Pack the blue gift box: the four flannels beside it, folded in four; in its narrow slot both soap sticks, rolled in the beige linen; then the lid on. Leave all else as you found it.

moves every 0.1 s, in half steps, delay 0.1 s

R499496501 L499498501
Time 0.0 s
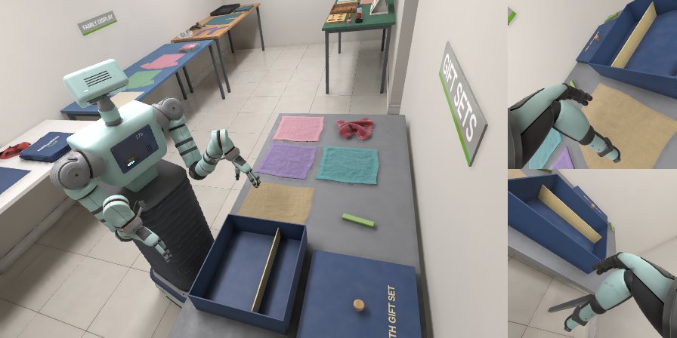C539 R382691394500600500582500442080t513490603i518589604m503590605e331705435 L457690467500600500418500558080t513510603i518411604m503410605e397698508

E509499
L499496501 E532497
E564493
E597490
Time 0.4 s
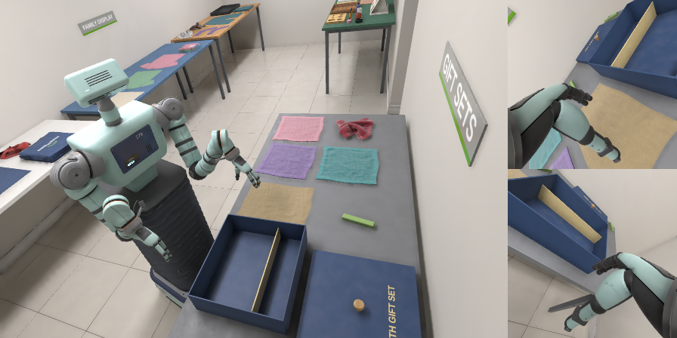C539 R382690394500600500582500442080t513490603i518589604m503590605e331705435 L457690467500600500418500558080t513510603i518411604m503410605e397698508

E622487
E636486
E637486
E624487
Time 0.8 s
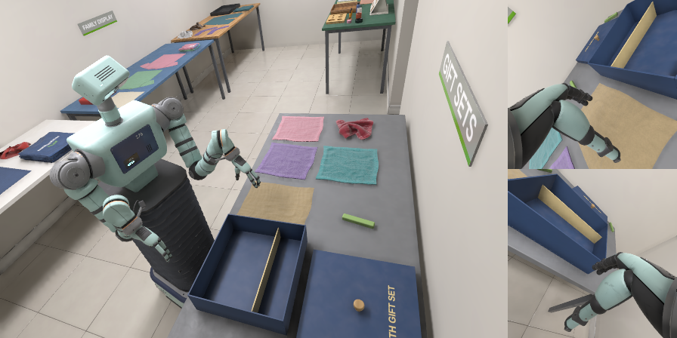C539 R382690394500600500582500442080t513490603i518589604m503590605e331705435 L457690467500600500418500558080t513510603i518411604m503410605e397698508

E599489
E563493
hold
hold
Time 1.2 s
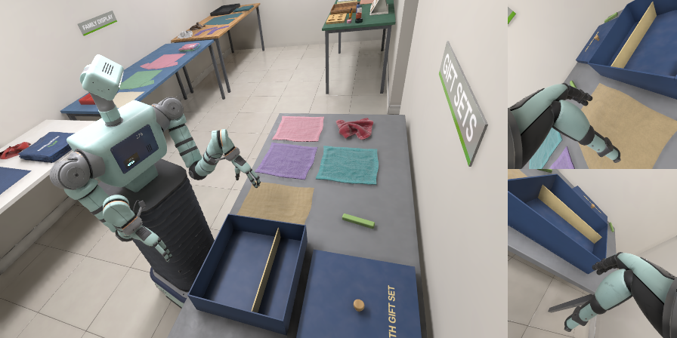C539 R382690394500600500582500442080t513490603i518589604m503590605e331705435 L457690467500600500418500558080t513510603i518411604m503410605e397698508

hold
hold
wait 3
B501504502
B504513507
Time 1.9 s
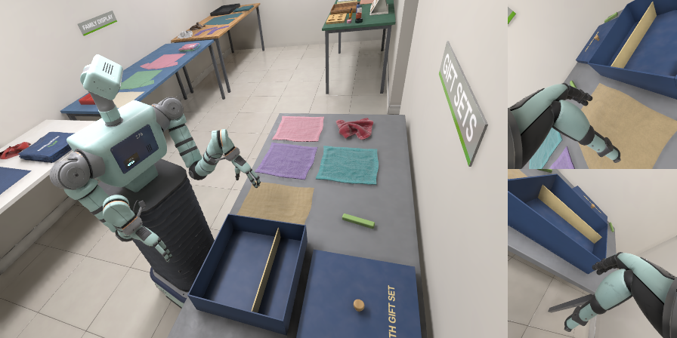C539 R382690394500600500582500442080t513490603i518589604m503590605e332705436 L457689467500600500418500558080t513510603i518411604m503410605e397698509

B507524513
B510534519
B513544525
B515551529
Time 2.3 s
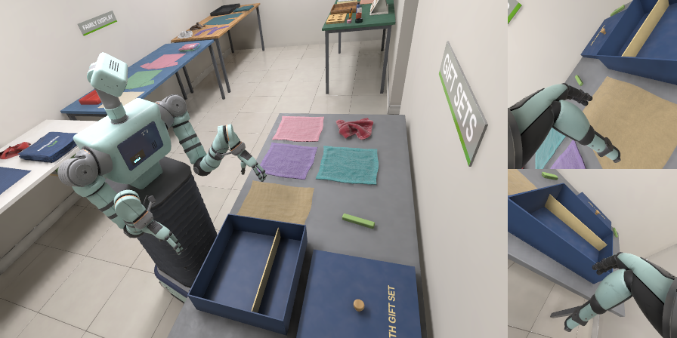C539 R397691404500600500584500446080t513490603i518589604m503590605e347705445 L468689481500600500416500554080t513510603i518411604m503410605e409698522

B517556532
B517560534
B517561534
B517559533
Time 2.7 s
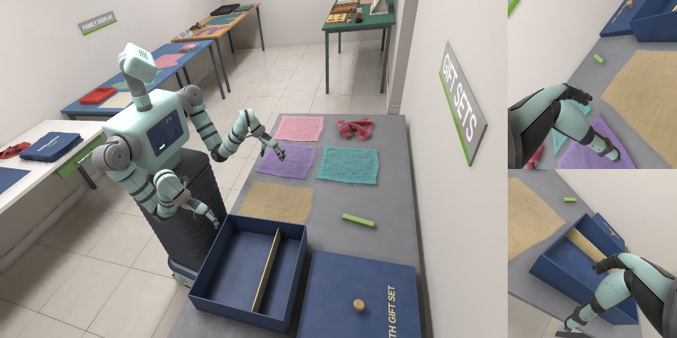C539 R427691429500600500589500455080t513490603i518589604m503590605e374705464 L490690511500600500411500545080t513510603i518411604m503410605e427698547

B516556532
B514551529
B513543524
B510534519
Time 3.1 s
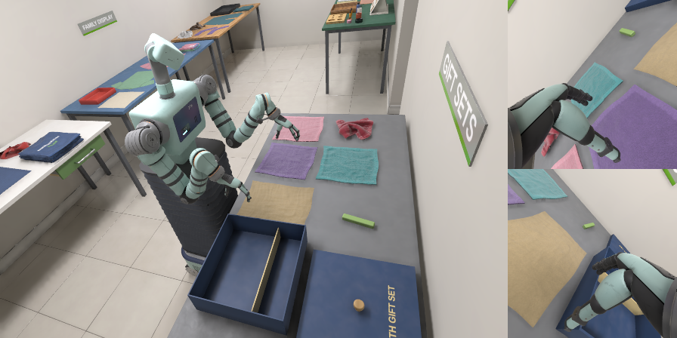C539 R453690455499600500593500464080t513490603i518589604m503590605e395705483 L508690543500600500407500536080t513510603i518411604m503410605e440698570

B507524513
B504512507
hold
hold
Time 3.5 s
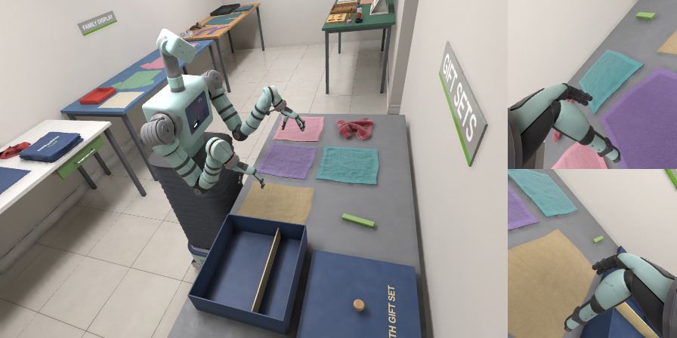C539 R462690465500600500594500467080t513490603i518589604m503590605e401705489 L513690555500600500406500533080t513510603i518411604m503410605e444698577

hold
hold
hold
hold
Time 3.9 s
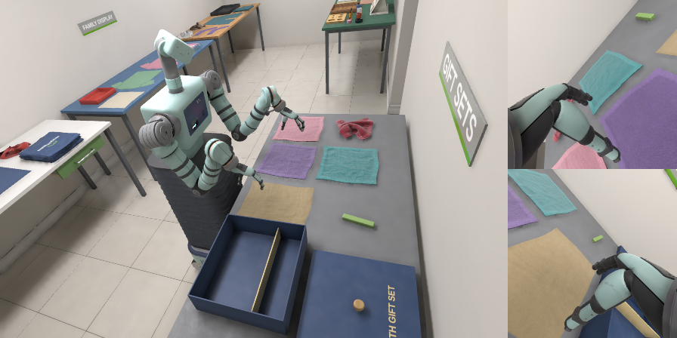C539 R461691463500600500594500467080t513490603i518589604m503590605e401705489 L513689554500600500406500533080t513510603i518411604m503410605e444698577

hold
hold
E498501
E482504
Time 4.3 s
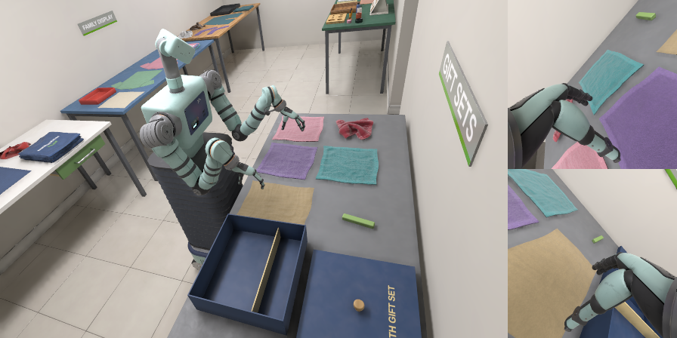C539 R461690464500600500594500467080t513490603i518589604m503590605e401705489 L513690554500600500406500533080t513510603i518411604m503410605e444698577

E453511
E420519
E394526
E383528
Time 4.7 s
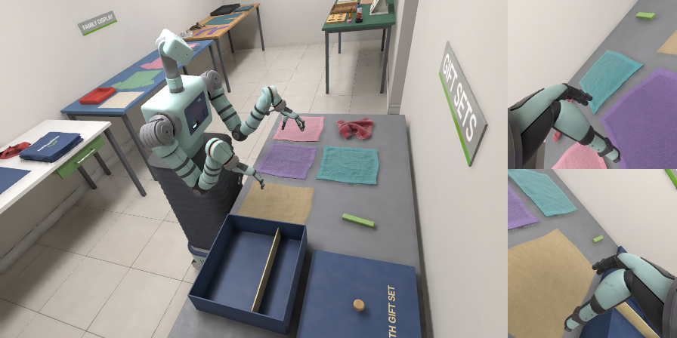C539 R461690464500600500594500467080t513490603i518589604m503590605e401705489 L513690554500600500406500533080t513510603i518411604m503410605e444698577

E389526
E413520
E448512
hold
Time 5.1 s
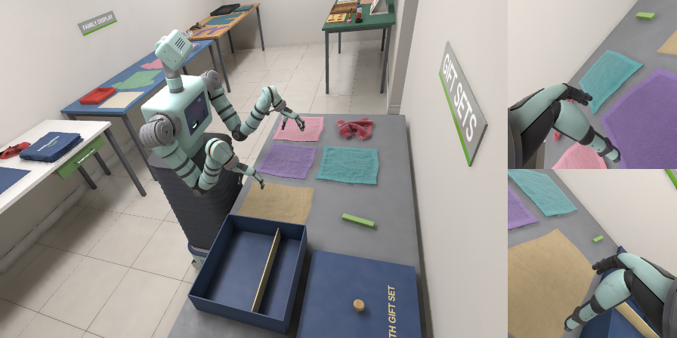C539 R461690464500600500594500467080t513490603i518589604m503590605e401705489 L513690554500600500406500533080t513510603i518411604m503410605e444698577

hold
hold
hold
hold
hold
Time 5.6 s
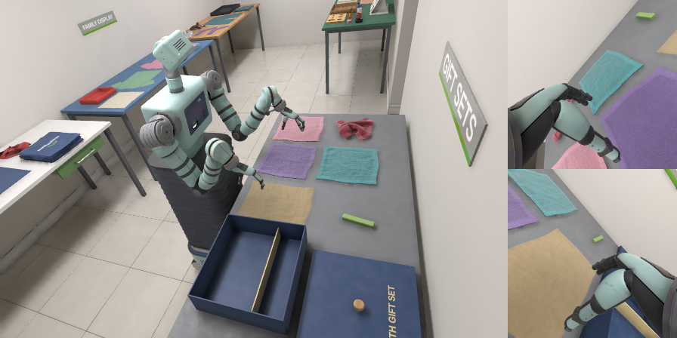C539 R461690464500600500594500467080t513490603i518589604m503590605e401705489 L513690554500600500406500533080t513510603i518411604m503410605e444698577

R513496514t500503501i500497501m500497500e501498484 L505498503t500497501i500503501m500503500
R532498526t500509501i500491501m500491500e504496467 L511498504t500492501i500509501m500509500e518500519
R549498539t500512501i500489501m500488500e510492449 L520500506t500488501i500511501m500512500e527500533
R563500551500502500500t500512500i500488500m500488500e520484435 L526502507500502500500t500488500i500512500m500512500e533500542
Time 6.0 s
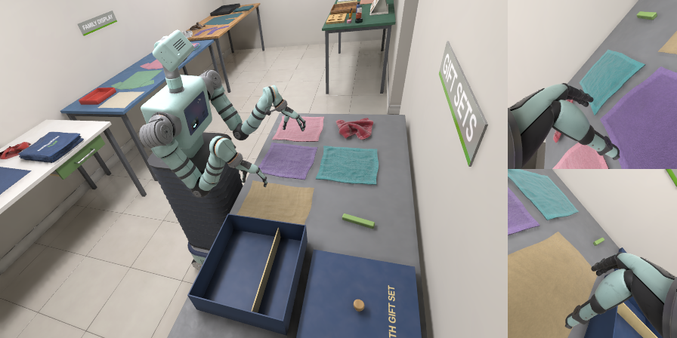C539 R468691469499600500594500467072t513497605i518581606m503582605e402704483 L516690555500600500406500533072t513503605i518419606m504418605e447698581

R568502556t500511500i500490500m500488500e529476431 L526504509t500489500i500511500m500512500e534498548
R568504556t500511500i500489500m500488500e536468434 L526508509t500489500i500511500m500512500e531498551
R566508556502502498500t500503500i500493500m500492500e542462443 L526510509498502498500t500493500i500507500m500508500e529496553
R566510556t500509500m500499500e547466470 L526514509t500491500m500502500e527494556
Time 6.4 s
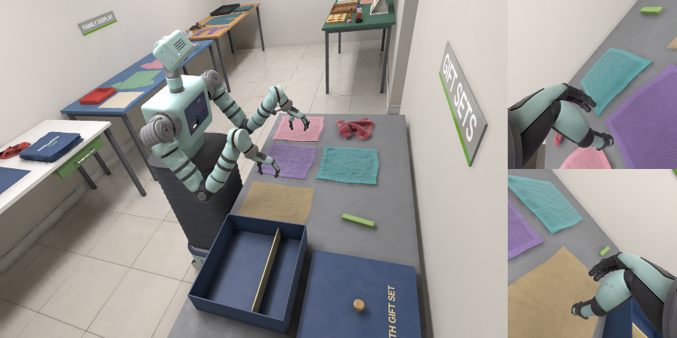C539 R482692480499600499594501466049t513508605i518570606m503570605e408699472 L521692556500600500406500534049t513492605i518431606m504430605e453698589

R566512554t500501500m500498500e549472498 L526518507500502500500t500499500i500502500m500502500e527492556
R566514556502500498500t500504500i500496500m500496500e549468498 L526522507500502500500t500496500i500504500m500504500e525490552
R564520554502502498500i500498500m500499500e549462492 L528528507t500494499i500505499m500503499e516492542
R563526551t501514498i500490499m500496499e547464499 L528532507500502500500t501482497i500512498m500507499
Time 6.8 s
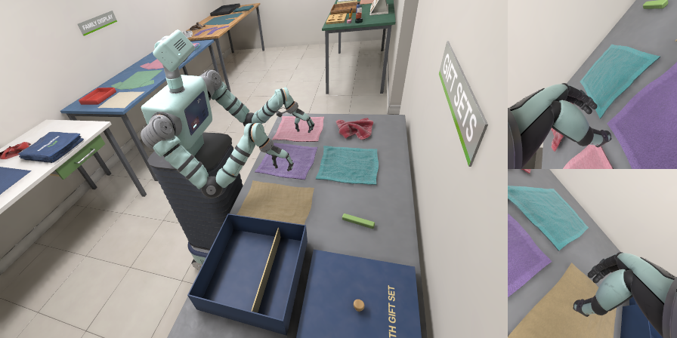C539 R497696492499600499593501464042t513512605i518566605m504566605e419692469 L528697557500600500406500535041t513488605i518434605m504434605e458696601

R561530551502502498500t500501500i500498500m500498500e549460500 L525538505t500499500i500502500m500501500
R557536550t500506499i500495499m500496499e546458505 L525544505498504498500i500498501
R552548545t499496500i500503500m500499500e540460506 L525550505
R543556540502500498500e533470512 L523556502
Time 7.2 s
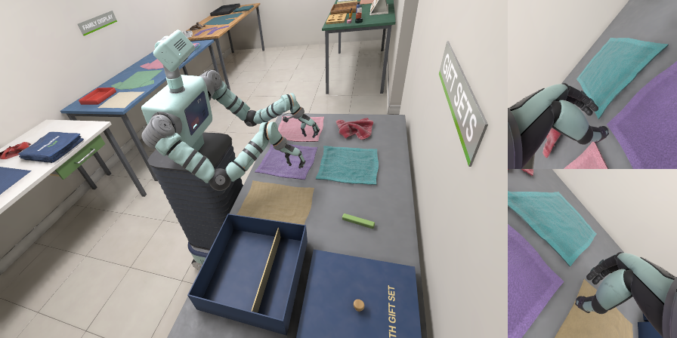C539 R512706504499600499593501463031t513518604i518561605m504563605e431681470 L535709559500600500407500537034t513484604i518437606m504436605e459695607

R530560527e520488516 L515554501i500499500
R518558517 L508546500
R508544511 L504534499
R503530505 L502522500
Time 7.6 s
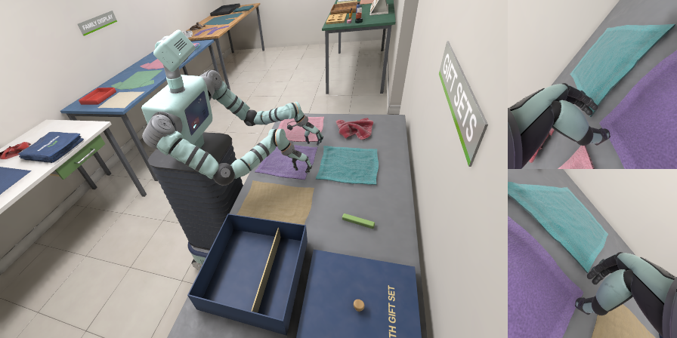C539 R517718508500600500593500462036t512515604i518564605m504564605e434680473 L538719559500600500407500537036t513485604i518436606m504436605e459696609

R500514502 L500510500
hold
hold
hold
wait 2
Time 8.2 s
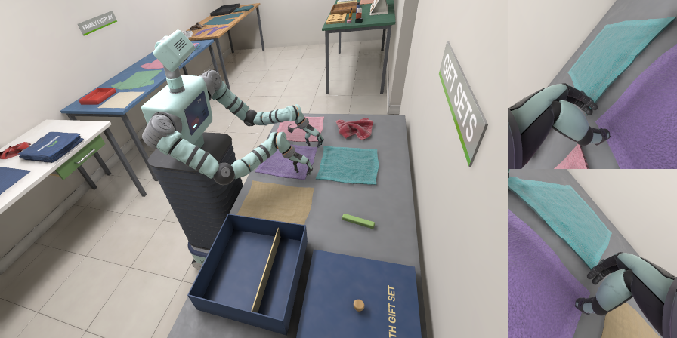C539 R517721509500600500593500463036t512515604i518564605m504564605e433681475 L538722559500600500407500537036t513485604i518436606m504436605e458696609

R496494499 L496494499
L496492499
hold
L498496498
hold
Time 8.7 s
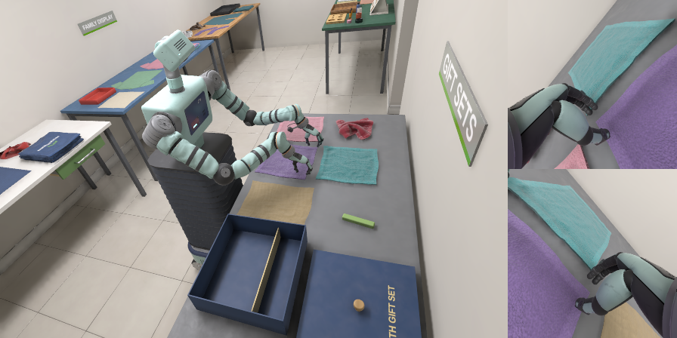C539 R517721509500600500593500463036t512515604i518564605m504564605e433681474 L538721559500600500407500537036t513485604i518436606m504436605e458696609

hold
R498504498500502502500 L498504498502500502500
R500512498501502504500 L500512498503500505500
R500516500503500505500 L500516498503502505500
R500516500503500505500 L500516498503502505500
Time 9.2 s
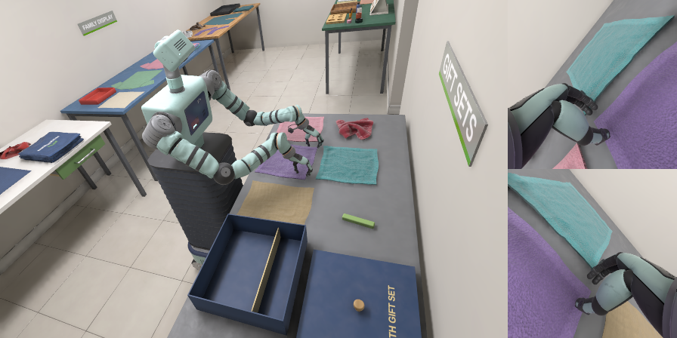C539 R517723508498600501592502462036t512515604i518564605m504564605e434681475 L538723559497600501407497538036t513485604i518436606m504436605e459695608

R500510498501500504500 L498510500
hold
hold
hold
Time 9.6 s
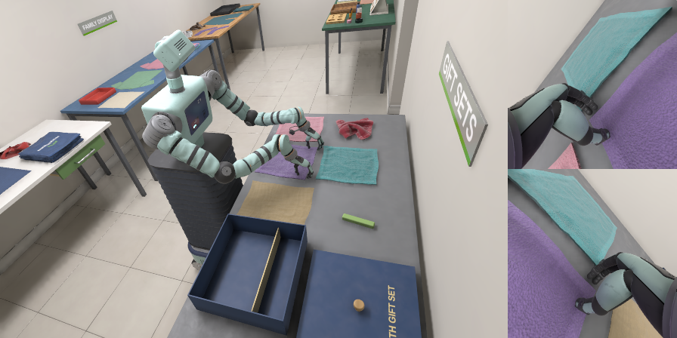C539 R517726508495600501592505462036t512515604i518564605m504564605e434680476 L538726559495600502408495538036t513485604i518436606m504436605e459695608

L498498498
hold
R498498500 L498500498
L498500500
R498498498 L498500500
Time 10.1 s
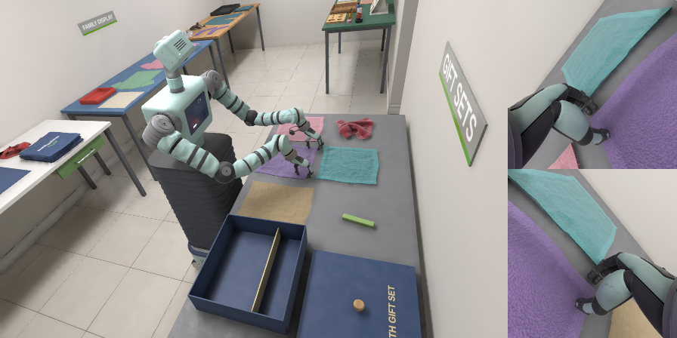C539 R517726508495600502592505462036t512515604i518564605m504564605e434680476 L538726559495600502408495538036t513485604i518436606m504436605e459695608

L498500500
hold
hold
R496504501499500496500 L498500500500500498500
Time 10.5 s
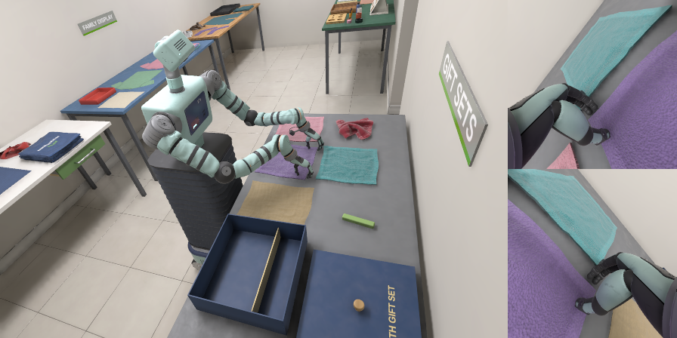C539 R517726508495600501592505462036t512515604i518564605m504564605e434680476 L538727559495600502408495538036t513485604i518436606m504436605e459695608

R496508501499500494500 L496502501497498495500
L496502501
R498502500t500499501
Lt500501500
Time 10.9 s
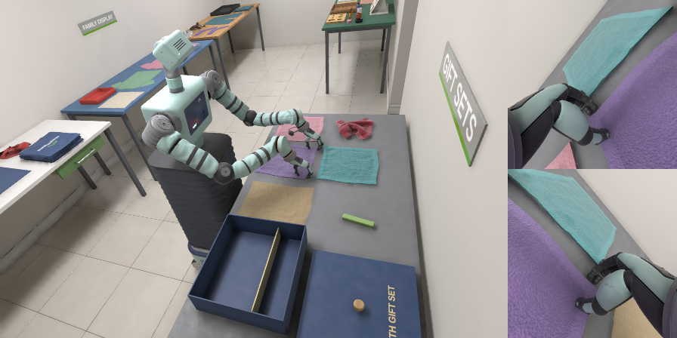C539 R517727508498600501592502462035t512516604i518564605m504564605e433681476 L538727559498600501407498537036t513485604i518436605m504436605e458696608

Rt501498501
Rt501502500i500498500m500498500 Lt500498500i500503500m500503500
R498500500t501505500i500496500m500496500 Lt500496500i500506500m500505500
Ri500496500
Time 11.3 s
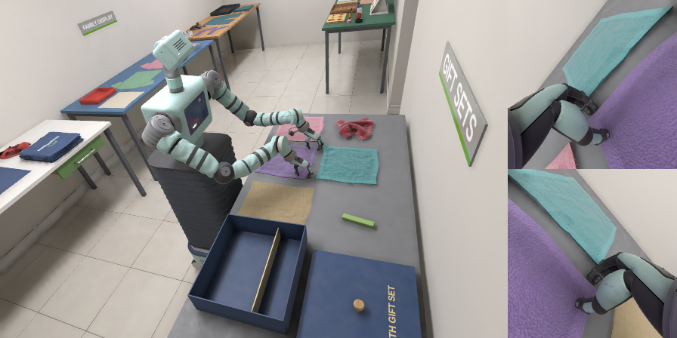C539 R517727508498600501592503462035t512516604i518563605m504563605e434681476 L538727559498600501407497537035t513485604i518437606m504437605e458696608

Ri500496500m500496500 Lt500496500i500506500m500505500
Rt500504500i500496500m500496500 Lt500496500i500506500m500505500
R500498498t500504500i500496500m500496500 Lt500496500i500506500m500505500
Rt500505500i500496500m500496500 Lt500495500i500506500m500505500
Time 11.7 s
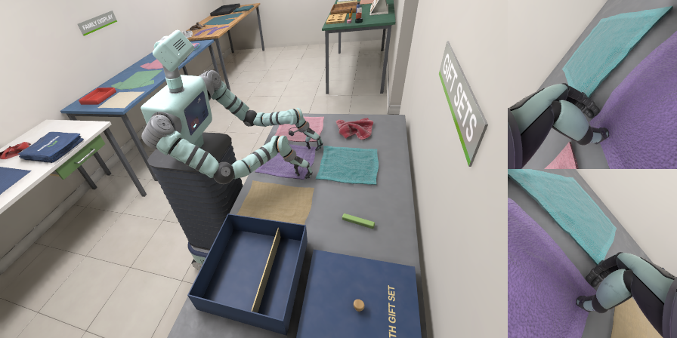C539 R517727508498600501592503462026t512519605i518558605m504557605e434681476 L538727559498600501407497537026t513483604i518445606m504444605e458696608

Rt500505500i500496500m500496500 Li500506500m500505500
R498500500t500505500i500496500m500496500 Lt500495500i500506500m500505500
Rt500505500i500496500m500496500 Lt500494500i500507500m500505500
Rt500505500i500496500m500496500 Lt500494500i500507499m500505500
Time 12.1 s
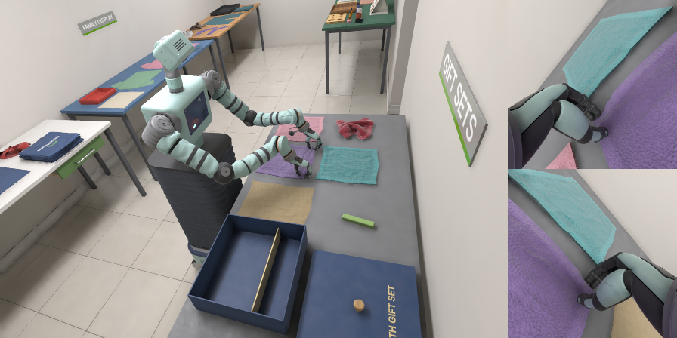C539 R517727508498600501592503462018t512523605i518553605m504553605e433681476 L538727559498600501407497537017t512481605i518452606m504450605e458696608

Rt500506499i500496500m500496500 Lt500493500i500507499m500505500
Rt500506499i500496500m500496500 Lt500493500i500507499m500505500
Rt500506499i500495500m500495500 Lt500493500i500506499m500505500
R500498500t500505500i500495500m500495500 Lt500497500m500505500
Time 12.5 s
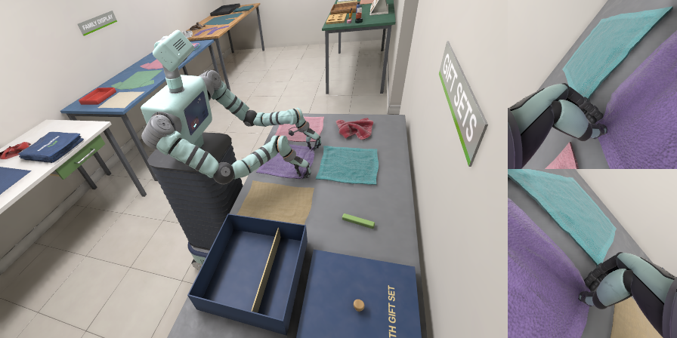C539 R517727508498600501592503462011t513526605i518550605m504550605e434681476 L538727559498600501407497537008t512477605i518457606m504454605e458696608

Rt500505500i500495500m500495500 Li500504499m500505500
R500500498t500506500i500494500m500494500 Lt500498499m500506500
Rt500502499i500494499m500494499 L498502500t501488497i499505498m500502498
Ri500493498m500493499 Lt502477492i498511494m500505496
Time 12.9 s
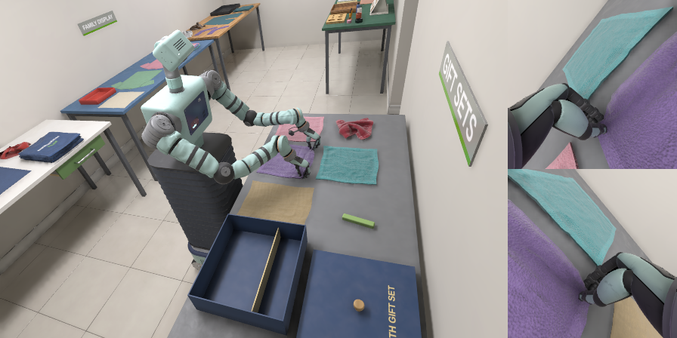C539 R517726508498600501592502462006t512527606i518546606m503546607e434681476 L538727559498600501407498537004t512477605i518461605m504460606e458696608

R498500500t500505499 Lt504467486i497517490m501507494
Rt501517496i499491497m500495497 Lt504467485i497519489m501509495
R498498500t503528490i498486494m501493495
Rt505535484i497480490m501491494
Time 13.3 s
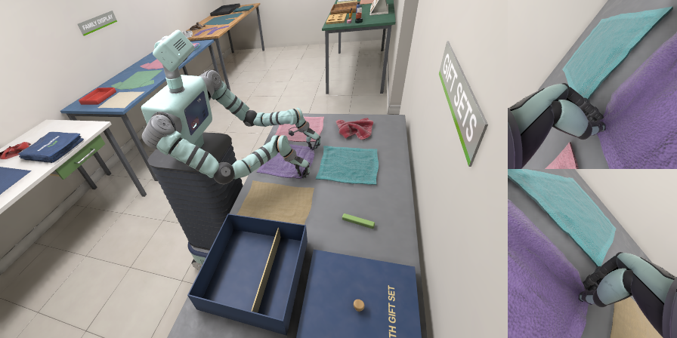C539 R517726508498600501592503462001t512528605i518542606m503543606e434681476 L538727559498600501407498537000t513473605i518460605m503460605e458696608

Rm501489494 Lm501508495
hold
Rt504532484 Lt504468485m502508495
Ri497480489
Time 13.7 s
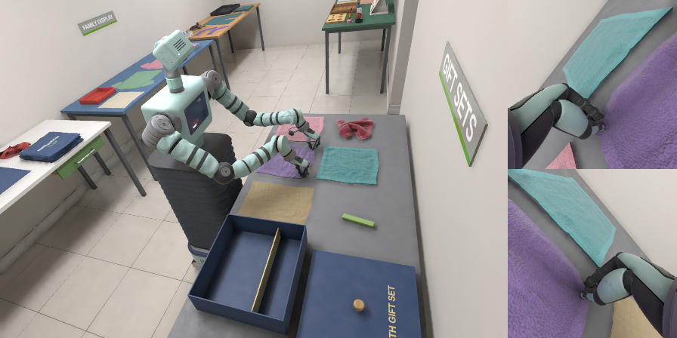C539 R517726508498600501592502462000t512530605i518541605m503542605e434681476 L538727559498600501407498538000t512473605i518460605m502461604e458696608

Rt504532484
hold
R496492499499500496500 L496494501499500496500
R490482502499500494500 L493486504499500494500
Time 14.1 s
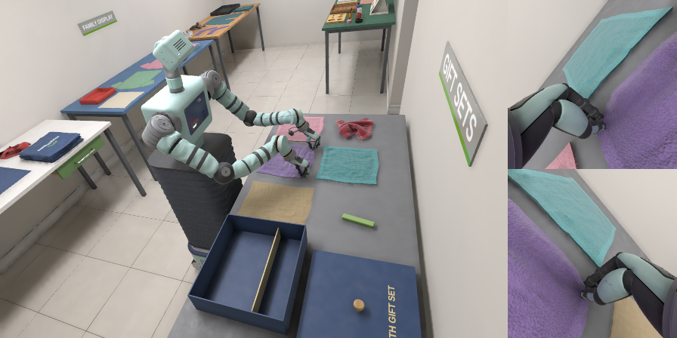C539 R517726508498600501592502462000t512530605i518541605m503541605e434681476 L538726559498600501407498538000t513472605i518459605m504460605e458696608

R485472505496498491500 L487472505498500490500
R479464506495498487500 L479460506495500487500
R475460507495500487500 L475458507495500487500
R473460507496500489500 L473460509496500491500
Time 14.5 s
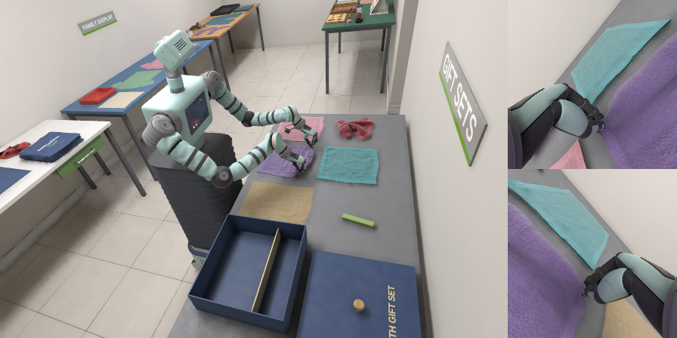C539 R514720509506600498593493463000t512534604i518542605m503536603e431684474 L535720560506600498407507537000t513472604i518459605m504460605e454698611

R473462509 L474462511497500495500
R471466510498500498500 L474464511
R470468512e493506504 L470468512
R468468515e493506505 L467468511
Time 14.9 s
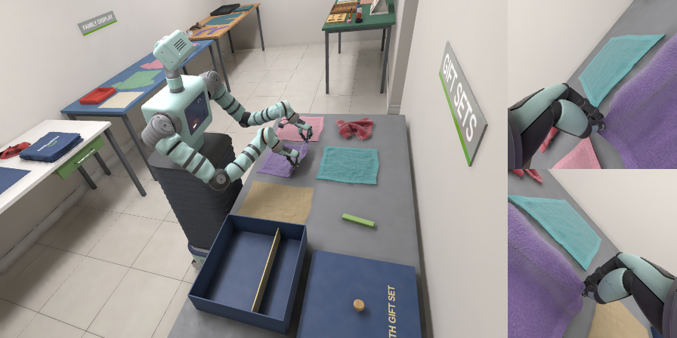C539 R509712512511599496592489463000t512534604i518542605m503536603e427687473 L530713562510599496408511537000t513471604i518459605m504460605e450700614

R464470515e489512508 L464470513500500498500
R462474514500500498500 L462476516499500496500
R460478514496500493500 L462478514498500492500
R460482516496500489500 L460480514496500489500
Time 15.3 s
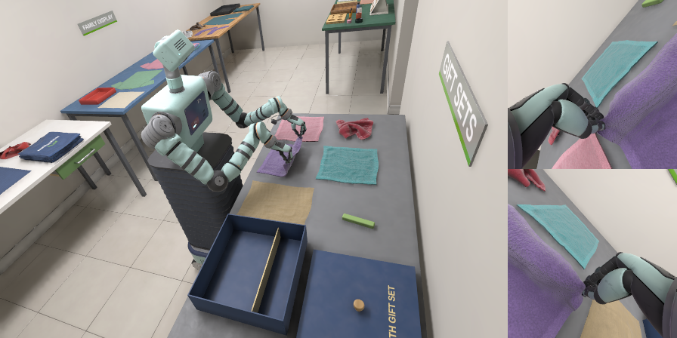C539 R500706515513599495592486463000t511534604i518542605m503536603e423691475 L521706566514599495408515537000t513471604i518459605m504460605e444702617

R462486516495500487500 L460484516496500489500
R464488513494500489500 L466488513496500491500
R471492510496500493500 L473490509496500493500
R481494508499500494500 L481494506497502495500
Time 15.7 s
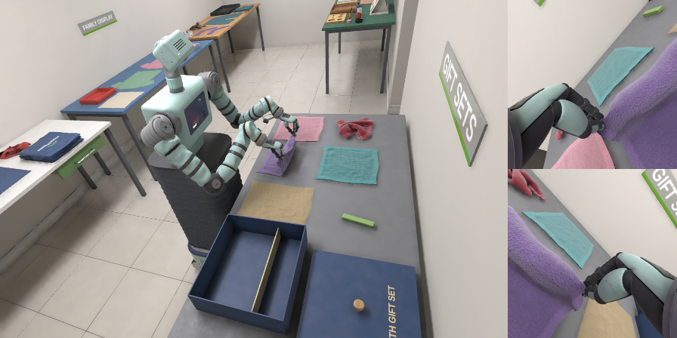C539 R493704518521597492590477464000t511534604i518542605m503536603e419694476 L515704569521598492410522536000t513471604i518459605m504460605e437704621

R491496504e500500498 L489496504
Re504496497
hold
L498498498
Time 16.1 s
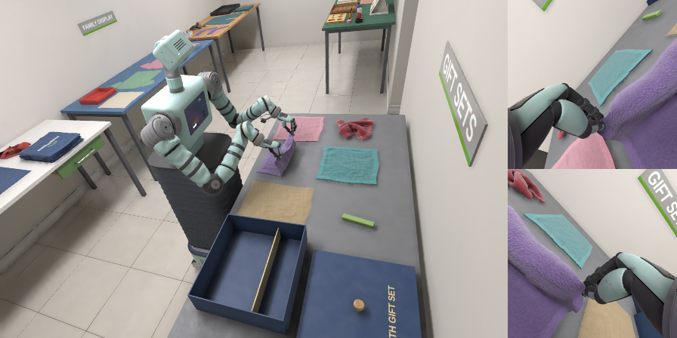C539 R492704519523597491590476464000t511534604i518542605m503536603e418694476 L513704569522597491410524537000t513471604i518459605m504460605e434704623

hold
hold
hold
R488498502497500496500 L491500504499498494500
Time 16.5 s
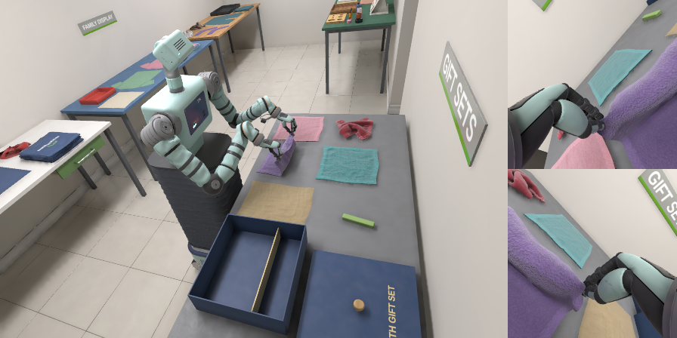C539 R492704519523597491590476464000t511534604i518542605m503536603e418694476 L513704569522597491410524537000t513471604i518459605m504460605e434704623

R477502507496502491500 L479502508496498489500
R466508513493502485500 L468506513493500485500
R460512514490500482500 L460512516492500481500
R458518515492500479500e479510486 L460518516492500479500
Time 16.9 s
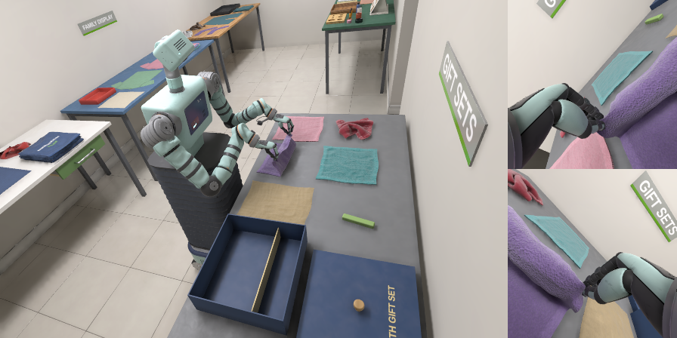C539 R487705521531594487587467465000t511535604i518542605m503536603e415696476 L508705572531594488412533535000t513471604i518459605m504460605e426705627

R460524514492502479500e479508488 L462522514492500479500
R466528513492500481500 L466526513492500479500
R470530512495500483500t505526486 L470528512492500481500
R473530509495500485500 L473530509495500485500
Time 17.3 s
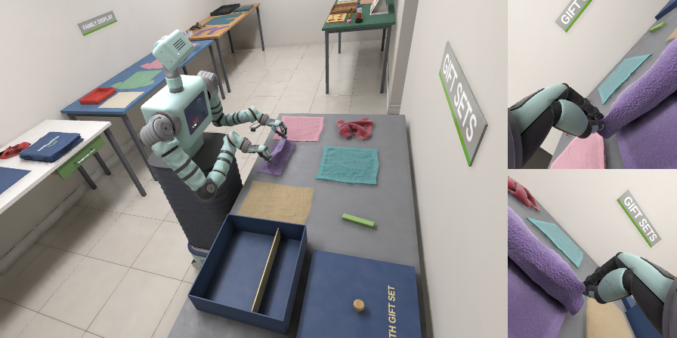C539 R479711524545587481581451467000t511536603i518541605m503537603e410698473 L501711575545587482419549532000t513471604i518459605m504460605e408704634

R479528506496500489500 L477528507495500487500
R487520505496500493500 L485520505496502491500
R491512504497500495500 L491512504496502493500
R494506501 L494504501
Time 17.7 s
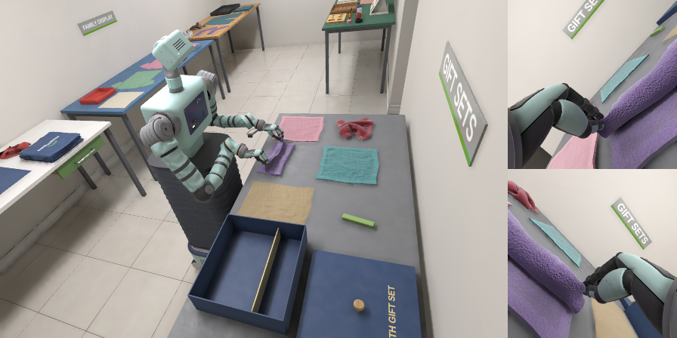C539 R476717525552582478576443469000t511537603i518541605m503537603e406700473 L497717576553582478424557531000t513471604i518459605m504460605e396701635

hold
hold
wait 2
R498496500500500498500
Rt505525487i497481490 Lt504471487
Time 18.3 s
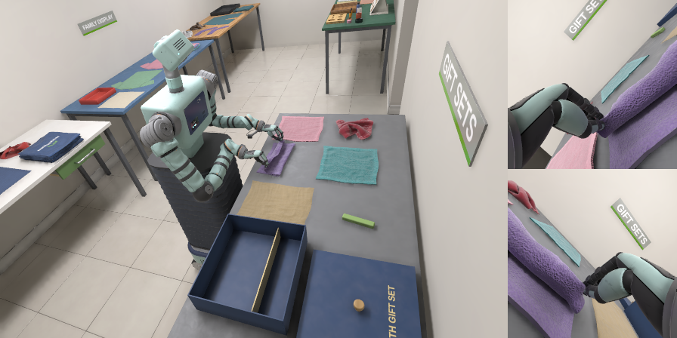C539 R476717525553582478576443469000t511537603i518541605m503537603e406700473 L497717576553582478424558531000t513471604i518459605m504460605e396701635

Rt504515493i498489494m500500499 Lt502479492i498512494m500502498
R496496499t502497499i499505499m499512502 Lt501496498i500495499m499490500
R494496499t502485501i500515501m499519503 L496496501t500508500i500485501m499485500
R494496501t503481502i499517500m500514502 L492494502t500511500i500483500
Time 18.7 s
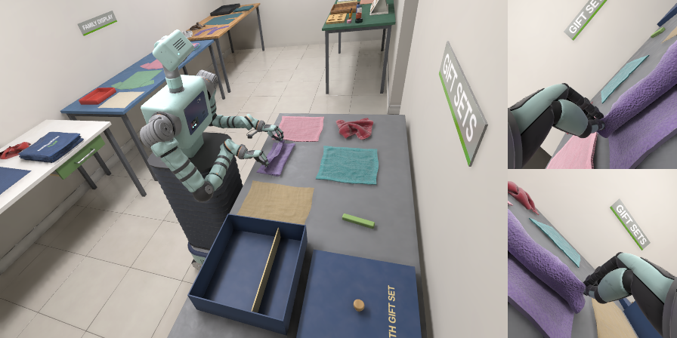C539 R475717526553582478576442469000t510537603i518543605m503541604e406700473 L497717576553582478424558531000t513470604i519458605m504458605e396701635

R494496501t503481502i499516500m501512501 L492494502t500512501i499484500m500487501
R492496502t501492501i500507500 L494496501t500506500i499492499m500493500
R494496501t500498500i500502500 L496496501i499498500m500496500
R496496501 L496496501
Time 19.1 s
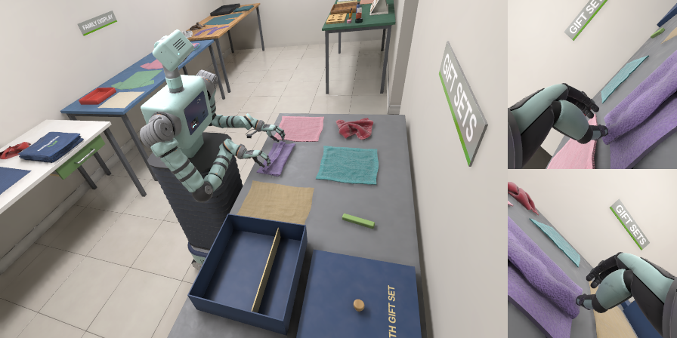C539 R474717526553582478576442469028t513518605i517560605m503557606e405701473 L496717577553582478424558531027t513480604i518440605m503442605e395701635

Ri500499500m500501500
Rt500501500i500499500 L498496500
hold
hold
R500494498503500505500t500503500i500497500m500496500 L502494498503498505500t500498500i500503500m500502500
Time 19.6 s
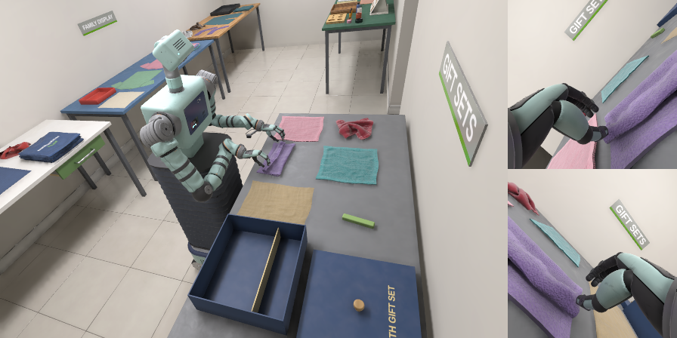C539 R474717526553582478576442469027t513519605i518559605m503559606e405701474 L496717577553582478424558531027t513481604i517441605m503441605e394701635

R502492498507500513500t500505500i500494500m500494500e506498499 L503490495505498513500t500496500i500505500m500504500
R505490497508500521500t500505500 L505488493508500521500i500505500m500504500
R507488495511500526500t500503499i500498499m500498499 L509490492511500526500t500496500i500504500m500504500
R509490494512500528500t500511497i500493498m500496498 L509490494512500528500t500497500m500503500
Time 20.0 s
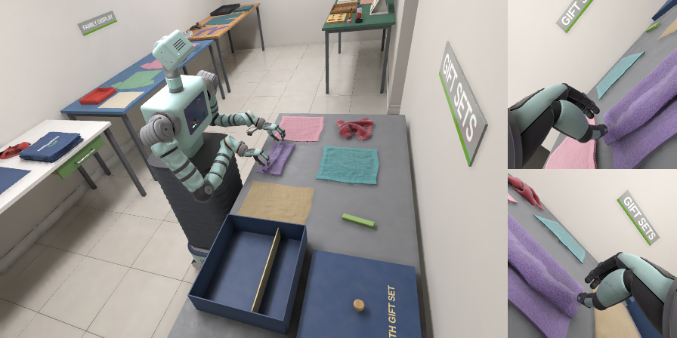C539 R475715525540590483583457466016t513524605i518554605m503553605e406701475 L497716576541590484417544533019t513477604i517446605m503445605e403702635

R507492495511500526500t500501500i500499500m500499500 L509492494512500528500t500499500i500502499m500501500
R507494495511500526500t500507498i500494499m500497499e505502513 L507492493512500528500t500491498i500508498m500503499e564510483
R507496495512500528500t501511497i500492498m500496499e507500517 L507494493512500528500t499500500i500501500m500499500
R507498495512500528500t500498501i500502501m500501501 L509496494512500530500t500494498i500504499m500502499
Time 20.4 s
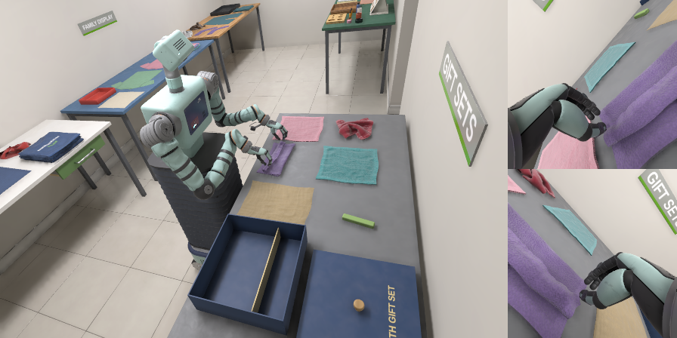C539 R477715525519598492590479463005t513531603i518548604m503550604e407701478 L498715575520598492409522536010t513472603i517451604m503447604e416705631

R507500495512500528500m500502501 L509500494512500530500t500502501i500496501m500500501
R507502495512500528500 L507502493512500528500t500498500i500501500m500501500
R505504495511500526500 L507504495514500528500t501493499i500504499m500502500
R505506495509500523500 L505506495511500524500t500502501i500498501m500500501
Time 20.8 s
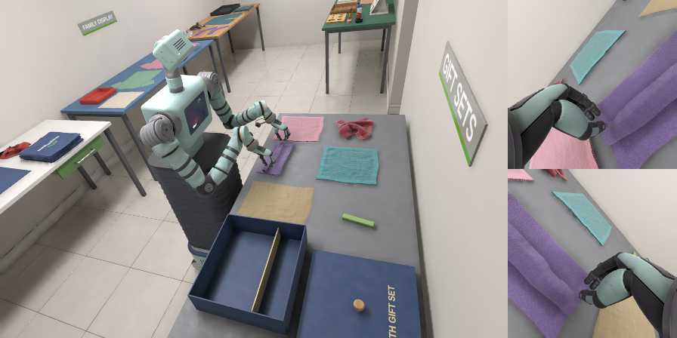C539 R478716524500600500593500462012t513527604i518552606m503552605e407702483 L500716574500600500407501537010t513472604i517450605m503448605e426706625

R503508495508500521500 L505506495510500520500m500499501
R501504496507500517500e510496510 L503504495507500517500
R501502496504500511500 L502502498504500511500i500498500
L500500498503500505500
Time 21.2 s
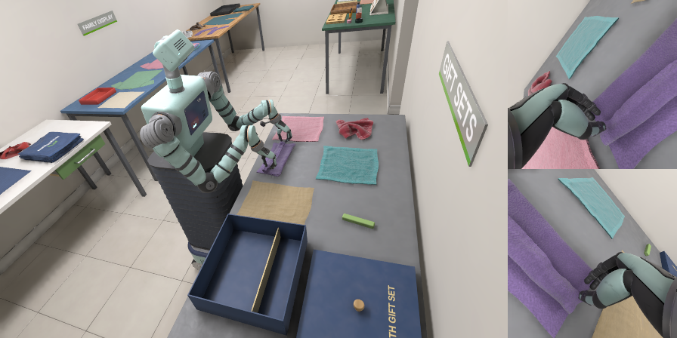C539 R478718523484598506591517463013t513527604i518553606m503552605e409701488 L501718573485599506409483537013t513473604i517448606m503447606e434706617

hold
hold
hold
hold
hold
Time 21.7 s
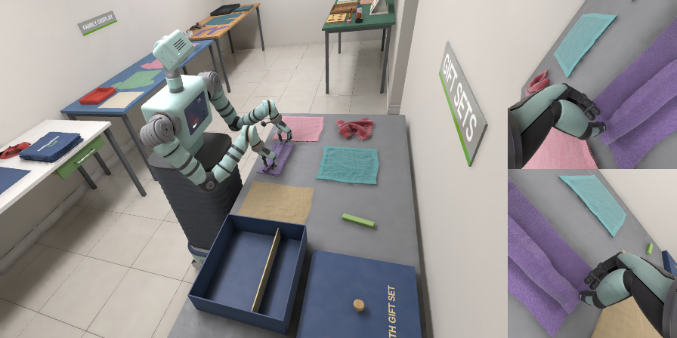C539 R478718523484598506591517463013t513527604i518553606m503552605e409701488 L501718573484598507409482537014t513474605i517448605m503447606e434706617

L498498500
hold
L498498500
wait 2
R498510500 L498508500
R496522501 L496520503
R496524501 L496524503
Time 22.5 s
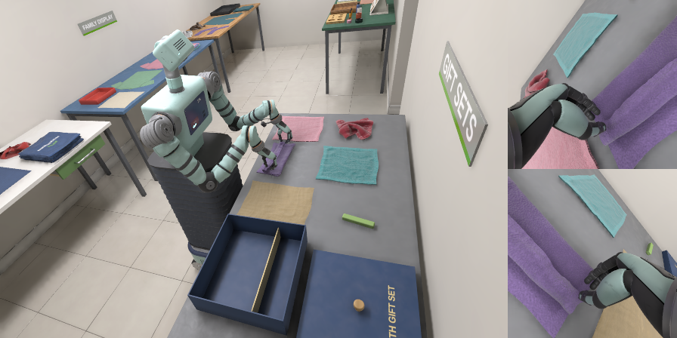C539 R478720523484598506591517463013t513527604i518553606m503552605e409701487 L501720574484598507409482537014t513474605i517448605m503447606e433706618

R496522501 L498520502
R498512500 L498510502
hold
hold
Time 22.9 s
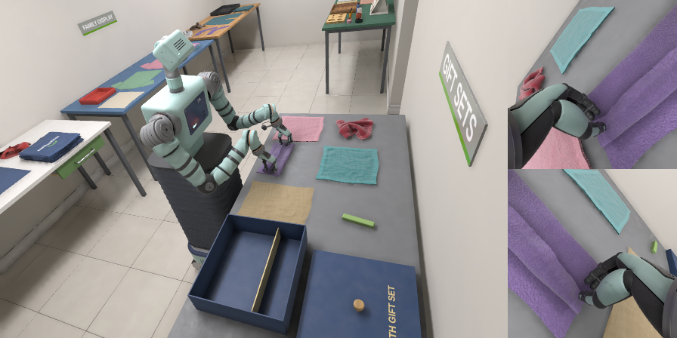C539 R478724524484598506591517463013t513527604i518553606m503552605e408701485 L501724574484598507409482537014t513474605i517448605m503447606e432706619

hold
Rt500505500i500494500m500495500 Lt500494500i500505500m500506500
hold
Rt500505500i500493500m500495500 Li500505500m500506499
Rt500505500i500493499m500495500 Lt500494500i500505500m500507499
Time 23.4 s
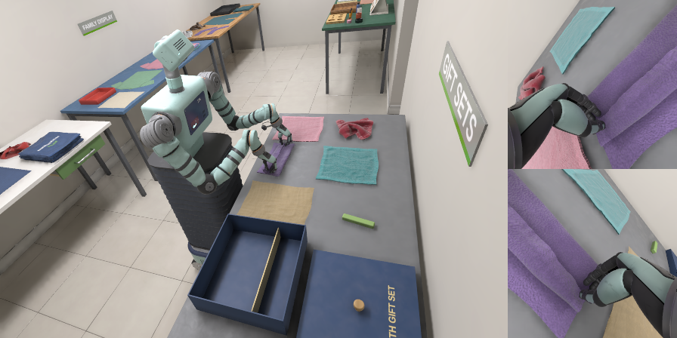C539 R478724524484598506591517463006t513530605i518548606m503548605e408701485 L501724574484598507409482537006t513470605i517451605m503452606e432706619

Rt500505500i500493499m500495500 Lt500495500i500505500
Rt500505500i500493499m500495500 Lt500495500i500506500m500505500
Rt500506500i500495499m500494500 Lt500493499i500507499m500505500
Rt500506500m500494500 Lt500492499i500507498m500506500
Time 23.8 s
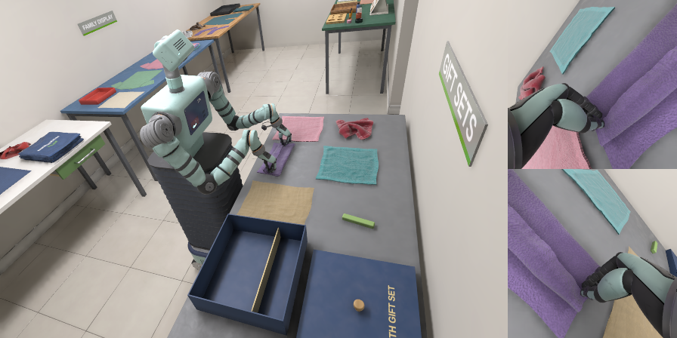C539 R478724524484598506591517463000t513533605i518542606m503543605e408701485 L501724574484598507409483537000t513468606i518455606m503456606e432706619

Rt500508499i500498499m500497500 Lt500489497m500503498
Rt501515495i499490496m501496498 Lt502477492i498513495m501507496
Rt503527488i497483491m501492495 Lt504466485i497518491m502512493
Rt504534483i496478488m501489494 Lt505464482i498519489m502514493
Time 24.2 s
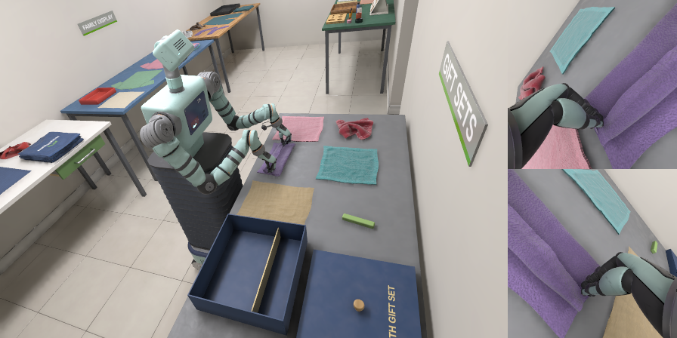C539 R478724524484598506591517463000t512538605i520541605m504539605e408701485 L501724574484598507409483537000t511465606i515461604m503458606e432706619

hold
Rm500490494
hold
Lt507469484
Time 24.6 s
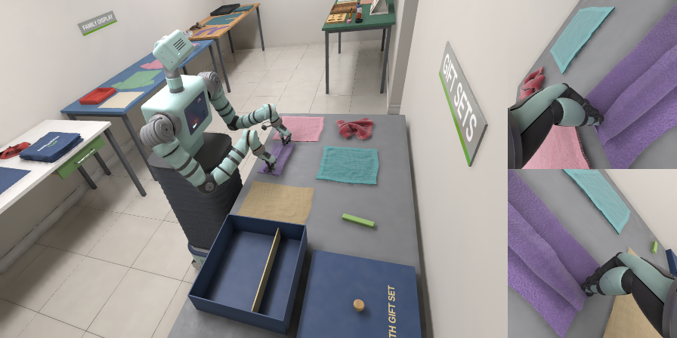C539 R478724524484598506591517463000t511541604i518539604m503538605e408701485 L501724574484598507409482537000t510461605i517463604m502458607e432706619

Li497516491
R496494501500500498500 L498496498498502498500
R494490501499500494500 L496490499497502495500
R493484504496500489500 L492482502496500489500i497517490
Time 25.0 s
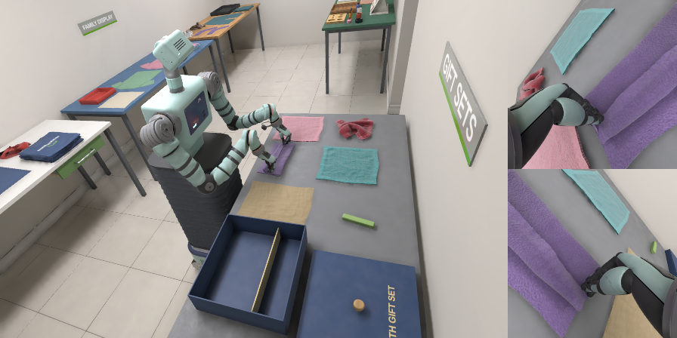C539 R478724524485599506591516463000t511542604i518539604m503538605e408701486 L501724574485599506409484538000t510460604i518463604m502458607e432706620

R489478504495500485500 L489478504493500485500
R485476505495500483500 L485478505493500483500
R481476508492500481500 L481478506492500481500
R479482508493500483500 L481482506493500483500
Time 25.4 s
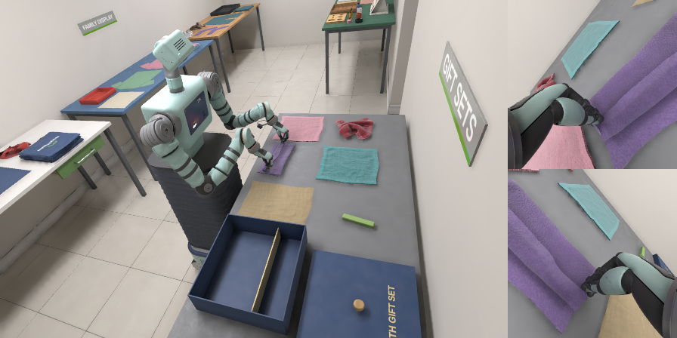C539 R476719525499600501593501462000t511542604i518539604m503538605e405703484 L498719575499600500408499538000t510460604i518463604m502458607e425706625

R481486506495500487500 L481486508495500485500
R485490505496500489500e496502489 L483490507496500489500
R489494504496500493500 L487492505496500493500
R492494502497500496500 L492494502
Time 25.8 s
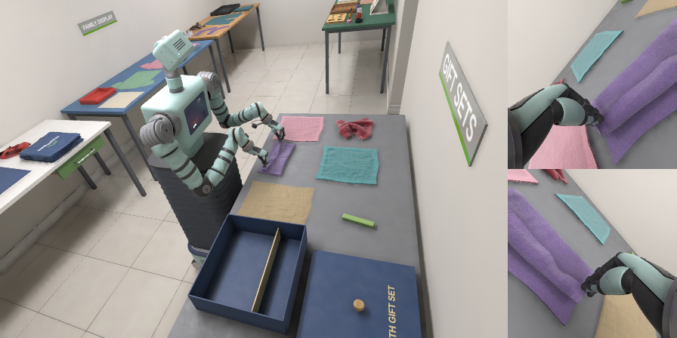C539 R473717526508600497592492462000t511542604i518539604m503538605e404703483 L495717577507600496408508538000t510459604i518463604m502458607e418705629

R496496501 L496496499500500498500
Rt501495501i500503501m500504500
hold
hold
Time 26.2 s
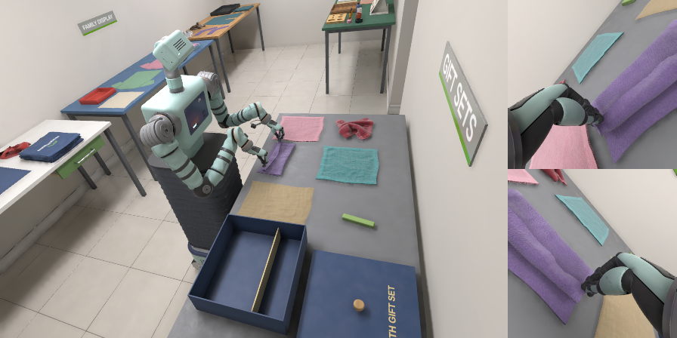C539 R472717527508600497592491462000t511541604i518541605m503539605e403703483 L495717577508600496408509538000t510459604i518463604m502458607e418705629

Rt502504498i499494498m501499500
Rt502508497i498492497m501498499
Rt501503498i499495498m500499500
Rt500497500i500499500m499502501
Ri501500500
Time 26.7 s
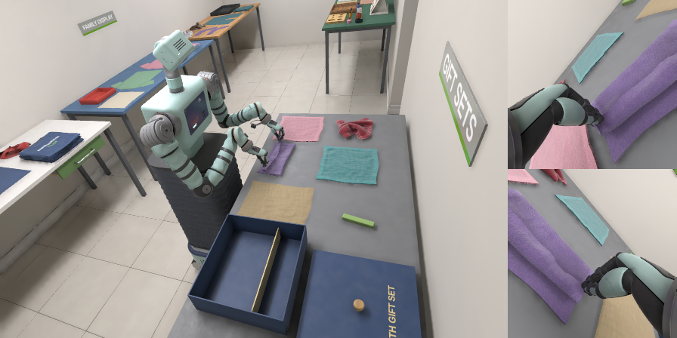C539 R472717527508600497592491462000t511540604i518542605m504540605e403703483 L495717577508600496408509538000t510459604i518463604m502458607e418705629

Rt500498500i500499500
Rt500499499
Rt500500499
Ri500498499
hold
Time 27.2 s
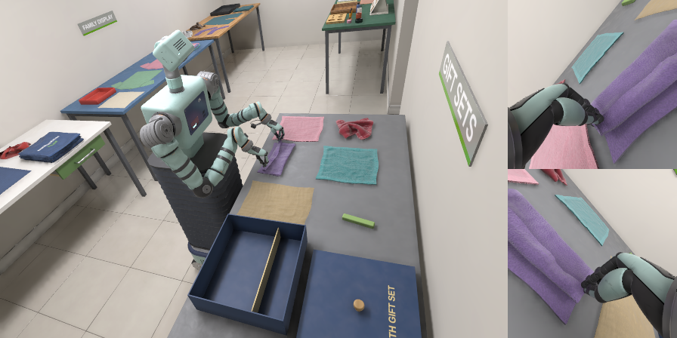C539 R472717527508600497592491462000t511539602i519542606m503541605e403703483 L495717577508600496408509538000t510459604i518463604m502458607e418705629

R494494499499500496500 L494494501499500496500
R490492502496500489500 L491492504496500491500
R484490503492498481500m499501501 L485490507493500483500
R480488504491498475500t500500499i501501501 L480488510491500475500
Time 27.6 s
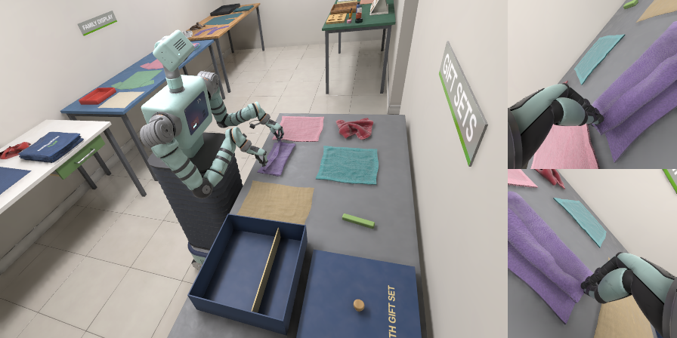C539 R472716527514599495592485463000t511538602i519540605m503541605e403704482 L494716577513599494408514538000t510459604i518463604m502458607e415705631

R477492507490500471500 L478492511490500471500
R477498507488500472500t499500499 L477498509488500470500
R481504506489500474500m500501500e500496480 L479502508488500472500
R485508505491500475500 L481506508491500475500
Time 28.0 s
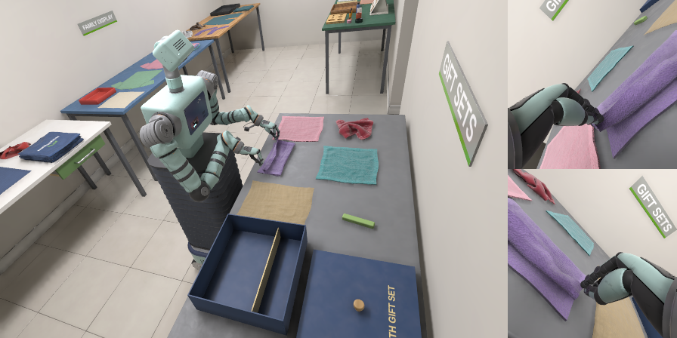C539 R467715528537592486585461466000t511538602i520542605m502541606e401703476 L490716580536592485415539535000t510459604i518463604m502458607e397700638

R487506505492500481500 L487506505492500481500
R488504502495500487500 L490504502493500487500
R494504501496500493500 L492502502496500491500
R498500500
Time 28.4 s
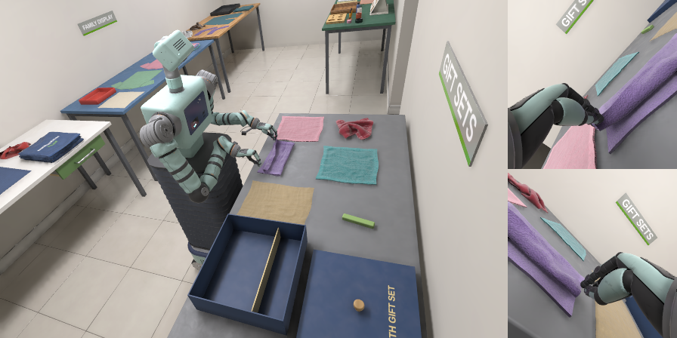C539 R466717529547587482580450468000t511538601i520542605m502542605e400703475 L488717580546587481420550533000t510459604i518463604m502458607e389698638

Rt499500501i499499500
hold
hold
hold
R500496498i500499500 L496500501t506472485i497516491
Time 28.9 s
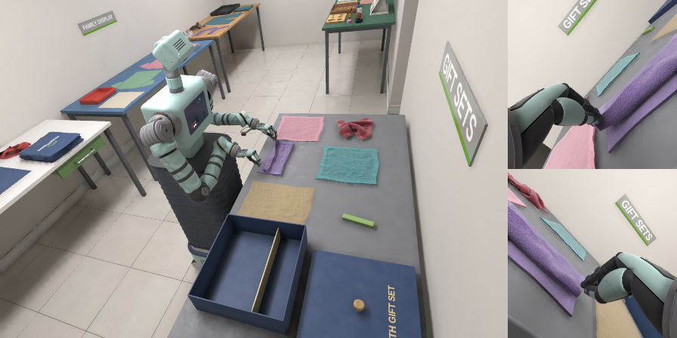C539 R466717529547587481580450468000t511539602i520542606m502542606e400703475 L488717580546587481420550533000t510459604i518463604m502458607e389698638

R502492498502500502500t499494501i500504501m500505501 L492502502t504485493i499505497m502505496
R502490498503502505500t499483502i500515502m500513501 L489504504t502508500i501488502m501489500
R502490498502502508500t499477501i500520501m499517501 L489504504t502523502i500477502m500483499
R502490498t500481501m500515500 L491504504t502522501m501484499
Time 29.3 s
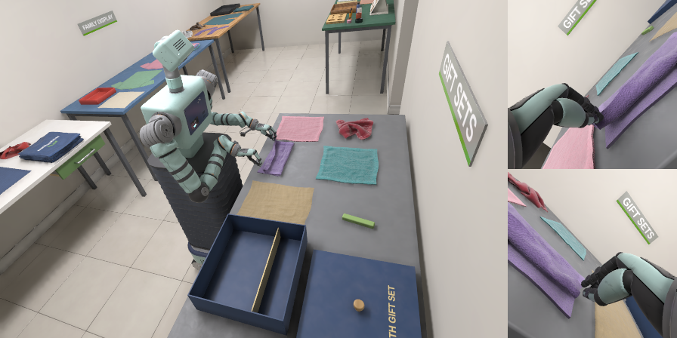C539 R466716529544588482582453467005t510530604i519547607m502549606e400703476 L486718581546587481420550533000t511458603i518458605m503453606e387697639

R502492498502500502500t501489500i499512499m501510499 L492502502t504522500i500487500m501485497
Rt502496500i499505498 Lt501511499i499493499m501493499
Lt500506500m500498500
Rt501500500 Lt499502500
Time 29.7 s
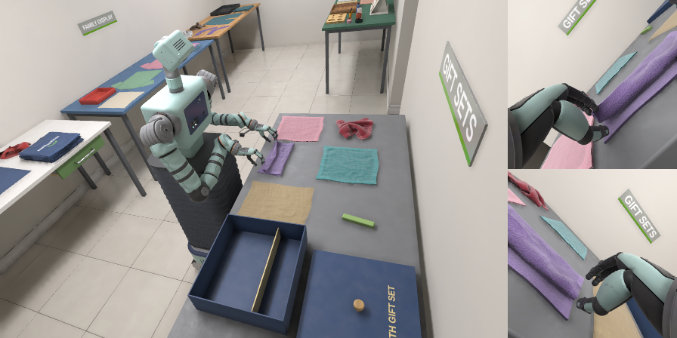C539 R467715528542589483582454466033t511516604i519562606m503562606e400704476 L485719582546587481420550533031t514482604i518440605m504437605e386696639

Rt501501500
R500496498500500502500 L500494500
R505492497501500506500 L505486497501500506500
R515486493504500511500i499500500m501500500 L513474493505500513500i500499501m500502500
R526480487507500517500e518494507 L525464491508500519500
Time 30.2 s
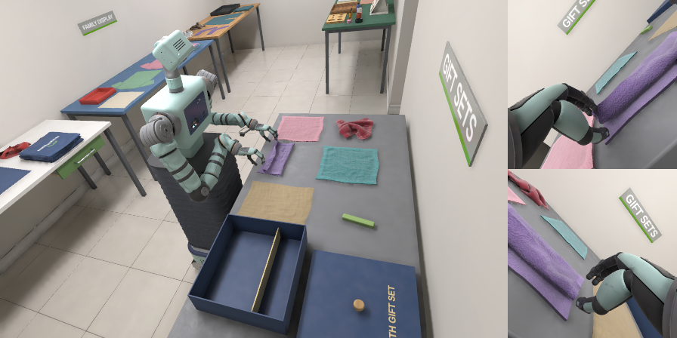C539 R468714528539590484584457466032t512517604i518562605m503562605e401703477 L486717581543588482418547533032t513483604i517439605m503438606e390698639

R534480485509500523500e523492512 L536462487509500525500
R540486484509500525500e523492514 L541474482512498528500m500501499
R543494479509500525500e527492511 L545488479512498528500
R545496479509498525500e530490508 L551496478512500528500
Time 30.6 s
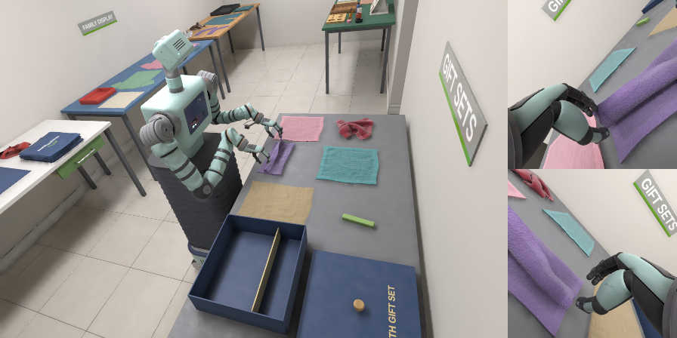C539 R475712525523597490590475463032t512517604i518562605m504562605e407702479 L494712578526596489411528536031t513483604i517438606m503439605e412704634

R545500479511498524500e532486508 L555498477512498528500i501500500
R543502481511498524500e534484507 L553500477512498528500
R539506482509498523500e532484506 L545506479511498526500i501500499
R532516485508500519500e526484499 L534516485510498520500i500500499m500499500
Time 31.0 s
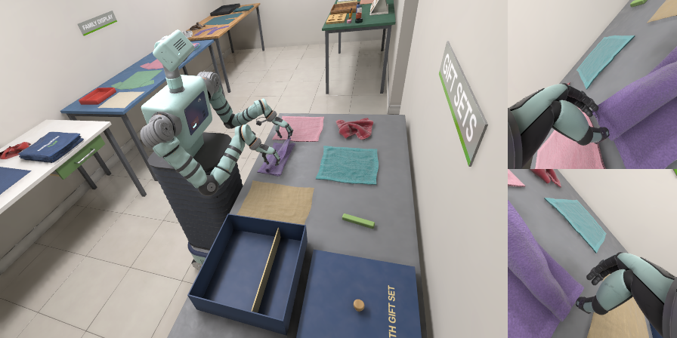C539 R484713521505600497593494464032t512517604i518562605m504562605e412699481 L504713574507600496407507536031t513483604i518438606m503439605e429705625

R522526489507500515500e524482485 L522524489507500517500
R513524491504500509500e520484478 L513524493506500511500i499500500
R505516495503500505500e515488481 L507518495503500505500
R502508498 L502508498
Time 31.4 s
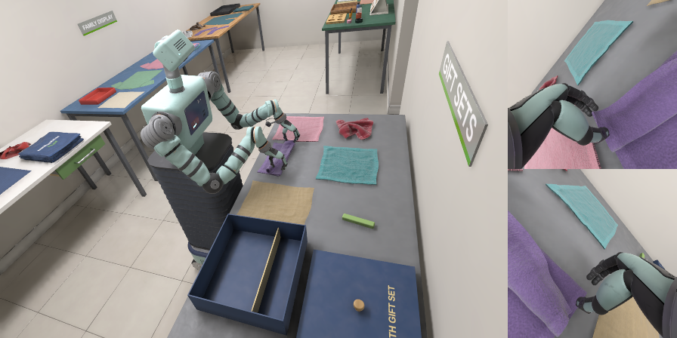C539 R490718519492600502593508464032t512517604i518562605m504562605e418695478 L510719571492600503407492536032t513483604i518439605m503439605e439704618

hold
hold
hold
hold
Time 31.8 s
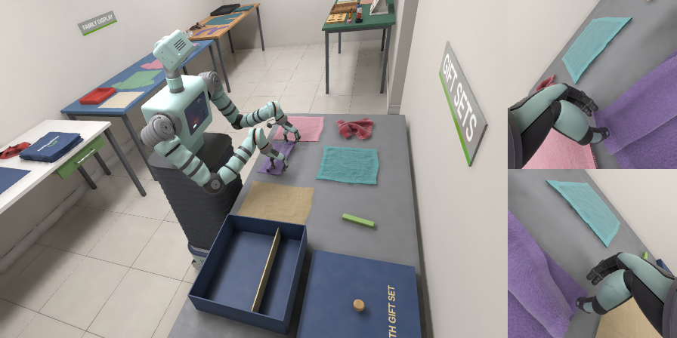C539 R490719519492600503593509464032t512517604i518562605m504562605e418695478 L510719571492600503407491536031t513483604i518439605m503439605e439704618

R498498498 Li500493500
Li500485500
hold
hold
hold
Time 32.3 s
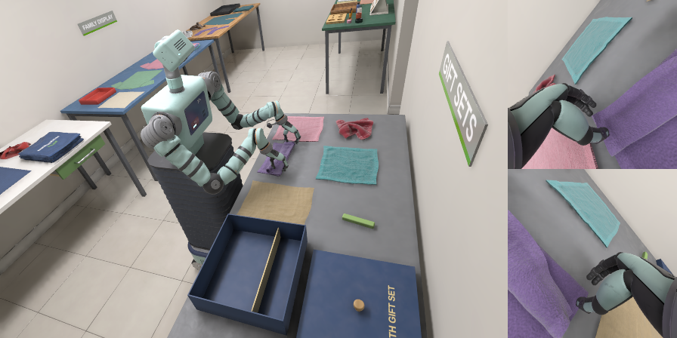C539 R490720519492600503593509464032t512517604i518562605m504562605e418695478 L511719571492600503407491536037t513483604i518427605m503439605e439704618

hold
hold
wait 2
R489488504e502498498 L488490502t500501500i500506500m500499500
R480482510499500496500e499500496 L479482506499500496500i500512500
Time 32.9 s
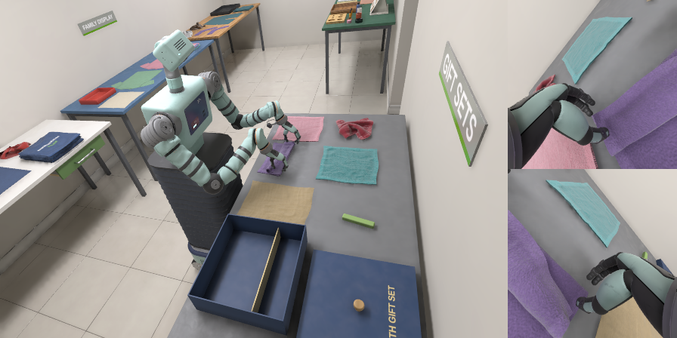C539 R489719519492600503593509464032t512517604i518562605m504562605e418695477 L510719572492600503407491536039t513483604i518425605m503438605e438704618

R466478515499500494500e493504497 L467476511499500494500i500513500
R455478521496500493500e485510505 L456478515498500492500t500496500i500500501m500501500
R450484524496500493500e476516511 L449486518498500492500t500488498i500501500m500505499
R448496525498500492500 L447496521498500492500t500501500i500501500m500499500
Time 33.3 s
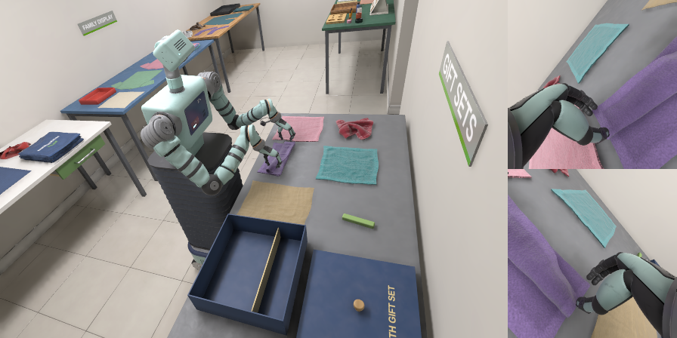C539 R481715523498600501593503464032t512517604i518562605m504562605e414697478 L501715575498600501407497536032t513480604i518432606m503439605e430706623

R450504524498500492500 L447504521496502493500t500497500i500508499m500501500
R451508522497500495500 L449510518497502495500t500507501i500504500m500497501
R459516518497500496500 L458516515499500496500
R466522513 L467520511500500498500
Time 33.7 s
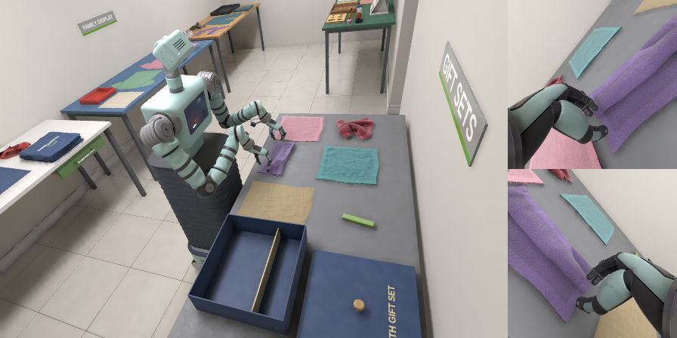C539 R471717528503600499593497464032t512517604i518562605m504562605e407702480 L491718579503600499407503537031t513482604i518438605m503438605e416705630

R477520507e490504492 L479520506
R489516504500500500500 L489516504
R494508501
hold
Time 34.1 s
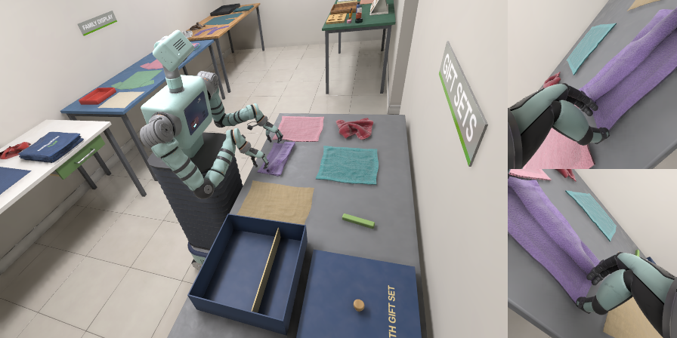C539 R468721530503600499593497464032t512517604i518562605m504562605e405702479 L488722580503600499407503537033t513483604i518438605m503438605e412704632

L498496498
hold
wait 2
R500508498 L498508500500500498500
R500520498 L500520500
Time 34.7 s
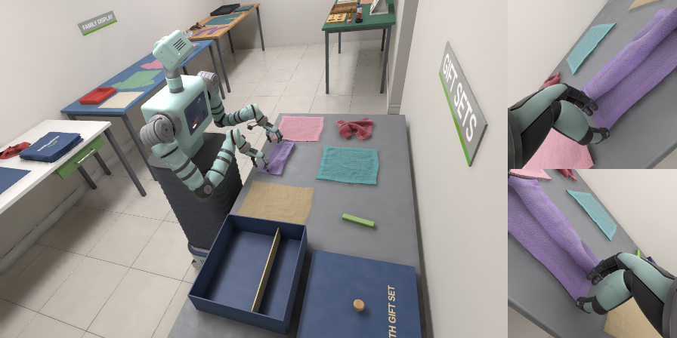C539 R468722530503600499593497464032t512517604i518562605m504562605e405702479 L488722580503600499407503537033t513484604i518438605m503438605e411704633

R500524500500500498500 L500524500
R500522500 L498522500
R498512498 L498512500
Ri500501500m500501500
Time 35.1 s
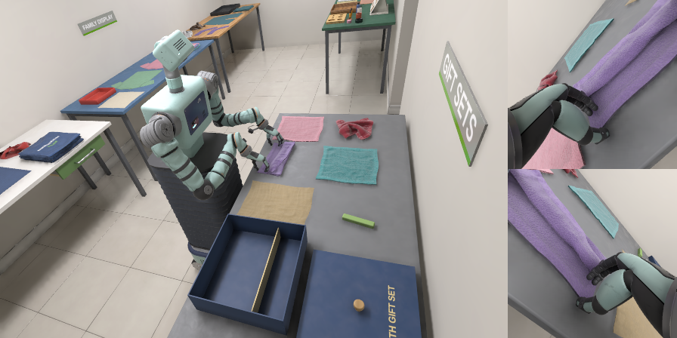C539 R468727530504600498593496464032t512517604i518562605m504562605e406702477 L488727580504600499407504536033t513484604i518437605m503437605e410704633

L498502500500498500500
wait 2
Rt501502500i500498500m500498500 Lt500497500i500503500m500503500
Rt501504500i500495500m500496500 Lt500495500i500505500m500505500
hold
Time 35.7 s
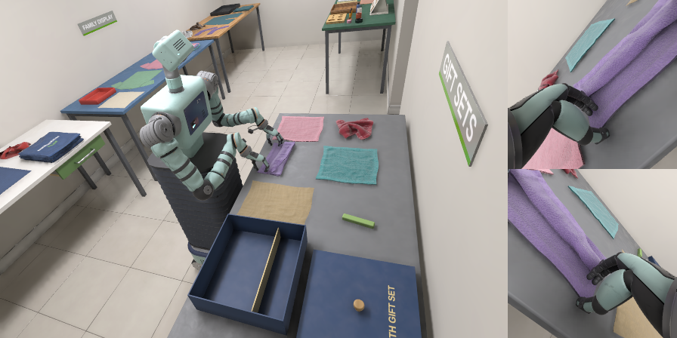C539 R468727530504600498593496464032t512517604i518562605m504562605e406702477 L488727580504600499407505536032t513483604i518438605m503438605e409704633

R498500500t500504500i500495500m500496500 Lt500496500i500506500m500505500
R498500500i500495500m500496501 Lt500496500i500506500m500505500
Rt500503501i500495500m500496501 L498500500i500506500
Ri500495500m500496500 Lt500496500i500506500m500504500
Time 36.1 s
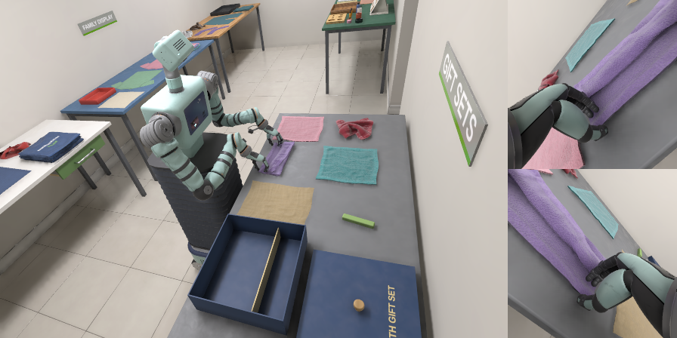C539 R468727529504600498593496464023t513521604i518557605m504557605e406702477 L488727580504600499407505536022t513478604i518443606m503444605e409704633

R496500501t500503500i500494500m500495500 Lt500496500i500506499m500504500
Rt500505500i500494500m500495500 Li500507499m500504500
R498500500t500506500i500494500m500495500 Lt499496500m500504500
Ri500494500m500495500 Lt499496500i500505500m500504500
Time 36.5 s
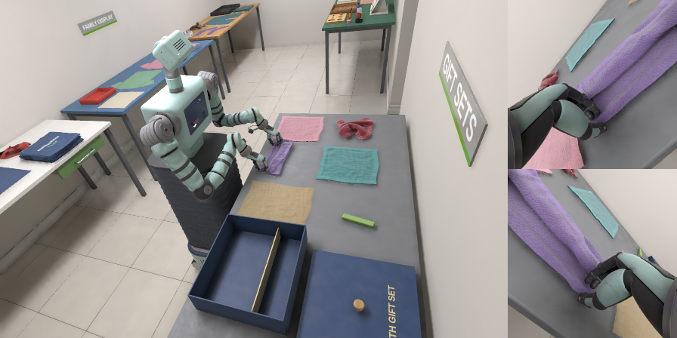C539 R468726529504600498593496464014t513525605i518552606m504552605e406702477 L488727580504600499407504536012t513474604i518449605m504448605e409704633

Rt500505500i500493500m500495500 Lt500496500i500504500m500504500
Rt500506499i500493499m500495500 Lt500496500i500504500m500504501
R496500501t500506500i500492499m500495500 Lt500495500i500505500m500504501
Rt500506500i500492498m500495500 Lt500495500i500505500m500504500
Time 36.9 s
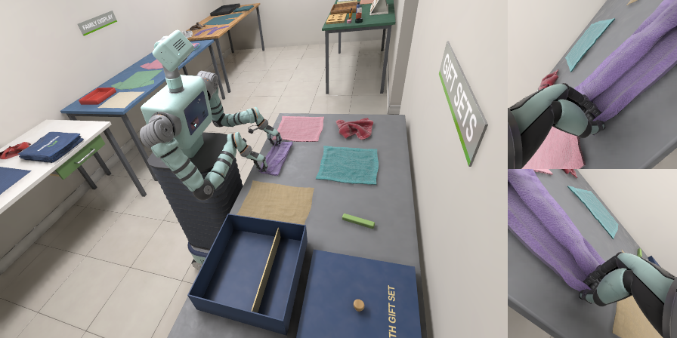C539 R468726529504600499593496464005t513529605i518546606m504548606e406702477 L488727580504600499407504536006t513471605i518453605m504452605e409704633

Rt500502499m500494499 Lt500494500i500506500m500505500
Ri500497499m500494499 Lt500492500i500506499m500506500
Rt500512496i499493497m500496498 Lt500497499i500502499
Rt502525491i498487494m500494496 L498502500t501483494i499511496m500506497
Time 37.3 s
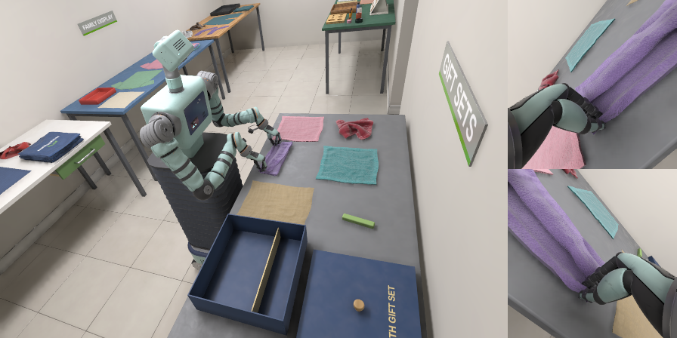C539 R468726530504600499593496464003t513527606i518542605m504544606e406702477 L488726580504600499407504536002t512470607i518456606m503455607e410704633

Rt503535485i497482491m500491495 L498502500t503472488i498519492m501510495
Rt504536483i497481490m500491495 L498500500t504463482i497524488m501512493
R498498498
hold
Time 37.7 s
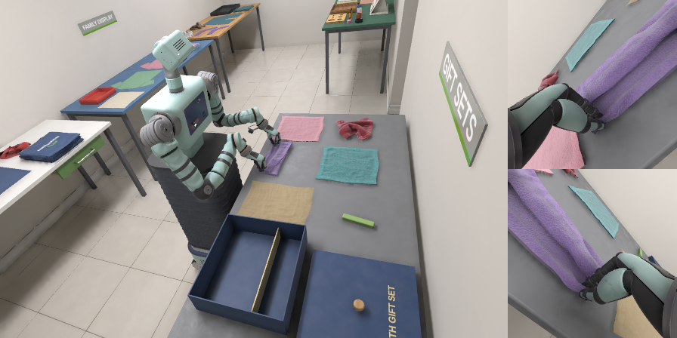C539 R468726530504600499593496464000t514531605i518541605m503542604e405702477 L488726580504600499407504536000t512470606i517458606m504457606e410704633

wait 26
Rt503533483
hold
hold
hold
R502482500 L500484500
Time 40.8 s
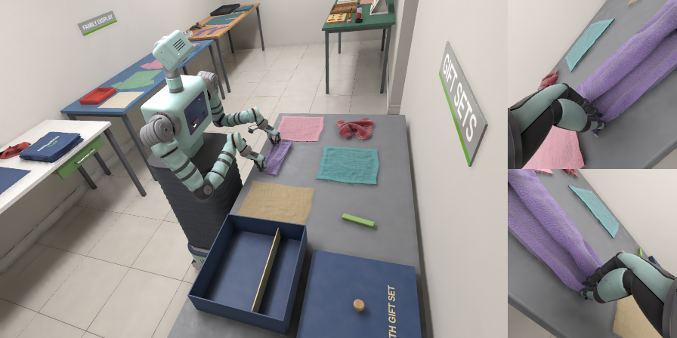C539 R468726530503600499593496464000t514531605i518542605m502541604e405702477 L488726580504600499407504536000t513470606i518458605m502459604e410704633

R504464497500502498500 L504464497500502498500
R509444496 L509444496
R515430495499500496500e515496524 L513430495498500498500
R522428489e522492520 L521426492497498496500
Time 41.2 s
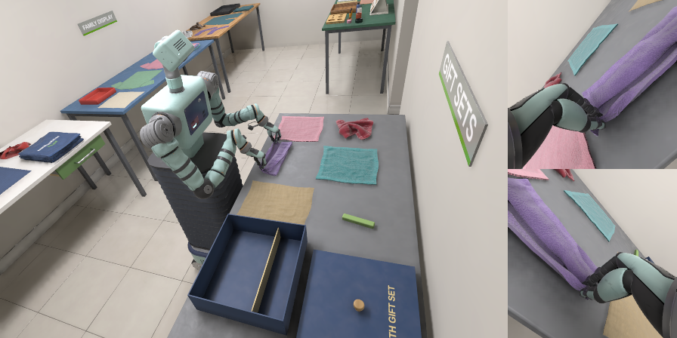C539 R470717529504600499593496463000t514532605i518542605m502541604e407702482 L490718580505600498407505537000t513470606i518458605m502459604e415705631

R528430486497498496500e527490521 L526428489499498496500
R532432485497498495500e531488520 L530432486499500496500
R536432485e535484520 L532432485499500496500
R534432485499498496500 L530432486499498496500
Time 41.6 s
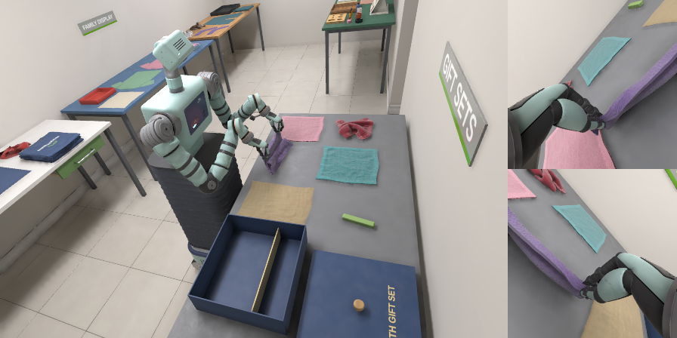C539 R477702526507600497593492465000t514532605i518542605m502541604e413699487 L497702577507600497407508536000t513470606i518458605m502459604e430706623

R530432488499498494500 L528430488499498496500
R528430488e542474514 L524428489499498496500
R526428489497500496500e550466506 L522428489499498496500
R524428489497498496500e548464505 L521428492499498496500
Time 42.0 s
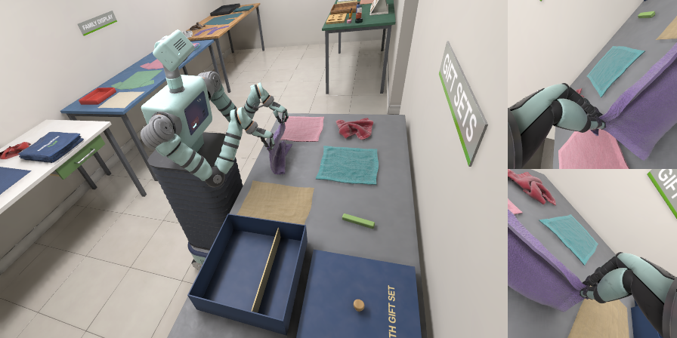C539 R484687523510599497593490466000t514532605i518542606m502541604e423693491 L503687575510599496407511534000t514470606i518458605m502459604e445703613

R522428489499498496500e544464507 L519428492e570468474
R518434490499500496500e536468517 L515432493501498496500e574456514
R515442493497500496500e523478534 L511440496e570450543
R509454496e512486538 L507454496e554454546
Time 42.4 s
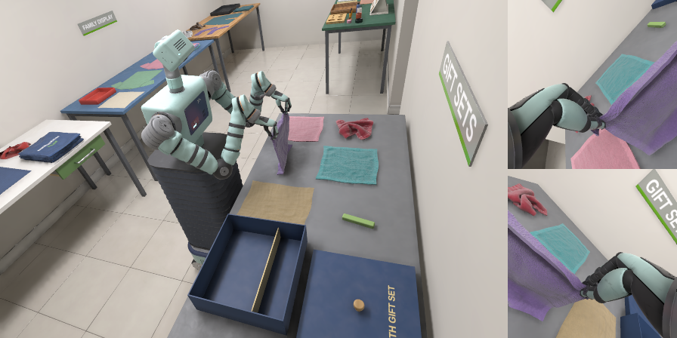C539 R489674521512599496593488466000t514532605i518542606m502541604e429688493 L508674573512599496407513533000t514470606i518458605m502459604e457697611

R504468497m502493496e507490527 L504468499e535464534
R500482498500500498500e504494509 L500482498e516484517
Re502500500 Le503498504
L495494497
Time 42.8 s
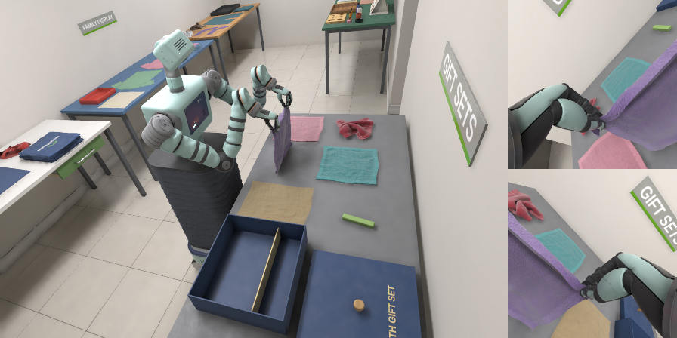C539 R491667521513599496593487467000t514533605i519543606m505542604e431685501 L510668573513599496407513533000t514470606i518458605m502459604e466688619

hold
L496496501498500498500
hold
hold
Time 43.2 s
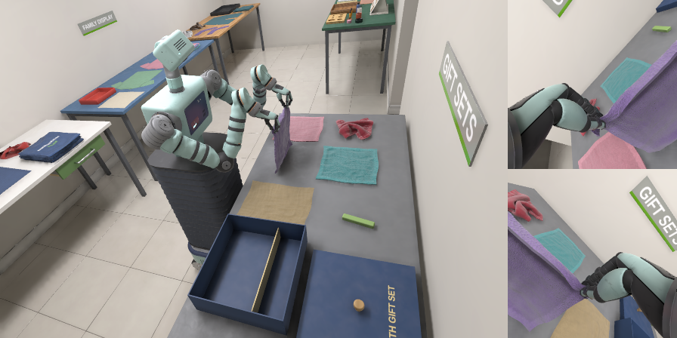C539 R491667521513599496593486467000t514533605i519543606m506542604e431685501 L509667573513599495407514533000t514470606i518458605m502459604e465689619

hold
hold
R497498496 L497496496
hold
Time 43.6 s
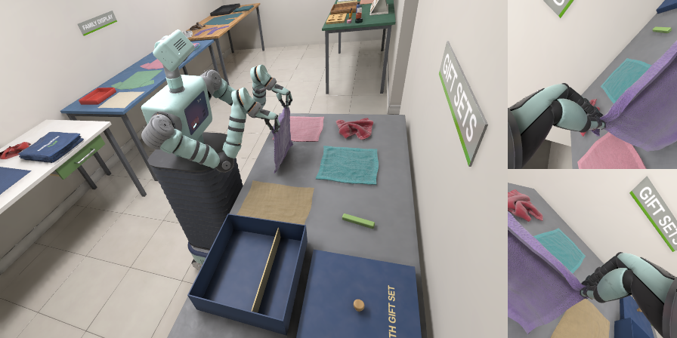C539 R491667521513599496593486467000t514533605i519543606m506542604e431685501 L509667573513599495407514533000t514470606i518458605m502459604e465689618

hold
L496496499
hold
hold
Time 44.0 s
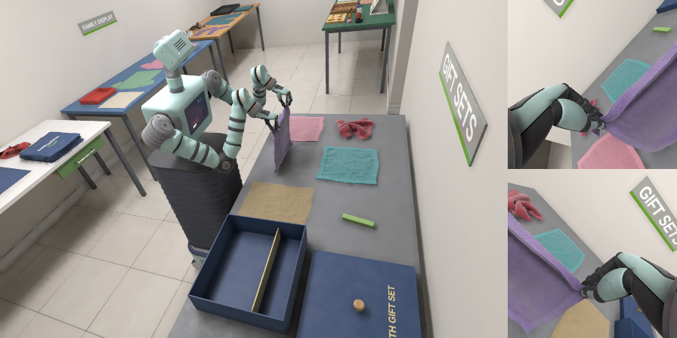C539 R491667521513599496593486467000t514533605i519543606m506542604e430686500 L509667573513599495407514533000t514470606i518458605m502459604e465689618

hold
hold
hold
hold
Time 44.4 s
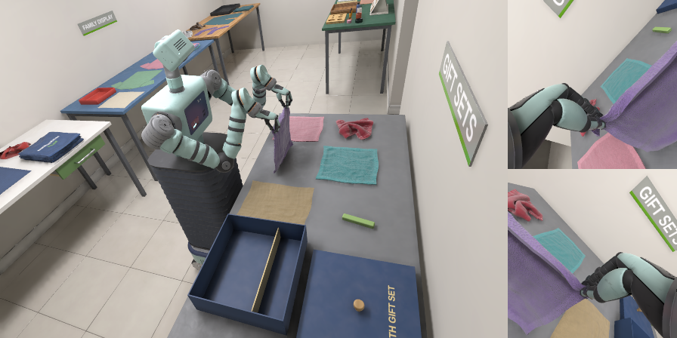C539 R491667521513599496593486467000t514533605i519543606m506542604e430686500 L509667573513599495407514533000t514470606i518458605m502459604e465689618

hold
R503490495 L503488495e514486507
R511482494 L513480493e525474513
R523478491e527474474 L525476491502500500500e530468508
R532476487500498498500e537464452 L532476487e529466504
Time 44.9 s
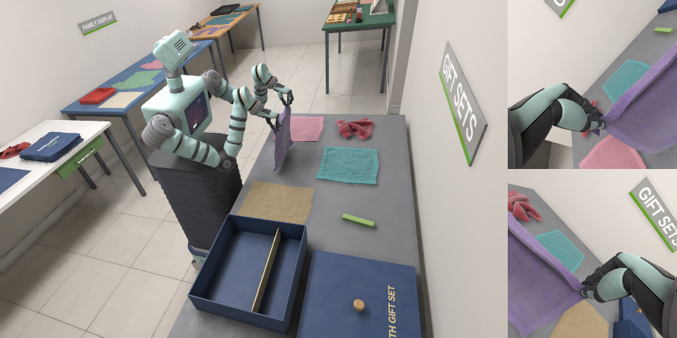C539 R494665520513599496593487467000t514533605i519543606m506542604e432684500 L512665572513599495407514533000t514470606i518458605m502459604e468686620

R537484482e536460434 L538484484500498500500e524474497
R537496482e533460428 L537496482500498500500e515484493
R536510485500500500500e525460424 L536508485e505496495
R534520485e517460423 L534518487e496508491
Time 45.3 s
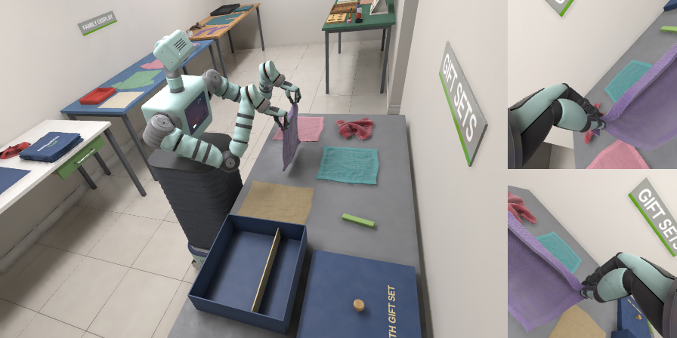C539 R504664516513599495594486467000t514533605i519543606m506542604e441674484 L522664568512599496406513532000t514470606i518458605m502459604e474680620

R530526486e511462431 L530524488
R528530486e507468442 L526528489
R526532487e502480461 L524532489
R524534489 L524534489
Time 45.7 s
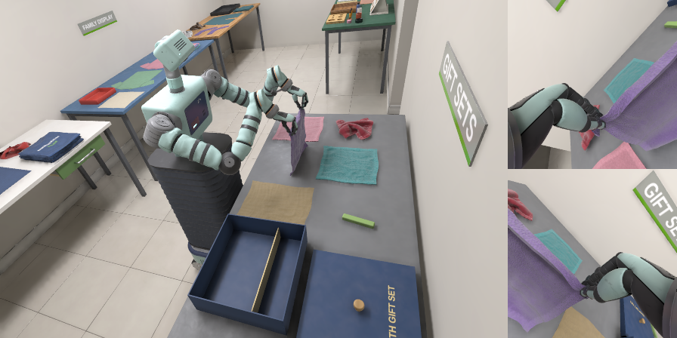C539 R510670514513599495593486467000t514533605i519543606m506542604e442668474 L528670566513599496406513532000t514470606i518458605m502459604e472682618

R519532492 L519532492
R513530493 L513528493
R507522496 L507520496
R504514497 L504512497
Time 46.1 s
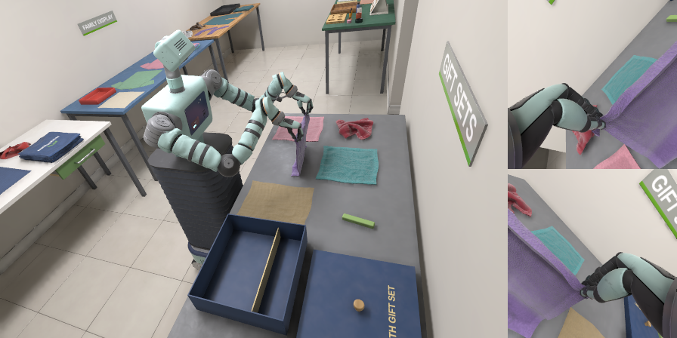C539 R515678512513599495594486468000t514533605i519543606m506542604e442668471 L533678565513599496406513532000t514470606i518458605m502459604e470684618

L502504498
hold
hold
L496496499
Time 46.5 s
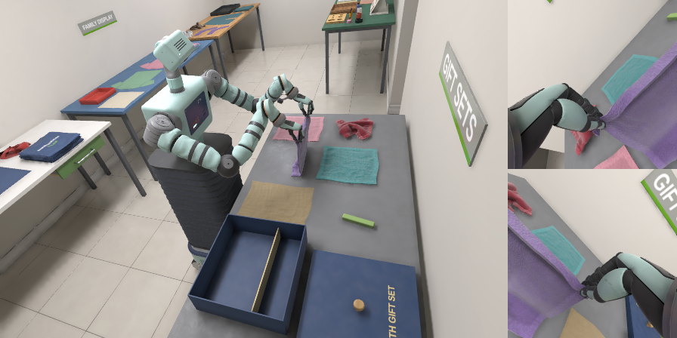C539 R515679512513599495594486468000t514533605i519543606m506542604e441668470 L534679564513599496406514532000t514469606i518458605m502459604e470685619

hold
R498498498
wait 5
R496482499499500496500 L496482501499500496500
R494464501498500492500 L494466501498500492500
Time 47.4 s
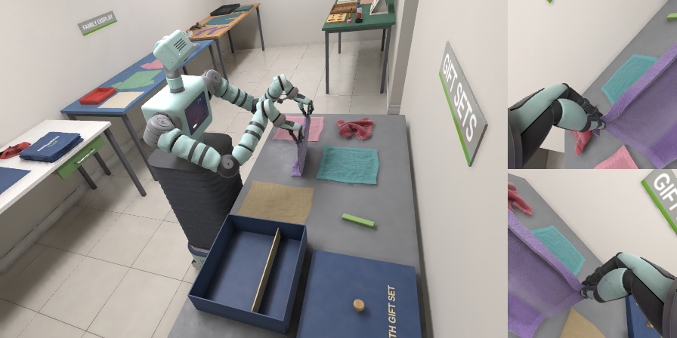C539 R515679512514599495594486468000t514533605i519543606m506542604e441668470 L533679564513599496406514532000t514469606i518458605m502459604e470685619

R490448502496500491500 L490448502496500489500
R486436503495500487500 L484436503495500487500
R481434506495500485500e508484498 L478432504495500485500
R475436507495500483500 L477434507495500483500
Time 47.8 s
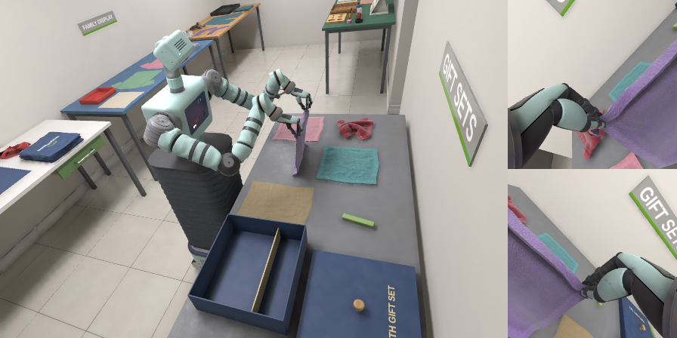C539 R514669513521598493592478468000t514533605i519542606m506542604e442666471 L532669565521598493408522532000t514469606i518458605m502459604e471683619

R473444507495500483500 L473444507495500485500
R471454508495500487500 L471454508495500487500
R475466507496500491500e502496502 L475466507496500489500
R480476504496500493500e503490495 L481476506496500493500
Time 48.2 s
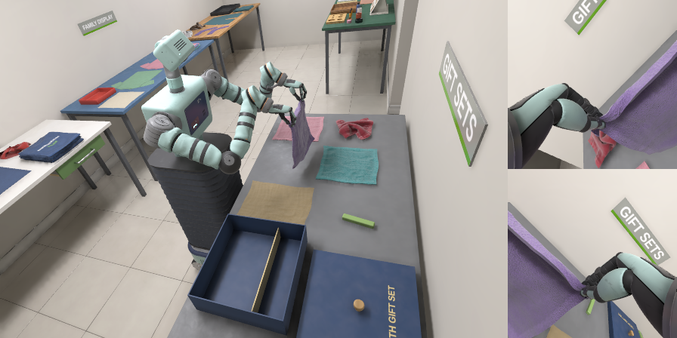C539 R509657514532594489589466469000t514533605i519543606m506542604e443665472 L527657567532594489411534531000t514469606i518458605m502459604e472681620

Re503492493
R496496499 L496494499
hold
hold
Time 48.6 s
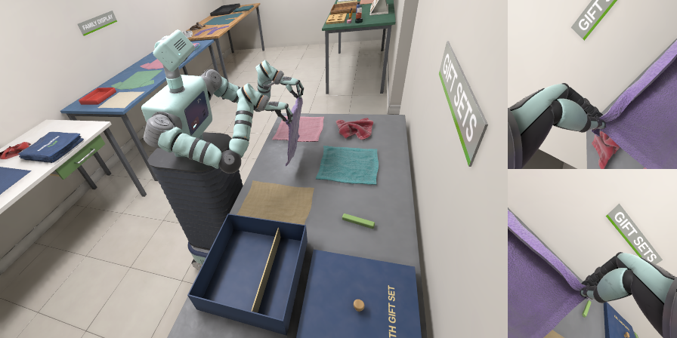C539 R507655515535593488588463470000t514533605i519542606m506542604e444664472 L525654567535593488412537530000t514469606i518458605m502459604e472681621

L496498499
hold
hold
hold
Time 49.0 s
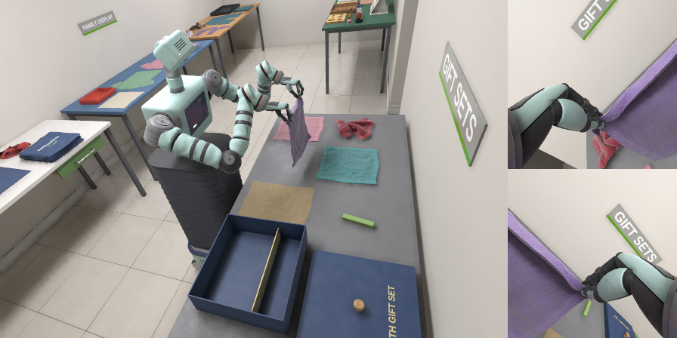C539 R507655515535593488588463470000t514533605i519542606m506542604e444664472 L525655567535593488412537530000t514469606i518458605m502459604e472681621

hold
hold
R496496499
hold
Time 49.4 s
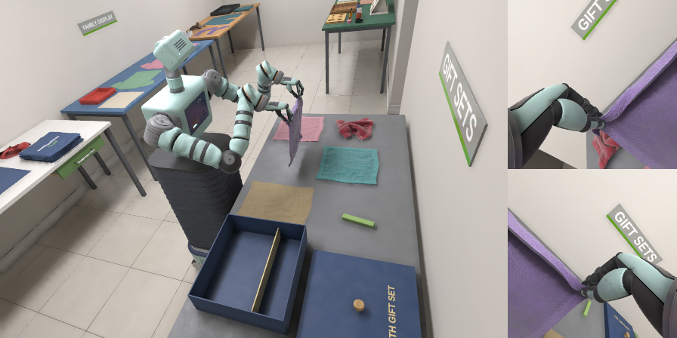C539 R507655515535593488588463470000t514533605i519542606m506542604e444664472 L525655567535593488412537530000t514469606i518458605m502459604e472681621

hold
hold
hold
hold
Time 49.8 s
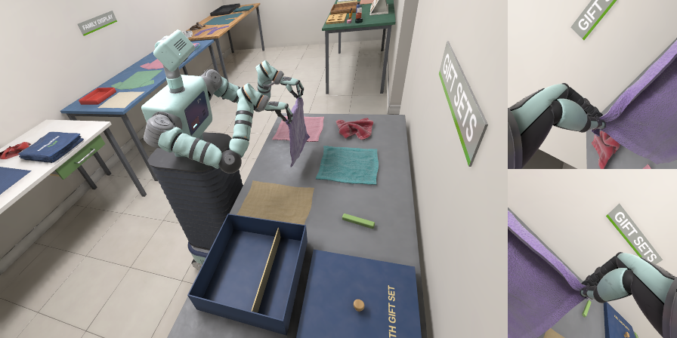C539 R507655515535593488588463470000t514533605i519542606m506542604e444664472 L525655567535593488412537530000t514469606i518458605m502459604e472681621

hold
hold
hold
hold
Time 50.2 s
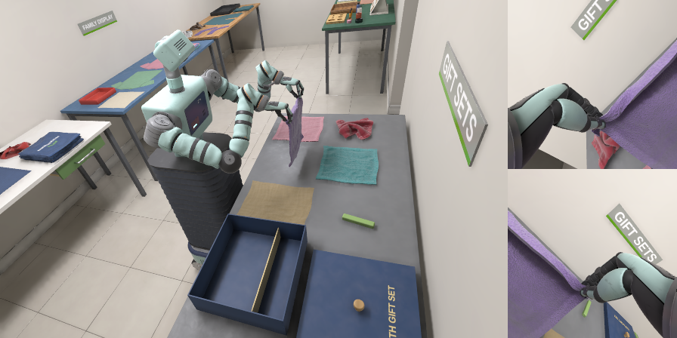C539 R507655515535593488588463470000t514533605i519542606m506542604e444664472 L525655567535593488412537530000t514469606i518458605m502459604e472681621

hold
hold
hold
hold
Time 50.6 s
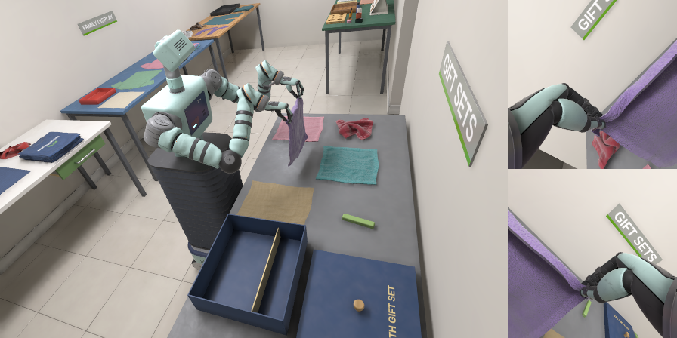C539 R507655515535593488588463470000t514533605i519542606m506542604e444664472 L525655567535593488412537530000t514469606i518458605m502459604e472681621

hold
hold
hold
hold
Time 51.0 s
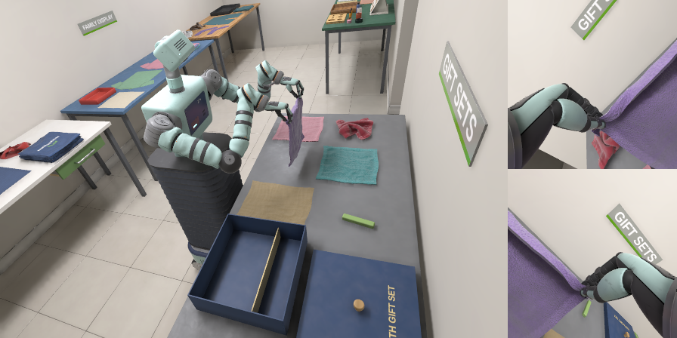C539 R507655515535593488588463470000t514533605i519542606m506542604e444664472 L525655567535593488412537530000t514469606i518458605m502459604e472681621

hold
hold
hold
hold
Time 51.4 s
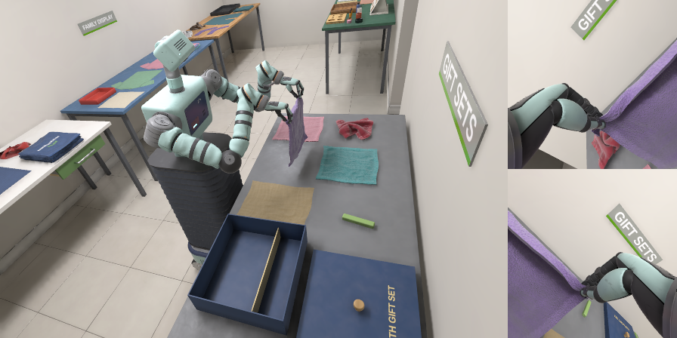C539 R507655515535593488588463470000t514533605i519542606m506542604e444664472 L525655567535593488412537530000t514469606i518458605m502459604e472681621

hold
hold
hold
hold
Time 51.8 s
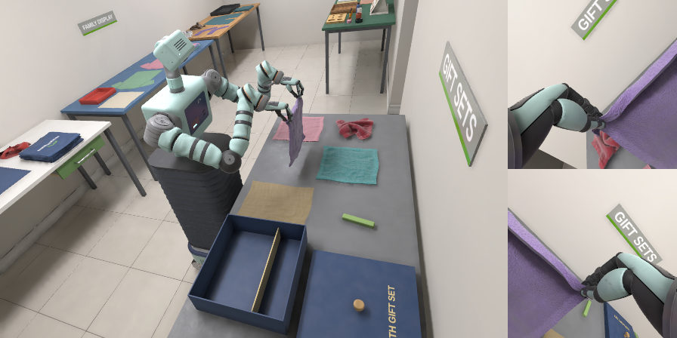C539 R507655515535593488588463470000t514533605i519542606m506542604e444664472 L525655567535593488412537530000t514469606i518458605m502459604e472681621

hold
hold
hold
hold
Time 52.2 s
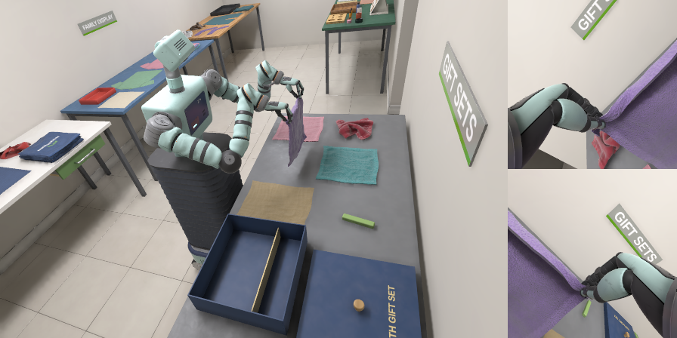C539 R507655515535593488588463470000t514533605i519542606m506542604e444664472 L525655567535593488412537530000t514469606i518458605m502459604e472681621

hold
hold
hold
hold
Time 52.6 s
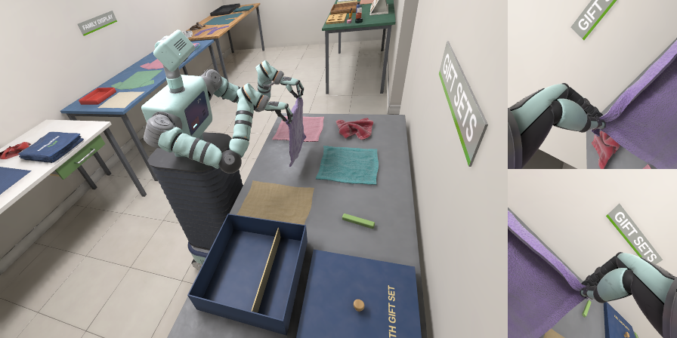C539 R507655515535593488588463470000t514533605i519542606m506542604e444664472 L525655567535593488412537530000t514469606i518458605m502459604e472681621

hold
hold
hold
hold
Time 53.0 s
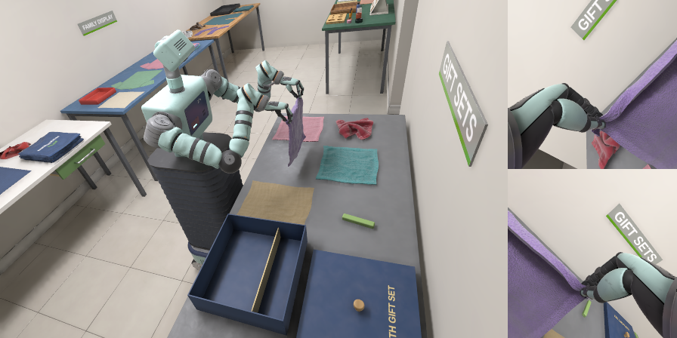C539 R507655515535593488588463470000t514533605i519542606m506542604e444664472 L525655567535593488412537530000t514469606i518458606m502459604e472681621

hold
hold
hold
hold
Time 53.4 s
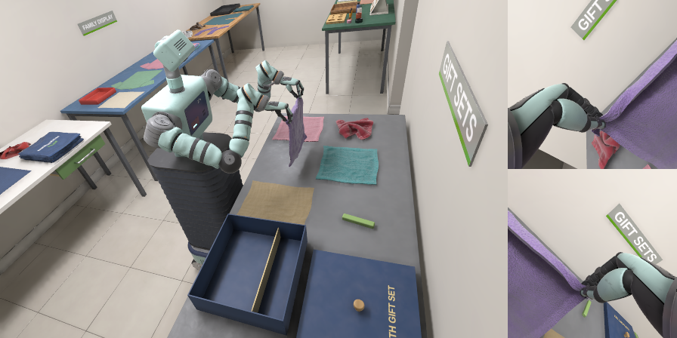C539 R507655515535593488588463470000t514533605i519542606m506542604e444664472 L525655567535593488412537530000t514469606i518458606m502459604e472681621

hold
hold
hold
hold
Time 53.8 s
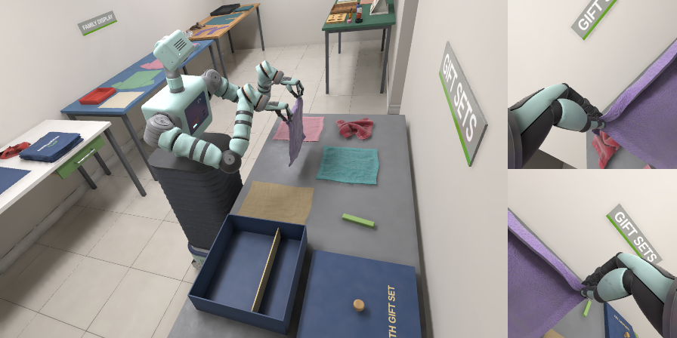C539 R507655515535593488588463470000t514533605i519542606m506542604e444664472 L525655567535593488412537530000t514469606i518458606m502459604e472681621

hold
hold
hold
hold
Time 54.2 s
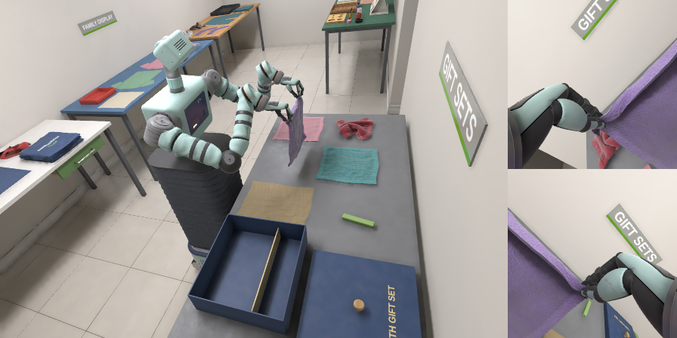C539 R507655515535593488588463470000t514533605i519542606m506542604e444664472 L525655567535593488412537530000t514469606i518458606m502459604e472681621

hold
hold
hold
R509500496500500502500 L509498494500500502500
R525502491501500504500 L524502489501500504500
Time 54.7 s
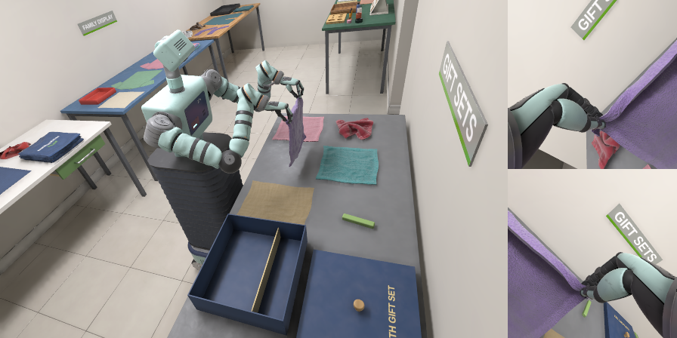C539 R508655515535593488588463470000t514533605i519543606m506542604e444664472 L525655567535593488412537530000t514469606i518458606m502459604e473681620

R538510484504500507500 L540510484504500507500
R545520481504500509500 L547520482504500509500
R543532481504500511500 L544532483504500511500
R534542487504500511500 L534542485504500511500
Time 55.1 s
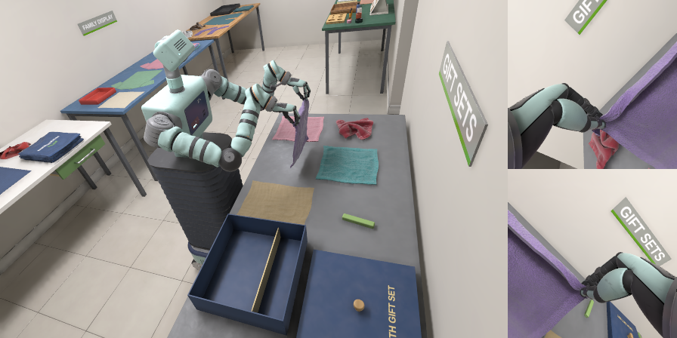C539 R517659512529595490590470469000t514533605i519543606m506542604e445660470 L535659564528595490410530531000t514469606i518458605m502459604e475679617

R517550493504500511500e496502493 L519550492504500509500
R500554498504500509500 L500552498504500509500
R476546505503500505500 L477546507501500506500
R458538513503500504500 L458538513501500504500
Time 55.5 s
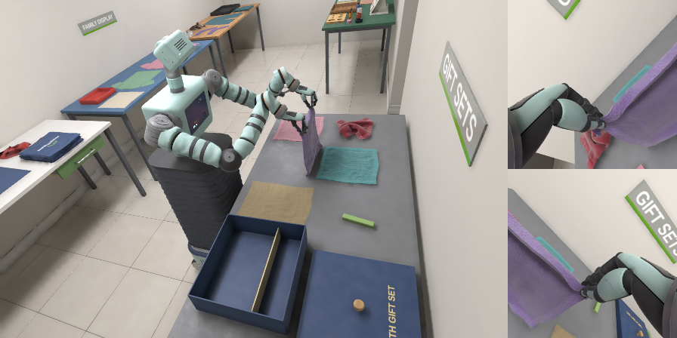C539 R520670511521597492592478468000t514533605i519543606m506542604e444661469 L538670563521598493408522532000t514469606i518458605m502459604e474680617

R450536516503500504500 L450536516501500504500
R450536516501500506500 L450536516501500504500
R454538515501500506500 L454538513503500505500
R456542513e477532498 L456540513503500505500
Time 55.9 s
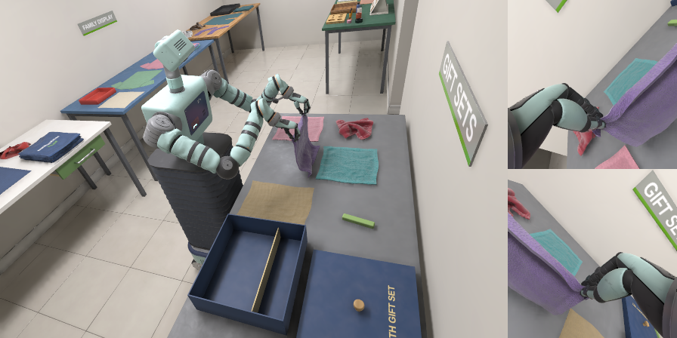C539 R510679514518598494593481468000t514533605i519543606m506542604e440670469 L529679566518598493407520532000t514469606i518458605m502459604e465687622

R456542513501500504500e477530498 L456542513501500506500
R456540513501500506500e476532503 L456540513
R454542513503500505500e476532503 L456540515503500504500
R454542513503500505500e474530501 L456542515503500505500
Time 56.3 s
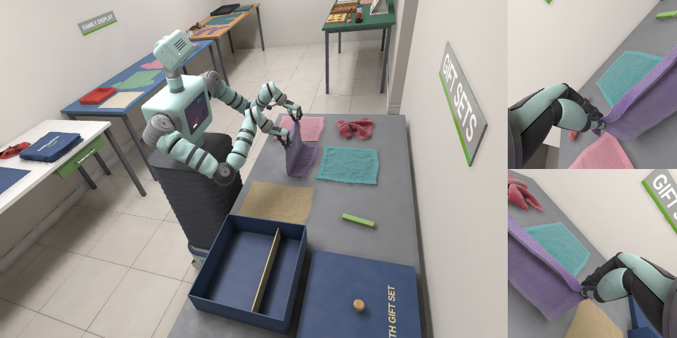C539 R501689517515599495593484468000t514533605i519543606m506542604e434678470 L519689569515599495407516532000t514469606i518458605m502459604e456693627

R456542513501500506500e474530503 L456542513501500506500
R456542515501500506500e475528505 L456540513501500506500
R456542513e472528504 L456542513
R458540513501500504500e472524502 L456542513503500504500
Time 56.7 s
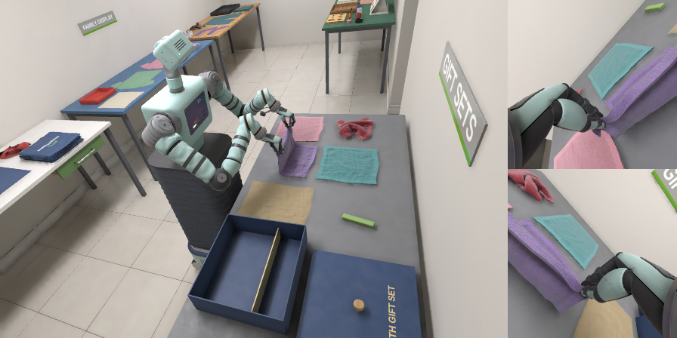C539 R490700521511599496594488467000t514533605i519543606m506542604e426686470 L508700573511599496406512533000t514469606i518458605m502459604e442698634

R456542513501500506500e474522501 L456542515503500505500
R456542513 L458542515501500506500
R458542513503500504500 L458542513501500504500
R458542515503500505500 L456542513503500504500
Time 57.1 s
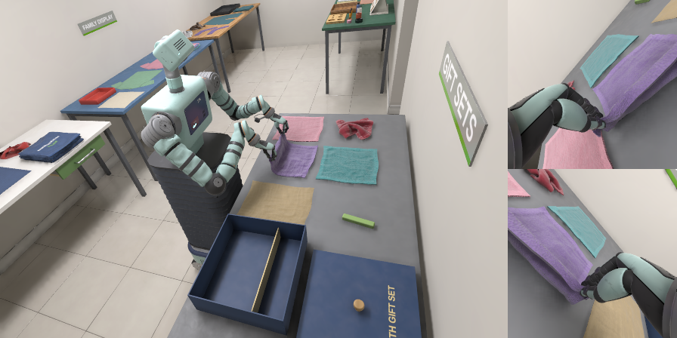C539 R482709524509600496594491467000t514533605i519543606m506542604e422690470 L500709576508600497406509533000t514469606i518458605m502459604e434699638

R458544513 L456542515503500504500
R458542513501500504500e477514498 L458542513501500504500
R462538512501500504500e481512498 L464538511501500504500
R469534510501500504500e484510499 L469534510501500504500
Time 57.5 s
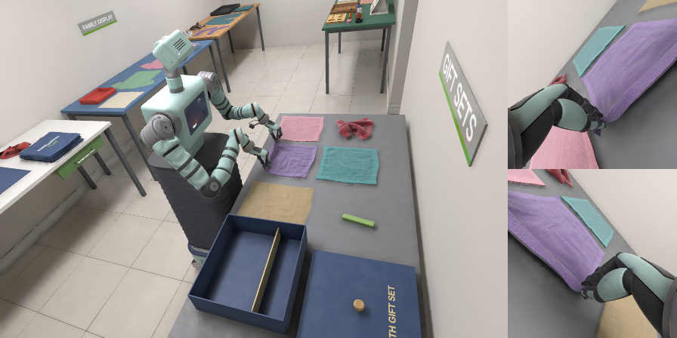C539 R472719527506600498594494467000t514533605i519543606m506542604e415695471 L491719579506600498406506533000t514469606i518458605m502459604e422699643

R477526507 L475526507
R482516504502500502500 L483516505500500502500
R490506502 L490506502
R496500501 L496500499
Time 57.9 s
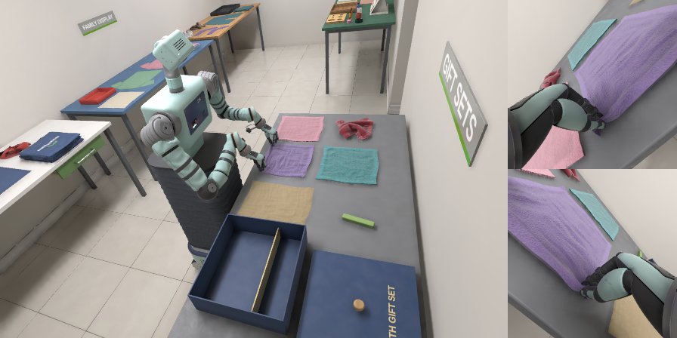C539 R467725529504600499594496467000t514533605i519543606m506542604e412696470 L485725581504600499406504533000t514469606i518458605m502459604e416698646

hold
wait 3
L498498500
L500498500
hold
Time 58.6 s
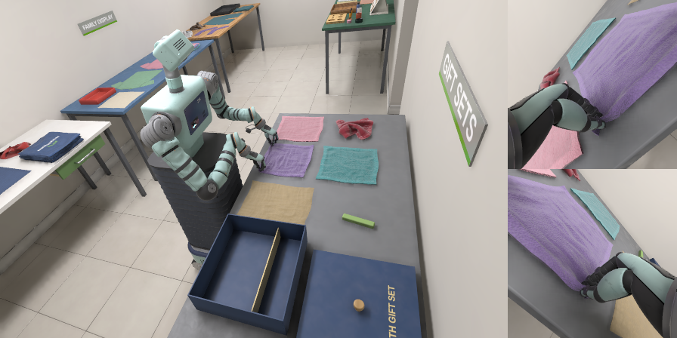C539 R467726529504600499594496467000t514533605i519543606m506542604e412697470 L485726581503600499406504533000t514469606i518458605m502459604e415698646

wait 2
Rt502528486i497482491m498494497 L496496501t502468485i498518491m502506497
R496496499t500511495i498497498m498503500 Lt500485493i499504497m501495499
R494494499t499490499i499513500m499513500 L494496501t499506498i500486500m500482501
R494494499t499483500i499517500m500517501 L494494501t499514498i500482500m500480501
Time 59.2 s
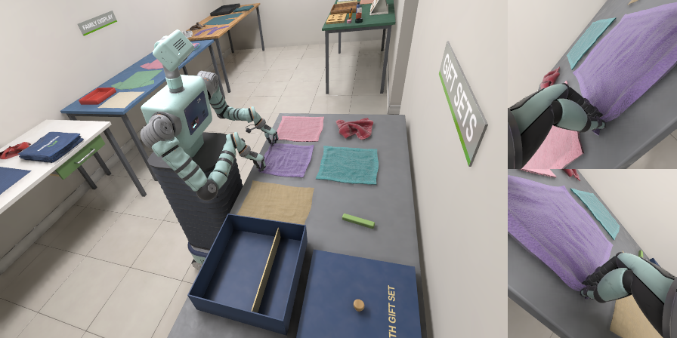C539 R467725529504600499594496467000t513533605i518544606m504542604e412697470 L485726581503600499406504533000t514469606i518457606m504458605e415698646

R494494501t500481499i500518499m500516500 L494492501t499517499i500482500m500482501
R496494501t500487500m499512501 L494492499t499513500i500487500m500491500
R496496501t500495500i500505500m499506501 Lt500505500i500495500m500497500
R496496499m500502501 L496496501
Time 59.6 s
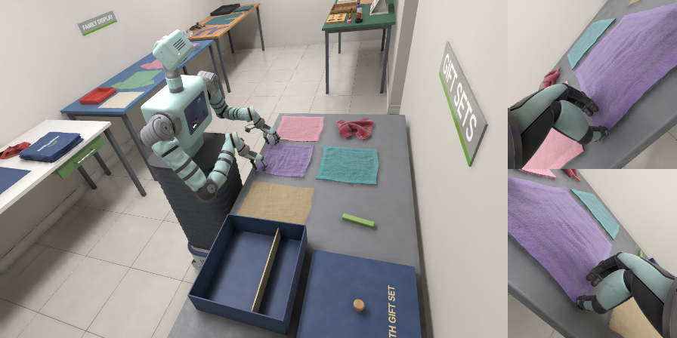C539 R466725529503600499594496467034t513516604i518563605m503561605e411697471 L484725582503600499406504533034t512484604i518438605m503437605e415697646

Rt500501500i500499500 Lm500501500
hold
L498496498
hold
R498496500 L498494498
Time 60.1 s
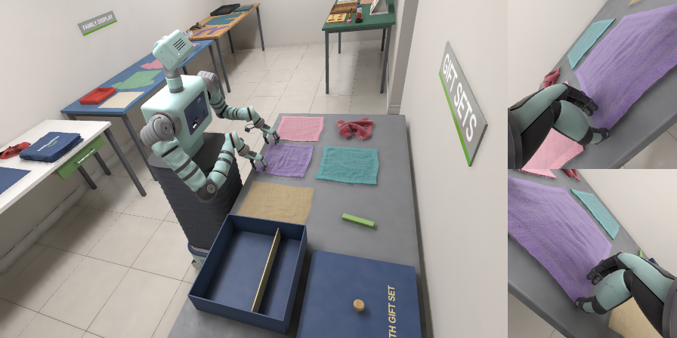C539 R466725529503600499594496467033t513516604i518562605m504562606e411697471 L484725582503600499406504533034t513484604i518437606m503437605e414697646

R500484500 L500486498
R502472498500500502500 L502474498502502502500
R509464494501500504500e508498511 L511462494503502504500
R518462490501500506500e516494507 L520460488503500505500
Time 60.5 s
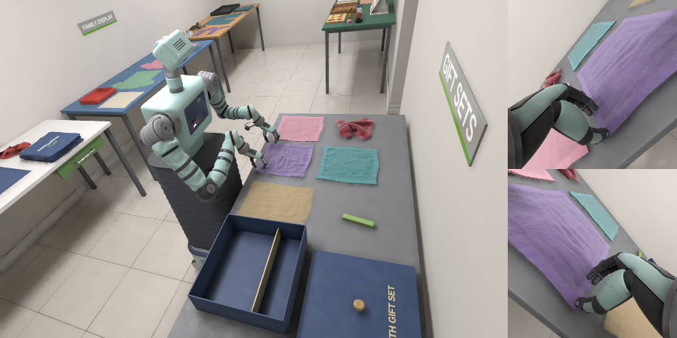C539 R467720529502600499594498467033t513516604i518562605m504562606e412697473 L485720581502600500406502534034t513484604i518437606m503438605e418698645

R532474485 L535474481
R543488479 L545488479
R544494477 L548494476
R544496477 L549494478
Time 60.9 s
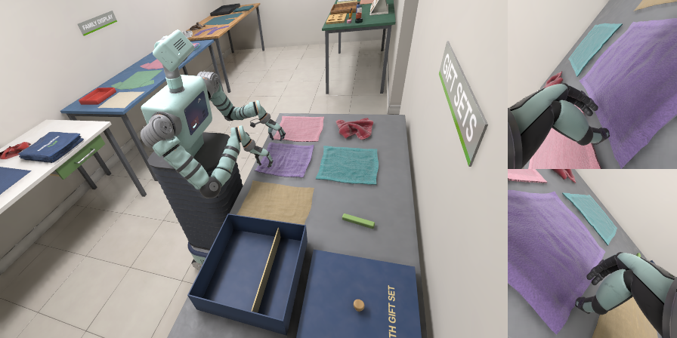C539 R476717525500600500594500467033t513516604i518562605m504562606e417694471 L495717577500600501406500533034t513484604i518437606m503438605e430700638

R544500477e530472478 L547498478
R543502479e528470478 L545504479
R537510482 L539512482
R529518484 L532516485
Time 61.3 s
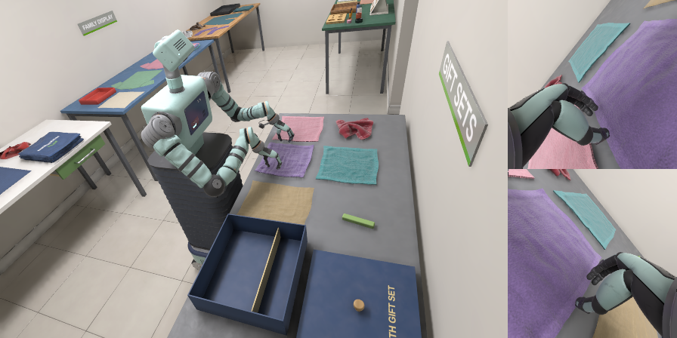C539 R486718521500600500594500467033t513516604i518562605m504562606e422688467 L505718572500600501406500533034t513484604i518437606m503438605e438700633

R520516490 L520516490
R513510493 L511510494
R505504495 L504504497
hold
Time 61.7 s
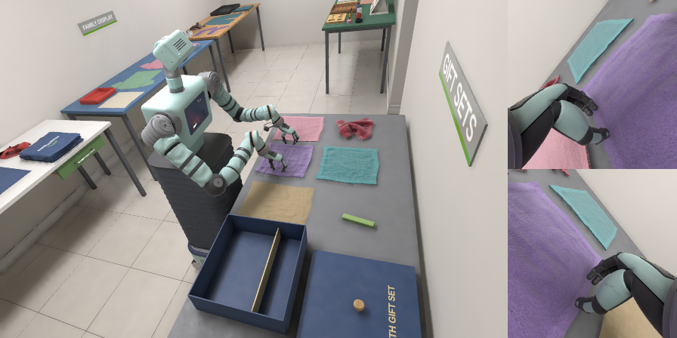C539 R489721519500600500594500467033t513516604i518562605m504562606e424687466 L509721571500600501406500533034t513484604i518437606m503438605e440700632

hold
R498508500500500498500 L498506500498500498500
R498518500 L498518500
R498520500499500496500 L498522500499498496500
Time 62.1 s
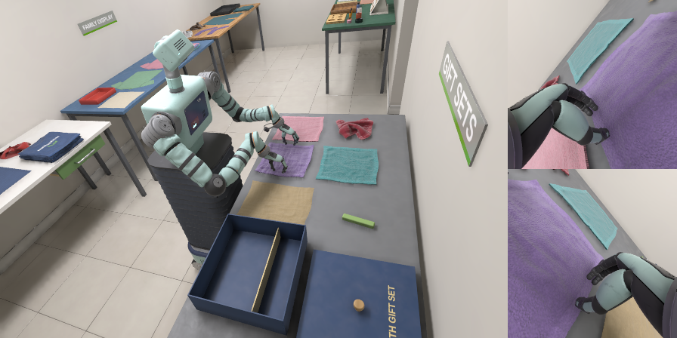C539 R489723519501600499594499467033t513516604i518562605m504562606e423687466 L509723571501600500406501533034t513484604i518437606m503438605e439700632

R496520501 L500518500
R496512501 L498508500498500498500
R498502500 L498502500
hold
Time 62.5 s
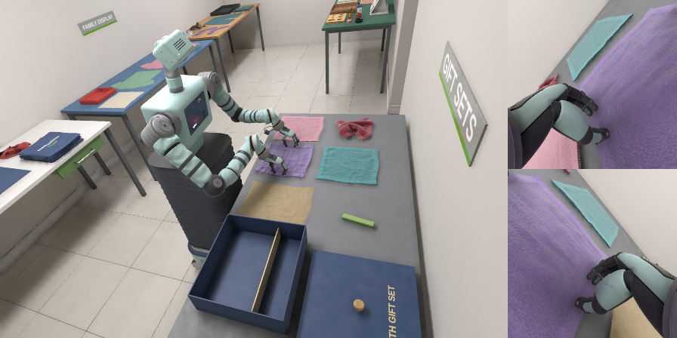C539 R489726519502600499594497467033t512516604i518562605m504562605e422688466 L509726571502600499406503533033t513484604i518437606m503438605e437700633

hold
Rt500502501i500497500m500497500 Lt500498500i500504500m500503500
Rt500504501i500495500m500495500 Lt500496500i500506500m500505500
Rt500504500m500495500 L498502500
R498500498t500506500i500495500m500495500 Lt500496500i500506500m500505500
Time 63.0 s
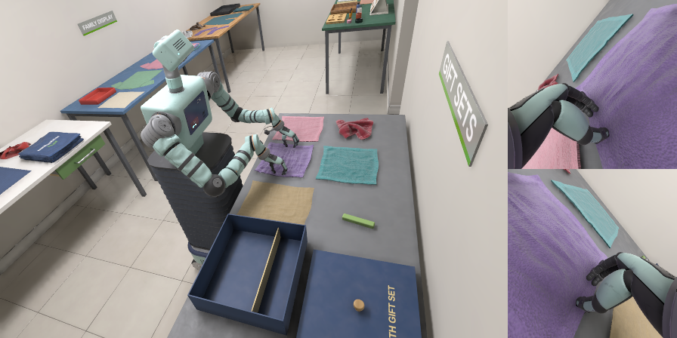C539 R489726519502600499594498467028t512518605i518559605m504559605e423688466 L509726571502600498406503533027t513482604i518442606m503442605e437700633

Rt501506500i500495500m500495500 Lt500496500i500506500m500505500
Ri500495500m500495500 Lt500496500i500506500m500505500
Rt500505500i500495500m500495500 L498504500t500496500i500507500m500505500
Rt500506500i500495500m500495500 Lt500495500i500507499m500505500
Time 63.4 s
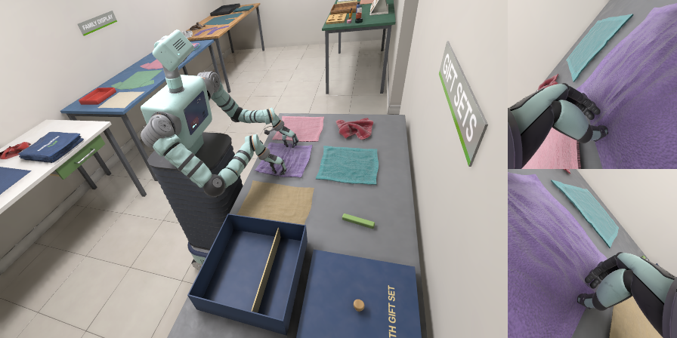C539 R489726519502600499594498467018t513523605i518554605m504553605e423688466 L509726571503600498406503533019t513479604i518448606m503447605e437700633

Rt500506500i500494500m500495500 L498502500t500495500i500507499m500505500
Rt500506500i500494500m500495500 Lt500495500i500507499m500505500
Rt500507500i500494500m500495500 Lt500495500i500505500m500504500
Rt500507500i500494500m500495500 Lt500495500i500505500m500504500
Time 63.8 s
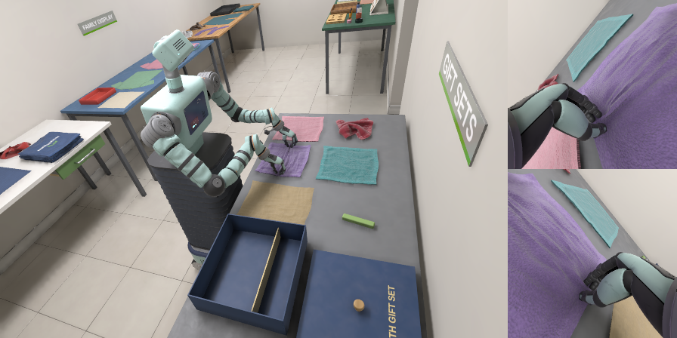C539 R489726519502600499594498467007t512528605i518548606m504548606e423688466 L509726571502600499406503533008t513475605i518455605m503453605e437700633

Rt500508499i500493499m500494499 L498504500t500494500i500505500m500504501
Rt500504499i500493499m500494500 Lt500493499i500506498m500505500
Ri500492498m500494500 Lt500497499m500505500
R500502500i500497499m500493499 L500504500m500507499
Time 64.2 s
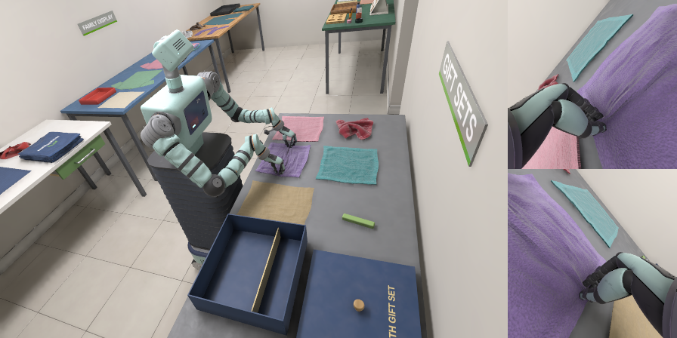C539 R489726519502600499594498467004t512528606i518544606m504545606e423688466 L509726571502600498406503533004t513474605i518459605m503456606e437700633

Rt501518495i499491497m500495497 L498502500t501489497i499505498m500503498
Rt503529489i498485493m500493495 Lt502477493i498511495m501506496
R496500501t505537482i497479489m501490493 L496504501t504467486i497517491m501508494
Lt504466485i497518490m501509495
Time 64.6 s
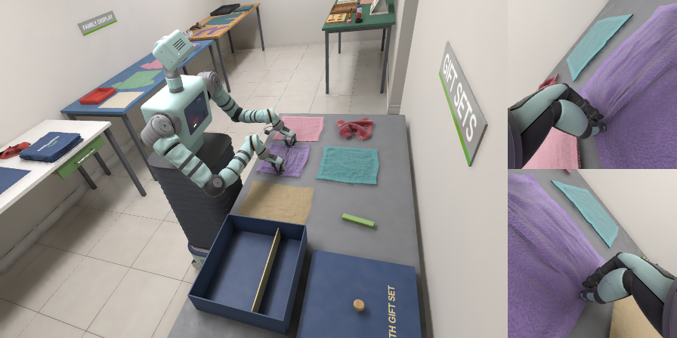C539 R489726519502600499594498467001t512530606i517542606m503544606e423688466 L509726571502600499406503533001t513473605i518461604m503458605e438700633

Rt505534483
hold
Rm503491495 Lt504468485i496520489m502509495
hold
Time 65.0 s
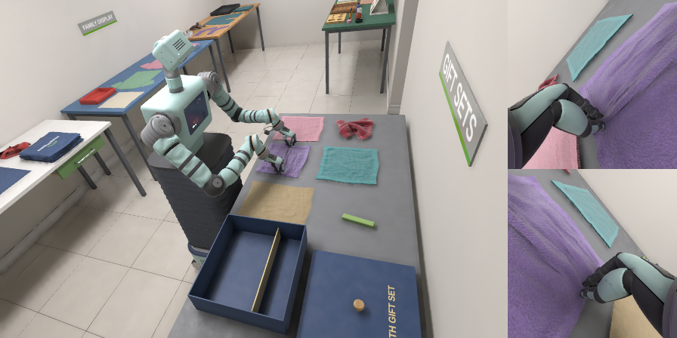C539 R489726519502600499594498467000t513531605i518543606m501542605e423688466 L509726571502600499406503533000t513472605i518460605m502459605e437700633

Lm502510495
Lt504467484
hold
hold
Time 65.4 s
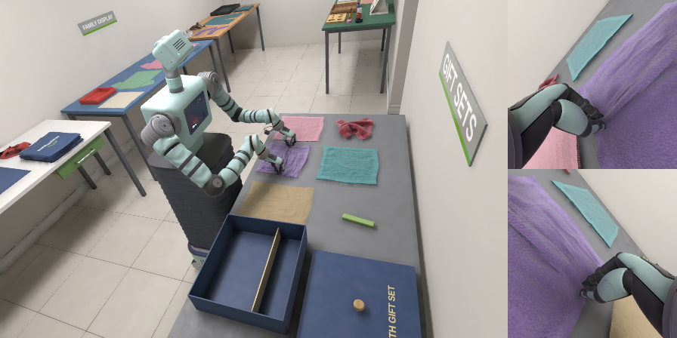C539 R489726519502600499594498467000t513532605i518542606m504543605e423688466 L509726571502600499406503533000t513471605i518460605m504459605e437700633

R500498500m500490494 L498500500
R500486498 L500488500
R500472498 L500472500502500500500
R504454497 L502452498
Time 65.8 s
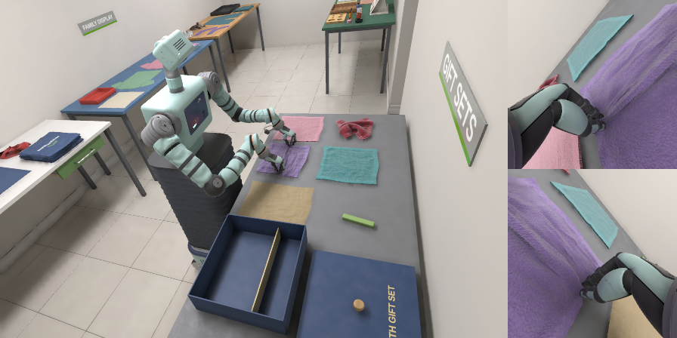C539 R490723519502600499594498467000t514532605i518543606m506543605e423688466 L509724571502600499406502533000t513471605i518460605m505459605e438700633

R507440496 L505438497
R511438494 L509436496
R517438493e524480499 L515438495
R523440491 L521440492
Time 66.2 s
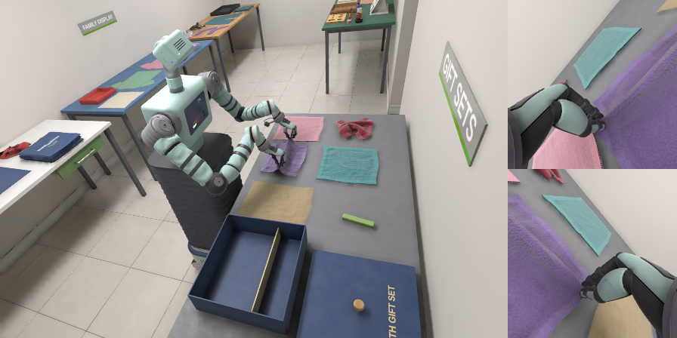C539 R492712518502600499594498467000t514532605i518543606m506543605e425686467 L511712571502600499406503533000t513471605i518460605m505459605e443699630

R526442489 L527442491
R530446488500500498500 L531444490
R534448485 L534448487
R540452484 L538452484
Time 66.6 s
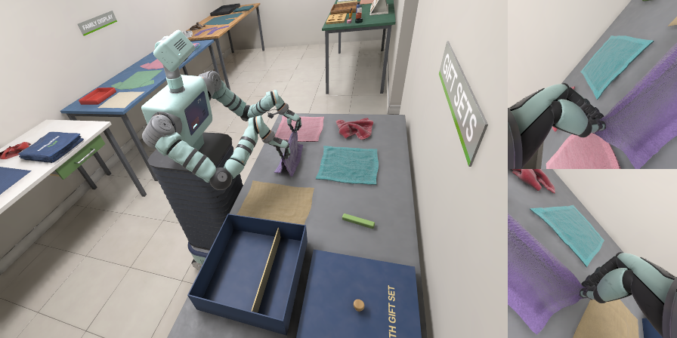C539 R499700516503600499594497467000t514532605i518543606m506543605e431681468 L518700568502600499406502533000t513471605i518460605m505459605e453696625

R544458483 L540458484
R542466484 L540466486
R536474487e522466496 L536472487
R526482489 L526480489
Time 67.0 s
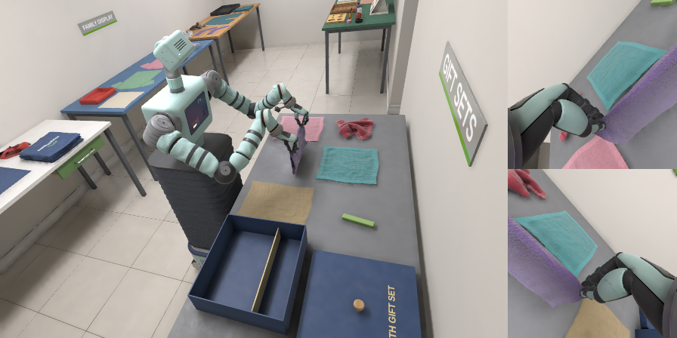C539 R510692512502600499594498467000t514532605i518543606m506543605e438672468 L528692565502600499406502533000t513471605i518460605m505459605e465689619

R518486490 L517486493
hold
R500496498
L498496498500500498500
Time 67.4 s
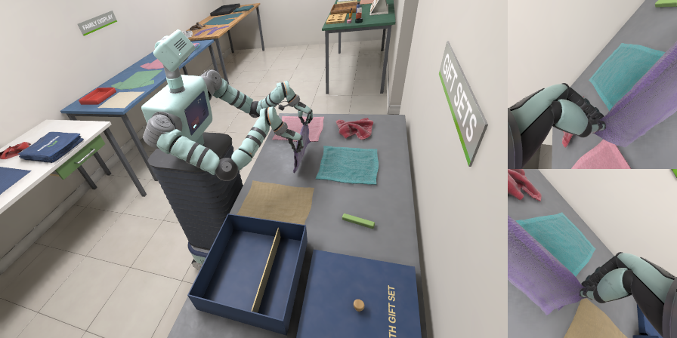C539 R513690511503600499594497467000t514532605i518543606m506543605e439670468 L531691564502600499406502533000t513471605i518460605m505459605e466688617

hold
hold
hold
hold
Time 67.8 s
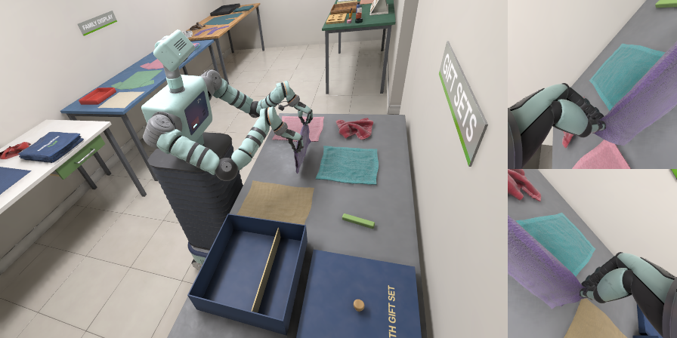C539 R513690511503600499594497467000t514532605i518543606m506543605e439670468 L531691564503600499406503533000t513471605i518460605m505459605e466688617

hold
hold
hold
hold
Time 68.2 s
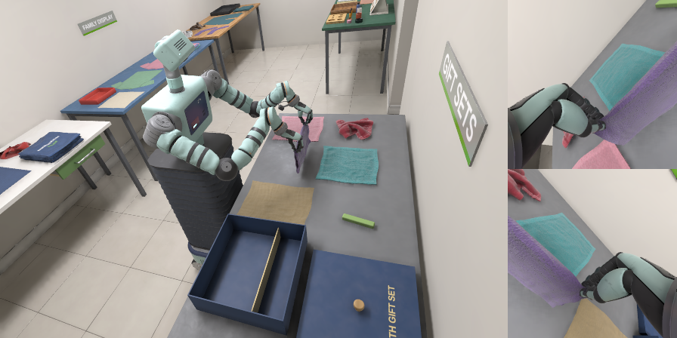C539 R513690511503600499594497467000t514532605i518543606m506543605e439670468 L531691564503600499406503533000t513471605i518460605m505459605e466688617

hold
hold
hold
hold
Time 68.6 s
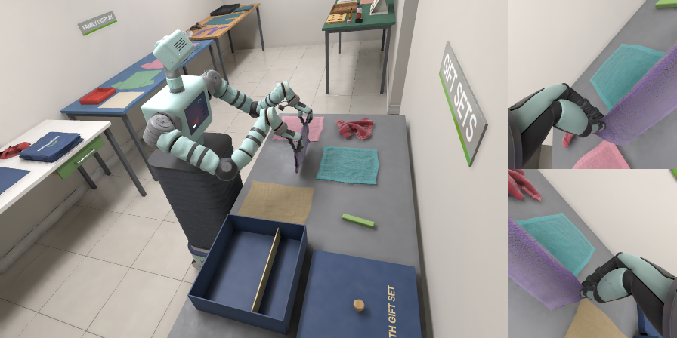C539 R513690511503600499594497467000t514532605i518543606m506543605e439670468 L531691564503600499406503533000t513471605i518460605m505459605e466688617

hold
hold
hold
hold
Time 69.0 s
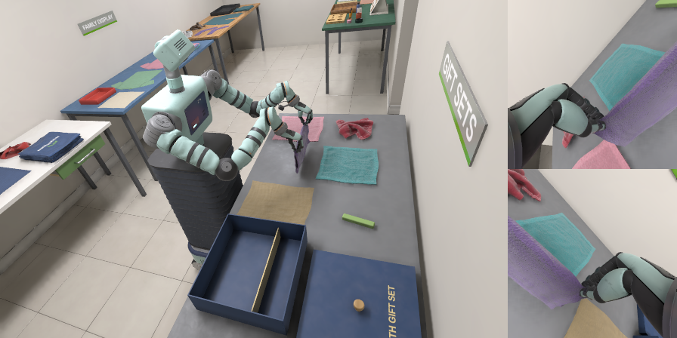C539 R513690511503600499594497467000t514532605i518543606m506543605e439670468 L531691564503600499406503533000t513471605i518460605m505459605e466688617

hold
hold
hold
hold
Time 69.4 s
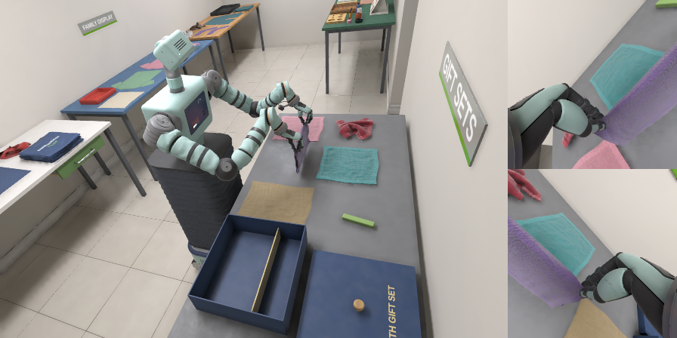C539 R513690511503600499594497467000t514532605i518543606m506543605e439670468 L531691564503600499406503533000t513471605i518460605m505459605e466688617

hold
hold
hold
hold
hold
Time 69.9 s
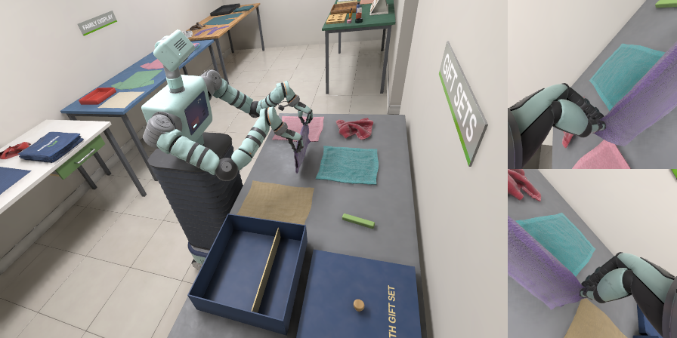C539 R513690511503600499594497467000t514532605i518543606m506543605e439670468 L531691564503600499406503533000t513471605i518460605m505459605e466688617

hold
hold
hold
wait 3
R496508499500500498500 L496508501500500498500
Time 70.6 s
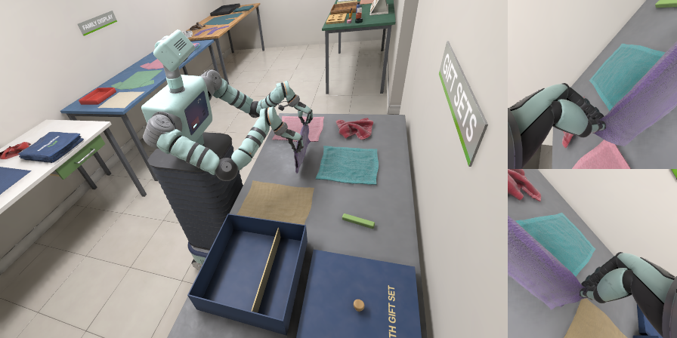C539 R513690511503600499594497467000t514532605i518543606m506543605e439670468 L531691564503600499406503533000t513471605i518460605m505459605e466688617

R492522502497498495500 L492522502499500494500
R486534503496500491500 L486534503496500491500
R476542505495500487500 L477540507496498489500
R465538509495500485500 L465538511495500487500
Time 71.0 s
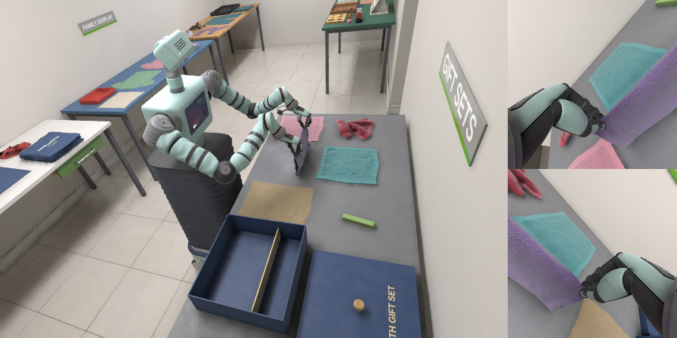C539 R510698512509599496594490468000t514532605i518543606m506543605e435675466 L529698565509600497406509532000t513471605i518460605m505459605e459693622

R456532513495500487500 L456532513495500485500
R454532515495500487500 L454530515495500485500
R456532515495500487500 L456532515495500487500
R456534513495500487500e472524493 L458534513495500487500
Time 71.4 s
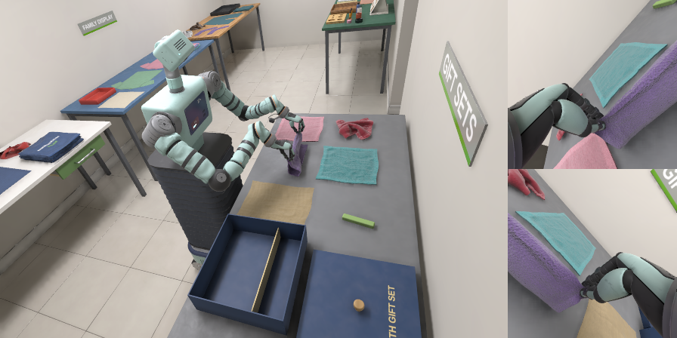C539 R502705514519598493593480468000t514532605i518543606m506543605e430681466 L521705567519598494407520532000t513471605i518460605m505459605e449697628

R458536513495500487500e474522493 L458534513495500487500
R458536513495500487500e473522497 L458536513496500489500
R458534513496500489500 L458534515496500489500
R458534515496500489500 L458534515495500487500
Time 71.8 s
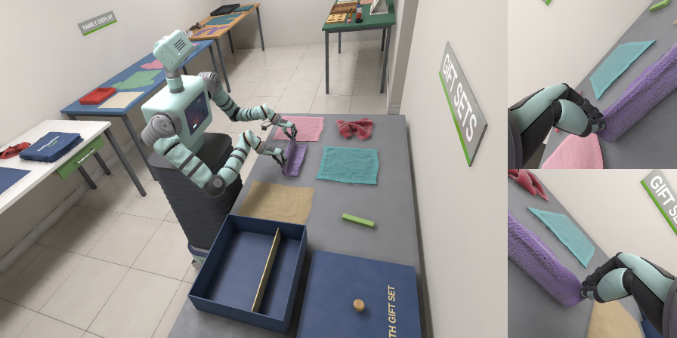C539 R494713517529595489590469469000t514532605i518543606m506543605e423687464 L512713570528595490410530531000t513471605i518460605m505459605e434700635

R458536513496500489500 L458534515495500487500
R462530512498500488500 L462530512496500489500
R467524511498500490500 L467526509498500490500
R475520507497500495500 L475520507499500494500
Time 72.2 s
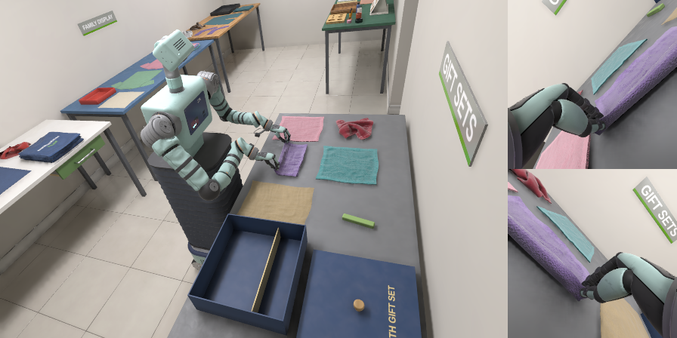C539 R485721521538592487586460470000t514532605i518543606m506543605e415693465 L503721573538592487413540530000t513471605i518460605m505459605e417700641

R482514504497500496500 L483512505499500496500
Re502500498 L490506502
R496498501500500498500
hold
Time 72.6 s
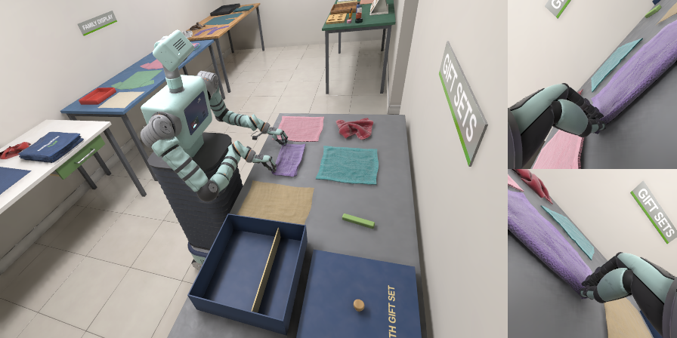C539 R483723521540591486586457471000t514532605i518543606m506543605e414694466 L501724574540591487414542530000t513471605i518460605m505459605e413700641

hold
Lt503468485
R496498501t502522490i498488494m498495496 L496496501t502477490i498511494m499503497
Rt500502497i499504499m497508499 Lt500496498i499494500m499490500
R494496501t499487499i499515500m499515500 L496494501t499510499i500482500m499483500
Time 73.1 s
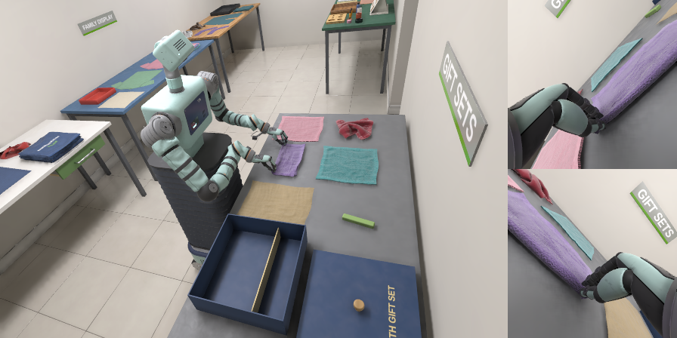C539 R482723521540591486586458471000t514532605i519544606m505544605e414694466 L501724574539591487414542529000t513471605i518459605m504458605e413700641

R494496501t499485499i499516500m499513500 L494494501t500512500i500482501
R494496499t500483500i499517499m499514501 L494494501t500513500i500481499m500486500
R494496499t500492500i500508499m499507500 Lt500506500i500492500m500493500
Rt500498500i500502499m500504500 Lm500497500
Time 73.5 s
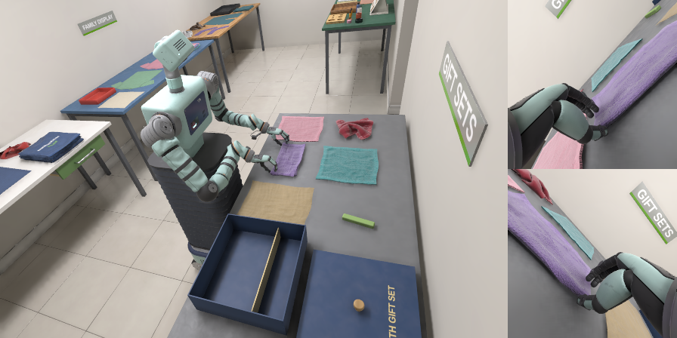C539 R481723522540591486586458471032t513517604i517562605m503560605e414694466 L500723575539591487414542529031t513482604i518438605m504439605e413700642

Ri500499500 Li500501500
hold
Rm500499500 Li500501500
L496496501
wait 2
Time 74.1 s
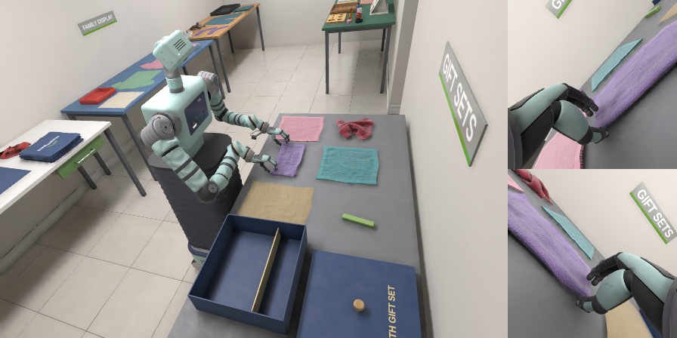C539 R481723522540591486586458471030t513518604i517561605m504560605e414694466 L500723575539591487414542529030t513482604i518439605m504439605e413700642

R498498500
hold
R498496500
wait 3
R496482501503494504500t500496500i500504500m500505500 L498482500500506502500t500504500i500496500m500496500
R494464501504488507500 L496464501501514506500
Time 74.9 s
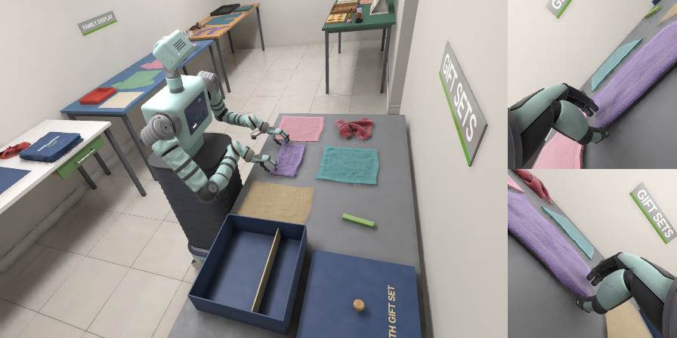C539 R481723522540591486586458471030t513518604i517561605m504560605e414694465 L500723575539591486414541530030t513482604i518439605m504439605e414699643

R494454499502480512500e516474466 L496456503504522509500i500496500e555462552
R494454499503472514500e522462457 L498454502506528511500e571448561
R498464500500470512500e524456454 L502464498508532511500
R500476502500468510500 L505476493508532509500
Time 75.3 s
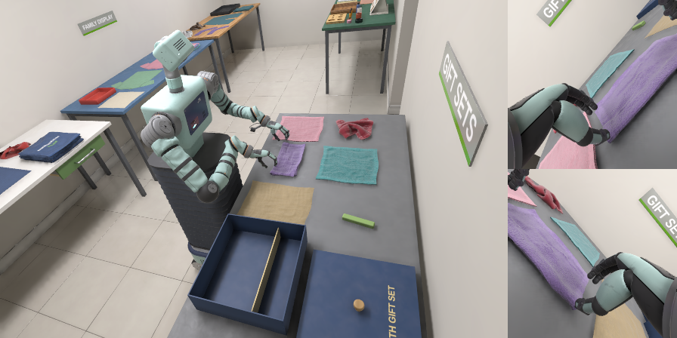C539 R480714522533594494593466486038t512514604i517565605m504565605e418687457 L499714575530594484418534547038t513486604i518435605m504435605e428689655

R500482502498466511500 L512482489507534507500
R500484502498466511500 L516484487507534507500
R503486505498468511500 L520486486507532507500
R505488505498468511500 L521486484507534507500
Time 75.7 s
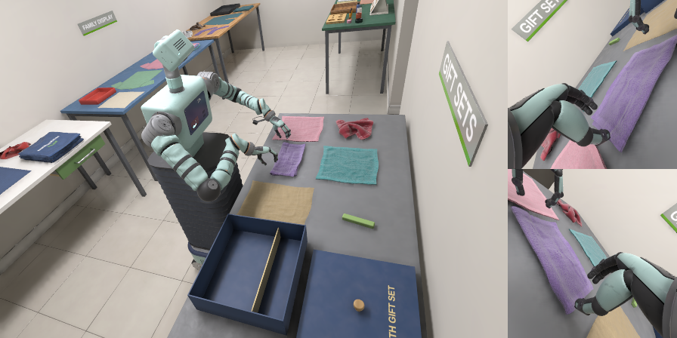C539 R480711523527596500596473508038t512514604i517565605m504565605e422678450 L502711573522596483430527566038t513486604i518435605m504435605e440679660

R507488507498466511500e525444474 L525488481507534507500
R506490509500466510500e526444478 L526488478507532507500
R506492509500468510500 L526490478507532507500
R508492509498468511500 L524492479507534507500
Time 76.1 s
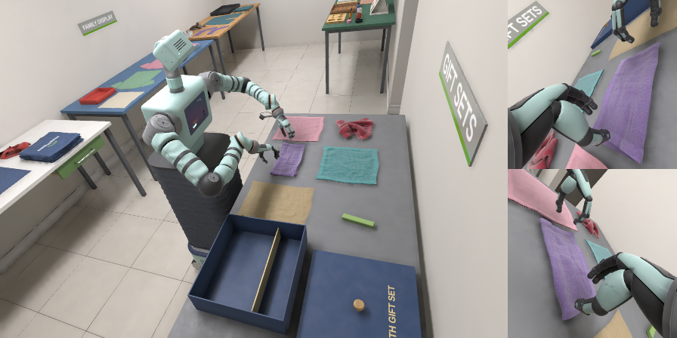C539 R482709525519598504593481533038t512514604i517565605m504565605e427667445 L507709569513598485448520583038t513486604i518435605m504435605e455667660

R508492511498466511500 L524492479507534507500
R506494511498466511500 L522494479507532507500
R507498515498466509500 L520496476507532505500
R510498518497466505500 L516498470505534503500
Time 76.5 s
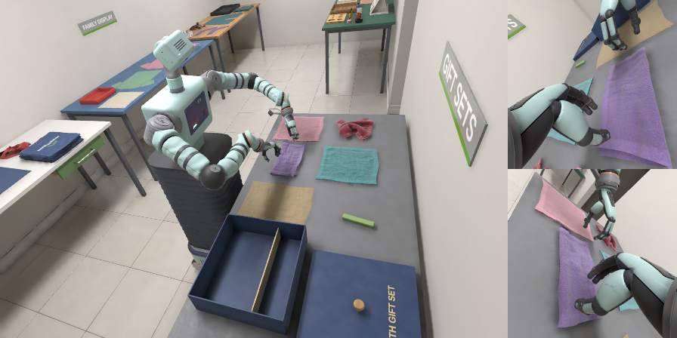C539 R484709528508599506580490558038t512514604i517565605m504565605e434655445 L514709564503599489473511596038t513486604i518435605m504435605e469661651

R513500522496466503500 L511500463504534501500
R513504526496466503500 L506502458506534499500
R515508532496466503500 L503508453506534499500
R517510533496466503500 L500510447504534499500
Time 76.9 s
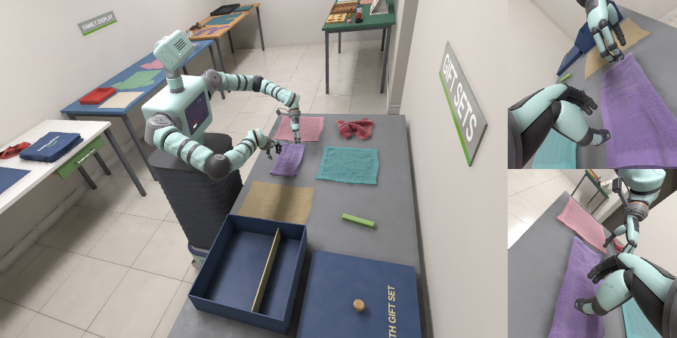C539 R487710534504600504563494578038t512514604i517565605m504565605e441648451 L517710556500600493499507600038t513486604i518435605m504435605e477663639

R517512533496466503500 L496512448506534499500
R517514533496468503500e529490551 L494514450506532499500
R515522534498474502500e520510549 L491522453504526499500
R510528531500480500500 L485528458502520500500
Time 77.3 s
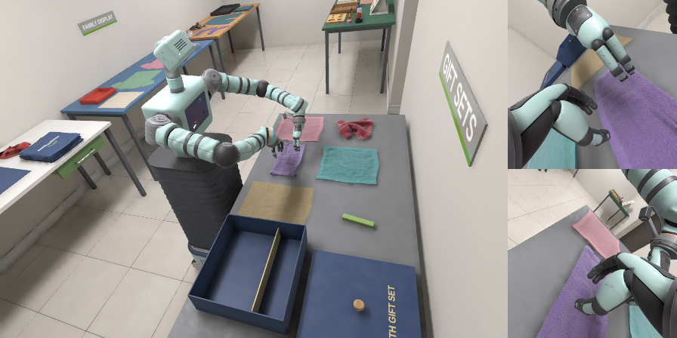C539 R491713541501600502544497590038t512514604i517565605m504565605e446645459 L516713546499600496522504598038t513486604i518435605m504435605e481665628

R505526524500486498500 L488524470500514500500
R503518514500492498500 L492516481500508498500
R499508506500496500500 L494508491
L495502497500500500500
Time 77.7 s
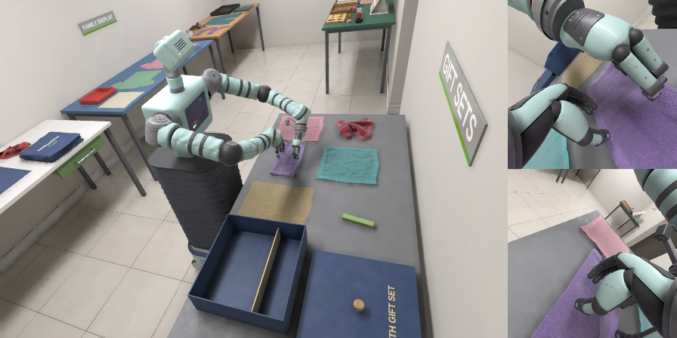C539 R494719546500600502533498594038t512514604i517565605m504565605e447651467 L514719539499600497533503594038t513486604i518435605m504435605e482668619

hold
hold
R498502498 L496500501
R498508498 L496506501
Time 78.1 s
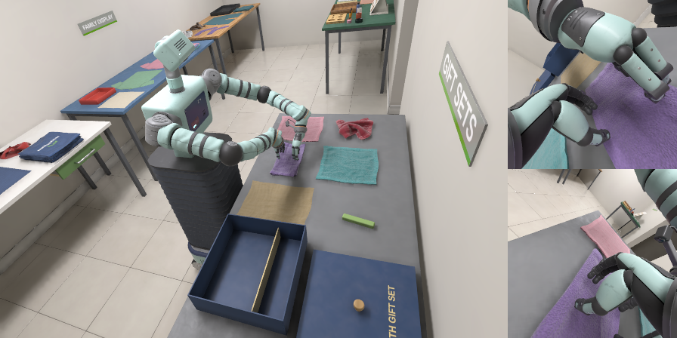C539 R494720546500600502533498594038t512514604i517565605m504565605e447652467 L514720539499600497533503594038t513486604i518435605m504435605e482669619

R498512498 L496510499502500500500
R496514499 L496514499
R496516499498500498500 L494516501502500498500
R498518498 L494516501502498498500
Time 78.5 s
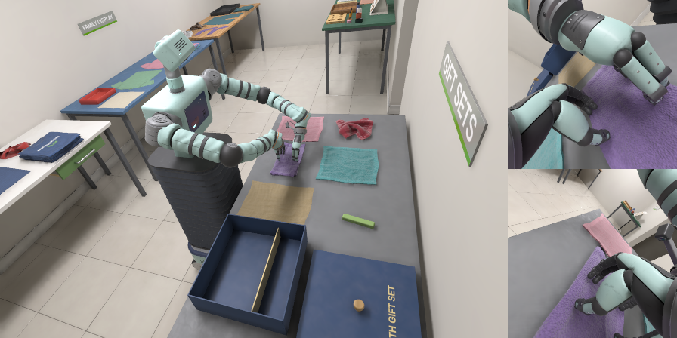C539 R493723546500600502533498594038t512514604i517565605m504565605e447654468 L514723539498600498533502594038t513486604i518435605m504435605e481670618

R498512498 L494512499
R496506499 L496506499502500500500
hold
L498500500
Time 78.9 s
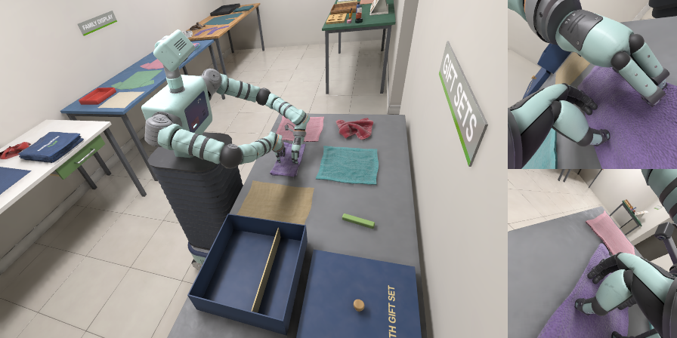C539 R493726546501600501533498594038t512514604i517565605m504565605e447656468 L513726539499600499532501595038t512486604i518435605m504435605e480671618

Rt501499501i501500501
hold
Rt501502501i500498501m500498501 Lt500497500i500502500m500502500
Rt500505500i500495500m500495500 L498500500t500495500i500504500m500504500
Ri500493500 L498502500
Rt500506500i500493500m500495500 Lt500495500i500505500m500504500
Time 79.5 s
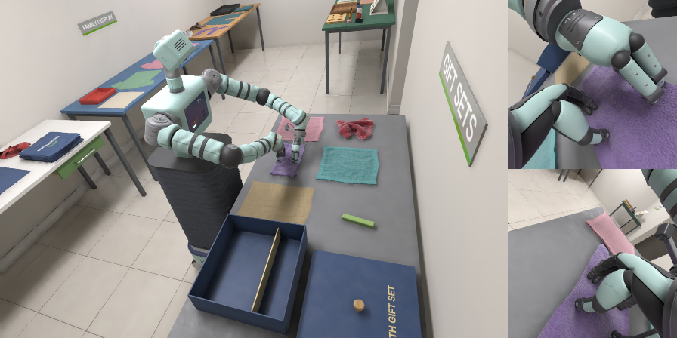C539 R493726546501600501533498594034t512516605i518563606m504563605e447656468 L513726539500600499533501595034t512484604i518437605m504437605e480671618

Ri500493500m500495500 Li500504500m500504500
Rt501505500i500493499m500495500 Lt500496500i500504500m500504500
Rt501506500i500492499m500495500 Li500504500m500504500
R498500500i500493499m500495500 L498502500t500496500i500505500m500504500
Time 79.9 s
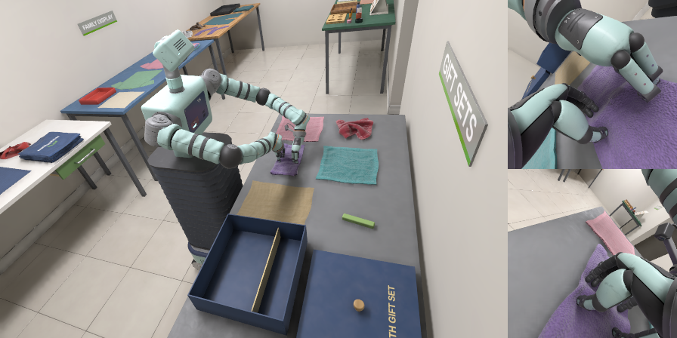C539 R493726546501600501533498594022t512520605i518554605m504556605e447656468 L513726539500600499533501595026t512481604i518442605m504442605e480671618

Rt500506500m500495500 Lt500496500m500504500
Rt500506499i500495500m500495500 Lt500496500i500505500m500504500
R498502498t500507499i500495500m500495500 Lt501495500i500505500m500504501
Rt500507499i500495500m500495500 Li500505500m500504501
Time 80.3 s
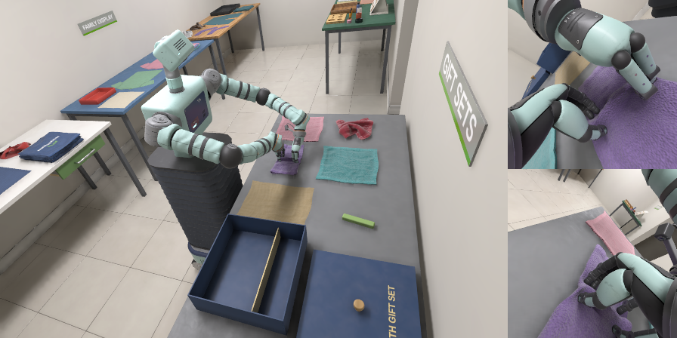C539 R493726546501600501533499594014t512524605i518550606m504551605e447656469 L513726539500600499533501595018t512478604i518447605m504447605e480671618

R498500498t500504500i500493500m500495500 Lt500495500i500505500m500504500
Rt500501500i500495500m500494500 Lt500495500i500506500m500505500
R498502498i500498499m500494500 Lt500495500i500506500m500505500
Ri500499498m500493499 Lt500494500i500507500m500505500
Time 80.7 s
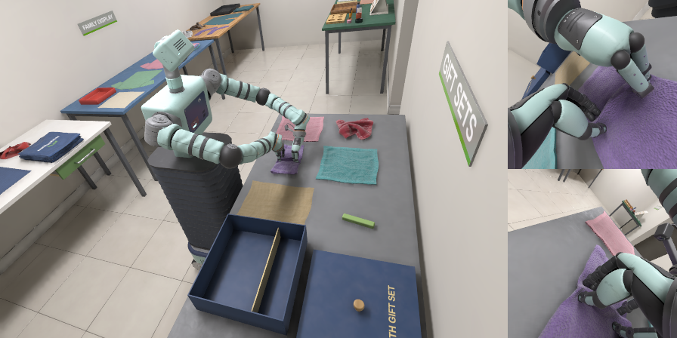C539 R493725546501600501533498594011t513524605i518547607m504548606e447656469 L513726539500600499533501595012t512475605i518450606m504451605e480671618

Rm500493499 Lt500498499i500508499m500506499
Rt500505499i500498499m500496499 Li500509498m500506499
Rt501516496i499487496m500495497 Li500505499m500506499
Rt502526491i498479493m501491495 Lm500506499
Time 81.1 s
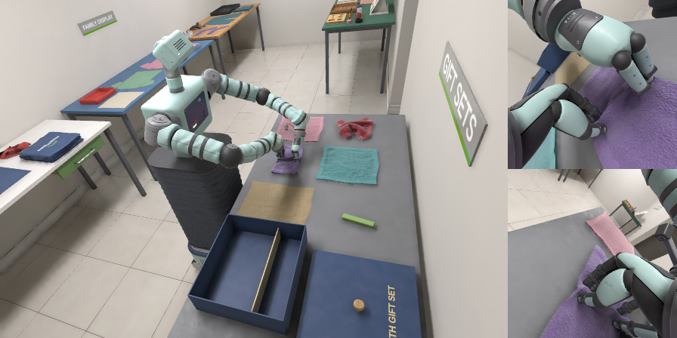C539 R493725546501600501533498594010t513523605i518547606m503545607e447656469 L513726539500600499533501595009t512477605i518455606m504455606e480671618

R498500498t504533485i497475489m501489493 L500502502m500506499
Rm501489494 Lt501490498i499507497m500503498
R498502500t502531486i497478489m500489494 Lt502478493i498515494m500506496
Lt503468487i497521490m501509494
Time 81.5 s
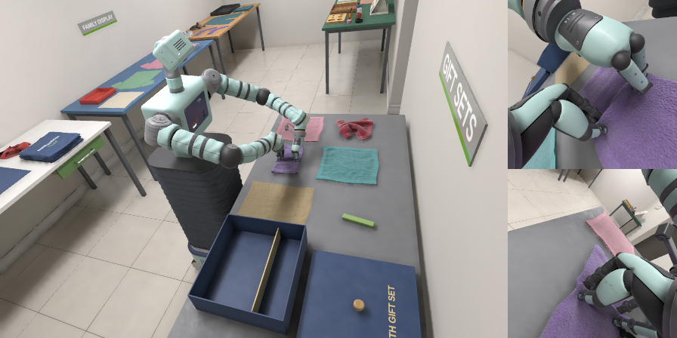C539 R494726546501600501533498594004t515526605i518543606m506544605e447656469 L513726539499600499533501595007t513477605i518458605m503457605e481671618

Rt502532485 L498502502t504467486i497521489m501510494
R496502499i497478488m498489494 Lt503467486m501510495
Lm500510495
hold
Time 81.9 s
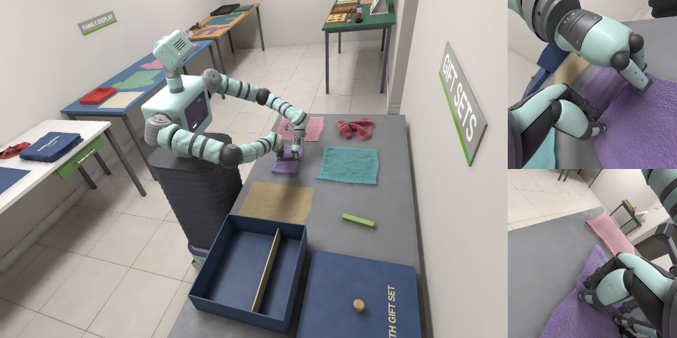C539 R494725546501600501533499594004t514526605i518542606m507543605e447656469 L513726539500600499533501595004t513475605i518458605m505457605e480671618

Rm497490495 Lm498511495
Lm497510495
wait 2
R496492501 L500492502
R496476501 L500476502t503468485
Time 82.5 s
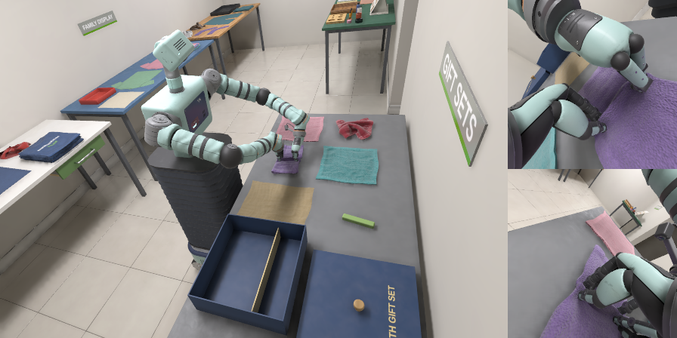C539 R494726546501600501533499594004t514526605i518542606m507542605e447656469 L513726539500600499533501595004t513475605i518458605m507458605e480671618

R496456501 L500456500i497522488
R496438499500502502500 L498438498
R493430497 L497428496
R493430493 L497428495
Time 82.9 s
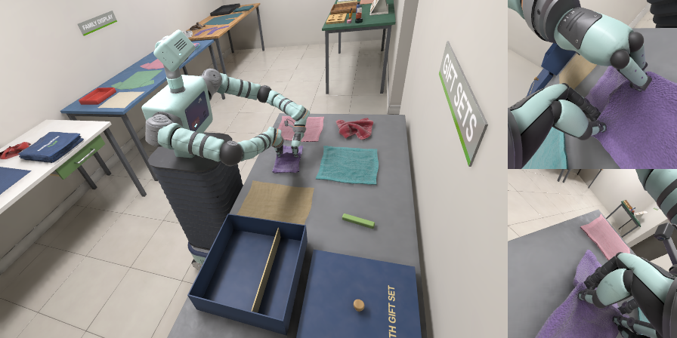C539 R494717546500600501533499594003t514526605i518542606m506542605e448650466 L513718539499600499532501595003t513474605i518458605m507458605e482667620

R494432489 L496428491
R493434487 L495430487
R493434485 L493432483
R490434482e496456478 L492432481
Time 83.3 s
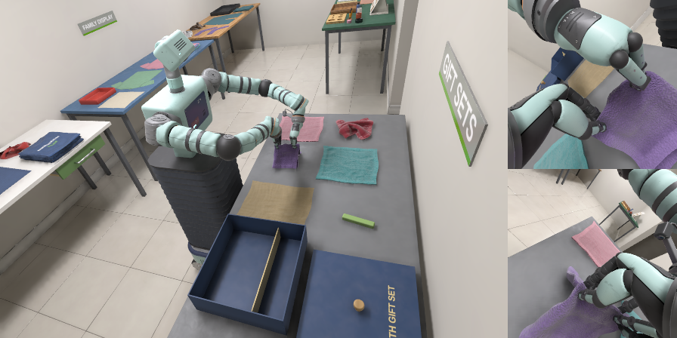C539 R493700544500600501533499594003t514526605i518542606m506542605e448638461 L513701537499600499532501595003t513474605i518458605m507458605e486658621

R487442478 L492438479
R487452478 L489446478
R490462482 L492458481
R493472487 L495470487
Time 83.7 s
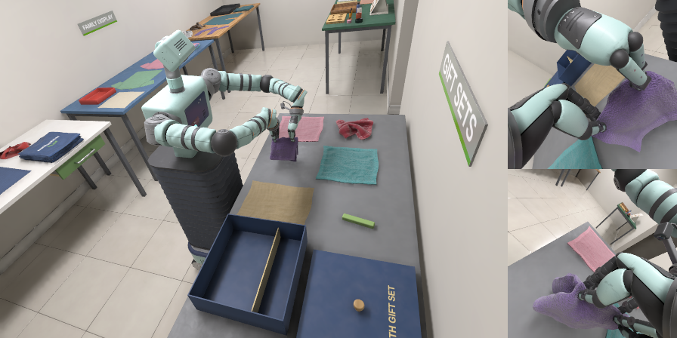C539 R491689539500600501533499594003t514526605i518542606m506542605e446630456 L511689532499600499533501595003t513474605i518458605m507458605e489652618

R495484493 L496482493
hold
hold
hold
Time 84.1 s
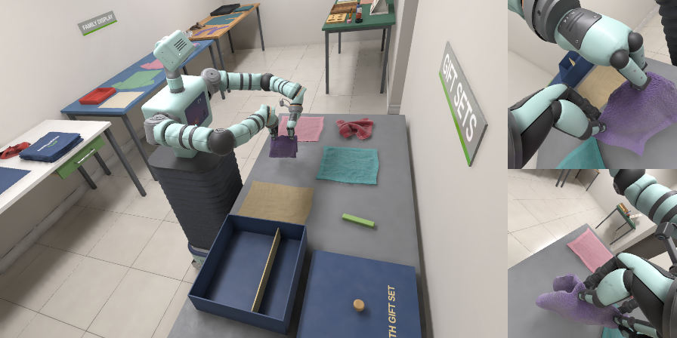C539 R491686538500600501533499594003t514526605i518542606m506542605e445629455 L510687531499600499533501595003t513474605i518458605m507458605e489651617

hold
hold
hold
hold
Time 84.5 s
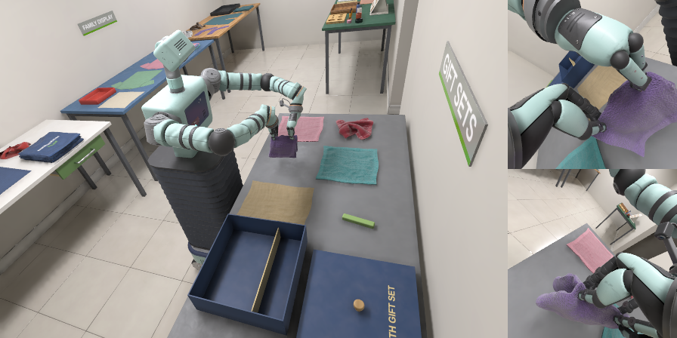C539 R491686538500600501533499594003t514526605i518542606m506542605e445629455 L510687531499600499533501595003t513474605i518458605m507458605e489651617

hold
hold
hold
hold
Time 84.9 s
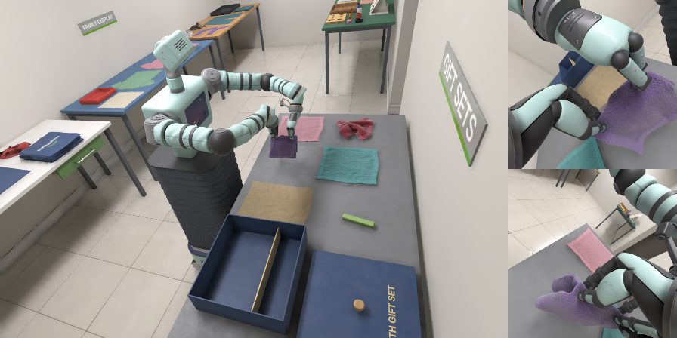C539 R491686538500600501533499594003t514526605i518542606m506542605e445629455 L510687531499600499533501595003t513474605i518458605m507458605e489651617

hold
hold
hold
hold
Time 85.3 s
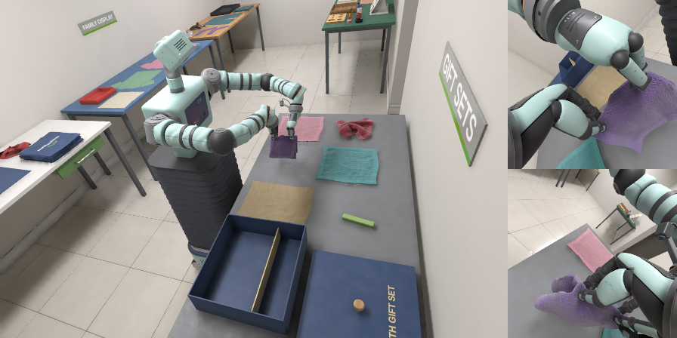C539 R491686538500600501533499594003t514526605i518542606m506542605e445629455 L510687531499600499533501595003t513474605i518458605m507458605e489651617

hold
hold
hold
hold
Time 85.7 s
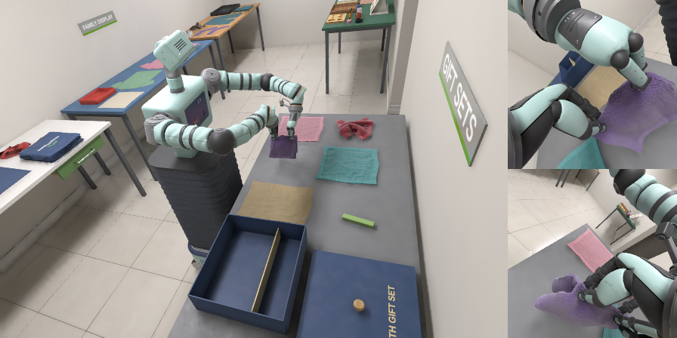C539 R491686538500600501533499594003t514526605i518542606m506542605e445629455 L510687531499600499533501595003t513474605i518458606m507458605e489651617

hold
hold
hold
hold
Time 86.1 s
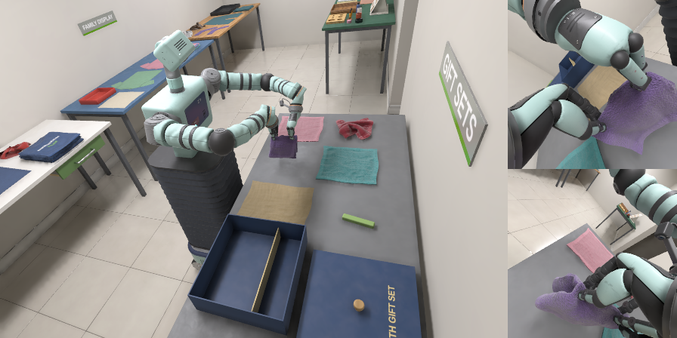C539 R491686538500600501533499594003t514526605i518542606m506542605e445629455 L510687531499600499533501595003t513474605i518458606m507458605e489651617

hold
hold
hold
hold
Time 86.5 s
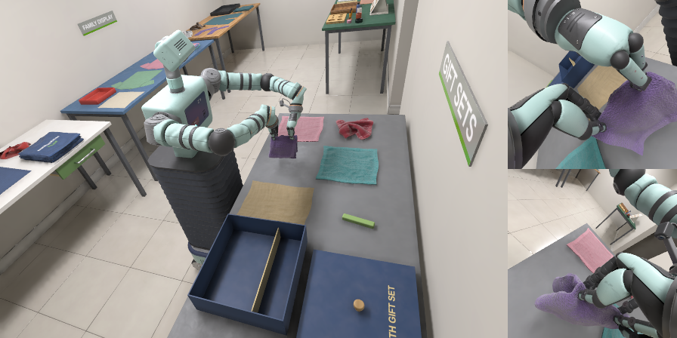C539 R491686538500600501533499594003t514526605i518542606m506542605e445629455 L510687531499600499533501595003t513474605i518458606m507458605e489651617

hold
hold
hold
R492486491 L494484491
R488472482 L490470482
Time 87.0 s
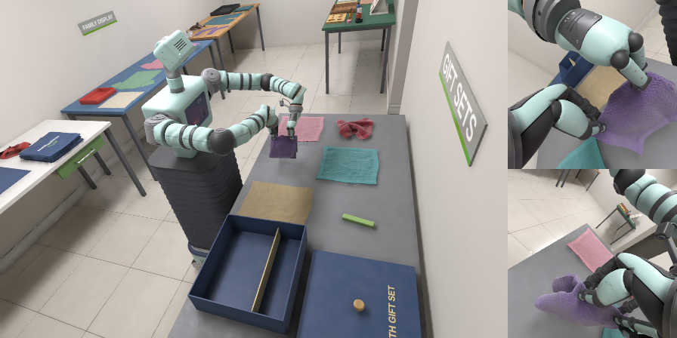C539 R490686538500600501533499594003t514526605i518542606m506542605e445629455 L510686531499600499532501595003t513474605i518458606m507458605e489651617

R482460471 L484456469500502498500
R478452460500498500500 L477448458
R474454450 L474450450
R471462447498500500500 L473458444
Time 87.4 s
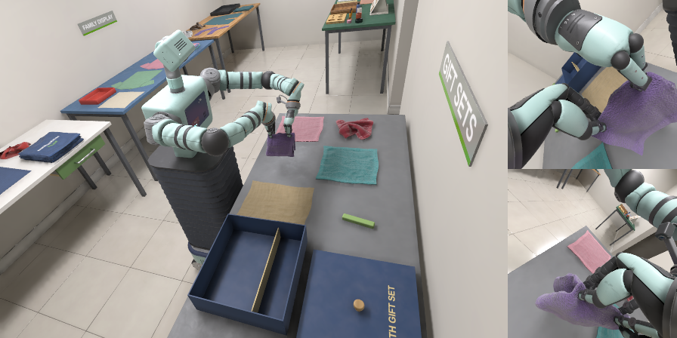C539 R486676529500600501533499595003t514526605i518542606m506541605e439623446 L506676522500600499533501594003t513474605i518458606m507458605e492646610

R468470443 L470468441
R468476441 L469474439
R469480439 L469478437
R467482437e451490459 L469480437
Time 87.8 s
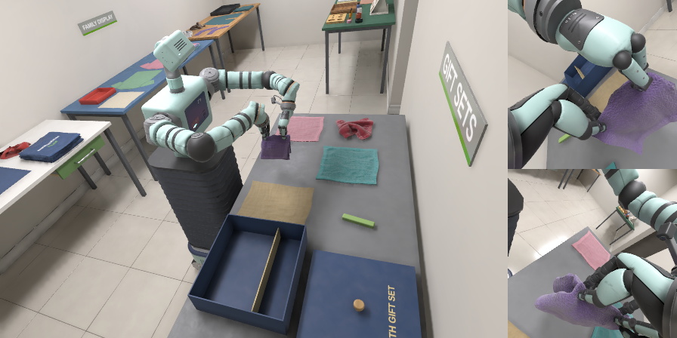C539 R480671515501600500533500594003t514526605i518542606m506541605e429620435 L500671508500600499533501594003t513474605i518458606m507458605e493642599

R467484437e447490460 L469484437
R467488439e448496464 L469486437
R469490439e446498466 L469488437
R471492436 L471492438
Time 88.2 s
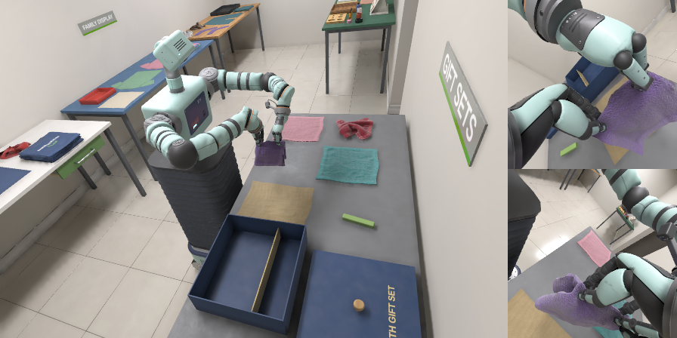C539 R473669501501600500533499594003t514526605i518542606m506541605e417618427 L493668494500600500533501594003t513474605i518458606m507458605e491639586

R471494436 L471494436
R471498436 L473496436
R473498436 L475496436
R475496438 L475496438
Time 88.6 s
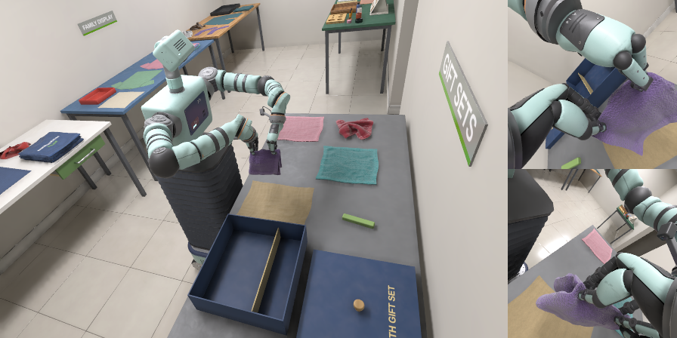C539 R468668488500600501533499594003t514526605i518542606m506541605e406619422 L488668481500600500533500594003t513474605i518458606m507458605e488638575

R477498445 L479496445
R480498453500500500500 L482496453
R487496464 L487496466
R491496477 L492496479
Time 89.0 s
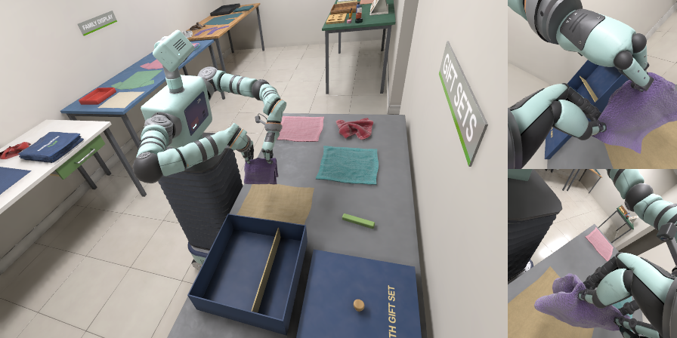C539 R463668475501600501533499595003t514526605i518542606m506541605e395618418 L484668468500600500533500594003t513474605i518458606m507458605e482636562

L496496491
R498498500
hold
hold
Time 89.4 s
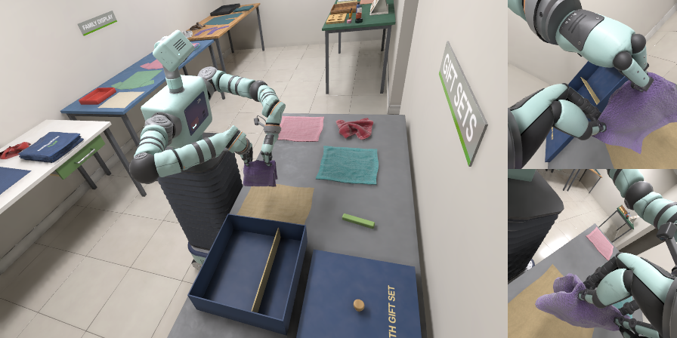C539 R463668473500600501533499595003t514526605i518542606m506541605e393618418 L483668466500600499533501594003t513474605i518458606m507458605e479635558

hold
B500496500
B500488500
B500480501
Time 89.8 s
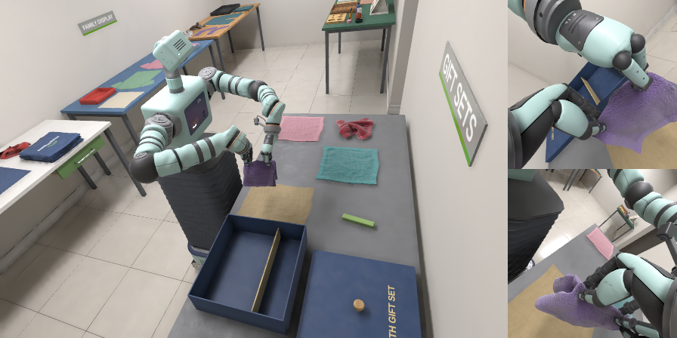C539 R463668472500600500533500595003t514526605i518542606m506541604e392618417 L483668465500600499533501594003t513474605i518458606m507458605e479635558

B500471501
B500463500
B500456500
B500450501
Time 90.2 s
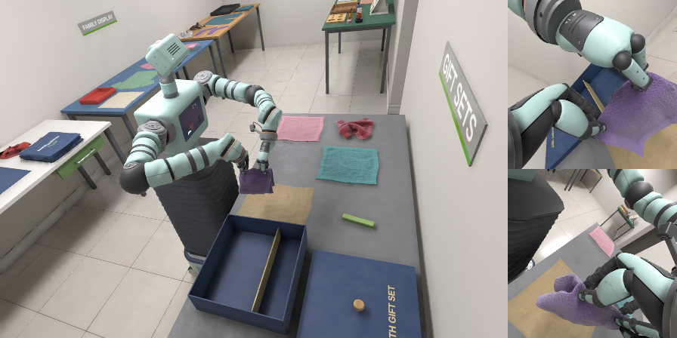C539 R457668456500600500532499595003t514526605i518542606m506541604e387618401 L477668449500600499533501594003t513474605i518458606m507458605e473635541

B500444501
B501440500
B501437500
B500434501
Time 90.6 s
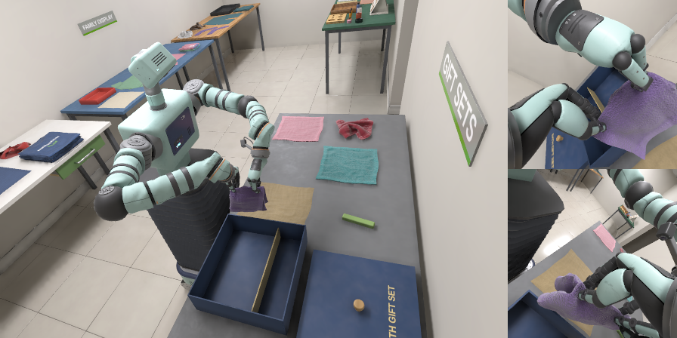C539 R449668431500600501532499595003t514526605i518542606m506541604e379618376 L469668424500600499533501594003t513474605i518458606m507458605e465635516

B500433501
B500433501
B500435501
B500438501
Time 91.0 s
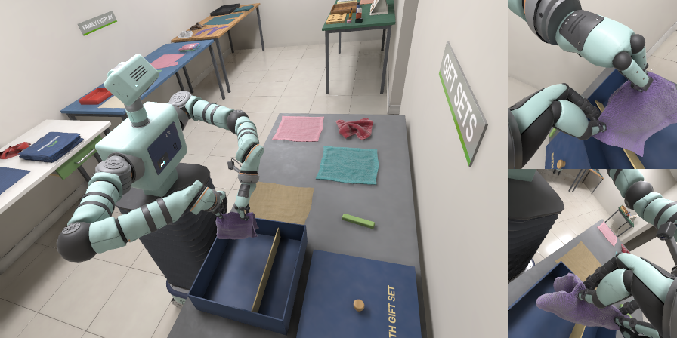C539 R439668403500600501532499595003t514526605i518542606m506541604e369618348 L459668396500600499533501595003t513474605i518458606m507458605e455635489

B500442500
B500446500
B500452501
B500459501
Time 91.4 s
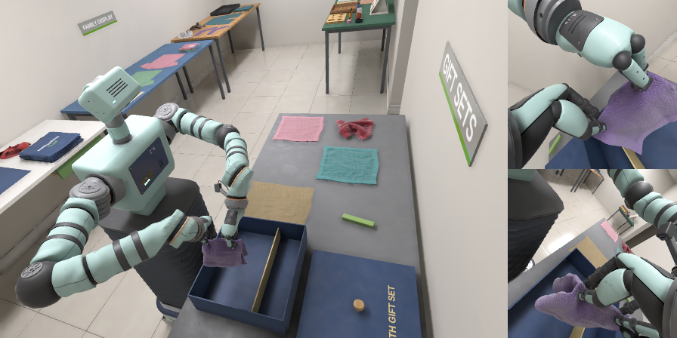C539 R432669382500600501532499595003t514526605i518542606m506541604e363618330 L452668375500600499533501595003t513474605i518458606m507458605e449635471

B501466500
B501474500
B500482500
B500491500
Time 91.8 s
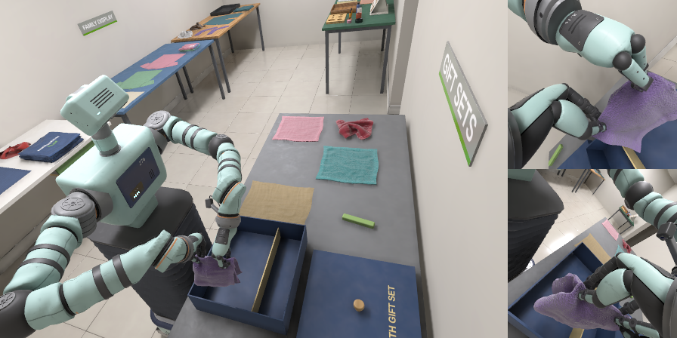C539 R428669369500600501532499595003t514526605i518542606m506541604e359618315 L448668362500600499532501595003t513474605i518458606m507458605e444635456

hold
hold
hold
hold
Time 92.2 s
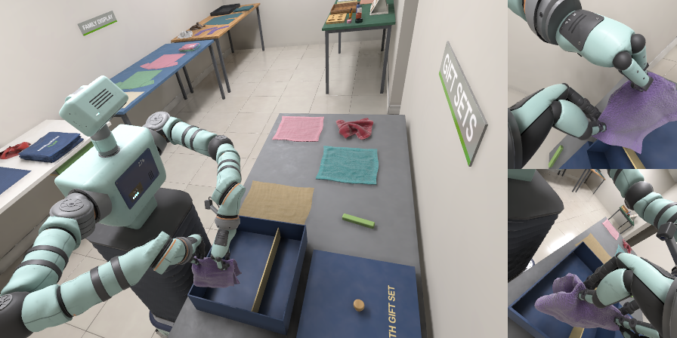C539 R428668369500600500532500595003t514526605i518542606m506541604e358618313 L448668362500600499532501595003t513474605i518458606m507458605e444635454

hold
hold
hold
R499496506 L499496506
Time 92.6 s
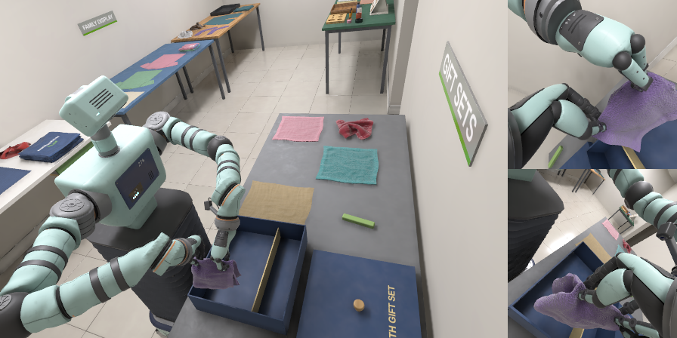C539 R427668368500600501532499595003t514526605i518542606m506541604e358618312 L447668361500600499532501595003t513474605i518458606m507458605e443635454

hold
hold
hold
hold
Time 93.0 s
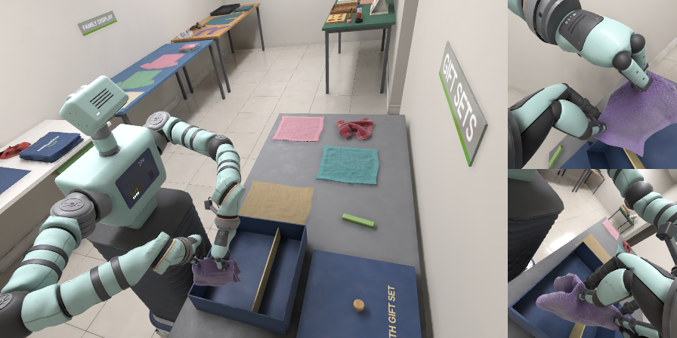C539 R428668368500600501532499595003t514526605i518542606m506541604e358618312 L448668361500600499532501595003t513474605i518458606m507458605e443635454

hold
hold
hold
hold
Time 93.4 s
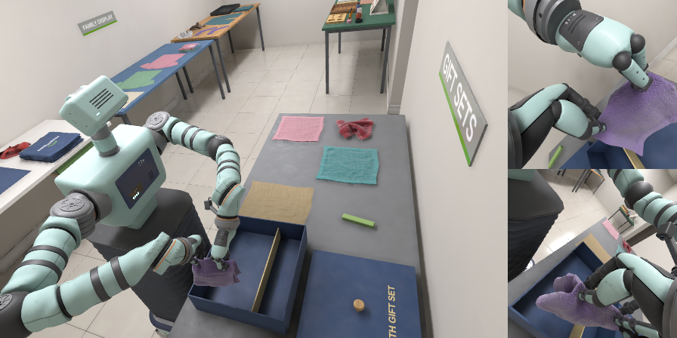C539 R428668368500600501532499595003t514526605i518542606m506541604e358618313 L448668361500600499532501595003t513474605i518458606m507458605e443635454

hold
hold
hold
hold
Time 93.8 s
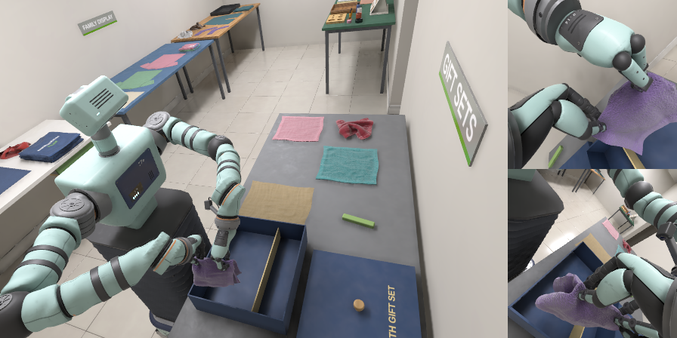C539 R428668368500600501532499595003t514526605i518542606m506541604e358618313 L448668361500600499532501595003t513474605i518458606m507458605e443635454

hold
B500493500
B500479500
B500465501
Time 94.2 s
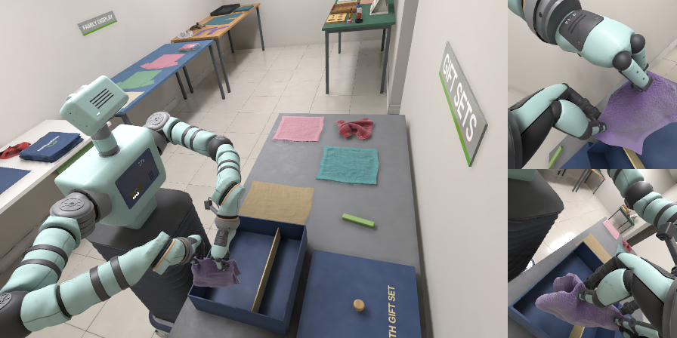C539 R427668366500600500532500595003t514526605i518542606m506541604e357618309 L447668359500600498532502595003t513474605i518458606m507458605e442635450

B500456501
B500454500
B500460500
B500473500
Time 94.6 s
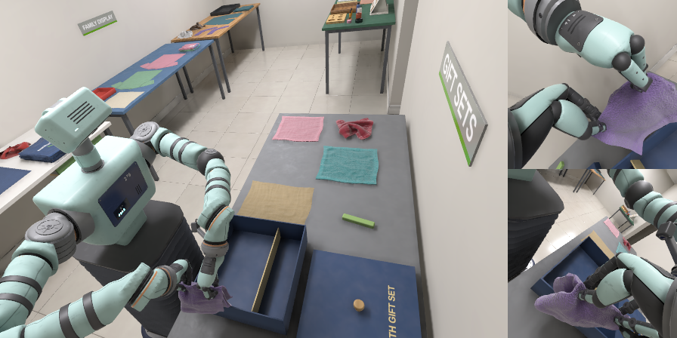C539 R420669347501600501532499595003t514526605i518542606m506541604e352618295 L440668340500600500532500595003t513474605i518458606m507458605e437635436

hold
hold
hold
hold
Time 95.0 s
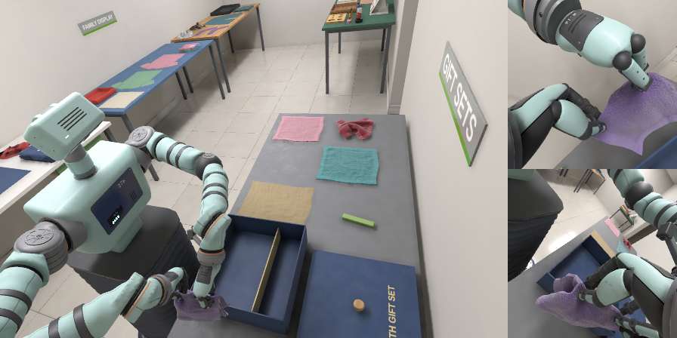C539 R420668346500600500531500595003t514526605i518542606m506541604e351618288 L440668339500600498532502595003t513474605i518458606m507458605e436635431

hold
hold
hold
hold
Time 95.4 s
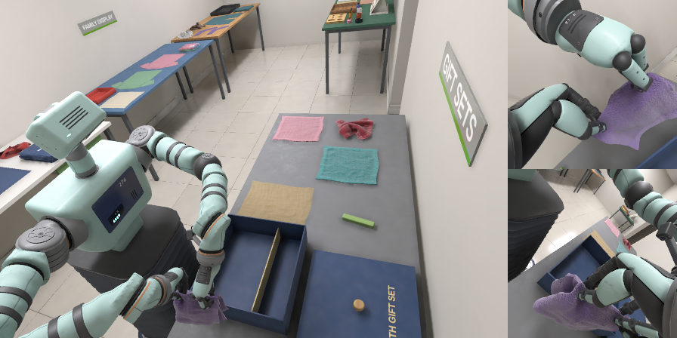C539 R419669343500600501532499595003t514526605i518542606m506541604e350618288 L439668336500600500532500595003t513474605i518458606m507458605e435635429

hold
hold
R495506497 L493506497
R490518490 L490518490
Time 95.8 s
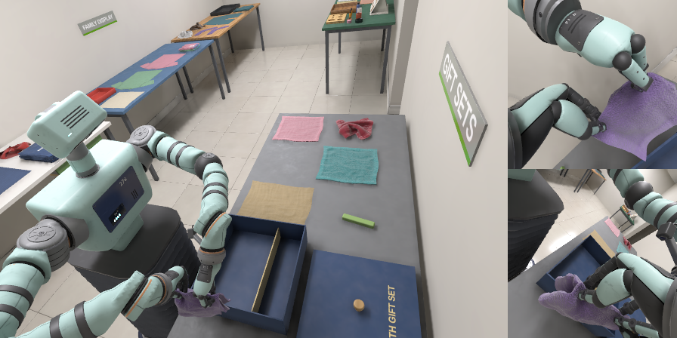C539 R420669344500600500532499595003t514526605i518542606m506541604e350618288 L440668337500600499532501595003t513474605i518458606m507458605e435635430

R488532490500502500500 L490532490
R491542494498502500500 L491542494
R496546499494502501500 L494546499
R499546506493500503500 L499548506496502501500
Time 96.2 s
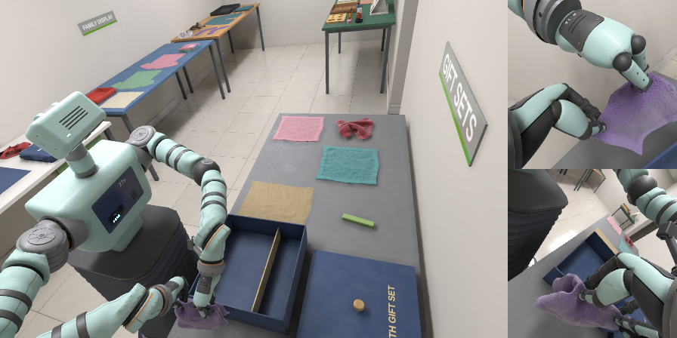C539 R418677342500600500532500595003t514526605i518542606m506541604e348621288 L438677335500600499532501595003t513474605i518458606m507458605e433639428

R500546512491500504500 L503546514494502501500
R504542520490500502500 L504542520494500501500
R508530533490500502500 L508530533494500501500
R512520544489502504500 L512520544494500503500
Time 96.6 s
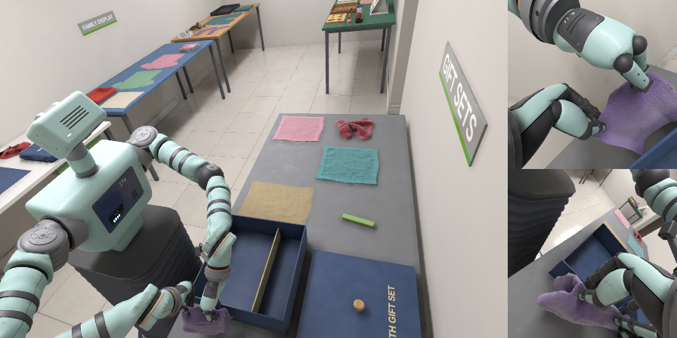C539 R419688345497600492532508594003t514526605i518542605m506541604e355626289 L439688339499600495533505594003t513474605i518458606m507458605e435649434

R514516550489502504500 L516516550494500503500m497510494
R516516550490500502500 L516516550494500501500
R513520548492500501500e553508523 L513518548494500501500
R513522546494500501500 L513522546496500503500
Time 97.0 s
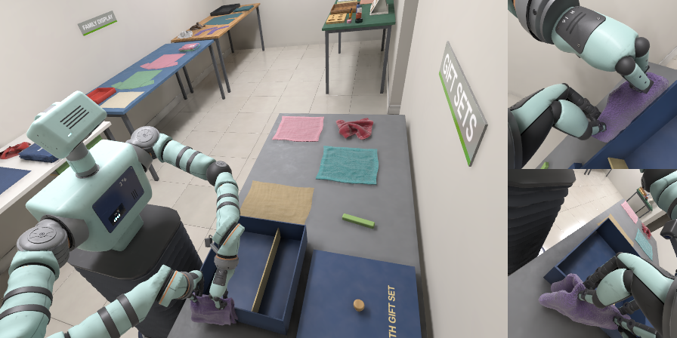C539 R422692354495599485532516593003t514526605i518542605m506541604e364628292 L442692348498600491533509594003t513474605i518458606m507458606e438654443

R512522544494500501500 L514524544496500503500
R512524542492500501500 L514526544496500503500
R512528541492500501500 L512528542496500501500
R512532541494500501500 L512530541496500501500
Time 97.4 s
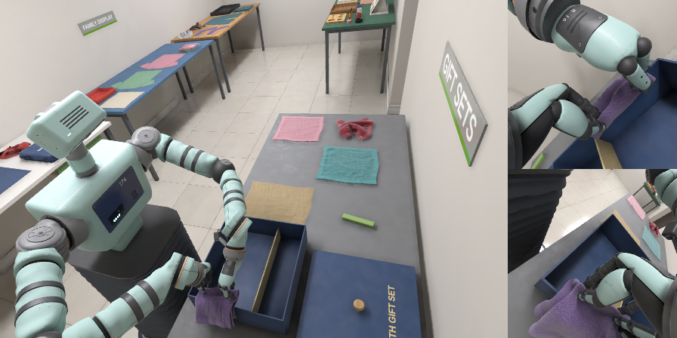C539 R426699364493598480532522592003t514526605i518541605m506541604e377631299 L445699358496599487532513594003t513474604i518457606m506458606e440662455

R509534539496500501500 L511534537
R509536535496500501500 L511536535498502500500
R508536533496500501500 L511536535498500500500t503469486
R509536535496500501500 L508534533498500500500
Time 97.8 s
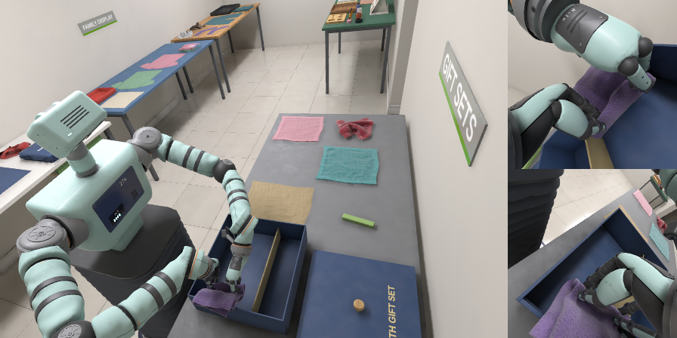C539 R428708372492597476531525592003t514526605i518541605m506541604e385637305 L448708365495599486532515593003t513473604i518457606m506458606e438667462

R509534535496500501500 L511534535498500500500
R511534537496500501500 L511534537496500503500
R511532539496502501500 L511532539
R509530537496500501500 L511530539498500500500
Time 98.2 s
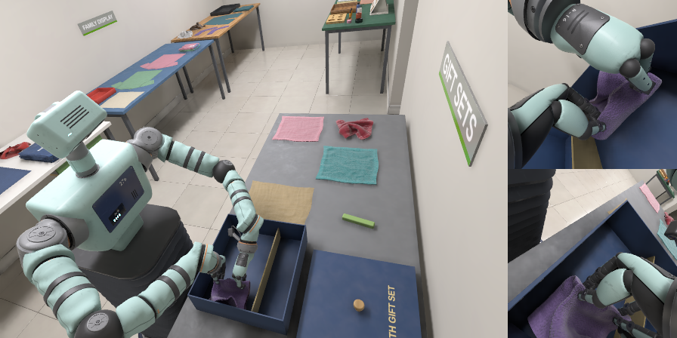C539 R431716380491596473531528591003t514525605i518541605m506540604e392643313 L451716373494598484532517593003t513473604i518457606m507458606e436673469

R509526535496500501500 L511524535
R508520531496500501500 L508520531498500500500e498508521
R506514523 L507514525
R505508515 L505508517
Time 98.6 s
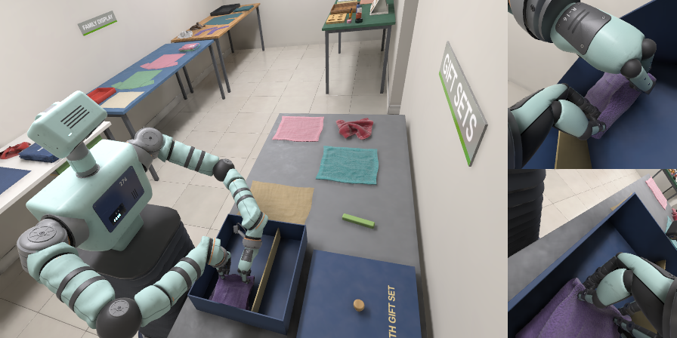C539 R433721386490595471531531590003t514525605i518541605m506540604e396646319 L453721379494598482532519593003t513473604i518457606m507458606e435675473

R501502508
L498498502
hold
hold
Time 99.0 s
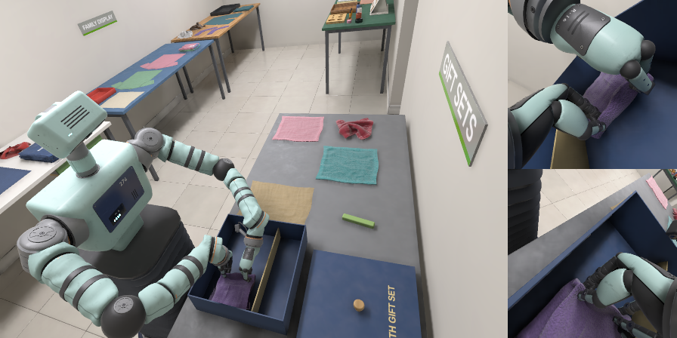C539 R434722388490595471531531590003t514525605i518541605m506540604e397647321 L453722381494598482532519593003t513473604i518457606m507458606e435675475

hold
Rt502533486 Lt503469487
R496498503t502529488i498484492m498495497 Lt502474489i497518491m498508495
R499496504t500513495i500501499m497506500 L500496502t501489496i499501498m497496498
R499496504t499496499i500516501m499517501 L501496504t500506500i500487501m498485500
R499496504t498490500i500519501m499519501 L499496506t499511500i500483500
R499494506t498488500i499518499m499517500 L499494504t499513500i499482499m498485500
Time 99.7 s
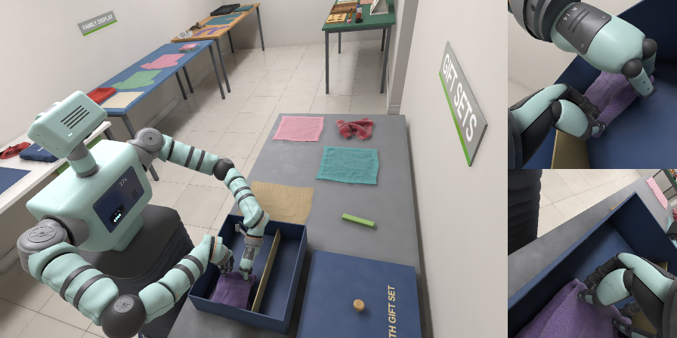C539 R434722388490595471531531590012t514526604i518549606m504551605e397647321 L454722382494598482532519593012t513474604i518451606m504449605e435675475

Ri500513499 L498494502i499487498m499490500
R498496502t500497500i500505499m500504500 L498494502t500503500i499495499m499494500
R498496502i500501500 Lm500498500
Rm500499500
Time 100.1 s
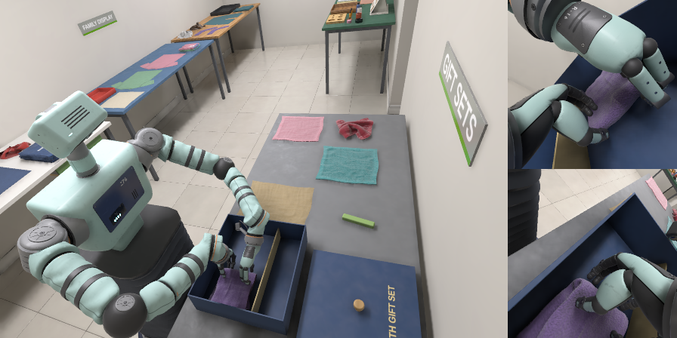C539 R434721389490595471531531590035t512515605i518564605m503563605e398647322 L454721382494598482532519593035t512485604i517436605m503438605e435675476

Ri500499500m500499500 Li500501500
Ri500499500
hold
R498494500 L498494500
R498482500504500497500 L498482502502500498500
R498466500509500496500 L496464503506500497500
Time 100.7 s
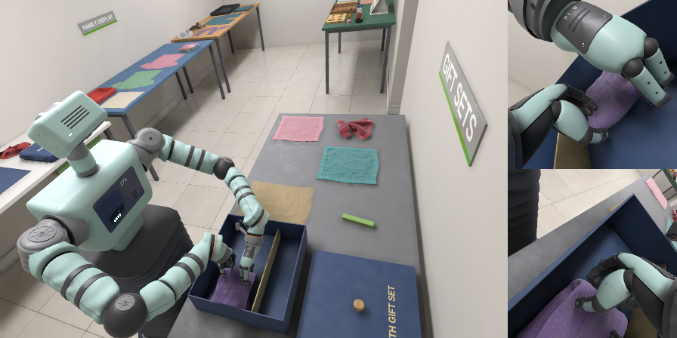C539 R434720389491596472531529590034t512516605i517562605m504562605e398646321 L454720382494598483532518593034t512484604i517437605m503437605e436674476

R498446498517502495500 L498446502511500496500
R497432496523504492500 L499434506515498495500
R497432493521512492500 L502430512512488498500
R496434489515522493500 L507432517506478499500
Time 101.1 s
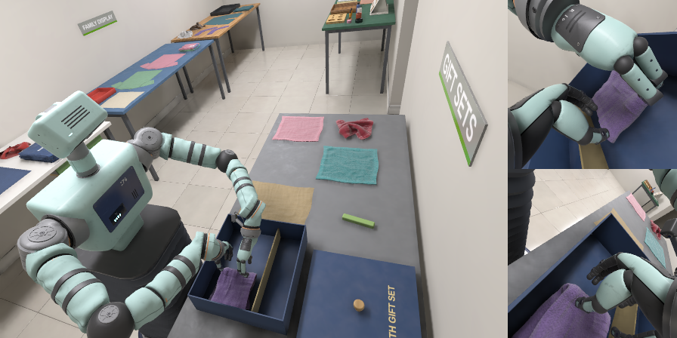C539 R434707389495599487537514592034t512516605i517562605m504562605e392642313 L455707384498600492529509595034t512484604i517437605m503437605e441664478

R495436483511526494500 L513436526504474499500
R496440478511526494500 L517440534504474501500
R494448477509522494500 L518448533504478501500
R494458477509518496500 L518458529504482499500
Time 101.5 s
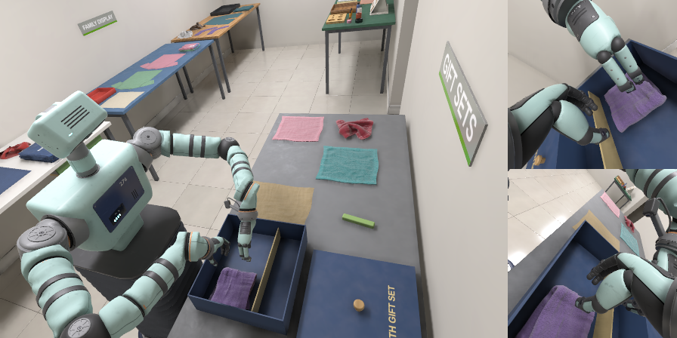C539 R434695385498600495553505585034t512516605i517562605m504562605e387637307 L458695390499600494512506599034t512484604i517437605m503437605e443657484

R494470481507514497500 L515468524502486500500
R495480487504510499500 L510478519502490500500
R497488494 L504488509
hold
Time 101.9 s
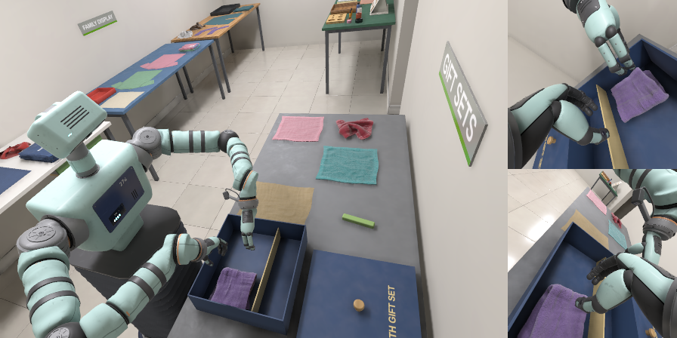C539 R433689382499600500561501580034t512516605i517562605m504562605e382633302 L461689394500600496502504600034t512484604i517437605m503437605e444652489

hold
hold
B500501500
B501506500
B501512500
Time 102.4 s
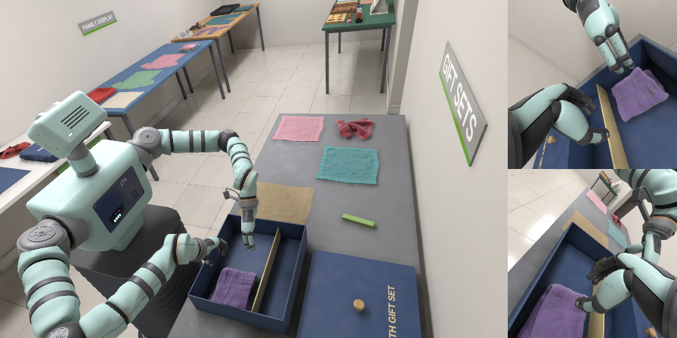C539 R433689382499600499560501580034t512516605i517562605m504562605e382633302 L461689394500600496502504600034t512484604i517437605m503437605e444652489

B502519499
B503526499
B503532500
B503538500
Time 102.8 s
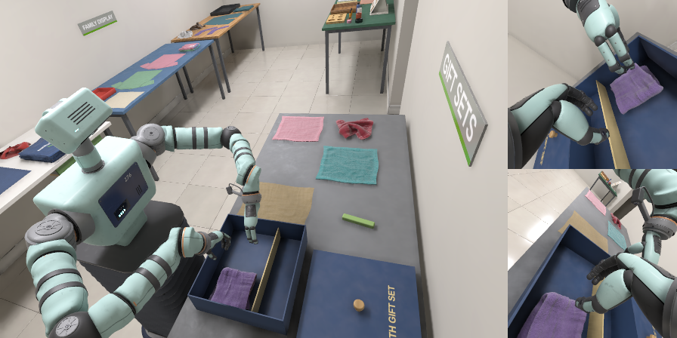C539 R436689388499600500561501580034t512516605i517562605m504562605e385633309 L464689401500600496503504600034t512484604i517437605m503437605e448652497

B504543500
B505548499
B505553499
B505557499
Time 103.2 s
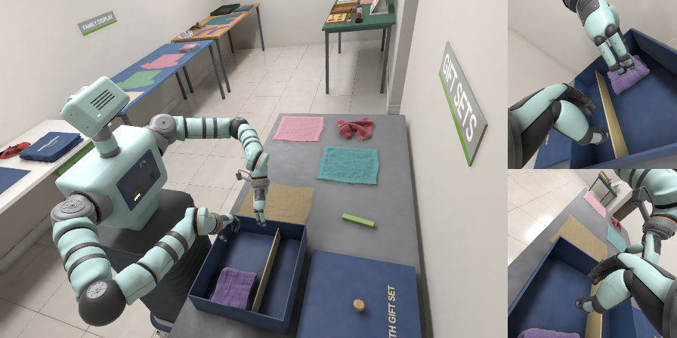C539 R444689406499600500561501580034t512516605i517562605m504562605e393633326 L472689418500600496503504600034t512484604i517437605m503437605e456652514

B506560500
B507564500
B507567499
B506569499
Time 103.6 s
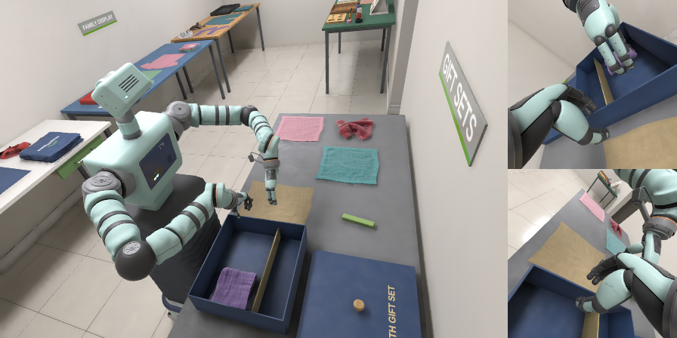C539 R457689434499600500561501579034t512516605i517562605m504562605e407633358 L485689446500600496503504600034t512484604i517437605m503437605e470652545

B506570499
B507570499
B507570499
B507570499
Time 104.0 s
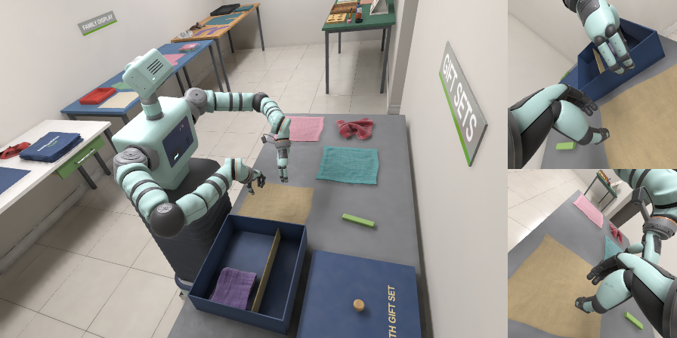C539 R468689459499600499561501579034t512516605i517562605m504562605e416633379 L496689471500600496503504600034t512484604i517437605m503437605e480652566

B507569499
B507567499
B506565499
B506562500
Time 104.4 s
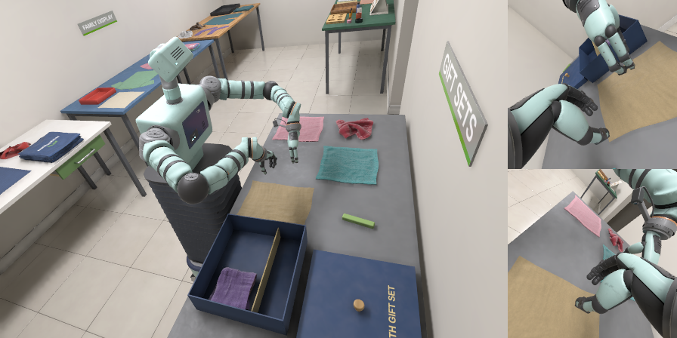C539 R483690490499600499561501579034t512516605i517562605m504562605e432633414 L511689503500600496503504600034t512484604i517437605m503437605e496652601

B506558500
B505554499
B504549499
B504545499
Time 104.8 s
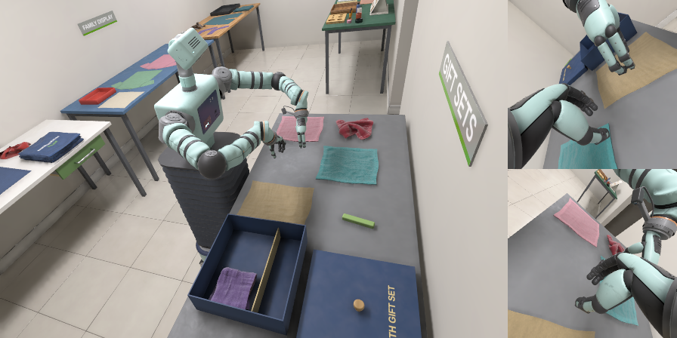C539 R494690513499600499561501579034t512516605i517562605m504562605e442633436 L522690526500600496504504600034t512484604i517437605m503437605e507652623

B504540500
B504534500
B503527500
B502521499
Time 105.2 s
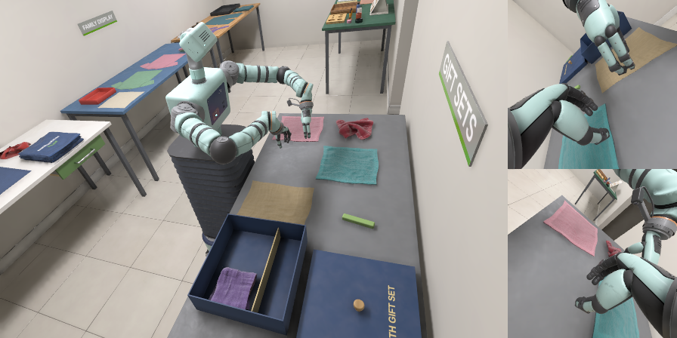C539 R500689528499600499561501579034t512516605i517562605m504562605e447633448 L528689540500600496504504600034t512484604i517437605m503437605e512652634

B501515499
L495496497 B501509500
hold
hold
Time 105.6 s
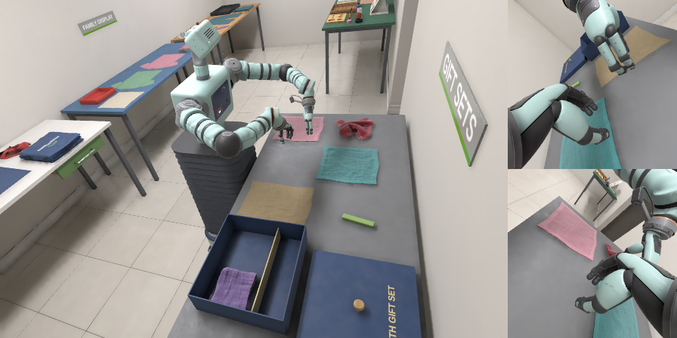C539 R503689534499600499562501579034t512516605i517562605m504562605e450633454 L531689546500600496504504600034t512484604i517437605m503437605e516652641

hold
hold
hold
hold
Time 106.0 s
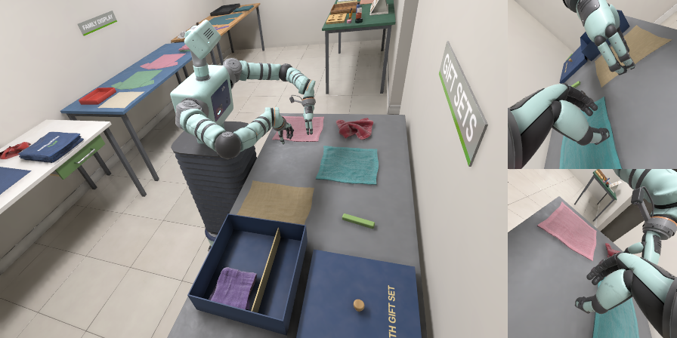C539 R503690533499600500562501579034t512516605i517562605m504562605e450633454 L531689546500600496504504600034t512484604i517437605m503437605e516652641

R507498493500506500500 L507498505500492500500
R517498482500516500500 L516498509500484500500
R529500472500524498500 L525498511500476500500
R537502464500530498500 L533500512500470500500
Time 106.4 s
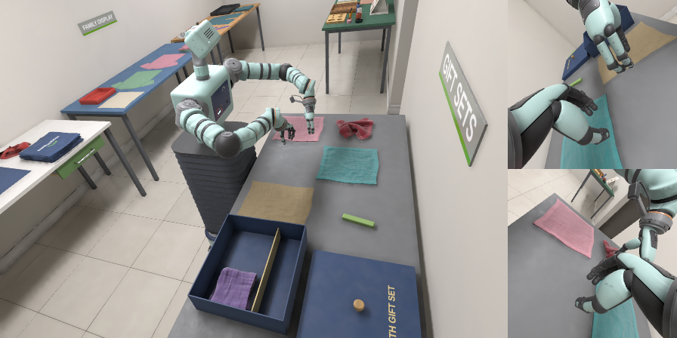C539 R505690531499600500566501575034t512516605i517562605m504562605e450633454 L533690547500600496498504600034t512484604i517437605m503437605e515651642

R543504461502532498500 L537504513500468500500
R545506462502532498500 L539506512500466500500
R545508462500532498500 L541508510500466500500
R545508462500532498500 L540510506502466498500
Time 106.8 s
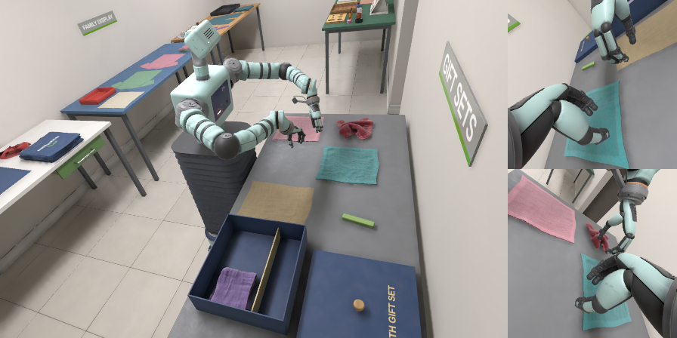C539 R515691523500600501582500557034t512516605i517562605m504562605e449634453 L542691549500600496473504596034t512484604i517437605m503437605e515651644

R548510464500532498500 L540510504502466498500
R548512464500532498500 L540510504500468500500
R550512463500532498500 L542514504500468500500
R550514463499532496500 L541514502500466498500
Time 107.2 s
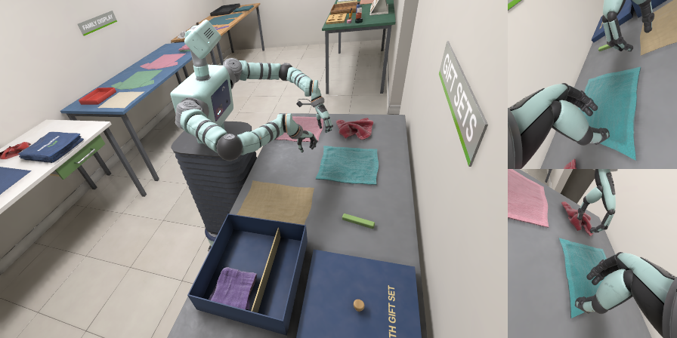C539 R527695513501600501595499533034t512516605i517562605m504562605e452637456 L553694550501600497447503585034t512484604i517437605m503437605e516652641

R550516463499532496500 L541514500500466498500
R554516462500532498500 L543516499502466500500
R558520464500532498500 L544522495502468500500
R562526463500532498500 L547526492500470498500
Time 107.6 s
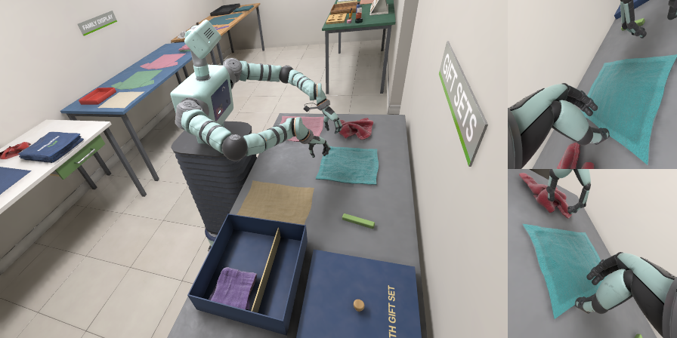C539 R538698506502600500599498511034t512516605i517562605m504562605e455640459 L562698550501600498429502570034t512484604i517437605m503437605e516653636

R564530464500530498500 L549530492500470498500
R563534469498530498500 L547534490500470498500
R562540473498530498500 L545540489500470498500
R557546478500528498500 L542546487500472498500
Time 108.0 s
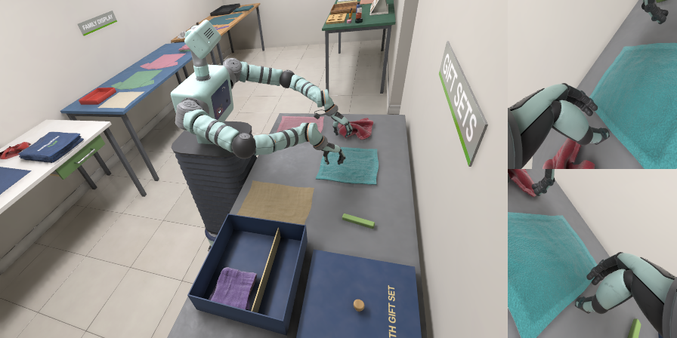C539 R552706498502600500599498488034t512516605i517562605m504562605e463645468 L573706548502600499415502552034t512484604i517437605m503437605e516656626

R543548483500524498500 L533548489500476498500
R530548488498518498500 L521548492500482498500
R517538494498510498500 L511538496502490500500
R508526500500506498500 L506526499502494500500
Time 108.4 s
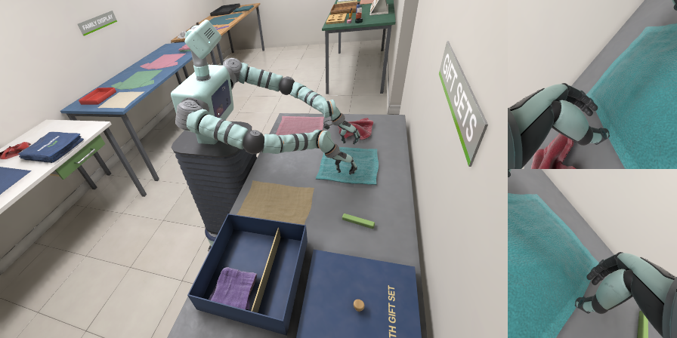C539 R564718493501600500595499469034t512516605i517562605m504562605e471654485 L581718546502600499406502534034t512484604i517437605m503437605e513660611

R502512502 L500512500
L498502500500500498500
hold
hold
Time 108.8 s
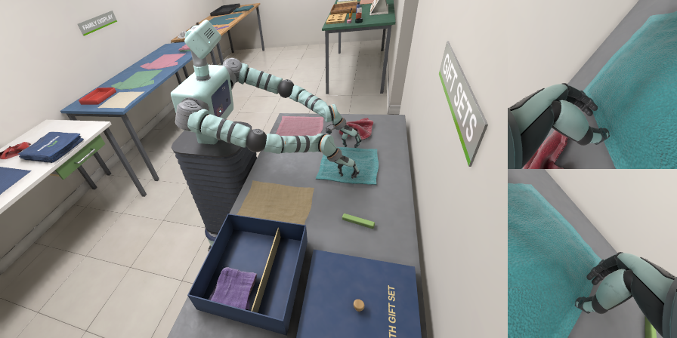C539 R565721493502600500594498467034t512516605i517562605m504562605e472655488 L582721546503600499406503533034t512484604i517437605m503437605e512661609

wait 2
R495496503 L494494501
R495494503
R494494501
L496496503
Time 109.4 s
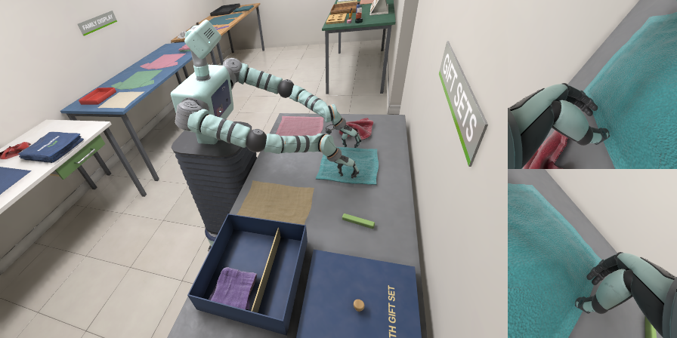C539 R565721493502600499594498467034t512516605i517562605m504562605e471655488 L582721546503600499406503533034t512484604i517437605m503437605e512661610

hold
hold
R496508501 L496506503
R496518499 L498518502500500502500
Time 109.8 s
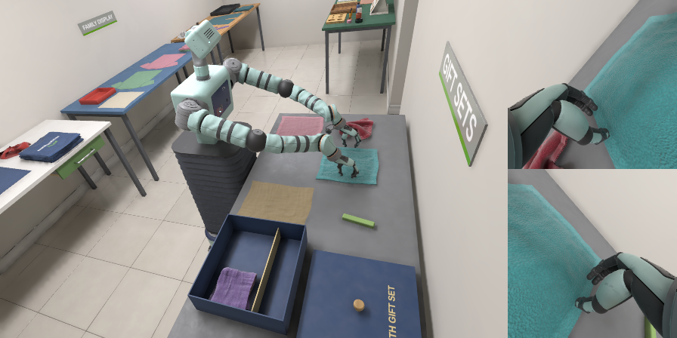C539 R565722493502600499594498467034t512516605i517562605m504562605e472655489 L582722546503600499406503533034t512484604i517437605m503437605e512661610

R496522499 L498522500
R496520501500500502500 L498520500500500502500
R496510501 L496512503
L496500503
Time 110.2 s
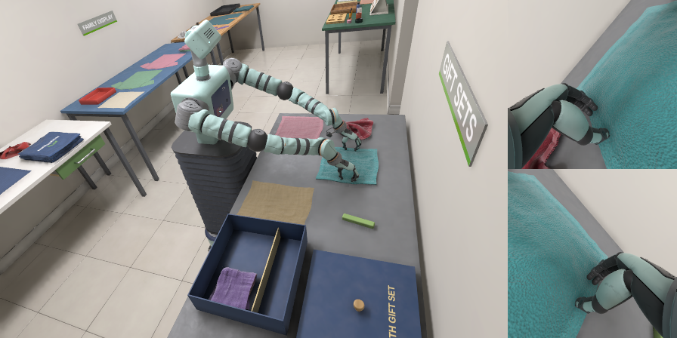C539 R565726493501600500594499467034t512516605i517562605m504562605e472657493 L583726546501600499406501533034t512484604i517437605m503438605e510662606

hold
R496500501
Li501501501
Rt501504499i500498500m500498500 Lt500498500i501502500m500503500
Rt500506500i500495500m500496500 Lt500495500i500504500m500505500
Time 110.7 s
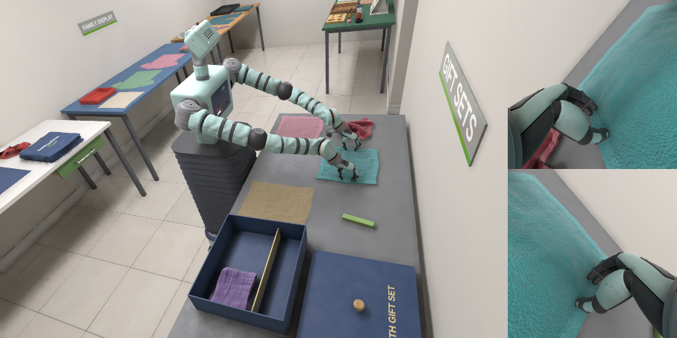C539 R565726493501600500594499467033t512516605i517562605m504562605e472658494 L582726546501600500406501533033t513484604i518438605m503438605e510662605

L496502503i500506500
Ri500495500m500496500 Lm500505500
Rt500505500i500495500m500496500 Lt500496500i500505500m500505500
Rt500505500i500495500m500496501 Lt500496500i500505500
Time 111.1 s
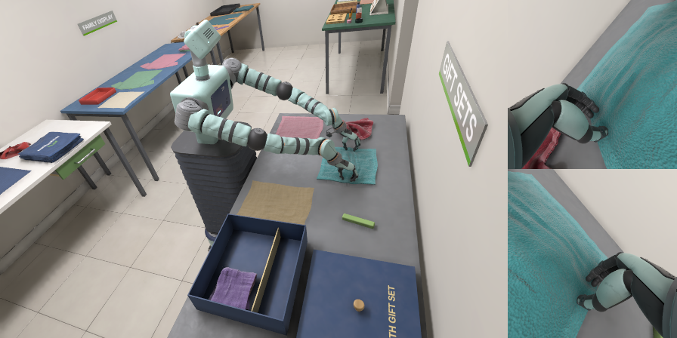C539 R565726493501600500594499467024t512520605i517557605m504558605e472658494 L582726546501600499406501533025t513480604i518443605m504443605e510662605

Rt500505500i500495500m500496501 L498502500t500496500i500505500m500505500
R496502501t500505500i500495500m500496500 Lt500495500i500505500m500505500
Rt500506500i500495500m500495500 Lt500495500i500506500
R496500499t500506500i500495500m500495500 Lt500495500i500506500m500505500
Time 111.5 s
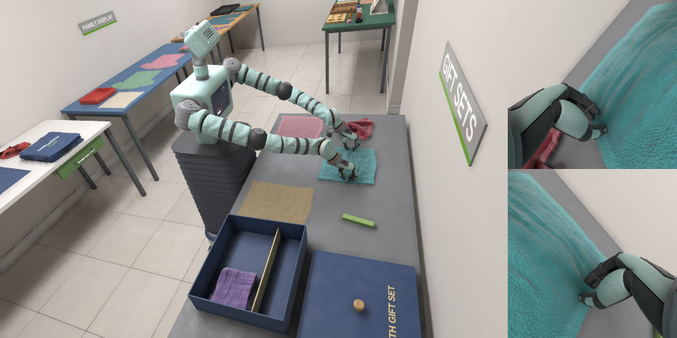C539 R565726493501600500594499467015t512525605i517552605m504553605e473658494 L582726546501600500406501533016t512477605i518448605m504449605e510662605

Rt501506500i500494500m500495500 Lt500495500i500506500m500504500
Rt500506500i500494500m500495500 Lt500494500i500506500m500504501
Rt500507500i500494500m500495500 Li500506499m500504500
Rt500508499i500493499m500495500 Lt500493500i500507499m500505500
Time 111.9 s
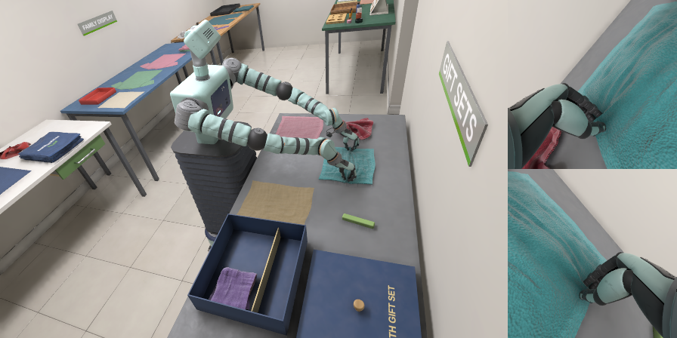C539 R565726493501600500594499467006t512529606i517547606m504548606e473658494 L582726546501600499406501533007t512473605i518454606m504453606e510662605

Rt500504499i500492498m500494500 Li500507498m500506499
Rm500493499 L496502503t500497499m500506500
Ri500497499m500495499 Li500506498m500506499
Rt501519494i499490496m500495497 Lt501489497i499504499m500502499
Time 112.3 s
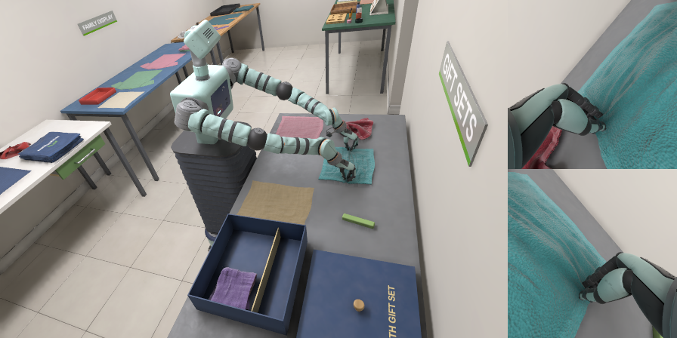C539 R565726493501600500594499467003t512528606i518543606m504544607e473658494 L582726546501600499406501533002t513472606i518457606m504458606e510662605

R494502501t503530489i498484493m500493495 Lt502477492i498511495m500505496
Rt504538482i497479489m501490493 Lt503467486i497517491m501507494
R494500501 Lt504465483i498520489m501509494
L498500502
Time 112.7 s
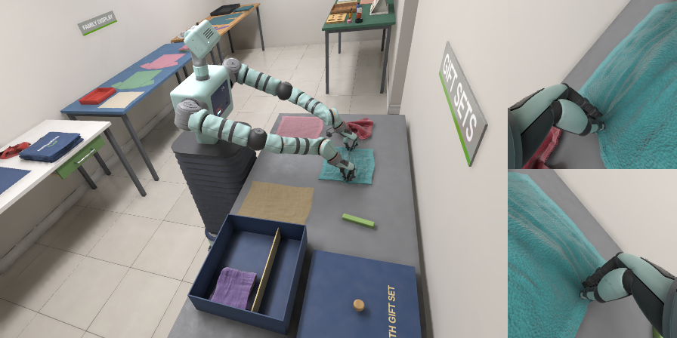C539 R565726493501600500594499467001t513530606i518543606m505545606e473658494 L582726546501600499406501533000t513470605i518457606m504458605e510662605

Rt504535482
R496500501
hold
R496498501
R496488501 L498488502
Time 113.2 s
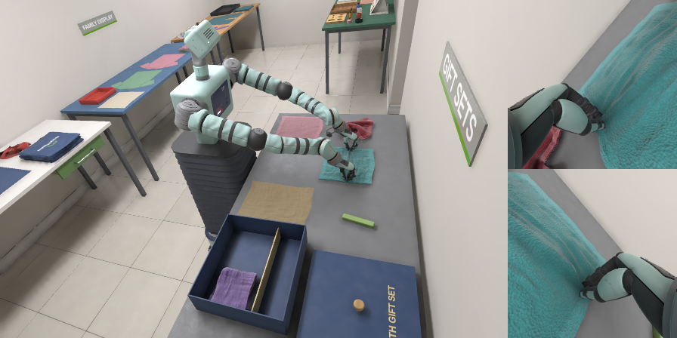C539 R565726493501600500594499467001t513531606i518543606m508545605e472658493 L582726546501600499406501533000t513470605i518457606m507457605e510662605

R496474501 L496474503
R494454501 L496454503
R493440504 L495440503
R490436502 L491436504
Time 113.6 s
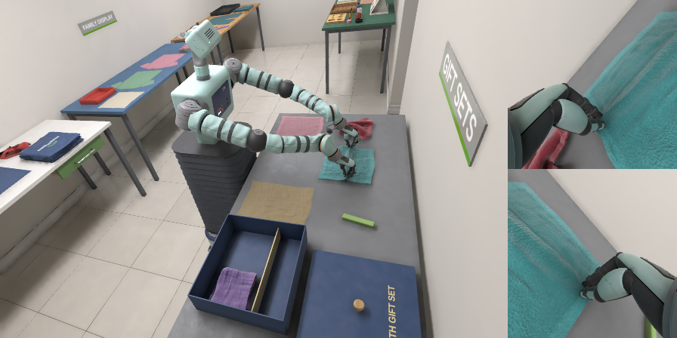C539 R565718493501600499594499467001t513531606i518543606m508545605e471653486 L583718546501600500406501533000t513470605i518457606m507457605e513660610

R488438502 L491438504
R489438504 L491438504
R487440505 L487438505
R481442506e492468473 L483442508
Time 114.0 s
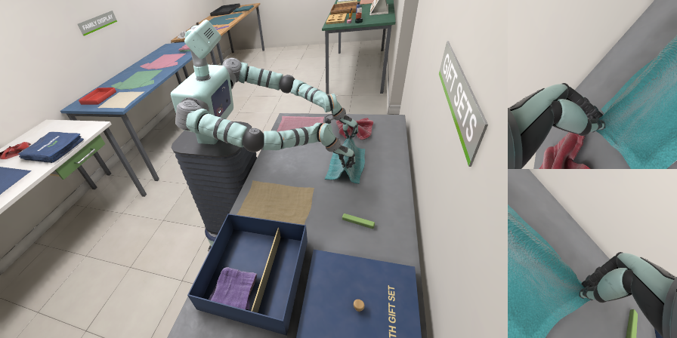C539 R563706493501600499594499467001t513531606i518543606m508545605e470649481 L581706546501600500406501533000t513470605i518457606m507457605e514657615

R475444509 L477444509
R466450511 L467450511e508482527
R456458515 L458460515e507486533
R450468516 L452468516
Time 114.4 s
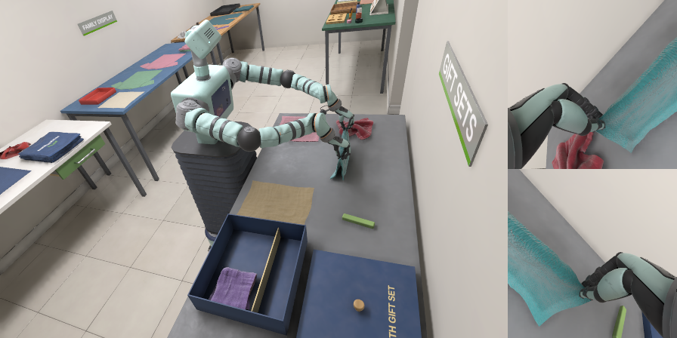C539 R556694496502600499594498467001t513531606i518543606m508545605e466641471 L574694549501600499406502533000t513470605i518457606m507457605e517653624

R446476517 L449476519
R445484519500500500500 L447484519500500500500
R443494520500500498500 L445494519500500498500
R443504520500500498500 L443504520500498498500
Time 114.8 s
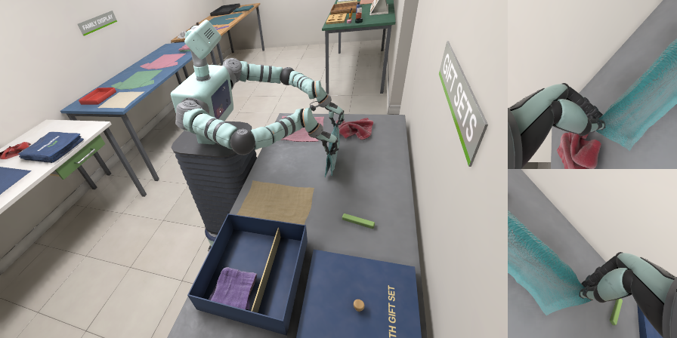C539 R546691499503600499594497467001t513531606i518543606m508545605e462639465 L564691552502600499406502533000t513470605i518457606m507457605e517653630

R443512520500500498500 L443510520499500496500
R445516519497500496500 L445516519499500496500
R447518519497500496500 L445520519499500496500
R447522519499500494500 L447520519497500495500
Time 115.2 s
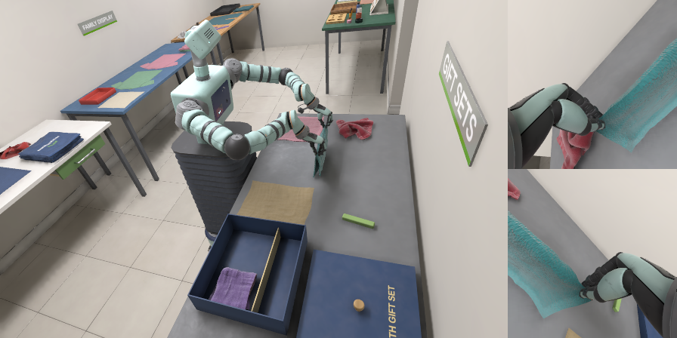C539 R532695504506600497594493467001t513531606i518543606m508545605e455641459 L551695557506600498406507533000t513470605i518457606m507457605e514658640

R446522517498500492500e481514488 L449522519496500493500
R448526517496500491500 L448528517498500490500
R450530516496500489500 L450530516498500488500
R453534518496500489500 L452534516496500489500
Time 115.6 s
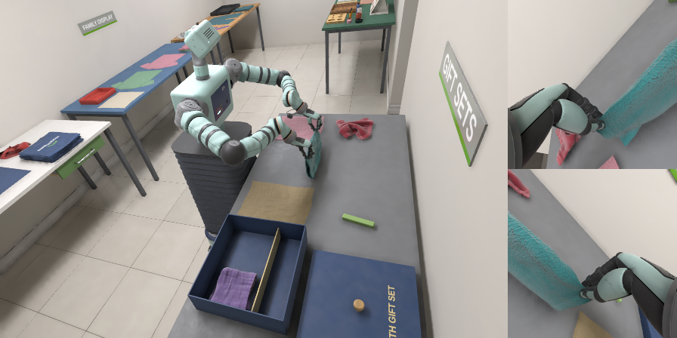C539 R521701508514599495593485467001t513531606i519543606m508545606e451646457 L540701561514599495407515532000t513470605i518457606m507457605e510664646

R454536516495500487500 L454536516495500487500i498521489
R454536516495500487500 L454536516495500487500e477532519
R454538516495500487500 L454536516495500487500e477530517
R456538515495500487500 L456538515495500487500e471534516
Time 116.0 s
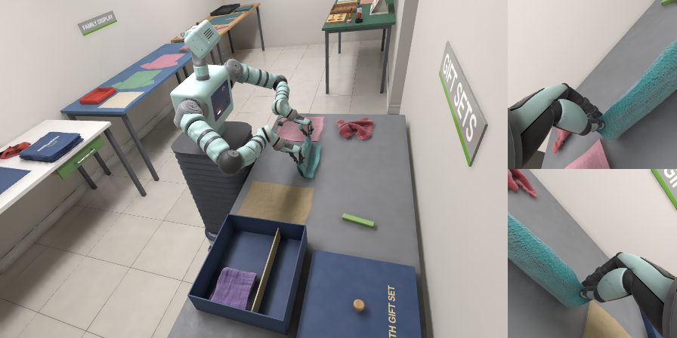C539 R513708511523597492592476468001t513531606i519544606m508545606e448654457 L531708564523597492408524532000t513470605i518456606m507457605e505670649

R456538515495500487500 L456538515495500485500e469534517
R454538516495500487500 L454538516495500487500e468532515
R456536515493500487500 L456538515495500487500e470532512
R460532514495500487500 L460534514496500489500e471528510
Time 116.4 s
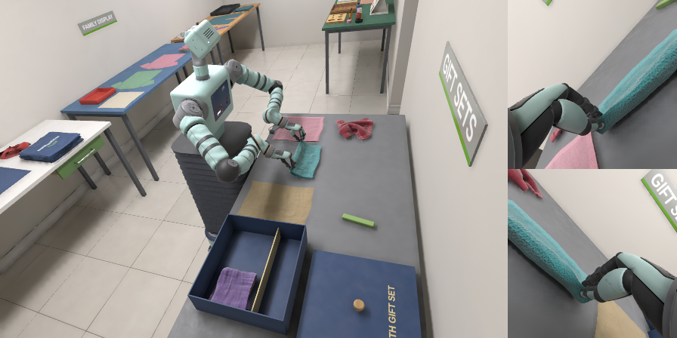C539 R502718514534593488588464469001t513531606i519544606m508545606e442667459 L521718567534593488412536530000t513469605i518456606m507457605e497679654

R466530513496500489500 L466528513498500490500e475522509
R473522510496500493500 L473520510498500492500e483516506
R481514506499500496500 L481514506497500495500
R490506502 L491506504
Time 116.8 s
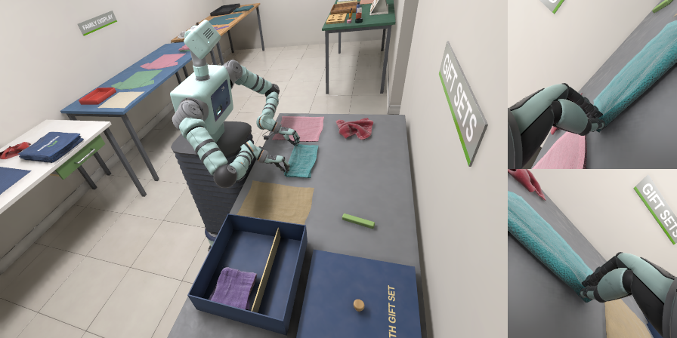C539 R497724516540591486586458470001t513531606i519544606m508545606e438673461 L515724569540591486414542530000t513469605i518456606m507457605e492683655

hold
R498498500 L498498500
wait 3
R500498500 L500498500
R502500500 L502498500
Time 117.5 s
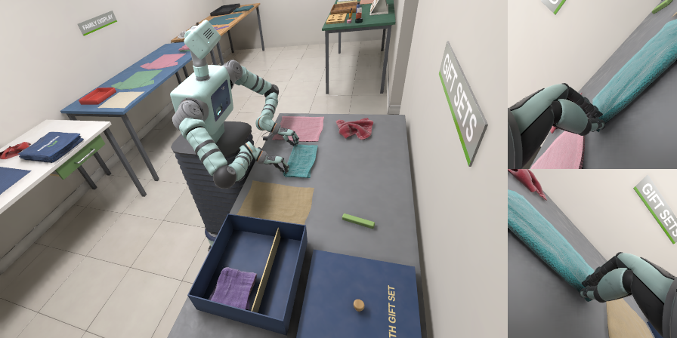C539 R496724516540591486586458470001t513531606i519544606m508545606e438674461 L515724569540591486414542530000t513469605i518456606m507457605e492683655

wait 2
L498498502
hold
R498496500t503531485i497481490m496490494 Lt503471486i498518491m497509495
Rt501514494i499495497m496499498 L498496500t501487494i499505497m497499498
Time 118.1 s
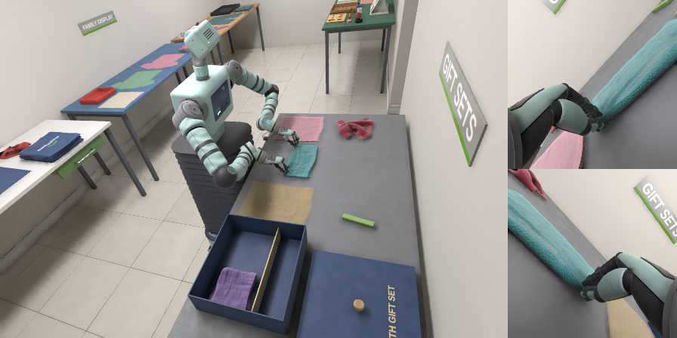C539 R497724516540591486586458470001t513531606i519544606m507545606e438673461 L515724569540591486414542530000t513469605i518456606m506457605e492683656

R496496501t500494498i499511499m497510499 L496496501t500506499i500489499m498488500
R494494501t500486499i499515500m500513499 L494494501t500513500i500485500m499486500
R492494502t500484499i499517499m500514499 L492494502t500516500i500483499m499485500
R492494502t500488500m500509500 L492494502t500512500i500489500m499490500
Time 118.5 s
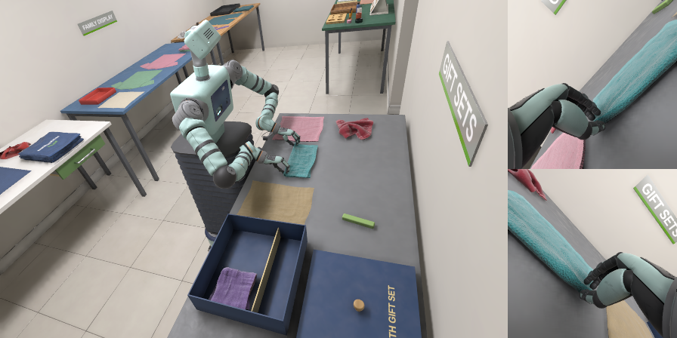C539 R496724516540591486586458470022t513522604i518557606m504557605e437674461 L515724570540591486414542530021t513478605i518443606m504444605e492683656

R494494501t500495500i500504500 L494494501t500505500i500496500m500495500
R496494501t500499500m500501501 L496496501
Rt500501500 Lt500499500
hold
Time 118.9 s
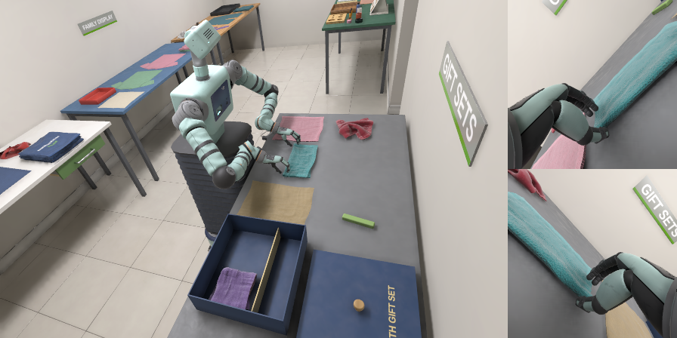C539 R495723517540591486586458470031t513518604i518561606m503561605e437674460 L514723570540591486414542530031t513483604i518439606m504439605e491684656

hold
R496482501500494502500t500497501i500503500m500503500e508478490 L495480503503506504500t500503500i500497500m500497500
R494466501501486506500t500496501i500504500m500504500e512458479 L493464506504512507500t500504500i500496500m500496500
R496456503502480512500t500496500e514440471 L495454505506520509500
R498454500503474514500e514424467 L495452503508526511500
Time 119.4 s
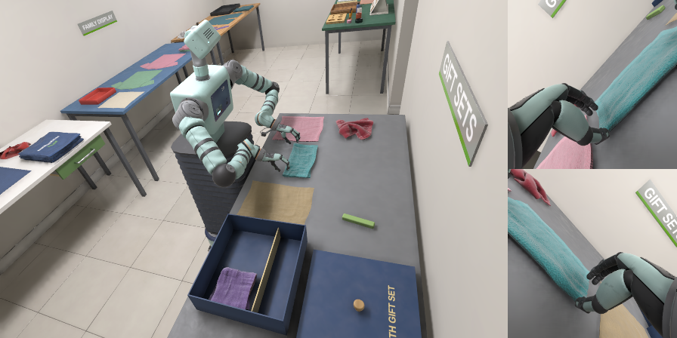C539 R495717517536593491590463478037t512515605i518564606m503564605e439666456 L513717570534593485416537539037t513485604i518436606m504436605e495678659

R502464500500470512500e512418469 L496462501508530511500
R508476498498468511500 L500476498508534509500
R516482497498466511500 L499482496508534509500
R522484496498466511500 L499484496508532509500
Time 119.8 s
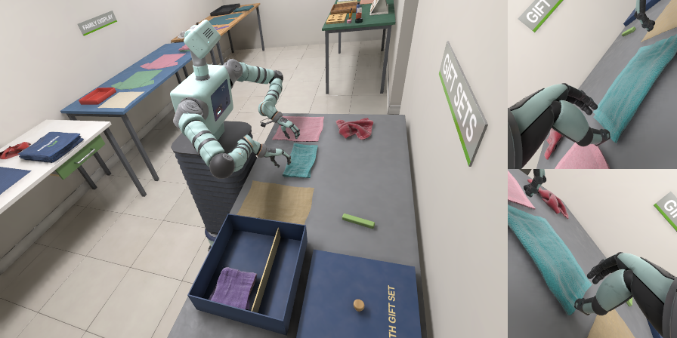C539 R496712517530595497595470498038t512514604i518565606m503565605e441653452 L513712570525595484424530558038t513486604i518435606m504435605e501666662

R527484494498466511500 L501486494507532507500
R529486494498466511500 L500488492507534507500e523442501
R532488496498468511500 L500488490507534507500e524442497
R534490497498468511500 L502490489507534507500
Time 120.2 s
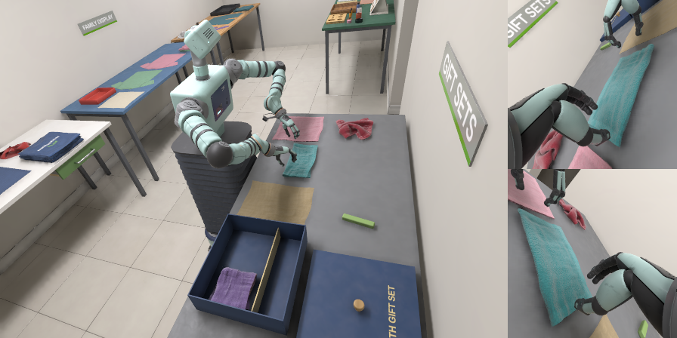C539 R503710516522598502594479526038t512514604i518565606m503565605e443636450 L512709568515598485443521579038t513486604i518435606m504435605e507651664

R533492499500466510500 L502492489507532507500
R531492504500466510500e533444522 L500492488507532507500
R530492506498468511500 L497494486508534509500
R526494509498468511500 L499496486507534507500
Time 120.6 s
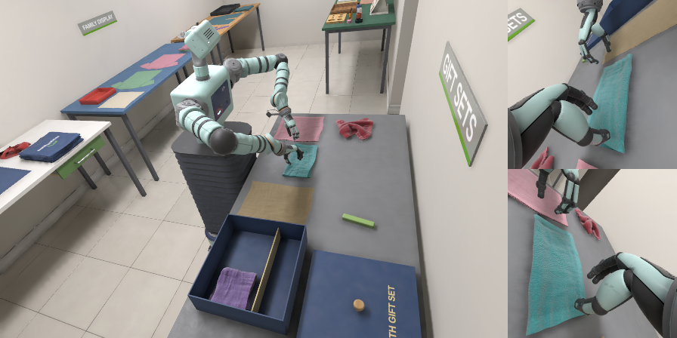C539 R511709516513599505585486550038t512514604i518565606m503565605e450624454 L513708565506599488464513592038t513486604i518435606m504435605e511641660

R525496513498466509500 L498496482507534505500
R524498518497466505500 L498498478507534503500
R525502523496468503500 L497502476506534501500
R528504529495466505500 L492504471506534501500
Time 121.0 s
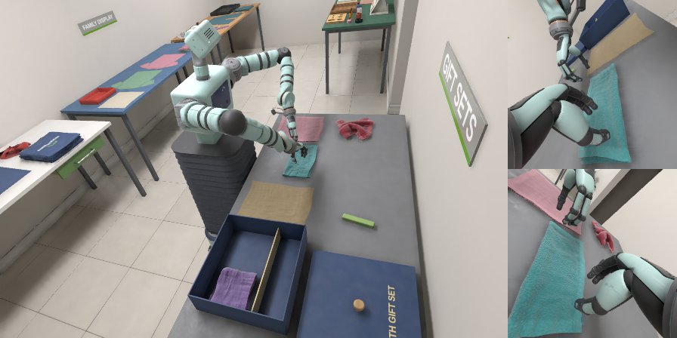C539 R517709520507600506570491571038t512514604i518565606m503565605e460615465 L512709561502600492489508599038t513486604i518435606m504435605e516631651

R532506534495466505500 L491506465506534501500
R530508537495466503500 L488510464506534501500e516428389
R528512539496466503500 L488514462506534501500
R528516539496468503500 L490516461506532499500e480406322
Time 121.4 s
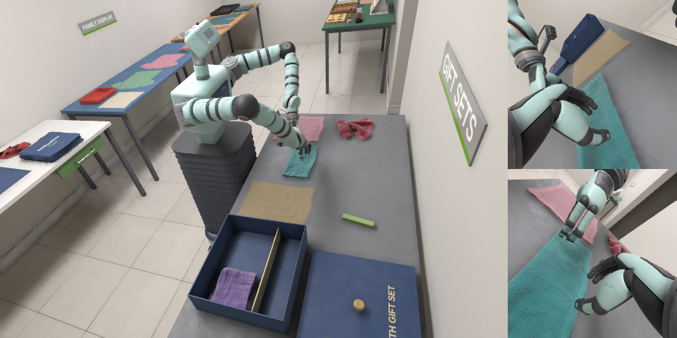C539 R524712528502600503549496587038t512514604i518565606m503565605e472613482 L510712553499600497516504599038t513486604i518435606m504435605e519615626

R520524537496474503500 L495522464504526497500e475456356
R514528536498480500500 L490528471504520497500e480498404
R510528529498488498500 L492526479502514500500
R506514521500492498500 L495514485500508500500
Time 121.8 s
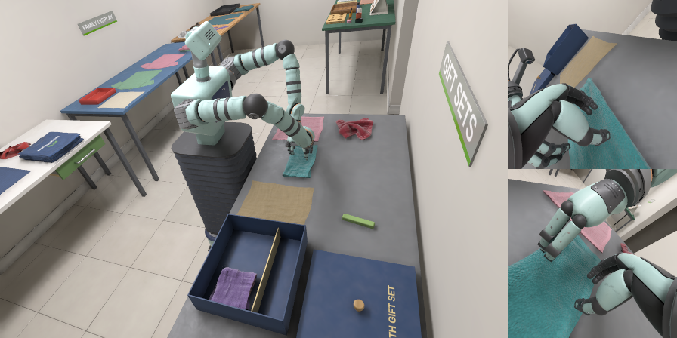C539 R528718535501600501534499594038t512514604i518565606m503565605e477620493 L510718546500600499531501595038t513486604i518435606m504435605e514610603

R498508513500496500500 L493510493
hold
hold
R498498500
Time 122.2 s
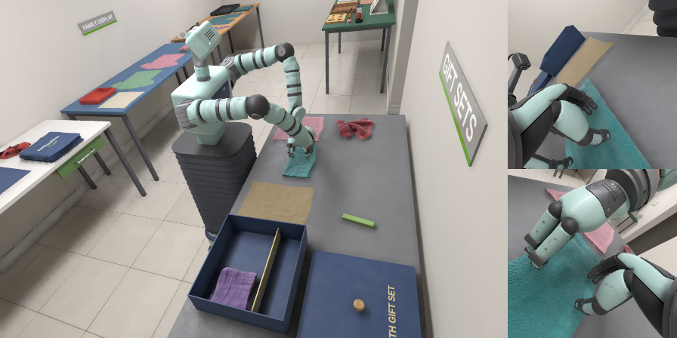C539 R529719536500600501533499595038t512514604i518565606m503565605e478622494 L509719545500600499533501595038t513486604i518435606m504435605e514612601

hold
R498502500 L498502500
R498508498 L498508500
R498512498 L498514500e504522501
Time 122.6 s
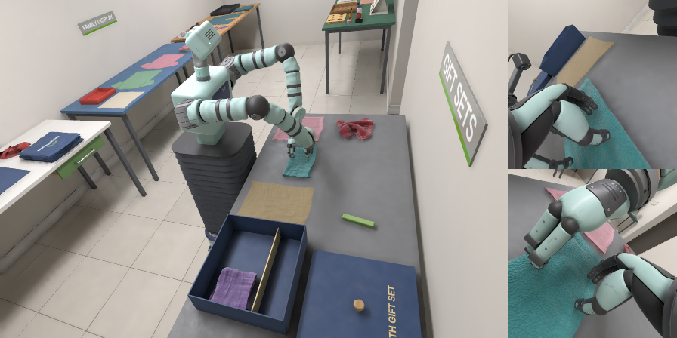C539 R529720536500600501533499595038t512514604i518565606m503565605e478622494 L510720545500600499533501595038t513486604i518435606m504435605e514612601

R498516498 L498516498e504524501
R498518498 L496518499e504526497
R498520498 L496520499502502500500e503526495
R500512500 L500512498e501516494
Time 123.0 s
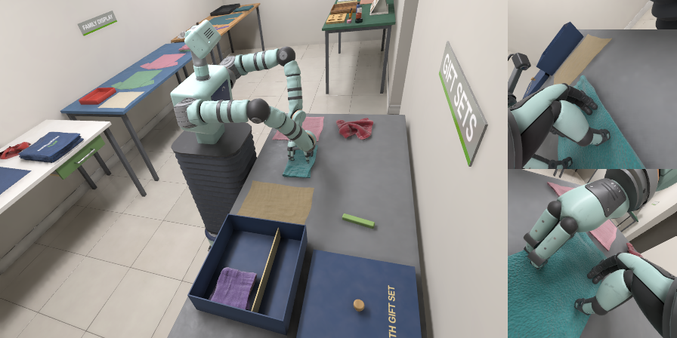C539 R529725536500600501533499595038t513514604i518565606m503565605e478627495 L509725544500600500533501594038t513486604i518435606m504435605e516618602

R498506500 L498506500e498508492
L498504502e499506494
Lm500499501e499506494
hold
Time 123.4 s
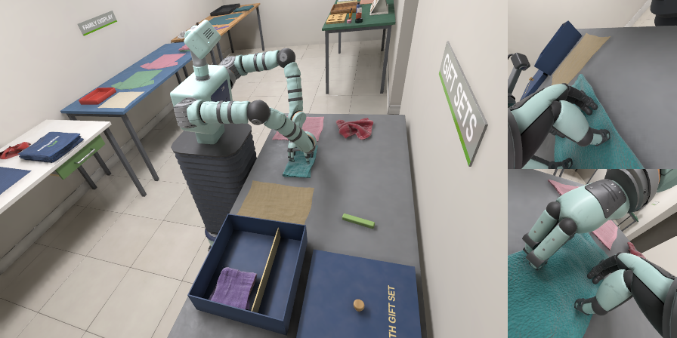C539 R529726536501600501533499595038t512514604i518565606m503565605e478628495 L509726544500600499533501594038t513486604i518436605m503435605e516619601

Li500499500
Rt500503500i500497499m500497500 Lt500498500i500503500m500502500
Rt500505500i500494500m500495500 Lt500495500i500505500m500505500
Ri500495500
Rt500505500i500496500m500495500 Li500505500m500505500
Rt500504500i500495500m500495500 Lt500496500i500505500m500504500
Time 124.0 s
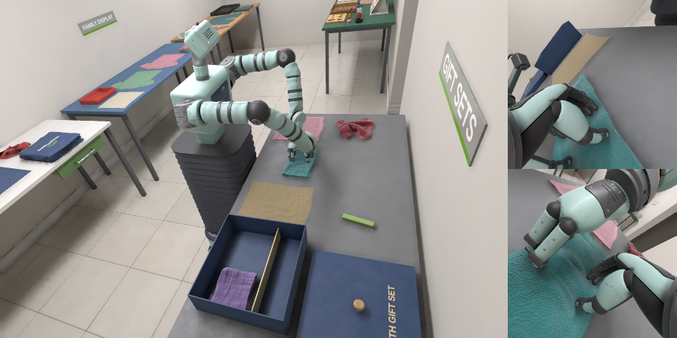C539 R529726536501600501533499595031t513516604i517561605m503561605e478628495 L509726544500600499533501594031t513483604i518439605m503439605e516619601

Rt500504500i500495500 Lt500496500i500505500m500504500
Rt500504500i500495500m500495500 Li500505500m500504500
Rt500504500i500494500m500495500 Lt500496500i500505500m500504500
R498500498t500505500i500494500 Lt500496500i500506500m500504500
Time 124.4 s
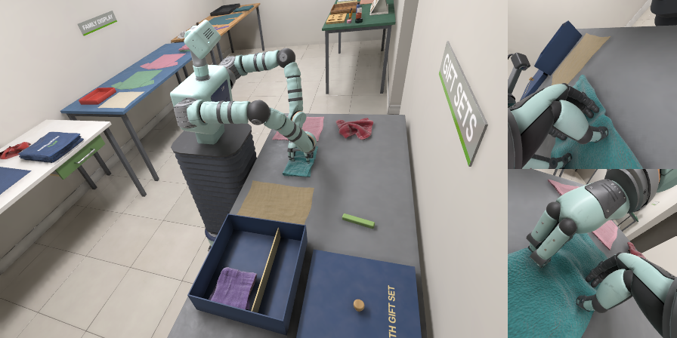C539 R529726536501600501533499595025t513519604i517557606m504556605e478628495 L509726544500600499533501594025t512481604i518443605m504443605e516619601

Rt500505500i500494500m500495500 Lt500495500i500506500m500504500
Rt500505500i500494500m500496500 Lt500495500i500506500m500504501
Rt500505500i500493500m500496501 Lt500495500i500507500m500504501
Rt500506500i500493500m500496501 L498504502t501495500i500507499m500505500
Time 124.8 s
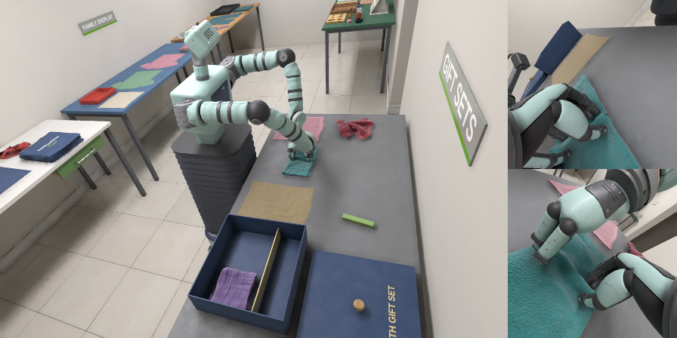C539 R529726536501600501533499595015t513523605i518551606m504551605e478628495 L509726544500600499533501594017t512478605i518448606m504447605e516619601

Rt500506500i500492499m500495500 Lt501494500i500508499m500506500
R500502500t500507499i500491498m500494499 L498504502500500500500t501494500i500508499m500506500
Rt500503499i500494498m500494499 Lt501497499i500502499m500506499
Ri500496499m500494500 Lt501498499i500502499m500507499
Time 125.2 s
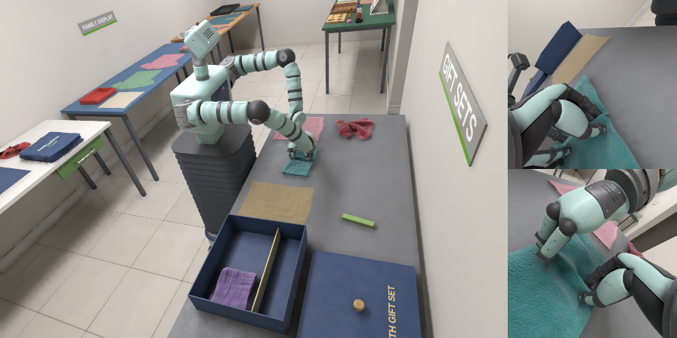C539 R529726536501600501533498595009t513525606i518546607m504547606e478628495 L509726544500600499533501594010t512476605i518453606m504452606e516619601

Rm500494499 L498504502t501495499m500503499
R498500498m500494499 L498502502t502484496i499511496m500505498
Rt500510498i499493498m500497498 Lt503473491i498517493m500507496
R498502498t501521493i498486494m501493496 L499504504t505465485i497521489m501510494
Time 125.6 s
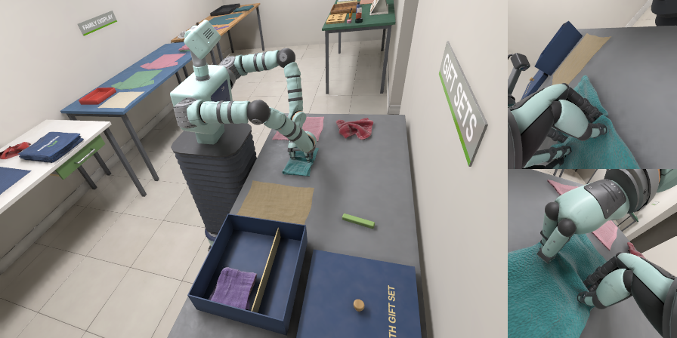C539 R529725536501600501533499595007t514524605i518544606m503543606e478628495 L509726544500600499533501594007t512476605i518458605m503455606e516619601

Rt502531487i498480490m501490494
Rt503532486i499478489m501489494 Li497520489m501510495
Rt503531486 Lt504468485
Ri499479489
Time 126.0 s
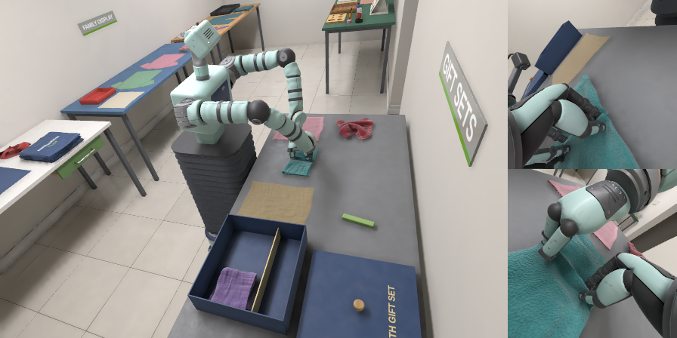C539 R529726536501600501533499595003t514527605i516543606m504543606e478628495 L510726544500600499533501594004t512473605i518457606m505456605e516619601

Ri498478489m502489494 Li497522489
Rt503531485m502489494
R500498498 L496500501t504468485
R498488498t502532485i497478488m502489494 L496490501m499510495
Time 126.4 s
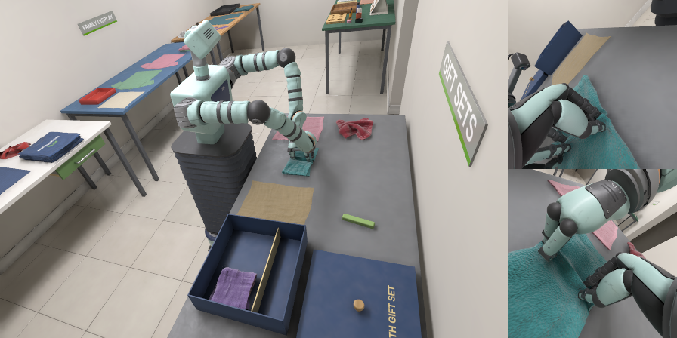C539 R529725536501600501533499595002t515527605i518542606m503542606e478628495 L510726544500600499533501594003t512473605i518457606m505456605e516619601

R498472500498502500500 L496476503
R500454502 L497456505t505467485m500510495
R499440504 L497440505i497522488
R497434507m499488493 L495436507
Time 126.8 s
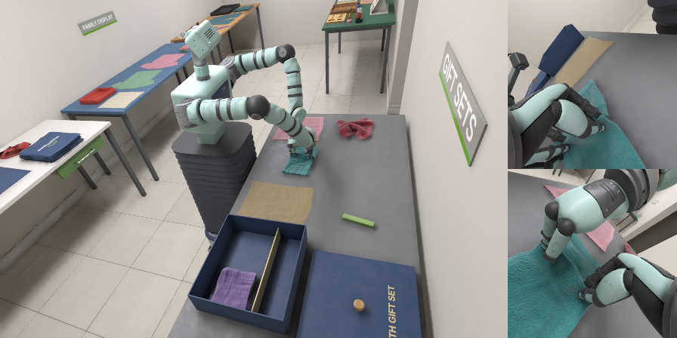C539 R529719536500600500533500594002t515527605i518543606m505542606e478622495 L510719545500600499533501594003t512473605i518457606m501457605e515614602

R500436510 L498436513500498500500
R502440518 L499440516t505467484
R503440524 L502442520e484452513
R504442528 L503444526e486456521
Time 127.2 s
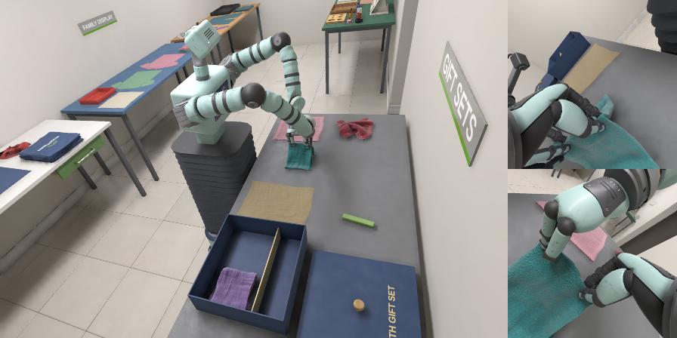C539 R529705539500600500534500594002t515527605i518543606m504542606e476611496 L510705547500600499533501595003t512473605i518457606m501457605e512600604

R504444532 L503446532e485456528
R506448538e497476523 L503450536e486460531
R506452542e499482525 L504454540e487466537
R509460545 L507460544e491474545
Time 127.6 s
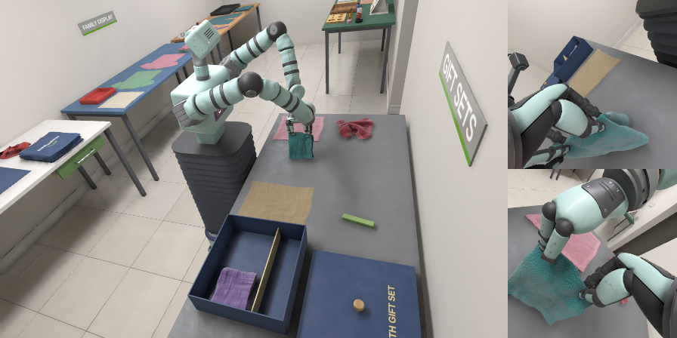C539 R531694547500600500533500594002t515527605i518543606m504542606e475602502 L511694555500600499532501595003t512473605i518457606m501457605e508590612

R510468549 L510468549e493480546
R510472549 L510474547e495488546
R509480543 L508482541e499496547
R504488532 L504488532e500500539
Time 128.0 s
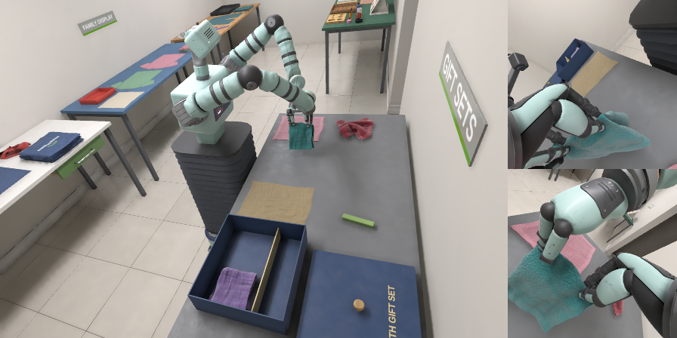C539 R534687559500600500533500594002t515527605i518543606m504542606e475599512 L514687566500600499532501595003t512473605i518457606m501457605e506585626

R502490520 L502490522e499502525
R500494508 L500494510
hold
R498496498
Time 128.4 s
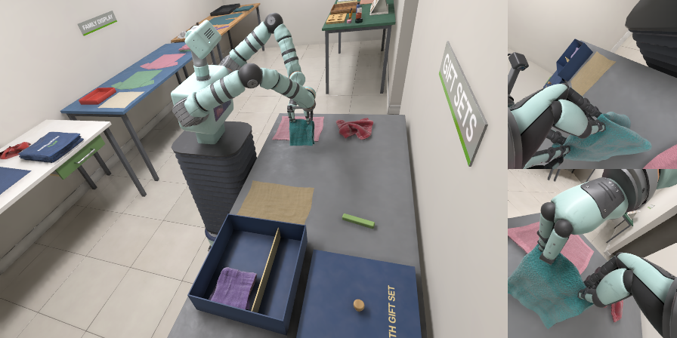C539 R535686562500600500533500594002t515527605i518543606m504542606e475599514 L515687569500600499533501595003t512473605i518457606m501457605e506584630

hold
hold
B500498500
B499492500
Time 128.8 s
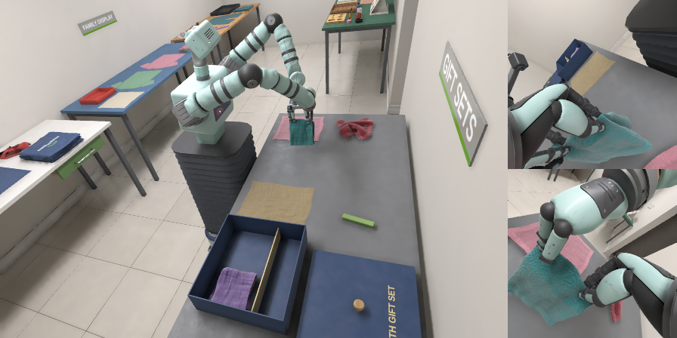C539 R535686562500600500533500594002t515527605i518543606m504542606e475599514 L515687569500600499533501595003t512473605i518457606m501457605e506584630

B498484500
B497476501
B496469501
B495461501
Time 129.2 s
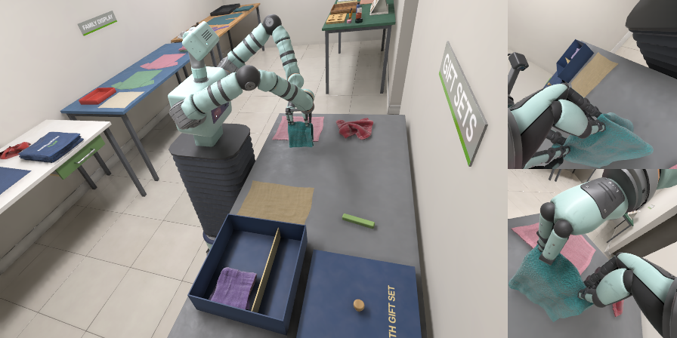C539 R531686555500600500533500594002t515527605i518543606m504542606e472599508 L511687562500600499532501595003t512473605i518457606m501457605e503584624

B494455501
B494450501
B493445501
B492440501
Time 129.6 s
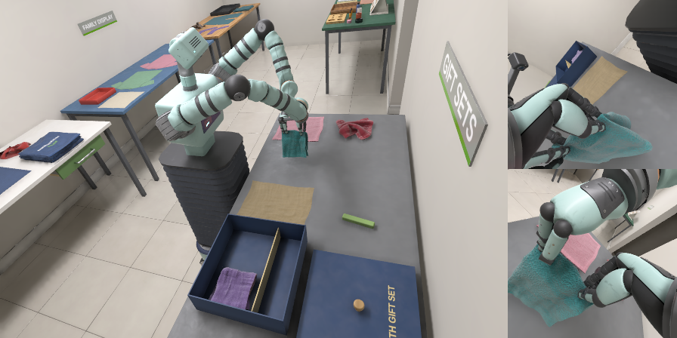C539 R520686533500600500533500594002t515527605i518543606m504542606e461599485 L500687541500600499532501595003t512473605i518457606m501457605e491584601

B492436501
B492434501
B492432501
B492432501
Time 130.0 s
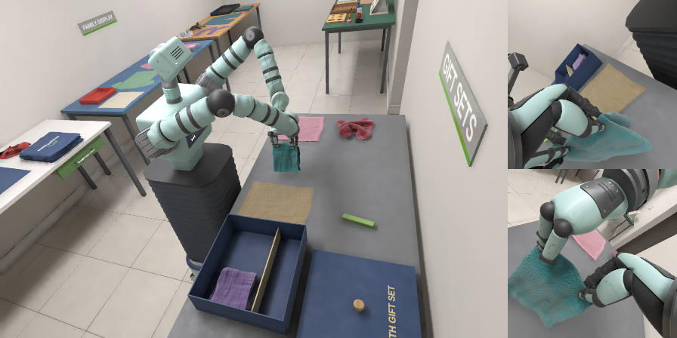C539 R507686507500600500533499595002t515527605i518543606m504542606e448599459 L487686514500600499532501595003t512473605i518457606m501457605e478584575

B491432502
B491433502
B492435501
B492438501
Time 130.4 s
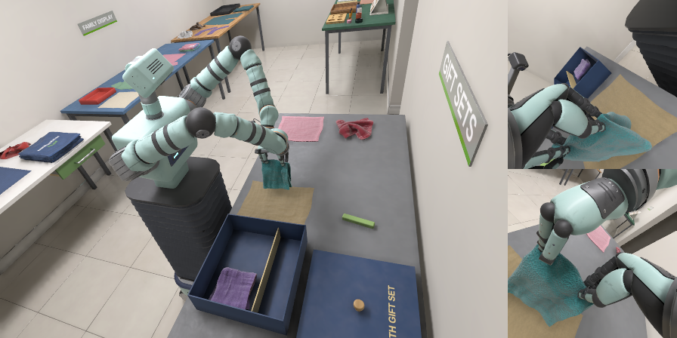C539 R495686483500600500532500595002t515527605i518543606m504542606e438599439 L475687491500600499531501595003t512473605i518457606m501457605e467584555

B493442501
B494446501
B494451501
B494458501
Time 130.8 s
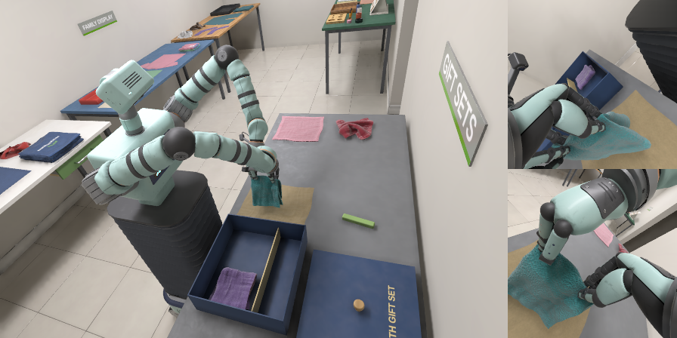C539 R483686458500600501532499595002t515527605i518543606m504542606e425599410 L463687465500600500531500595003t512473605i518457606m501457605e453584526

B495465501
B497471501
B498478500
B498487500
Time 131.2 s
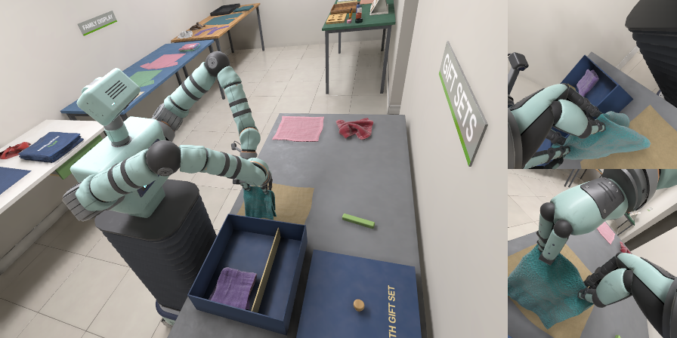C539 R477686447501600501532499595002t515527605i518543606m504542606e420599400 L457686454500600500531500595003t512473605i518457606m501457605e448584517

B499495500
hold
hold
hold
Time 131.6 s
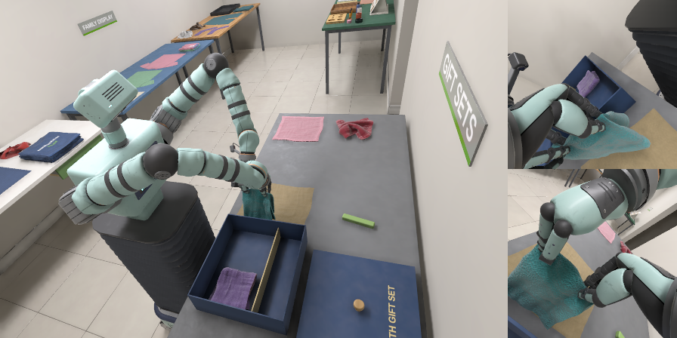C539 R477686446500600500532500595002t515527605i518543606m504542606e418599397 L457687453500600499531501595003t512473605i518457606m501457605e447584513

hold
hold
hold
hold
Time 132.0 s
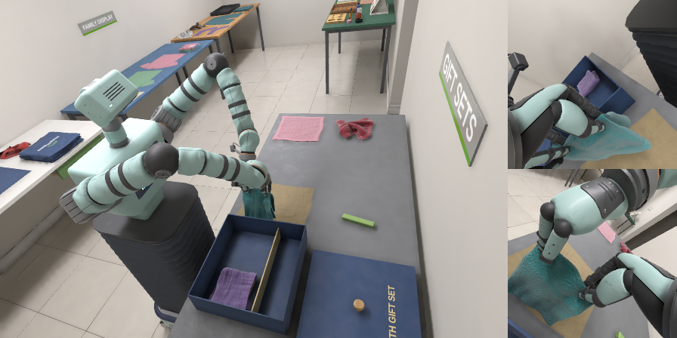C539 R477686445500600500532499595002t515527605i518543606m504542606e418599397 L457687453500600499531501595003t512473605i518457606m501457605e447584513

hold
hold
Le506510511
Le511524528
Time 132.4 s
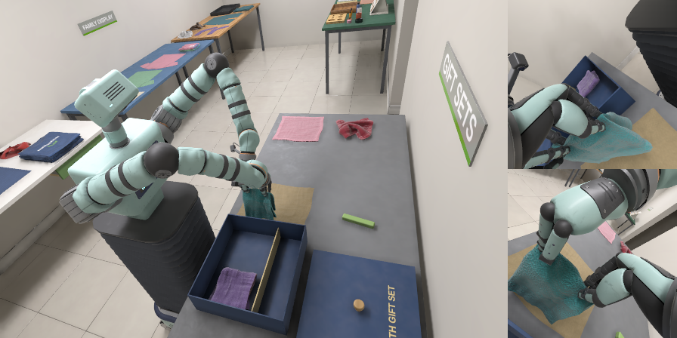C539 R477686446500600500532500595002t515527605i518543606m504542606e418599397 L457687453500600499531501595003t512473605i518457606m501457605e447584513

Le513530536
Le510528535
Le510530535
Le510534535
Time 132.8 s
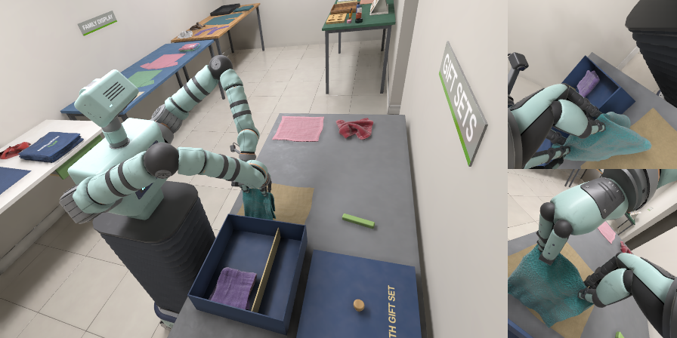C539 R477686446500600500532500595002t515527605i518543606m504542606e418599397 L457687453500600499531501595003t512473605i518457606m501457605e449589521

Le510538535
Le510542535
Le509544537
L496498499e509552537
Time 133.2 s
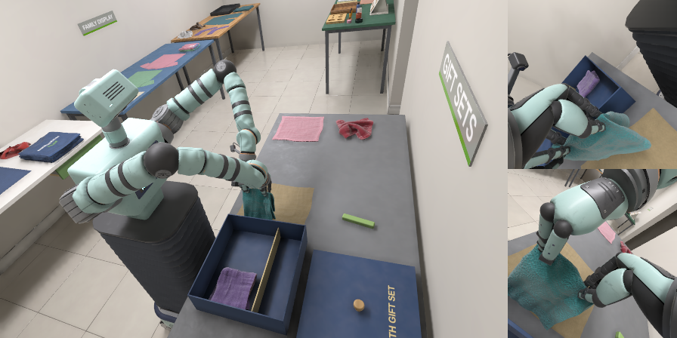C539 R477686446500600500532500595002t515527605i518543606m504542606e418599397 L457686453500600499531501595003t512473605i518457606m501457605e451599531

Le507556539
Le507562535
Le507568535
Le502572530
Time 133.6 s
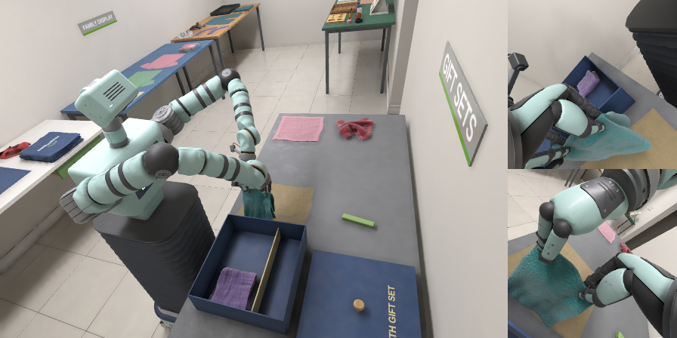C539 R477686446500600500532500595002t515527605i518543606m504542606e418599397 L457687453500600500531500595003t512473605i518457606m501457605e452612539

Le501572526
Le500576520
Le499574514
R492498491502500500500 L492496489502502500500e504550499
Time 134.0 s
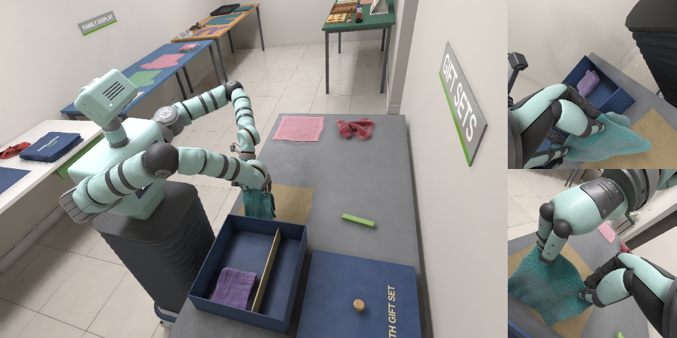C539 R477686446500600500532500595002t515527605i518543606m504542606e418599397 L457687453500600500531500595003t512473605i518457606m501457605e452624543

R487494482 L488492478506502497500
R482494469504502499500 L483494462509502496500
R478502459506502497500 L477500453511502496500
R477510455508502497500 L479508453511502496500m503509495
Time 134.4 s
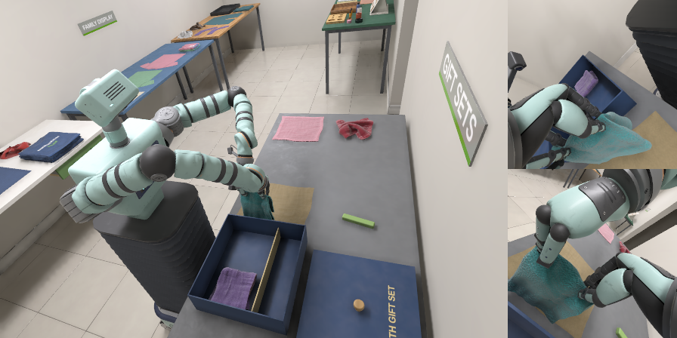C539 R474686441501600503532497595002t515527605i518543606m504542606e417598392 L454686448502600505532495595002t512473605i518457606m501458605e454629539

R482518457508500499500 L481518455509502496500
R484522458506500499500 L484522456509500496500
R484524458504500499500 L484522458508500497500m500510495
R482522457504500499500 L482522459508500497500t504466484
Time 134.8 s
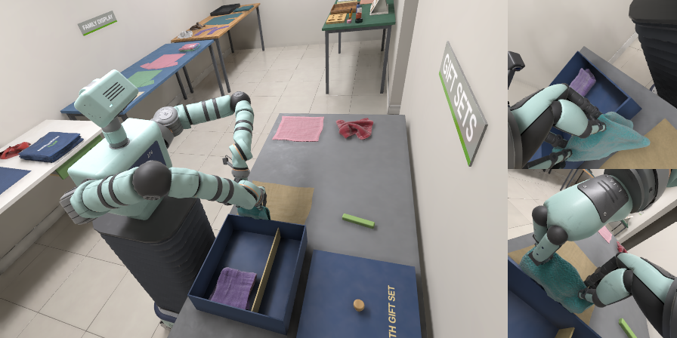C539 R471691432503600508533492594002t515528605i518543606m504542606e416600379 L451691438504599513532486594003t513473605i519458606m506457605e459630526

R482522457504500499500 L480522457506500497500
R482524457504500499500 L480524457506500497500m497509495
R484524458504500497500 L484524458506500497500
R484528460504500497500 L485528462506500497500
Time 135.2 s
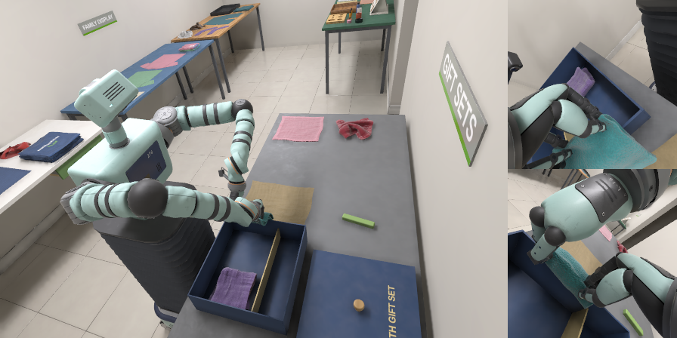C539 R467697422504599511533488594002t515528605i518543606m504542606e415605369 L447697428506598518532481593003t513473605i519458606m505458605e461633513

R485532464 L485532464506500497500
R486534468502500500500 L486534466504500497500
R486536470 L486534470504500497500
R488536468502500500500 L486534470
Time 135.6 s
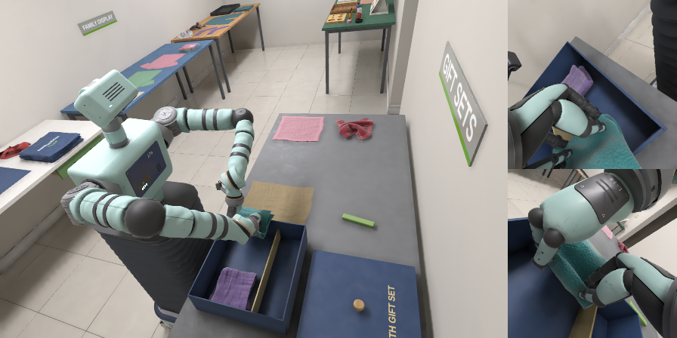C539 R464706413505599513533486593002t515528605i518543606m504542606e412614359 L444706420508597523532476592002t512473605i518458605m503458605e460638500

R488534468504500499500 L486534468504500497500
R486532468 L486534468
R486532466502500500500 L486534466504500499500
R486532466502500498500 L486532466504500499500
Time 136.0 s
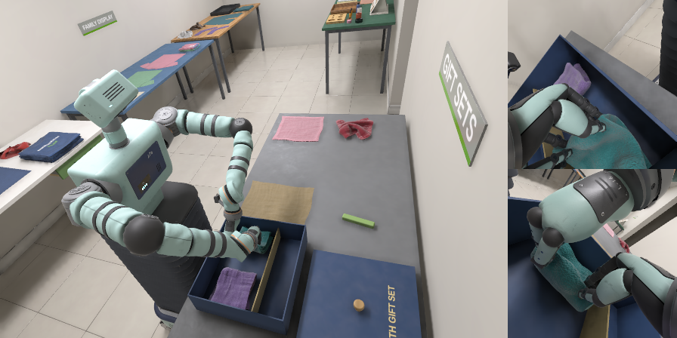C539 R462713407505599515533484593002t515528605i518543606m504542606e410620355 L442713413509596525532473591002t512474605i518458605m503458605e459642493

R486530466502500498500 L486530466504500497500
R486526468502500500500 L486526468
R488520470502500500500 L486520470502500498500
R490514477 L490514477
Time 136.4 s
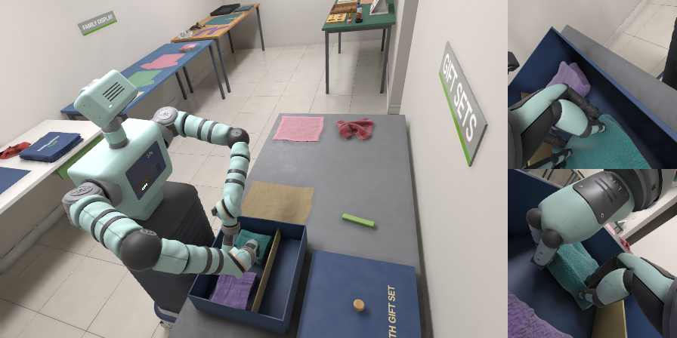C539 R459721398506598517532482593002t515528605i518543606m504543606e407627349 L439721404510595529531470590002t512474605i518458605m503458605e454648481

R493508485 L493508485
R497502492500500500500 L495502495500500500500
hold
R498498502
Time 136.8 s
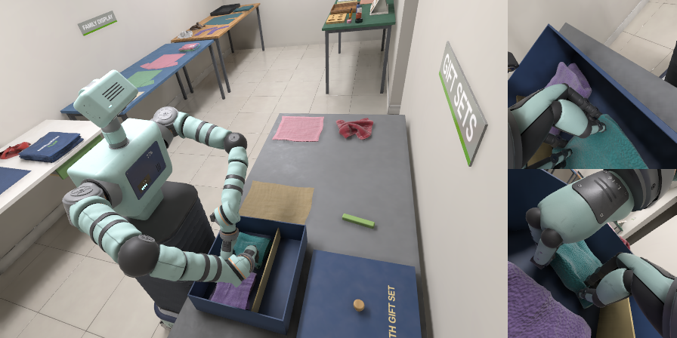C539 R458722396506598517532481593002t515528605i518543606m504543606e406629347 L438722402510595529531469590002t512474605i518458605m503458605e452649478

hold
L498498500
Rt500524490i498485493m500493495 L498496500t503473489i498514493m500503497
R498496500t498507497i499501498m499506498 Lt501491496i499497499m500492500
R498494500t498493500i500514500m499515499 L498494500t501505499i500485501m500484501
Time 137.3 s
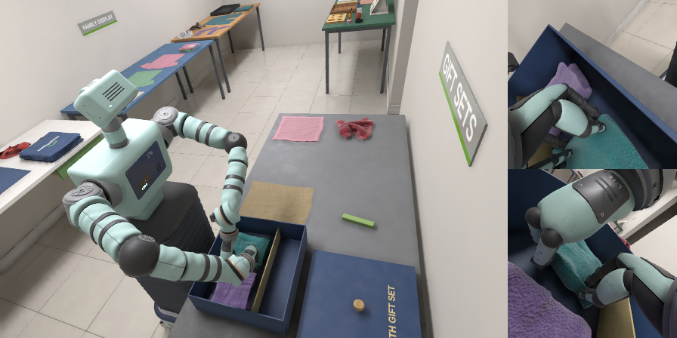C539 R458722396506598517532482593003t515528605i518544606m504544606e406629347 L438722402510595529531469590004t512473605i517457606m503456605e452649478

R498494500t498490500i500516499 L498494500t501509499i500483499m501487500
R498494498t498488500i500515498m500515499 L498494500t501511500i500484499m501486500
R498494498t499493500i500509499m500507500 L498492500t500507500i500491499m500493500
R498494500t499498500i500502500m500503500 Lt500502500i500497500m500497500
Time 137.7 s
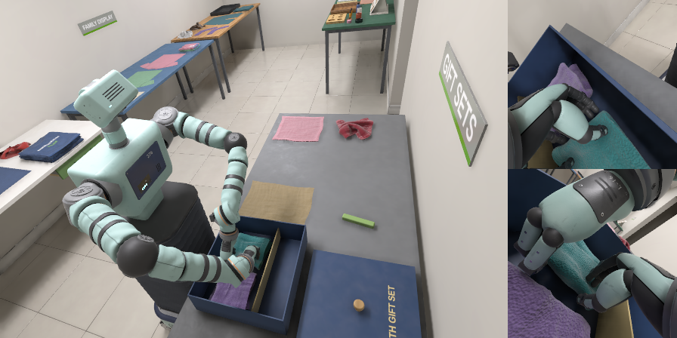C539 R458721395506598517532482593029t513518604i518561604m504560605e405628347 L438721402510595529531469590029t513482604i518439605m504440605e452648478

R498494502 Li500501500
Rt500501500 L498496502m500501500
hold
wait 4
R497496505
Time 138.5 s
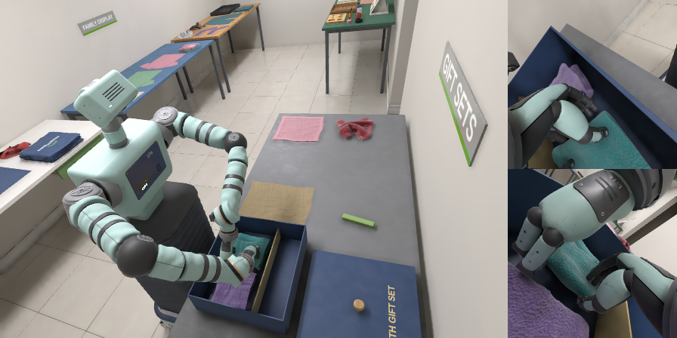C539 R458721395506598517532482593029t512519604i518560605m503560605e405628347 L438721401510595529531469590029t513482604i518440605m504440605e452648478

hold
R498496502
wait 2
Le500478490
L496496503e500448478
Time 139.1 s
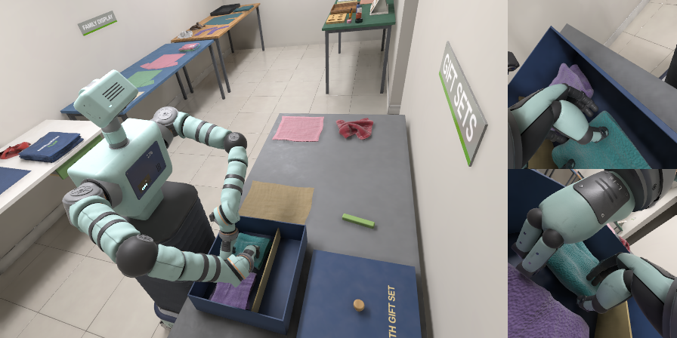C539 R458721395506598517532482593029t512519604i518560605m503560605e405628347 L438721401510595529531469590029t513482604i518440605m504440605e452648478

Le496432468
Le491430463
Le484438460
Le476440458
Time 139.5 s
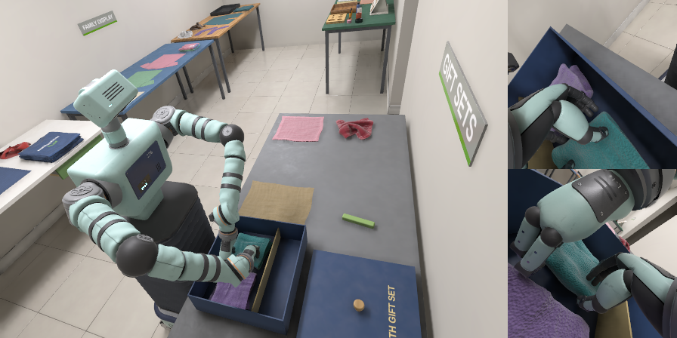C539 R458721395506598517532482593029t512519604i518560605m503560605e405628347 L438721402510595529531469590029t513482604i518440605m504440605e451631469

Le472448458
Le471458463
Le471468465
Le472474469
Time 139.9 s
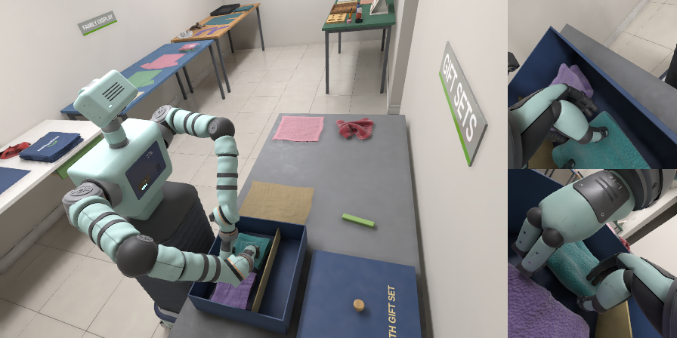C539 R458721395506598517532482593029t512519604i518560605m503560605e405628347 L438721401510595529531469590029t513482604i518440605m504440605e444619460

R498496502 L498496502e475480474
R500480502498500500500 L499482504496500501500e491478496
R498464502492500501500 L499464504489500504500e512478518
R498446500489502504500 L499444506481498508500e526470540
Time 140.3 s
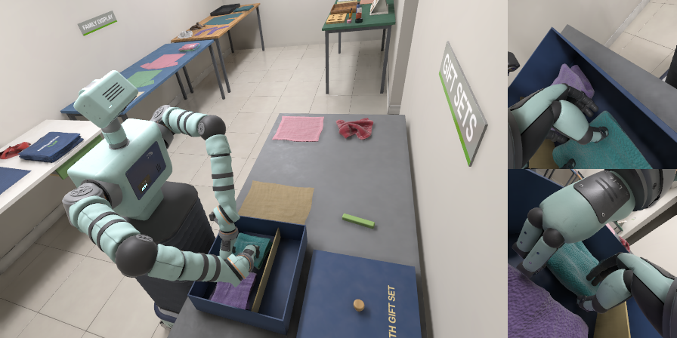C539 R458719395506598517532482593029t512519604i518560605m503560605e405626347 L438719401510596528531471590029t513482604i518440605m504440605e441615458

R497430496487506506500 L502430510477494508500e531460555
R496424491489514504500 L505426515479486506500
R494424487492522503500 L510426521484478503500
R490428481494526503500 L513430524486474503500
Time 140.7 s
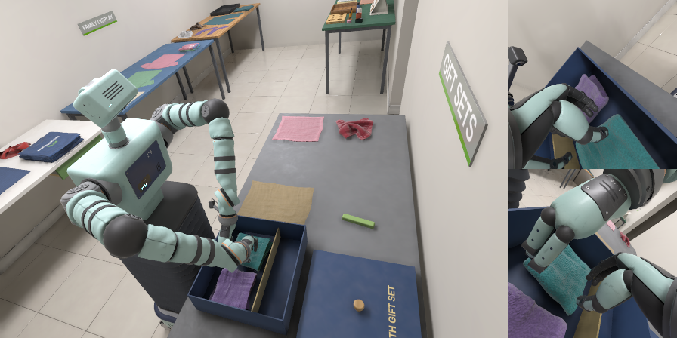C539 R458704393504600507540492591028t512519604i518560605m503560605e402606349 L439704403504599511525488596029t513482604i518440605m504440605e444600469

R490434479496526503500 L516434530487472505500
R491450483496528503500 L520450533489470504500
R492468489496532503500 L523468534490470502500
R495482493496532503500 L523482534494468501500
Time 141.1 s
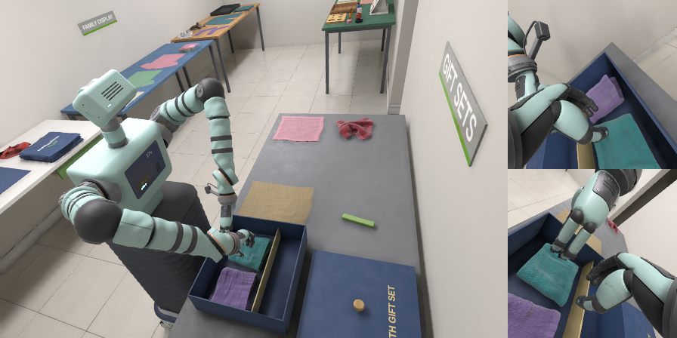C539 R456692388503600504559495580028t512519604i518560605m503560605e396594349 L444692409500600502503498600029t513482604i518440605m504440605e443589477

R495490497498534502500 L522492532498466500500e484478501
R493494497500534502500 L522494532500466500500e486482501
R493496497500534502500 L522494532502466498500e486482501
R494494499498534500500 L524494532502466498500e488484500
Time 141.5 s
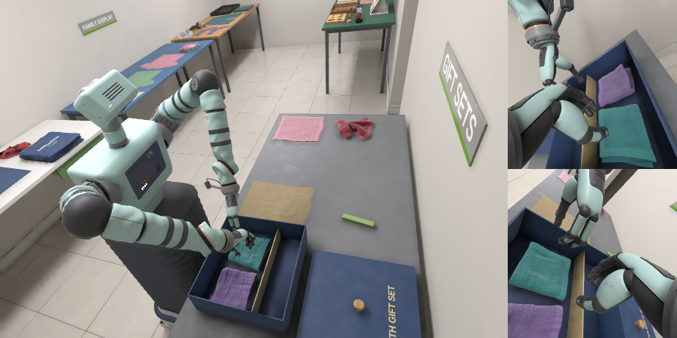C539 R455690387502600502576497565028t512519604i518560605m503560605e394592348 L448690415500600500480500598029t513482604i518440605m504440605e440585478

R492496499498534500500 L525496534500466500500
R492494501498534500500 L525496536500466500500
R492496503498534502500 L525496536500466500500e494492501
R492496503500534502500 L525496536500466500500e501496508
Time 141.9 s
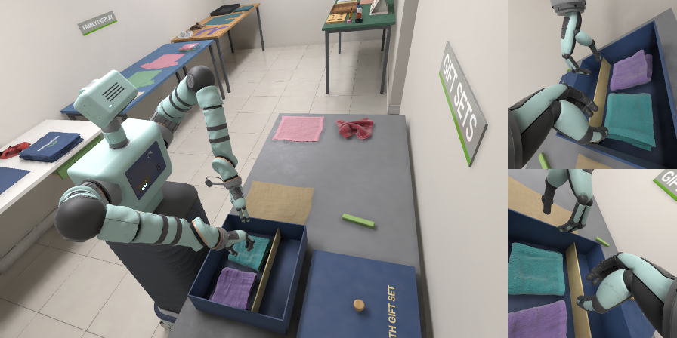C539 R454690386502600501591498542028t512519604i518560605m503560605e392592347 L454690422500600500455500589029t513482604i518440605m504440605e438581478

R491496504500534500500e498514488 L527496536500466500500e504498509
R491496506498534500500e497520486 L529498537502466500500e504500509
R489498506498534500500e502520489 L529498535502466500500e504500509
R489498506500530500500e504520491 L527496534500468500500e504500509
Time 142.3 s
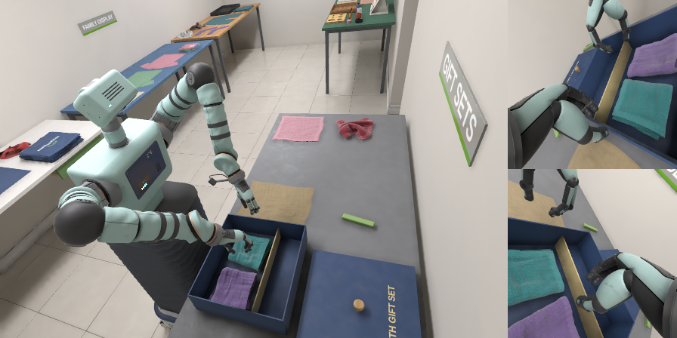C539 R452689387501600500599499516028t512519604i518560605m503560605e391594345 L461689430500600500433500574029t513482604i518440605m504440605e438580481

R491496506500526500500e508512499 L522496531500472498500e508502513
R491498506498520502500e511504506 L517498523500480498500e508504511
R495496507498514500500e510500508 L512498518500486500500e505504507
R497496505500508500500 L506498511e505504503
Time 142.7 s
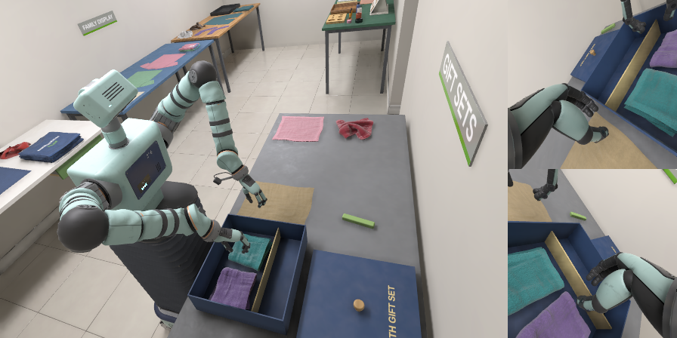C539 R450689388500600500600500495028t512519604i518560605m503560605e393596345 L466689437500600500418500558029t513482604i518440605m504440605e440580485

L501498504502498500500e502502500
R498498500 Le502502498
hold
hold
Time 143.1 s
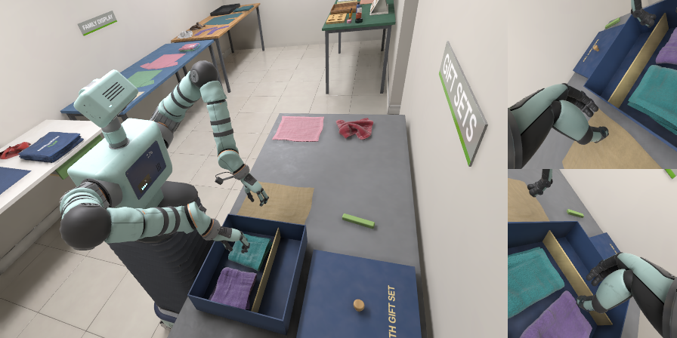C539 R450689388500600500600500492028t512519604i518560605m503560605e393596345 L467689438500600501417499556029t513482604i518440605m504440605e440580485

B500502500
B500507500
B500513500
L499496508498500500500 B500519500
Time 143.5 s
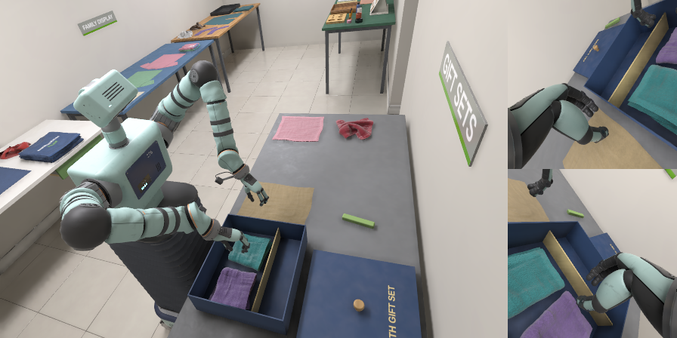C539 R450690389500600500600500493028t512519604i518560605m503560605e394596348 L467689439500600501417499556029t513482604i518440605m504440605e441580488

B500524500
B500529499
B500534499
L498498500 B500539500
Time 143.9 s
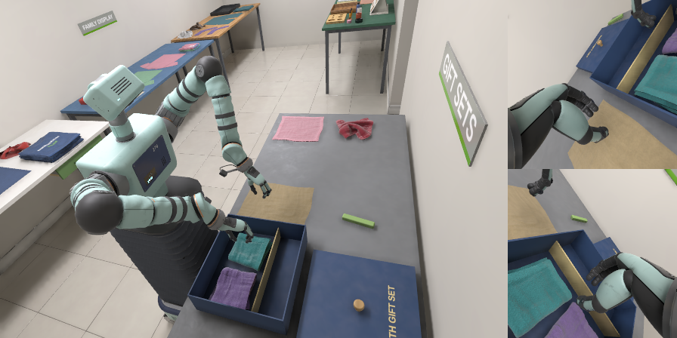C539 R454689401500600500600500492028t512519604i518560605m503560605e398596360 L471689450500600500417500556029t513482604i518440605m504440605e445580500

B500543500
B500547499
B500551499
B500555500
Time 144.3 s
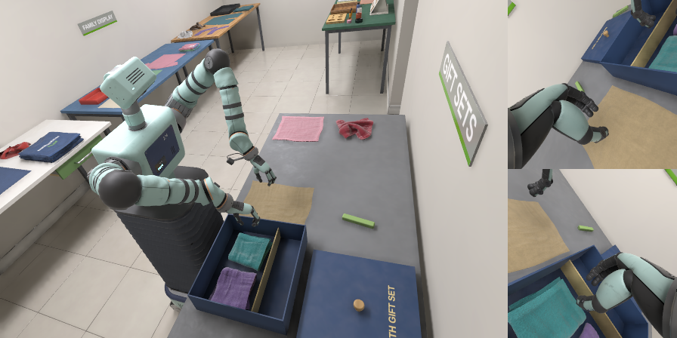C539 R460689419500600500600500492028t512519604i518560605m503560605e404596379 L477689469500600500417500556029t513482604i518440605m504440605e452581520

B500559500
B500562499
B501564499
B501566499
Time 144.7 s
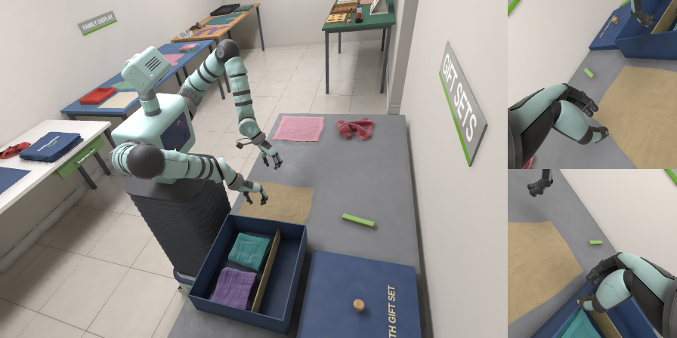C539 R469689444500600500600500492028t512519604i518560605m503560605e413596405 L486689494500600500418500557029t513482604i518440605m504440605e461580545

B500569500
B500570500
B500571499
B500572499
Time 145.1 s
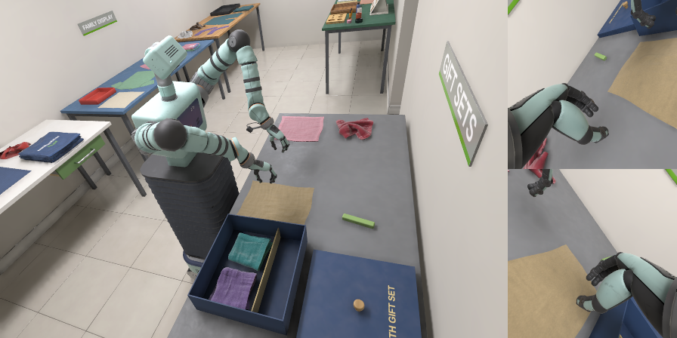C539 R478690470500600500600500492028t512519604i518560605m503560605e420596427 L495689519500600500418500557029t513482604i518440605m504440605e468580567

B500572499
B500572499
B500571499
B500570500
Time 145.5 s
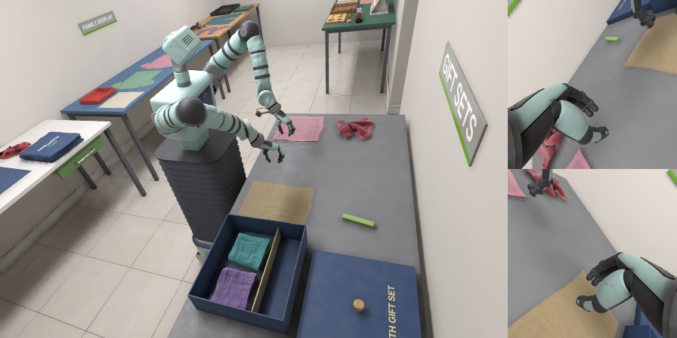C539 R488689500500600500600500492028t512519604i518560605m503560605e430596458 L505689550500600500418500557029t513482604i518440605m504440605e479580598

B500569500
B500567499
B500564499
B500562499
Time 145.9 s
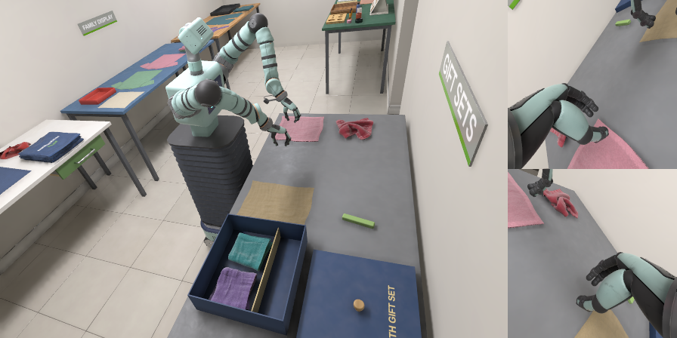C539 R499689533500600500600500491028t512519604i518560605m503560605e442596494 L517689582500600500418500557029t513482604i518440605m504440605e491580633

B501559499
B501556500
B500552500
B500548499
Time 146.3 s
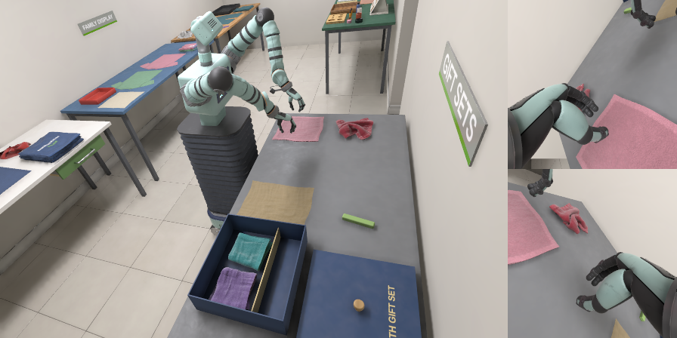C539 R507689554500600500600500491028t512519604i518560605m503560605e449596512 L524689604500600500418500557029t513482604i518440605m504440605e498580652

B500544499
B500539500
B500534500
B500530500
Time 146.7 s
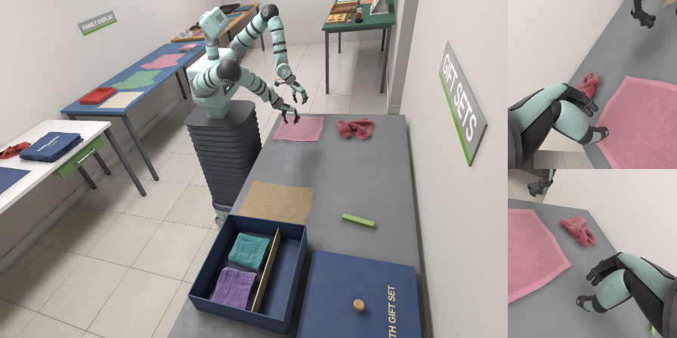C539 R514689575500600500600500491028t512519604i518560605m503560605e457596534 L532689625500600500418500557029t513482604i518440605m504440605e506580674

B500525500
B500519500
B500513500
B500508500
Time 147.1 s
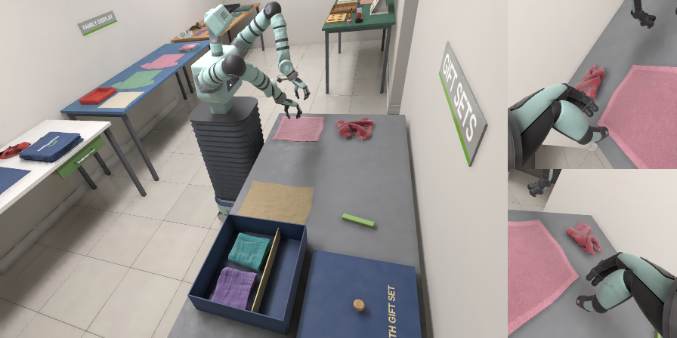C539 R517689584500600500600500491028t512519604i518560605m503560605e459596541 L535689634500600500418500557029t513482604i518440605m504440605e508580681

hold
hold
hold
hold
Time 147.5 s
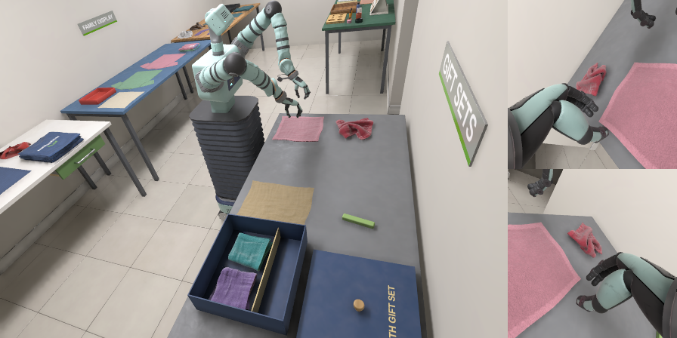C539 R518689586500600500600500491028t512519604i518560605m503560605e460596543 L535689635500600500418500557029t513482604i518440605m504440605e509580683

hold
hold
L496500501
L488506492500504500500
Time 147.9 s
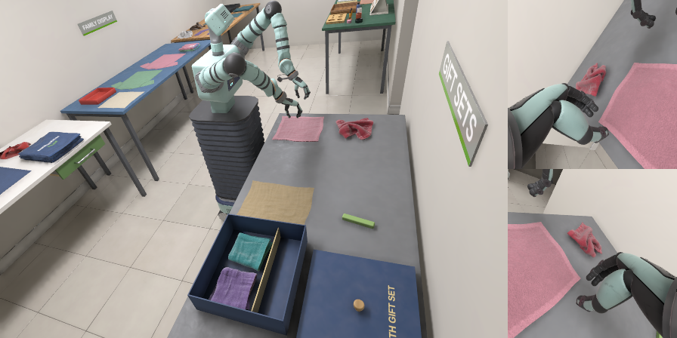C539 R518689586500600500600500491028t512519604i518560605m503560605e460596543 L535689635500600500418500557029t513482604i518440605m504440605e509581683

L478516480502512498500e518524496
L463528469502520498500e530542498
L449538457500524498500e538560494
L434542446497528496500e541572492
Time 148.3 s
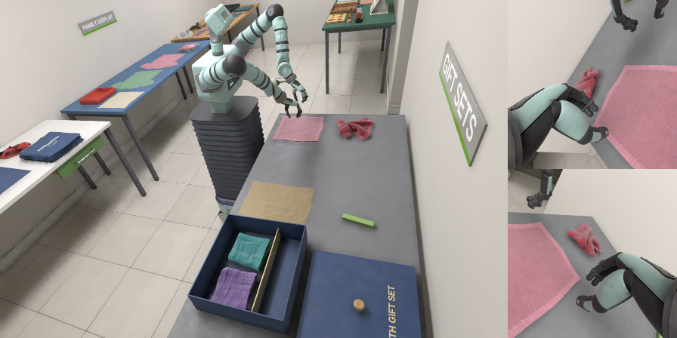C539 R517689585500600500600500491028t512519604i518560605m503560605e460596543 L531694631501600501423500564029t513482604i518440605m504440605e512585682

L420540437495532495500e543590491
L412530430491532494500e547606499
L412516426488528492500e544624507
L418498429486522491500e535638511
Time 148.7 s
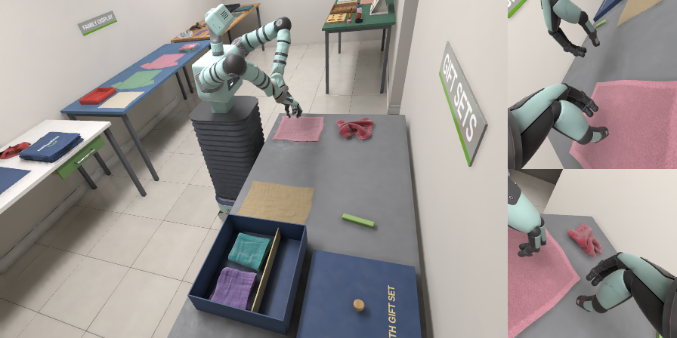C539 R518689585500600500600500491028t512519604i518560605m503560605e460596543 L514703616505600498440505580029t513482604i518440605m504440605e521604680

L434480436484516489500e524646520
L461464447483506487500e512652530
L493456465487496486500e497658537
L529456490495486487500e482656542
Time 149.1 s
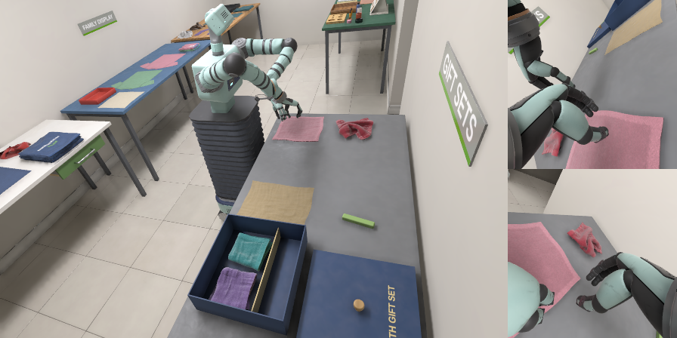C539 R518689585500600500600500491028t512519604i518560605m503560605e460596543 L500699601512598487450517585029t513482604i518440605m504440605e526635683

L556464517502478489500e467650547
L576478544507472495500e453642550
L584494565510468500500e438630549
L581508578507466507500e427618545
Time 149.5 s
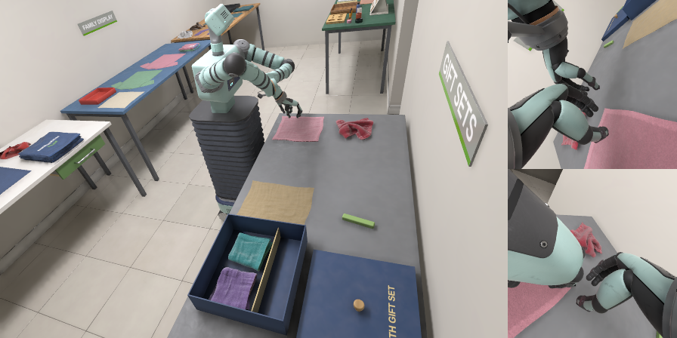C539 R518689585500600500600500491028t512519604i518560605m503560605e460596543 L512692604520598491439519577029t513482604i518440605m504440605e520667692

L572516585502462512500e422600540
L560526588498460513500e419586535
L552532587498460513500e422570528
L542534585498462513500e429556522
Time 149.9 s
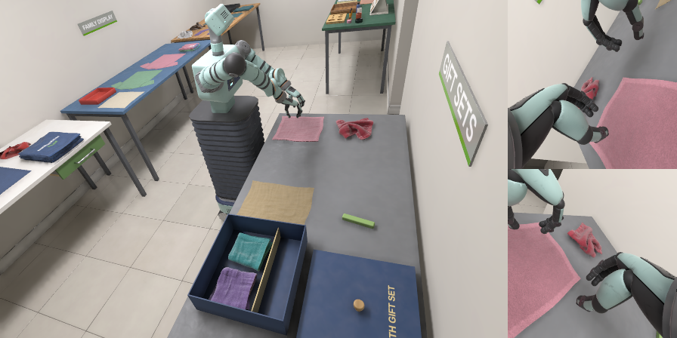C539 R518689586500600500600500491028t512519604i518560605m503560605e460596543 L528696622512599498419511558029t513482604i518440605m504440605e503689702

L530532578498468511500e440542518
L519526564500474508500e454530513
L511518545501482506500e469518506
L505508524500490502500
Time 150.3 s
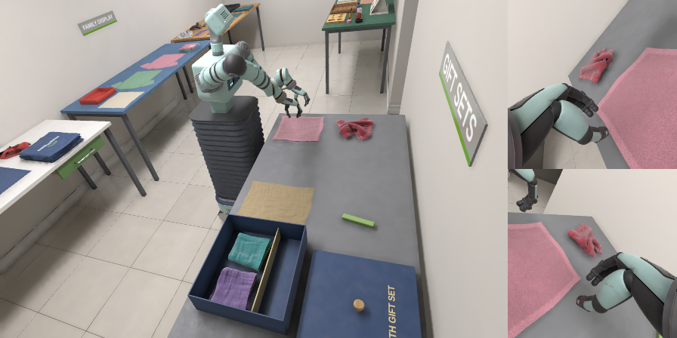C539 R518689586500600500600500491028t512519604i518560605m503560605e460596543 L535703638503600499407503537029t513482604i518440605m504440605e490700706

hold
L498498502
hold
hold
R498498502
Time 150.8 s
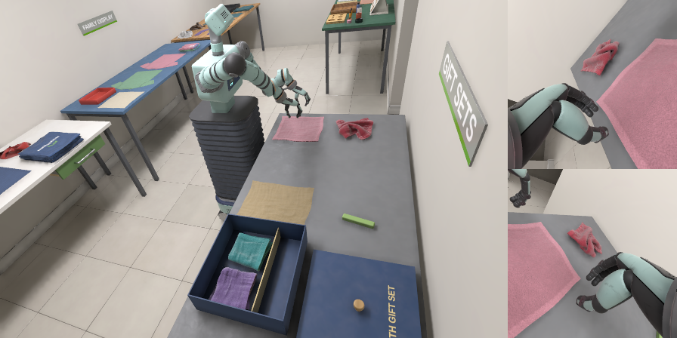C539 R518689585500600500600500491028t512519604i518560605m503560605e460596543 L536704641502600499406502533029t513482604i518440605m504440605e488701707

R500500508498498500500
R501508524498492498500e514520499
R502516542496484499500e524540499
R504522558495480497500e533558502
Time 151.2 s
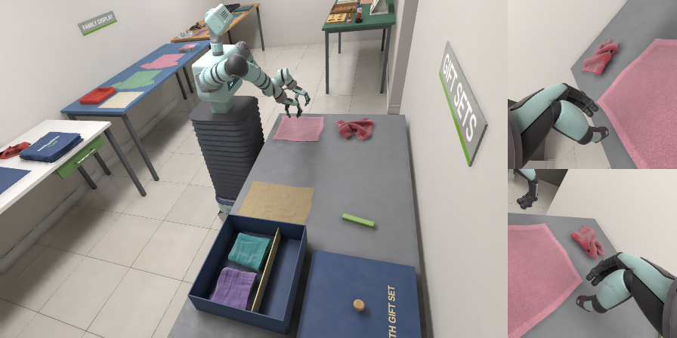C539 R518692590500600498600500498028t512519604i518560605m503560605e463601544 L536704641502600499406502533029t513482604i518440605m504440605e488701707

R503522575497476495500e535576499 Le502498502
R502522589498474492500e535594499
R503516597500476490500e534614505
R503506597504480487500e524630507
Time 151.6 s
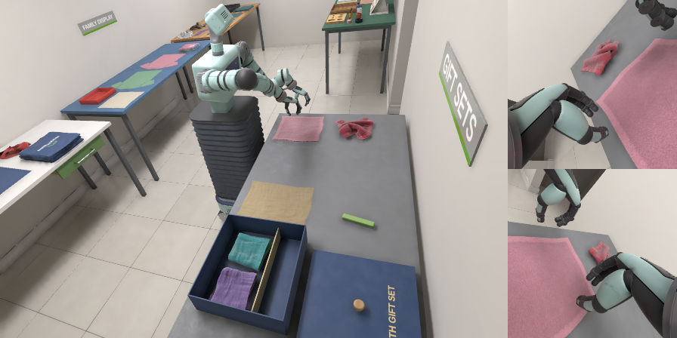C539 R519697609506600496599495516028t512519604i518560605m503560605e471620544 L536705641502600499406502533029t513482604i518440605m504440605e488701707

R506494589507486484500e507644507
R510482571511496484500e492654512
R515476542511506485500e475656517
R518476507510518488500e456654523
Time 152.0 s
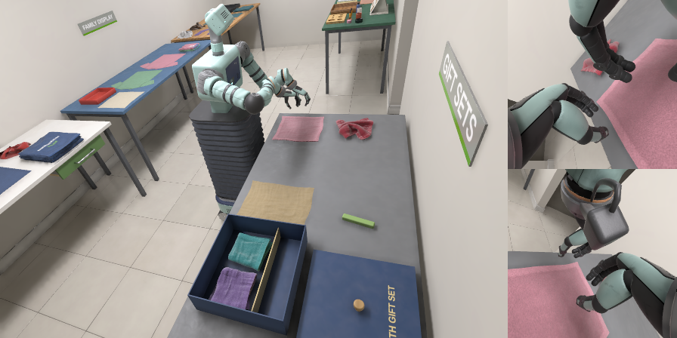C539 R522694625516599502597484519028t512519604i518560605m503560605e470652548 L536705641502600499406502533029t513482604i518440605m504440605e488701707

R519482472509526492500e441646530
R514496438506534499500e429632533
R505514411503538505500e424618536
R492528400500538512500e422598538
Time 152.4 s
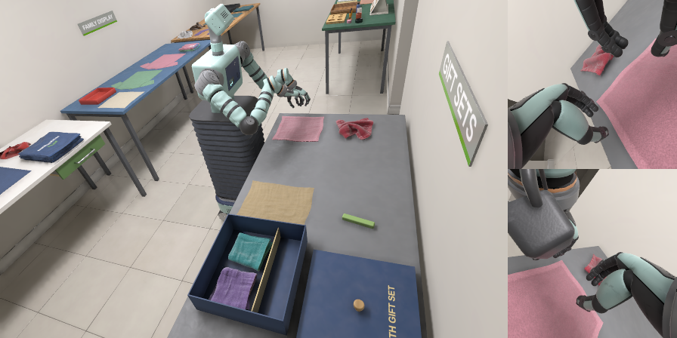C539 R526693613517598504598483495028t512519604i518560605m503560605e456681555 L536704641502600499406502533029t513482604i518440605m504440605e488700707

R480538398499536515500e426580537
R471540406497532517500e435560533
R468538423497526517500e449544529
R473528446496520513500e464528522
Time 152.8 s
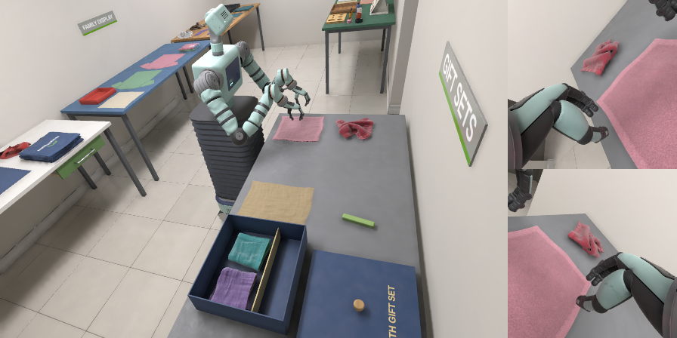C539 R520702592505600501596496472028t512519604i518560605m503560605e441695562 L536704641502600499406502533029t513482604i518440605m504440605e488701707

R482514471497512507500e480514512
Re493504505
R498498498
hold
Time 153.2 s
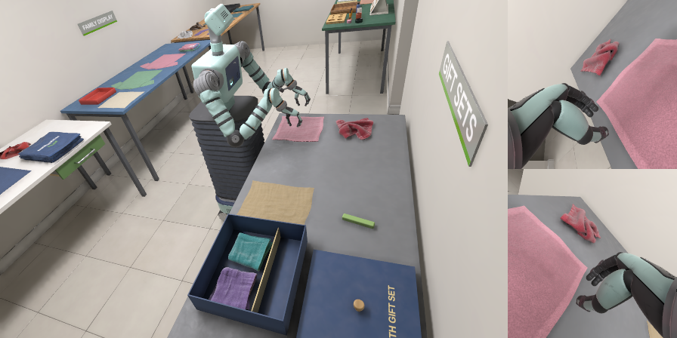C539 R518704588502600500594498467028t512519604i518560605m503560605e438697563 L536704641502600499406502533029t513482604i518440605m504440605e488700707

hold
R498506502t500497500i500502500m500502500 L498506500t500502500i500498500m500497500
R498518502 L498518500
R498528502t500498500 L500528502m500498500
R500536502 L500536502
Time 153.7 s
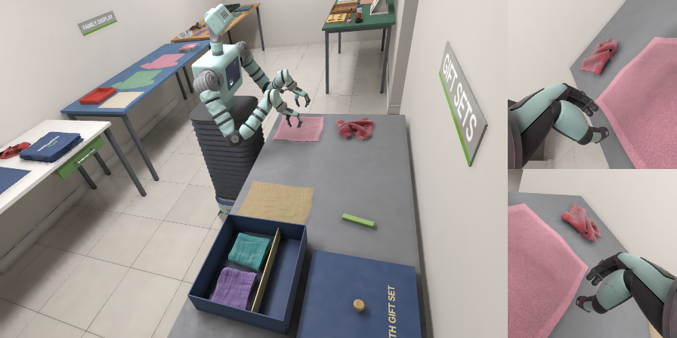C539 R518708588502600500594498467032t512517604i518562605m503562605e437697563 L536708641502600499406502533032t513483604i518438605m504438605e487700710

R500540502 L498540502
R498540500 L498540502500500502500
R498540500 L498540500
R498538500 L498540500
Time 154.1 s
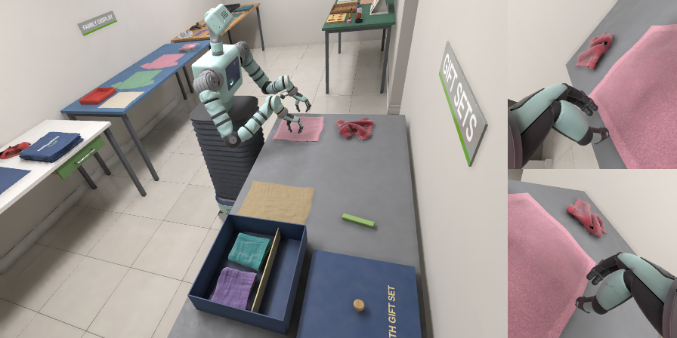C539 R518716588502600499594498467033t512516604i518562605m503562605e434698562 L536716641501600499406501533033t513483604i518438605m504438605e486701713

R498536502 L498536500
R498530502 L498530500
R498522500e496498493 L498522502
R498514500e500498492 L498514502
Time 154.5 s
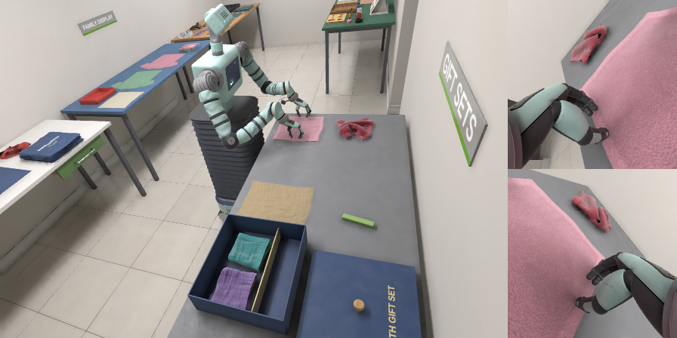C539 R518725588502600500594498467033t512516604i518562605m503562605e431698561 L536725641501600500406501533033t513483604i518438605m504438605e485701716

R498506500
hold
R498500500498500500500 L500500500i500500501
hold
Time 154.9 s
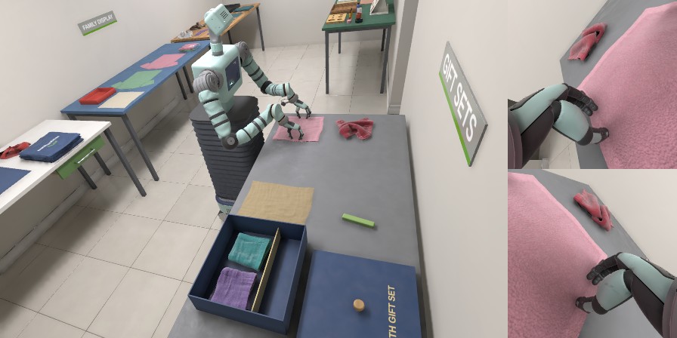C539 R518726588502600499594498467033t512517604i518562605m503562605e431698560 L536727641501600499406501533032t513483604i518438605m504438605e485701716

Rm500501501 Lt500501501
Rt500503500i500498500m500498500 Lt500498501i500502500m500502501
Rt500505500i500496500m500496500 Lt500496500i500506499m500504500
Rm500495500 L498502500t500494500i500506500m500505500
Rt500504500i500496500m500495500 Lt500494500i500506500m500505500
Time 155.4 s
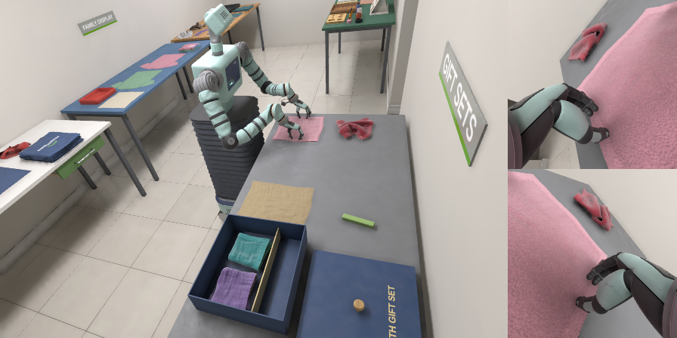C539 R518726588502600499594498467028t513519604i518560605m503560605e431698560 L536726641501600499406501533029t512482605i517441605m504440605e485701716

Rt500504500i500496500m500496500 Li500505500m500505500
R500502500t500504500i500496500m500495500 Lt500494500i500506500m500505500
Ri500496500 Lt500494500i500506500m500505500
R498500500t500504500i500496500m500496500 Lt500494500i500506500m500505500
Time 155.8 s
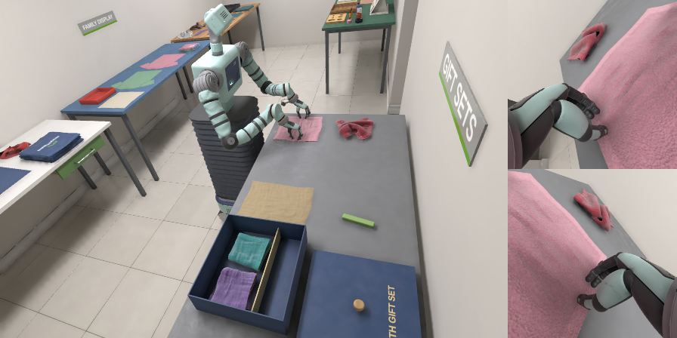C539 R518726588502600499594498467021t512522604i518556605m503555605e431698560 L536726641501600499406501533018t512478605i518447606m504446605e485701716

Rt500504500i500496500m500496500 Lt501494499i500506499m500505500
Rt500505500i500496500m500496500 Lt501493499i500507499m500505500
Rt500505500i500495500m500496500 L500500502t500493500i500506500m500505500
Rt500506500i500495500m500496500 Lt500495500i500505500m500505500
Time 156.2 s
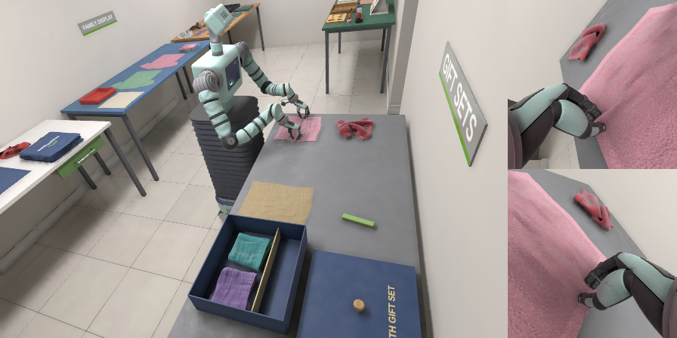C539 R518726588502600499594498467015t513524605i518552605m504551605e431698560 L536726641501600499406501533008t513473605i518453605m504451605e485701716

Rt500507499i500495500m500496500 L498502502t500494500i500506499m500505500
Rt500507499i500495500m500496500 Lt500498499i500508498m500505500
Rt500507499i500495500m500496500 Li500506498m500505500
Ri500495500m500496501 L500502500i500502499m500506499
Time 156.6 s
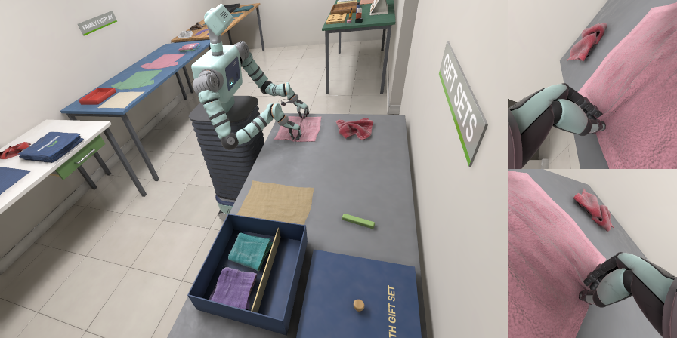C539 R518726588502600499594498467005t513528605i518546606m504546605e431698560 L536726641501600499406501533003t513472606i518456606m504456606e485701716

Rt500501499i500494499m500495500 Lt500490497i499505498m500502498
Ri500498499m500495500 Lt502479493i498511495m500505496
R498502500t500502499m500494499 Lt503469486i498518491m501508494
R498500500t500509498i499496499m500498499 Lt504467484i498520490m501509495
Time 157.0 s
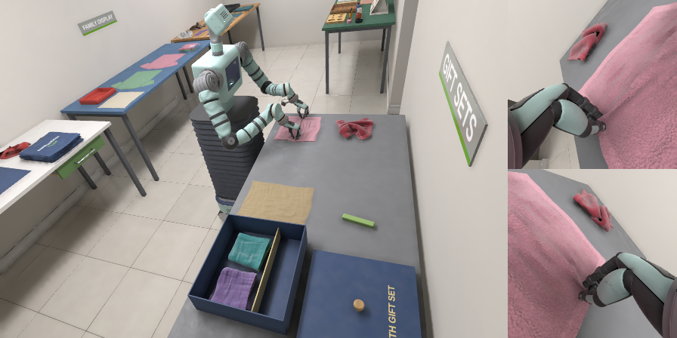C539 R518726588502600499594498467004t513526605i518543606m503542606e432698560 L536726641501600499406501533001t512471605i517457605m503458605e485701716

Rt502520494i498488496m500496497
Rt503530487i498481491m501493494 L498502502
Rt504532485i498479489m501491494
Rm501490495
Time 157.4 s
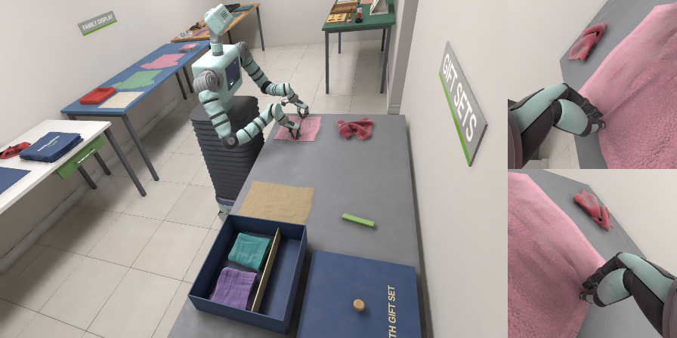C539 R518726588502600499594498467001t512528605i516542605m503542605e432698560 L536726641501600499406501533000t513470605i518458606m507458605e485701716

hold
hold
R498490502 L500490502
R498478502 L500478502
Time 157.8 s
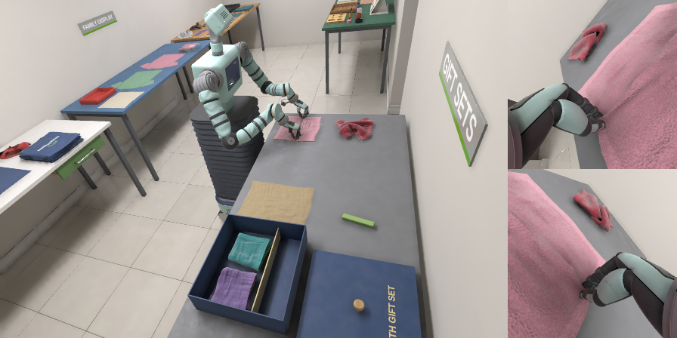C539 R518726588502600499594498467001t513529605i518542606m507542605e431698560 L536726641501600499406501533000t513470605i518458606m507458605e485701716

R500462500502498500500 L500460500502500498500
R500448500 L502448500
R502444498 L504444499
R507446496 L508444498
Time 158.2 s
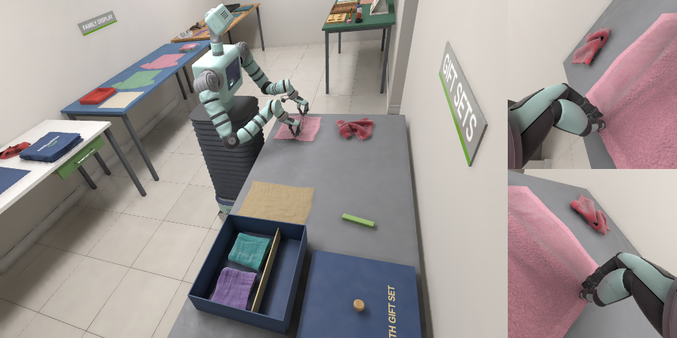C539 R518719588502600500595498468001t513529605i518542606m507542605e433698561 L537719641502600500406502533000t513470605i518458606m507458605e486701713

R512448498 L513446495e519490474
R515448495 L517450494500498500500e523486473
R519450494 L519450492
R523452493 L523452491
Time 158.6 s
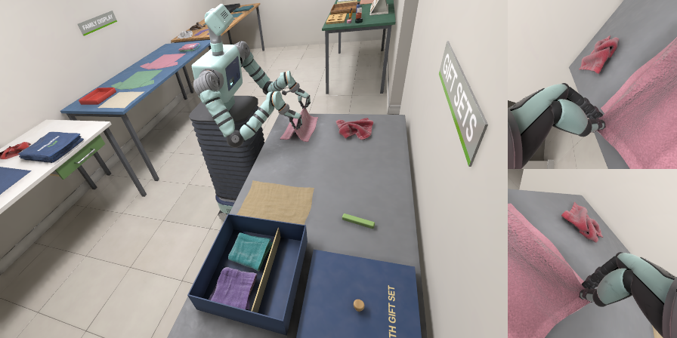C539 R522706587502600500595498468001t513529605i518542606m507542605e441696563 L540706640502600500405502532000t513470605i518458606m507458605e490699705

R527454491e542480498 L527456491e537478480
R531458490e542476496 L533460489e542472485
R536464489e540474498 L538462488
R540466488 L538466488
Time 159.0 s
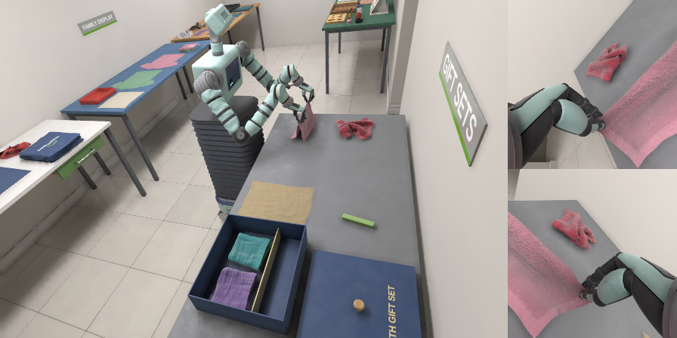C539 R528697585501600500595499468001t513529605i518542606m507542605e450691562 L547697637501600500405501532000t513470605i518458606m507458605e498693700

R542470485 L540470488
R538476486 L538476486500500498500
R525500491499500494500 L525500491499500494500
R509524496496500489500 L510524498496500489500
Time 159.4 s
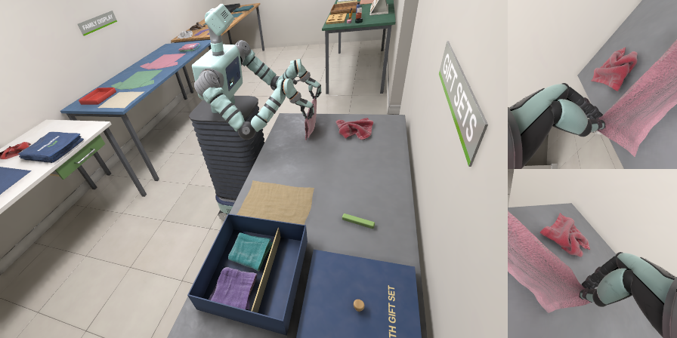C539 R538692581502600500595498468001t513529605i518542606m507542605e456686562 L556692634502600500405502532000t513470605i518458606m507458605e504689698

R489536504495502487500 L491536504495500487500
R473538509495500485500 L474538511495500485500
R464534511495500485500 L464532513495500485500
R458530515495500487500 L458530515495500487500
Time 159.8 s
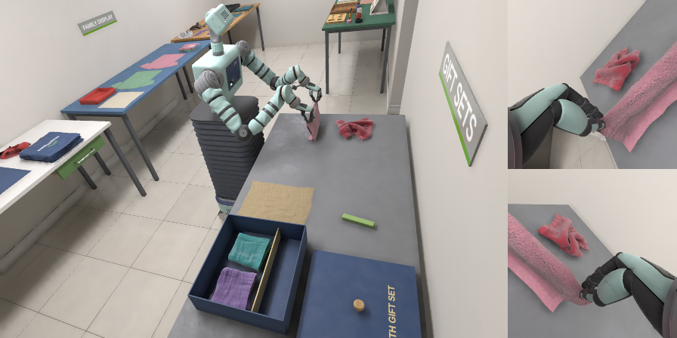C539 R535701582512599496594487468001t513529605i518542606m507542605e446692560 L554701635513599497406513532000t513470605i518457606m507458605e498694707

R458530515495500487500 L456532515495500487500
R458532515495500487500 L458532515495500487500
R458534515495500487500e449514490 L460532516495500487500
R460534514496500489500 L460534516496500489500
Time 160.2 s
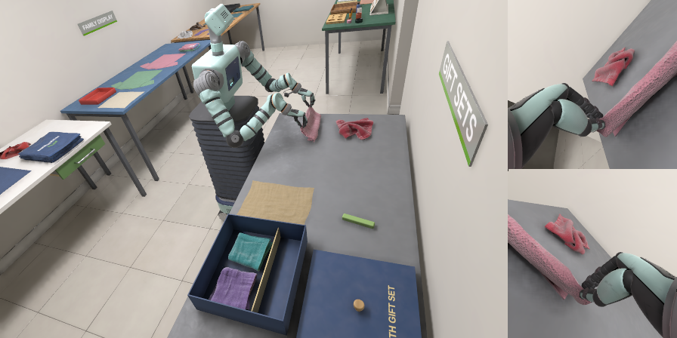C539 R528707585521597493592477468001t513529605i518542606m507542605e437696559 L546707638522597494408523531000t513470605i518457606m507458605e492698713

R460534514496500489500 L460534514496500489500e472508542
R460534514496500489500 L460534514496500489500
R460534514496500489500 L460534514496500489500
R460532514496500489500 L460534514496500489500
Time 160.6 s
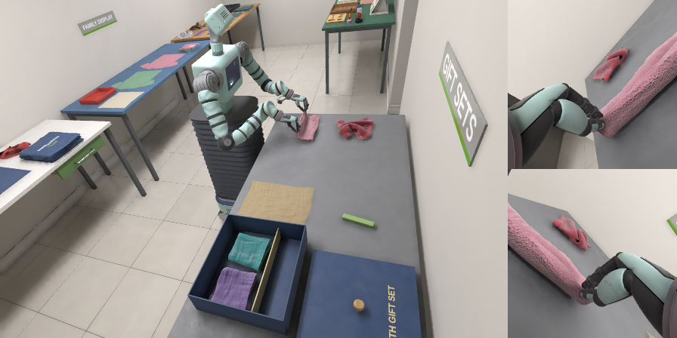C539 R518716588531594489589467469000t513529605i518543606m507542606e422699558 L537716641532594490411533530000t513470605i518457606m507457605e483701724

R464528513498498488500 L464530513496502489500
R470526512498498490500 L469524510496502491500
R475520509497500495500 L477518509497500495500
R483512506497500496500 L483512506499500496500
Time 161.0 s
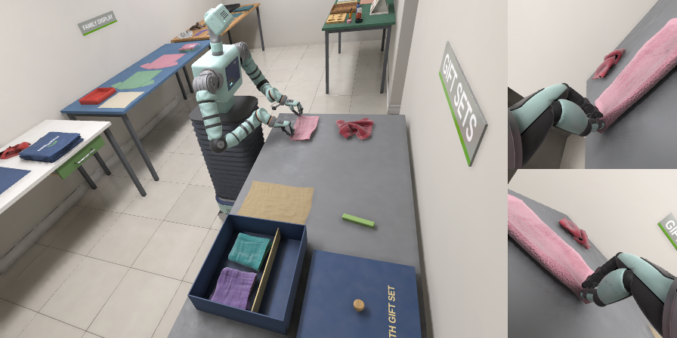C539 R512722591538592487587460471000t513530605i518543606m507542606e415700558 L530722643539591487414541530000t513469605i518457606m507457605e478702729

R492504502 L491506504500500498500
hold
R498498500
hold
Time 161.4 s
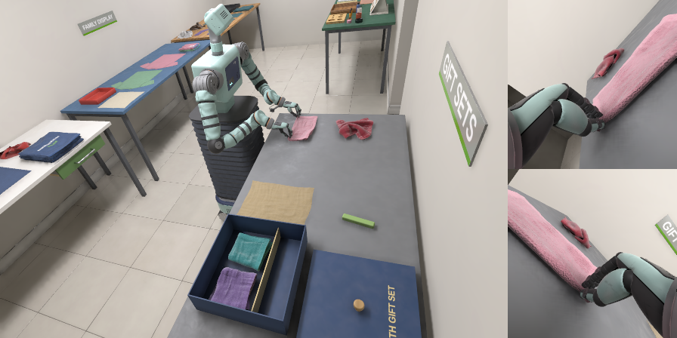C539 R510724591540591486586458471000t513530605i518543606m507542606e412700559 L528724644540591486414542530000t514469605i518457606m507457605e476702730

hold
L498496500
hold
R500498498
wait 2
L500496500
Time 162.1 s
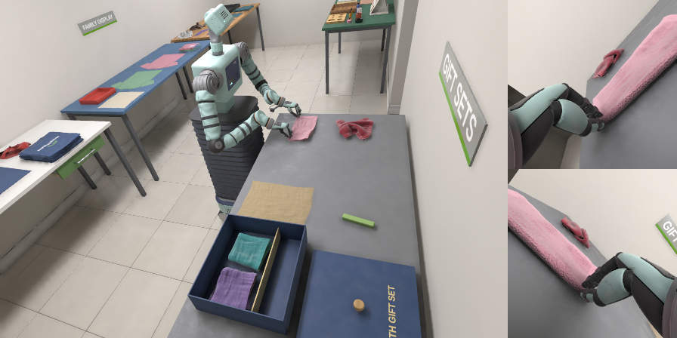C539 R510724591540591486586458471000t513530605i518543606m507542606e412700558 L528724644540591486414542530000t514469605i518457606m507457605e476702730

hold
Rt503527487i498483491m497492495 L498498500t503473487i498517491m497508495
R496496503t501513494i499497498m497501498 L496498501t501488494i499504497m497499498
Rt500495499i500512500m497513500 L496496501t500506499i500488499m498487500
R495496503t500488500i500517500m499513500 L494494501t499513500i500485500m499486500
R492494502t500486501i500518499m499514500 L495494503t500516500i500483499m499485500
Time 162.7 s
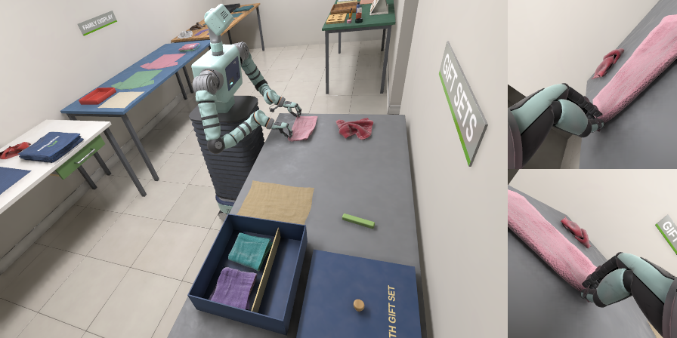C539 R509724591540591486586458471006t513530603i518547605m504549605e412700559 L528724644540591486414542530005t513470603i518452605m504452605e475702730

R492494502t500489501i500511500m499510500 L495494503t500511501i500489500m499490500
R495494503t500496500i500504500m500506500 L494494501t500504500i500496500m500495500
Rm500502500e504500497 Le504500501
Ri500499500 Lt500499500
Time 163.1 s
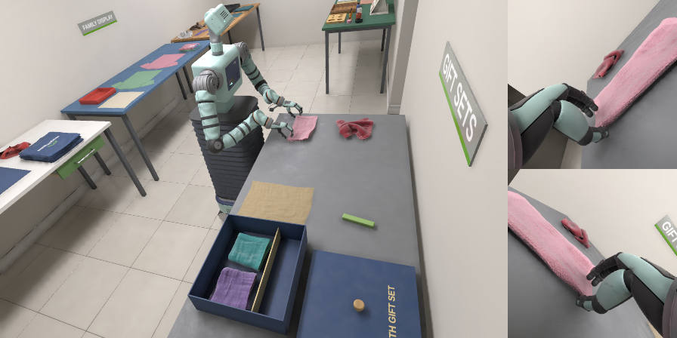C539 R508723591540591486586458471031t512518604i518562605m503560605e411700559 L527723644540591486414542530031t513483604i518439605m503440605e475702730

L498496502
hold
hold
hold
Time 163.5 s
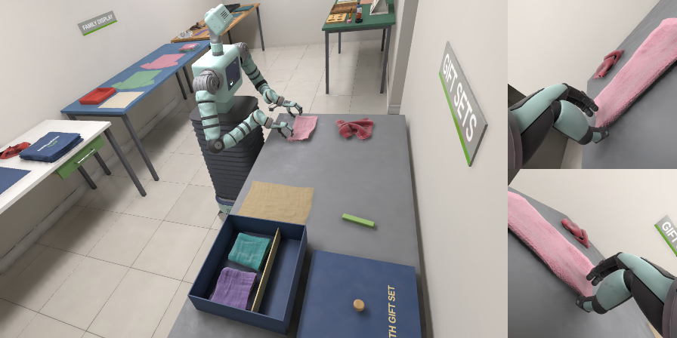C539 R508723592540591486586458471030t513518604i518561605m504561605e412700558 L527723645540591486414542530030t513482604i518439605m504440605e476702731

R496480501502496502500t500496500i500504500m500504500 L496482503501506504500t500504500i500496500m500495500
R492464502503490505500 L496466503504512507500
R492456502502480512500m500504500 L499456504506520509500t500504500
R496454501503474514500e524464448 L499454504507526513500e548470525
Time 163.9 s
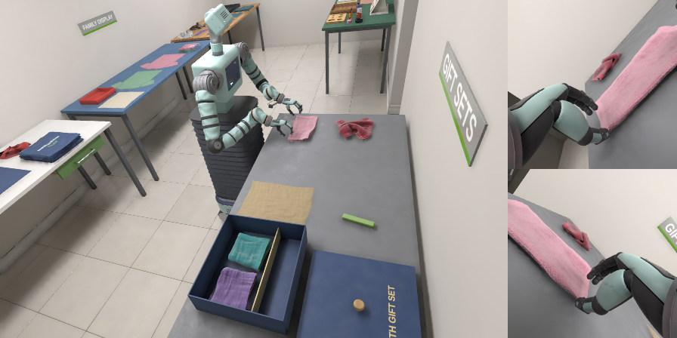C539 R507718592537592490589461475036t513515604i518564605m503564605e412699557 L526718645536592486415538536036t513485604i518436605m504436605e477701732

R498462500500470512500 L502464502506532511500
R500474502498468511500 L507476496508534509500
R503482504498466511500 L513482491507532507500
R503486504498466511500 L516484489507532507500
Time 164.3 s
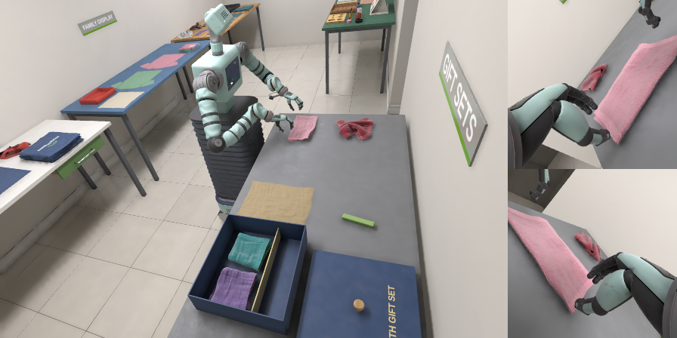C539 R507712592530595497595470498038t513514604i518565605m503565605e417690545 L527712644525596484424529558038t513486604i518435605m504435605e489693737

R505486505498468511500 L520486486507534507500
R505486507500468510500 L523488483507534507500
R506488509500466510500 L525490483507532507500
R508490509498466511500 L527490482507532507500
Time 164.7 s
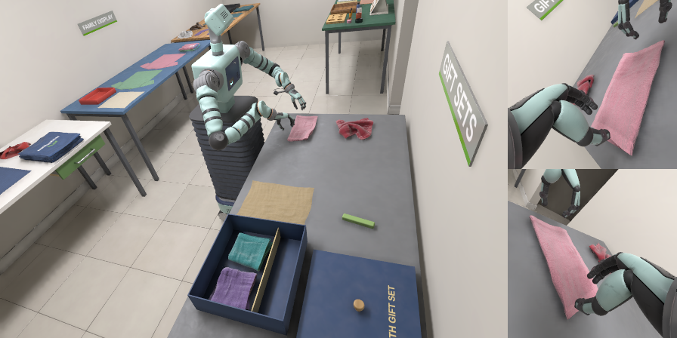C539 R508709594522597503595478523038t513514604i518565605m503565605e423679536 L532710641516598485440522577038t513486604i518435605m504435605e501683739

R508492509498468511500 L527490480507534507500
R508494511498468511500 L527492480507534507500
R509492513498466509500 L525494481507532507500
R509494513500466508500 L523494481507532507500
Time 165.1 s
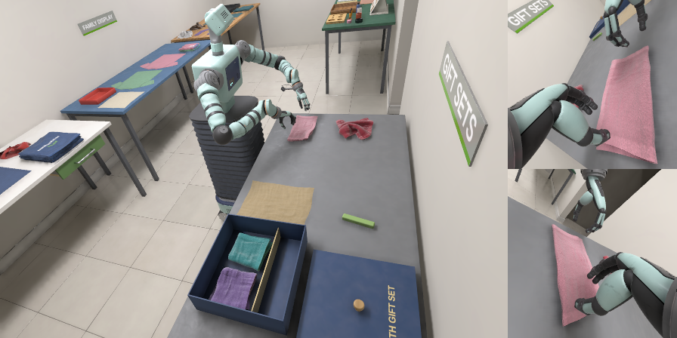C539 R510708596512599506586487550038t513514604i518565605m503565605e433667530 L539709636506599488463513592038t513486604i518435605m504435605e514669735

R509496515498468509500 L520496478507534505500
R510498518497466507500 L517498474507534503500
R513500522497466505500 L512500469506534501500
R514504528495466503500 L507504462504534499500
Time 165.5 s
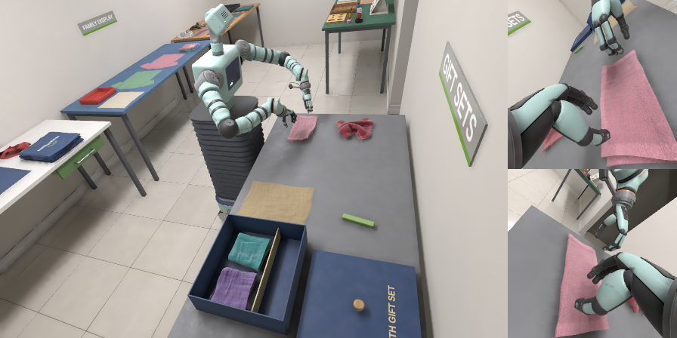C539 R513709599506600506573492568038t513514604i518565605m503565605e439662530 L543709631502600492485508599038t513486604i518435605m504435605e519664729

R515508532496466503500 L503506454504534499500
R515510534496466503500 L498510451506534499500
R517514535495466503500 L494512452506534499500
R517516535495468503500 L493516453506534499500
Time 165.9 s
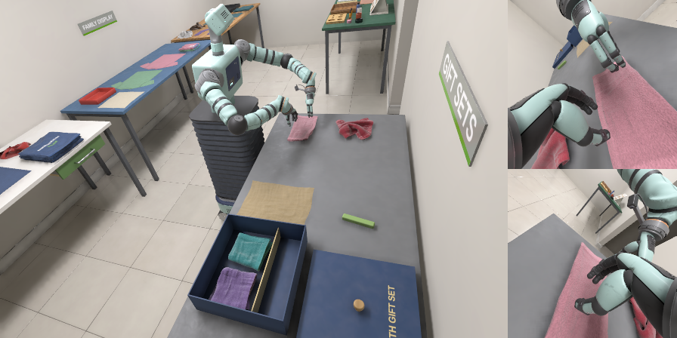C539 R516711606502600504553496585038t513514604i518565605m503565605e450661535 L543712621500600496512504599038t513486604i518435605m504435605e523663715

R515522536496474503500 L491524455504528499500
R511528533498480500500 L488528462502520500500
R507526525500486500500 L489524474502512500500
R504518518500492500500 L491518484500506498500
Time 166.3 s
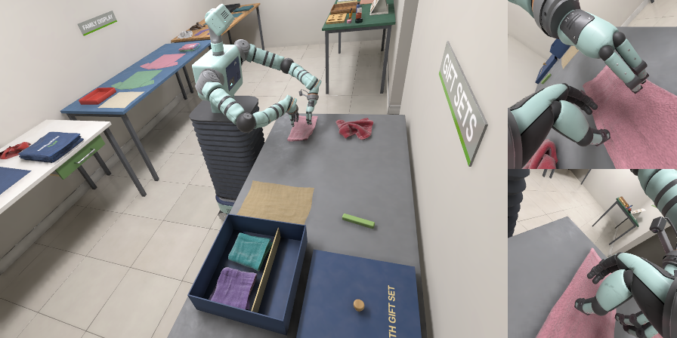C539 R520718614500600502535498594038t513514604i518565605m503565605e459665544 L541718611499600499531501595038t513486604i518435605m504435605e522665698

R500508510 L495508493500504498500
hold
R498498500
hold
L498498502
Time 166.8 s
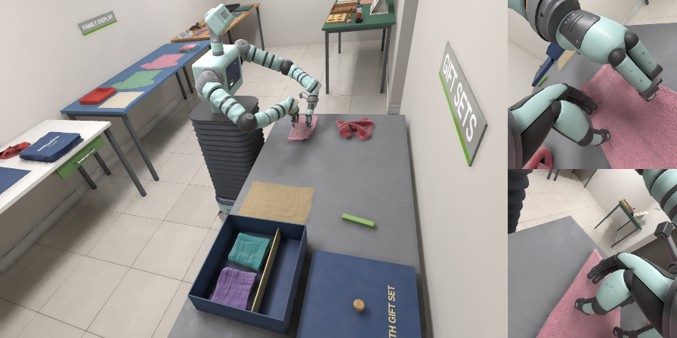C539 R520720615500600502534498594038t513514604i518565605m503565605e460666545 L541719609500600499533501594038t513486604i518435605m504435605e521666696

R500502500 L498502502
R500506500 L498506500
R498512498498498498500 L498512500
R498516498 L498516502
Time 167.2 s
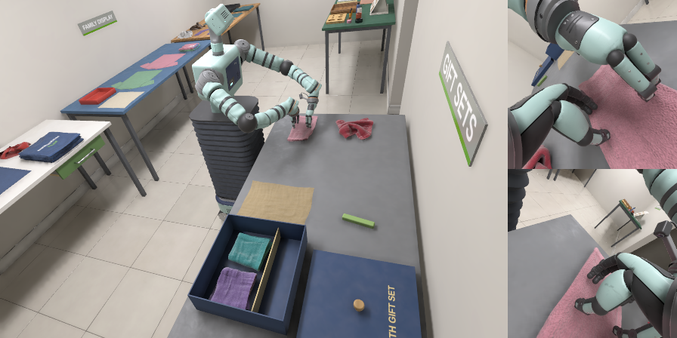C539 R521721615500600501534499594038t513514604i518565605m503565605e460666545 L541721609500600499533501594038t513486604i518435605m504435605e521666696

R500518498 L498518502
R500516498 L498516500
R498512498 L498512500500498500500
R498506498 L498506500
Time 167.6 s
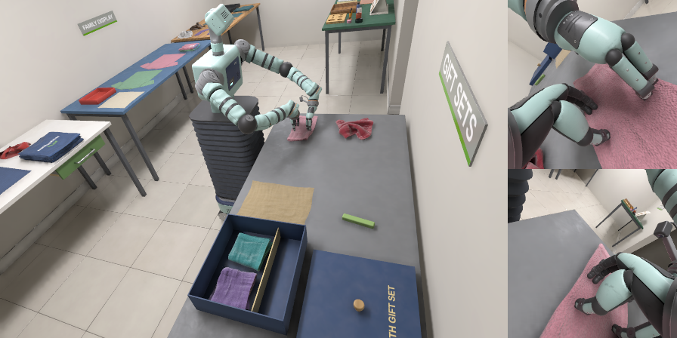C539 R521726614500600501533499594038t513514604i518565605m503565605e459669546 L541726609500600499532501595038t513486604i518435605m504435605e519669695

R498502498
Lm500500501
R500502500t500499501 Li500499500
hold
Rt500502501i500497500m500498501 L498502502t500497500i500502500m500502500
Rt500505500i500495500m500496500 Lt500495500i500505500m500505500
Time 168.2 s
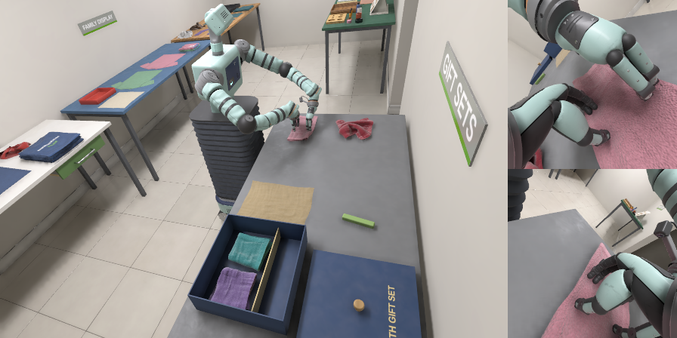C539 R521726614501600501533499594037t512515605i518565605m504565605e459669546 L541726609500600499532501595038t512486604i518436605m504435605e519669695

Rm500495500
Rt500506500i500495500m500495500 Lt500496500i500505500m500505500
Rt500505500i500495500m500495500 L498504502t500496500i500505500m500505500
R498500500t500505500i500495500m500495500 Li500505500m500505500
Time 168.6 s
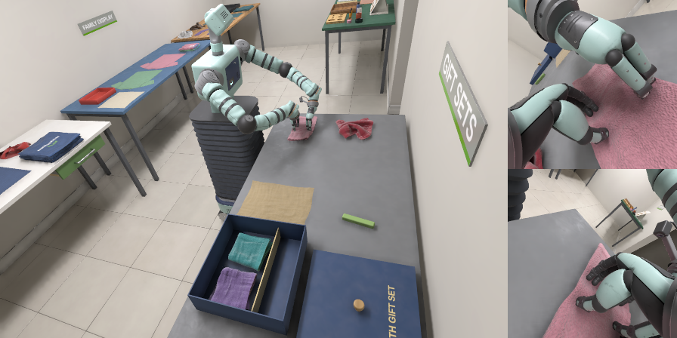C539 R521726614501600501533499594029t512518605i518560605m504560605e459669546 L541726609500600499532501595030t512483604i518440605m504440605e519669695

Rt500506500i500495500m500495500 Lt500496500i500505500
Rt501506500i500494500m500495500 Lt500496500i500505500m500505500
Rt501506500i500494500m500495500 Lt500495500i500505500
Rt500506500i500494500m500495500 Li500506500m500505500
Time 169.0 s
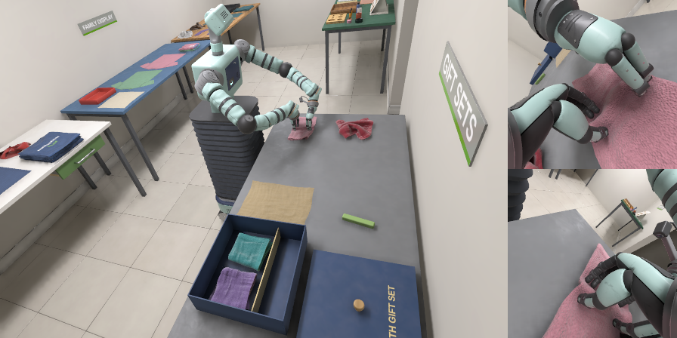C539 R521726614501600501533499594017t512524605i518553606m504554605e459669546 L541726609500600499532501595022t512481605i518445606m504445605e519669695

Rt500507500i500494500m500495500 Lt500495500i500506500m500505500
Rt500507499i500494499m500495500 Lt500495500i500506500
Rt501508499i500493499m500495500 L500502502t500495500i500507499m500504500
Rt501504499i500492499m500494500 L500504502t500495500i500507499m500504500
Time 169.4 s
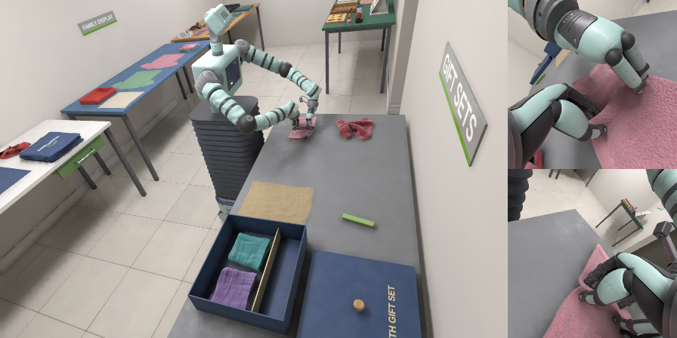C539 R521726614501600501533499594011t512527605i518550606m503550606e459669546 L541726609500600499532501595013t513476605i518451606m504450605e519669695

Ri500497499m500494499 Lt500494500i500507499m500504500
Rm500493499 Li500507499m500505500
R498504498t501510498i499493498m500496498 Lt500498499i499507499m500505500
Rt502521493i499485495m500493496 L498504502i499502499m500505500
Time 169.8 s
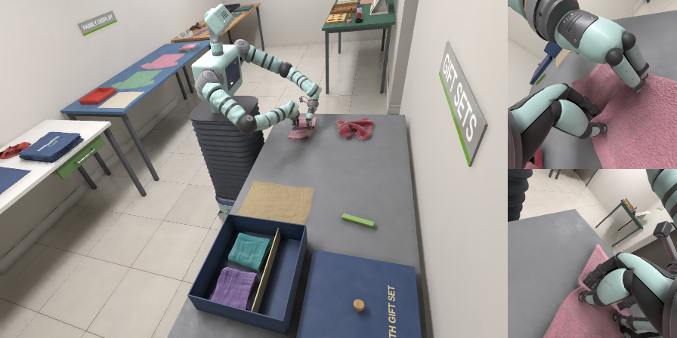C539 R521726614501600501533499594010t512526606i518549606m503548607e459669546 L541726609500600499532501595009t513475605i519454606m504453606e519669695

R498502498t504531487i498479491m501490494 Lm500506500
Rt504533484i498477489m501488494 Lm500506499
Li500501499m500503499
Lt501485496i499511496m500504497
Lt502475491i498517492m500507495
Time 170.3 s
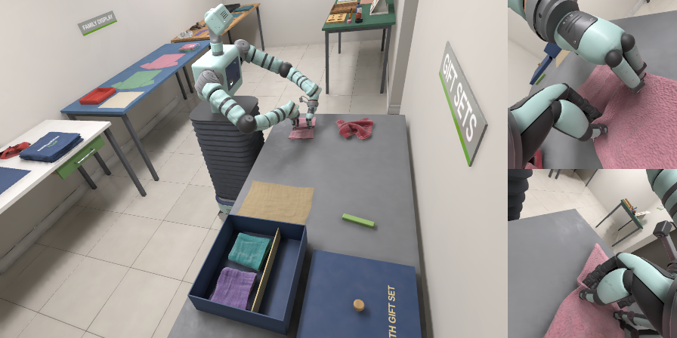C539 R521726614501600501533499594005t513529605i518547606m504547606e459669546 L541726609500600499532501595007t513477605i517458605m504457605e519669695

Lt503467486i498522488m501510494
hold
Li497520489m501507496
Lm500508496
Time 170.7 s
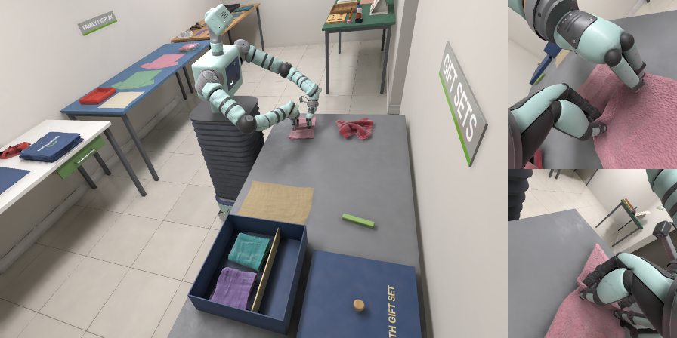C539 R521726614501600501533499594005t513529605i518547606m504547606e459669546 L541726609500600499532501595003t514475604i518459605m504459604e519669695

Li497521488
Lt503469486
R498500500 L500500502m501508496
R498488500 L500488502t503468486
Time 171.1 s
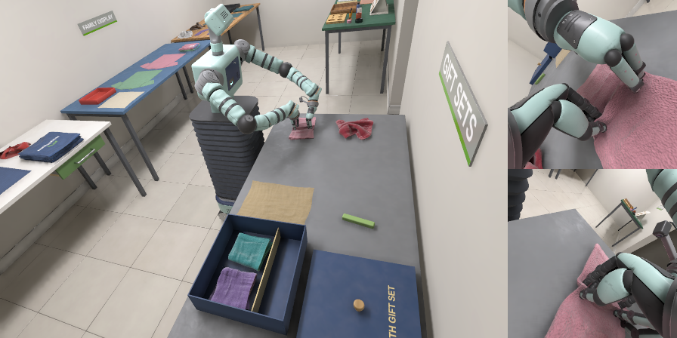C539 R521725614501600501533499594005t513529605i518547606m504547606e459669546 L541726609500600499532501595002t514475604i518459605m503460604e519669695

R496470503 L500470502
R496450503 L500446500500502500500
R495432503 L498430500m501509495
R492426502500498502500 L494424499
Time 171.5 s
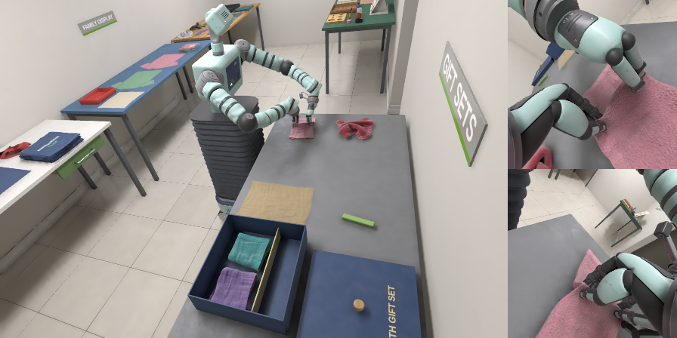C539 R521716614501600501533499594004t513530605i518546606m504548606e460663543 L541716609500600499533501594002t514474605i518459605m503460605e522664697

R491426498 L493422495m501509495
R489428494 L490424492
R488430490 L487428488
R485430487 L484428483
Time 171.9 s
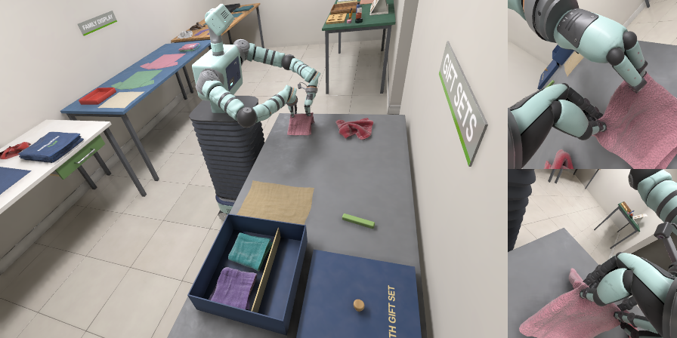C539 R519700612500600501532499595004t513530605i518546606m504548606e461654539 L539700607500600499533501594001t514474605i518459605m503460605e525657697

R483430485 L484428479
R482434479 L481430475
R478438472 L478434470
R477442466 L474438464
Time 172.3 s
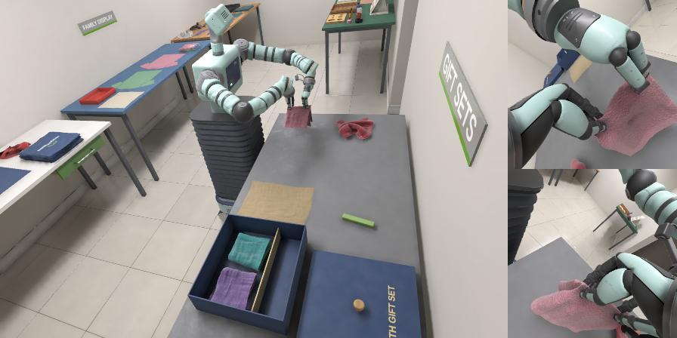C539 R516687608500600501532499595004t513530605i518546606m504548606e459647535 L536688602500600499533501594001t514474605i518459605m503460605e527650694

R474446460 L474444460
R471450457 L473448456
R470454453 L470452453
R469462449498500500500 L467462449
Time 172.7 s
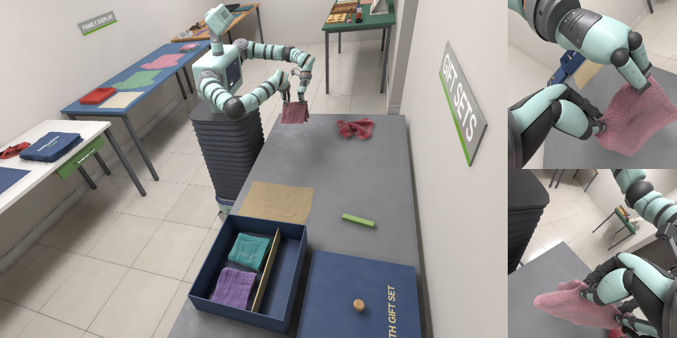C539 R510676599500600501532499595004t513530605i518546606m504548606e451639529 L530676593500600500533500594001t514474605i518459605m503460605e527643686

R467470447 L467470446
R468478441 L468476443
R470482441 L472482440
R475488446 L474488444
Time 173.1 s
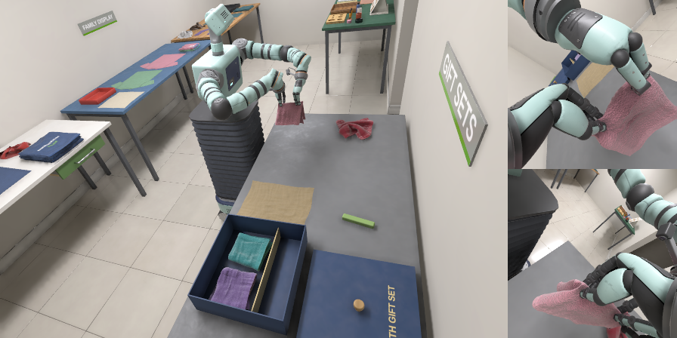C539 R502670584501600500532499595004t513530605i518546606m504548606e436632522 L523670578499600500533500594001t514474605i518459605m503460605e521637670

R480492453 L478490453
R485494464 L485492466
R489496478 L492496479
R494498491 L494496491
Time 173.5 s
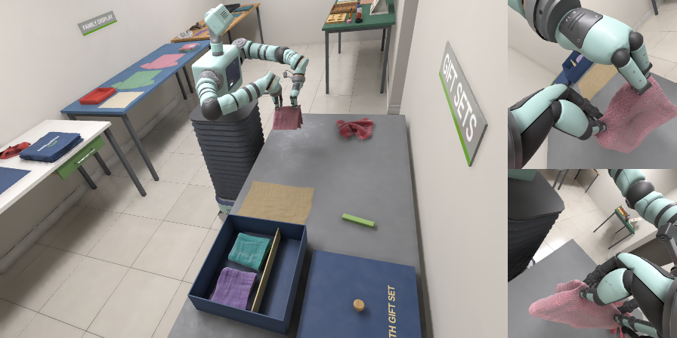C539 R499669575500600500532499595004t513530605i518546606m504548606e430630521 L519669569499600500533500594001t514474605i518459605m503460605e516635662

hold
hold
hold
R498496502
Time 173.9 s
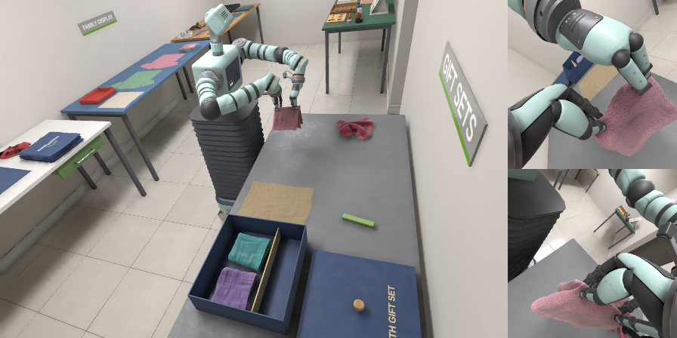C539 R499669575500600500532500595004t513530605i518546606m504548606e428630521 L519669568500600500533501594001t514474605i518459605m503460605e515635661

B500498500
B500493500
B500488500
B500484500
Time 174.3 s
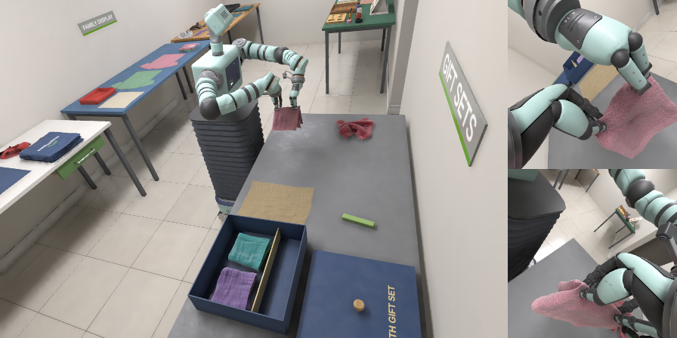C539 R498669573500600500532500595004t513530605i518546606m504548606e427630518 L518669566499600499533501594001t514474605i518459605m503460605e514635658

B500480500
B500475500
B500471499
B500467499
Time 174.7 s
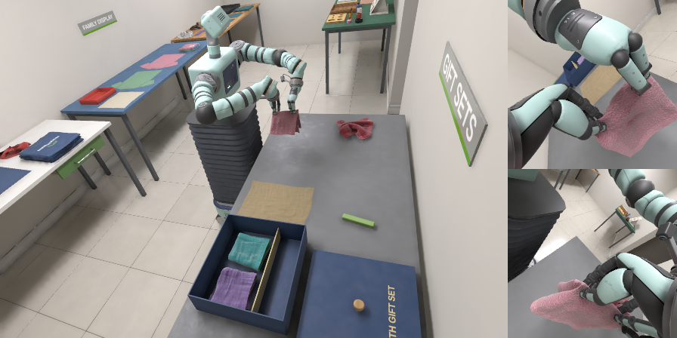C539 R495669564500600500532500595004t513530605i518546606m504548606e425630511 L515669557499600499533501594001t514474605i518459605m503460605e512635651

B500462499
B500458500
B500455500
B500452499
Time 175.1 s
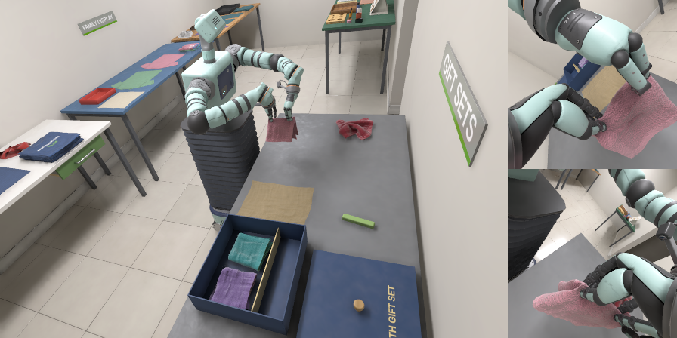C539 R488669544500600500533500595004t513530605i518546606m504548606e417630491 L508669538500600499533501594001t514474605i518459605m503460605e504635630

B500448499
B500444499
B500442499
B500440499
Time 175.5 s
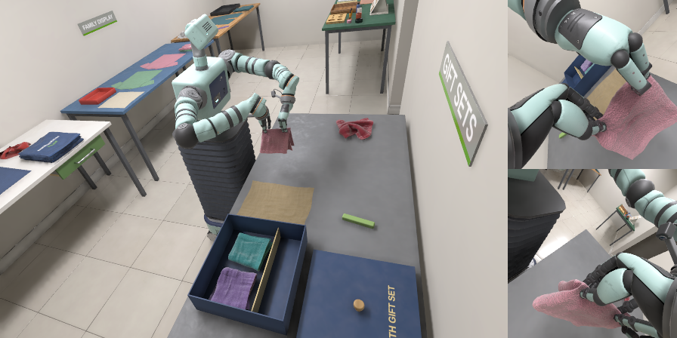C539 R480669521500600500533500594004t513530605i518546606m504548606e409630468 L500669515500600499534501594001t514474605i518459605m503460605e496635607

B500437499
B500435499
B500433499
B500431499
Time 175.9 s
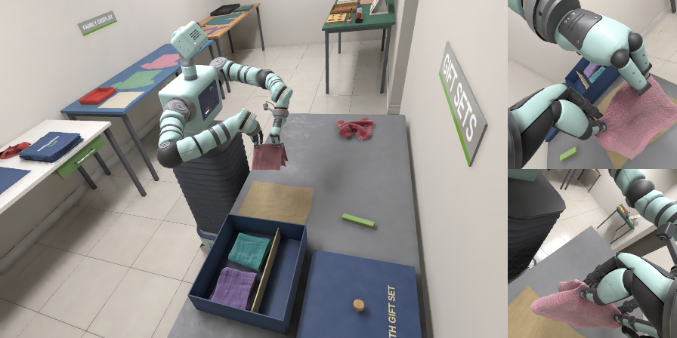C539 R470669493500600500533500594004t513530605i518546606m504548606e399630440 L490669487500600499534501594001t514474605i518459605m503460605e486635579

B500430499
B500429499
B500428499
B500429499
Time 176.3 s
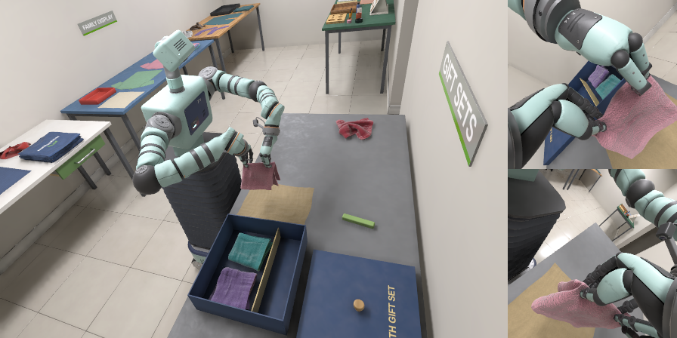C539 R458669463500600500533500594004t513530605i518546606m504548606e387630410 L479669457500600500534501594001t514474605i518459605m503460605e476635549

B500429499
B500428499
B500428499
B500430499
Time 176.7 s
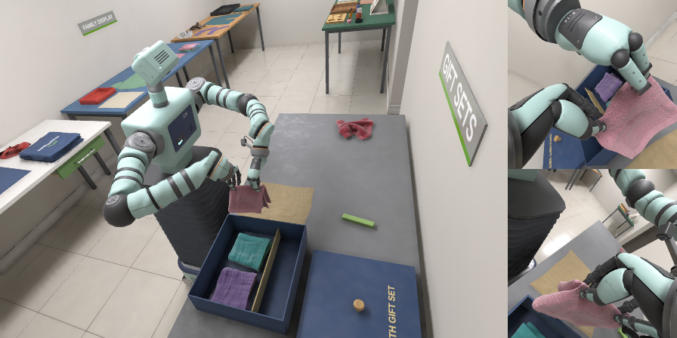C539 R447669433500600500534500594004t513530605i518546606m504548606e376630380 L467669426499600499534501594001t514474605i518459605m503460605e465635519

B500431499
B500432499
B500434499
B500437499
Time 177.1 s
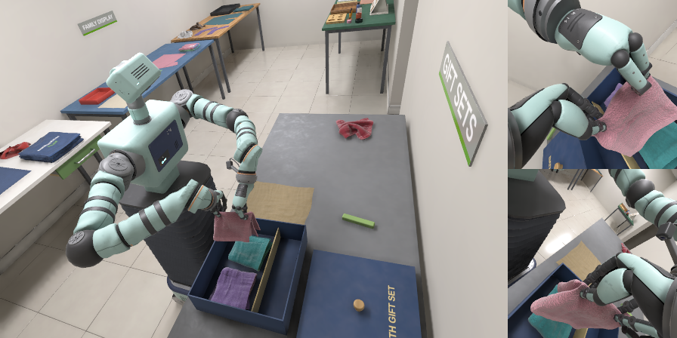C539 R436669404500600500534500594004t513530605i518546606m504548606e365630351 L456669397500600500535501594001t514474605i518459605m503460605e454635490

B500438500
B500440500
B500444499
B500447499
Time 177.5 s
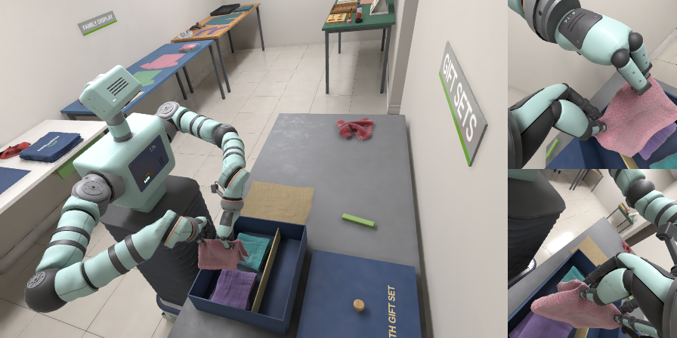C539 R428669381500600500534500594004t513530605i518546606m504548606e358630332 L448669375500600500535501594001t514474605i518459605m503460605e447635471

B500450499
B500453499
B500457499
B500461500
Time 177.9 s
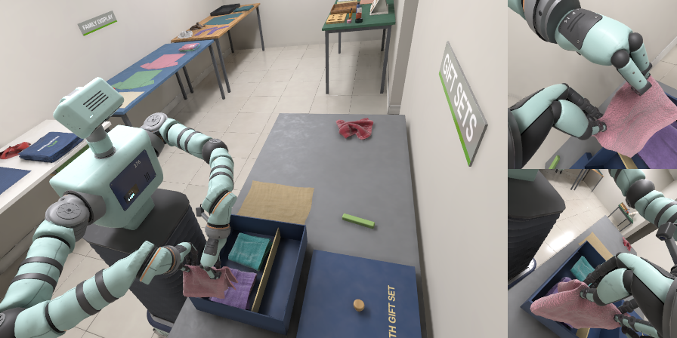C539 R420669361500600500534500594004t513530605i518546606m504548606e350630311 L440669354500600500535501594001t514474605i518459605m503460605e439635449

B500465500
B500469500
B500473499
B500478499
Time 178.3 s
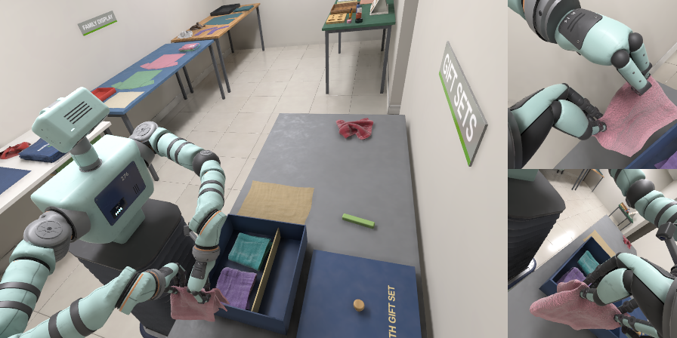C539 R414669345500600500535500594004t513530605i518546606m504548606e343630293 L434669338500600500535501594001t514474605i518459605m503460605e433635431

B500482500
B500487500
B500491500
hold
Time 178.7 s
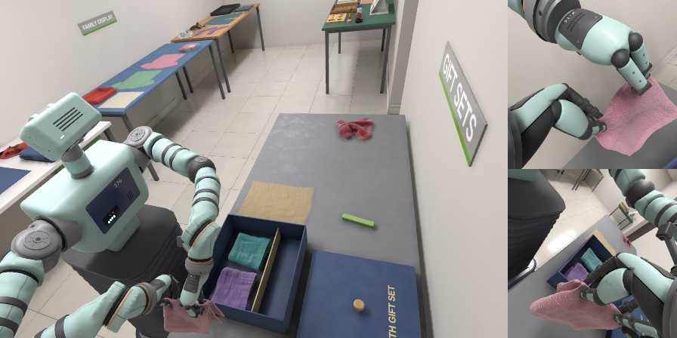C539 R412669339500600500535500594004t513530605i518546606m504548606e341630288 L432669333500600500535500594001t514474605i518459605m503460605e431635426

hold
hold
hold
hold
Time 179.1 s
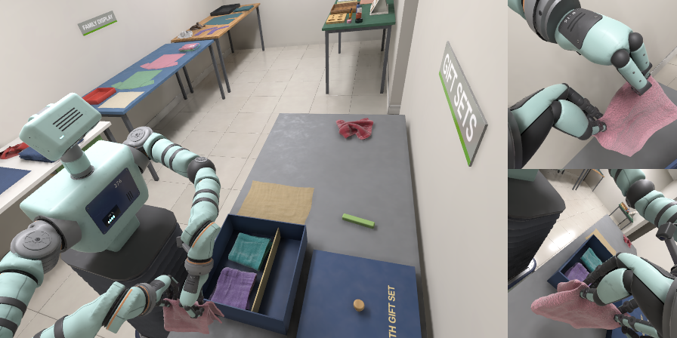C539 R412669340500600500535500594004t513530605i518546606m504548606e340630287 L432669333499600499535501594001t514474605i518459605m503460605e430635425

hold
R507506503 L505506503
R515514505 L516514507500498500500
R522526507500498500500 L523526509500496500500
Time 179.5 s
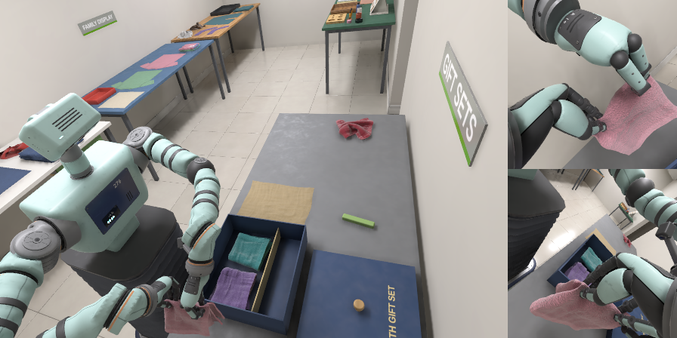C539 R414671339500600500535500594004t513530605i518546606m504548606e342631287 L434671333499600500535500594001t514474605i518459605m503460605e430636425

R525538509498496500500 L523536511500496498500
R515546511496498501500 L515544511t503468486
R505548511494500501500 L507548511498500500500
R502546518490500502500 L502546516494500501500
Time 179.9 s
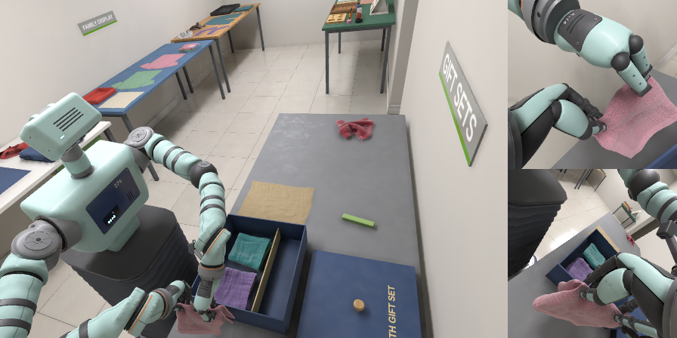C539 R418681341499600498533502594004t513530605i518546606m504548606e347637289 L438681334499600499533501594001t514474605i518459605m503460605e431642427

R506540525488500503500 L504540526492500502500
R511528539488500503500 L511530539492500502500
R515518548488500503500 L515520550494500501500t503468485
R516518552489500505500 L516516552495500503500
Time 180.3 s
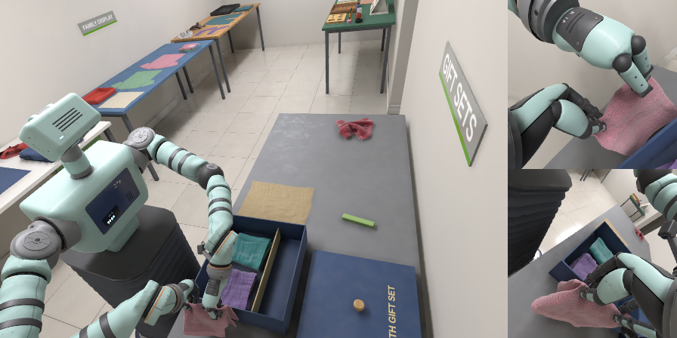C539 R420688346497600491533510594004t513530605i518546606m504548606e352640290 L439688340499600494533506594001t514473605i518459605m503460605e434648433

R513518550491500504500 L515518550495500503500i496522488
R513520548492500502500 L515520548494500501500
R513522548492500502500 L513520546496500501500m502509495
R513522546492500502500 L513522548497500503500m502510495
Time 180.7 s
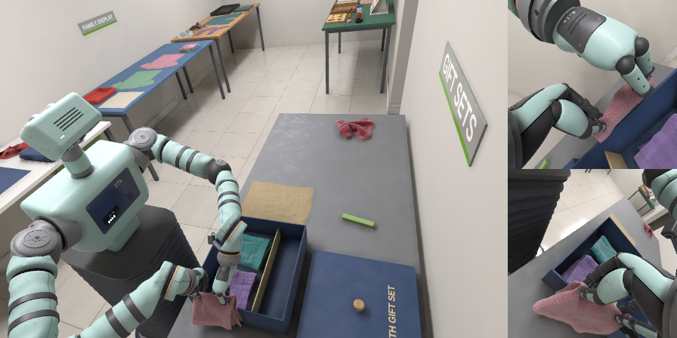C539 R423693357494598484533517593004t513530605i518546606m504547606e363643295 L443693350497599490533511594001t514473605i518459605m503460605e438655446

R514522546494500501500 L515524548497500503500
R514524546494500501500 L514526546496500501500t503467485e503518540
R512528544494500501500 L512528544e503518538
R512530542494500501500 L512530542498502500500
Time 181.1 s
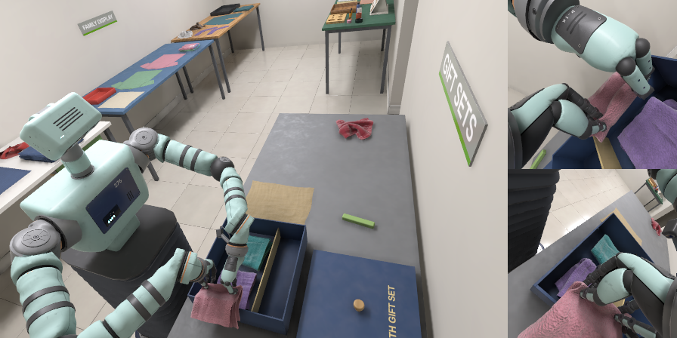C539 R427700368492597478532523592004t513530605i518545606m504547606e374648304 L447700362496599487532513594001t514473605i518459605m502461605e439661458

R512530542494500501500 L513530540497502503500
R511530541496500501500 L513530540497500503500
R511532541496500501500 L512532542
R511532541496500501500 L511532541498500500500
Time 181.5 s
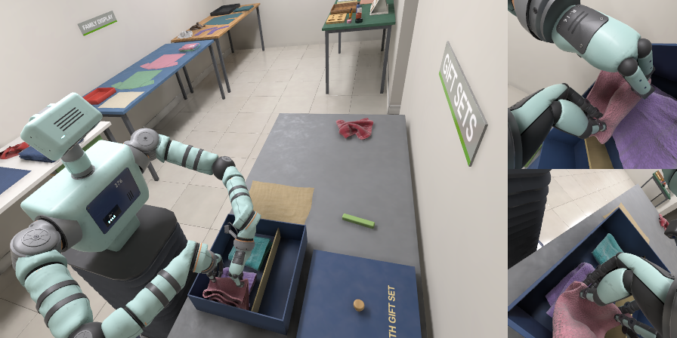C539 R430708377491596475532527591004t513530605i518545606m504547606e381652311 L450708370495599485533516593001t514473605i518459605m502461605e438667466

R511532539496500501500 L513530538496500501500
R510526537496500501500 L510526535
R507522533496500499500 L509522533m502510494
R505516523 L506516525
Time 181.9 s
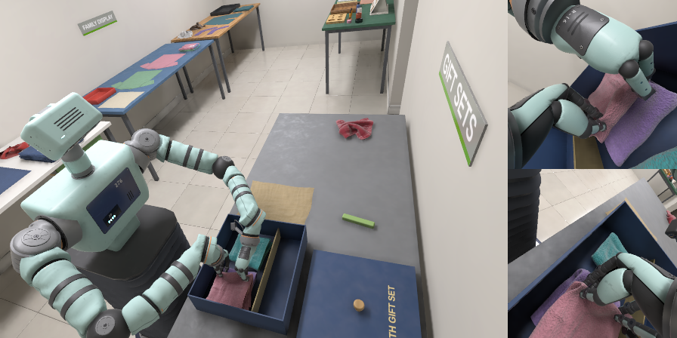C539 R433715385490595472531530590004t513530605i518545606m504547606e387656319 L453715378494598483532518593001t514473605i518459605m503461605e436671473

R504508516498500500500 L504508516498500500500
R500502508 L502502508
hold
L498498500
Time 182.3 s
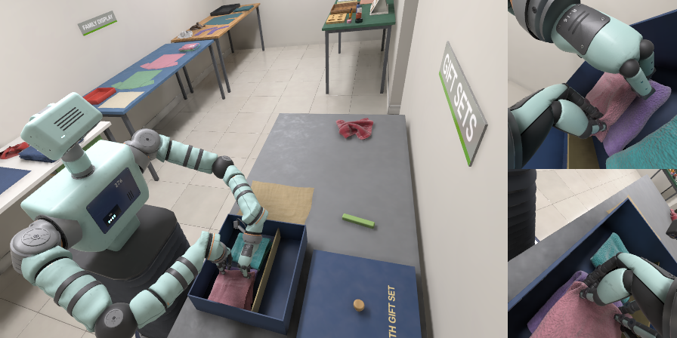C539 R434716387490595471531531590004t513530605i518545606m504547606e388657322 L453716380494598482532519593001t514473605i518459605m504461605e435672474

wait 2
R498496502t503528487i498482491m500490495 L498496502t502470487i496519490m500508495
Rt501514494i499494496m500499498 Lt500484494i499505497m499497498
R499496504t500496499i500509499m500510499 L498494502t499502499i500486501m499486500
R499494504t500487500i500513500m500514500 L499494504t499510500i499481500m499479500
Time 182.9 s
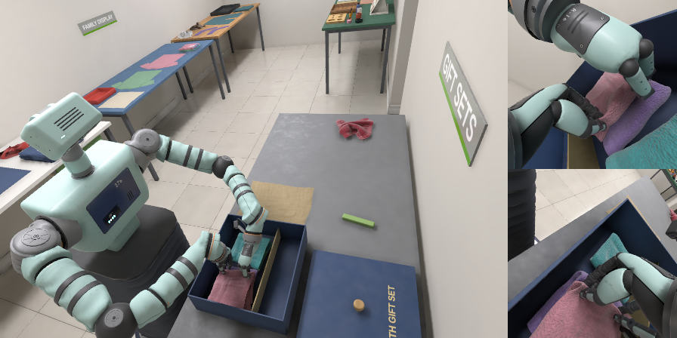C539 R434716387490595471531531590006t513530604i518548605m504550605e388657322 L454716381494598482532519593004t514472605i519456606m504455605e435672475

R499494504t500485500i500516500m500513500 L499494504t498512500i499481499m500482500
R499494504t500487500i499513500 L499494504t499511500i499486499m500488500
Rt500495500i500505500m500502500 Lt500504500i499495500m500496500
R498496500 L498496500i500499500
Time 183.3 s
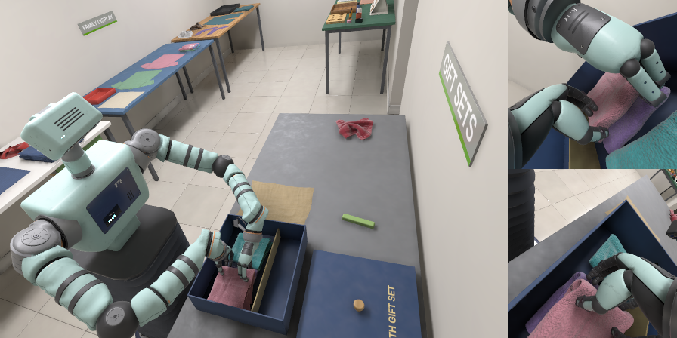C539 R434715388490595471531531590034t513516604i518563605m504563605e389656322 L454715381494598482532519593032t512483604i518438605m503438605e435671475

R498496500t500501500i500498500 L498496500
Li500501500
Rt500501500
hold
R498494500502500500500 L498494500
R498482500505500497500 L498480500504500499500
R498466498511500495500 L498464500510500498500
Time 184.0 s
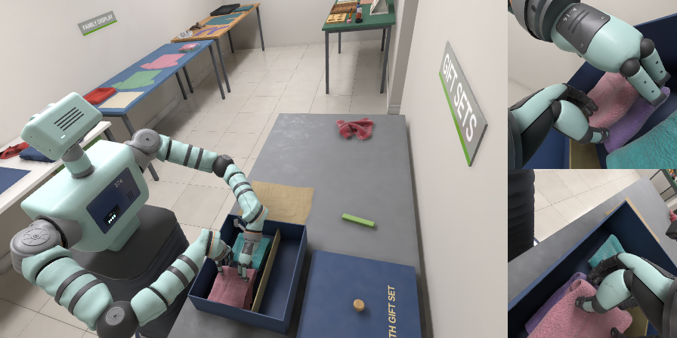C539 R434715388490595472531530590032t513517604i518562605m504562605e388656322 L454715382494598483532518593032t513483605i518438605m503438605e436670475

R498446498519502494500 L498446502513498495500
R497434495524506490500 L499434506513494495500
R495432487520516489500 L501432512512484497500
R497436476515526493500 L504436520508474498500
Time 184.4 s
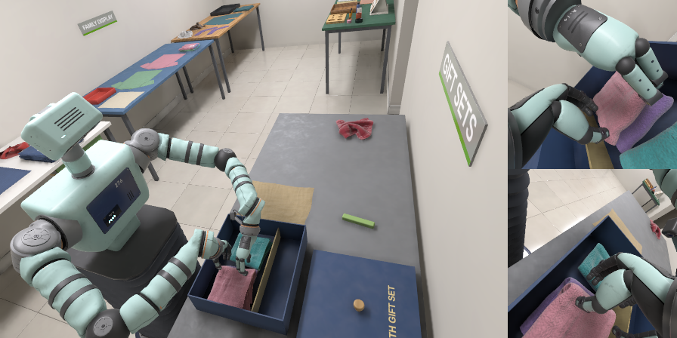C539 R434705388495599484534516592032t513517604i518562605m504562605e385654316 L454705382497600491531510595032t513483605i518438605m503438605e440663476

R499442467513530495500 L508440525504470499500
R499450461513530493500 L509448529504470501500
R497464460511530493500 L508462527504470501500
R497476462509532496500 L508478525504468499500
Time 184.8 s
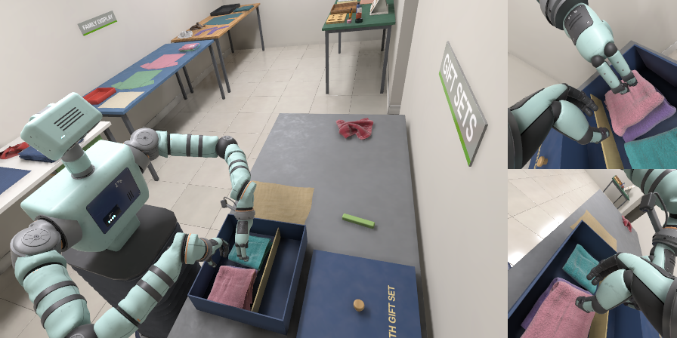C539 R434691380499600497557503582032t513517604i518562605m504562605e375649304 L457691389499600496506504600032t513483605i518438605m503438605e443652485

R501486467505532497500 L506486525502468500500
R502494471500532500500 L504492526500468502500
R502496473500534500500 L504496526500466502500
R502494473500534500500 L504494526502466500500
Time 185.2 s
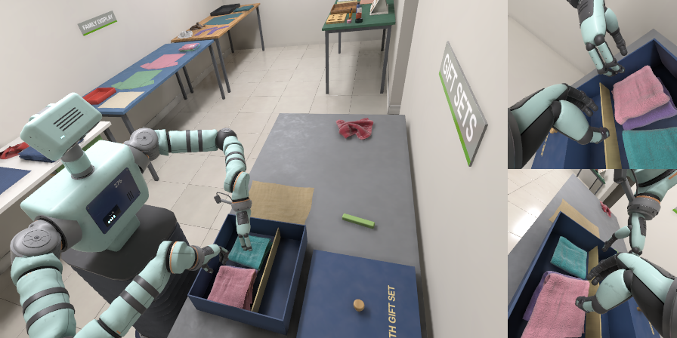C539 R435689373500600500576500565032t513517604i518562605m504562605e370647300 L458689394500600497481503598032t513483605i518438605m503438605e442649491

R502494471498534500500 L504494526502466500500
R502496471498534500500 L503496524502466500500
R502496473500532500500 L501496524502466502500
R503496475500532500500 L501496524500468502500
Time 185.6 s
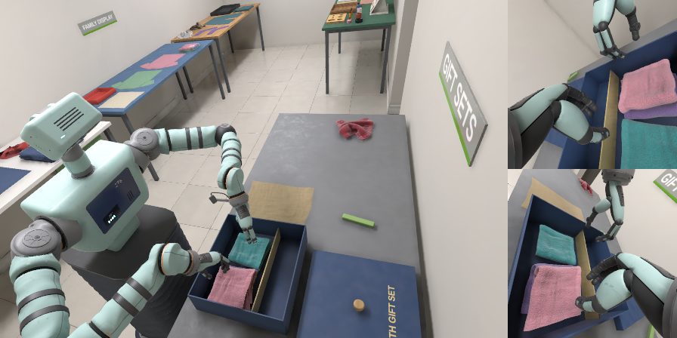C539 R435689367500600500589500546032t513517604i518562605m504562605e368646299 L459689399501600498459502591032t513483605i518438605m503438605e441647495

R504496474500534498500 L501496524500468500500
R504496474500534498500 L501496524502466500500
R503498475498534500500 L499496525502466502500
R503498475498532500500 L499496525502468502500
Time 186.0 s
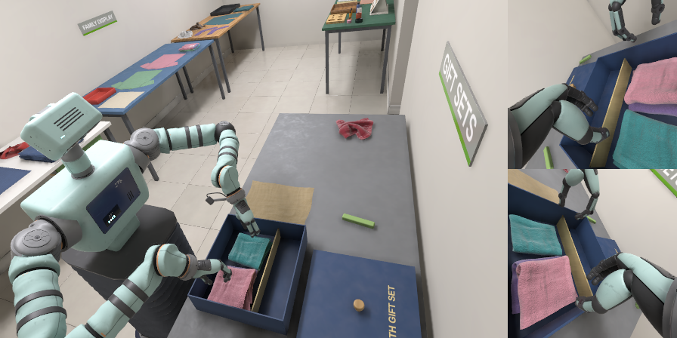C539 R437688360501600500598499518032t513517604i518562605m504562605e367645298 L460688405500600499435501576032t513483605i518438605m503438605e441646498

R503496479500530500500 L499498523502470500500
R504496483500526500500 L498498519500474500500
R503496487500518500500 L497496513500480500500
R500496492500512500500 L498496511502486500500
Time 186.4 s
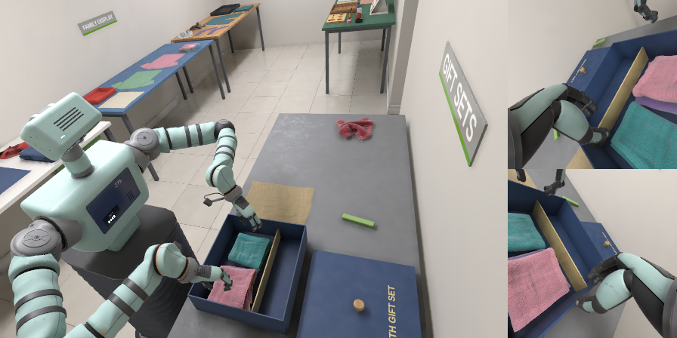C539 R438688356500600500600500499032t513517604i518562605m504562605e367645298 L460688409500600500421500561032t513483605i518438605m503438605e440645499

R499498496
R498498498498502500500
L498498500500500500500
R498496502
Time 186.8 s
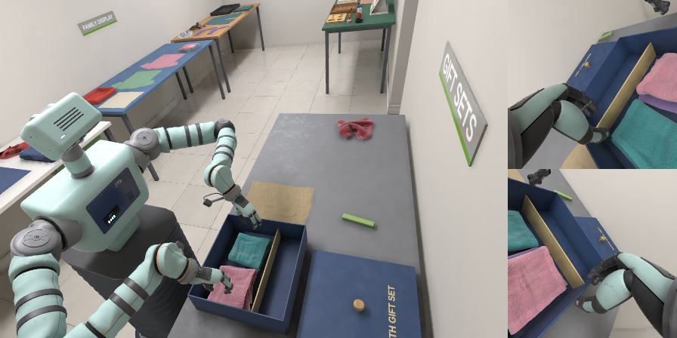C539 R438688355500600500600500493032t513517604i518562605m504562605e368644298 L460688411500600500417500556032t513483605i518438605m503438605e440644499

hold
hold
B500501500
B500504500
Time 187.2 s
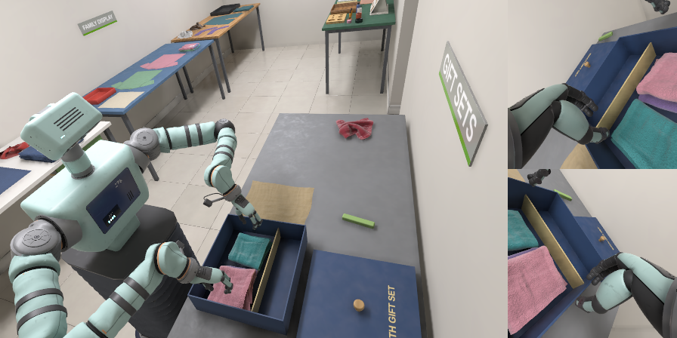C539 R438688355500600499600500493032t513517604i518562605m504562605e368644298 L460688411500600500417500556032t513483605i518438605m503438605e440644499

B500509500
B501513500
B501518501
B501522501
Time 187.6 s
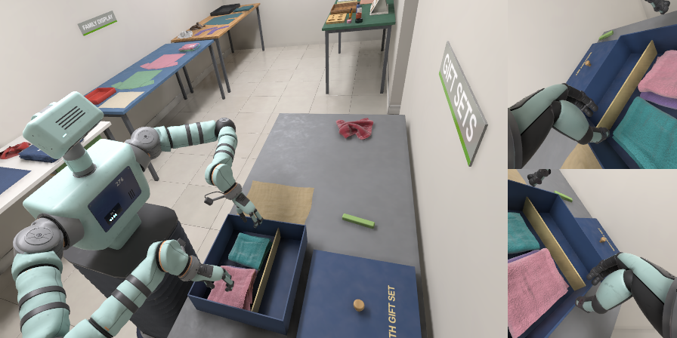C539 R440688359500600500600500493032t513517604i518562605m504562605e370644304 L462688414500600500417500556032t513483605i518438605m503438605e443644504

B501526500
B501530500
B501535501
B502539501
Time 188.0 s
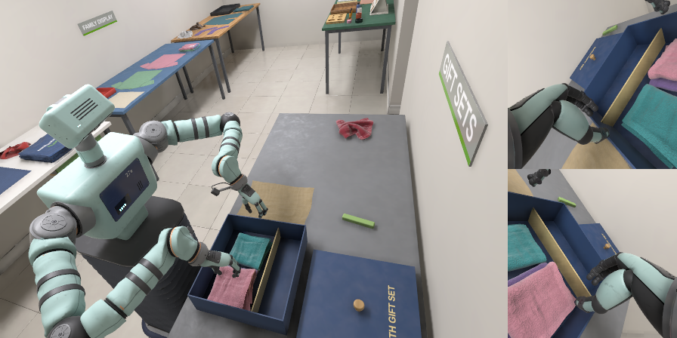C539 R445688370500600500600500493032t513517604i518562605m504562605e375644316 L467688426500600501417500556032t513483605i518438605m503438605e448644517

B502542501
R501498504 B502546501
B502550501
B502553501
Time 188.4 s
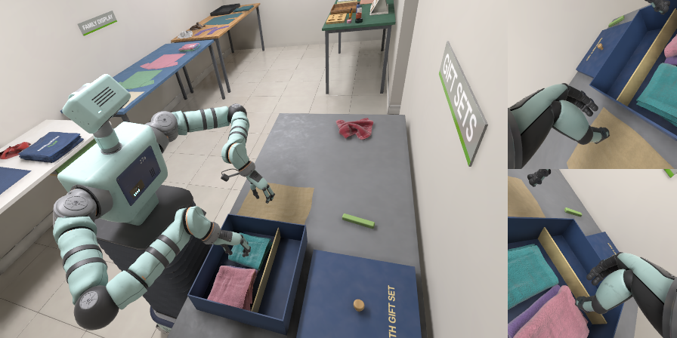C539 R452688386500600500600500493032t513517604i518562605m504562605e382644329 L474688442500600500417500556032t513483605i518438605m503438605e453644531

B502555501
B503558502
B503561502
B503564501
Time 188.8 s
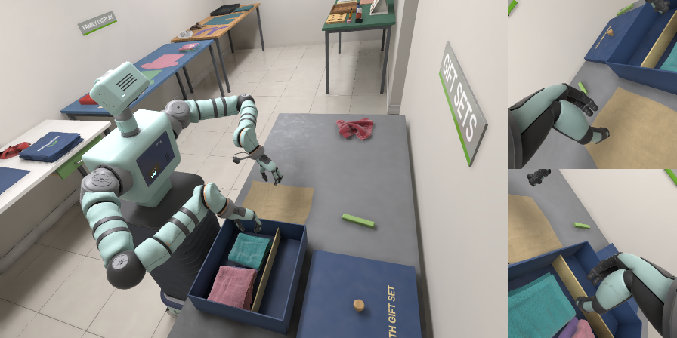C539 R461688409500600500600500494032t513517604i518562605m504562605e392644352 L483688465500600500417500555032t513483605i518438605m503438605e463644554

B503566501
B503567502
B502569502
B503571501
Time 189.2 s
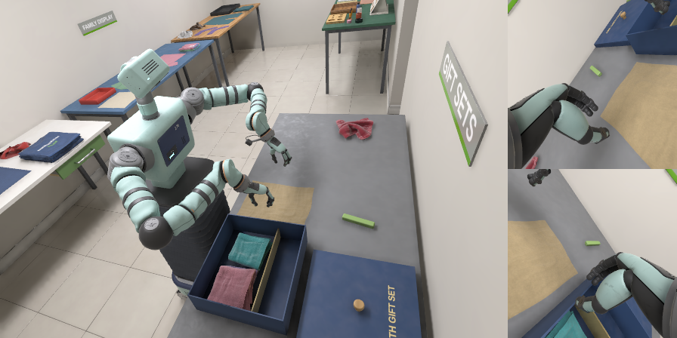C539 R473688437500600500600500494032t513517604i518562605m504562605e404644380 L495688493500600500416500555032t513483605i518438605m503438605e474644581

B503572501
B503572502
B503573502
B503573502
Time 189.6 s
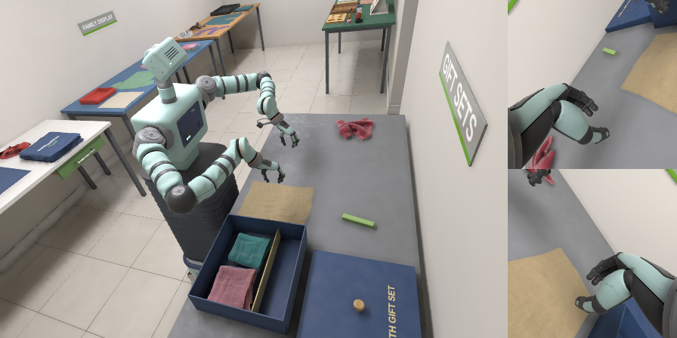C539 R486688467500600499600500495032t513517604i518562605m504562605e416644410 L507688524500600500416500555032t513483605i518438605m503438605e485644612

B503573501
B503573501
B503572502
B503571502
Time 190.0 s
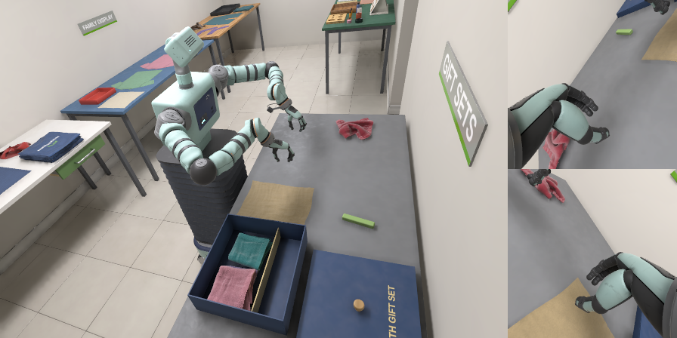C539 R500688502500600499600500495032t513517604i518562605m504562605e432644448 L521688559500600500416500554032t513483605i518438605m503438605e500644650

B503570502
B503569501
B503567501
B503565501
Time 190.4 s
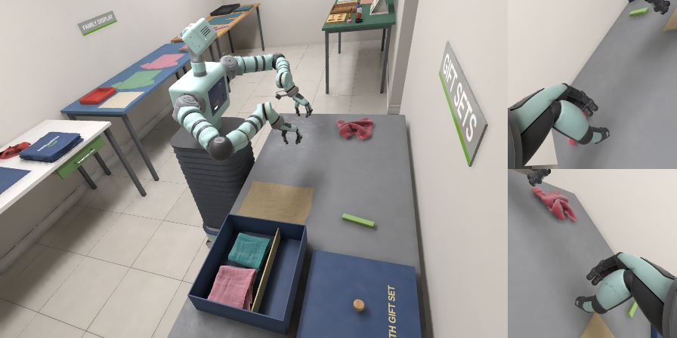C539 R512688532500600499600500496032t513517604i518562605m504562605e444644477 L532688588500600500416500554032t513483605i518438605m503438605e511644679

B503563502
B502561502
B502558501
B502555501
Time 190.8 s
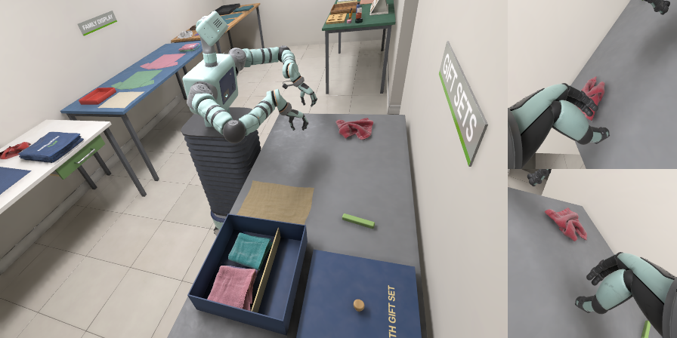C539 R522688559500600499600500496032t513517604i518562605m504562605e455644502 L543688615500600500415500553032t513483605i518438605m503438605e521644705

B502552501
B502549501
B502545501
B502541501
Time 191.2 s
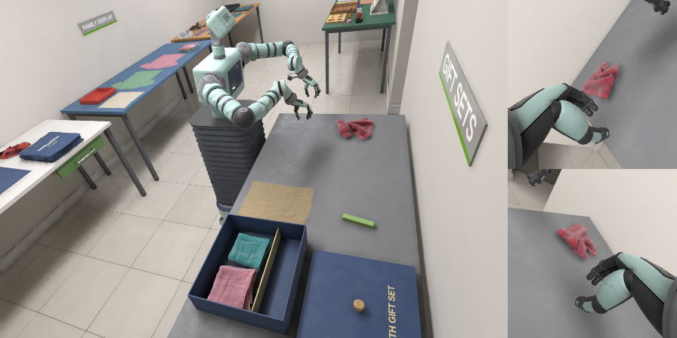C539 R530688578500600499600500496032t513517604i518562605m504562605e461644519 L550688635500600500415500553032t513483605i518438605m503438605e527644722

B502538501
B502534501
B501530501
B501526500
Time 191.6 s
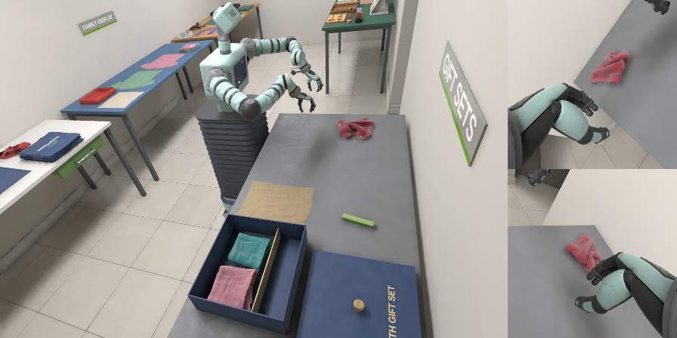C539 R536688594500600499600500497032t513517604i518562605m504562605e468644535 L556688651500600500415500553032t513483605i518438605m503438605e533644738

B501521500
B501517500
B500512500
B500508500
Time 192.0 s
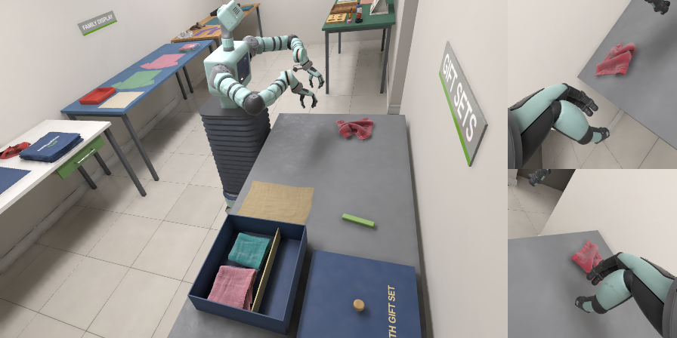C539 R540688604500600499600500497032t513517604i518562605m504562605e472644544 L560688661500600500415500553032t513483605i518438605m503438605e536644747

hold
hold
hold
hold
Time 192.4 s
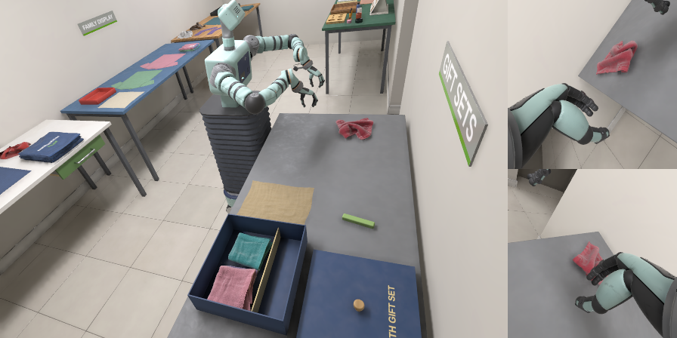C539 R541688606500600499600500497032t513517604i518562605m504562605e472644546 L560688662500600500415500553032t513483605i518438605m503438605e537644749

hold
hold
B500497500
B500486499
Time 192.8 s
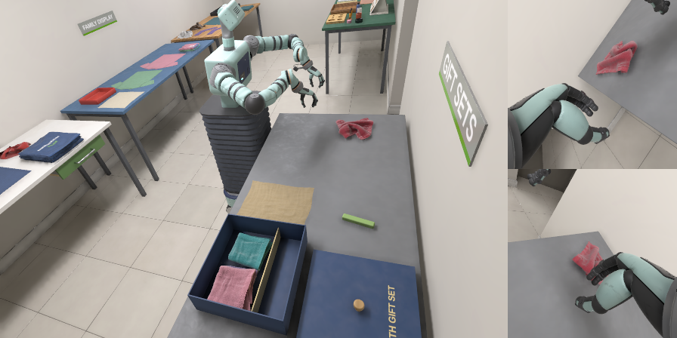C539 R541688605500600499600500497032t513517604i518562605m504562605e472644546 L560688662500600500415500553032t513483605i518438605m503438605e537644749

B501471497
B501461496
B501459496
B500467496
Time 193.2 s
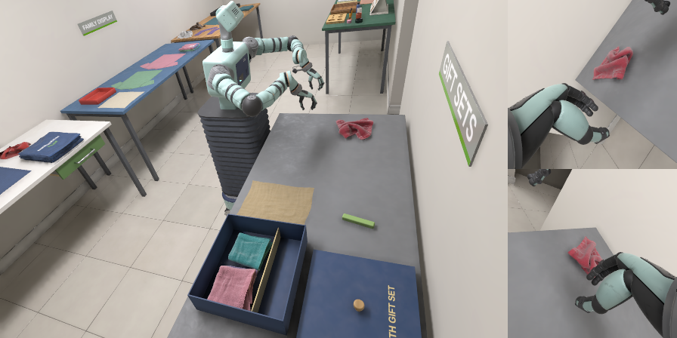C539 R536688592500600499600500496032t513517604i518562605m504562605e466644530 L556688648500600500416500554032t513483605i518438605m503438605e534644733

B500482498
hold
hold
hold
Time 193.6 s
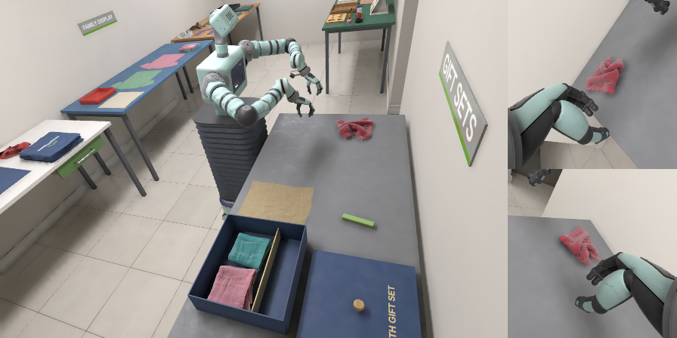C539 R533688584500600500600500496032t513517604i518562605m504562605e465644527 L554688641500600500416500554032t513483605i518438605m503438605e532644730

hold
hold
hold
hold
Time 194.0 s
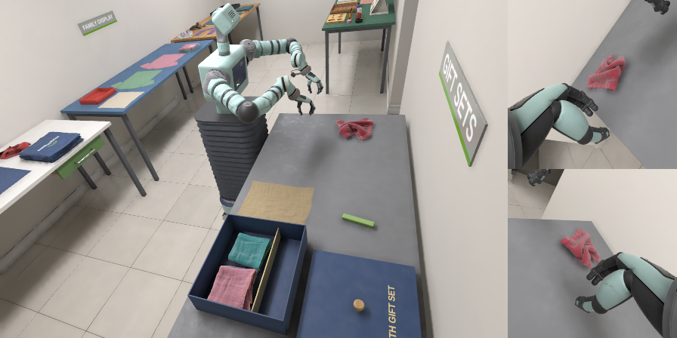C539 R534688584500600500600500495032t513517604i518562605m504562605e464644526 L554688641500600500416500554032t513483605i518438605m503438605e532644729

hold
R515502503t500499500i500501500m500501500 L514502499i500499500m500499500
R532508496500502500500 L530508486
R550514486 L546514473
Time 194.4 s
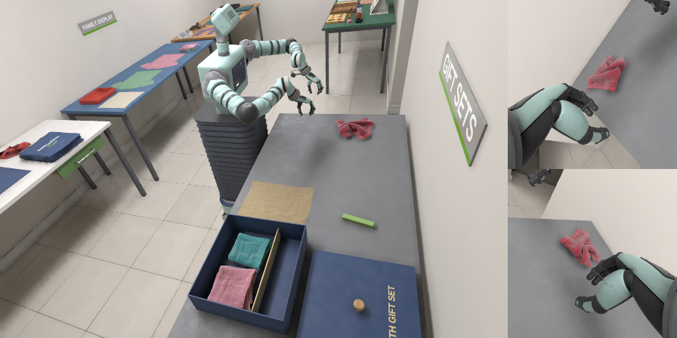C539 R536689585500600499600500495032t513517604i518562605m504562605e466645527 L556689640500600500416500554032t513483605i518438605m503438605e533645727

R564516481500502500500 L556518464500502500500
R568518482 L562518463
R568518484500504498500 L563518467
R568516484 L563518467
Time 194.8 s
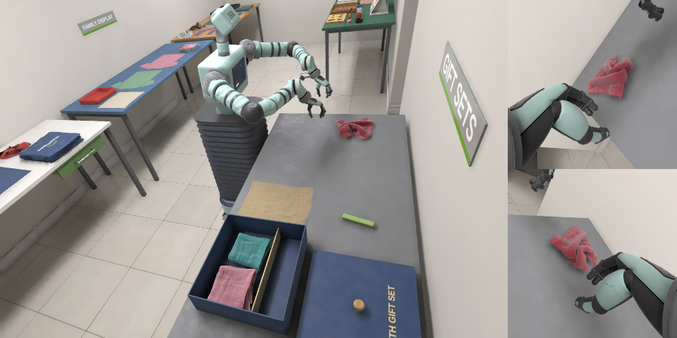C539 R550694581499600500600501493034t513516604i518563605m504562605e472648533 L570694633499600501416499555033t513483605i518437605m503437605e535649717

R568516484500502498500 L563518467498502498500
R568518484500504498500 L562518465
R568518484 L560520466
R562516486500502498500 L555516469
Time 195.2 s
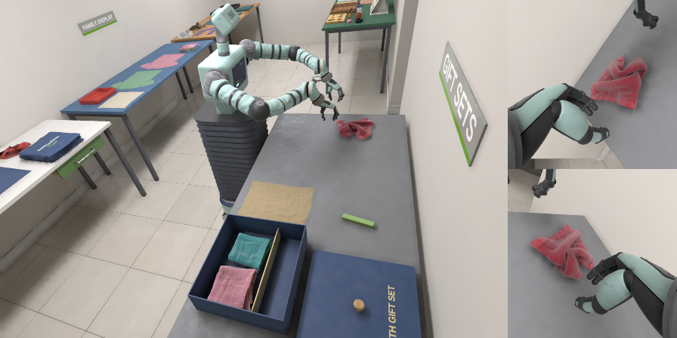C539 R566698577499600500600501491034t513516604i518563605m504563605e480651542 L584698625499600500417499556033t513483605i518437605m503437605e536651705

R553512488 L547512472
R539508490499502496500 L535510481
R526502495 L522504487500502498500
R512498498 L509500494
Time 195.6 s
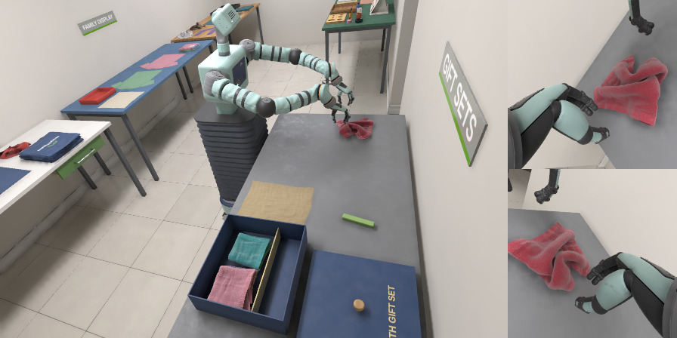C539 R577702574499600500599501490034t513516604i518563605m504563605e485651549 L594702619499600500417499556033t513483605i518437605m503437605e536652695

L502498498500500498500
L498496500
hold
hold
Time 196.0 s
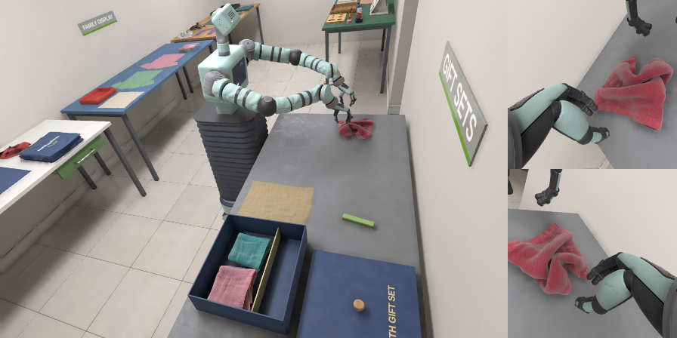C539 R578702574500600500599500490034t513516604i518563605m504563605e486652550 L595702619500600500417500556033t513483605i518437605m503437605e536652695

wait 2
R496496499 L496496501
hold
R496496501
hold
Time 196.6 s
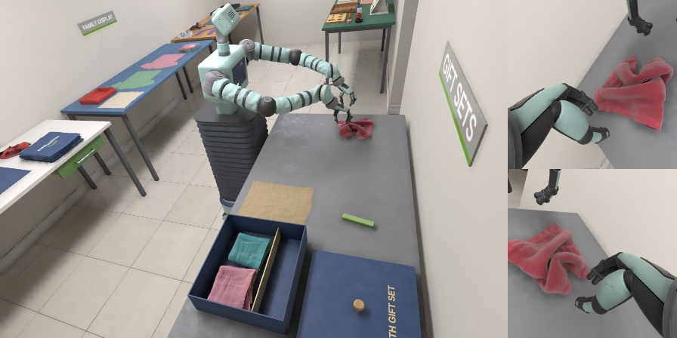C539 R578702574500600500599500490034t513516604i518563605m504563605e485652549 L595702619500600500417500556033t513483605i518437605m503437605e536652695

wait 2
R498494500
Re506500501 Le504502499
Re507504496 L496494501e506506501
R496496503e507510495 Le508512500
Re507512495 Le509512502
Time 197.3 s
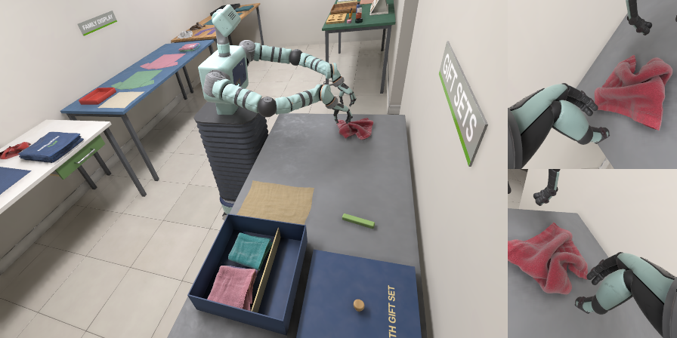C539 R578702574500600500599500489034t513516604i518563605m504563605e486652548 L595702619500600500417500556033t513483605i518437605m503437605e536653695

Re507516493 Le511514504
Re508516490 Le513516504
Re510518490 Le513518504
R498492500e510520490 L498492500e515520503
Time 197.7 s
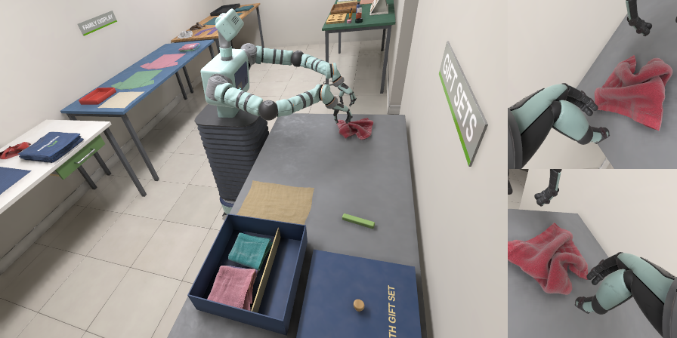C539 R578702574500600500599500490034t513516604i518563605m504563605e487655546 L595702619500600500417500556033t513483605i518437605m503437605e539656697

Re512522487 Le517522505
Re512524487 Le517524505
Re514524487 Le517526503
Re514524487 Le519524502
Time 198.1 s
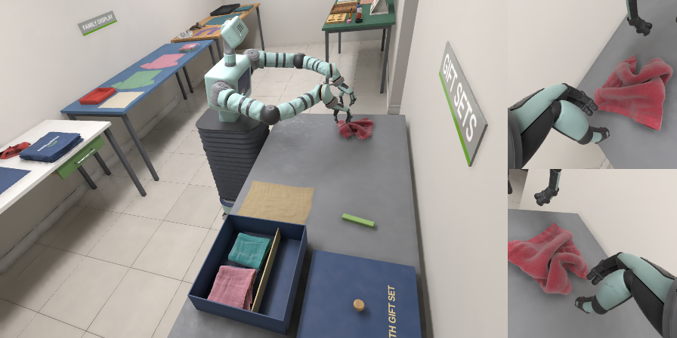C539 R578702574500600500599500490034t513516604i518563605m504563605e488660542 L595702619500600500417500556033t513483605i518437605m503437605e542661699

Re516528487 Le519526502
Re516526489 Le519526502
Re516526489 Le518526500
R496494501e516526491 Le520526500
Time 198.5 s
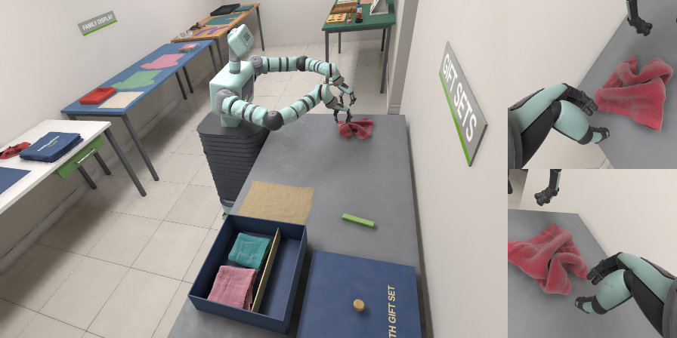C539 R578701574500600500599500490034t513516604i518563605m504563605e491665538 L595702619500600500417500556033t513483605i518437605m503437605e547666701

Re516526491 Le520528498
Re519526492 Le520528498
Re519526492 Le520526498
Re519526492 Le520528496
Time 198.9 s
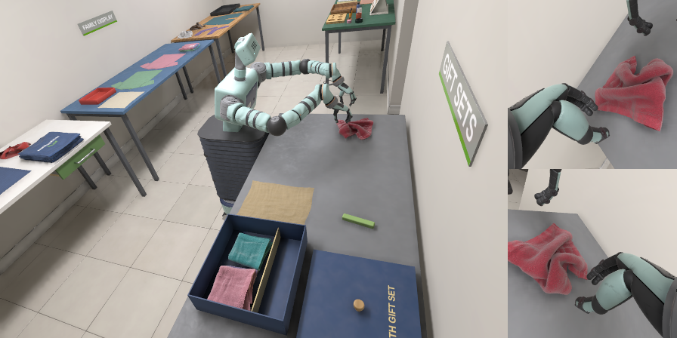C539 R578701574500600500599500490034t513516604i518563605m504563605e494671535 L595702619500600500417500556033t513483605i518437605m503437605e551672701

Re519526494 Le520528496
Re521528494 Le519526494
Re521528494 L496496501e519528494
R498498500e522528496 Le519530494
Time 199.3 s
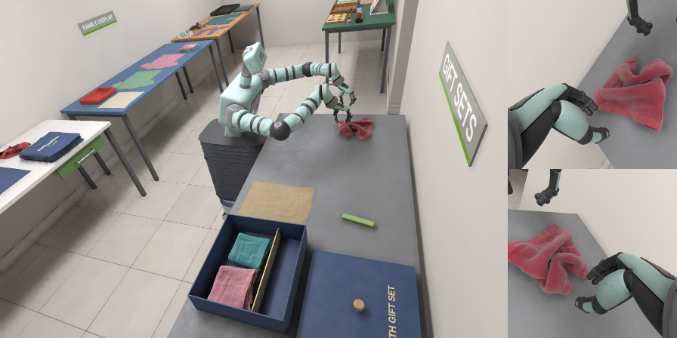C539 R578701574500600500599500490034t513516604i518563605m504563605e497676532 L595702619500600500417500556033t513483605i518437605m503437605e555677702

Re522526496 L498496500e519528492
Re520524498 Le518526490
R498498500e518522498 L498498500e515522493
Re515518501 Le511518494
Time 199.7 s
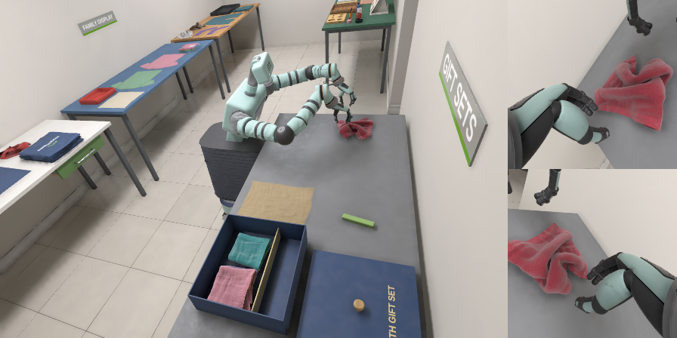C539 R578701574500600500599500489034t513516604i518563605m504563605e502682530 L595702619500600500417500556033t513483605i518437605m503437605e560684701

Re513516501 Le509518492
hold
R498502500e511514502 L498502500e507514494
Re509512502 Le505512495
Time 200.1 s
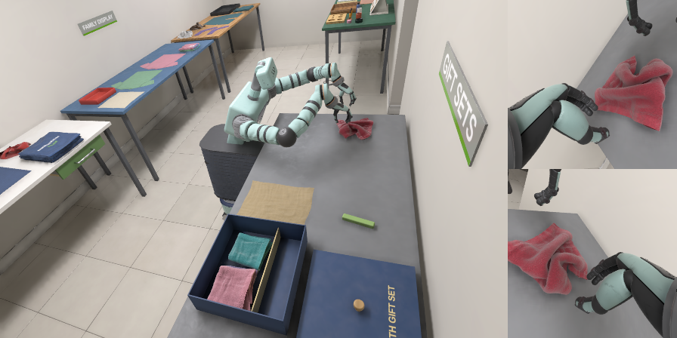C539 R578701574501600500599499490034t513516604i518563605m504563605e503684530 L595701619500600500417500556033t513483605i518437605m503437605e561685700

hold
hold
hold
hold
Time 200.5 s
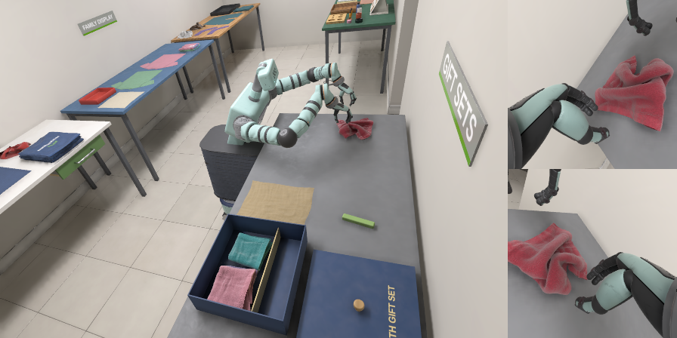C539 R578701574500600500599500490034t513516604i518563605m504563605e503684530 L595702619500600500417500556033t513483605i518437605m503437605e562686700

hold
R510500498500502502500 L509500496
R521500493 L521500492
R535502491500502500500 L534502487
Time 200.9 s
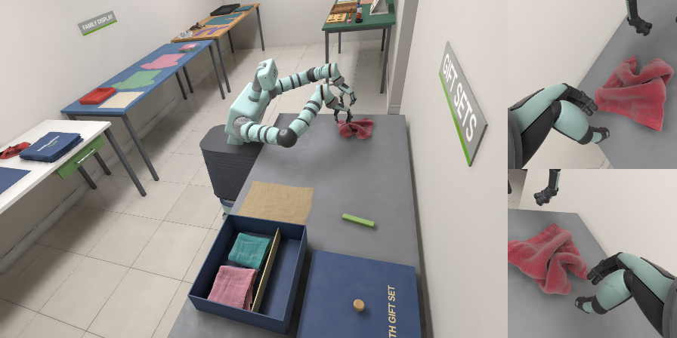C539 R580702574499600500599501489034t513516604i518563605m504563605e504685531 L596702618500600500417500556033t513483605i518437605m503437605e562686698

R544504487 L541504483
R548506486500504498500 L545506482
R548510486500504498500 L547508482
R546512486500504500500 L545512482
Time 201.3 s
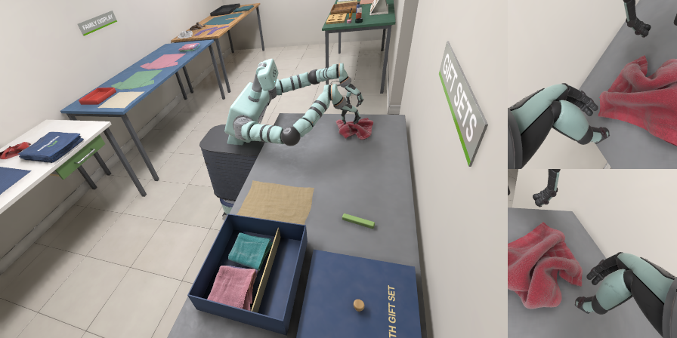C539 R589703571499600500599501487034t513516604i518563605m504563605e508686535 L605703615499600500417499556033t513483605i518437605m503437605e562687693

R545516488500504500500 L543514481
R541522489500504498500 L539520483
R534530489 L536528486
R527538492 L528536488
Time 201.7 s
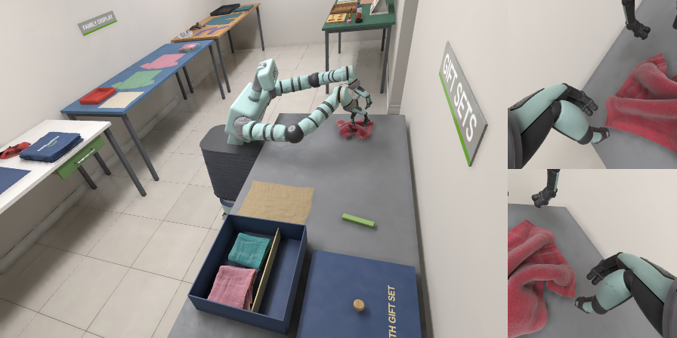C539 R599707568499600500599501484034t513516604i518563605m504563605e513688541 L615707611499600500417499556033t513483605i518437605m503437605e562689685

R519542494 L520542490
R510546498 L511548496
R502548500 L504550499
R498546500 L498544500
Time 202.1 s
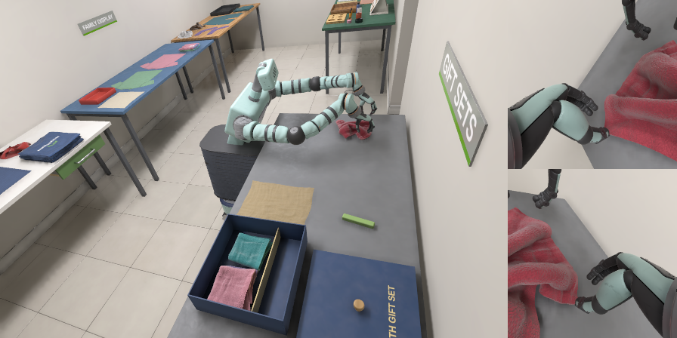C539 R604717566499600500599501484034t513516604i518563605m504563605e514693544 L621717608499600500417499556033t513483605i518437605m503437605e562694681

R498538500 L496536501
R498528500 L496528501
R497518503 L498518500
R496508501 L497508503
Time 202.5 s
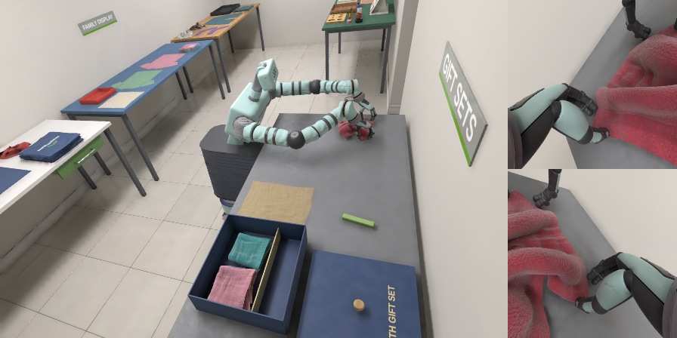C539 R605727566499600500599501484034t513516604i518562605m504563605e514698542 L621726608500600500417500556033t513483605i518438605m503437605e562699682

L497504503
Lt500501500
Ri500499500 L500504500t500502500
Rt500502500i500498500m500497500 Lt500498500i500502500m500503500
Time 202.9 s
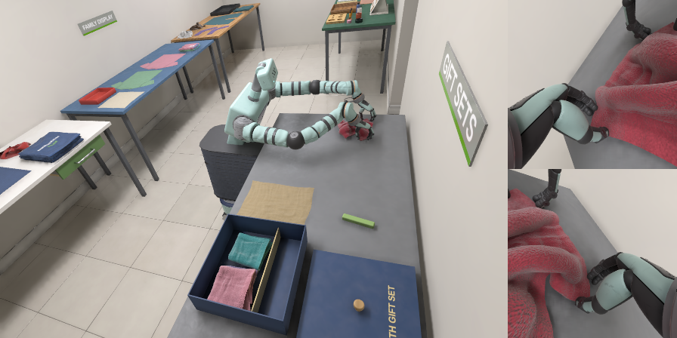C539 R604727566500600500599500484034t513516604i518563605m504563605e514699543 L621727608500600500417500556032t513482604i518437605m503437605e562700683

R498502500t500505500i500496500m500495500 Lt500496500i500504500m500505500
R498500500m500495500
Ri500496500m500495500 Lt500495500i500504500m500505500
Rt500504500i500496500m500495500 L498502500i500504500m500505500
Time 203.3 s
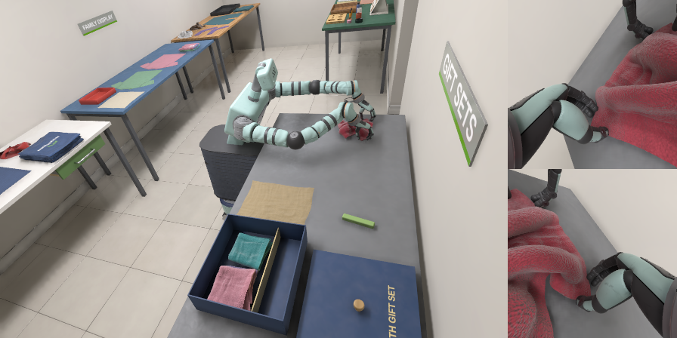C539 R604727566500600500599500484026t513520604i518560605m504558605e514699543 L621727608500600500417500556027t513481604i518440605m503442605e562700682

Ri500496500m500495500 Lt500496500i500504500m500505500
R498498500t500503500i500496500m500495500 Lt500496500i500504500m500505500
Rt500504500i500496500m500495500 Lt500495500i500504500m500505500
Ri500496500m500494500 Lt500495500i500504500m500505500
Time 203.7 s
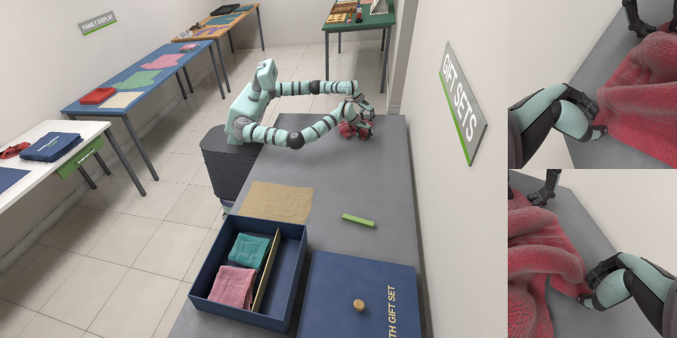C539 R604727566500600500599500484020t513522604i518557605m504553605e514699543 L621727608500600500417500556020t513478605i517444605m503447605e562700682

Rt500504500i500496500m500494500 Lt500495500i500504500m500505500
Rt500504500i500496500m500494500 L500502502t500495500i500504500m500505500
Rt500504500i500496500m500494499 Lt500494500i500504500m500505500
Rt500504500i500496500m500494499 L498502500t500494500i500504500m500506500
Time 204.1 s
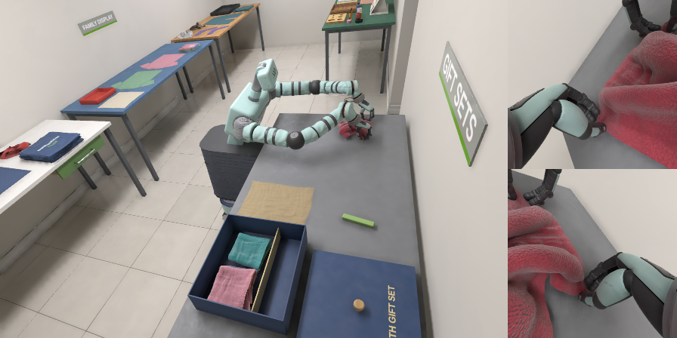C539 R604727566500600500599500484009t513527604i518552605m504546606e514699543 L621727608500600500417500556010t513473605i517449605m503453606e562700682

R498500500t500504500i500495500m500494499 Lt500494499i500505500m500506499
Rt500505500i500495500m500495500 Lt500493499i500505500m500506499
Rt500506500i500495500m500495500 Li500505500m500506499
Rt500504500i500494500 Lt500497500i500505500
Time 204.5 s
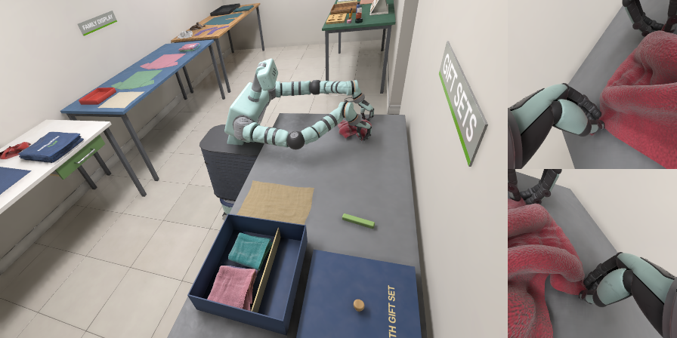C539 R604727566500600500599500484005t513528605i518548606m503542606e514699543 L621727608500600500417500556002t512470605i517453605m503457606e562700682

R498500500t500502499i500494499 Lt500499499i500506499
Ri500493499m500497498 Li500506499
Ri500493498 L498504502i500506498
Lt501486496i499507497m501506497
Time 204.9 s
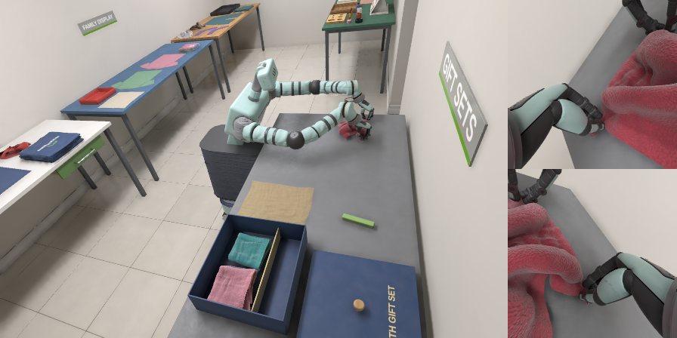C539 R605726566500600500599500484003t513527605i518544606m503541607e514698543 L621727608500600500417500556000t512471605i518457606m503459606e562700682

Rt501515496i499493497m501493497 Lt503475491i499513494m501509495
R498498500t502526490i498487493m501490494 Lt504467484i498517490m502512492
Rt504534484i497481490m502487492 L498502500i499516491m501511493
R498500502m501487492
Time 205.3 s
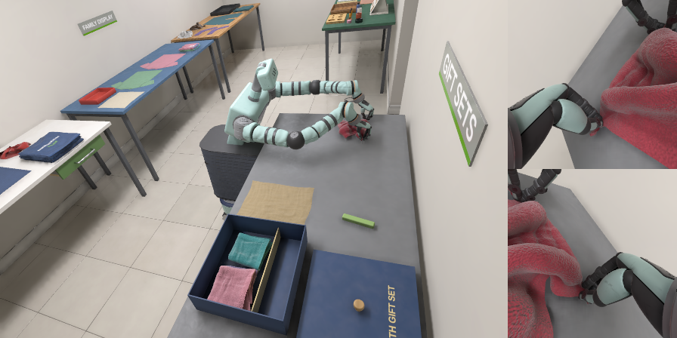C539 R604726566499600500599501484001t513528605i518542605m505541607e514698543 L621727608500600500417500556000t512465604i516461604m504463605e562700682

Lt505475486
Lt505477487
hold
hold
L497496503t504481490i498511494m501505497
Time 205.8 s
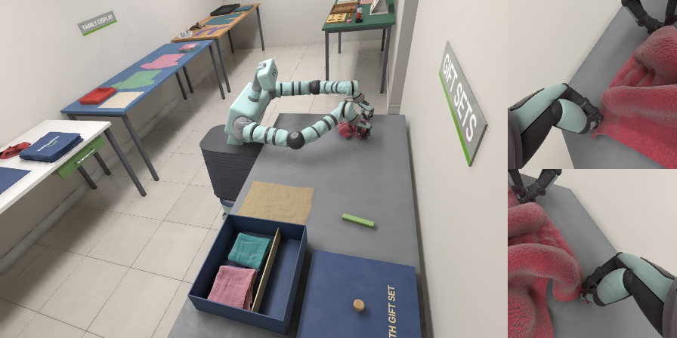C539 R605726567499600500599501484000t513528605i518541605m503540606e514698543 L621727608500600500417500556000t511462603i518461604m503463604e562700682

L497492503t503498498i500497499m500492500
Rt504533484 L496488501t502517502i500481502m499479502
L494482501t502522502i500477501m500477502
L492480502t501522502m499480501
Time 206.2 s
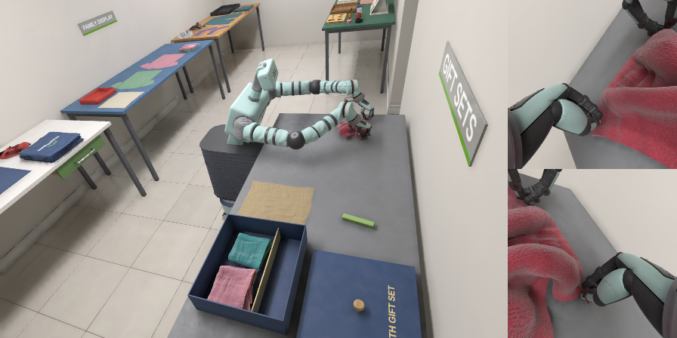C539 R605726567499600500599501484000t513528605i518541605m503540606e514698543 L620725608500600500417500556011t513472604i518447605m503448605e562699683

L492480502t500514501i499488500m501488500
L494482501i499495500
L494484501
L496488501
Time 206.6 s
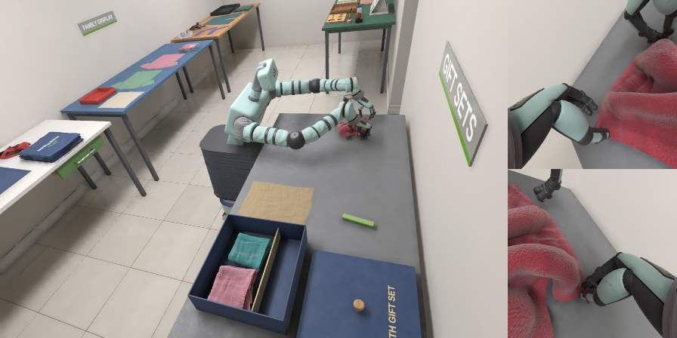C539 R605726567499600500599501484000t513529605i518541605m503540606e514698543 L619721608500600500417500556036t513485605i517436605m503436605e562697683

L496490501
hold
hold
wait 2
L496498501500494498500t500499500i500501500m500501500
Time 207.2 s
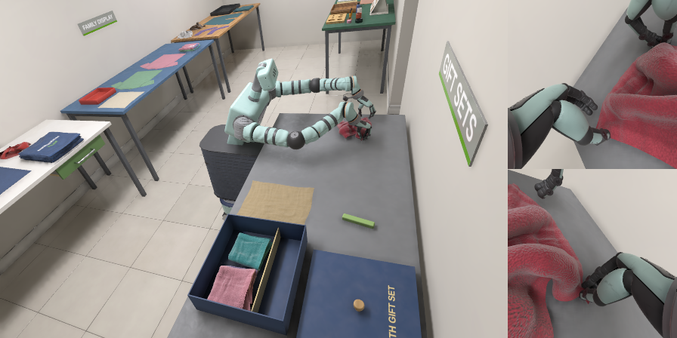C539 R605726567499600500599501484000t513529605i518541605m503540606e514698543 L619720608500600500417500556037t513486605i517436605m504436605e562696683

L493500504499486496500
L491500504499478496500
L490502502499474496500
L490504502499472496500
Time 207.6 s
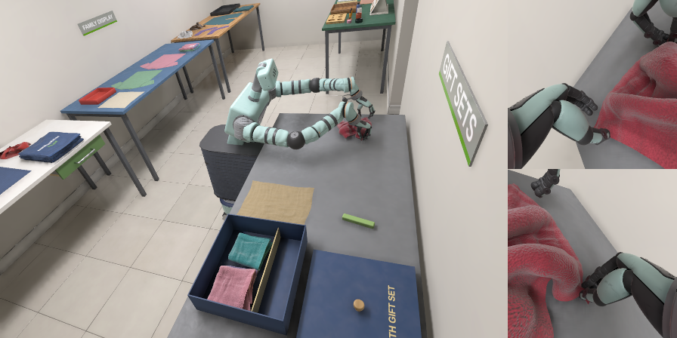C539 R605726567499600500599501484000t513529605i518541605m503540606e514698543 L618721609502600499412502548036t513485605i517437605m504437605e563697684

L490508502499474496500
L492512502499480496500
L496516501500488498500
L496516501
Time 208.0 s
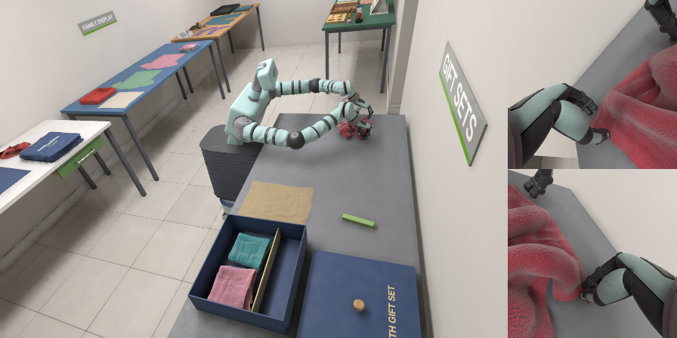C539 R605726567499600500599501484000t513529605i518541605m503540606e514698543 L617723609505600499405505530035t513485605i517437605m504437605e562697684

L496514501500498500500
L498510502
L498506500
L498506500
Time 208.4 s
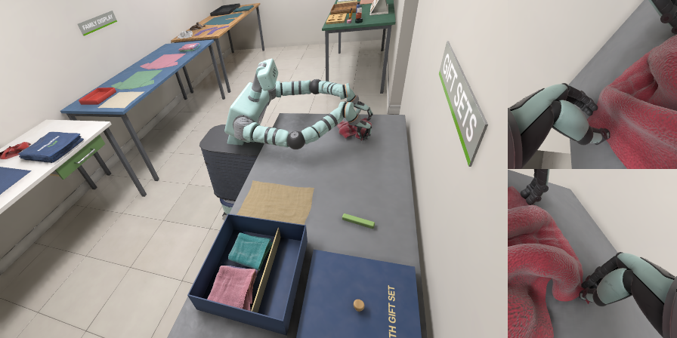C539 R605726567499600500599501484000t513529605i518541605m503540606e514698543 L617726609505600499404505527035t513485605i517437605m504437605e562699684

R498500500
hold
L500504502
Lt500497500i500503500m500503500
Lt500495500i500505500m500505500
Lm500505500
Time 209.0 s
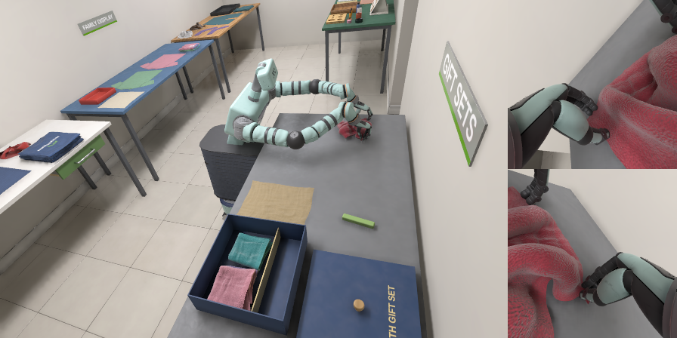C539 R604726567500600500599500484000t513529605i518541605m503540606e514698543 L617726609505600499404505527034t513484605i517438605m504438605e562699683

Lt500495500i500505500m500505500
L498506502t500495500i500505500m500505500
Lt500495500i500505500m500505500
Lt500495500i500505500m500505500
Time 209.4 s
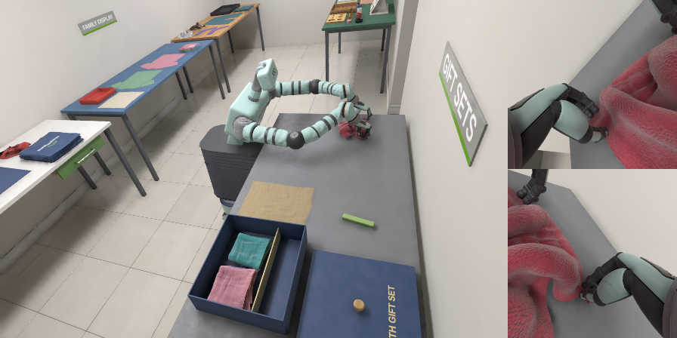C539 R604726567500600500599500484000t513529605i518541605m503540606e514698543 L616726609505600499404505527024t513481605i517444605m504444605e562699683

Lt500494500i500505500m500505500
L500504502t500494500i500505500m500505500
Lt500494500i500506500m500505500
Lt500494500i500506500m500506500
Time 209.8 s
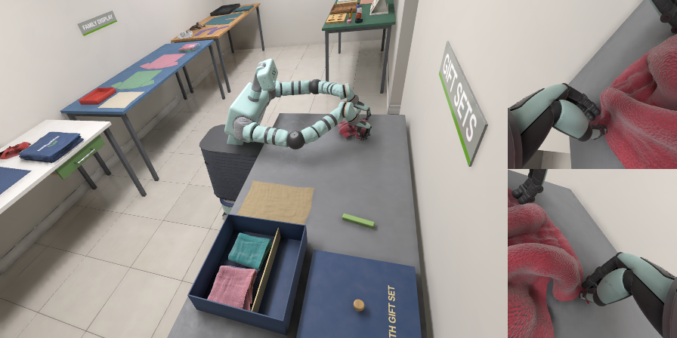C539 R604726567500600500599500484000t513529605i518541605m503540606e514699543 L616726609505600499404505527015t512477605i517449606m504449606e562699683

L500506500t500494500i500506500m500506500
Lt500494500i500506500m500506500
Lt500493499i500506499m500506499
L498504502t501497499i500507498m500507499
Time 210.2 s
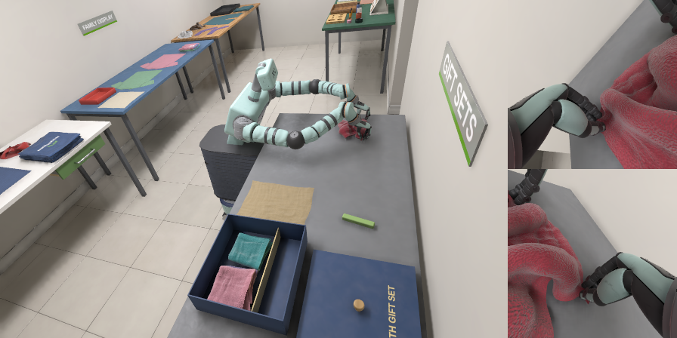C539 R604726567500600500599500484000t513529605i518541605m503540606e514698543 L617726609505600499404505527005t512473605i517454606m503454606e562699683

Lm500507499
Lt501490497i500506498m500502498
Lt502478493i499512495m501504497
L498506500t504469486i498519491m501507494
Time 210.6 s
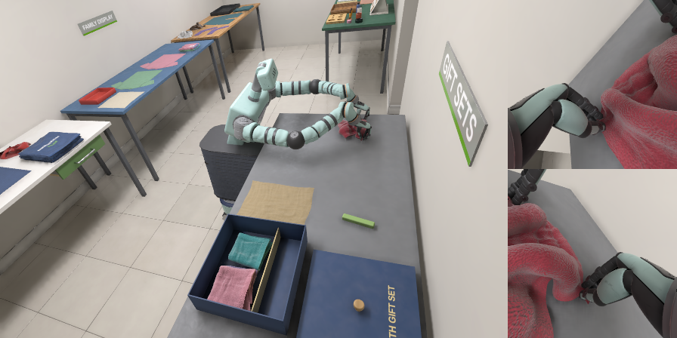C539 R604726567499600500599501484000t513529605i518541605m503540606e514698543 L617726609505600499404505527001t512472605i518457606m503459606e562699683

Lt504468484i497520489m501509494
L500504502t505468484i495520489m500510494
L500504502i497521489
hold
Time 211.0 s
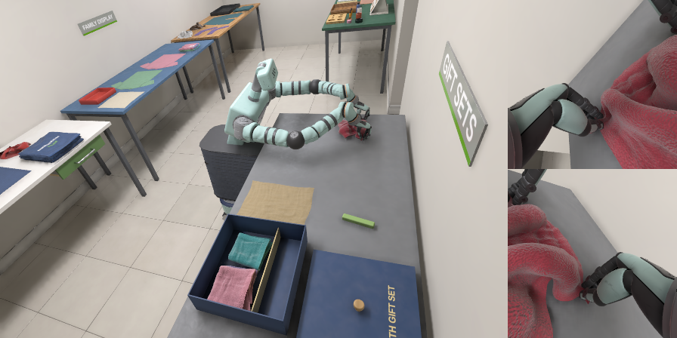C539 R604726567500600500599500484000t513529605i518541605m503540606e514698543 L617726609505600499404505527000t511469605i518458606m504458605e562699683

hold
R496488499500500498500 L498492502500502500500
R493474497499498496500 L499478504500506498500
R485456499499494494500 L493458508500508498500
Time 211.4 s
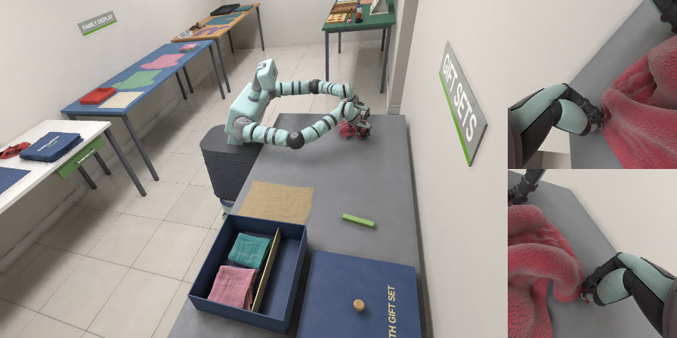C539 R604725566500600500599500484000t513529605i518541605m503540606e513698542 L617726609505600499404505529000t511469605i518457606m505458605e563699684

R473446500499492494500i497482490 L484446512497510497500
R462452504501492494500 L473450518497512497500
R455462508501492494500 L464462522500512498500
R449472511499492496500 L458472523500510498500
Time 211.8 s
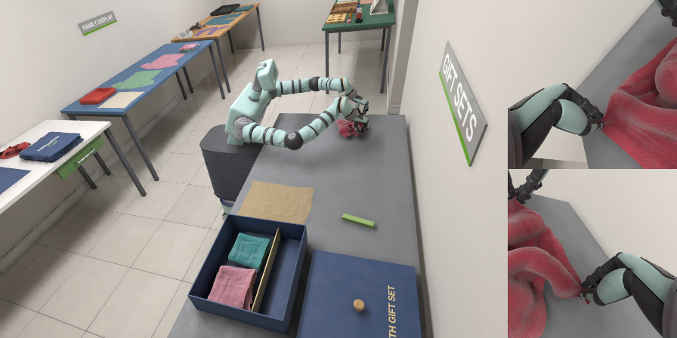C539 R600716566505600500599495489000t513529605i518541605m503540606e510695537 L614717611508600497407508535000t511468605i518457606m505458605e563696688

R446478514500492498500 L454478524500510498500
R444480514501492496500 L452482524500510498500
R444484516501490496500 L450486525500510498500
R442490516499490496500 L448488523498510498500
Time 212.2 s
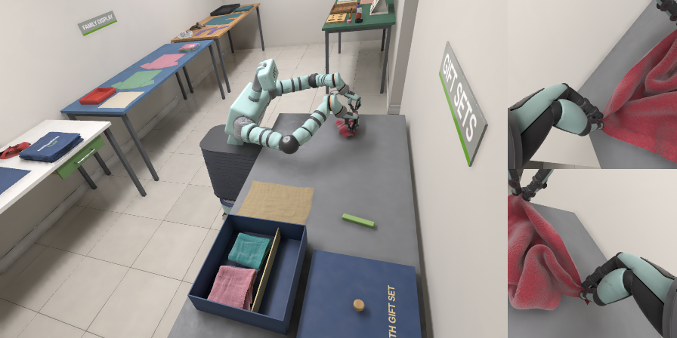C539 R587711569510600500599490496000t513529605i518541605m503540606e502694527 L603711617510599496410511543000t512468605i518457606m505458605e562694700

R444492516499492496500 L447490521498510498500
R448492515502492498500 L451492521500508498500
R456494515502494498500 L459496517500508500500
R468496511502496500500 L468496511500506500500
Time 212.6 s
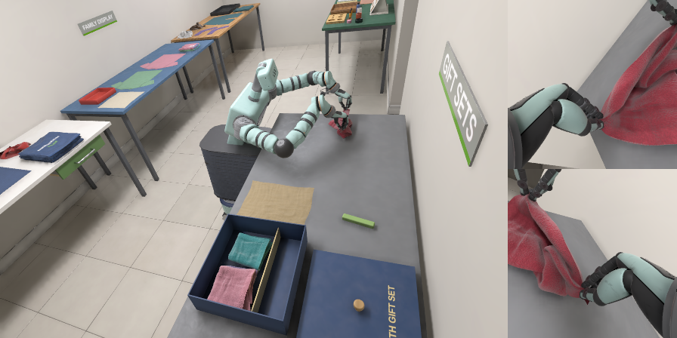C539 R575709573513599500599487503000t513529605i518541605m503540606e496694522 L592710622512599494414514549000t512468605i518457606m505458605e561693708

R477498509500496500500 L477498507500504500500
R487498505 L489498504
hold
hold
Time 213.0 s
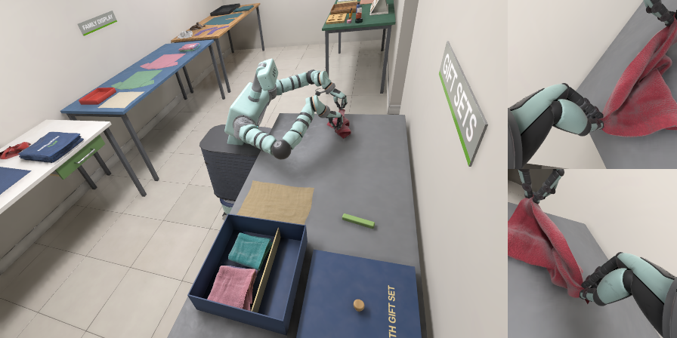C539 R571709574514599500599486505000t513529605i518541605m503540606e495694521 L589710623512599493415514551000t512468605i518457606m505458605e561693709

hold
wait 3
R498494500 L496494501
R496484501e497488503 L496484501e496488501
R494470501500500498500e491472506 L496470501500500498500e490472502
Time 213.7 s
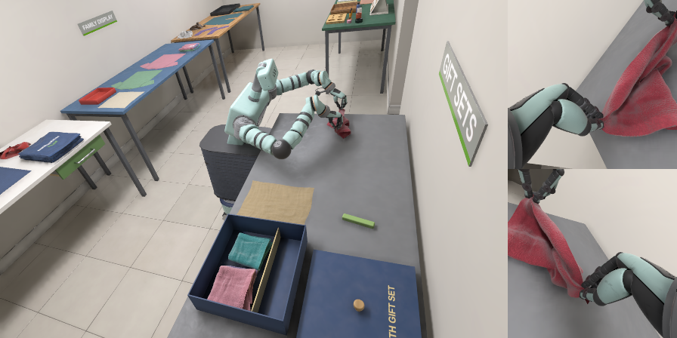C539 R572709574514599500599486505000t513529605i518541605m503540606e495694521 L589710623512599493415513551000t512468605i518457606m505458605e561693709

R495460503e488460509 L492458502e484460503
R494456501e486454511 L492454502e482454502
R496448501e486450513 L496448503500500498500e482450500
R498446500e489450515 L498448500e481450498
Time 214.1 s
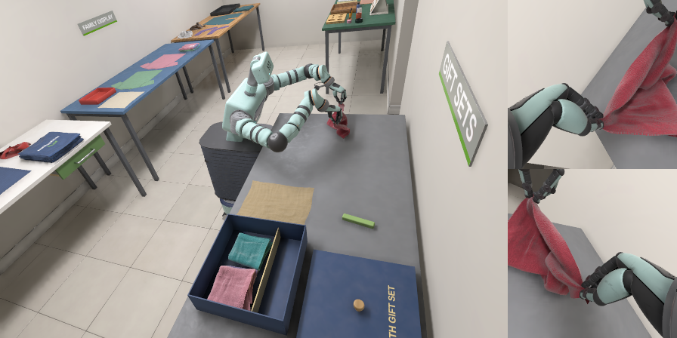C539 R571699575515599500599485505000t513529605i518541605m503540606e492684522 L588699623513599493415515551000t512468605i518457606m505458605e557683710

R498450500500500498500e489452515 L500452500e483454495
R498456500e488456513 L500456500e483458497
R498460500e491460514 L498458500e483460497
R498458500e491458516 L496458501e483460497
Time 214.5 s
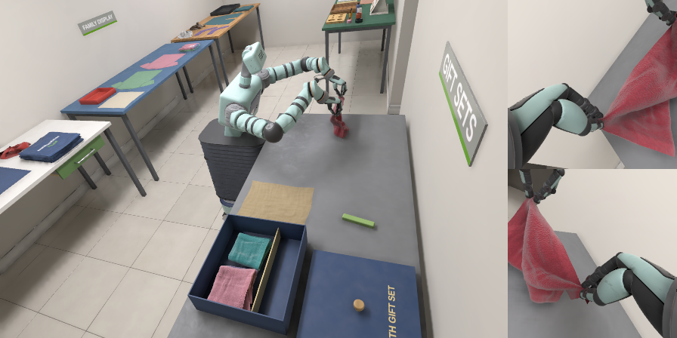C539 R571689574515599500599485505000t513529605i518541605m503540606e488672525 L588689623513599493416515551000t512468605i518457606m505458605e553671710

R498456502e491456516 L498456500e483458497
R498458500e491458516 L498460500e483460497
R498460500e491458516 L498460500e483460495
R498456502e493456516 L498454500e483456495
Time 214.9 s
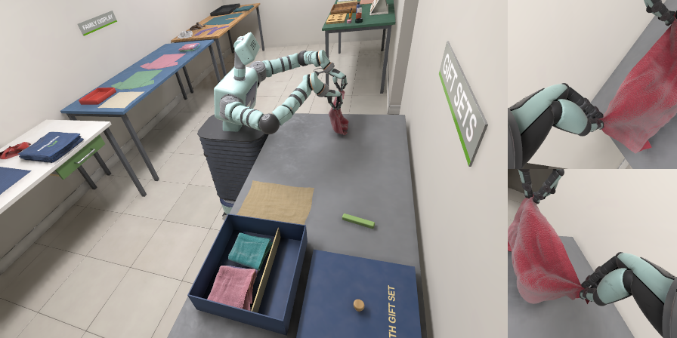C539 R571678575515599500599485505000t513529605i518541605m503540606e485659529 L588679623513599493415515551000t512468605i518457606m505458605e548658710

R498458500e493458516 L498456500e485458495
R498460500e493460516 L498462500e485462495
R500458500e495458515 L500458502e485460495
R500460500e495462515 L498460500e486464493
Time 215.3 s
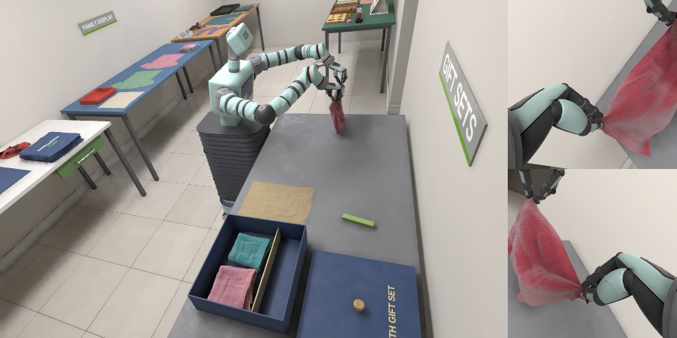C539 R571669574515599500599485505000t513529605i518541605m503540606e482649531 L588670623513599493415515551000t512468605i518457606m505458605e545648709

R498460500e495464515 L498462500e486464493
R498458500500500500500e495460515 L500458500e486460493
R498460500e497462515 L498460500e488462490
R498464500500500502500e497466515 L498462500500500502500e488468492
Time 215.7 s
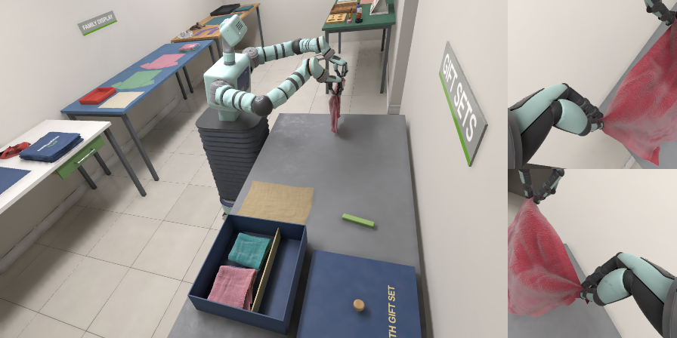C539 R571661575515599500599485505000t513529605i518541605m503540606e481640534 L588661623513599493416515551000t512468605i518457606m505458605e542639708

R500464500e499466515 L500464502e488468490
R500466500e497468515 L500468500e488470492
R498476500e496474513 L498476500e488474492
R498486500 L498486500e493488493
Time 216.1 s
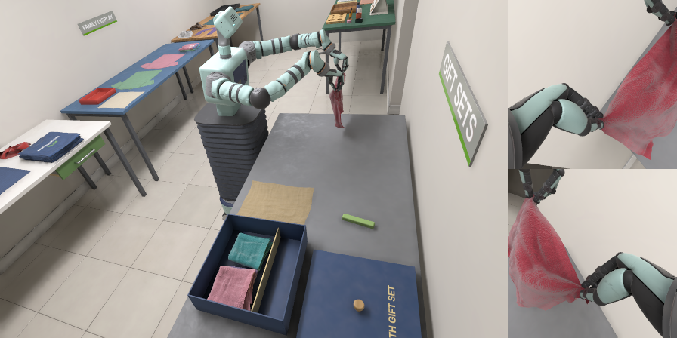C539 R571655574514599500599486505000t513529605i518541605m503540606e480634536 L589655623512599493415514551000t512468605i518457606m505458605e540634707

R498494500 L498494500
hold
R500496500
hold
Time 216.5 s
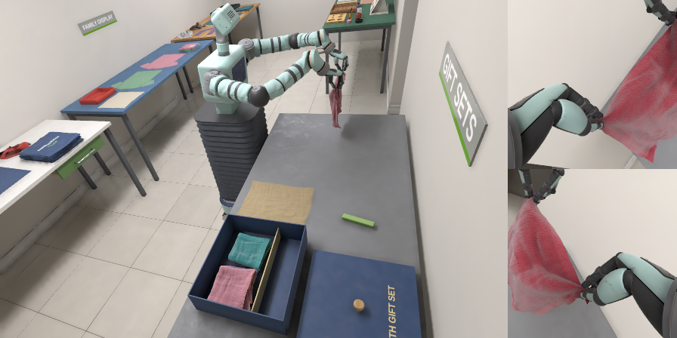C539 R572655574514599500599486505000t513529605i518541605m503540606e479632537 L589655623512599493415514551000t512468605i518457606m505458605e539632707

R496492501500500500500
hold
hold
hold
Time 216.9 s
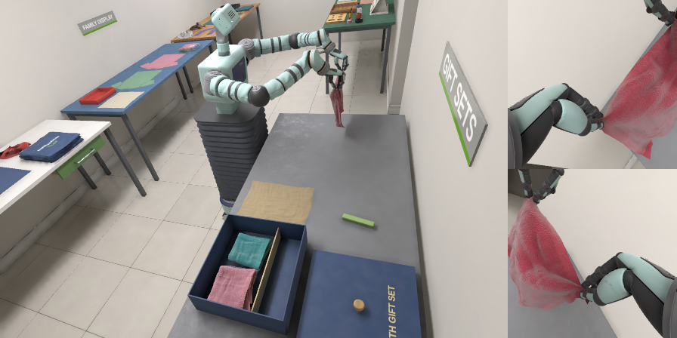C539 R572654574514599500599486505000t513529605i518541605m503540606e479632537 L589655623512599493415514551000t512468605i518457606m505458605e539632707

hold
hold
hold
hold
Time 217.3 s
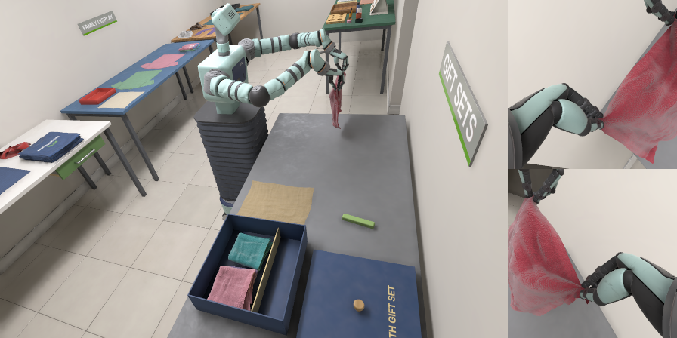C539 R572655574514599501599486505000t513529605i518541605m503540606e479632537 L589655623512599493415514551000t512468605i518457606m505458605e539632707

hold
hold
hold
hold
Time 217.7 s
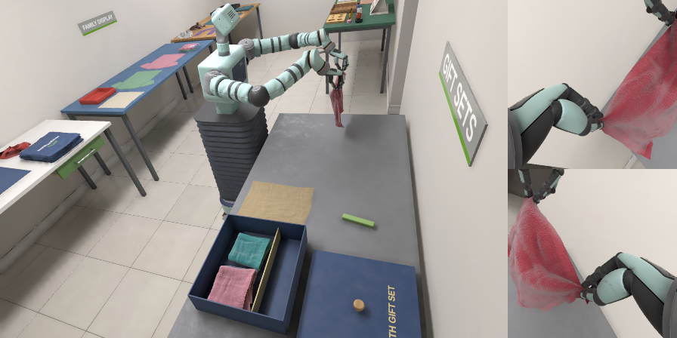C539 R572654574514599501599486505000t513529605i518541605m503540606e479632537 L589655623512599493415514551000t512468605i518457606m505458605e539632707

hold
hold
hold
R481496506 L483496507500502500500
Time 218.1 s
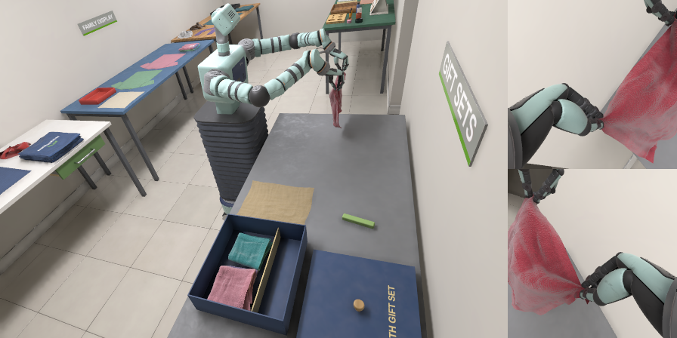C539 R572654574514599501599486505000t513529605i518541605m503540606e479632537 L589655623512599493415514551000t512468605i518457606m505458605e539632707

R465496511502498498500 L466496515
R448496516502496498500 L449494520498504498500
R434496519500496498500 L436494525498506498500
R429496522500494498500 L432496528498506498500
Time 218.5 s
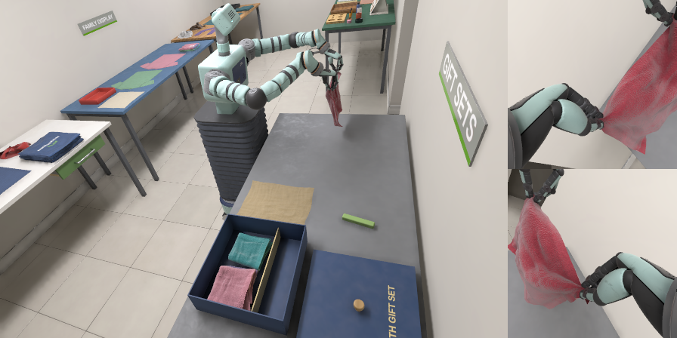C539 R561655577516599501599484507000t513529605i518541605m503540606e473632531 L579655627513599492417516554000t512468605i518457606m505458605e538632715

R429496522502494498500 L432496526498504498500
R431498522 L432496526
R431500522500498500500 L432498526500502500500
R431502522 L432500526
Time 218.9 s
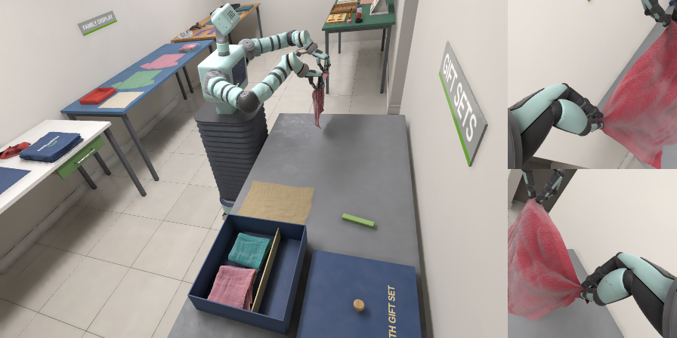C539 R546655582518598502598482509000t513530605i518541605m503540606e466631526 L564655633515598490419518555000t512468605i518457606m505458605e535631723

R431502522 L432502526
R437502521 L437504523
R446502517 L447504519
R460502512 L460502514
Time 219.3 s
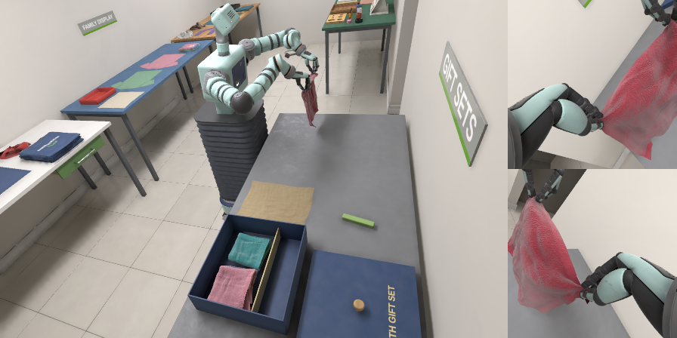C539 R533656586518598502598482510000t513530605i518541605m503540606e460630522 L551656638515598490419518555000t512468605i518457606m505458605e533629729

R471502510 L474502511
R485500505 L485500505
hold
hold
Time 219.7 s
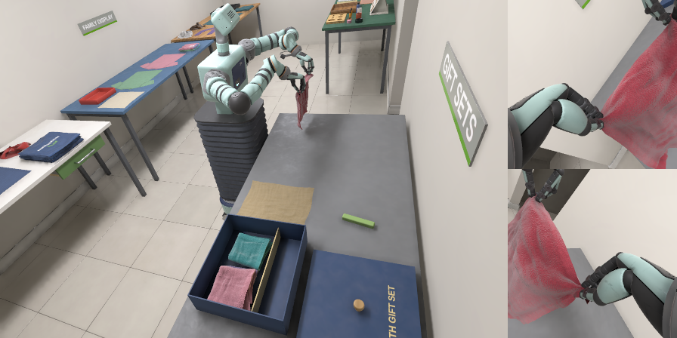C539 R529656587517599502598483510000t513530605i518541605m503540606e459629522 L547657639514598490419517555000t512468605i518457606m505458605e533628730

hold
B499500500
B493500500
B482500500
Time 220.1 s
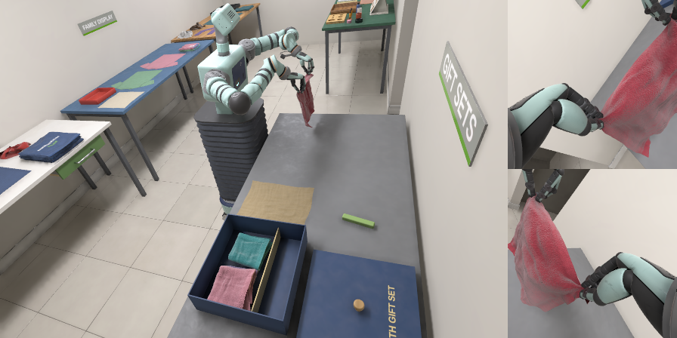C539 R529657587517599502598483510000t513530605i518541605m503540606e459629522 L547657639514599490419517555000t512468605i518457606m505458605e533628730

B470500500
B459500500
B450500500
L493494504 B443500501
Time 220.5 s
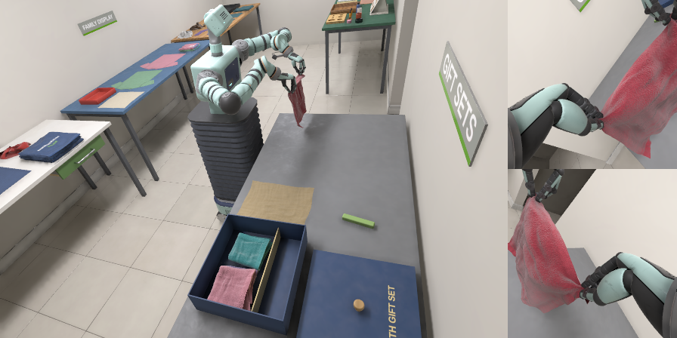C539 R512656593517599502598483510000t513530605i518541605m503540606e441628528 L530657645514599490419517555000t512468605i518457606m505458605e515628736

B439500501
B438501500
B439501500
B443500501
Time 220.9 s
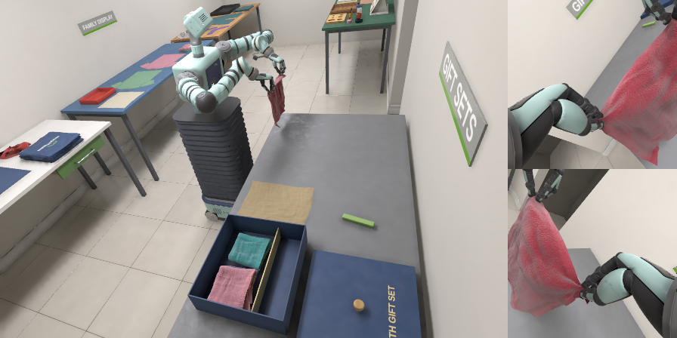C539 R489656602517599502598483510000t513530605i518541605m503540606e422629535 L507656653514598490419517555000t512468605i518457606m505458605e496628743

B451500501
B460500500
B470500500
B482500500
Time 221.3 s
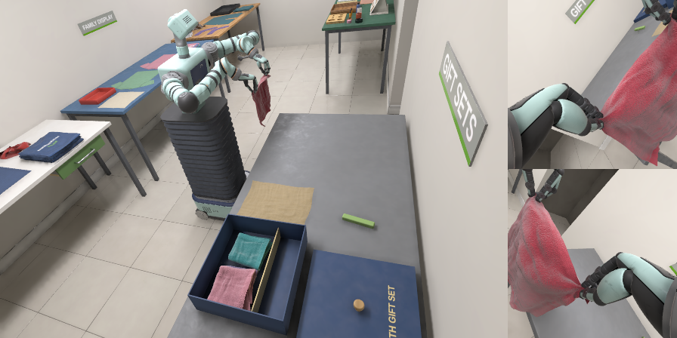C539 R468656609517598502598483510000t513530605i518541605m503540606e399629543 L485656661514598490418518555000t512468605i518457606m505458605e472629751

R506500499
hold
hold
hold
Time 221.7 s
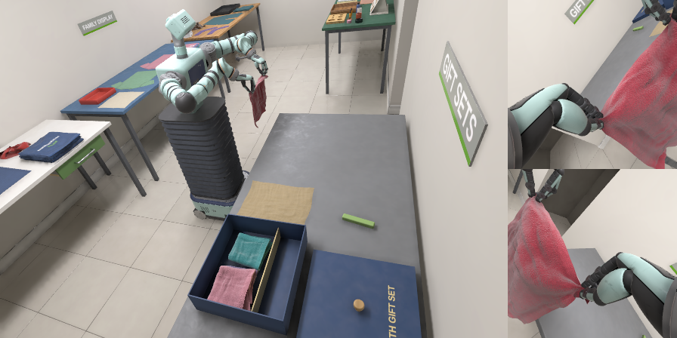C539 R468657609517599502598483510000t513530605i518541605m503540606e397629544 L485657661514599490418517555000t512468605i518457606m505458605e470629752

hold
hold
hold
hold
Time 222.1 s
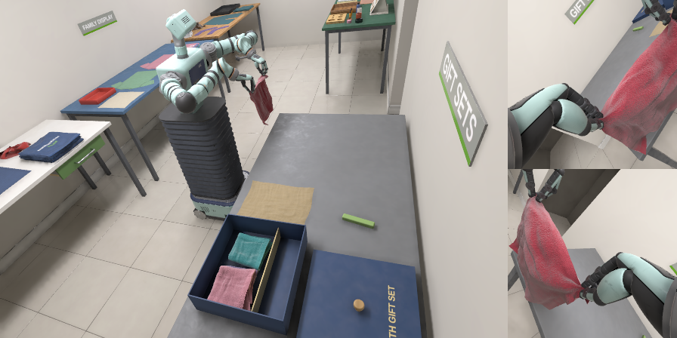C539 R467656610517598502598483510000t513530605i518541605m503540606e397629544 L485656661514598490418517555000t512468605i518457606m505458605e470628752

hold
hold
hold
hold
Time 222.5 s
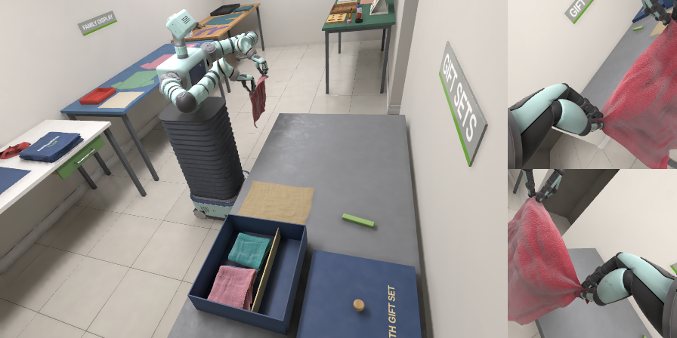C539 R468657610517599502598483510000t513530605i518541605m503540606e397629544 L485657661514599490418517555000t512468605i518457606m505458605e470628752

hold
hold
hold
hold
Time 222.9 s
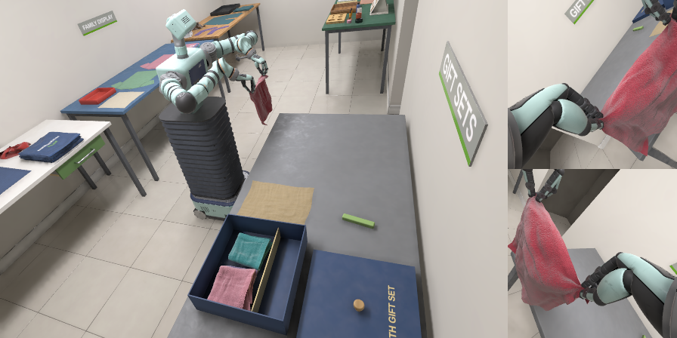C539 R467656610517599502598483510000t513530605i518541605m503540606e397629544 L485657661514599490418517555000t512468605i518457606m505458605e470628752

hold
hold
hold
hold
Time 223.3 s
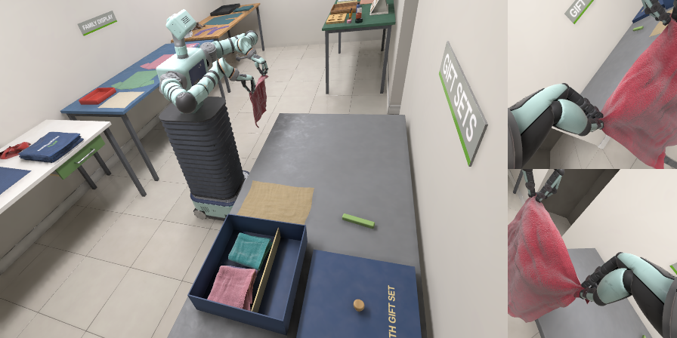C539 R467656610517599502598483510000t513530605i518541605m503540606e397629544 L485657661514599490418517555000t512468605i518457606m505458605e470628752

hold
hold
hold
hold
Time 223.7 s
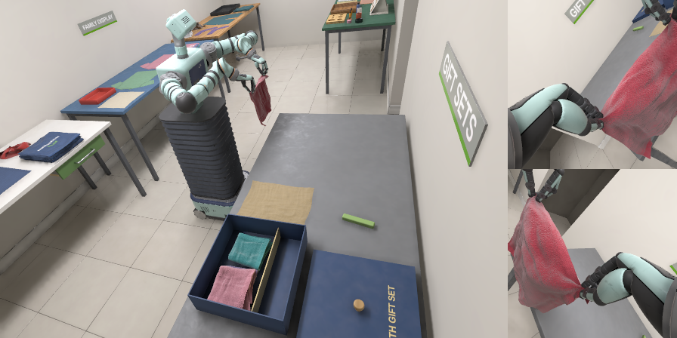C539 R467656610517599502598483510000t513530605i518541605m503540606e397629544 L485657661514599490418517555000t512468605i518457606m505458605e470628752

hold
hold
hold
hold
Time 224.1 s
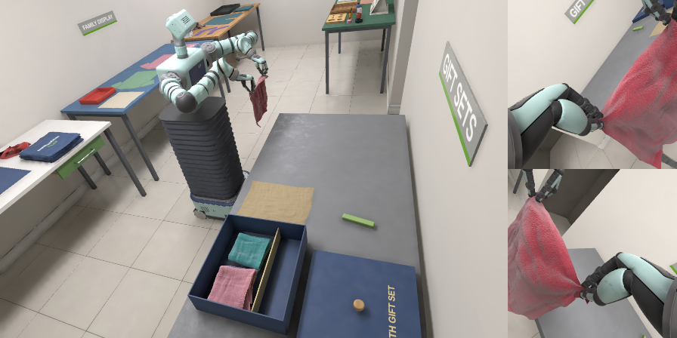C539 R467656610517599502598483510000t513530605i518541605m503540606e397629544 L485657661514599490418517555000t512468605i518457606m505458605e470628752

hold
hold
hold
hold
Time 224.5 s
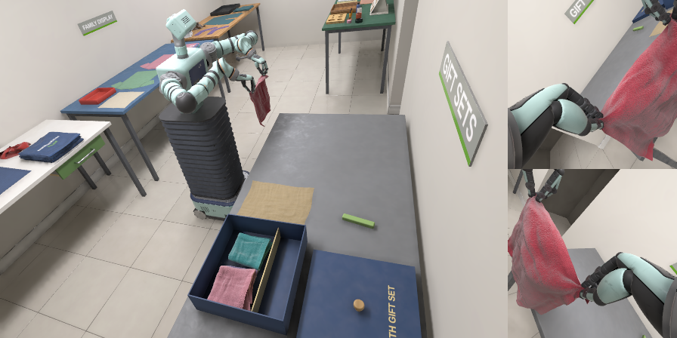C539 R467656610517599502598483510000t513530605i518541605m503540606e397629544 L485657661514599490418517555000t512468605i518457606m505458605e470628752

hold
hold
hold
hold
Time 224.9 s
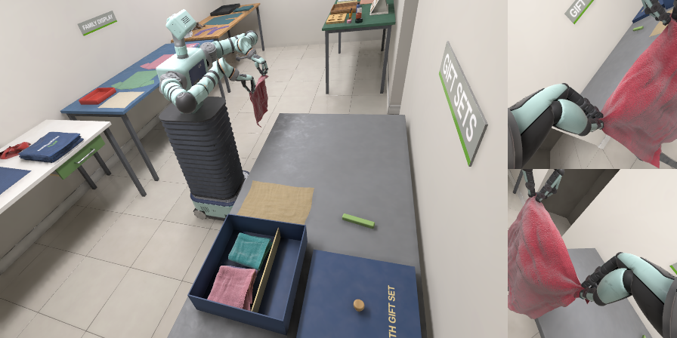C539 R467656610517599502598483510000t513530605i518541605m503540606e397629544 L485657661514599490418517555000t512468605i518457606m505458605e470628752

hold
hold
hold
hold
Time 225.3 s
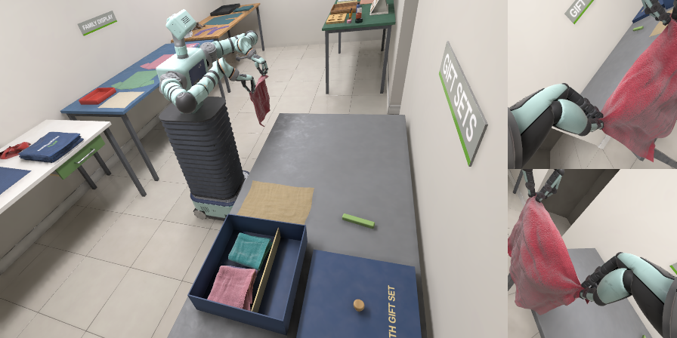C539 R467656610517599502598483510000t513530605i518541605m503540606e397629544 L485657661514599490418517555000t512468605i518457606m505458605e470628752

hold
hold
hold
hold
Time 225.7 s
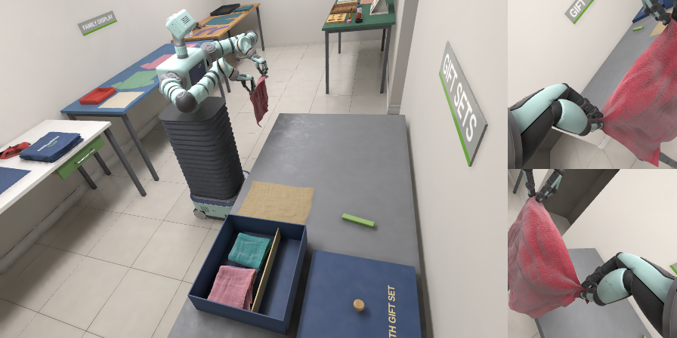C539 R467656610517599502598483510000t513530605i518541605m503540606e397629544 L485657661514599490418517555000t512468605i518457606m505458605e470628752

hold
hold
hold
hold
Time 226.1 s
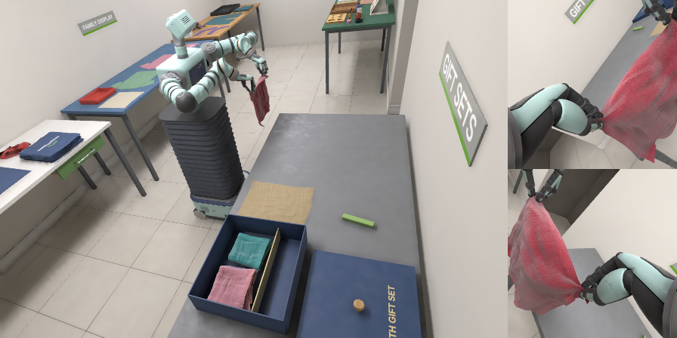C539 R467656610517599502598483510000t513530605i518541605m503540606e397629544 L485657661514599490418517555000t512468605i518457606m505458605e470628752

hold
hold
hold
R496510499 L496510499
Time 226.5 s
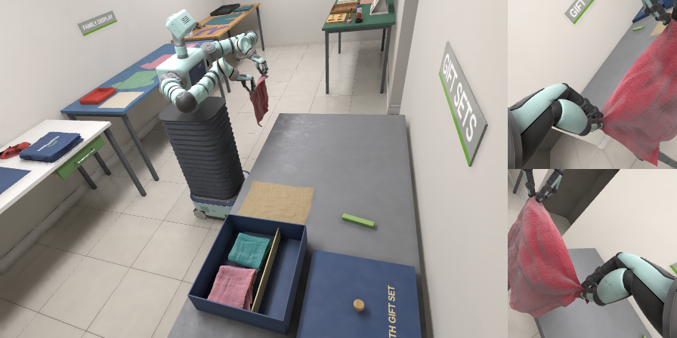C539 R467656610517599502598483510000t513530605i518541605m503540606e397629544 L485657661514599490418517555000t512468605i518457606m505458605e470628752

R493526495500500502500 L495524495502500502500
R492542491499500504500 L492540491503500504500
R492552489499500504500 L492552489503500504500
R492556489499500504500 L492558489503500504500
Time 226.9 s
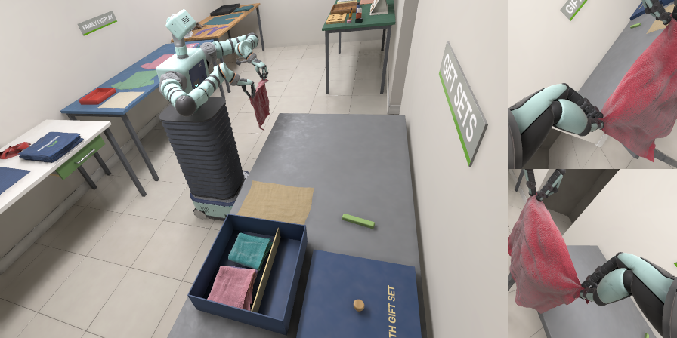C539 R466664608515599502598485510000t513530605i518541605m503540606e396632543 L484664660512599491418515555000t512468605i518457606m505458605e471632750

R492558491499500506500 L492556489503500504500
R492558491499500506500 L492558491503500504500
R492558491499500504500 L492558491503500504500
R492558491499500506500 L492558491503500506500
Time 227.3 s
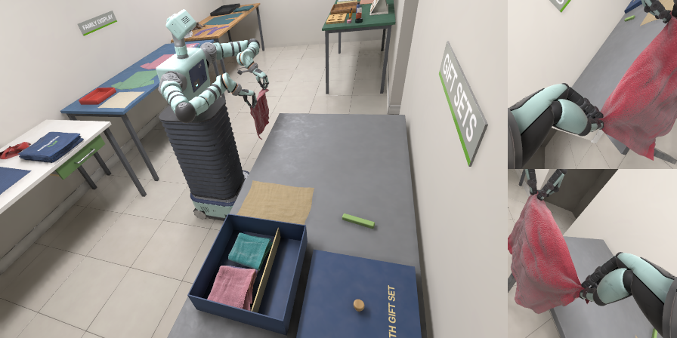C539 R465678606511599501599489510000t513529605i518541605m503540606e393640542 L483678657509599494418511556000t512468605i518457606m505458605e472640747

R494558491499500506500 L494558491503500506500
R496558491499500506500 L497558493505500505500
R497558493500500508500 L497558493505500505500
R497558493499500506500 L497556493503500506500
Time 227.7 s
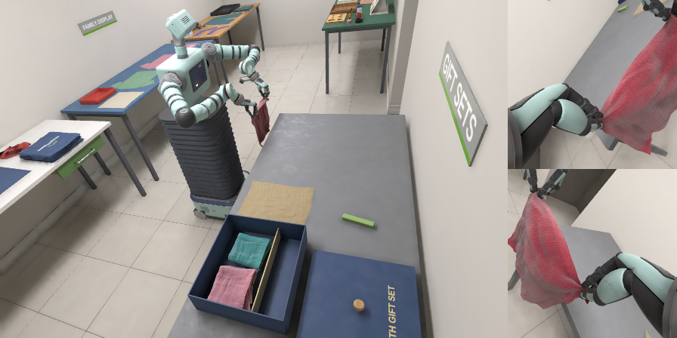C539 R464691604505600501599495510000t513529605i518541605m503540606e391647543 L482692655505600497417505556000t512468605i518457606m505458605e471649744

R498558492499500506500 L498558492503500506500
R503558493499500506500 L503558493503500506500
R507556495499500504500 L509556494
R517552493 L517554493500500502500
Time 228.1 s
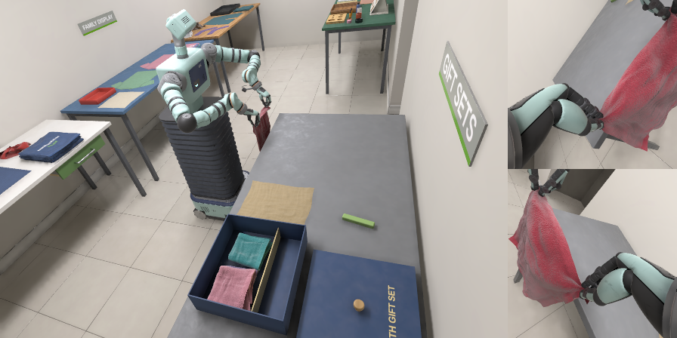C539 R465705602500600500599500510000t513529605i518541605m503540606e390654544 L482705653501600500417500556000t512468605i518457606m505458605e469657742

R526550489 L527550491
R536540485 L536540487
R544528483 L546528483
R551516482 L551516482
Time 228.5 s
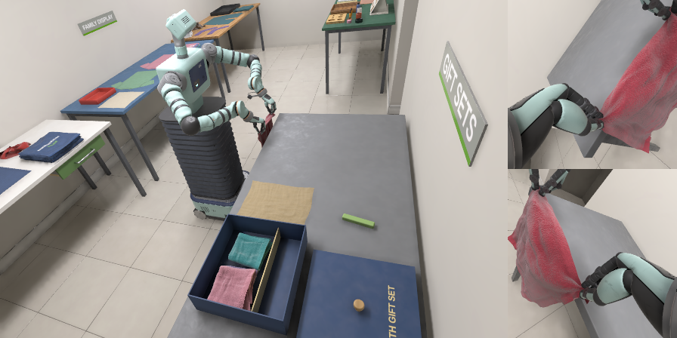C539 R471716599500600500599500510000t513529605i518541605m503540606e392660547 L489716650499600500417499556000t512468605i518457606m505458605e468662739

R555510481 L555508479
R555504479 L557502481
R555500479 L555500481e510488467
R552498484 L552498484
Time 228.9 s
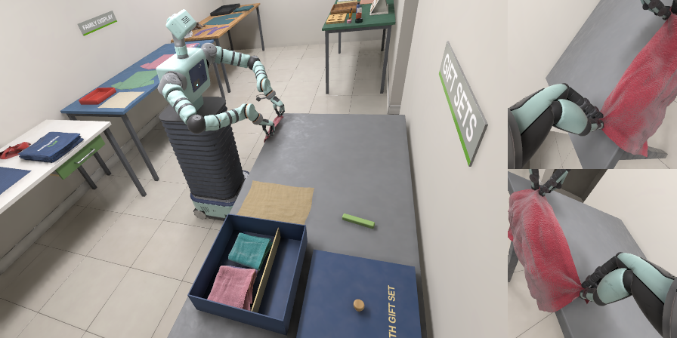C539 R484719594499600500599501510000t513529605i518541605m503540606e399661551 L502719646499600500417499556000t512468605i518457606m505458605e469663733

R544498487 L544496487
R531496490 L533496490
R519496494 L521496494
R509496496 L510494498
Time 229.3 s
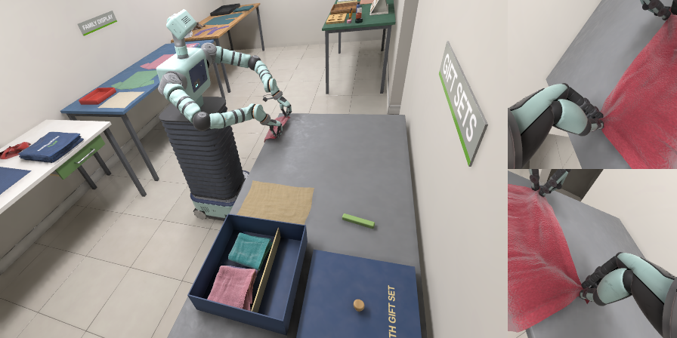C539 R494719591500600500599500510000t513529605i518541605m503540606e405660556 L512719643500600500417500556000t512468605i518457606m505458605e470660726

hold
hold
hold
hold
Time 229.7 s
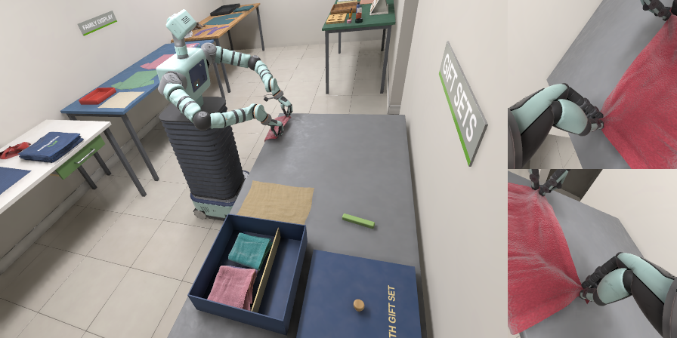C539 R494719591500600500599500510000t513529605i518541605m503540606e406660556 L512719642500600500417500556000t512468605i518457606m505458605e471660726

hold
R498496502 L498498502
R498498502
hold
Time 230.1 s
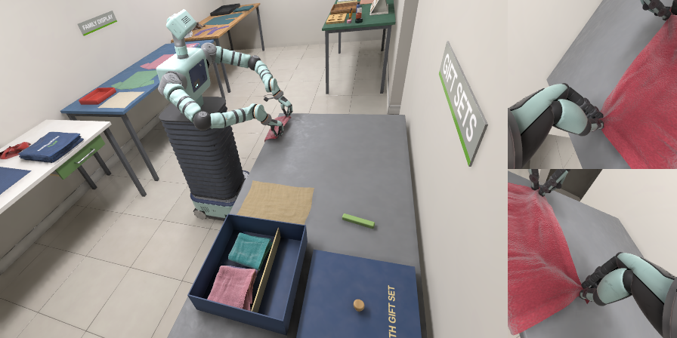C539 R494719591500600500599500510000t513529605i518541605m503540606e406660556 L512719643500600500417500556000t512468605i518457606m505458605e470660726

hold
hold
hold
hold
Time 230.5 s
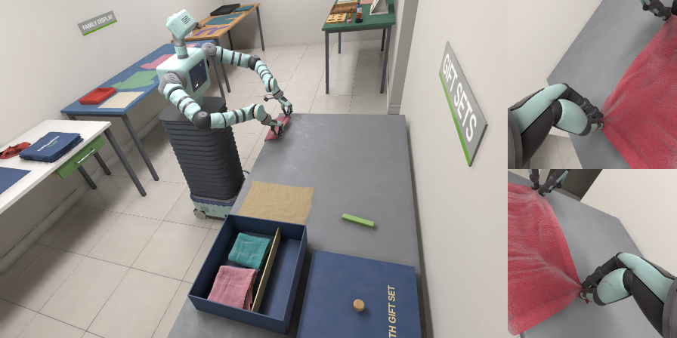C539 R494719591500600500599500510000t513529605i518541605m503540606e406660556 L512719643500600500417500556000t512468605i518457606m505458605e470660726

hold
hold
hold
hold
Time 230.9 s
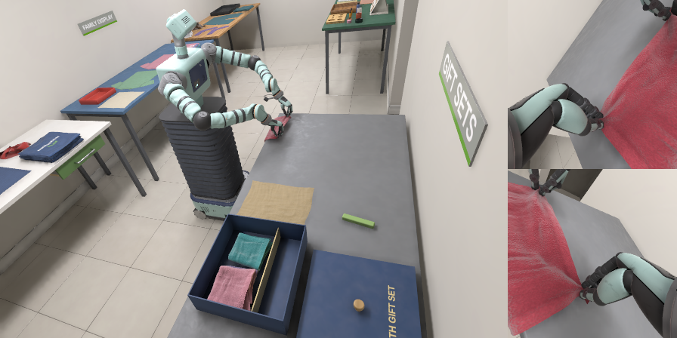C539 R494719591500600500599500510000t513529605i518541605m503540606e406660556 L512719643500600500417500556000t512468605i518457606m505458605e470660726

hold
hold
hold
hold
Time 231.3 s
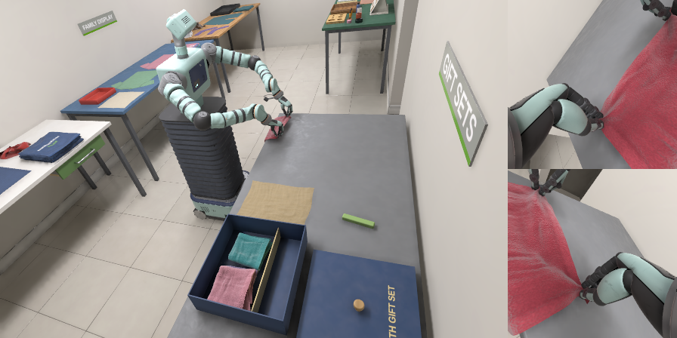C539 R494719591500600500599500510000t513529605i518541605m503540606e406660556 L512719643500600500417500556000t512468605i518457606m505458605e470660726

hold
hold
hold
hold
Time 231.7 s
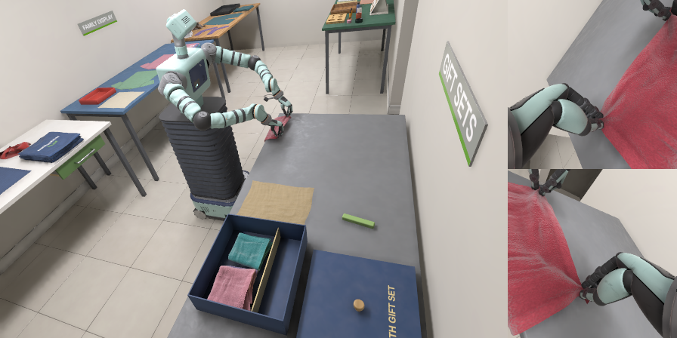C539 R494719591500600500599500510000t513529605i518541605m503540606e406660556 L512719643500600500417500556000t512468605i518457606m505458605e470660726

hold
hold
hold
hold
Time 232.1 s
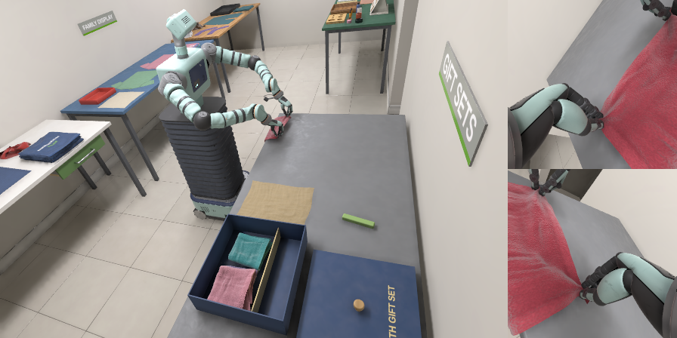C539 R494719591500600500599500510000t513529605i518541605m503540606e406660556 L512719643500600500417500556000t512468605i518457606m505458605e470660726

hold
hold
hold
hold
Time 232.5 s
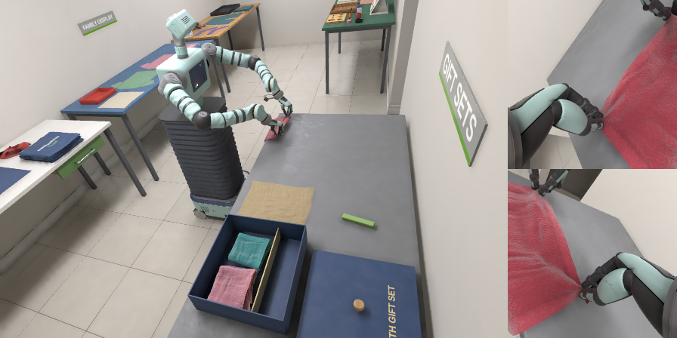C539 R494719591500600500599500510000t513529605i518541605m503540606e406660556 L512719643500600500417500556000t512468605i518457606m505458605e470660726

hold
hold
hold
hold
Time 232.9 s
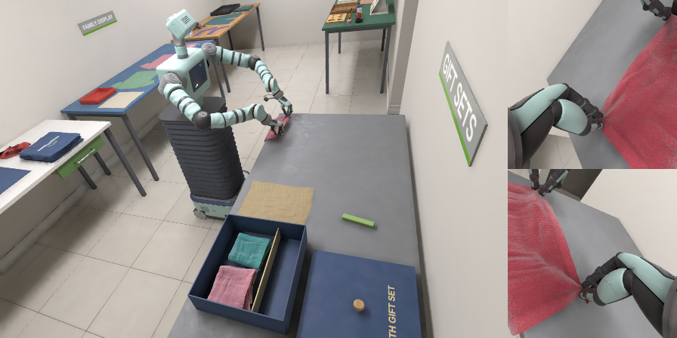C539 R494719591500600500599500510000t513529605i518541605m503540606e406660556 L512719643500600500417500556000t512468605i518457606m505458605e470660726

hold
hold
hold
B504500500
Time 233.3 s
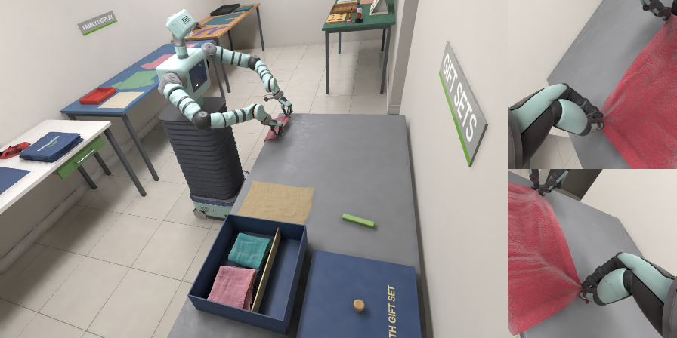C539 R494719591500600500599500510000t513529605i518541605m503540606e406660556 L512719643500600500417500556000t512468605i518457606m505458605e470660726

B513500500
R502498500 B525500500
B536500501
B545500501
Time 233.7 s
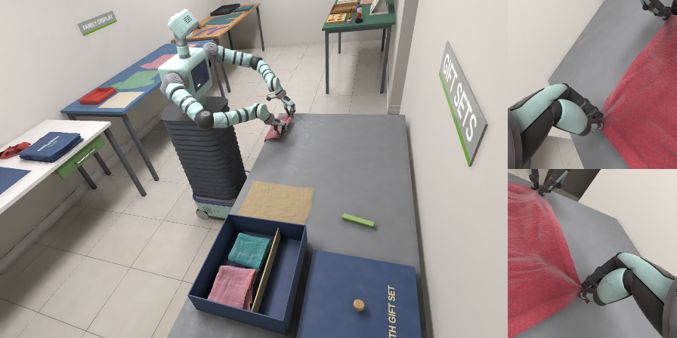C539 R503719588500600500599500510000t513529605i518541605m503540606e416660553 L521719640500600500417500556000t512468605i518457606m505458605e480661722

L506502499 B551500501
B554500501
B555500501
B554500501
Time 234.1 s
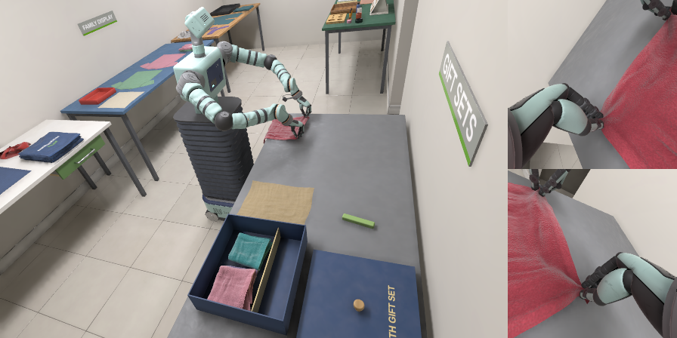C539 R527719581500600500599500511000t513529605i518541605m503540606e438660545 L545719632500600500417500556000t512468605i518457606m505458605e502660715

B549500501
B542500501
B533500500
B523500500
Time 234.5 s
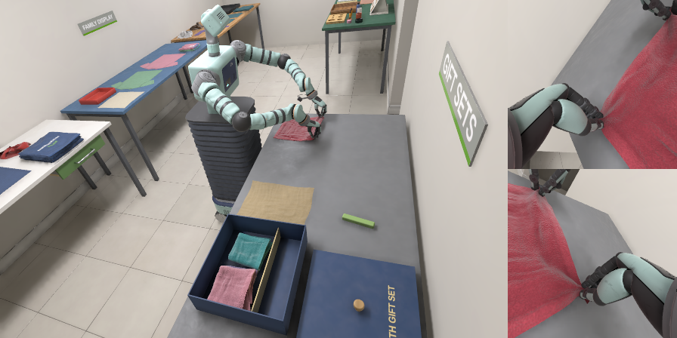C539 R546720574500600500599500511000t513529605i518541605m503540606e456660539 L563720626500600500417500555000t512468605i518457606m505458605e520660710

B511500500
hold
hold
hold
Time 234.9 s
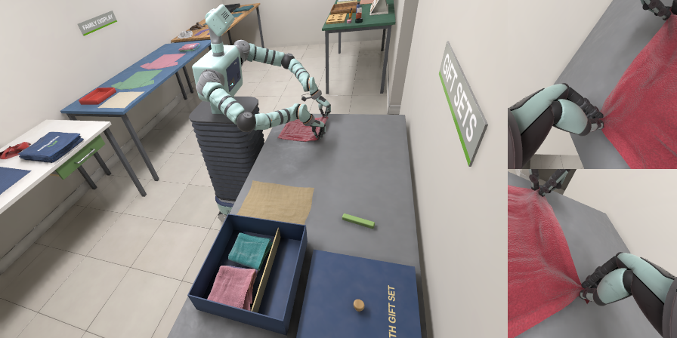C539 R547719574500600500599500511000t513529605i518541605m503540606e459660538 L565719626500600500417500555000t512468605i518457606m505458605e523660709

hold
hold
hold
hold
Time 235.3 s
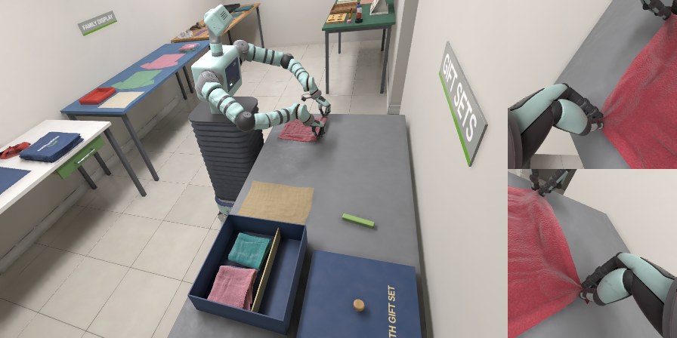C539 R548719574500600500599500511000t513529605i518541605m503540606e459660538 L565720625500600500417500555000t512468605i518457606m505458605e523660708

hold
R498500500 L498500500
R502506500500500502500 L504506499500500502500
R506512499499500504500 L508512499503500504500
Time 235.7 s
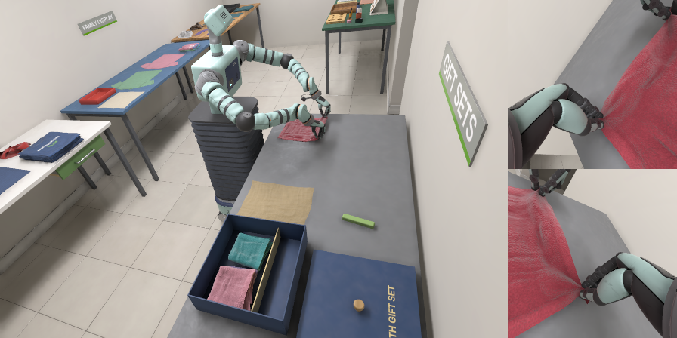C539 R548720574499600500599501511000t513529605i518541605m503540606e460661539 L565720625499600500417499555000t512468605i518457606m505458605e523661708

R507514497499500504500 L510514498503502504500
R507514497499502504500 L508514499503502504500
R506514497499502504500 L506514497
R504510499 L504510499502500502500
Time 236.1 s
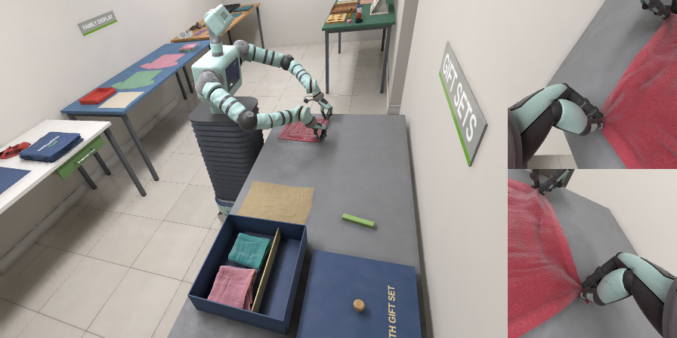C539 R550724573496600500599504510000t513529605i518541605m503540606e462662542 L568724624497600502417496556000t512468605i518457606m505458605e522662704

R502504500 L502504500
R500500500 L500500500
hold
hold
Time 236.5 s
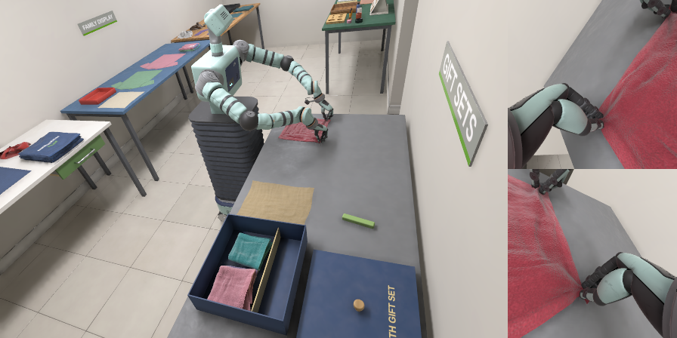C539 R550725573495600500599505510000t513529605i518541605m503540606e463662542 L568725624496600503417495556000t512468605i518457606m505458605e522662703

R498496500t504531485i497482491m502488493 L500496502t505470485i497521489m499510495
R500494500t502522491i498491495m501496496 L500494502t503479491i498512494m499503497
R502494498t500503497i500510501m500511499 L502494502t502499498i499495499m499489500
R502494498t500489499i500518500m500517499 L504492501t501514500i500484500m499481501
R502492498t500485500i501518500m501519499 L504492501t502517500i502481499m499484500
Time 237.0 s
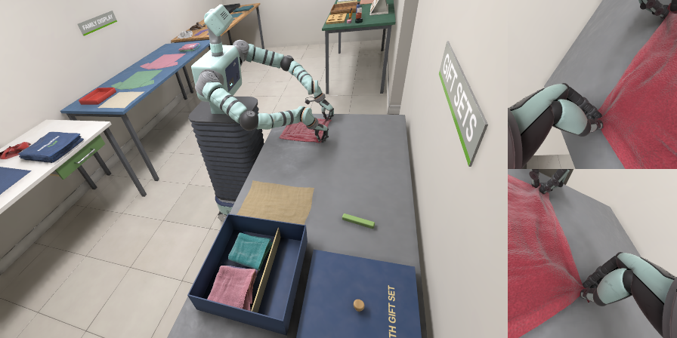C539 R551725572495600500599505510002t513531604i517546606m503546606e463662543 L569725624496600503417495556002t511468604i516454606m504454605e522662703

R502492500t500484501i501516499m501516500 L502492502t502518500i502482499m499486500
R502494500t500492501i500508500m501508500 L500494500t501508500i501491500m500494500
Ri500503500m500503500 L500494500t500502500i500498500
hold
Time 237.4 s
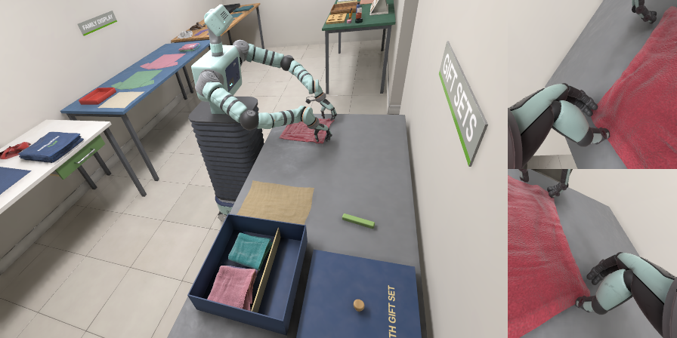C539 R552724572495600500599505510034t513516605i518563605m504563605e463661543 L570724624496600503417495556035t513485604i518436605m503438605e523661702

hold
Rt500501500
hold
R498494500
R498484500500504500500 L496486503
R496472503500510498500 L496472503498496498500
R493462505499516496500 L494462503497492496500
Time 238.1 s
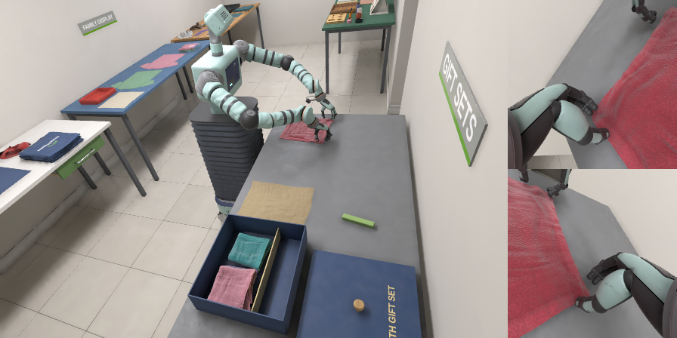C539 R552722572496600500600504508033t513516605i518563605m504563605e463660542 L570722624496600503417495556034t513484604i518437605m504438605e523660704

R489458508499522496500 L489460506497490496500
R480468512499526496500 L479468510497490496500
R468480516500528498500 L470480512497492496500
R457488520500526498500 L462488513500492498500
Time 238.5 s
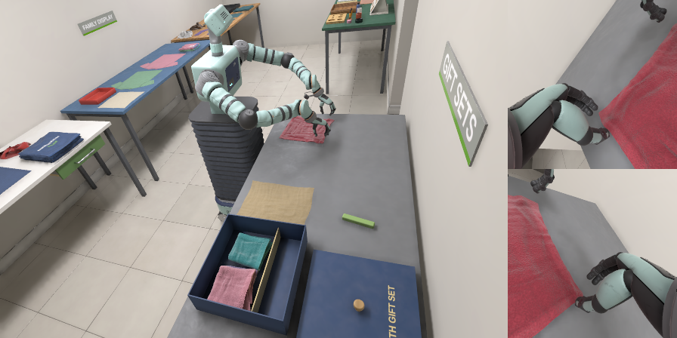C539 R549716573498600500600502493033t513516605i518563605m504563605e462659540 L568716625499600500414499550034t513484604i518437605m504438605e524659707

R450490524500524498500 L456492514500492498500
R448492524500520498500 L454494517500492498500e498502521
R450496524500518498500 L454494517500494500500
R453496523500516500500 L458496514500494500500
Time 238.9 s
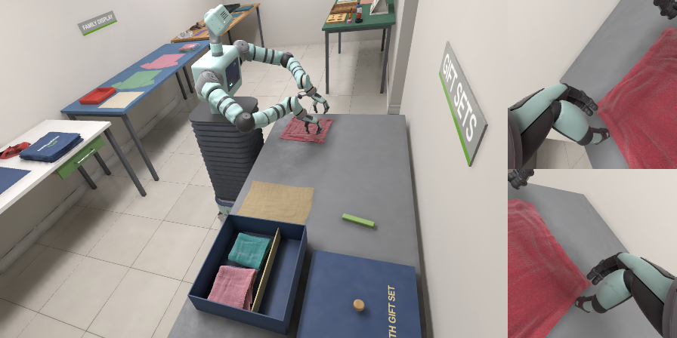C539 R538714579501600500596499473033t513516605i518563605m504563605e457663538 L558714629501600499410501544034t513484604i518437605m504438605e523660713

R459496520500512500500 L465498511
R468498514500508500500e496502499 L473498509500498500500
R479498508500506500500 L481496506500498500500
R489496504 L491496504500498500500
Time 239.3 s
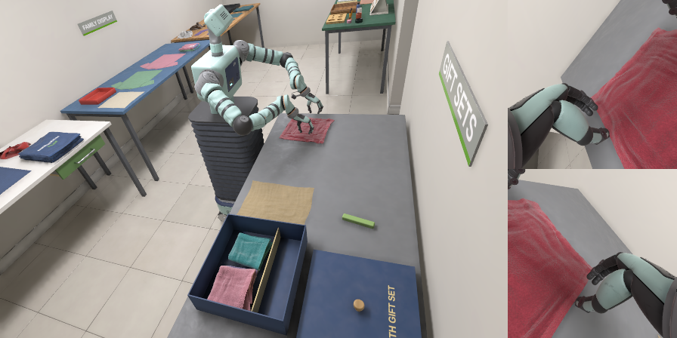C539 R531714582501600500594499465033t513516605i518563605m504563605e455664537 L551714631501600499409501542034t513484604i518437605m504438605e522661715

hold
L498498502
hold
R498498502 L498498500
R495506505500504500500 L498504502500502500500
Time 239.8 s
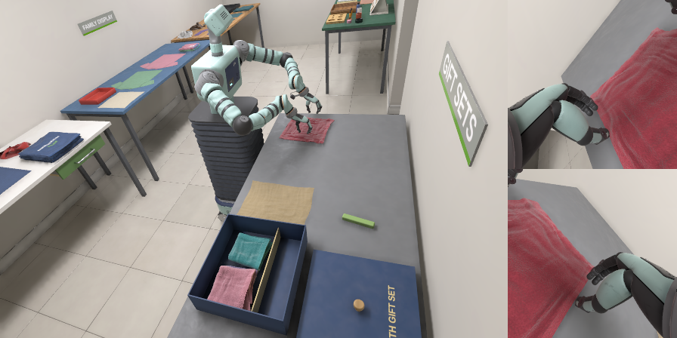C539 R529714582501600500593499464033t513516605i518563605m504563605e455664537 L550714631501600499409501541034t513484604i518437605m504438605e522661716

R491514508500506500500 L501514504
R490524512500510498500 L503524504500504500500
R488534514500512498500 L503532504
R491538508498508500500 L501538504500502498500
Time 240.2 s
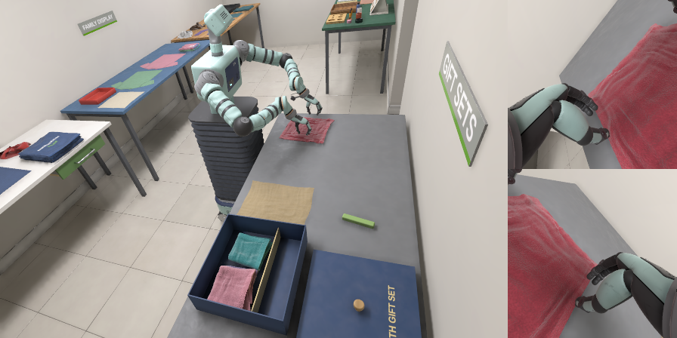C539 R528719584502600499591498458033t513516605i518563605m504563605e455669540 L551719632501600499410501543034t513484604i518437605m504438605e521664716

R496538503500504500500 L498538500500502498500
R498530500 L498528500
R498516500 L498516500
R498506500 L498506500
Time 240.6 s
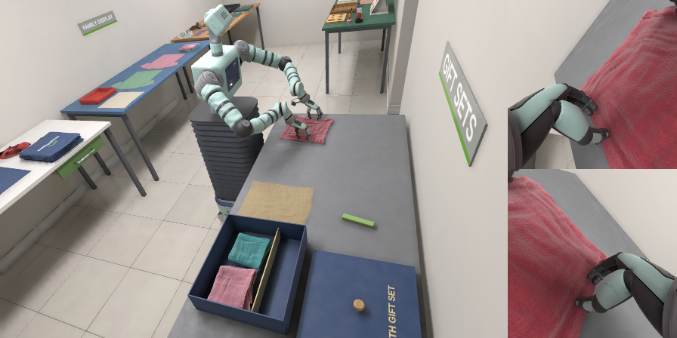C539 R527726585501600499590498456033t513516605i518563605m504563605e454672542 L551726632502600499410502544034t513484604i518437605m504438605e519667716

hold
R498502500
Ri500499500
Rt500503500i500497500m500498500 Lt500497500i500502500m500503500
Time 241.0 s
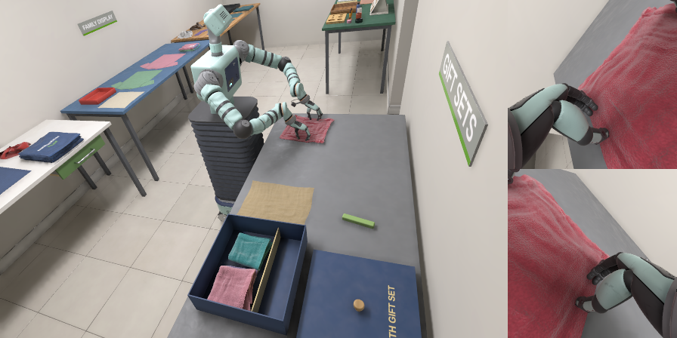C539 R527726585502600499590498456033t513517605i518563605m503563605e454672542 L551727632502600499410502544033t512484604i518437605m504438605e519667715

Rt500505500i500495500m500496500 Lt500495500i500504500m500505500
R498500500
Rt500505500i500495500m500496500 L498502500t500495500i500504500m500505500
Rt500505500i500495500m500496500 Li500504500m500505500
Rt500505500i500495500m500496501 Lt501496500i500504500m500505500
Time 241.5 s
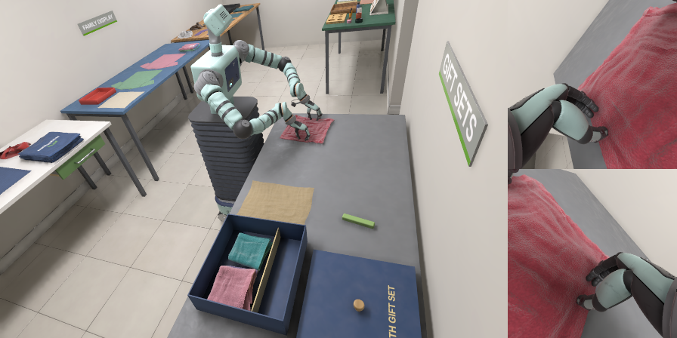C539 R527726585502600499590498456024t512521605i518558605m504558605e454672542 L551727632502600499410502544025t512480604i518442605m504443605e519667715

Rt500505500i500495500m500496501 Lt501496500i500504500m500505500
Rt500506500i500495500m500496500 Lt501496500i500504500m500505500
Rt500506500i500495500m500494500 Lt500495500i500504500m500505500
Rt500507500i500494500 Li500504500m500505500
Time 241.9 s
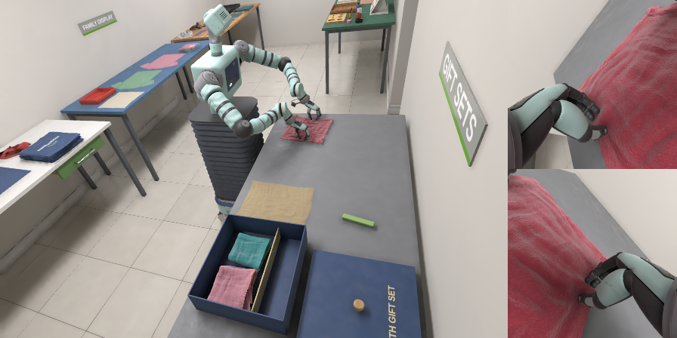C539 R527726585502600499590498456017t512524605i518553605m504554605e454672542 L551726632502600499410502544018t512478604i518446605m504448605e519667715

R500500498t501507499i500494500m500495500 Lt500495500i500504500m500505500
Rt501508499i500494500m500495500 Lt500495500i500504500m500505500
Rt500508499i500493499m500495500 Lt501495500i500504500m500505500
R498500500i500493499m500495500 Lt501494500i500505500m500505500
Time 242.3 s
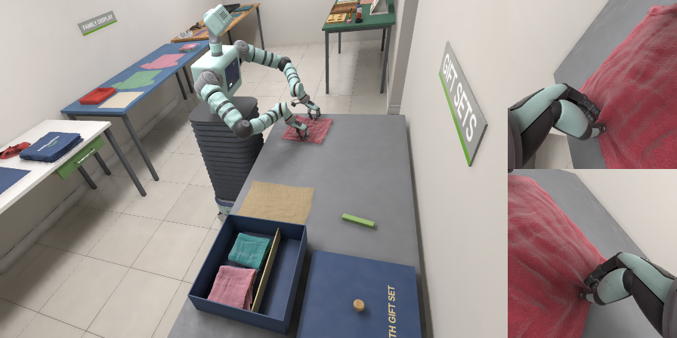C539 R527726585502600499590498456004t513530605i518547606m504548605e454672542 L551726632502600499410502544009t512474605i518450605m504454605e519667715

Rt500502499m500495500 L498502502t501495500i500505500m500506500
Ri500497499m500494500 Lt500498500i500506500m500506500
R498502500m500494500 L498502500t500499499i500506499m500506499
Rm500494499 L498502500i500507499m500502499
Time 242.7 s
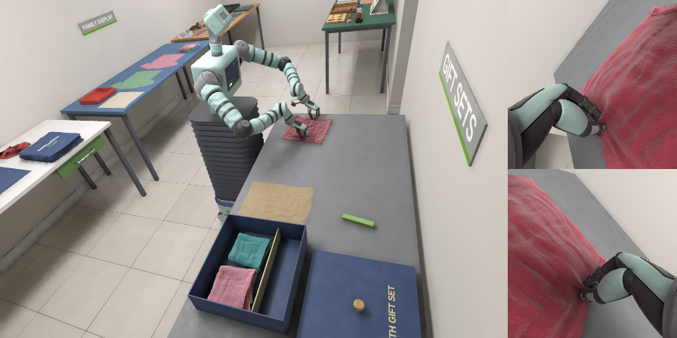C539 R527726585502600499590498456003t512528606i518544606m503544606e454672542 L551726632502600499410502544005t513473606i518454606m503458606e519667715

Rt501512497i499493498m500498499 Li500507498
Rt502524492i498486494m501495496
R496500501t504534485i497480490m501492494 Lt501485496i499507497m500506497
Rt504535483i497479489m501490494 Lt502475491i498513494m501509496
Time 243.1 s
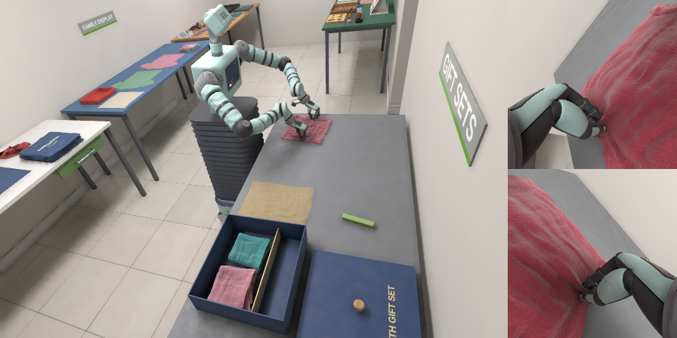C539 R527726585502600499590498456001t512528606i519542605m504543606e454672542 L551726632502600499410502544004t513475605i518458605m503459606e519667715

Lt504467485i497518490m501512494
hold
hold
hold
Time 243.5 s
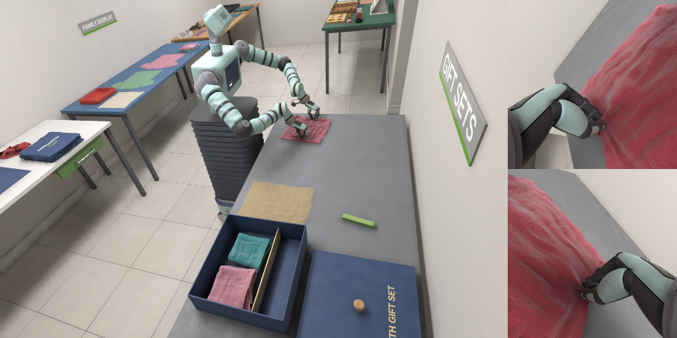C539 R527726585502600499590498456000t512529605i518542605m502542605e454672542 L551726632502600499410502544000t513472605i518458605m504462605e519667715

R498490498 L498490500t503469485i497519490
R498476498 L498476500
R500460498i497479488 L498460500
R502448498 L498446502
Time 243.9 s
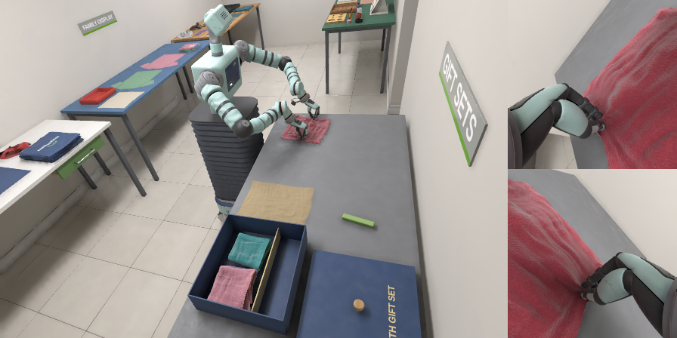C539 R527723585502600500590498456000t512530605i518542605m502542605e454671541 L551723632502600499410502544000t513472605i518458605m504461606e519666716

R504444499498498500500 L500442502500498500500
R506444497 L500442500
R507444497500496500500 L502444500500496502500
R509446496 L502446500500494502500
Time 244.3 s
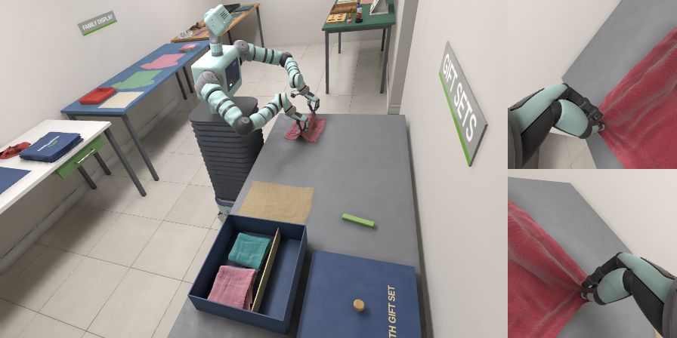C539 R529711584502600499590498457000t512530605i518542605m502543606e456667539 L551711632502600499410502543000t513472605i518458605m504461606e522661717

R513446495500496500500e515466493 L502446500500496500500e511470496
R515448495500494500500 L506446499500496500500e513468495
R519448492500494500500 L508450499500494500500e511472492
R523452492500492500500 L510454498500492500500
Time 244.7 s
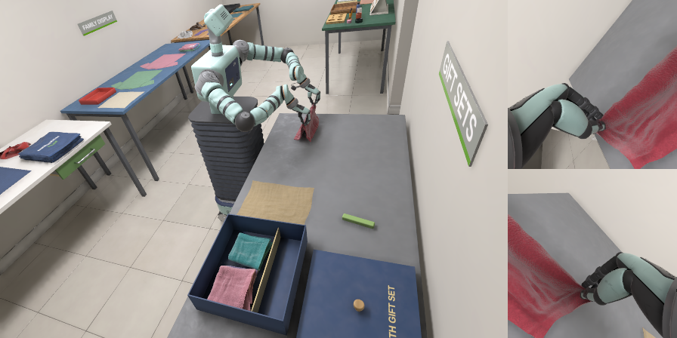C539 R533699582501600499592498461000t512530605i518542605m502543605e459658537 L553699632501600499408501539000t513472605i518458605m504461606e525653716

R525458491500492500500 L512458498500492500500
R522466490500494500500 L514466497500494500500
R519474492500494500500 L512474498500494500500t504469485
R511482496 L506482499
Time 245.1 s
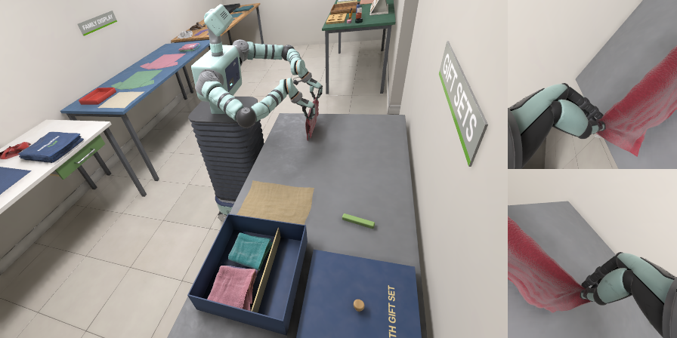C539 R538692580501600499594499466000t512530605i518542605m502543606e461654537 L556692631501600499406501534000t513472605i518458605m504461606e526650715

R504488499 L502490500
hold
hold
R498498500
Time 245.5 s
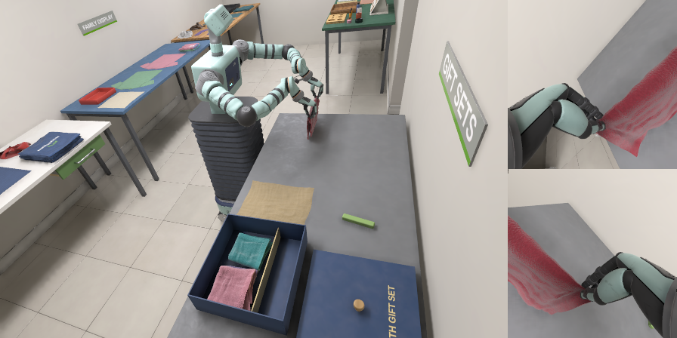C539 R539690580501600499594499467000t512530605i518542605m502543606e461653537 L557691631501600499406501533000t513472605i518458605m504461606e526649714

hold
hold
hold
hold
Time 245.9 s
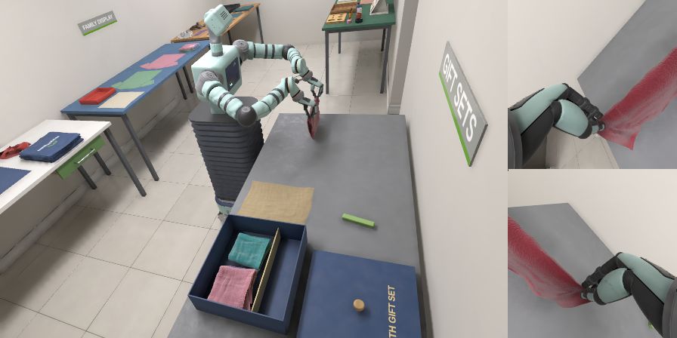C539 R539690580501600499594499467000t512530605i518542605m502543606e461653537 L557691631501600499406501533000t513472605i518458605m504461606e526649714

hold
hold
hold
hold
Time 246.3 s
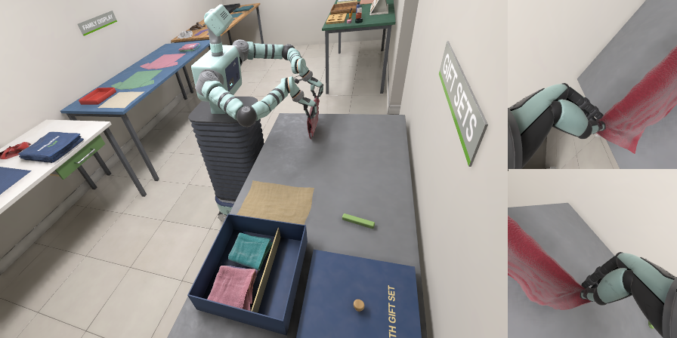C539 R539690580501600499594499467000t512530605i518542605m502543606e461653537 L557691631501600499406501533000t513472605i518458605m504461606e526649714

hold
hold
hold
hold
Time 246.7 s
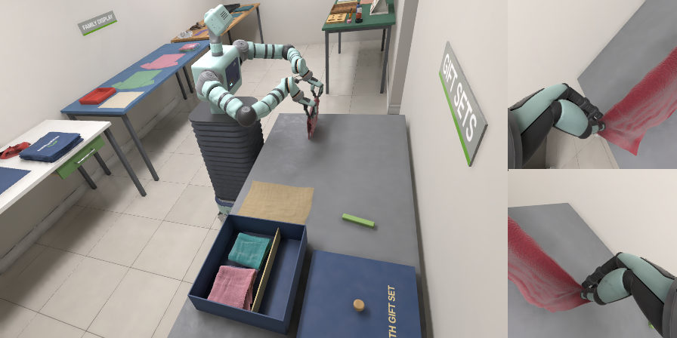C539 R539690580501600499594499467000t512530605i518542605m502543606e461653537 L557691631501600499406501533000t513472605i518458605m504461606e526649714

hold
hold
hold
hold
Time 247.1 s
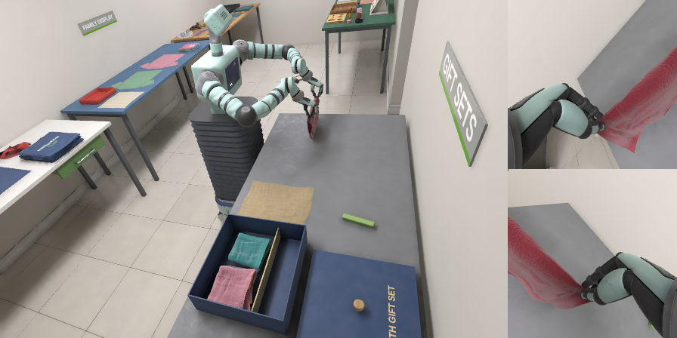C539 R539690580501600499594499467000t512530605i518542605m502543606e461653537 L557691631501600499406501533000t513472605i518458605m504461606e526649714

hold
hold
hold
hold
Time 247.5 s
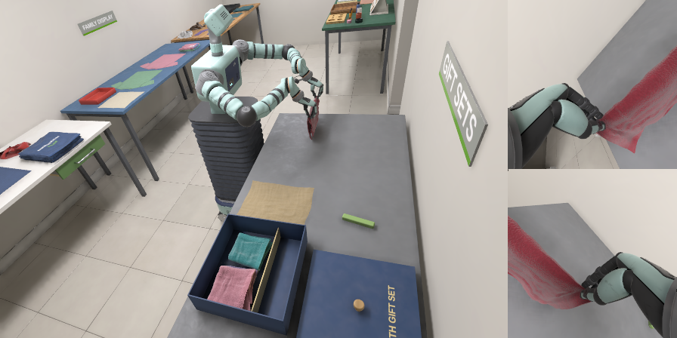C539 R539690580501600499594499467000t512530605i518542605m502543606e461653537 L557691631501600499406501533000t513472605i518458605m504461606e526649714

hold
hold
hold
hold
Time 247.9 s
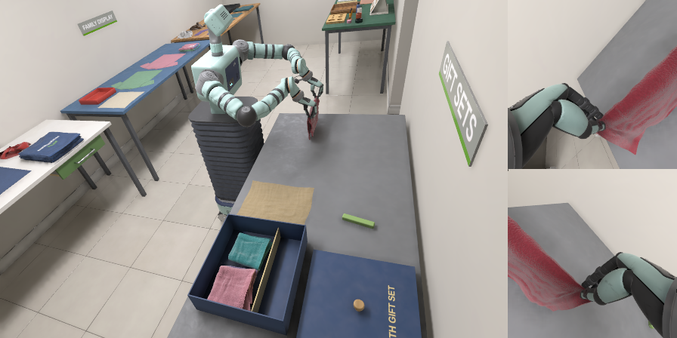C539 R539690580501600499594499467000t512530605i518542605m502543606e461653537 L557691631501600499406501533000t513472605i518458605m504461606e526649714

hold
hold
hold
hold
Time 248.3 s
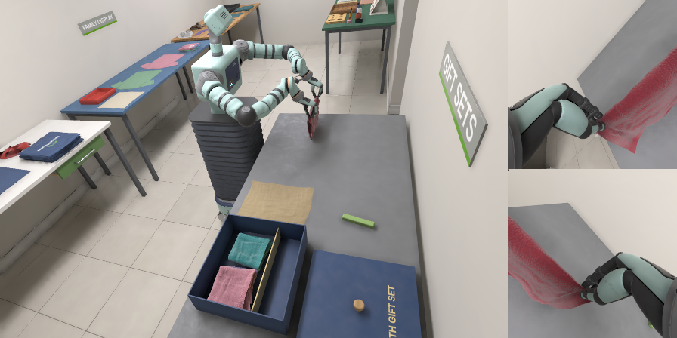C539 R539690580501600499594499467000t512530605i518542605m502543606e461653537 L557691631501600499406501533000t513472605i518458605m504461606e526649714

hold
hold
hold
hold
hold
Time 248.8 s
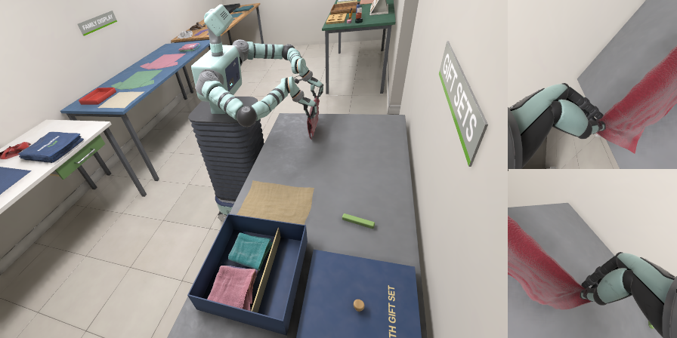C539 R539690580501600499594499467000t512530605i518542605m502543606e461653537 L557691631501600499406501533000t513472605i518458605m504461606e526649714

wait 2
R487494505 L487494505
R475494509 L475492509
R464492513 L464492513
R454492517 L454492517
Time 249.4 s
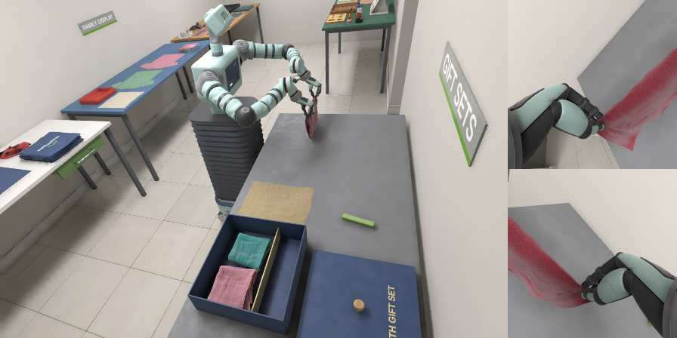C539 R536690581501600499594498467000t512530605i518542605m502543606e461653536 L553690632501600499406501533000t513472605i518458605m504461606e526649715

R450494518 L448492518
R449494520500498500500 L448494518
R448496518 L450496518
R450496518500500500500 L450496516500498500500
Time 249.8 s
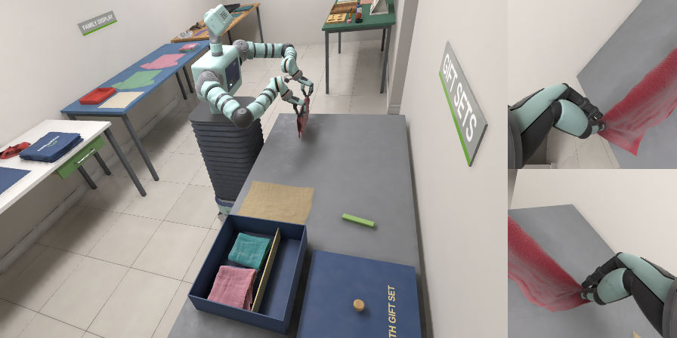C539 R525689585502600499595498467000t512530605i518542605m502543606e457653534 L543689636501600499406502533000t513472605i518458605m504461606e526648719

R450496518 L450496518m500511493
R450498518 L450498518502500500500
R451502519500500502500 L450500518
R452504517 L450502518500500502500
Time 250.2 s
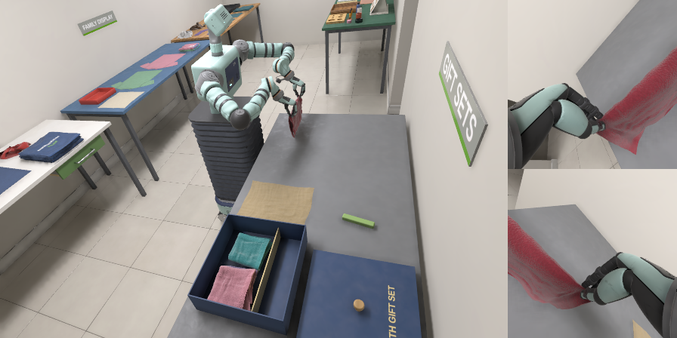C539 R513689589502600499594498467000t512530605i518542605m502543606e454653532 L530689640502600499406502533000t513472605i518458605m504462606e525648721

R452508517501500504500 L452510517501500504500
R456516516 L458516514
R473530509503500507500 L473530509503500507500
R493540503505500513500 L491542504507500513500
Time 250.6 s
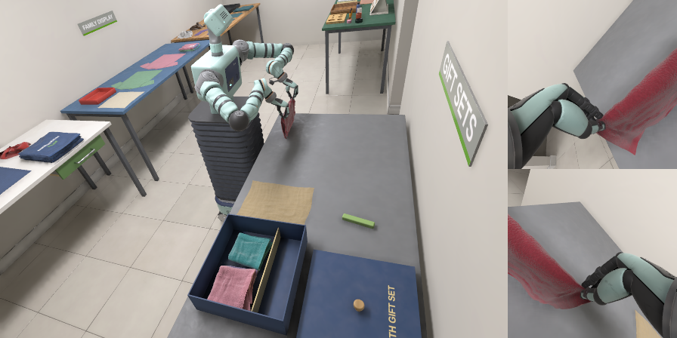C539 R505693592500600500594500467000t512530605i518542605m502543606e453654531 L522693643500600500405500533000t513472605i518458605m504462606e525649721

R515538495505500515500 L515538495505500513500
R533530490505500513500 L532530488505500513500
R540526486504500509500 L540524486504500511500
R540524486504500509500 L540524486502500510500
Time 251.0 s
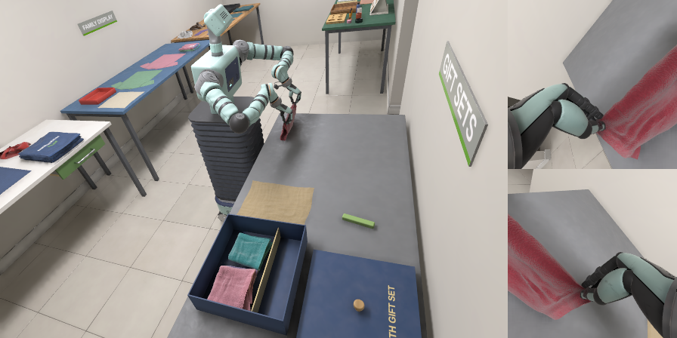C539 R510702590488599504594512467000t512530605i518542605m502543606e453659533 L528702641488599505406488532000t513472605i518458605m504462605e524654720

R538526487504500509500 L538526487502500510500
R536528487503500507500 L537530489501500508500
R534530487503500507500 L535530489501500508500
R535532489503500507500 L534530487503500507500
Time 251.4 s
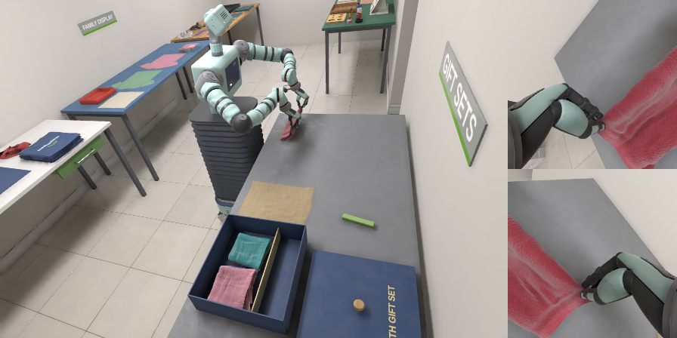C539 R518708588482598507593520468000t512530605i518542605m502543606e454660535 L535708638482598506407481532000t513472605i518459605m504462605e523656719

R535532489503500507500 L534532487503500507500
R534530487501500508500 L535532489502500510500
R536530487501500508500 L535530489502500510500
R534530487503500507500 L535530489503500507500
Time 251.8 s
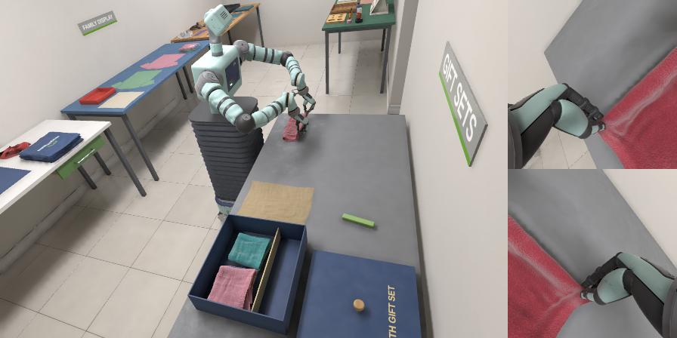C539 R527717584474596509591528468000t512530605i518542605m502543606e459664540 L544717635473596509409472531000t513472605i518459605m504462605e523660713

R531526490503500507500 L530528488503500506500
R525522491503500506500 L526522489501500506500
R519516492501500504500 L519516494501500506500
R513510495500500502500 L512510498
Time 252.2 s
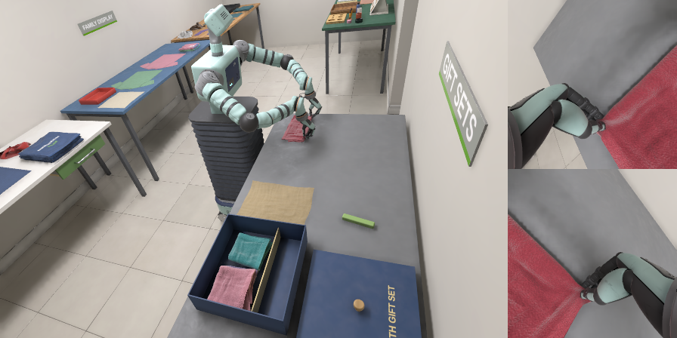C539 R532722582469594511589533469000t512530605i518542605m502543606e462665544 L550722633469594511411467531000t513472605i518459605m504462605e522662708

L506502499
R500498500 L500498500
hold
hold
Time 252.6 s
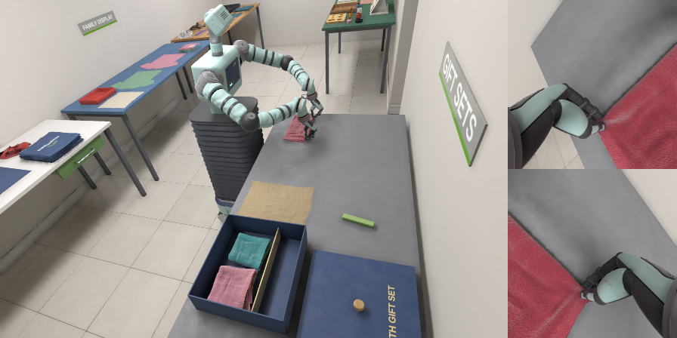C539 R534724582468594511589534469000t512530605i518542605m502543606e463666545 L551724633468594511411466531000t513472605i518459605m504462605e522662706

Rt505532484i497479489 L500496500t503469486m501510494
R500496500t503523490i498487494m502495496 Lt502478491i498510495m500503497
R500494500t502505497i500506500m501507499 L502494500t501495498i499492501m500491499
R500494500t501491499i500515500m502516500 L502494500t500507500i500484500m500481500
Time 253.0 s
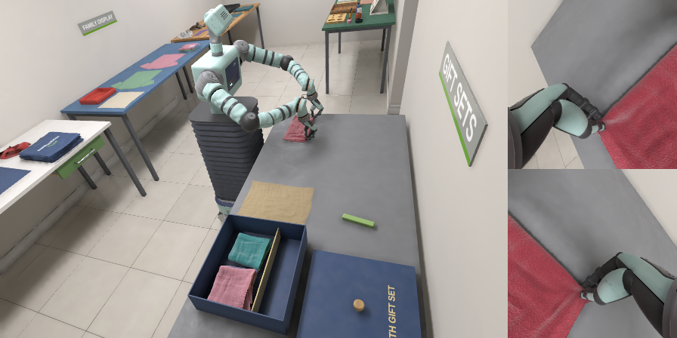C539 R534724582468594511589534469000t512530605i519542605m502543605e463666545 L552723632468594511411466531000t512472605i517458605m503462605e522662706

R502494500t500489500i499517500m501514500 L502494500t501510500i502483500m500484500
R502494500t500486500i498516499m501512500 L502494500t500512500i502485498m500485500
R500494500t500493500i499507500m500505500 Lt500506500i500494499m500493500
Rt500498500i499502500m500501500 L500496502t500501500i500499500
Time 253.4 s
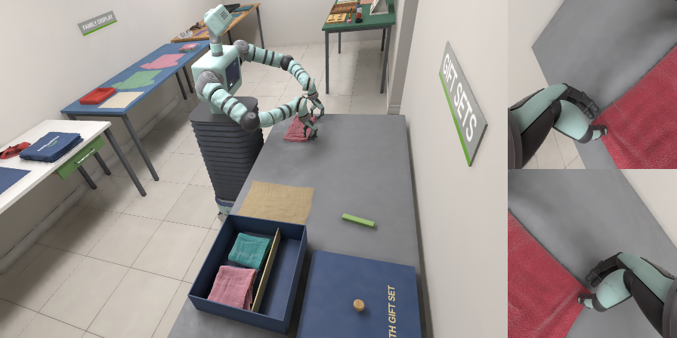C539 R535723582468594511589534469026t512520604i518559605m503559605e464665546 L553723632468594511411466531026t513480604i518440605m504443605e522662705

Ri500499500
L498496500
L498496500
hold
R498494500 L498494500
R498484502498498498500 L496484501499502496500
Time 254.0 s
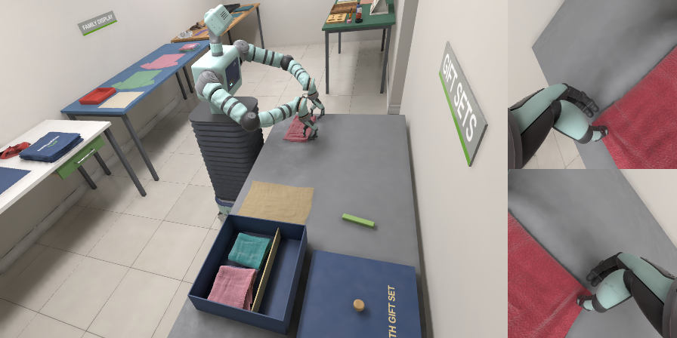C539 R535723582468594511589534469027t513519604i517559605m503559605e464665545 L553723632468594511411466531026t513480604i518441605m504441605e522662705

R496470503497498493500 L494472501497504493500
R489462504495494487500 L486462503493506487500
R479460508494492481500 L474460501492508481500
R464472513494492481500 L457472500492508481500
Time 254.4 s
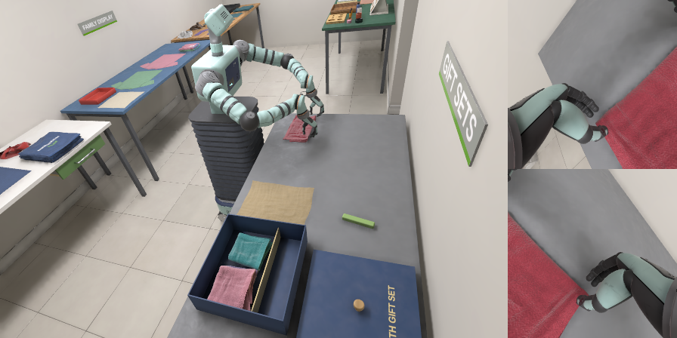C539 R534717582475597507592526471027t513519604i517559605m503559605e461663541 L551717632476597509410475535026t513480604i518441605m504441605e523660710

R450488518495492483500 L443488501493508483500
R443496519497492484500 L437496502493508487500
R443496519497492486500 L435498502494508489500
R443498519496492489500 L437498500493508487500
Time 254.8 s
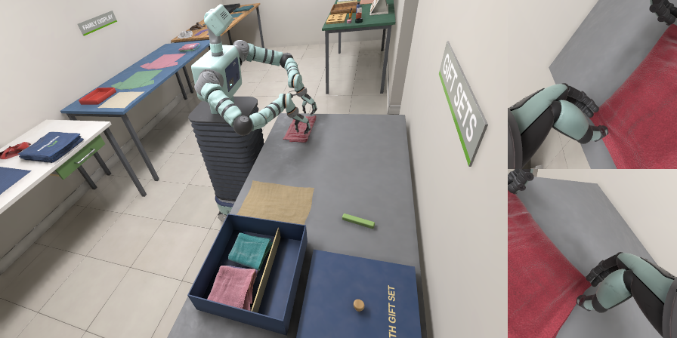C539 R523714586489599503597512477027t513519604i517559605m503559605e452666536 L539714632489599504410488542026t513480604i518441605m504441605e521663715

R441500519496492489500 L437498502493506487500
R443504519498494488500 L440506505496506491500
R445512521498496490500 L444512506496506491500e489520504
R454520517499496492500 L452520507497504493500
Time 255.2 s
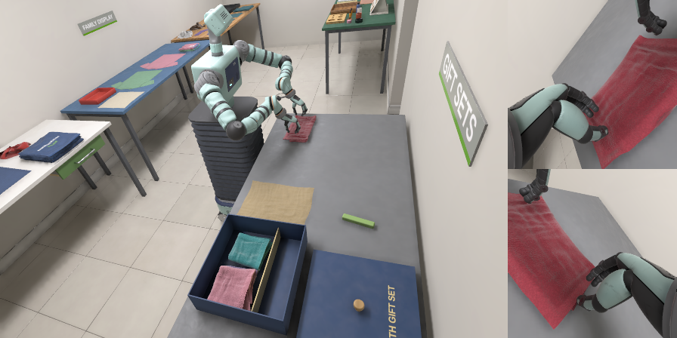C539 R513715589497600500598503481027t513519604i517559605m503559605e445668534 L528715632497600501411497546026t513480604i518441605m504441605e519667717

R464522513499496494500 L462522505497504494500
R472518511499498496500 L472518505
R479514508500498498500 L483512505500502498500
L490506502
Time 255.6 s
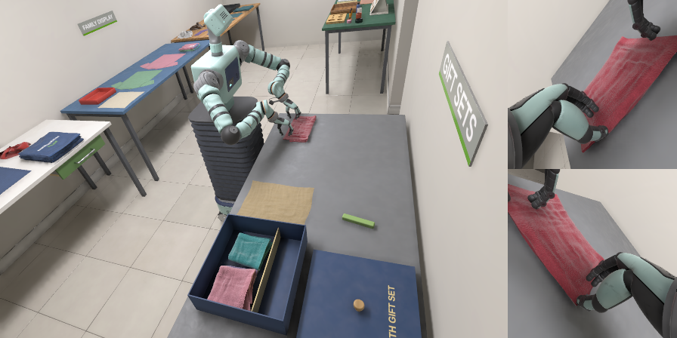C539 R504720592503600499599497484027t513519604i517559605m503559605e438674534 L519720633502600499413503549026t513480604i518441605m504441605e516672718

L496500501
hold
hold
hold
hold
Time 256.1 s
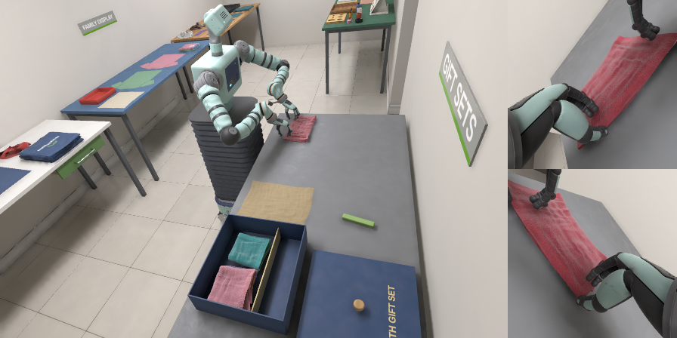C539 R503721592502600499599497484027t513519604i517559605m503559605e438674534 L518721633503600499413503549026t513480604i518441605m504441605e515672718

R498502502500500498500 L498502500
R498506502 L500506500
R500512500 L500510502
R500516500 L498516502
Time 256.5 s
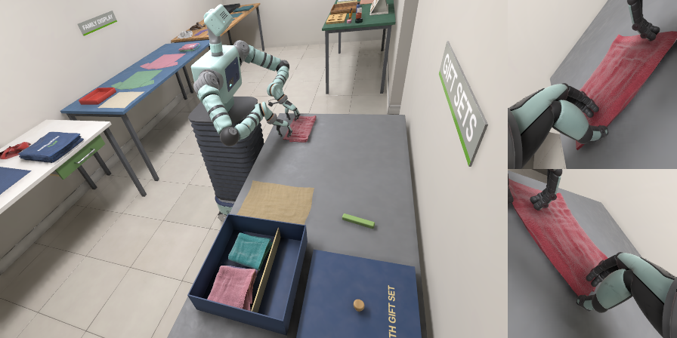C539 R503722593503600499599497484027t513519604i517559605m503559605e438674534 L519722633503600499413503549026t513480604i518441605m504441605e515673718

R500516502 L498518500
R500516502 L500516500
R500512500500500498500 L500510500
R498506502 L500506500498498498500
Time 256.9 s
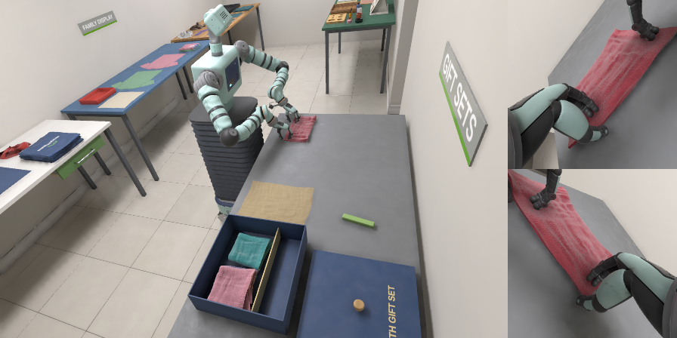C539 R504726592504600499599496484026t513519604i517559605m503558605e437676535 L519726633503600498413503549026t513480604i518441605m503441604e514674718

Lm500500501
hold
R500502500
Ri501499501 Lm500499501
Rt500503500m500498501 Lt500498500i500501501m500501501
Rt500505500i500496501m500496501 Lt500495500i500503500m500504500
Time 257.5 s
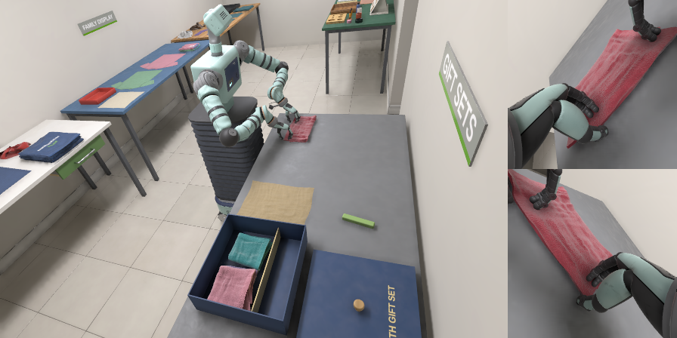C539 R504727593505600499599495484026t513519604i518559605m503558605e437676535 L519726633504600497413505548025t513480604i518442605m503442605e514675718

Rt500505500i500495500 L498502502i500504500
Rt500505500i500493500m500495500 Lt500496500i500505500m500504500
R496500501t500504500i500493499m500495500 Lt500496500m500504500
Rt500504500i500493500m500495500 Li500504500
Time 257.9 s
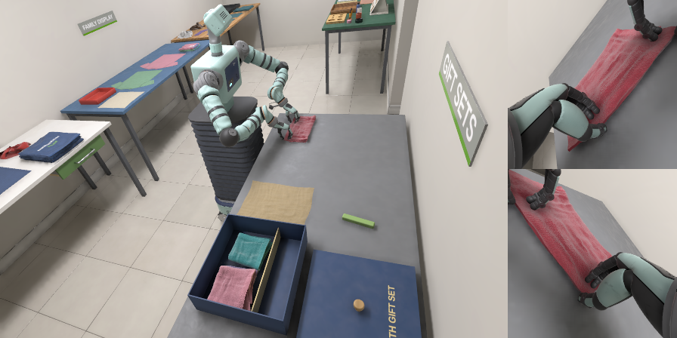C539 R504726592505600499599495484018t513524604i518555606m503555605e437676535 L519727633504600497413505548017t513476604i518446605m504446604e514675718

Rt500504500i500493500m500495500 Lt500496500i500505500m500504501
Rt500504500i500494500m500495500 L498502502t500496500m500504501
Rt500505500i500492499m500495500 Lt500496500i500505500m500504500
Rt500505500i500492499m500495500 Lt499495500i500506500m500505500
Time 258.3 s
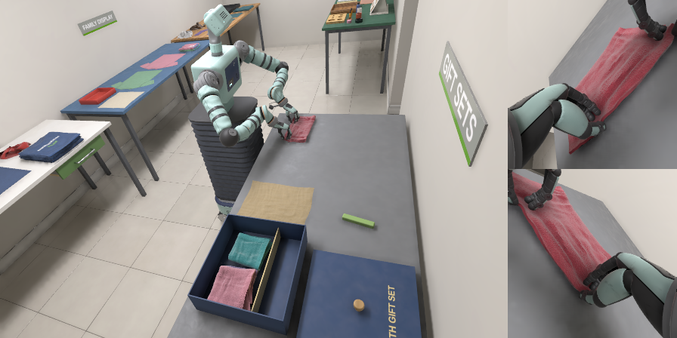C539 R504726592504600499599495484007t513529605i518548606m503549605e437676535 L519727633504600497413505548011t513473605i518449606m504449605e514675718

R498500502t500505500i500493499m500495500 Lt499495500i500506500m500506500
Rt500507499i500498499m500495500 Lt500494500i500503500
Rt499503499m500494500 Lt500494500i500501499m500506500
Rm500494500 Lt500492499m500507499
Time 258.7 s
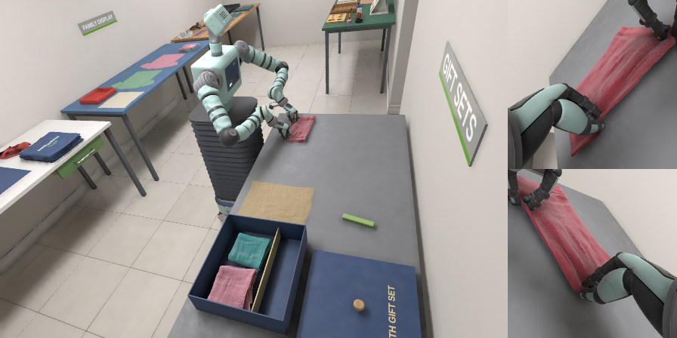C539 R504726593504600499599496484002t514529606i518544606m503544606e437676535 L519726633504600497413505548004t512470605i518452607m504453606e514675718

Rt500511497i499493497m500497498 Lt501491497i499508498m500504498
Rt501523492i498486494m501495496 L498504502t502480492i498516495m500508496
Rt503533485i497481490m501492494 Lt504470485i498523490m501511493
R498500500t503535483i497479489m501491494 L498502502t504468483i498524488m501512493
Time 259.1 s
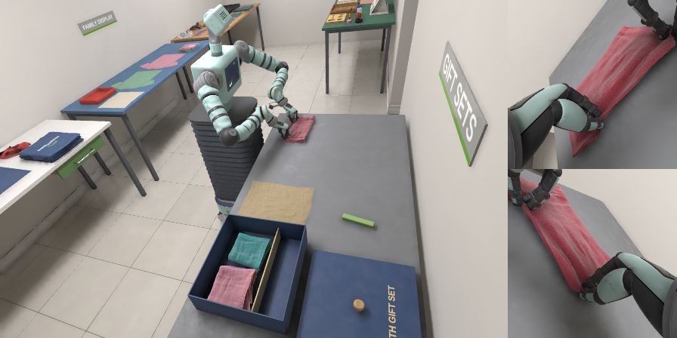C539 R504726593504600499599496484000t514529606i519541605m504542605e437676535 L519726633504600497413504548000t512468605i517454606m503456606e514675718

Li499523489m501510494
hold
Rm500491495 Lm500503498
hold
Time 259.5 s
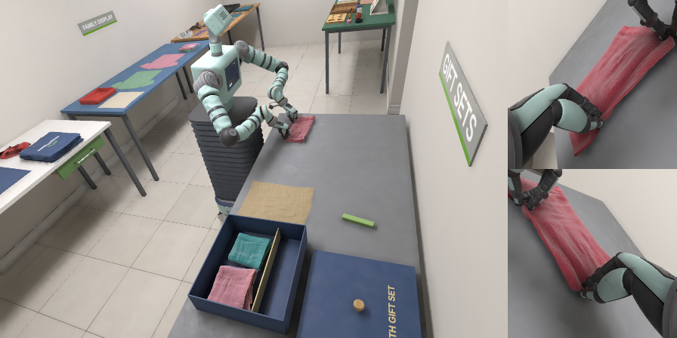C539 R504726593504600499599496484000t514530606i518541605m504541605e437676535 L519726633503600497413504548000t513466605i518454606m504463602e514675718

hold
hold
R502490498 L500492502
R504478497 L502480502502502502500
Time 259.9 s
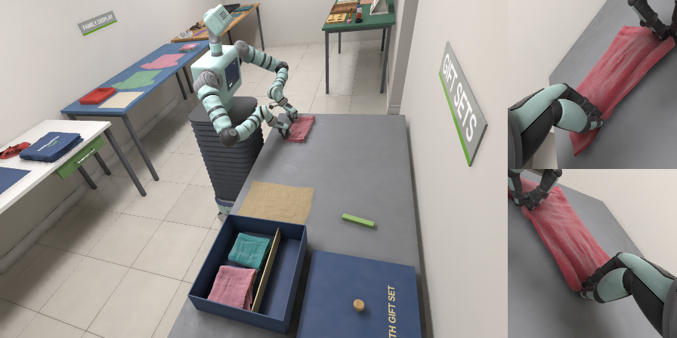C539 R504726593504600499599496484000t514531606i518541605m506542605e437676535 L519726633503600497413504548000t513466605i518454606m505463602e514675718

R506464497 L506466499
R509454494500500500500 L510454498
R513452493 L514450497
R517454493 L517454495502500500500
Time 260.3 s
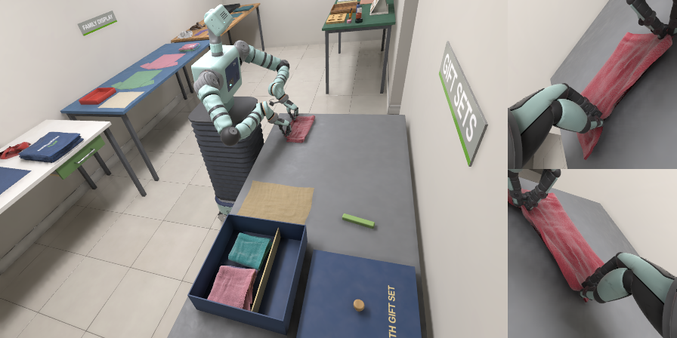C539 R506718591504600500599496484000t514531606i518541605m506542605e439672533 L521718633502600498413503549000t513466605i518454606m505462602e517671718

R523456492500500502500 L523456494e519468490
R527458491 L527458493e519468492
R531460490 L529460490
R533464490 L531464490
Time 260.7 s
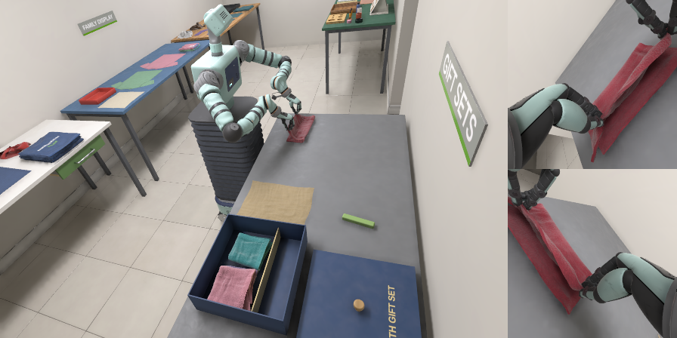C539 R511710590503600500599497484000t514531606i518541605m506542605e443668532 L526710631503600499413503549000t513465605i518454606m505462602e520666717

R532466488e522472498 L535466489
R534468487 L535470489
R538472487 L537472489
R540476486 L539476489
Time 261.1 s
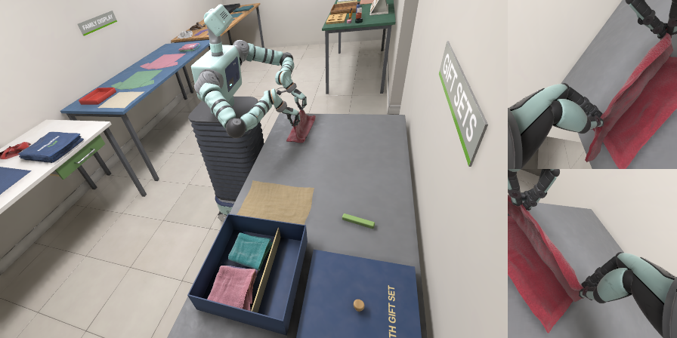C539 R519703587503600500599497484000t514531606i518541605m506542605e448662532 L533703628502600499413503549000t513465605i518454606m505462602e522660715

R540478486 L540478486
R540480486 L540480486
R538484487 L537484489
R533488490 L531488490
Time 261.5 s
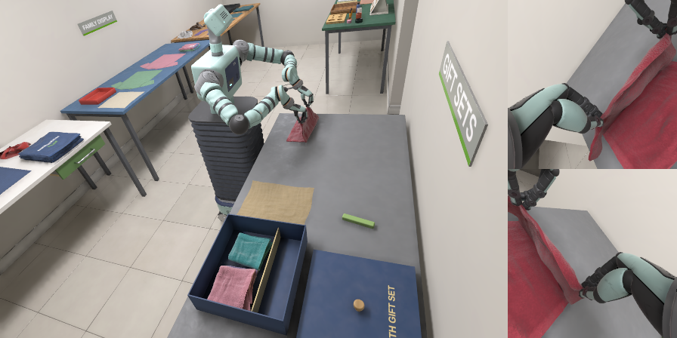C539 R529698583503600500599497484000t514531606i518541605m506542605e453659534 L544698625502600499413502549000t513465605i518454606m505462602e524656712

R523492492500500498500 L523490494
R515494493 L516494497
L506496499
R500498500
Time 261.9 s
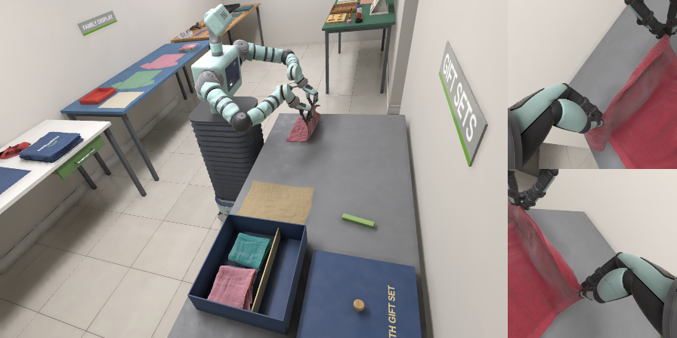C539 R534697582503600500599497484000t514531606i518541605m506542605e455658534 L549697623502600499413503549000t513465605i518454606m505462602e525655710

hold
L498498502
hold
hold
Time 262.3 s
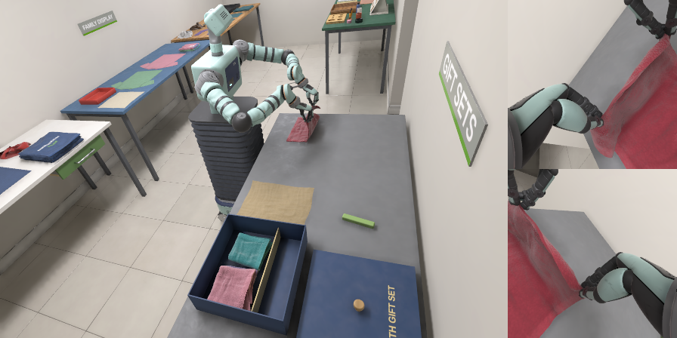C539 R535697581503600500599497484000t514531606i518541605m506542605e455658534 L549697623503600499413503549000t513465605i518454606m505462602e525655710

hold
hold
hold
hold
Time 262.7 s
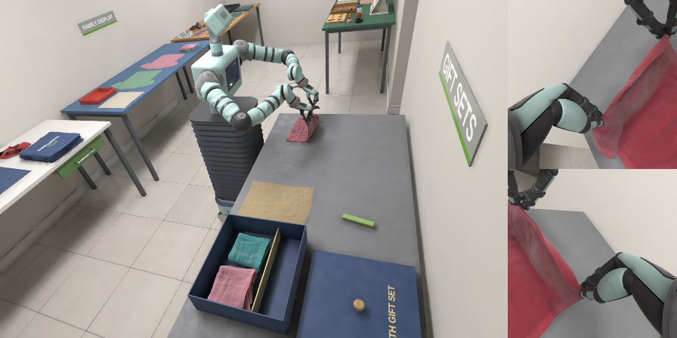C539 R535697582503600500599497484000t514531606i518541605m506542605e455658534 L549697623503600499413503549000t513465605i518454606m505462602e525655710

hold
hold
hold
R506498497 L508498499
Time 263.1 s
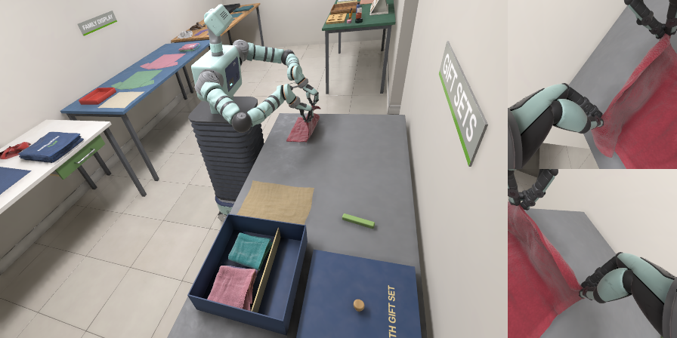C539 R535697582503600500599497484000t514531606i518541605m506542605e455658534 L549697623503600499413503549000t513465605i518454606m505462602e525655710

R515498493 L519500492
R524504487 L530502486
R532510484 L537508483498498498500
R531514482 L537514483
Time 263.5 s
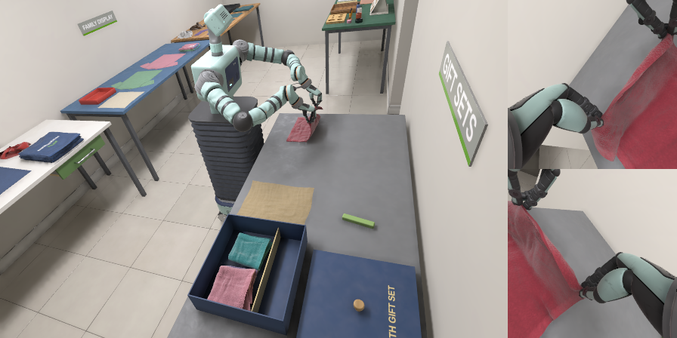C539 R540699579503600500599497484000t514531606i518542605m506542605e457659536 L555699620503600499413503549000t513465605i518454606m505462602e525656707

R522516486498498498500 L528516487498498498500
R494508499497498496500 L498506498497494496500
R465498511499500494500 L466496513497490494500
R452494515499500494500 L452494517497490494500e499508514
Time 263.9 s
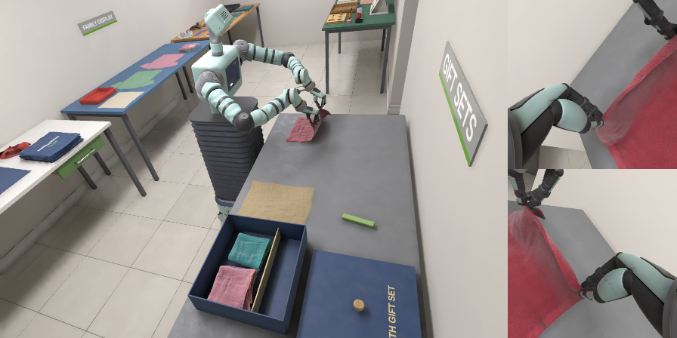C539 R540701578505600499599495485000t514531606i518542605m506542605e455660536 L556701619505600497411506545000t513465605i518454606m505462602e524658706

R450498518499500494500 L452500517499490496500e498510511
R454510515 L456510516499490496500e493516507
R460520514500500498500 L460518514499492496500
R461526511500500498500 L460526514500492498500
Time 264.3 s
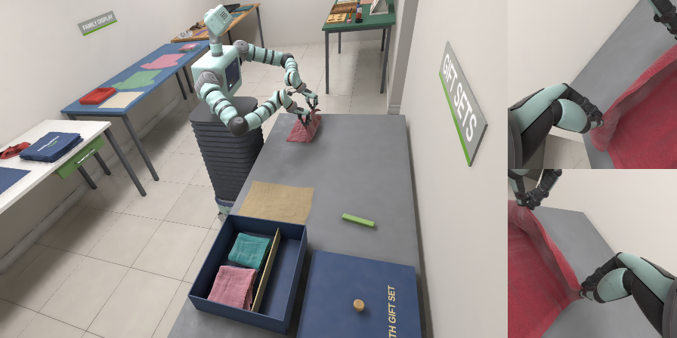C539 R531703581509600499598491484000t514531606i518542605m506542605e451663533 L547703622508600496408509539000t513465605i518454606m505462602e523660708

R459526512500500498500 L462528513500492498500
R460526514 L462528513500492498500
R462528513500500498500e480516500 L462528513500492500500
R462528513 L464526513500492500500
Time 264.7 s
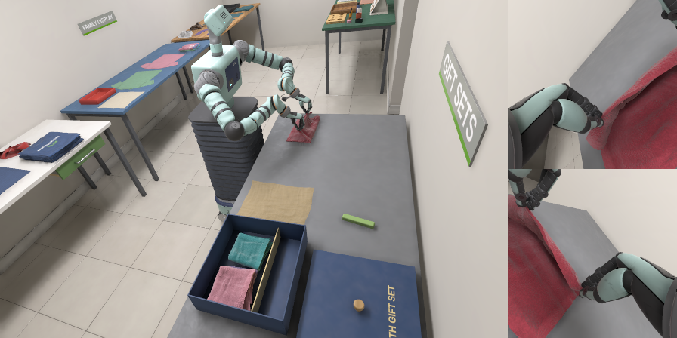C539 R523709584510599498598490484000t514531606i518542605m506542605e445667533 L539710625510599496406510533000t513465605i518454606m505462602e520666709

R464528513 L466526515500492500500
R468526512 L468526512500494500500
R474522511 L474522511500494500500
R479516508 L479516508
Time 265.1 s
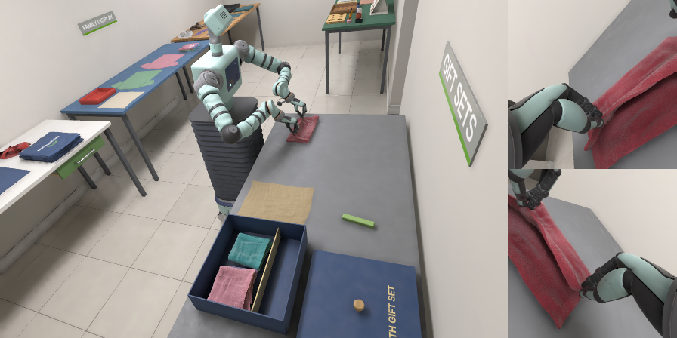C539 R515716586511599498598489484000t514531606i518542605m506542605e440671533 L532716627510599497404511528000t513465605i518454606m505462602e516673709

R485510505 L487512507500498500500
R493504503 L493504505e502500500
Le504496497
R498498500
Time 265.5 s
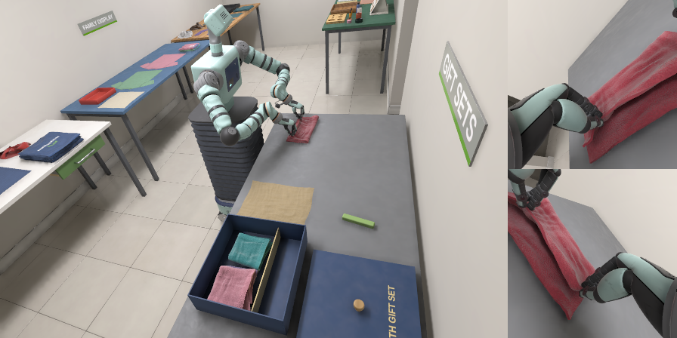C539 R513718587511599499598489484000t514531606i518542605m506542605e438674534 L529718628510599497404510526000t513465605i518454606m505462602e515675710

hold
L498498502
R494500501 L494502503
R490506502 L491506504
R486512503 L485512505
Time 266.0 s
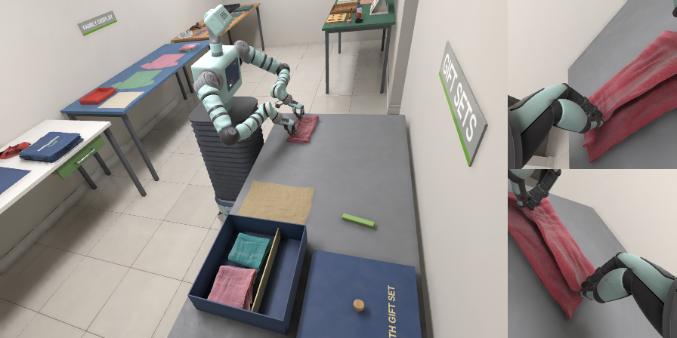C539 R513719587511599499598489484000t514531606i518542605m506542605e438674534 L529719628510599497404510526000t513465605i518454606m505462602e515675710

R485516505 L479516508
R483516505 L478516510500502500500
R483516505 L477516508500504500500
R487510505498500500500 L483512507500504500500
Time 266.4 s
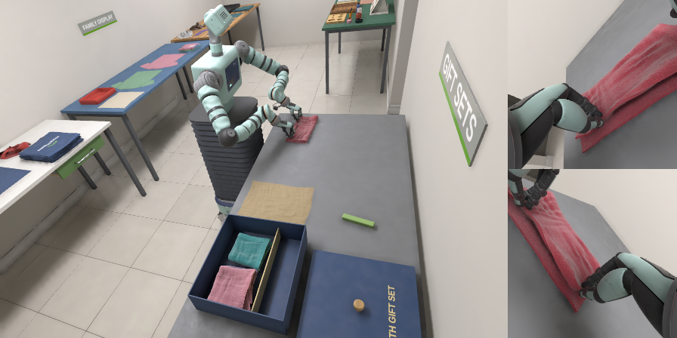C539 R510722588511599499598489484000t514531606i518542605m506542605e435676534 L525722629510599497404510527000t513465605i518454606m505462602e513678711

R493506503 L489506506500504500500
R496502503
hold
hold
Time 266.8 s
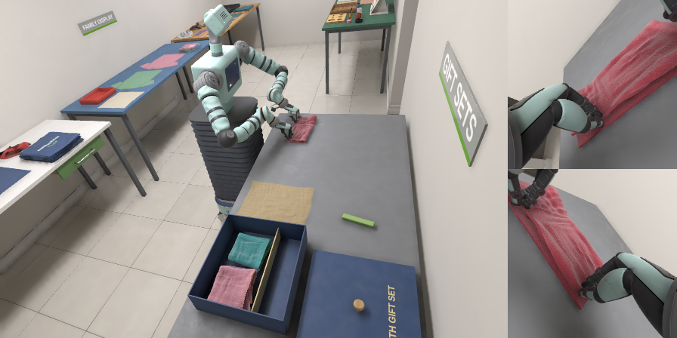C539 R508725589510599498598489484000t514531606i518542605m506542605e434677535 L523725630510599497405510529000t513465605i518454606m505462602e512679712

R498496500t503531484i497480489m499492495 L498496502t503473486i498521490
R496494501t501518492i499492496m499499498e506492497 Lt502486493i499510495m499496501
R496494503t499498498i499509500m498512500 L496494503t500505499i500494499m499486503
R496492503t498488499i500517500m498517501 L496492503t500516500i500487499m499481503
R496492503t498486499i499517500m498516500 L496492503t500519500i499485499m500485502
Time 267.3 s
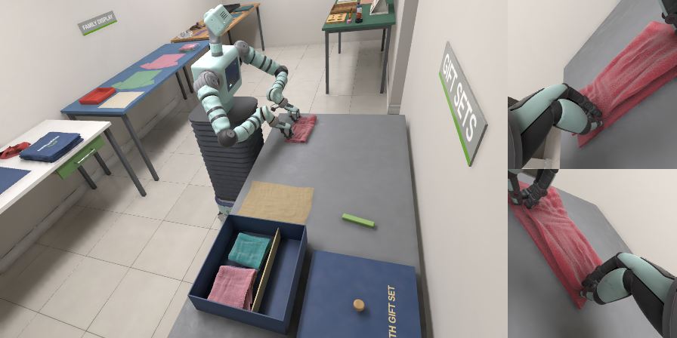C539 R508724589510599498598490484002t514531604i519546606m505547604e434677534 L522724630510599497405510529000t513466604i518452606m505456603e512679712

R496492503i499514499m499511500 L494492503t500515501i500489500m499488501
Rt500495500i499505500m499504500 Lt500506500i500496500
R496494501 Lt500501500
L498496500t500499500
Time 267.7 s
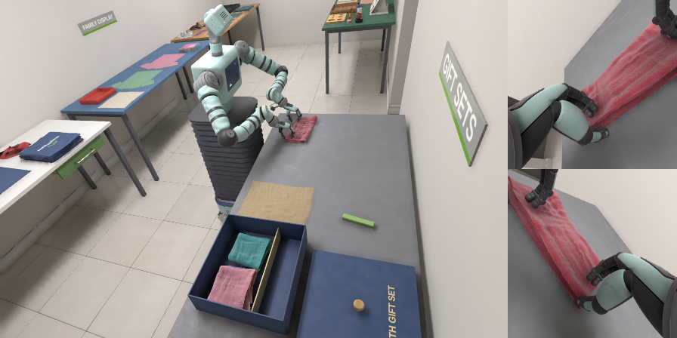C539 R507723589510599498598489484029t512518604i517561605m503560605e434676534 L522723631510599497405511529029t513482604i518440605m504441605e512679712

hold
hold
R498482502500494502500t500497500i500502500m500503500 L496480503502506500500t500502500i500497500m500497500e513482504
R496466503500488502500t500495500i500505500m500505500 L497464505502516500500t500505500i500495500m500495500
R496456501500482502500 L497458507500524502500
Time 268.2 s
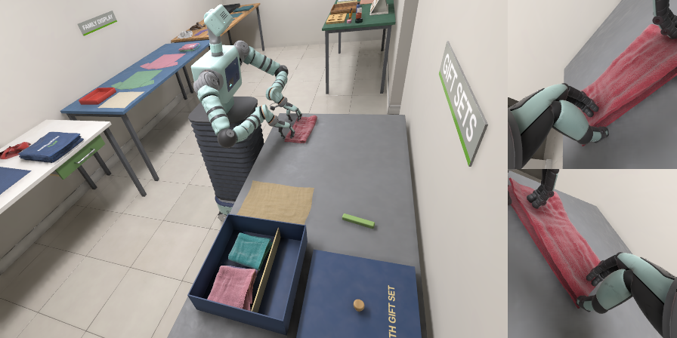C539 R507722589510600498599490486029t512518604i517560606m503560605e434675533 L522721631510599497406510531029t513482604i518440605m504440605e513678712

R498456500500476502500 L498456509501530504500
R504464499500472502500 L499464506502532502500
R510476498501472504500 L501476504502534502500
R516484497501472504500 L502482502502534502500
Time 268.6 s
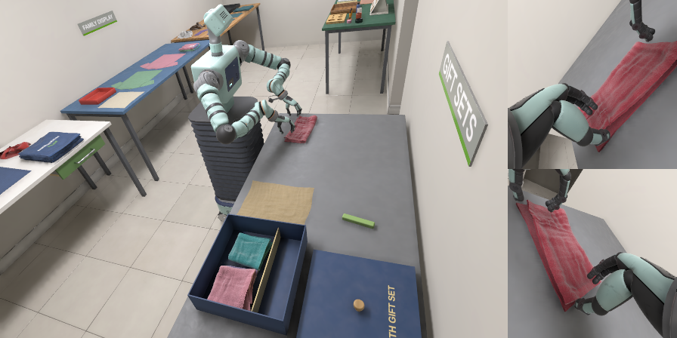C539 R507713589508600500599492506038t512514604i517565606m503565605e436664527 L521713632508600496416509554038t513486604i518435605m504435605e519666719

R520486496500472502500 L502484502500534502500
R526486495500472502500 L502486500500534502500
R529486494498472502500 L504488499502532502500e513462516
R532488496498472502500 L504490501502532502500e513462514
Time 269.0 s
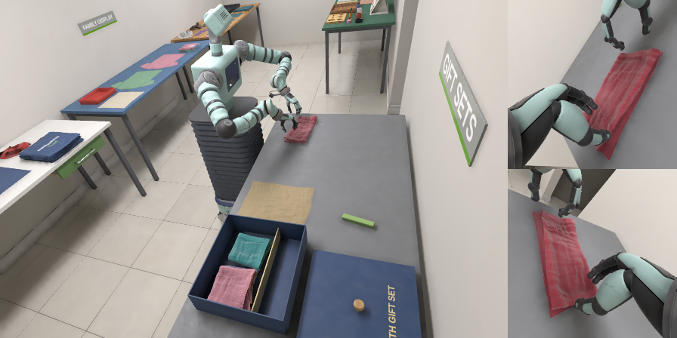C539 R512711588506600501597494525038t512514604i517565606m503565605e438659526 L522710632506600496431507572038t513486604i518435605m504435605e520661723

R534490498500470502500 L504490499500534502500
R534490498500470500500 L504492499500534502500
R533492500498472500500 L504492499502532502500
R529494505498472502500 L504492497502534502500
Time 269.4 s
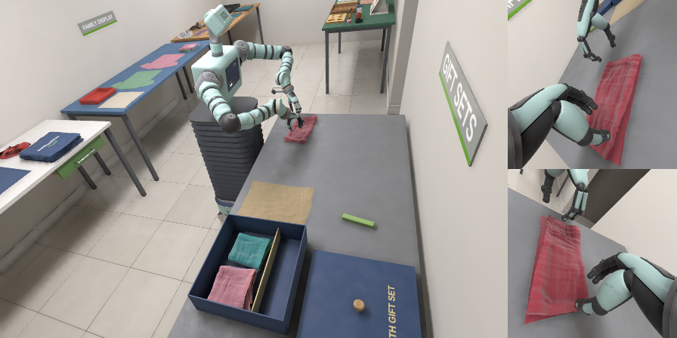C539 R520709587504600502587496549038t512514604i517565606m503565605e446651526 L523709631503600496454505589038t513486604i518435605m504435605e523652726

R526494507500472502500 L504496497502534502500
R525496512500472500500 L504498497500532502500
R523500516498470500500 L501498494500534502500
R525500524498470500500 L500500488502534500500
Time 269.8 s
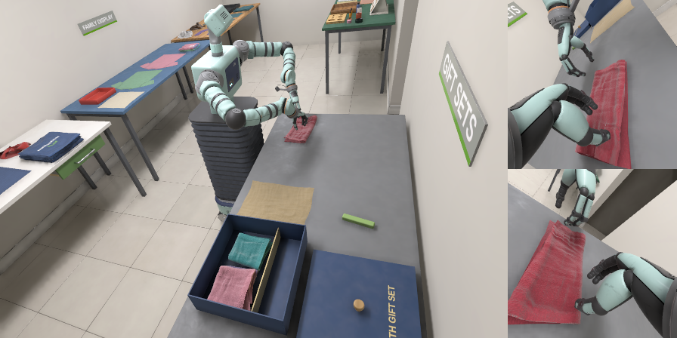C539 R527709589502600502575497566038t512514604i517565606m503565605e453650530 L524708630501600497478504598038t513486604i518435605m504435605e525645725

R528500527498470500500 L499502484502534500500
R530504531500470500500 L496504478502534500500
R531506535500470500500 L495506474500534500500
R529508537498470500500 L492508471500534500500
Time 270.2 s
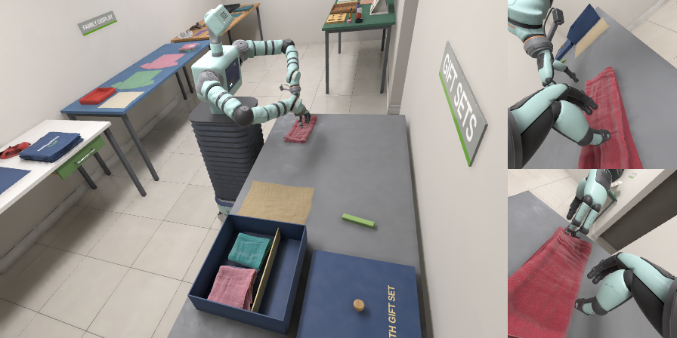C539 R533710595501600502557498582038t512514604i517565606m503565605e462653537 L524710626500600498504502600038t513486604i518435605m504435605e527642718

R528510540498470500500 L492512471502532500500
R524516538498474498500 L490518469502528500500
R519522535498480498500e534514549 L488522468500522498500e498524456
R511520528500486500500 L489520474500516498500
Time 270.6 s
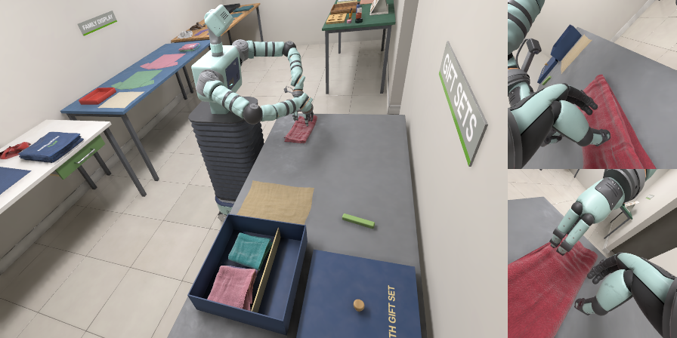C539 R540714603500600501538499592038t512514604i517565606m503565605e471656548 L523714619499600499527502596038t513486604i518435605m504435605e527646709

R506516519500490500500 L491514483500510500500
R500508510 L494508491
hold
hold
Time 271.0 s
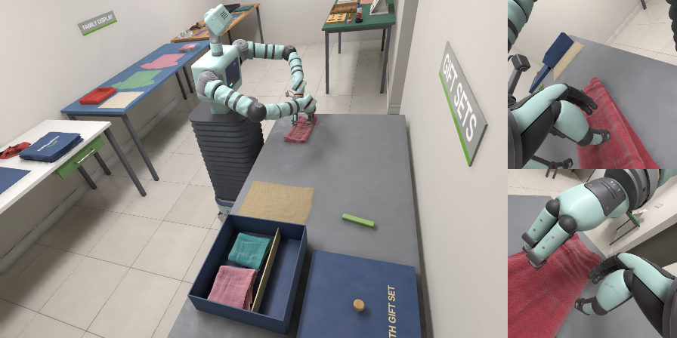C539 R541717607500600501532499595038t512514604i517565606m503565605e473658552 L522717615499600499533502594038t513486604i518435605m504435605e527648705

R498498500
hold
R496502501500504498500 L496502499502504500500
R494508503500508498500 L495510497502506498500
R493518503500510500500 L493518497500508498500
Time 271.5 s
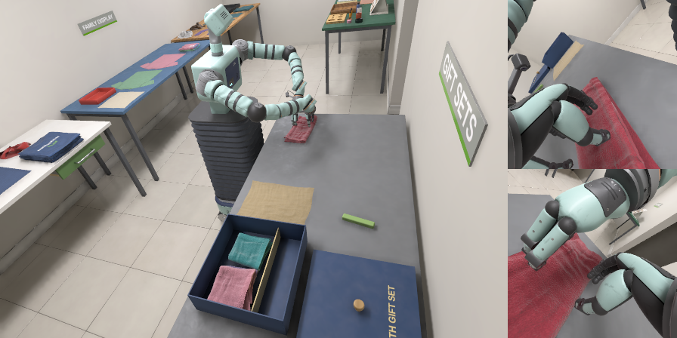C539 R541718607500600501534499594038t512514604i517565606m503565605e472658551 L522717615500600499534501594038t513486604i518435605m504435605e527648705

R493522503500510500500 L493524497500510500500
R494524503 L497526496
R496526501 L498524498
R498518502 L498516500
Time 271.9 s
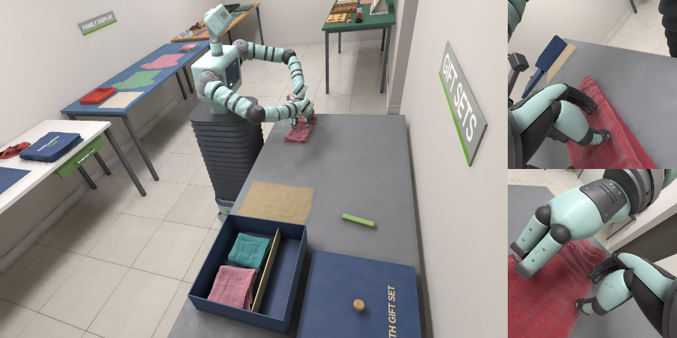C539 R540724607500600501540499592038t512514604i517565606m503565605e471662552 L521724614500600499539501592038t513486604i518435605m504435605e525654702

R498510502 L498510500
R496504501 L496504501
hold
hold
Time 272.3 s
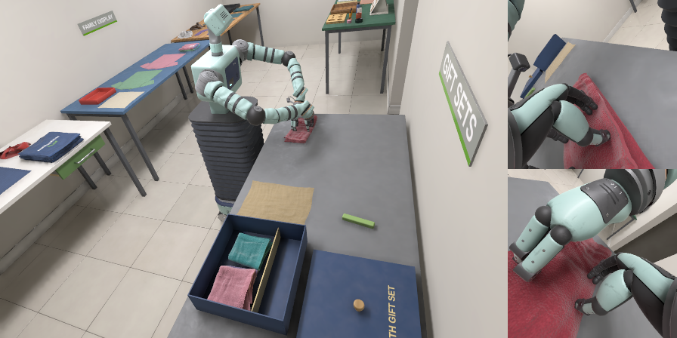C539 R540726608501600501540499592038t512514604i517565605m503565605e471663553 L521726614500600499539501592038t512487604i518435605m504436605e525655702

Lm500499500
Rt501503500i501497500m500498500 Lt500496500i500503500m500502500
Rt501505500i500495500m500495500 Lt500494500i500505500m500504500
hold
Rt500505500i500494500m500495500 Li500505500m500504500
Rt500504500i500494500m500495500 L500502502t500496500i500505500m500504500
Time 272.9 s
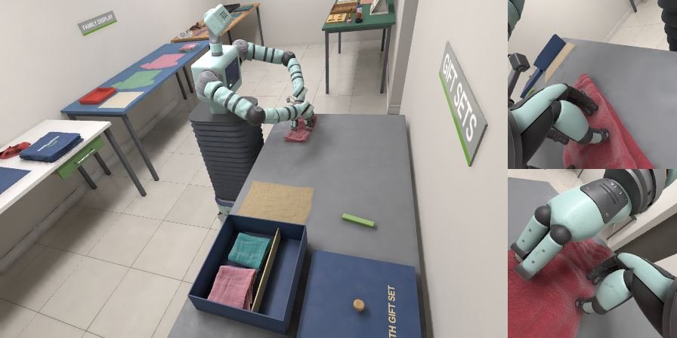C539 R540726608501600501540499592032t512516604i517561606m503561605e471663553 L521726614500600499539501592032t512483604i518439605m504439605e525655702

Rt500504500i500494500 Lt500496500i500505500m500504500
Rt500504500i500494500m500496500 Lt500496500i500506500m500504500
Rt500504500i500494499m500496500 Lt500495500i500506500m500504500
Rt500504500i500494499m500496500 Lt500495500i500506500m500504501
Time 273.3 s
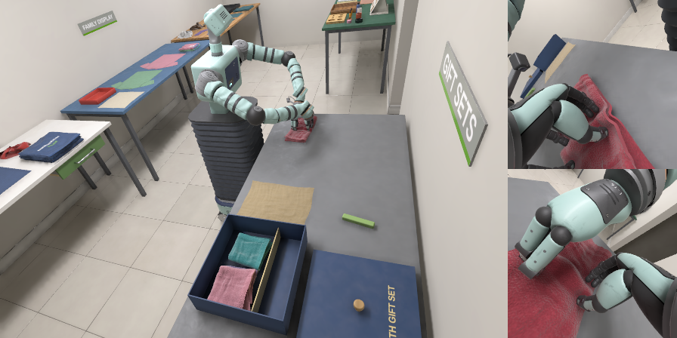C539 R540726608501600501540499592024t512519604i517556606m503556605e471663553 L521726614500600499539501592026t512481605i518443606m504443605e525655702

Rt500504500i500494499m500496500 Lt501495500i500506500m500504501
Rt500505500i500495500m500496500 Lt501494499i500507499m500505500
Rt500505500m500496500 Lt501494500i500507500m500506500
Rt500505500i500496500m500496500 Li500508499m500506499
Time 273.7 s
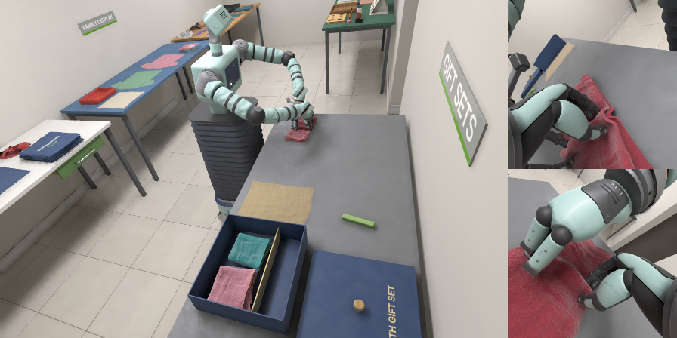C539 R540726608501600501540499592016t512523605i517550605m503552605e471663553 L521726614500600499539501592018t512478605i518448606m504447606e525655702

Rt500506500i500494500m500496500 Lt500499500m500506500
Rt500506500m500495500 Li500509498m500506499
Rt500502499i500493499m500495500 Lm500505500
Rt500502499i500497499m500495500 L498502502m500506500
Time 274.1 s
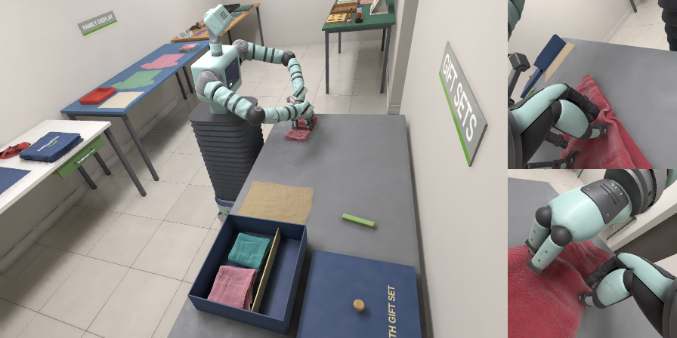C539 R540726608501600501540499592011t513524605i518548607m503549605e471663553 L521726614500600499539501592013t512478605i518453606m504452606e525655702

Rm500494500 Li499501500m500506500
Rm500494499 Lm500506499
Rm500493499 Lt501495499i499501500
Rt500514496i499491497m501496497 Lt502484496i499509497m500505497
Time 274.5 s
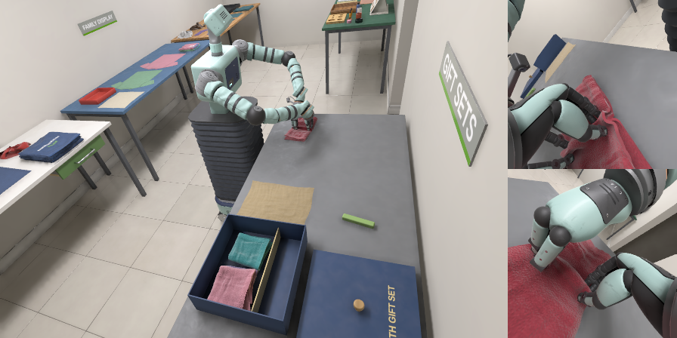C539 R540726608501600501540499592009t513523605i518546606m503544606e471663553 L521726614500600499539501592010t512479605i518456606m504457606e525655702

Rt502525491i499484493m501493495 Lt503473491i498516493m500508495
Rt503533485i498479489m501490493 Lt505466486i498521489m501511493
Rt503531486i499482490
Rm501490495 Lt505468486
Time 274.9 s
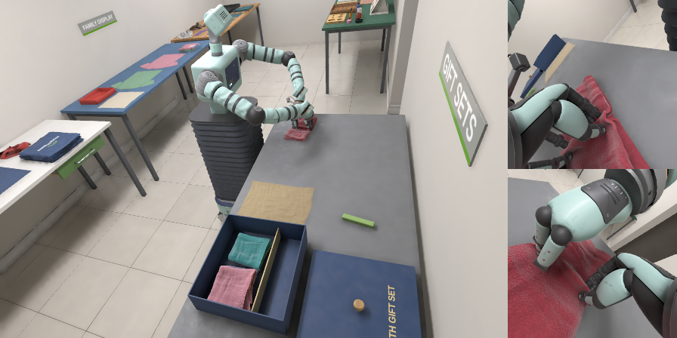C539 R540726608500600501540499592004t514526604i516542605m503543605e471663553 L521726614500600499539501592004t511476605i518460605m502459605e525655702

Lm503510495
Rt502530486i498482491 Lt506468486i498519490m503511495
Rm499490495
R498500500 Lt506467486
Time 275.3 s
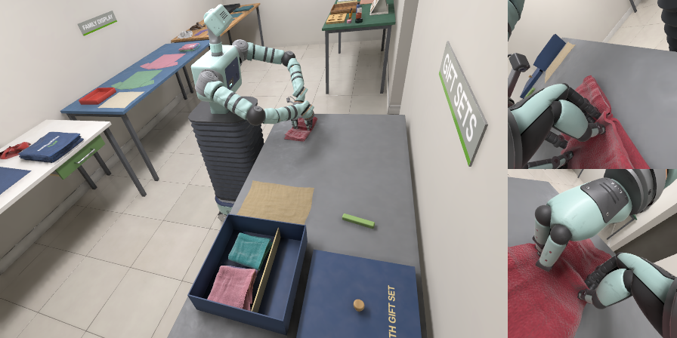C539 R540726608501600501540499592003t515526604i518542605m506542605e471663553 L521726614500600499539501592004t511476604i517459605m502459605e525655702

R498490500t502531486 L498494500m502512494
R498478500i498481491 L498480502i498520489
R498460500 L500460502t505466486i497520489
R498442502i498481490m498490495 L500444502t505466485m501512493
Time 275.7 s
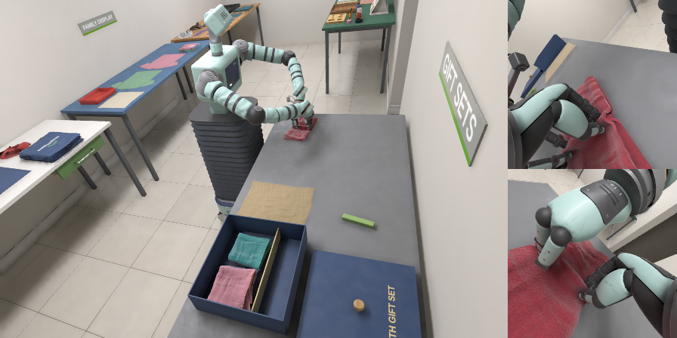C539 R540723608500600501540499592003t515526605i518542605m506542605e471660551 L521723614500600499539501592003t511475605i517460605m503459606e526652703

R497436507t502532486i498481490 L497438507m501513493
R496438511500498500500t502533485m498489494 L498438511
R499440516i498481490 L499440516500498502500i496521488
R501442524500498500500 L498442523
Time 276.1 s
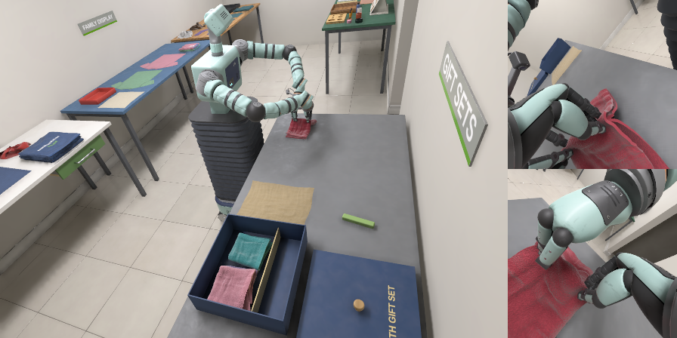C539 R540710609501600501539499592003t515526605i518541605m506541605e473653548 L521710616500600499539501592003t511475605i518459605m504459607e528644707

R500444531 L499446529500498500500t505465484
R498448533500498500500i498480489 L498448533
R499452539500496500500 L497452537500498502500
R500454543 L499454539e497466537
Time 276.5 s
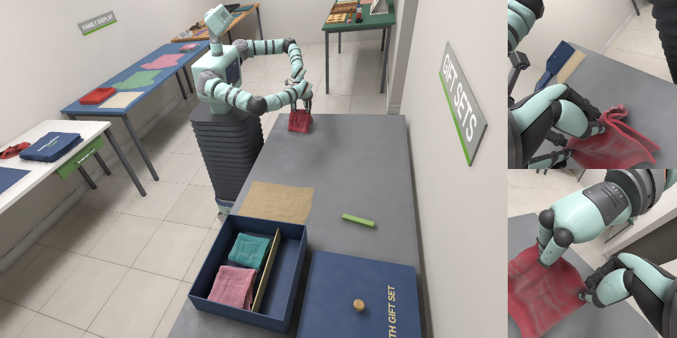C539 R540699615501600500538499593002t515526605i518542605m505541605e475648550 L522700621500600499537501593003t511475605i518459605m504459607e528638713

R502460544500498500500 L502460544502498500500
R505464548500496500500 L503466548502496500500
R506470554 L505472550
R506474556500498500500 L508476551500498500500
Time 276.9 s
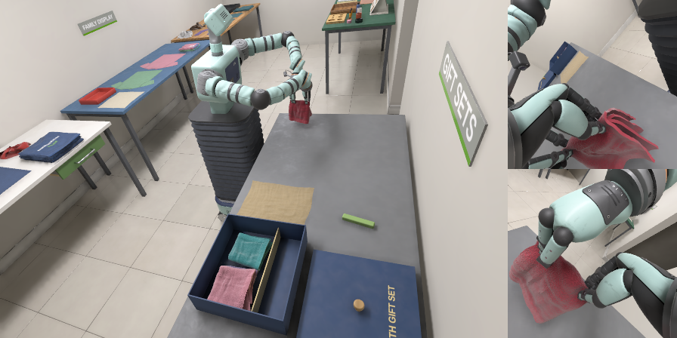C539 R541691625501600500535499594002t515526605i517541605m505541605e480643555 L522691631500600500535500594003t511475605i518460605m504459607e527631723

R505480550502498500500e524486538 L507480550500498500500
R506484544502498500500 L504484544500498502500
R504490534 L502490532
R501494524500498498500 L502494522
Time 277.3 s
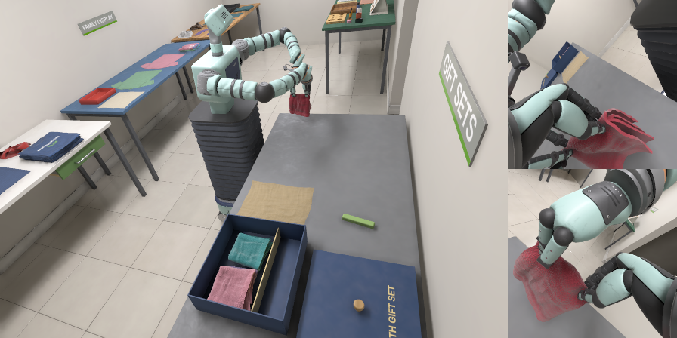C539 R544687638500600501534499594002t515526605i517541605m505541605e485640565 L524687643499600499533501594003t511475605i518460605m504459607e522628735

R500496512 L500496510
R498496502 L498498502
hold
hold
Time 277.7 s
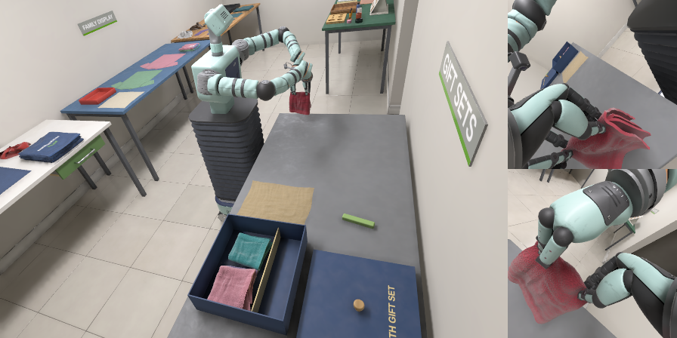C539 R544686640501600501533499594002t515526605i517541605m505541605e486640566 L525687645499600499533501594003t511475605i518460605m504459607e522628736

hold
hold
L496496499
R497496496 L495496497
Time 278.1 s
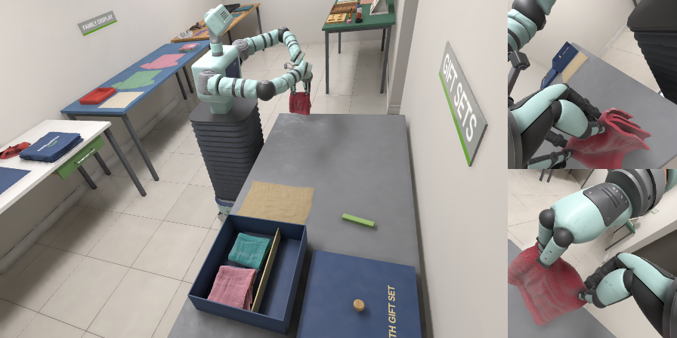C539 R544686640501600501533499594002t515526605i517541605m505541605e486640566 L525687645499600499533501594003t511475605i518460605m504459607e522628736

hold
hold
hold
hold
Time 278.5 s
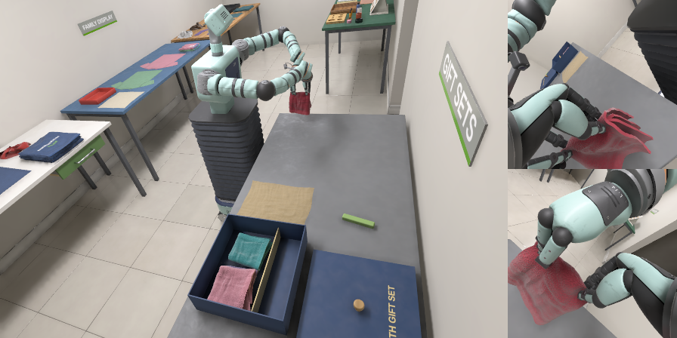C539 R544686640501600501533499594002t515526605i517541605m505541605e486640566 L525686645499600499533501594003t511475605i518460605m504459607e522628736

B500498500
B500493500
B500487500
B500482500
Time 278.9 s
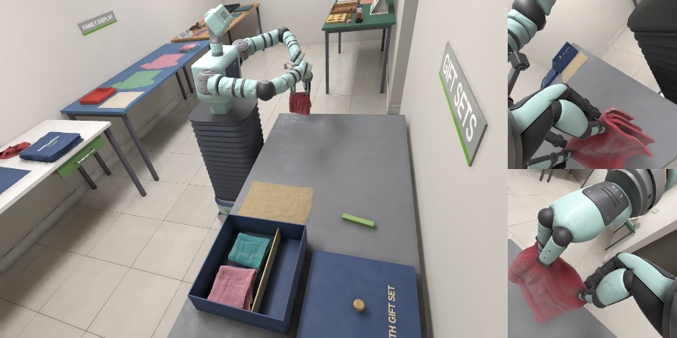C539 R544686639501600500533499594002t515526605i517541605m505541605e485640565 L525687644499600499533501594003t511475605i518460605m504459607e522628735

R495496493 B500476500
B500471501
B500466501
B500461500
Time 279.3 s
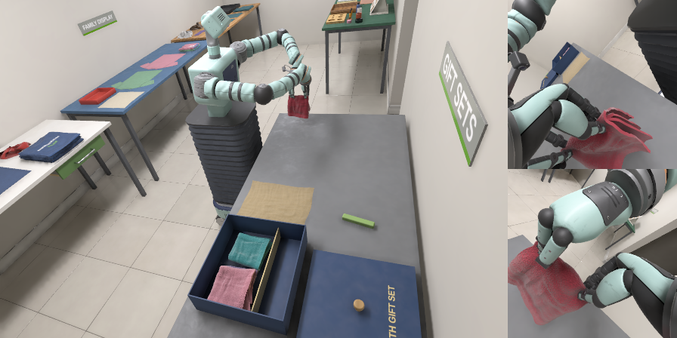C539 R540686627501600501533499595002t515526605i517541605m505541605e481640551 L521686632499600499533501594003t511475605i518460605m504459607e517628721

B500456500
B500452501
B500448501
B499444501
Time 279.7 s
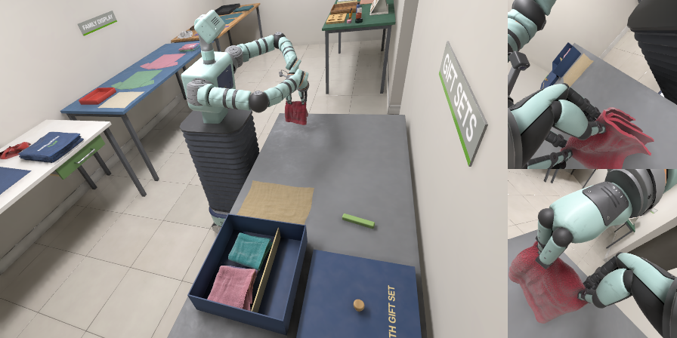C539 R533686608501600501533499595002t515526605i517541605m505541605e474640531 L514686614499600499533501594003t511475605i518460605m504459607e510628701

B499440501
B500438501
B500435500
L500498498 B500432500
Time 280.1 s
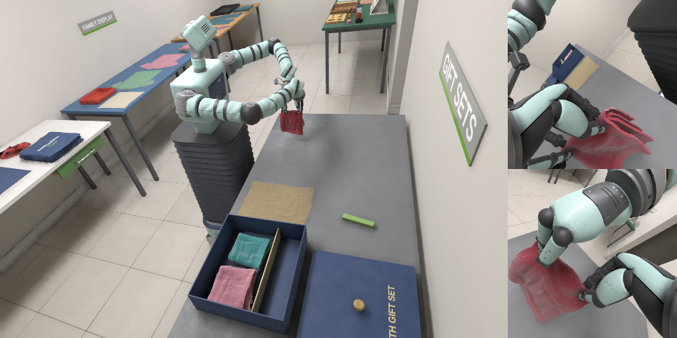C539 R526686587501600501532499595002t515526605i517541605m505541605e468640512 L506686592499600499533501594003t511475605i518460605m504459607e503628683

B500431501
B500430501
B500429501
B500428501
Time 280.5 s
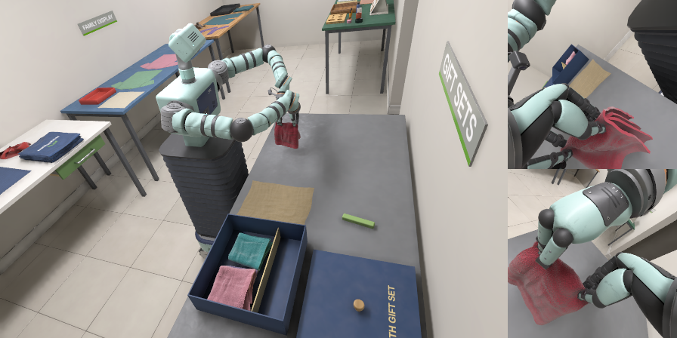C539 R515686553501600501532499595002t515526605i517541605m505541605e456640476 L496687558499600499533501595003t511475605i518460605m504459607e491628646

B499428501
B499428501
B500429501
B500430501
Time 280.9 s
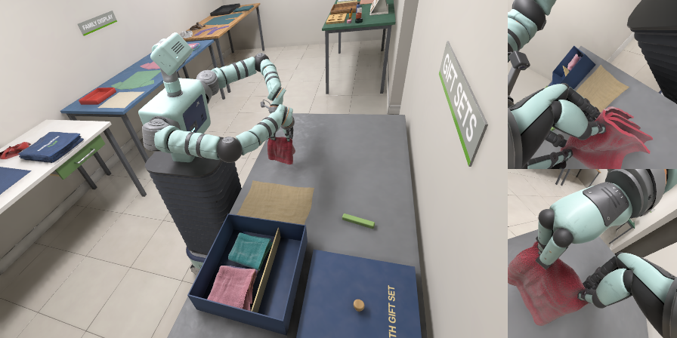C539 R505686523501600501532499595002t515526605i517541605m505541605e446640445 L485686528499600499532501595003t511475605i518460605m504459607e480628616

B500432501
B500434501
B500438501
B500440501
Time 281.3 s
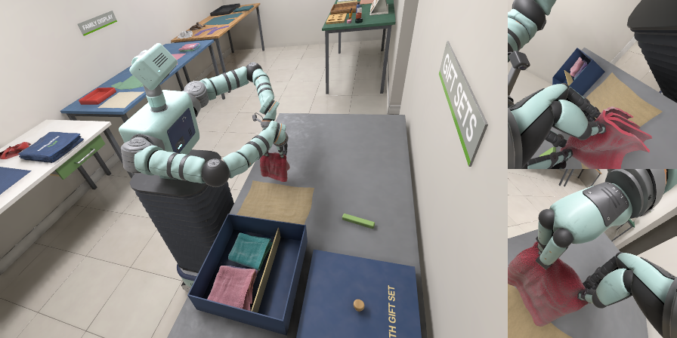C539 R496686498501600501531499595002t515526605i517541605m505541605e439640424 L477687503499600500532501595003t511475605i518460605m504459607e473628594

B499443500
B499447500
B500451501
B500455501
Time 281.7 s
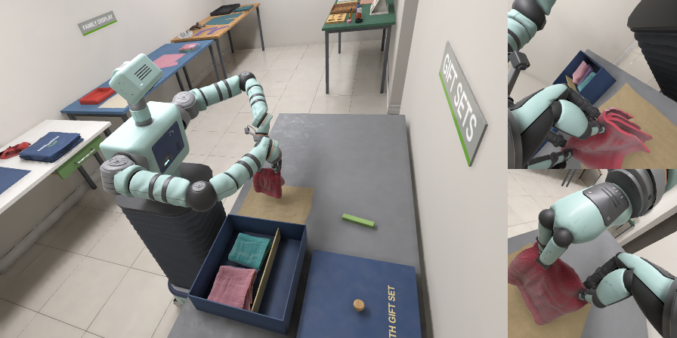C539 R487686471501600501531499595002t515526605i517541605m505541605e430640395 L468686476499600500532501595003t511475605i518460605m504459607e463628565

L500498502500498500500 B500460501
B500465500
B500470500
B500475500
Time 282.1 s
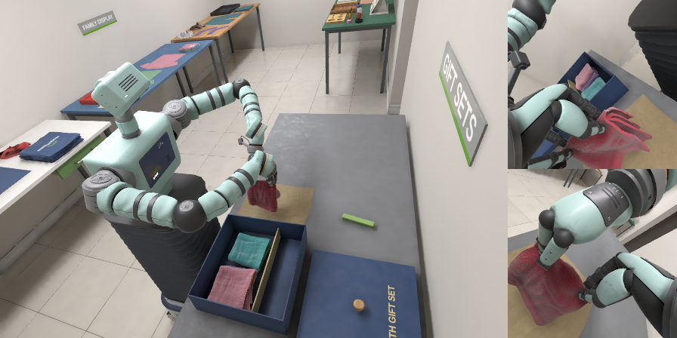C539 R482686455501600501531499595002t515526605i517541605m505541605e425640379 L463686460499600500531500595003t511475605i518460605m504459607e458627550

B500481501
B500486501
B500492500
hold
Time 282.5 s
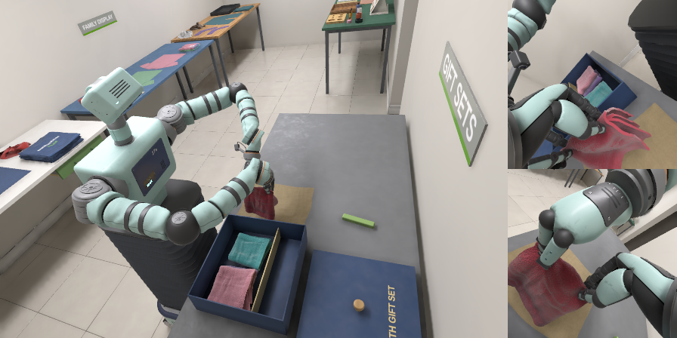C539 R480686448501600501531499595002t515526605i517541605m505541605e423640373 L460686452499600500531500595003t511475605i518460605m504459607e456627544

hold
hold
hold
hold
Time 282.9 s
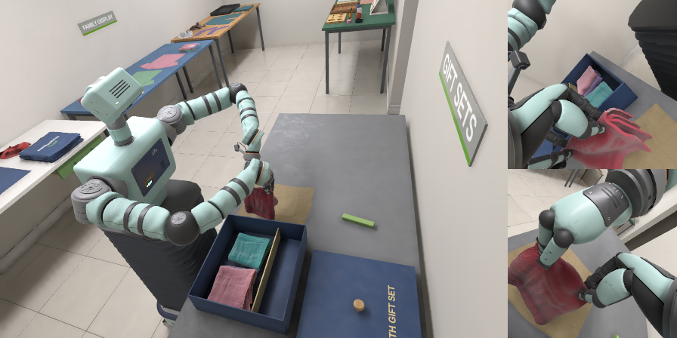C539 R480686448501600501531499595002t515526605i517541605m505541605e423640373 L461687453499600500531501595003t511475605i518460605m504459607e456628544

hold
R490494488 L490494490502500500500
R482490479502502500500 L483490481504502497500
R474490466504502499500 L475490470508504497500
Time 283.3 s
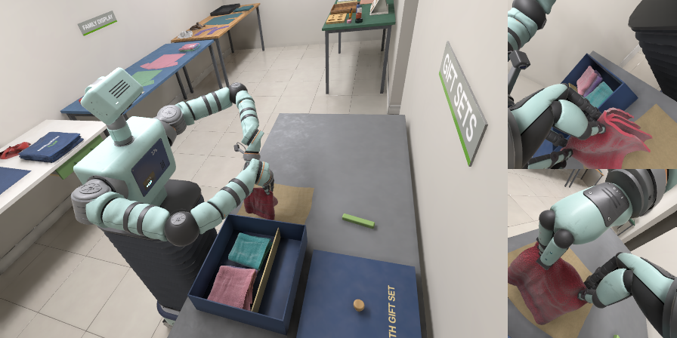C539 R479686446501600501531499595002t515526605i517541605m505541605e422639370 L460686451500600500531500595003t511475605i518460605m504459607e457627542

R470494454504502499500 L469492459510504496500
R471504450506502499500 L470502452511502494500
R476514451508502499500 L476514451511500496500
R482522452506500499500 L479522451510500496500
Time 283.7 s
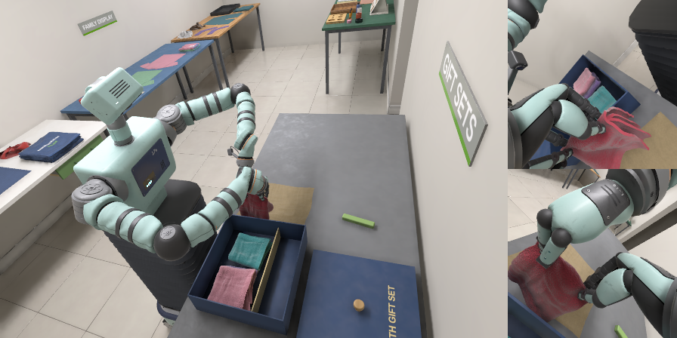C539 R474686438502600504533495594002t515526605i517542605m505541605e417641361 L455686444503600507533492594003t511475605i518460605m504459607e460625533

R484526454506500499500 L482524452510500496500
R482524454506500499500 L482522454510500496500
R482522454504500497500 L482522452508500497500
R482522454504500497500 L482522452506500497500
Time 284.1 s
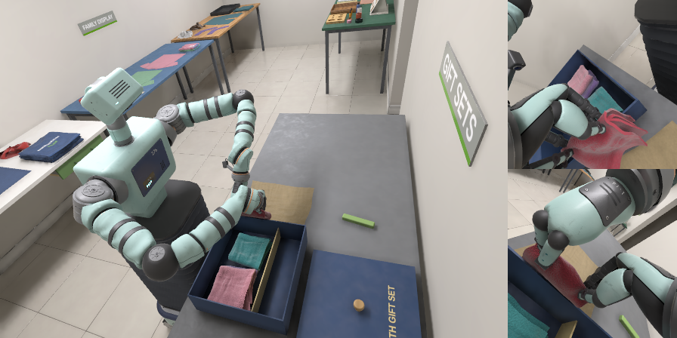C539 R470692427503599510533490594002t515527605i517542605m505542606e408648350 L451692432505599516533483593002t511475605i518460605m504460606e463626514

R482524454504500499500 L482524454506500497500
R482526454504500499500 L482526456506500497500
R482530456504500499500 L483528458506500497500
R483530460 L483530460506500497500
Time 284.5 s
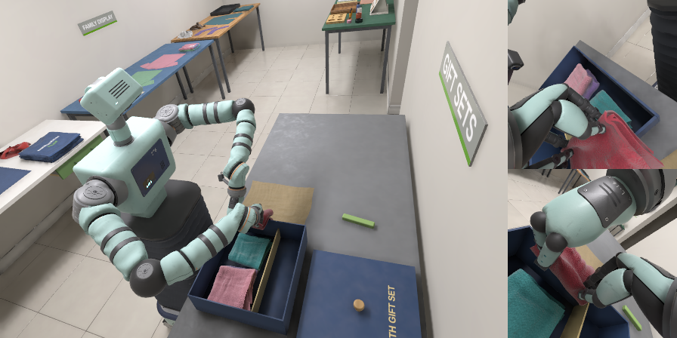C539 R467698417505599512533487593002t515527605i517542605m505542606e402652345 L447698423507598520533478592002t511475605i518460605m504460606e463629504

R485532460502500500500 L483532460504500497500
R485534462504500497500 L483534462504500497500
R483532462 L483534462504500497500
R483532462502500500500 L483532460504500497500
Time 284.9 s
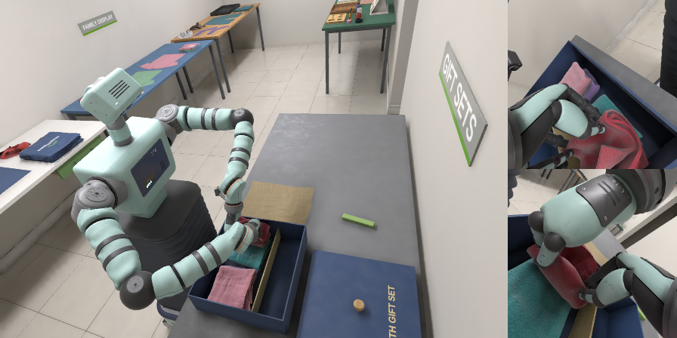C539 R463706407506599515533484593002t515527605i517542605m505542606e393658340 L444707413508596525532473591002t511476605i518461605m504460606e460635489

R485532462e476516492 L485530462504500497500
R486530466502500500500e481514493 L486528468504500497500
R487526474e483514497 L487526474
R491520481e488514500 L491520481502500498500
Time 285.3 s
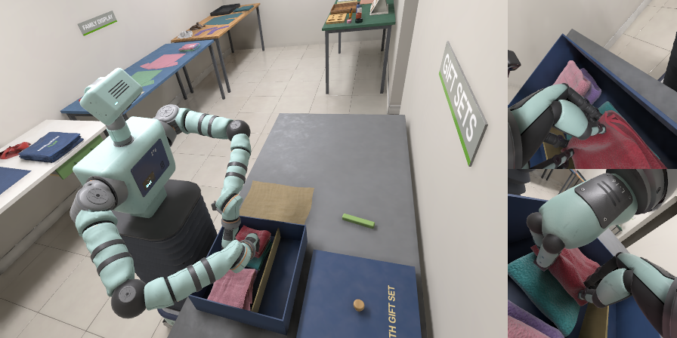C539 R460714399506598517533482593002t515527605i517542605m505542606e387661339 L441714404510595529532470590002t511476605i518461605m504460606e456640479

R494512489500500500500e492510501 L494512489
R497504496e498506500 L495504497
Re500502502
L498498502
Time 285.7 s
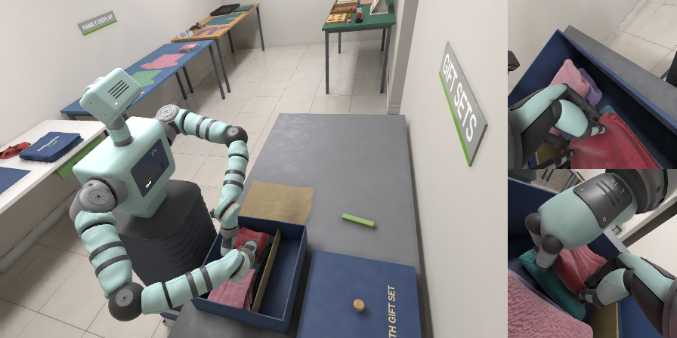C539 R459717396506598518532481593002t515527605i517542605m505542606e386663339 L440717402511595529532469590002t511476605i518461605m504460606e455641477

hold
R498498500
hold
R500498502 L501496504
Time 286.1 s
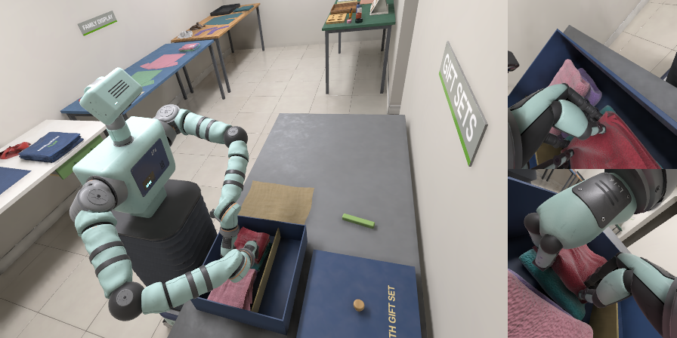C539 R459717396506598518533481593002t515527605i517542605m505542606e386663339 L440717402511595529532469590002t511476605i518461605m504460606e454641477

R501498504
hold
hold
hold
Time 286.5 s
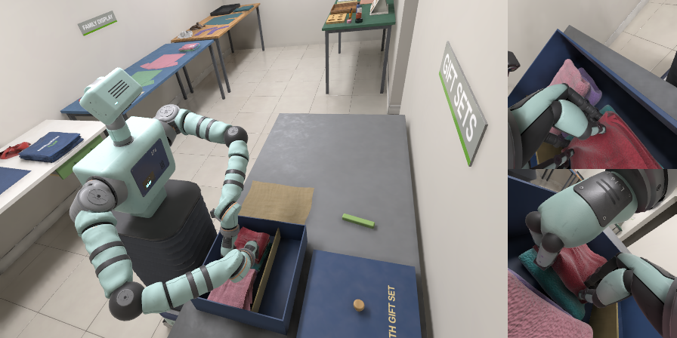C539 R459717396506598518533482593002t515527605i517542605m505542606e386663339 L440717402511595529532469590002t511476605i518461605m504460606e455641477

Rt501529487i498483491m499491494 Lt505468487i497516491m501509494
R498496500t500515494i500496497m499502498 L498496502t503482494i499501499m500497498
R498494498t498498499i500512500m499513500 L498494500t502499499i500486501m500485500
R498492498t498492500i500517500m501516500 L498494500t502506500i500481501m501482500
R498492498t497490500i499517499m501516500 L496494499t502509499i499482499m501484499
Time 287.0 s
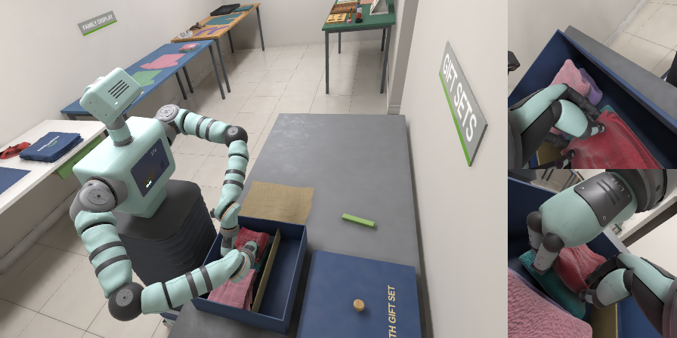C539 R459716396506598518533482593013t514526604i518551605m503552605e386662338 L440716402511595529532469590013t512475604i518450606m503449606e454641477

Rt498490500i499512499 L496494499t501509499i499486498
R498494500t499496500i500504500m500504500 L498494500t500504500i500495500m500496500
Rt500499500 Lt500501500i500500501
Rt500501500i500498500m500499500 L498496502t500499501
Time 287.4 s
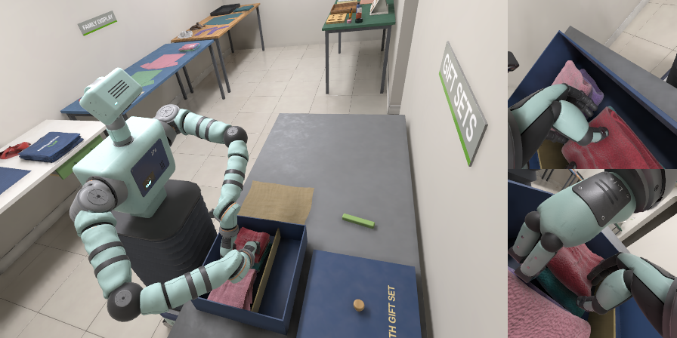C539 R459716395506598518533482593031t512518604i518561605m504561605e386662338 L440716401511595529532469590031t513483604i518438605m503440605e454641476

Rt501506500i500499500 Li500502500
Rt501509499i500498500m500498500 Lt500499500
Rt501511498i500497499m500497499
Rt500507498
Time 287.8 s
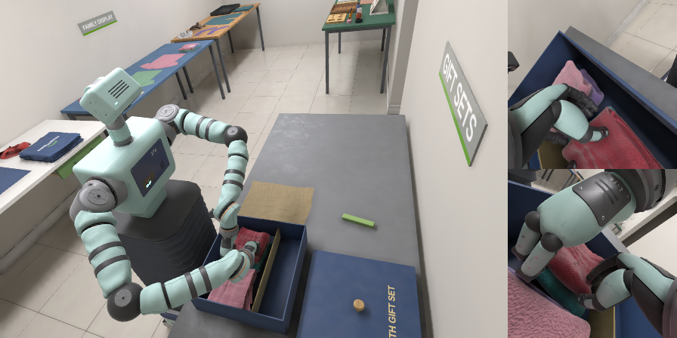C539 R459716395506598518533482593023t513523604i518560605m504560605e386662338 L440716401511595529532469590029t513481605i518440605m503440606e454641476

Rt500503500i500498500
R497496505t499491502i500502501m500502501
hold
hold
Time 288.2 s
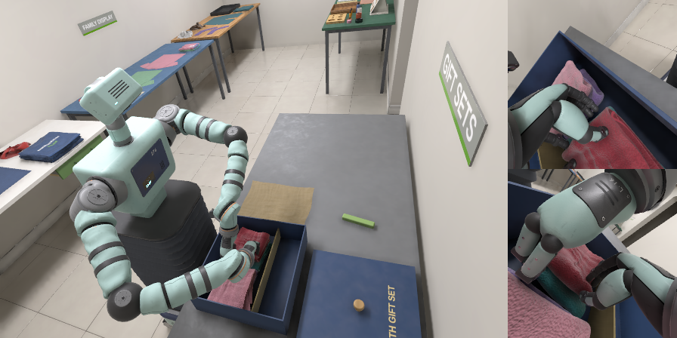C539 R459715396506598518533482593021t513525604i518558605m504559605e386662338 L440716401511595529532469590028t513481604i518440605m503440606e454641476

hold
R498476500496500501500 L499474504492498503500
R498454498490500502500 L501452506483498507500e519480531
R498446500488498502500 L501446508481500507500
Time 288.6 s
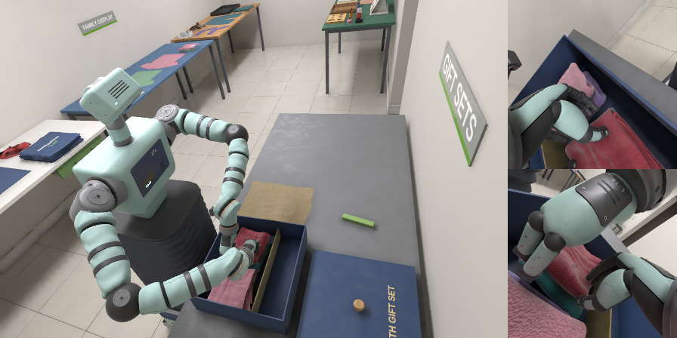C539 R459711395505599514533485593028t512519605i518560605m504560605e386658337 L440711401508597523532475592028t513481604i518440605m503440606e457638480

R498450500489498504500 L501450506483500507500
R498470498492500503500 L501468504489500504500
R498490500
hold
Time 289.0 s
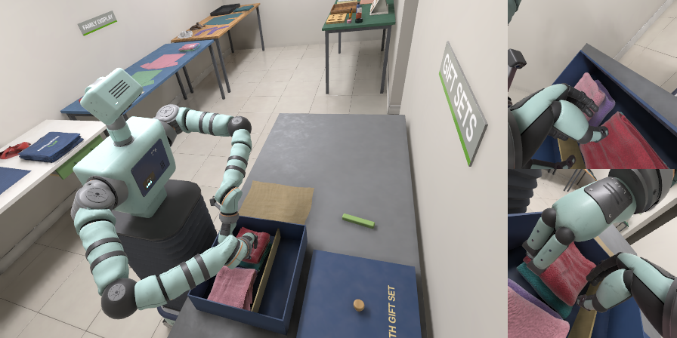C539 R459705394503600508533491594028t512519605i518560605m504560605e388653335 L440704401505599515532485593028t513481604i518440605m503440606e459636485

hold
R498482498498506500500t500498500i500502500m500501500 L504484510498494500500t500503500i500497500m500497500
R495466493496514503500t500493500i500507500m500507500 L507468517494486501500t500509500i500492500m500492500
R493452485494522503500t500490500i500510500m500510500 L511454527488478502500t500510500i500491500m500491500
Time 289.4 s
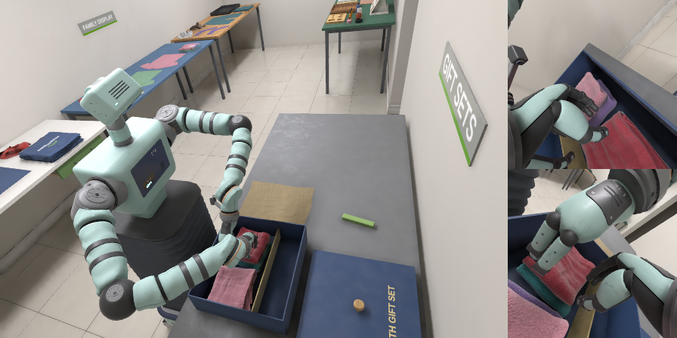C539 R459702393503600508536492593029t512518605i518560605m504560605e388652335 L441702402504599514529486595031t513482604i518439605m503438606e459635486

R493444481492526503500e484448480 L518446533486474502500i500493500
R492448477493528505500e485448482 L520450537486472502500
R492460475495530505500e484458487 L523460539486470502500
R493474471497530505500 L525474540490470504500
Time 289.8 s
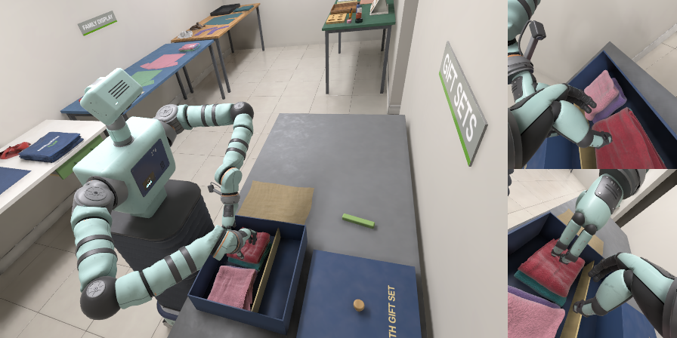C539 R457692388501600502554498584047t512509605i518569605m504570606e384641331 L445692409501600504509496600047t513491604i518431605m503431606e462628498

R493484469498530502500 L527486542494470503500
R492492465500532502500 L534494543496468503500
R493494461503532504500 L538494544499468504500
R493494461505532503500 L540494546499468504500
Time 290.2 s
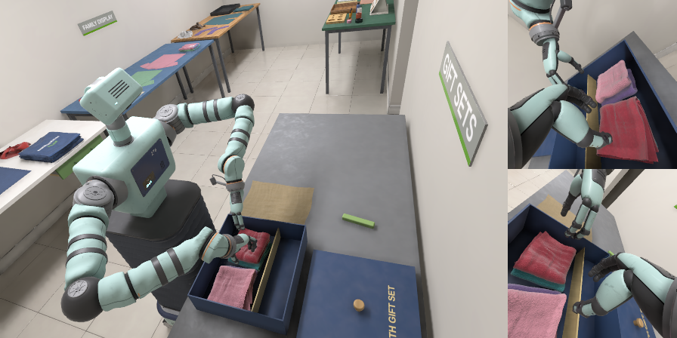C539 R456689379499600502575499566048t512509605i518570605m504570606e376635327 L453689419498600499482501598048t513491604i518431605m503430606e463626513

R493494461502532502500 L541494548498468502500
R495494458502532502500 L545494549500468502500
R495494456502532502500 L547496549501468504500
R495496456502532502500 L547496549499468504500
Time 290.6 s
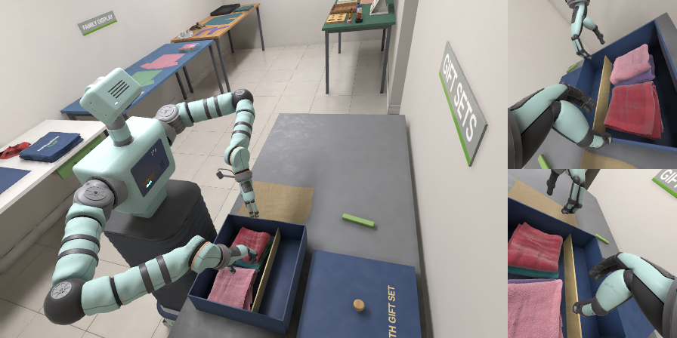C539 R455688369498600505589499545048t512509605i518570605m504570606e370631325 L464689429495600497458500591048t513491604i518431605m503430606e462625523

R495496456502532502500 L547496549498468502500
R495496458502532502500 L545496549498468502500
R497496460502532502500 L545496547498468502500
R497496460504532501500 L544496545498468502500
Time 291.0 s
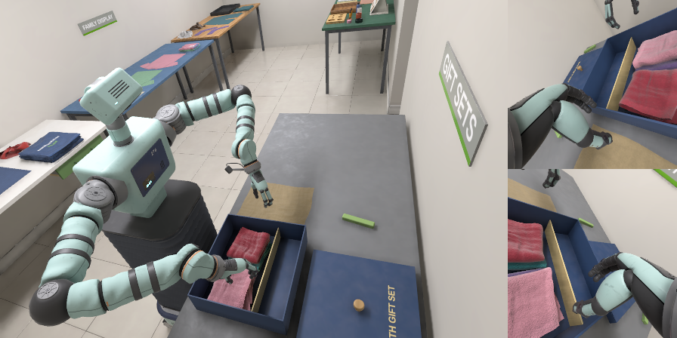C539 R454688361499600508597499525048t512509605i518570605m504570606e366630324 L473688439494600495439501579048t513491604i518431605m503430606e461625531

R496496462504532499500 L542498544496468503500
R496496464504532499500 L540498544496468503500
R496498464506532499500 L540498544494468503500
R496498464506532497500 L540498542494468501500
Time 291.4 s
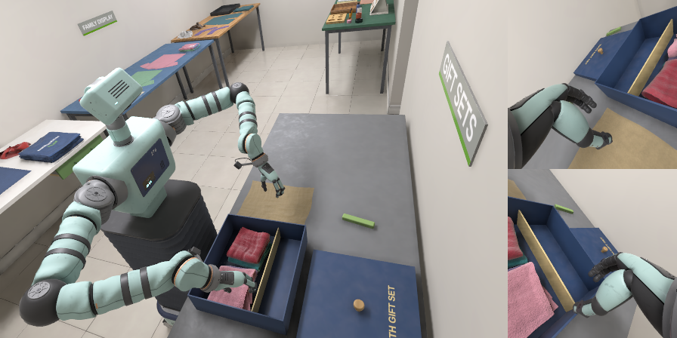C539 R454688352501599512600499500048t512509605i518570605m504570606e362628324 L483688448493599490421501562048t513491604i518431605m503430606e458625538

R496498464506532497500 L540498542494468501500e491496520
R498498466506532499500 L540498542494470503500
R498498466506532499500 L539498540494470503500
R496498466506530497500 L539500540494468501500
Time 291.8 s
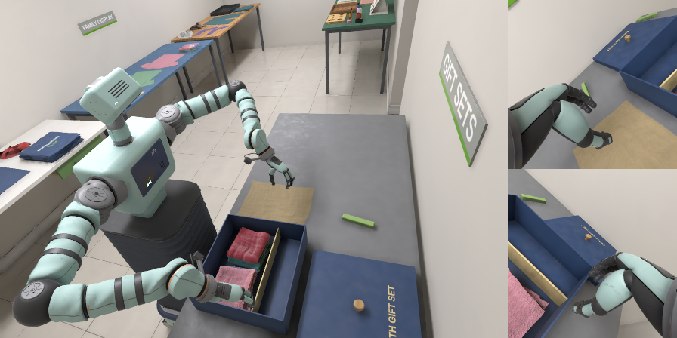C539 R453688343506598517596499472048t512509605i518570605m504570606e358627323 L493689458494598483408501538048t513491604i518431605m503430606e455625544

R496498466506530497500 L539500540494468501500
R499500468506532499500 L537500540494468503500
R499500470506532499500 L537500536494468503500
R499500472504528497500 L534500533494472501500
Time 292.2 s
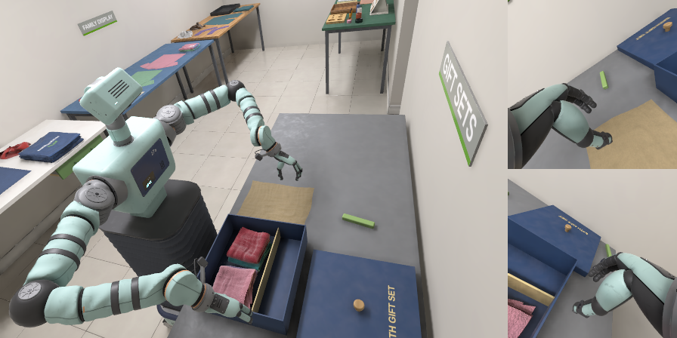C539 R453689335512597520586499450048t512509605i518570605m504570606e357627323 L502689466497597477401500514048t513491604i518431605m503430606e454626547

R498500476504524497500 L529500530496476501500
R499498484504518499500 L520500523496482501500
R498498490502512500500 L513498516498486500500
R497498496500506500500
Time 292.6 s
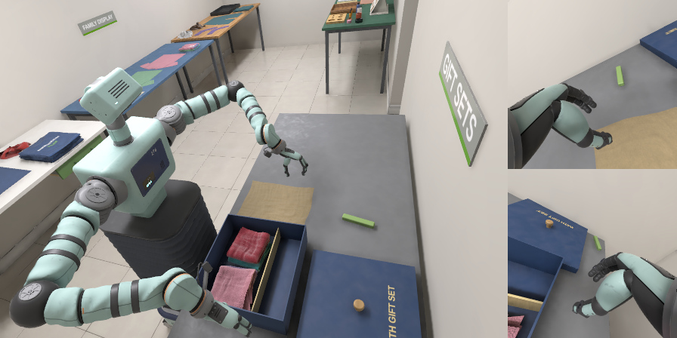C539 R454689331516597520578500438048t512509605i518570605m504570606e357628323 L508690471500597474400500499048t513491604i518431605m503430606e454626548

R498498500500502500500 L500496502
hold
hold
B500499500
B501492505
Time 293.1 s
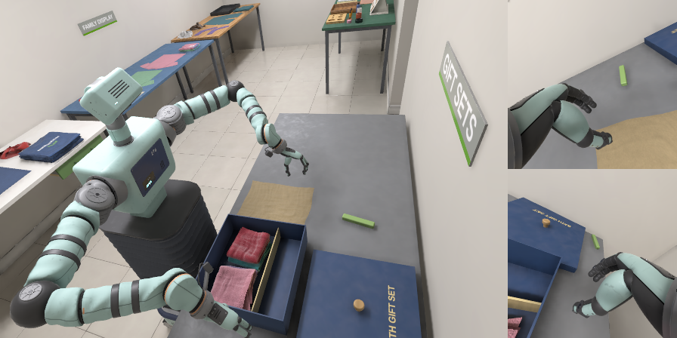C539 R454690331516597520578500437048t512509605i518570605m504570606e357628323 L508690471500597475400500498048t513491604i518431605m503430606e454626548

R498496500 B502479512
B503465520
B505454526
L494494487 B506447531
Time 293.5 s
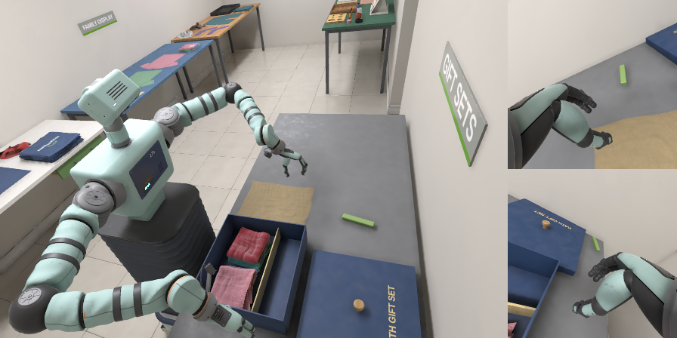C539 R458689326515597520580500441048t512509605i518570605m504570606e362628309 L505690468501597474400500494048t513491604i518431605m503430606e446626539

L497498494500500500500 B506444533
B506445532
B506450529
B505460523
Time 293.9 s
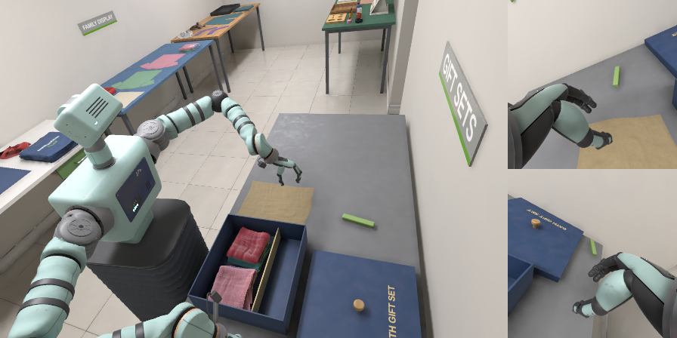C539 R466690310513597523586500449048t512509605i518570605m504570606e373628287 L499690457504597475401500484048t513491604i518431605m503430606e433626524

B503472516
B501486508
hold
hold
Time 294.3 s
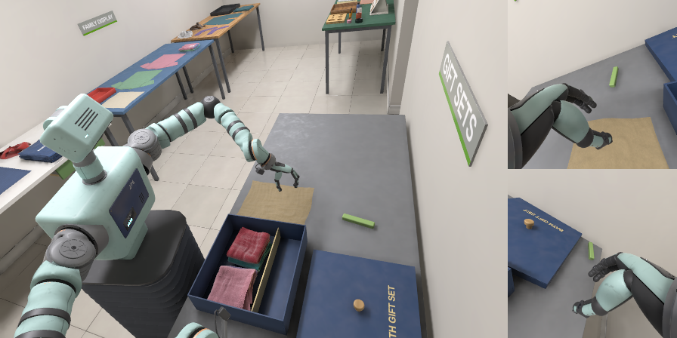C539 R470690304512596523588500452048t512509605i518570605m504570606e376628280 L497690452505597475402500480048t513491604i518431605m503430606e429626519

hold
hold
hold
hold
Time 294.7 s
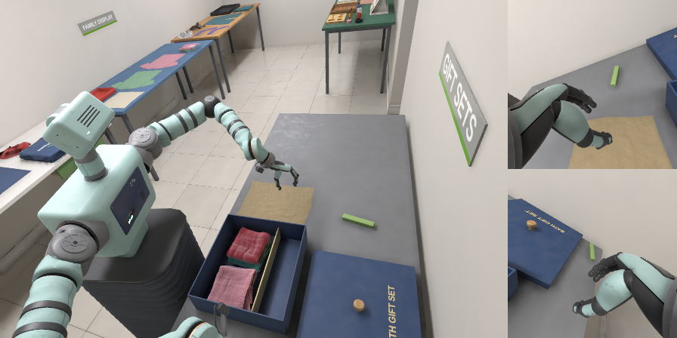C539 R470689306512597522588500452048t512509605i518570605m504570606e376628280 L497690454505597474402500480048t513491604i518431605m503430606e430626519

hold
hold
hold
L498496502
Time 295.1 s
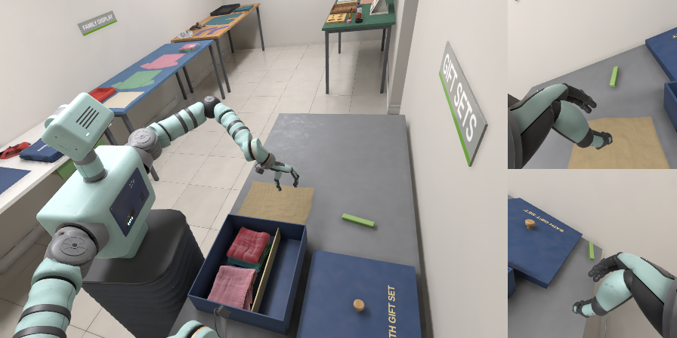C539 R470689305512597523588500452048t512509605i518570605m504570606e376628280 L497690453505597475402500480048t513491604i518431605m503430606e430626519

R498496500
Re502506500 Le502506500
Re502508500 Le502508502
R498496502e502510498 Le502510502
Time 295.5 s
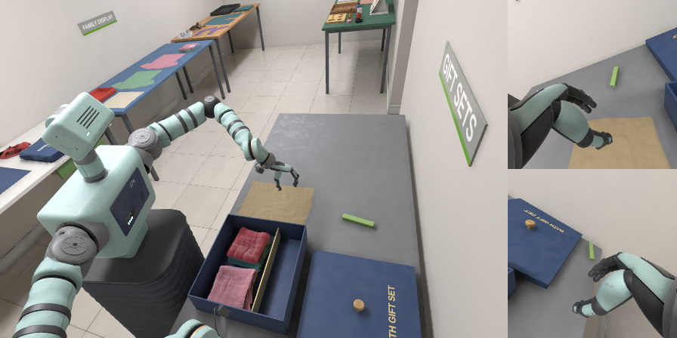C539 R470689305512597523588500452048t512509605i518570605m504570606e376628280 L497690453505597475402500480048t513491604i518431605m503430606e430627519

Re500510498 L498494502e502510504
R498494502e500512498 Le504512502
Re500514498 Le504516504
R498492500e500514498 Le504516504
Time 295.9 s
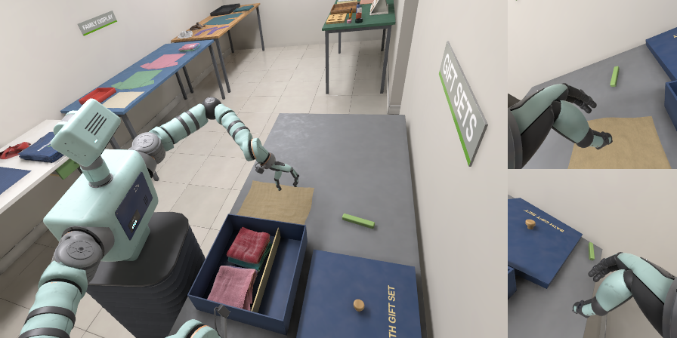C539 R470689306512597523588500452048t512509605i518570605m504570606e376631279 L497689453505597475402500480048t513491604i518431605m503430606e430630520

Re500518498 Le504520504
Re500518498 Le504520504
Re500520500 L498494500e504522504
Re500524500 Le506524504
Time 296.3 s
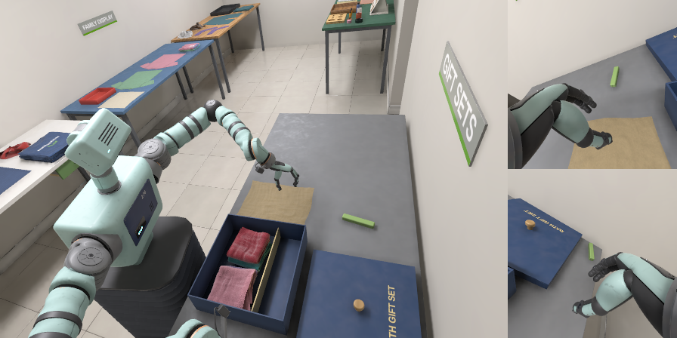C539 R470689305512597523588500452048t512509605i518570605m504570606e375634279 L497689453505597475402500480048t513491604i518431605m503430606e430634521

R498494502e500526500 L498494502e504528506
Re498526500 Le504528506
Re500526500 Le506528504
Re502526500 Le506528502
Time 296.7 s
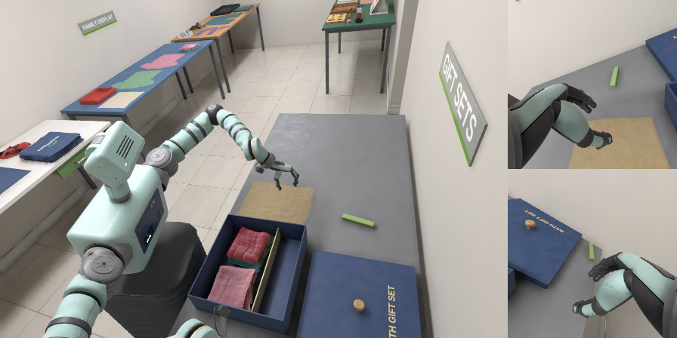C539 R470689305512597523588500452048t512509605i518570605m504570606e374638279 L497689453505597475402500480048t513491604i518431605m503430606e431638523

Re502524502 Le506524502
Re502528502 Le508530502
Re502532502 L498498500e508534502
Re502534502 Le508534502
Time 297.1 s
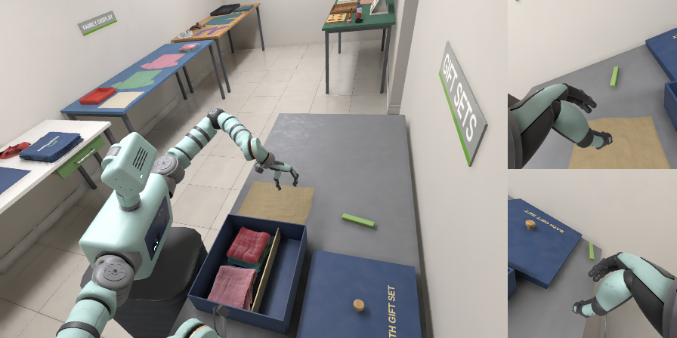C539 R470689306512597523588500452048t512509605i518570605m504570606e373645280 L497689453505597475402500480048t513491604i518431605m503430606e432646524

Re504536502 Le510536500
Re506536502 Le510538500
Re506536502 Le512536500
R498498500e508538502 L498498502e512536498
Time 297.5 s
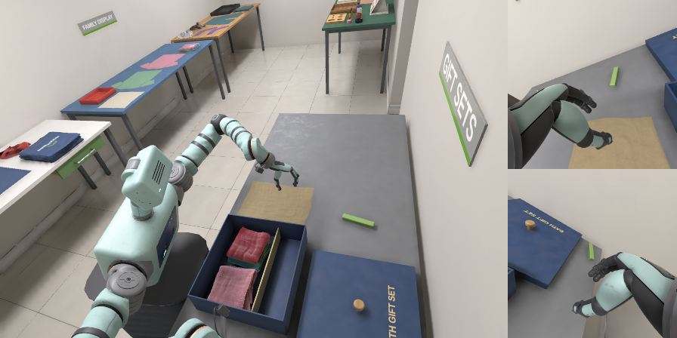C539 R470689306512597523588500452048t512509605i518570605m504570606e373652280 L497689453505597475402500480048t513491604i518431605m503430606e433654525

Re510542502 Le514540498
R498498502e512546502 L498498500e516542496
R498498502e512544500 Le516538496
Re514536500 Le514532496
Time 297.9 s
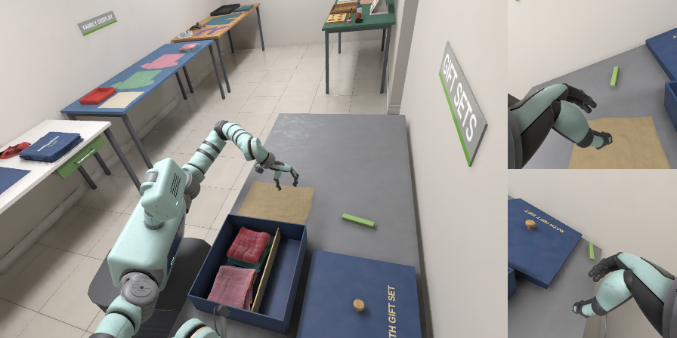C539 R470689306512597523588500452048t512509605i518570605m504570606e374659281 L497690453505597474402500480048t513491604i518431605m503430606e435661525

Re512528498 L498496500e514524496
R496500500e514524498 L498500500e512520496
Re514520498 Le510516496
hold
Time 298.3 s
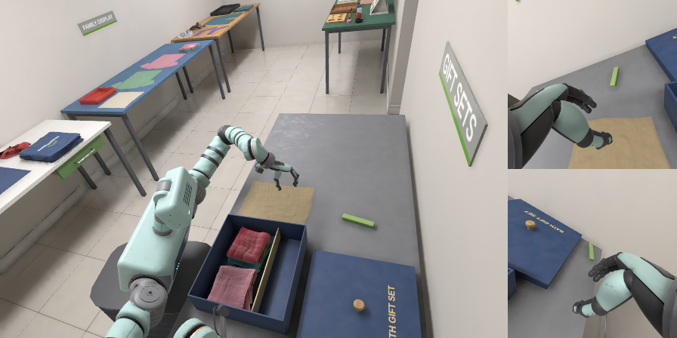C539 R469689305513597523588500452048t512509605i518570605m504570606e375666281 L497689453505597475402500480048t513491604i518431605m503430606e437667524

R500500502 L500500502
L498500502
hold
hold
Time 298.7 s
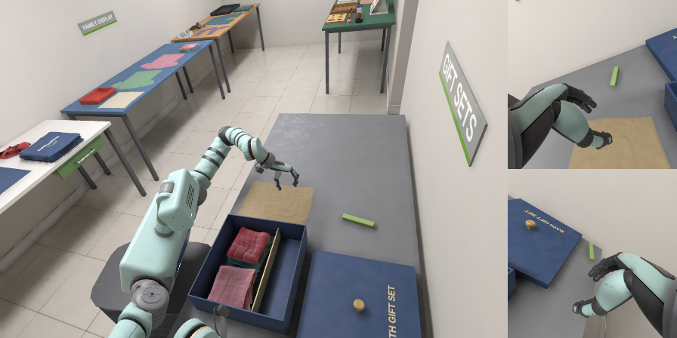C539 R470689306512597523588500452048t512509605i518570605m504570606e375666281 L497689453505597475402500480048t513491604i518431605m503430606e437667524

R500500500
hold
R500500500 L500500500
R510504494500506498500 L508504498498494498500
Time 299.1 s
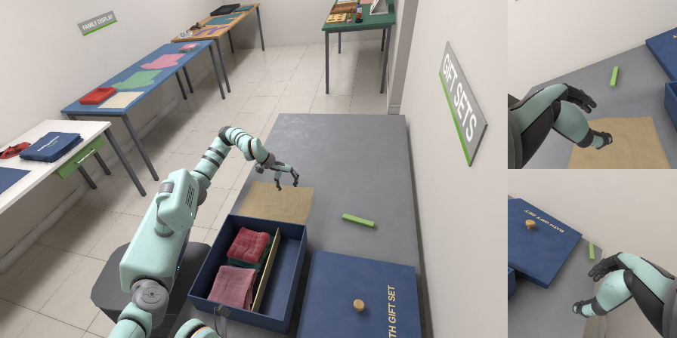C539 R470689306512597523588500452048t512509605i518570605m504570606e375667281 L497690453505597475402500480048t513491604i518431605m503430606e437667524

R526510488502516498500 L520510496498488498500
R542518480502524496500 L534516492496484498500
R554522476502530494500 L544522488494478496500
R558524474504532494500 L546524488494476496500
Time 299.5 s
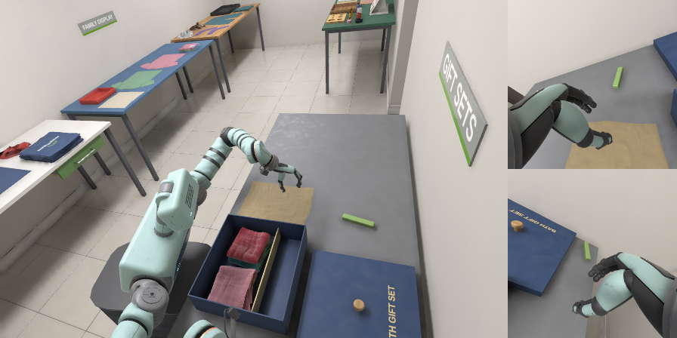C539 R477692302518596522581499441048t512509605i518570605m504570606e384671279 L503693452509596473405500470048t513491604i518431605m503430606e443668521

R558524474504532492500 L546524488494476496500
R558522474502534492500 L544522488494474494500
R558522474502534492500 L544522490496474494500
R560524476502532492500 L546524490496476496500
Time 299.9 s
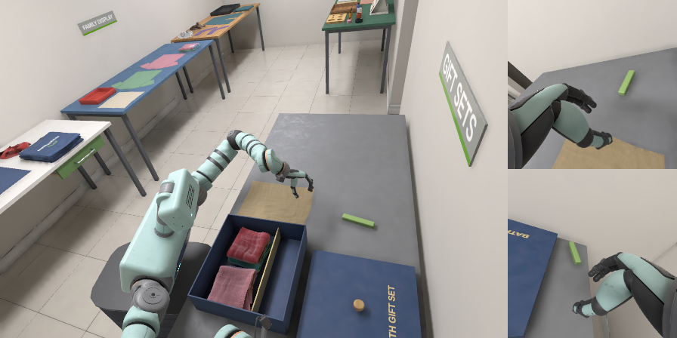C539 R489697297526594520566498424048t512509605i518570605m504570606e395677278 L513697449516594471411501454048t513491604i518431605m503430606e448669516

R560524476502532494500 L546524488494476496500
R558524474502534494500 L546522488494476494500
R558522474502534492500 L546522488494476494500
R558522476502534492500 L544522488494476494500
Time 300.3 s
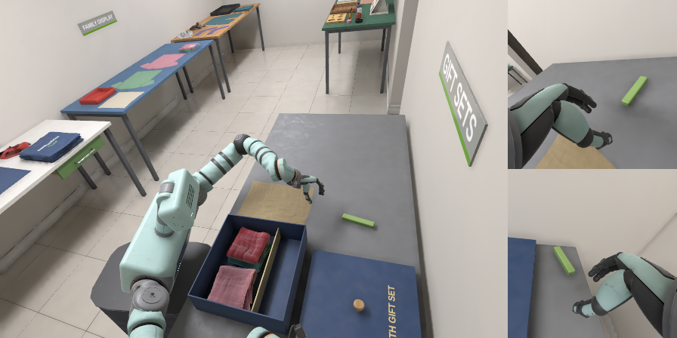C539 R505704290536592514542498409048t512509605i518570605m504570606e412686282 L526704446525592472423502437048t513491604i518431605m503430606e457672506

R560522476502534492500 L544522488494476494500
R560522476502532492500 L546522490494476494500
R558522476502532492500 L546522488494476494500
R552518478500530494500 L540520488496478496500
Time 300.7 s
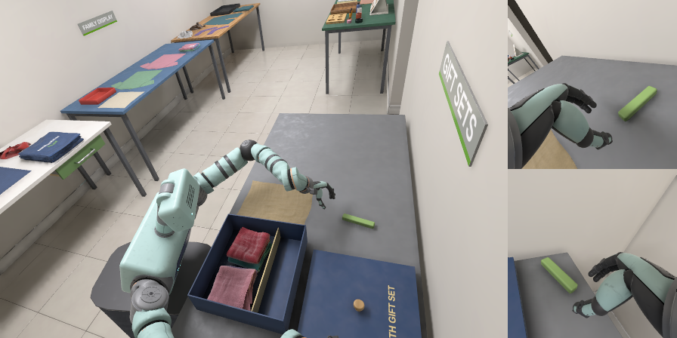C539 R519709284543590507518499402048t512509605i518570605m504570606e427691289 L537709443534590473436501423048t513491604i518431605m503430606e463675497

R544516480500526494500 L532516492496480496500
R532510486500520494500 L524510494496486496500
R520504492500514496500 L516506496498490498500
R510500496 L506502500
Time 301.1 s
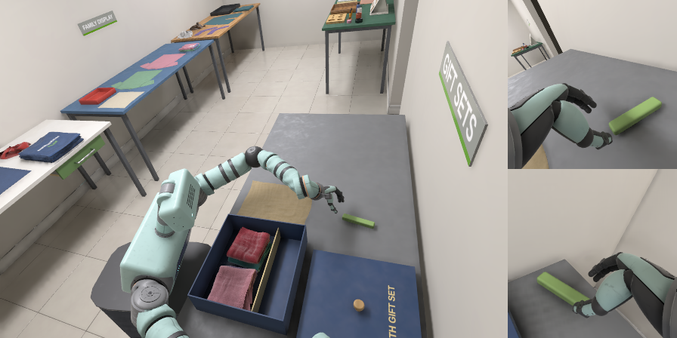C539 R529713280546589500500500400048t512509605i518570605m504570606e435693297 L544713441539589475447500415048t513491604i518431605m503430606e467677490

hold
R496496502 L496496502500500498500
hold
L498498500
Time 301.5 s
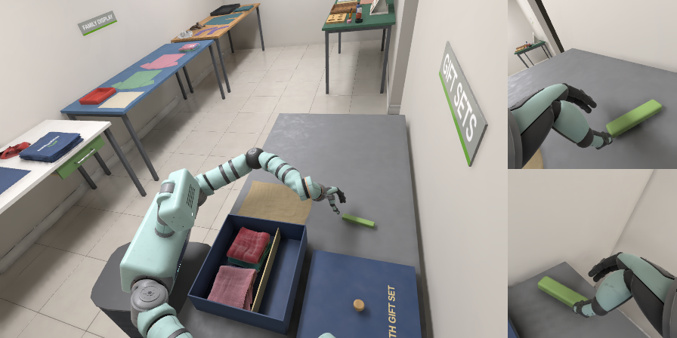C539 R530714279547588499498500400048t512509605i518570605m504570606e436693297 L545713441540588476448500415048t513491604i518431605m503430606e467678490

hold
hold
hold
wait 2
R500502502 L500504498
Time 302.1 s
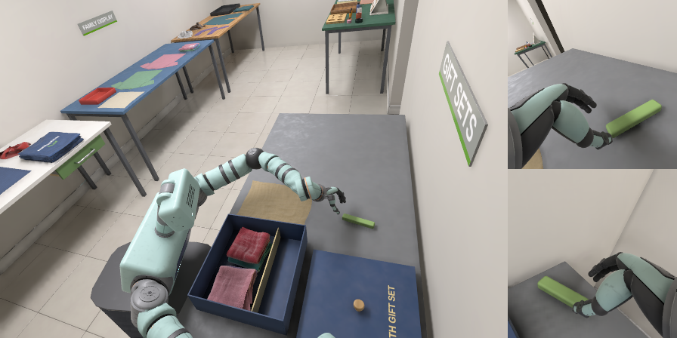C539 R530714279547588499499500400048t512509605i518570605m504570606e436693297 L545714441540588476448500415048t513491604i518431605m503430606e467678490

R504510502 L504512496
R508518502 L508518494
R512524504 L510522494
R512526502 L510526494498500500500
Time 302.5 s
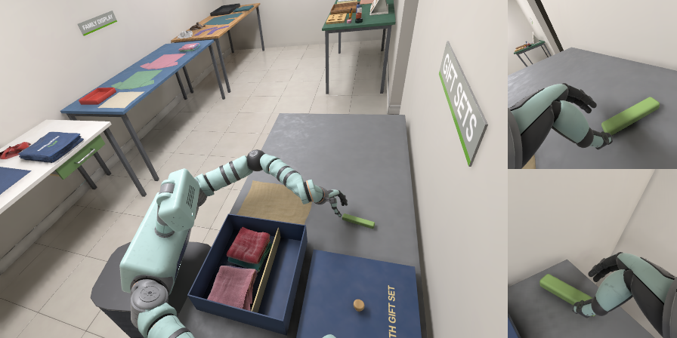C539 R532718279547588499498500400048t512509605i518570605m504570606e438695299 L547718440540588476448500415048t513491604i518431605m503430606e468680487

R510524502 L510526494
R508522502 L508522494
R508518502 L506518494
R506514504 L504514496
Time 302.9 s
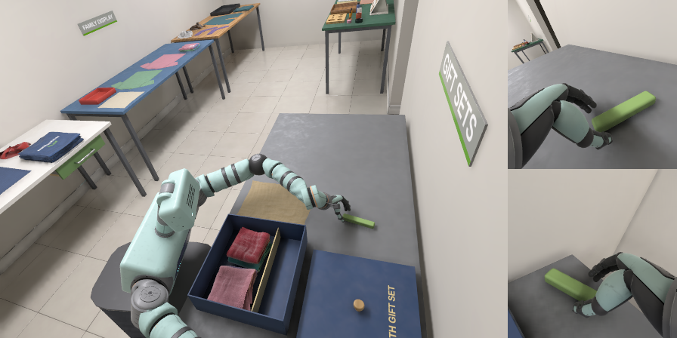C539 R535723279547588499498500400048t512509605i518570605m504570606e439697301 L549723438540588475448500415048t513491604i518431605m503430606e469683485

R502508502 L502510498
hold
hold
hold
hold
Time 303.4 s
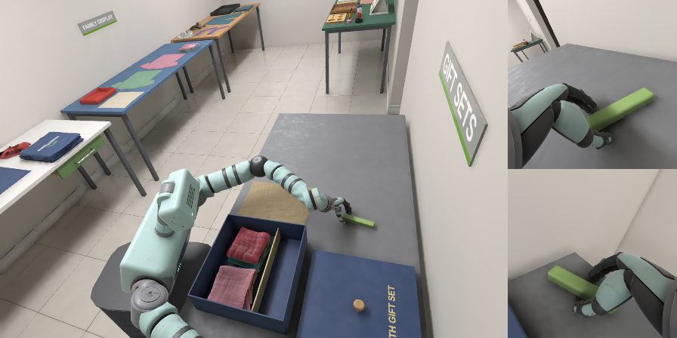C539 R536725279547588499498500400048t512509605i518570605m504570606e440698302 L550725438540588475448500415048t513491604i518431605m503430606e469685484

hold
R496496502
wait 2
Rt501506500i500495500m500495500 Lt500494500i500505500m500506500
hold
Ri500495500m500495500 Lt500494500i500505500
Rt500505500i500495500m500495500 Lt500495500i500505500m500506500
Rt500505500i500495500m500494500 Lt500496500i500505500m500506500
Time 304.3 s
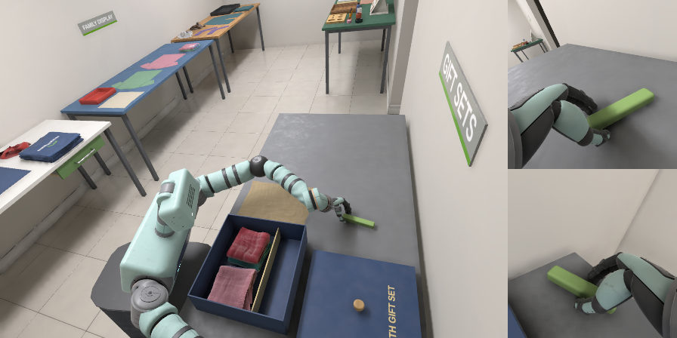C539 R536725279547588499498500400038t513514605i518565605m504565606e440698302 L550725438540588475448500415037t513486604i518435605m503436606e470685484

Ri500495500 Lt500496500i500505500m500506500
Rt500505500i500495500m500494500 Lt500496500i500505500m500506500
Rt500505500i500495500m500494500 Lt500496500i500505500m500506500
Rt500505500i500495500m500494500 Lt500496500i500506500m500506500
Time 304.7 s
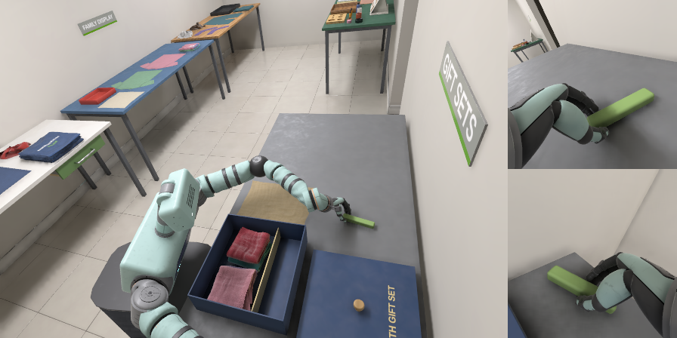C539 R536725279547588499499500400028t513519605i518560605m504559606e440698302 L550725438540588475448500415028t513482604i518441605m503442606e470684484

Rt500506500i500495500m500494500 Lt500496500i500506500m500506500
Rt500501499i500495500m500499499 Lt500501500i500506500m500501499
Rt500504499i500498500m500498499 Lt500499500i500502500m500502499
Rt500512496i500494498m500496498 Lt500491498i500504498m500504498
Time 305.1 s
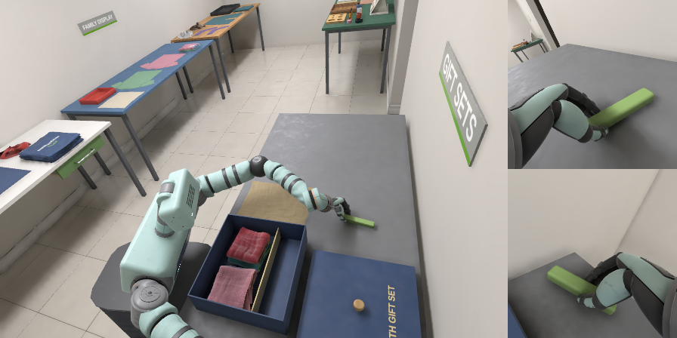C539 R536725279547588499499500400021t513521605i518555606m504555606e440698302 L550725438540588475448500415021t513481605i518446606m503447606e469684484

Rt501520494i500491497m500494498 Lt501483496i500508497m500506498
Rt502521493i500489496m500493497 Lt501478493i499511495m501507497
Rm500492497 Li499511496m501507497
Ri499488496 Lm501508497
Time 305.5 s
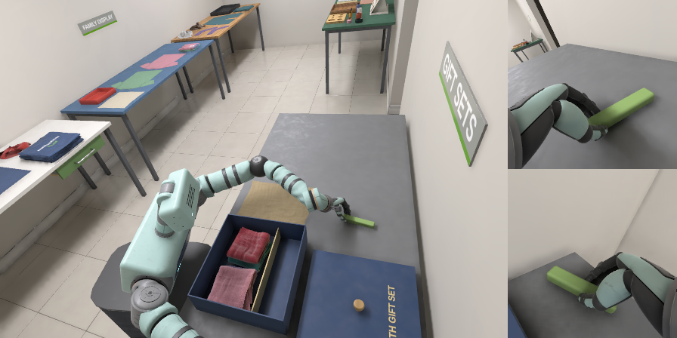C539 R536725279547588499499500400019t513523604i518554605m504555605e440698302 L550726438540588475448500415019t513479604i518447605m503448605e470685484

Rt502519494 Lt502481494i500512496
hold
hold
R496478502 L496476502
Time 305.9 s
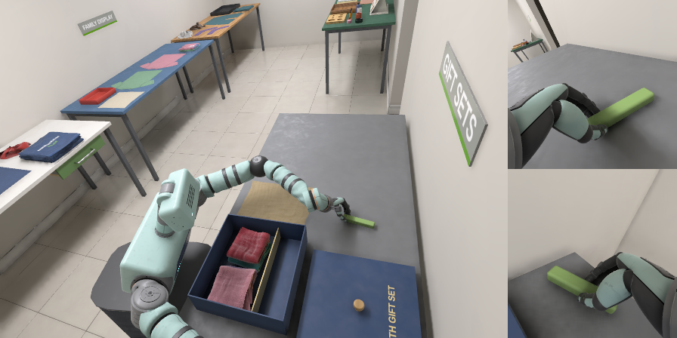C539 R536725279547588499499500400018t513523604i518554605m504555605e440698302 L550726438540588475448500415018t513479604i518447605m504447605e470685484

R494456502 L496456502500502500500
R488434504500492498500 L492440504500508500500
R478420506500482498500 L486430506500514500500
R462420508500478500500 L474430508500518498500
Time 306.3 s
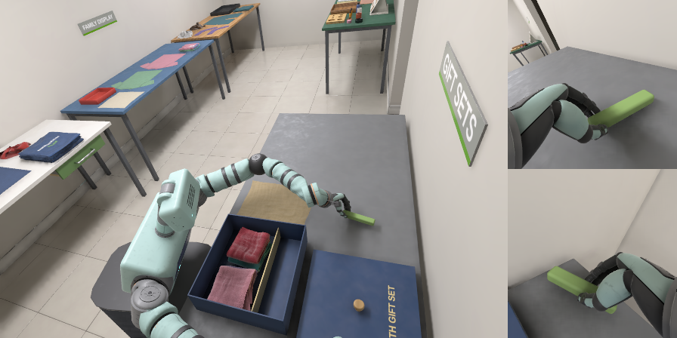C539 R535717279547588501501500400018t513523604i518554605m503555605e440695301 L550718438539588474446500416018t513479604i518447605m504447605e469681485

R450428510500476500500e460474460 L466440512500520498500
R442434514500474500500 L460450514500520500500e482478538
R436442518502474500500 L456458516500520502500
R436454524502472500500 L454466520500522500500
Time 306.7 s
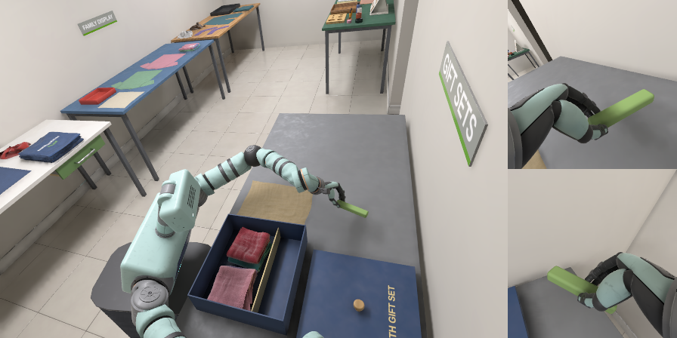C539 R525702282547588509519499402018t513523604i518554605m503554605e429689292 L543705440536588469434500425018t513479604i518447605m504448605e465675494

R440466532500468502500 L456478522500524500500
R446476534500466502500 L460484522500526502500
R450482534502468500500 L462490520500526502500
R452484534502468500500 L462492520500526500500
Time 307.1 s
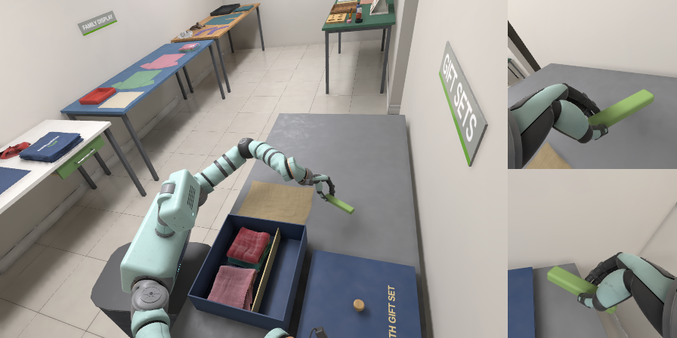C539 R511694289543588520544499410018t513523604i518554605m503554605e413685282 L533700445528588463420500440018t514479604i518447605m504448605e456674508

R452484534502466502500 L462490522498526500500
R450484536500466502500 L460490522498526500500
R452486538500466500500 L460492522500526500500
R452488538502466500500 L462492522500526502500
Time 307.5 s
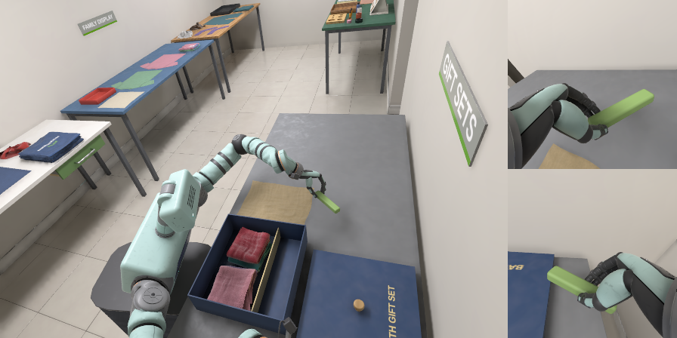C539 R500691297536588530565499424018t513523604i518554605m503554605e401681279 L524698449521588458410501457018t514479604i518447605m504448605e448675518

R452488538502468500500 L462492522500526502500
R454490540502468502500 L460492524500526500500
R454490544502466502500 L460494526500526500500
R454490546502466500500 L460494524500526502500
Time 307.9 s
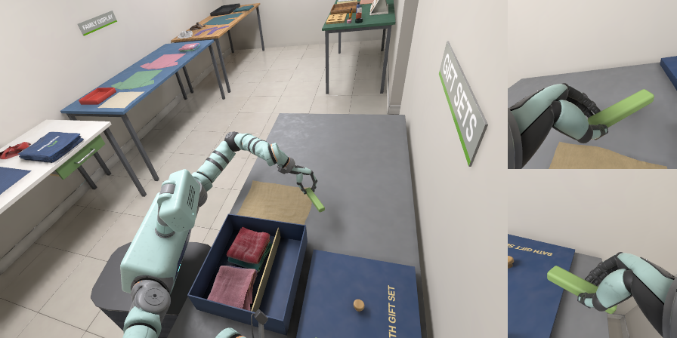C539 R491690305528588537580500440018t513523604i517554605m503554605e393677278 L516697453513588455403501474018t514479604i518447605m504448605e441675524

R454492546502466500500 L460494524498526502500
R456494548502466500500 L460496526498526500500
R458494550500468500500 L462496526500524500500
R462494548500472500500 L464496524500522502500
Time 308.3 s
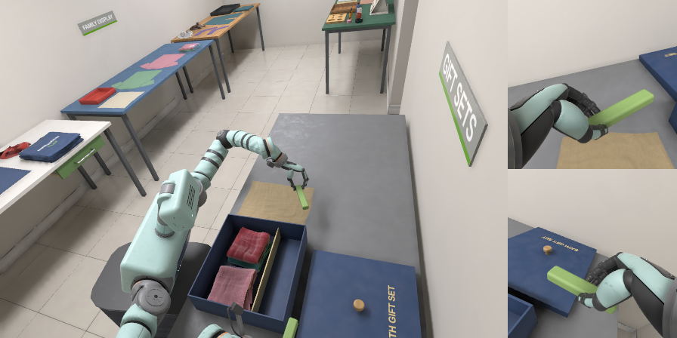C539 R480688317517588544594499465018t513523604i517554605m503554605e382670280 L506697459503588453400501496018t514479604i518447605m504448605e429674532

R468496544502474502500 L470496522500520500500
R476498534502480502500 L476496516500516500500
R484498522502486500500 L484496510500510502500
R490496510 L490496506
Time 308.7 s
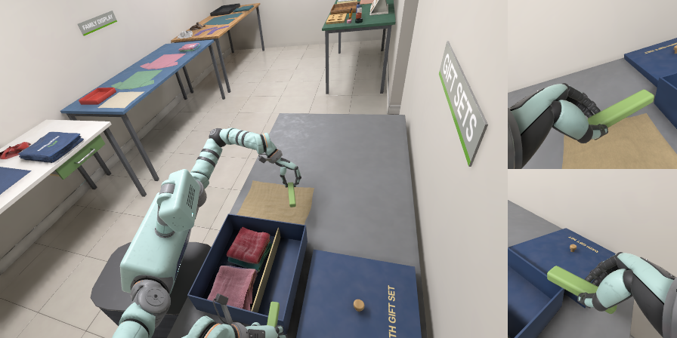C539 R474688326509588546598500482018t513523604i517554605m503554605e380668281 L500697463496588453400500509018t514479604i518447605m504448605e423673534

L496498502500502500500
hold
R498498500
hold
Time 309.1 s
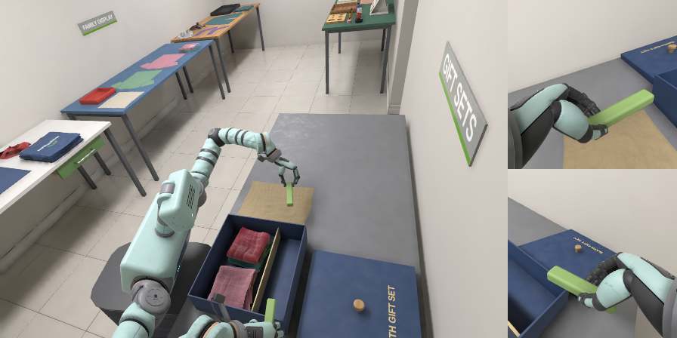C539 R473688327508588547599500484018t513523604i517554605m503554605e380668281 L500697463495588453401500511018t514479604i518447605m504448605e422673534

hold
hold
R498498498
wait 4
R496498500 L498498502
Re508502496 Le504492498
R498498498e508496494 L498498500e502484498
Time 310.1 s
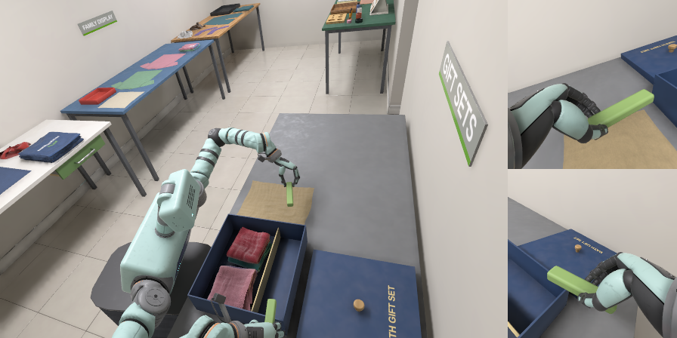C539 R473689326508588547599500483018t513523604i517554605m503554605e380668281 L500697464495588453401500511018t514479604i518447605m504448605e422673534

R498498500e506488496 Le502480498
Re506484498 Le504480498
R498500500e504484496 Le504478498
R498500500e504482496 Le502472498
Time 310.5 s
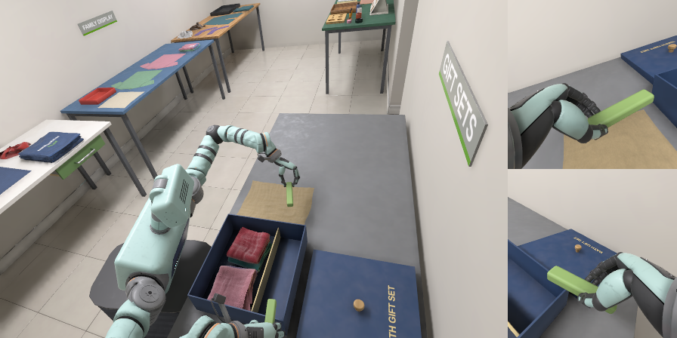C539 R473688326508588547599500483018t513523604i517554605m503554605e380665280 L500697463495588453401500511018t514479604i518447605m504448605e422669534

Re504478496 L498500500e502468496
Re506476496 Le504468496
Re506476496 Le504466496
Re506478496 Li499511496m500509496e506466496
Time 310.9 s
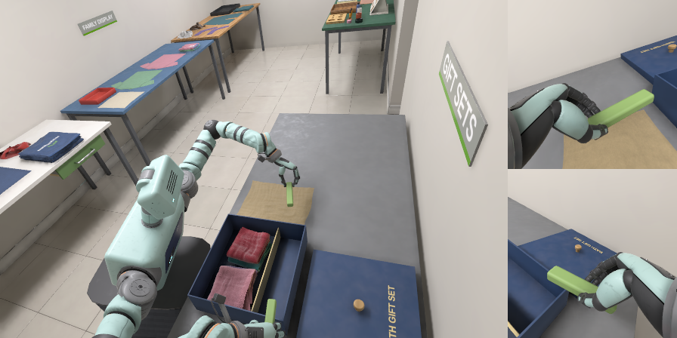C539 R473689327508588547599500484018t513523604i517554605m503554605e379659280 L500697463495588453401500511018t514479604i518447605m504448605e421662534

Re508478496 Le506468496
R498500498e508478496 Le506466494
Re508478496 Le506464494
Re508478498 Le506466492
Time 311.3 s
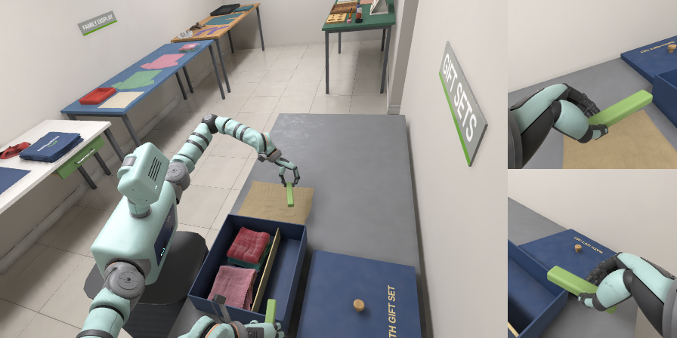C539 R473689326508588547599500484018t513523604i517554605m503554605e379651279 L500697463495588453401500511018t514479604i517447605m503448605e421652533

Re508480498 Le506470492
R498498500e508482500 Le506470492
Re506482500 Le506472490
Re506482502 Le506474490
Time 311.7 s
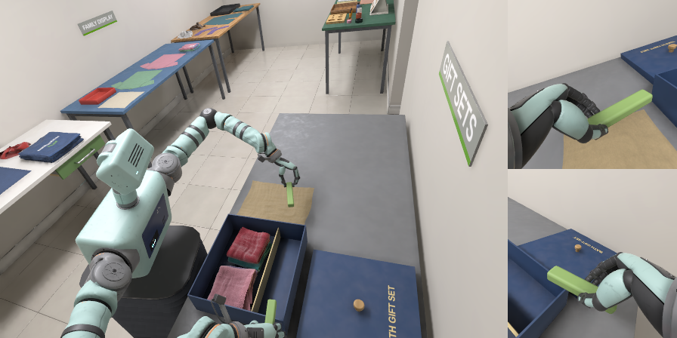C539 R473689326508588547599500484018t513523604i517554605m503554605e379647278 L500697463495588453401500511018t514479604i517447605m503448605e421646532

Re506484502 L498496502e506476490
Re506486502 Le506480490
R498494500e506484504 Le506478490
Re504486504 Le506480490
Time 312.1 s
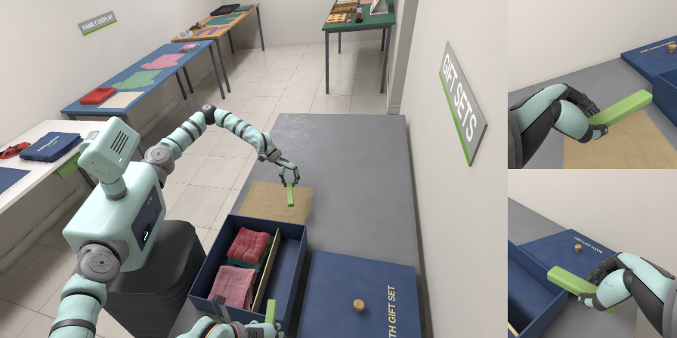C539 R473689326508588547599500484018t513523604i517554605m503554605e379642279 L500697464495588453401500511018t514479604i517447605m503448605e422639530

Re504488504 L496496500e504482490
Re504486506 Le504480488
R496496502e504484506 Le506480486
Re504488506 L498496500t500481494e506486488
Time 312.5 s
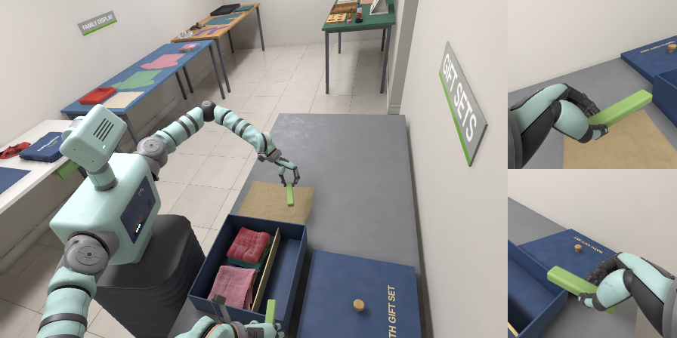C539 R473688326508588547599500484018t513523604i517554605m503554605e379638280 L500697464495588453401500511018t514479604i517447605m503448605e422634528

Re504492504 Le504490490
Re504494504 Le504492492
hold
R498494500e502496502 Le502494496
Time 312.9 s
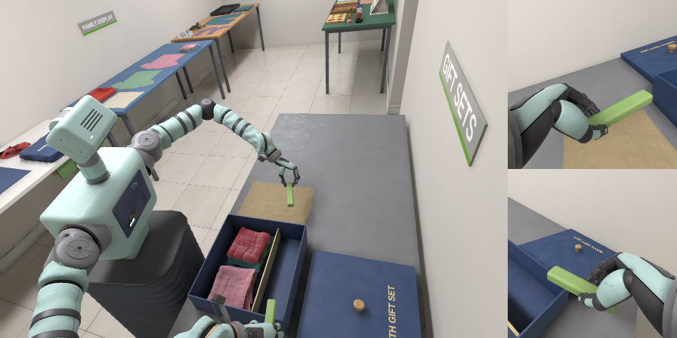C539 R473689326508588547599500484018t513523604i517554605m503554605e380636281 L500697463495588453401500511018t513479604i517447605m503448605e422632527

Re502496502 L496492500e502494496
Ri499487495
R496494500
L498496500
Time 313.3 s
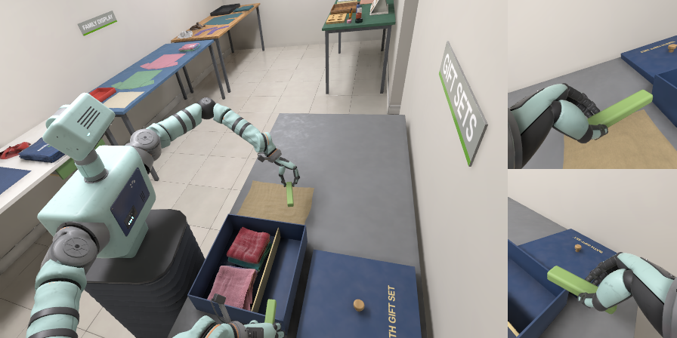C539 R473689326508588547599500483018t513523604i517554605m503554605e380636281 L500697464495588453401500511018t513479604i517447605m503448605e422631526

hold
hold
hold
B500501500
B501507497
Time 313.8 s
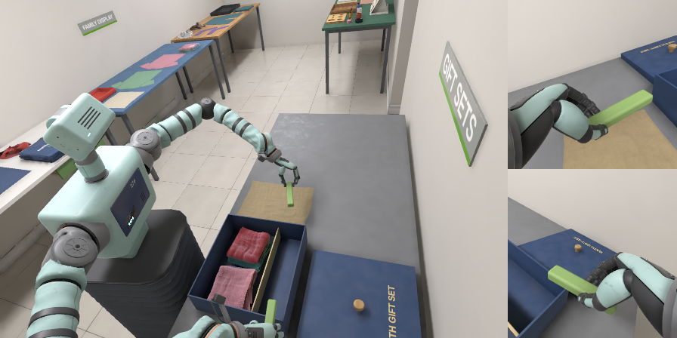C539 R473688326508588547599500483018t513523604i516554605m503554605e380635281 L500697464495588453401500511018t513479604i517447605m503448605e422631526

B502518492
B503529487
B504540483
B505549480
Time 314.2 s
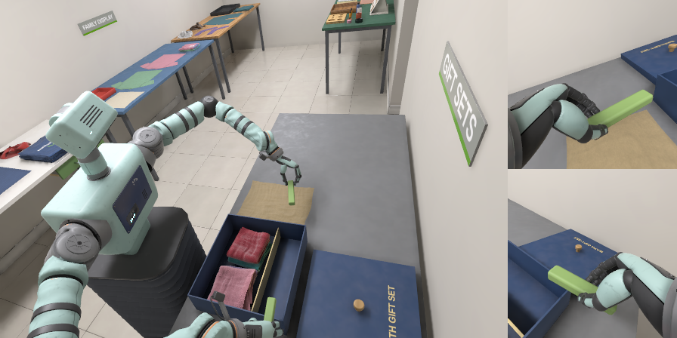C539 R473689329509588547598500481018t513523604i516554605m503554605e378636287 L502697466494589454401500513018t513479604i517447605m503448605e427631532

B506555477
B507560474
B508563473
B508563473
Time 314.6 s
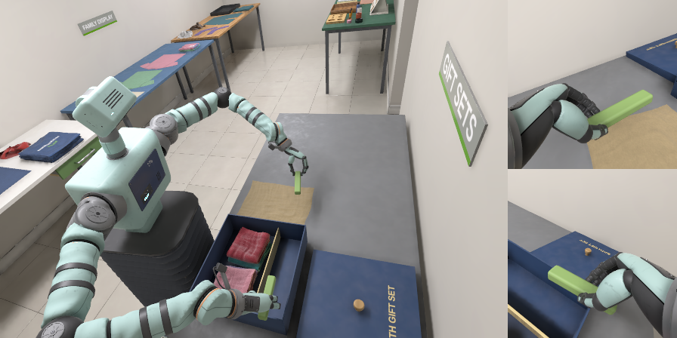C539 R473688348513588546596500473018t513523604i516554605m503554605e375636316 L513697482490588454402500521018t513479604i517447605m503448605e445631555

B507561474
B507556476
B506549479
B504541482
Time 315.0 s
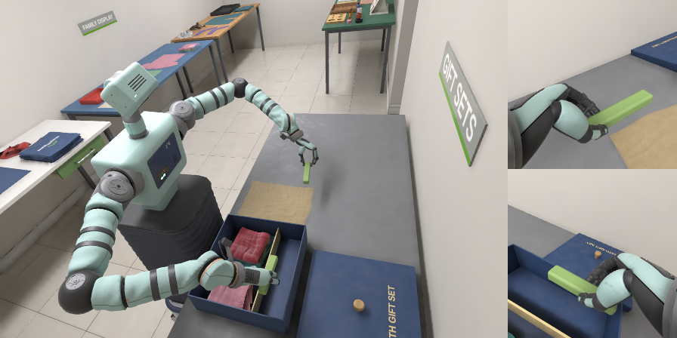C539 R474688365516588544594500466018t513523604i516554605m503554605e374635338 L525697495486588455404500529018t513479604i517447605m503448605e462631572

B503531486
B502520491
B501509497
hold
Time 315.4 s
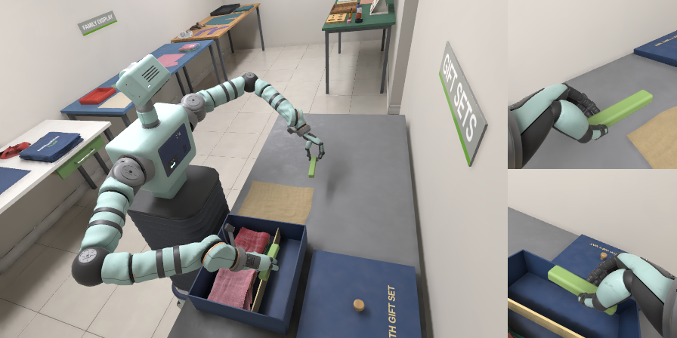C539 R475688372518588544593500462018t513523604i516554605m503554605e373635347 L531697500485588455405500532018t513479604i517447605m503448605e469631578

hold
Lt499481494i500511497
Rt501519494m500494498
hold
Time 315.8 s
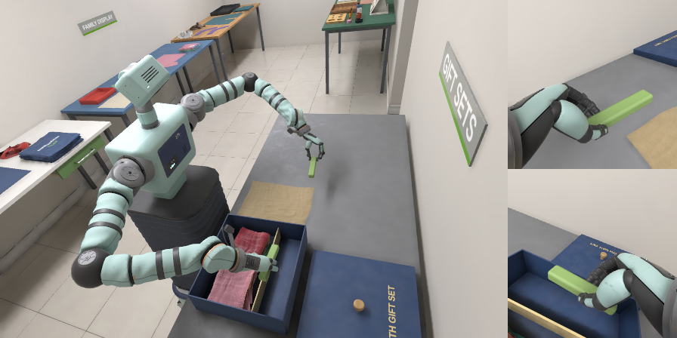C539 R475688371518588544593500462018t513523604i516554605m503554605e374635347 L530697499485588456405500532018t513479604i518447605m503448605e469631578

hold
hold
hold
R501496514 L496496499
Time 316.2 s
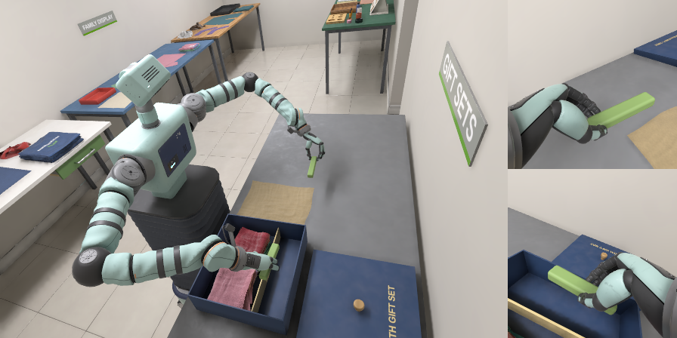C539 R475688372518588544593500462018t513523604i516554605m503554605e374635347 L531697500485588455405500532018t512479604i518448605m503448605e469631578

R505496534 L494498501
R509496553 L493500504
R512496569500498498500 L493502504
R511498573 L492502502t502480494m500509497
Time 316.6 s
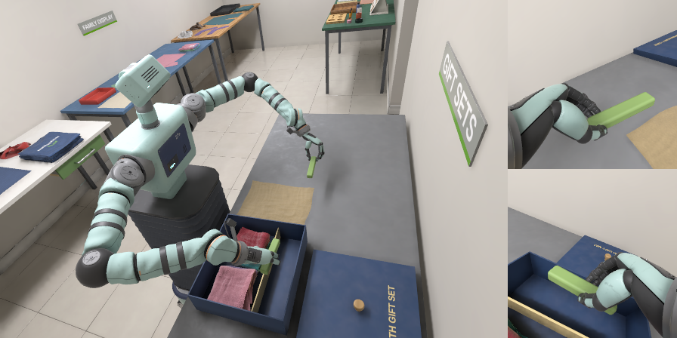C539 R476688378518588544593500462018t513523604i516554605m503554605e376637348 L530697500485588456405500532018t512479604i518448605m503448605e468631578

R511498573500498498500 L490502502
R510498571 L490502502
R510498571500498500500 L490502502
R511498573500496500500 L488504502
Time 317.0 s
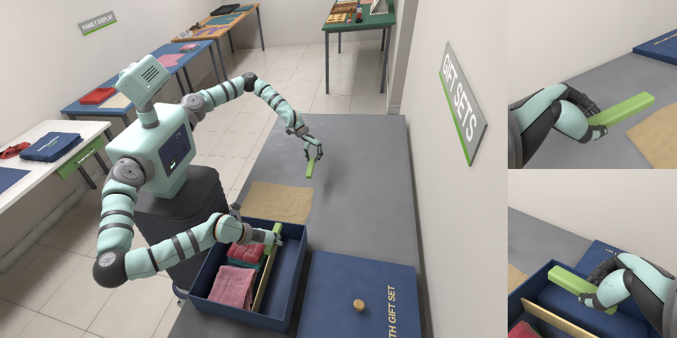C539 R480689396518588544593499464018t513523604i516554605m503554605e386644350 L528699500485588455405500532018t512479604i518447606m503448606e468631579

R511498573 L488504500
R508498572500498498500 L490504500
R510498571 L488504502
R508500572 L488502500498500500500
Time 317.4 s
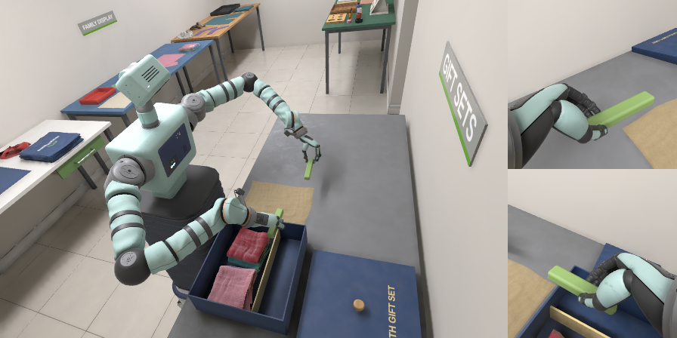C539 R483689412518588544594498466018t513523604i516554605m503554605e396650355 L526701500485588455405500532018t512479604i518447606m503448606e467632580

R508504572500498498500 L488504500
R508508572 L488506500498500500500
R508510570t500518495i501487496m501493498 L488504500496500501500
R506512570502498500500e544524538 L488504500
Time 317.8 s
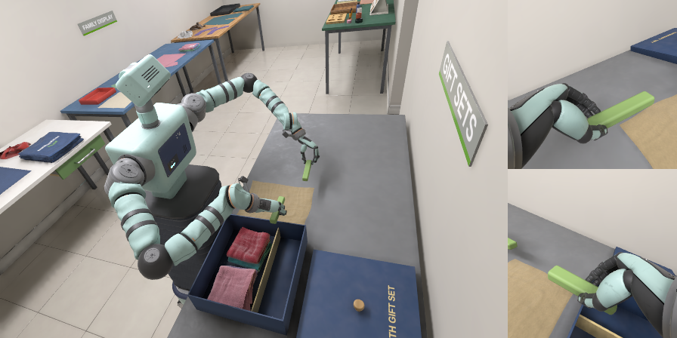C539 R485691428518588543594497466018t513523604i516554605m503554605e406656362 L524702501485587454405500532018t513479604i518447606m503448606e467633581

R506516568e541524541 L488506500498500500500
R507518566500498498500e540528545 L485506499496500501500
R505522566t503520494i499489496e536530548 L485506499
R505528564500498498500 L486508501498500500500
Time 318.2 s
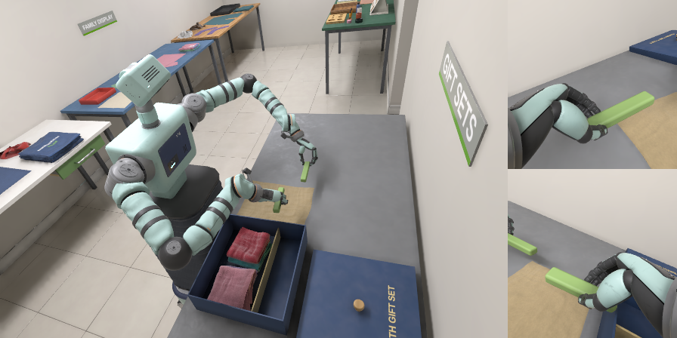C539 R487696444518588544595497468019t511522605i518553605m504554606e415662372 L522704501484586452405501532018t512479604i518447606m503448606e466634582

R506534558 L484508501496500501500
R503546546500498498500 L484510499
R501556535 L483510497498500498500
R500562522 L485510497
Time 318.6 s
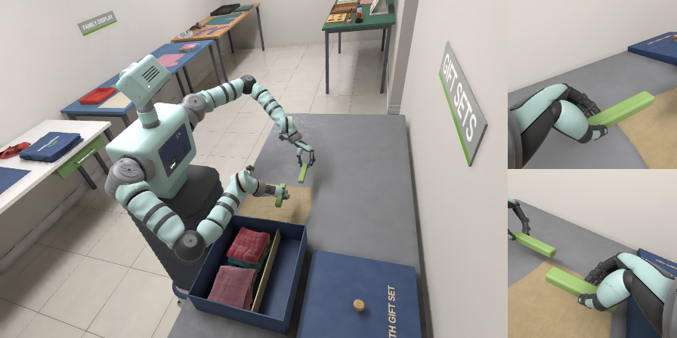C539 R489705456518588544595496469019t511522605i518553605m504554606e418671382 L520707501484585450405501532018t512479604i518447606m503448606e464637583

R500566512e495528524 L487508498
R499560504 L489504498
R496550503 L489504498
R496538501t504520494 L491502498
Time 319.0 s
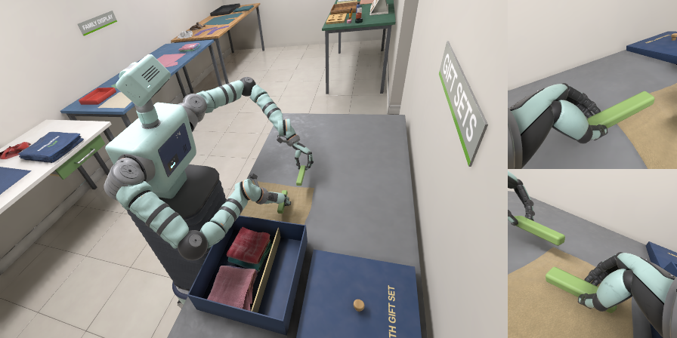C539 R489720459518588544595496469019t511522605i518553605m504554606e416677386 L518709501484585450405502532018t513479604i518447606m503448606e464639584

R498524498
R497512496 L496498499
L496496499
Lt503481494m501509496
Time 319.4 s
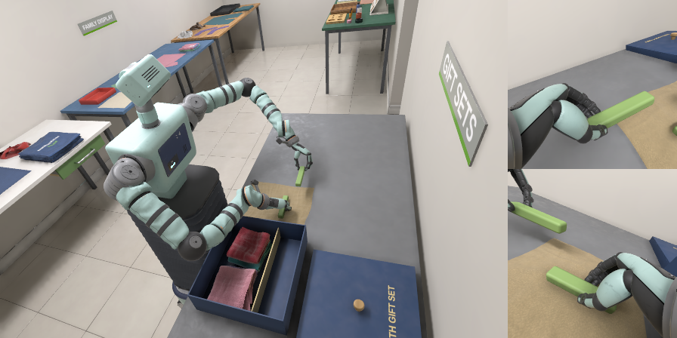C539 R489725459518588544595496469019t513522605i518553605m504554606e415679387 L517710501484585450405502532018t513479604i518447606m503448606e463640584

hold
hold
hold
L495496497
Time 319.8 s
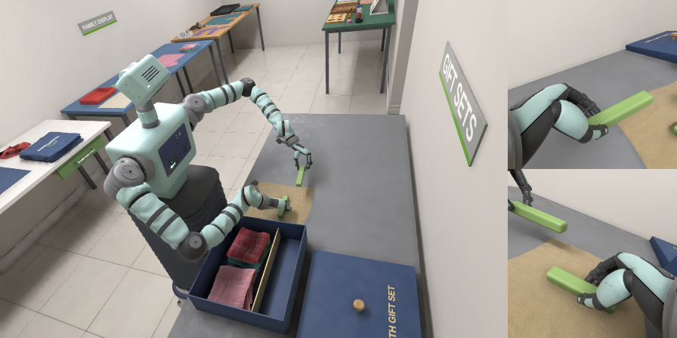C539 R489725459518588544595496469019t513522605i518553605m504554606e415679387 L517710501484585450405502532018t514479604i518447606m503448605e463639584

R500496498 L495496495
hold
hold
hold
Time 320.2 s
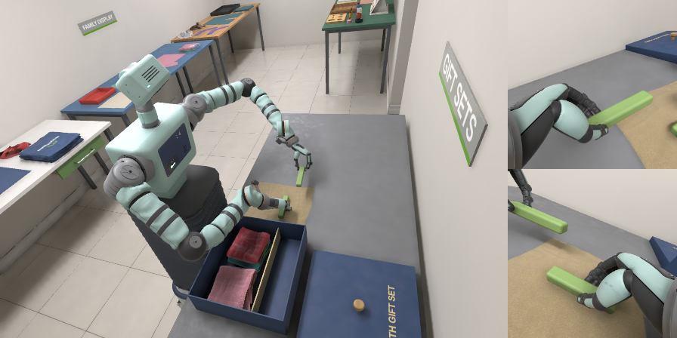C539 R490725459518588544595496469019t513522605i518553605m504554606e415679387 L517710500484585450405502532018t514479604i518447606m503448605e463640584

Rt502510498i500494498m500497499
Rt500501500i500499500m500499500
Rt500499500i500501500m500501500
Rt500499500i500502500m500502500 Lt500481495i499511496
Rt500498500i500502500m500503500
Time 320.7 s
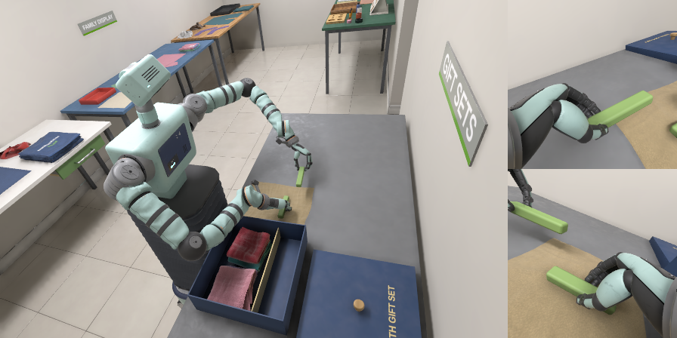C539 R490725459518588544595496469022t513520605i518555605m504555606e415679387 L517710500484585450405502532018t514479604i518447606m503448605e463640584

Rt500498500i500503500m500503500
Rt500493499i500508500m500509500
Ri500508500
hold
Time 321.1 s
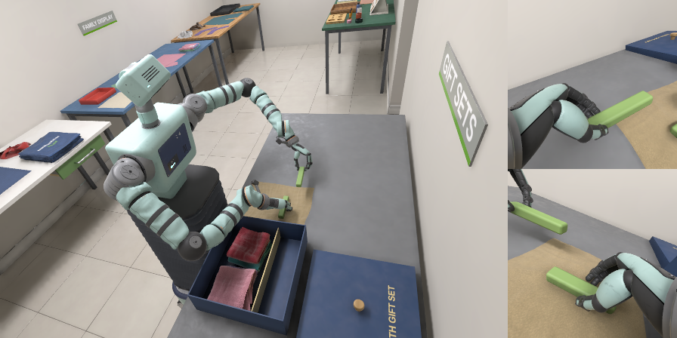C539 R490725459518588544595496469034t513515605i518562605m504562606e415679387 L517710501484585450405502532018t513479605i517448605m503448605e463640584

Rt500498500i500503500
hold
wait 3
R495478497
R494460493498500500500e509478486
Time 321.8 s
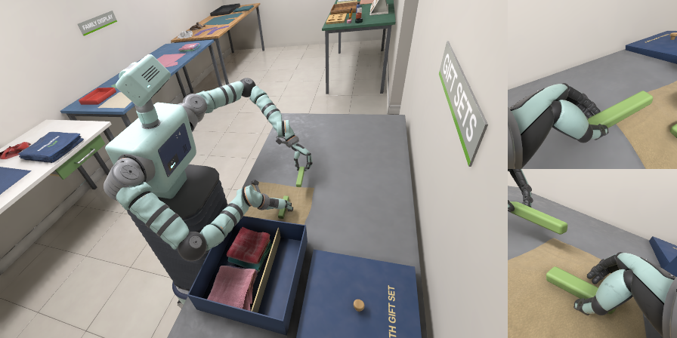C539 R490725459518588544595496469039t513513605i518564605m504565606e415678386 L517710500484585450405502532018t513479605i517448605m503448605e463640584

R495454487493500504500
R500456480485500507500
R512468471478502511500
R527482464474502511500
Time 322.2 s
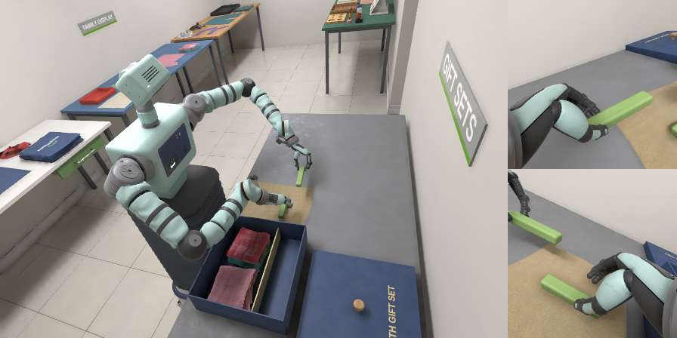C539 R489716456516591538595497469039t513513605i518564605m504565606e418673384 L517710500484585450405502532018t513479605i517448605m503448605e463640584

R542488455472502512500
R552490446472502512500
R553492448476502511500e535460519
R544494456481502508500 Lt500480494m500508497
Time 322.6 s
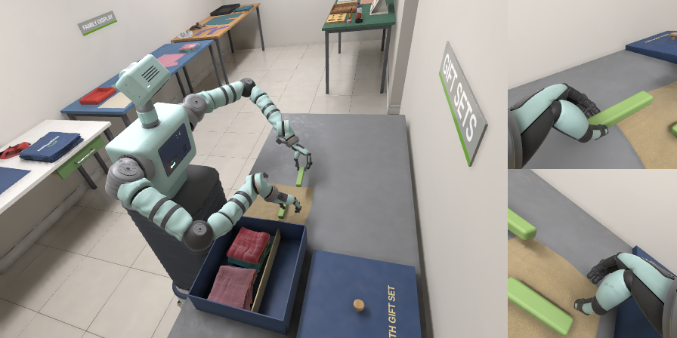C539 R500714444506599516595500468039t513513605i518564605m504565606e427662388 L517710501484585450405502532018t513479605i517448605m503448605e463640584

R534496467487502505500
R522496477490502502500
R510496490
hold
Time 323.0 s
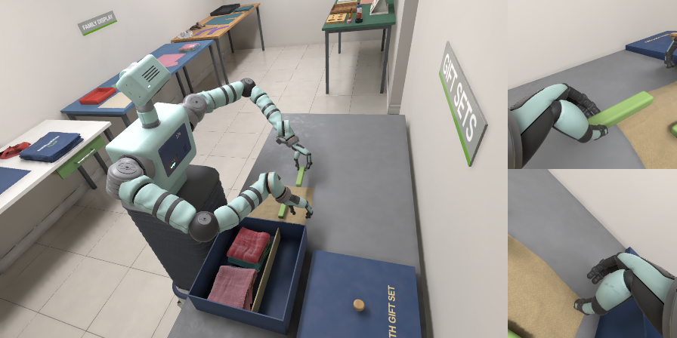C539 R507714437502600507594500467039t513513605i518564605m504565606e430660390 L517710501484585450405502532018t513479605i517448605m503448605e463640584

R498496498500500500500
hold
hold
L492498489
L485498478
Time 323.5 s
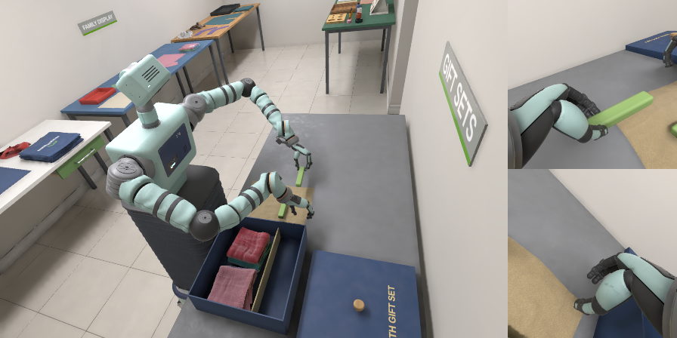C539 R507714437502600506594500467039t513513605i518564605m504565606e430659390 L517710500484585450405502532018t513479605i517448605m503448605e463640584

L478498470
L474500462
L473502459
L475504458
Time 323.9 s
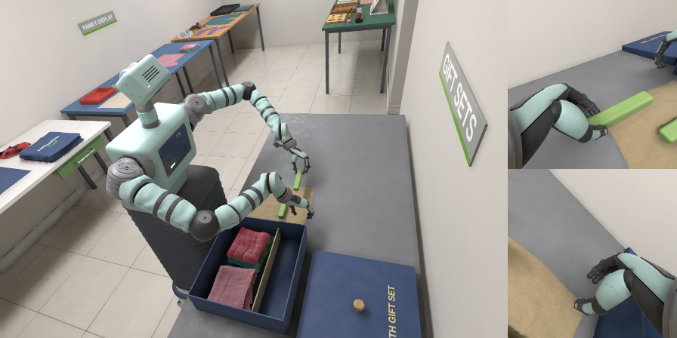C539 R507714437502600506594500467039t513513605i518564605m504565606e430659390 L513711494484585450405501532018t512479605i517448605m503448605e463645583

L476506460498500498500
L474510460
L474514460500500498500
L474518464
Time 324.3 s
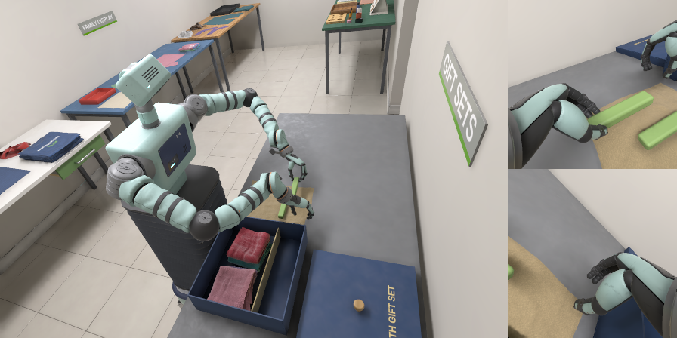C539 R507714437502600506594500467039t513513605i518564605m504565606e430659390 L508713485485585449405502532018t512479605i517448605m503448605e464653580

L477524468
L482528471
L486532480e500530480
L489530488e499524484
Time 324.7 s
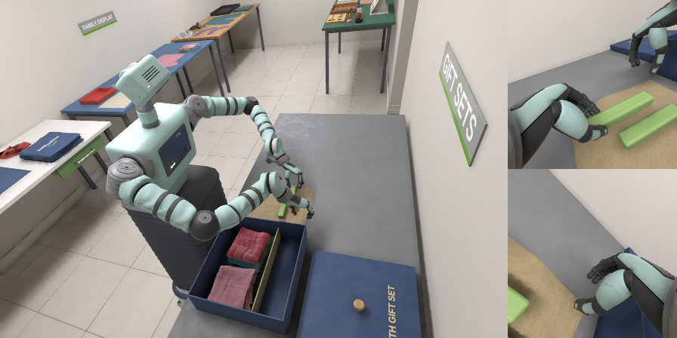C539 R507714437502600506594500467039t513513605i518564605m504565606e430659390 L504719478485585449405503532018t512479605i517448605m503448605e464661575

L491522494e496518491
L491514498
hold
hold
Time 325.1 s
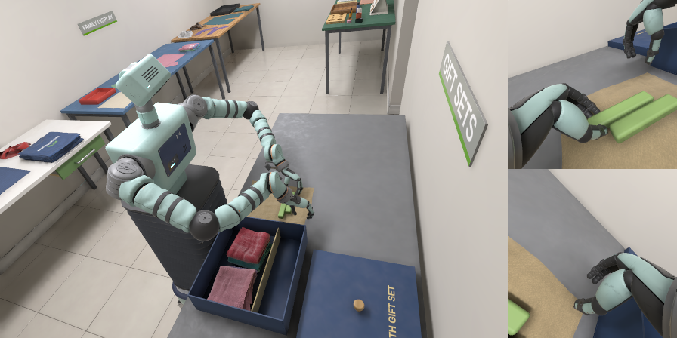C539 R507714437502600506594500467039t513513605i518564605m504565606e430659390 L502725477485585449405503532018t512479605i517448605m503448605e462666573

hold
Lt501490497i500505498m501504498
Lt501500500i500501500m500501500
Lt500501500i500499500m500499500
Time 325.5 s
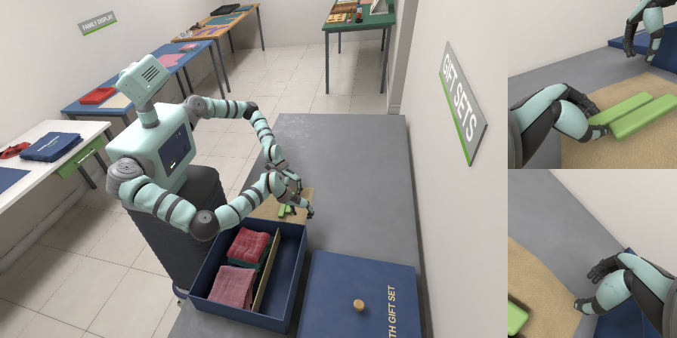C539 R507714437502600506594500467039t513513605i518564605m504565606e430659390 L502725477485585449405503532019t513479605i517447605m503448605e463666573

Lt500501500i500498500m500498500
Lt500501500i500498500m500497500
Lt500502500i500497500m500497500
Lt500507500i500491500m500490500
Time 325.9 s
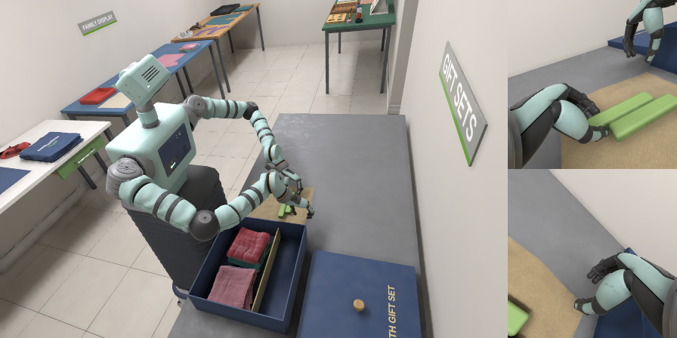C539 R507714437502600506594500467039t513513605i518564605m504565606e430659390 L502725477485585449405503532023t513481605i517445605m503446605e463666573

Li500490500m500490500
Lt500504500
Lt500501500m501496500
Lt500499500
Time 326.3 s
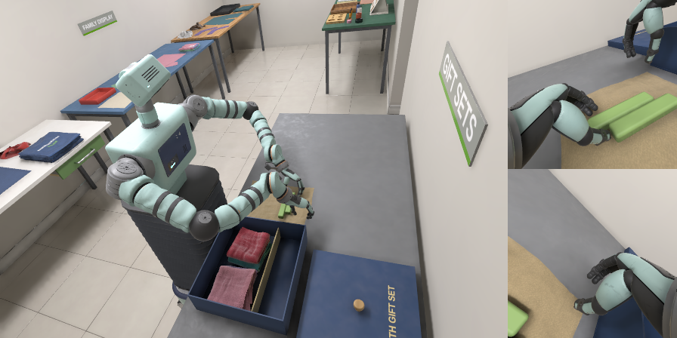C539 R507714437502600506594500467039t513513605i518564605m504565606e430659390 L502725477485585449405503532039t513487605i517435606m503436606e463666573

hold
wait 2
R496500499 L498486502
R496502499498500500500 L501472506502500498500
R496504499496500499500 L506464509504500497500
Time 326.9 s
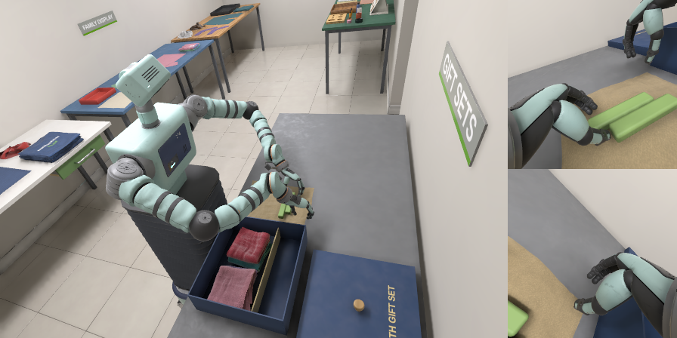C539 R507714437502600506594500467039t513513605i518564605m504565606e430660391 L502723477485585449405503532039t513486605i517435606m504435606e463664574

R496508499494500499500 L511462512507500496500
R496508499 L515474511515500495500
R496504499496500501500 L517488505523500493500
R496504499 L524494499527500492500
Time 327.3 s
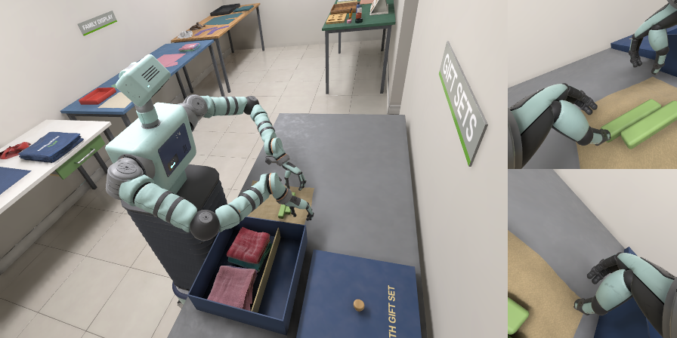C539 R507716437502600503594499467039t513513605i518564605m504565606e430660391 L505718480488588455405504532039t513486605i517435606m504435606e465659575

R496504501 L530496496529500492500
R496502501498500500500 L531498494529500492500
R498502498 L531498492529500492500
R498504498498500500500 L531498492529500492500
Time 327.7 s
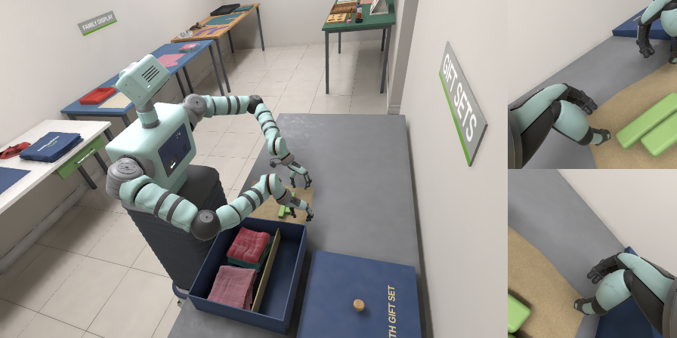C539 R506718437501600501594499467039t513513605i518564605m504565606e430661392 L512718480493597475406502533039t513486605i517435606m504435606e471656567

R496508499 L529500492527500490500e523490452
R496516499 L521512492521500492500
R496520501 L517522492515500495500
R496516501 L511522496511500496500
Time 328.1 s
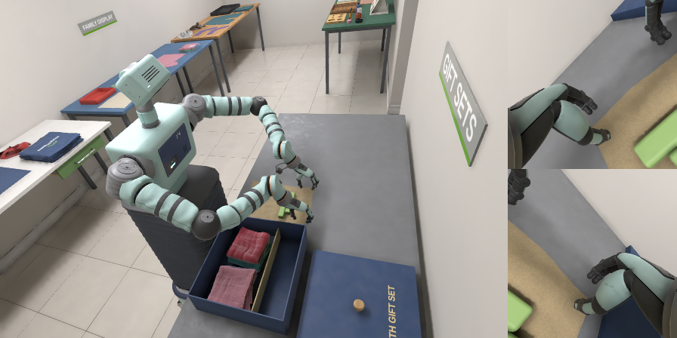C539 R506721437501600500594499467039t513513605i518564605m504565606e430663394 L519720479499600495406501533039t513486605i517435606m504435606e475655556

R496512501 L506516499507500496500
L500508500
hold
hold
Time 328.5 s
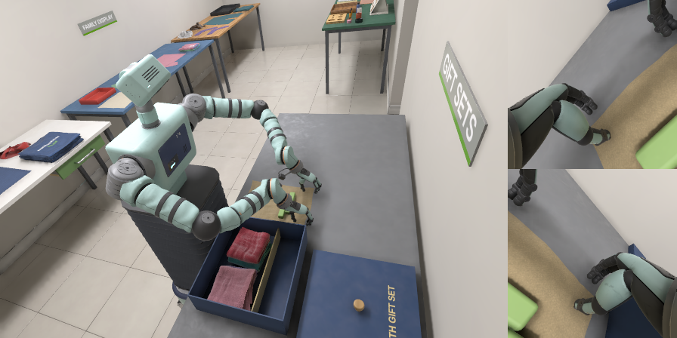C539 R506724437501600500594499467039t513513605i518564605m504565606e430664394 L521724479501600500406501533039t513486605i517435606m504435606e475657554

L498496498
R498498498
R500502498 L500500498
R500504498 L500504498500498500500
R500508498498500500500 L500506498
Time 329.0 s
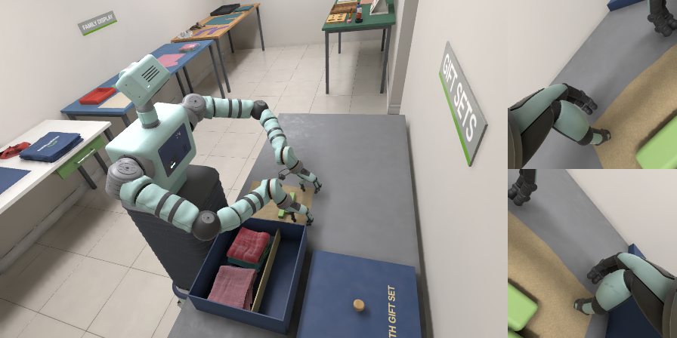C539 R506725437501600500594499467039t513513605i518564605m504565606e430664395 L521725478501600500406501533039t513486605i517435606m504435606e475657554

R502510498 L500508498
R502506498 L500508500
R500502498 L500504500
hold
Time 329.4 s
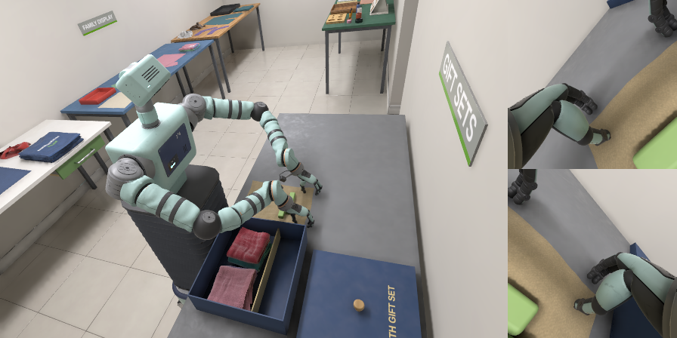C539 R507727437501600499594499467039t513513605i518564605m504565606e430665396 L521727478501600500405501533039t513486605i517435606m504435606e475658553

R498500500t500501500
hold
Rm499500499
Rt500504500i500497500m499496499 Lt500497500i500503500m500503500
Rt500505500i500495500m500494500 Lt500494500i500506500m500506500
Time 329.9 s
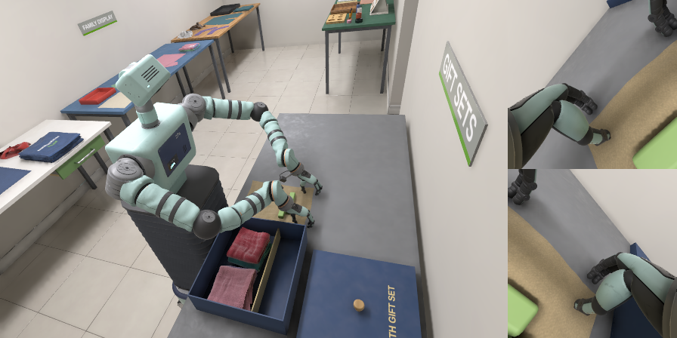C539 R507727437501600499594499467038t513513604i518564605m503564605e430665396 L521727478501600500405501533038t513486605i517435606m504435606e475658553

Rm500495500
Rt500505500i500495500m500495500 Lt500495500i500506500m500506500
Rt500505500i500495500m500495500 Lt500495500i500506500m500506500
Rt500505500i500495500m500495500 Lt500495500i500506500m500506500
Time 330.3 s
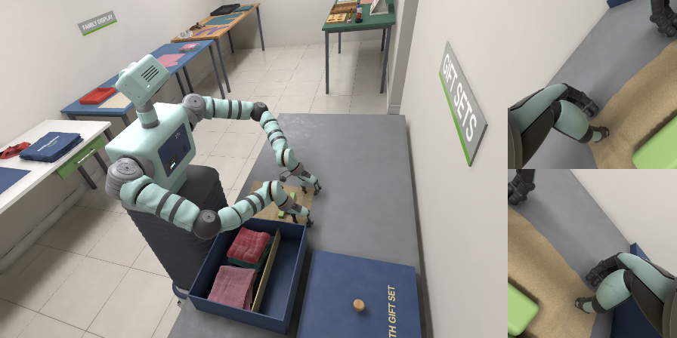C539 R507727437501600499594499467030t512516605i518559605m503558605e430665396 L521727478501600500405501533028t513482605i517441606m504441606e475658553

Rt500505500i500495500m500495500 Lt500494500i500506500m500506500
Rt500506500i500495500m500495500 Lt500494500i500506500m500506500
Rt500506500i500495500m500495500 Lt500494500i500506500m500506500
R500498498t500506500i500495500m500495500 L500502498t500494500i500506500m500506500
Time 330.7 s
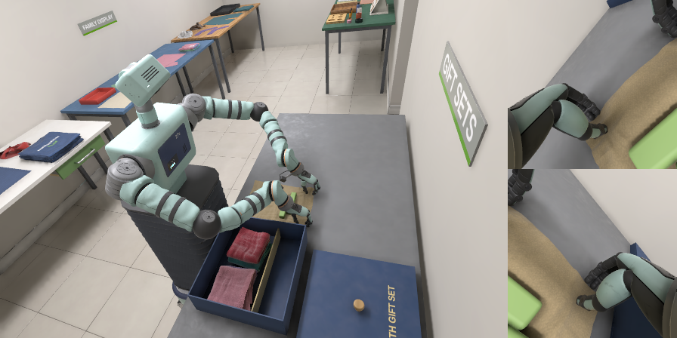C539 R507727437501600499594499467020t512520605i518553605m503552605e430665396 L521727478501600500405501533015t513476605i517448606m504448606e475658553

Rt500506500i500495500m500495500 L500504498t500493499i500507499m500506499
R498500498t500506500i500495500m500495500 L498504500t500493499i500507499m500506499
Rt500507500i500495500m500495500 Lt500492499i500506499m500506499
Rt500507500i500494500m500495500 Li500505500m500505500
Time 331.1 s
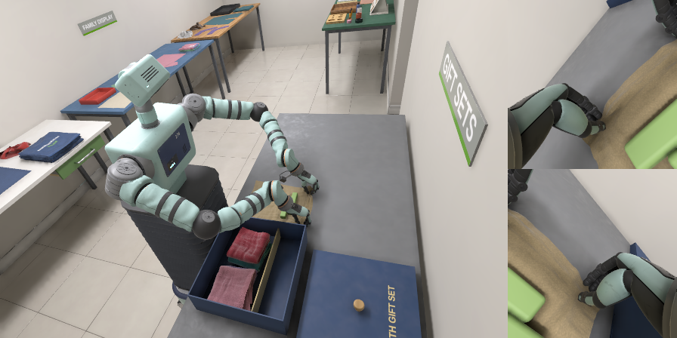C539 R507727437501600499594499467009t513526605i518547606m503547605e430665396 L521727478501600500405501533003t513471605i517456605m504455605e475659553

R500502500t500507500i500494500m500495500 Lt500495499i500504499m500504500
Rt500508499i500493498m500494499 L500504500t500494500i500504499m500504500
Rt500508499m500495500 Lt500496500i500503499m500502500
R500500498t500508499 Lt501487495i499507497m500503498
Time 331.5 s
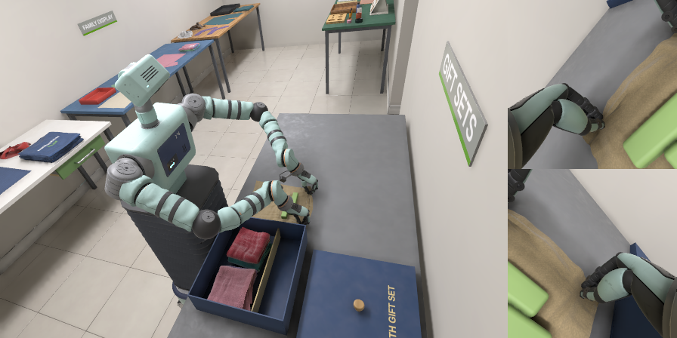C539 R507727437501600499594499467000t513532605i518540605m503540605e430665396 L521727478501600500405501533000t513469606i518458605m504460606e475659553

Rt500508499 Lt502475489i498515493m501508495
Rt500508499i499499500 Lt504468483i497520489m501511493
Rt501515495i498494498m501495498
Rt503525488i497486494m501492495
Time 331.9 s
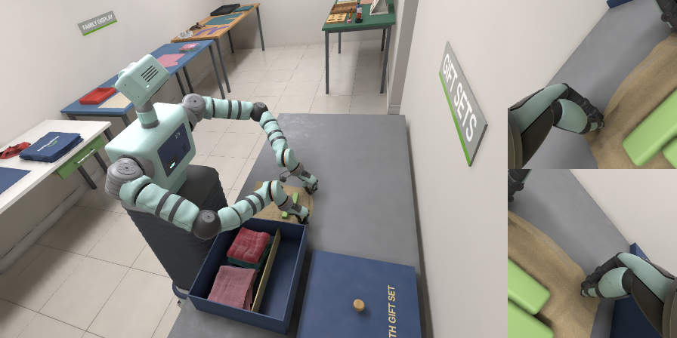C539 R507727437501600499594499467000t513535606i518542606m503539606e430665396 L521727478501600500405501533000t512467605i518460605m504460605e475659552

Rt504534483i497478489m501489493 L498502500m500510494
hold
R498500500
hold
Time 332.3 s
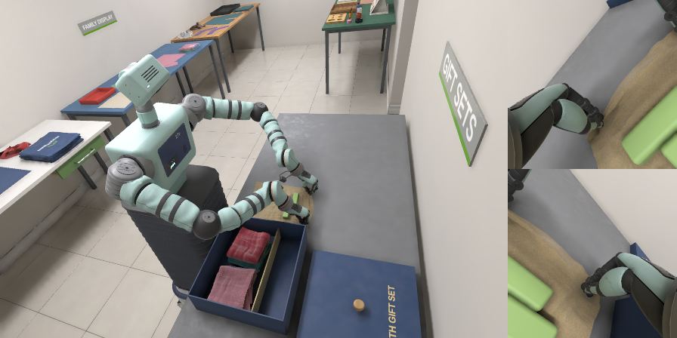C539 R507727437501600499594499467000t511540604i518539605m504537605e430665396 L521727478501600500405501533000t512467605i518460605m504460605e475659553

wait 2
R498496500 L498498502500500498500
R496492501500500498500 L496494503
R496486501499500496500 L496490501499500496500
R494484501499500496500 L494486501497500495500i497518490
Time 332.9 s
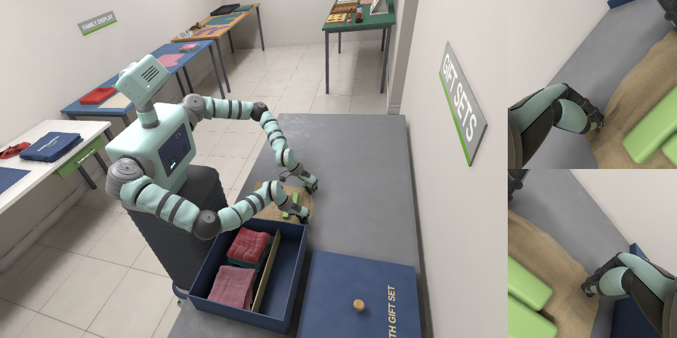C539 R507727437501600499594498467000t511540604i518539604m504537605e430665396 L521727478501600500405501532000t512466604i518461605m504460605e475659553

R492482502499498494500 L492482502497500495500
R492482500499500494500 L492482500499500494500
R494488499499500496500t501497500i500502501m500504500 L494486499499500496500
R496492501 L496492501500500498500
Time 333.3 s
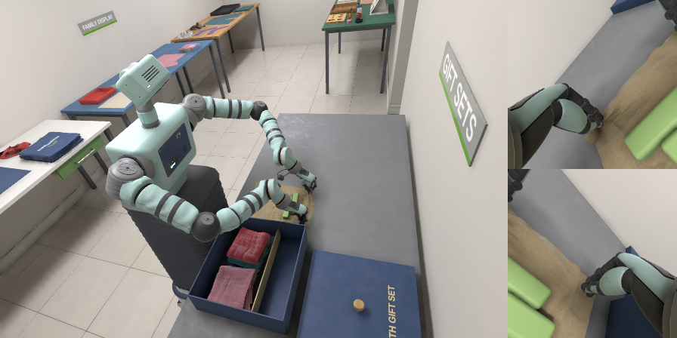C539 R506723437505600498594494467000t511540604i518539605m504537605e429665394 L521724479506600498406506532000t512466604i518461605m504460605e475658555

hold
Rt500499499 L498496500
Rt500502499i500496499m499502501
Rt500500499i500497499
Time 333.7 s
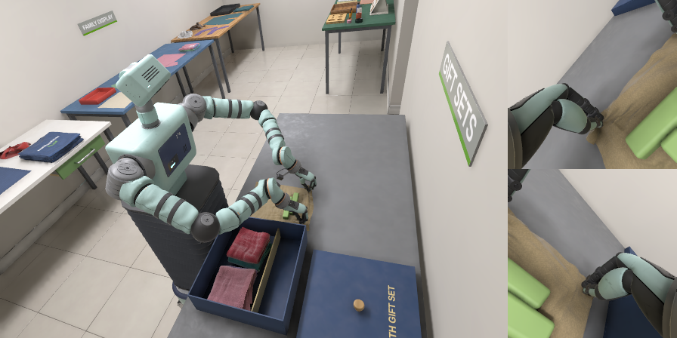C539 R506723437506600498594494468000t512538604i518544606m504539604e429665393 L520723479506600498406507532000t512466604i518461605m504460605e474658556

Rt501501499
Rt501499500i500499500m499502501
Rt501500500i500499500
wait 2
Rm500502501
Ri500499500
hold
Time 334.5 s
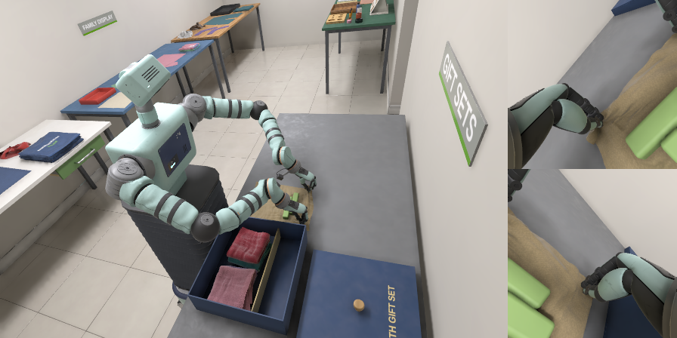C539 R506723437506600498594494468000t512537603i520543606m503541605e429665393 L520723479506600498406507532000t512466604i518461605m504460605e474658556

Rt500500499
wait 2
Rt500502499m500501500
R498494500t501500500i499500500m500502500 L496496499500500498500
R498490500502500498500t500490502i500509502m499509501 L494492499497500496500
R498486500504500497500t500477502i501520502m498522502 L490486502493502497500
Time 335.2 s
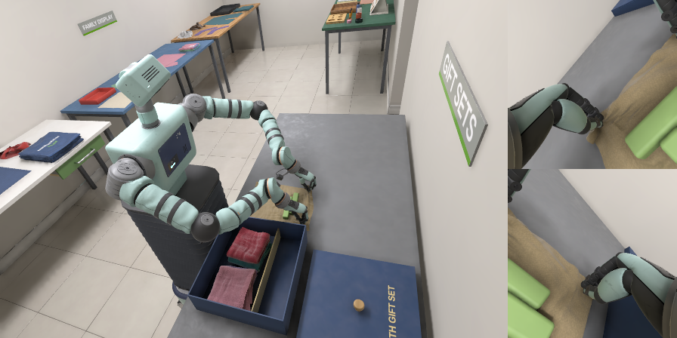C539 R506722437507600499594493468000t512536603i519544606m503543605e429665393 L520723479508600497406508532000t512466604i518461605m504460605e474658557

R498482500505500497500t501476501i501523501m500526501 L487484505491502496500
R498478500507500496500t500480499i500520499m501519499 L485482505491502494500
R498478500507500496500t500489499i499512497 L481484506489502494500
R496478501507500496500 L479488506489502494500
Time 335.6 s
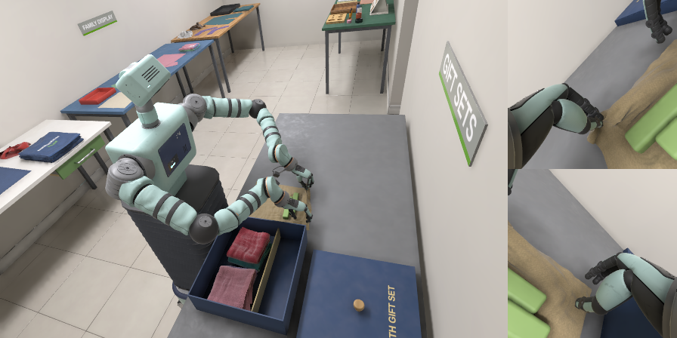C539 R506718438509600503594493467042t512512604i520566607m503567605e428664391 L517720480511599489407514533000t512466604i518461605m504460605e472658562

R496480501507500496500t500498500i499502499 L479488506490500492500
R496482503507498496500 L481490506490500492500
R496486503506498499500t501501501i499499500m501499500 L481492506491502494500
R496488501506500499500 L482492504493502495500
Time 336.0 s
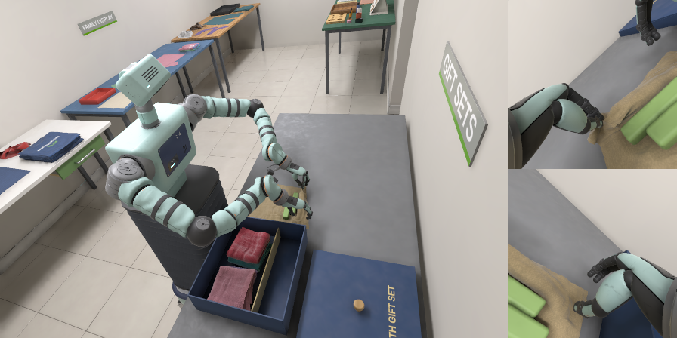C539 R506715438511599509594493468045t512510604i519568606m503568605e427663388 L513718481516597481408522532000t512466604i518461605m504460605e469660567

R496490501 L489494504495500495500
L493496504497500496500
R498496500
hold
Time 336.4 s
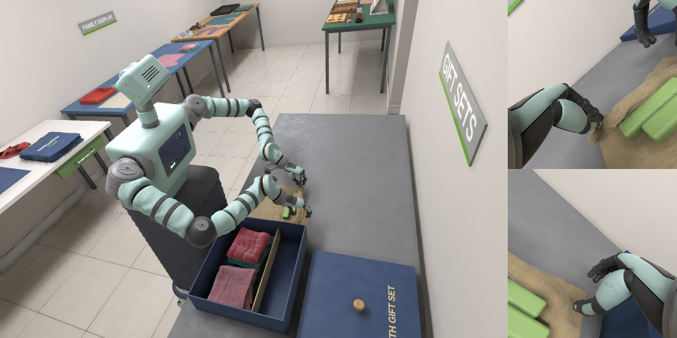C539 R506714439511599510594493467044t513511605i518567606m504567605e427663388 L512717481518596479409525532000t512466604i518461605m504460605e467661569

L498498498
hold
R498500498i500499500
R498508498498500502500t500507499i500495499m500498499
R498520500495500507500t500501500i500498500m500498500
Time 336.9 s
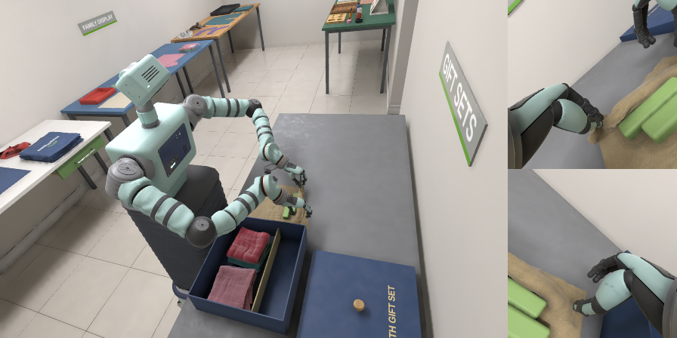C539 R506715439510599510594493467042t513512605i518566606m504567605e427663388 L512718481518596479409525532000t512466604i518461605m504460605e467661569

R500530502492500510500t500505499i500496499m500498500
R500536502490500510500t501513498i499491499m500495500e516500529
R500536500490500510500t499500500i499500500m500499500
R500530500491500506500t500497500i500502500
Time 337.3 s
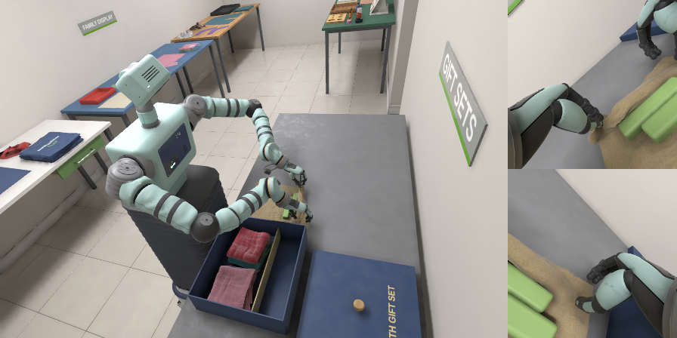C539 R506723439502600503595499467027t513521604i517559605m504563605e430664394 L512718481518596479409525532000t512466604i518461605m504460605e467661569

R498520500495500503500t499493501
R496510499
R496502501
hold
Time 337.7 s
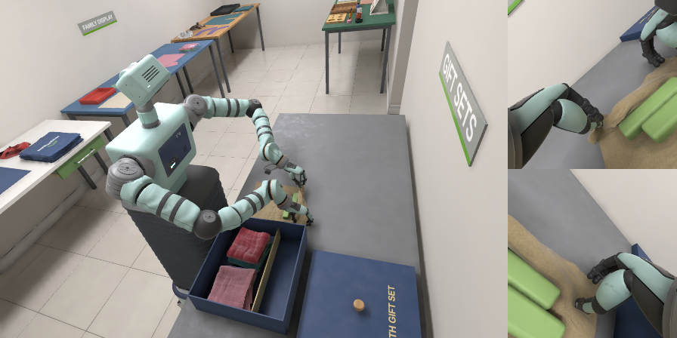C539 R506727439501600500595499468037t512514604i518564605m504565605e430665396 L512718481518596479409525532000t512466604i518461605m504460605e467661569

hold
Rt500503500i500499500m500498500
R498498498t500506500i500496500m500496500
R498500498
Rt500505500i500496500m500496500
R498502498t500505500i500496500m500496500
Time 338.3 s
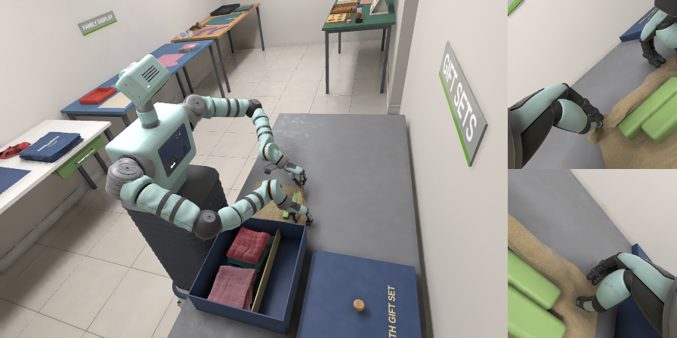C539 R506727439501600500595499468030t512518605i518561605m504561605e430665396 L512717481518596479409525532000t512466604i518461605m504460605e467661569

Rm500496500
Rt500505500i500497500m500496500
R500500498t501505500i500497501m500496501
Rt501505500i500497501m500496501
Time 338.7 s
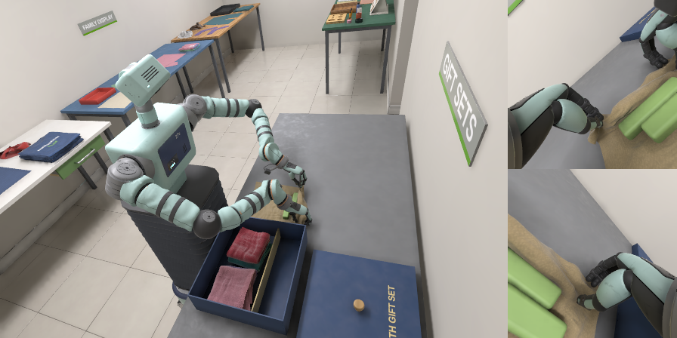C539 R506727439501600500595500468023t512521605i518557605m504557605e430665396 L512718481518596479409525532000t512466604i518461605m504460605e467661569

Rt500505500i500496500m500495500
Rt500505500i500494500m500495500
R496502499t500505500i500494500m500495500
Rt500506500i500494500m500495500
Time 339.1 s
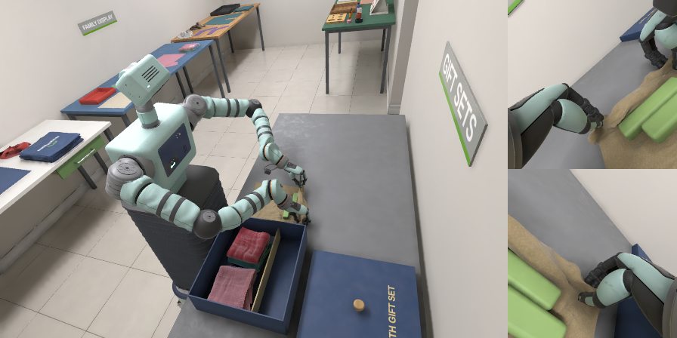C539 R506727439501600500595499468012t512526605i518551606m504550605e430665396 L512717481518596479409525532000t512466604i518461605m504460605e468661569

Rt500506500i500494500m500495500
Rt500507500i500493500m500495500
Rt500508500i500494500m500495500
R499502496t500508499i500493498m500495500
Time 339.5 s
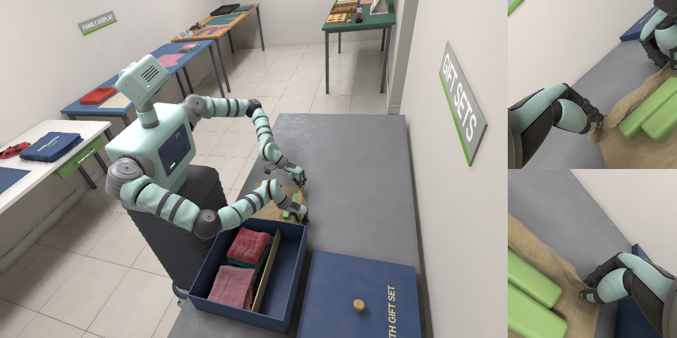C539 R506727439501600500595499468001t512530606i518545606m504545606e430665396 L512718481518596479409525532000t512466604i518461605m504460605e467661569

Rt500509499i500493498m500495500
Rm500494499
R497502496t501516494i499493497m500496497
Rt503530488i497484492m500491495
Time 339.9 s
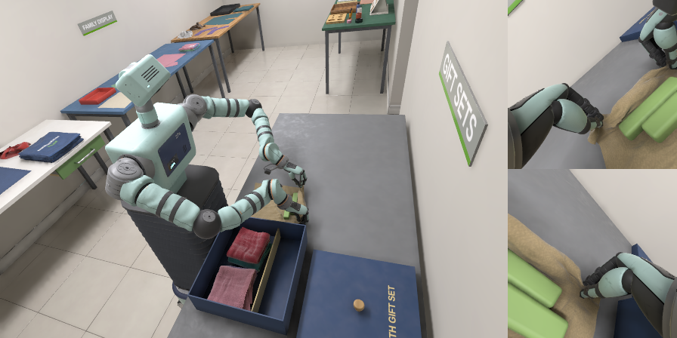C539 R506727439501600500595499468000t512532606i519542606m504541606e430665396 L512718481518596479409525532000t512466604i518461605m504460605e468661569

Rt505539481i496478488m501488493
Rm501488494
R498500498t505537482
hold
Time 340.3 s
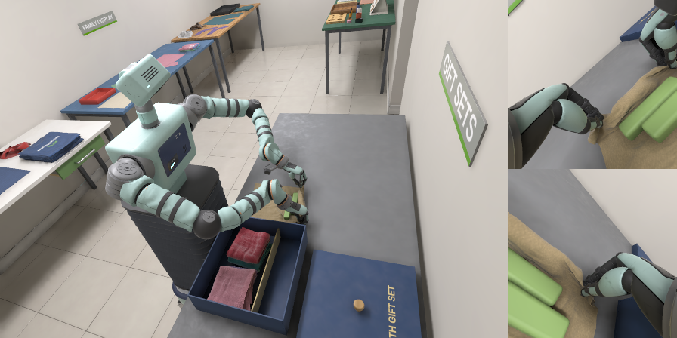C539 R506727439501600500595499468000t513534606i519542606m504541606e430665396 L512718481518596479409525532000t512466604i518461605m504460605e468661569

hold
R498500498
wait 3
R496496499499502496500
R494488499500502492500
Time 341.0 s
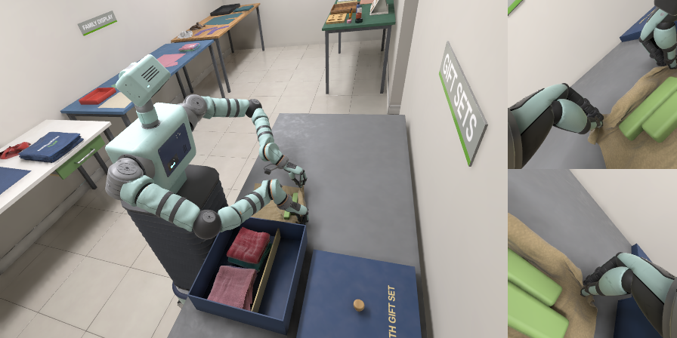C539 R506727439502600500594498467000t513534606i519543606m504541606e430666396 L512718481518596479409525532000t512466604i518461605m504460605e467661569

R490480502500500488500 L496496501500500498500
R486476503499500484500
R482476504500500482500 L494494501499500496500
R480478504500498482500 L494494501499500494500
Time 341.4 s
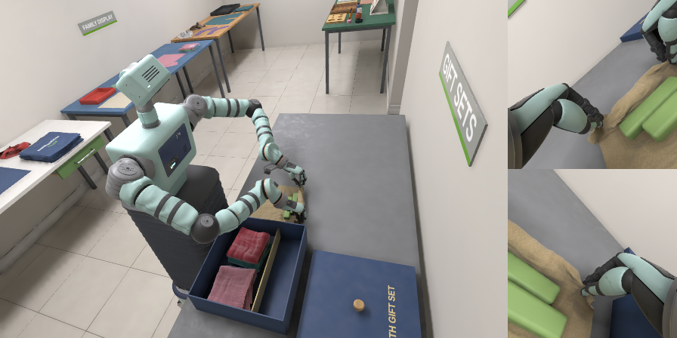C539 R504722440513599500594487467000t513534606i519543606m504541606e427667392 L511717482520596478409526532000t512466604i518461605m504460605e467662570

R480480502500498482500 L492496502497500495500e498502500
R478482504500500482500 L490498500496500493500
R476484505498500482500 L488496500498500492500
R473488508498498482500 L486496503498500492500
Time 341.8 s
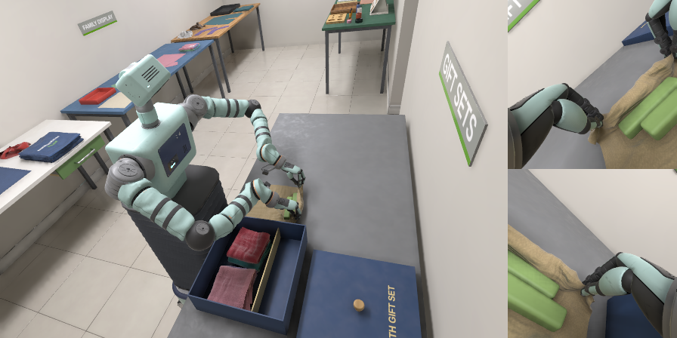C539 R501719440526597500591476468000t513534606i519542606m504541606e424669389 L510717482524594477410531531000t512466604i518461605m504460605e466662570

R473494508498498482500e484514491 L483500506496500489500
R473498506498500482500e484516493 L479500506495500487500
R473500506498500482500e483518495 L477502507496500489500
R473504508497498484500 L475504507496500489500
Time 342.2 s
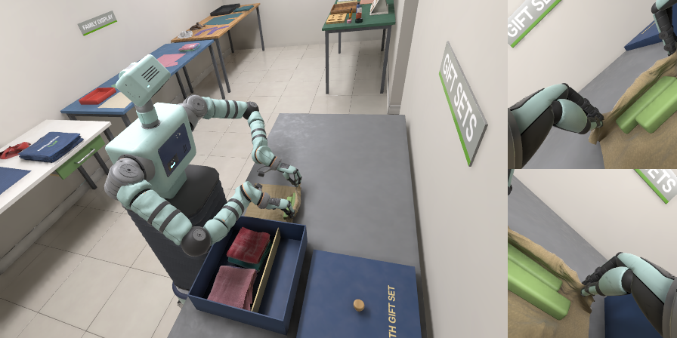C539 R496718442539592499587463469000t513534606i519542606m504541606e420672387 L507717483532591474413539530000t512466604i518461605m504460605e463666573

R477504507497498486500 L477504507498500488500
R480504504498500490500 L481504506498500492500
R486502503498500492500 L484502503497500495500
R490502502 L488502502
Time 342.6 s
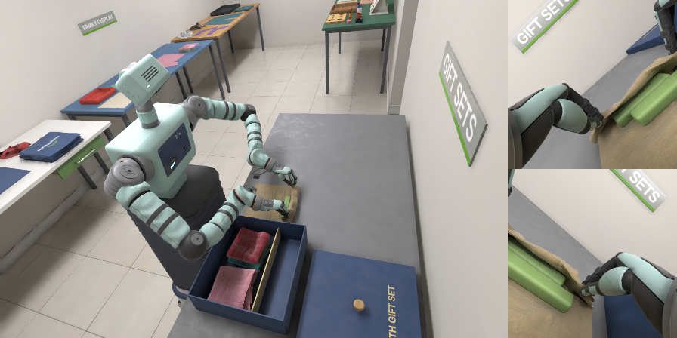C539 R491719443548588497583454470000t513534606i519542606m504541606e416677386 L502719485538588472416546529000t512466604i518461605m504460605e458670575

R494500501 L494498501500500498500
R496498501500500498500
hold
hold
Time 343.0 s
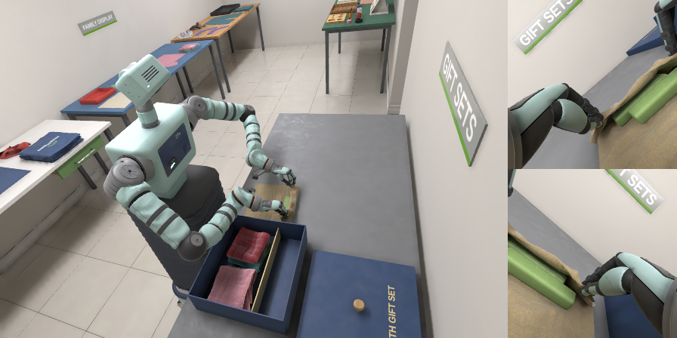C539 R491720444549587497583453471000t513534606i519542606m504541606e416678387 L502719485539587471417547529000t512466604i518461605m504460605e458671576

hold
hold
L498498500
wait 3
R498496498502500502500t504532485i497481490m500491494
R498494498503500504500t501514494i498495497m499502498
R498492498504498507500t500493499i500512501m500514500
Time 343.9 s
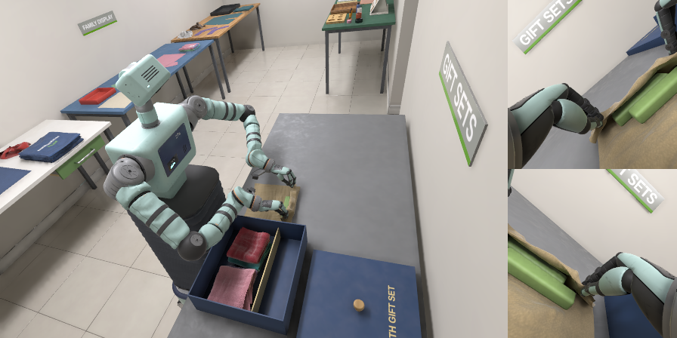C539 R491720444548588498583454470000t512534606i518542606m503541606e416678386 L502719485539588471417547529000t512466604i518461605m504460605e458671576

R498492500504498509500t501486499i500516500m500518500
R498492500504500507500t501482498i500517500m501518500
R496492499504500507500t500486499m500509500
R496492499502500508500t500494500i500504500
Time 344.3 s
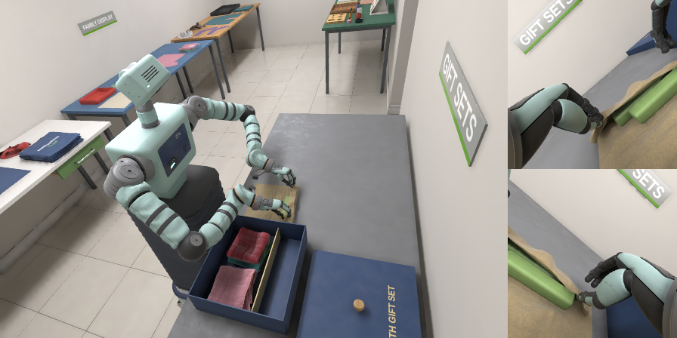C539 R490718444542591501587461469027t513520604i518559606m503560605e416676385 L502719485539588471417547529000t512466604i518461605m504460605e458671576

hold
R498496500500500502500i500499500
hold
hold
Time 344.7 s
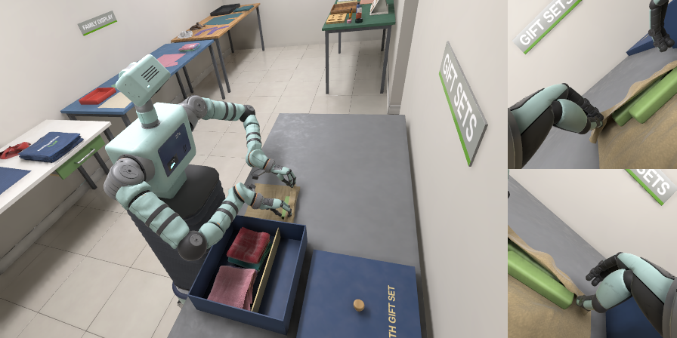C539 R490718444539592501588463469029t513518605i518560606m503560605e417676385 L502719485539588471417547529000t512466604i518461605m504460605e458671576

hold
R505488497506498509500e513480491
R511480494512498520500e518468488
R513476493513500524500e518468490
R511476494511498522500e517470492
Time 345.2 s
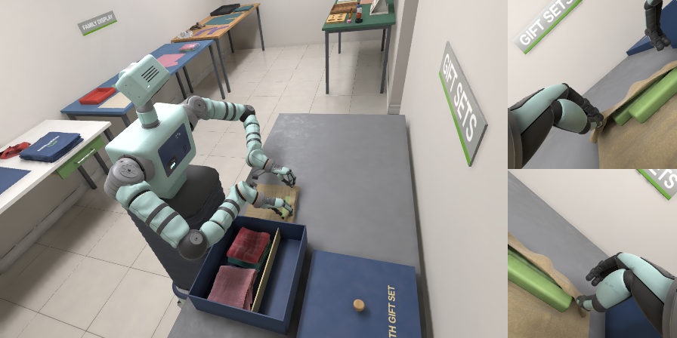C539 R491716443532594506590471469029t513518605i518560606m503560605e418672384 L502719485539588471417547529000t512466604i518461605m504460605e458671576

R504484497507498513500e509480494
hold
R498496498
hold
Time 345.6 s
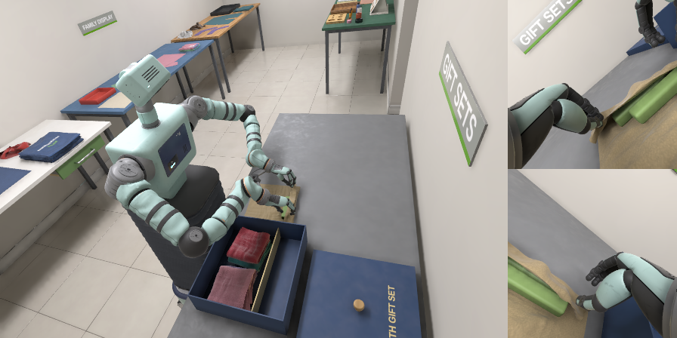C539 R493714443522597511593482468029t513518605i518560606m503560605e421668383 L502719485539587471417547529000t512466604i518461605m504460605e458671576

R500498500t500498500i500502500m500502500
R505498505503500505500t500493500i500508500m500507500
R512496510505500513500m500507500
R519494514508500521500
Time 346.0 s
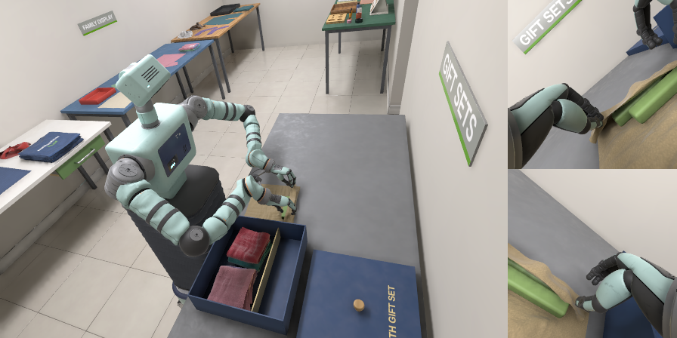C539 R494714444519597513594486468036t513515605i518564606m503564605e421668383 L502719485539588471417547529000t512466604i518461605m504460605e458671576

R524494520511502526500
R525492521511502526500
R523494524513500526500
R521496524514500528500
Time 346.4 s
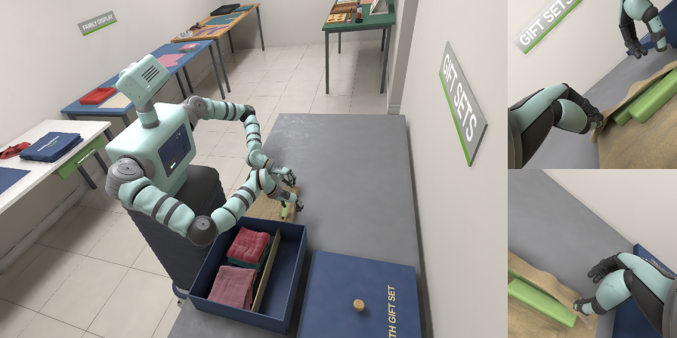C539 R499713448500598520594507467043t513512605i518567606m503567605e427664389 L502719485539588471417547529000t512466604i518461605m504460605e458671576

R519498523512500528500
R517504523510500527500
R513514524510500527500
R509518523509500525500
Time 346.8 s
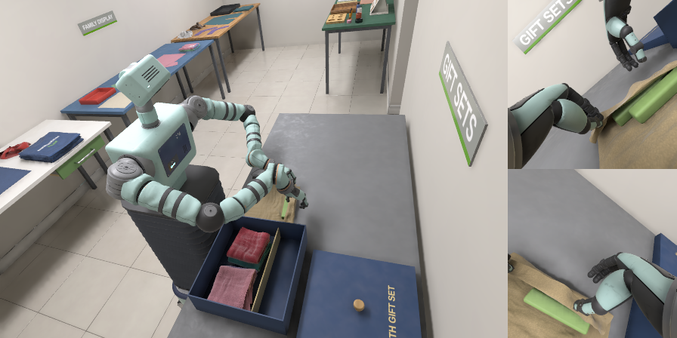C539 R503715455476592530589533469043t513512605i518568606m503567605e434660402 L502719485539588471417547529000t512466604i518461605m504460605e458671576

R506518521508500521500
R503514516507500515500
R500510510504500509500
hold
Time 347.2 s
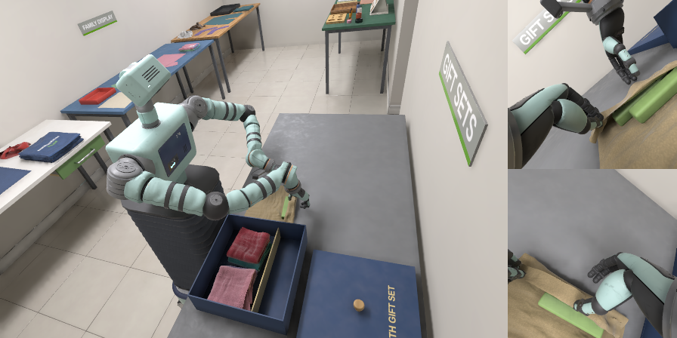C539 R504719459464587534584547471043t513512605i518568606m503567605e437660411 L502719485539588471417547529000t512466604i518461605m504460605e458671576

hold
R498496498500500500500
hold
hold
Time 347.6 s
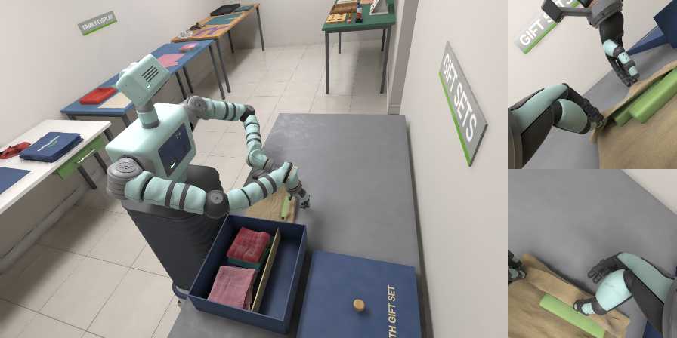C539 R504719459463586534583547471043t513512605i518568606m503567605e437660412 L502719485539588471417547529000t512466604i518461605m504460605e458671576

R495498503500500500500t500505500i500497500m500497500
R491500506498500502500t500506500i500495500m500495500
R489500508497498505500i500495500m500495500
R486498511497496507500t500502500i500498500m500499500
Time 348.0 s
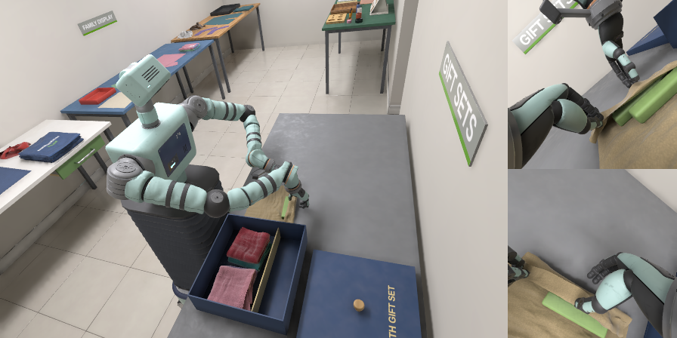C539 R503720461461586533583548471034t513516605i518564606m503563605e437660414 L502719485539588471417547529000t512466604i518461605m504460605e458671576

R484498511497498505500t500508498i500495499m500498499
R482496510t500501500i500498500m500498500
R479494506t500504499i500496499
R480494502500498502500t500497500i500500501
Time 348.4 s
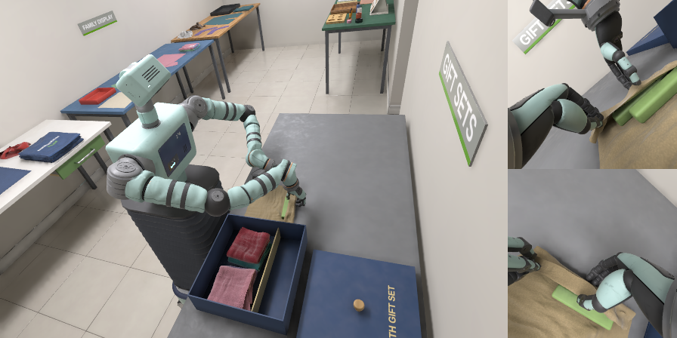C539 R500719463459586532582549471028t513520604i518560605m503562605e437661413 L502719485539588471417547529000t512466604i518461605m504460605e458671576

R482494504t500498500i500501500
R485492505500500500500i500501500
R488492502
R490494500
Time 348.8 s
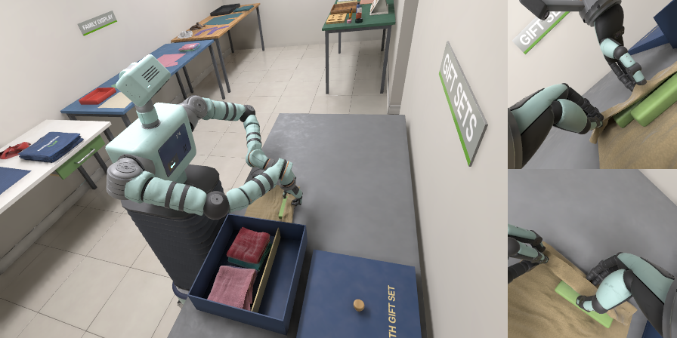C539 R497719464459586531582550471030t513518604i518561605m503561605e436661411 L502719485539588471417547529000t512466604i518461605m504460605e458671576

hold
hold
hold
R496494501
R496492501
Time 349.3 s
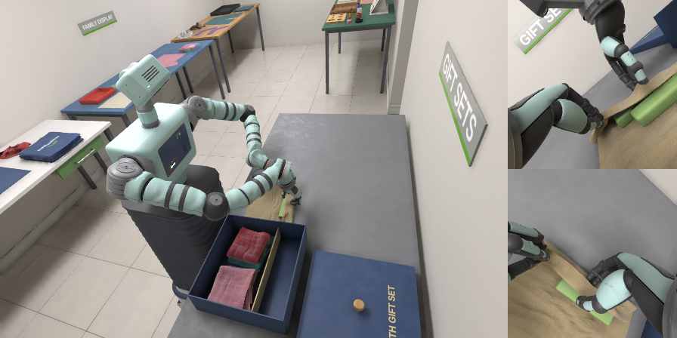C539 R496719464459586531582550471030t513518604i518561605m503561605e436661411 L502719485539588471417547529000t512466604i518461605m504460605e458671576

R494490499
R492488500
R490488502
R490490502
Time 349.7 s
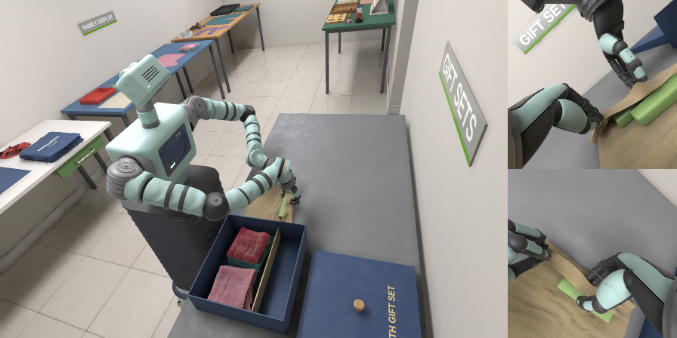C539 R495717464459586531582550471030t513518604i518561605m503561605e436661409 L502719485539588471417547529000t512466604i518461605m504460605e458671576

R490490502
R490490502
R490492500e503492495
R490492500
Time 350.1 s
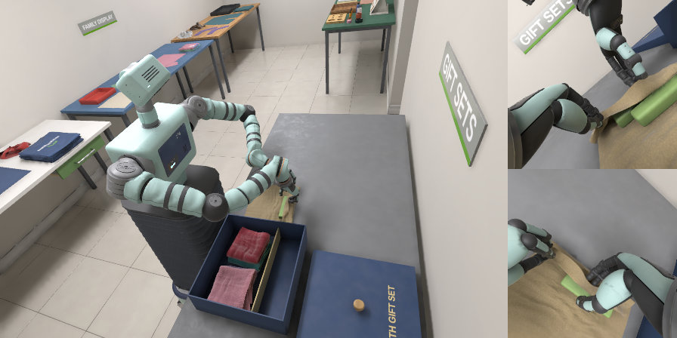C539 R494716465459586531582550471030t513518604i518561605m503561605e436660408 L502719485539588471417547529000t512466604i518461605m504460605e458671576

R492494502
R494496501
hold
R496496499
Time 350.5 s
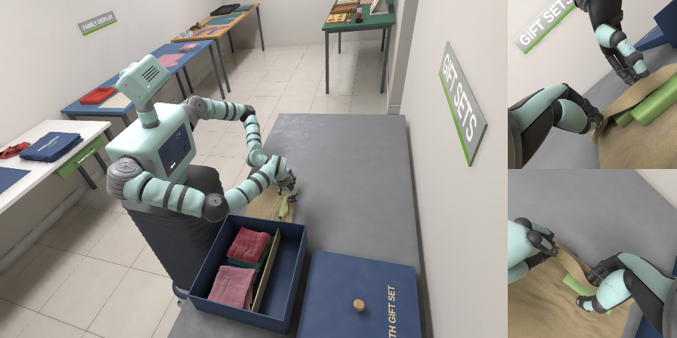C539 R493715465459586531582550471030t513518604i518561605m503561605e436659407 L502719485539588471417547529000t512466604i518461605m504460605e458671576

hold
hold
R494498499
R492498500
R488498500
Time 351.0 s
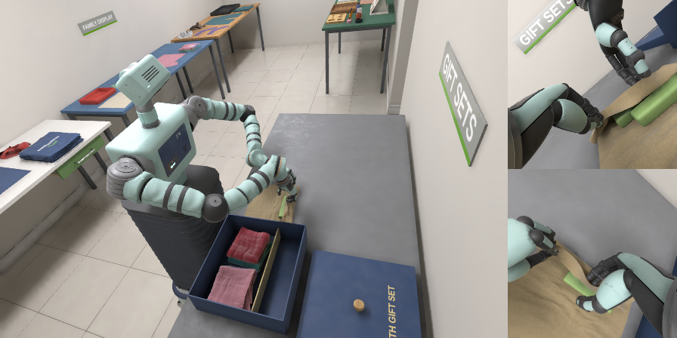C539 R492715466459586531582550471030t513518604i518561605m503561605e436660407 L502719485539588471417547529000t512466604i518461605m504460605e458671576

R484500503500498500500
R484502503
R484504503
R485504505
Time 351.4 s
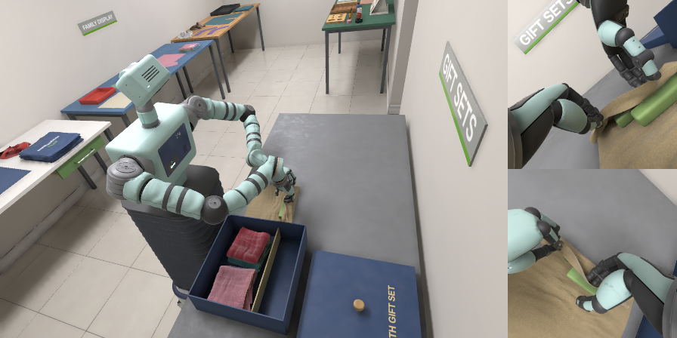C539 R489716466458586531582550472030t513518604i518561605m503561605e435661406 L502719485539588471417547529000t512466604i518461605m504460605e458671576

R486504503
R486502503
R488502502
R490500502
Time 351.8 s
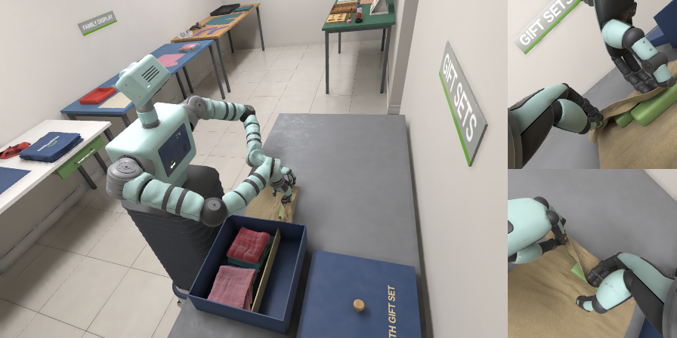C539 R487718467458586531582550472030t513518604i518561605m503561605e435662405 L502719485539588471417547529000t512466604i518461605m504460605e458671576

R492500502
hold
hold
hold
L498496500500500502500t504475487i498515492m500508495
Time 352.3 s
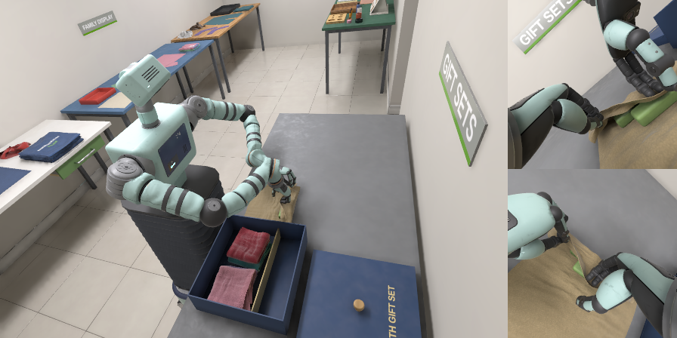C539 R486718468458586531582550472030t513518604i518561605m503561605e434662405 L502719485539588471417547529000t512466604i518461605m504460605e458671576

L498494500503500504500t503490495i499501498m500497499
L496492501503500505500t501508500i501485502m499484502
L496492499504500507500t501517501i501481501m498482500
L496490499504500507500t502520501i500481500m498483500
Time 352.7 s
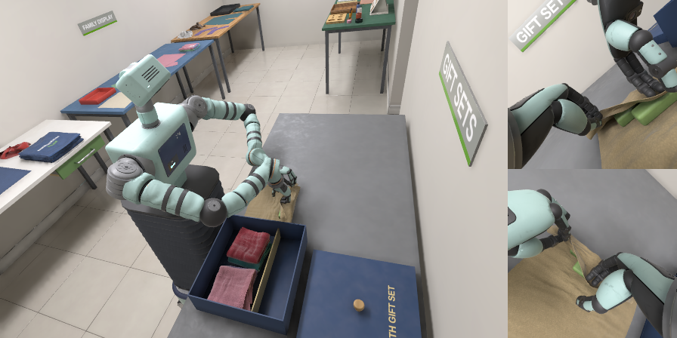C539 R486718468458586531582550472030t513518604i518561605m503561605e434662405 L502719485535590473415542530007t512470604i518451606m504448606e459669576

L496490501502500508500t500513500m499491499
L498494500502498508500t500504500i499496500
L498494500e509490496
Lm500501500
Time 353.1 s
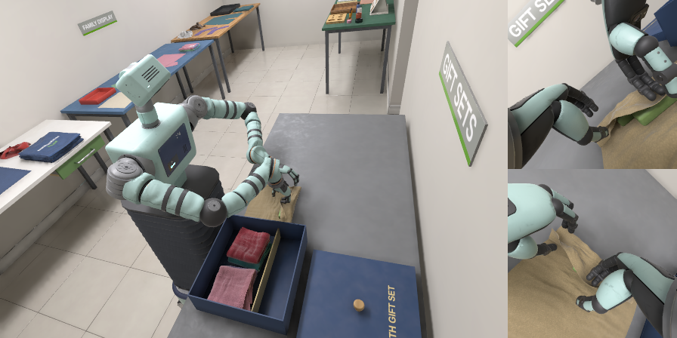C539 R486718468458586531582550472030t513518604i518561605m503561605e434662405 L501718486531592475412538530029t513482604i518440605m503440605e460668576

hold
L498498498
hold
L498494498502500502500
L498482502504502507500
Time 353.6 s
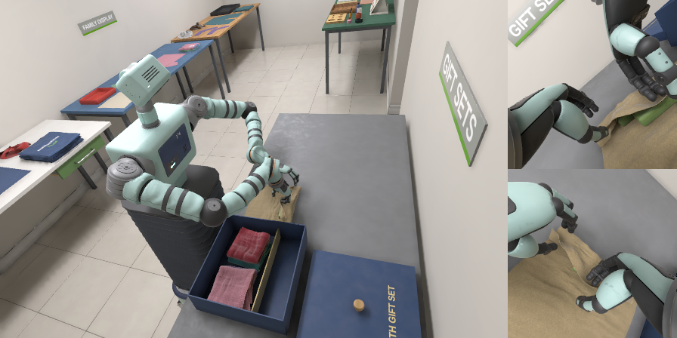C539 R486718468458586531582550472030t513518604i518561605m503561605e435662405 L501718486531592475412537530028t513481605i517440606m503441605e460667576

L497472507505502513500
L486468513508500521500
L474470522511500524500
L451480530511500522500
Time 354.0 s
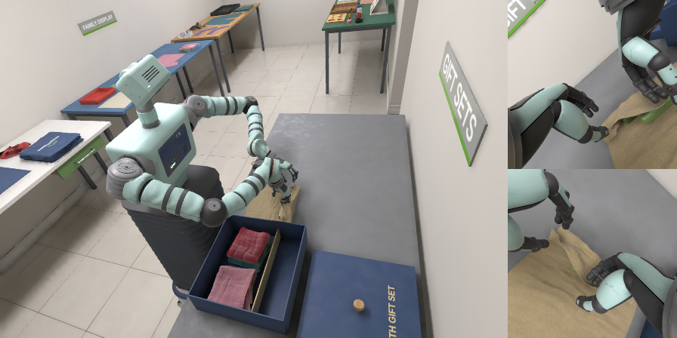C539 R486718468458585531582550472030t513518604i518561605m503561605e434662405 L498712489517597481408522532028t513481605i517440606m503441605e463658578

L434488536510500518500e493468524
R496496499 L433494534509500514500
L440496528506500511500
L453498522506500509500
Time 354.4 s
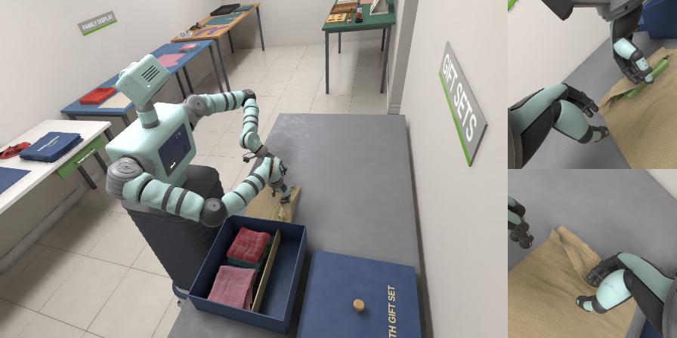C539 R486718468458586531582550472030t513518604i518561605m503561605e434662405 L484711497506599486406510533028t513481605i517440606m503441605e460653584

L470498512
L483498506
L494496501500500502500
L498496498
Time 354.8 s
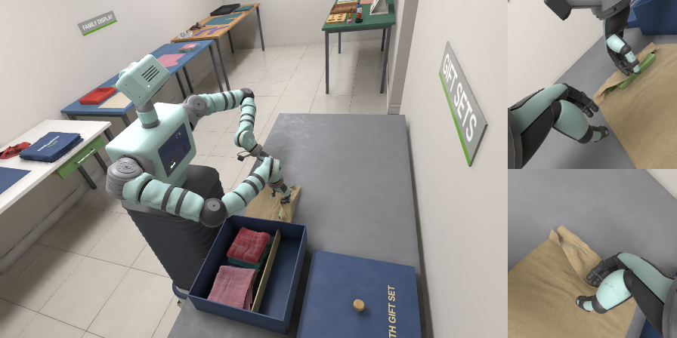C539 R486718468458585531582550472030t513518604i518561605m503561605e434662405 L480711499503599488406507533028t513481605i517440606m503441605e459653585

hold
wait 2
L492498502502506500500t500505500i500495500m500494500
L484498503502514500500
L478498504504522497500
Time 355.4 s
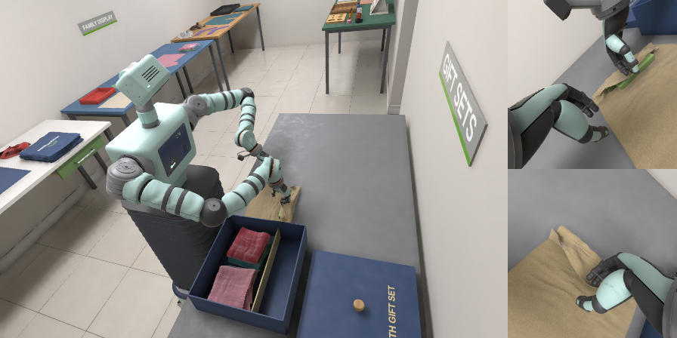C539 R486718468458585531582550472030t513518604i518561605m503561605e434662405 L480711499502599489407506537032t513483605i517438606m503438605e459651586

L475500507505530497500
L473500508504532499500
L473500508504532499500
L475500505506532499500
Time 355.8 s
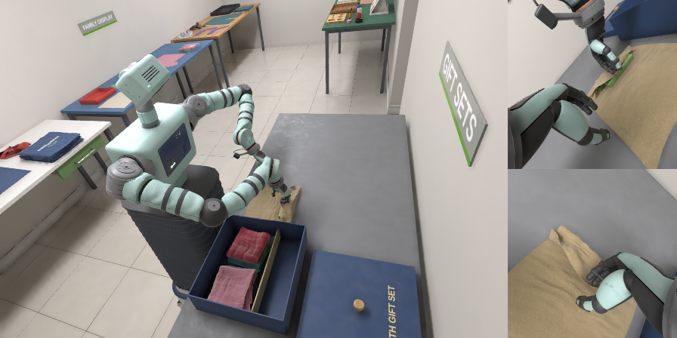C539 R486718468458586531582550472030t513518604i518561605m503561605e434662405 L474712501502600491418506556038t513486605i517435606m503435605e456647590

L476500503506532499500
L478500504504530499500
L480500502504530499500
L480502502506532501500
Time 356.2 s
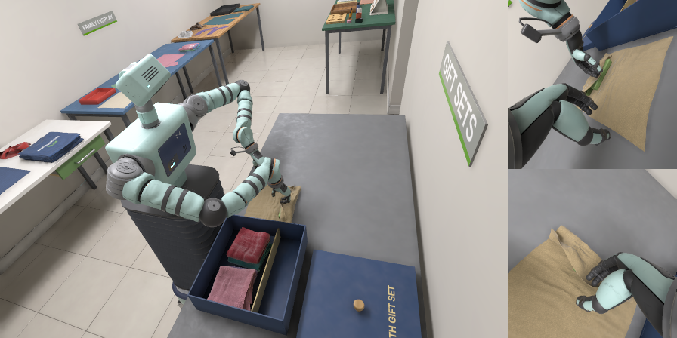C539 R486718468458585531582550472030t513518604i518561605m503561605e434662405 L470712502501600495434505575038t513486605i517435606m503435605e455642592

L482502502506532501500e507476496
L484500499504532499500e509474496
L485500497504532499500e507484496
L487502497502532500500e507486496
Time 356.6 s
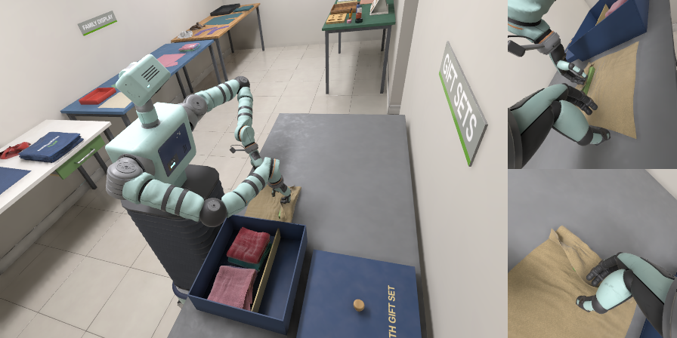C539 R486718468458585531582550472030t513518604i518561605m503561605e434662405 L466713503501600498454502589038t513486605i517435606m503435605e457638591

L487502498500532500500
L487502498500532500500
L487502497500532500500
L489502496502532500500
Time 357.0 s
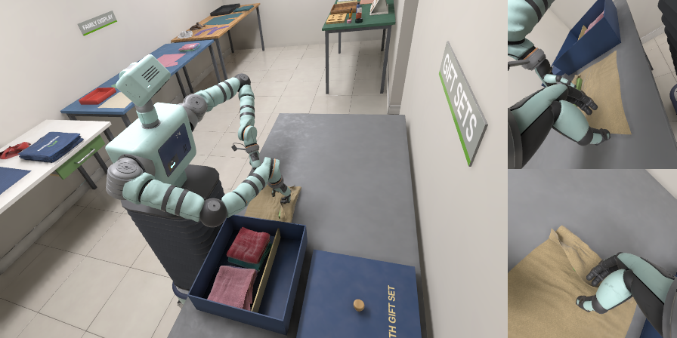C539 R486718468458586531582550472030t513518604i518561605m503561605e434662405 L464714502501600498478502598038t513486605i517435606m503435605e459634589

L489502496502532500500
L489502496500532500500
L489502496500532500500
L491502496500532500500
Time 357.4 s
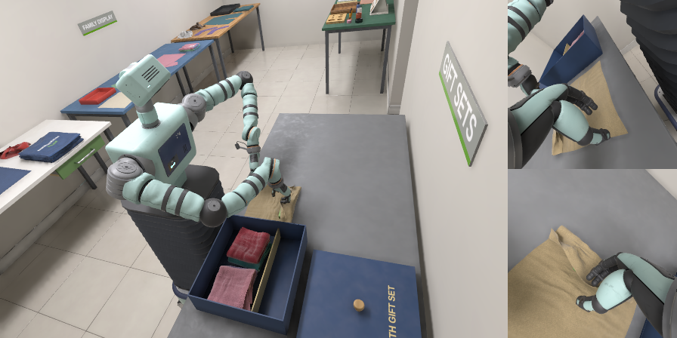C539 R486718468458586531582550472030t513518604i518561605m503561605e434662405 L462715502500600499499501600038t513486605i517435606m503435605e462631586

L491502496500532500500
L493502493500528500500e530470459
L493502493500524500500e524482467
L493500495502520500500
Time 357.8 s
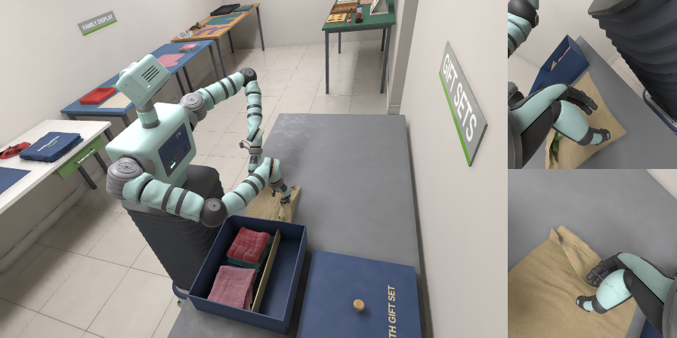C539 R486718468458586531582550472030t513518604i518561605m503561605e434662405 L461716501500600498522502597038t513486605i517435606m503435605e467625579

L493500497502514500500
hold
L496498499500502500500
hold
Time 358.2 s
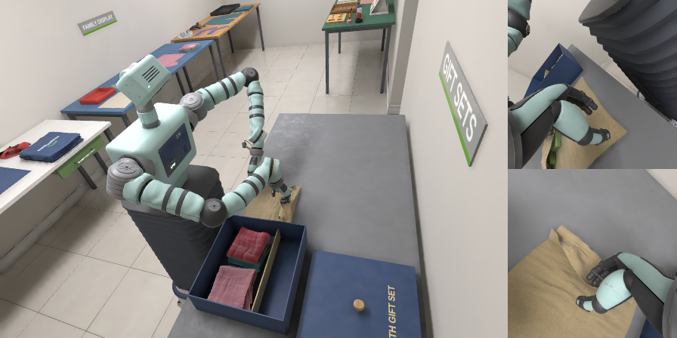C539 R486718468458586531582550472030t513518604i518561605m503561605e435662405 L461717501500600499532501595038t513486605i517435606m503435605e469625577

hold
hold
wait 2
L495498497
hold
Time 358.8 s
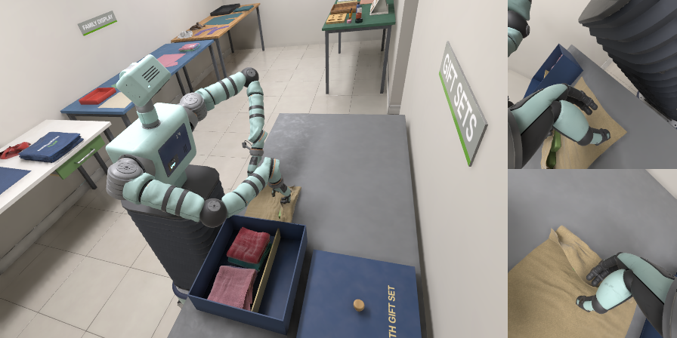C539 R486718468458586531582550472030t513518604i518561605m503561605e434662405 L460717501500600499533501594038t513486605i517435606m503435605e469625577

hold
hold
R499498504
R502498512
R504498520
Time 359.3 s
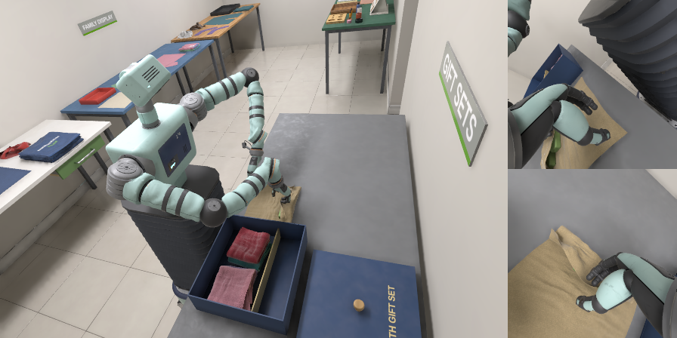C539 R486718468458585531582550472030t513518604i518561605m503561605e435662406 L460717500500600499533501594038t513486605i517435606m503435605e469625576

R505498525500502500500
R506498527
R506498527
R506498527
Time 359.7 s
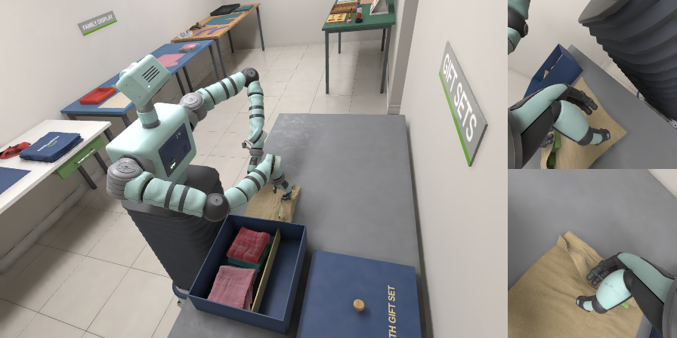C539 R488718474458585531581550471030t513518604i518561605m503561605e436662413 L460717501500600499533501594038t513486605i517435606m503435605e469625576

R504496528
R504496528
R506498527
R506500527
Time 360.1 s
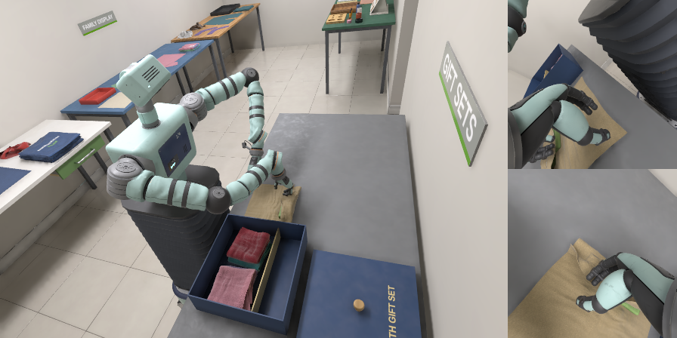C539 R490718480458585531581550471030t513518604i518561605m503561605e437661418 L460717501500600499533501594038t513486605i517435606m503435605e469625576

R506502527e503488536
R505502524e504484532
R502502520e504488528
R501502514e502490522
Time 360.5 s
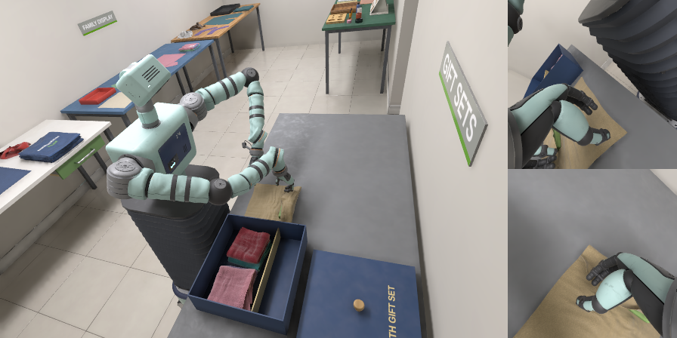C539 R491719486458585531582550471030t513518604i518561605m503561605e438659426 L460717501500600499533501594038t513486605i517435606m503435605e469625576

R502498508e501490516
R499498504
hold
hold
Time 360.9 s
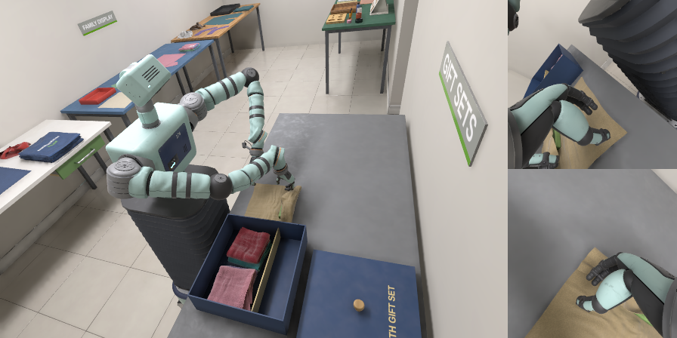C539 R492720489458585531582550471030t513518604i518561605m503561605e439657429 L460717501500600499533501594038t513486605i517435606m503435605e469625576

R499490494
R502484487e507484493
R504478481e509476484
R505476474e506480478
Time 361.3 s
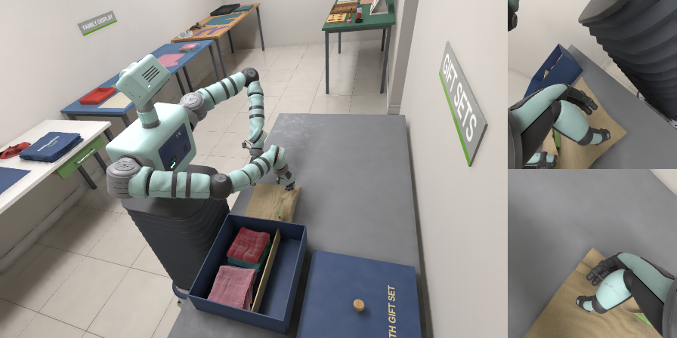C539 R493718487458586531582550471030t513518604i518561605m503561605e440654426 L460717501500600499533501594038t513486605i517435606m503435605e469625576

R501484467
R498492462
R492498463
R490498463
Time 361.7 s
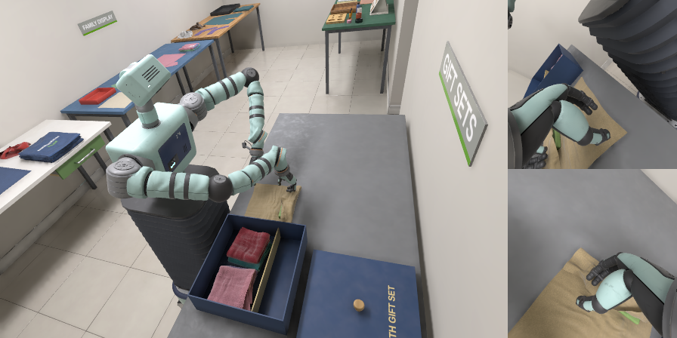C539 R494716481459586531582550471030t513518604i518561605m503561605e440653421 L460717501500600499533501594038t513486605i517435606m503435605e469625576

R488498464
R487500464
R487504466
R487506466
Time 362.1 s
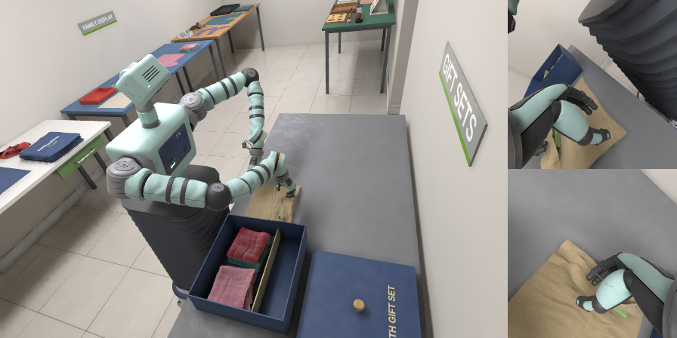C539 R491717472459586531582550471030t513518604i518561605m503561605e439654410 L460717501500600499533501594038t513486605i517435606m503435605e469625576

R485504464
R483500465e487514464
R481498467e487512466
R481498467
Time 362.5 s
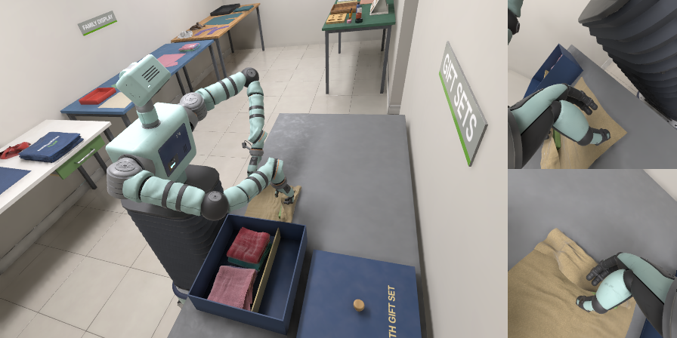C539 R489718465459586531582550471030t513518604i518561605m503561605e437656404 L460717501500600499533501594038t513486605i517435606m503435605e469625576

R483498467
R483498465
R483498465
R483498465500498500500
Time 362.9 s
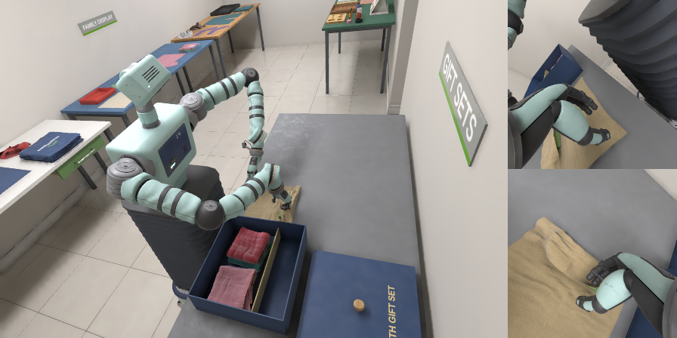C539 R485718457459586531582550471030t513518604i518561605m503561605e433656394 L460717501500600499533501594038t513486605i517435606m503435605e469625577

R485498466494496501500
R485498466489494504500
R485500468489494504500
R486504470490494502500
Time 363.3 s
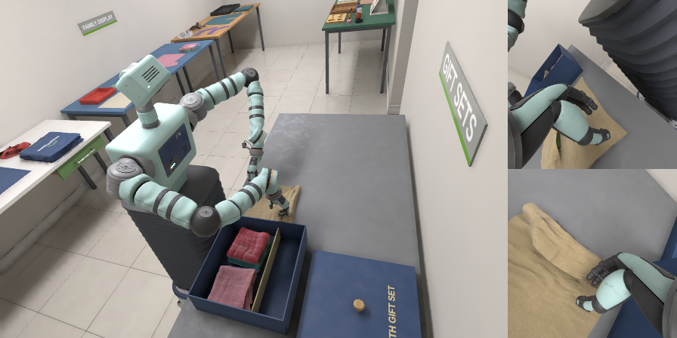C539 R482719449456586525582550471030t513518604i518561605m503561605e432655390 L460717500500600499533501594038t513486605i517435606m503435605e469625577

R488506470
R489506474
R490504480
R491502486
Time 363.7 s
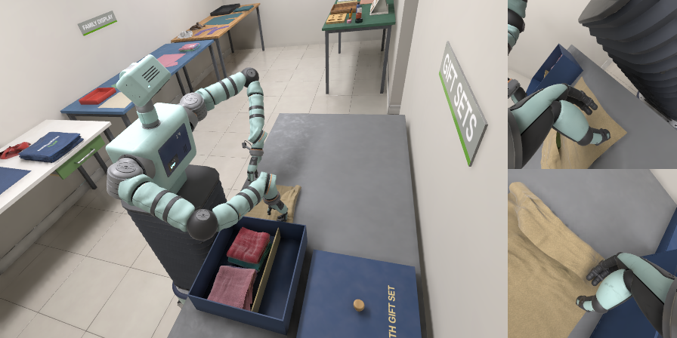C539 R480720444455587521582549471030t513518604i518561605m503561605e430655387 L460717501500600499533501594038t513486605i517435606m503435605e469625577

hold
R498498498
hold
hold
R495488503499494496500t500497500i500503500m500503500 L498496498
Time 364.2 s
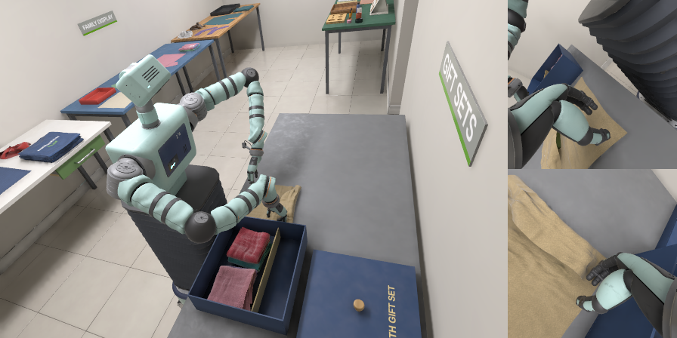C539 R479721442455587521582549471030t513518604i518561605m503561605e429655385 L460717501500600499533501594038t513486605i517435606m503435605e469625577

R491478508496486493500t500495500i500504500m500504500
R488468513495480487500i500504500
R485464517494476483500
R483470516494474483500
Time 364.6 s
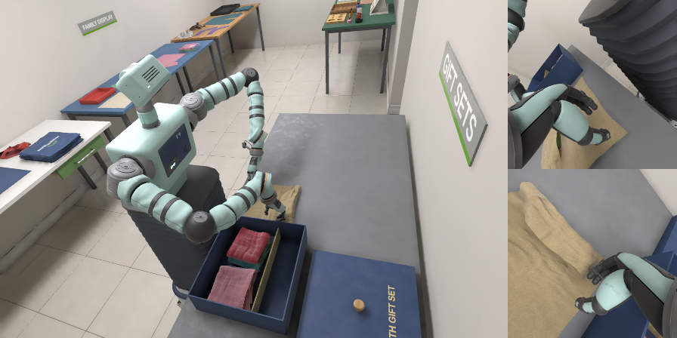C539 R478716444460591514589542480037t513514604i518564605m503564605e429652384 L460717500500600499533501594038t513486605i517435606m503435605e469625577

R480480514497472484500
R478488513501470485500
R478492513502470487500
R478492513502470489500 L497496496
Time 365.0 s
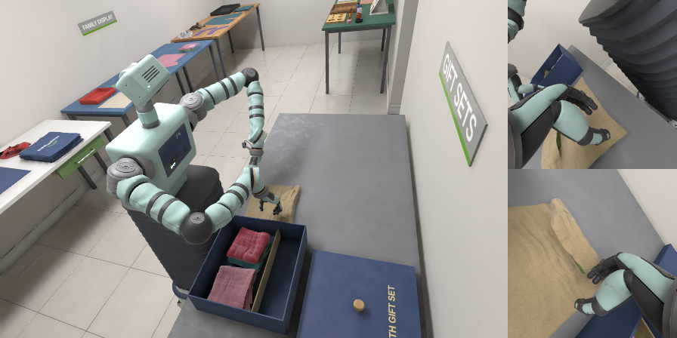C539 R474713447470595504595530500038t513514604i518565605m503565605e427653381 L460717501500600499533501594038t513486605i517435606m503435605e469625577

R476494513504468491500
R474494511504468489500 L496498499
R474494511502470489500
R474496513502470489500
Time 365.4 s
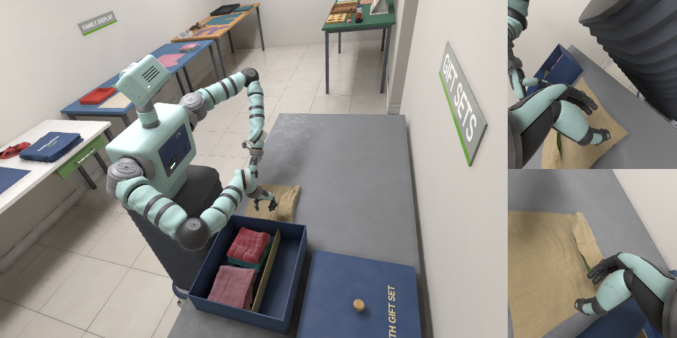C539 R470712450476597500595523521038t513514604i518565605m503565605e425654378 L460717500500600499533501594038t513486605i517435606m503435605e469625576

R474496513504468489500
R474496511504468491500
R473496510502470491500
R473496510502470489500 L496498499
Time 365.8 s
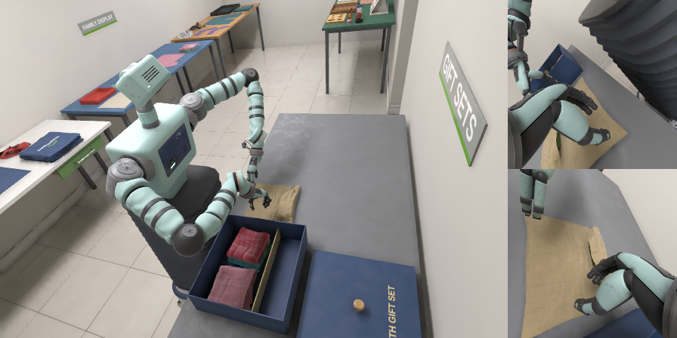C539 R465712453485599497588515544038t513514604i518565605m503565605e421656375 L460717500500600499533501594038t513486605i517435606m503435605e469625576

R474496511504468489500
R474496511504468489500
R473496510502470489500 L498498498
R473498510503468493500 L498500498
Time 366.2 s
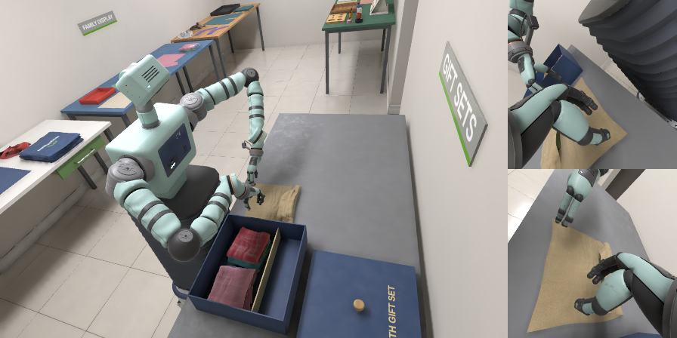C539 R459711456495600497574506567038t513514604i518565605m503565605e418658372 L460717500500600499533501594038t513486605i517435606m503435605e469625576

R473502510504468497500
R473504508504468497500 L496500499
R473508506504466497500 L496500499
R473512506504466499500 L496502499
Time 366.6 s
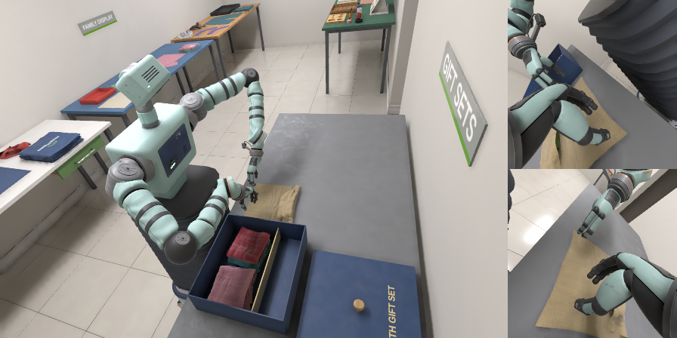C539 R454713458499600498555502583038t513514604i518565605m503565605e416657370 L460718500500600499533501595038t513486605i517435606m503435605e470626576

R475516505504468499500 L494504499
R480522502502474500500 L494510499
R486528501502480500500 L496514499
R492530500 L496516499
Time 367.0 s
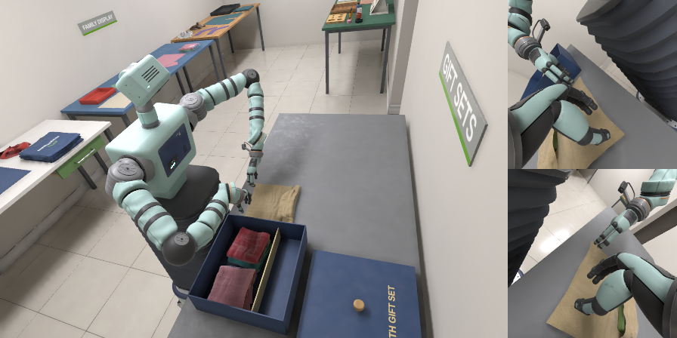C539 R449717458500600500535500594038t513514604i518565605m503565605e415658370 L459720500500600499533501594038t513486605i517435606m503435605e470627575

R494526499 L496518499
R496514499 L496510499
hold
R498498500 L498498500
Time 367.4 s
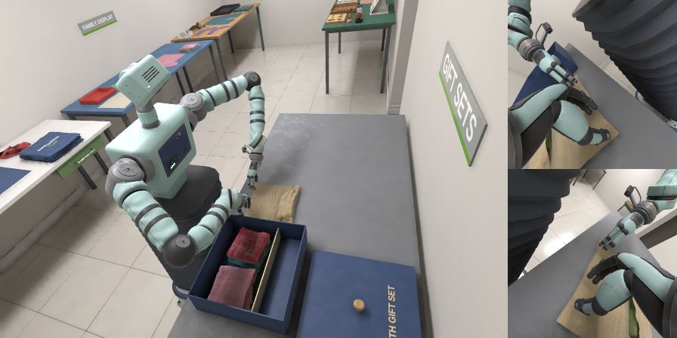C539 R448722458500600501533499594038t513514604i518565605m503565605e415660371 L459723500499600499533501594038t513486605i517435606m503435605e471629574

hold
hold
hold
hold
R498500498 L498498498502498500500
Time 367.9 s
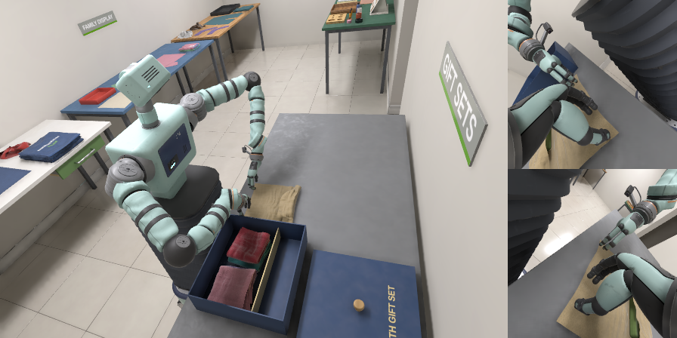C539 R448723458500600501533499594038t513514604i518565605m503565605e415660371 L459723500500600499533501594038t513486605i517435606m503435605e471629574

R498504498 L498502498502494500500
R498508500 L498506498500490500500
R498510500 L498508498500486500500e497514505
R498512500 L496508499500484498500e491524514
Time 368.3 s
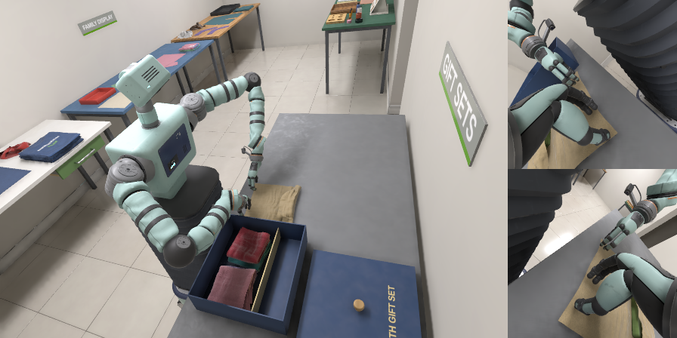C539 R449725458500600501533499594038t513514604i518565605m503565605e414662371 L459725500499600500526501597038t513486605i517435606m503435605e471631575

R498512500500498500500 L498508500500484498500
R498508498 L500506502500488500500
R500502498 L498502500500492500500
L498500498
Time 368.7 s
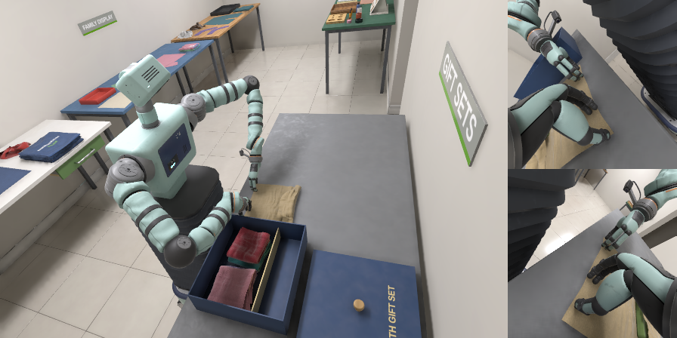C539 R449727458500600501532499595038t513514604i518565605m503565605e414663371 L460727500500600499517501599038t513486605i517435606m503435605e468636578

R498500500
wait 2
Rt500503500i500498500m500497500 Lt500496500i500503500m500503500
R499500504t500505500i500495500m500495500 L497500495t500493500i500505500m500505500
R502500508 L496502491i500506500
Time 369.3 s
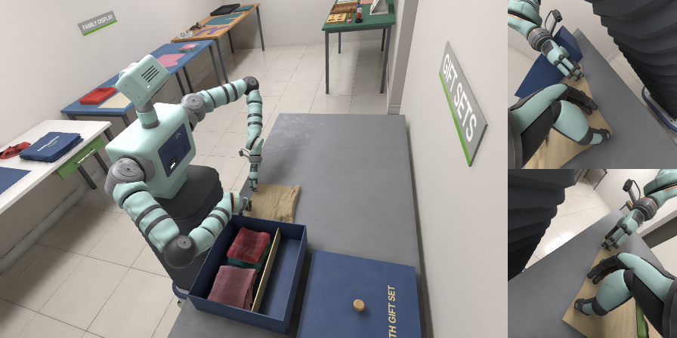C539 R449727459500600501532499595037t513514604i518564605m503564605e414663372 L460727500500600499516501599036t513485605i517436606m503436605e468637578

R502500508t500505500i500495500m500495500 L496502491t500495500i500506500m500505500
R501500506i500496500m500495500 L496504493t500495500i500506500m500505500
R501500506t500504500i500496500m500495500 L496504493i500505500m500505500
R499502506t500504500i500496500m500495500 L498504492t500495500i501505500m500505500
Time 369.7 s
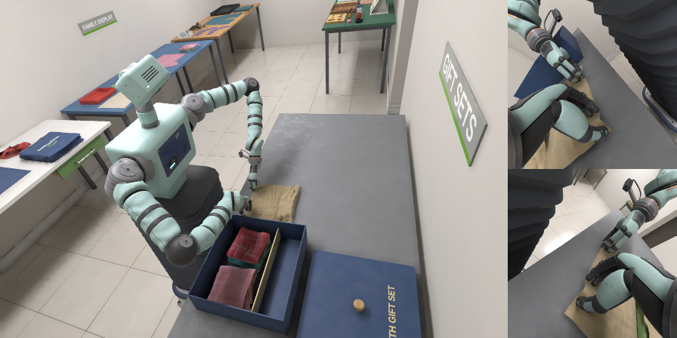C539 R449727460500600501532499595027t512518604i518558605m503557605e416663373 L459727498500600500516500599024t512480605i517444605m503442605e469638578

R499502506i500496500m500495500 L499502494t500494500i501505500m500505500
R501502506t501504500i500496500m500495500 L497502495i500505500m500505500
R501502506t501504500i500496500m500495500 L496504493t500494500i500505500m500505500
R501502506t501504500i500496500m500495500 L497504495t500493500i500505500m500505500
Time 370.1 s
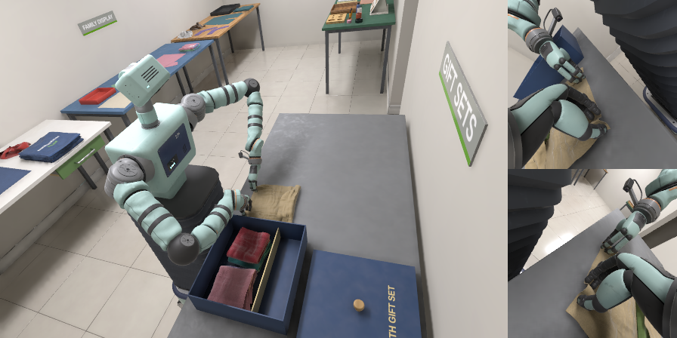C539 R450727462500600501532500595018t512521604i518553605m503551605e416664374 L459727497500600500516500599015t512476605i518450605m503448605e469639577

R501502506t500505500i500496500m500495500 L497504495i500505500m500505500
R501502504i500496500m500495500 L496504493t501491499i500506500m500505500
R499502504t500505500i500496500m500495500 Lt501491499i500506499m500505500
R499504504t500505500i500496500m500495500 L499504496t501491499i500506499m500505500
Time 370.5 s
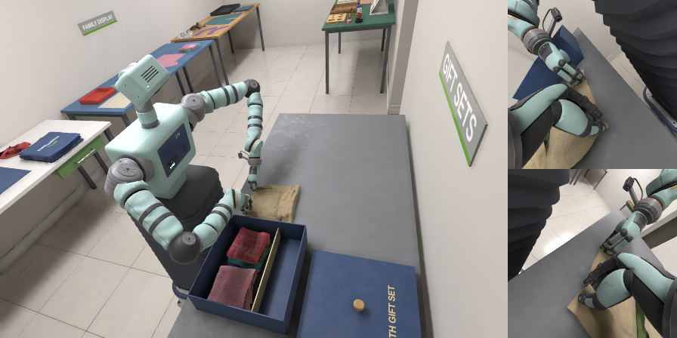C539 R450727463500600500532500595009t512525604i518548605m503546605e417664375 L459727496500600500516500599004t512471605i518456606m503454605e469639576

Rt500505500i500496500m500495500 L497502496i500505498m500505500
R498502500t501505500i500496500m500495500 L497504496t500493500m500506500
Rt501506500i500496500m500496500 Lt501496499i499501500m500502500
Rt501505500i500496500 Lt502484494i498508497m501505497
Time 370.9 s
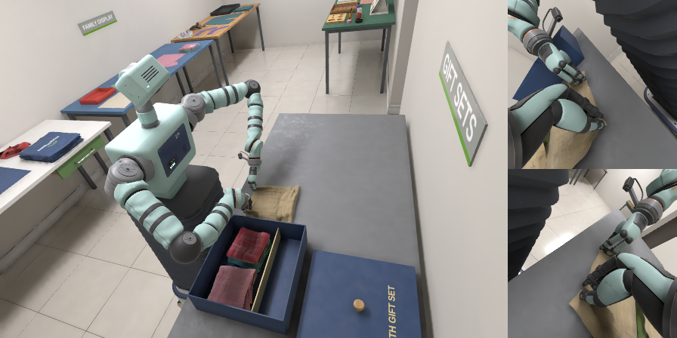C539 R450727463500600501532499595000t512529605i518543605m503540605e417664376 L459727495500600500516500599000t512469606i518458605m503458606e469640576

Rt500506500i500496499 Lt503473488i497516493m501508495
Rt500507500i500496499 Lt505466482i497521489m501511493
Rt501510497i499495498m501496498
R500504498t502522491i498487494m501492496
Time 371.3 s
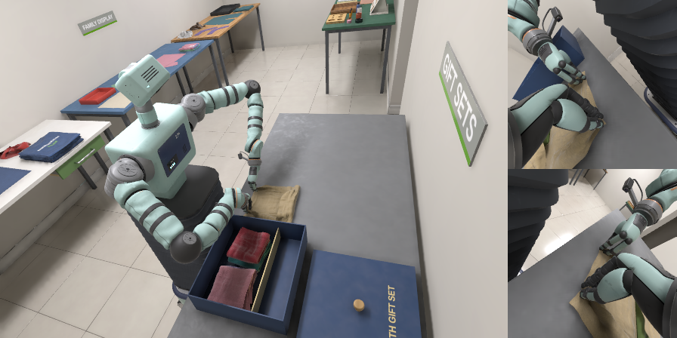C539 R450727464500600501532499595000t512531606i518541605m503540606e417664376 L459727495500600500516500599000t511466605i519459605m504458605e469640576

Rt504532484i497480490m502488494
Rt504533483i497479489m501488493
hold
R500498498 L500498500
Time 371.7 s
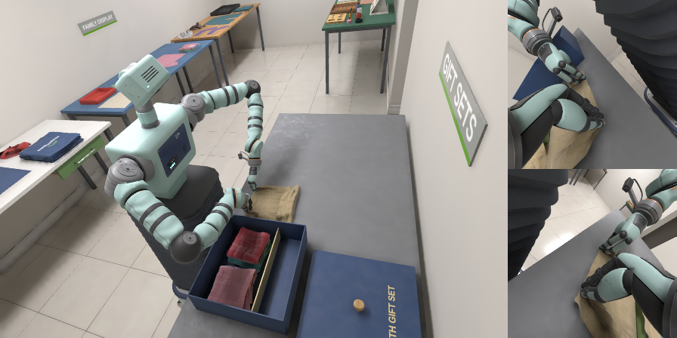C539 R450727464500600501532499595000t512532605i518540605m503538606e417664376 L459727495500600499516501599000t512466605i519459605m505458606e469640576

R502488498m501489493 L502488500500502500500
R507474494 L508474498500506500500
R511460494500502498500 L511460496500508500500
R513454493502502502500 L511454496500506502500
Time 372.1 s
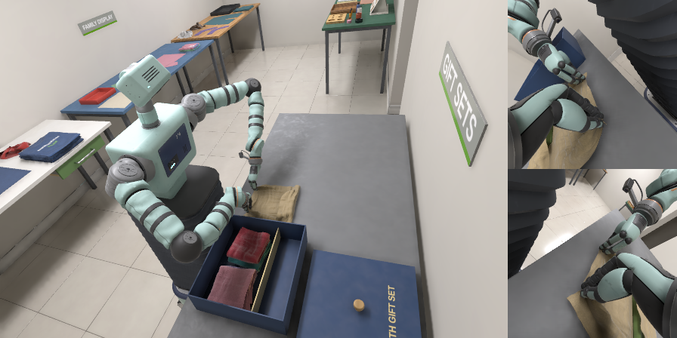C539 R452724463500600501532499595000t512532605i518540605m504539606e418662375 L460724495500600499518501598000t512466605i519459605m505458606e470636575

R514452491504500507500 L513452493502504508500
R516454491504500511500 L517454492502502512500
R521456492504500511500 L521456492504500511500
R523456491502500512500 L521456492505500513500
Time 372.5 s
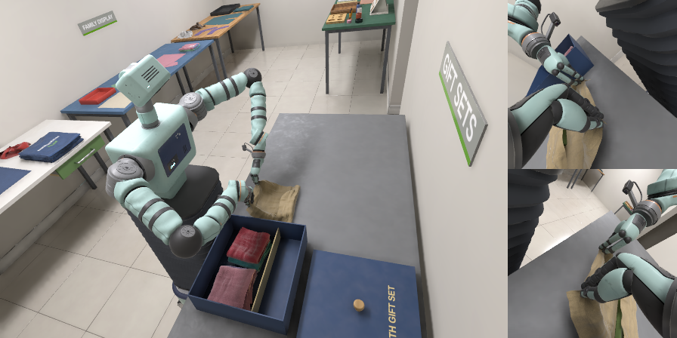C539 R455714462496600503533499594000t512532605i518540605m504539606e421654374 L464715493495600500521501598000t512466605i519459605m505458606e473623570

R523456491503500514500 L523456491503500516500
R526460489505500515500 L525460491504500518500
R532464485506500517500 L529462490504500518500
R534466485508500517500 L532466487504500518500
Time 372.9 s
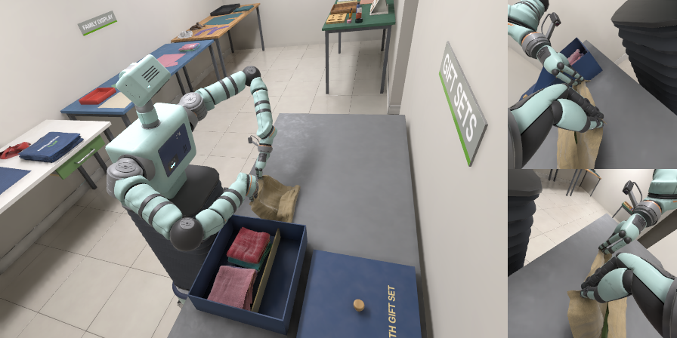C539 R462704459483598506533499594000t512532605i518540605m504539606e424647375 L470704491482598503522500598000t512466605i519459605m505458606e472622571

R536468487508500517500 L536470487504500520500e512502479
R538472486506500517500 L538472486504498520500e516508470
R540476484506500519500 L540476484504498518500e515520474
R542482483506500519500 L542482485504500518500e518530468
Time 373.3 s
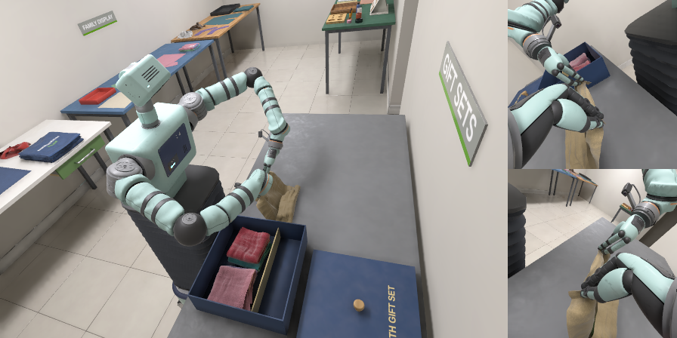C539 R469699457472595511533499594000t512532605i518540605m504539606e426646377 L477699489470595506521501598000t512466605i519459605m505458606e474623568

R543484483506500517500 L544482485506500517500e516532468
R540486486505500513500 L540486486505500515500e516536466
R534488487504500511500 L534490487503500514500e514534467
R528492488504500509500e515512534 L528492488502500510500e510530471
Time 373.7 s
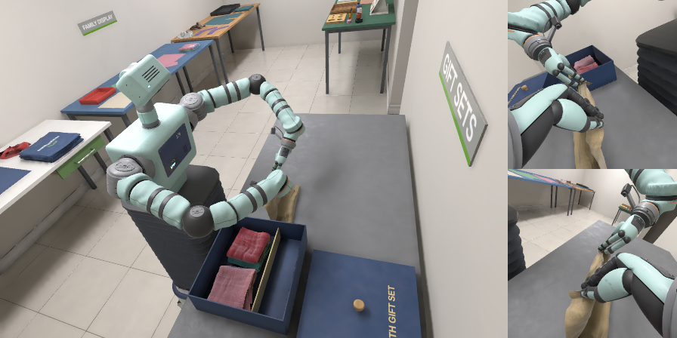C539 R479695454459590515533499594000t512532605i518540605m504539606e431646384 L487695485457590509521501598000t512466605i519459605m505458606e478630561

R518496490504500507500e512516528 L519496492502500508500e507530476
R509498494e508512519 L511496496e505524485
R502496498e504506511
R496496499498500500500
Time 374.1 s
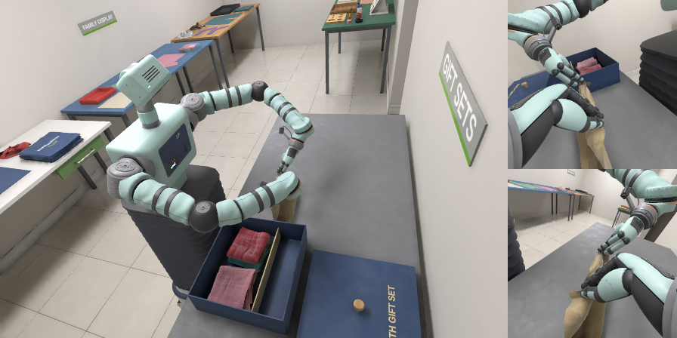C539 R484694452453587518533498594000t512532605i518540605m504539606e434648389 L492694484451587510521501598000t512466605i519459605m505458606e479635557

R496496499
hold
hold
hold
hold
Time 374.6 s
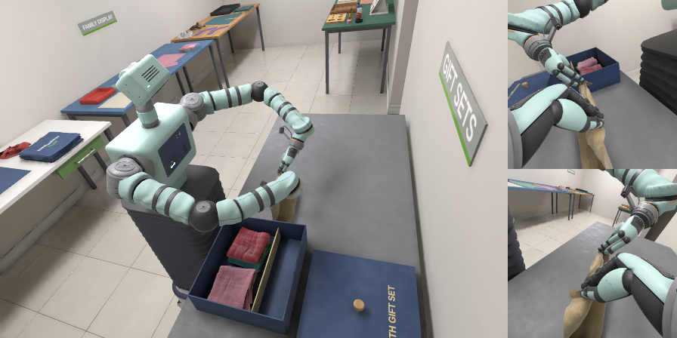C539 R484694452453587517533499594000t512532605i518540605m504539606e434648390 L492694484451587510521501598000t512466605i519459605m505458606e479635557

hold
R504498497500500498500 L504498497
R513502493499500494500 L513502493499502496500e503516485
R520506490498500492500e506516517 L522506489498502492500e504526481
R526508489496502491500e507516523 L526510489500502492500e503530477
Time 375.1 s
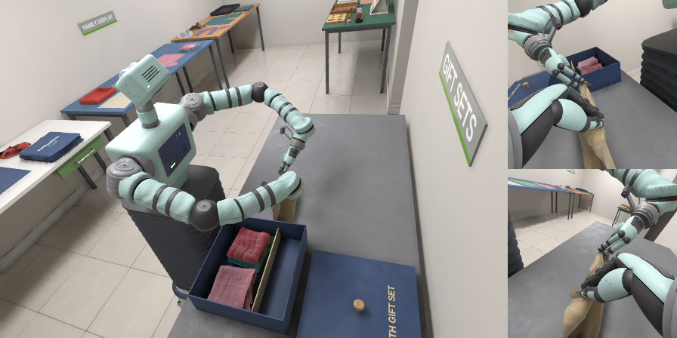C539 R485695451455588517533499594000t512532605i518540605m504539606e434648391 L494695483452587509522501598000t512466605i519459605m505458606e479637556

R527512490496502489500 L528512488500502490500e503530475
R524514489495500487500 L526512489498502488500e503530475
R522518489495500487500 L524516489498504488500e501534475
R522518489495500487500 L523520491498504488500e499534476
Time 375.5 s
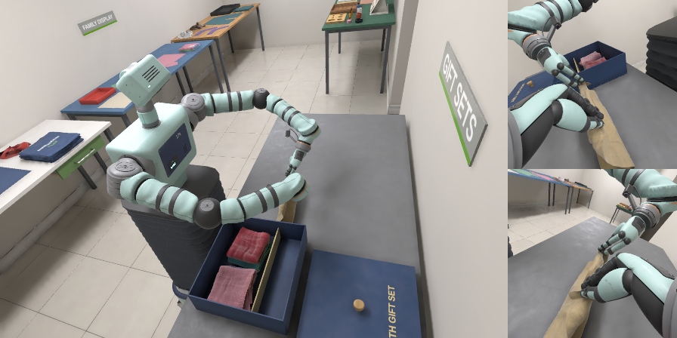C539 R492698449462591514533499594000t512532605i518540605m504539606e435651395 L501698480459591509524501597000t512466605i519459605m505458606e480643552

R521522492496500489500 L521524492498502488500e498532478
R517524492496500489500 L519524492497502486500
R513528493496500489500 L515528493498502488500
R513528493496500489500 L513528493498502488500
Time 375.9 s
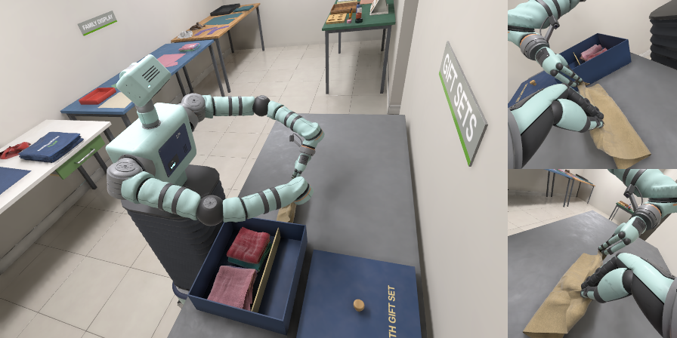C539 R498705447471595511533499594000t512532605i518540605m504539606e436653399 L507705478468594508526500597000t512466605i519459605m505458606e479650547

R509526494496500491500 L509526496498502490500
R505522497496500491500 L507522496498502492500
R504516497 L504516497498500492500
R500510498499502496500 L500510498499500494500
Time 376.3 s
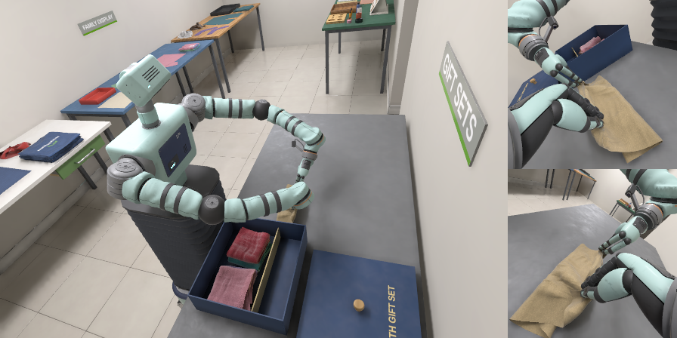C539 R501711446478597509533499594000t512532605i518540605m504539606e436655402 L510711477474596507527500596000t512466605i519459605m505458606e479653545

R496504499 L500504500
R495498497500500498500
hold
hold
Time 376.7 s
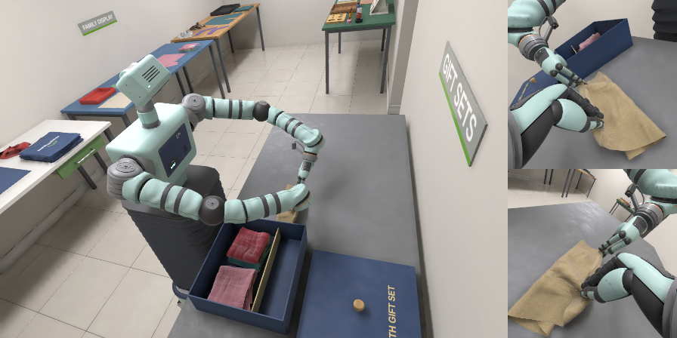C539 R502713446479597508533499594000t512532605i518540605m504539606e436656401 L510713477476597507527500596000t512466605i519459605m505458606e479654545

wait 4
Li496519490m499498498
Lm499493500
Lm499493500
Lm499493499
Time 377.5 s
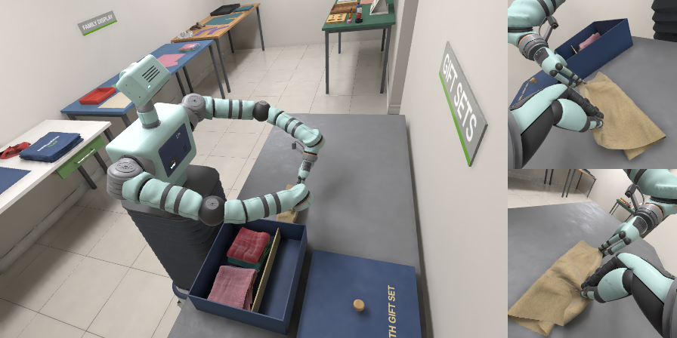C539 R502713446479597508533499594000t512532605i518540605m504539606e436656401 L510713477476597507527500596000t510462604i519458606m504452606e479654545

Lm500493499
Lm500493499
Lm500492499
Li497517491m500496500
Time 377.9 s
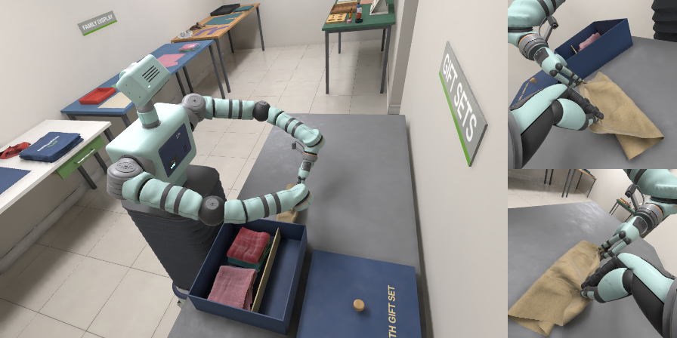C539 R502713446479597508533499594000t512532605i518540605m503539606e436656401 L510713477476597507527500596000t509448598i518462604m504440606e479654545

hold
hold
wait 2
Lt506497499i499506497m500507500
Lt502526508i501485502m500508499
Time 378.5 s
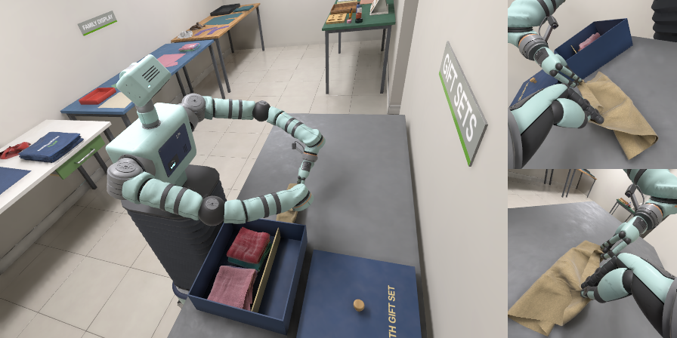C539 R501713445479597508533499594000t512532605i518540605m503539606e436656401 L510713477476597507528500596000t509445595i517465603m504438606e479654545

Lt503537509i502477503m500501499
Lt502540507i500474502m500495499
Lt504529504i500483502
Lt502512500i499490500m500496500
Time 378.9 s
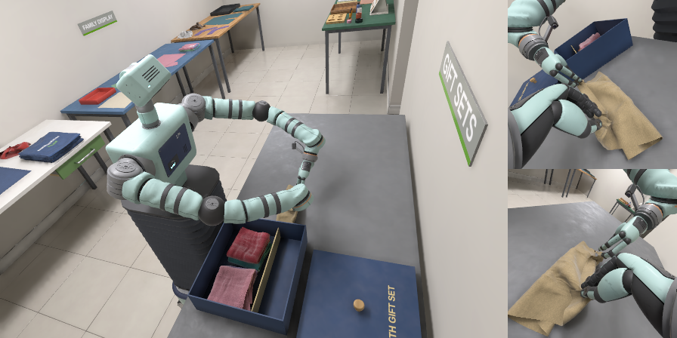C539 R502713445479597508533499594000t512532605i518540605m503539606e436656401 L510713477476597507528500596017t511473604i519447605m504441605e479654545

Lt501502500
hold
Li500498500
L498498498
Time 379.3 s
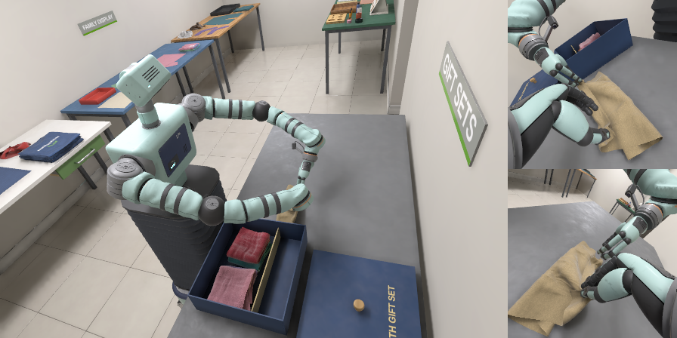C539 R501713445479597508533499594000t512532605i518540605m503539606e436656401 L510713477476597507528500596035t513485604i518438605m504437605e479654545

hold
L498498498
L498500500
L498500500
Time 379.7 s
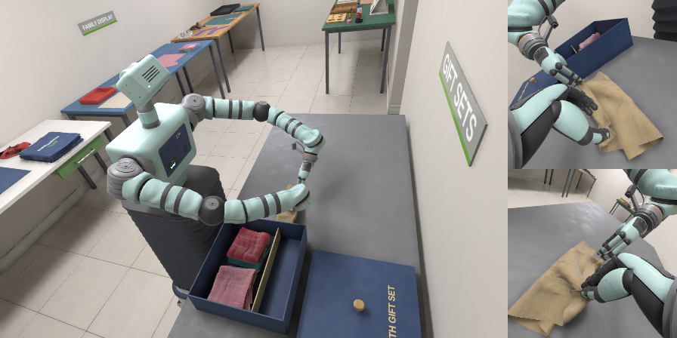C539 R502713445479597508533499594000t512532605i518540605m503539606e436656401 L511713477476597507528500596035t513485604i518437605m504437605e479654544

hold
L498498498
hold
L498498498
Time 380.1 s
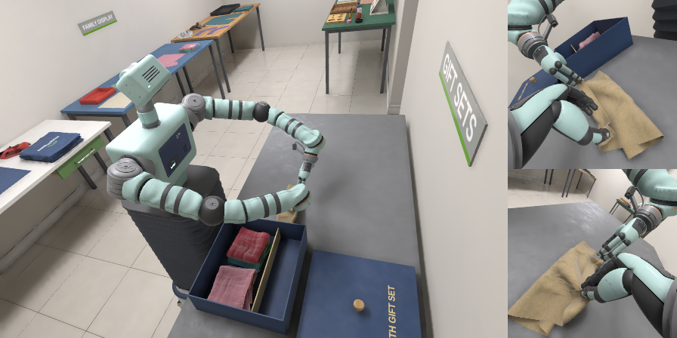C539 R501713445479597508533499594000t512532605i518540605m503539606e436656401 L511714477476597507528500596035t513485604i518437605m504437605e479654544

hold
hold
R496496501 L494494501498494498500t500498500i500501500m500501500
R496494501 L493490504496486499500t500496500i500502500
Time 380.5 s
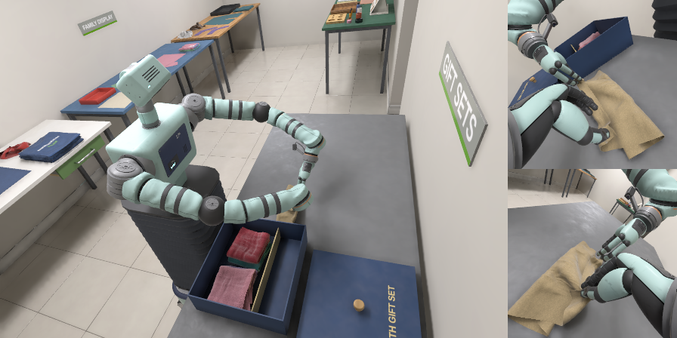C539 R502713445479597508533499594000t512532605i518540605m503539606e436656401 L511714477476597506527500596035t513485604i518437605m504437605e479654544

R494492501500500502500 L493486506494478499500t501489498i500507499m500503499
R494492501 L491484506493472497500t500498500i500501500m500501500
R494492501500500502500 L491484506491470498500t500492498i500506499m500503499
R494490499 L491484506491470498500t499504501i500498501m500501501
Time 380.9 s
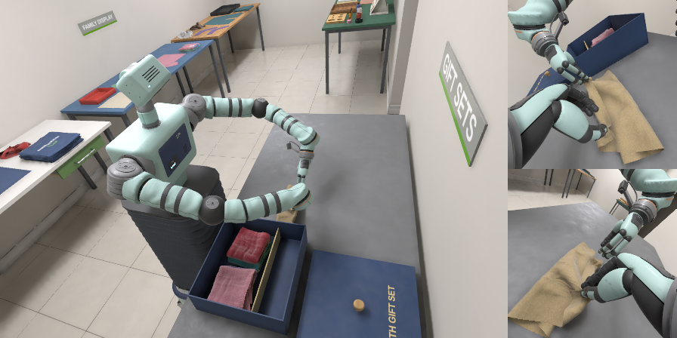C539 R501712446478597509533499594000t512532605i518540605m503539606e436656402 L510711478477597498509505599026t513478604i518441605m504439605e477654553

R494492499502498502500 L491486506491468498500
R494492499 L491488504491468498500
R494492499500500502500 L493488504493470497500i500499500
R496492499 L493490504493470497500e490484531
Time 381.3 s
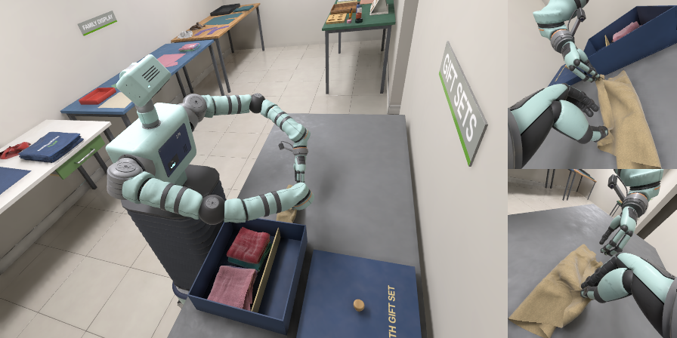C539 R501711446477597509533499595000t512532605i518540605m503539606e436655402 L508709479481597486485511598029t512481604i518440606m504440605e473653564

R496492499500500502500 L490492502489470498500
R494492499 L490494502487470498500
R494492501 L489494498485472499500
R494492499500500502500 L487496495485472499500
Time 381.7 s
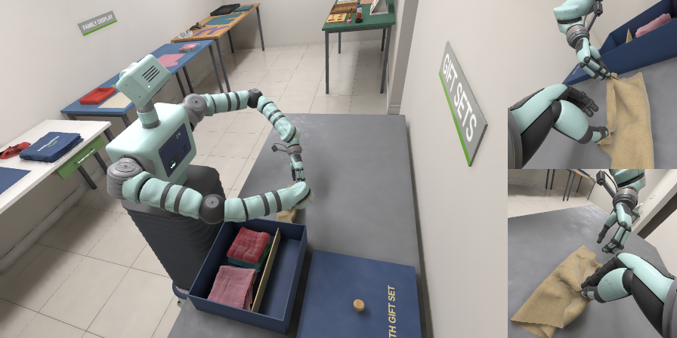C539 R500710446475596509533499594000t512532605i518540605m503539606e437655402 L507708479488595473461520590029t512481605i518440605m504440605e470649572

R494492499 L484496491487470498500
R496492499 L479494488485472499500
R496492499502500502500 L476494484485474499500
R494492501 L478496482485472499500
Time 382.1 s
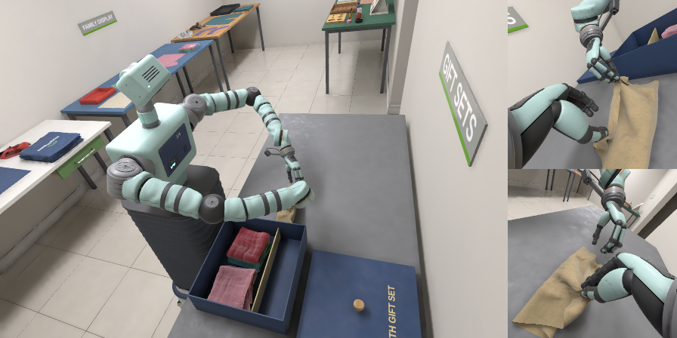C539 R500709446474596510533499594000t512532605i518540605m503539606e437654402 L503707476495592461443529577029t512481605i518440605m504440605e466652576

R492492502 L482498483485470499500
R492492500500500502500 L482498483485470497500
R493492497 L482498481487470495500
R494490499501500504500 L484500481486470493500
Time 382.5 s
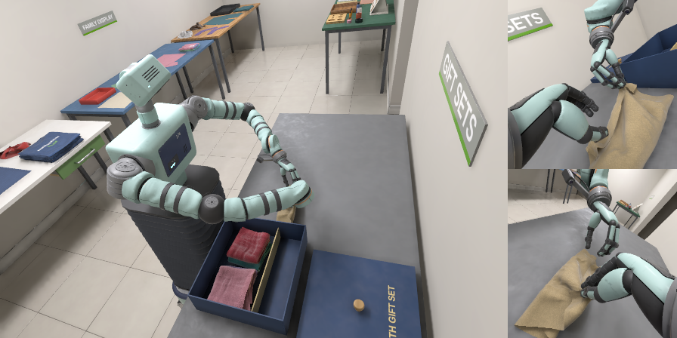C539 R499708446472596511533499595000t512532605i518540605m503539606e437654401 L500707472507587451428538558029t512481605i518440605m504440605e455674576

R494490499501500504500 L485502478488472492500
R492490502501500504500 L485506475490472492500
R492490502503500504500 L485506475490474492500
R492490500503500504500 L487506476490476492500
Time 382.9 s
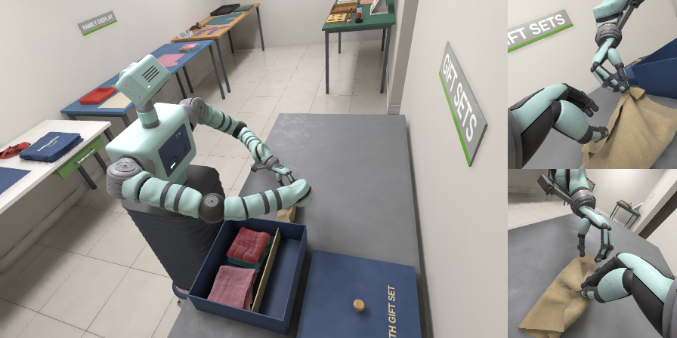C539 R498706447469594512533499594000t512532605i518540605m503539606e437653402 L498708467522582447420546538029t512481605i518440605m504440605e441693567

R492492500 L488504482494482493500
R494494501500500502500 L491502487497488496500
L494500493498494498500
hold
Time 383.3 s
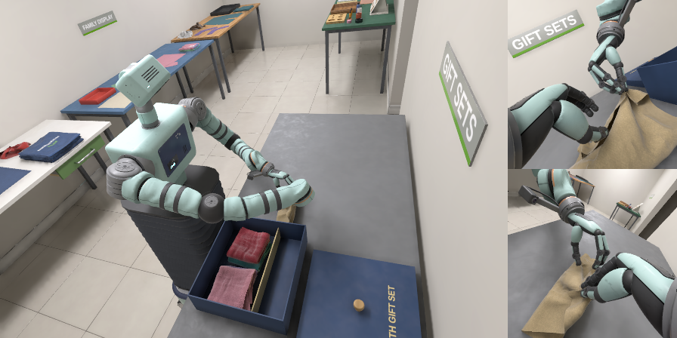C539 R498705447468594512533499594000t512532605i518540605m503539606e437653402 L497709464530579447418550528029t512481605i518440605m504440605e433700560

R496496501
hold
hold
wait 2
R496496499
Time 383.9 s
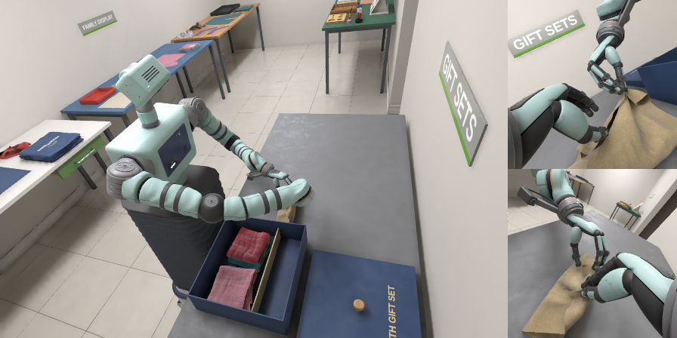C539 R498705447468594512533499594000t512532605i518540605m503539606e437653401 L497709464530579447418550528029t512481605i518440605m504440605e433700560

L500496500
hold
hold
hold
L500500502
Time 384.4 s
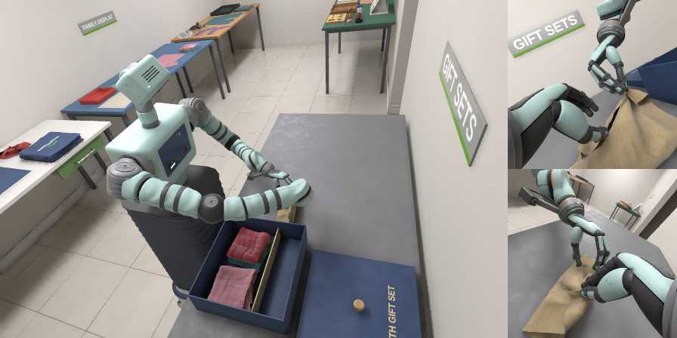C539 R498705447468594512533499594000t512532605i518540605m503539606e437653401 L497709464530579447418550528029t512481605i518440605m504440605e433700560

L502504502
L505510503
L507512503
L507514503e507494503
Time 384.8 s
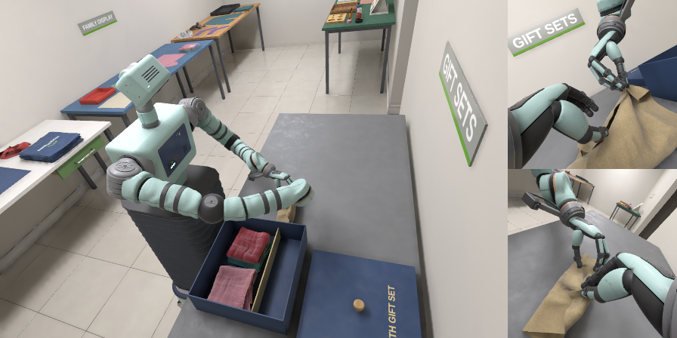C539 R498705447468594512533499594000t512532605i518540605m503539606e437653401 L498712465530579447418550528029t512481605i518440605m504440605e433700561

L506514501500500498500
L506514499
L506514499
L509508496
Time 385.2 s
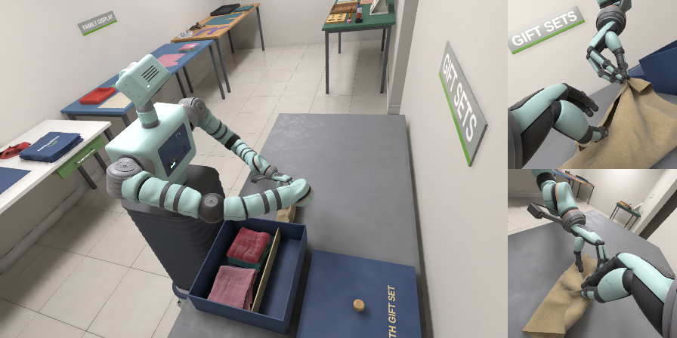C539 R498705447468594512533499594000t512532605i518540605m503539606e437653401 L500716465530579447418550528029t512481605i518440605m504440605e433699561

L513504495
L515500495
L517498494
L515496495
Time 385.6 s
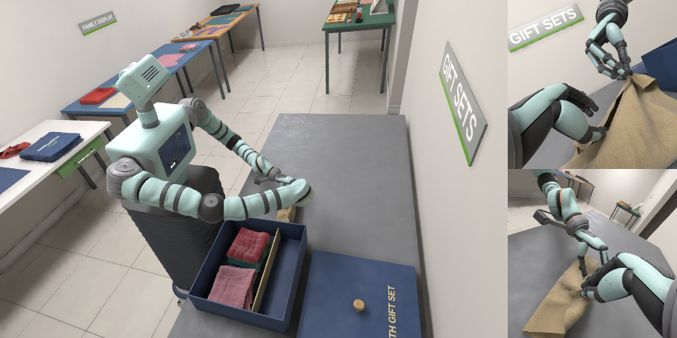C539 R498705447468594512533499594000t512532605i518540605m503539606e437653401 L504717464530579447418550528029t512481605i518440605m504440605e436699559

L511492496
L508492498
L504492499
hold
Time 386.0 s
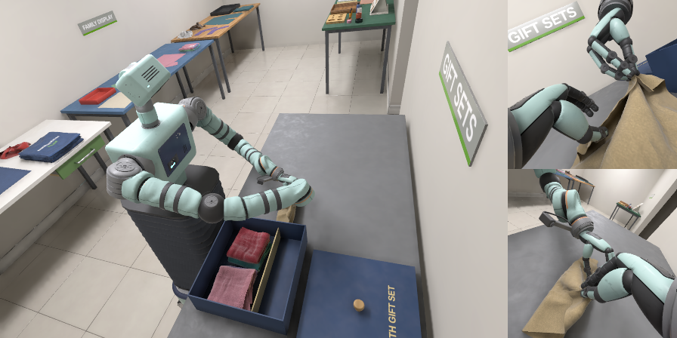C539 R498705447468594512533499594000t512532605i518540605m503539606e437653401 L507716463530579447418550528029t512481605i518440605m504440605e438698558

hold
hold
R498500498500500498500 L502498500502500502500
R502506498499500496500 L506498499503500504500
R504510497497500495500 L508498498505500503500
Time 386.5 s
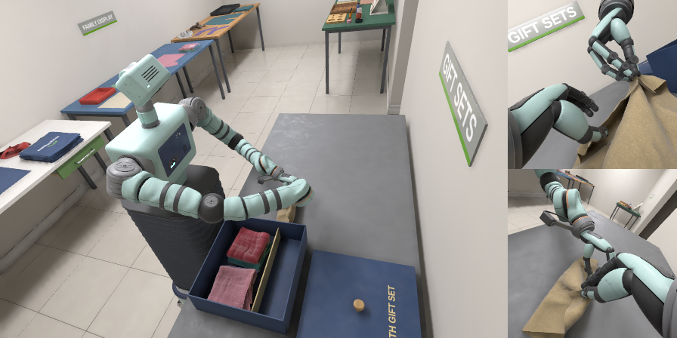C539 R498706447469594512533499594000t512532605i518540605m503539606e437654402 L507716463530580447418549529029t512481605i518440605m504440605e439697558

R505512497496500493500 L511498496505498505500
R505514497496500491500 L513500495506498507500
R505514497496500491500 L514502497507498505500
R505514497498500490500 L514502497507498505500
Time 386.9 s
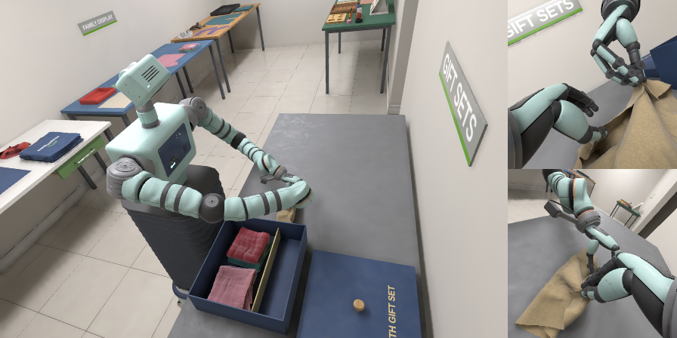C539 R500709446473596510533499595000t512532605i518540605m503539606e437654402 L510717463527582450416545530029t512481605i518440605m504440605e443696557

R505514495498500490500 L516504497507498507500
R503516495496500491500 L518504496508498509500
R504516497496500491500 L517506494508498509500
R504514497496500491500 L515508495510498508500
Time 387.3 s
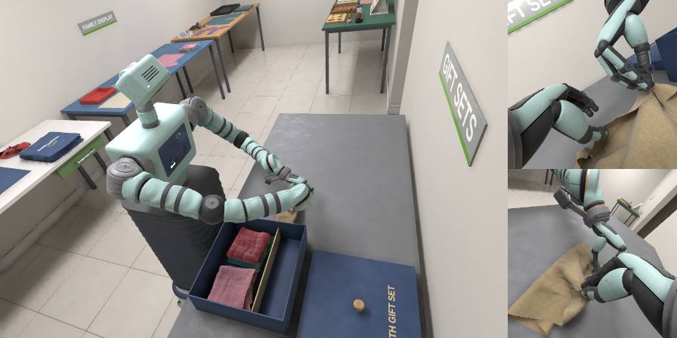C539 R502713445480598508533499595000t512532605i518540605m503539606e436656403 L514718462523586455413539531029t512481605i518440605m504440605e447694554

R501514496498500490500 L516506497510498508500
R501514496498500490500 L516506499507498507500
R501516496496502491500 L514508499505498503500
R500514498496500493500 L514506499502498502500
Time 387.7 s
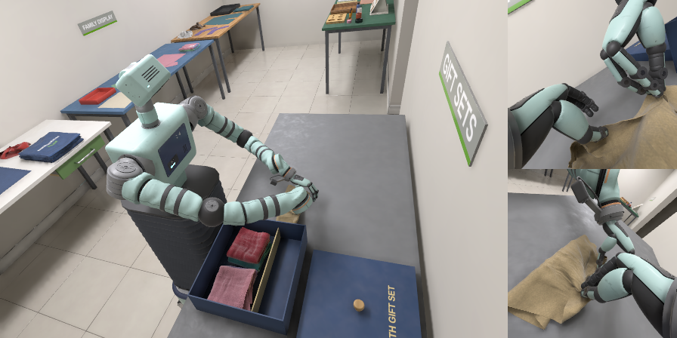C539 R503717445487599506533499595000t512532605i518540605m503539606e435658402 L518721462518590461411532532029t512481605i518440605m504440605e452691551

R498510498499500494500 L512504500
R498508498499500494500 L508502500
R498504498 L504500501
R496500501
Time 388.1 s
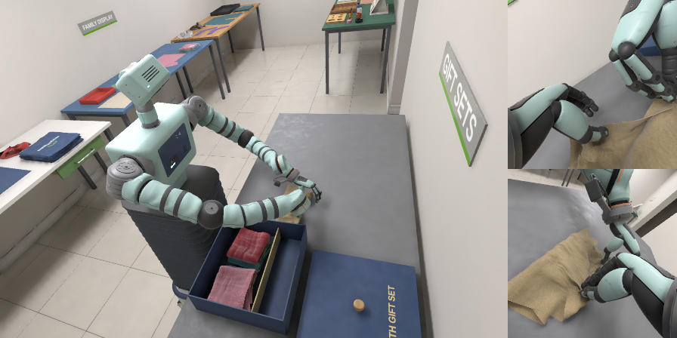C539 R504721444492600504533499594000t512532605i518540605m503539606e434660401 L521723462518591463410531531029t512481605i518440605m504440605e453691549

L500498500
Le508494500
Re504494501
hold
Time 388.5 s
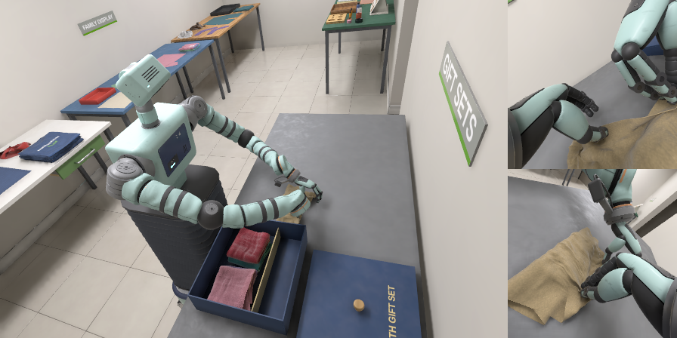C539 R504721444492600504533499595000t512532605i518540605m503539606e434660401 L521723462518591463410531531029t512481605i518440605m504440605e454690550

hold
Rt504531483m501489493
Rt503521490i498489495m500497497
Rt501501497i500507500m500513501
Rt500485500i499520501m500522501
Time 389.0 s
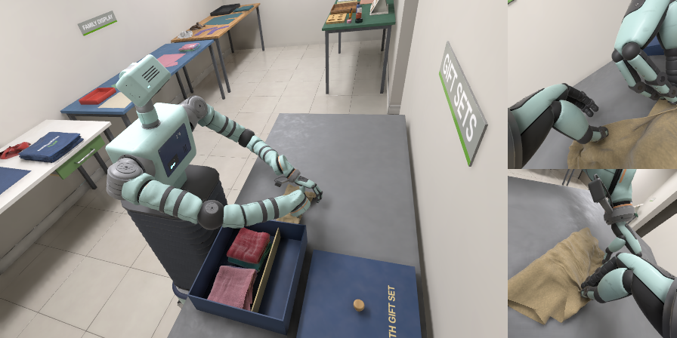C539 R504721444492600504533499595000t512532605i519540605m503539606e434660401 L521723462518591463410531531029t512481605i518440605m504440605e454690550

Rt500482500i498523500m501519500
Rt500482501i498519500
Rt500492500i499508499m500507499
Ri500502500
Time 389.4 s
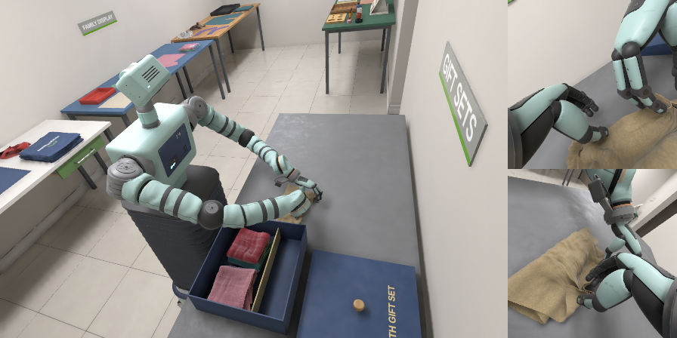C539 R504721444492600504533499595031t513517605i518562605m504559605e434660401 L521723462518591463410531531029t512481605i518440605m504440605e454690550

hold
Rm500501500
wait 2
R498494500
hold
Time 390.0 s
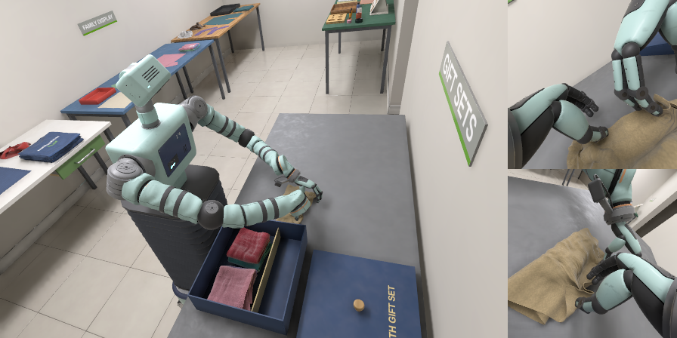C539 R504721444492600504533499595034t513516604i518563605m504563605e434659401 L521723462518591463410531531029t512481605i518440605m504440605e454690550

R496494499
R496494499
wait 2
R496494501
hold
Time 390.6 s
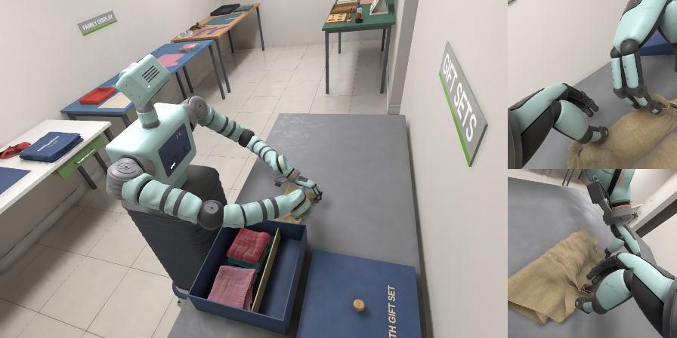C539 R504720444492600504533499595034t513516604i518563605m504563605e434659400 L521723462518591463410531531029t512481605i518440605m504440605e454690550

hold
hold
R496478499499504496500t500495500i500505500m500505500
R491456498498510492500t500489500i500511500m500511500
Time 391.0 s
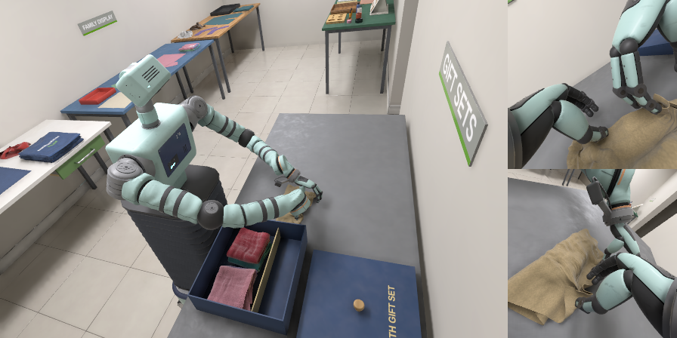C539 R504719444493600503534499594035t513515604i518563605m504563605e434659398 L521723462518591463410531531029t512481605i518440605m504440605e454690550

R487438495496516489500t500484500i500516500m500516500
R482428493496522489500t500482500i500515500m500518500
R480436492497526495500i500511500
R479448488500530498500i500507500
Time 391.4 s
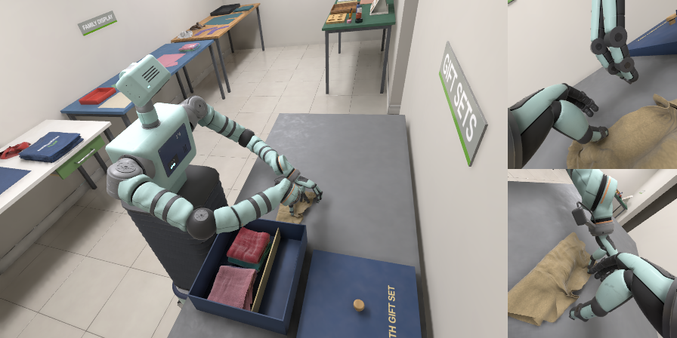C539 R501705443501600500549499587072t512496605i518581606m503582606e430650384 L521723462518591463410531531029t512481605i518440605m504440605e454690550

R479456486500534500500e486452460
R478458484500534502500 L498496500
R476464482500532502500
R476468480500532502500
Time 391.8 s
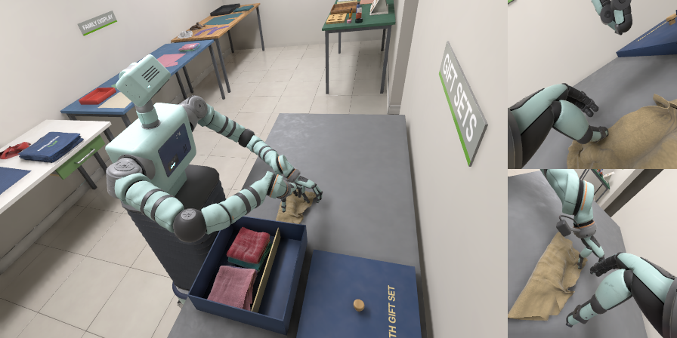C539 R498697440501600500567499574078t512494605i518585606m503585606e427642377 L521723462518591463410531531029t512481605i518440605m504440605e454690550

R477474478500534502500
R479478476500534500500
R479484478500534500500
R481488477500534500500
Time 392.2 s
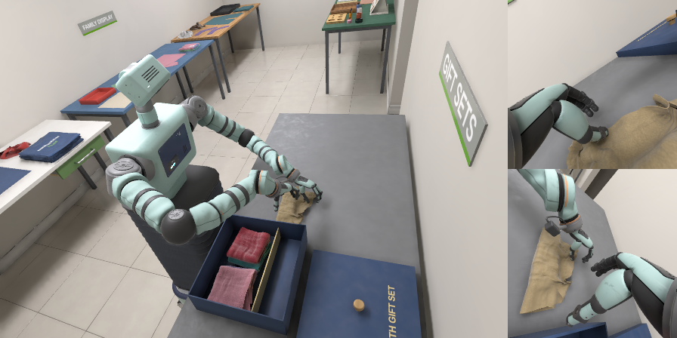C539 R493692434501600500584499554078t512494605i518584606m503585606e423635371 L521723462518591463410531531029t512481605i518440605m504440605e454690550

R481490477500534500500
R481492477500534502500
R481492475500534502500
R481494477500534500500
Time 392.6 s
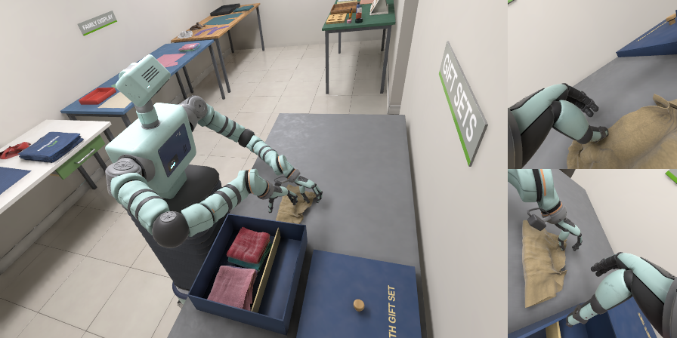C539 R489691428500600500596500528078t512494605i518584606m503585606e418632366 L521723462518591463410531531029t512481605i518440605m504440605e454690550

R481494477500534500500
R481494475500532500500
R483494475500532500500
R482494473498534502500
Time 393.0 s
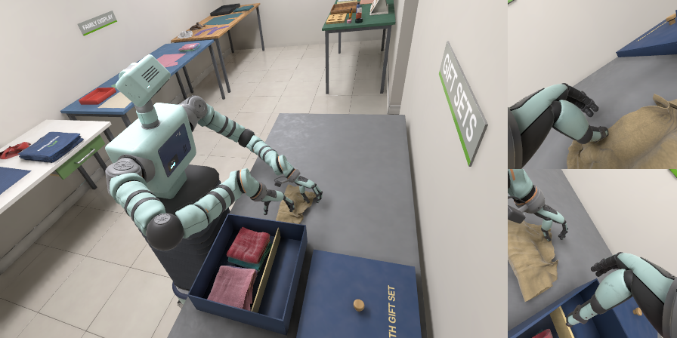C539 R485690423501600500600499502078t512494605i518584606m503585606e416631364 L521723462518591463410531531029t512481605i518440605m504440605e454690550

R482494473498534502500
R483496475500532500500
R485496477500530500500
R485496478500526500500
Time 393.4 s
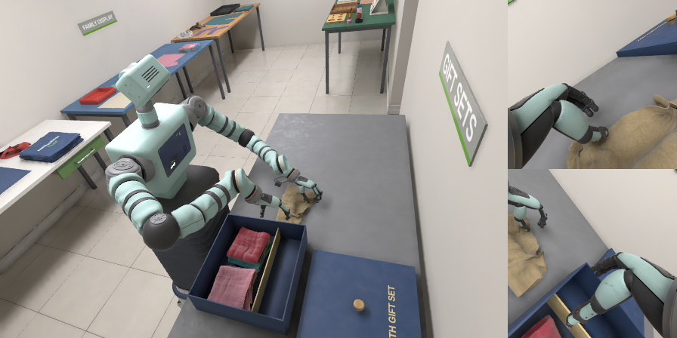C539 R482690418500600500598500480078t512494605i518584606m503585606e415629363 L521723462518591463410531531029t512481605i518440605m504440605e454690550

R489498484498520500500
R492498489498512500500
R495496495500506500500
hold
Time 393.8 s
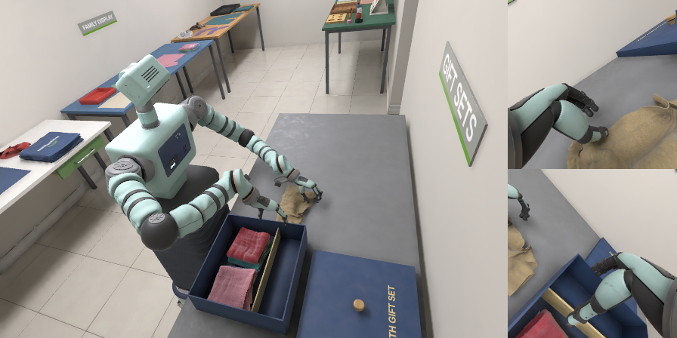C539 R480690414500600500594500467078t512494605i518584606m503585606e414628363 L521723462518591463410531531029t512481605i518440605m504440605e454690550

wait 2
R498498502
L496498499
L493498493
L487496488
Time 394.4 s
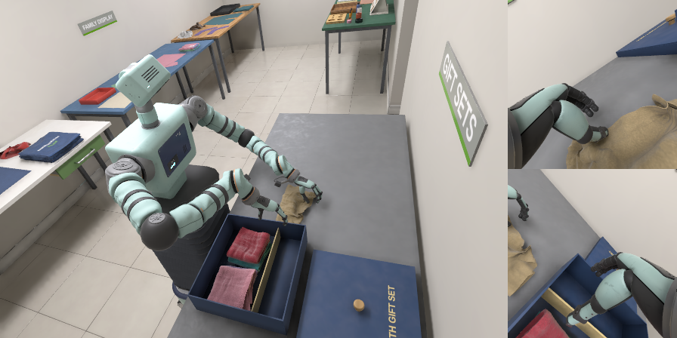C539 R480690414500600500594500467078t512494605i518584606m503585606e414628363 L521723461518591463410531531029t512481605i518440605m504440605e454690550

L482496483
L480496480
L478496480
L478498480
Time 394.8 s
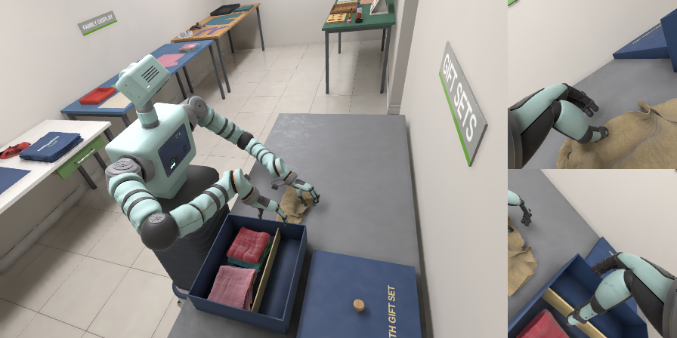C539 R480690414500600500594500467078t512494605i518584606m503585606e414628363 L517723457518591463410531531029t512481605i518440605m504440605e452692546

L480498480
L480496480
L478496480
L476496482
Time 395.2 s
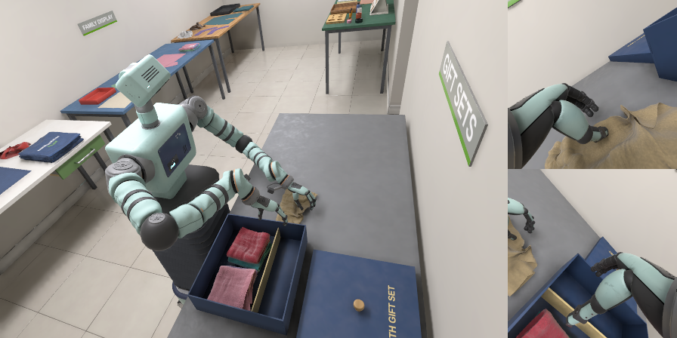C539 R480690414500600500594500467078t512494605i518584606m503585606e414628363 L512723452518591463410531531029t512481605i518440605m504440605e450695543

L476498482
L480498480
L485496477
L491498475
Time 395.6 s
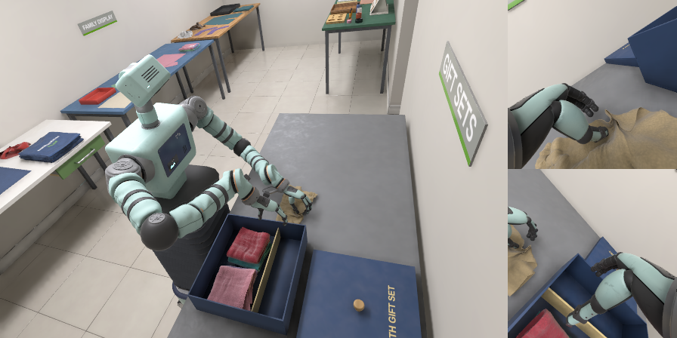C539 R480690414500600500594500467078t512494605i518584606m503585606e414628363 L508723447518591463410531531029t512481605i518440605m504440605e448696539

L497498474e509494476
L501498473
L507498474
L509498476
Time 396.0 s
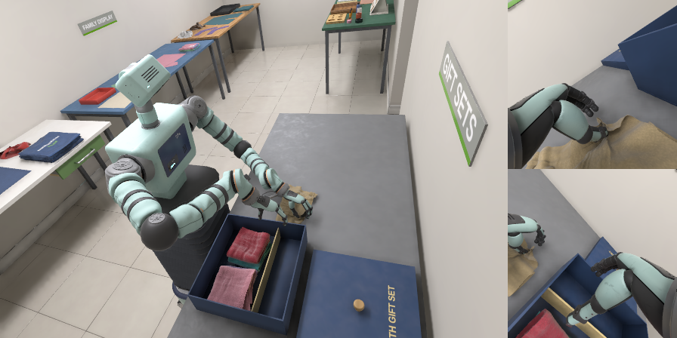C539 R480690414500600500594500467078t512494605i518584606m503585606e414628363 L509724441518591463410531531029t512481605i518440605m504440605e449695533

L512498477
L512496477
L514496477
L512498477
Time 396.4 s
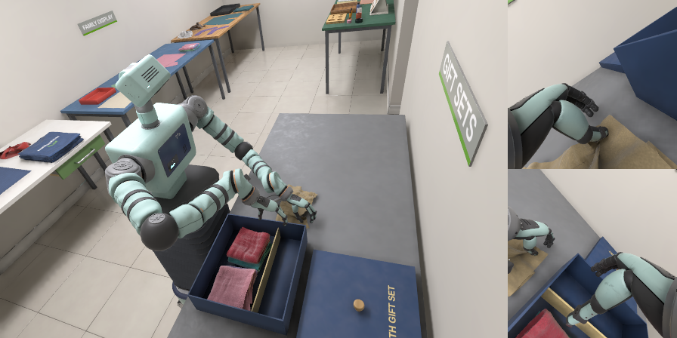C539 R480690414500600500594500467078t512494605i518584606m503585606e414628363 L511724436518591463410531531029t512481605i518440605m504440605e451694529

L508498480
L507498486
L506498491
L503496495
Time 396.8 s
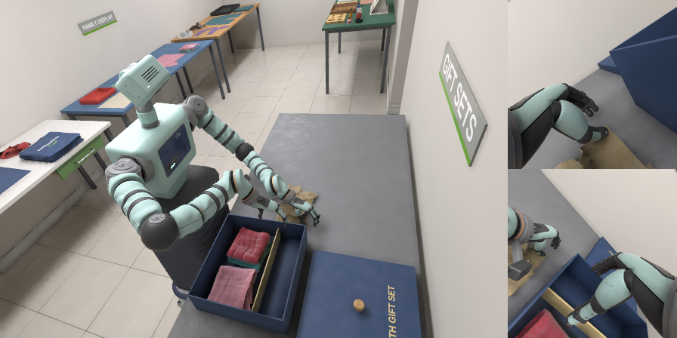C539 R480690414500600500594500467078t512494605i518584606m503585606e414628363 L514724432518591463410531531029t512481605i518440605m504440605e452692524

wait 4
L498498502
hold
hold
hold
L500478508
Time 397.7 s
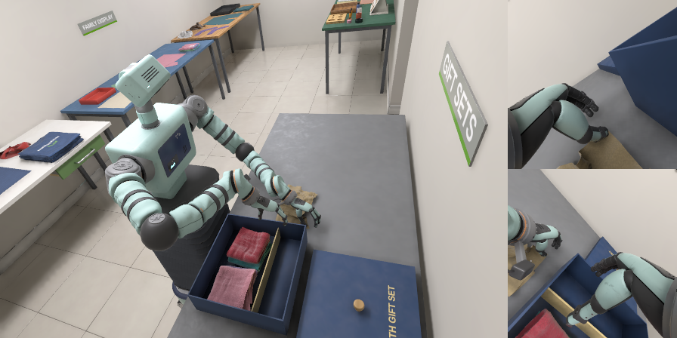C539 R480690414500600500594500467078t512494605i518584606m503585606e414628363 L514724432518591463410531531029t512481605i518440605m504440605e453692523

L499458515500502500500
L501444526502504500500
L502438538504508499500e529482541
L505448552508518500500e539470559
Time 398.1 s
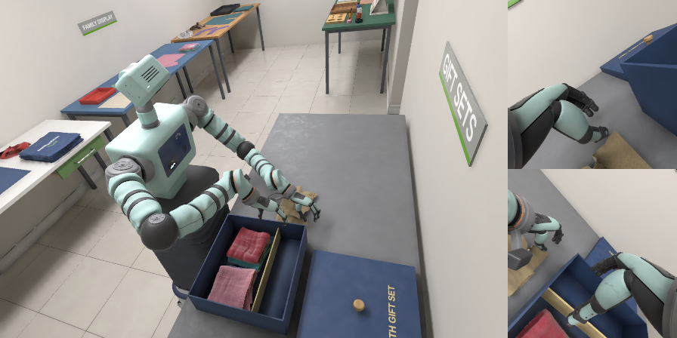C539 R480690414500600500594500467078t512494605i518584606m503585606e414628363 L514717435518591463411531533029t512481605i518440605m504440605e454691526

L507462564511528502500
L509468574513532503500
L509472582513530503500
L509478586513530503500
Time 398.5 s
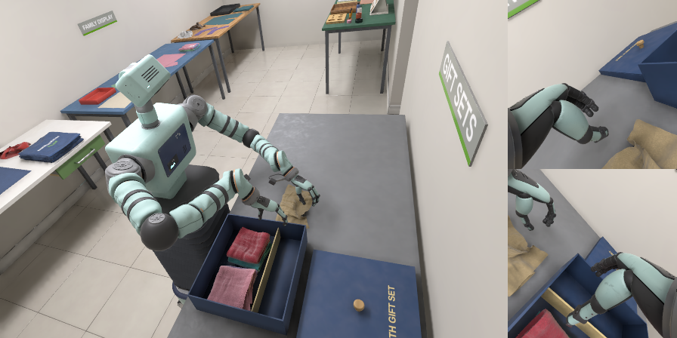C539 R480690414500600500594500467078t512494605i518584606m503585606e414628363 L516708448511594468418527551029t512481605i518440605m504440605e462683542

L509484586513532502500
L508488580513532502500
L508492572513532502500
L509494565508532498500
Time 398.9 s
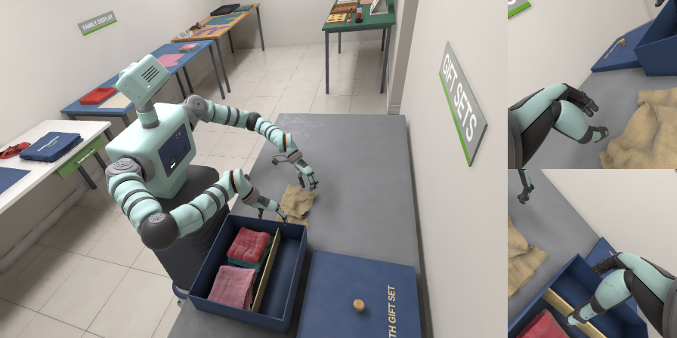C539 R480690414500600500594500467078t512494605i518584606m503585606e414628363 L517705467503597475432520571029t512481605i518440605m504440605e466672560

L509496564503532495500
L506496560503532493500
L506496558503532493500
L505498556503534495500
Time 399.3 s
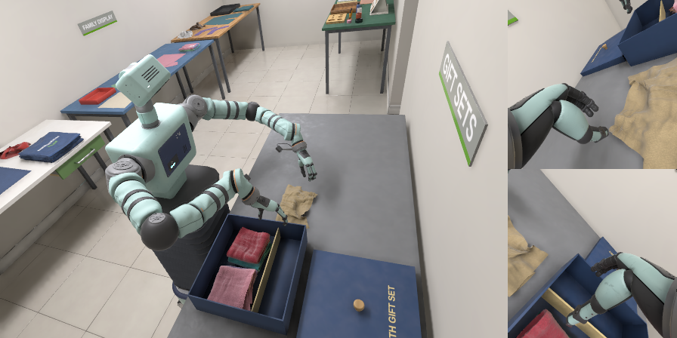C539 R480690414500600500594500467078t512494605i518584606m503585606e414628363 L519704481501598479452519586029t512481605i518440605m504440605e466664570

L505498554503534495500
L506498550503532493500
L505496546503532493500
L504496540503530493500
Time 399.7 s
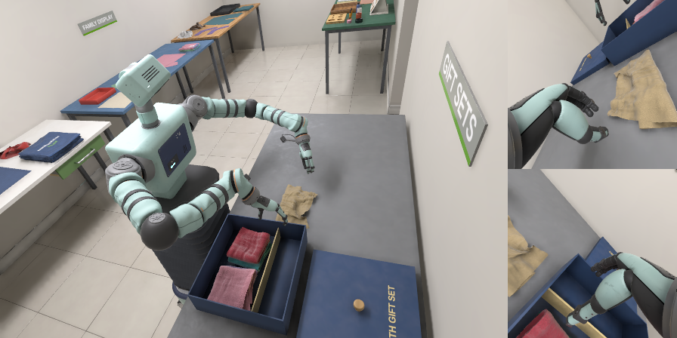C539 R480690414500600500594500467078t512494605i518584606m503585606e414628363 L521705495500598481479519596029t512481605i518440605m504440605e464663574

L503496534501526496500
L501496524502518498500
L499496515502512498500
L499496506502506498500
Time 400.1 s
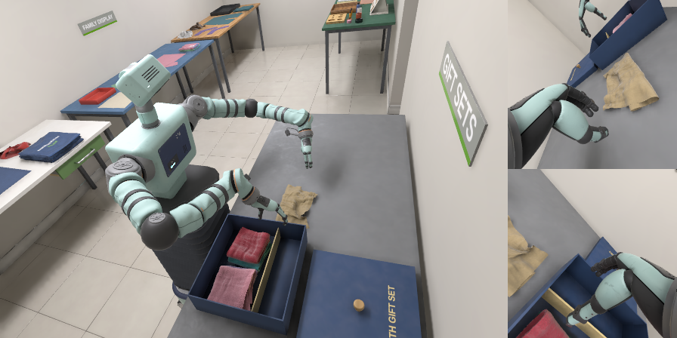C539 R480690414500600500594500467078t512494605i518584606m503585606e414628363 L522704502500598482497518598029t512481605i518440605m504440605e464662573

L498496502502502500500
hold
hold
hold
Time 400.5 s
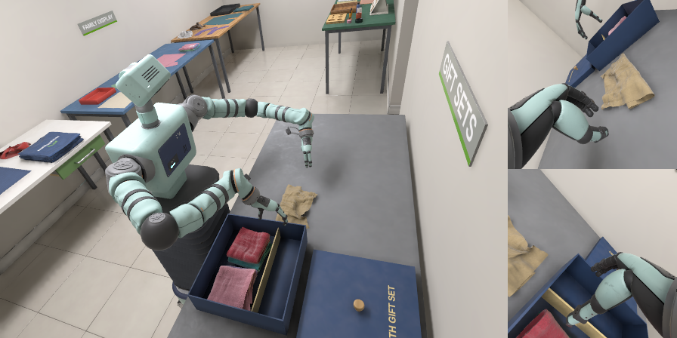C539 R480690414500600500594500467078t512494605i518584606m503585606e414628363 L523704502500598483499517598029t512481605i518440605m504440605e465662573

hold
L497498496
hold
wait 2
R501498514
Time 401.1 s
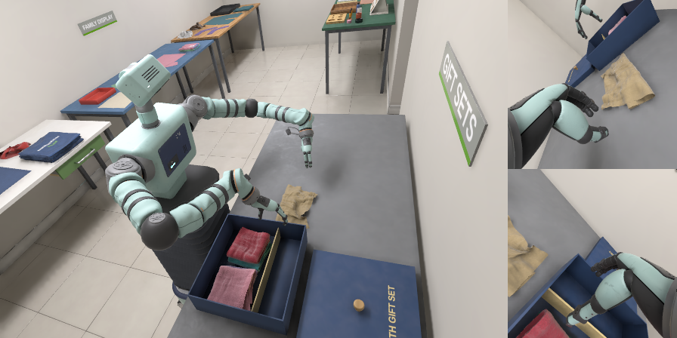C539 R480690414500600500594500467078t512494605i518584606m503585606e414628363 L523705502500598483499517598029t512481605i518440605m504440605e465662573

R506498529e527496523
R513498546
R516502558500498500500
R517504564
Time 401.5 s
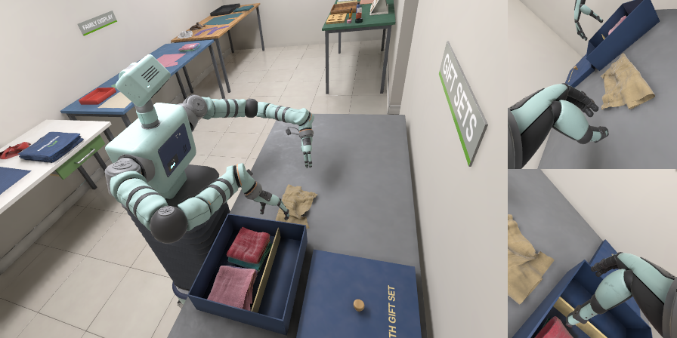C539 R483690422500600500594500467078t512494605i518584606m503585606e419628367 L523705502500599483499517599029t512481605i518440605m504440605e465662573

R517506564
R517508562500498500500
R517510562
R516514560502498498500
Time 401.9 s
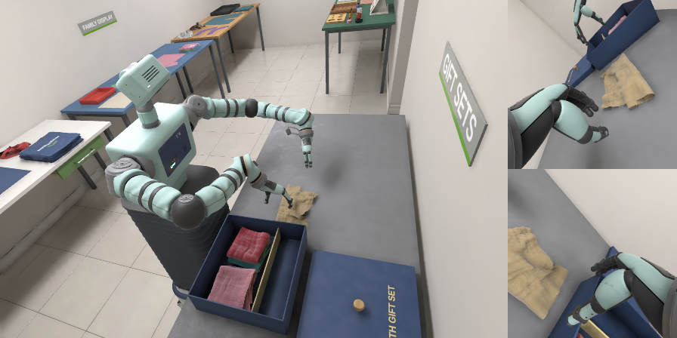C539 R488693438499600499595500468078t512494605i518584606m503585606e431631381 L523705502500599483499517598029t512481605i518440605m504440605e465662573

R516518558502498498500
R514524558
R513530554500498500500
R512534551500496498500
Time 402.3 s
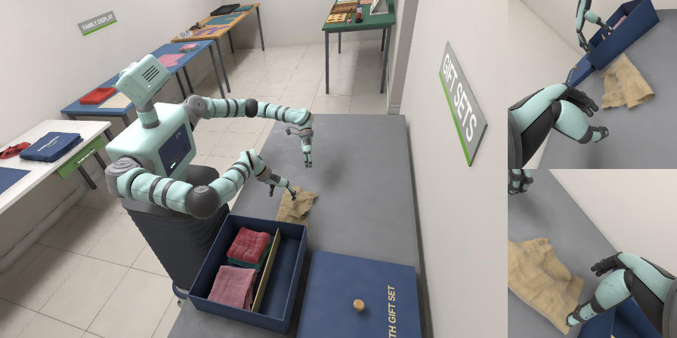C539 R491698450500600500595500469078t512494605i518584606m503585606e436635390 L523705502500598483499517598029t512481605i518440605m504440605e465662573

R512538549
R510546541502498498500
R506552531
R504556522500498500500
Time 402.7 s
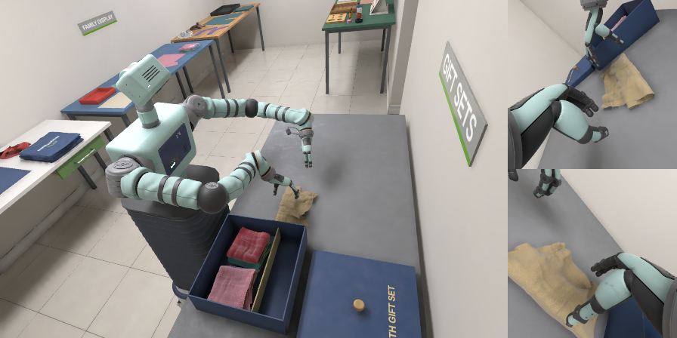C539 R494708460500600499596500471078t512494605i518584606m503585606e439642401 L523705502500598483499517598029t512481605i518440605m504440605e465662573

R502560510500498500500e499536525
R499556504e495532517
R498546500e495530513
R496534499
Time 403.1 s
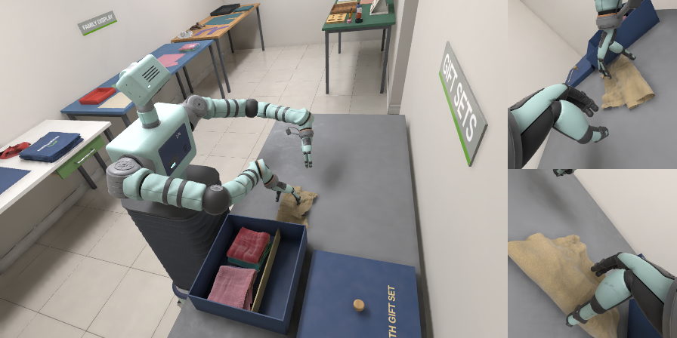C539 R495721463500600499596500472078t512494605i518584606m503585606e439650407 L523705502500598483499517598029t512481605i518440605m504440605e465662573

R496524499
R498510498
hold
hold
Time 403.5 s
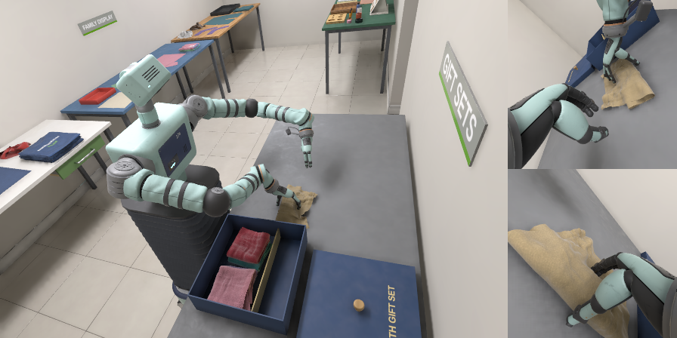C539 R495726463500600499596500472078t512494605i518584606m503585606e438654408 L523705502500598483499517598029t512481605i518440605m504440605e465662573

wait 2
Rt500505500i500496500m500496500
hold
Rm500496500
Rt500503500i500497500m500495500
Rt500504500i500497500
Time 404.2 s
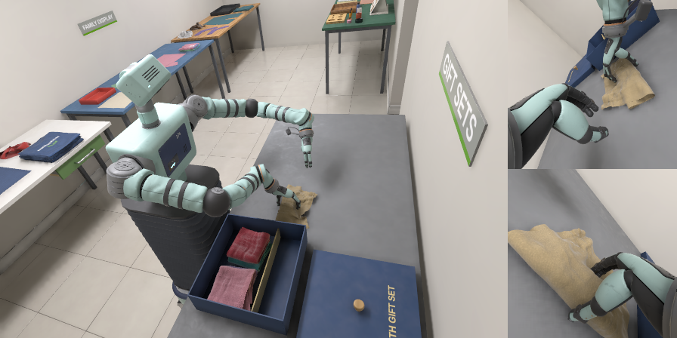C539 R495726463500600499596500472069t513499605i518580606m504581605e438654408 L523705502500598483499517598029t512481605i518440605m504440605e465662573

Rt500504500m500495500
Rt500504500i500497500m500495500
Rt500504500i500497500m500495500
Rt500504500m500495500
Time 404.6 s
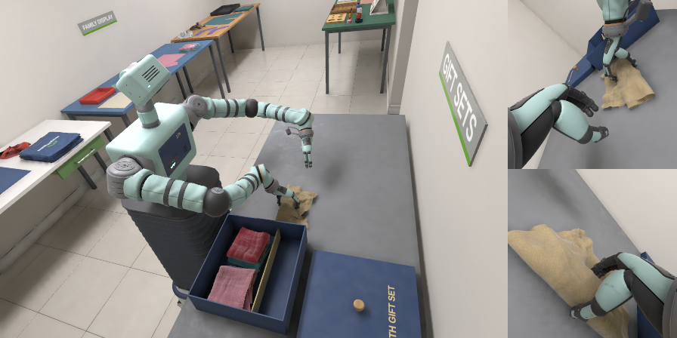C539 R495726463500600499596500472059t513504605i518576606m504574605e438654408 L523705502500598483499517598029t512481605i518440605m504440605e465662573

Rt500504500i500497500m500495500
Rt500504500m500495500
Rt500504500i500497500m500495500
Rt500504500i500497500m500495500
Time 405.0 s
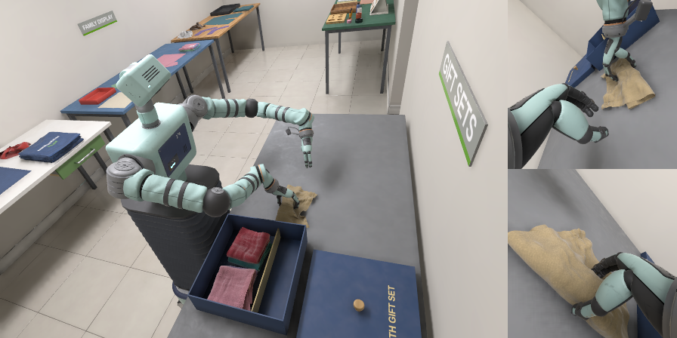C539 R495726463500600499596500472052t513506605i518574606m504569606e438654408 L523705502500598483499517598029t512481605i518440605m504440605e465662573

Rt500504500i500497500m500495500
Ri500497500m500495500
Ri500497500m500494500
Rt500499500i500497500m500499500
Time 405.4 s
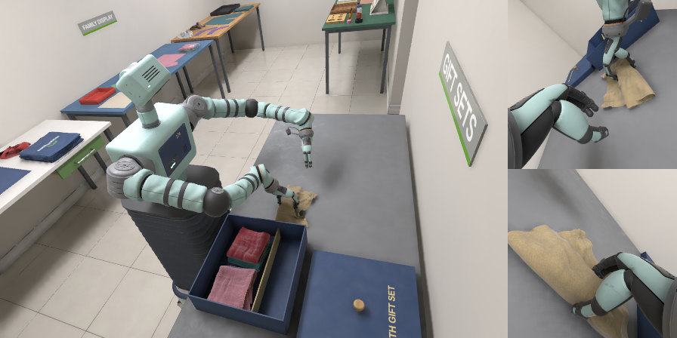C539 R495726463500600499596500472049t513506605i518569606m504567606e438654408 L523705502500598483499517598029t512481605i518440605m504440605e465662573

Ri500496500m500499499
Ri500496500
Ri500495500
Ri500494500
hold
Rt501500500i500493499
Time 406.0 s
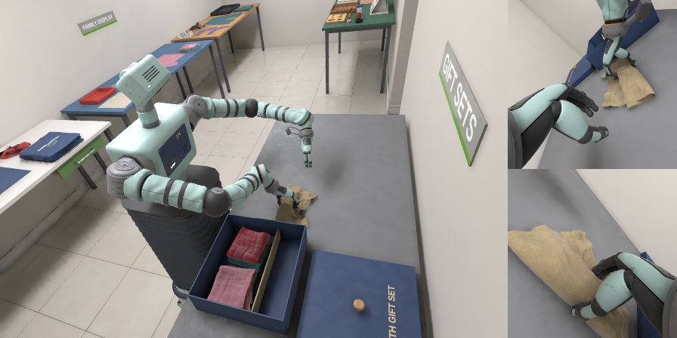C539 R495726463500600499596500472049t512504605i518565606m504567605e438654408 L523705502500598483499517598029t512481605i518440605m504440605e465662573

Ri500492499
Rt500501500
Ri500498500
Rt500511501i499494499m500497500
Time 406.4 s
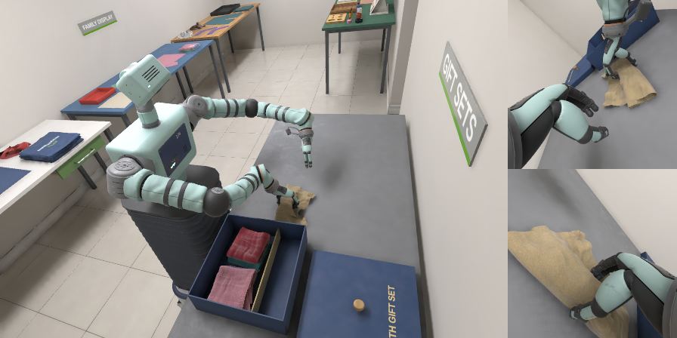C539 R495726463500600499596500472050t513502604i518562606m504567605e438654408 L523705502500598483499517598029t512481605i518440605m504440605e465662573

Rt501520499i499489497m500494499
Rt502526498i499484496m500492499
R498498498
Rt502525497
Rm500494498
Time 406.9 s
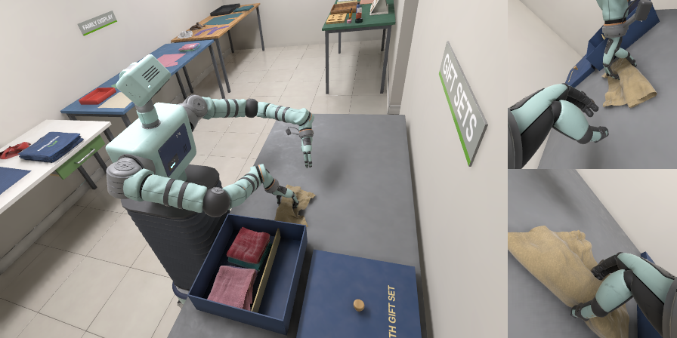C539 R495726463500600499596500472047t512504605i518564606m503564605e438654408 L523705502500598483499517598029t512481605i518440605m504440605e465662573

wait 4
R500498498
hold
hold
R498490500
R498482500
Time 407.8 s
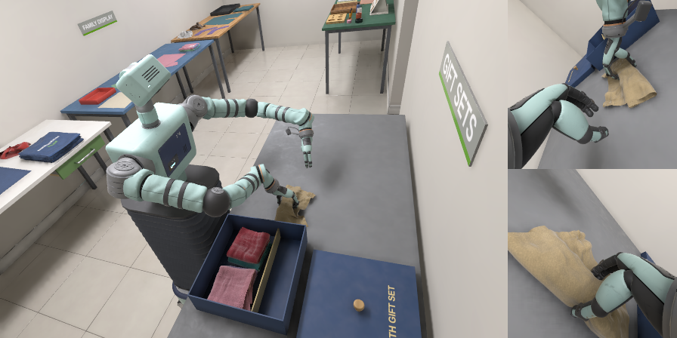C539 R495726463500600500596500472047t512504605i518564606m503564605e438654408 L523705502500598483499517598029t512481605i518440605m504440605e465662573

R498472498502500498500
R498464498502500500500
R498460498501500504500
R498460498501502506500
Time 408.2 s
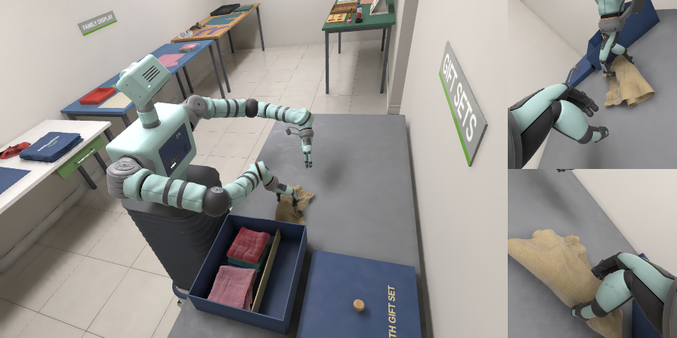C539 R495720463500600500596500472047t512504605i518564606m503564605e439650406 L523705502500598483499517598029t512481605i518440605m504440605e465662573

R496462499501502506500
R496462501503500505500
R496464501503500505500
R496468499501502506500
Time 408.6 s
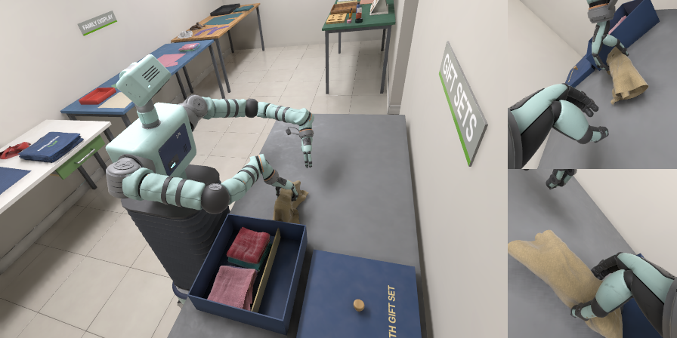C539 R495712463495600502596505471047t512504605i518564606m503564605e440646405 L523705502500598483499517598029t512481605i518440605m504440605e465662573

R496476499501502504500e505482503
R496484499500500502500
R496490499500500502500
hold
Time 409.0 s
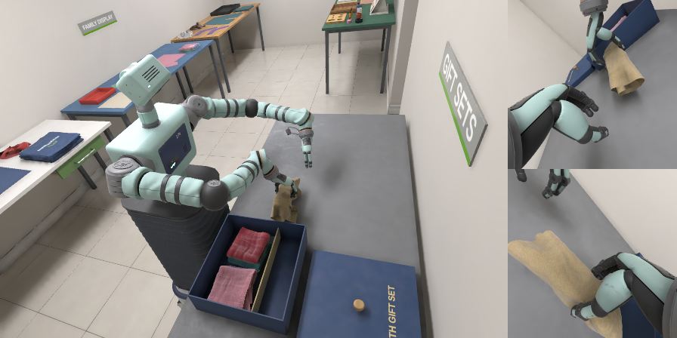C539 R495708463492600503595508471047t512504605i518564606m503564605e440643405 L523705502500598483499517598029t512481605i518440605m504440605e465662573

hold
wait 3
R502500498
R505506497500500502500
R509512494
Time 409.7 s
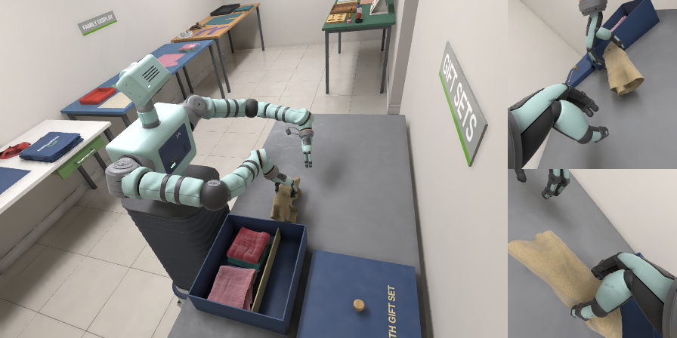C539 R495709463492600503595509470047t512504605i518564606m503564605e440644405 L523705502500598483499517598029t512481605i518440605m504440605e465662573

R515516493500500502500
R517516492
R518514490
R518514490500502498500
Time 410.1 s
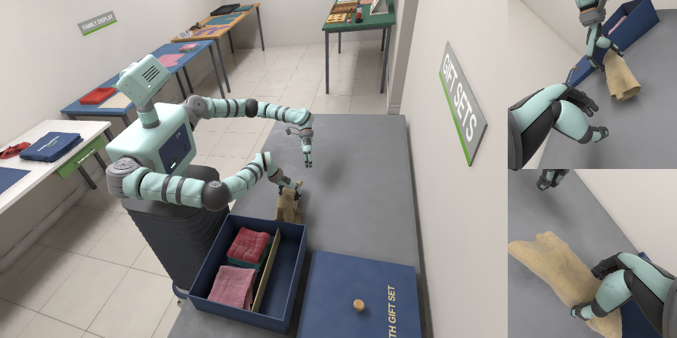C539 R498713462490599503595510470047t512504605i518564606m503564605e440646406 L523705502500598483499517598029t512481605i518440605m504440605e465662573

R517514492499502496500
R517514492499502496500
R517514492499502496500
R517514492499500494500
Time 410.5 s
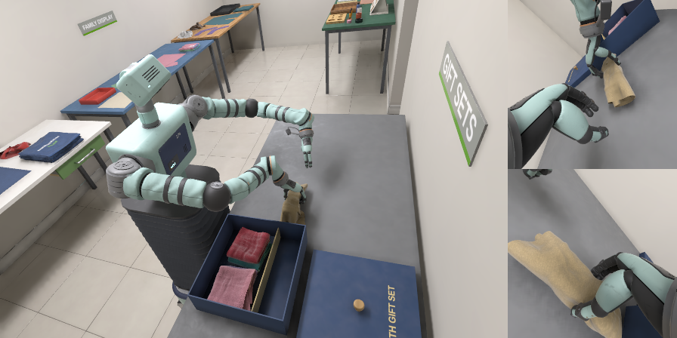C539 R503717460492600502595509469047t512504605i518564606m503564605e440649409 L523705502500598483499517598029t512481605i518440605m504440605e465662573

R517514492499500494500
R515516493499500494500
R513516493499500494500
R513514493499500494500
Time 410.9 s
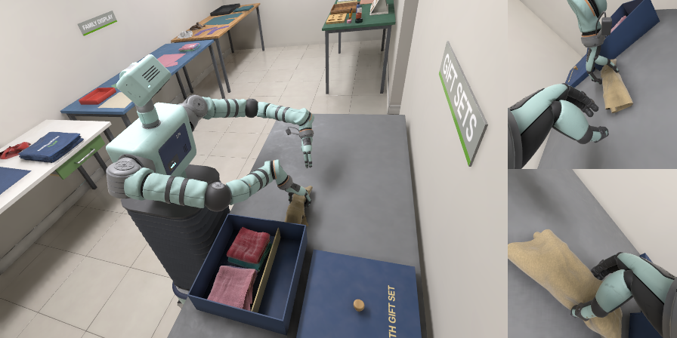C539 R508721458495600501595505469047t512504605i518564606m503564605e440652411 L523705502500598483499517598029t512481605i518440605m504440605e465662573

R509512494499500494500
R505510495499500494500
R503506495
R500500498500500498500
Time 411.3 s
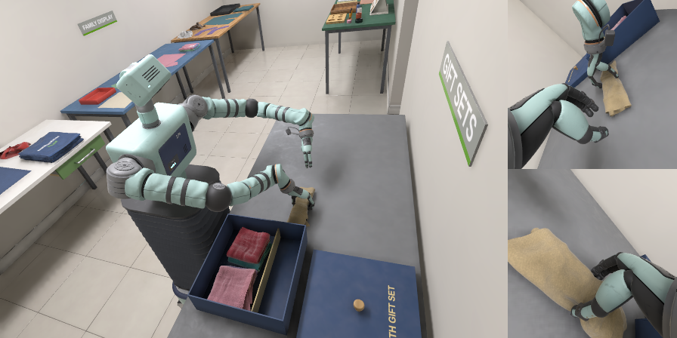C539 R511725457499600500595501469047t512504605i518564606m503564605e439655413 L523705502500598483499517598029t512481605i518440605m504440605e465662573

hold
hold
R498498498t502523498i500485497m500496499
Rt501513499i500496499m500502500
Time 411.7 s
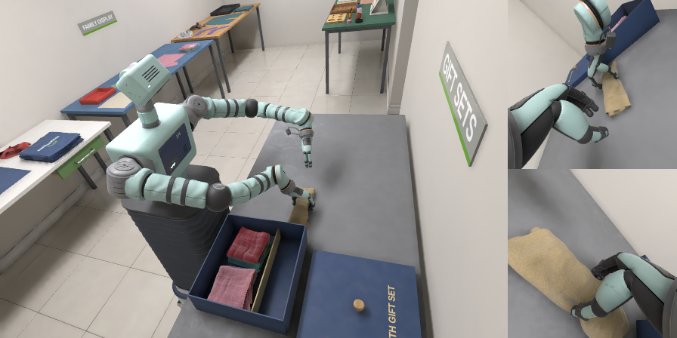C539 R511725457500600500595500469047t512504605i518564606m503564605e439655414 L523705502500598483499517598029t512481605i518440605m504440605e465662573

Rt501502500i500508500m500510501
Rt500498500i500512500m500512501
Rt500496500i500512499m500511500
Rt500495500i500508500m500505500
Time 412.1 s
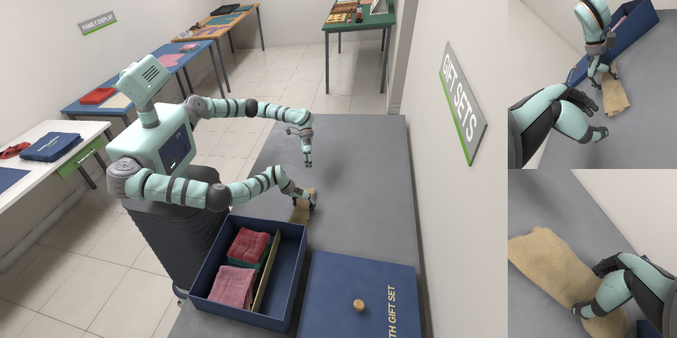C539 R511726457500600500595500469052t513506604i518570606m503572606e439655414 L523705502500598483499517598029t512481605i518440605m504440605e465662573

Rt500498500i500502500
hold
hold
hold
R496488499
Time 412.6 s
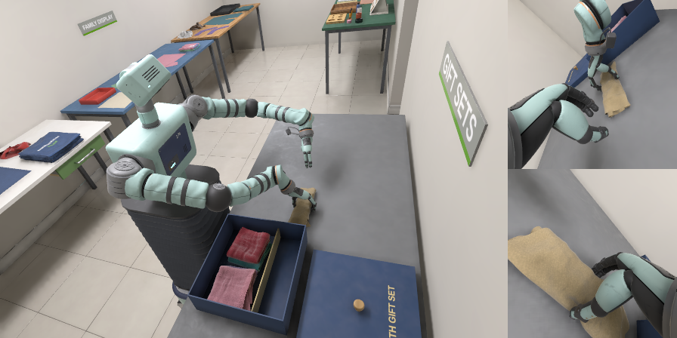C539 R511725457500600500595500469062t512502605i518577606m503577606e439655414 L523705502500598483499517598029t512481605i518440605m504440605e465662573

R496478501
R496468501
R494460501e507476493
R494458501e507472493
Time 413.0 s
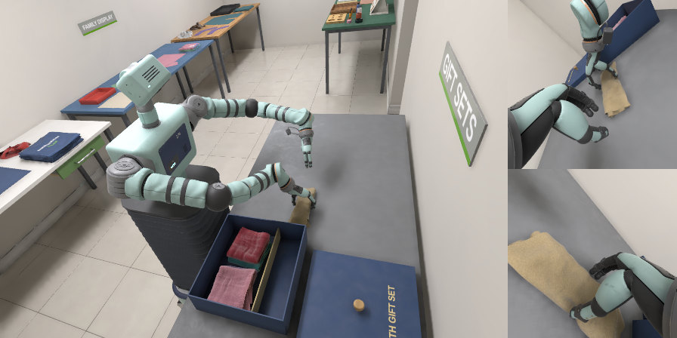C539 R511721457500600500595500469062t512502605i518577606m503577606e440651412 L523705502500598483499517598029t512481605i518440605m504440605e465662573

R494460501
R494468501
R496478501
R498488498
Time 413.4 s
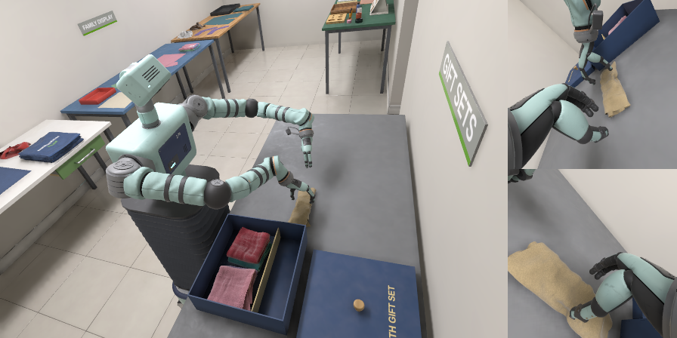C539 R510714458500600500595500469062t512502605i518577606m503577606e441648410 L523705502500598483499517598029t512481605i518440605m504440605e465662573

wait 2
Ri500501500m500499500
Rt500497500i498504500m500489497
Rt500493500i497508500m501470485
Rt501489499i496510498m501464469
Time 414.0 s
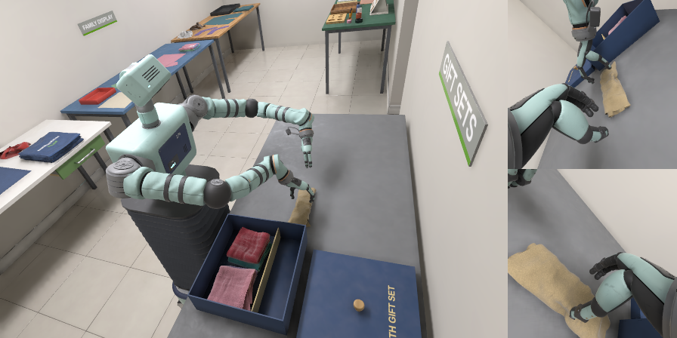C539 R510713458500600500595500469062t512502605i518578606m503575605e441647410 L523705502500598483499517598029t512481605i518440605m504440605e465662573

Rt500490499i496508498m502471461
hold
Ri499503499m501496485
hold
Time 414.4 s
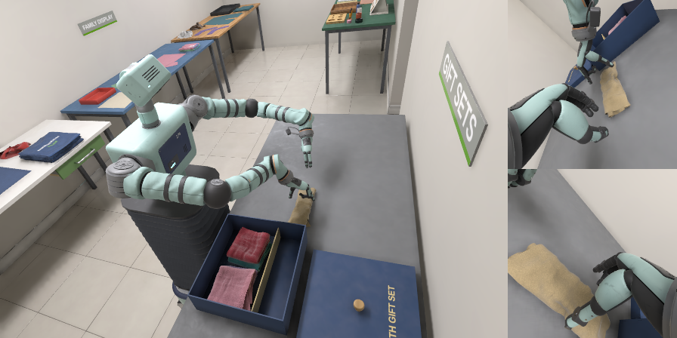C539 R510713458500600500595500469058t513491604i513587605m505537568e441647410 L523705502500598483499517598029t512481605i518440605m504440605e465662573

Rm500500498
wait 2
R498502498
R496510499
R496522499
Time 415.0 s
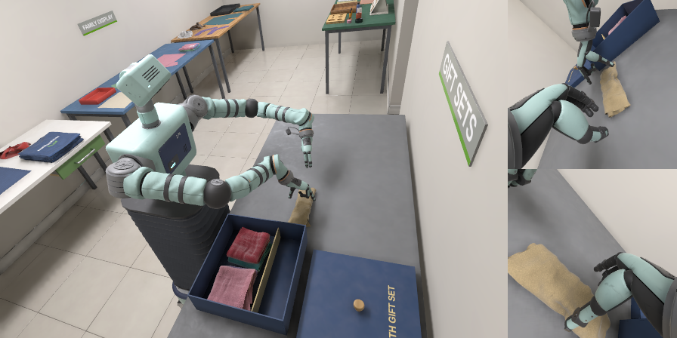C539 R510713458500600500595500469060t512490603i513589604m505537562e441648410 L523705502500598483499517598029t512481605i518440605m504440605e465662573

R496532499
R496536499
R498536498500498500500
R498528498
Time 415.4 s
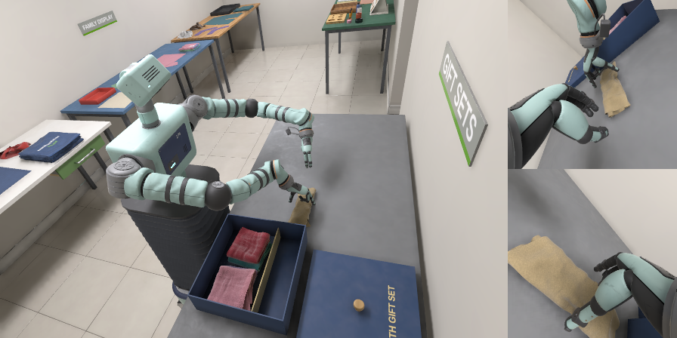C539 R510722458500600500595500469060t512490603i513589604m505537562e440653413 L523705502500598483499517598029t512481605i518440605m504440605e465662573

R496516499
R496506499
hold
hold
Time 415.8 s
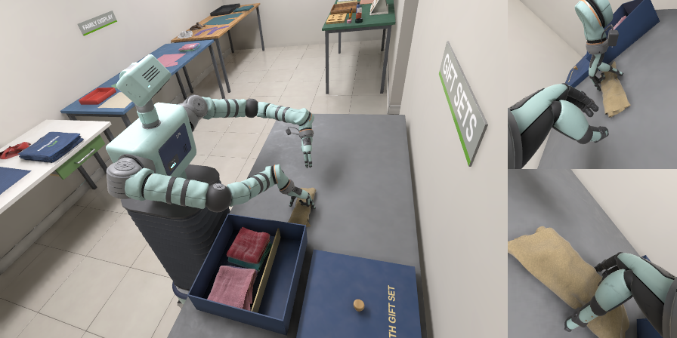C539 R510725458500600500595500470060t512490603i513589604m505537562e439655413 L523705502500598483499517598029t512481605i518440605m504440605e465662573

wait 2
Rt501508501i500496501
Rt501509501i500495501
Rt500508501i500496501
R498498498t500506500i500494500
Rt500506500i500494500
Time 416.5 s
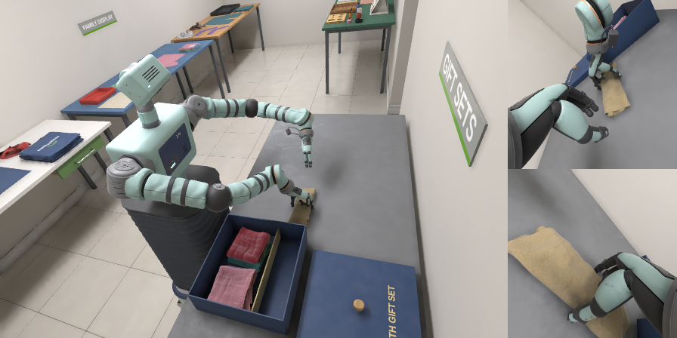C539 R510726458500600500595500470048t513499604i513583605m505537562e439655414 L523705502500598483499517598029t512481605i518440605m504440605e465662573

Rt500506500
Rt500506500i500495500
Rt500506500i500494500
Rt500505500i500494500
Rt500504500i500494500
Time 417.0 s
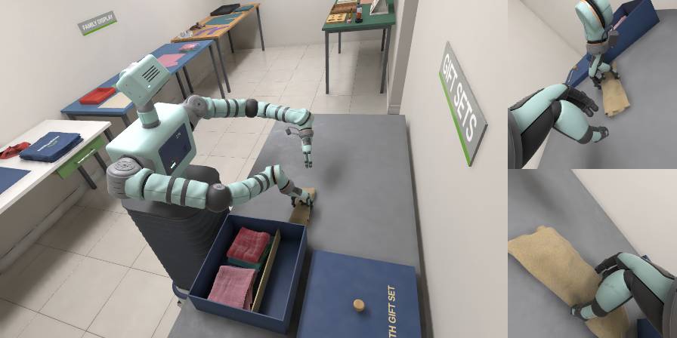C539 R510726458500600500595500470037t513506604i513575605m505537562e439655414 L523705502500598483499517598029t512481605i518440605m504440605e465662573

Rt500503500i500494500
Rt500503500i500494500
Rt500503500i500495500
Rt500504500i500495500
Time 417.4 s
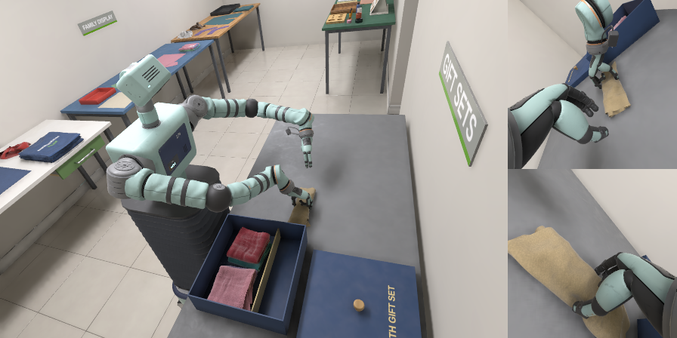C539 R510726458500600500595500470031t513509604i513570605m505537562e439655414 L523705502500598483499517598029t512481605i518440605m504440605e465662573

hold
Rt500505500i500499500
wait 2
Rt500501500i500499500
Rt501510499i501489499m500500499
Rt501519497i502480497m500500497
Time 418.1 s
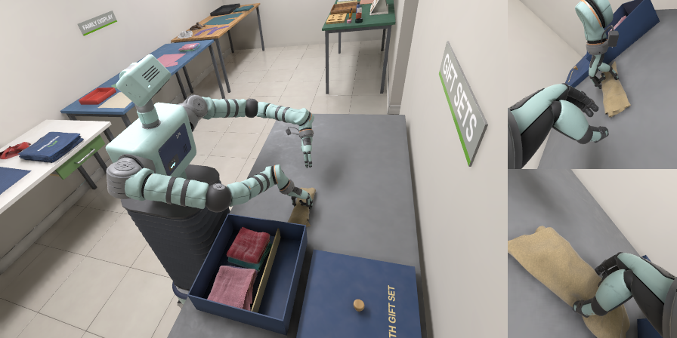C539 R510726458500600500595500470031t513510605i513571605m505537562e439655414 L523705502500598483499517598029t512481605i518440605m504440605e465662573

Rt502526494i503474495
Ri502474495m500500497
Rm500500497
hold
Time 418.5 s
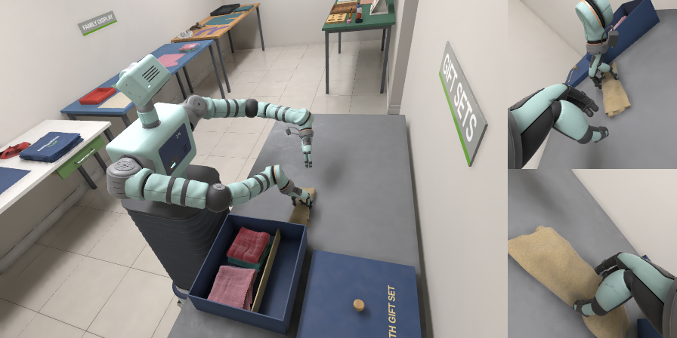C539 R510726458500600500595500470030t513511604i513570605m505537559e439655414 L523705502500598483499517598029t512481605i518440605m504440605e465662573

Rt501526494i502473494m500500497
Rt502527494
R496492499i503472494m500500497
R496480499
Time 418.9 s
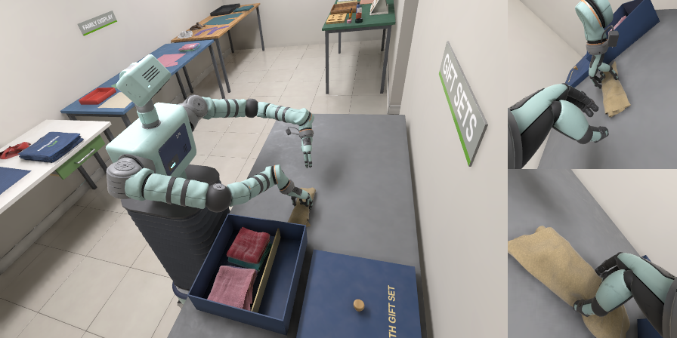C539 R510726458500600500595500470030t513511604i512570605m505537556e439655414 L523705502500598483499517598029t512481605i518440605m504440605e465662573

R496464499m500500498
R493446497500502498500m500501498e507468486
R491434496
R489432494500500500500
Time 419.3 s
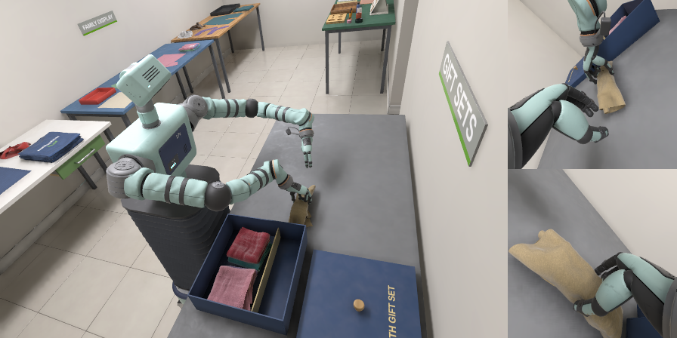C539 R509717458501600500595499469030t513511604i513570605m505537553e440651411 L523705502500598483499517598029t512481605i518440605m504440605e465662573

R487432495
R487432495
R484434493
R483436489500498500500
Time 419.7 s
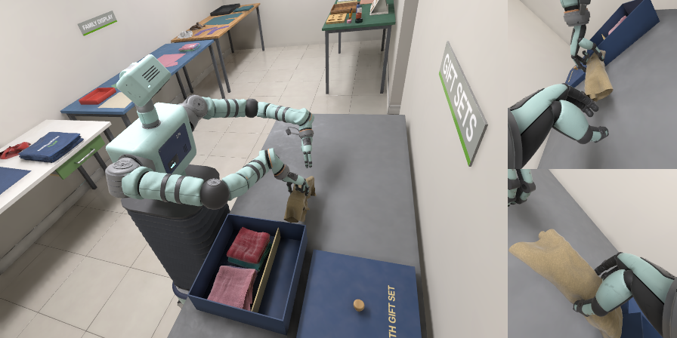C539 R506701456501600500595499469030t513511604i513570605m505538553e441641404 L523705502500598483499517598029t512481605i518440605m504440605e465662573

R480438484e497458474
R477440476
R473448469500498502500
R469462459
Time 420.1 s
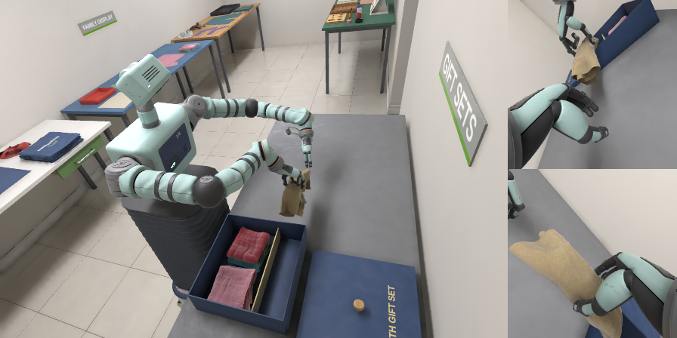C539 R503690452501600500595499470030t513511604i513570605m505538553e439633398 L523705502500598483499517598029t512481605i518440605m504440605e465662573

R468470451
R465476448
R465482446
R465484446
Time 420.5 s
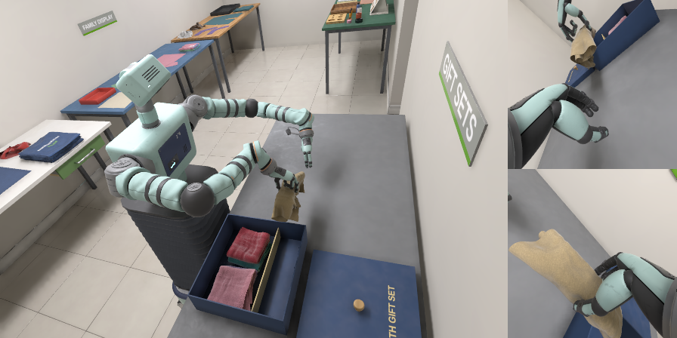C539 R495684440500600500596500471030t513511604i513570605m505538553e433628384 L523705502500598483499517598029t512481605i518440605m504440605e465662573

R464486444500498500500
R464490444
R464492444
R466492444500500502500
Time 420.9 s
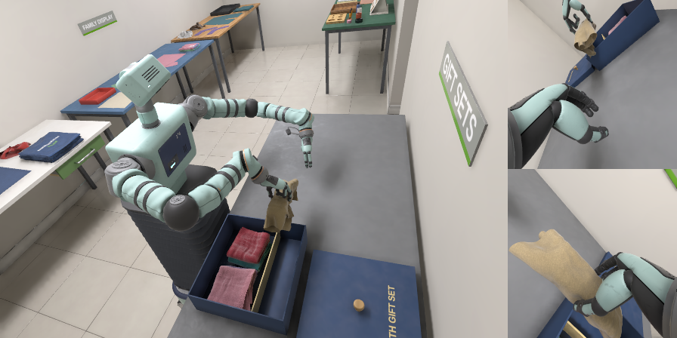C539 R487682428501600500596499472030t513511604i513570605m505538553e424626372 L523705502500598483499517598029t512481605i518440605m504440605e465662573

R466494444501500504500
R466496444501500506500
R466498444501500506500
R468500443501500506500
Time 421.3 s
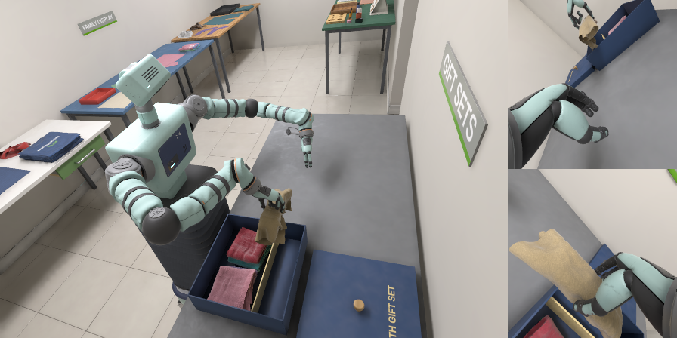C539 R480682416497600501596503472030t513511604i513570605m505538553e413625362 L523705502500598483499517598029t512481605i518440605m504440605e465662573

R470500443501500506500
R468502443502500508500
R468502445502500508500
R470504445502500508500
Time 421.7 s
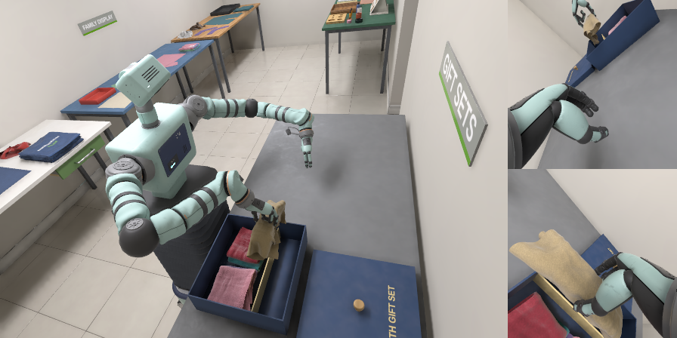C539 R473683403492600503596508472030t513511604i513570605m505538553e402624356 L523705502500598483499517598029t512481605i518440605m504440605e465662573

R470506443502500508500
R470510443502500508500
R473514448502500508500
R477522460502502510500
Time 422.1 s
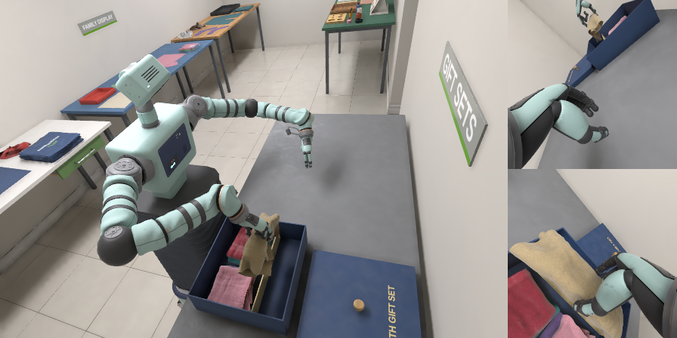C539 R468686392487599504595514473030t513511604i513570605m505538553e394624352 L522705502500598483499517598029t512481605i518440605m504440605e465662573

R482526471502502510500
R488522480502500508500
R493514487
R495506495500500502500
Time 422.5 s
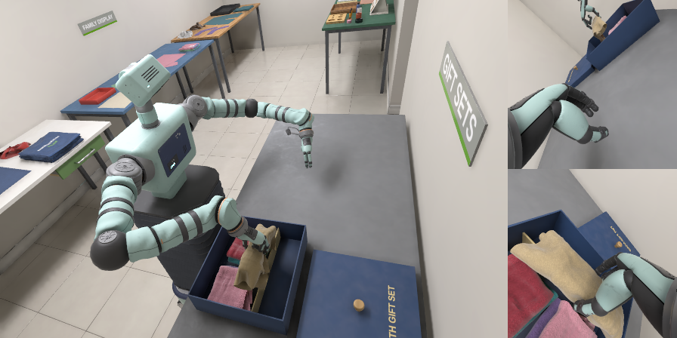C539 R465691386481598506594520472030t513511604i513570605m505538553e389625350 L523705502500599483499517598029t512481605i518440605m504440605e465662573

hold
hold
hold
hold
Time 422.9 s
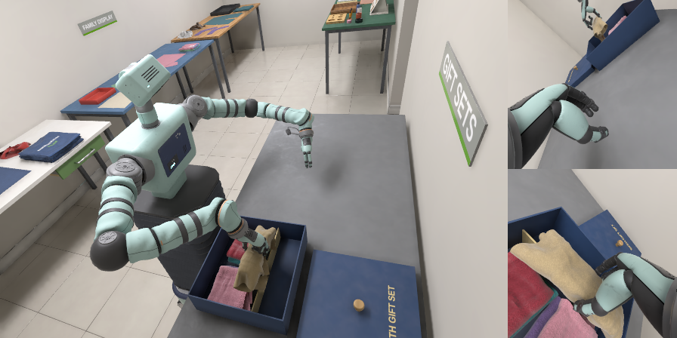C539 R464692385480598506594521472030t513511604i513570605m505538553e389626350 L522705502500599483499517598029t512481605i518440605m504440605e465662573

hold
R498494502
hold
R498496502
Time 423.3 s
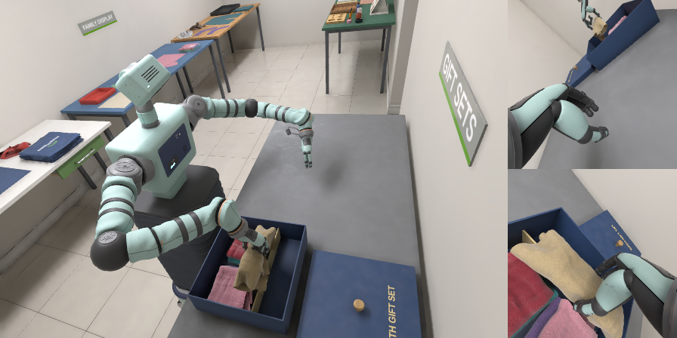C539 R464692386480598506594521472030t513511604i513570605m505538553e389626350 L523705502500599483499517598029t512481605i518440605m504440605e465662573

hold
hold
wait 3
R492500502
R486504503500500502500
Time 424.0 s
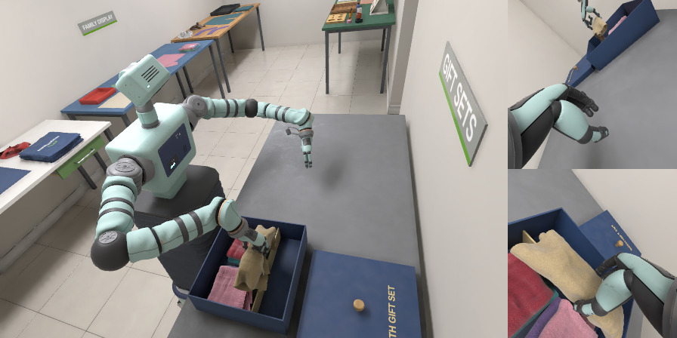C539 R464692386480598506594521472030t513511604i513570605m505538553e389626350 L523705502500599483499517598029t512481605i518440605m504440605e465662573

R483508506501500504500
R481514506501500506500
R487520505502500508500e506504501
R495524503504500507500e513506503
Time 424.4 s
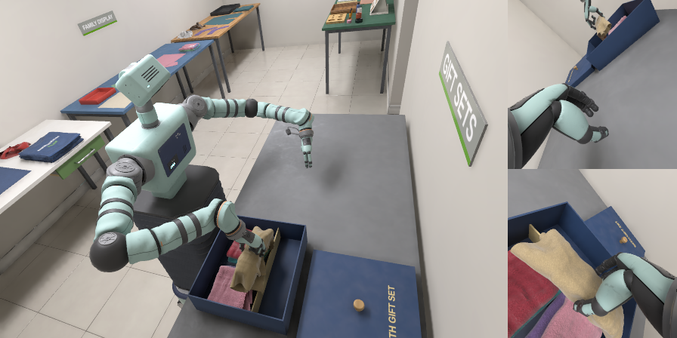C539 R461696387476597507593525473030t513511604i513570605m505538553e389627350 L522704502500599483499517598029t512481605i518440605m504440605e465662573

R502524500504500509500
R507522496502498510500
R515518495501500506500
R519514494501500504500
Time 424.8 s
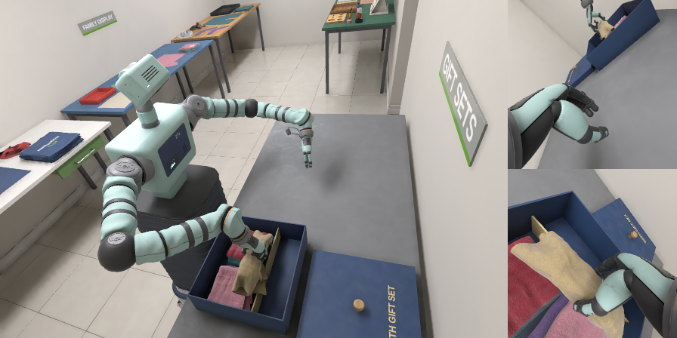C539 R462701386470595509591531474030t513511604i513570605m505538553e392628351 L523705502500599483499517598029t512481605i518440605m504440605e465662573

R521510492501500504500
R523508491
R525506491500500502500
R525506493
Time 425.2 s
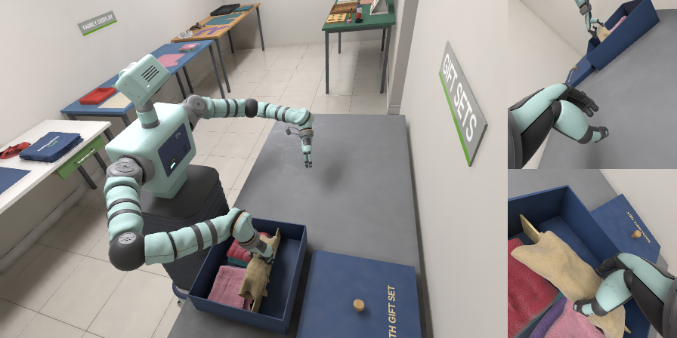C539 R467704384467594509590534474030t513511604i513570605m505538553e397631353 L523705502500599483499517598029t512481605i518440605m504440605e465662573

R525504493
R525504491
R523506491
R521510492
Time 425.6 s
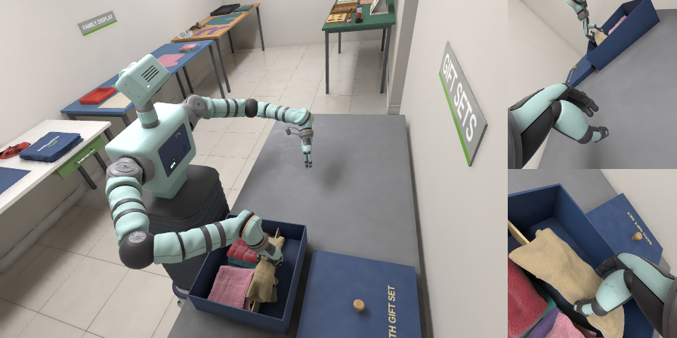C539 R474706382467594510590535474030t513511604i513570605m505538553e402634355 L523705502500599483499517598029t512481605i518440605m504440605e465662573

R521512492
R519514492500500498500
R515516495499500494500
R511518496498500490500
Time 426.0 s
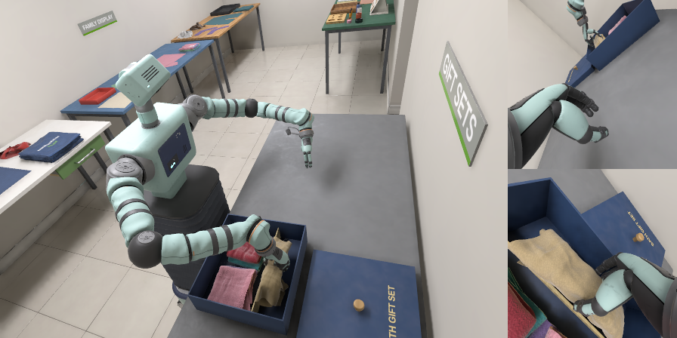C539 R479710381468594510591533474030t513511604i513570605m505538553e405637357 L523705502500599483499517598029t512481605i518440605m504440605e465662573

R507518496496500489500
R504516497496500489500
R502512500498500490500
R500508500499500494500
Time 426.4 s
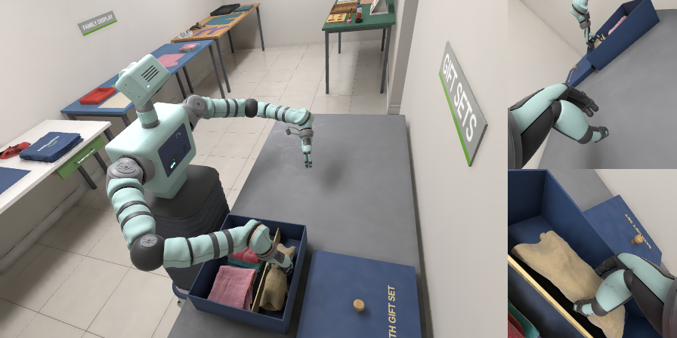C539 R481715380476597507593526473030t513511604i513570605m505538553e404641357 L522705502500599483499517598029t512481605i518440605m504440605e465662573

hold
R498498500500500498500
R498496500
hold
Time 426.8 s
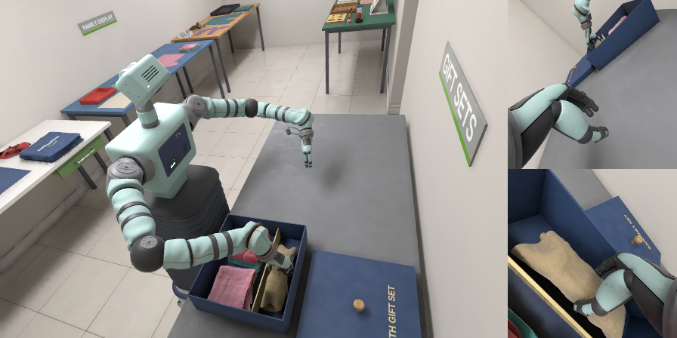C539 R481716380477597507593524473030t513511604i513570605m505538553e404641357 L523705502500598483499517598029t512481605i518440605m504440605e465662573

hold
R498498500500500498500
R498502500499500494500
R500508500496502493500
R500510500496502489500
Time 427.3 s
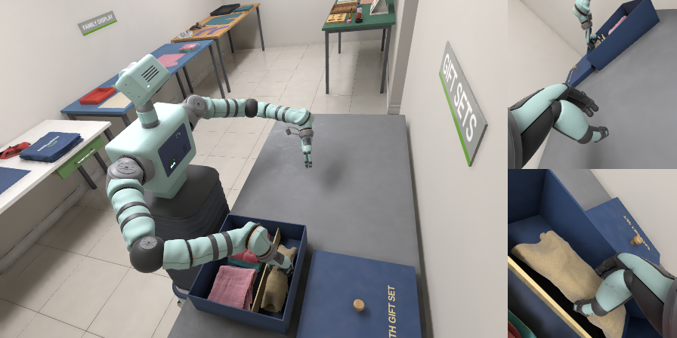C539 R481717380480598506594521473030t513511604i513570605m505538553e403642357 L523705502500598483499517598029t512481605i518440605m504440605e465662573

R500512500497500486500
R500514498495500487500
R500514500495502485500
R500512500497500484500
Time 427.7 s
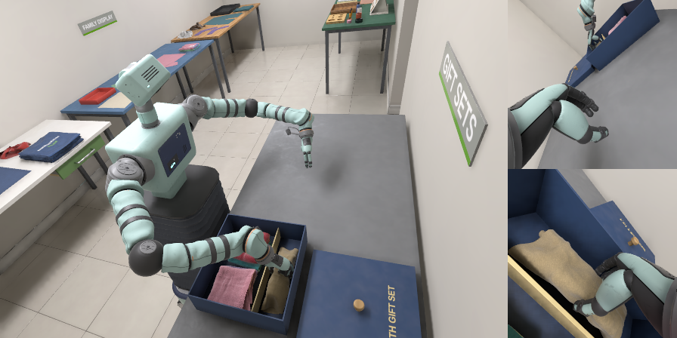C539 R482720379489599503595511471030t513511604i513570605m505538553e401646356 L523705502500599483499517598029t512481605i518440605m504440605e465662573

R500510500497500486500
R498510500496500491500
R498508500496500493500
R498504500499500494500
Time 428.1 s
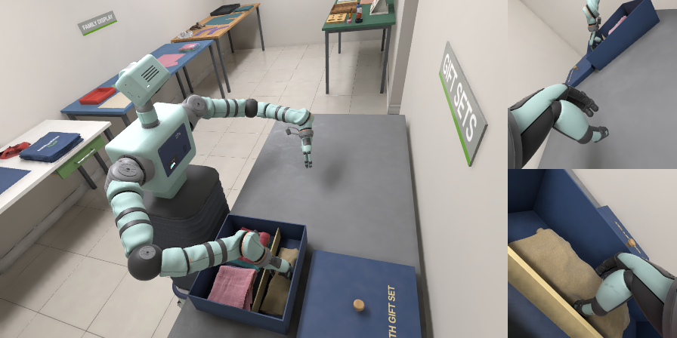C539 R482723379498600501596503471030t513511604i513570605m505538553e399649356 L523705502500599483499517598029t512481605i518440605m504440605e465662573

R496502501
hold
R498496500
hold
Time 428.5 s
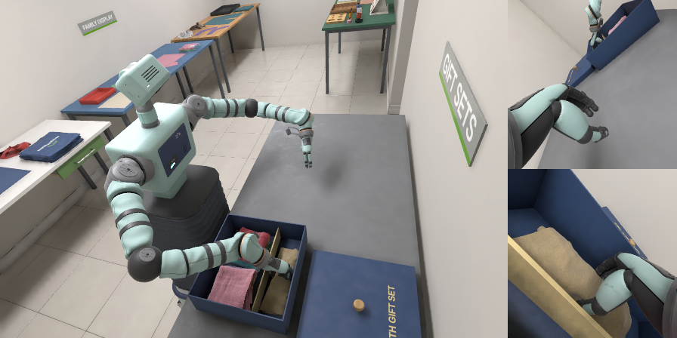C539 R482724379500600500596500471030t513511604i513570605m505538553e398650356 L523705502500599483499517598029t512481605i518440605m504440605e465662573

hold
Rt502525495i503475495m500500501
Rt501514499i501485499m500499504
Rt500501500i500497500m500499507
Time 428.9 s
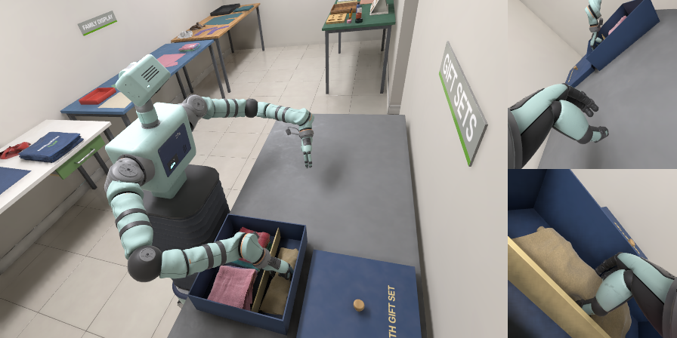C539 R482724379500600500596500471030t513511604i513570605m505537554e398650356 L523705502500599483499517598029t512481605i518440605m504440605e465662573

Rt500496500i499501500m500501506
Ri500502500m500500505
Rt500497500m500500504
R498498500
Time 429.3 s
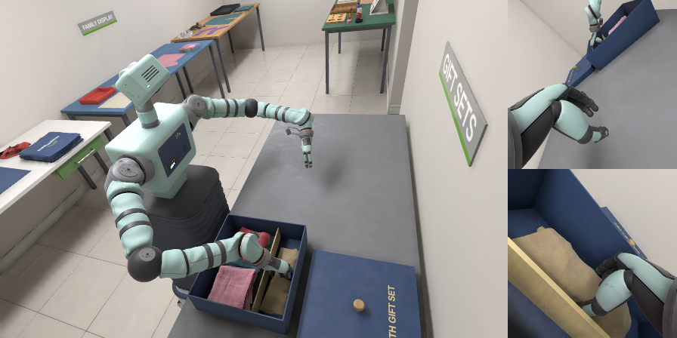C539 R483724379500600500596500471034t513508605i513571605m505537560e398650356 L523705502500599483499517598029t512481605i518440605m504440605e465662573

hold
Rt500501500
Rt500501500
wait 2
R498486500
R496474501
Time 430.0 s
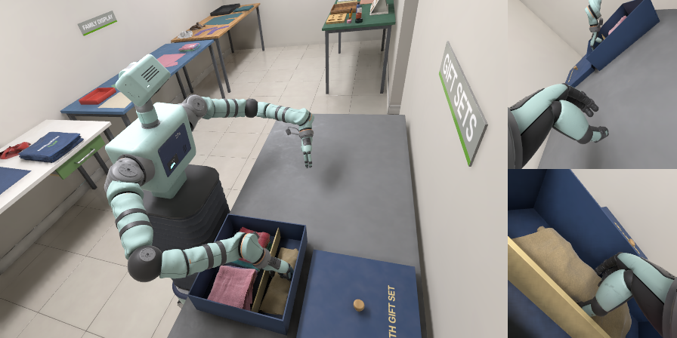C539 R482724379500600500596500471034t513507605i513572605m505537562e398650356 L523705502500598483499517598029t512481605i518440605m504440605e465662573

R496460503e503474493
R496450503e503466493
R496446501
R498446500
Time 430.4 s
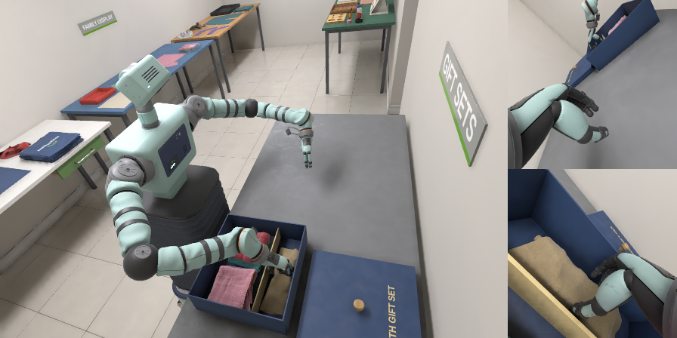C539 R482717380500600500596500471034t513507605i513572605m505537562e398645354 L522705502500599483499517598029t512481605i518440605m504440605e465662573

R498448500500502500500
R498448500
R498446500
R500448498
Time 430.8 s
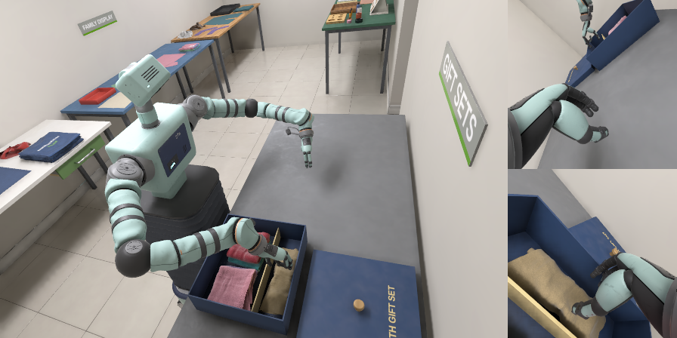C539 R482704380500600500596500470034t513507605i513572605m505537562e396637353 L522705502500598483499517598029t512481605i518440605m504440605e465662573

R506450491500502500500
R515456483500504500500
R521462475
R523466471500502500500
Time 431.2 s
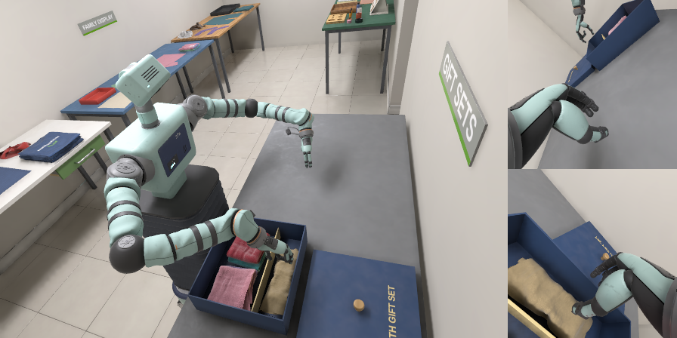C539 R485694377500600500595500469034t513507605i513572605m505537562e397632353 L522705502500598483499517598029t512481605i518440605m504440605e465662573

R521472471500502500500
R520478476
R517484482500502500500
R510488488
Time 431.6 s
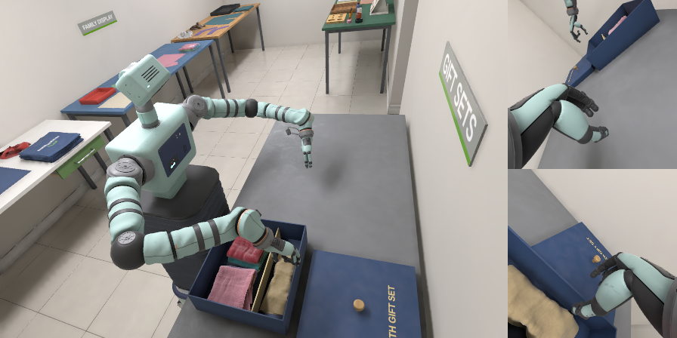C539 R490689371500600500595500468034t513507605i513572605m505537562e399631354 L523705502500599483499517598029t512481605i518440605m504440605e465662573

R503492495
R500494498
hold
hold
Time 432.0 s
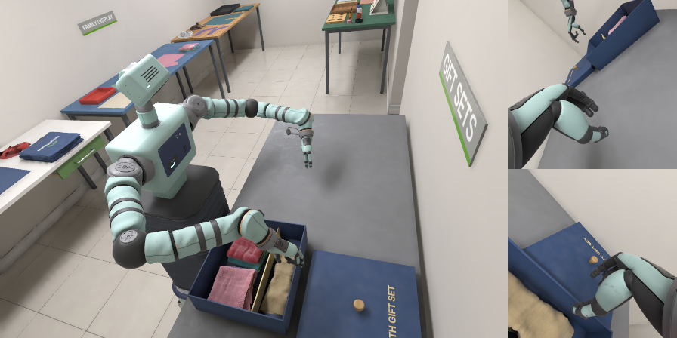C539 R491688370500600500594500467034t513507605i513572605m505537562e399630354 L523705502500599483499517598029t512481605i518440605m504440605e465662573

hold
Rt500498500i500502500m500500503
Rt500493500i502508500m499501517
Rt500486500i504514500m498518535
Rt500484499i505515499m498546539
Rm499546527
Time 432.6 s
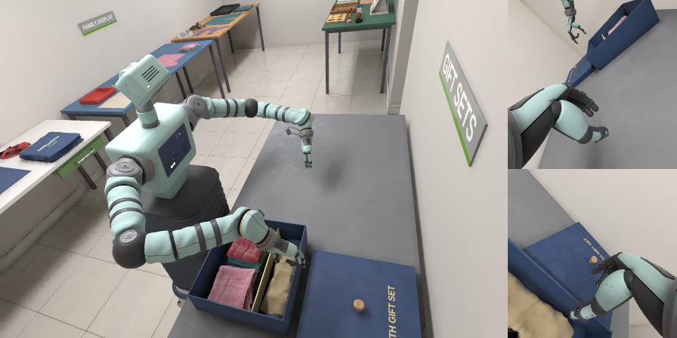C539 R491688370500600500594500467051t512498605i515583606m504542587e399630354 L523705502500599483499517598029t512481605i518440605m504440605e465662573

Rm500535510
Rm500518500
Rm500509499
hold
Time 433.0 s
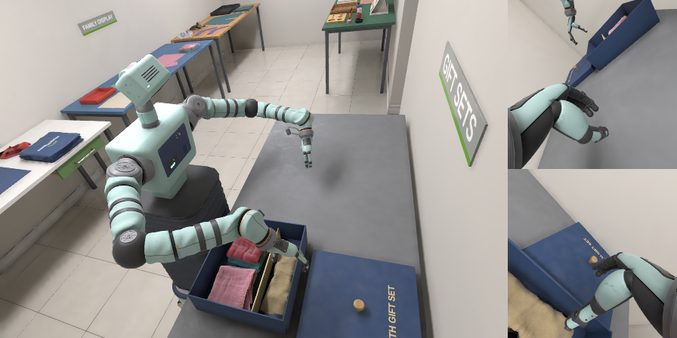C539 R491688370500600500594500467080t513490603i518589604m503586606e399630354 L523705502500599483499517598029t512481605i518440605m504440605e465662573

hold
Rm500501500
L498494500
R498496500e504500499 Le504506499
Re502504498
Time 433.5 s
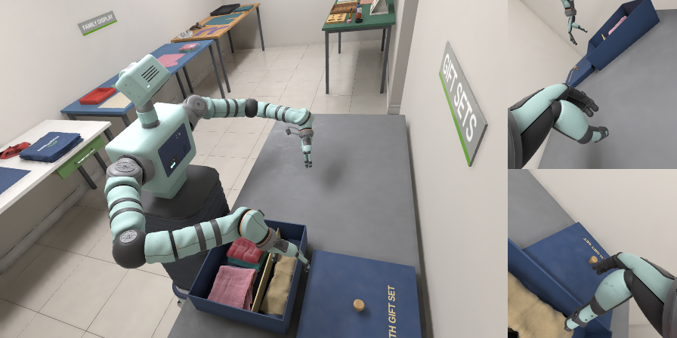C539 R491688370500600500594500467080t512490603i518589604m503589605e399630354 L522704502500599483499517598029t512481605i518440605m504440605e465662573

R498496500e504510497 Le505512503
Re502510498 L498494500e507510505
Re501512496 Le507512507
R496494501e503516495 Le509514506
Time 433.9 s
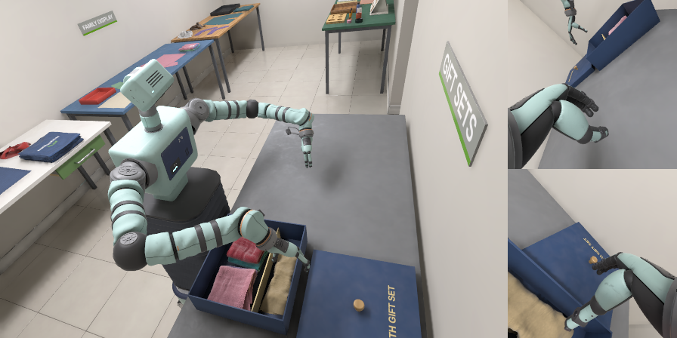C539 R491688369500600500594500467080t512490603i518589604m503589605e399632353 L522704502500599483499517598029t512481605i518440605m504440605e466665575

Re503518493 L498494500e509516506
R498494500e503520493 Le510518508
Re505522493 Le512520508
Re503524493 Le512520508
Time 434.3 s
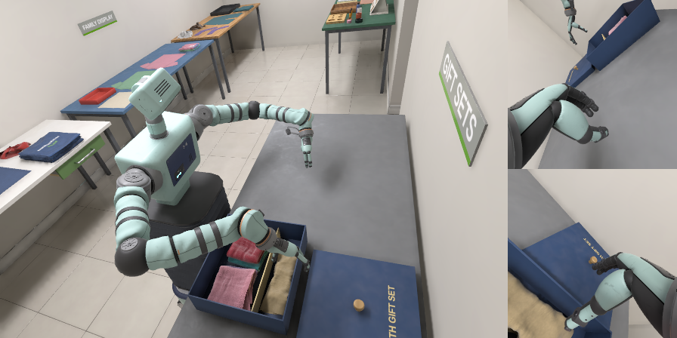C539 R491688370500600500594500467080t512490603i518589604m503589605e399635351 L522704502500599483499517599029t512481605i518440605m504440605e467668577

R498494500500500498500e505524493 L498494500e512520508
Re505526493 Le514520507
Re507528493 L496494501e514522507
Re507530494 Le514522507
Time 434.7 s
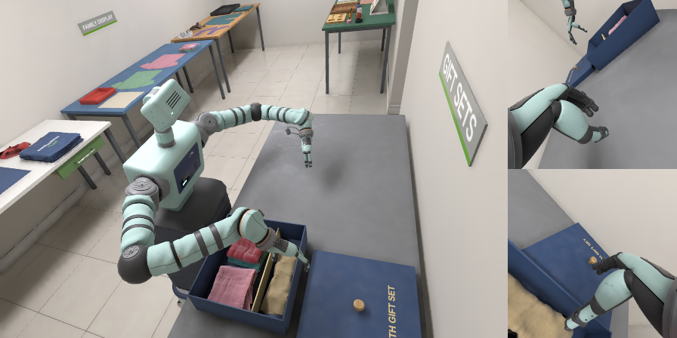C539 R491688370501600500594499467080t512490603i518589604m503589605e399641350 L522704502500599483499517599029t512481605i518440605m504440605e469672579

Re509532494 Le513522505
Re509530494 Le513522503
Re509528496 Le513522503
Re511532496 Le515522503
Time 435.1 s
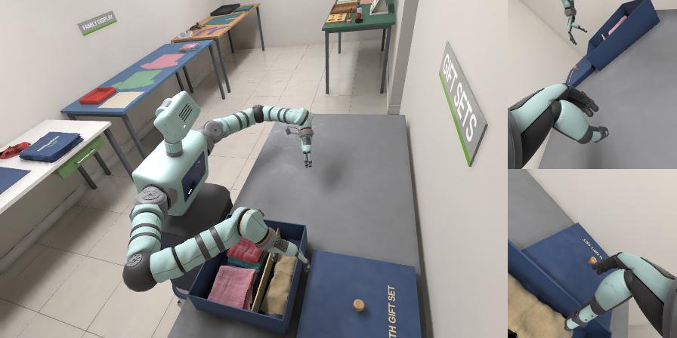C539 R491688370501600500594499467080t512490603i518589604m503589605e399648348 L522704502500599483499517599029t512481605i518440605m504440605e472677582

Re513538495 Le515524503
R498496500e513538495 L498498500e515526501
Re515536495 Le514524499
R496496501e516534497 Le514522499
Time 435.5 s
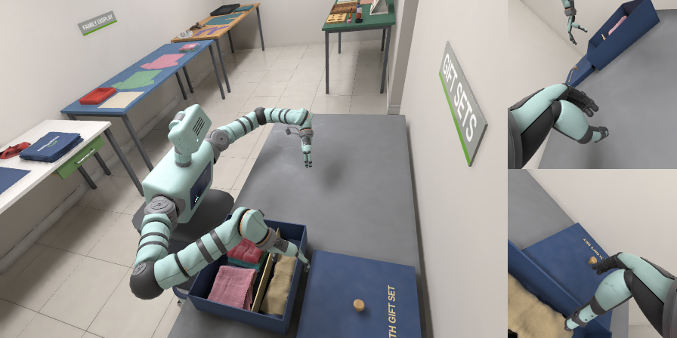C539 R491688370501600500594499467080t512490603i518589604m503589605e401655347 L522704502500599483499517599029t512481605i518440605m504440605e474681583

R496498501e518536496 Le514524499
Re518534496 L498498500e514524497
Re516526499 Le511520496
R498498500e514522499 L498498500e509516496
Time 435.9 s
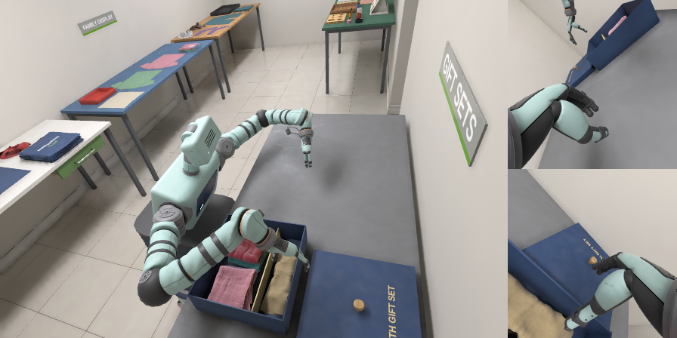C539 R491688370501600500594499467080t512490603i518589604m503589605e403662346 L523704502500599483499517599029t512481605i518440605m504440605e476685583

R496500501e514518499 L496500501e509516496
R498502500e512516499 L498502500e509516496
Re513510501
R500500500500500502500
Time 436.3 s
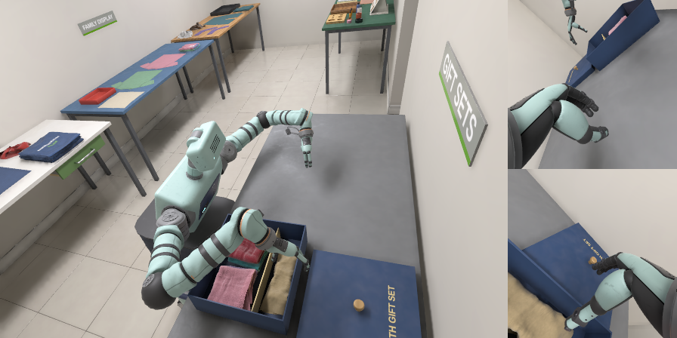C539 R491688370501600500594499467080t512490603i518589604m503589605e404666345 L522704502500599483499517599029t512481605i518440605m504440605e477687583

hold
R496500501
hold
hold
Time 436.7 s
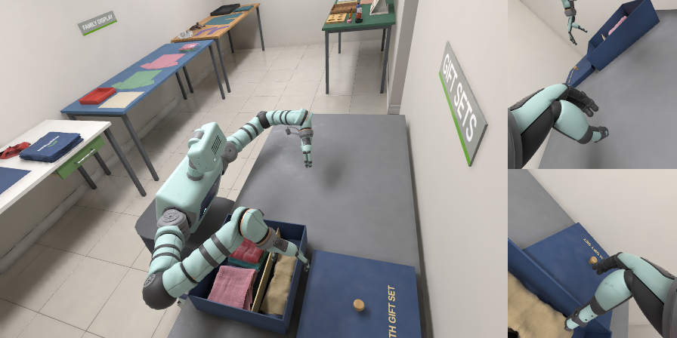C539 R491688370500600500594500467080t512490603i518589604m503589605e404666345 L522704502500598483499517598029t512481605i518440605m504440605e478687583

R502500498t500502501i500499500m500499500
R512500491t500510501i500494501m500494500
R527500484500500498500t500515501i500489501m500488500
R544500474499500496500t500511500i500486500m500488500
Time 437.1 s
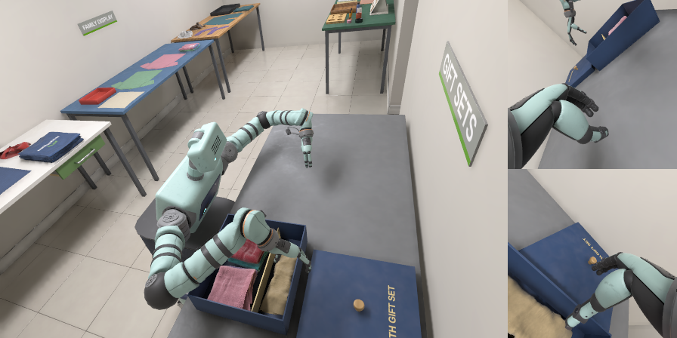C539 R494688368500600500594500467075t512496604i518583605m503584605e407667346 L522704502500598483499517598029t512481605i518440605m504440605e478687583

R556502467t500509500i500489500m500488500
R562506466497500497500t500506500i500496500m500495500
R562508466i500499500m500499500
R562510466499500494500t501508498i500496500m501500500
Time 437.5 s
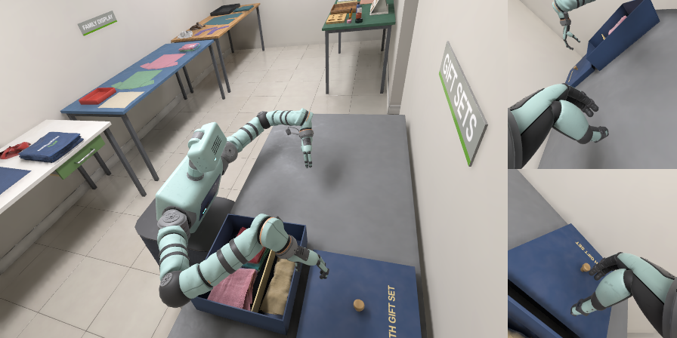C539 R506689361502600499594498467054t512507606i518573605m503574605e414669347 L523704502500599483499517598029t512481605i518440605m504440605e478687583

R562512466499500494500t500495499i500498500m500498500
R563516468497500497500t500499500i500499500
R561520470497500497500t500497500
R557530471
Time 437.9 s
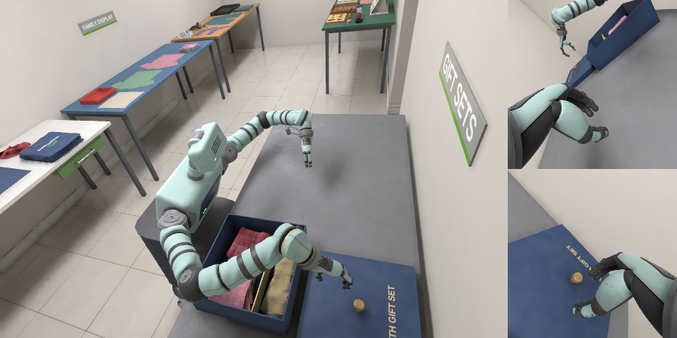C539 R521693354504600499594496467053t513506605i518571605m504573605e425672351 L523704502500599483499517598029t512481605i518440605m504440605e478687583

R552538477
R545540480
R535538484
R524530489
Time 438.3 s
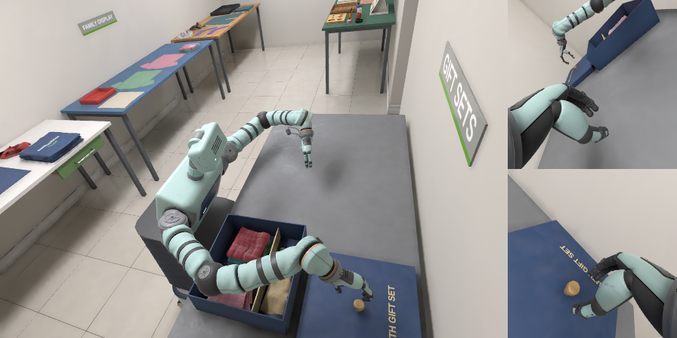C539 R533702348504600499594496467053t513506605i518572605m503573605e437678358 L523704502500598483499517598029t512481605i518440605m504440605e478687583

R515520493
R505510497
hold
hold
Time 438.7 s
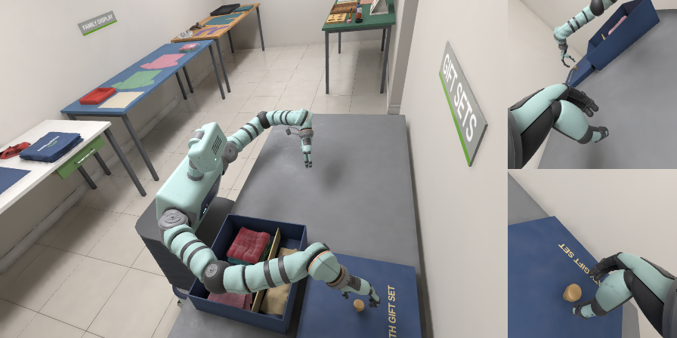C539 R535706347505600498594495467053t513506605i518572605m503573605e439680359 L523704502500598483499517598029t512481605i518440605m504440605e478687583

hold
R500504500
R502510502500502502500
R502518502501502504500
R502524502503500503500
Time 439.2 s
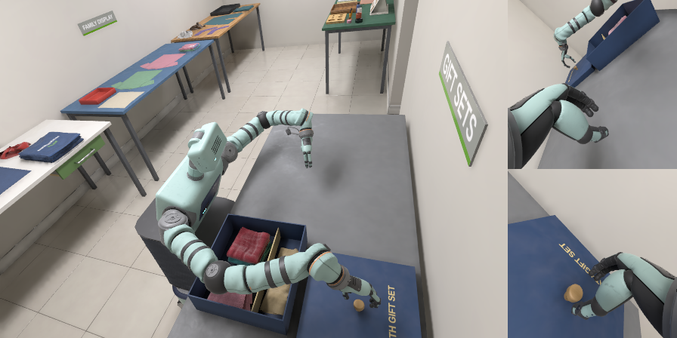C539 R536708347504600498594496467053t513506605i518572605m503573605e440681360 L523704502500598483499517598029t512481605i518440605m504440605e478687583

R500526502
R498524500
R496518499
R496510501500500500500
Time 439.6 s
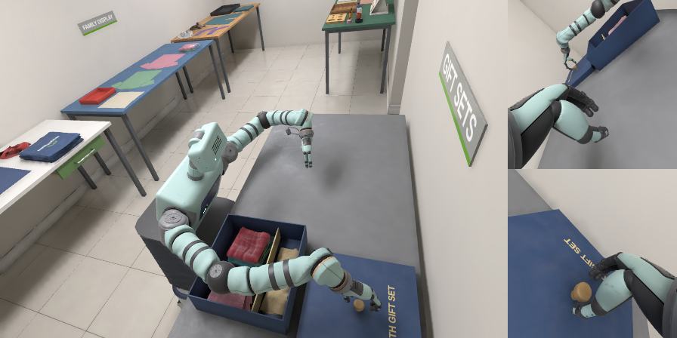C539 R537714348502600500594498467053t513506605i518572605m503573605e440683360 L523704502500598483499517598029t512481605i518440605m504440605e478687583

R496504501
hold
hold
hold
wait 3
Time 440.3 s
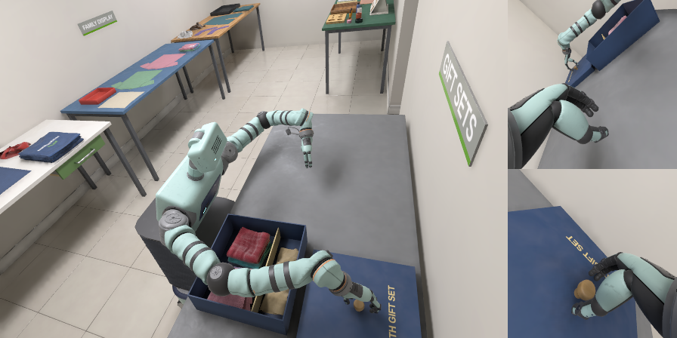C539 R537715347502600500594498467053t513506605i518572605m503573605e440684360 L523705502500598483499517598029t512481605i518440605m504440605e478687583

hold
Rt500504500i500495500m500495500
hold
Rt500504500i500495500m500495500
Rt500504500i500495500m500495500
Rt500504500i500495500m500495500
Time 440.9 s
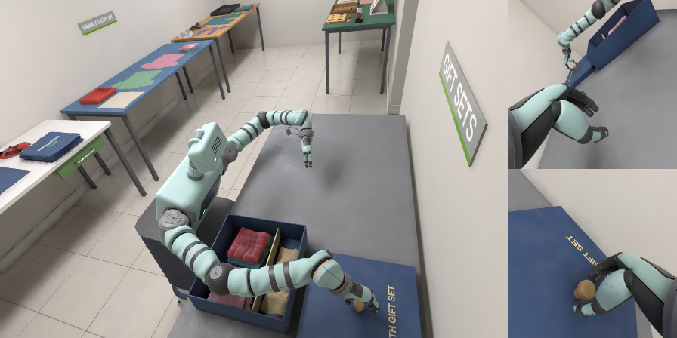C539 R537715347502600500594498467044t513510605i518567605m503568605e440684360 L523705502500598483499517598029t512481605i518440605m504440605e478687583

R494496499t500504500i500495500m500495500
Rt500504500i500495500m500495500
R496498501t500504500i500495500m500495500
Rt500505500i500495500m500495500
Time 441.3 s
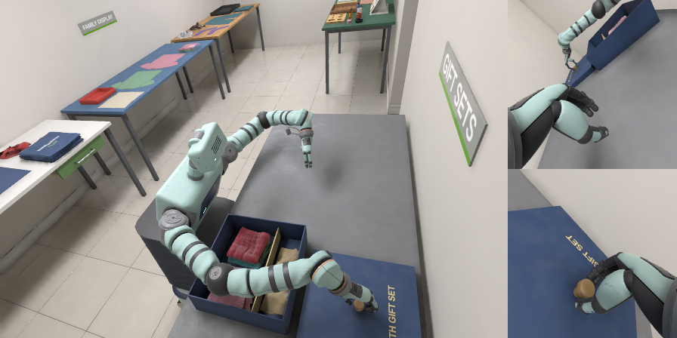C539 R536715347502600500594498467033t513515605i518560605m504561605e440684360 L523704502500598483499517598029t512481605i518440605m504440605e478687583

Rt500505500i500495500m500495500
Rt500505500i500495500m500495500
Rt500505500i500499500m500495500
Rt499500500m500495500
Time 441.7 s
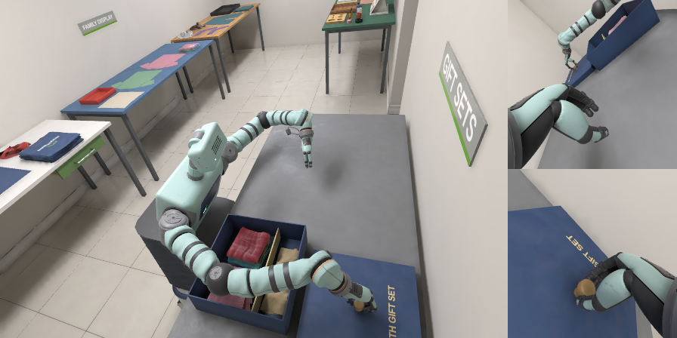C539 R537715347502600500594498467024t513519605i518557606m504555606e440684360 L523705502500598483499517598029t512481605i518440605m504440605e478687583

Rt500506499i500495499m500499500
Rt501517495i499487496m500495497
Rt503528490i499482494m500493496
hold
Rt502526491i500482494m500492497
hold
Rm501492497
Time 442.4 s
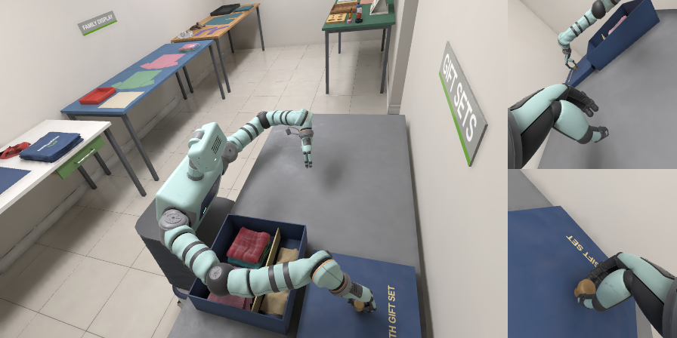C539 R537715347502600500594498467021t513521604i518555605m503554605e440684360 L523705502500598483499517598029t512481605i518440605m504440605e478687583

Rt502522493i498485495m501493498
R496494501t502521493
R496490501t502523493i498485495
R498486500t502521493
R496480501t502524492i499483494m500492497 L496496501
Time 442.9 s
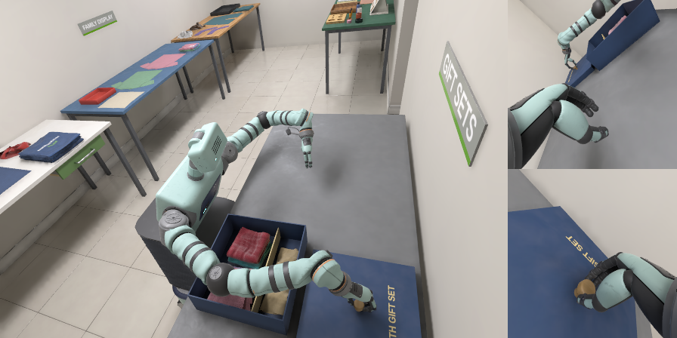C539 R537714347502600500594498467021t513521605i519555606m503555605e440683360 L523705502500598483499517598029t512481605i518440605m504440605e478687583

R497476503t503527490i498482493m501491496
R497474503t503529488i498480492m501490495
R496478501
R496486501498500502500m500490496
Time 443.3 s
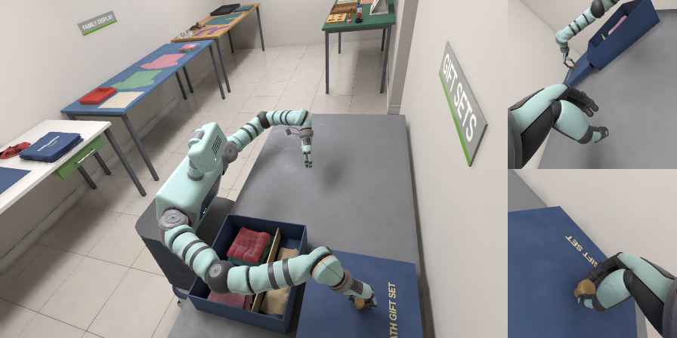C539 R537710348502600500594498467021t513521604i519555605m504554605e441682360 L523704502500598483499517598029t512481605i518440605m504440605e477687583

R496490501
R496492501500500500500
hold
hold
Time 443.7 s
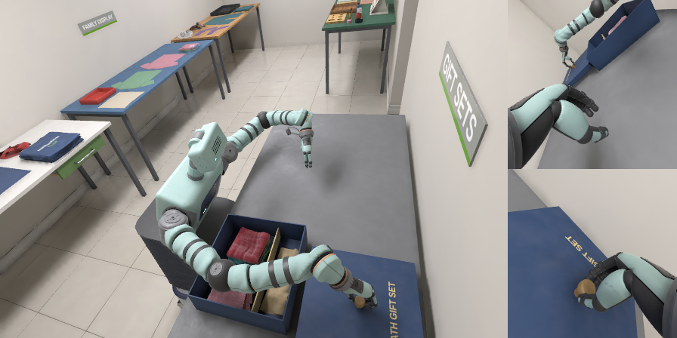C539 R537709347501600499594499467020t513522604i519555605m503555605e441681361 L523704502500598483499517598029t512481605i518440605m504440605e478687583

R496484501
R496472501
R494458501
R495448503
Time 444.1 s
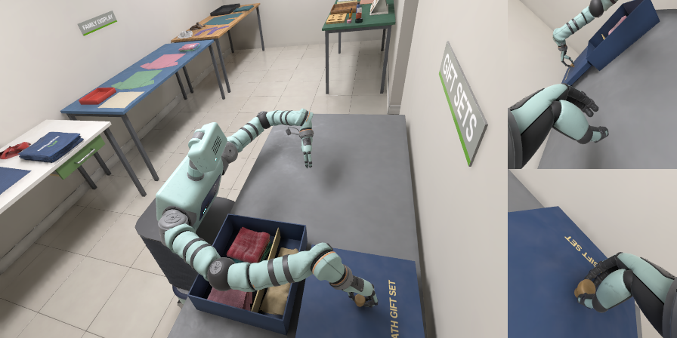C539 R537705347501600499594499467020t513522604i519555605m503555605e442679362 L523705502500598483499517598029t512481605i518440605m504440605e477687583

R495444503
R493444504
R491444504500500498500e508470517
R487444505
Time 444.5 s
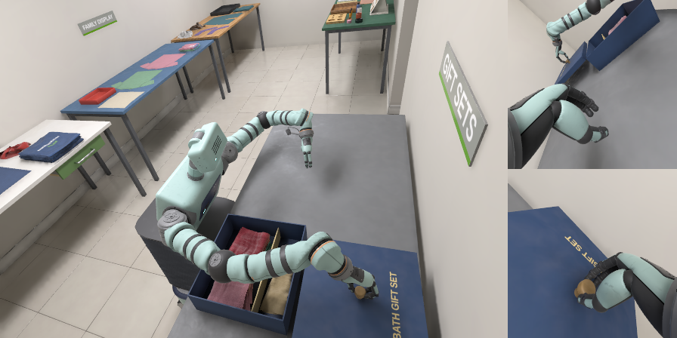C539 R536694348501600499594499467020t513522604i519555605m503555605e443674364 L523705502500598483499517598029t512481605i518440605m504440605e477687583

R477448509
R470458515t504529489
R461472519
R454484522
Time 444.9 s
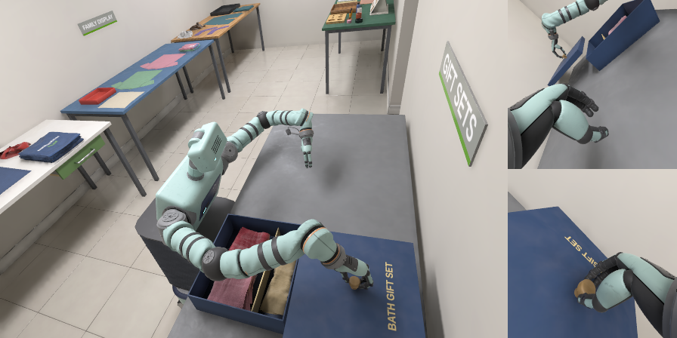C539 R531685350502600499594498467020t513522604i519555605m503555605e440669363 L523705502500598483499517598029t512481605i518440605m504440605e477687583

R450490523
R450492523
R450494523
R452494523
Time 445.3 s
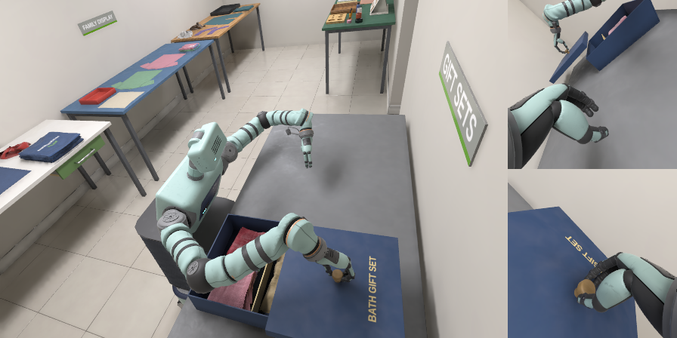C539 R521684355503600499594497467020t513521604i519555605m503554605e431669355 L523704502500598483499517598029t512481605i518440605m504440605e477687583

R450496525
R450496525
R450496525
R452496525
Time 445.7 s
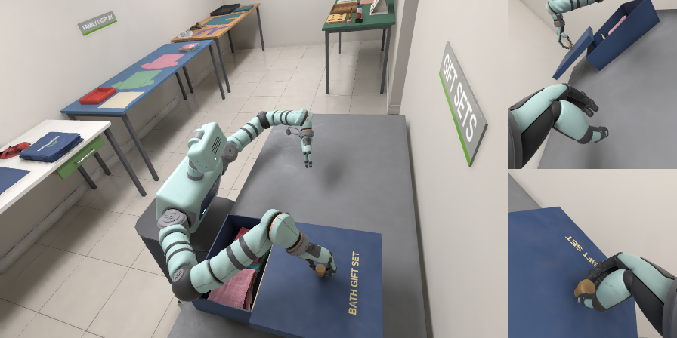C539 R509684361503600499594497467020t513521604i519555605m503554605e420668349 L523704502500598483499517598029t512481605i518440605m504440605e478687583

R452496525
R453498527
R452498525
R452498525
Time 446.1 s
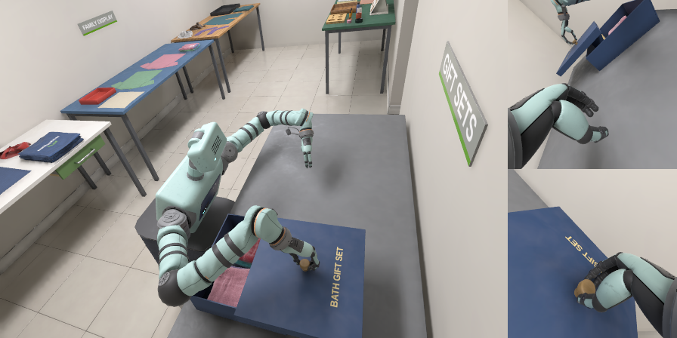C539 R499684367502600499594497467020t513521604i519555605m503554605e412667347 L523705502500598483499517598029t512481605i518440605m504440605e478687583

R456498524
R463498520
R473498516
R480496510
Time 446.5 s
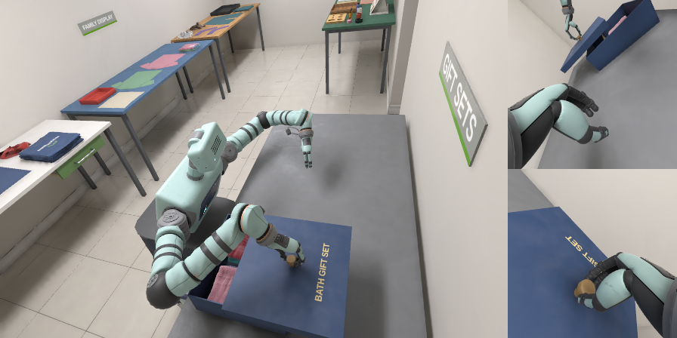C539 R492685371502600499594497467020t513521604i519555605m503554605e407666346 L522704502500598483499517598029t512481605i518440605m504440605e478687583

Rt505529488i498479491
hold
R498496502
hold
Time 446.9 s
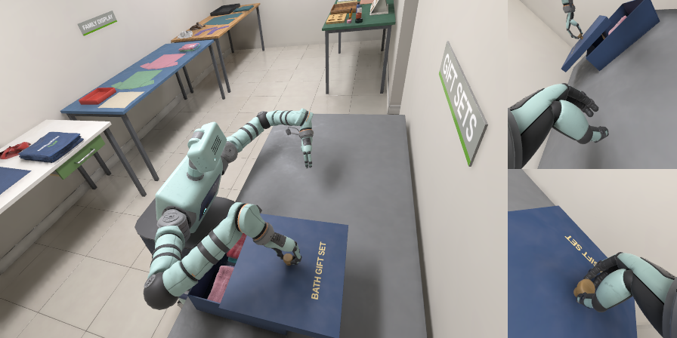C539 R490685371502600499594498467020t514521604i521554605m503553605e405666345 L523705502500598483499517598029t512481605i518440605m504440605e478687583

hold
R498496500e500494502 L496498501
Re500492502
Re500490502 L498498500e503500495
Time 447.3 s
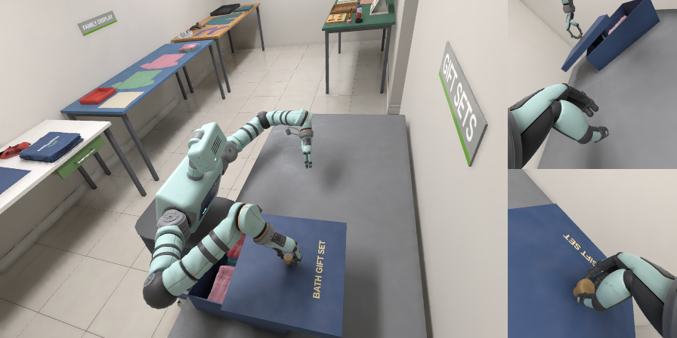C539 R490685372502600499594498467020t514521604i521554605m503553605e405665346 L522705502500598483499517598029t512481605i518440605m504440605e477687583

R496498501i495478491m501491496e498486502 Le501496496
Re498484502 Le501496496
Re498482502 L498500502e499494494
Ri502480493e498478502 Le499492494
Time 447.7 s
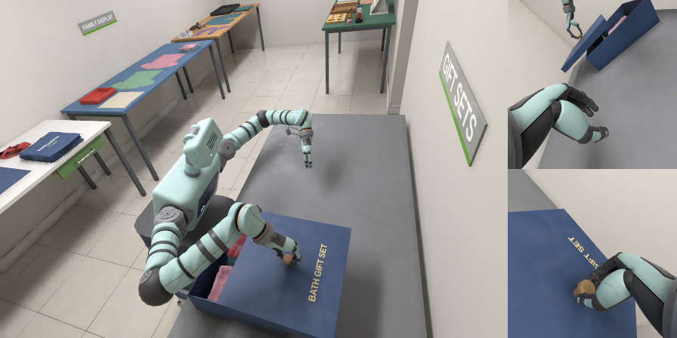C539 R490685372502600499594498467020t517521605i513555605m503552604e403661346 L523705502500598483499517598029t512481605i518440605m504440605e476685583

R498498500e497474505 Le497490495
Rt497529489m501493497e497474505 Le496490493
Rt495529489i501479492e495470505 Le494486491
Re497470505 Le494486491
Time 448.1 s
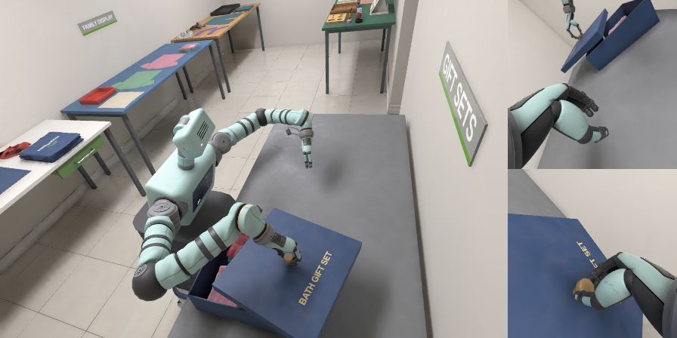C539 R491685372502600499594498467020t519522604i517556606m503552605e401656347 L523705502500598483499517598029t512481605i518440605m504440605e475683583

Re497472507 Le494486491
Ri498478491m501491496e499472506 L498500500e494486489
Re499470506 Le493484487
Re499470506 Le491484488
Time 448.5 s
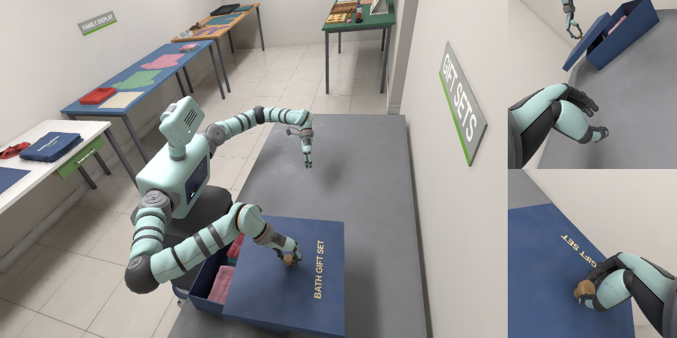C539 R490685372502600499594498467020t511521604i519554606m504555605e400649348 L523705502500598483499517598029t512481605i518440605m504440605e473678582

Re500472508 Le491482488
Rt506529489i499480492e502474508 Le491482488
Re502476508 Le493484485
R498496500e502476508 Le491484486
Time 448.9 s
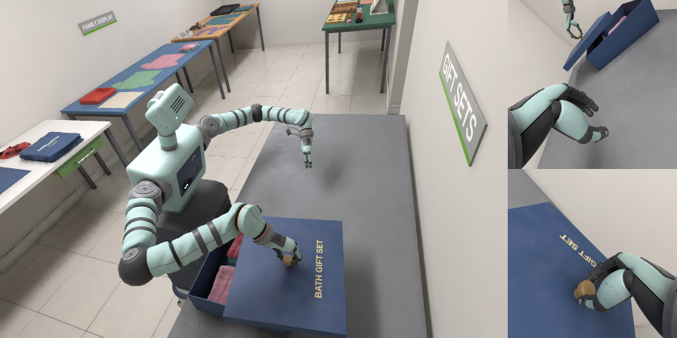C539 R490685372502600499594498467021t510521604i518554605m505555605e398642349 L522705502500598483499517598029t512481605i518440605m504440605e470674580

Re502476508 L498496500e491480486
R496494501e502476508 Le491480486
Re502476508 Le492482483
Rt506530489e504478509 Le492482483
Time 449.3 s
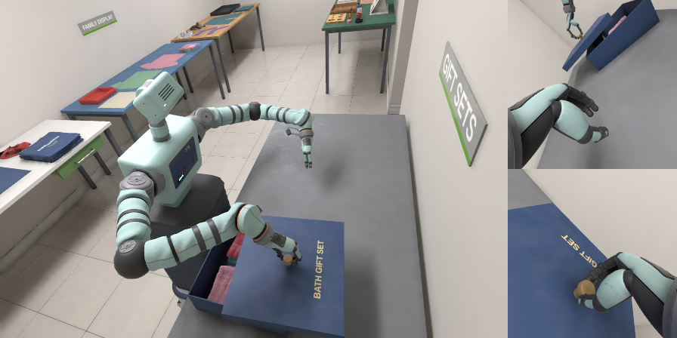C539 R490685372502600499594498467021t512521604i518554605m505554605e398635351 L523705502500598482499518598029t512481605i518440605m504440605e467668577

Re504480509 L498496500e492482483
Re504482509 Le492482483
Re504486507 Le495486487
R496494501e503490505 L496496501e496490489
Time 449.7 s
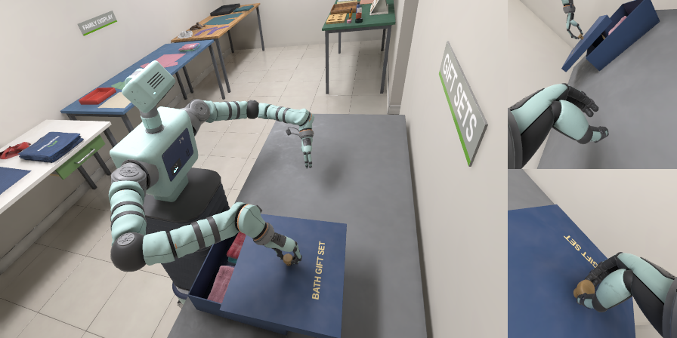C539 R490685371502600499594498467021t513521605i518554605m505554605e398630353 L523705502500598483499517598029t512481605i518440605m504440605e465664574

Re503492505 Le498492490
L498492502
Re503496504 Le501496494
R498492500
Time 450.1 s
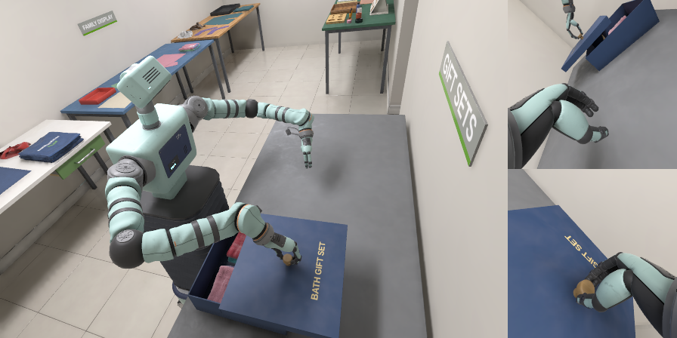C539 R490685372502600499594498467021t514521605i518554605m505554605e398629353 L522705502500599483499517599029t512481605i518440605m504440605e465663573

hold
hold
hold
R489492506
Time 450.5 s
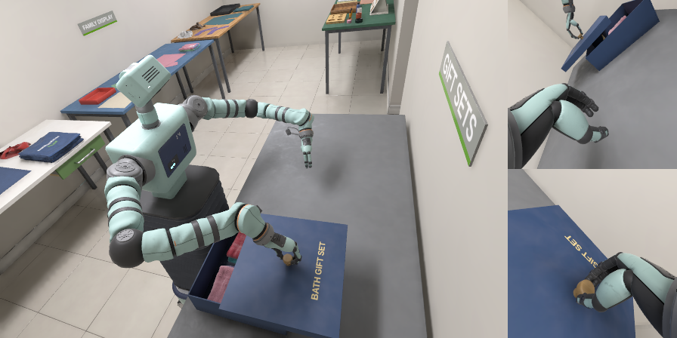C539 R490685371502600499594498467021t514521605i518554605m505554605e398629353 L522705502500599483499517599029t512481605i518440605m504440605e464663573

R480492512
R469494517
R461494520500502500500
R459494521498502500500
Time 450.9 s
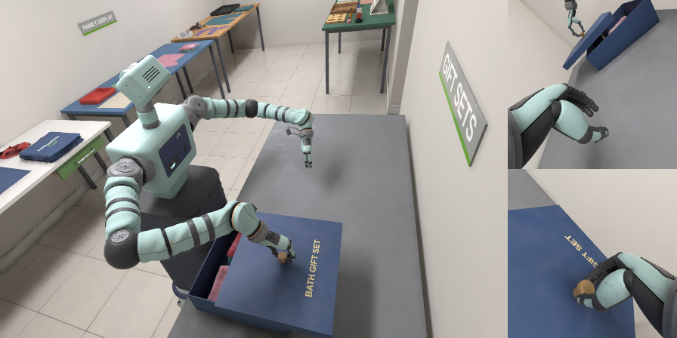C539 R484685375502600499594498466021t514521605i518554605m505554605e394628352 L522705502500599483499517598029t512481605i518440605m504440605e464663573

R460494523498502500500
R460496523
R460496523500502500500
R460494523
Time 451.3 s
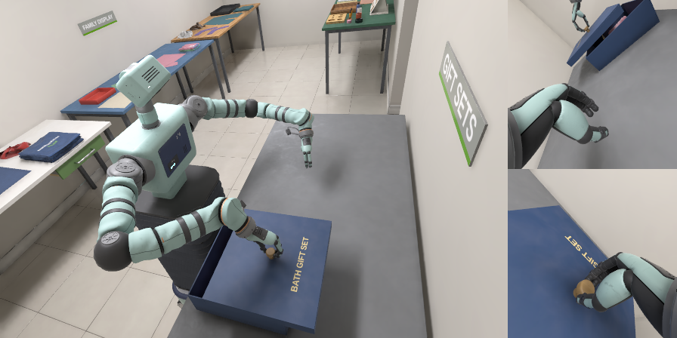C539 R476685380503600498594497465021t514521605i518554605m505554605e389626350 L522705502500599483499517598029t512481605i518440605m504440605e465663573

R459494521498500500500
R460496523
R460496523
R459498521
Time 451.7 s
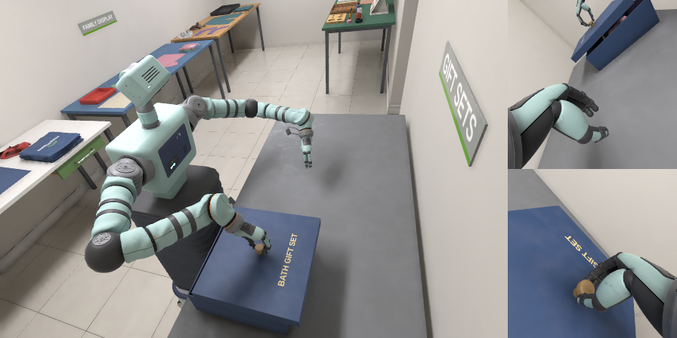C539 R468685384503600497594496465021t514521605i518554605m505554605e386626350 L522705502500599483499517598029t512481605i518440605m504440605e465663573

R461498520
R465500517
R471504516
R482506510
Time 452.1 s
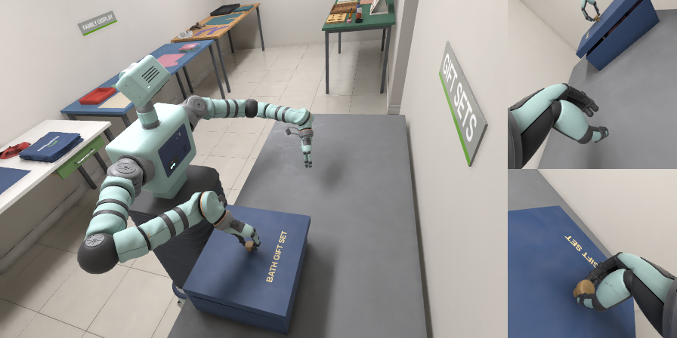C539 R460686388503600497594496465021t514521605i518554605m505554605e382625349 L522704502500599483499517598029t512481605i518440605m504440605e465663573

R491508504
R494504501
hold
hold
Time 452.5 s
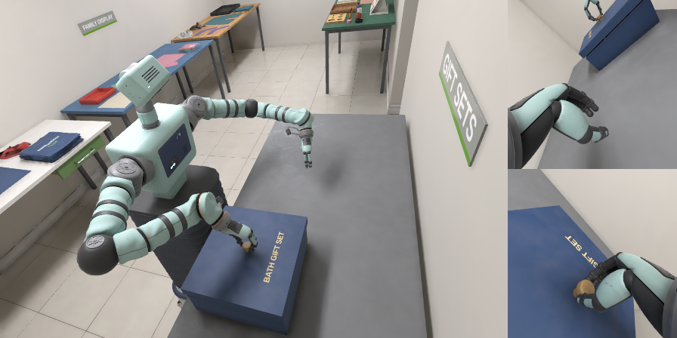C539 R459688389502600497594497465021t514521605i518554605m505554605e382626349 L522705502500599483499517598029t512481605i518440605m504440605e465663573

hold
R498496500
R500498500
R500500500502500500500
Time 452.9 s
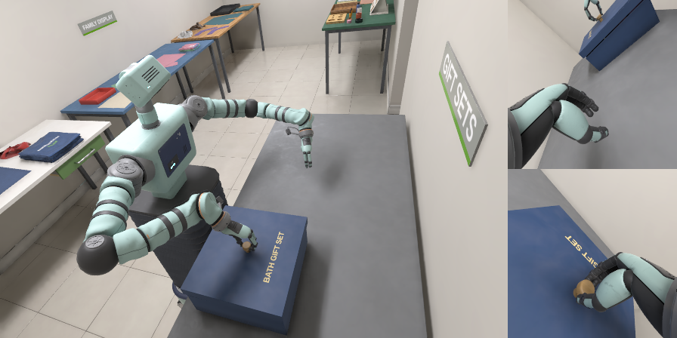C539 R459688389502600497594497465021t514521605i518554605m505554605e382626349 L522704502500599483499517598029t512481605i518440605m504440605e465663573

R500502498
R498502498
R498502500500498500500
R498502500
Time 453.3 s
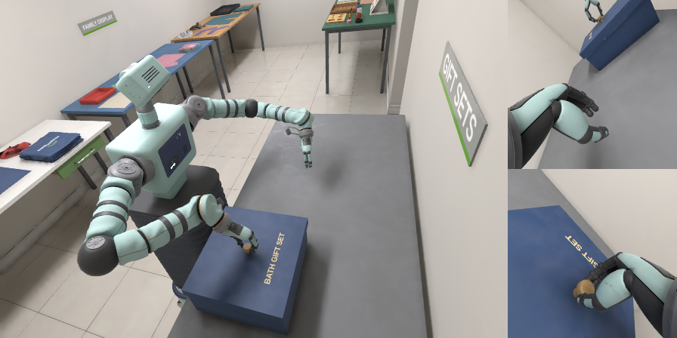C539 R459689388502600498594497465021t514521605i518554605m505554605e382626348 L522704502500599483499517598029t512481605i518440605m504440605e465663573

R498504500500500500500
R498504500
R498502500
R498502502
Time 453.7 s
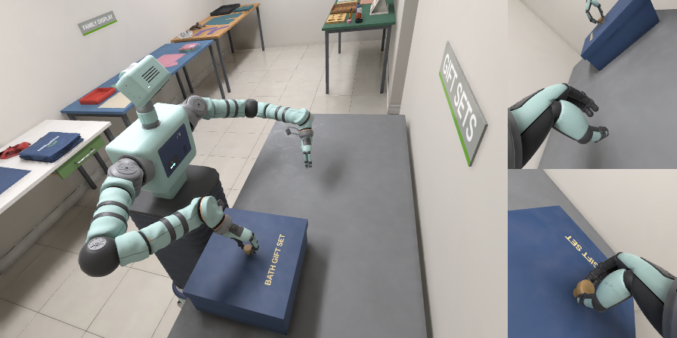C539 R459691388502600498594497466021t514521605i518554605m505554605e382628348 L522704502500599483499517598029t512481605i518440605m504440605e465663573

R496504503
R496504501
R498504500
R498504500
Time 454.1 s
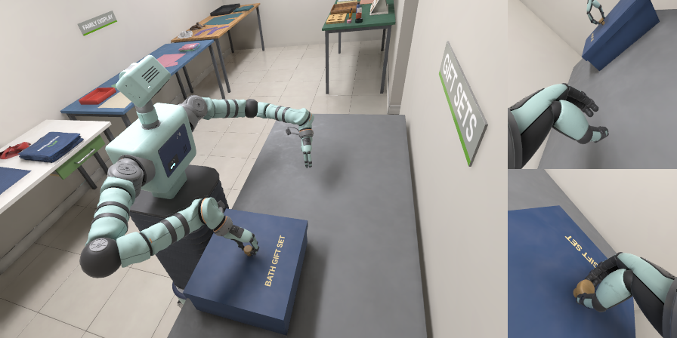C539 R459693388502600498594497466021t514521605i518554605m505554605e382629348 L522704502500599483499517598029t512481605i518440605m504440605e465663573

R498502500
R498502500
R498504500
R498504500
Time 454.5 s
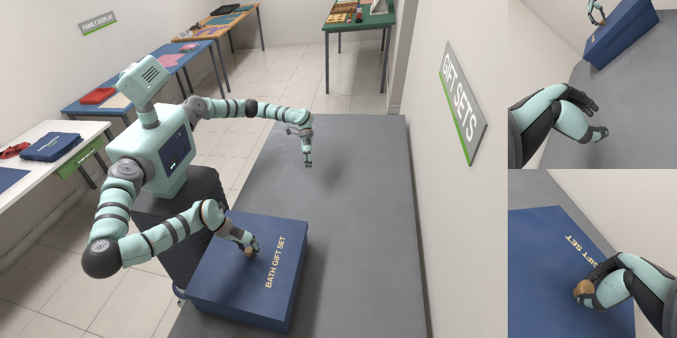C539 R459695388502600498594497466021t514521605i518554605m505554605e383630348 L522704502500599483499517598029t512481605i518440605m504440605e465663573

R498504502
R498504502
R498502500e504498501
R498500500
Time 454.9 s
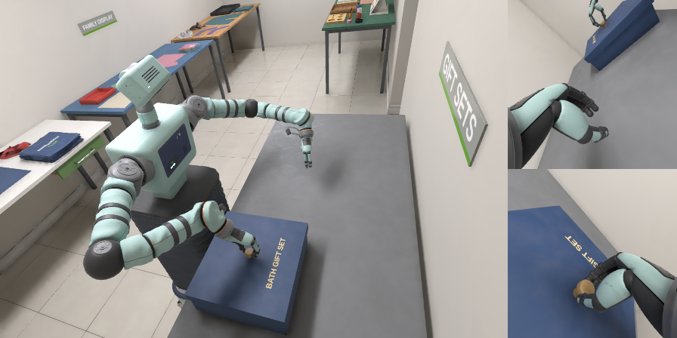C539 R459696388502600498594497466021t514521605i518554605m505554605e383631349 L522704502500599483499517598029t512481605i518440605m504440605e465663573

R496498501
R496498501
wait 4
R498498500
R498500500
R498502500
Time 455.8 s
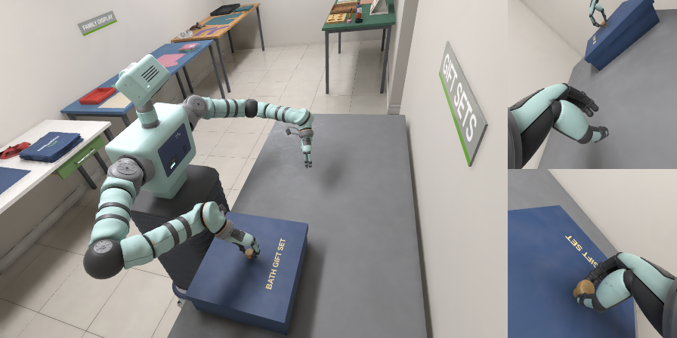C539 R459697388502600498594497466021t514520605i518554605m505554605e383631349 L522704502500599483499517598029t512481605i518440605m504440605e464662573

hold
R498504500
hold
hold
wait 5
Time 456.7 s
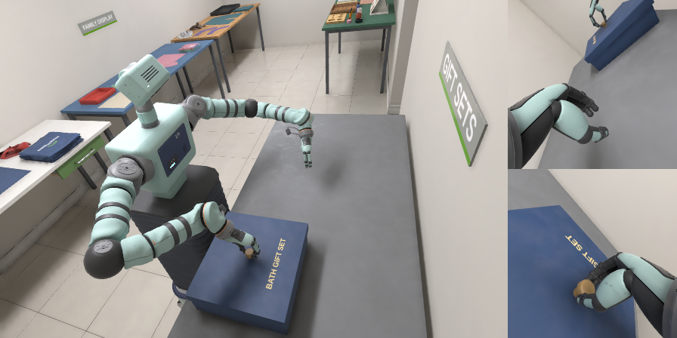C539 R459697388502600498594497466021t514520605i518554605m504553605e383631349 L522704502500598483499517598029t512481605i518440605m504440605e465663573

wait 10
Rt503530488i499481492m499492497
hold
hold
hold
R498496500
hold
hold
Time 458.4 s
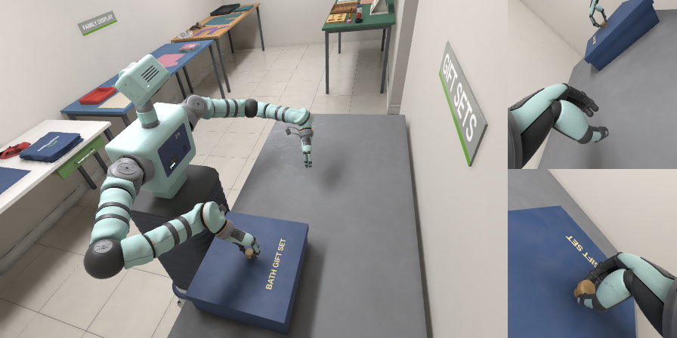C539 R459697389502600498594497466020t513521605i518554605m503554605e383631349 L522704502500598483499517598029t512481605i518440605m504440605e465663573

hold
R498496500
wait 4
Rt502516496i499490497m501496498
Rt501500500i500499500m500499500
Rt500499500i500501500m500501500
Rt500499500i500501500m500502500
Rt500499500i500502500m500503500
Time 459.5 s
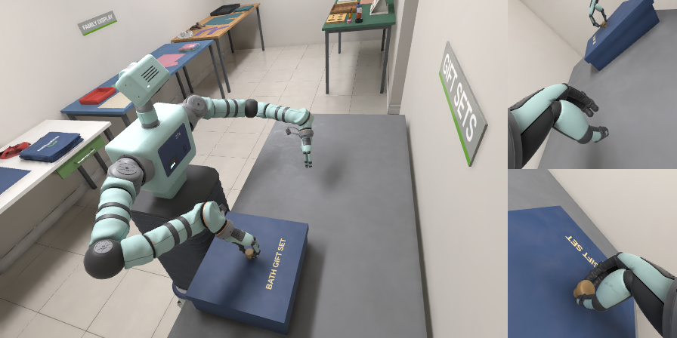C539 R459697388502600498594497466025t513518605i518556606m503555605e383631349 L522704502500599483499517598029t512481605i518440605m504440605e464662573

Rt500498500i500503500m500503500
Rt500493499i500509499m500508500
Rt500490499i500513499m500513500
Rt500487500i500515500m500515500
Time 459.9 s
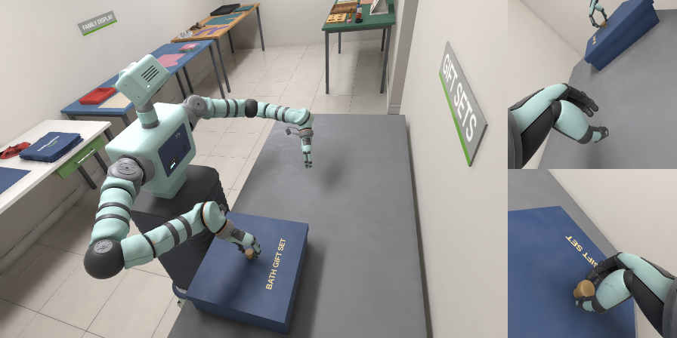C539 R459697388502600498594497466037t513513604i518564605m503563605e383631349 L522704502500599483499517598029t512481605i518440605m504440605e464662573

Rt500491500m500512500
hold
hold
hold
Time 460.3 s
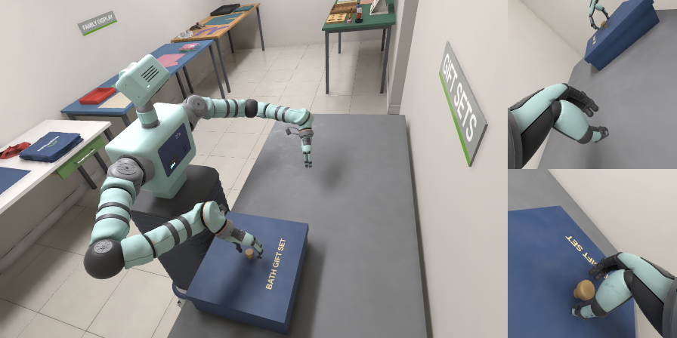C539 R459697388502600498594497466057t513504604i518574606m503574605e383631349 L522704502500599483499517598029t512481605i518440605m504440605e464662573

hold
Ri499500500
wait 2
R498486500
R496468501
R496446499
R495428497
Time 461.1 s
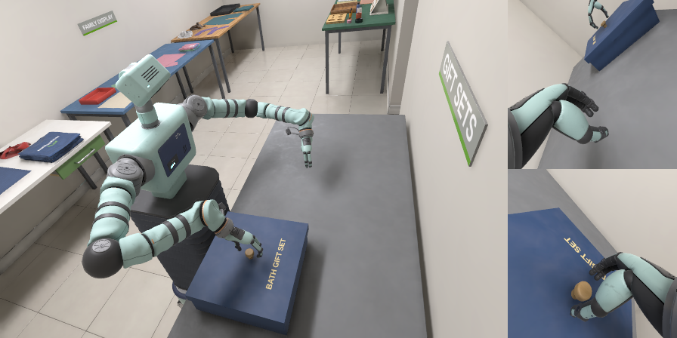C539 R459694389502600498594497466057t513504604i517574606m503574605e383629349 L522704502500599483499517598029t512481605i518440605m504440605e464662573

R486422493
R476426484
R465434477
R457442470
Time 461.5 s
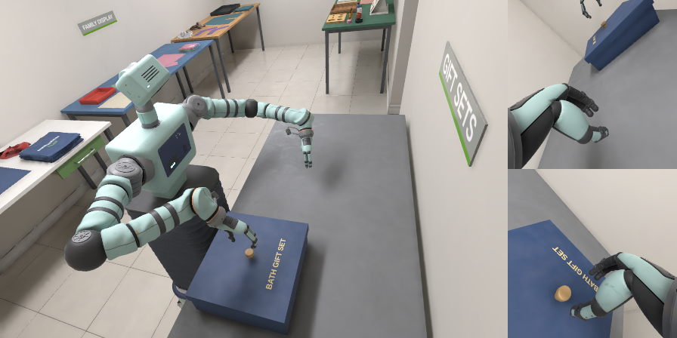C539 R456678386502600498594497466058t513504604i517574606m503574605e376619348 L522704502500598483499517598029t512481605i518440605m504440605e464662573

R457452468
R459464470
R469474478
R479482486
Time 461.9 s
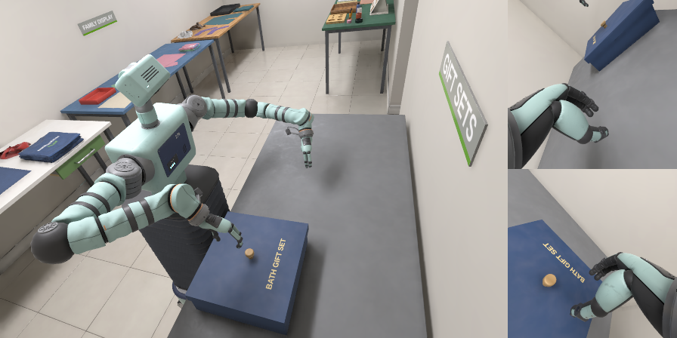C539 R446667379503600498594497466058t513504604i517574606m503574605e359611350 L522704502500598483499517598029t512481605i518440605m504440605e465663573

R488490492
hold
hold
hold
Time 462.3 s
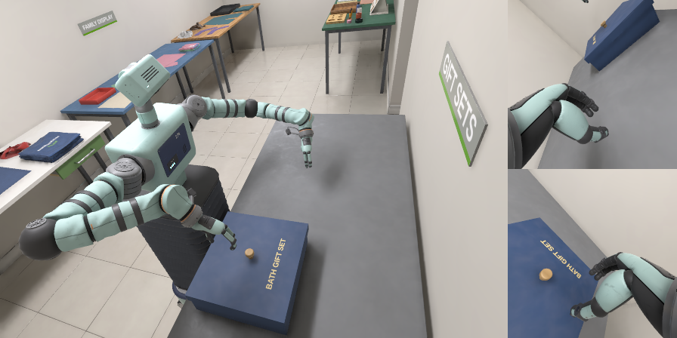C539 R444666377502600498594497466058t513504604i517574606m503574605e356610351 L522704502500599483499517598029t512481605i518440605m504440605e465663573

hold
hold
hold
hold
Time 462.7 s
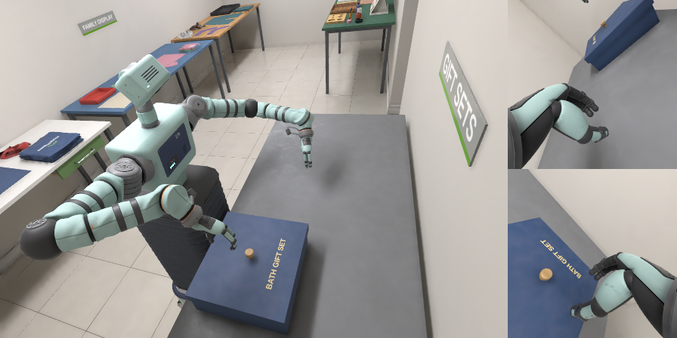C539 R444666378502600498594497466058t513504604i517574606m503574605e356610351 L522704502500599483499517598029t512481605i518440605m504440605e465662573

hold
hold
hold
hold
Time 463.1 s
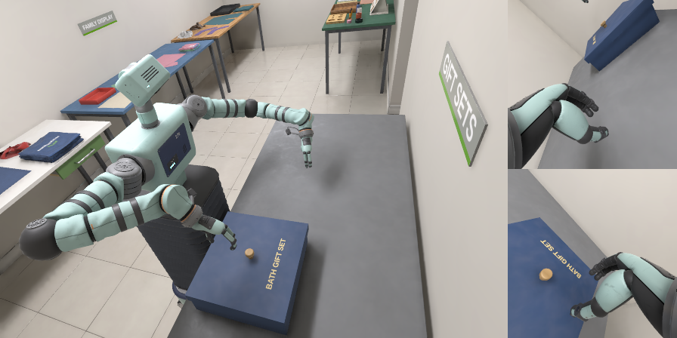C539 R444666378502600498594497466058t513504604i517574606m503574605e356610351 L522704502500599483499517598029t512481605i518440605m504440605e465662573

done
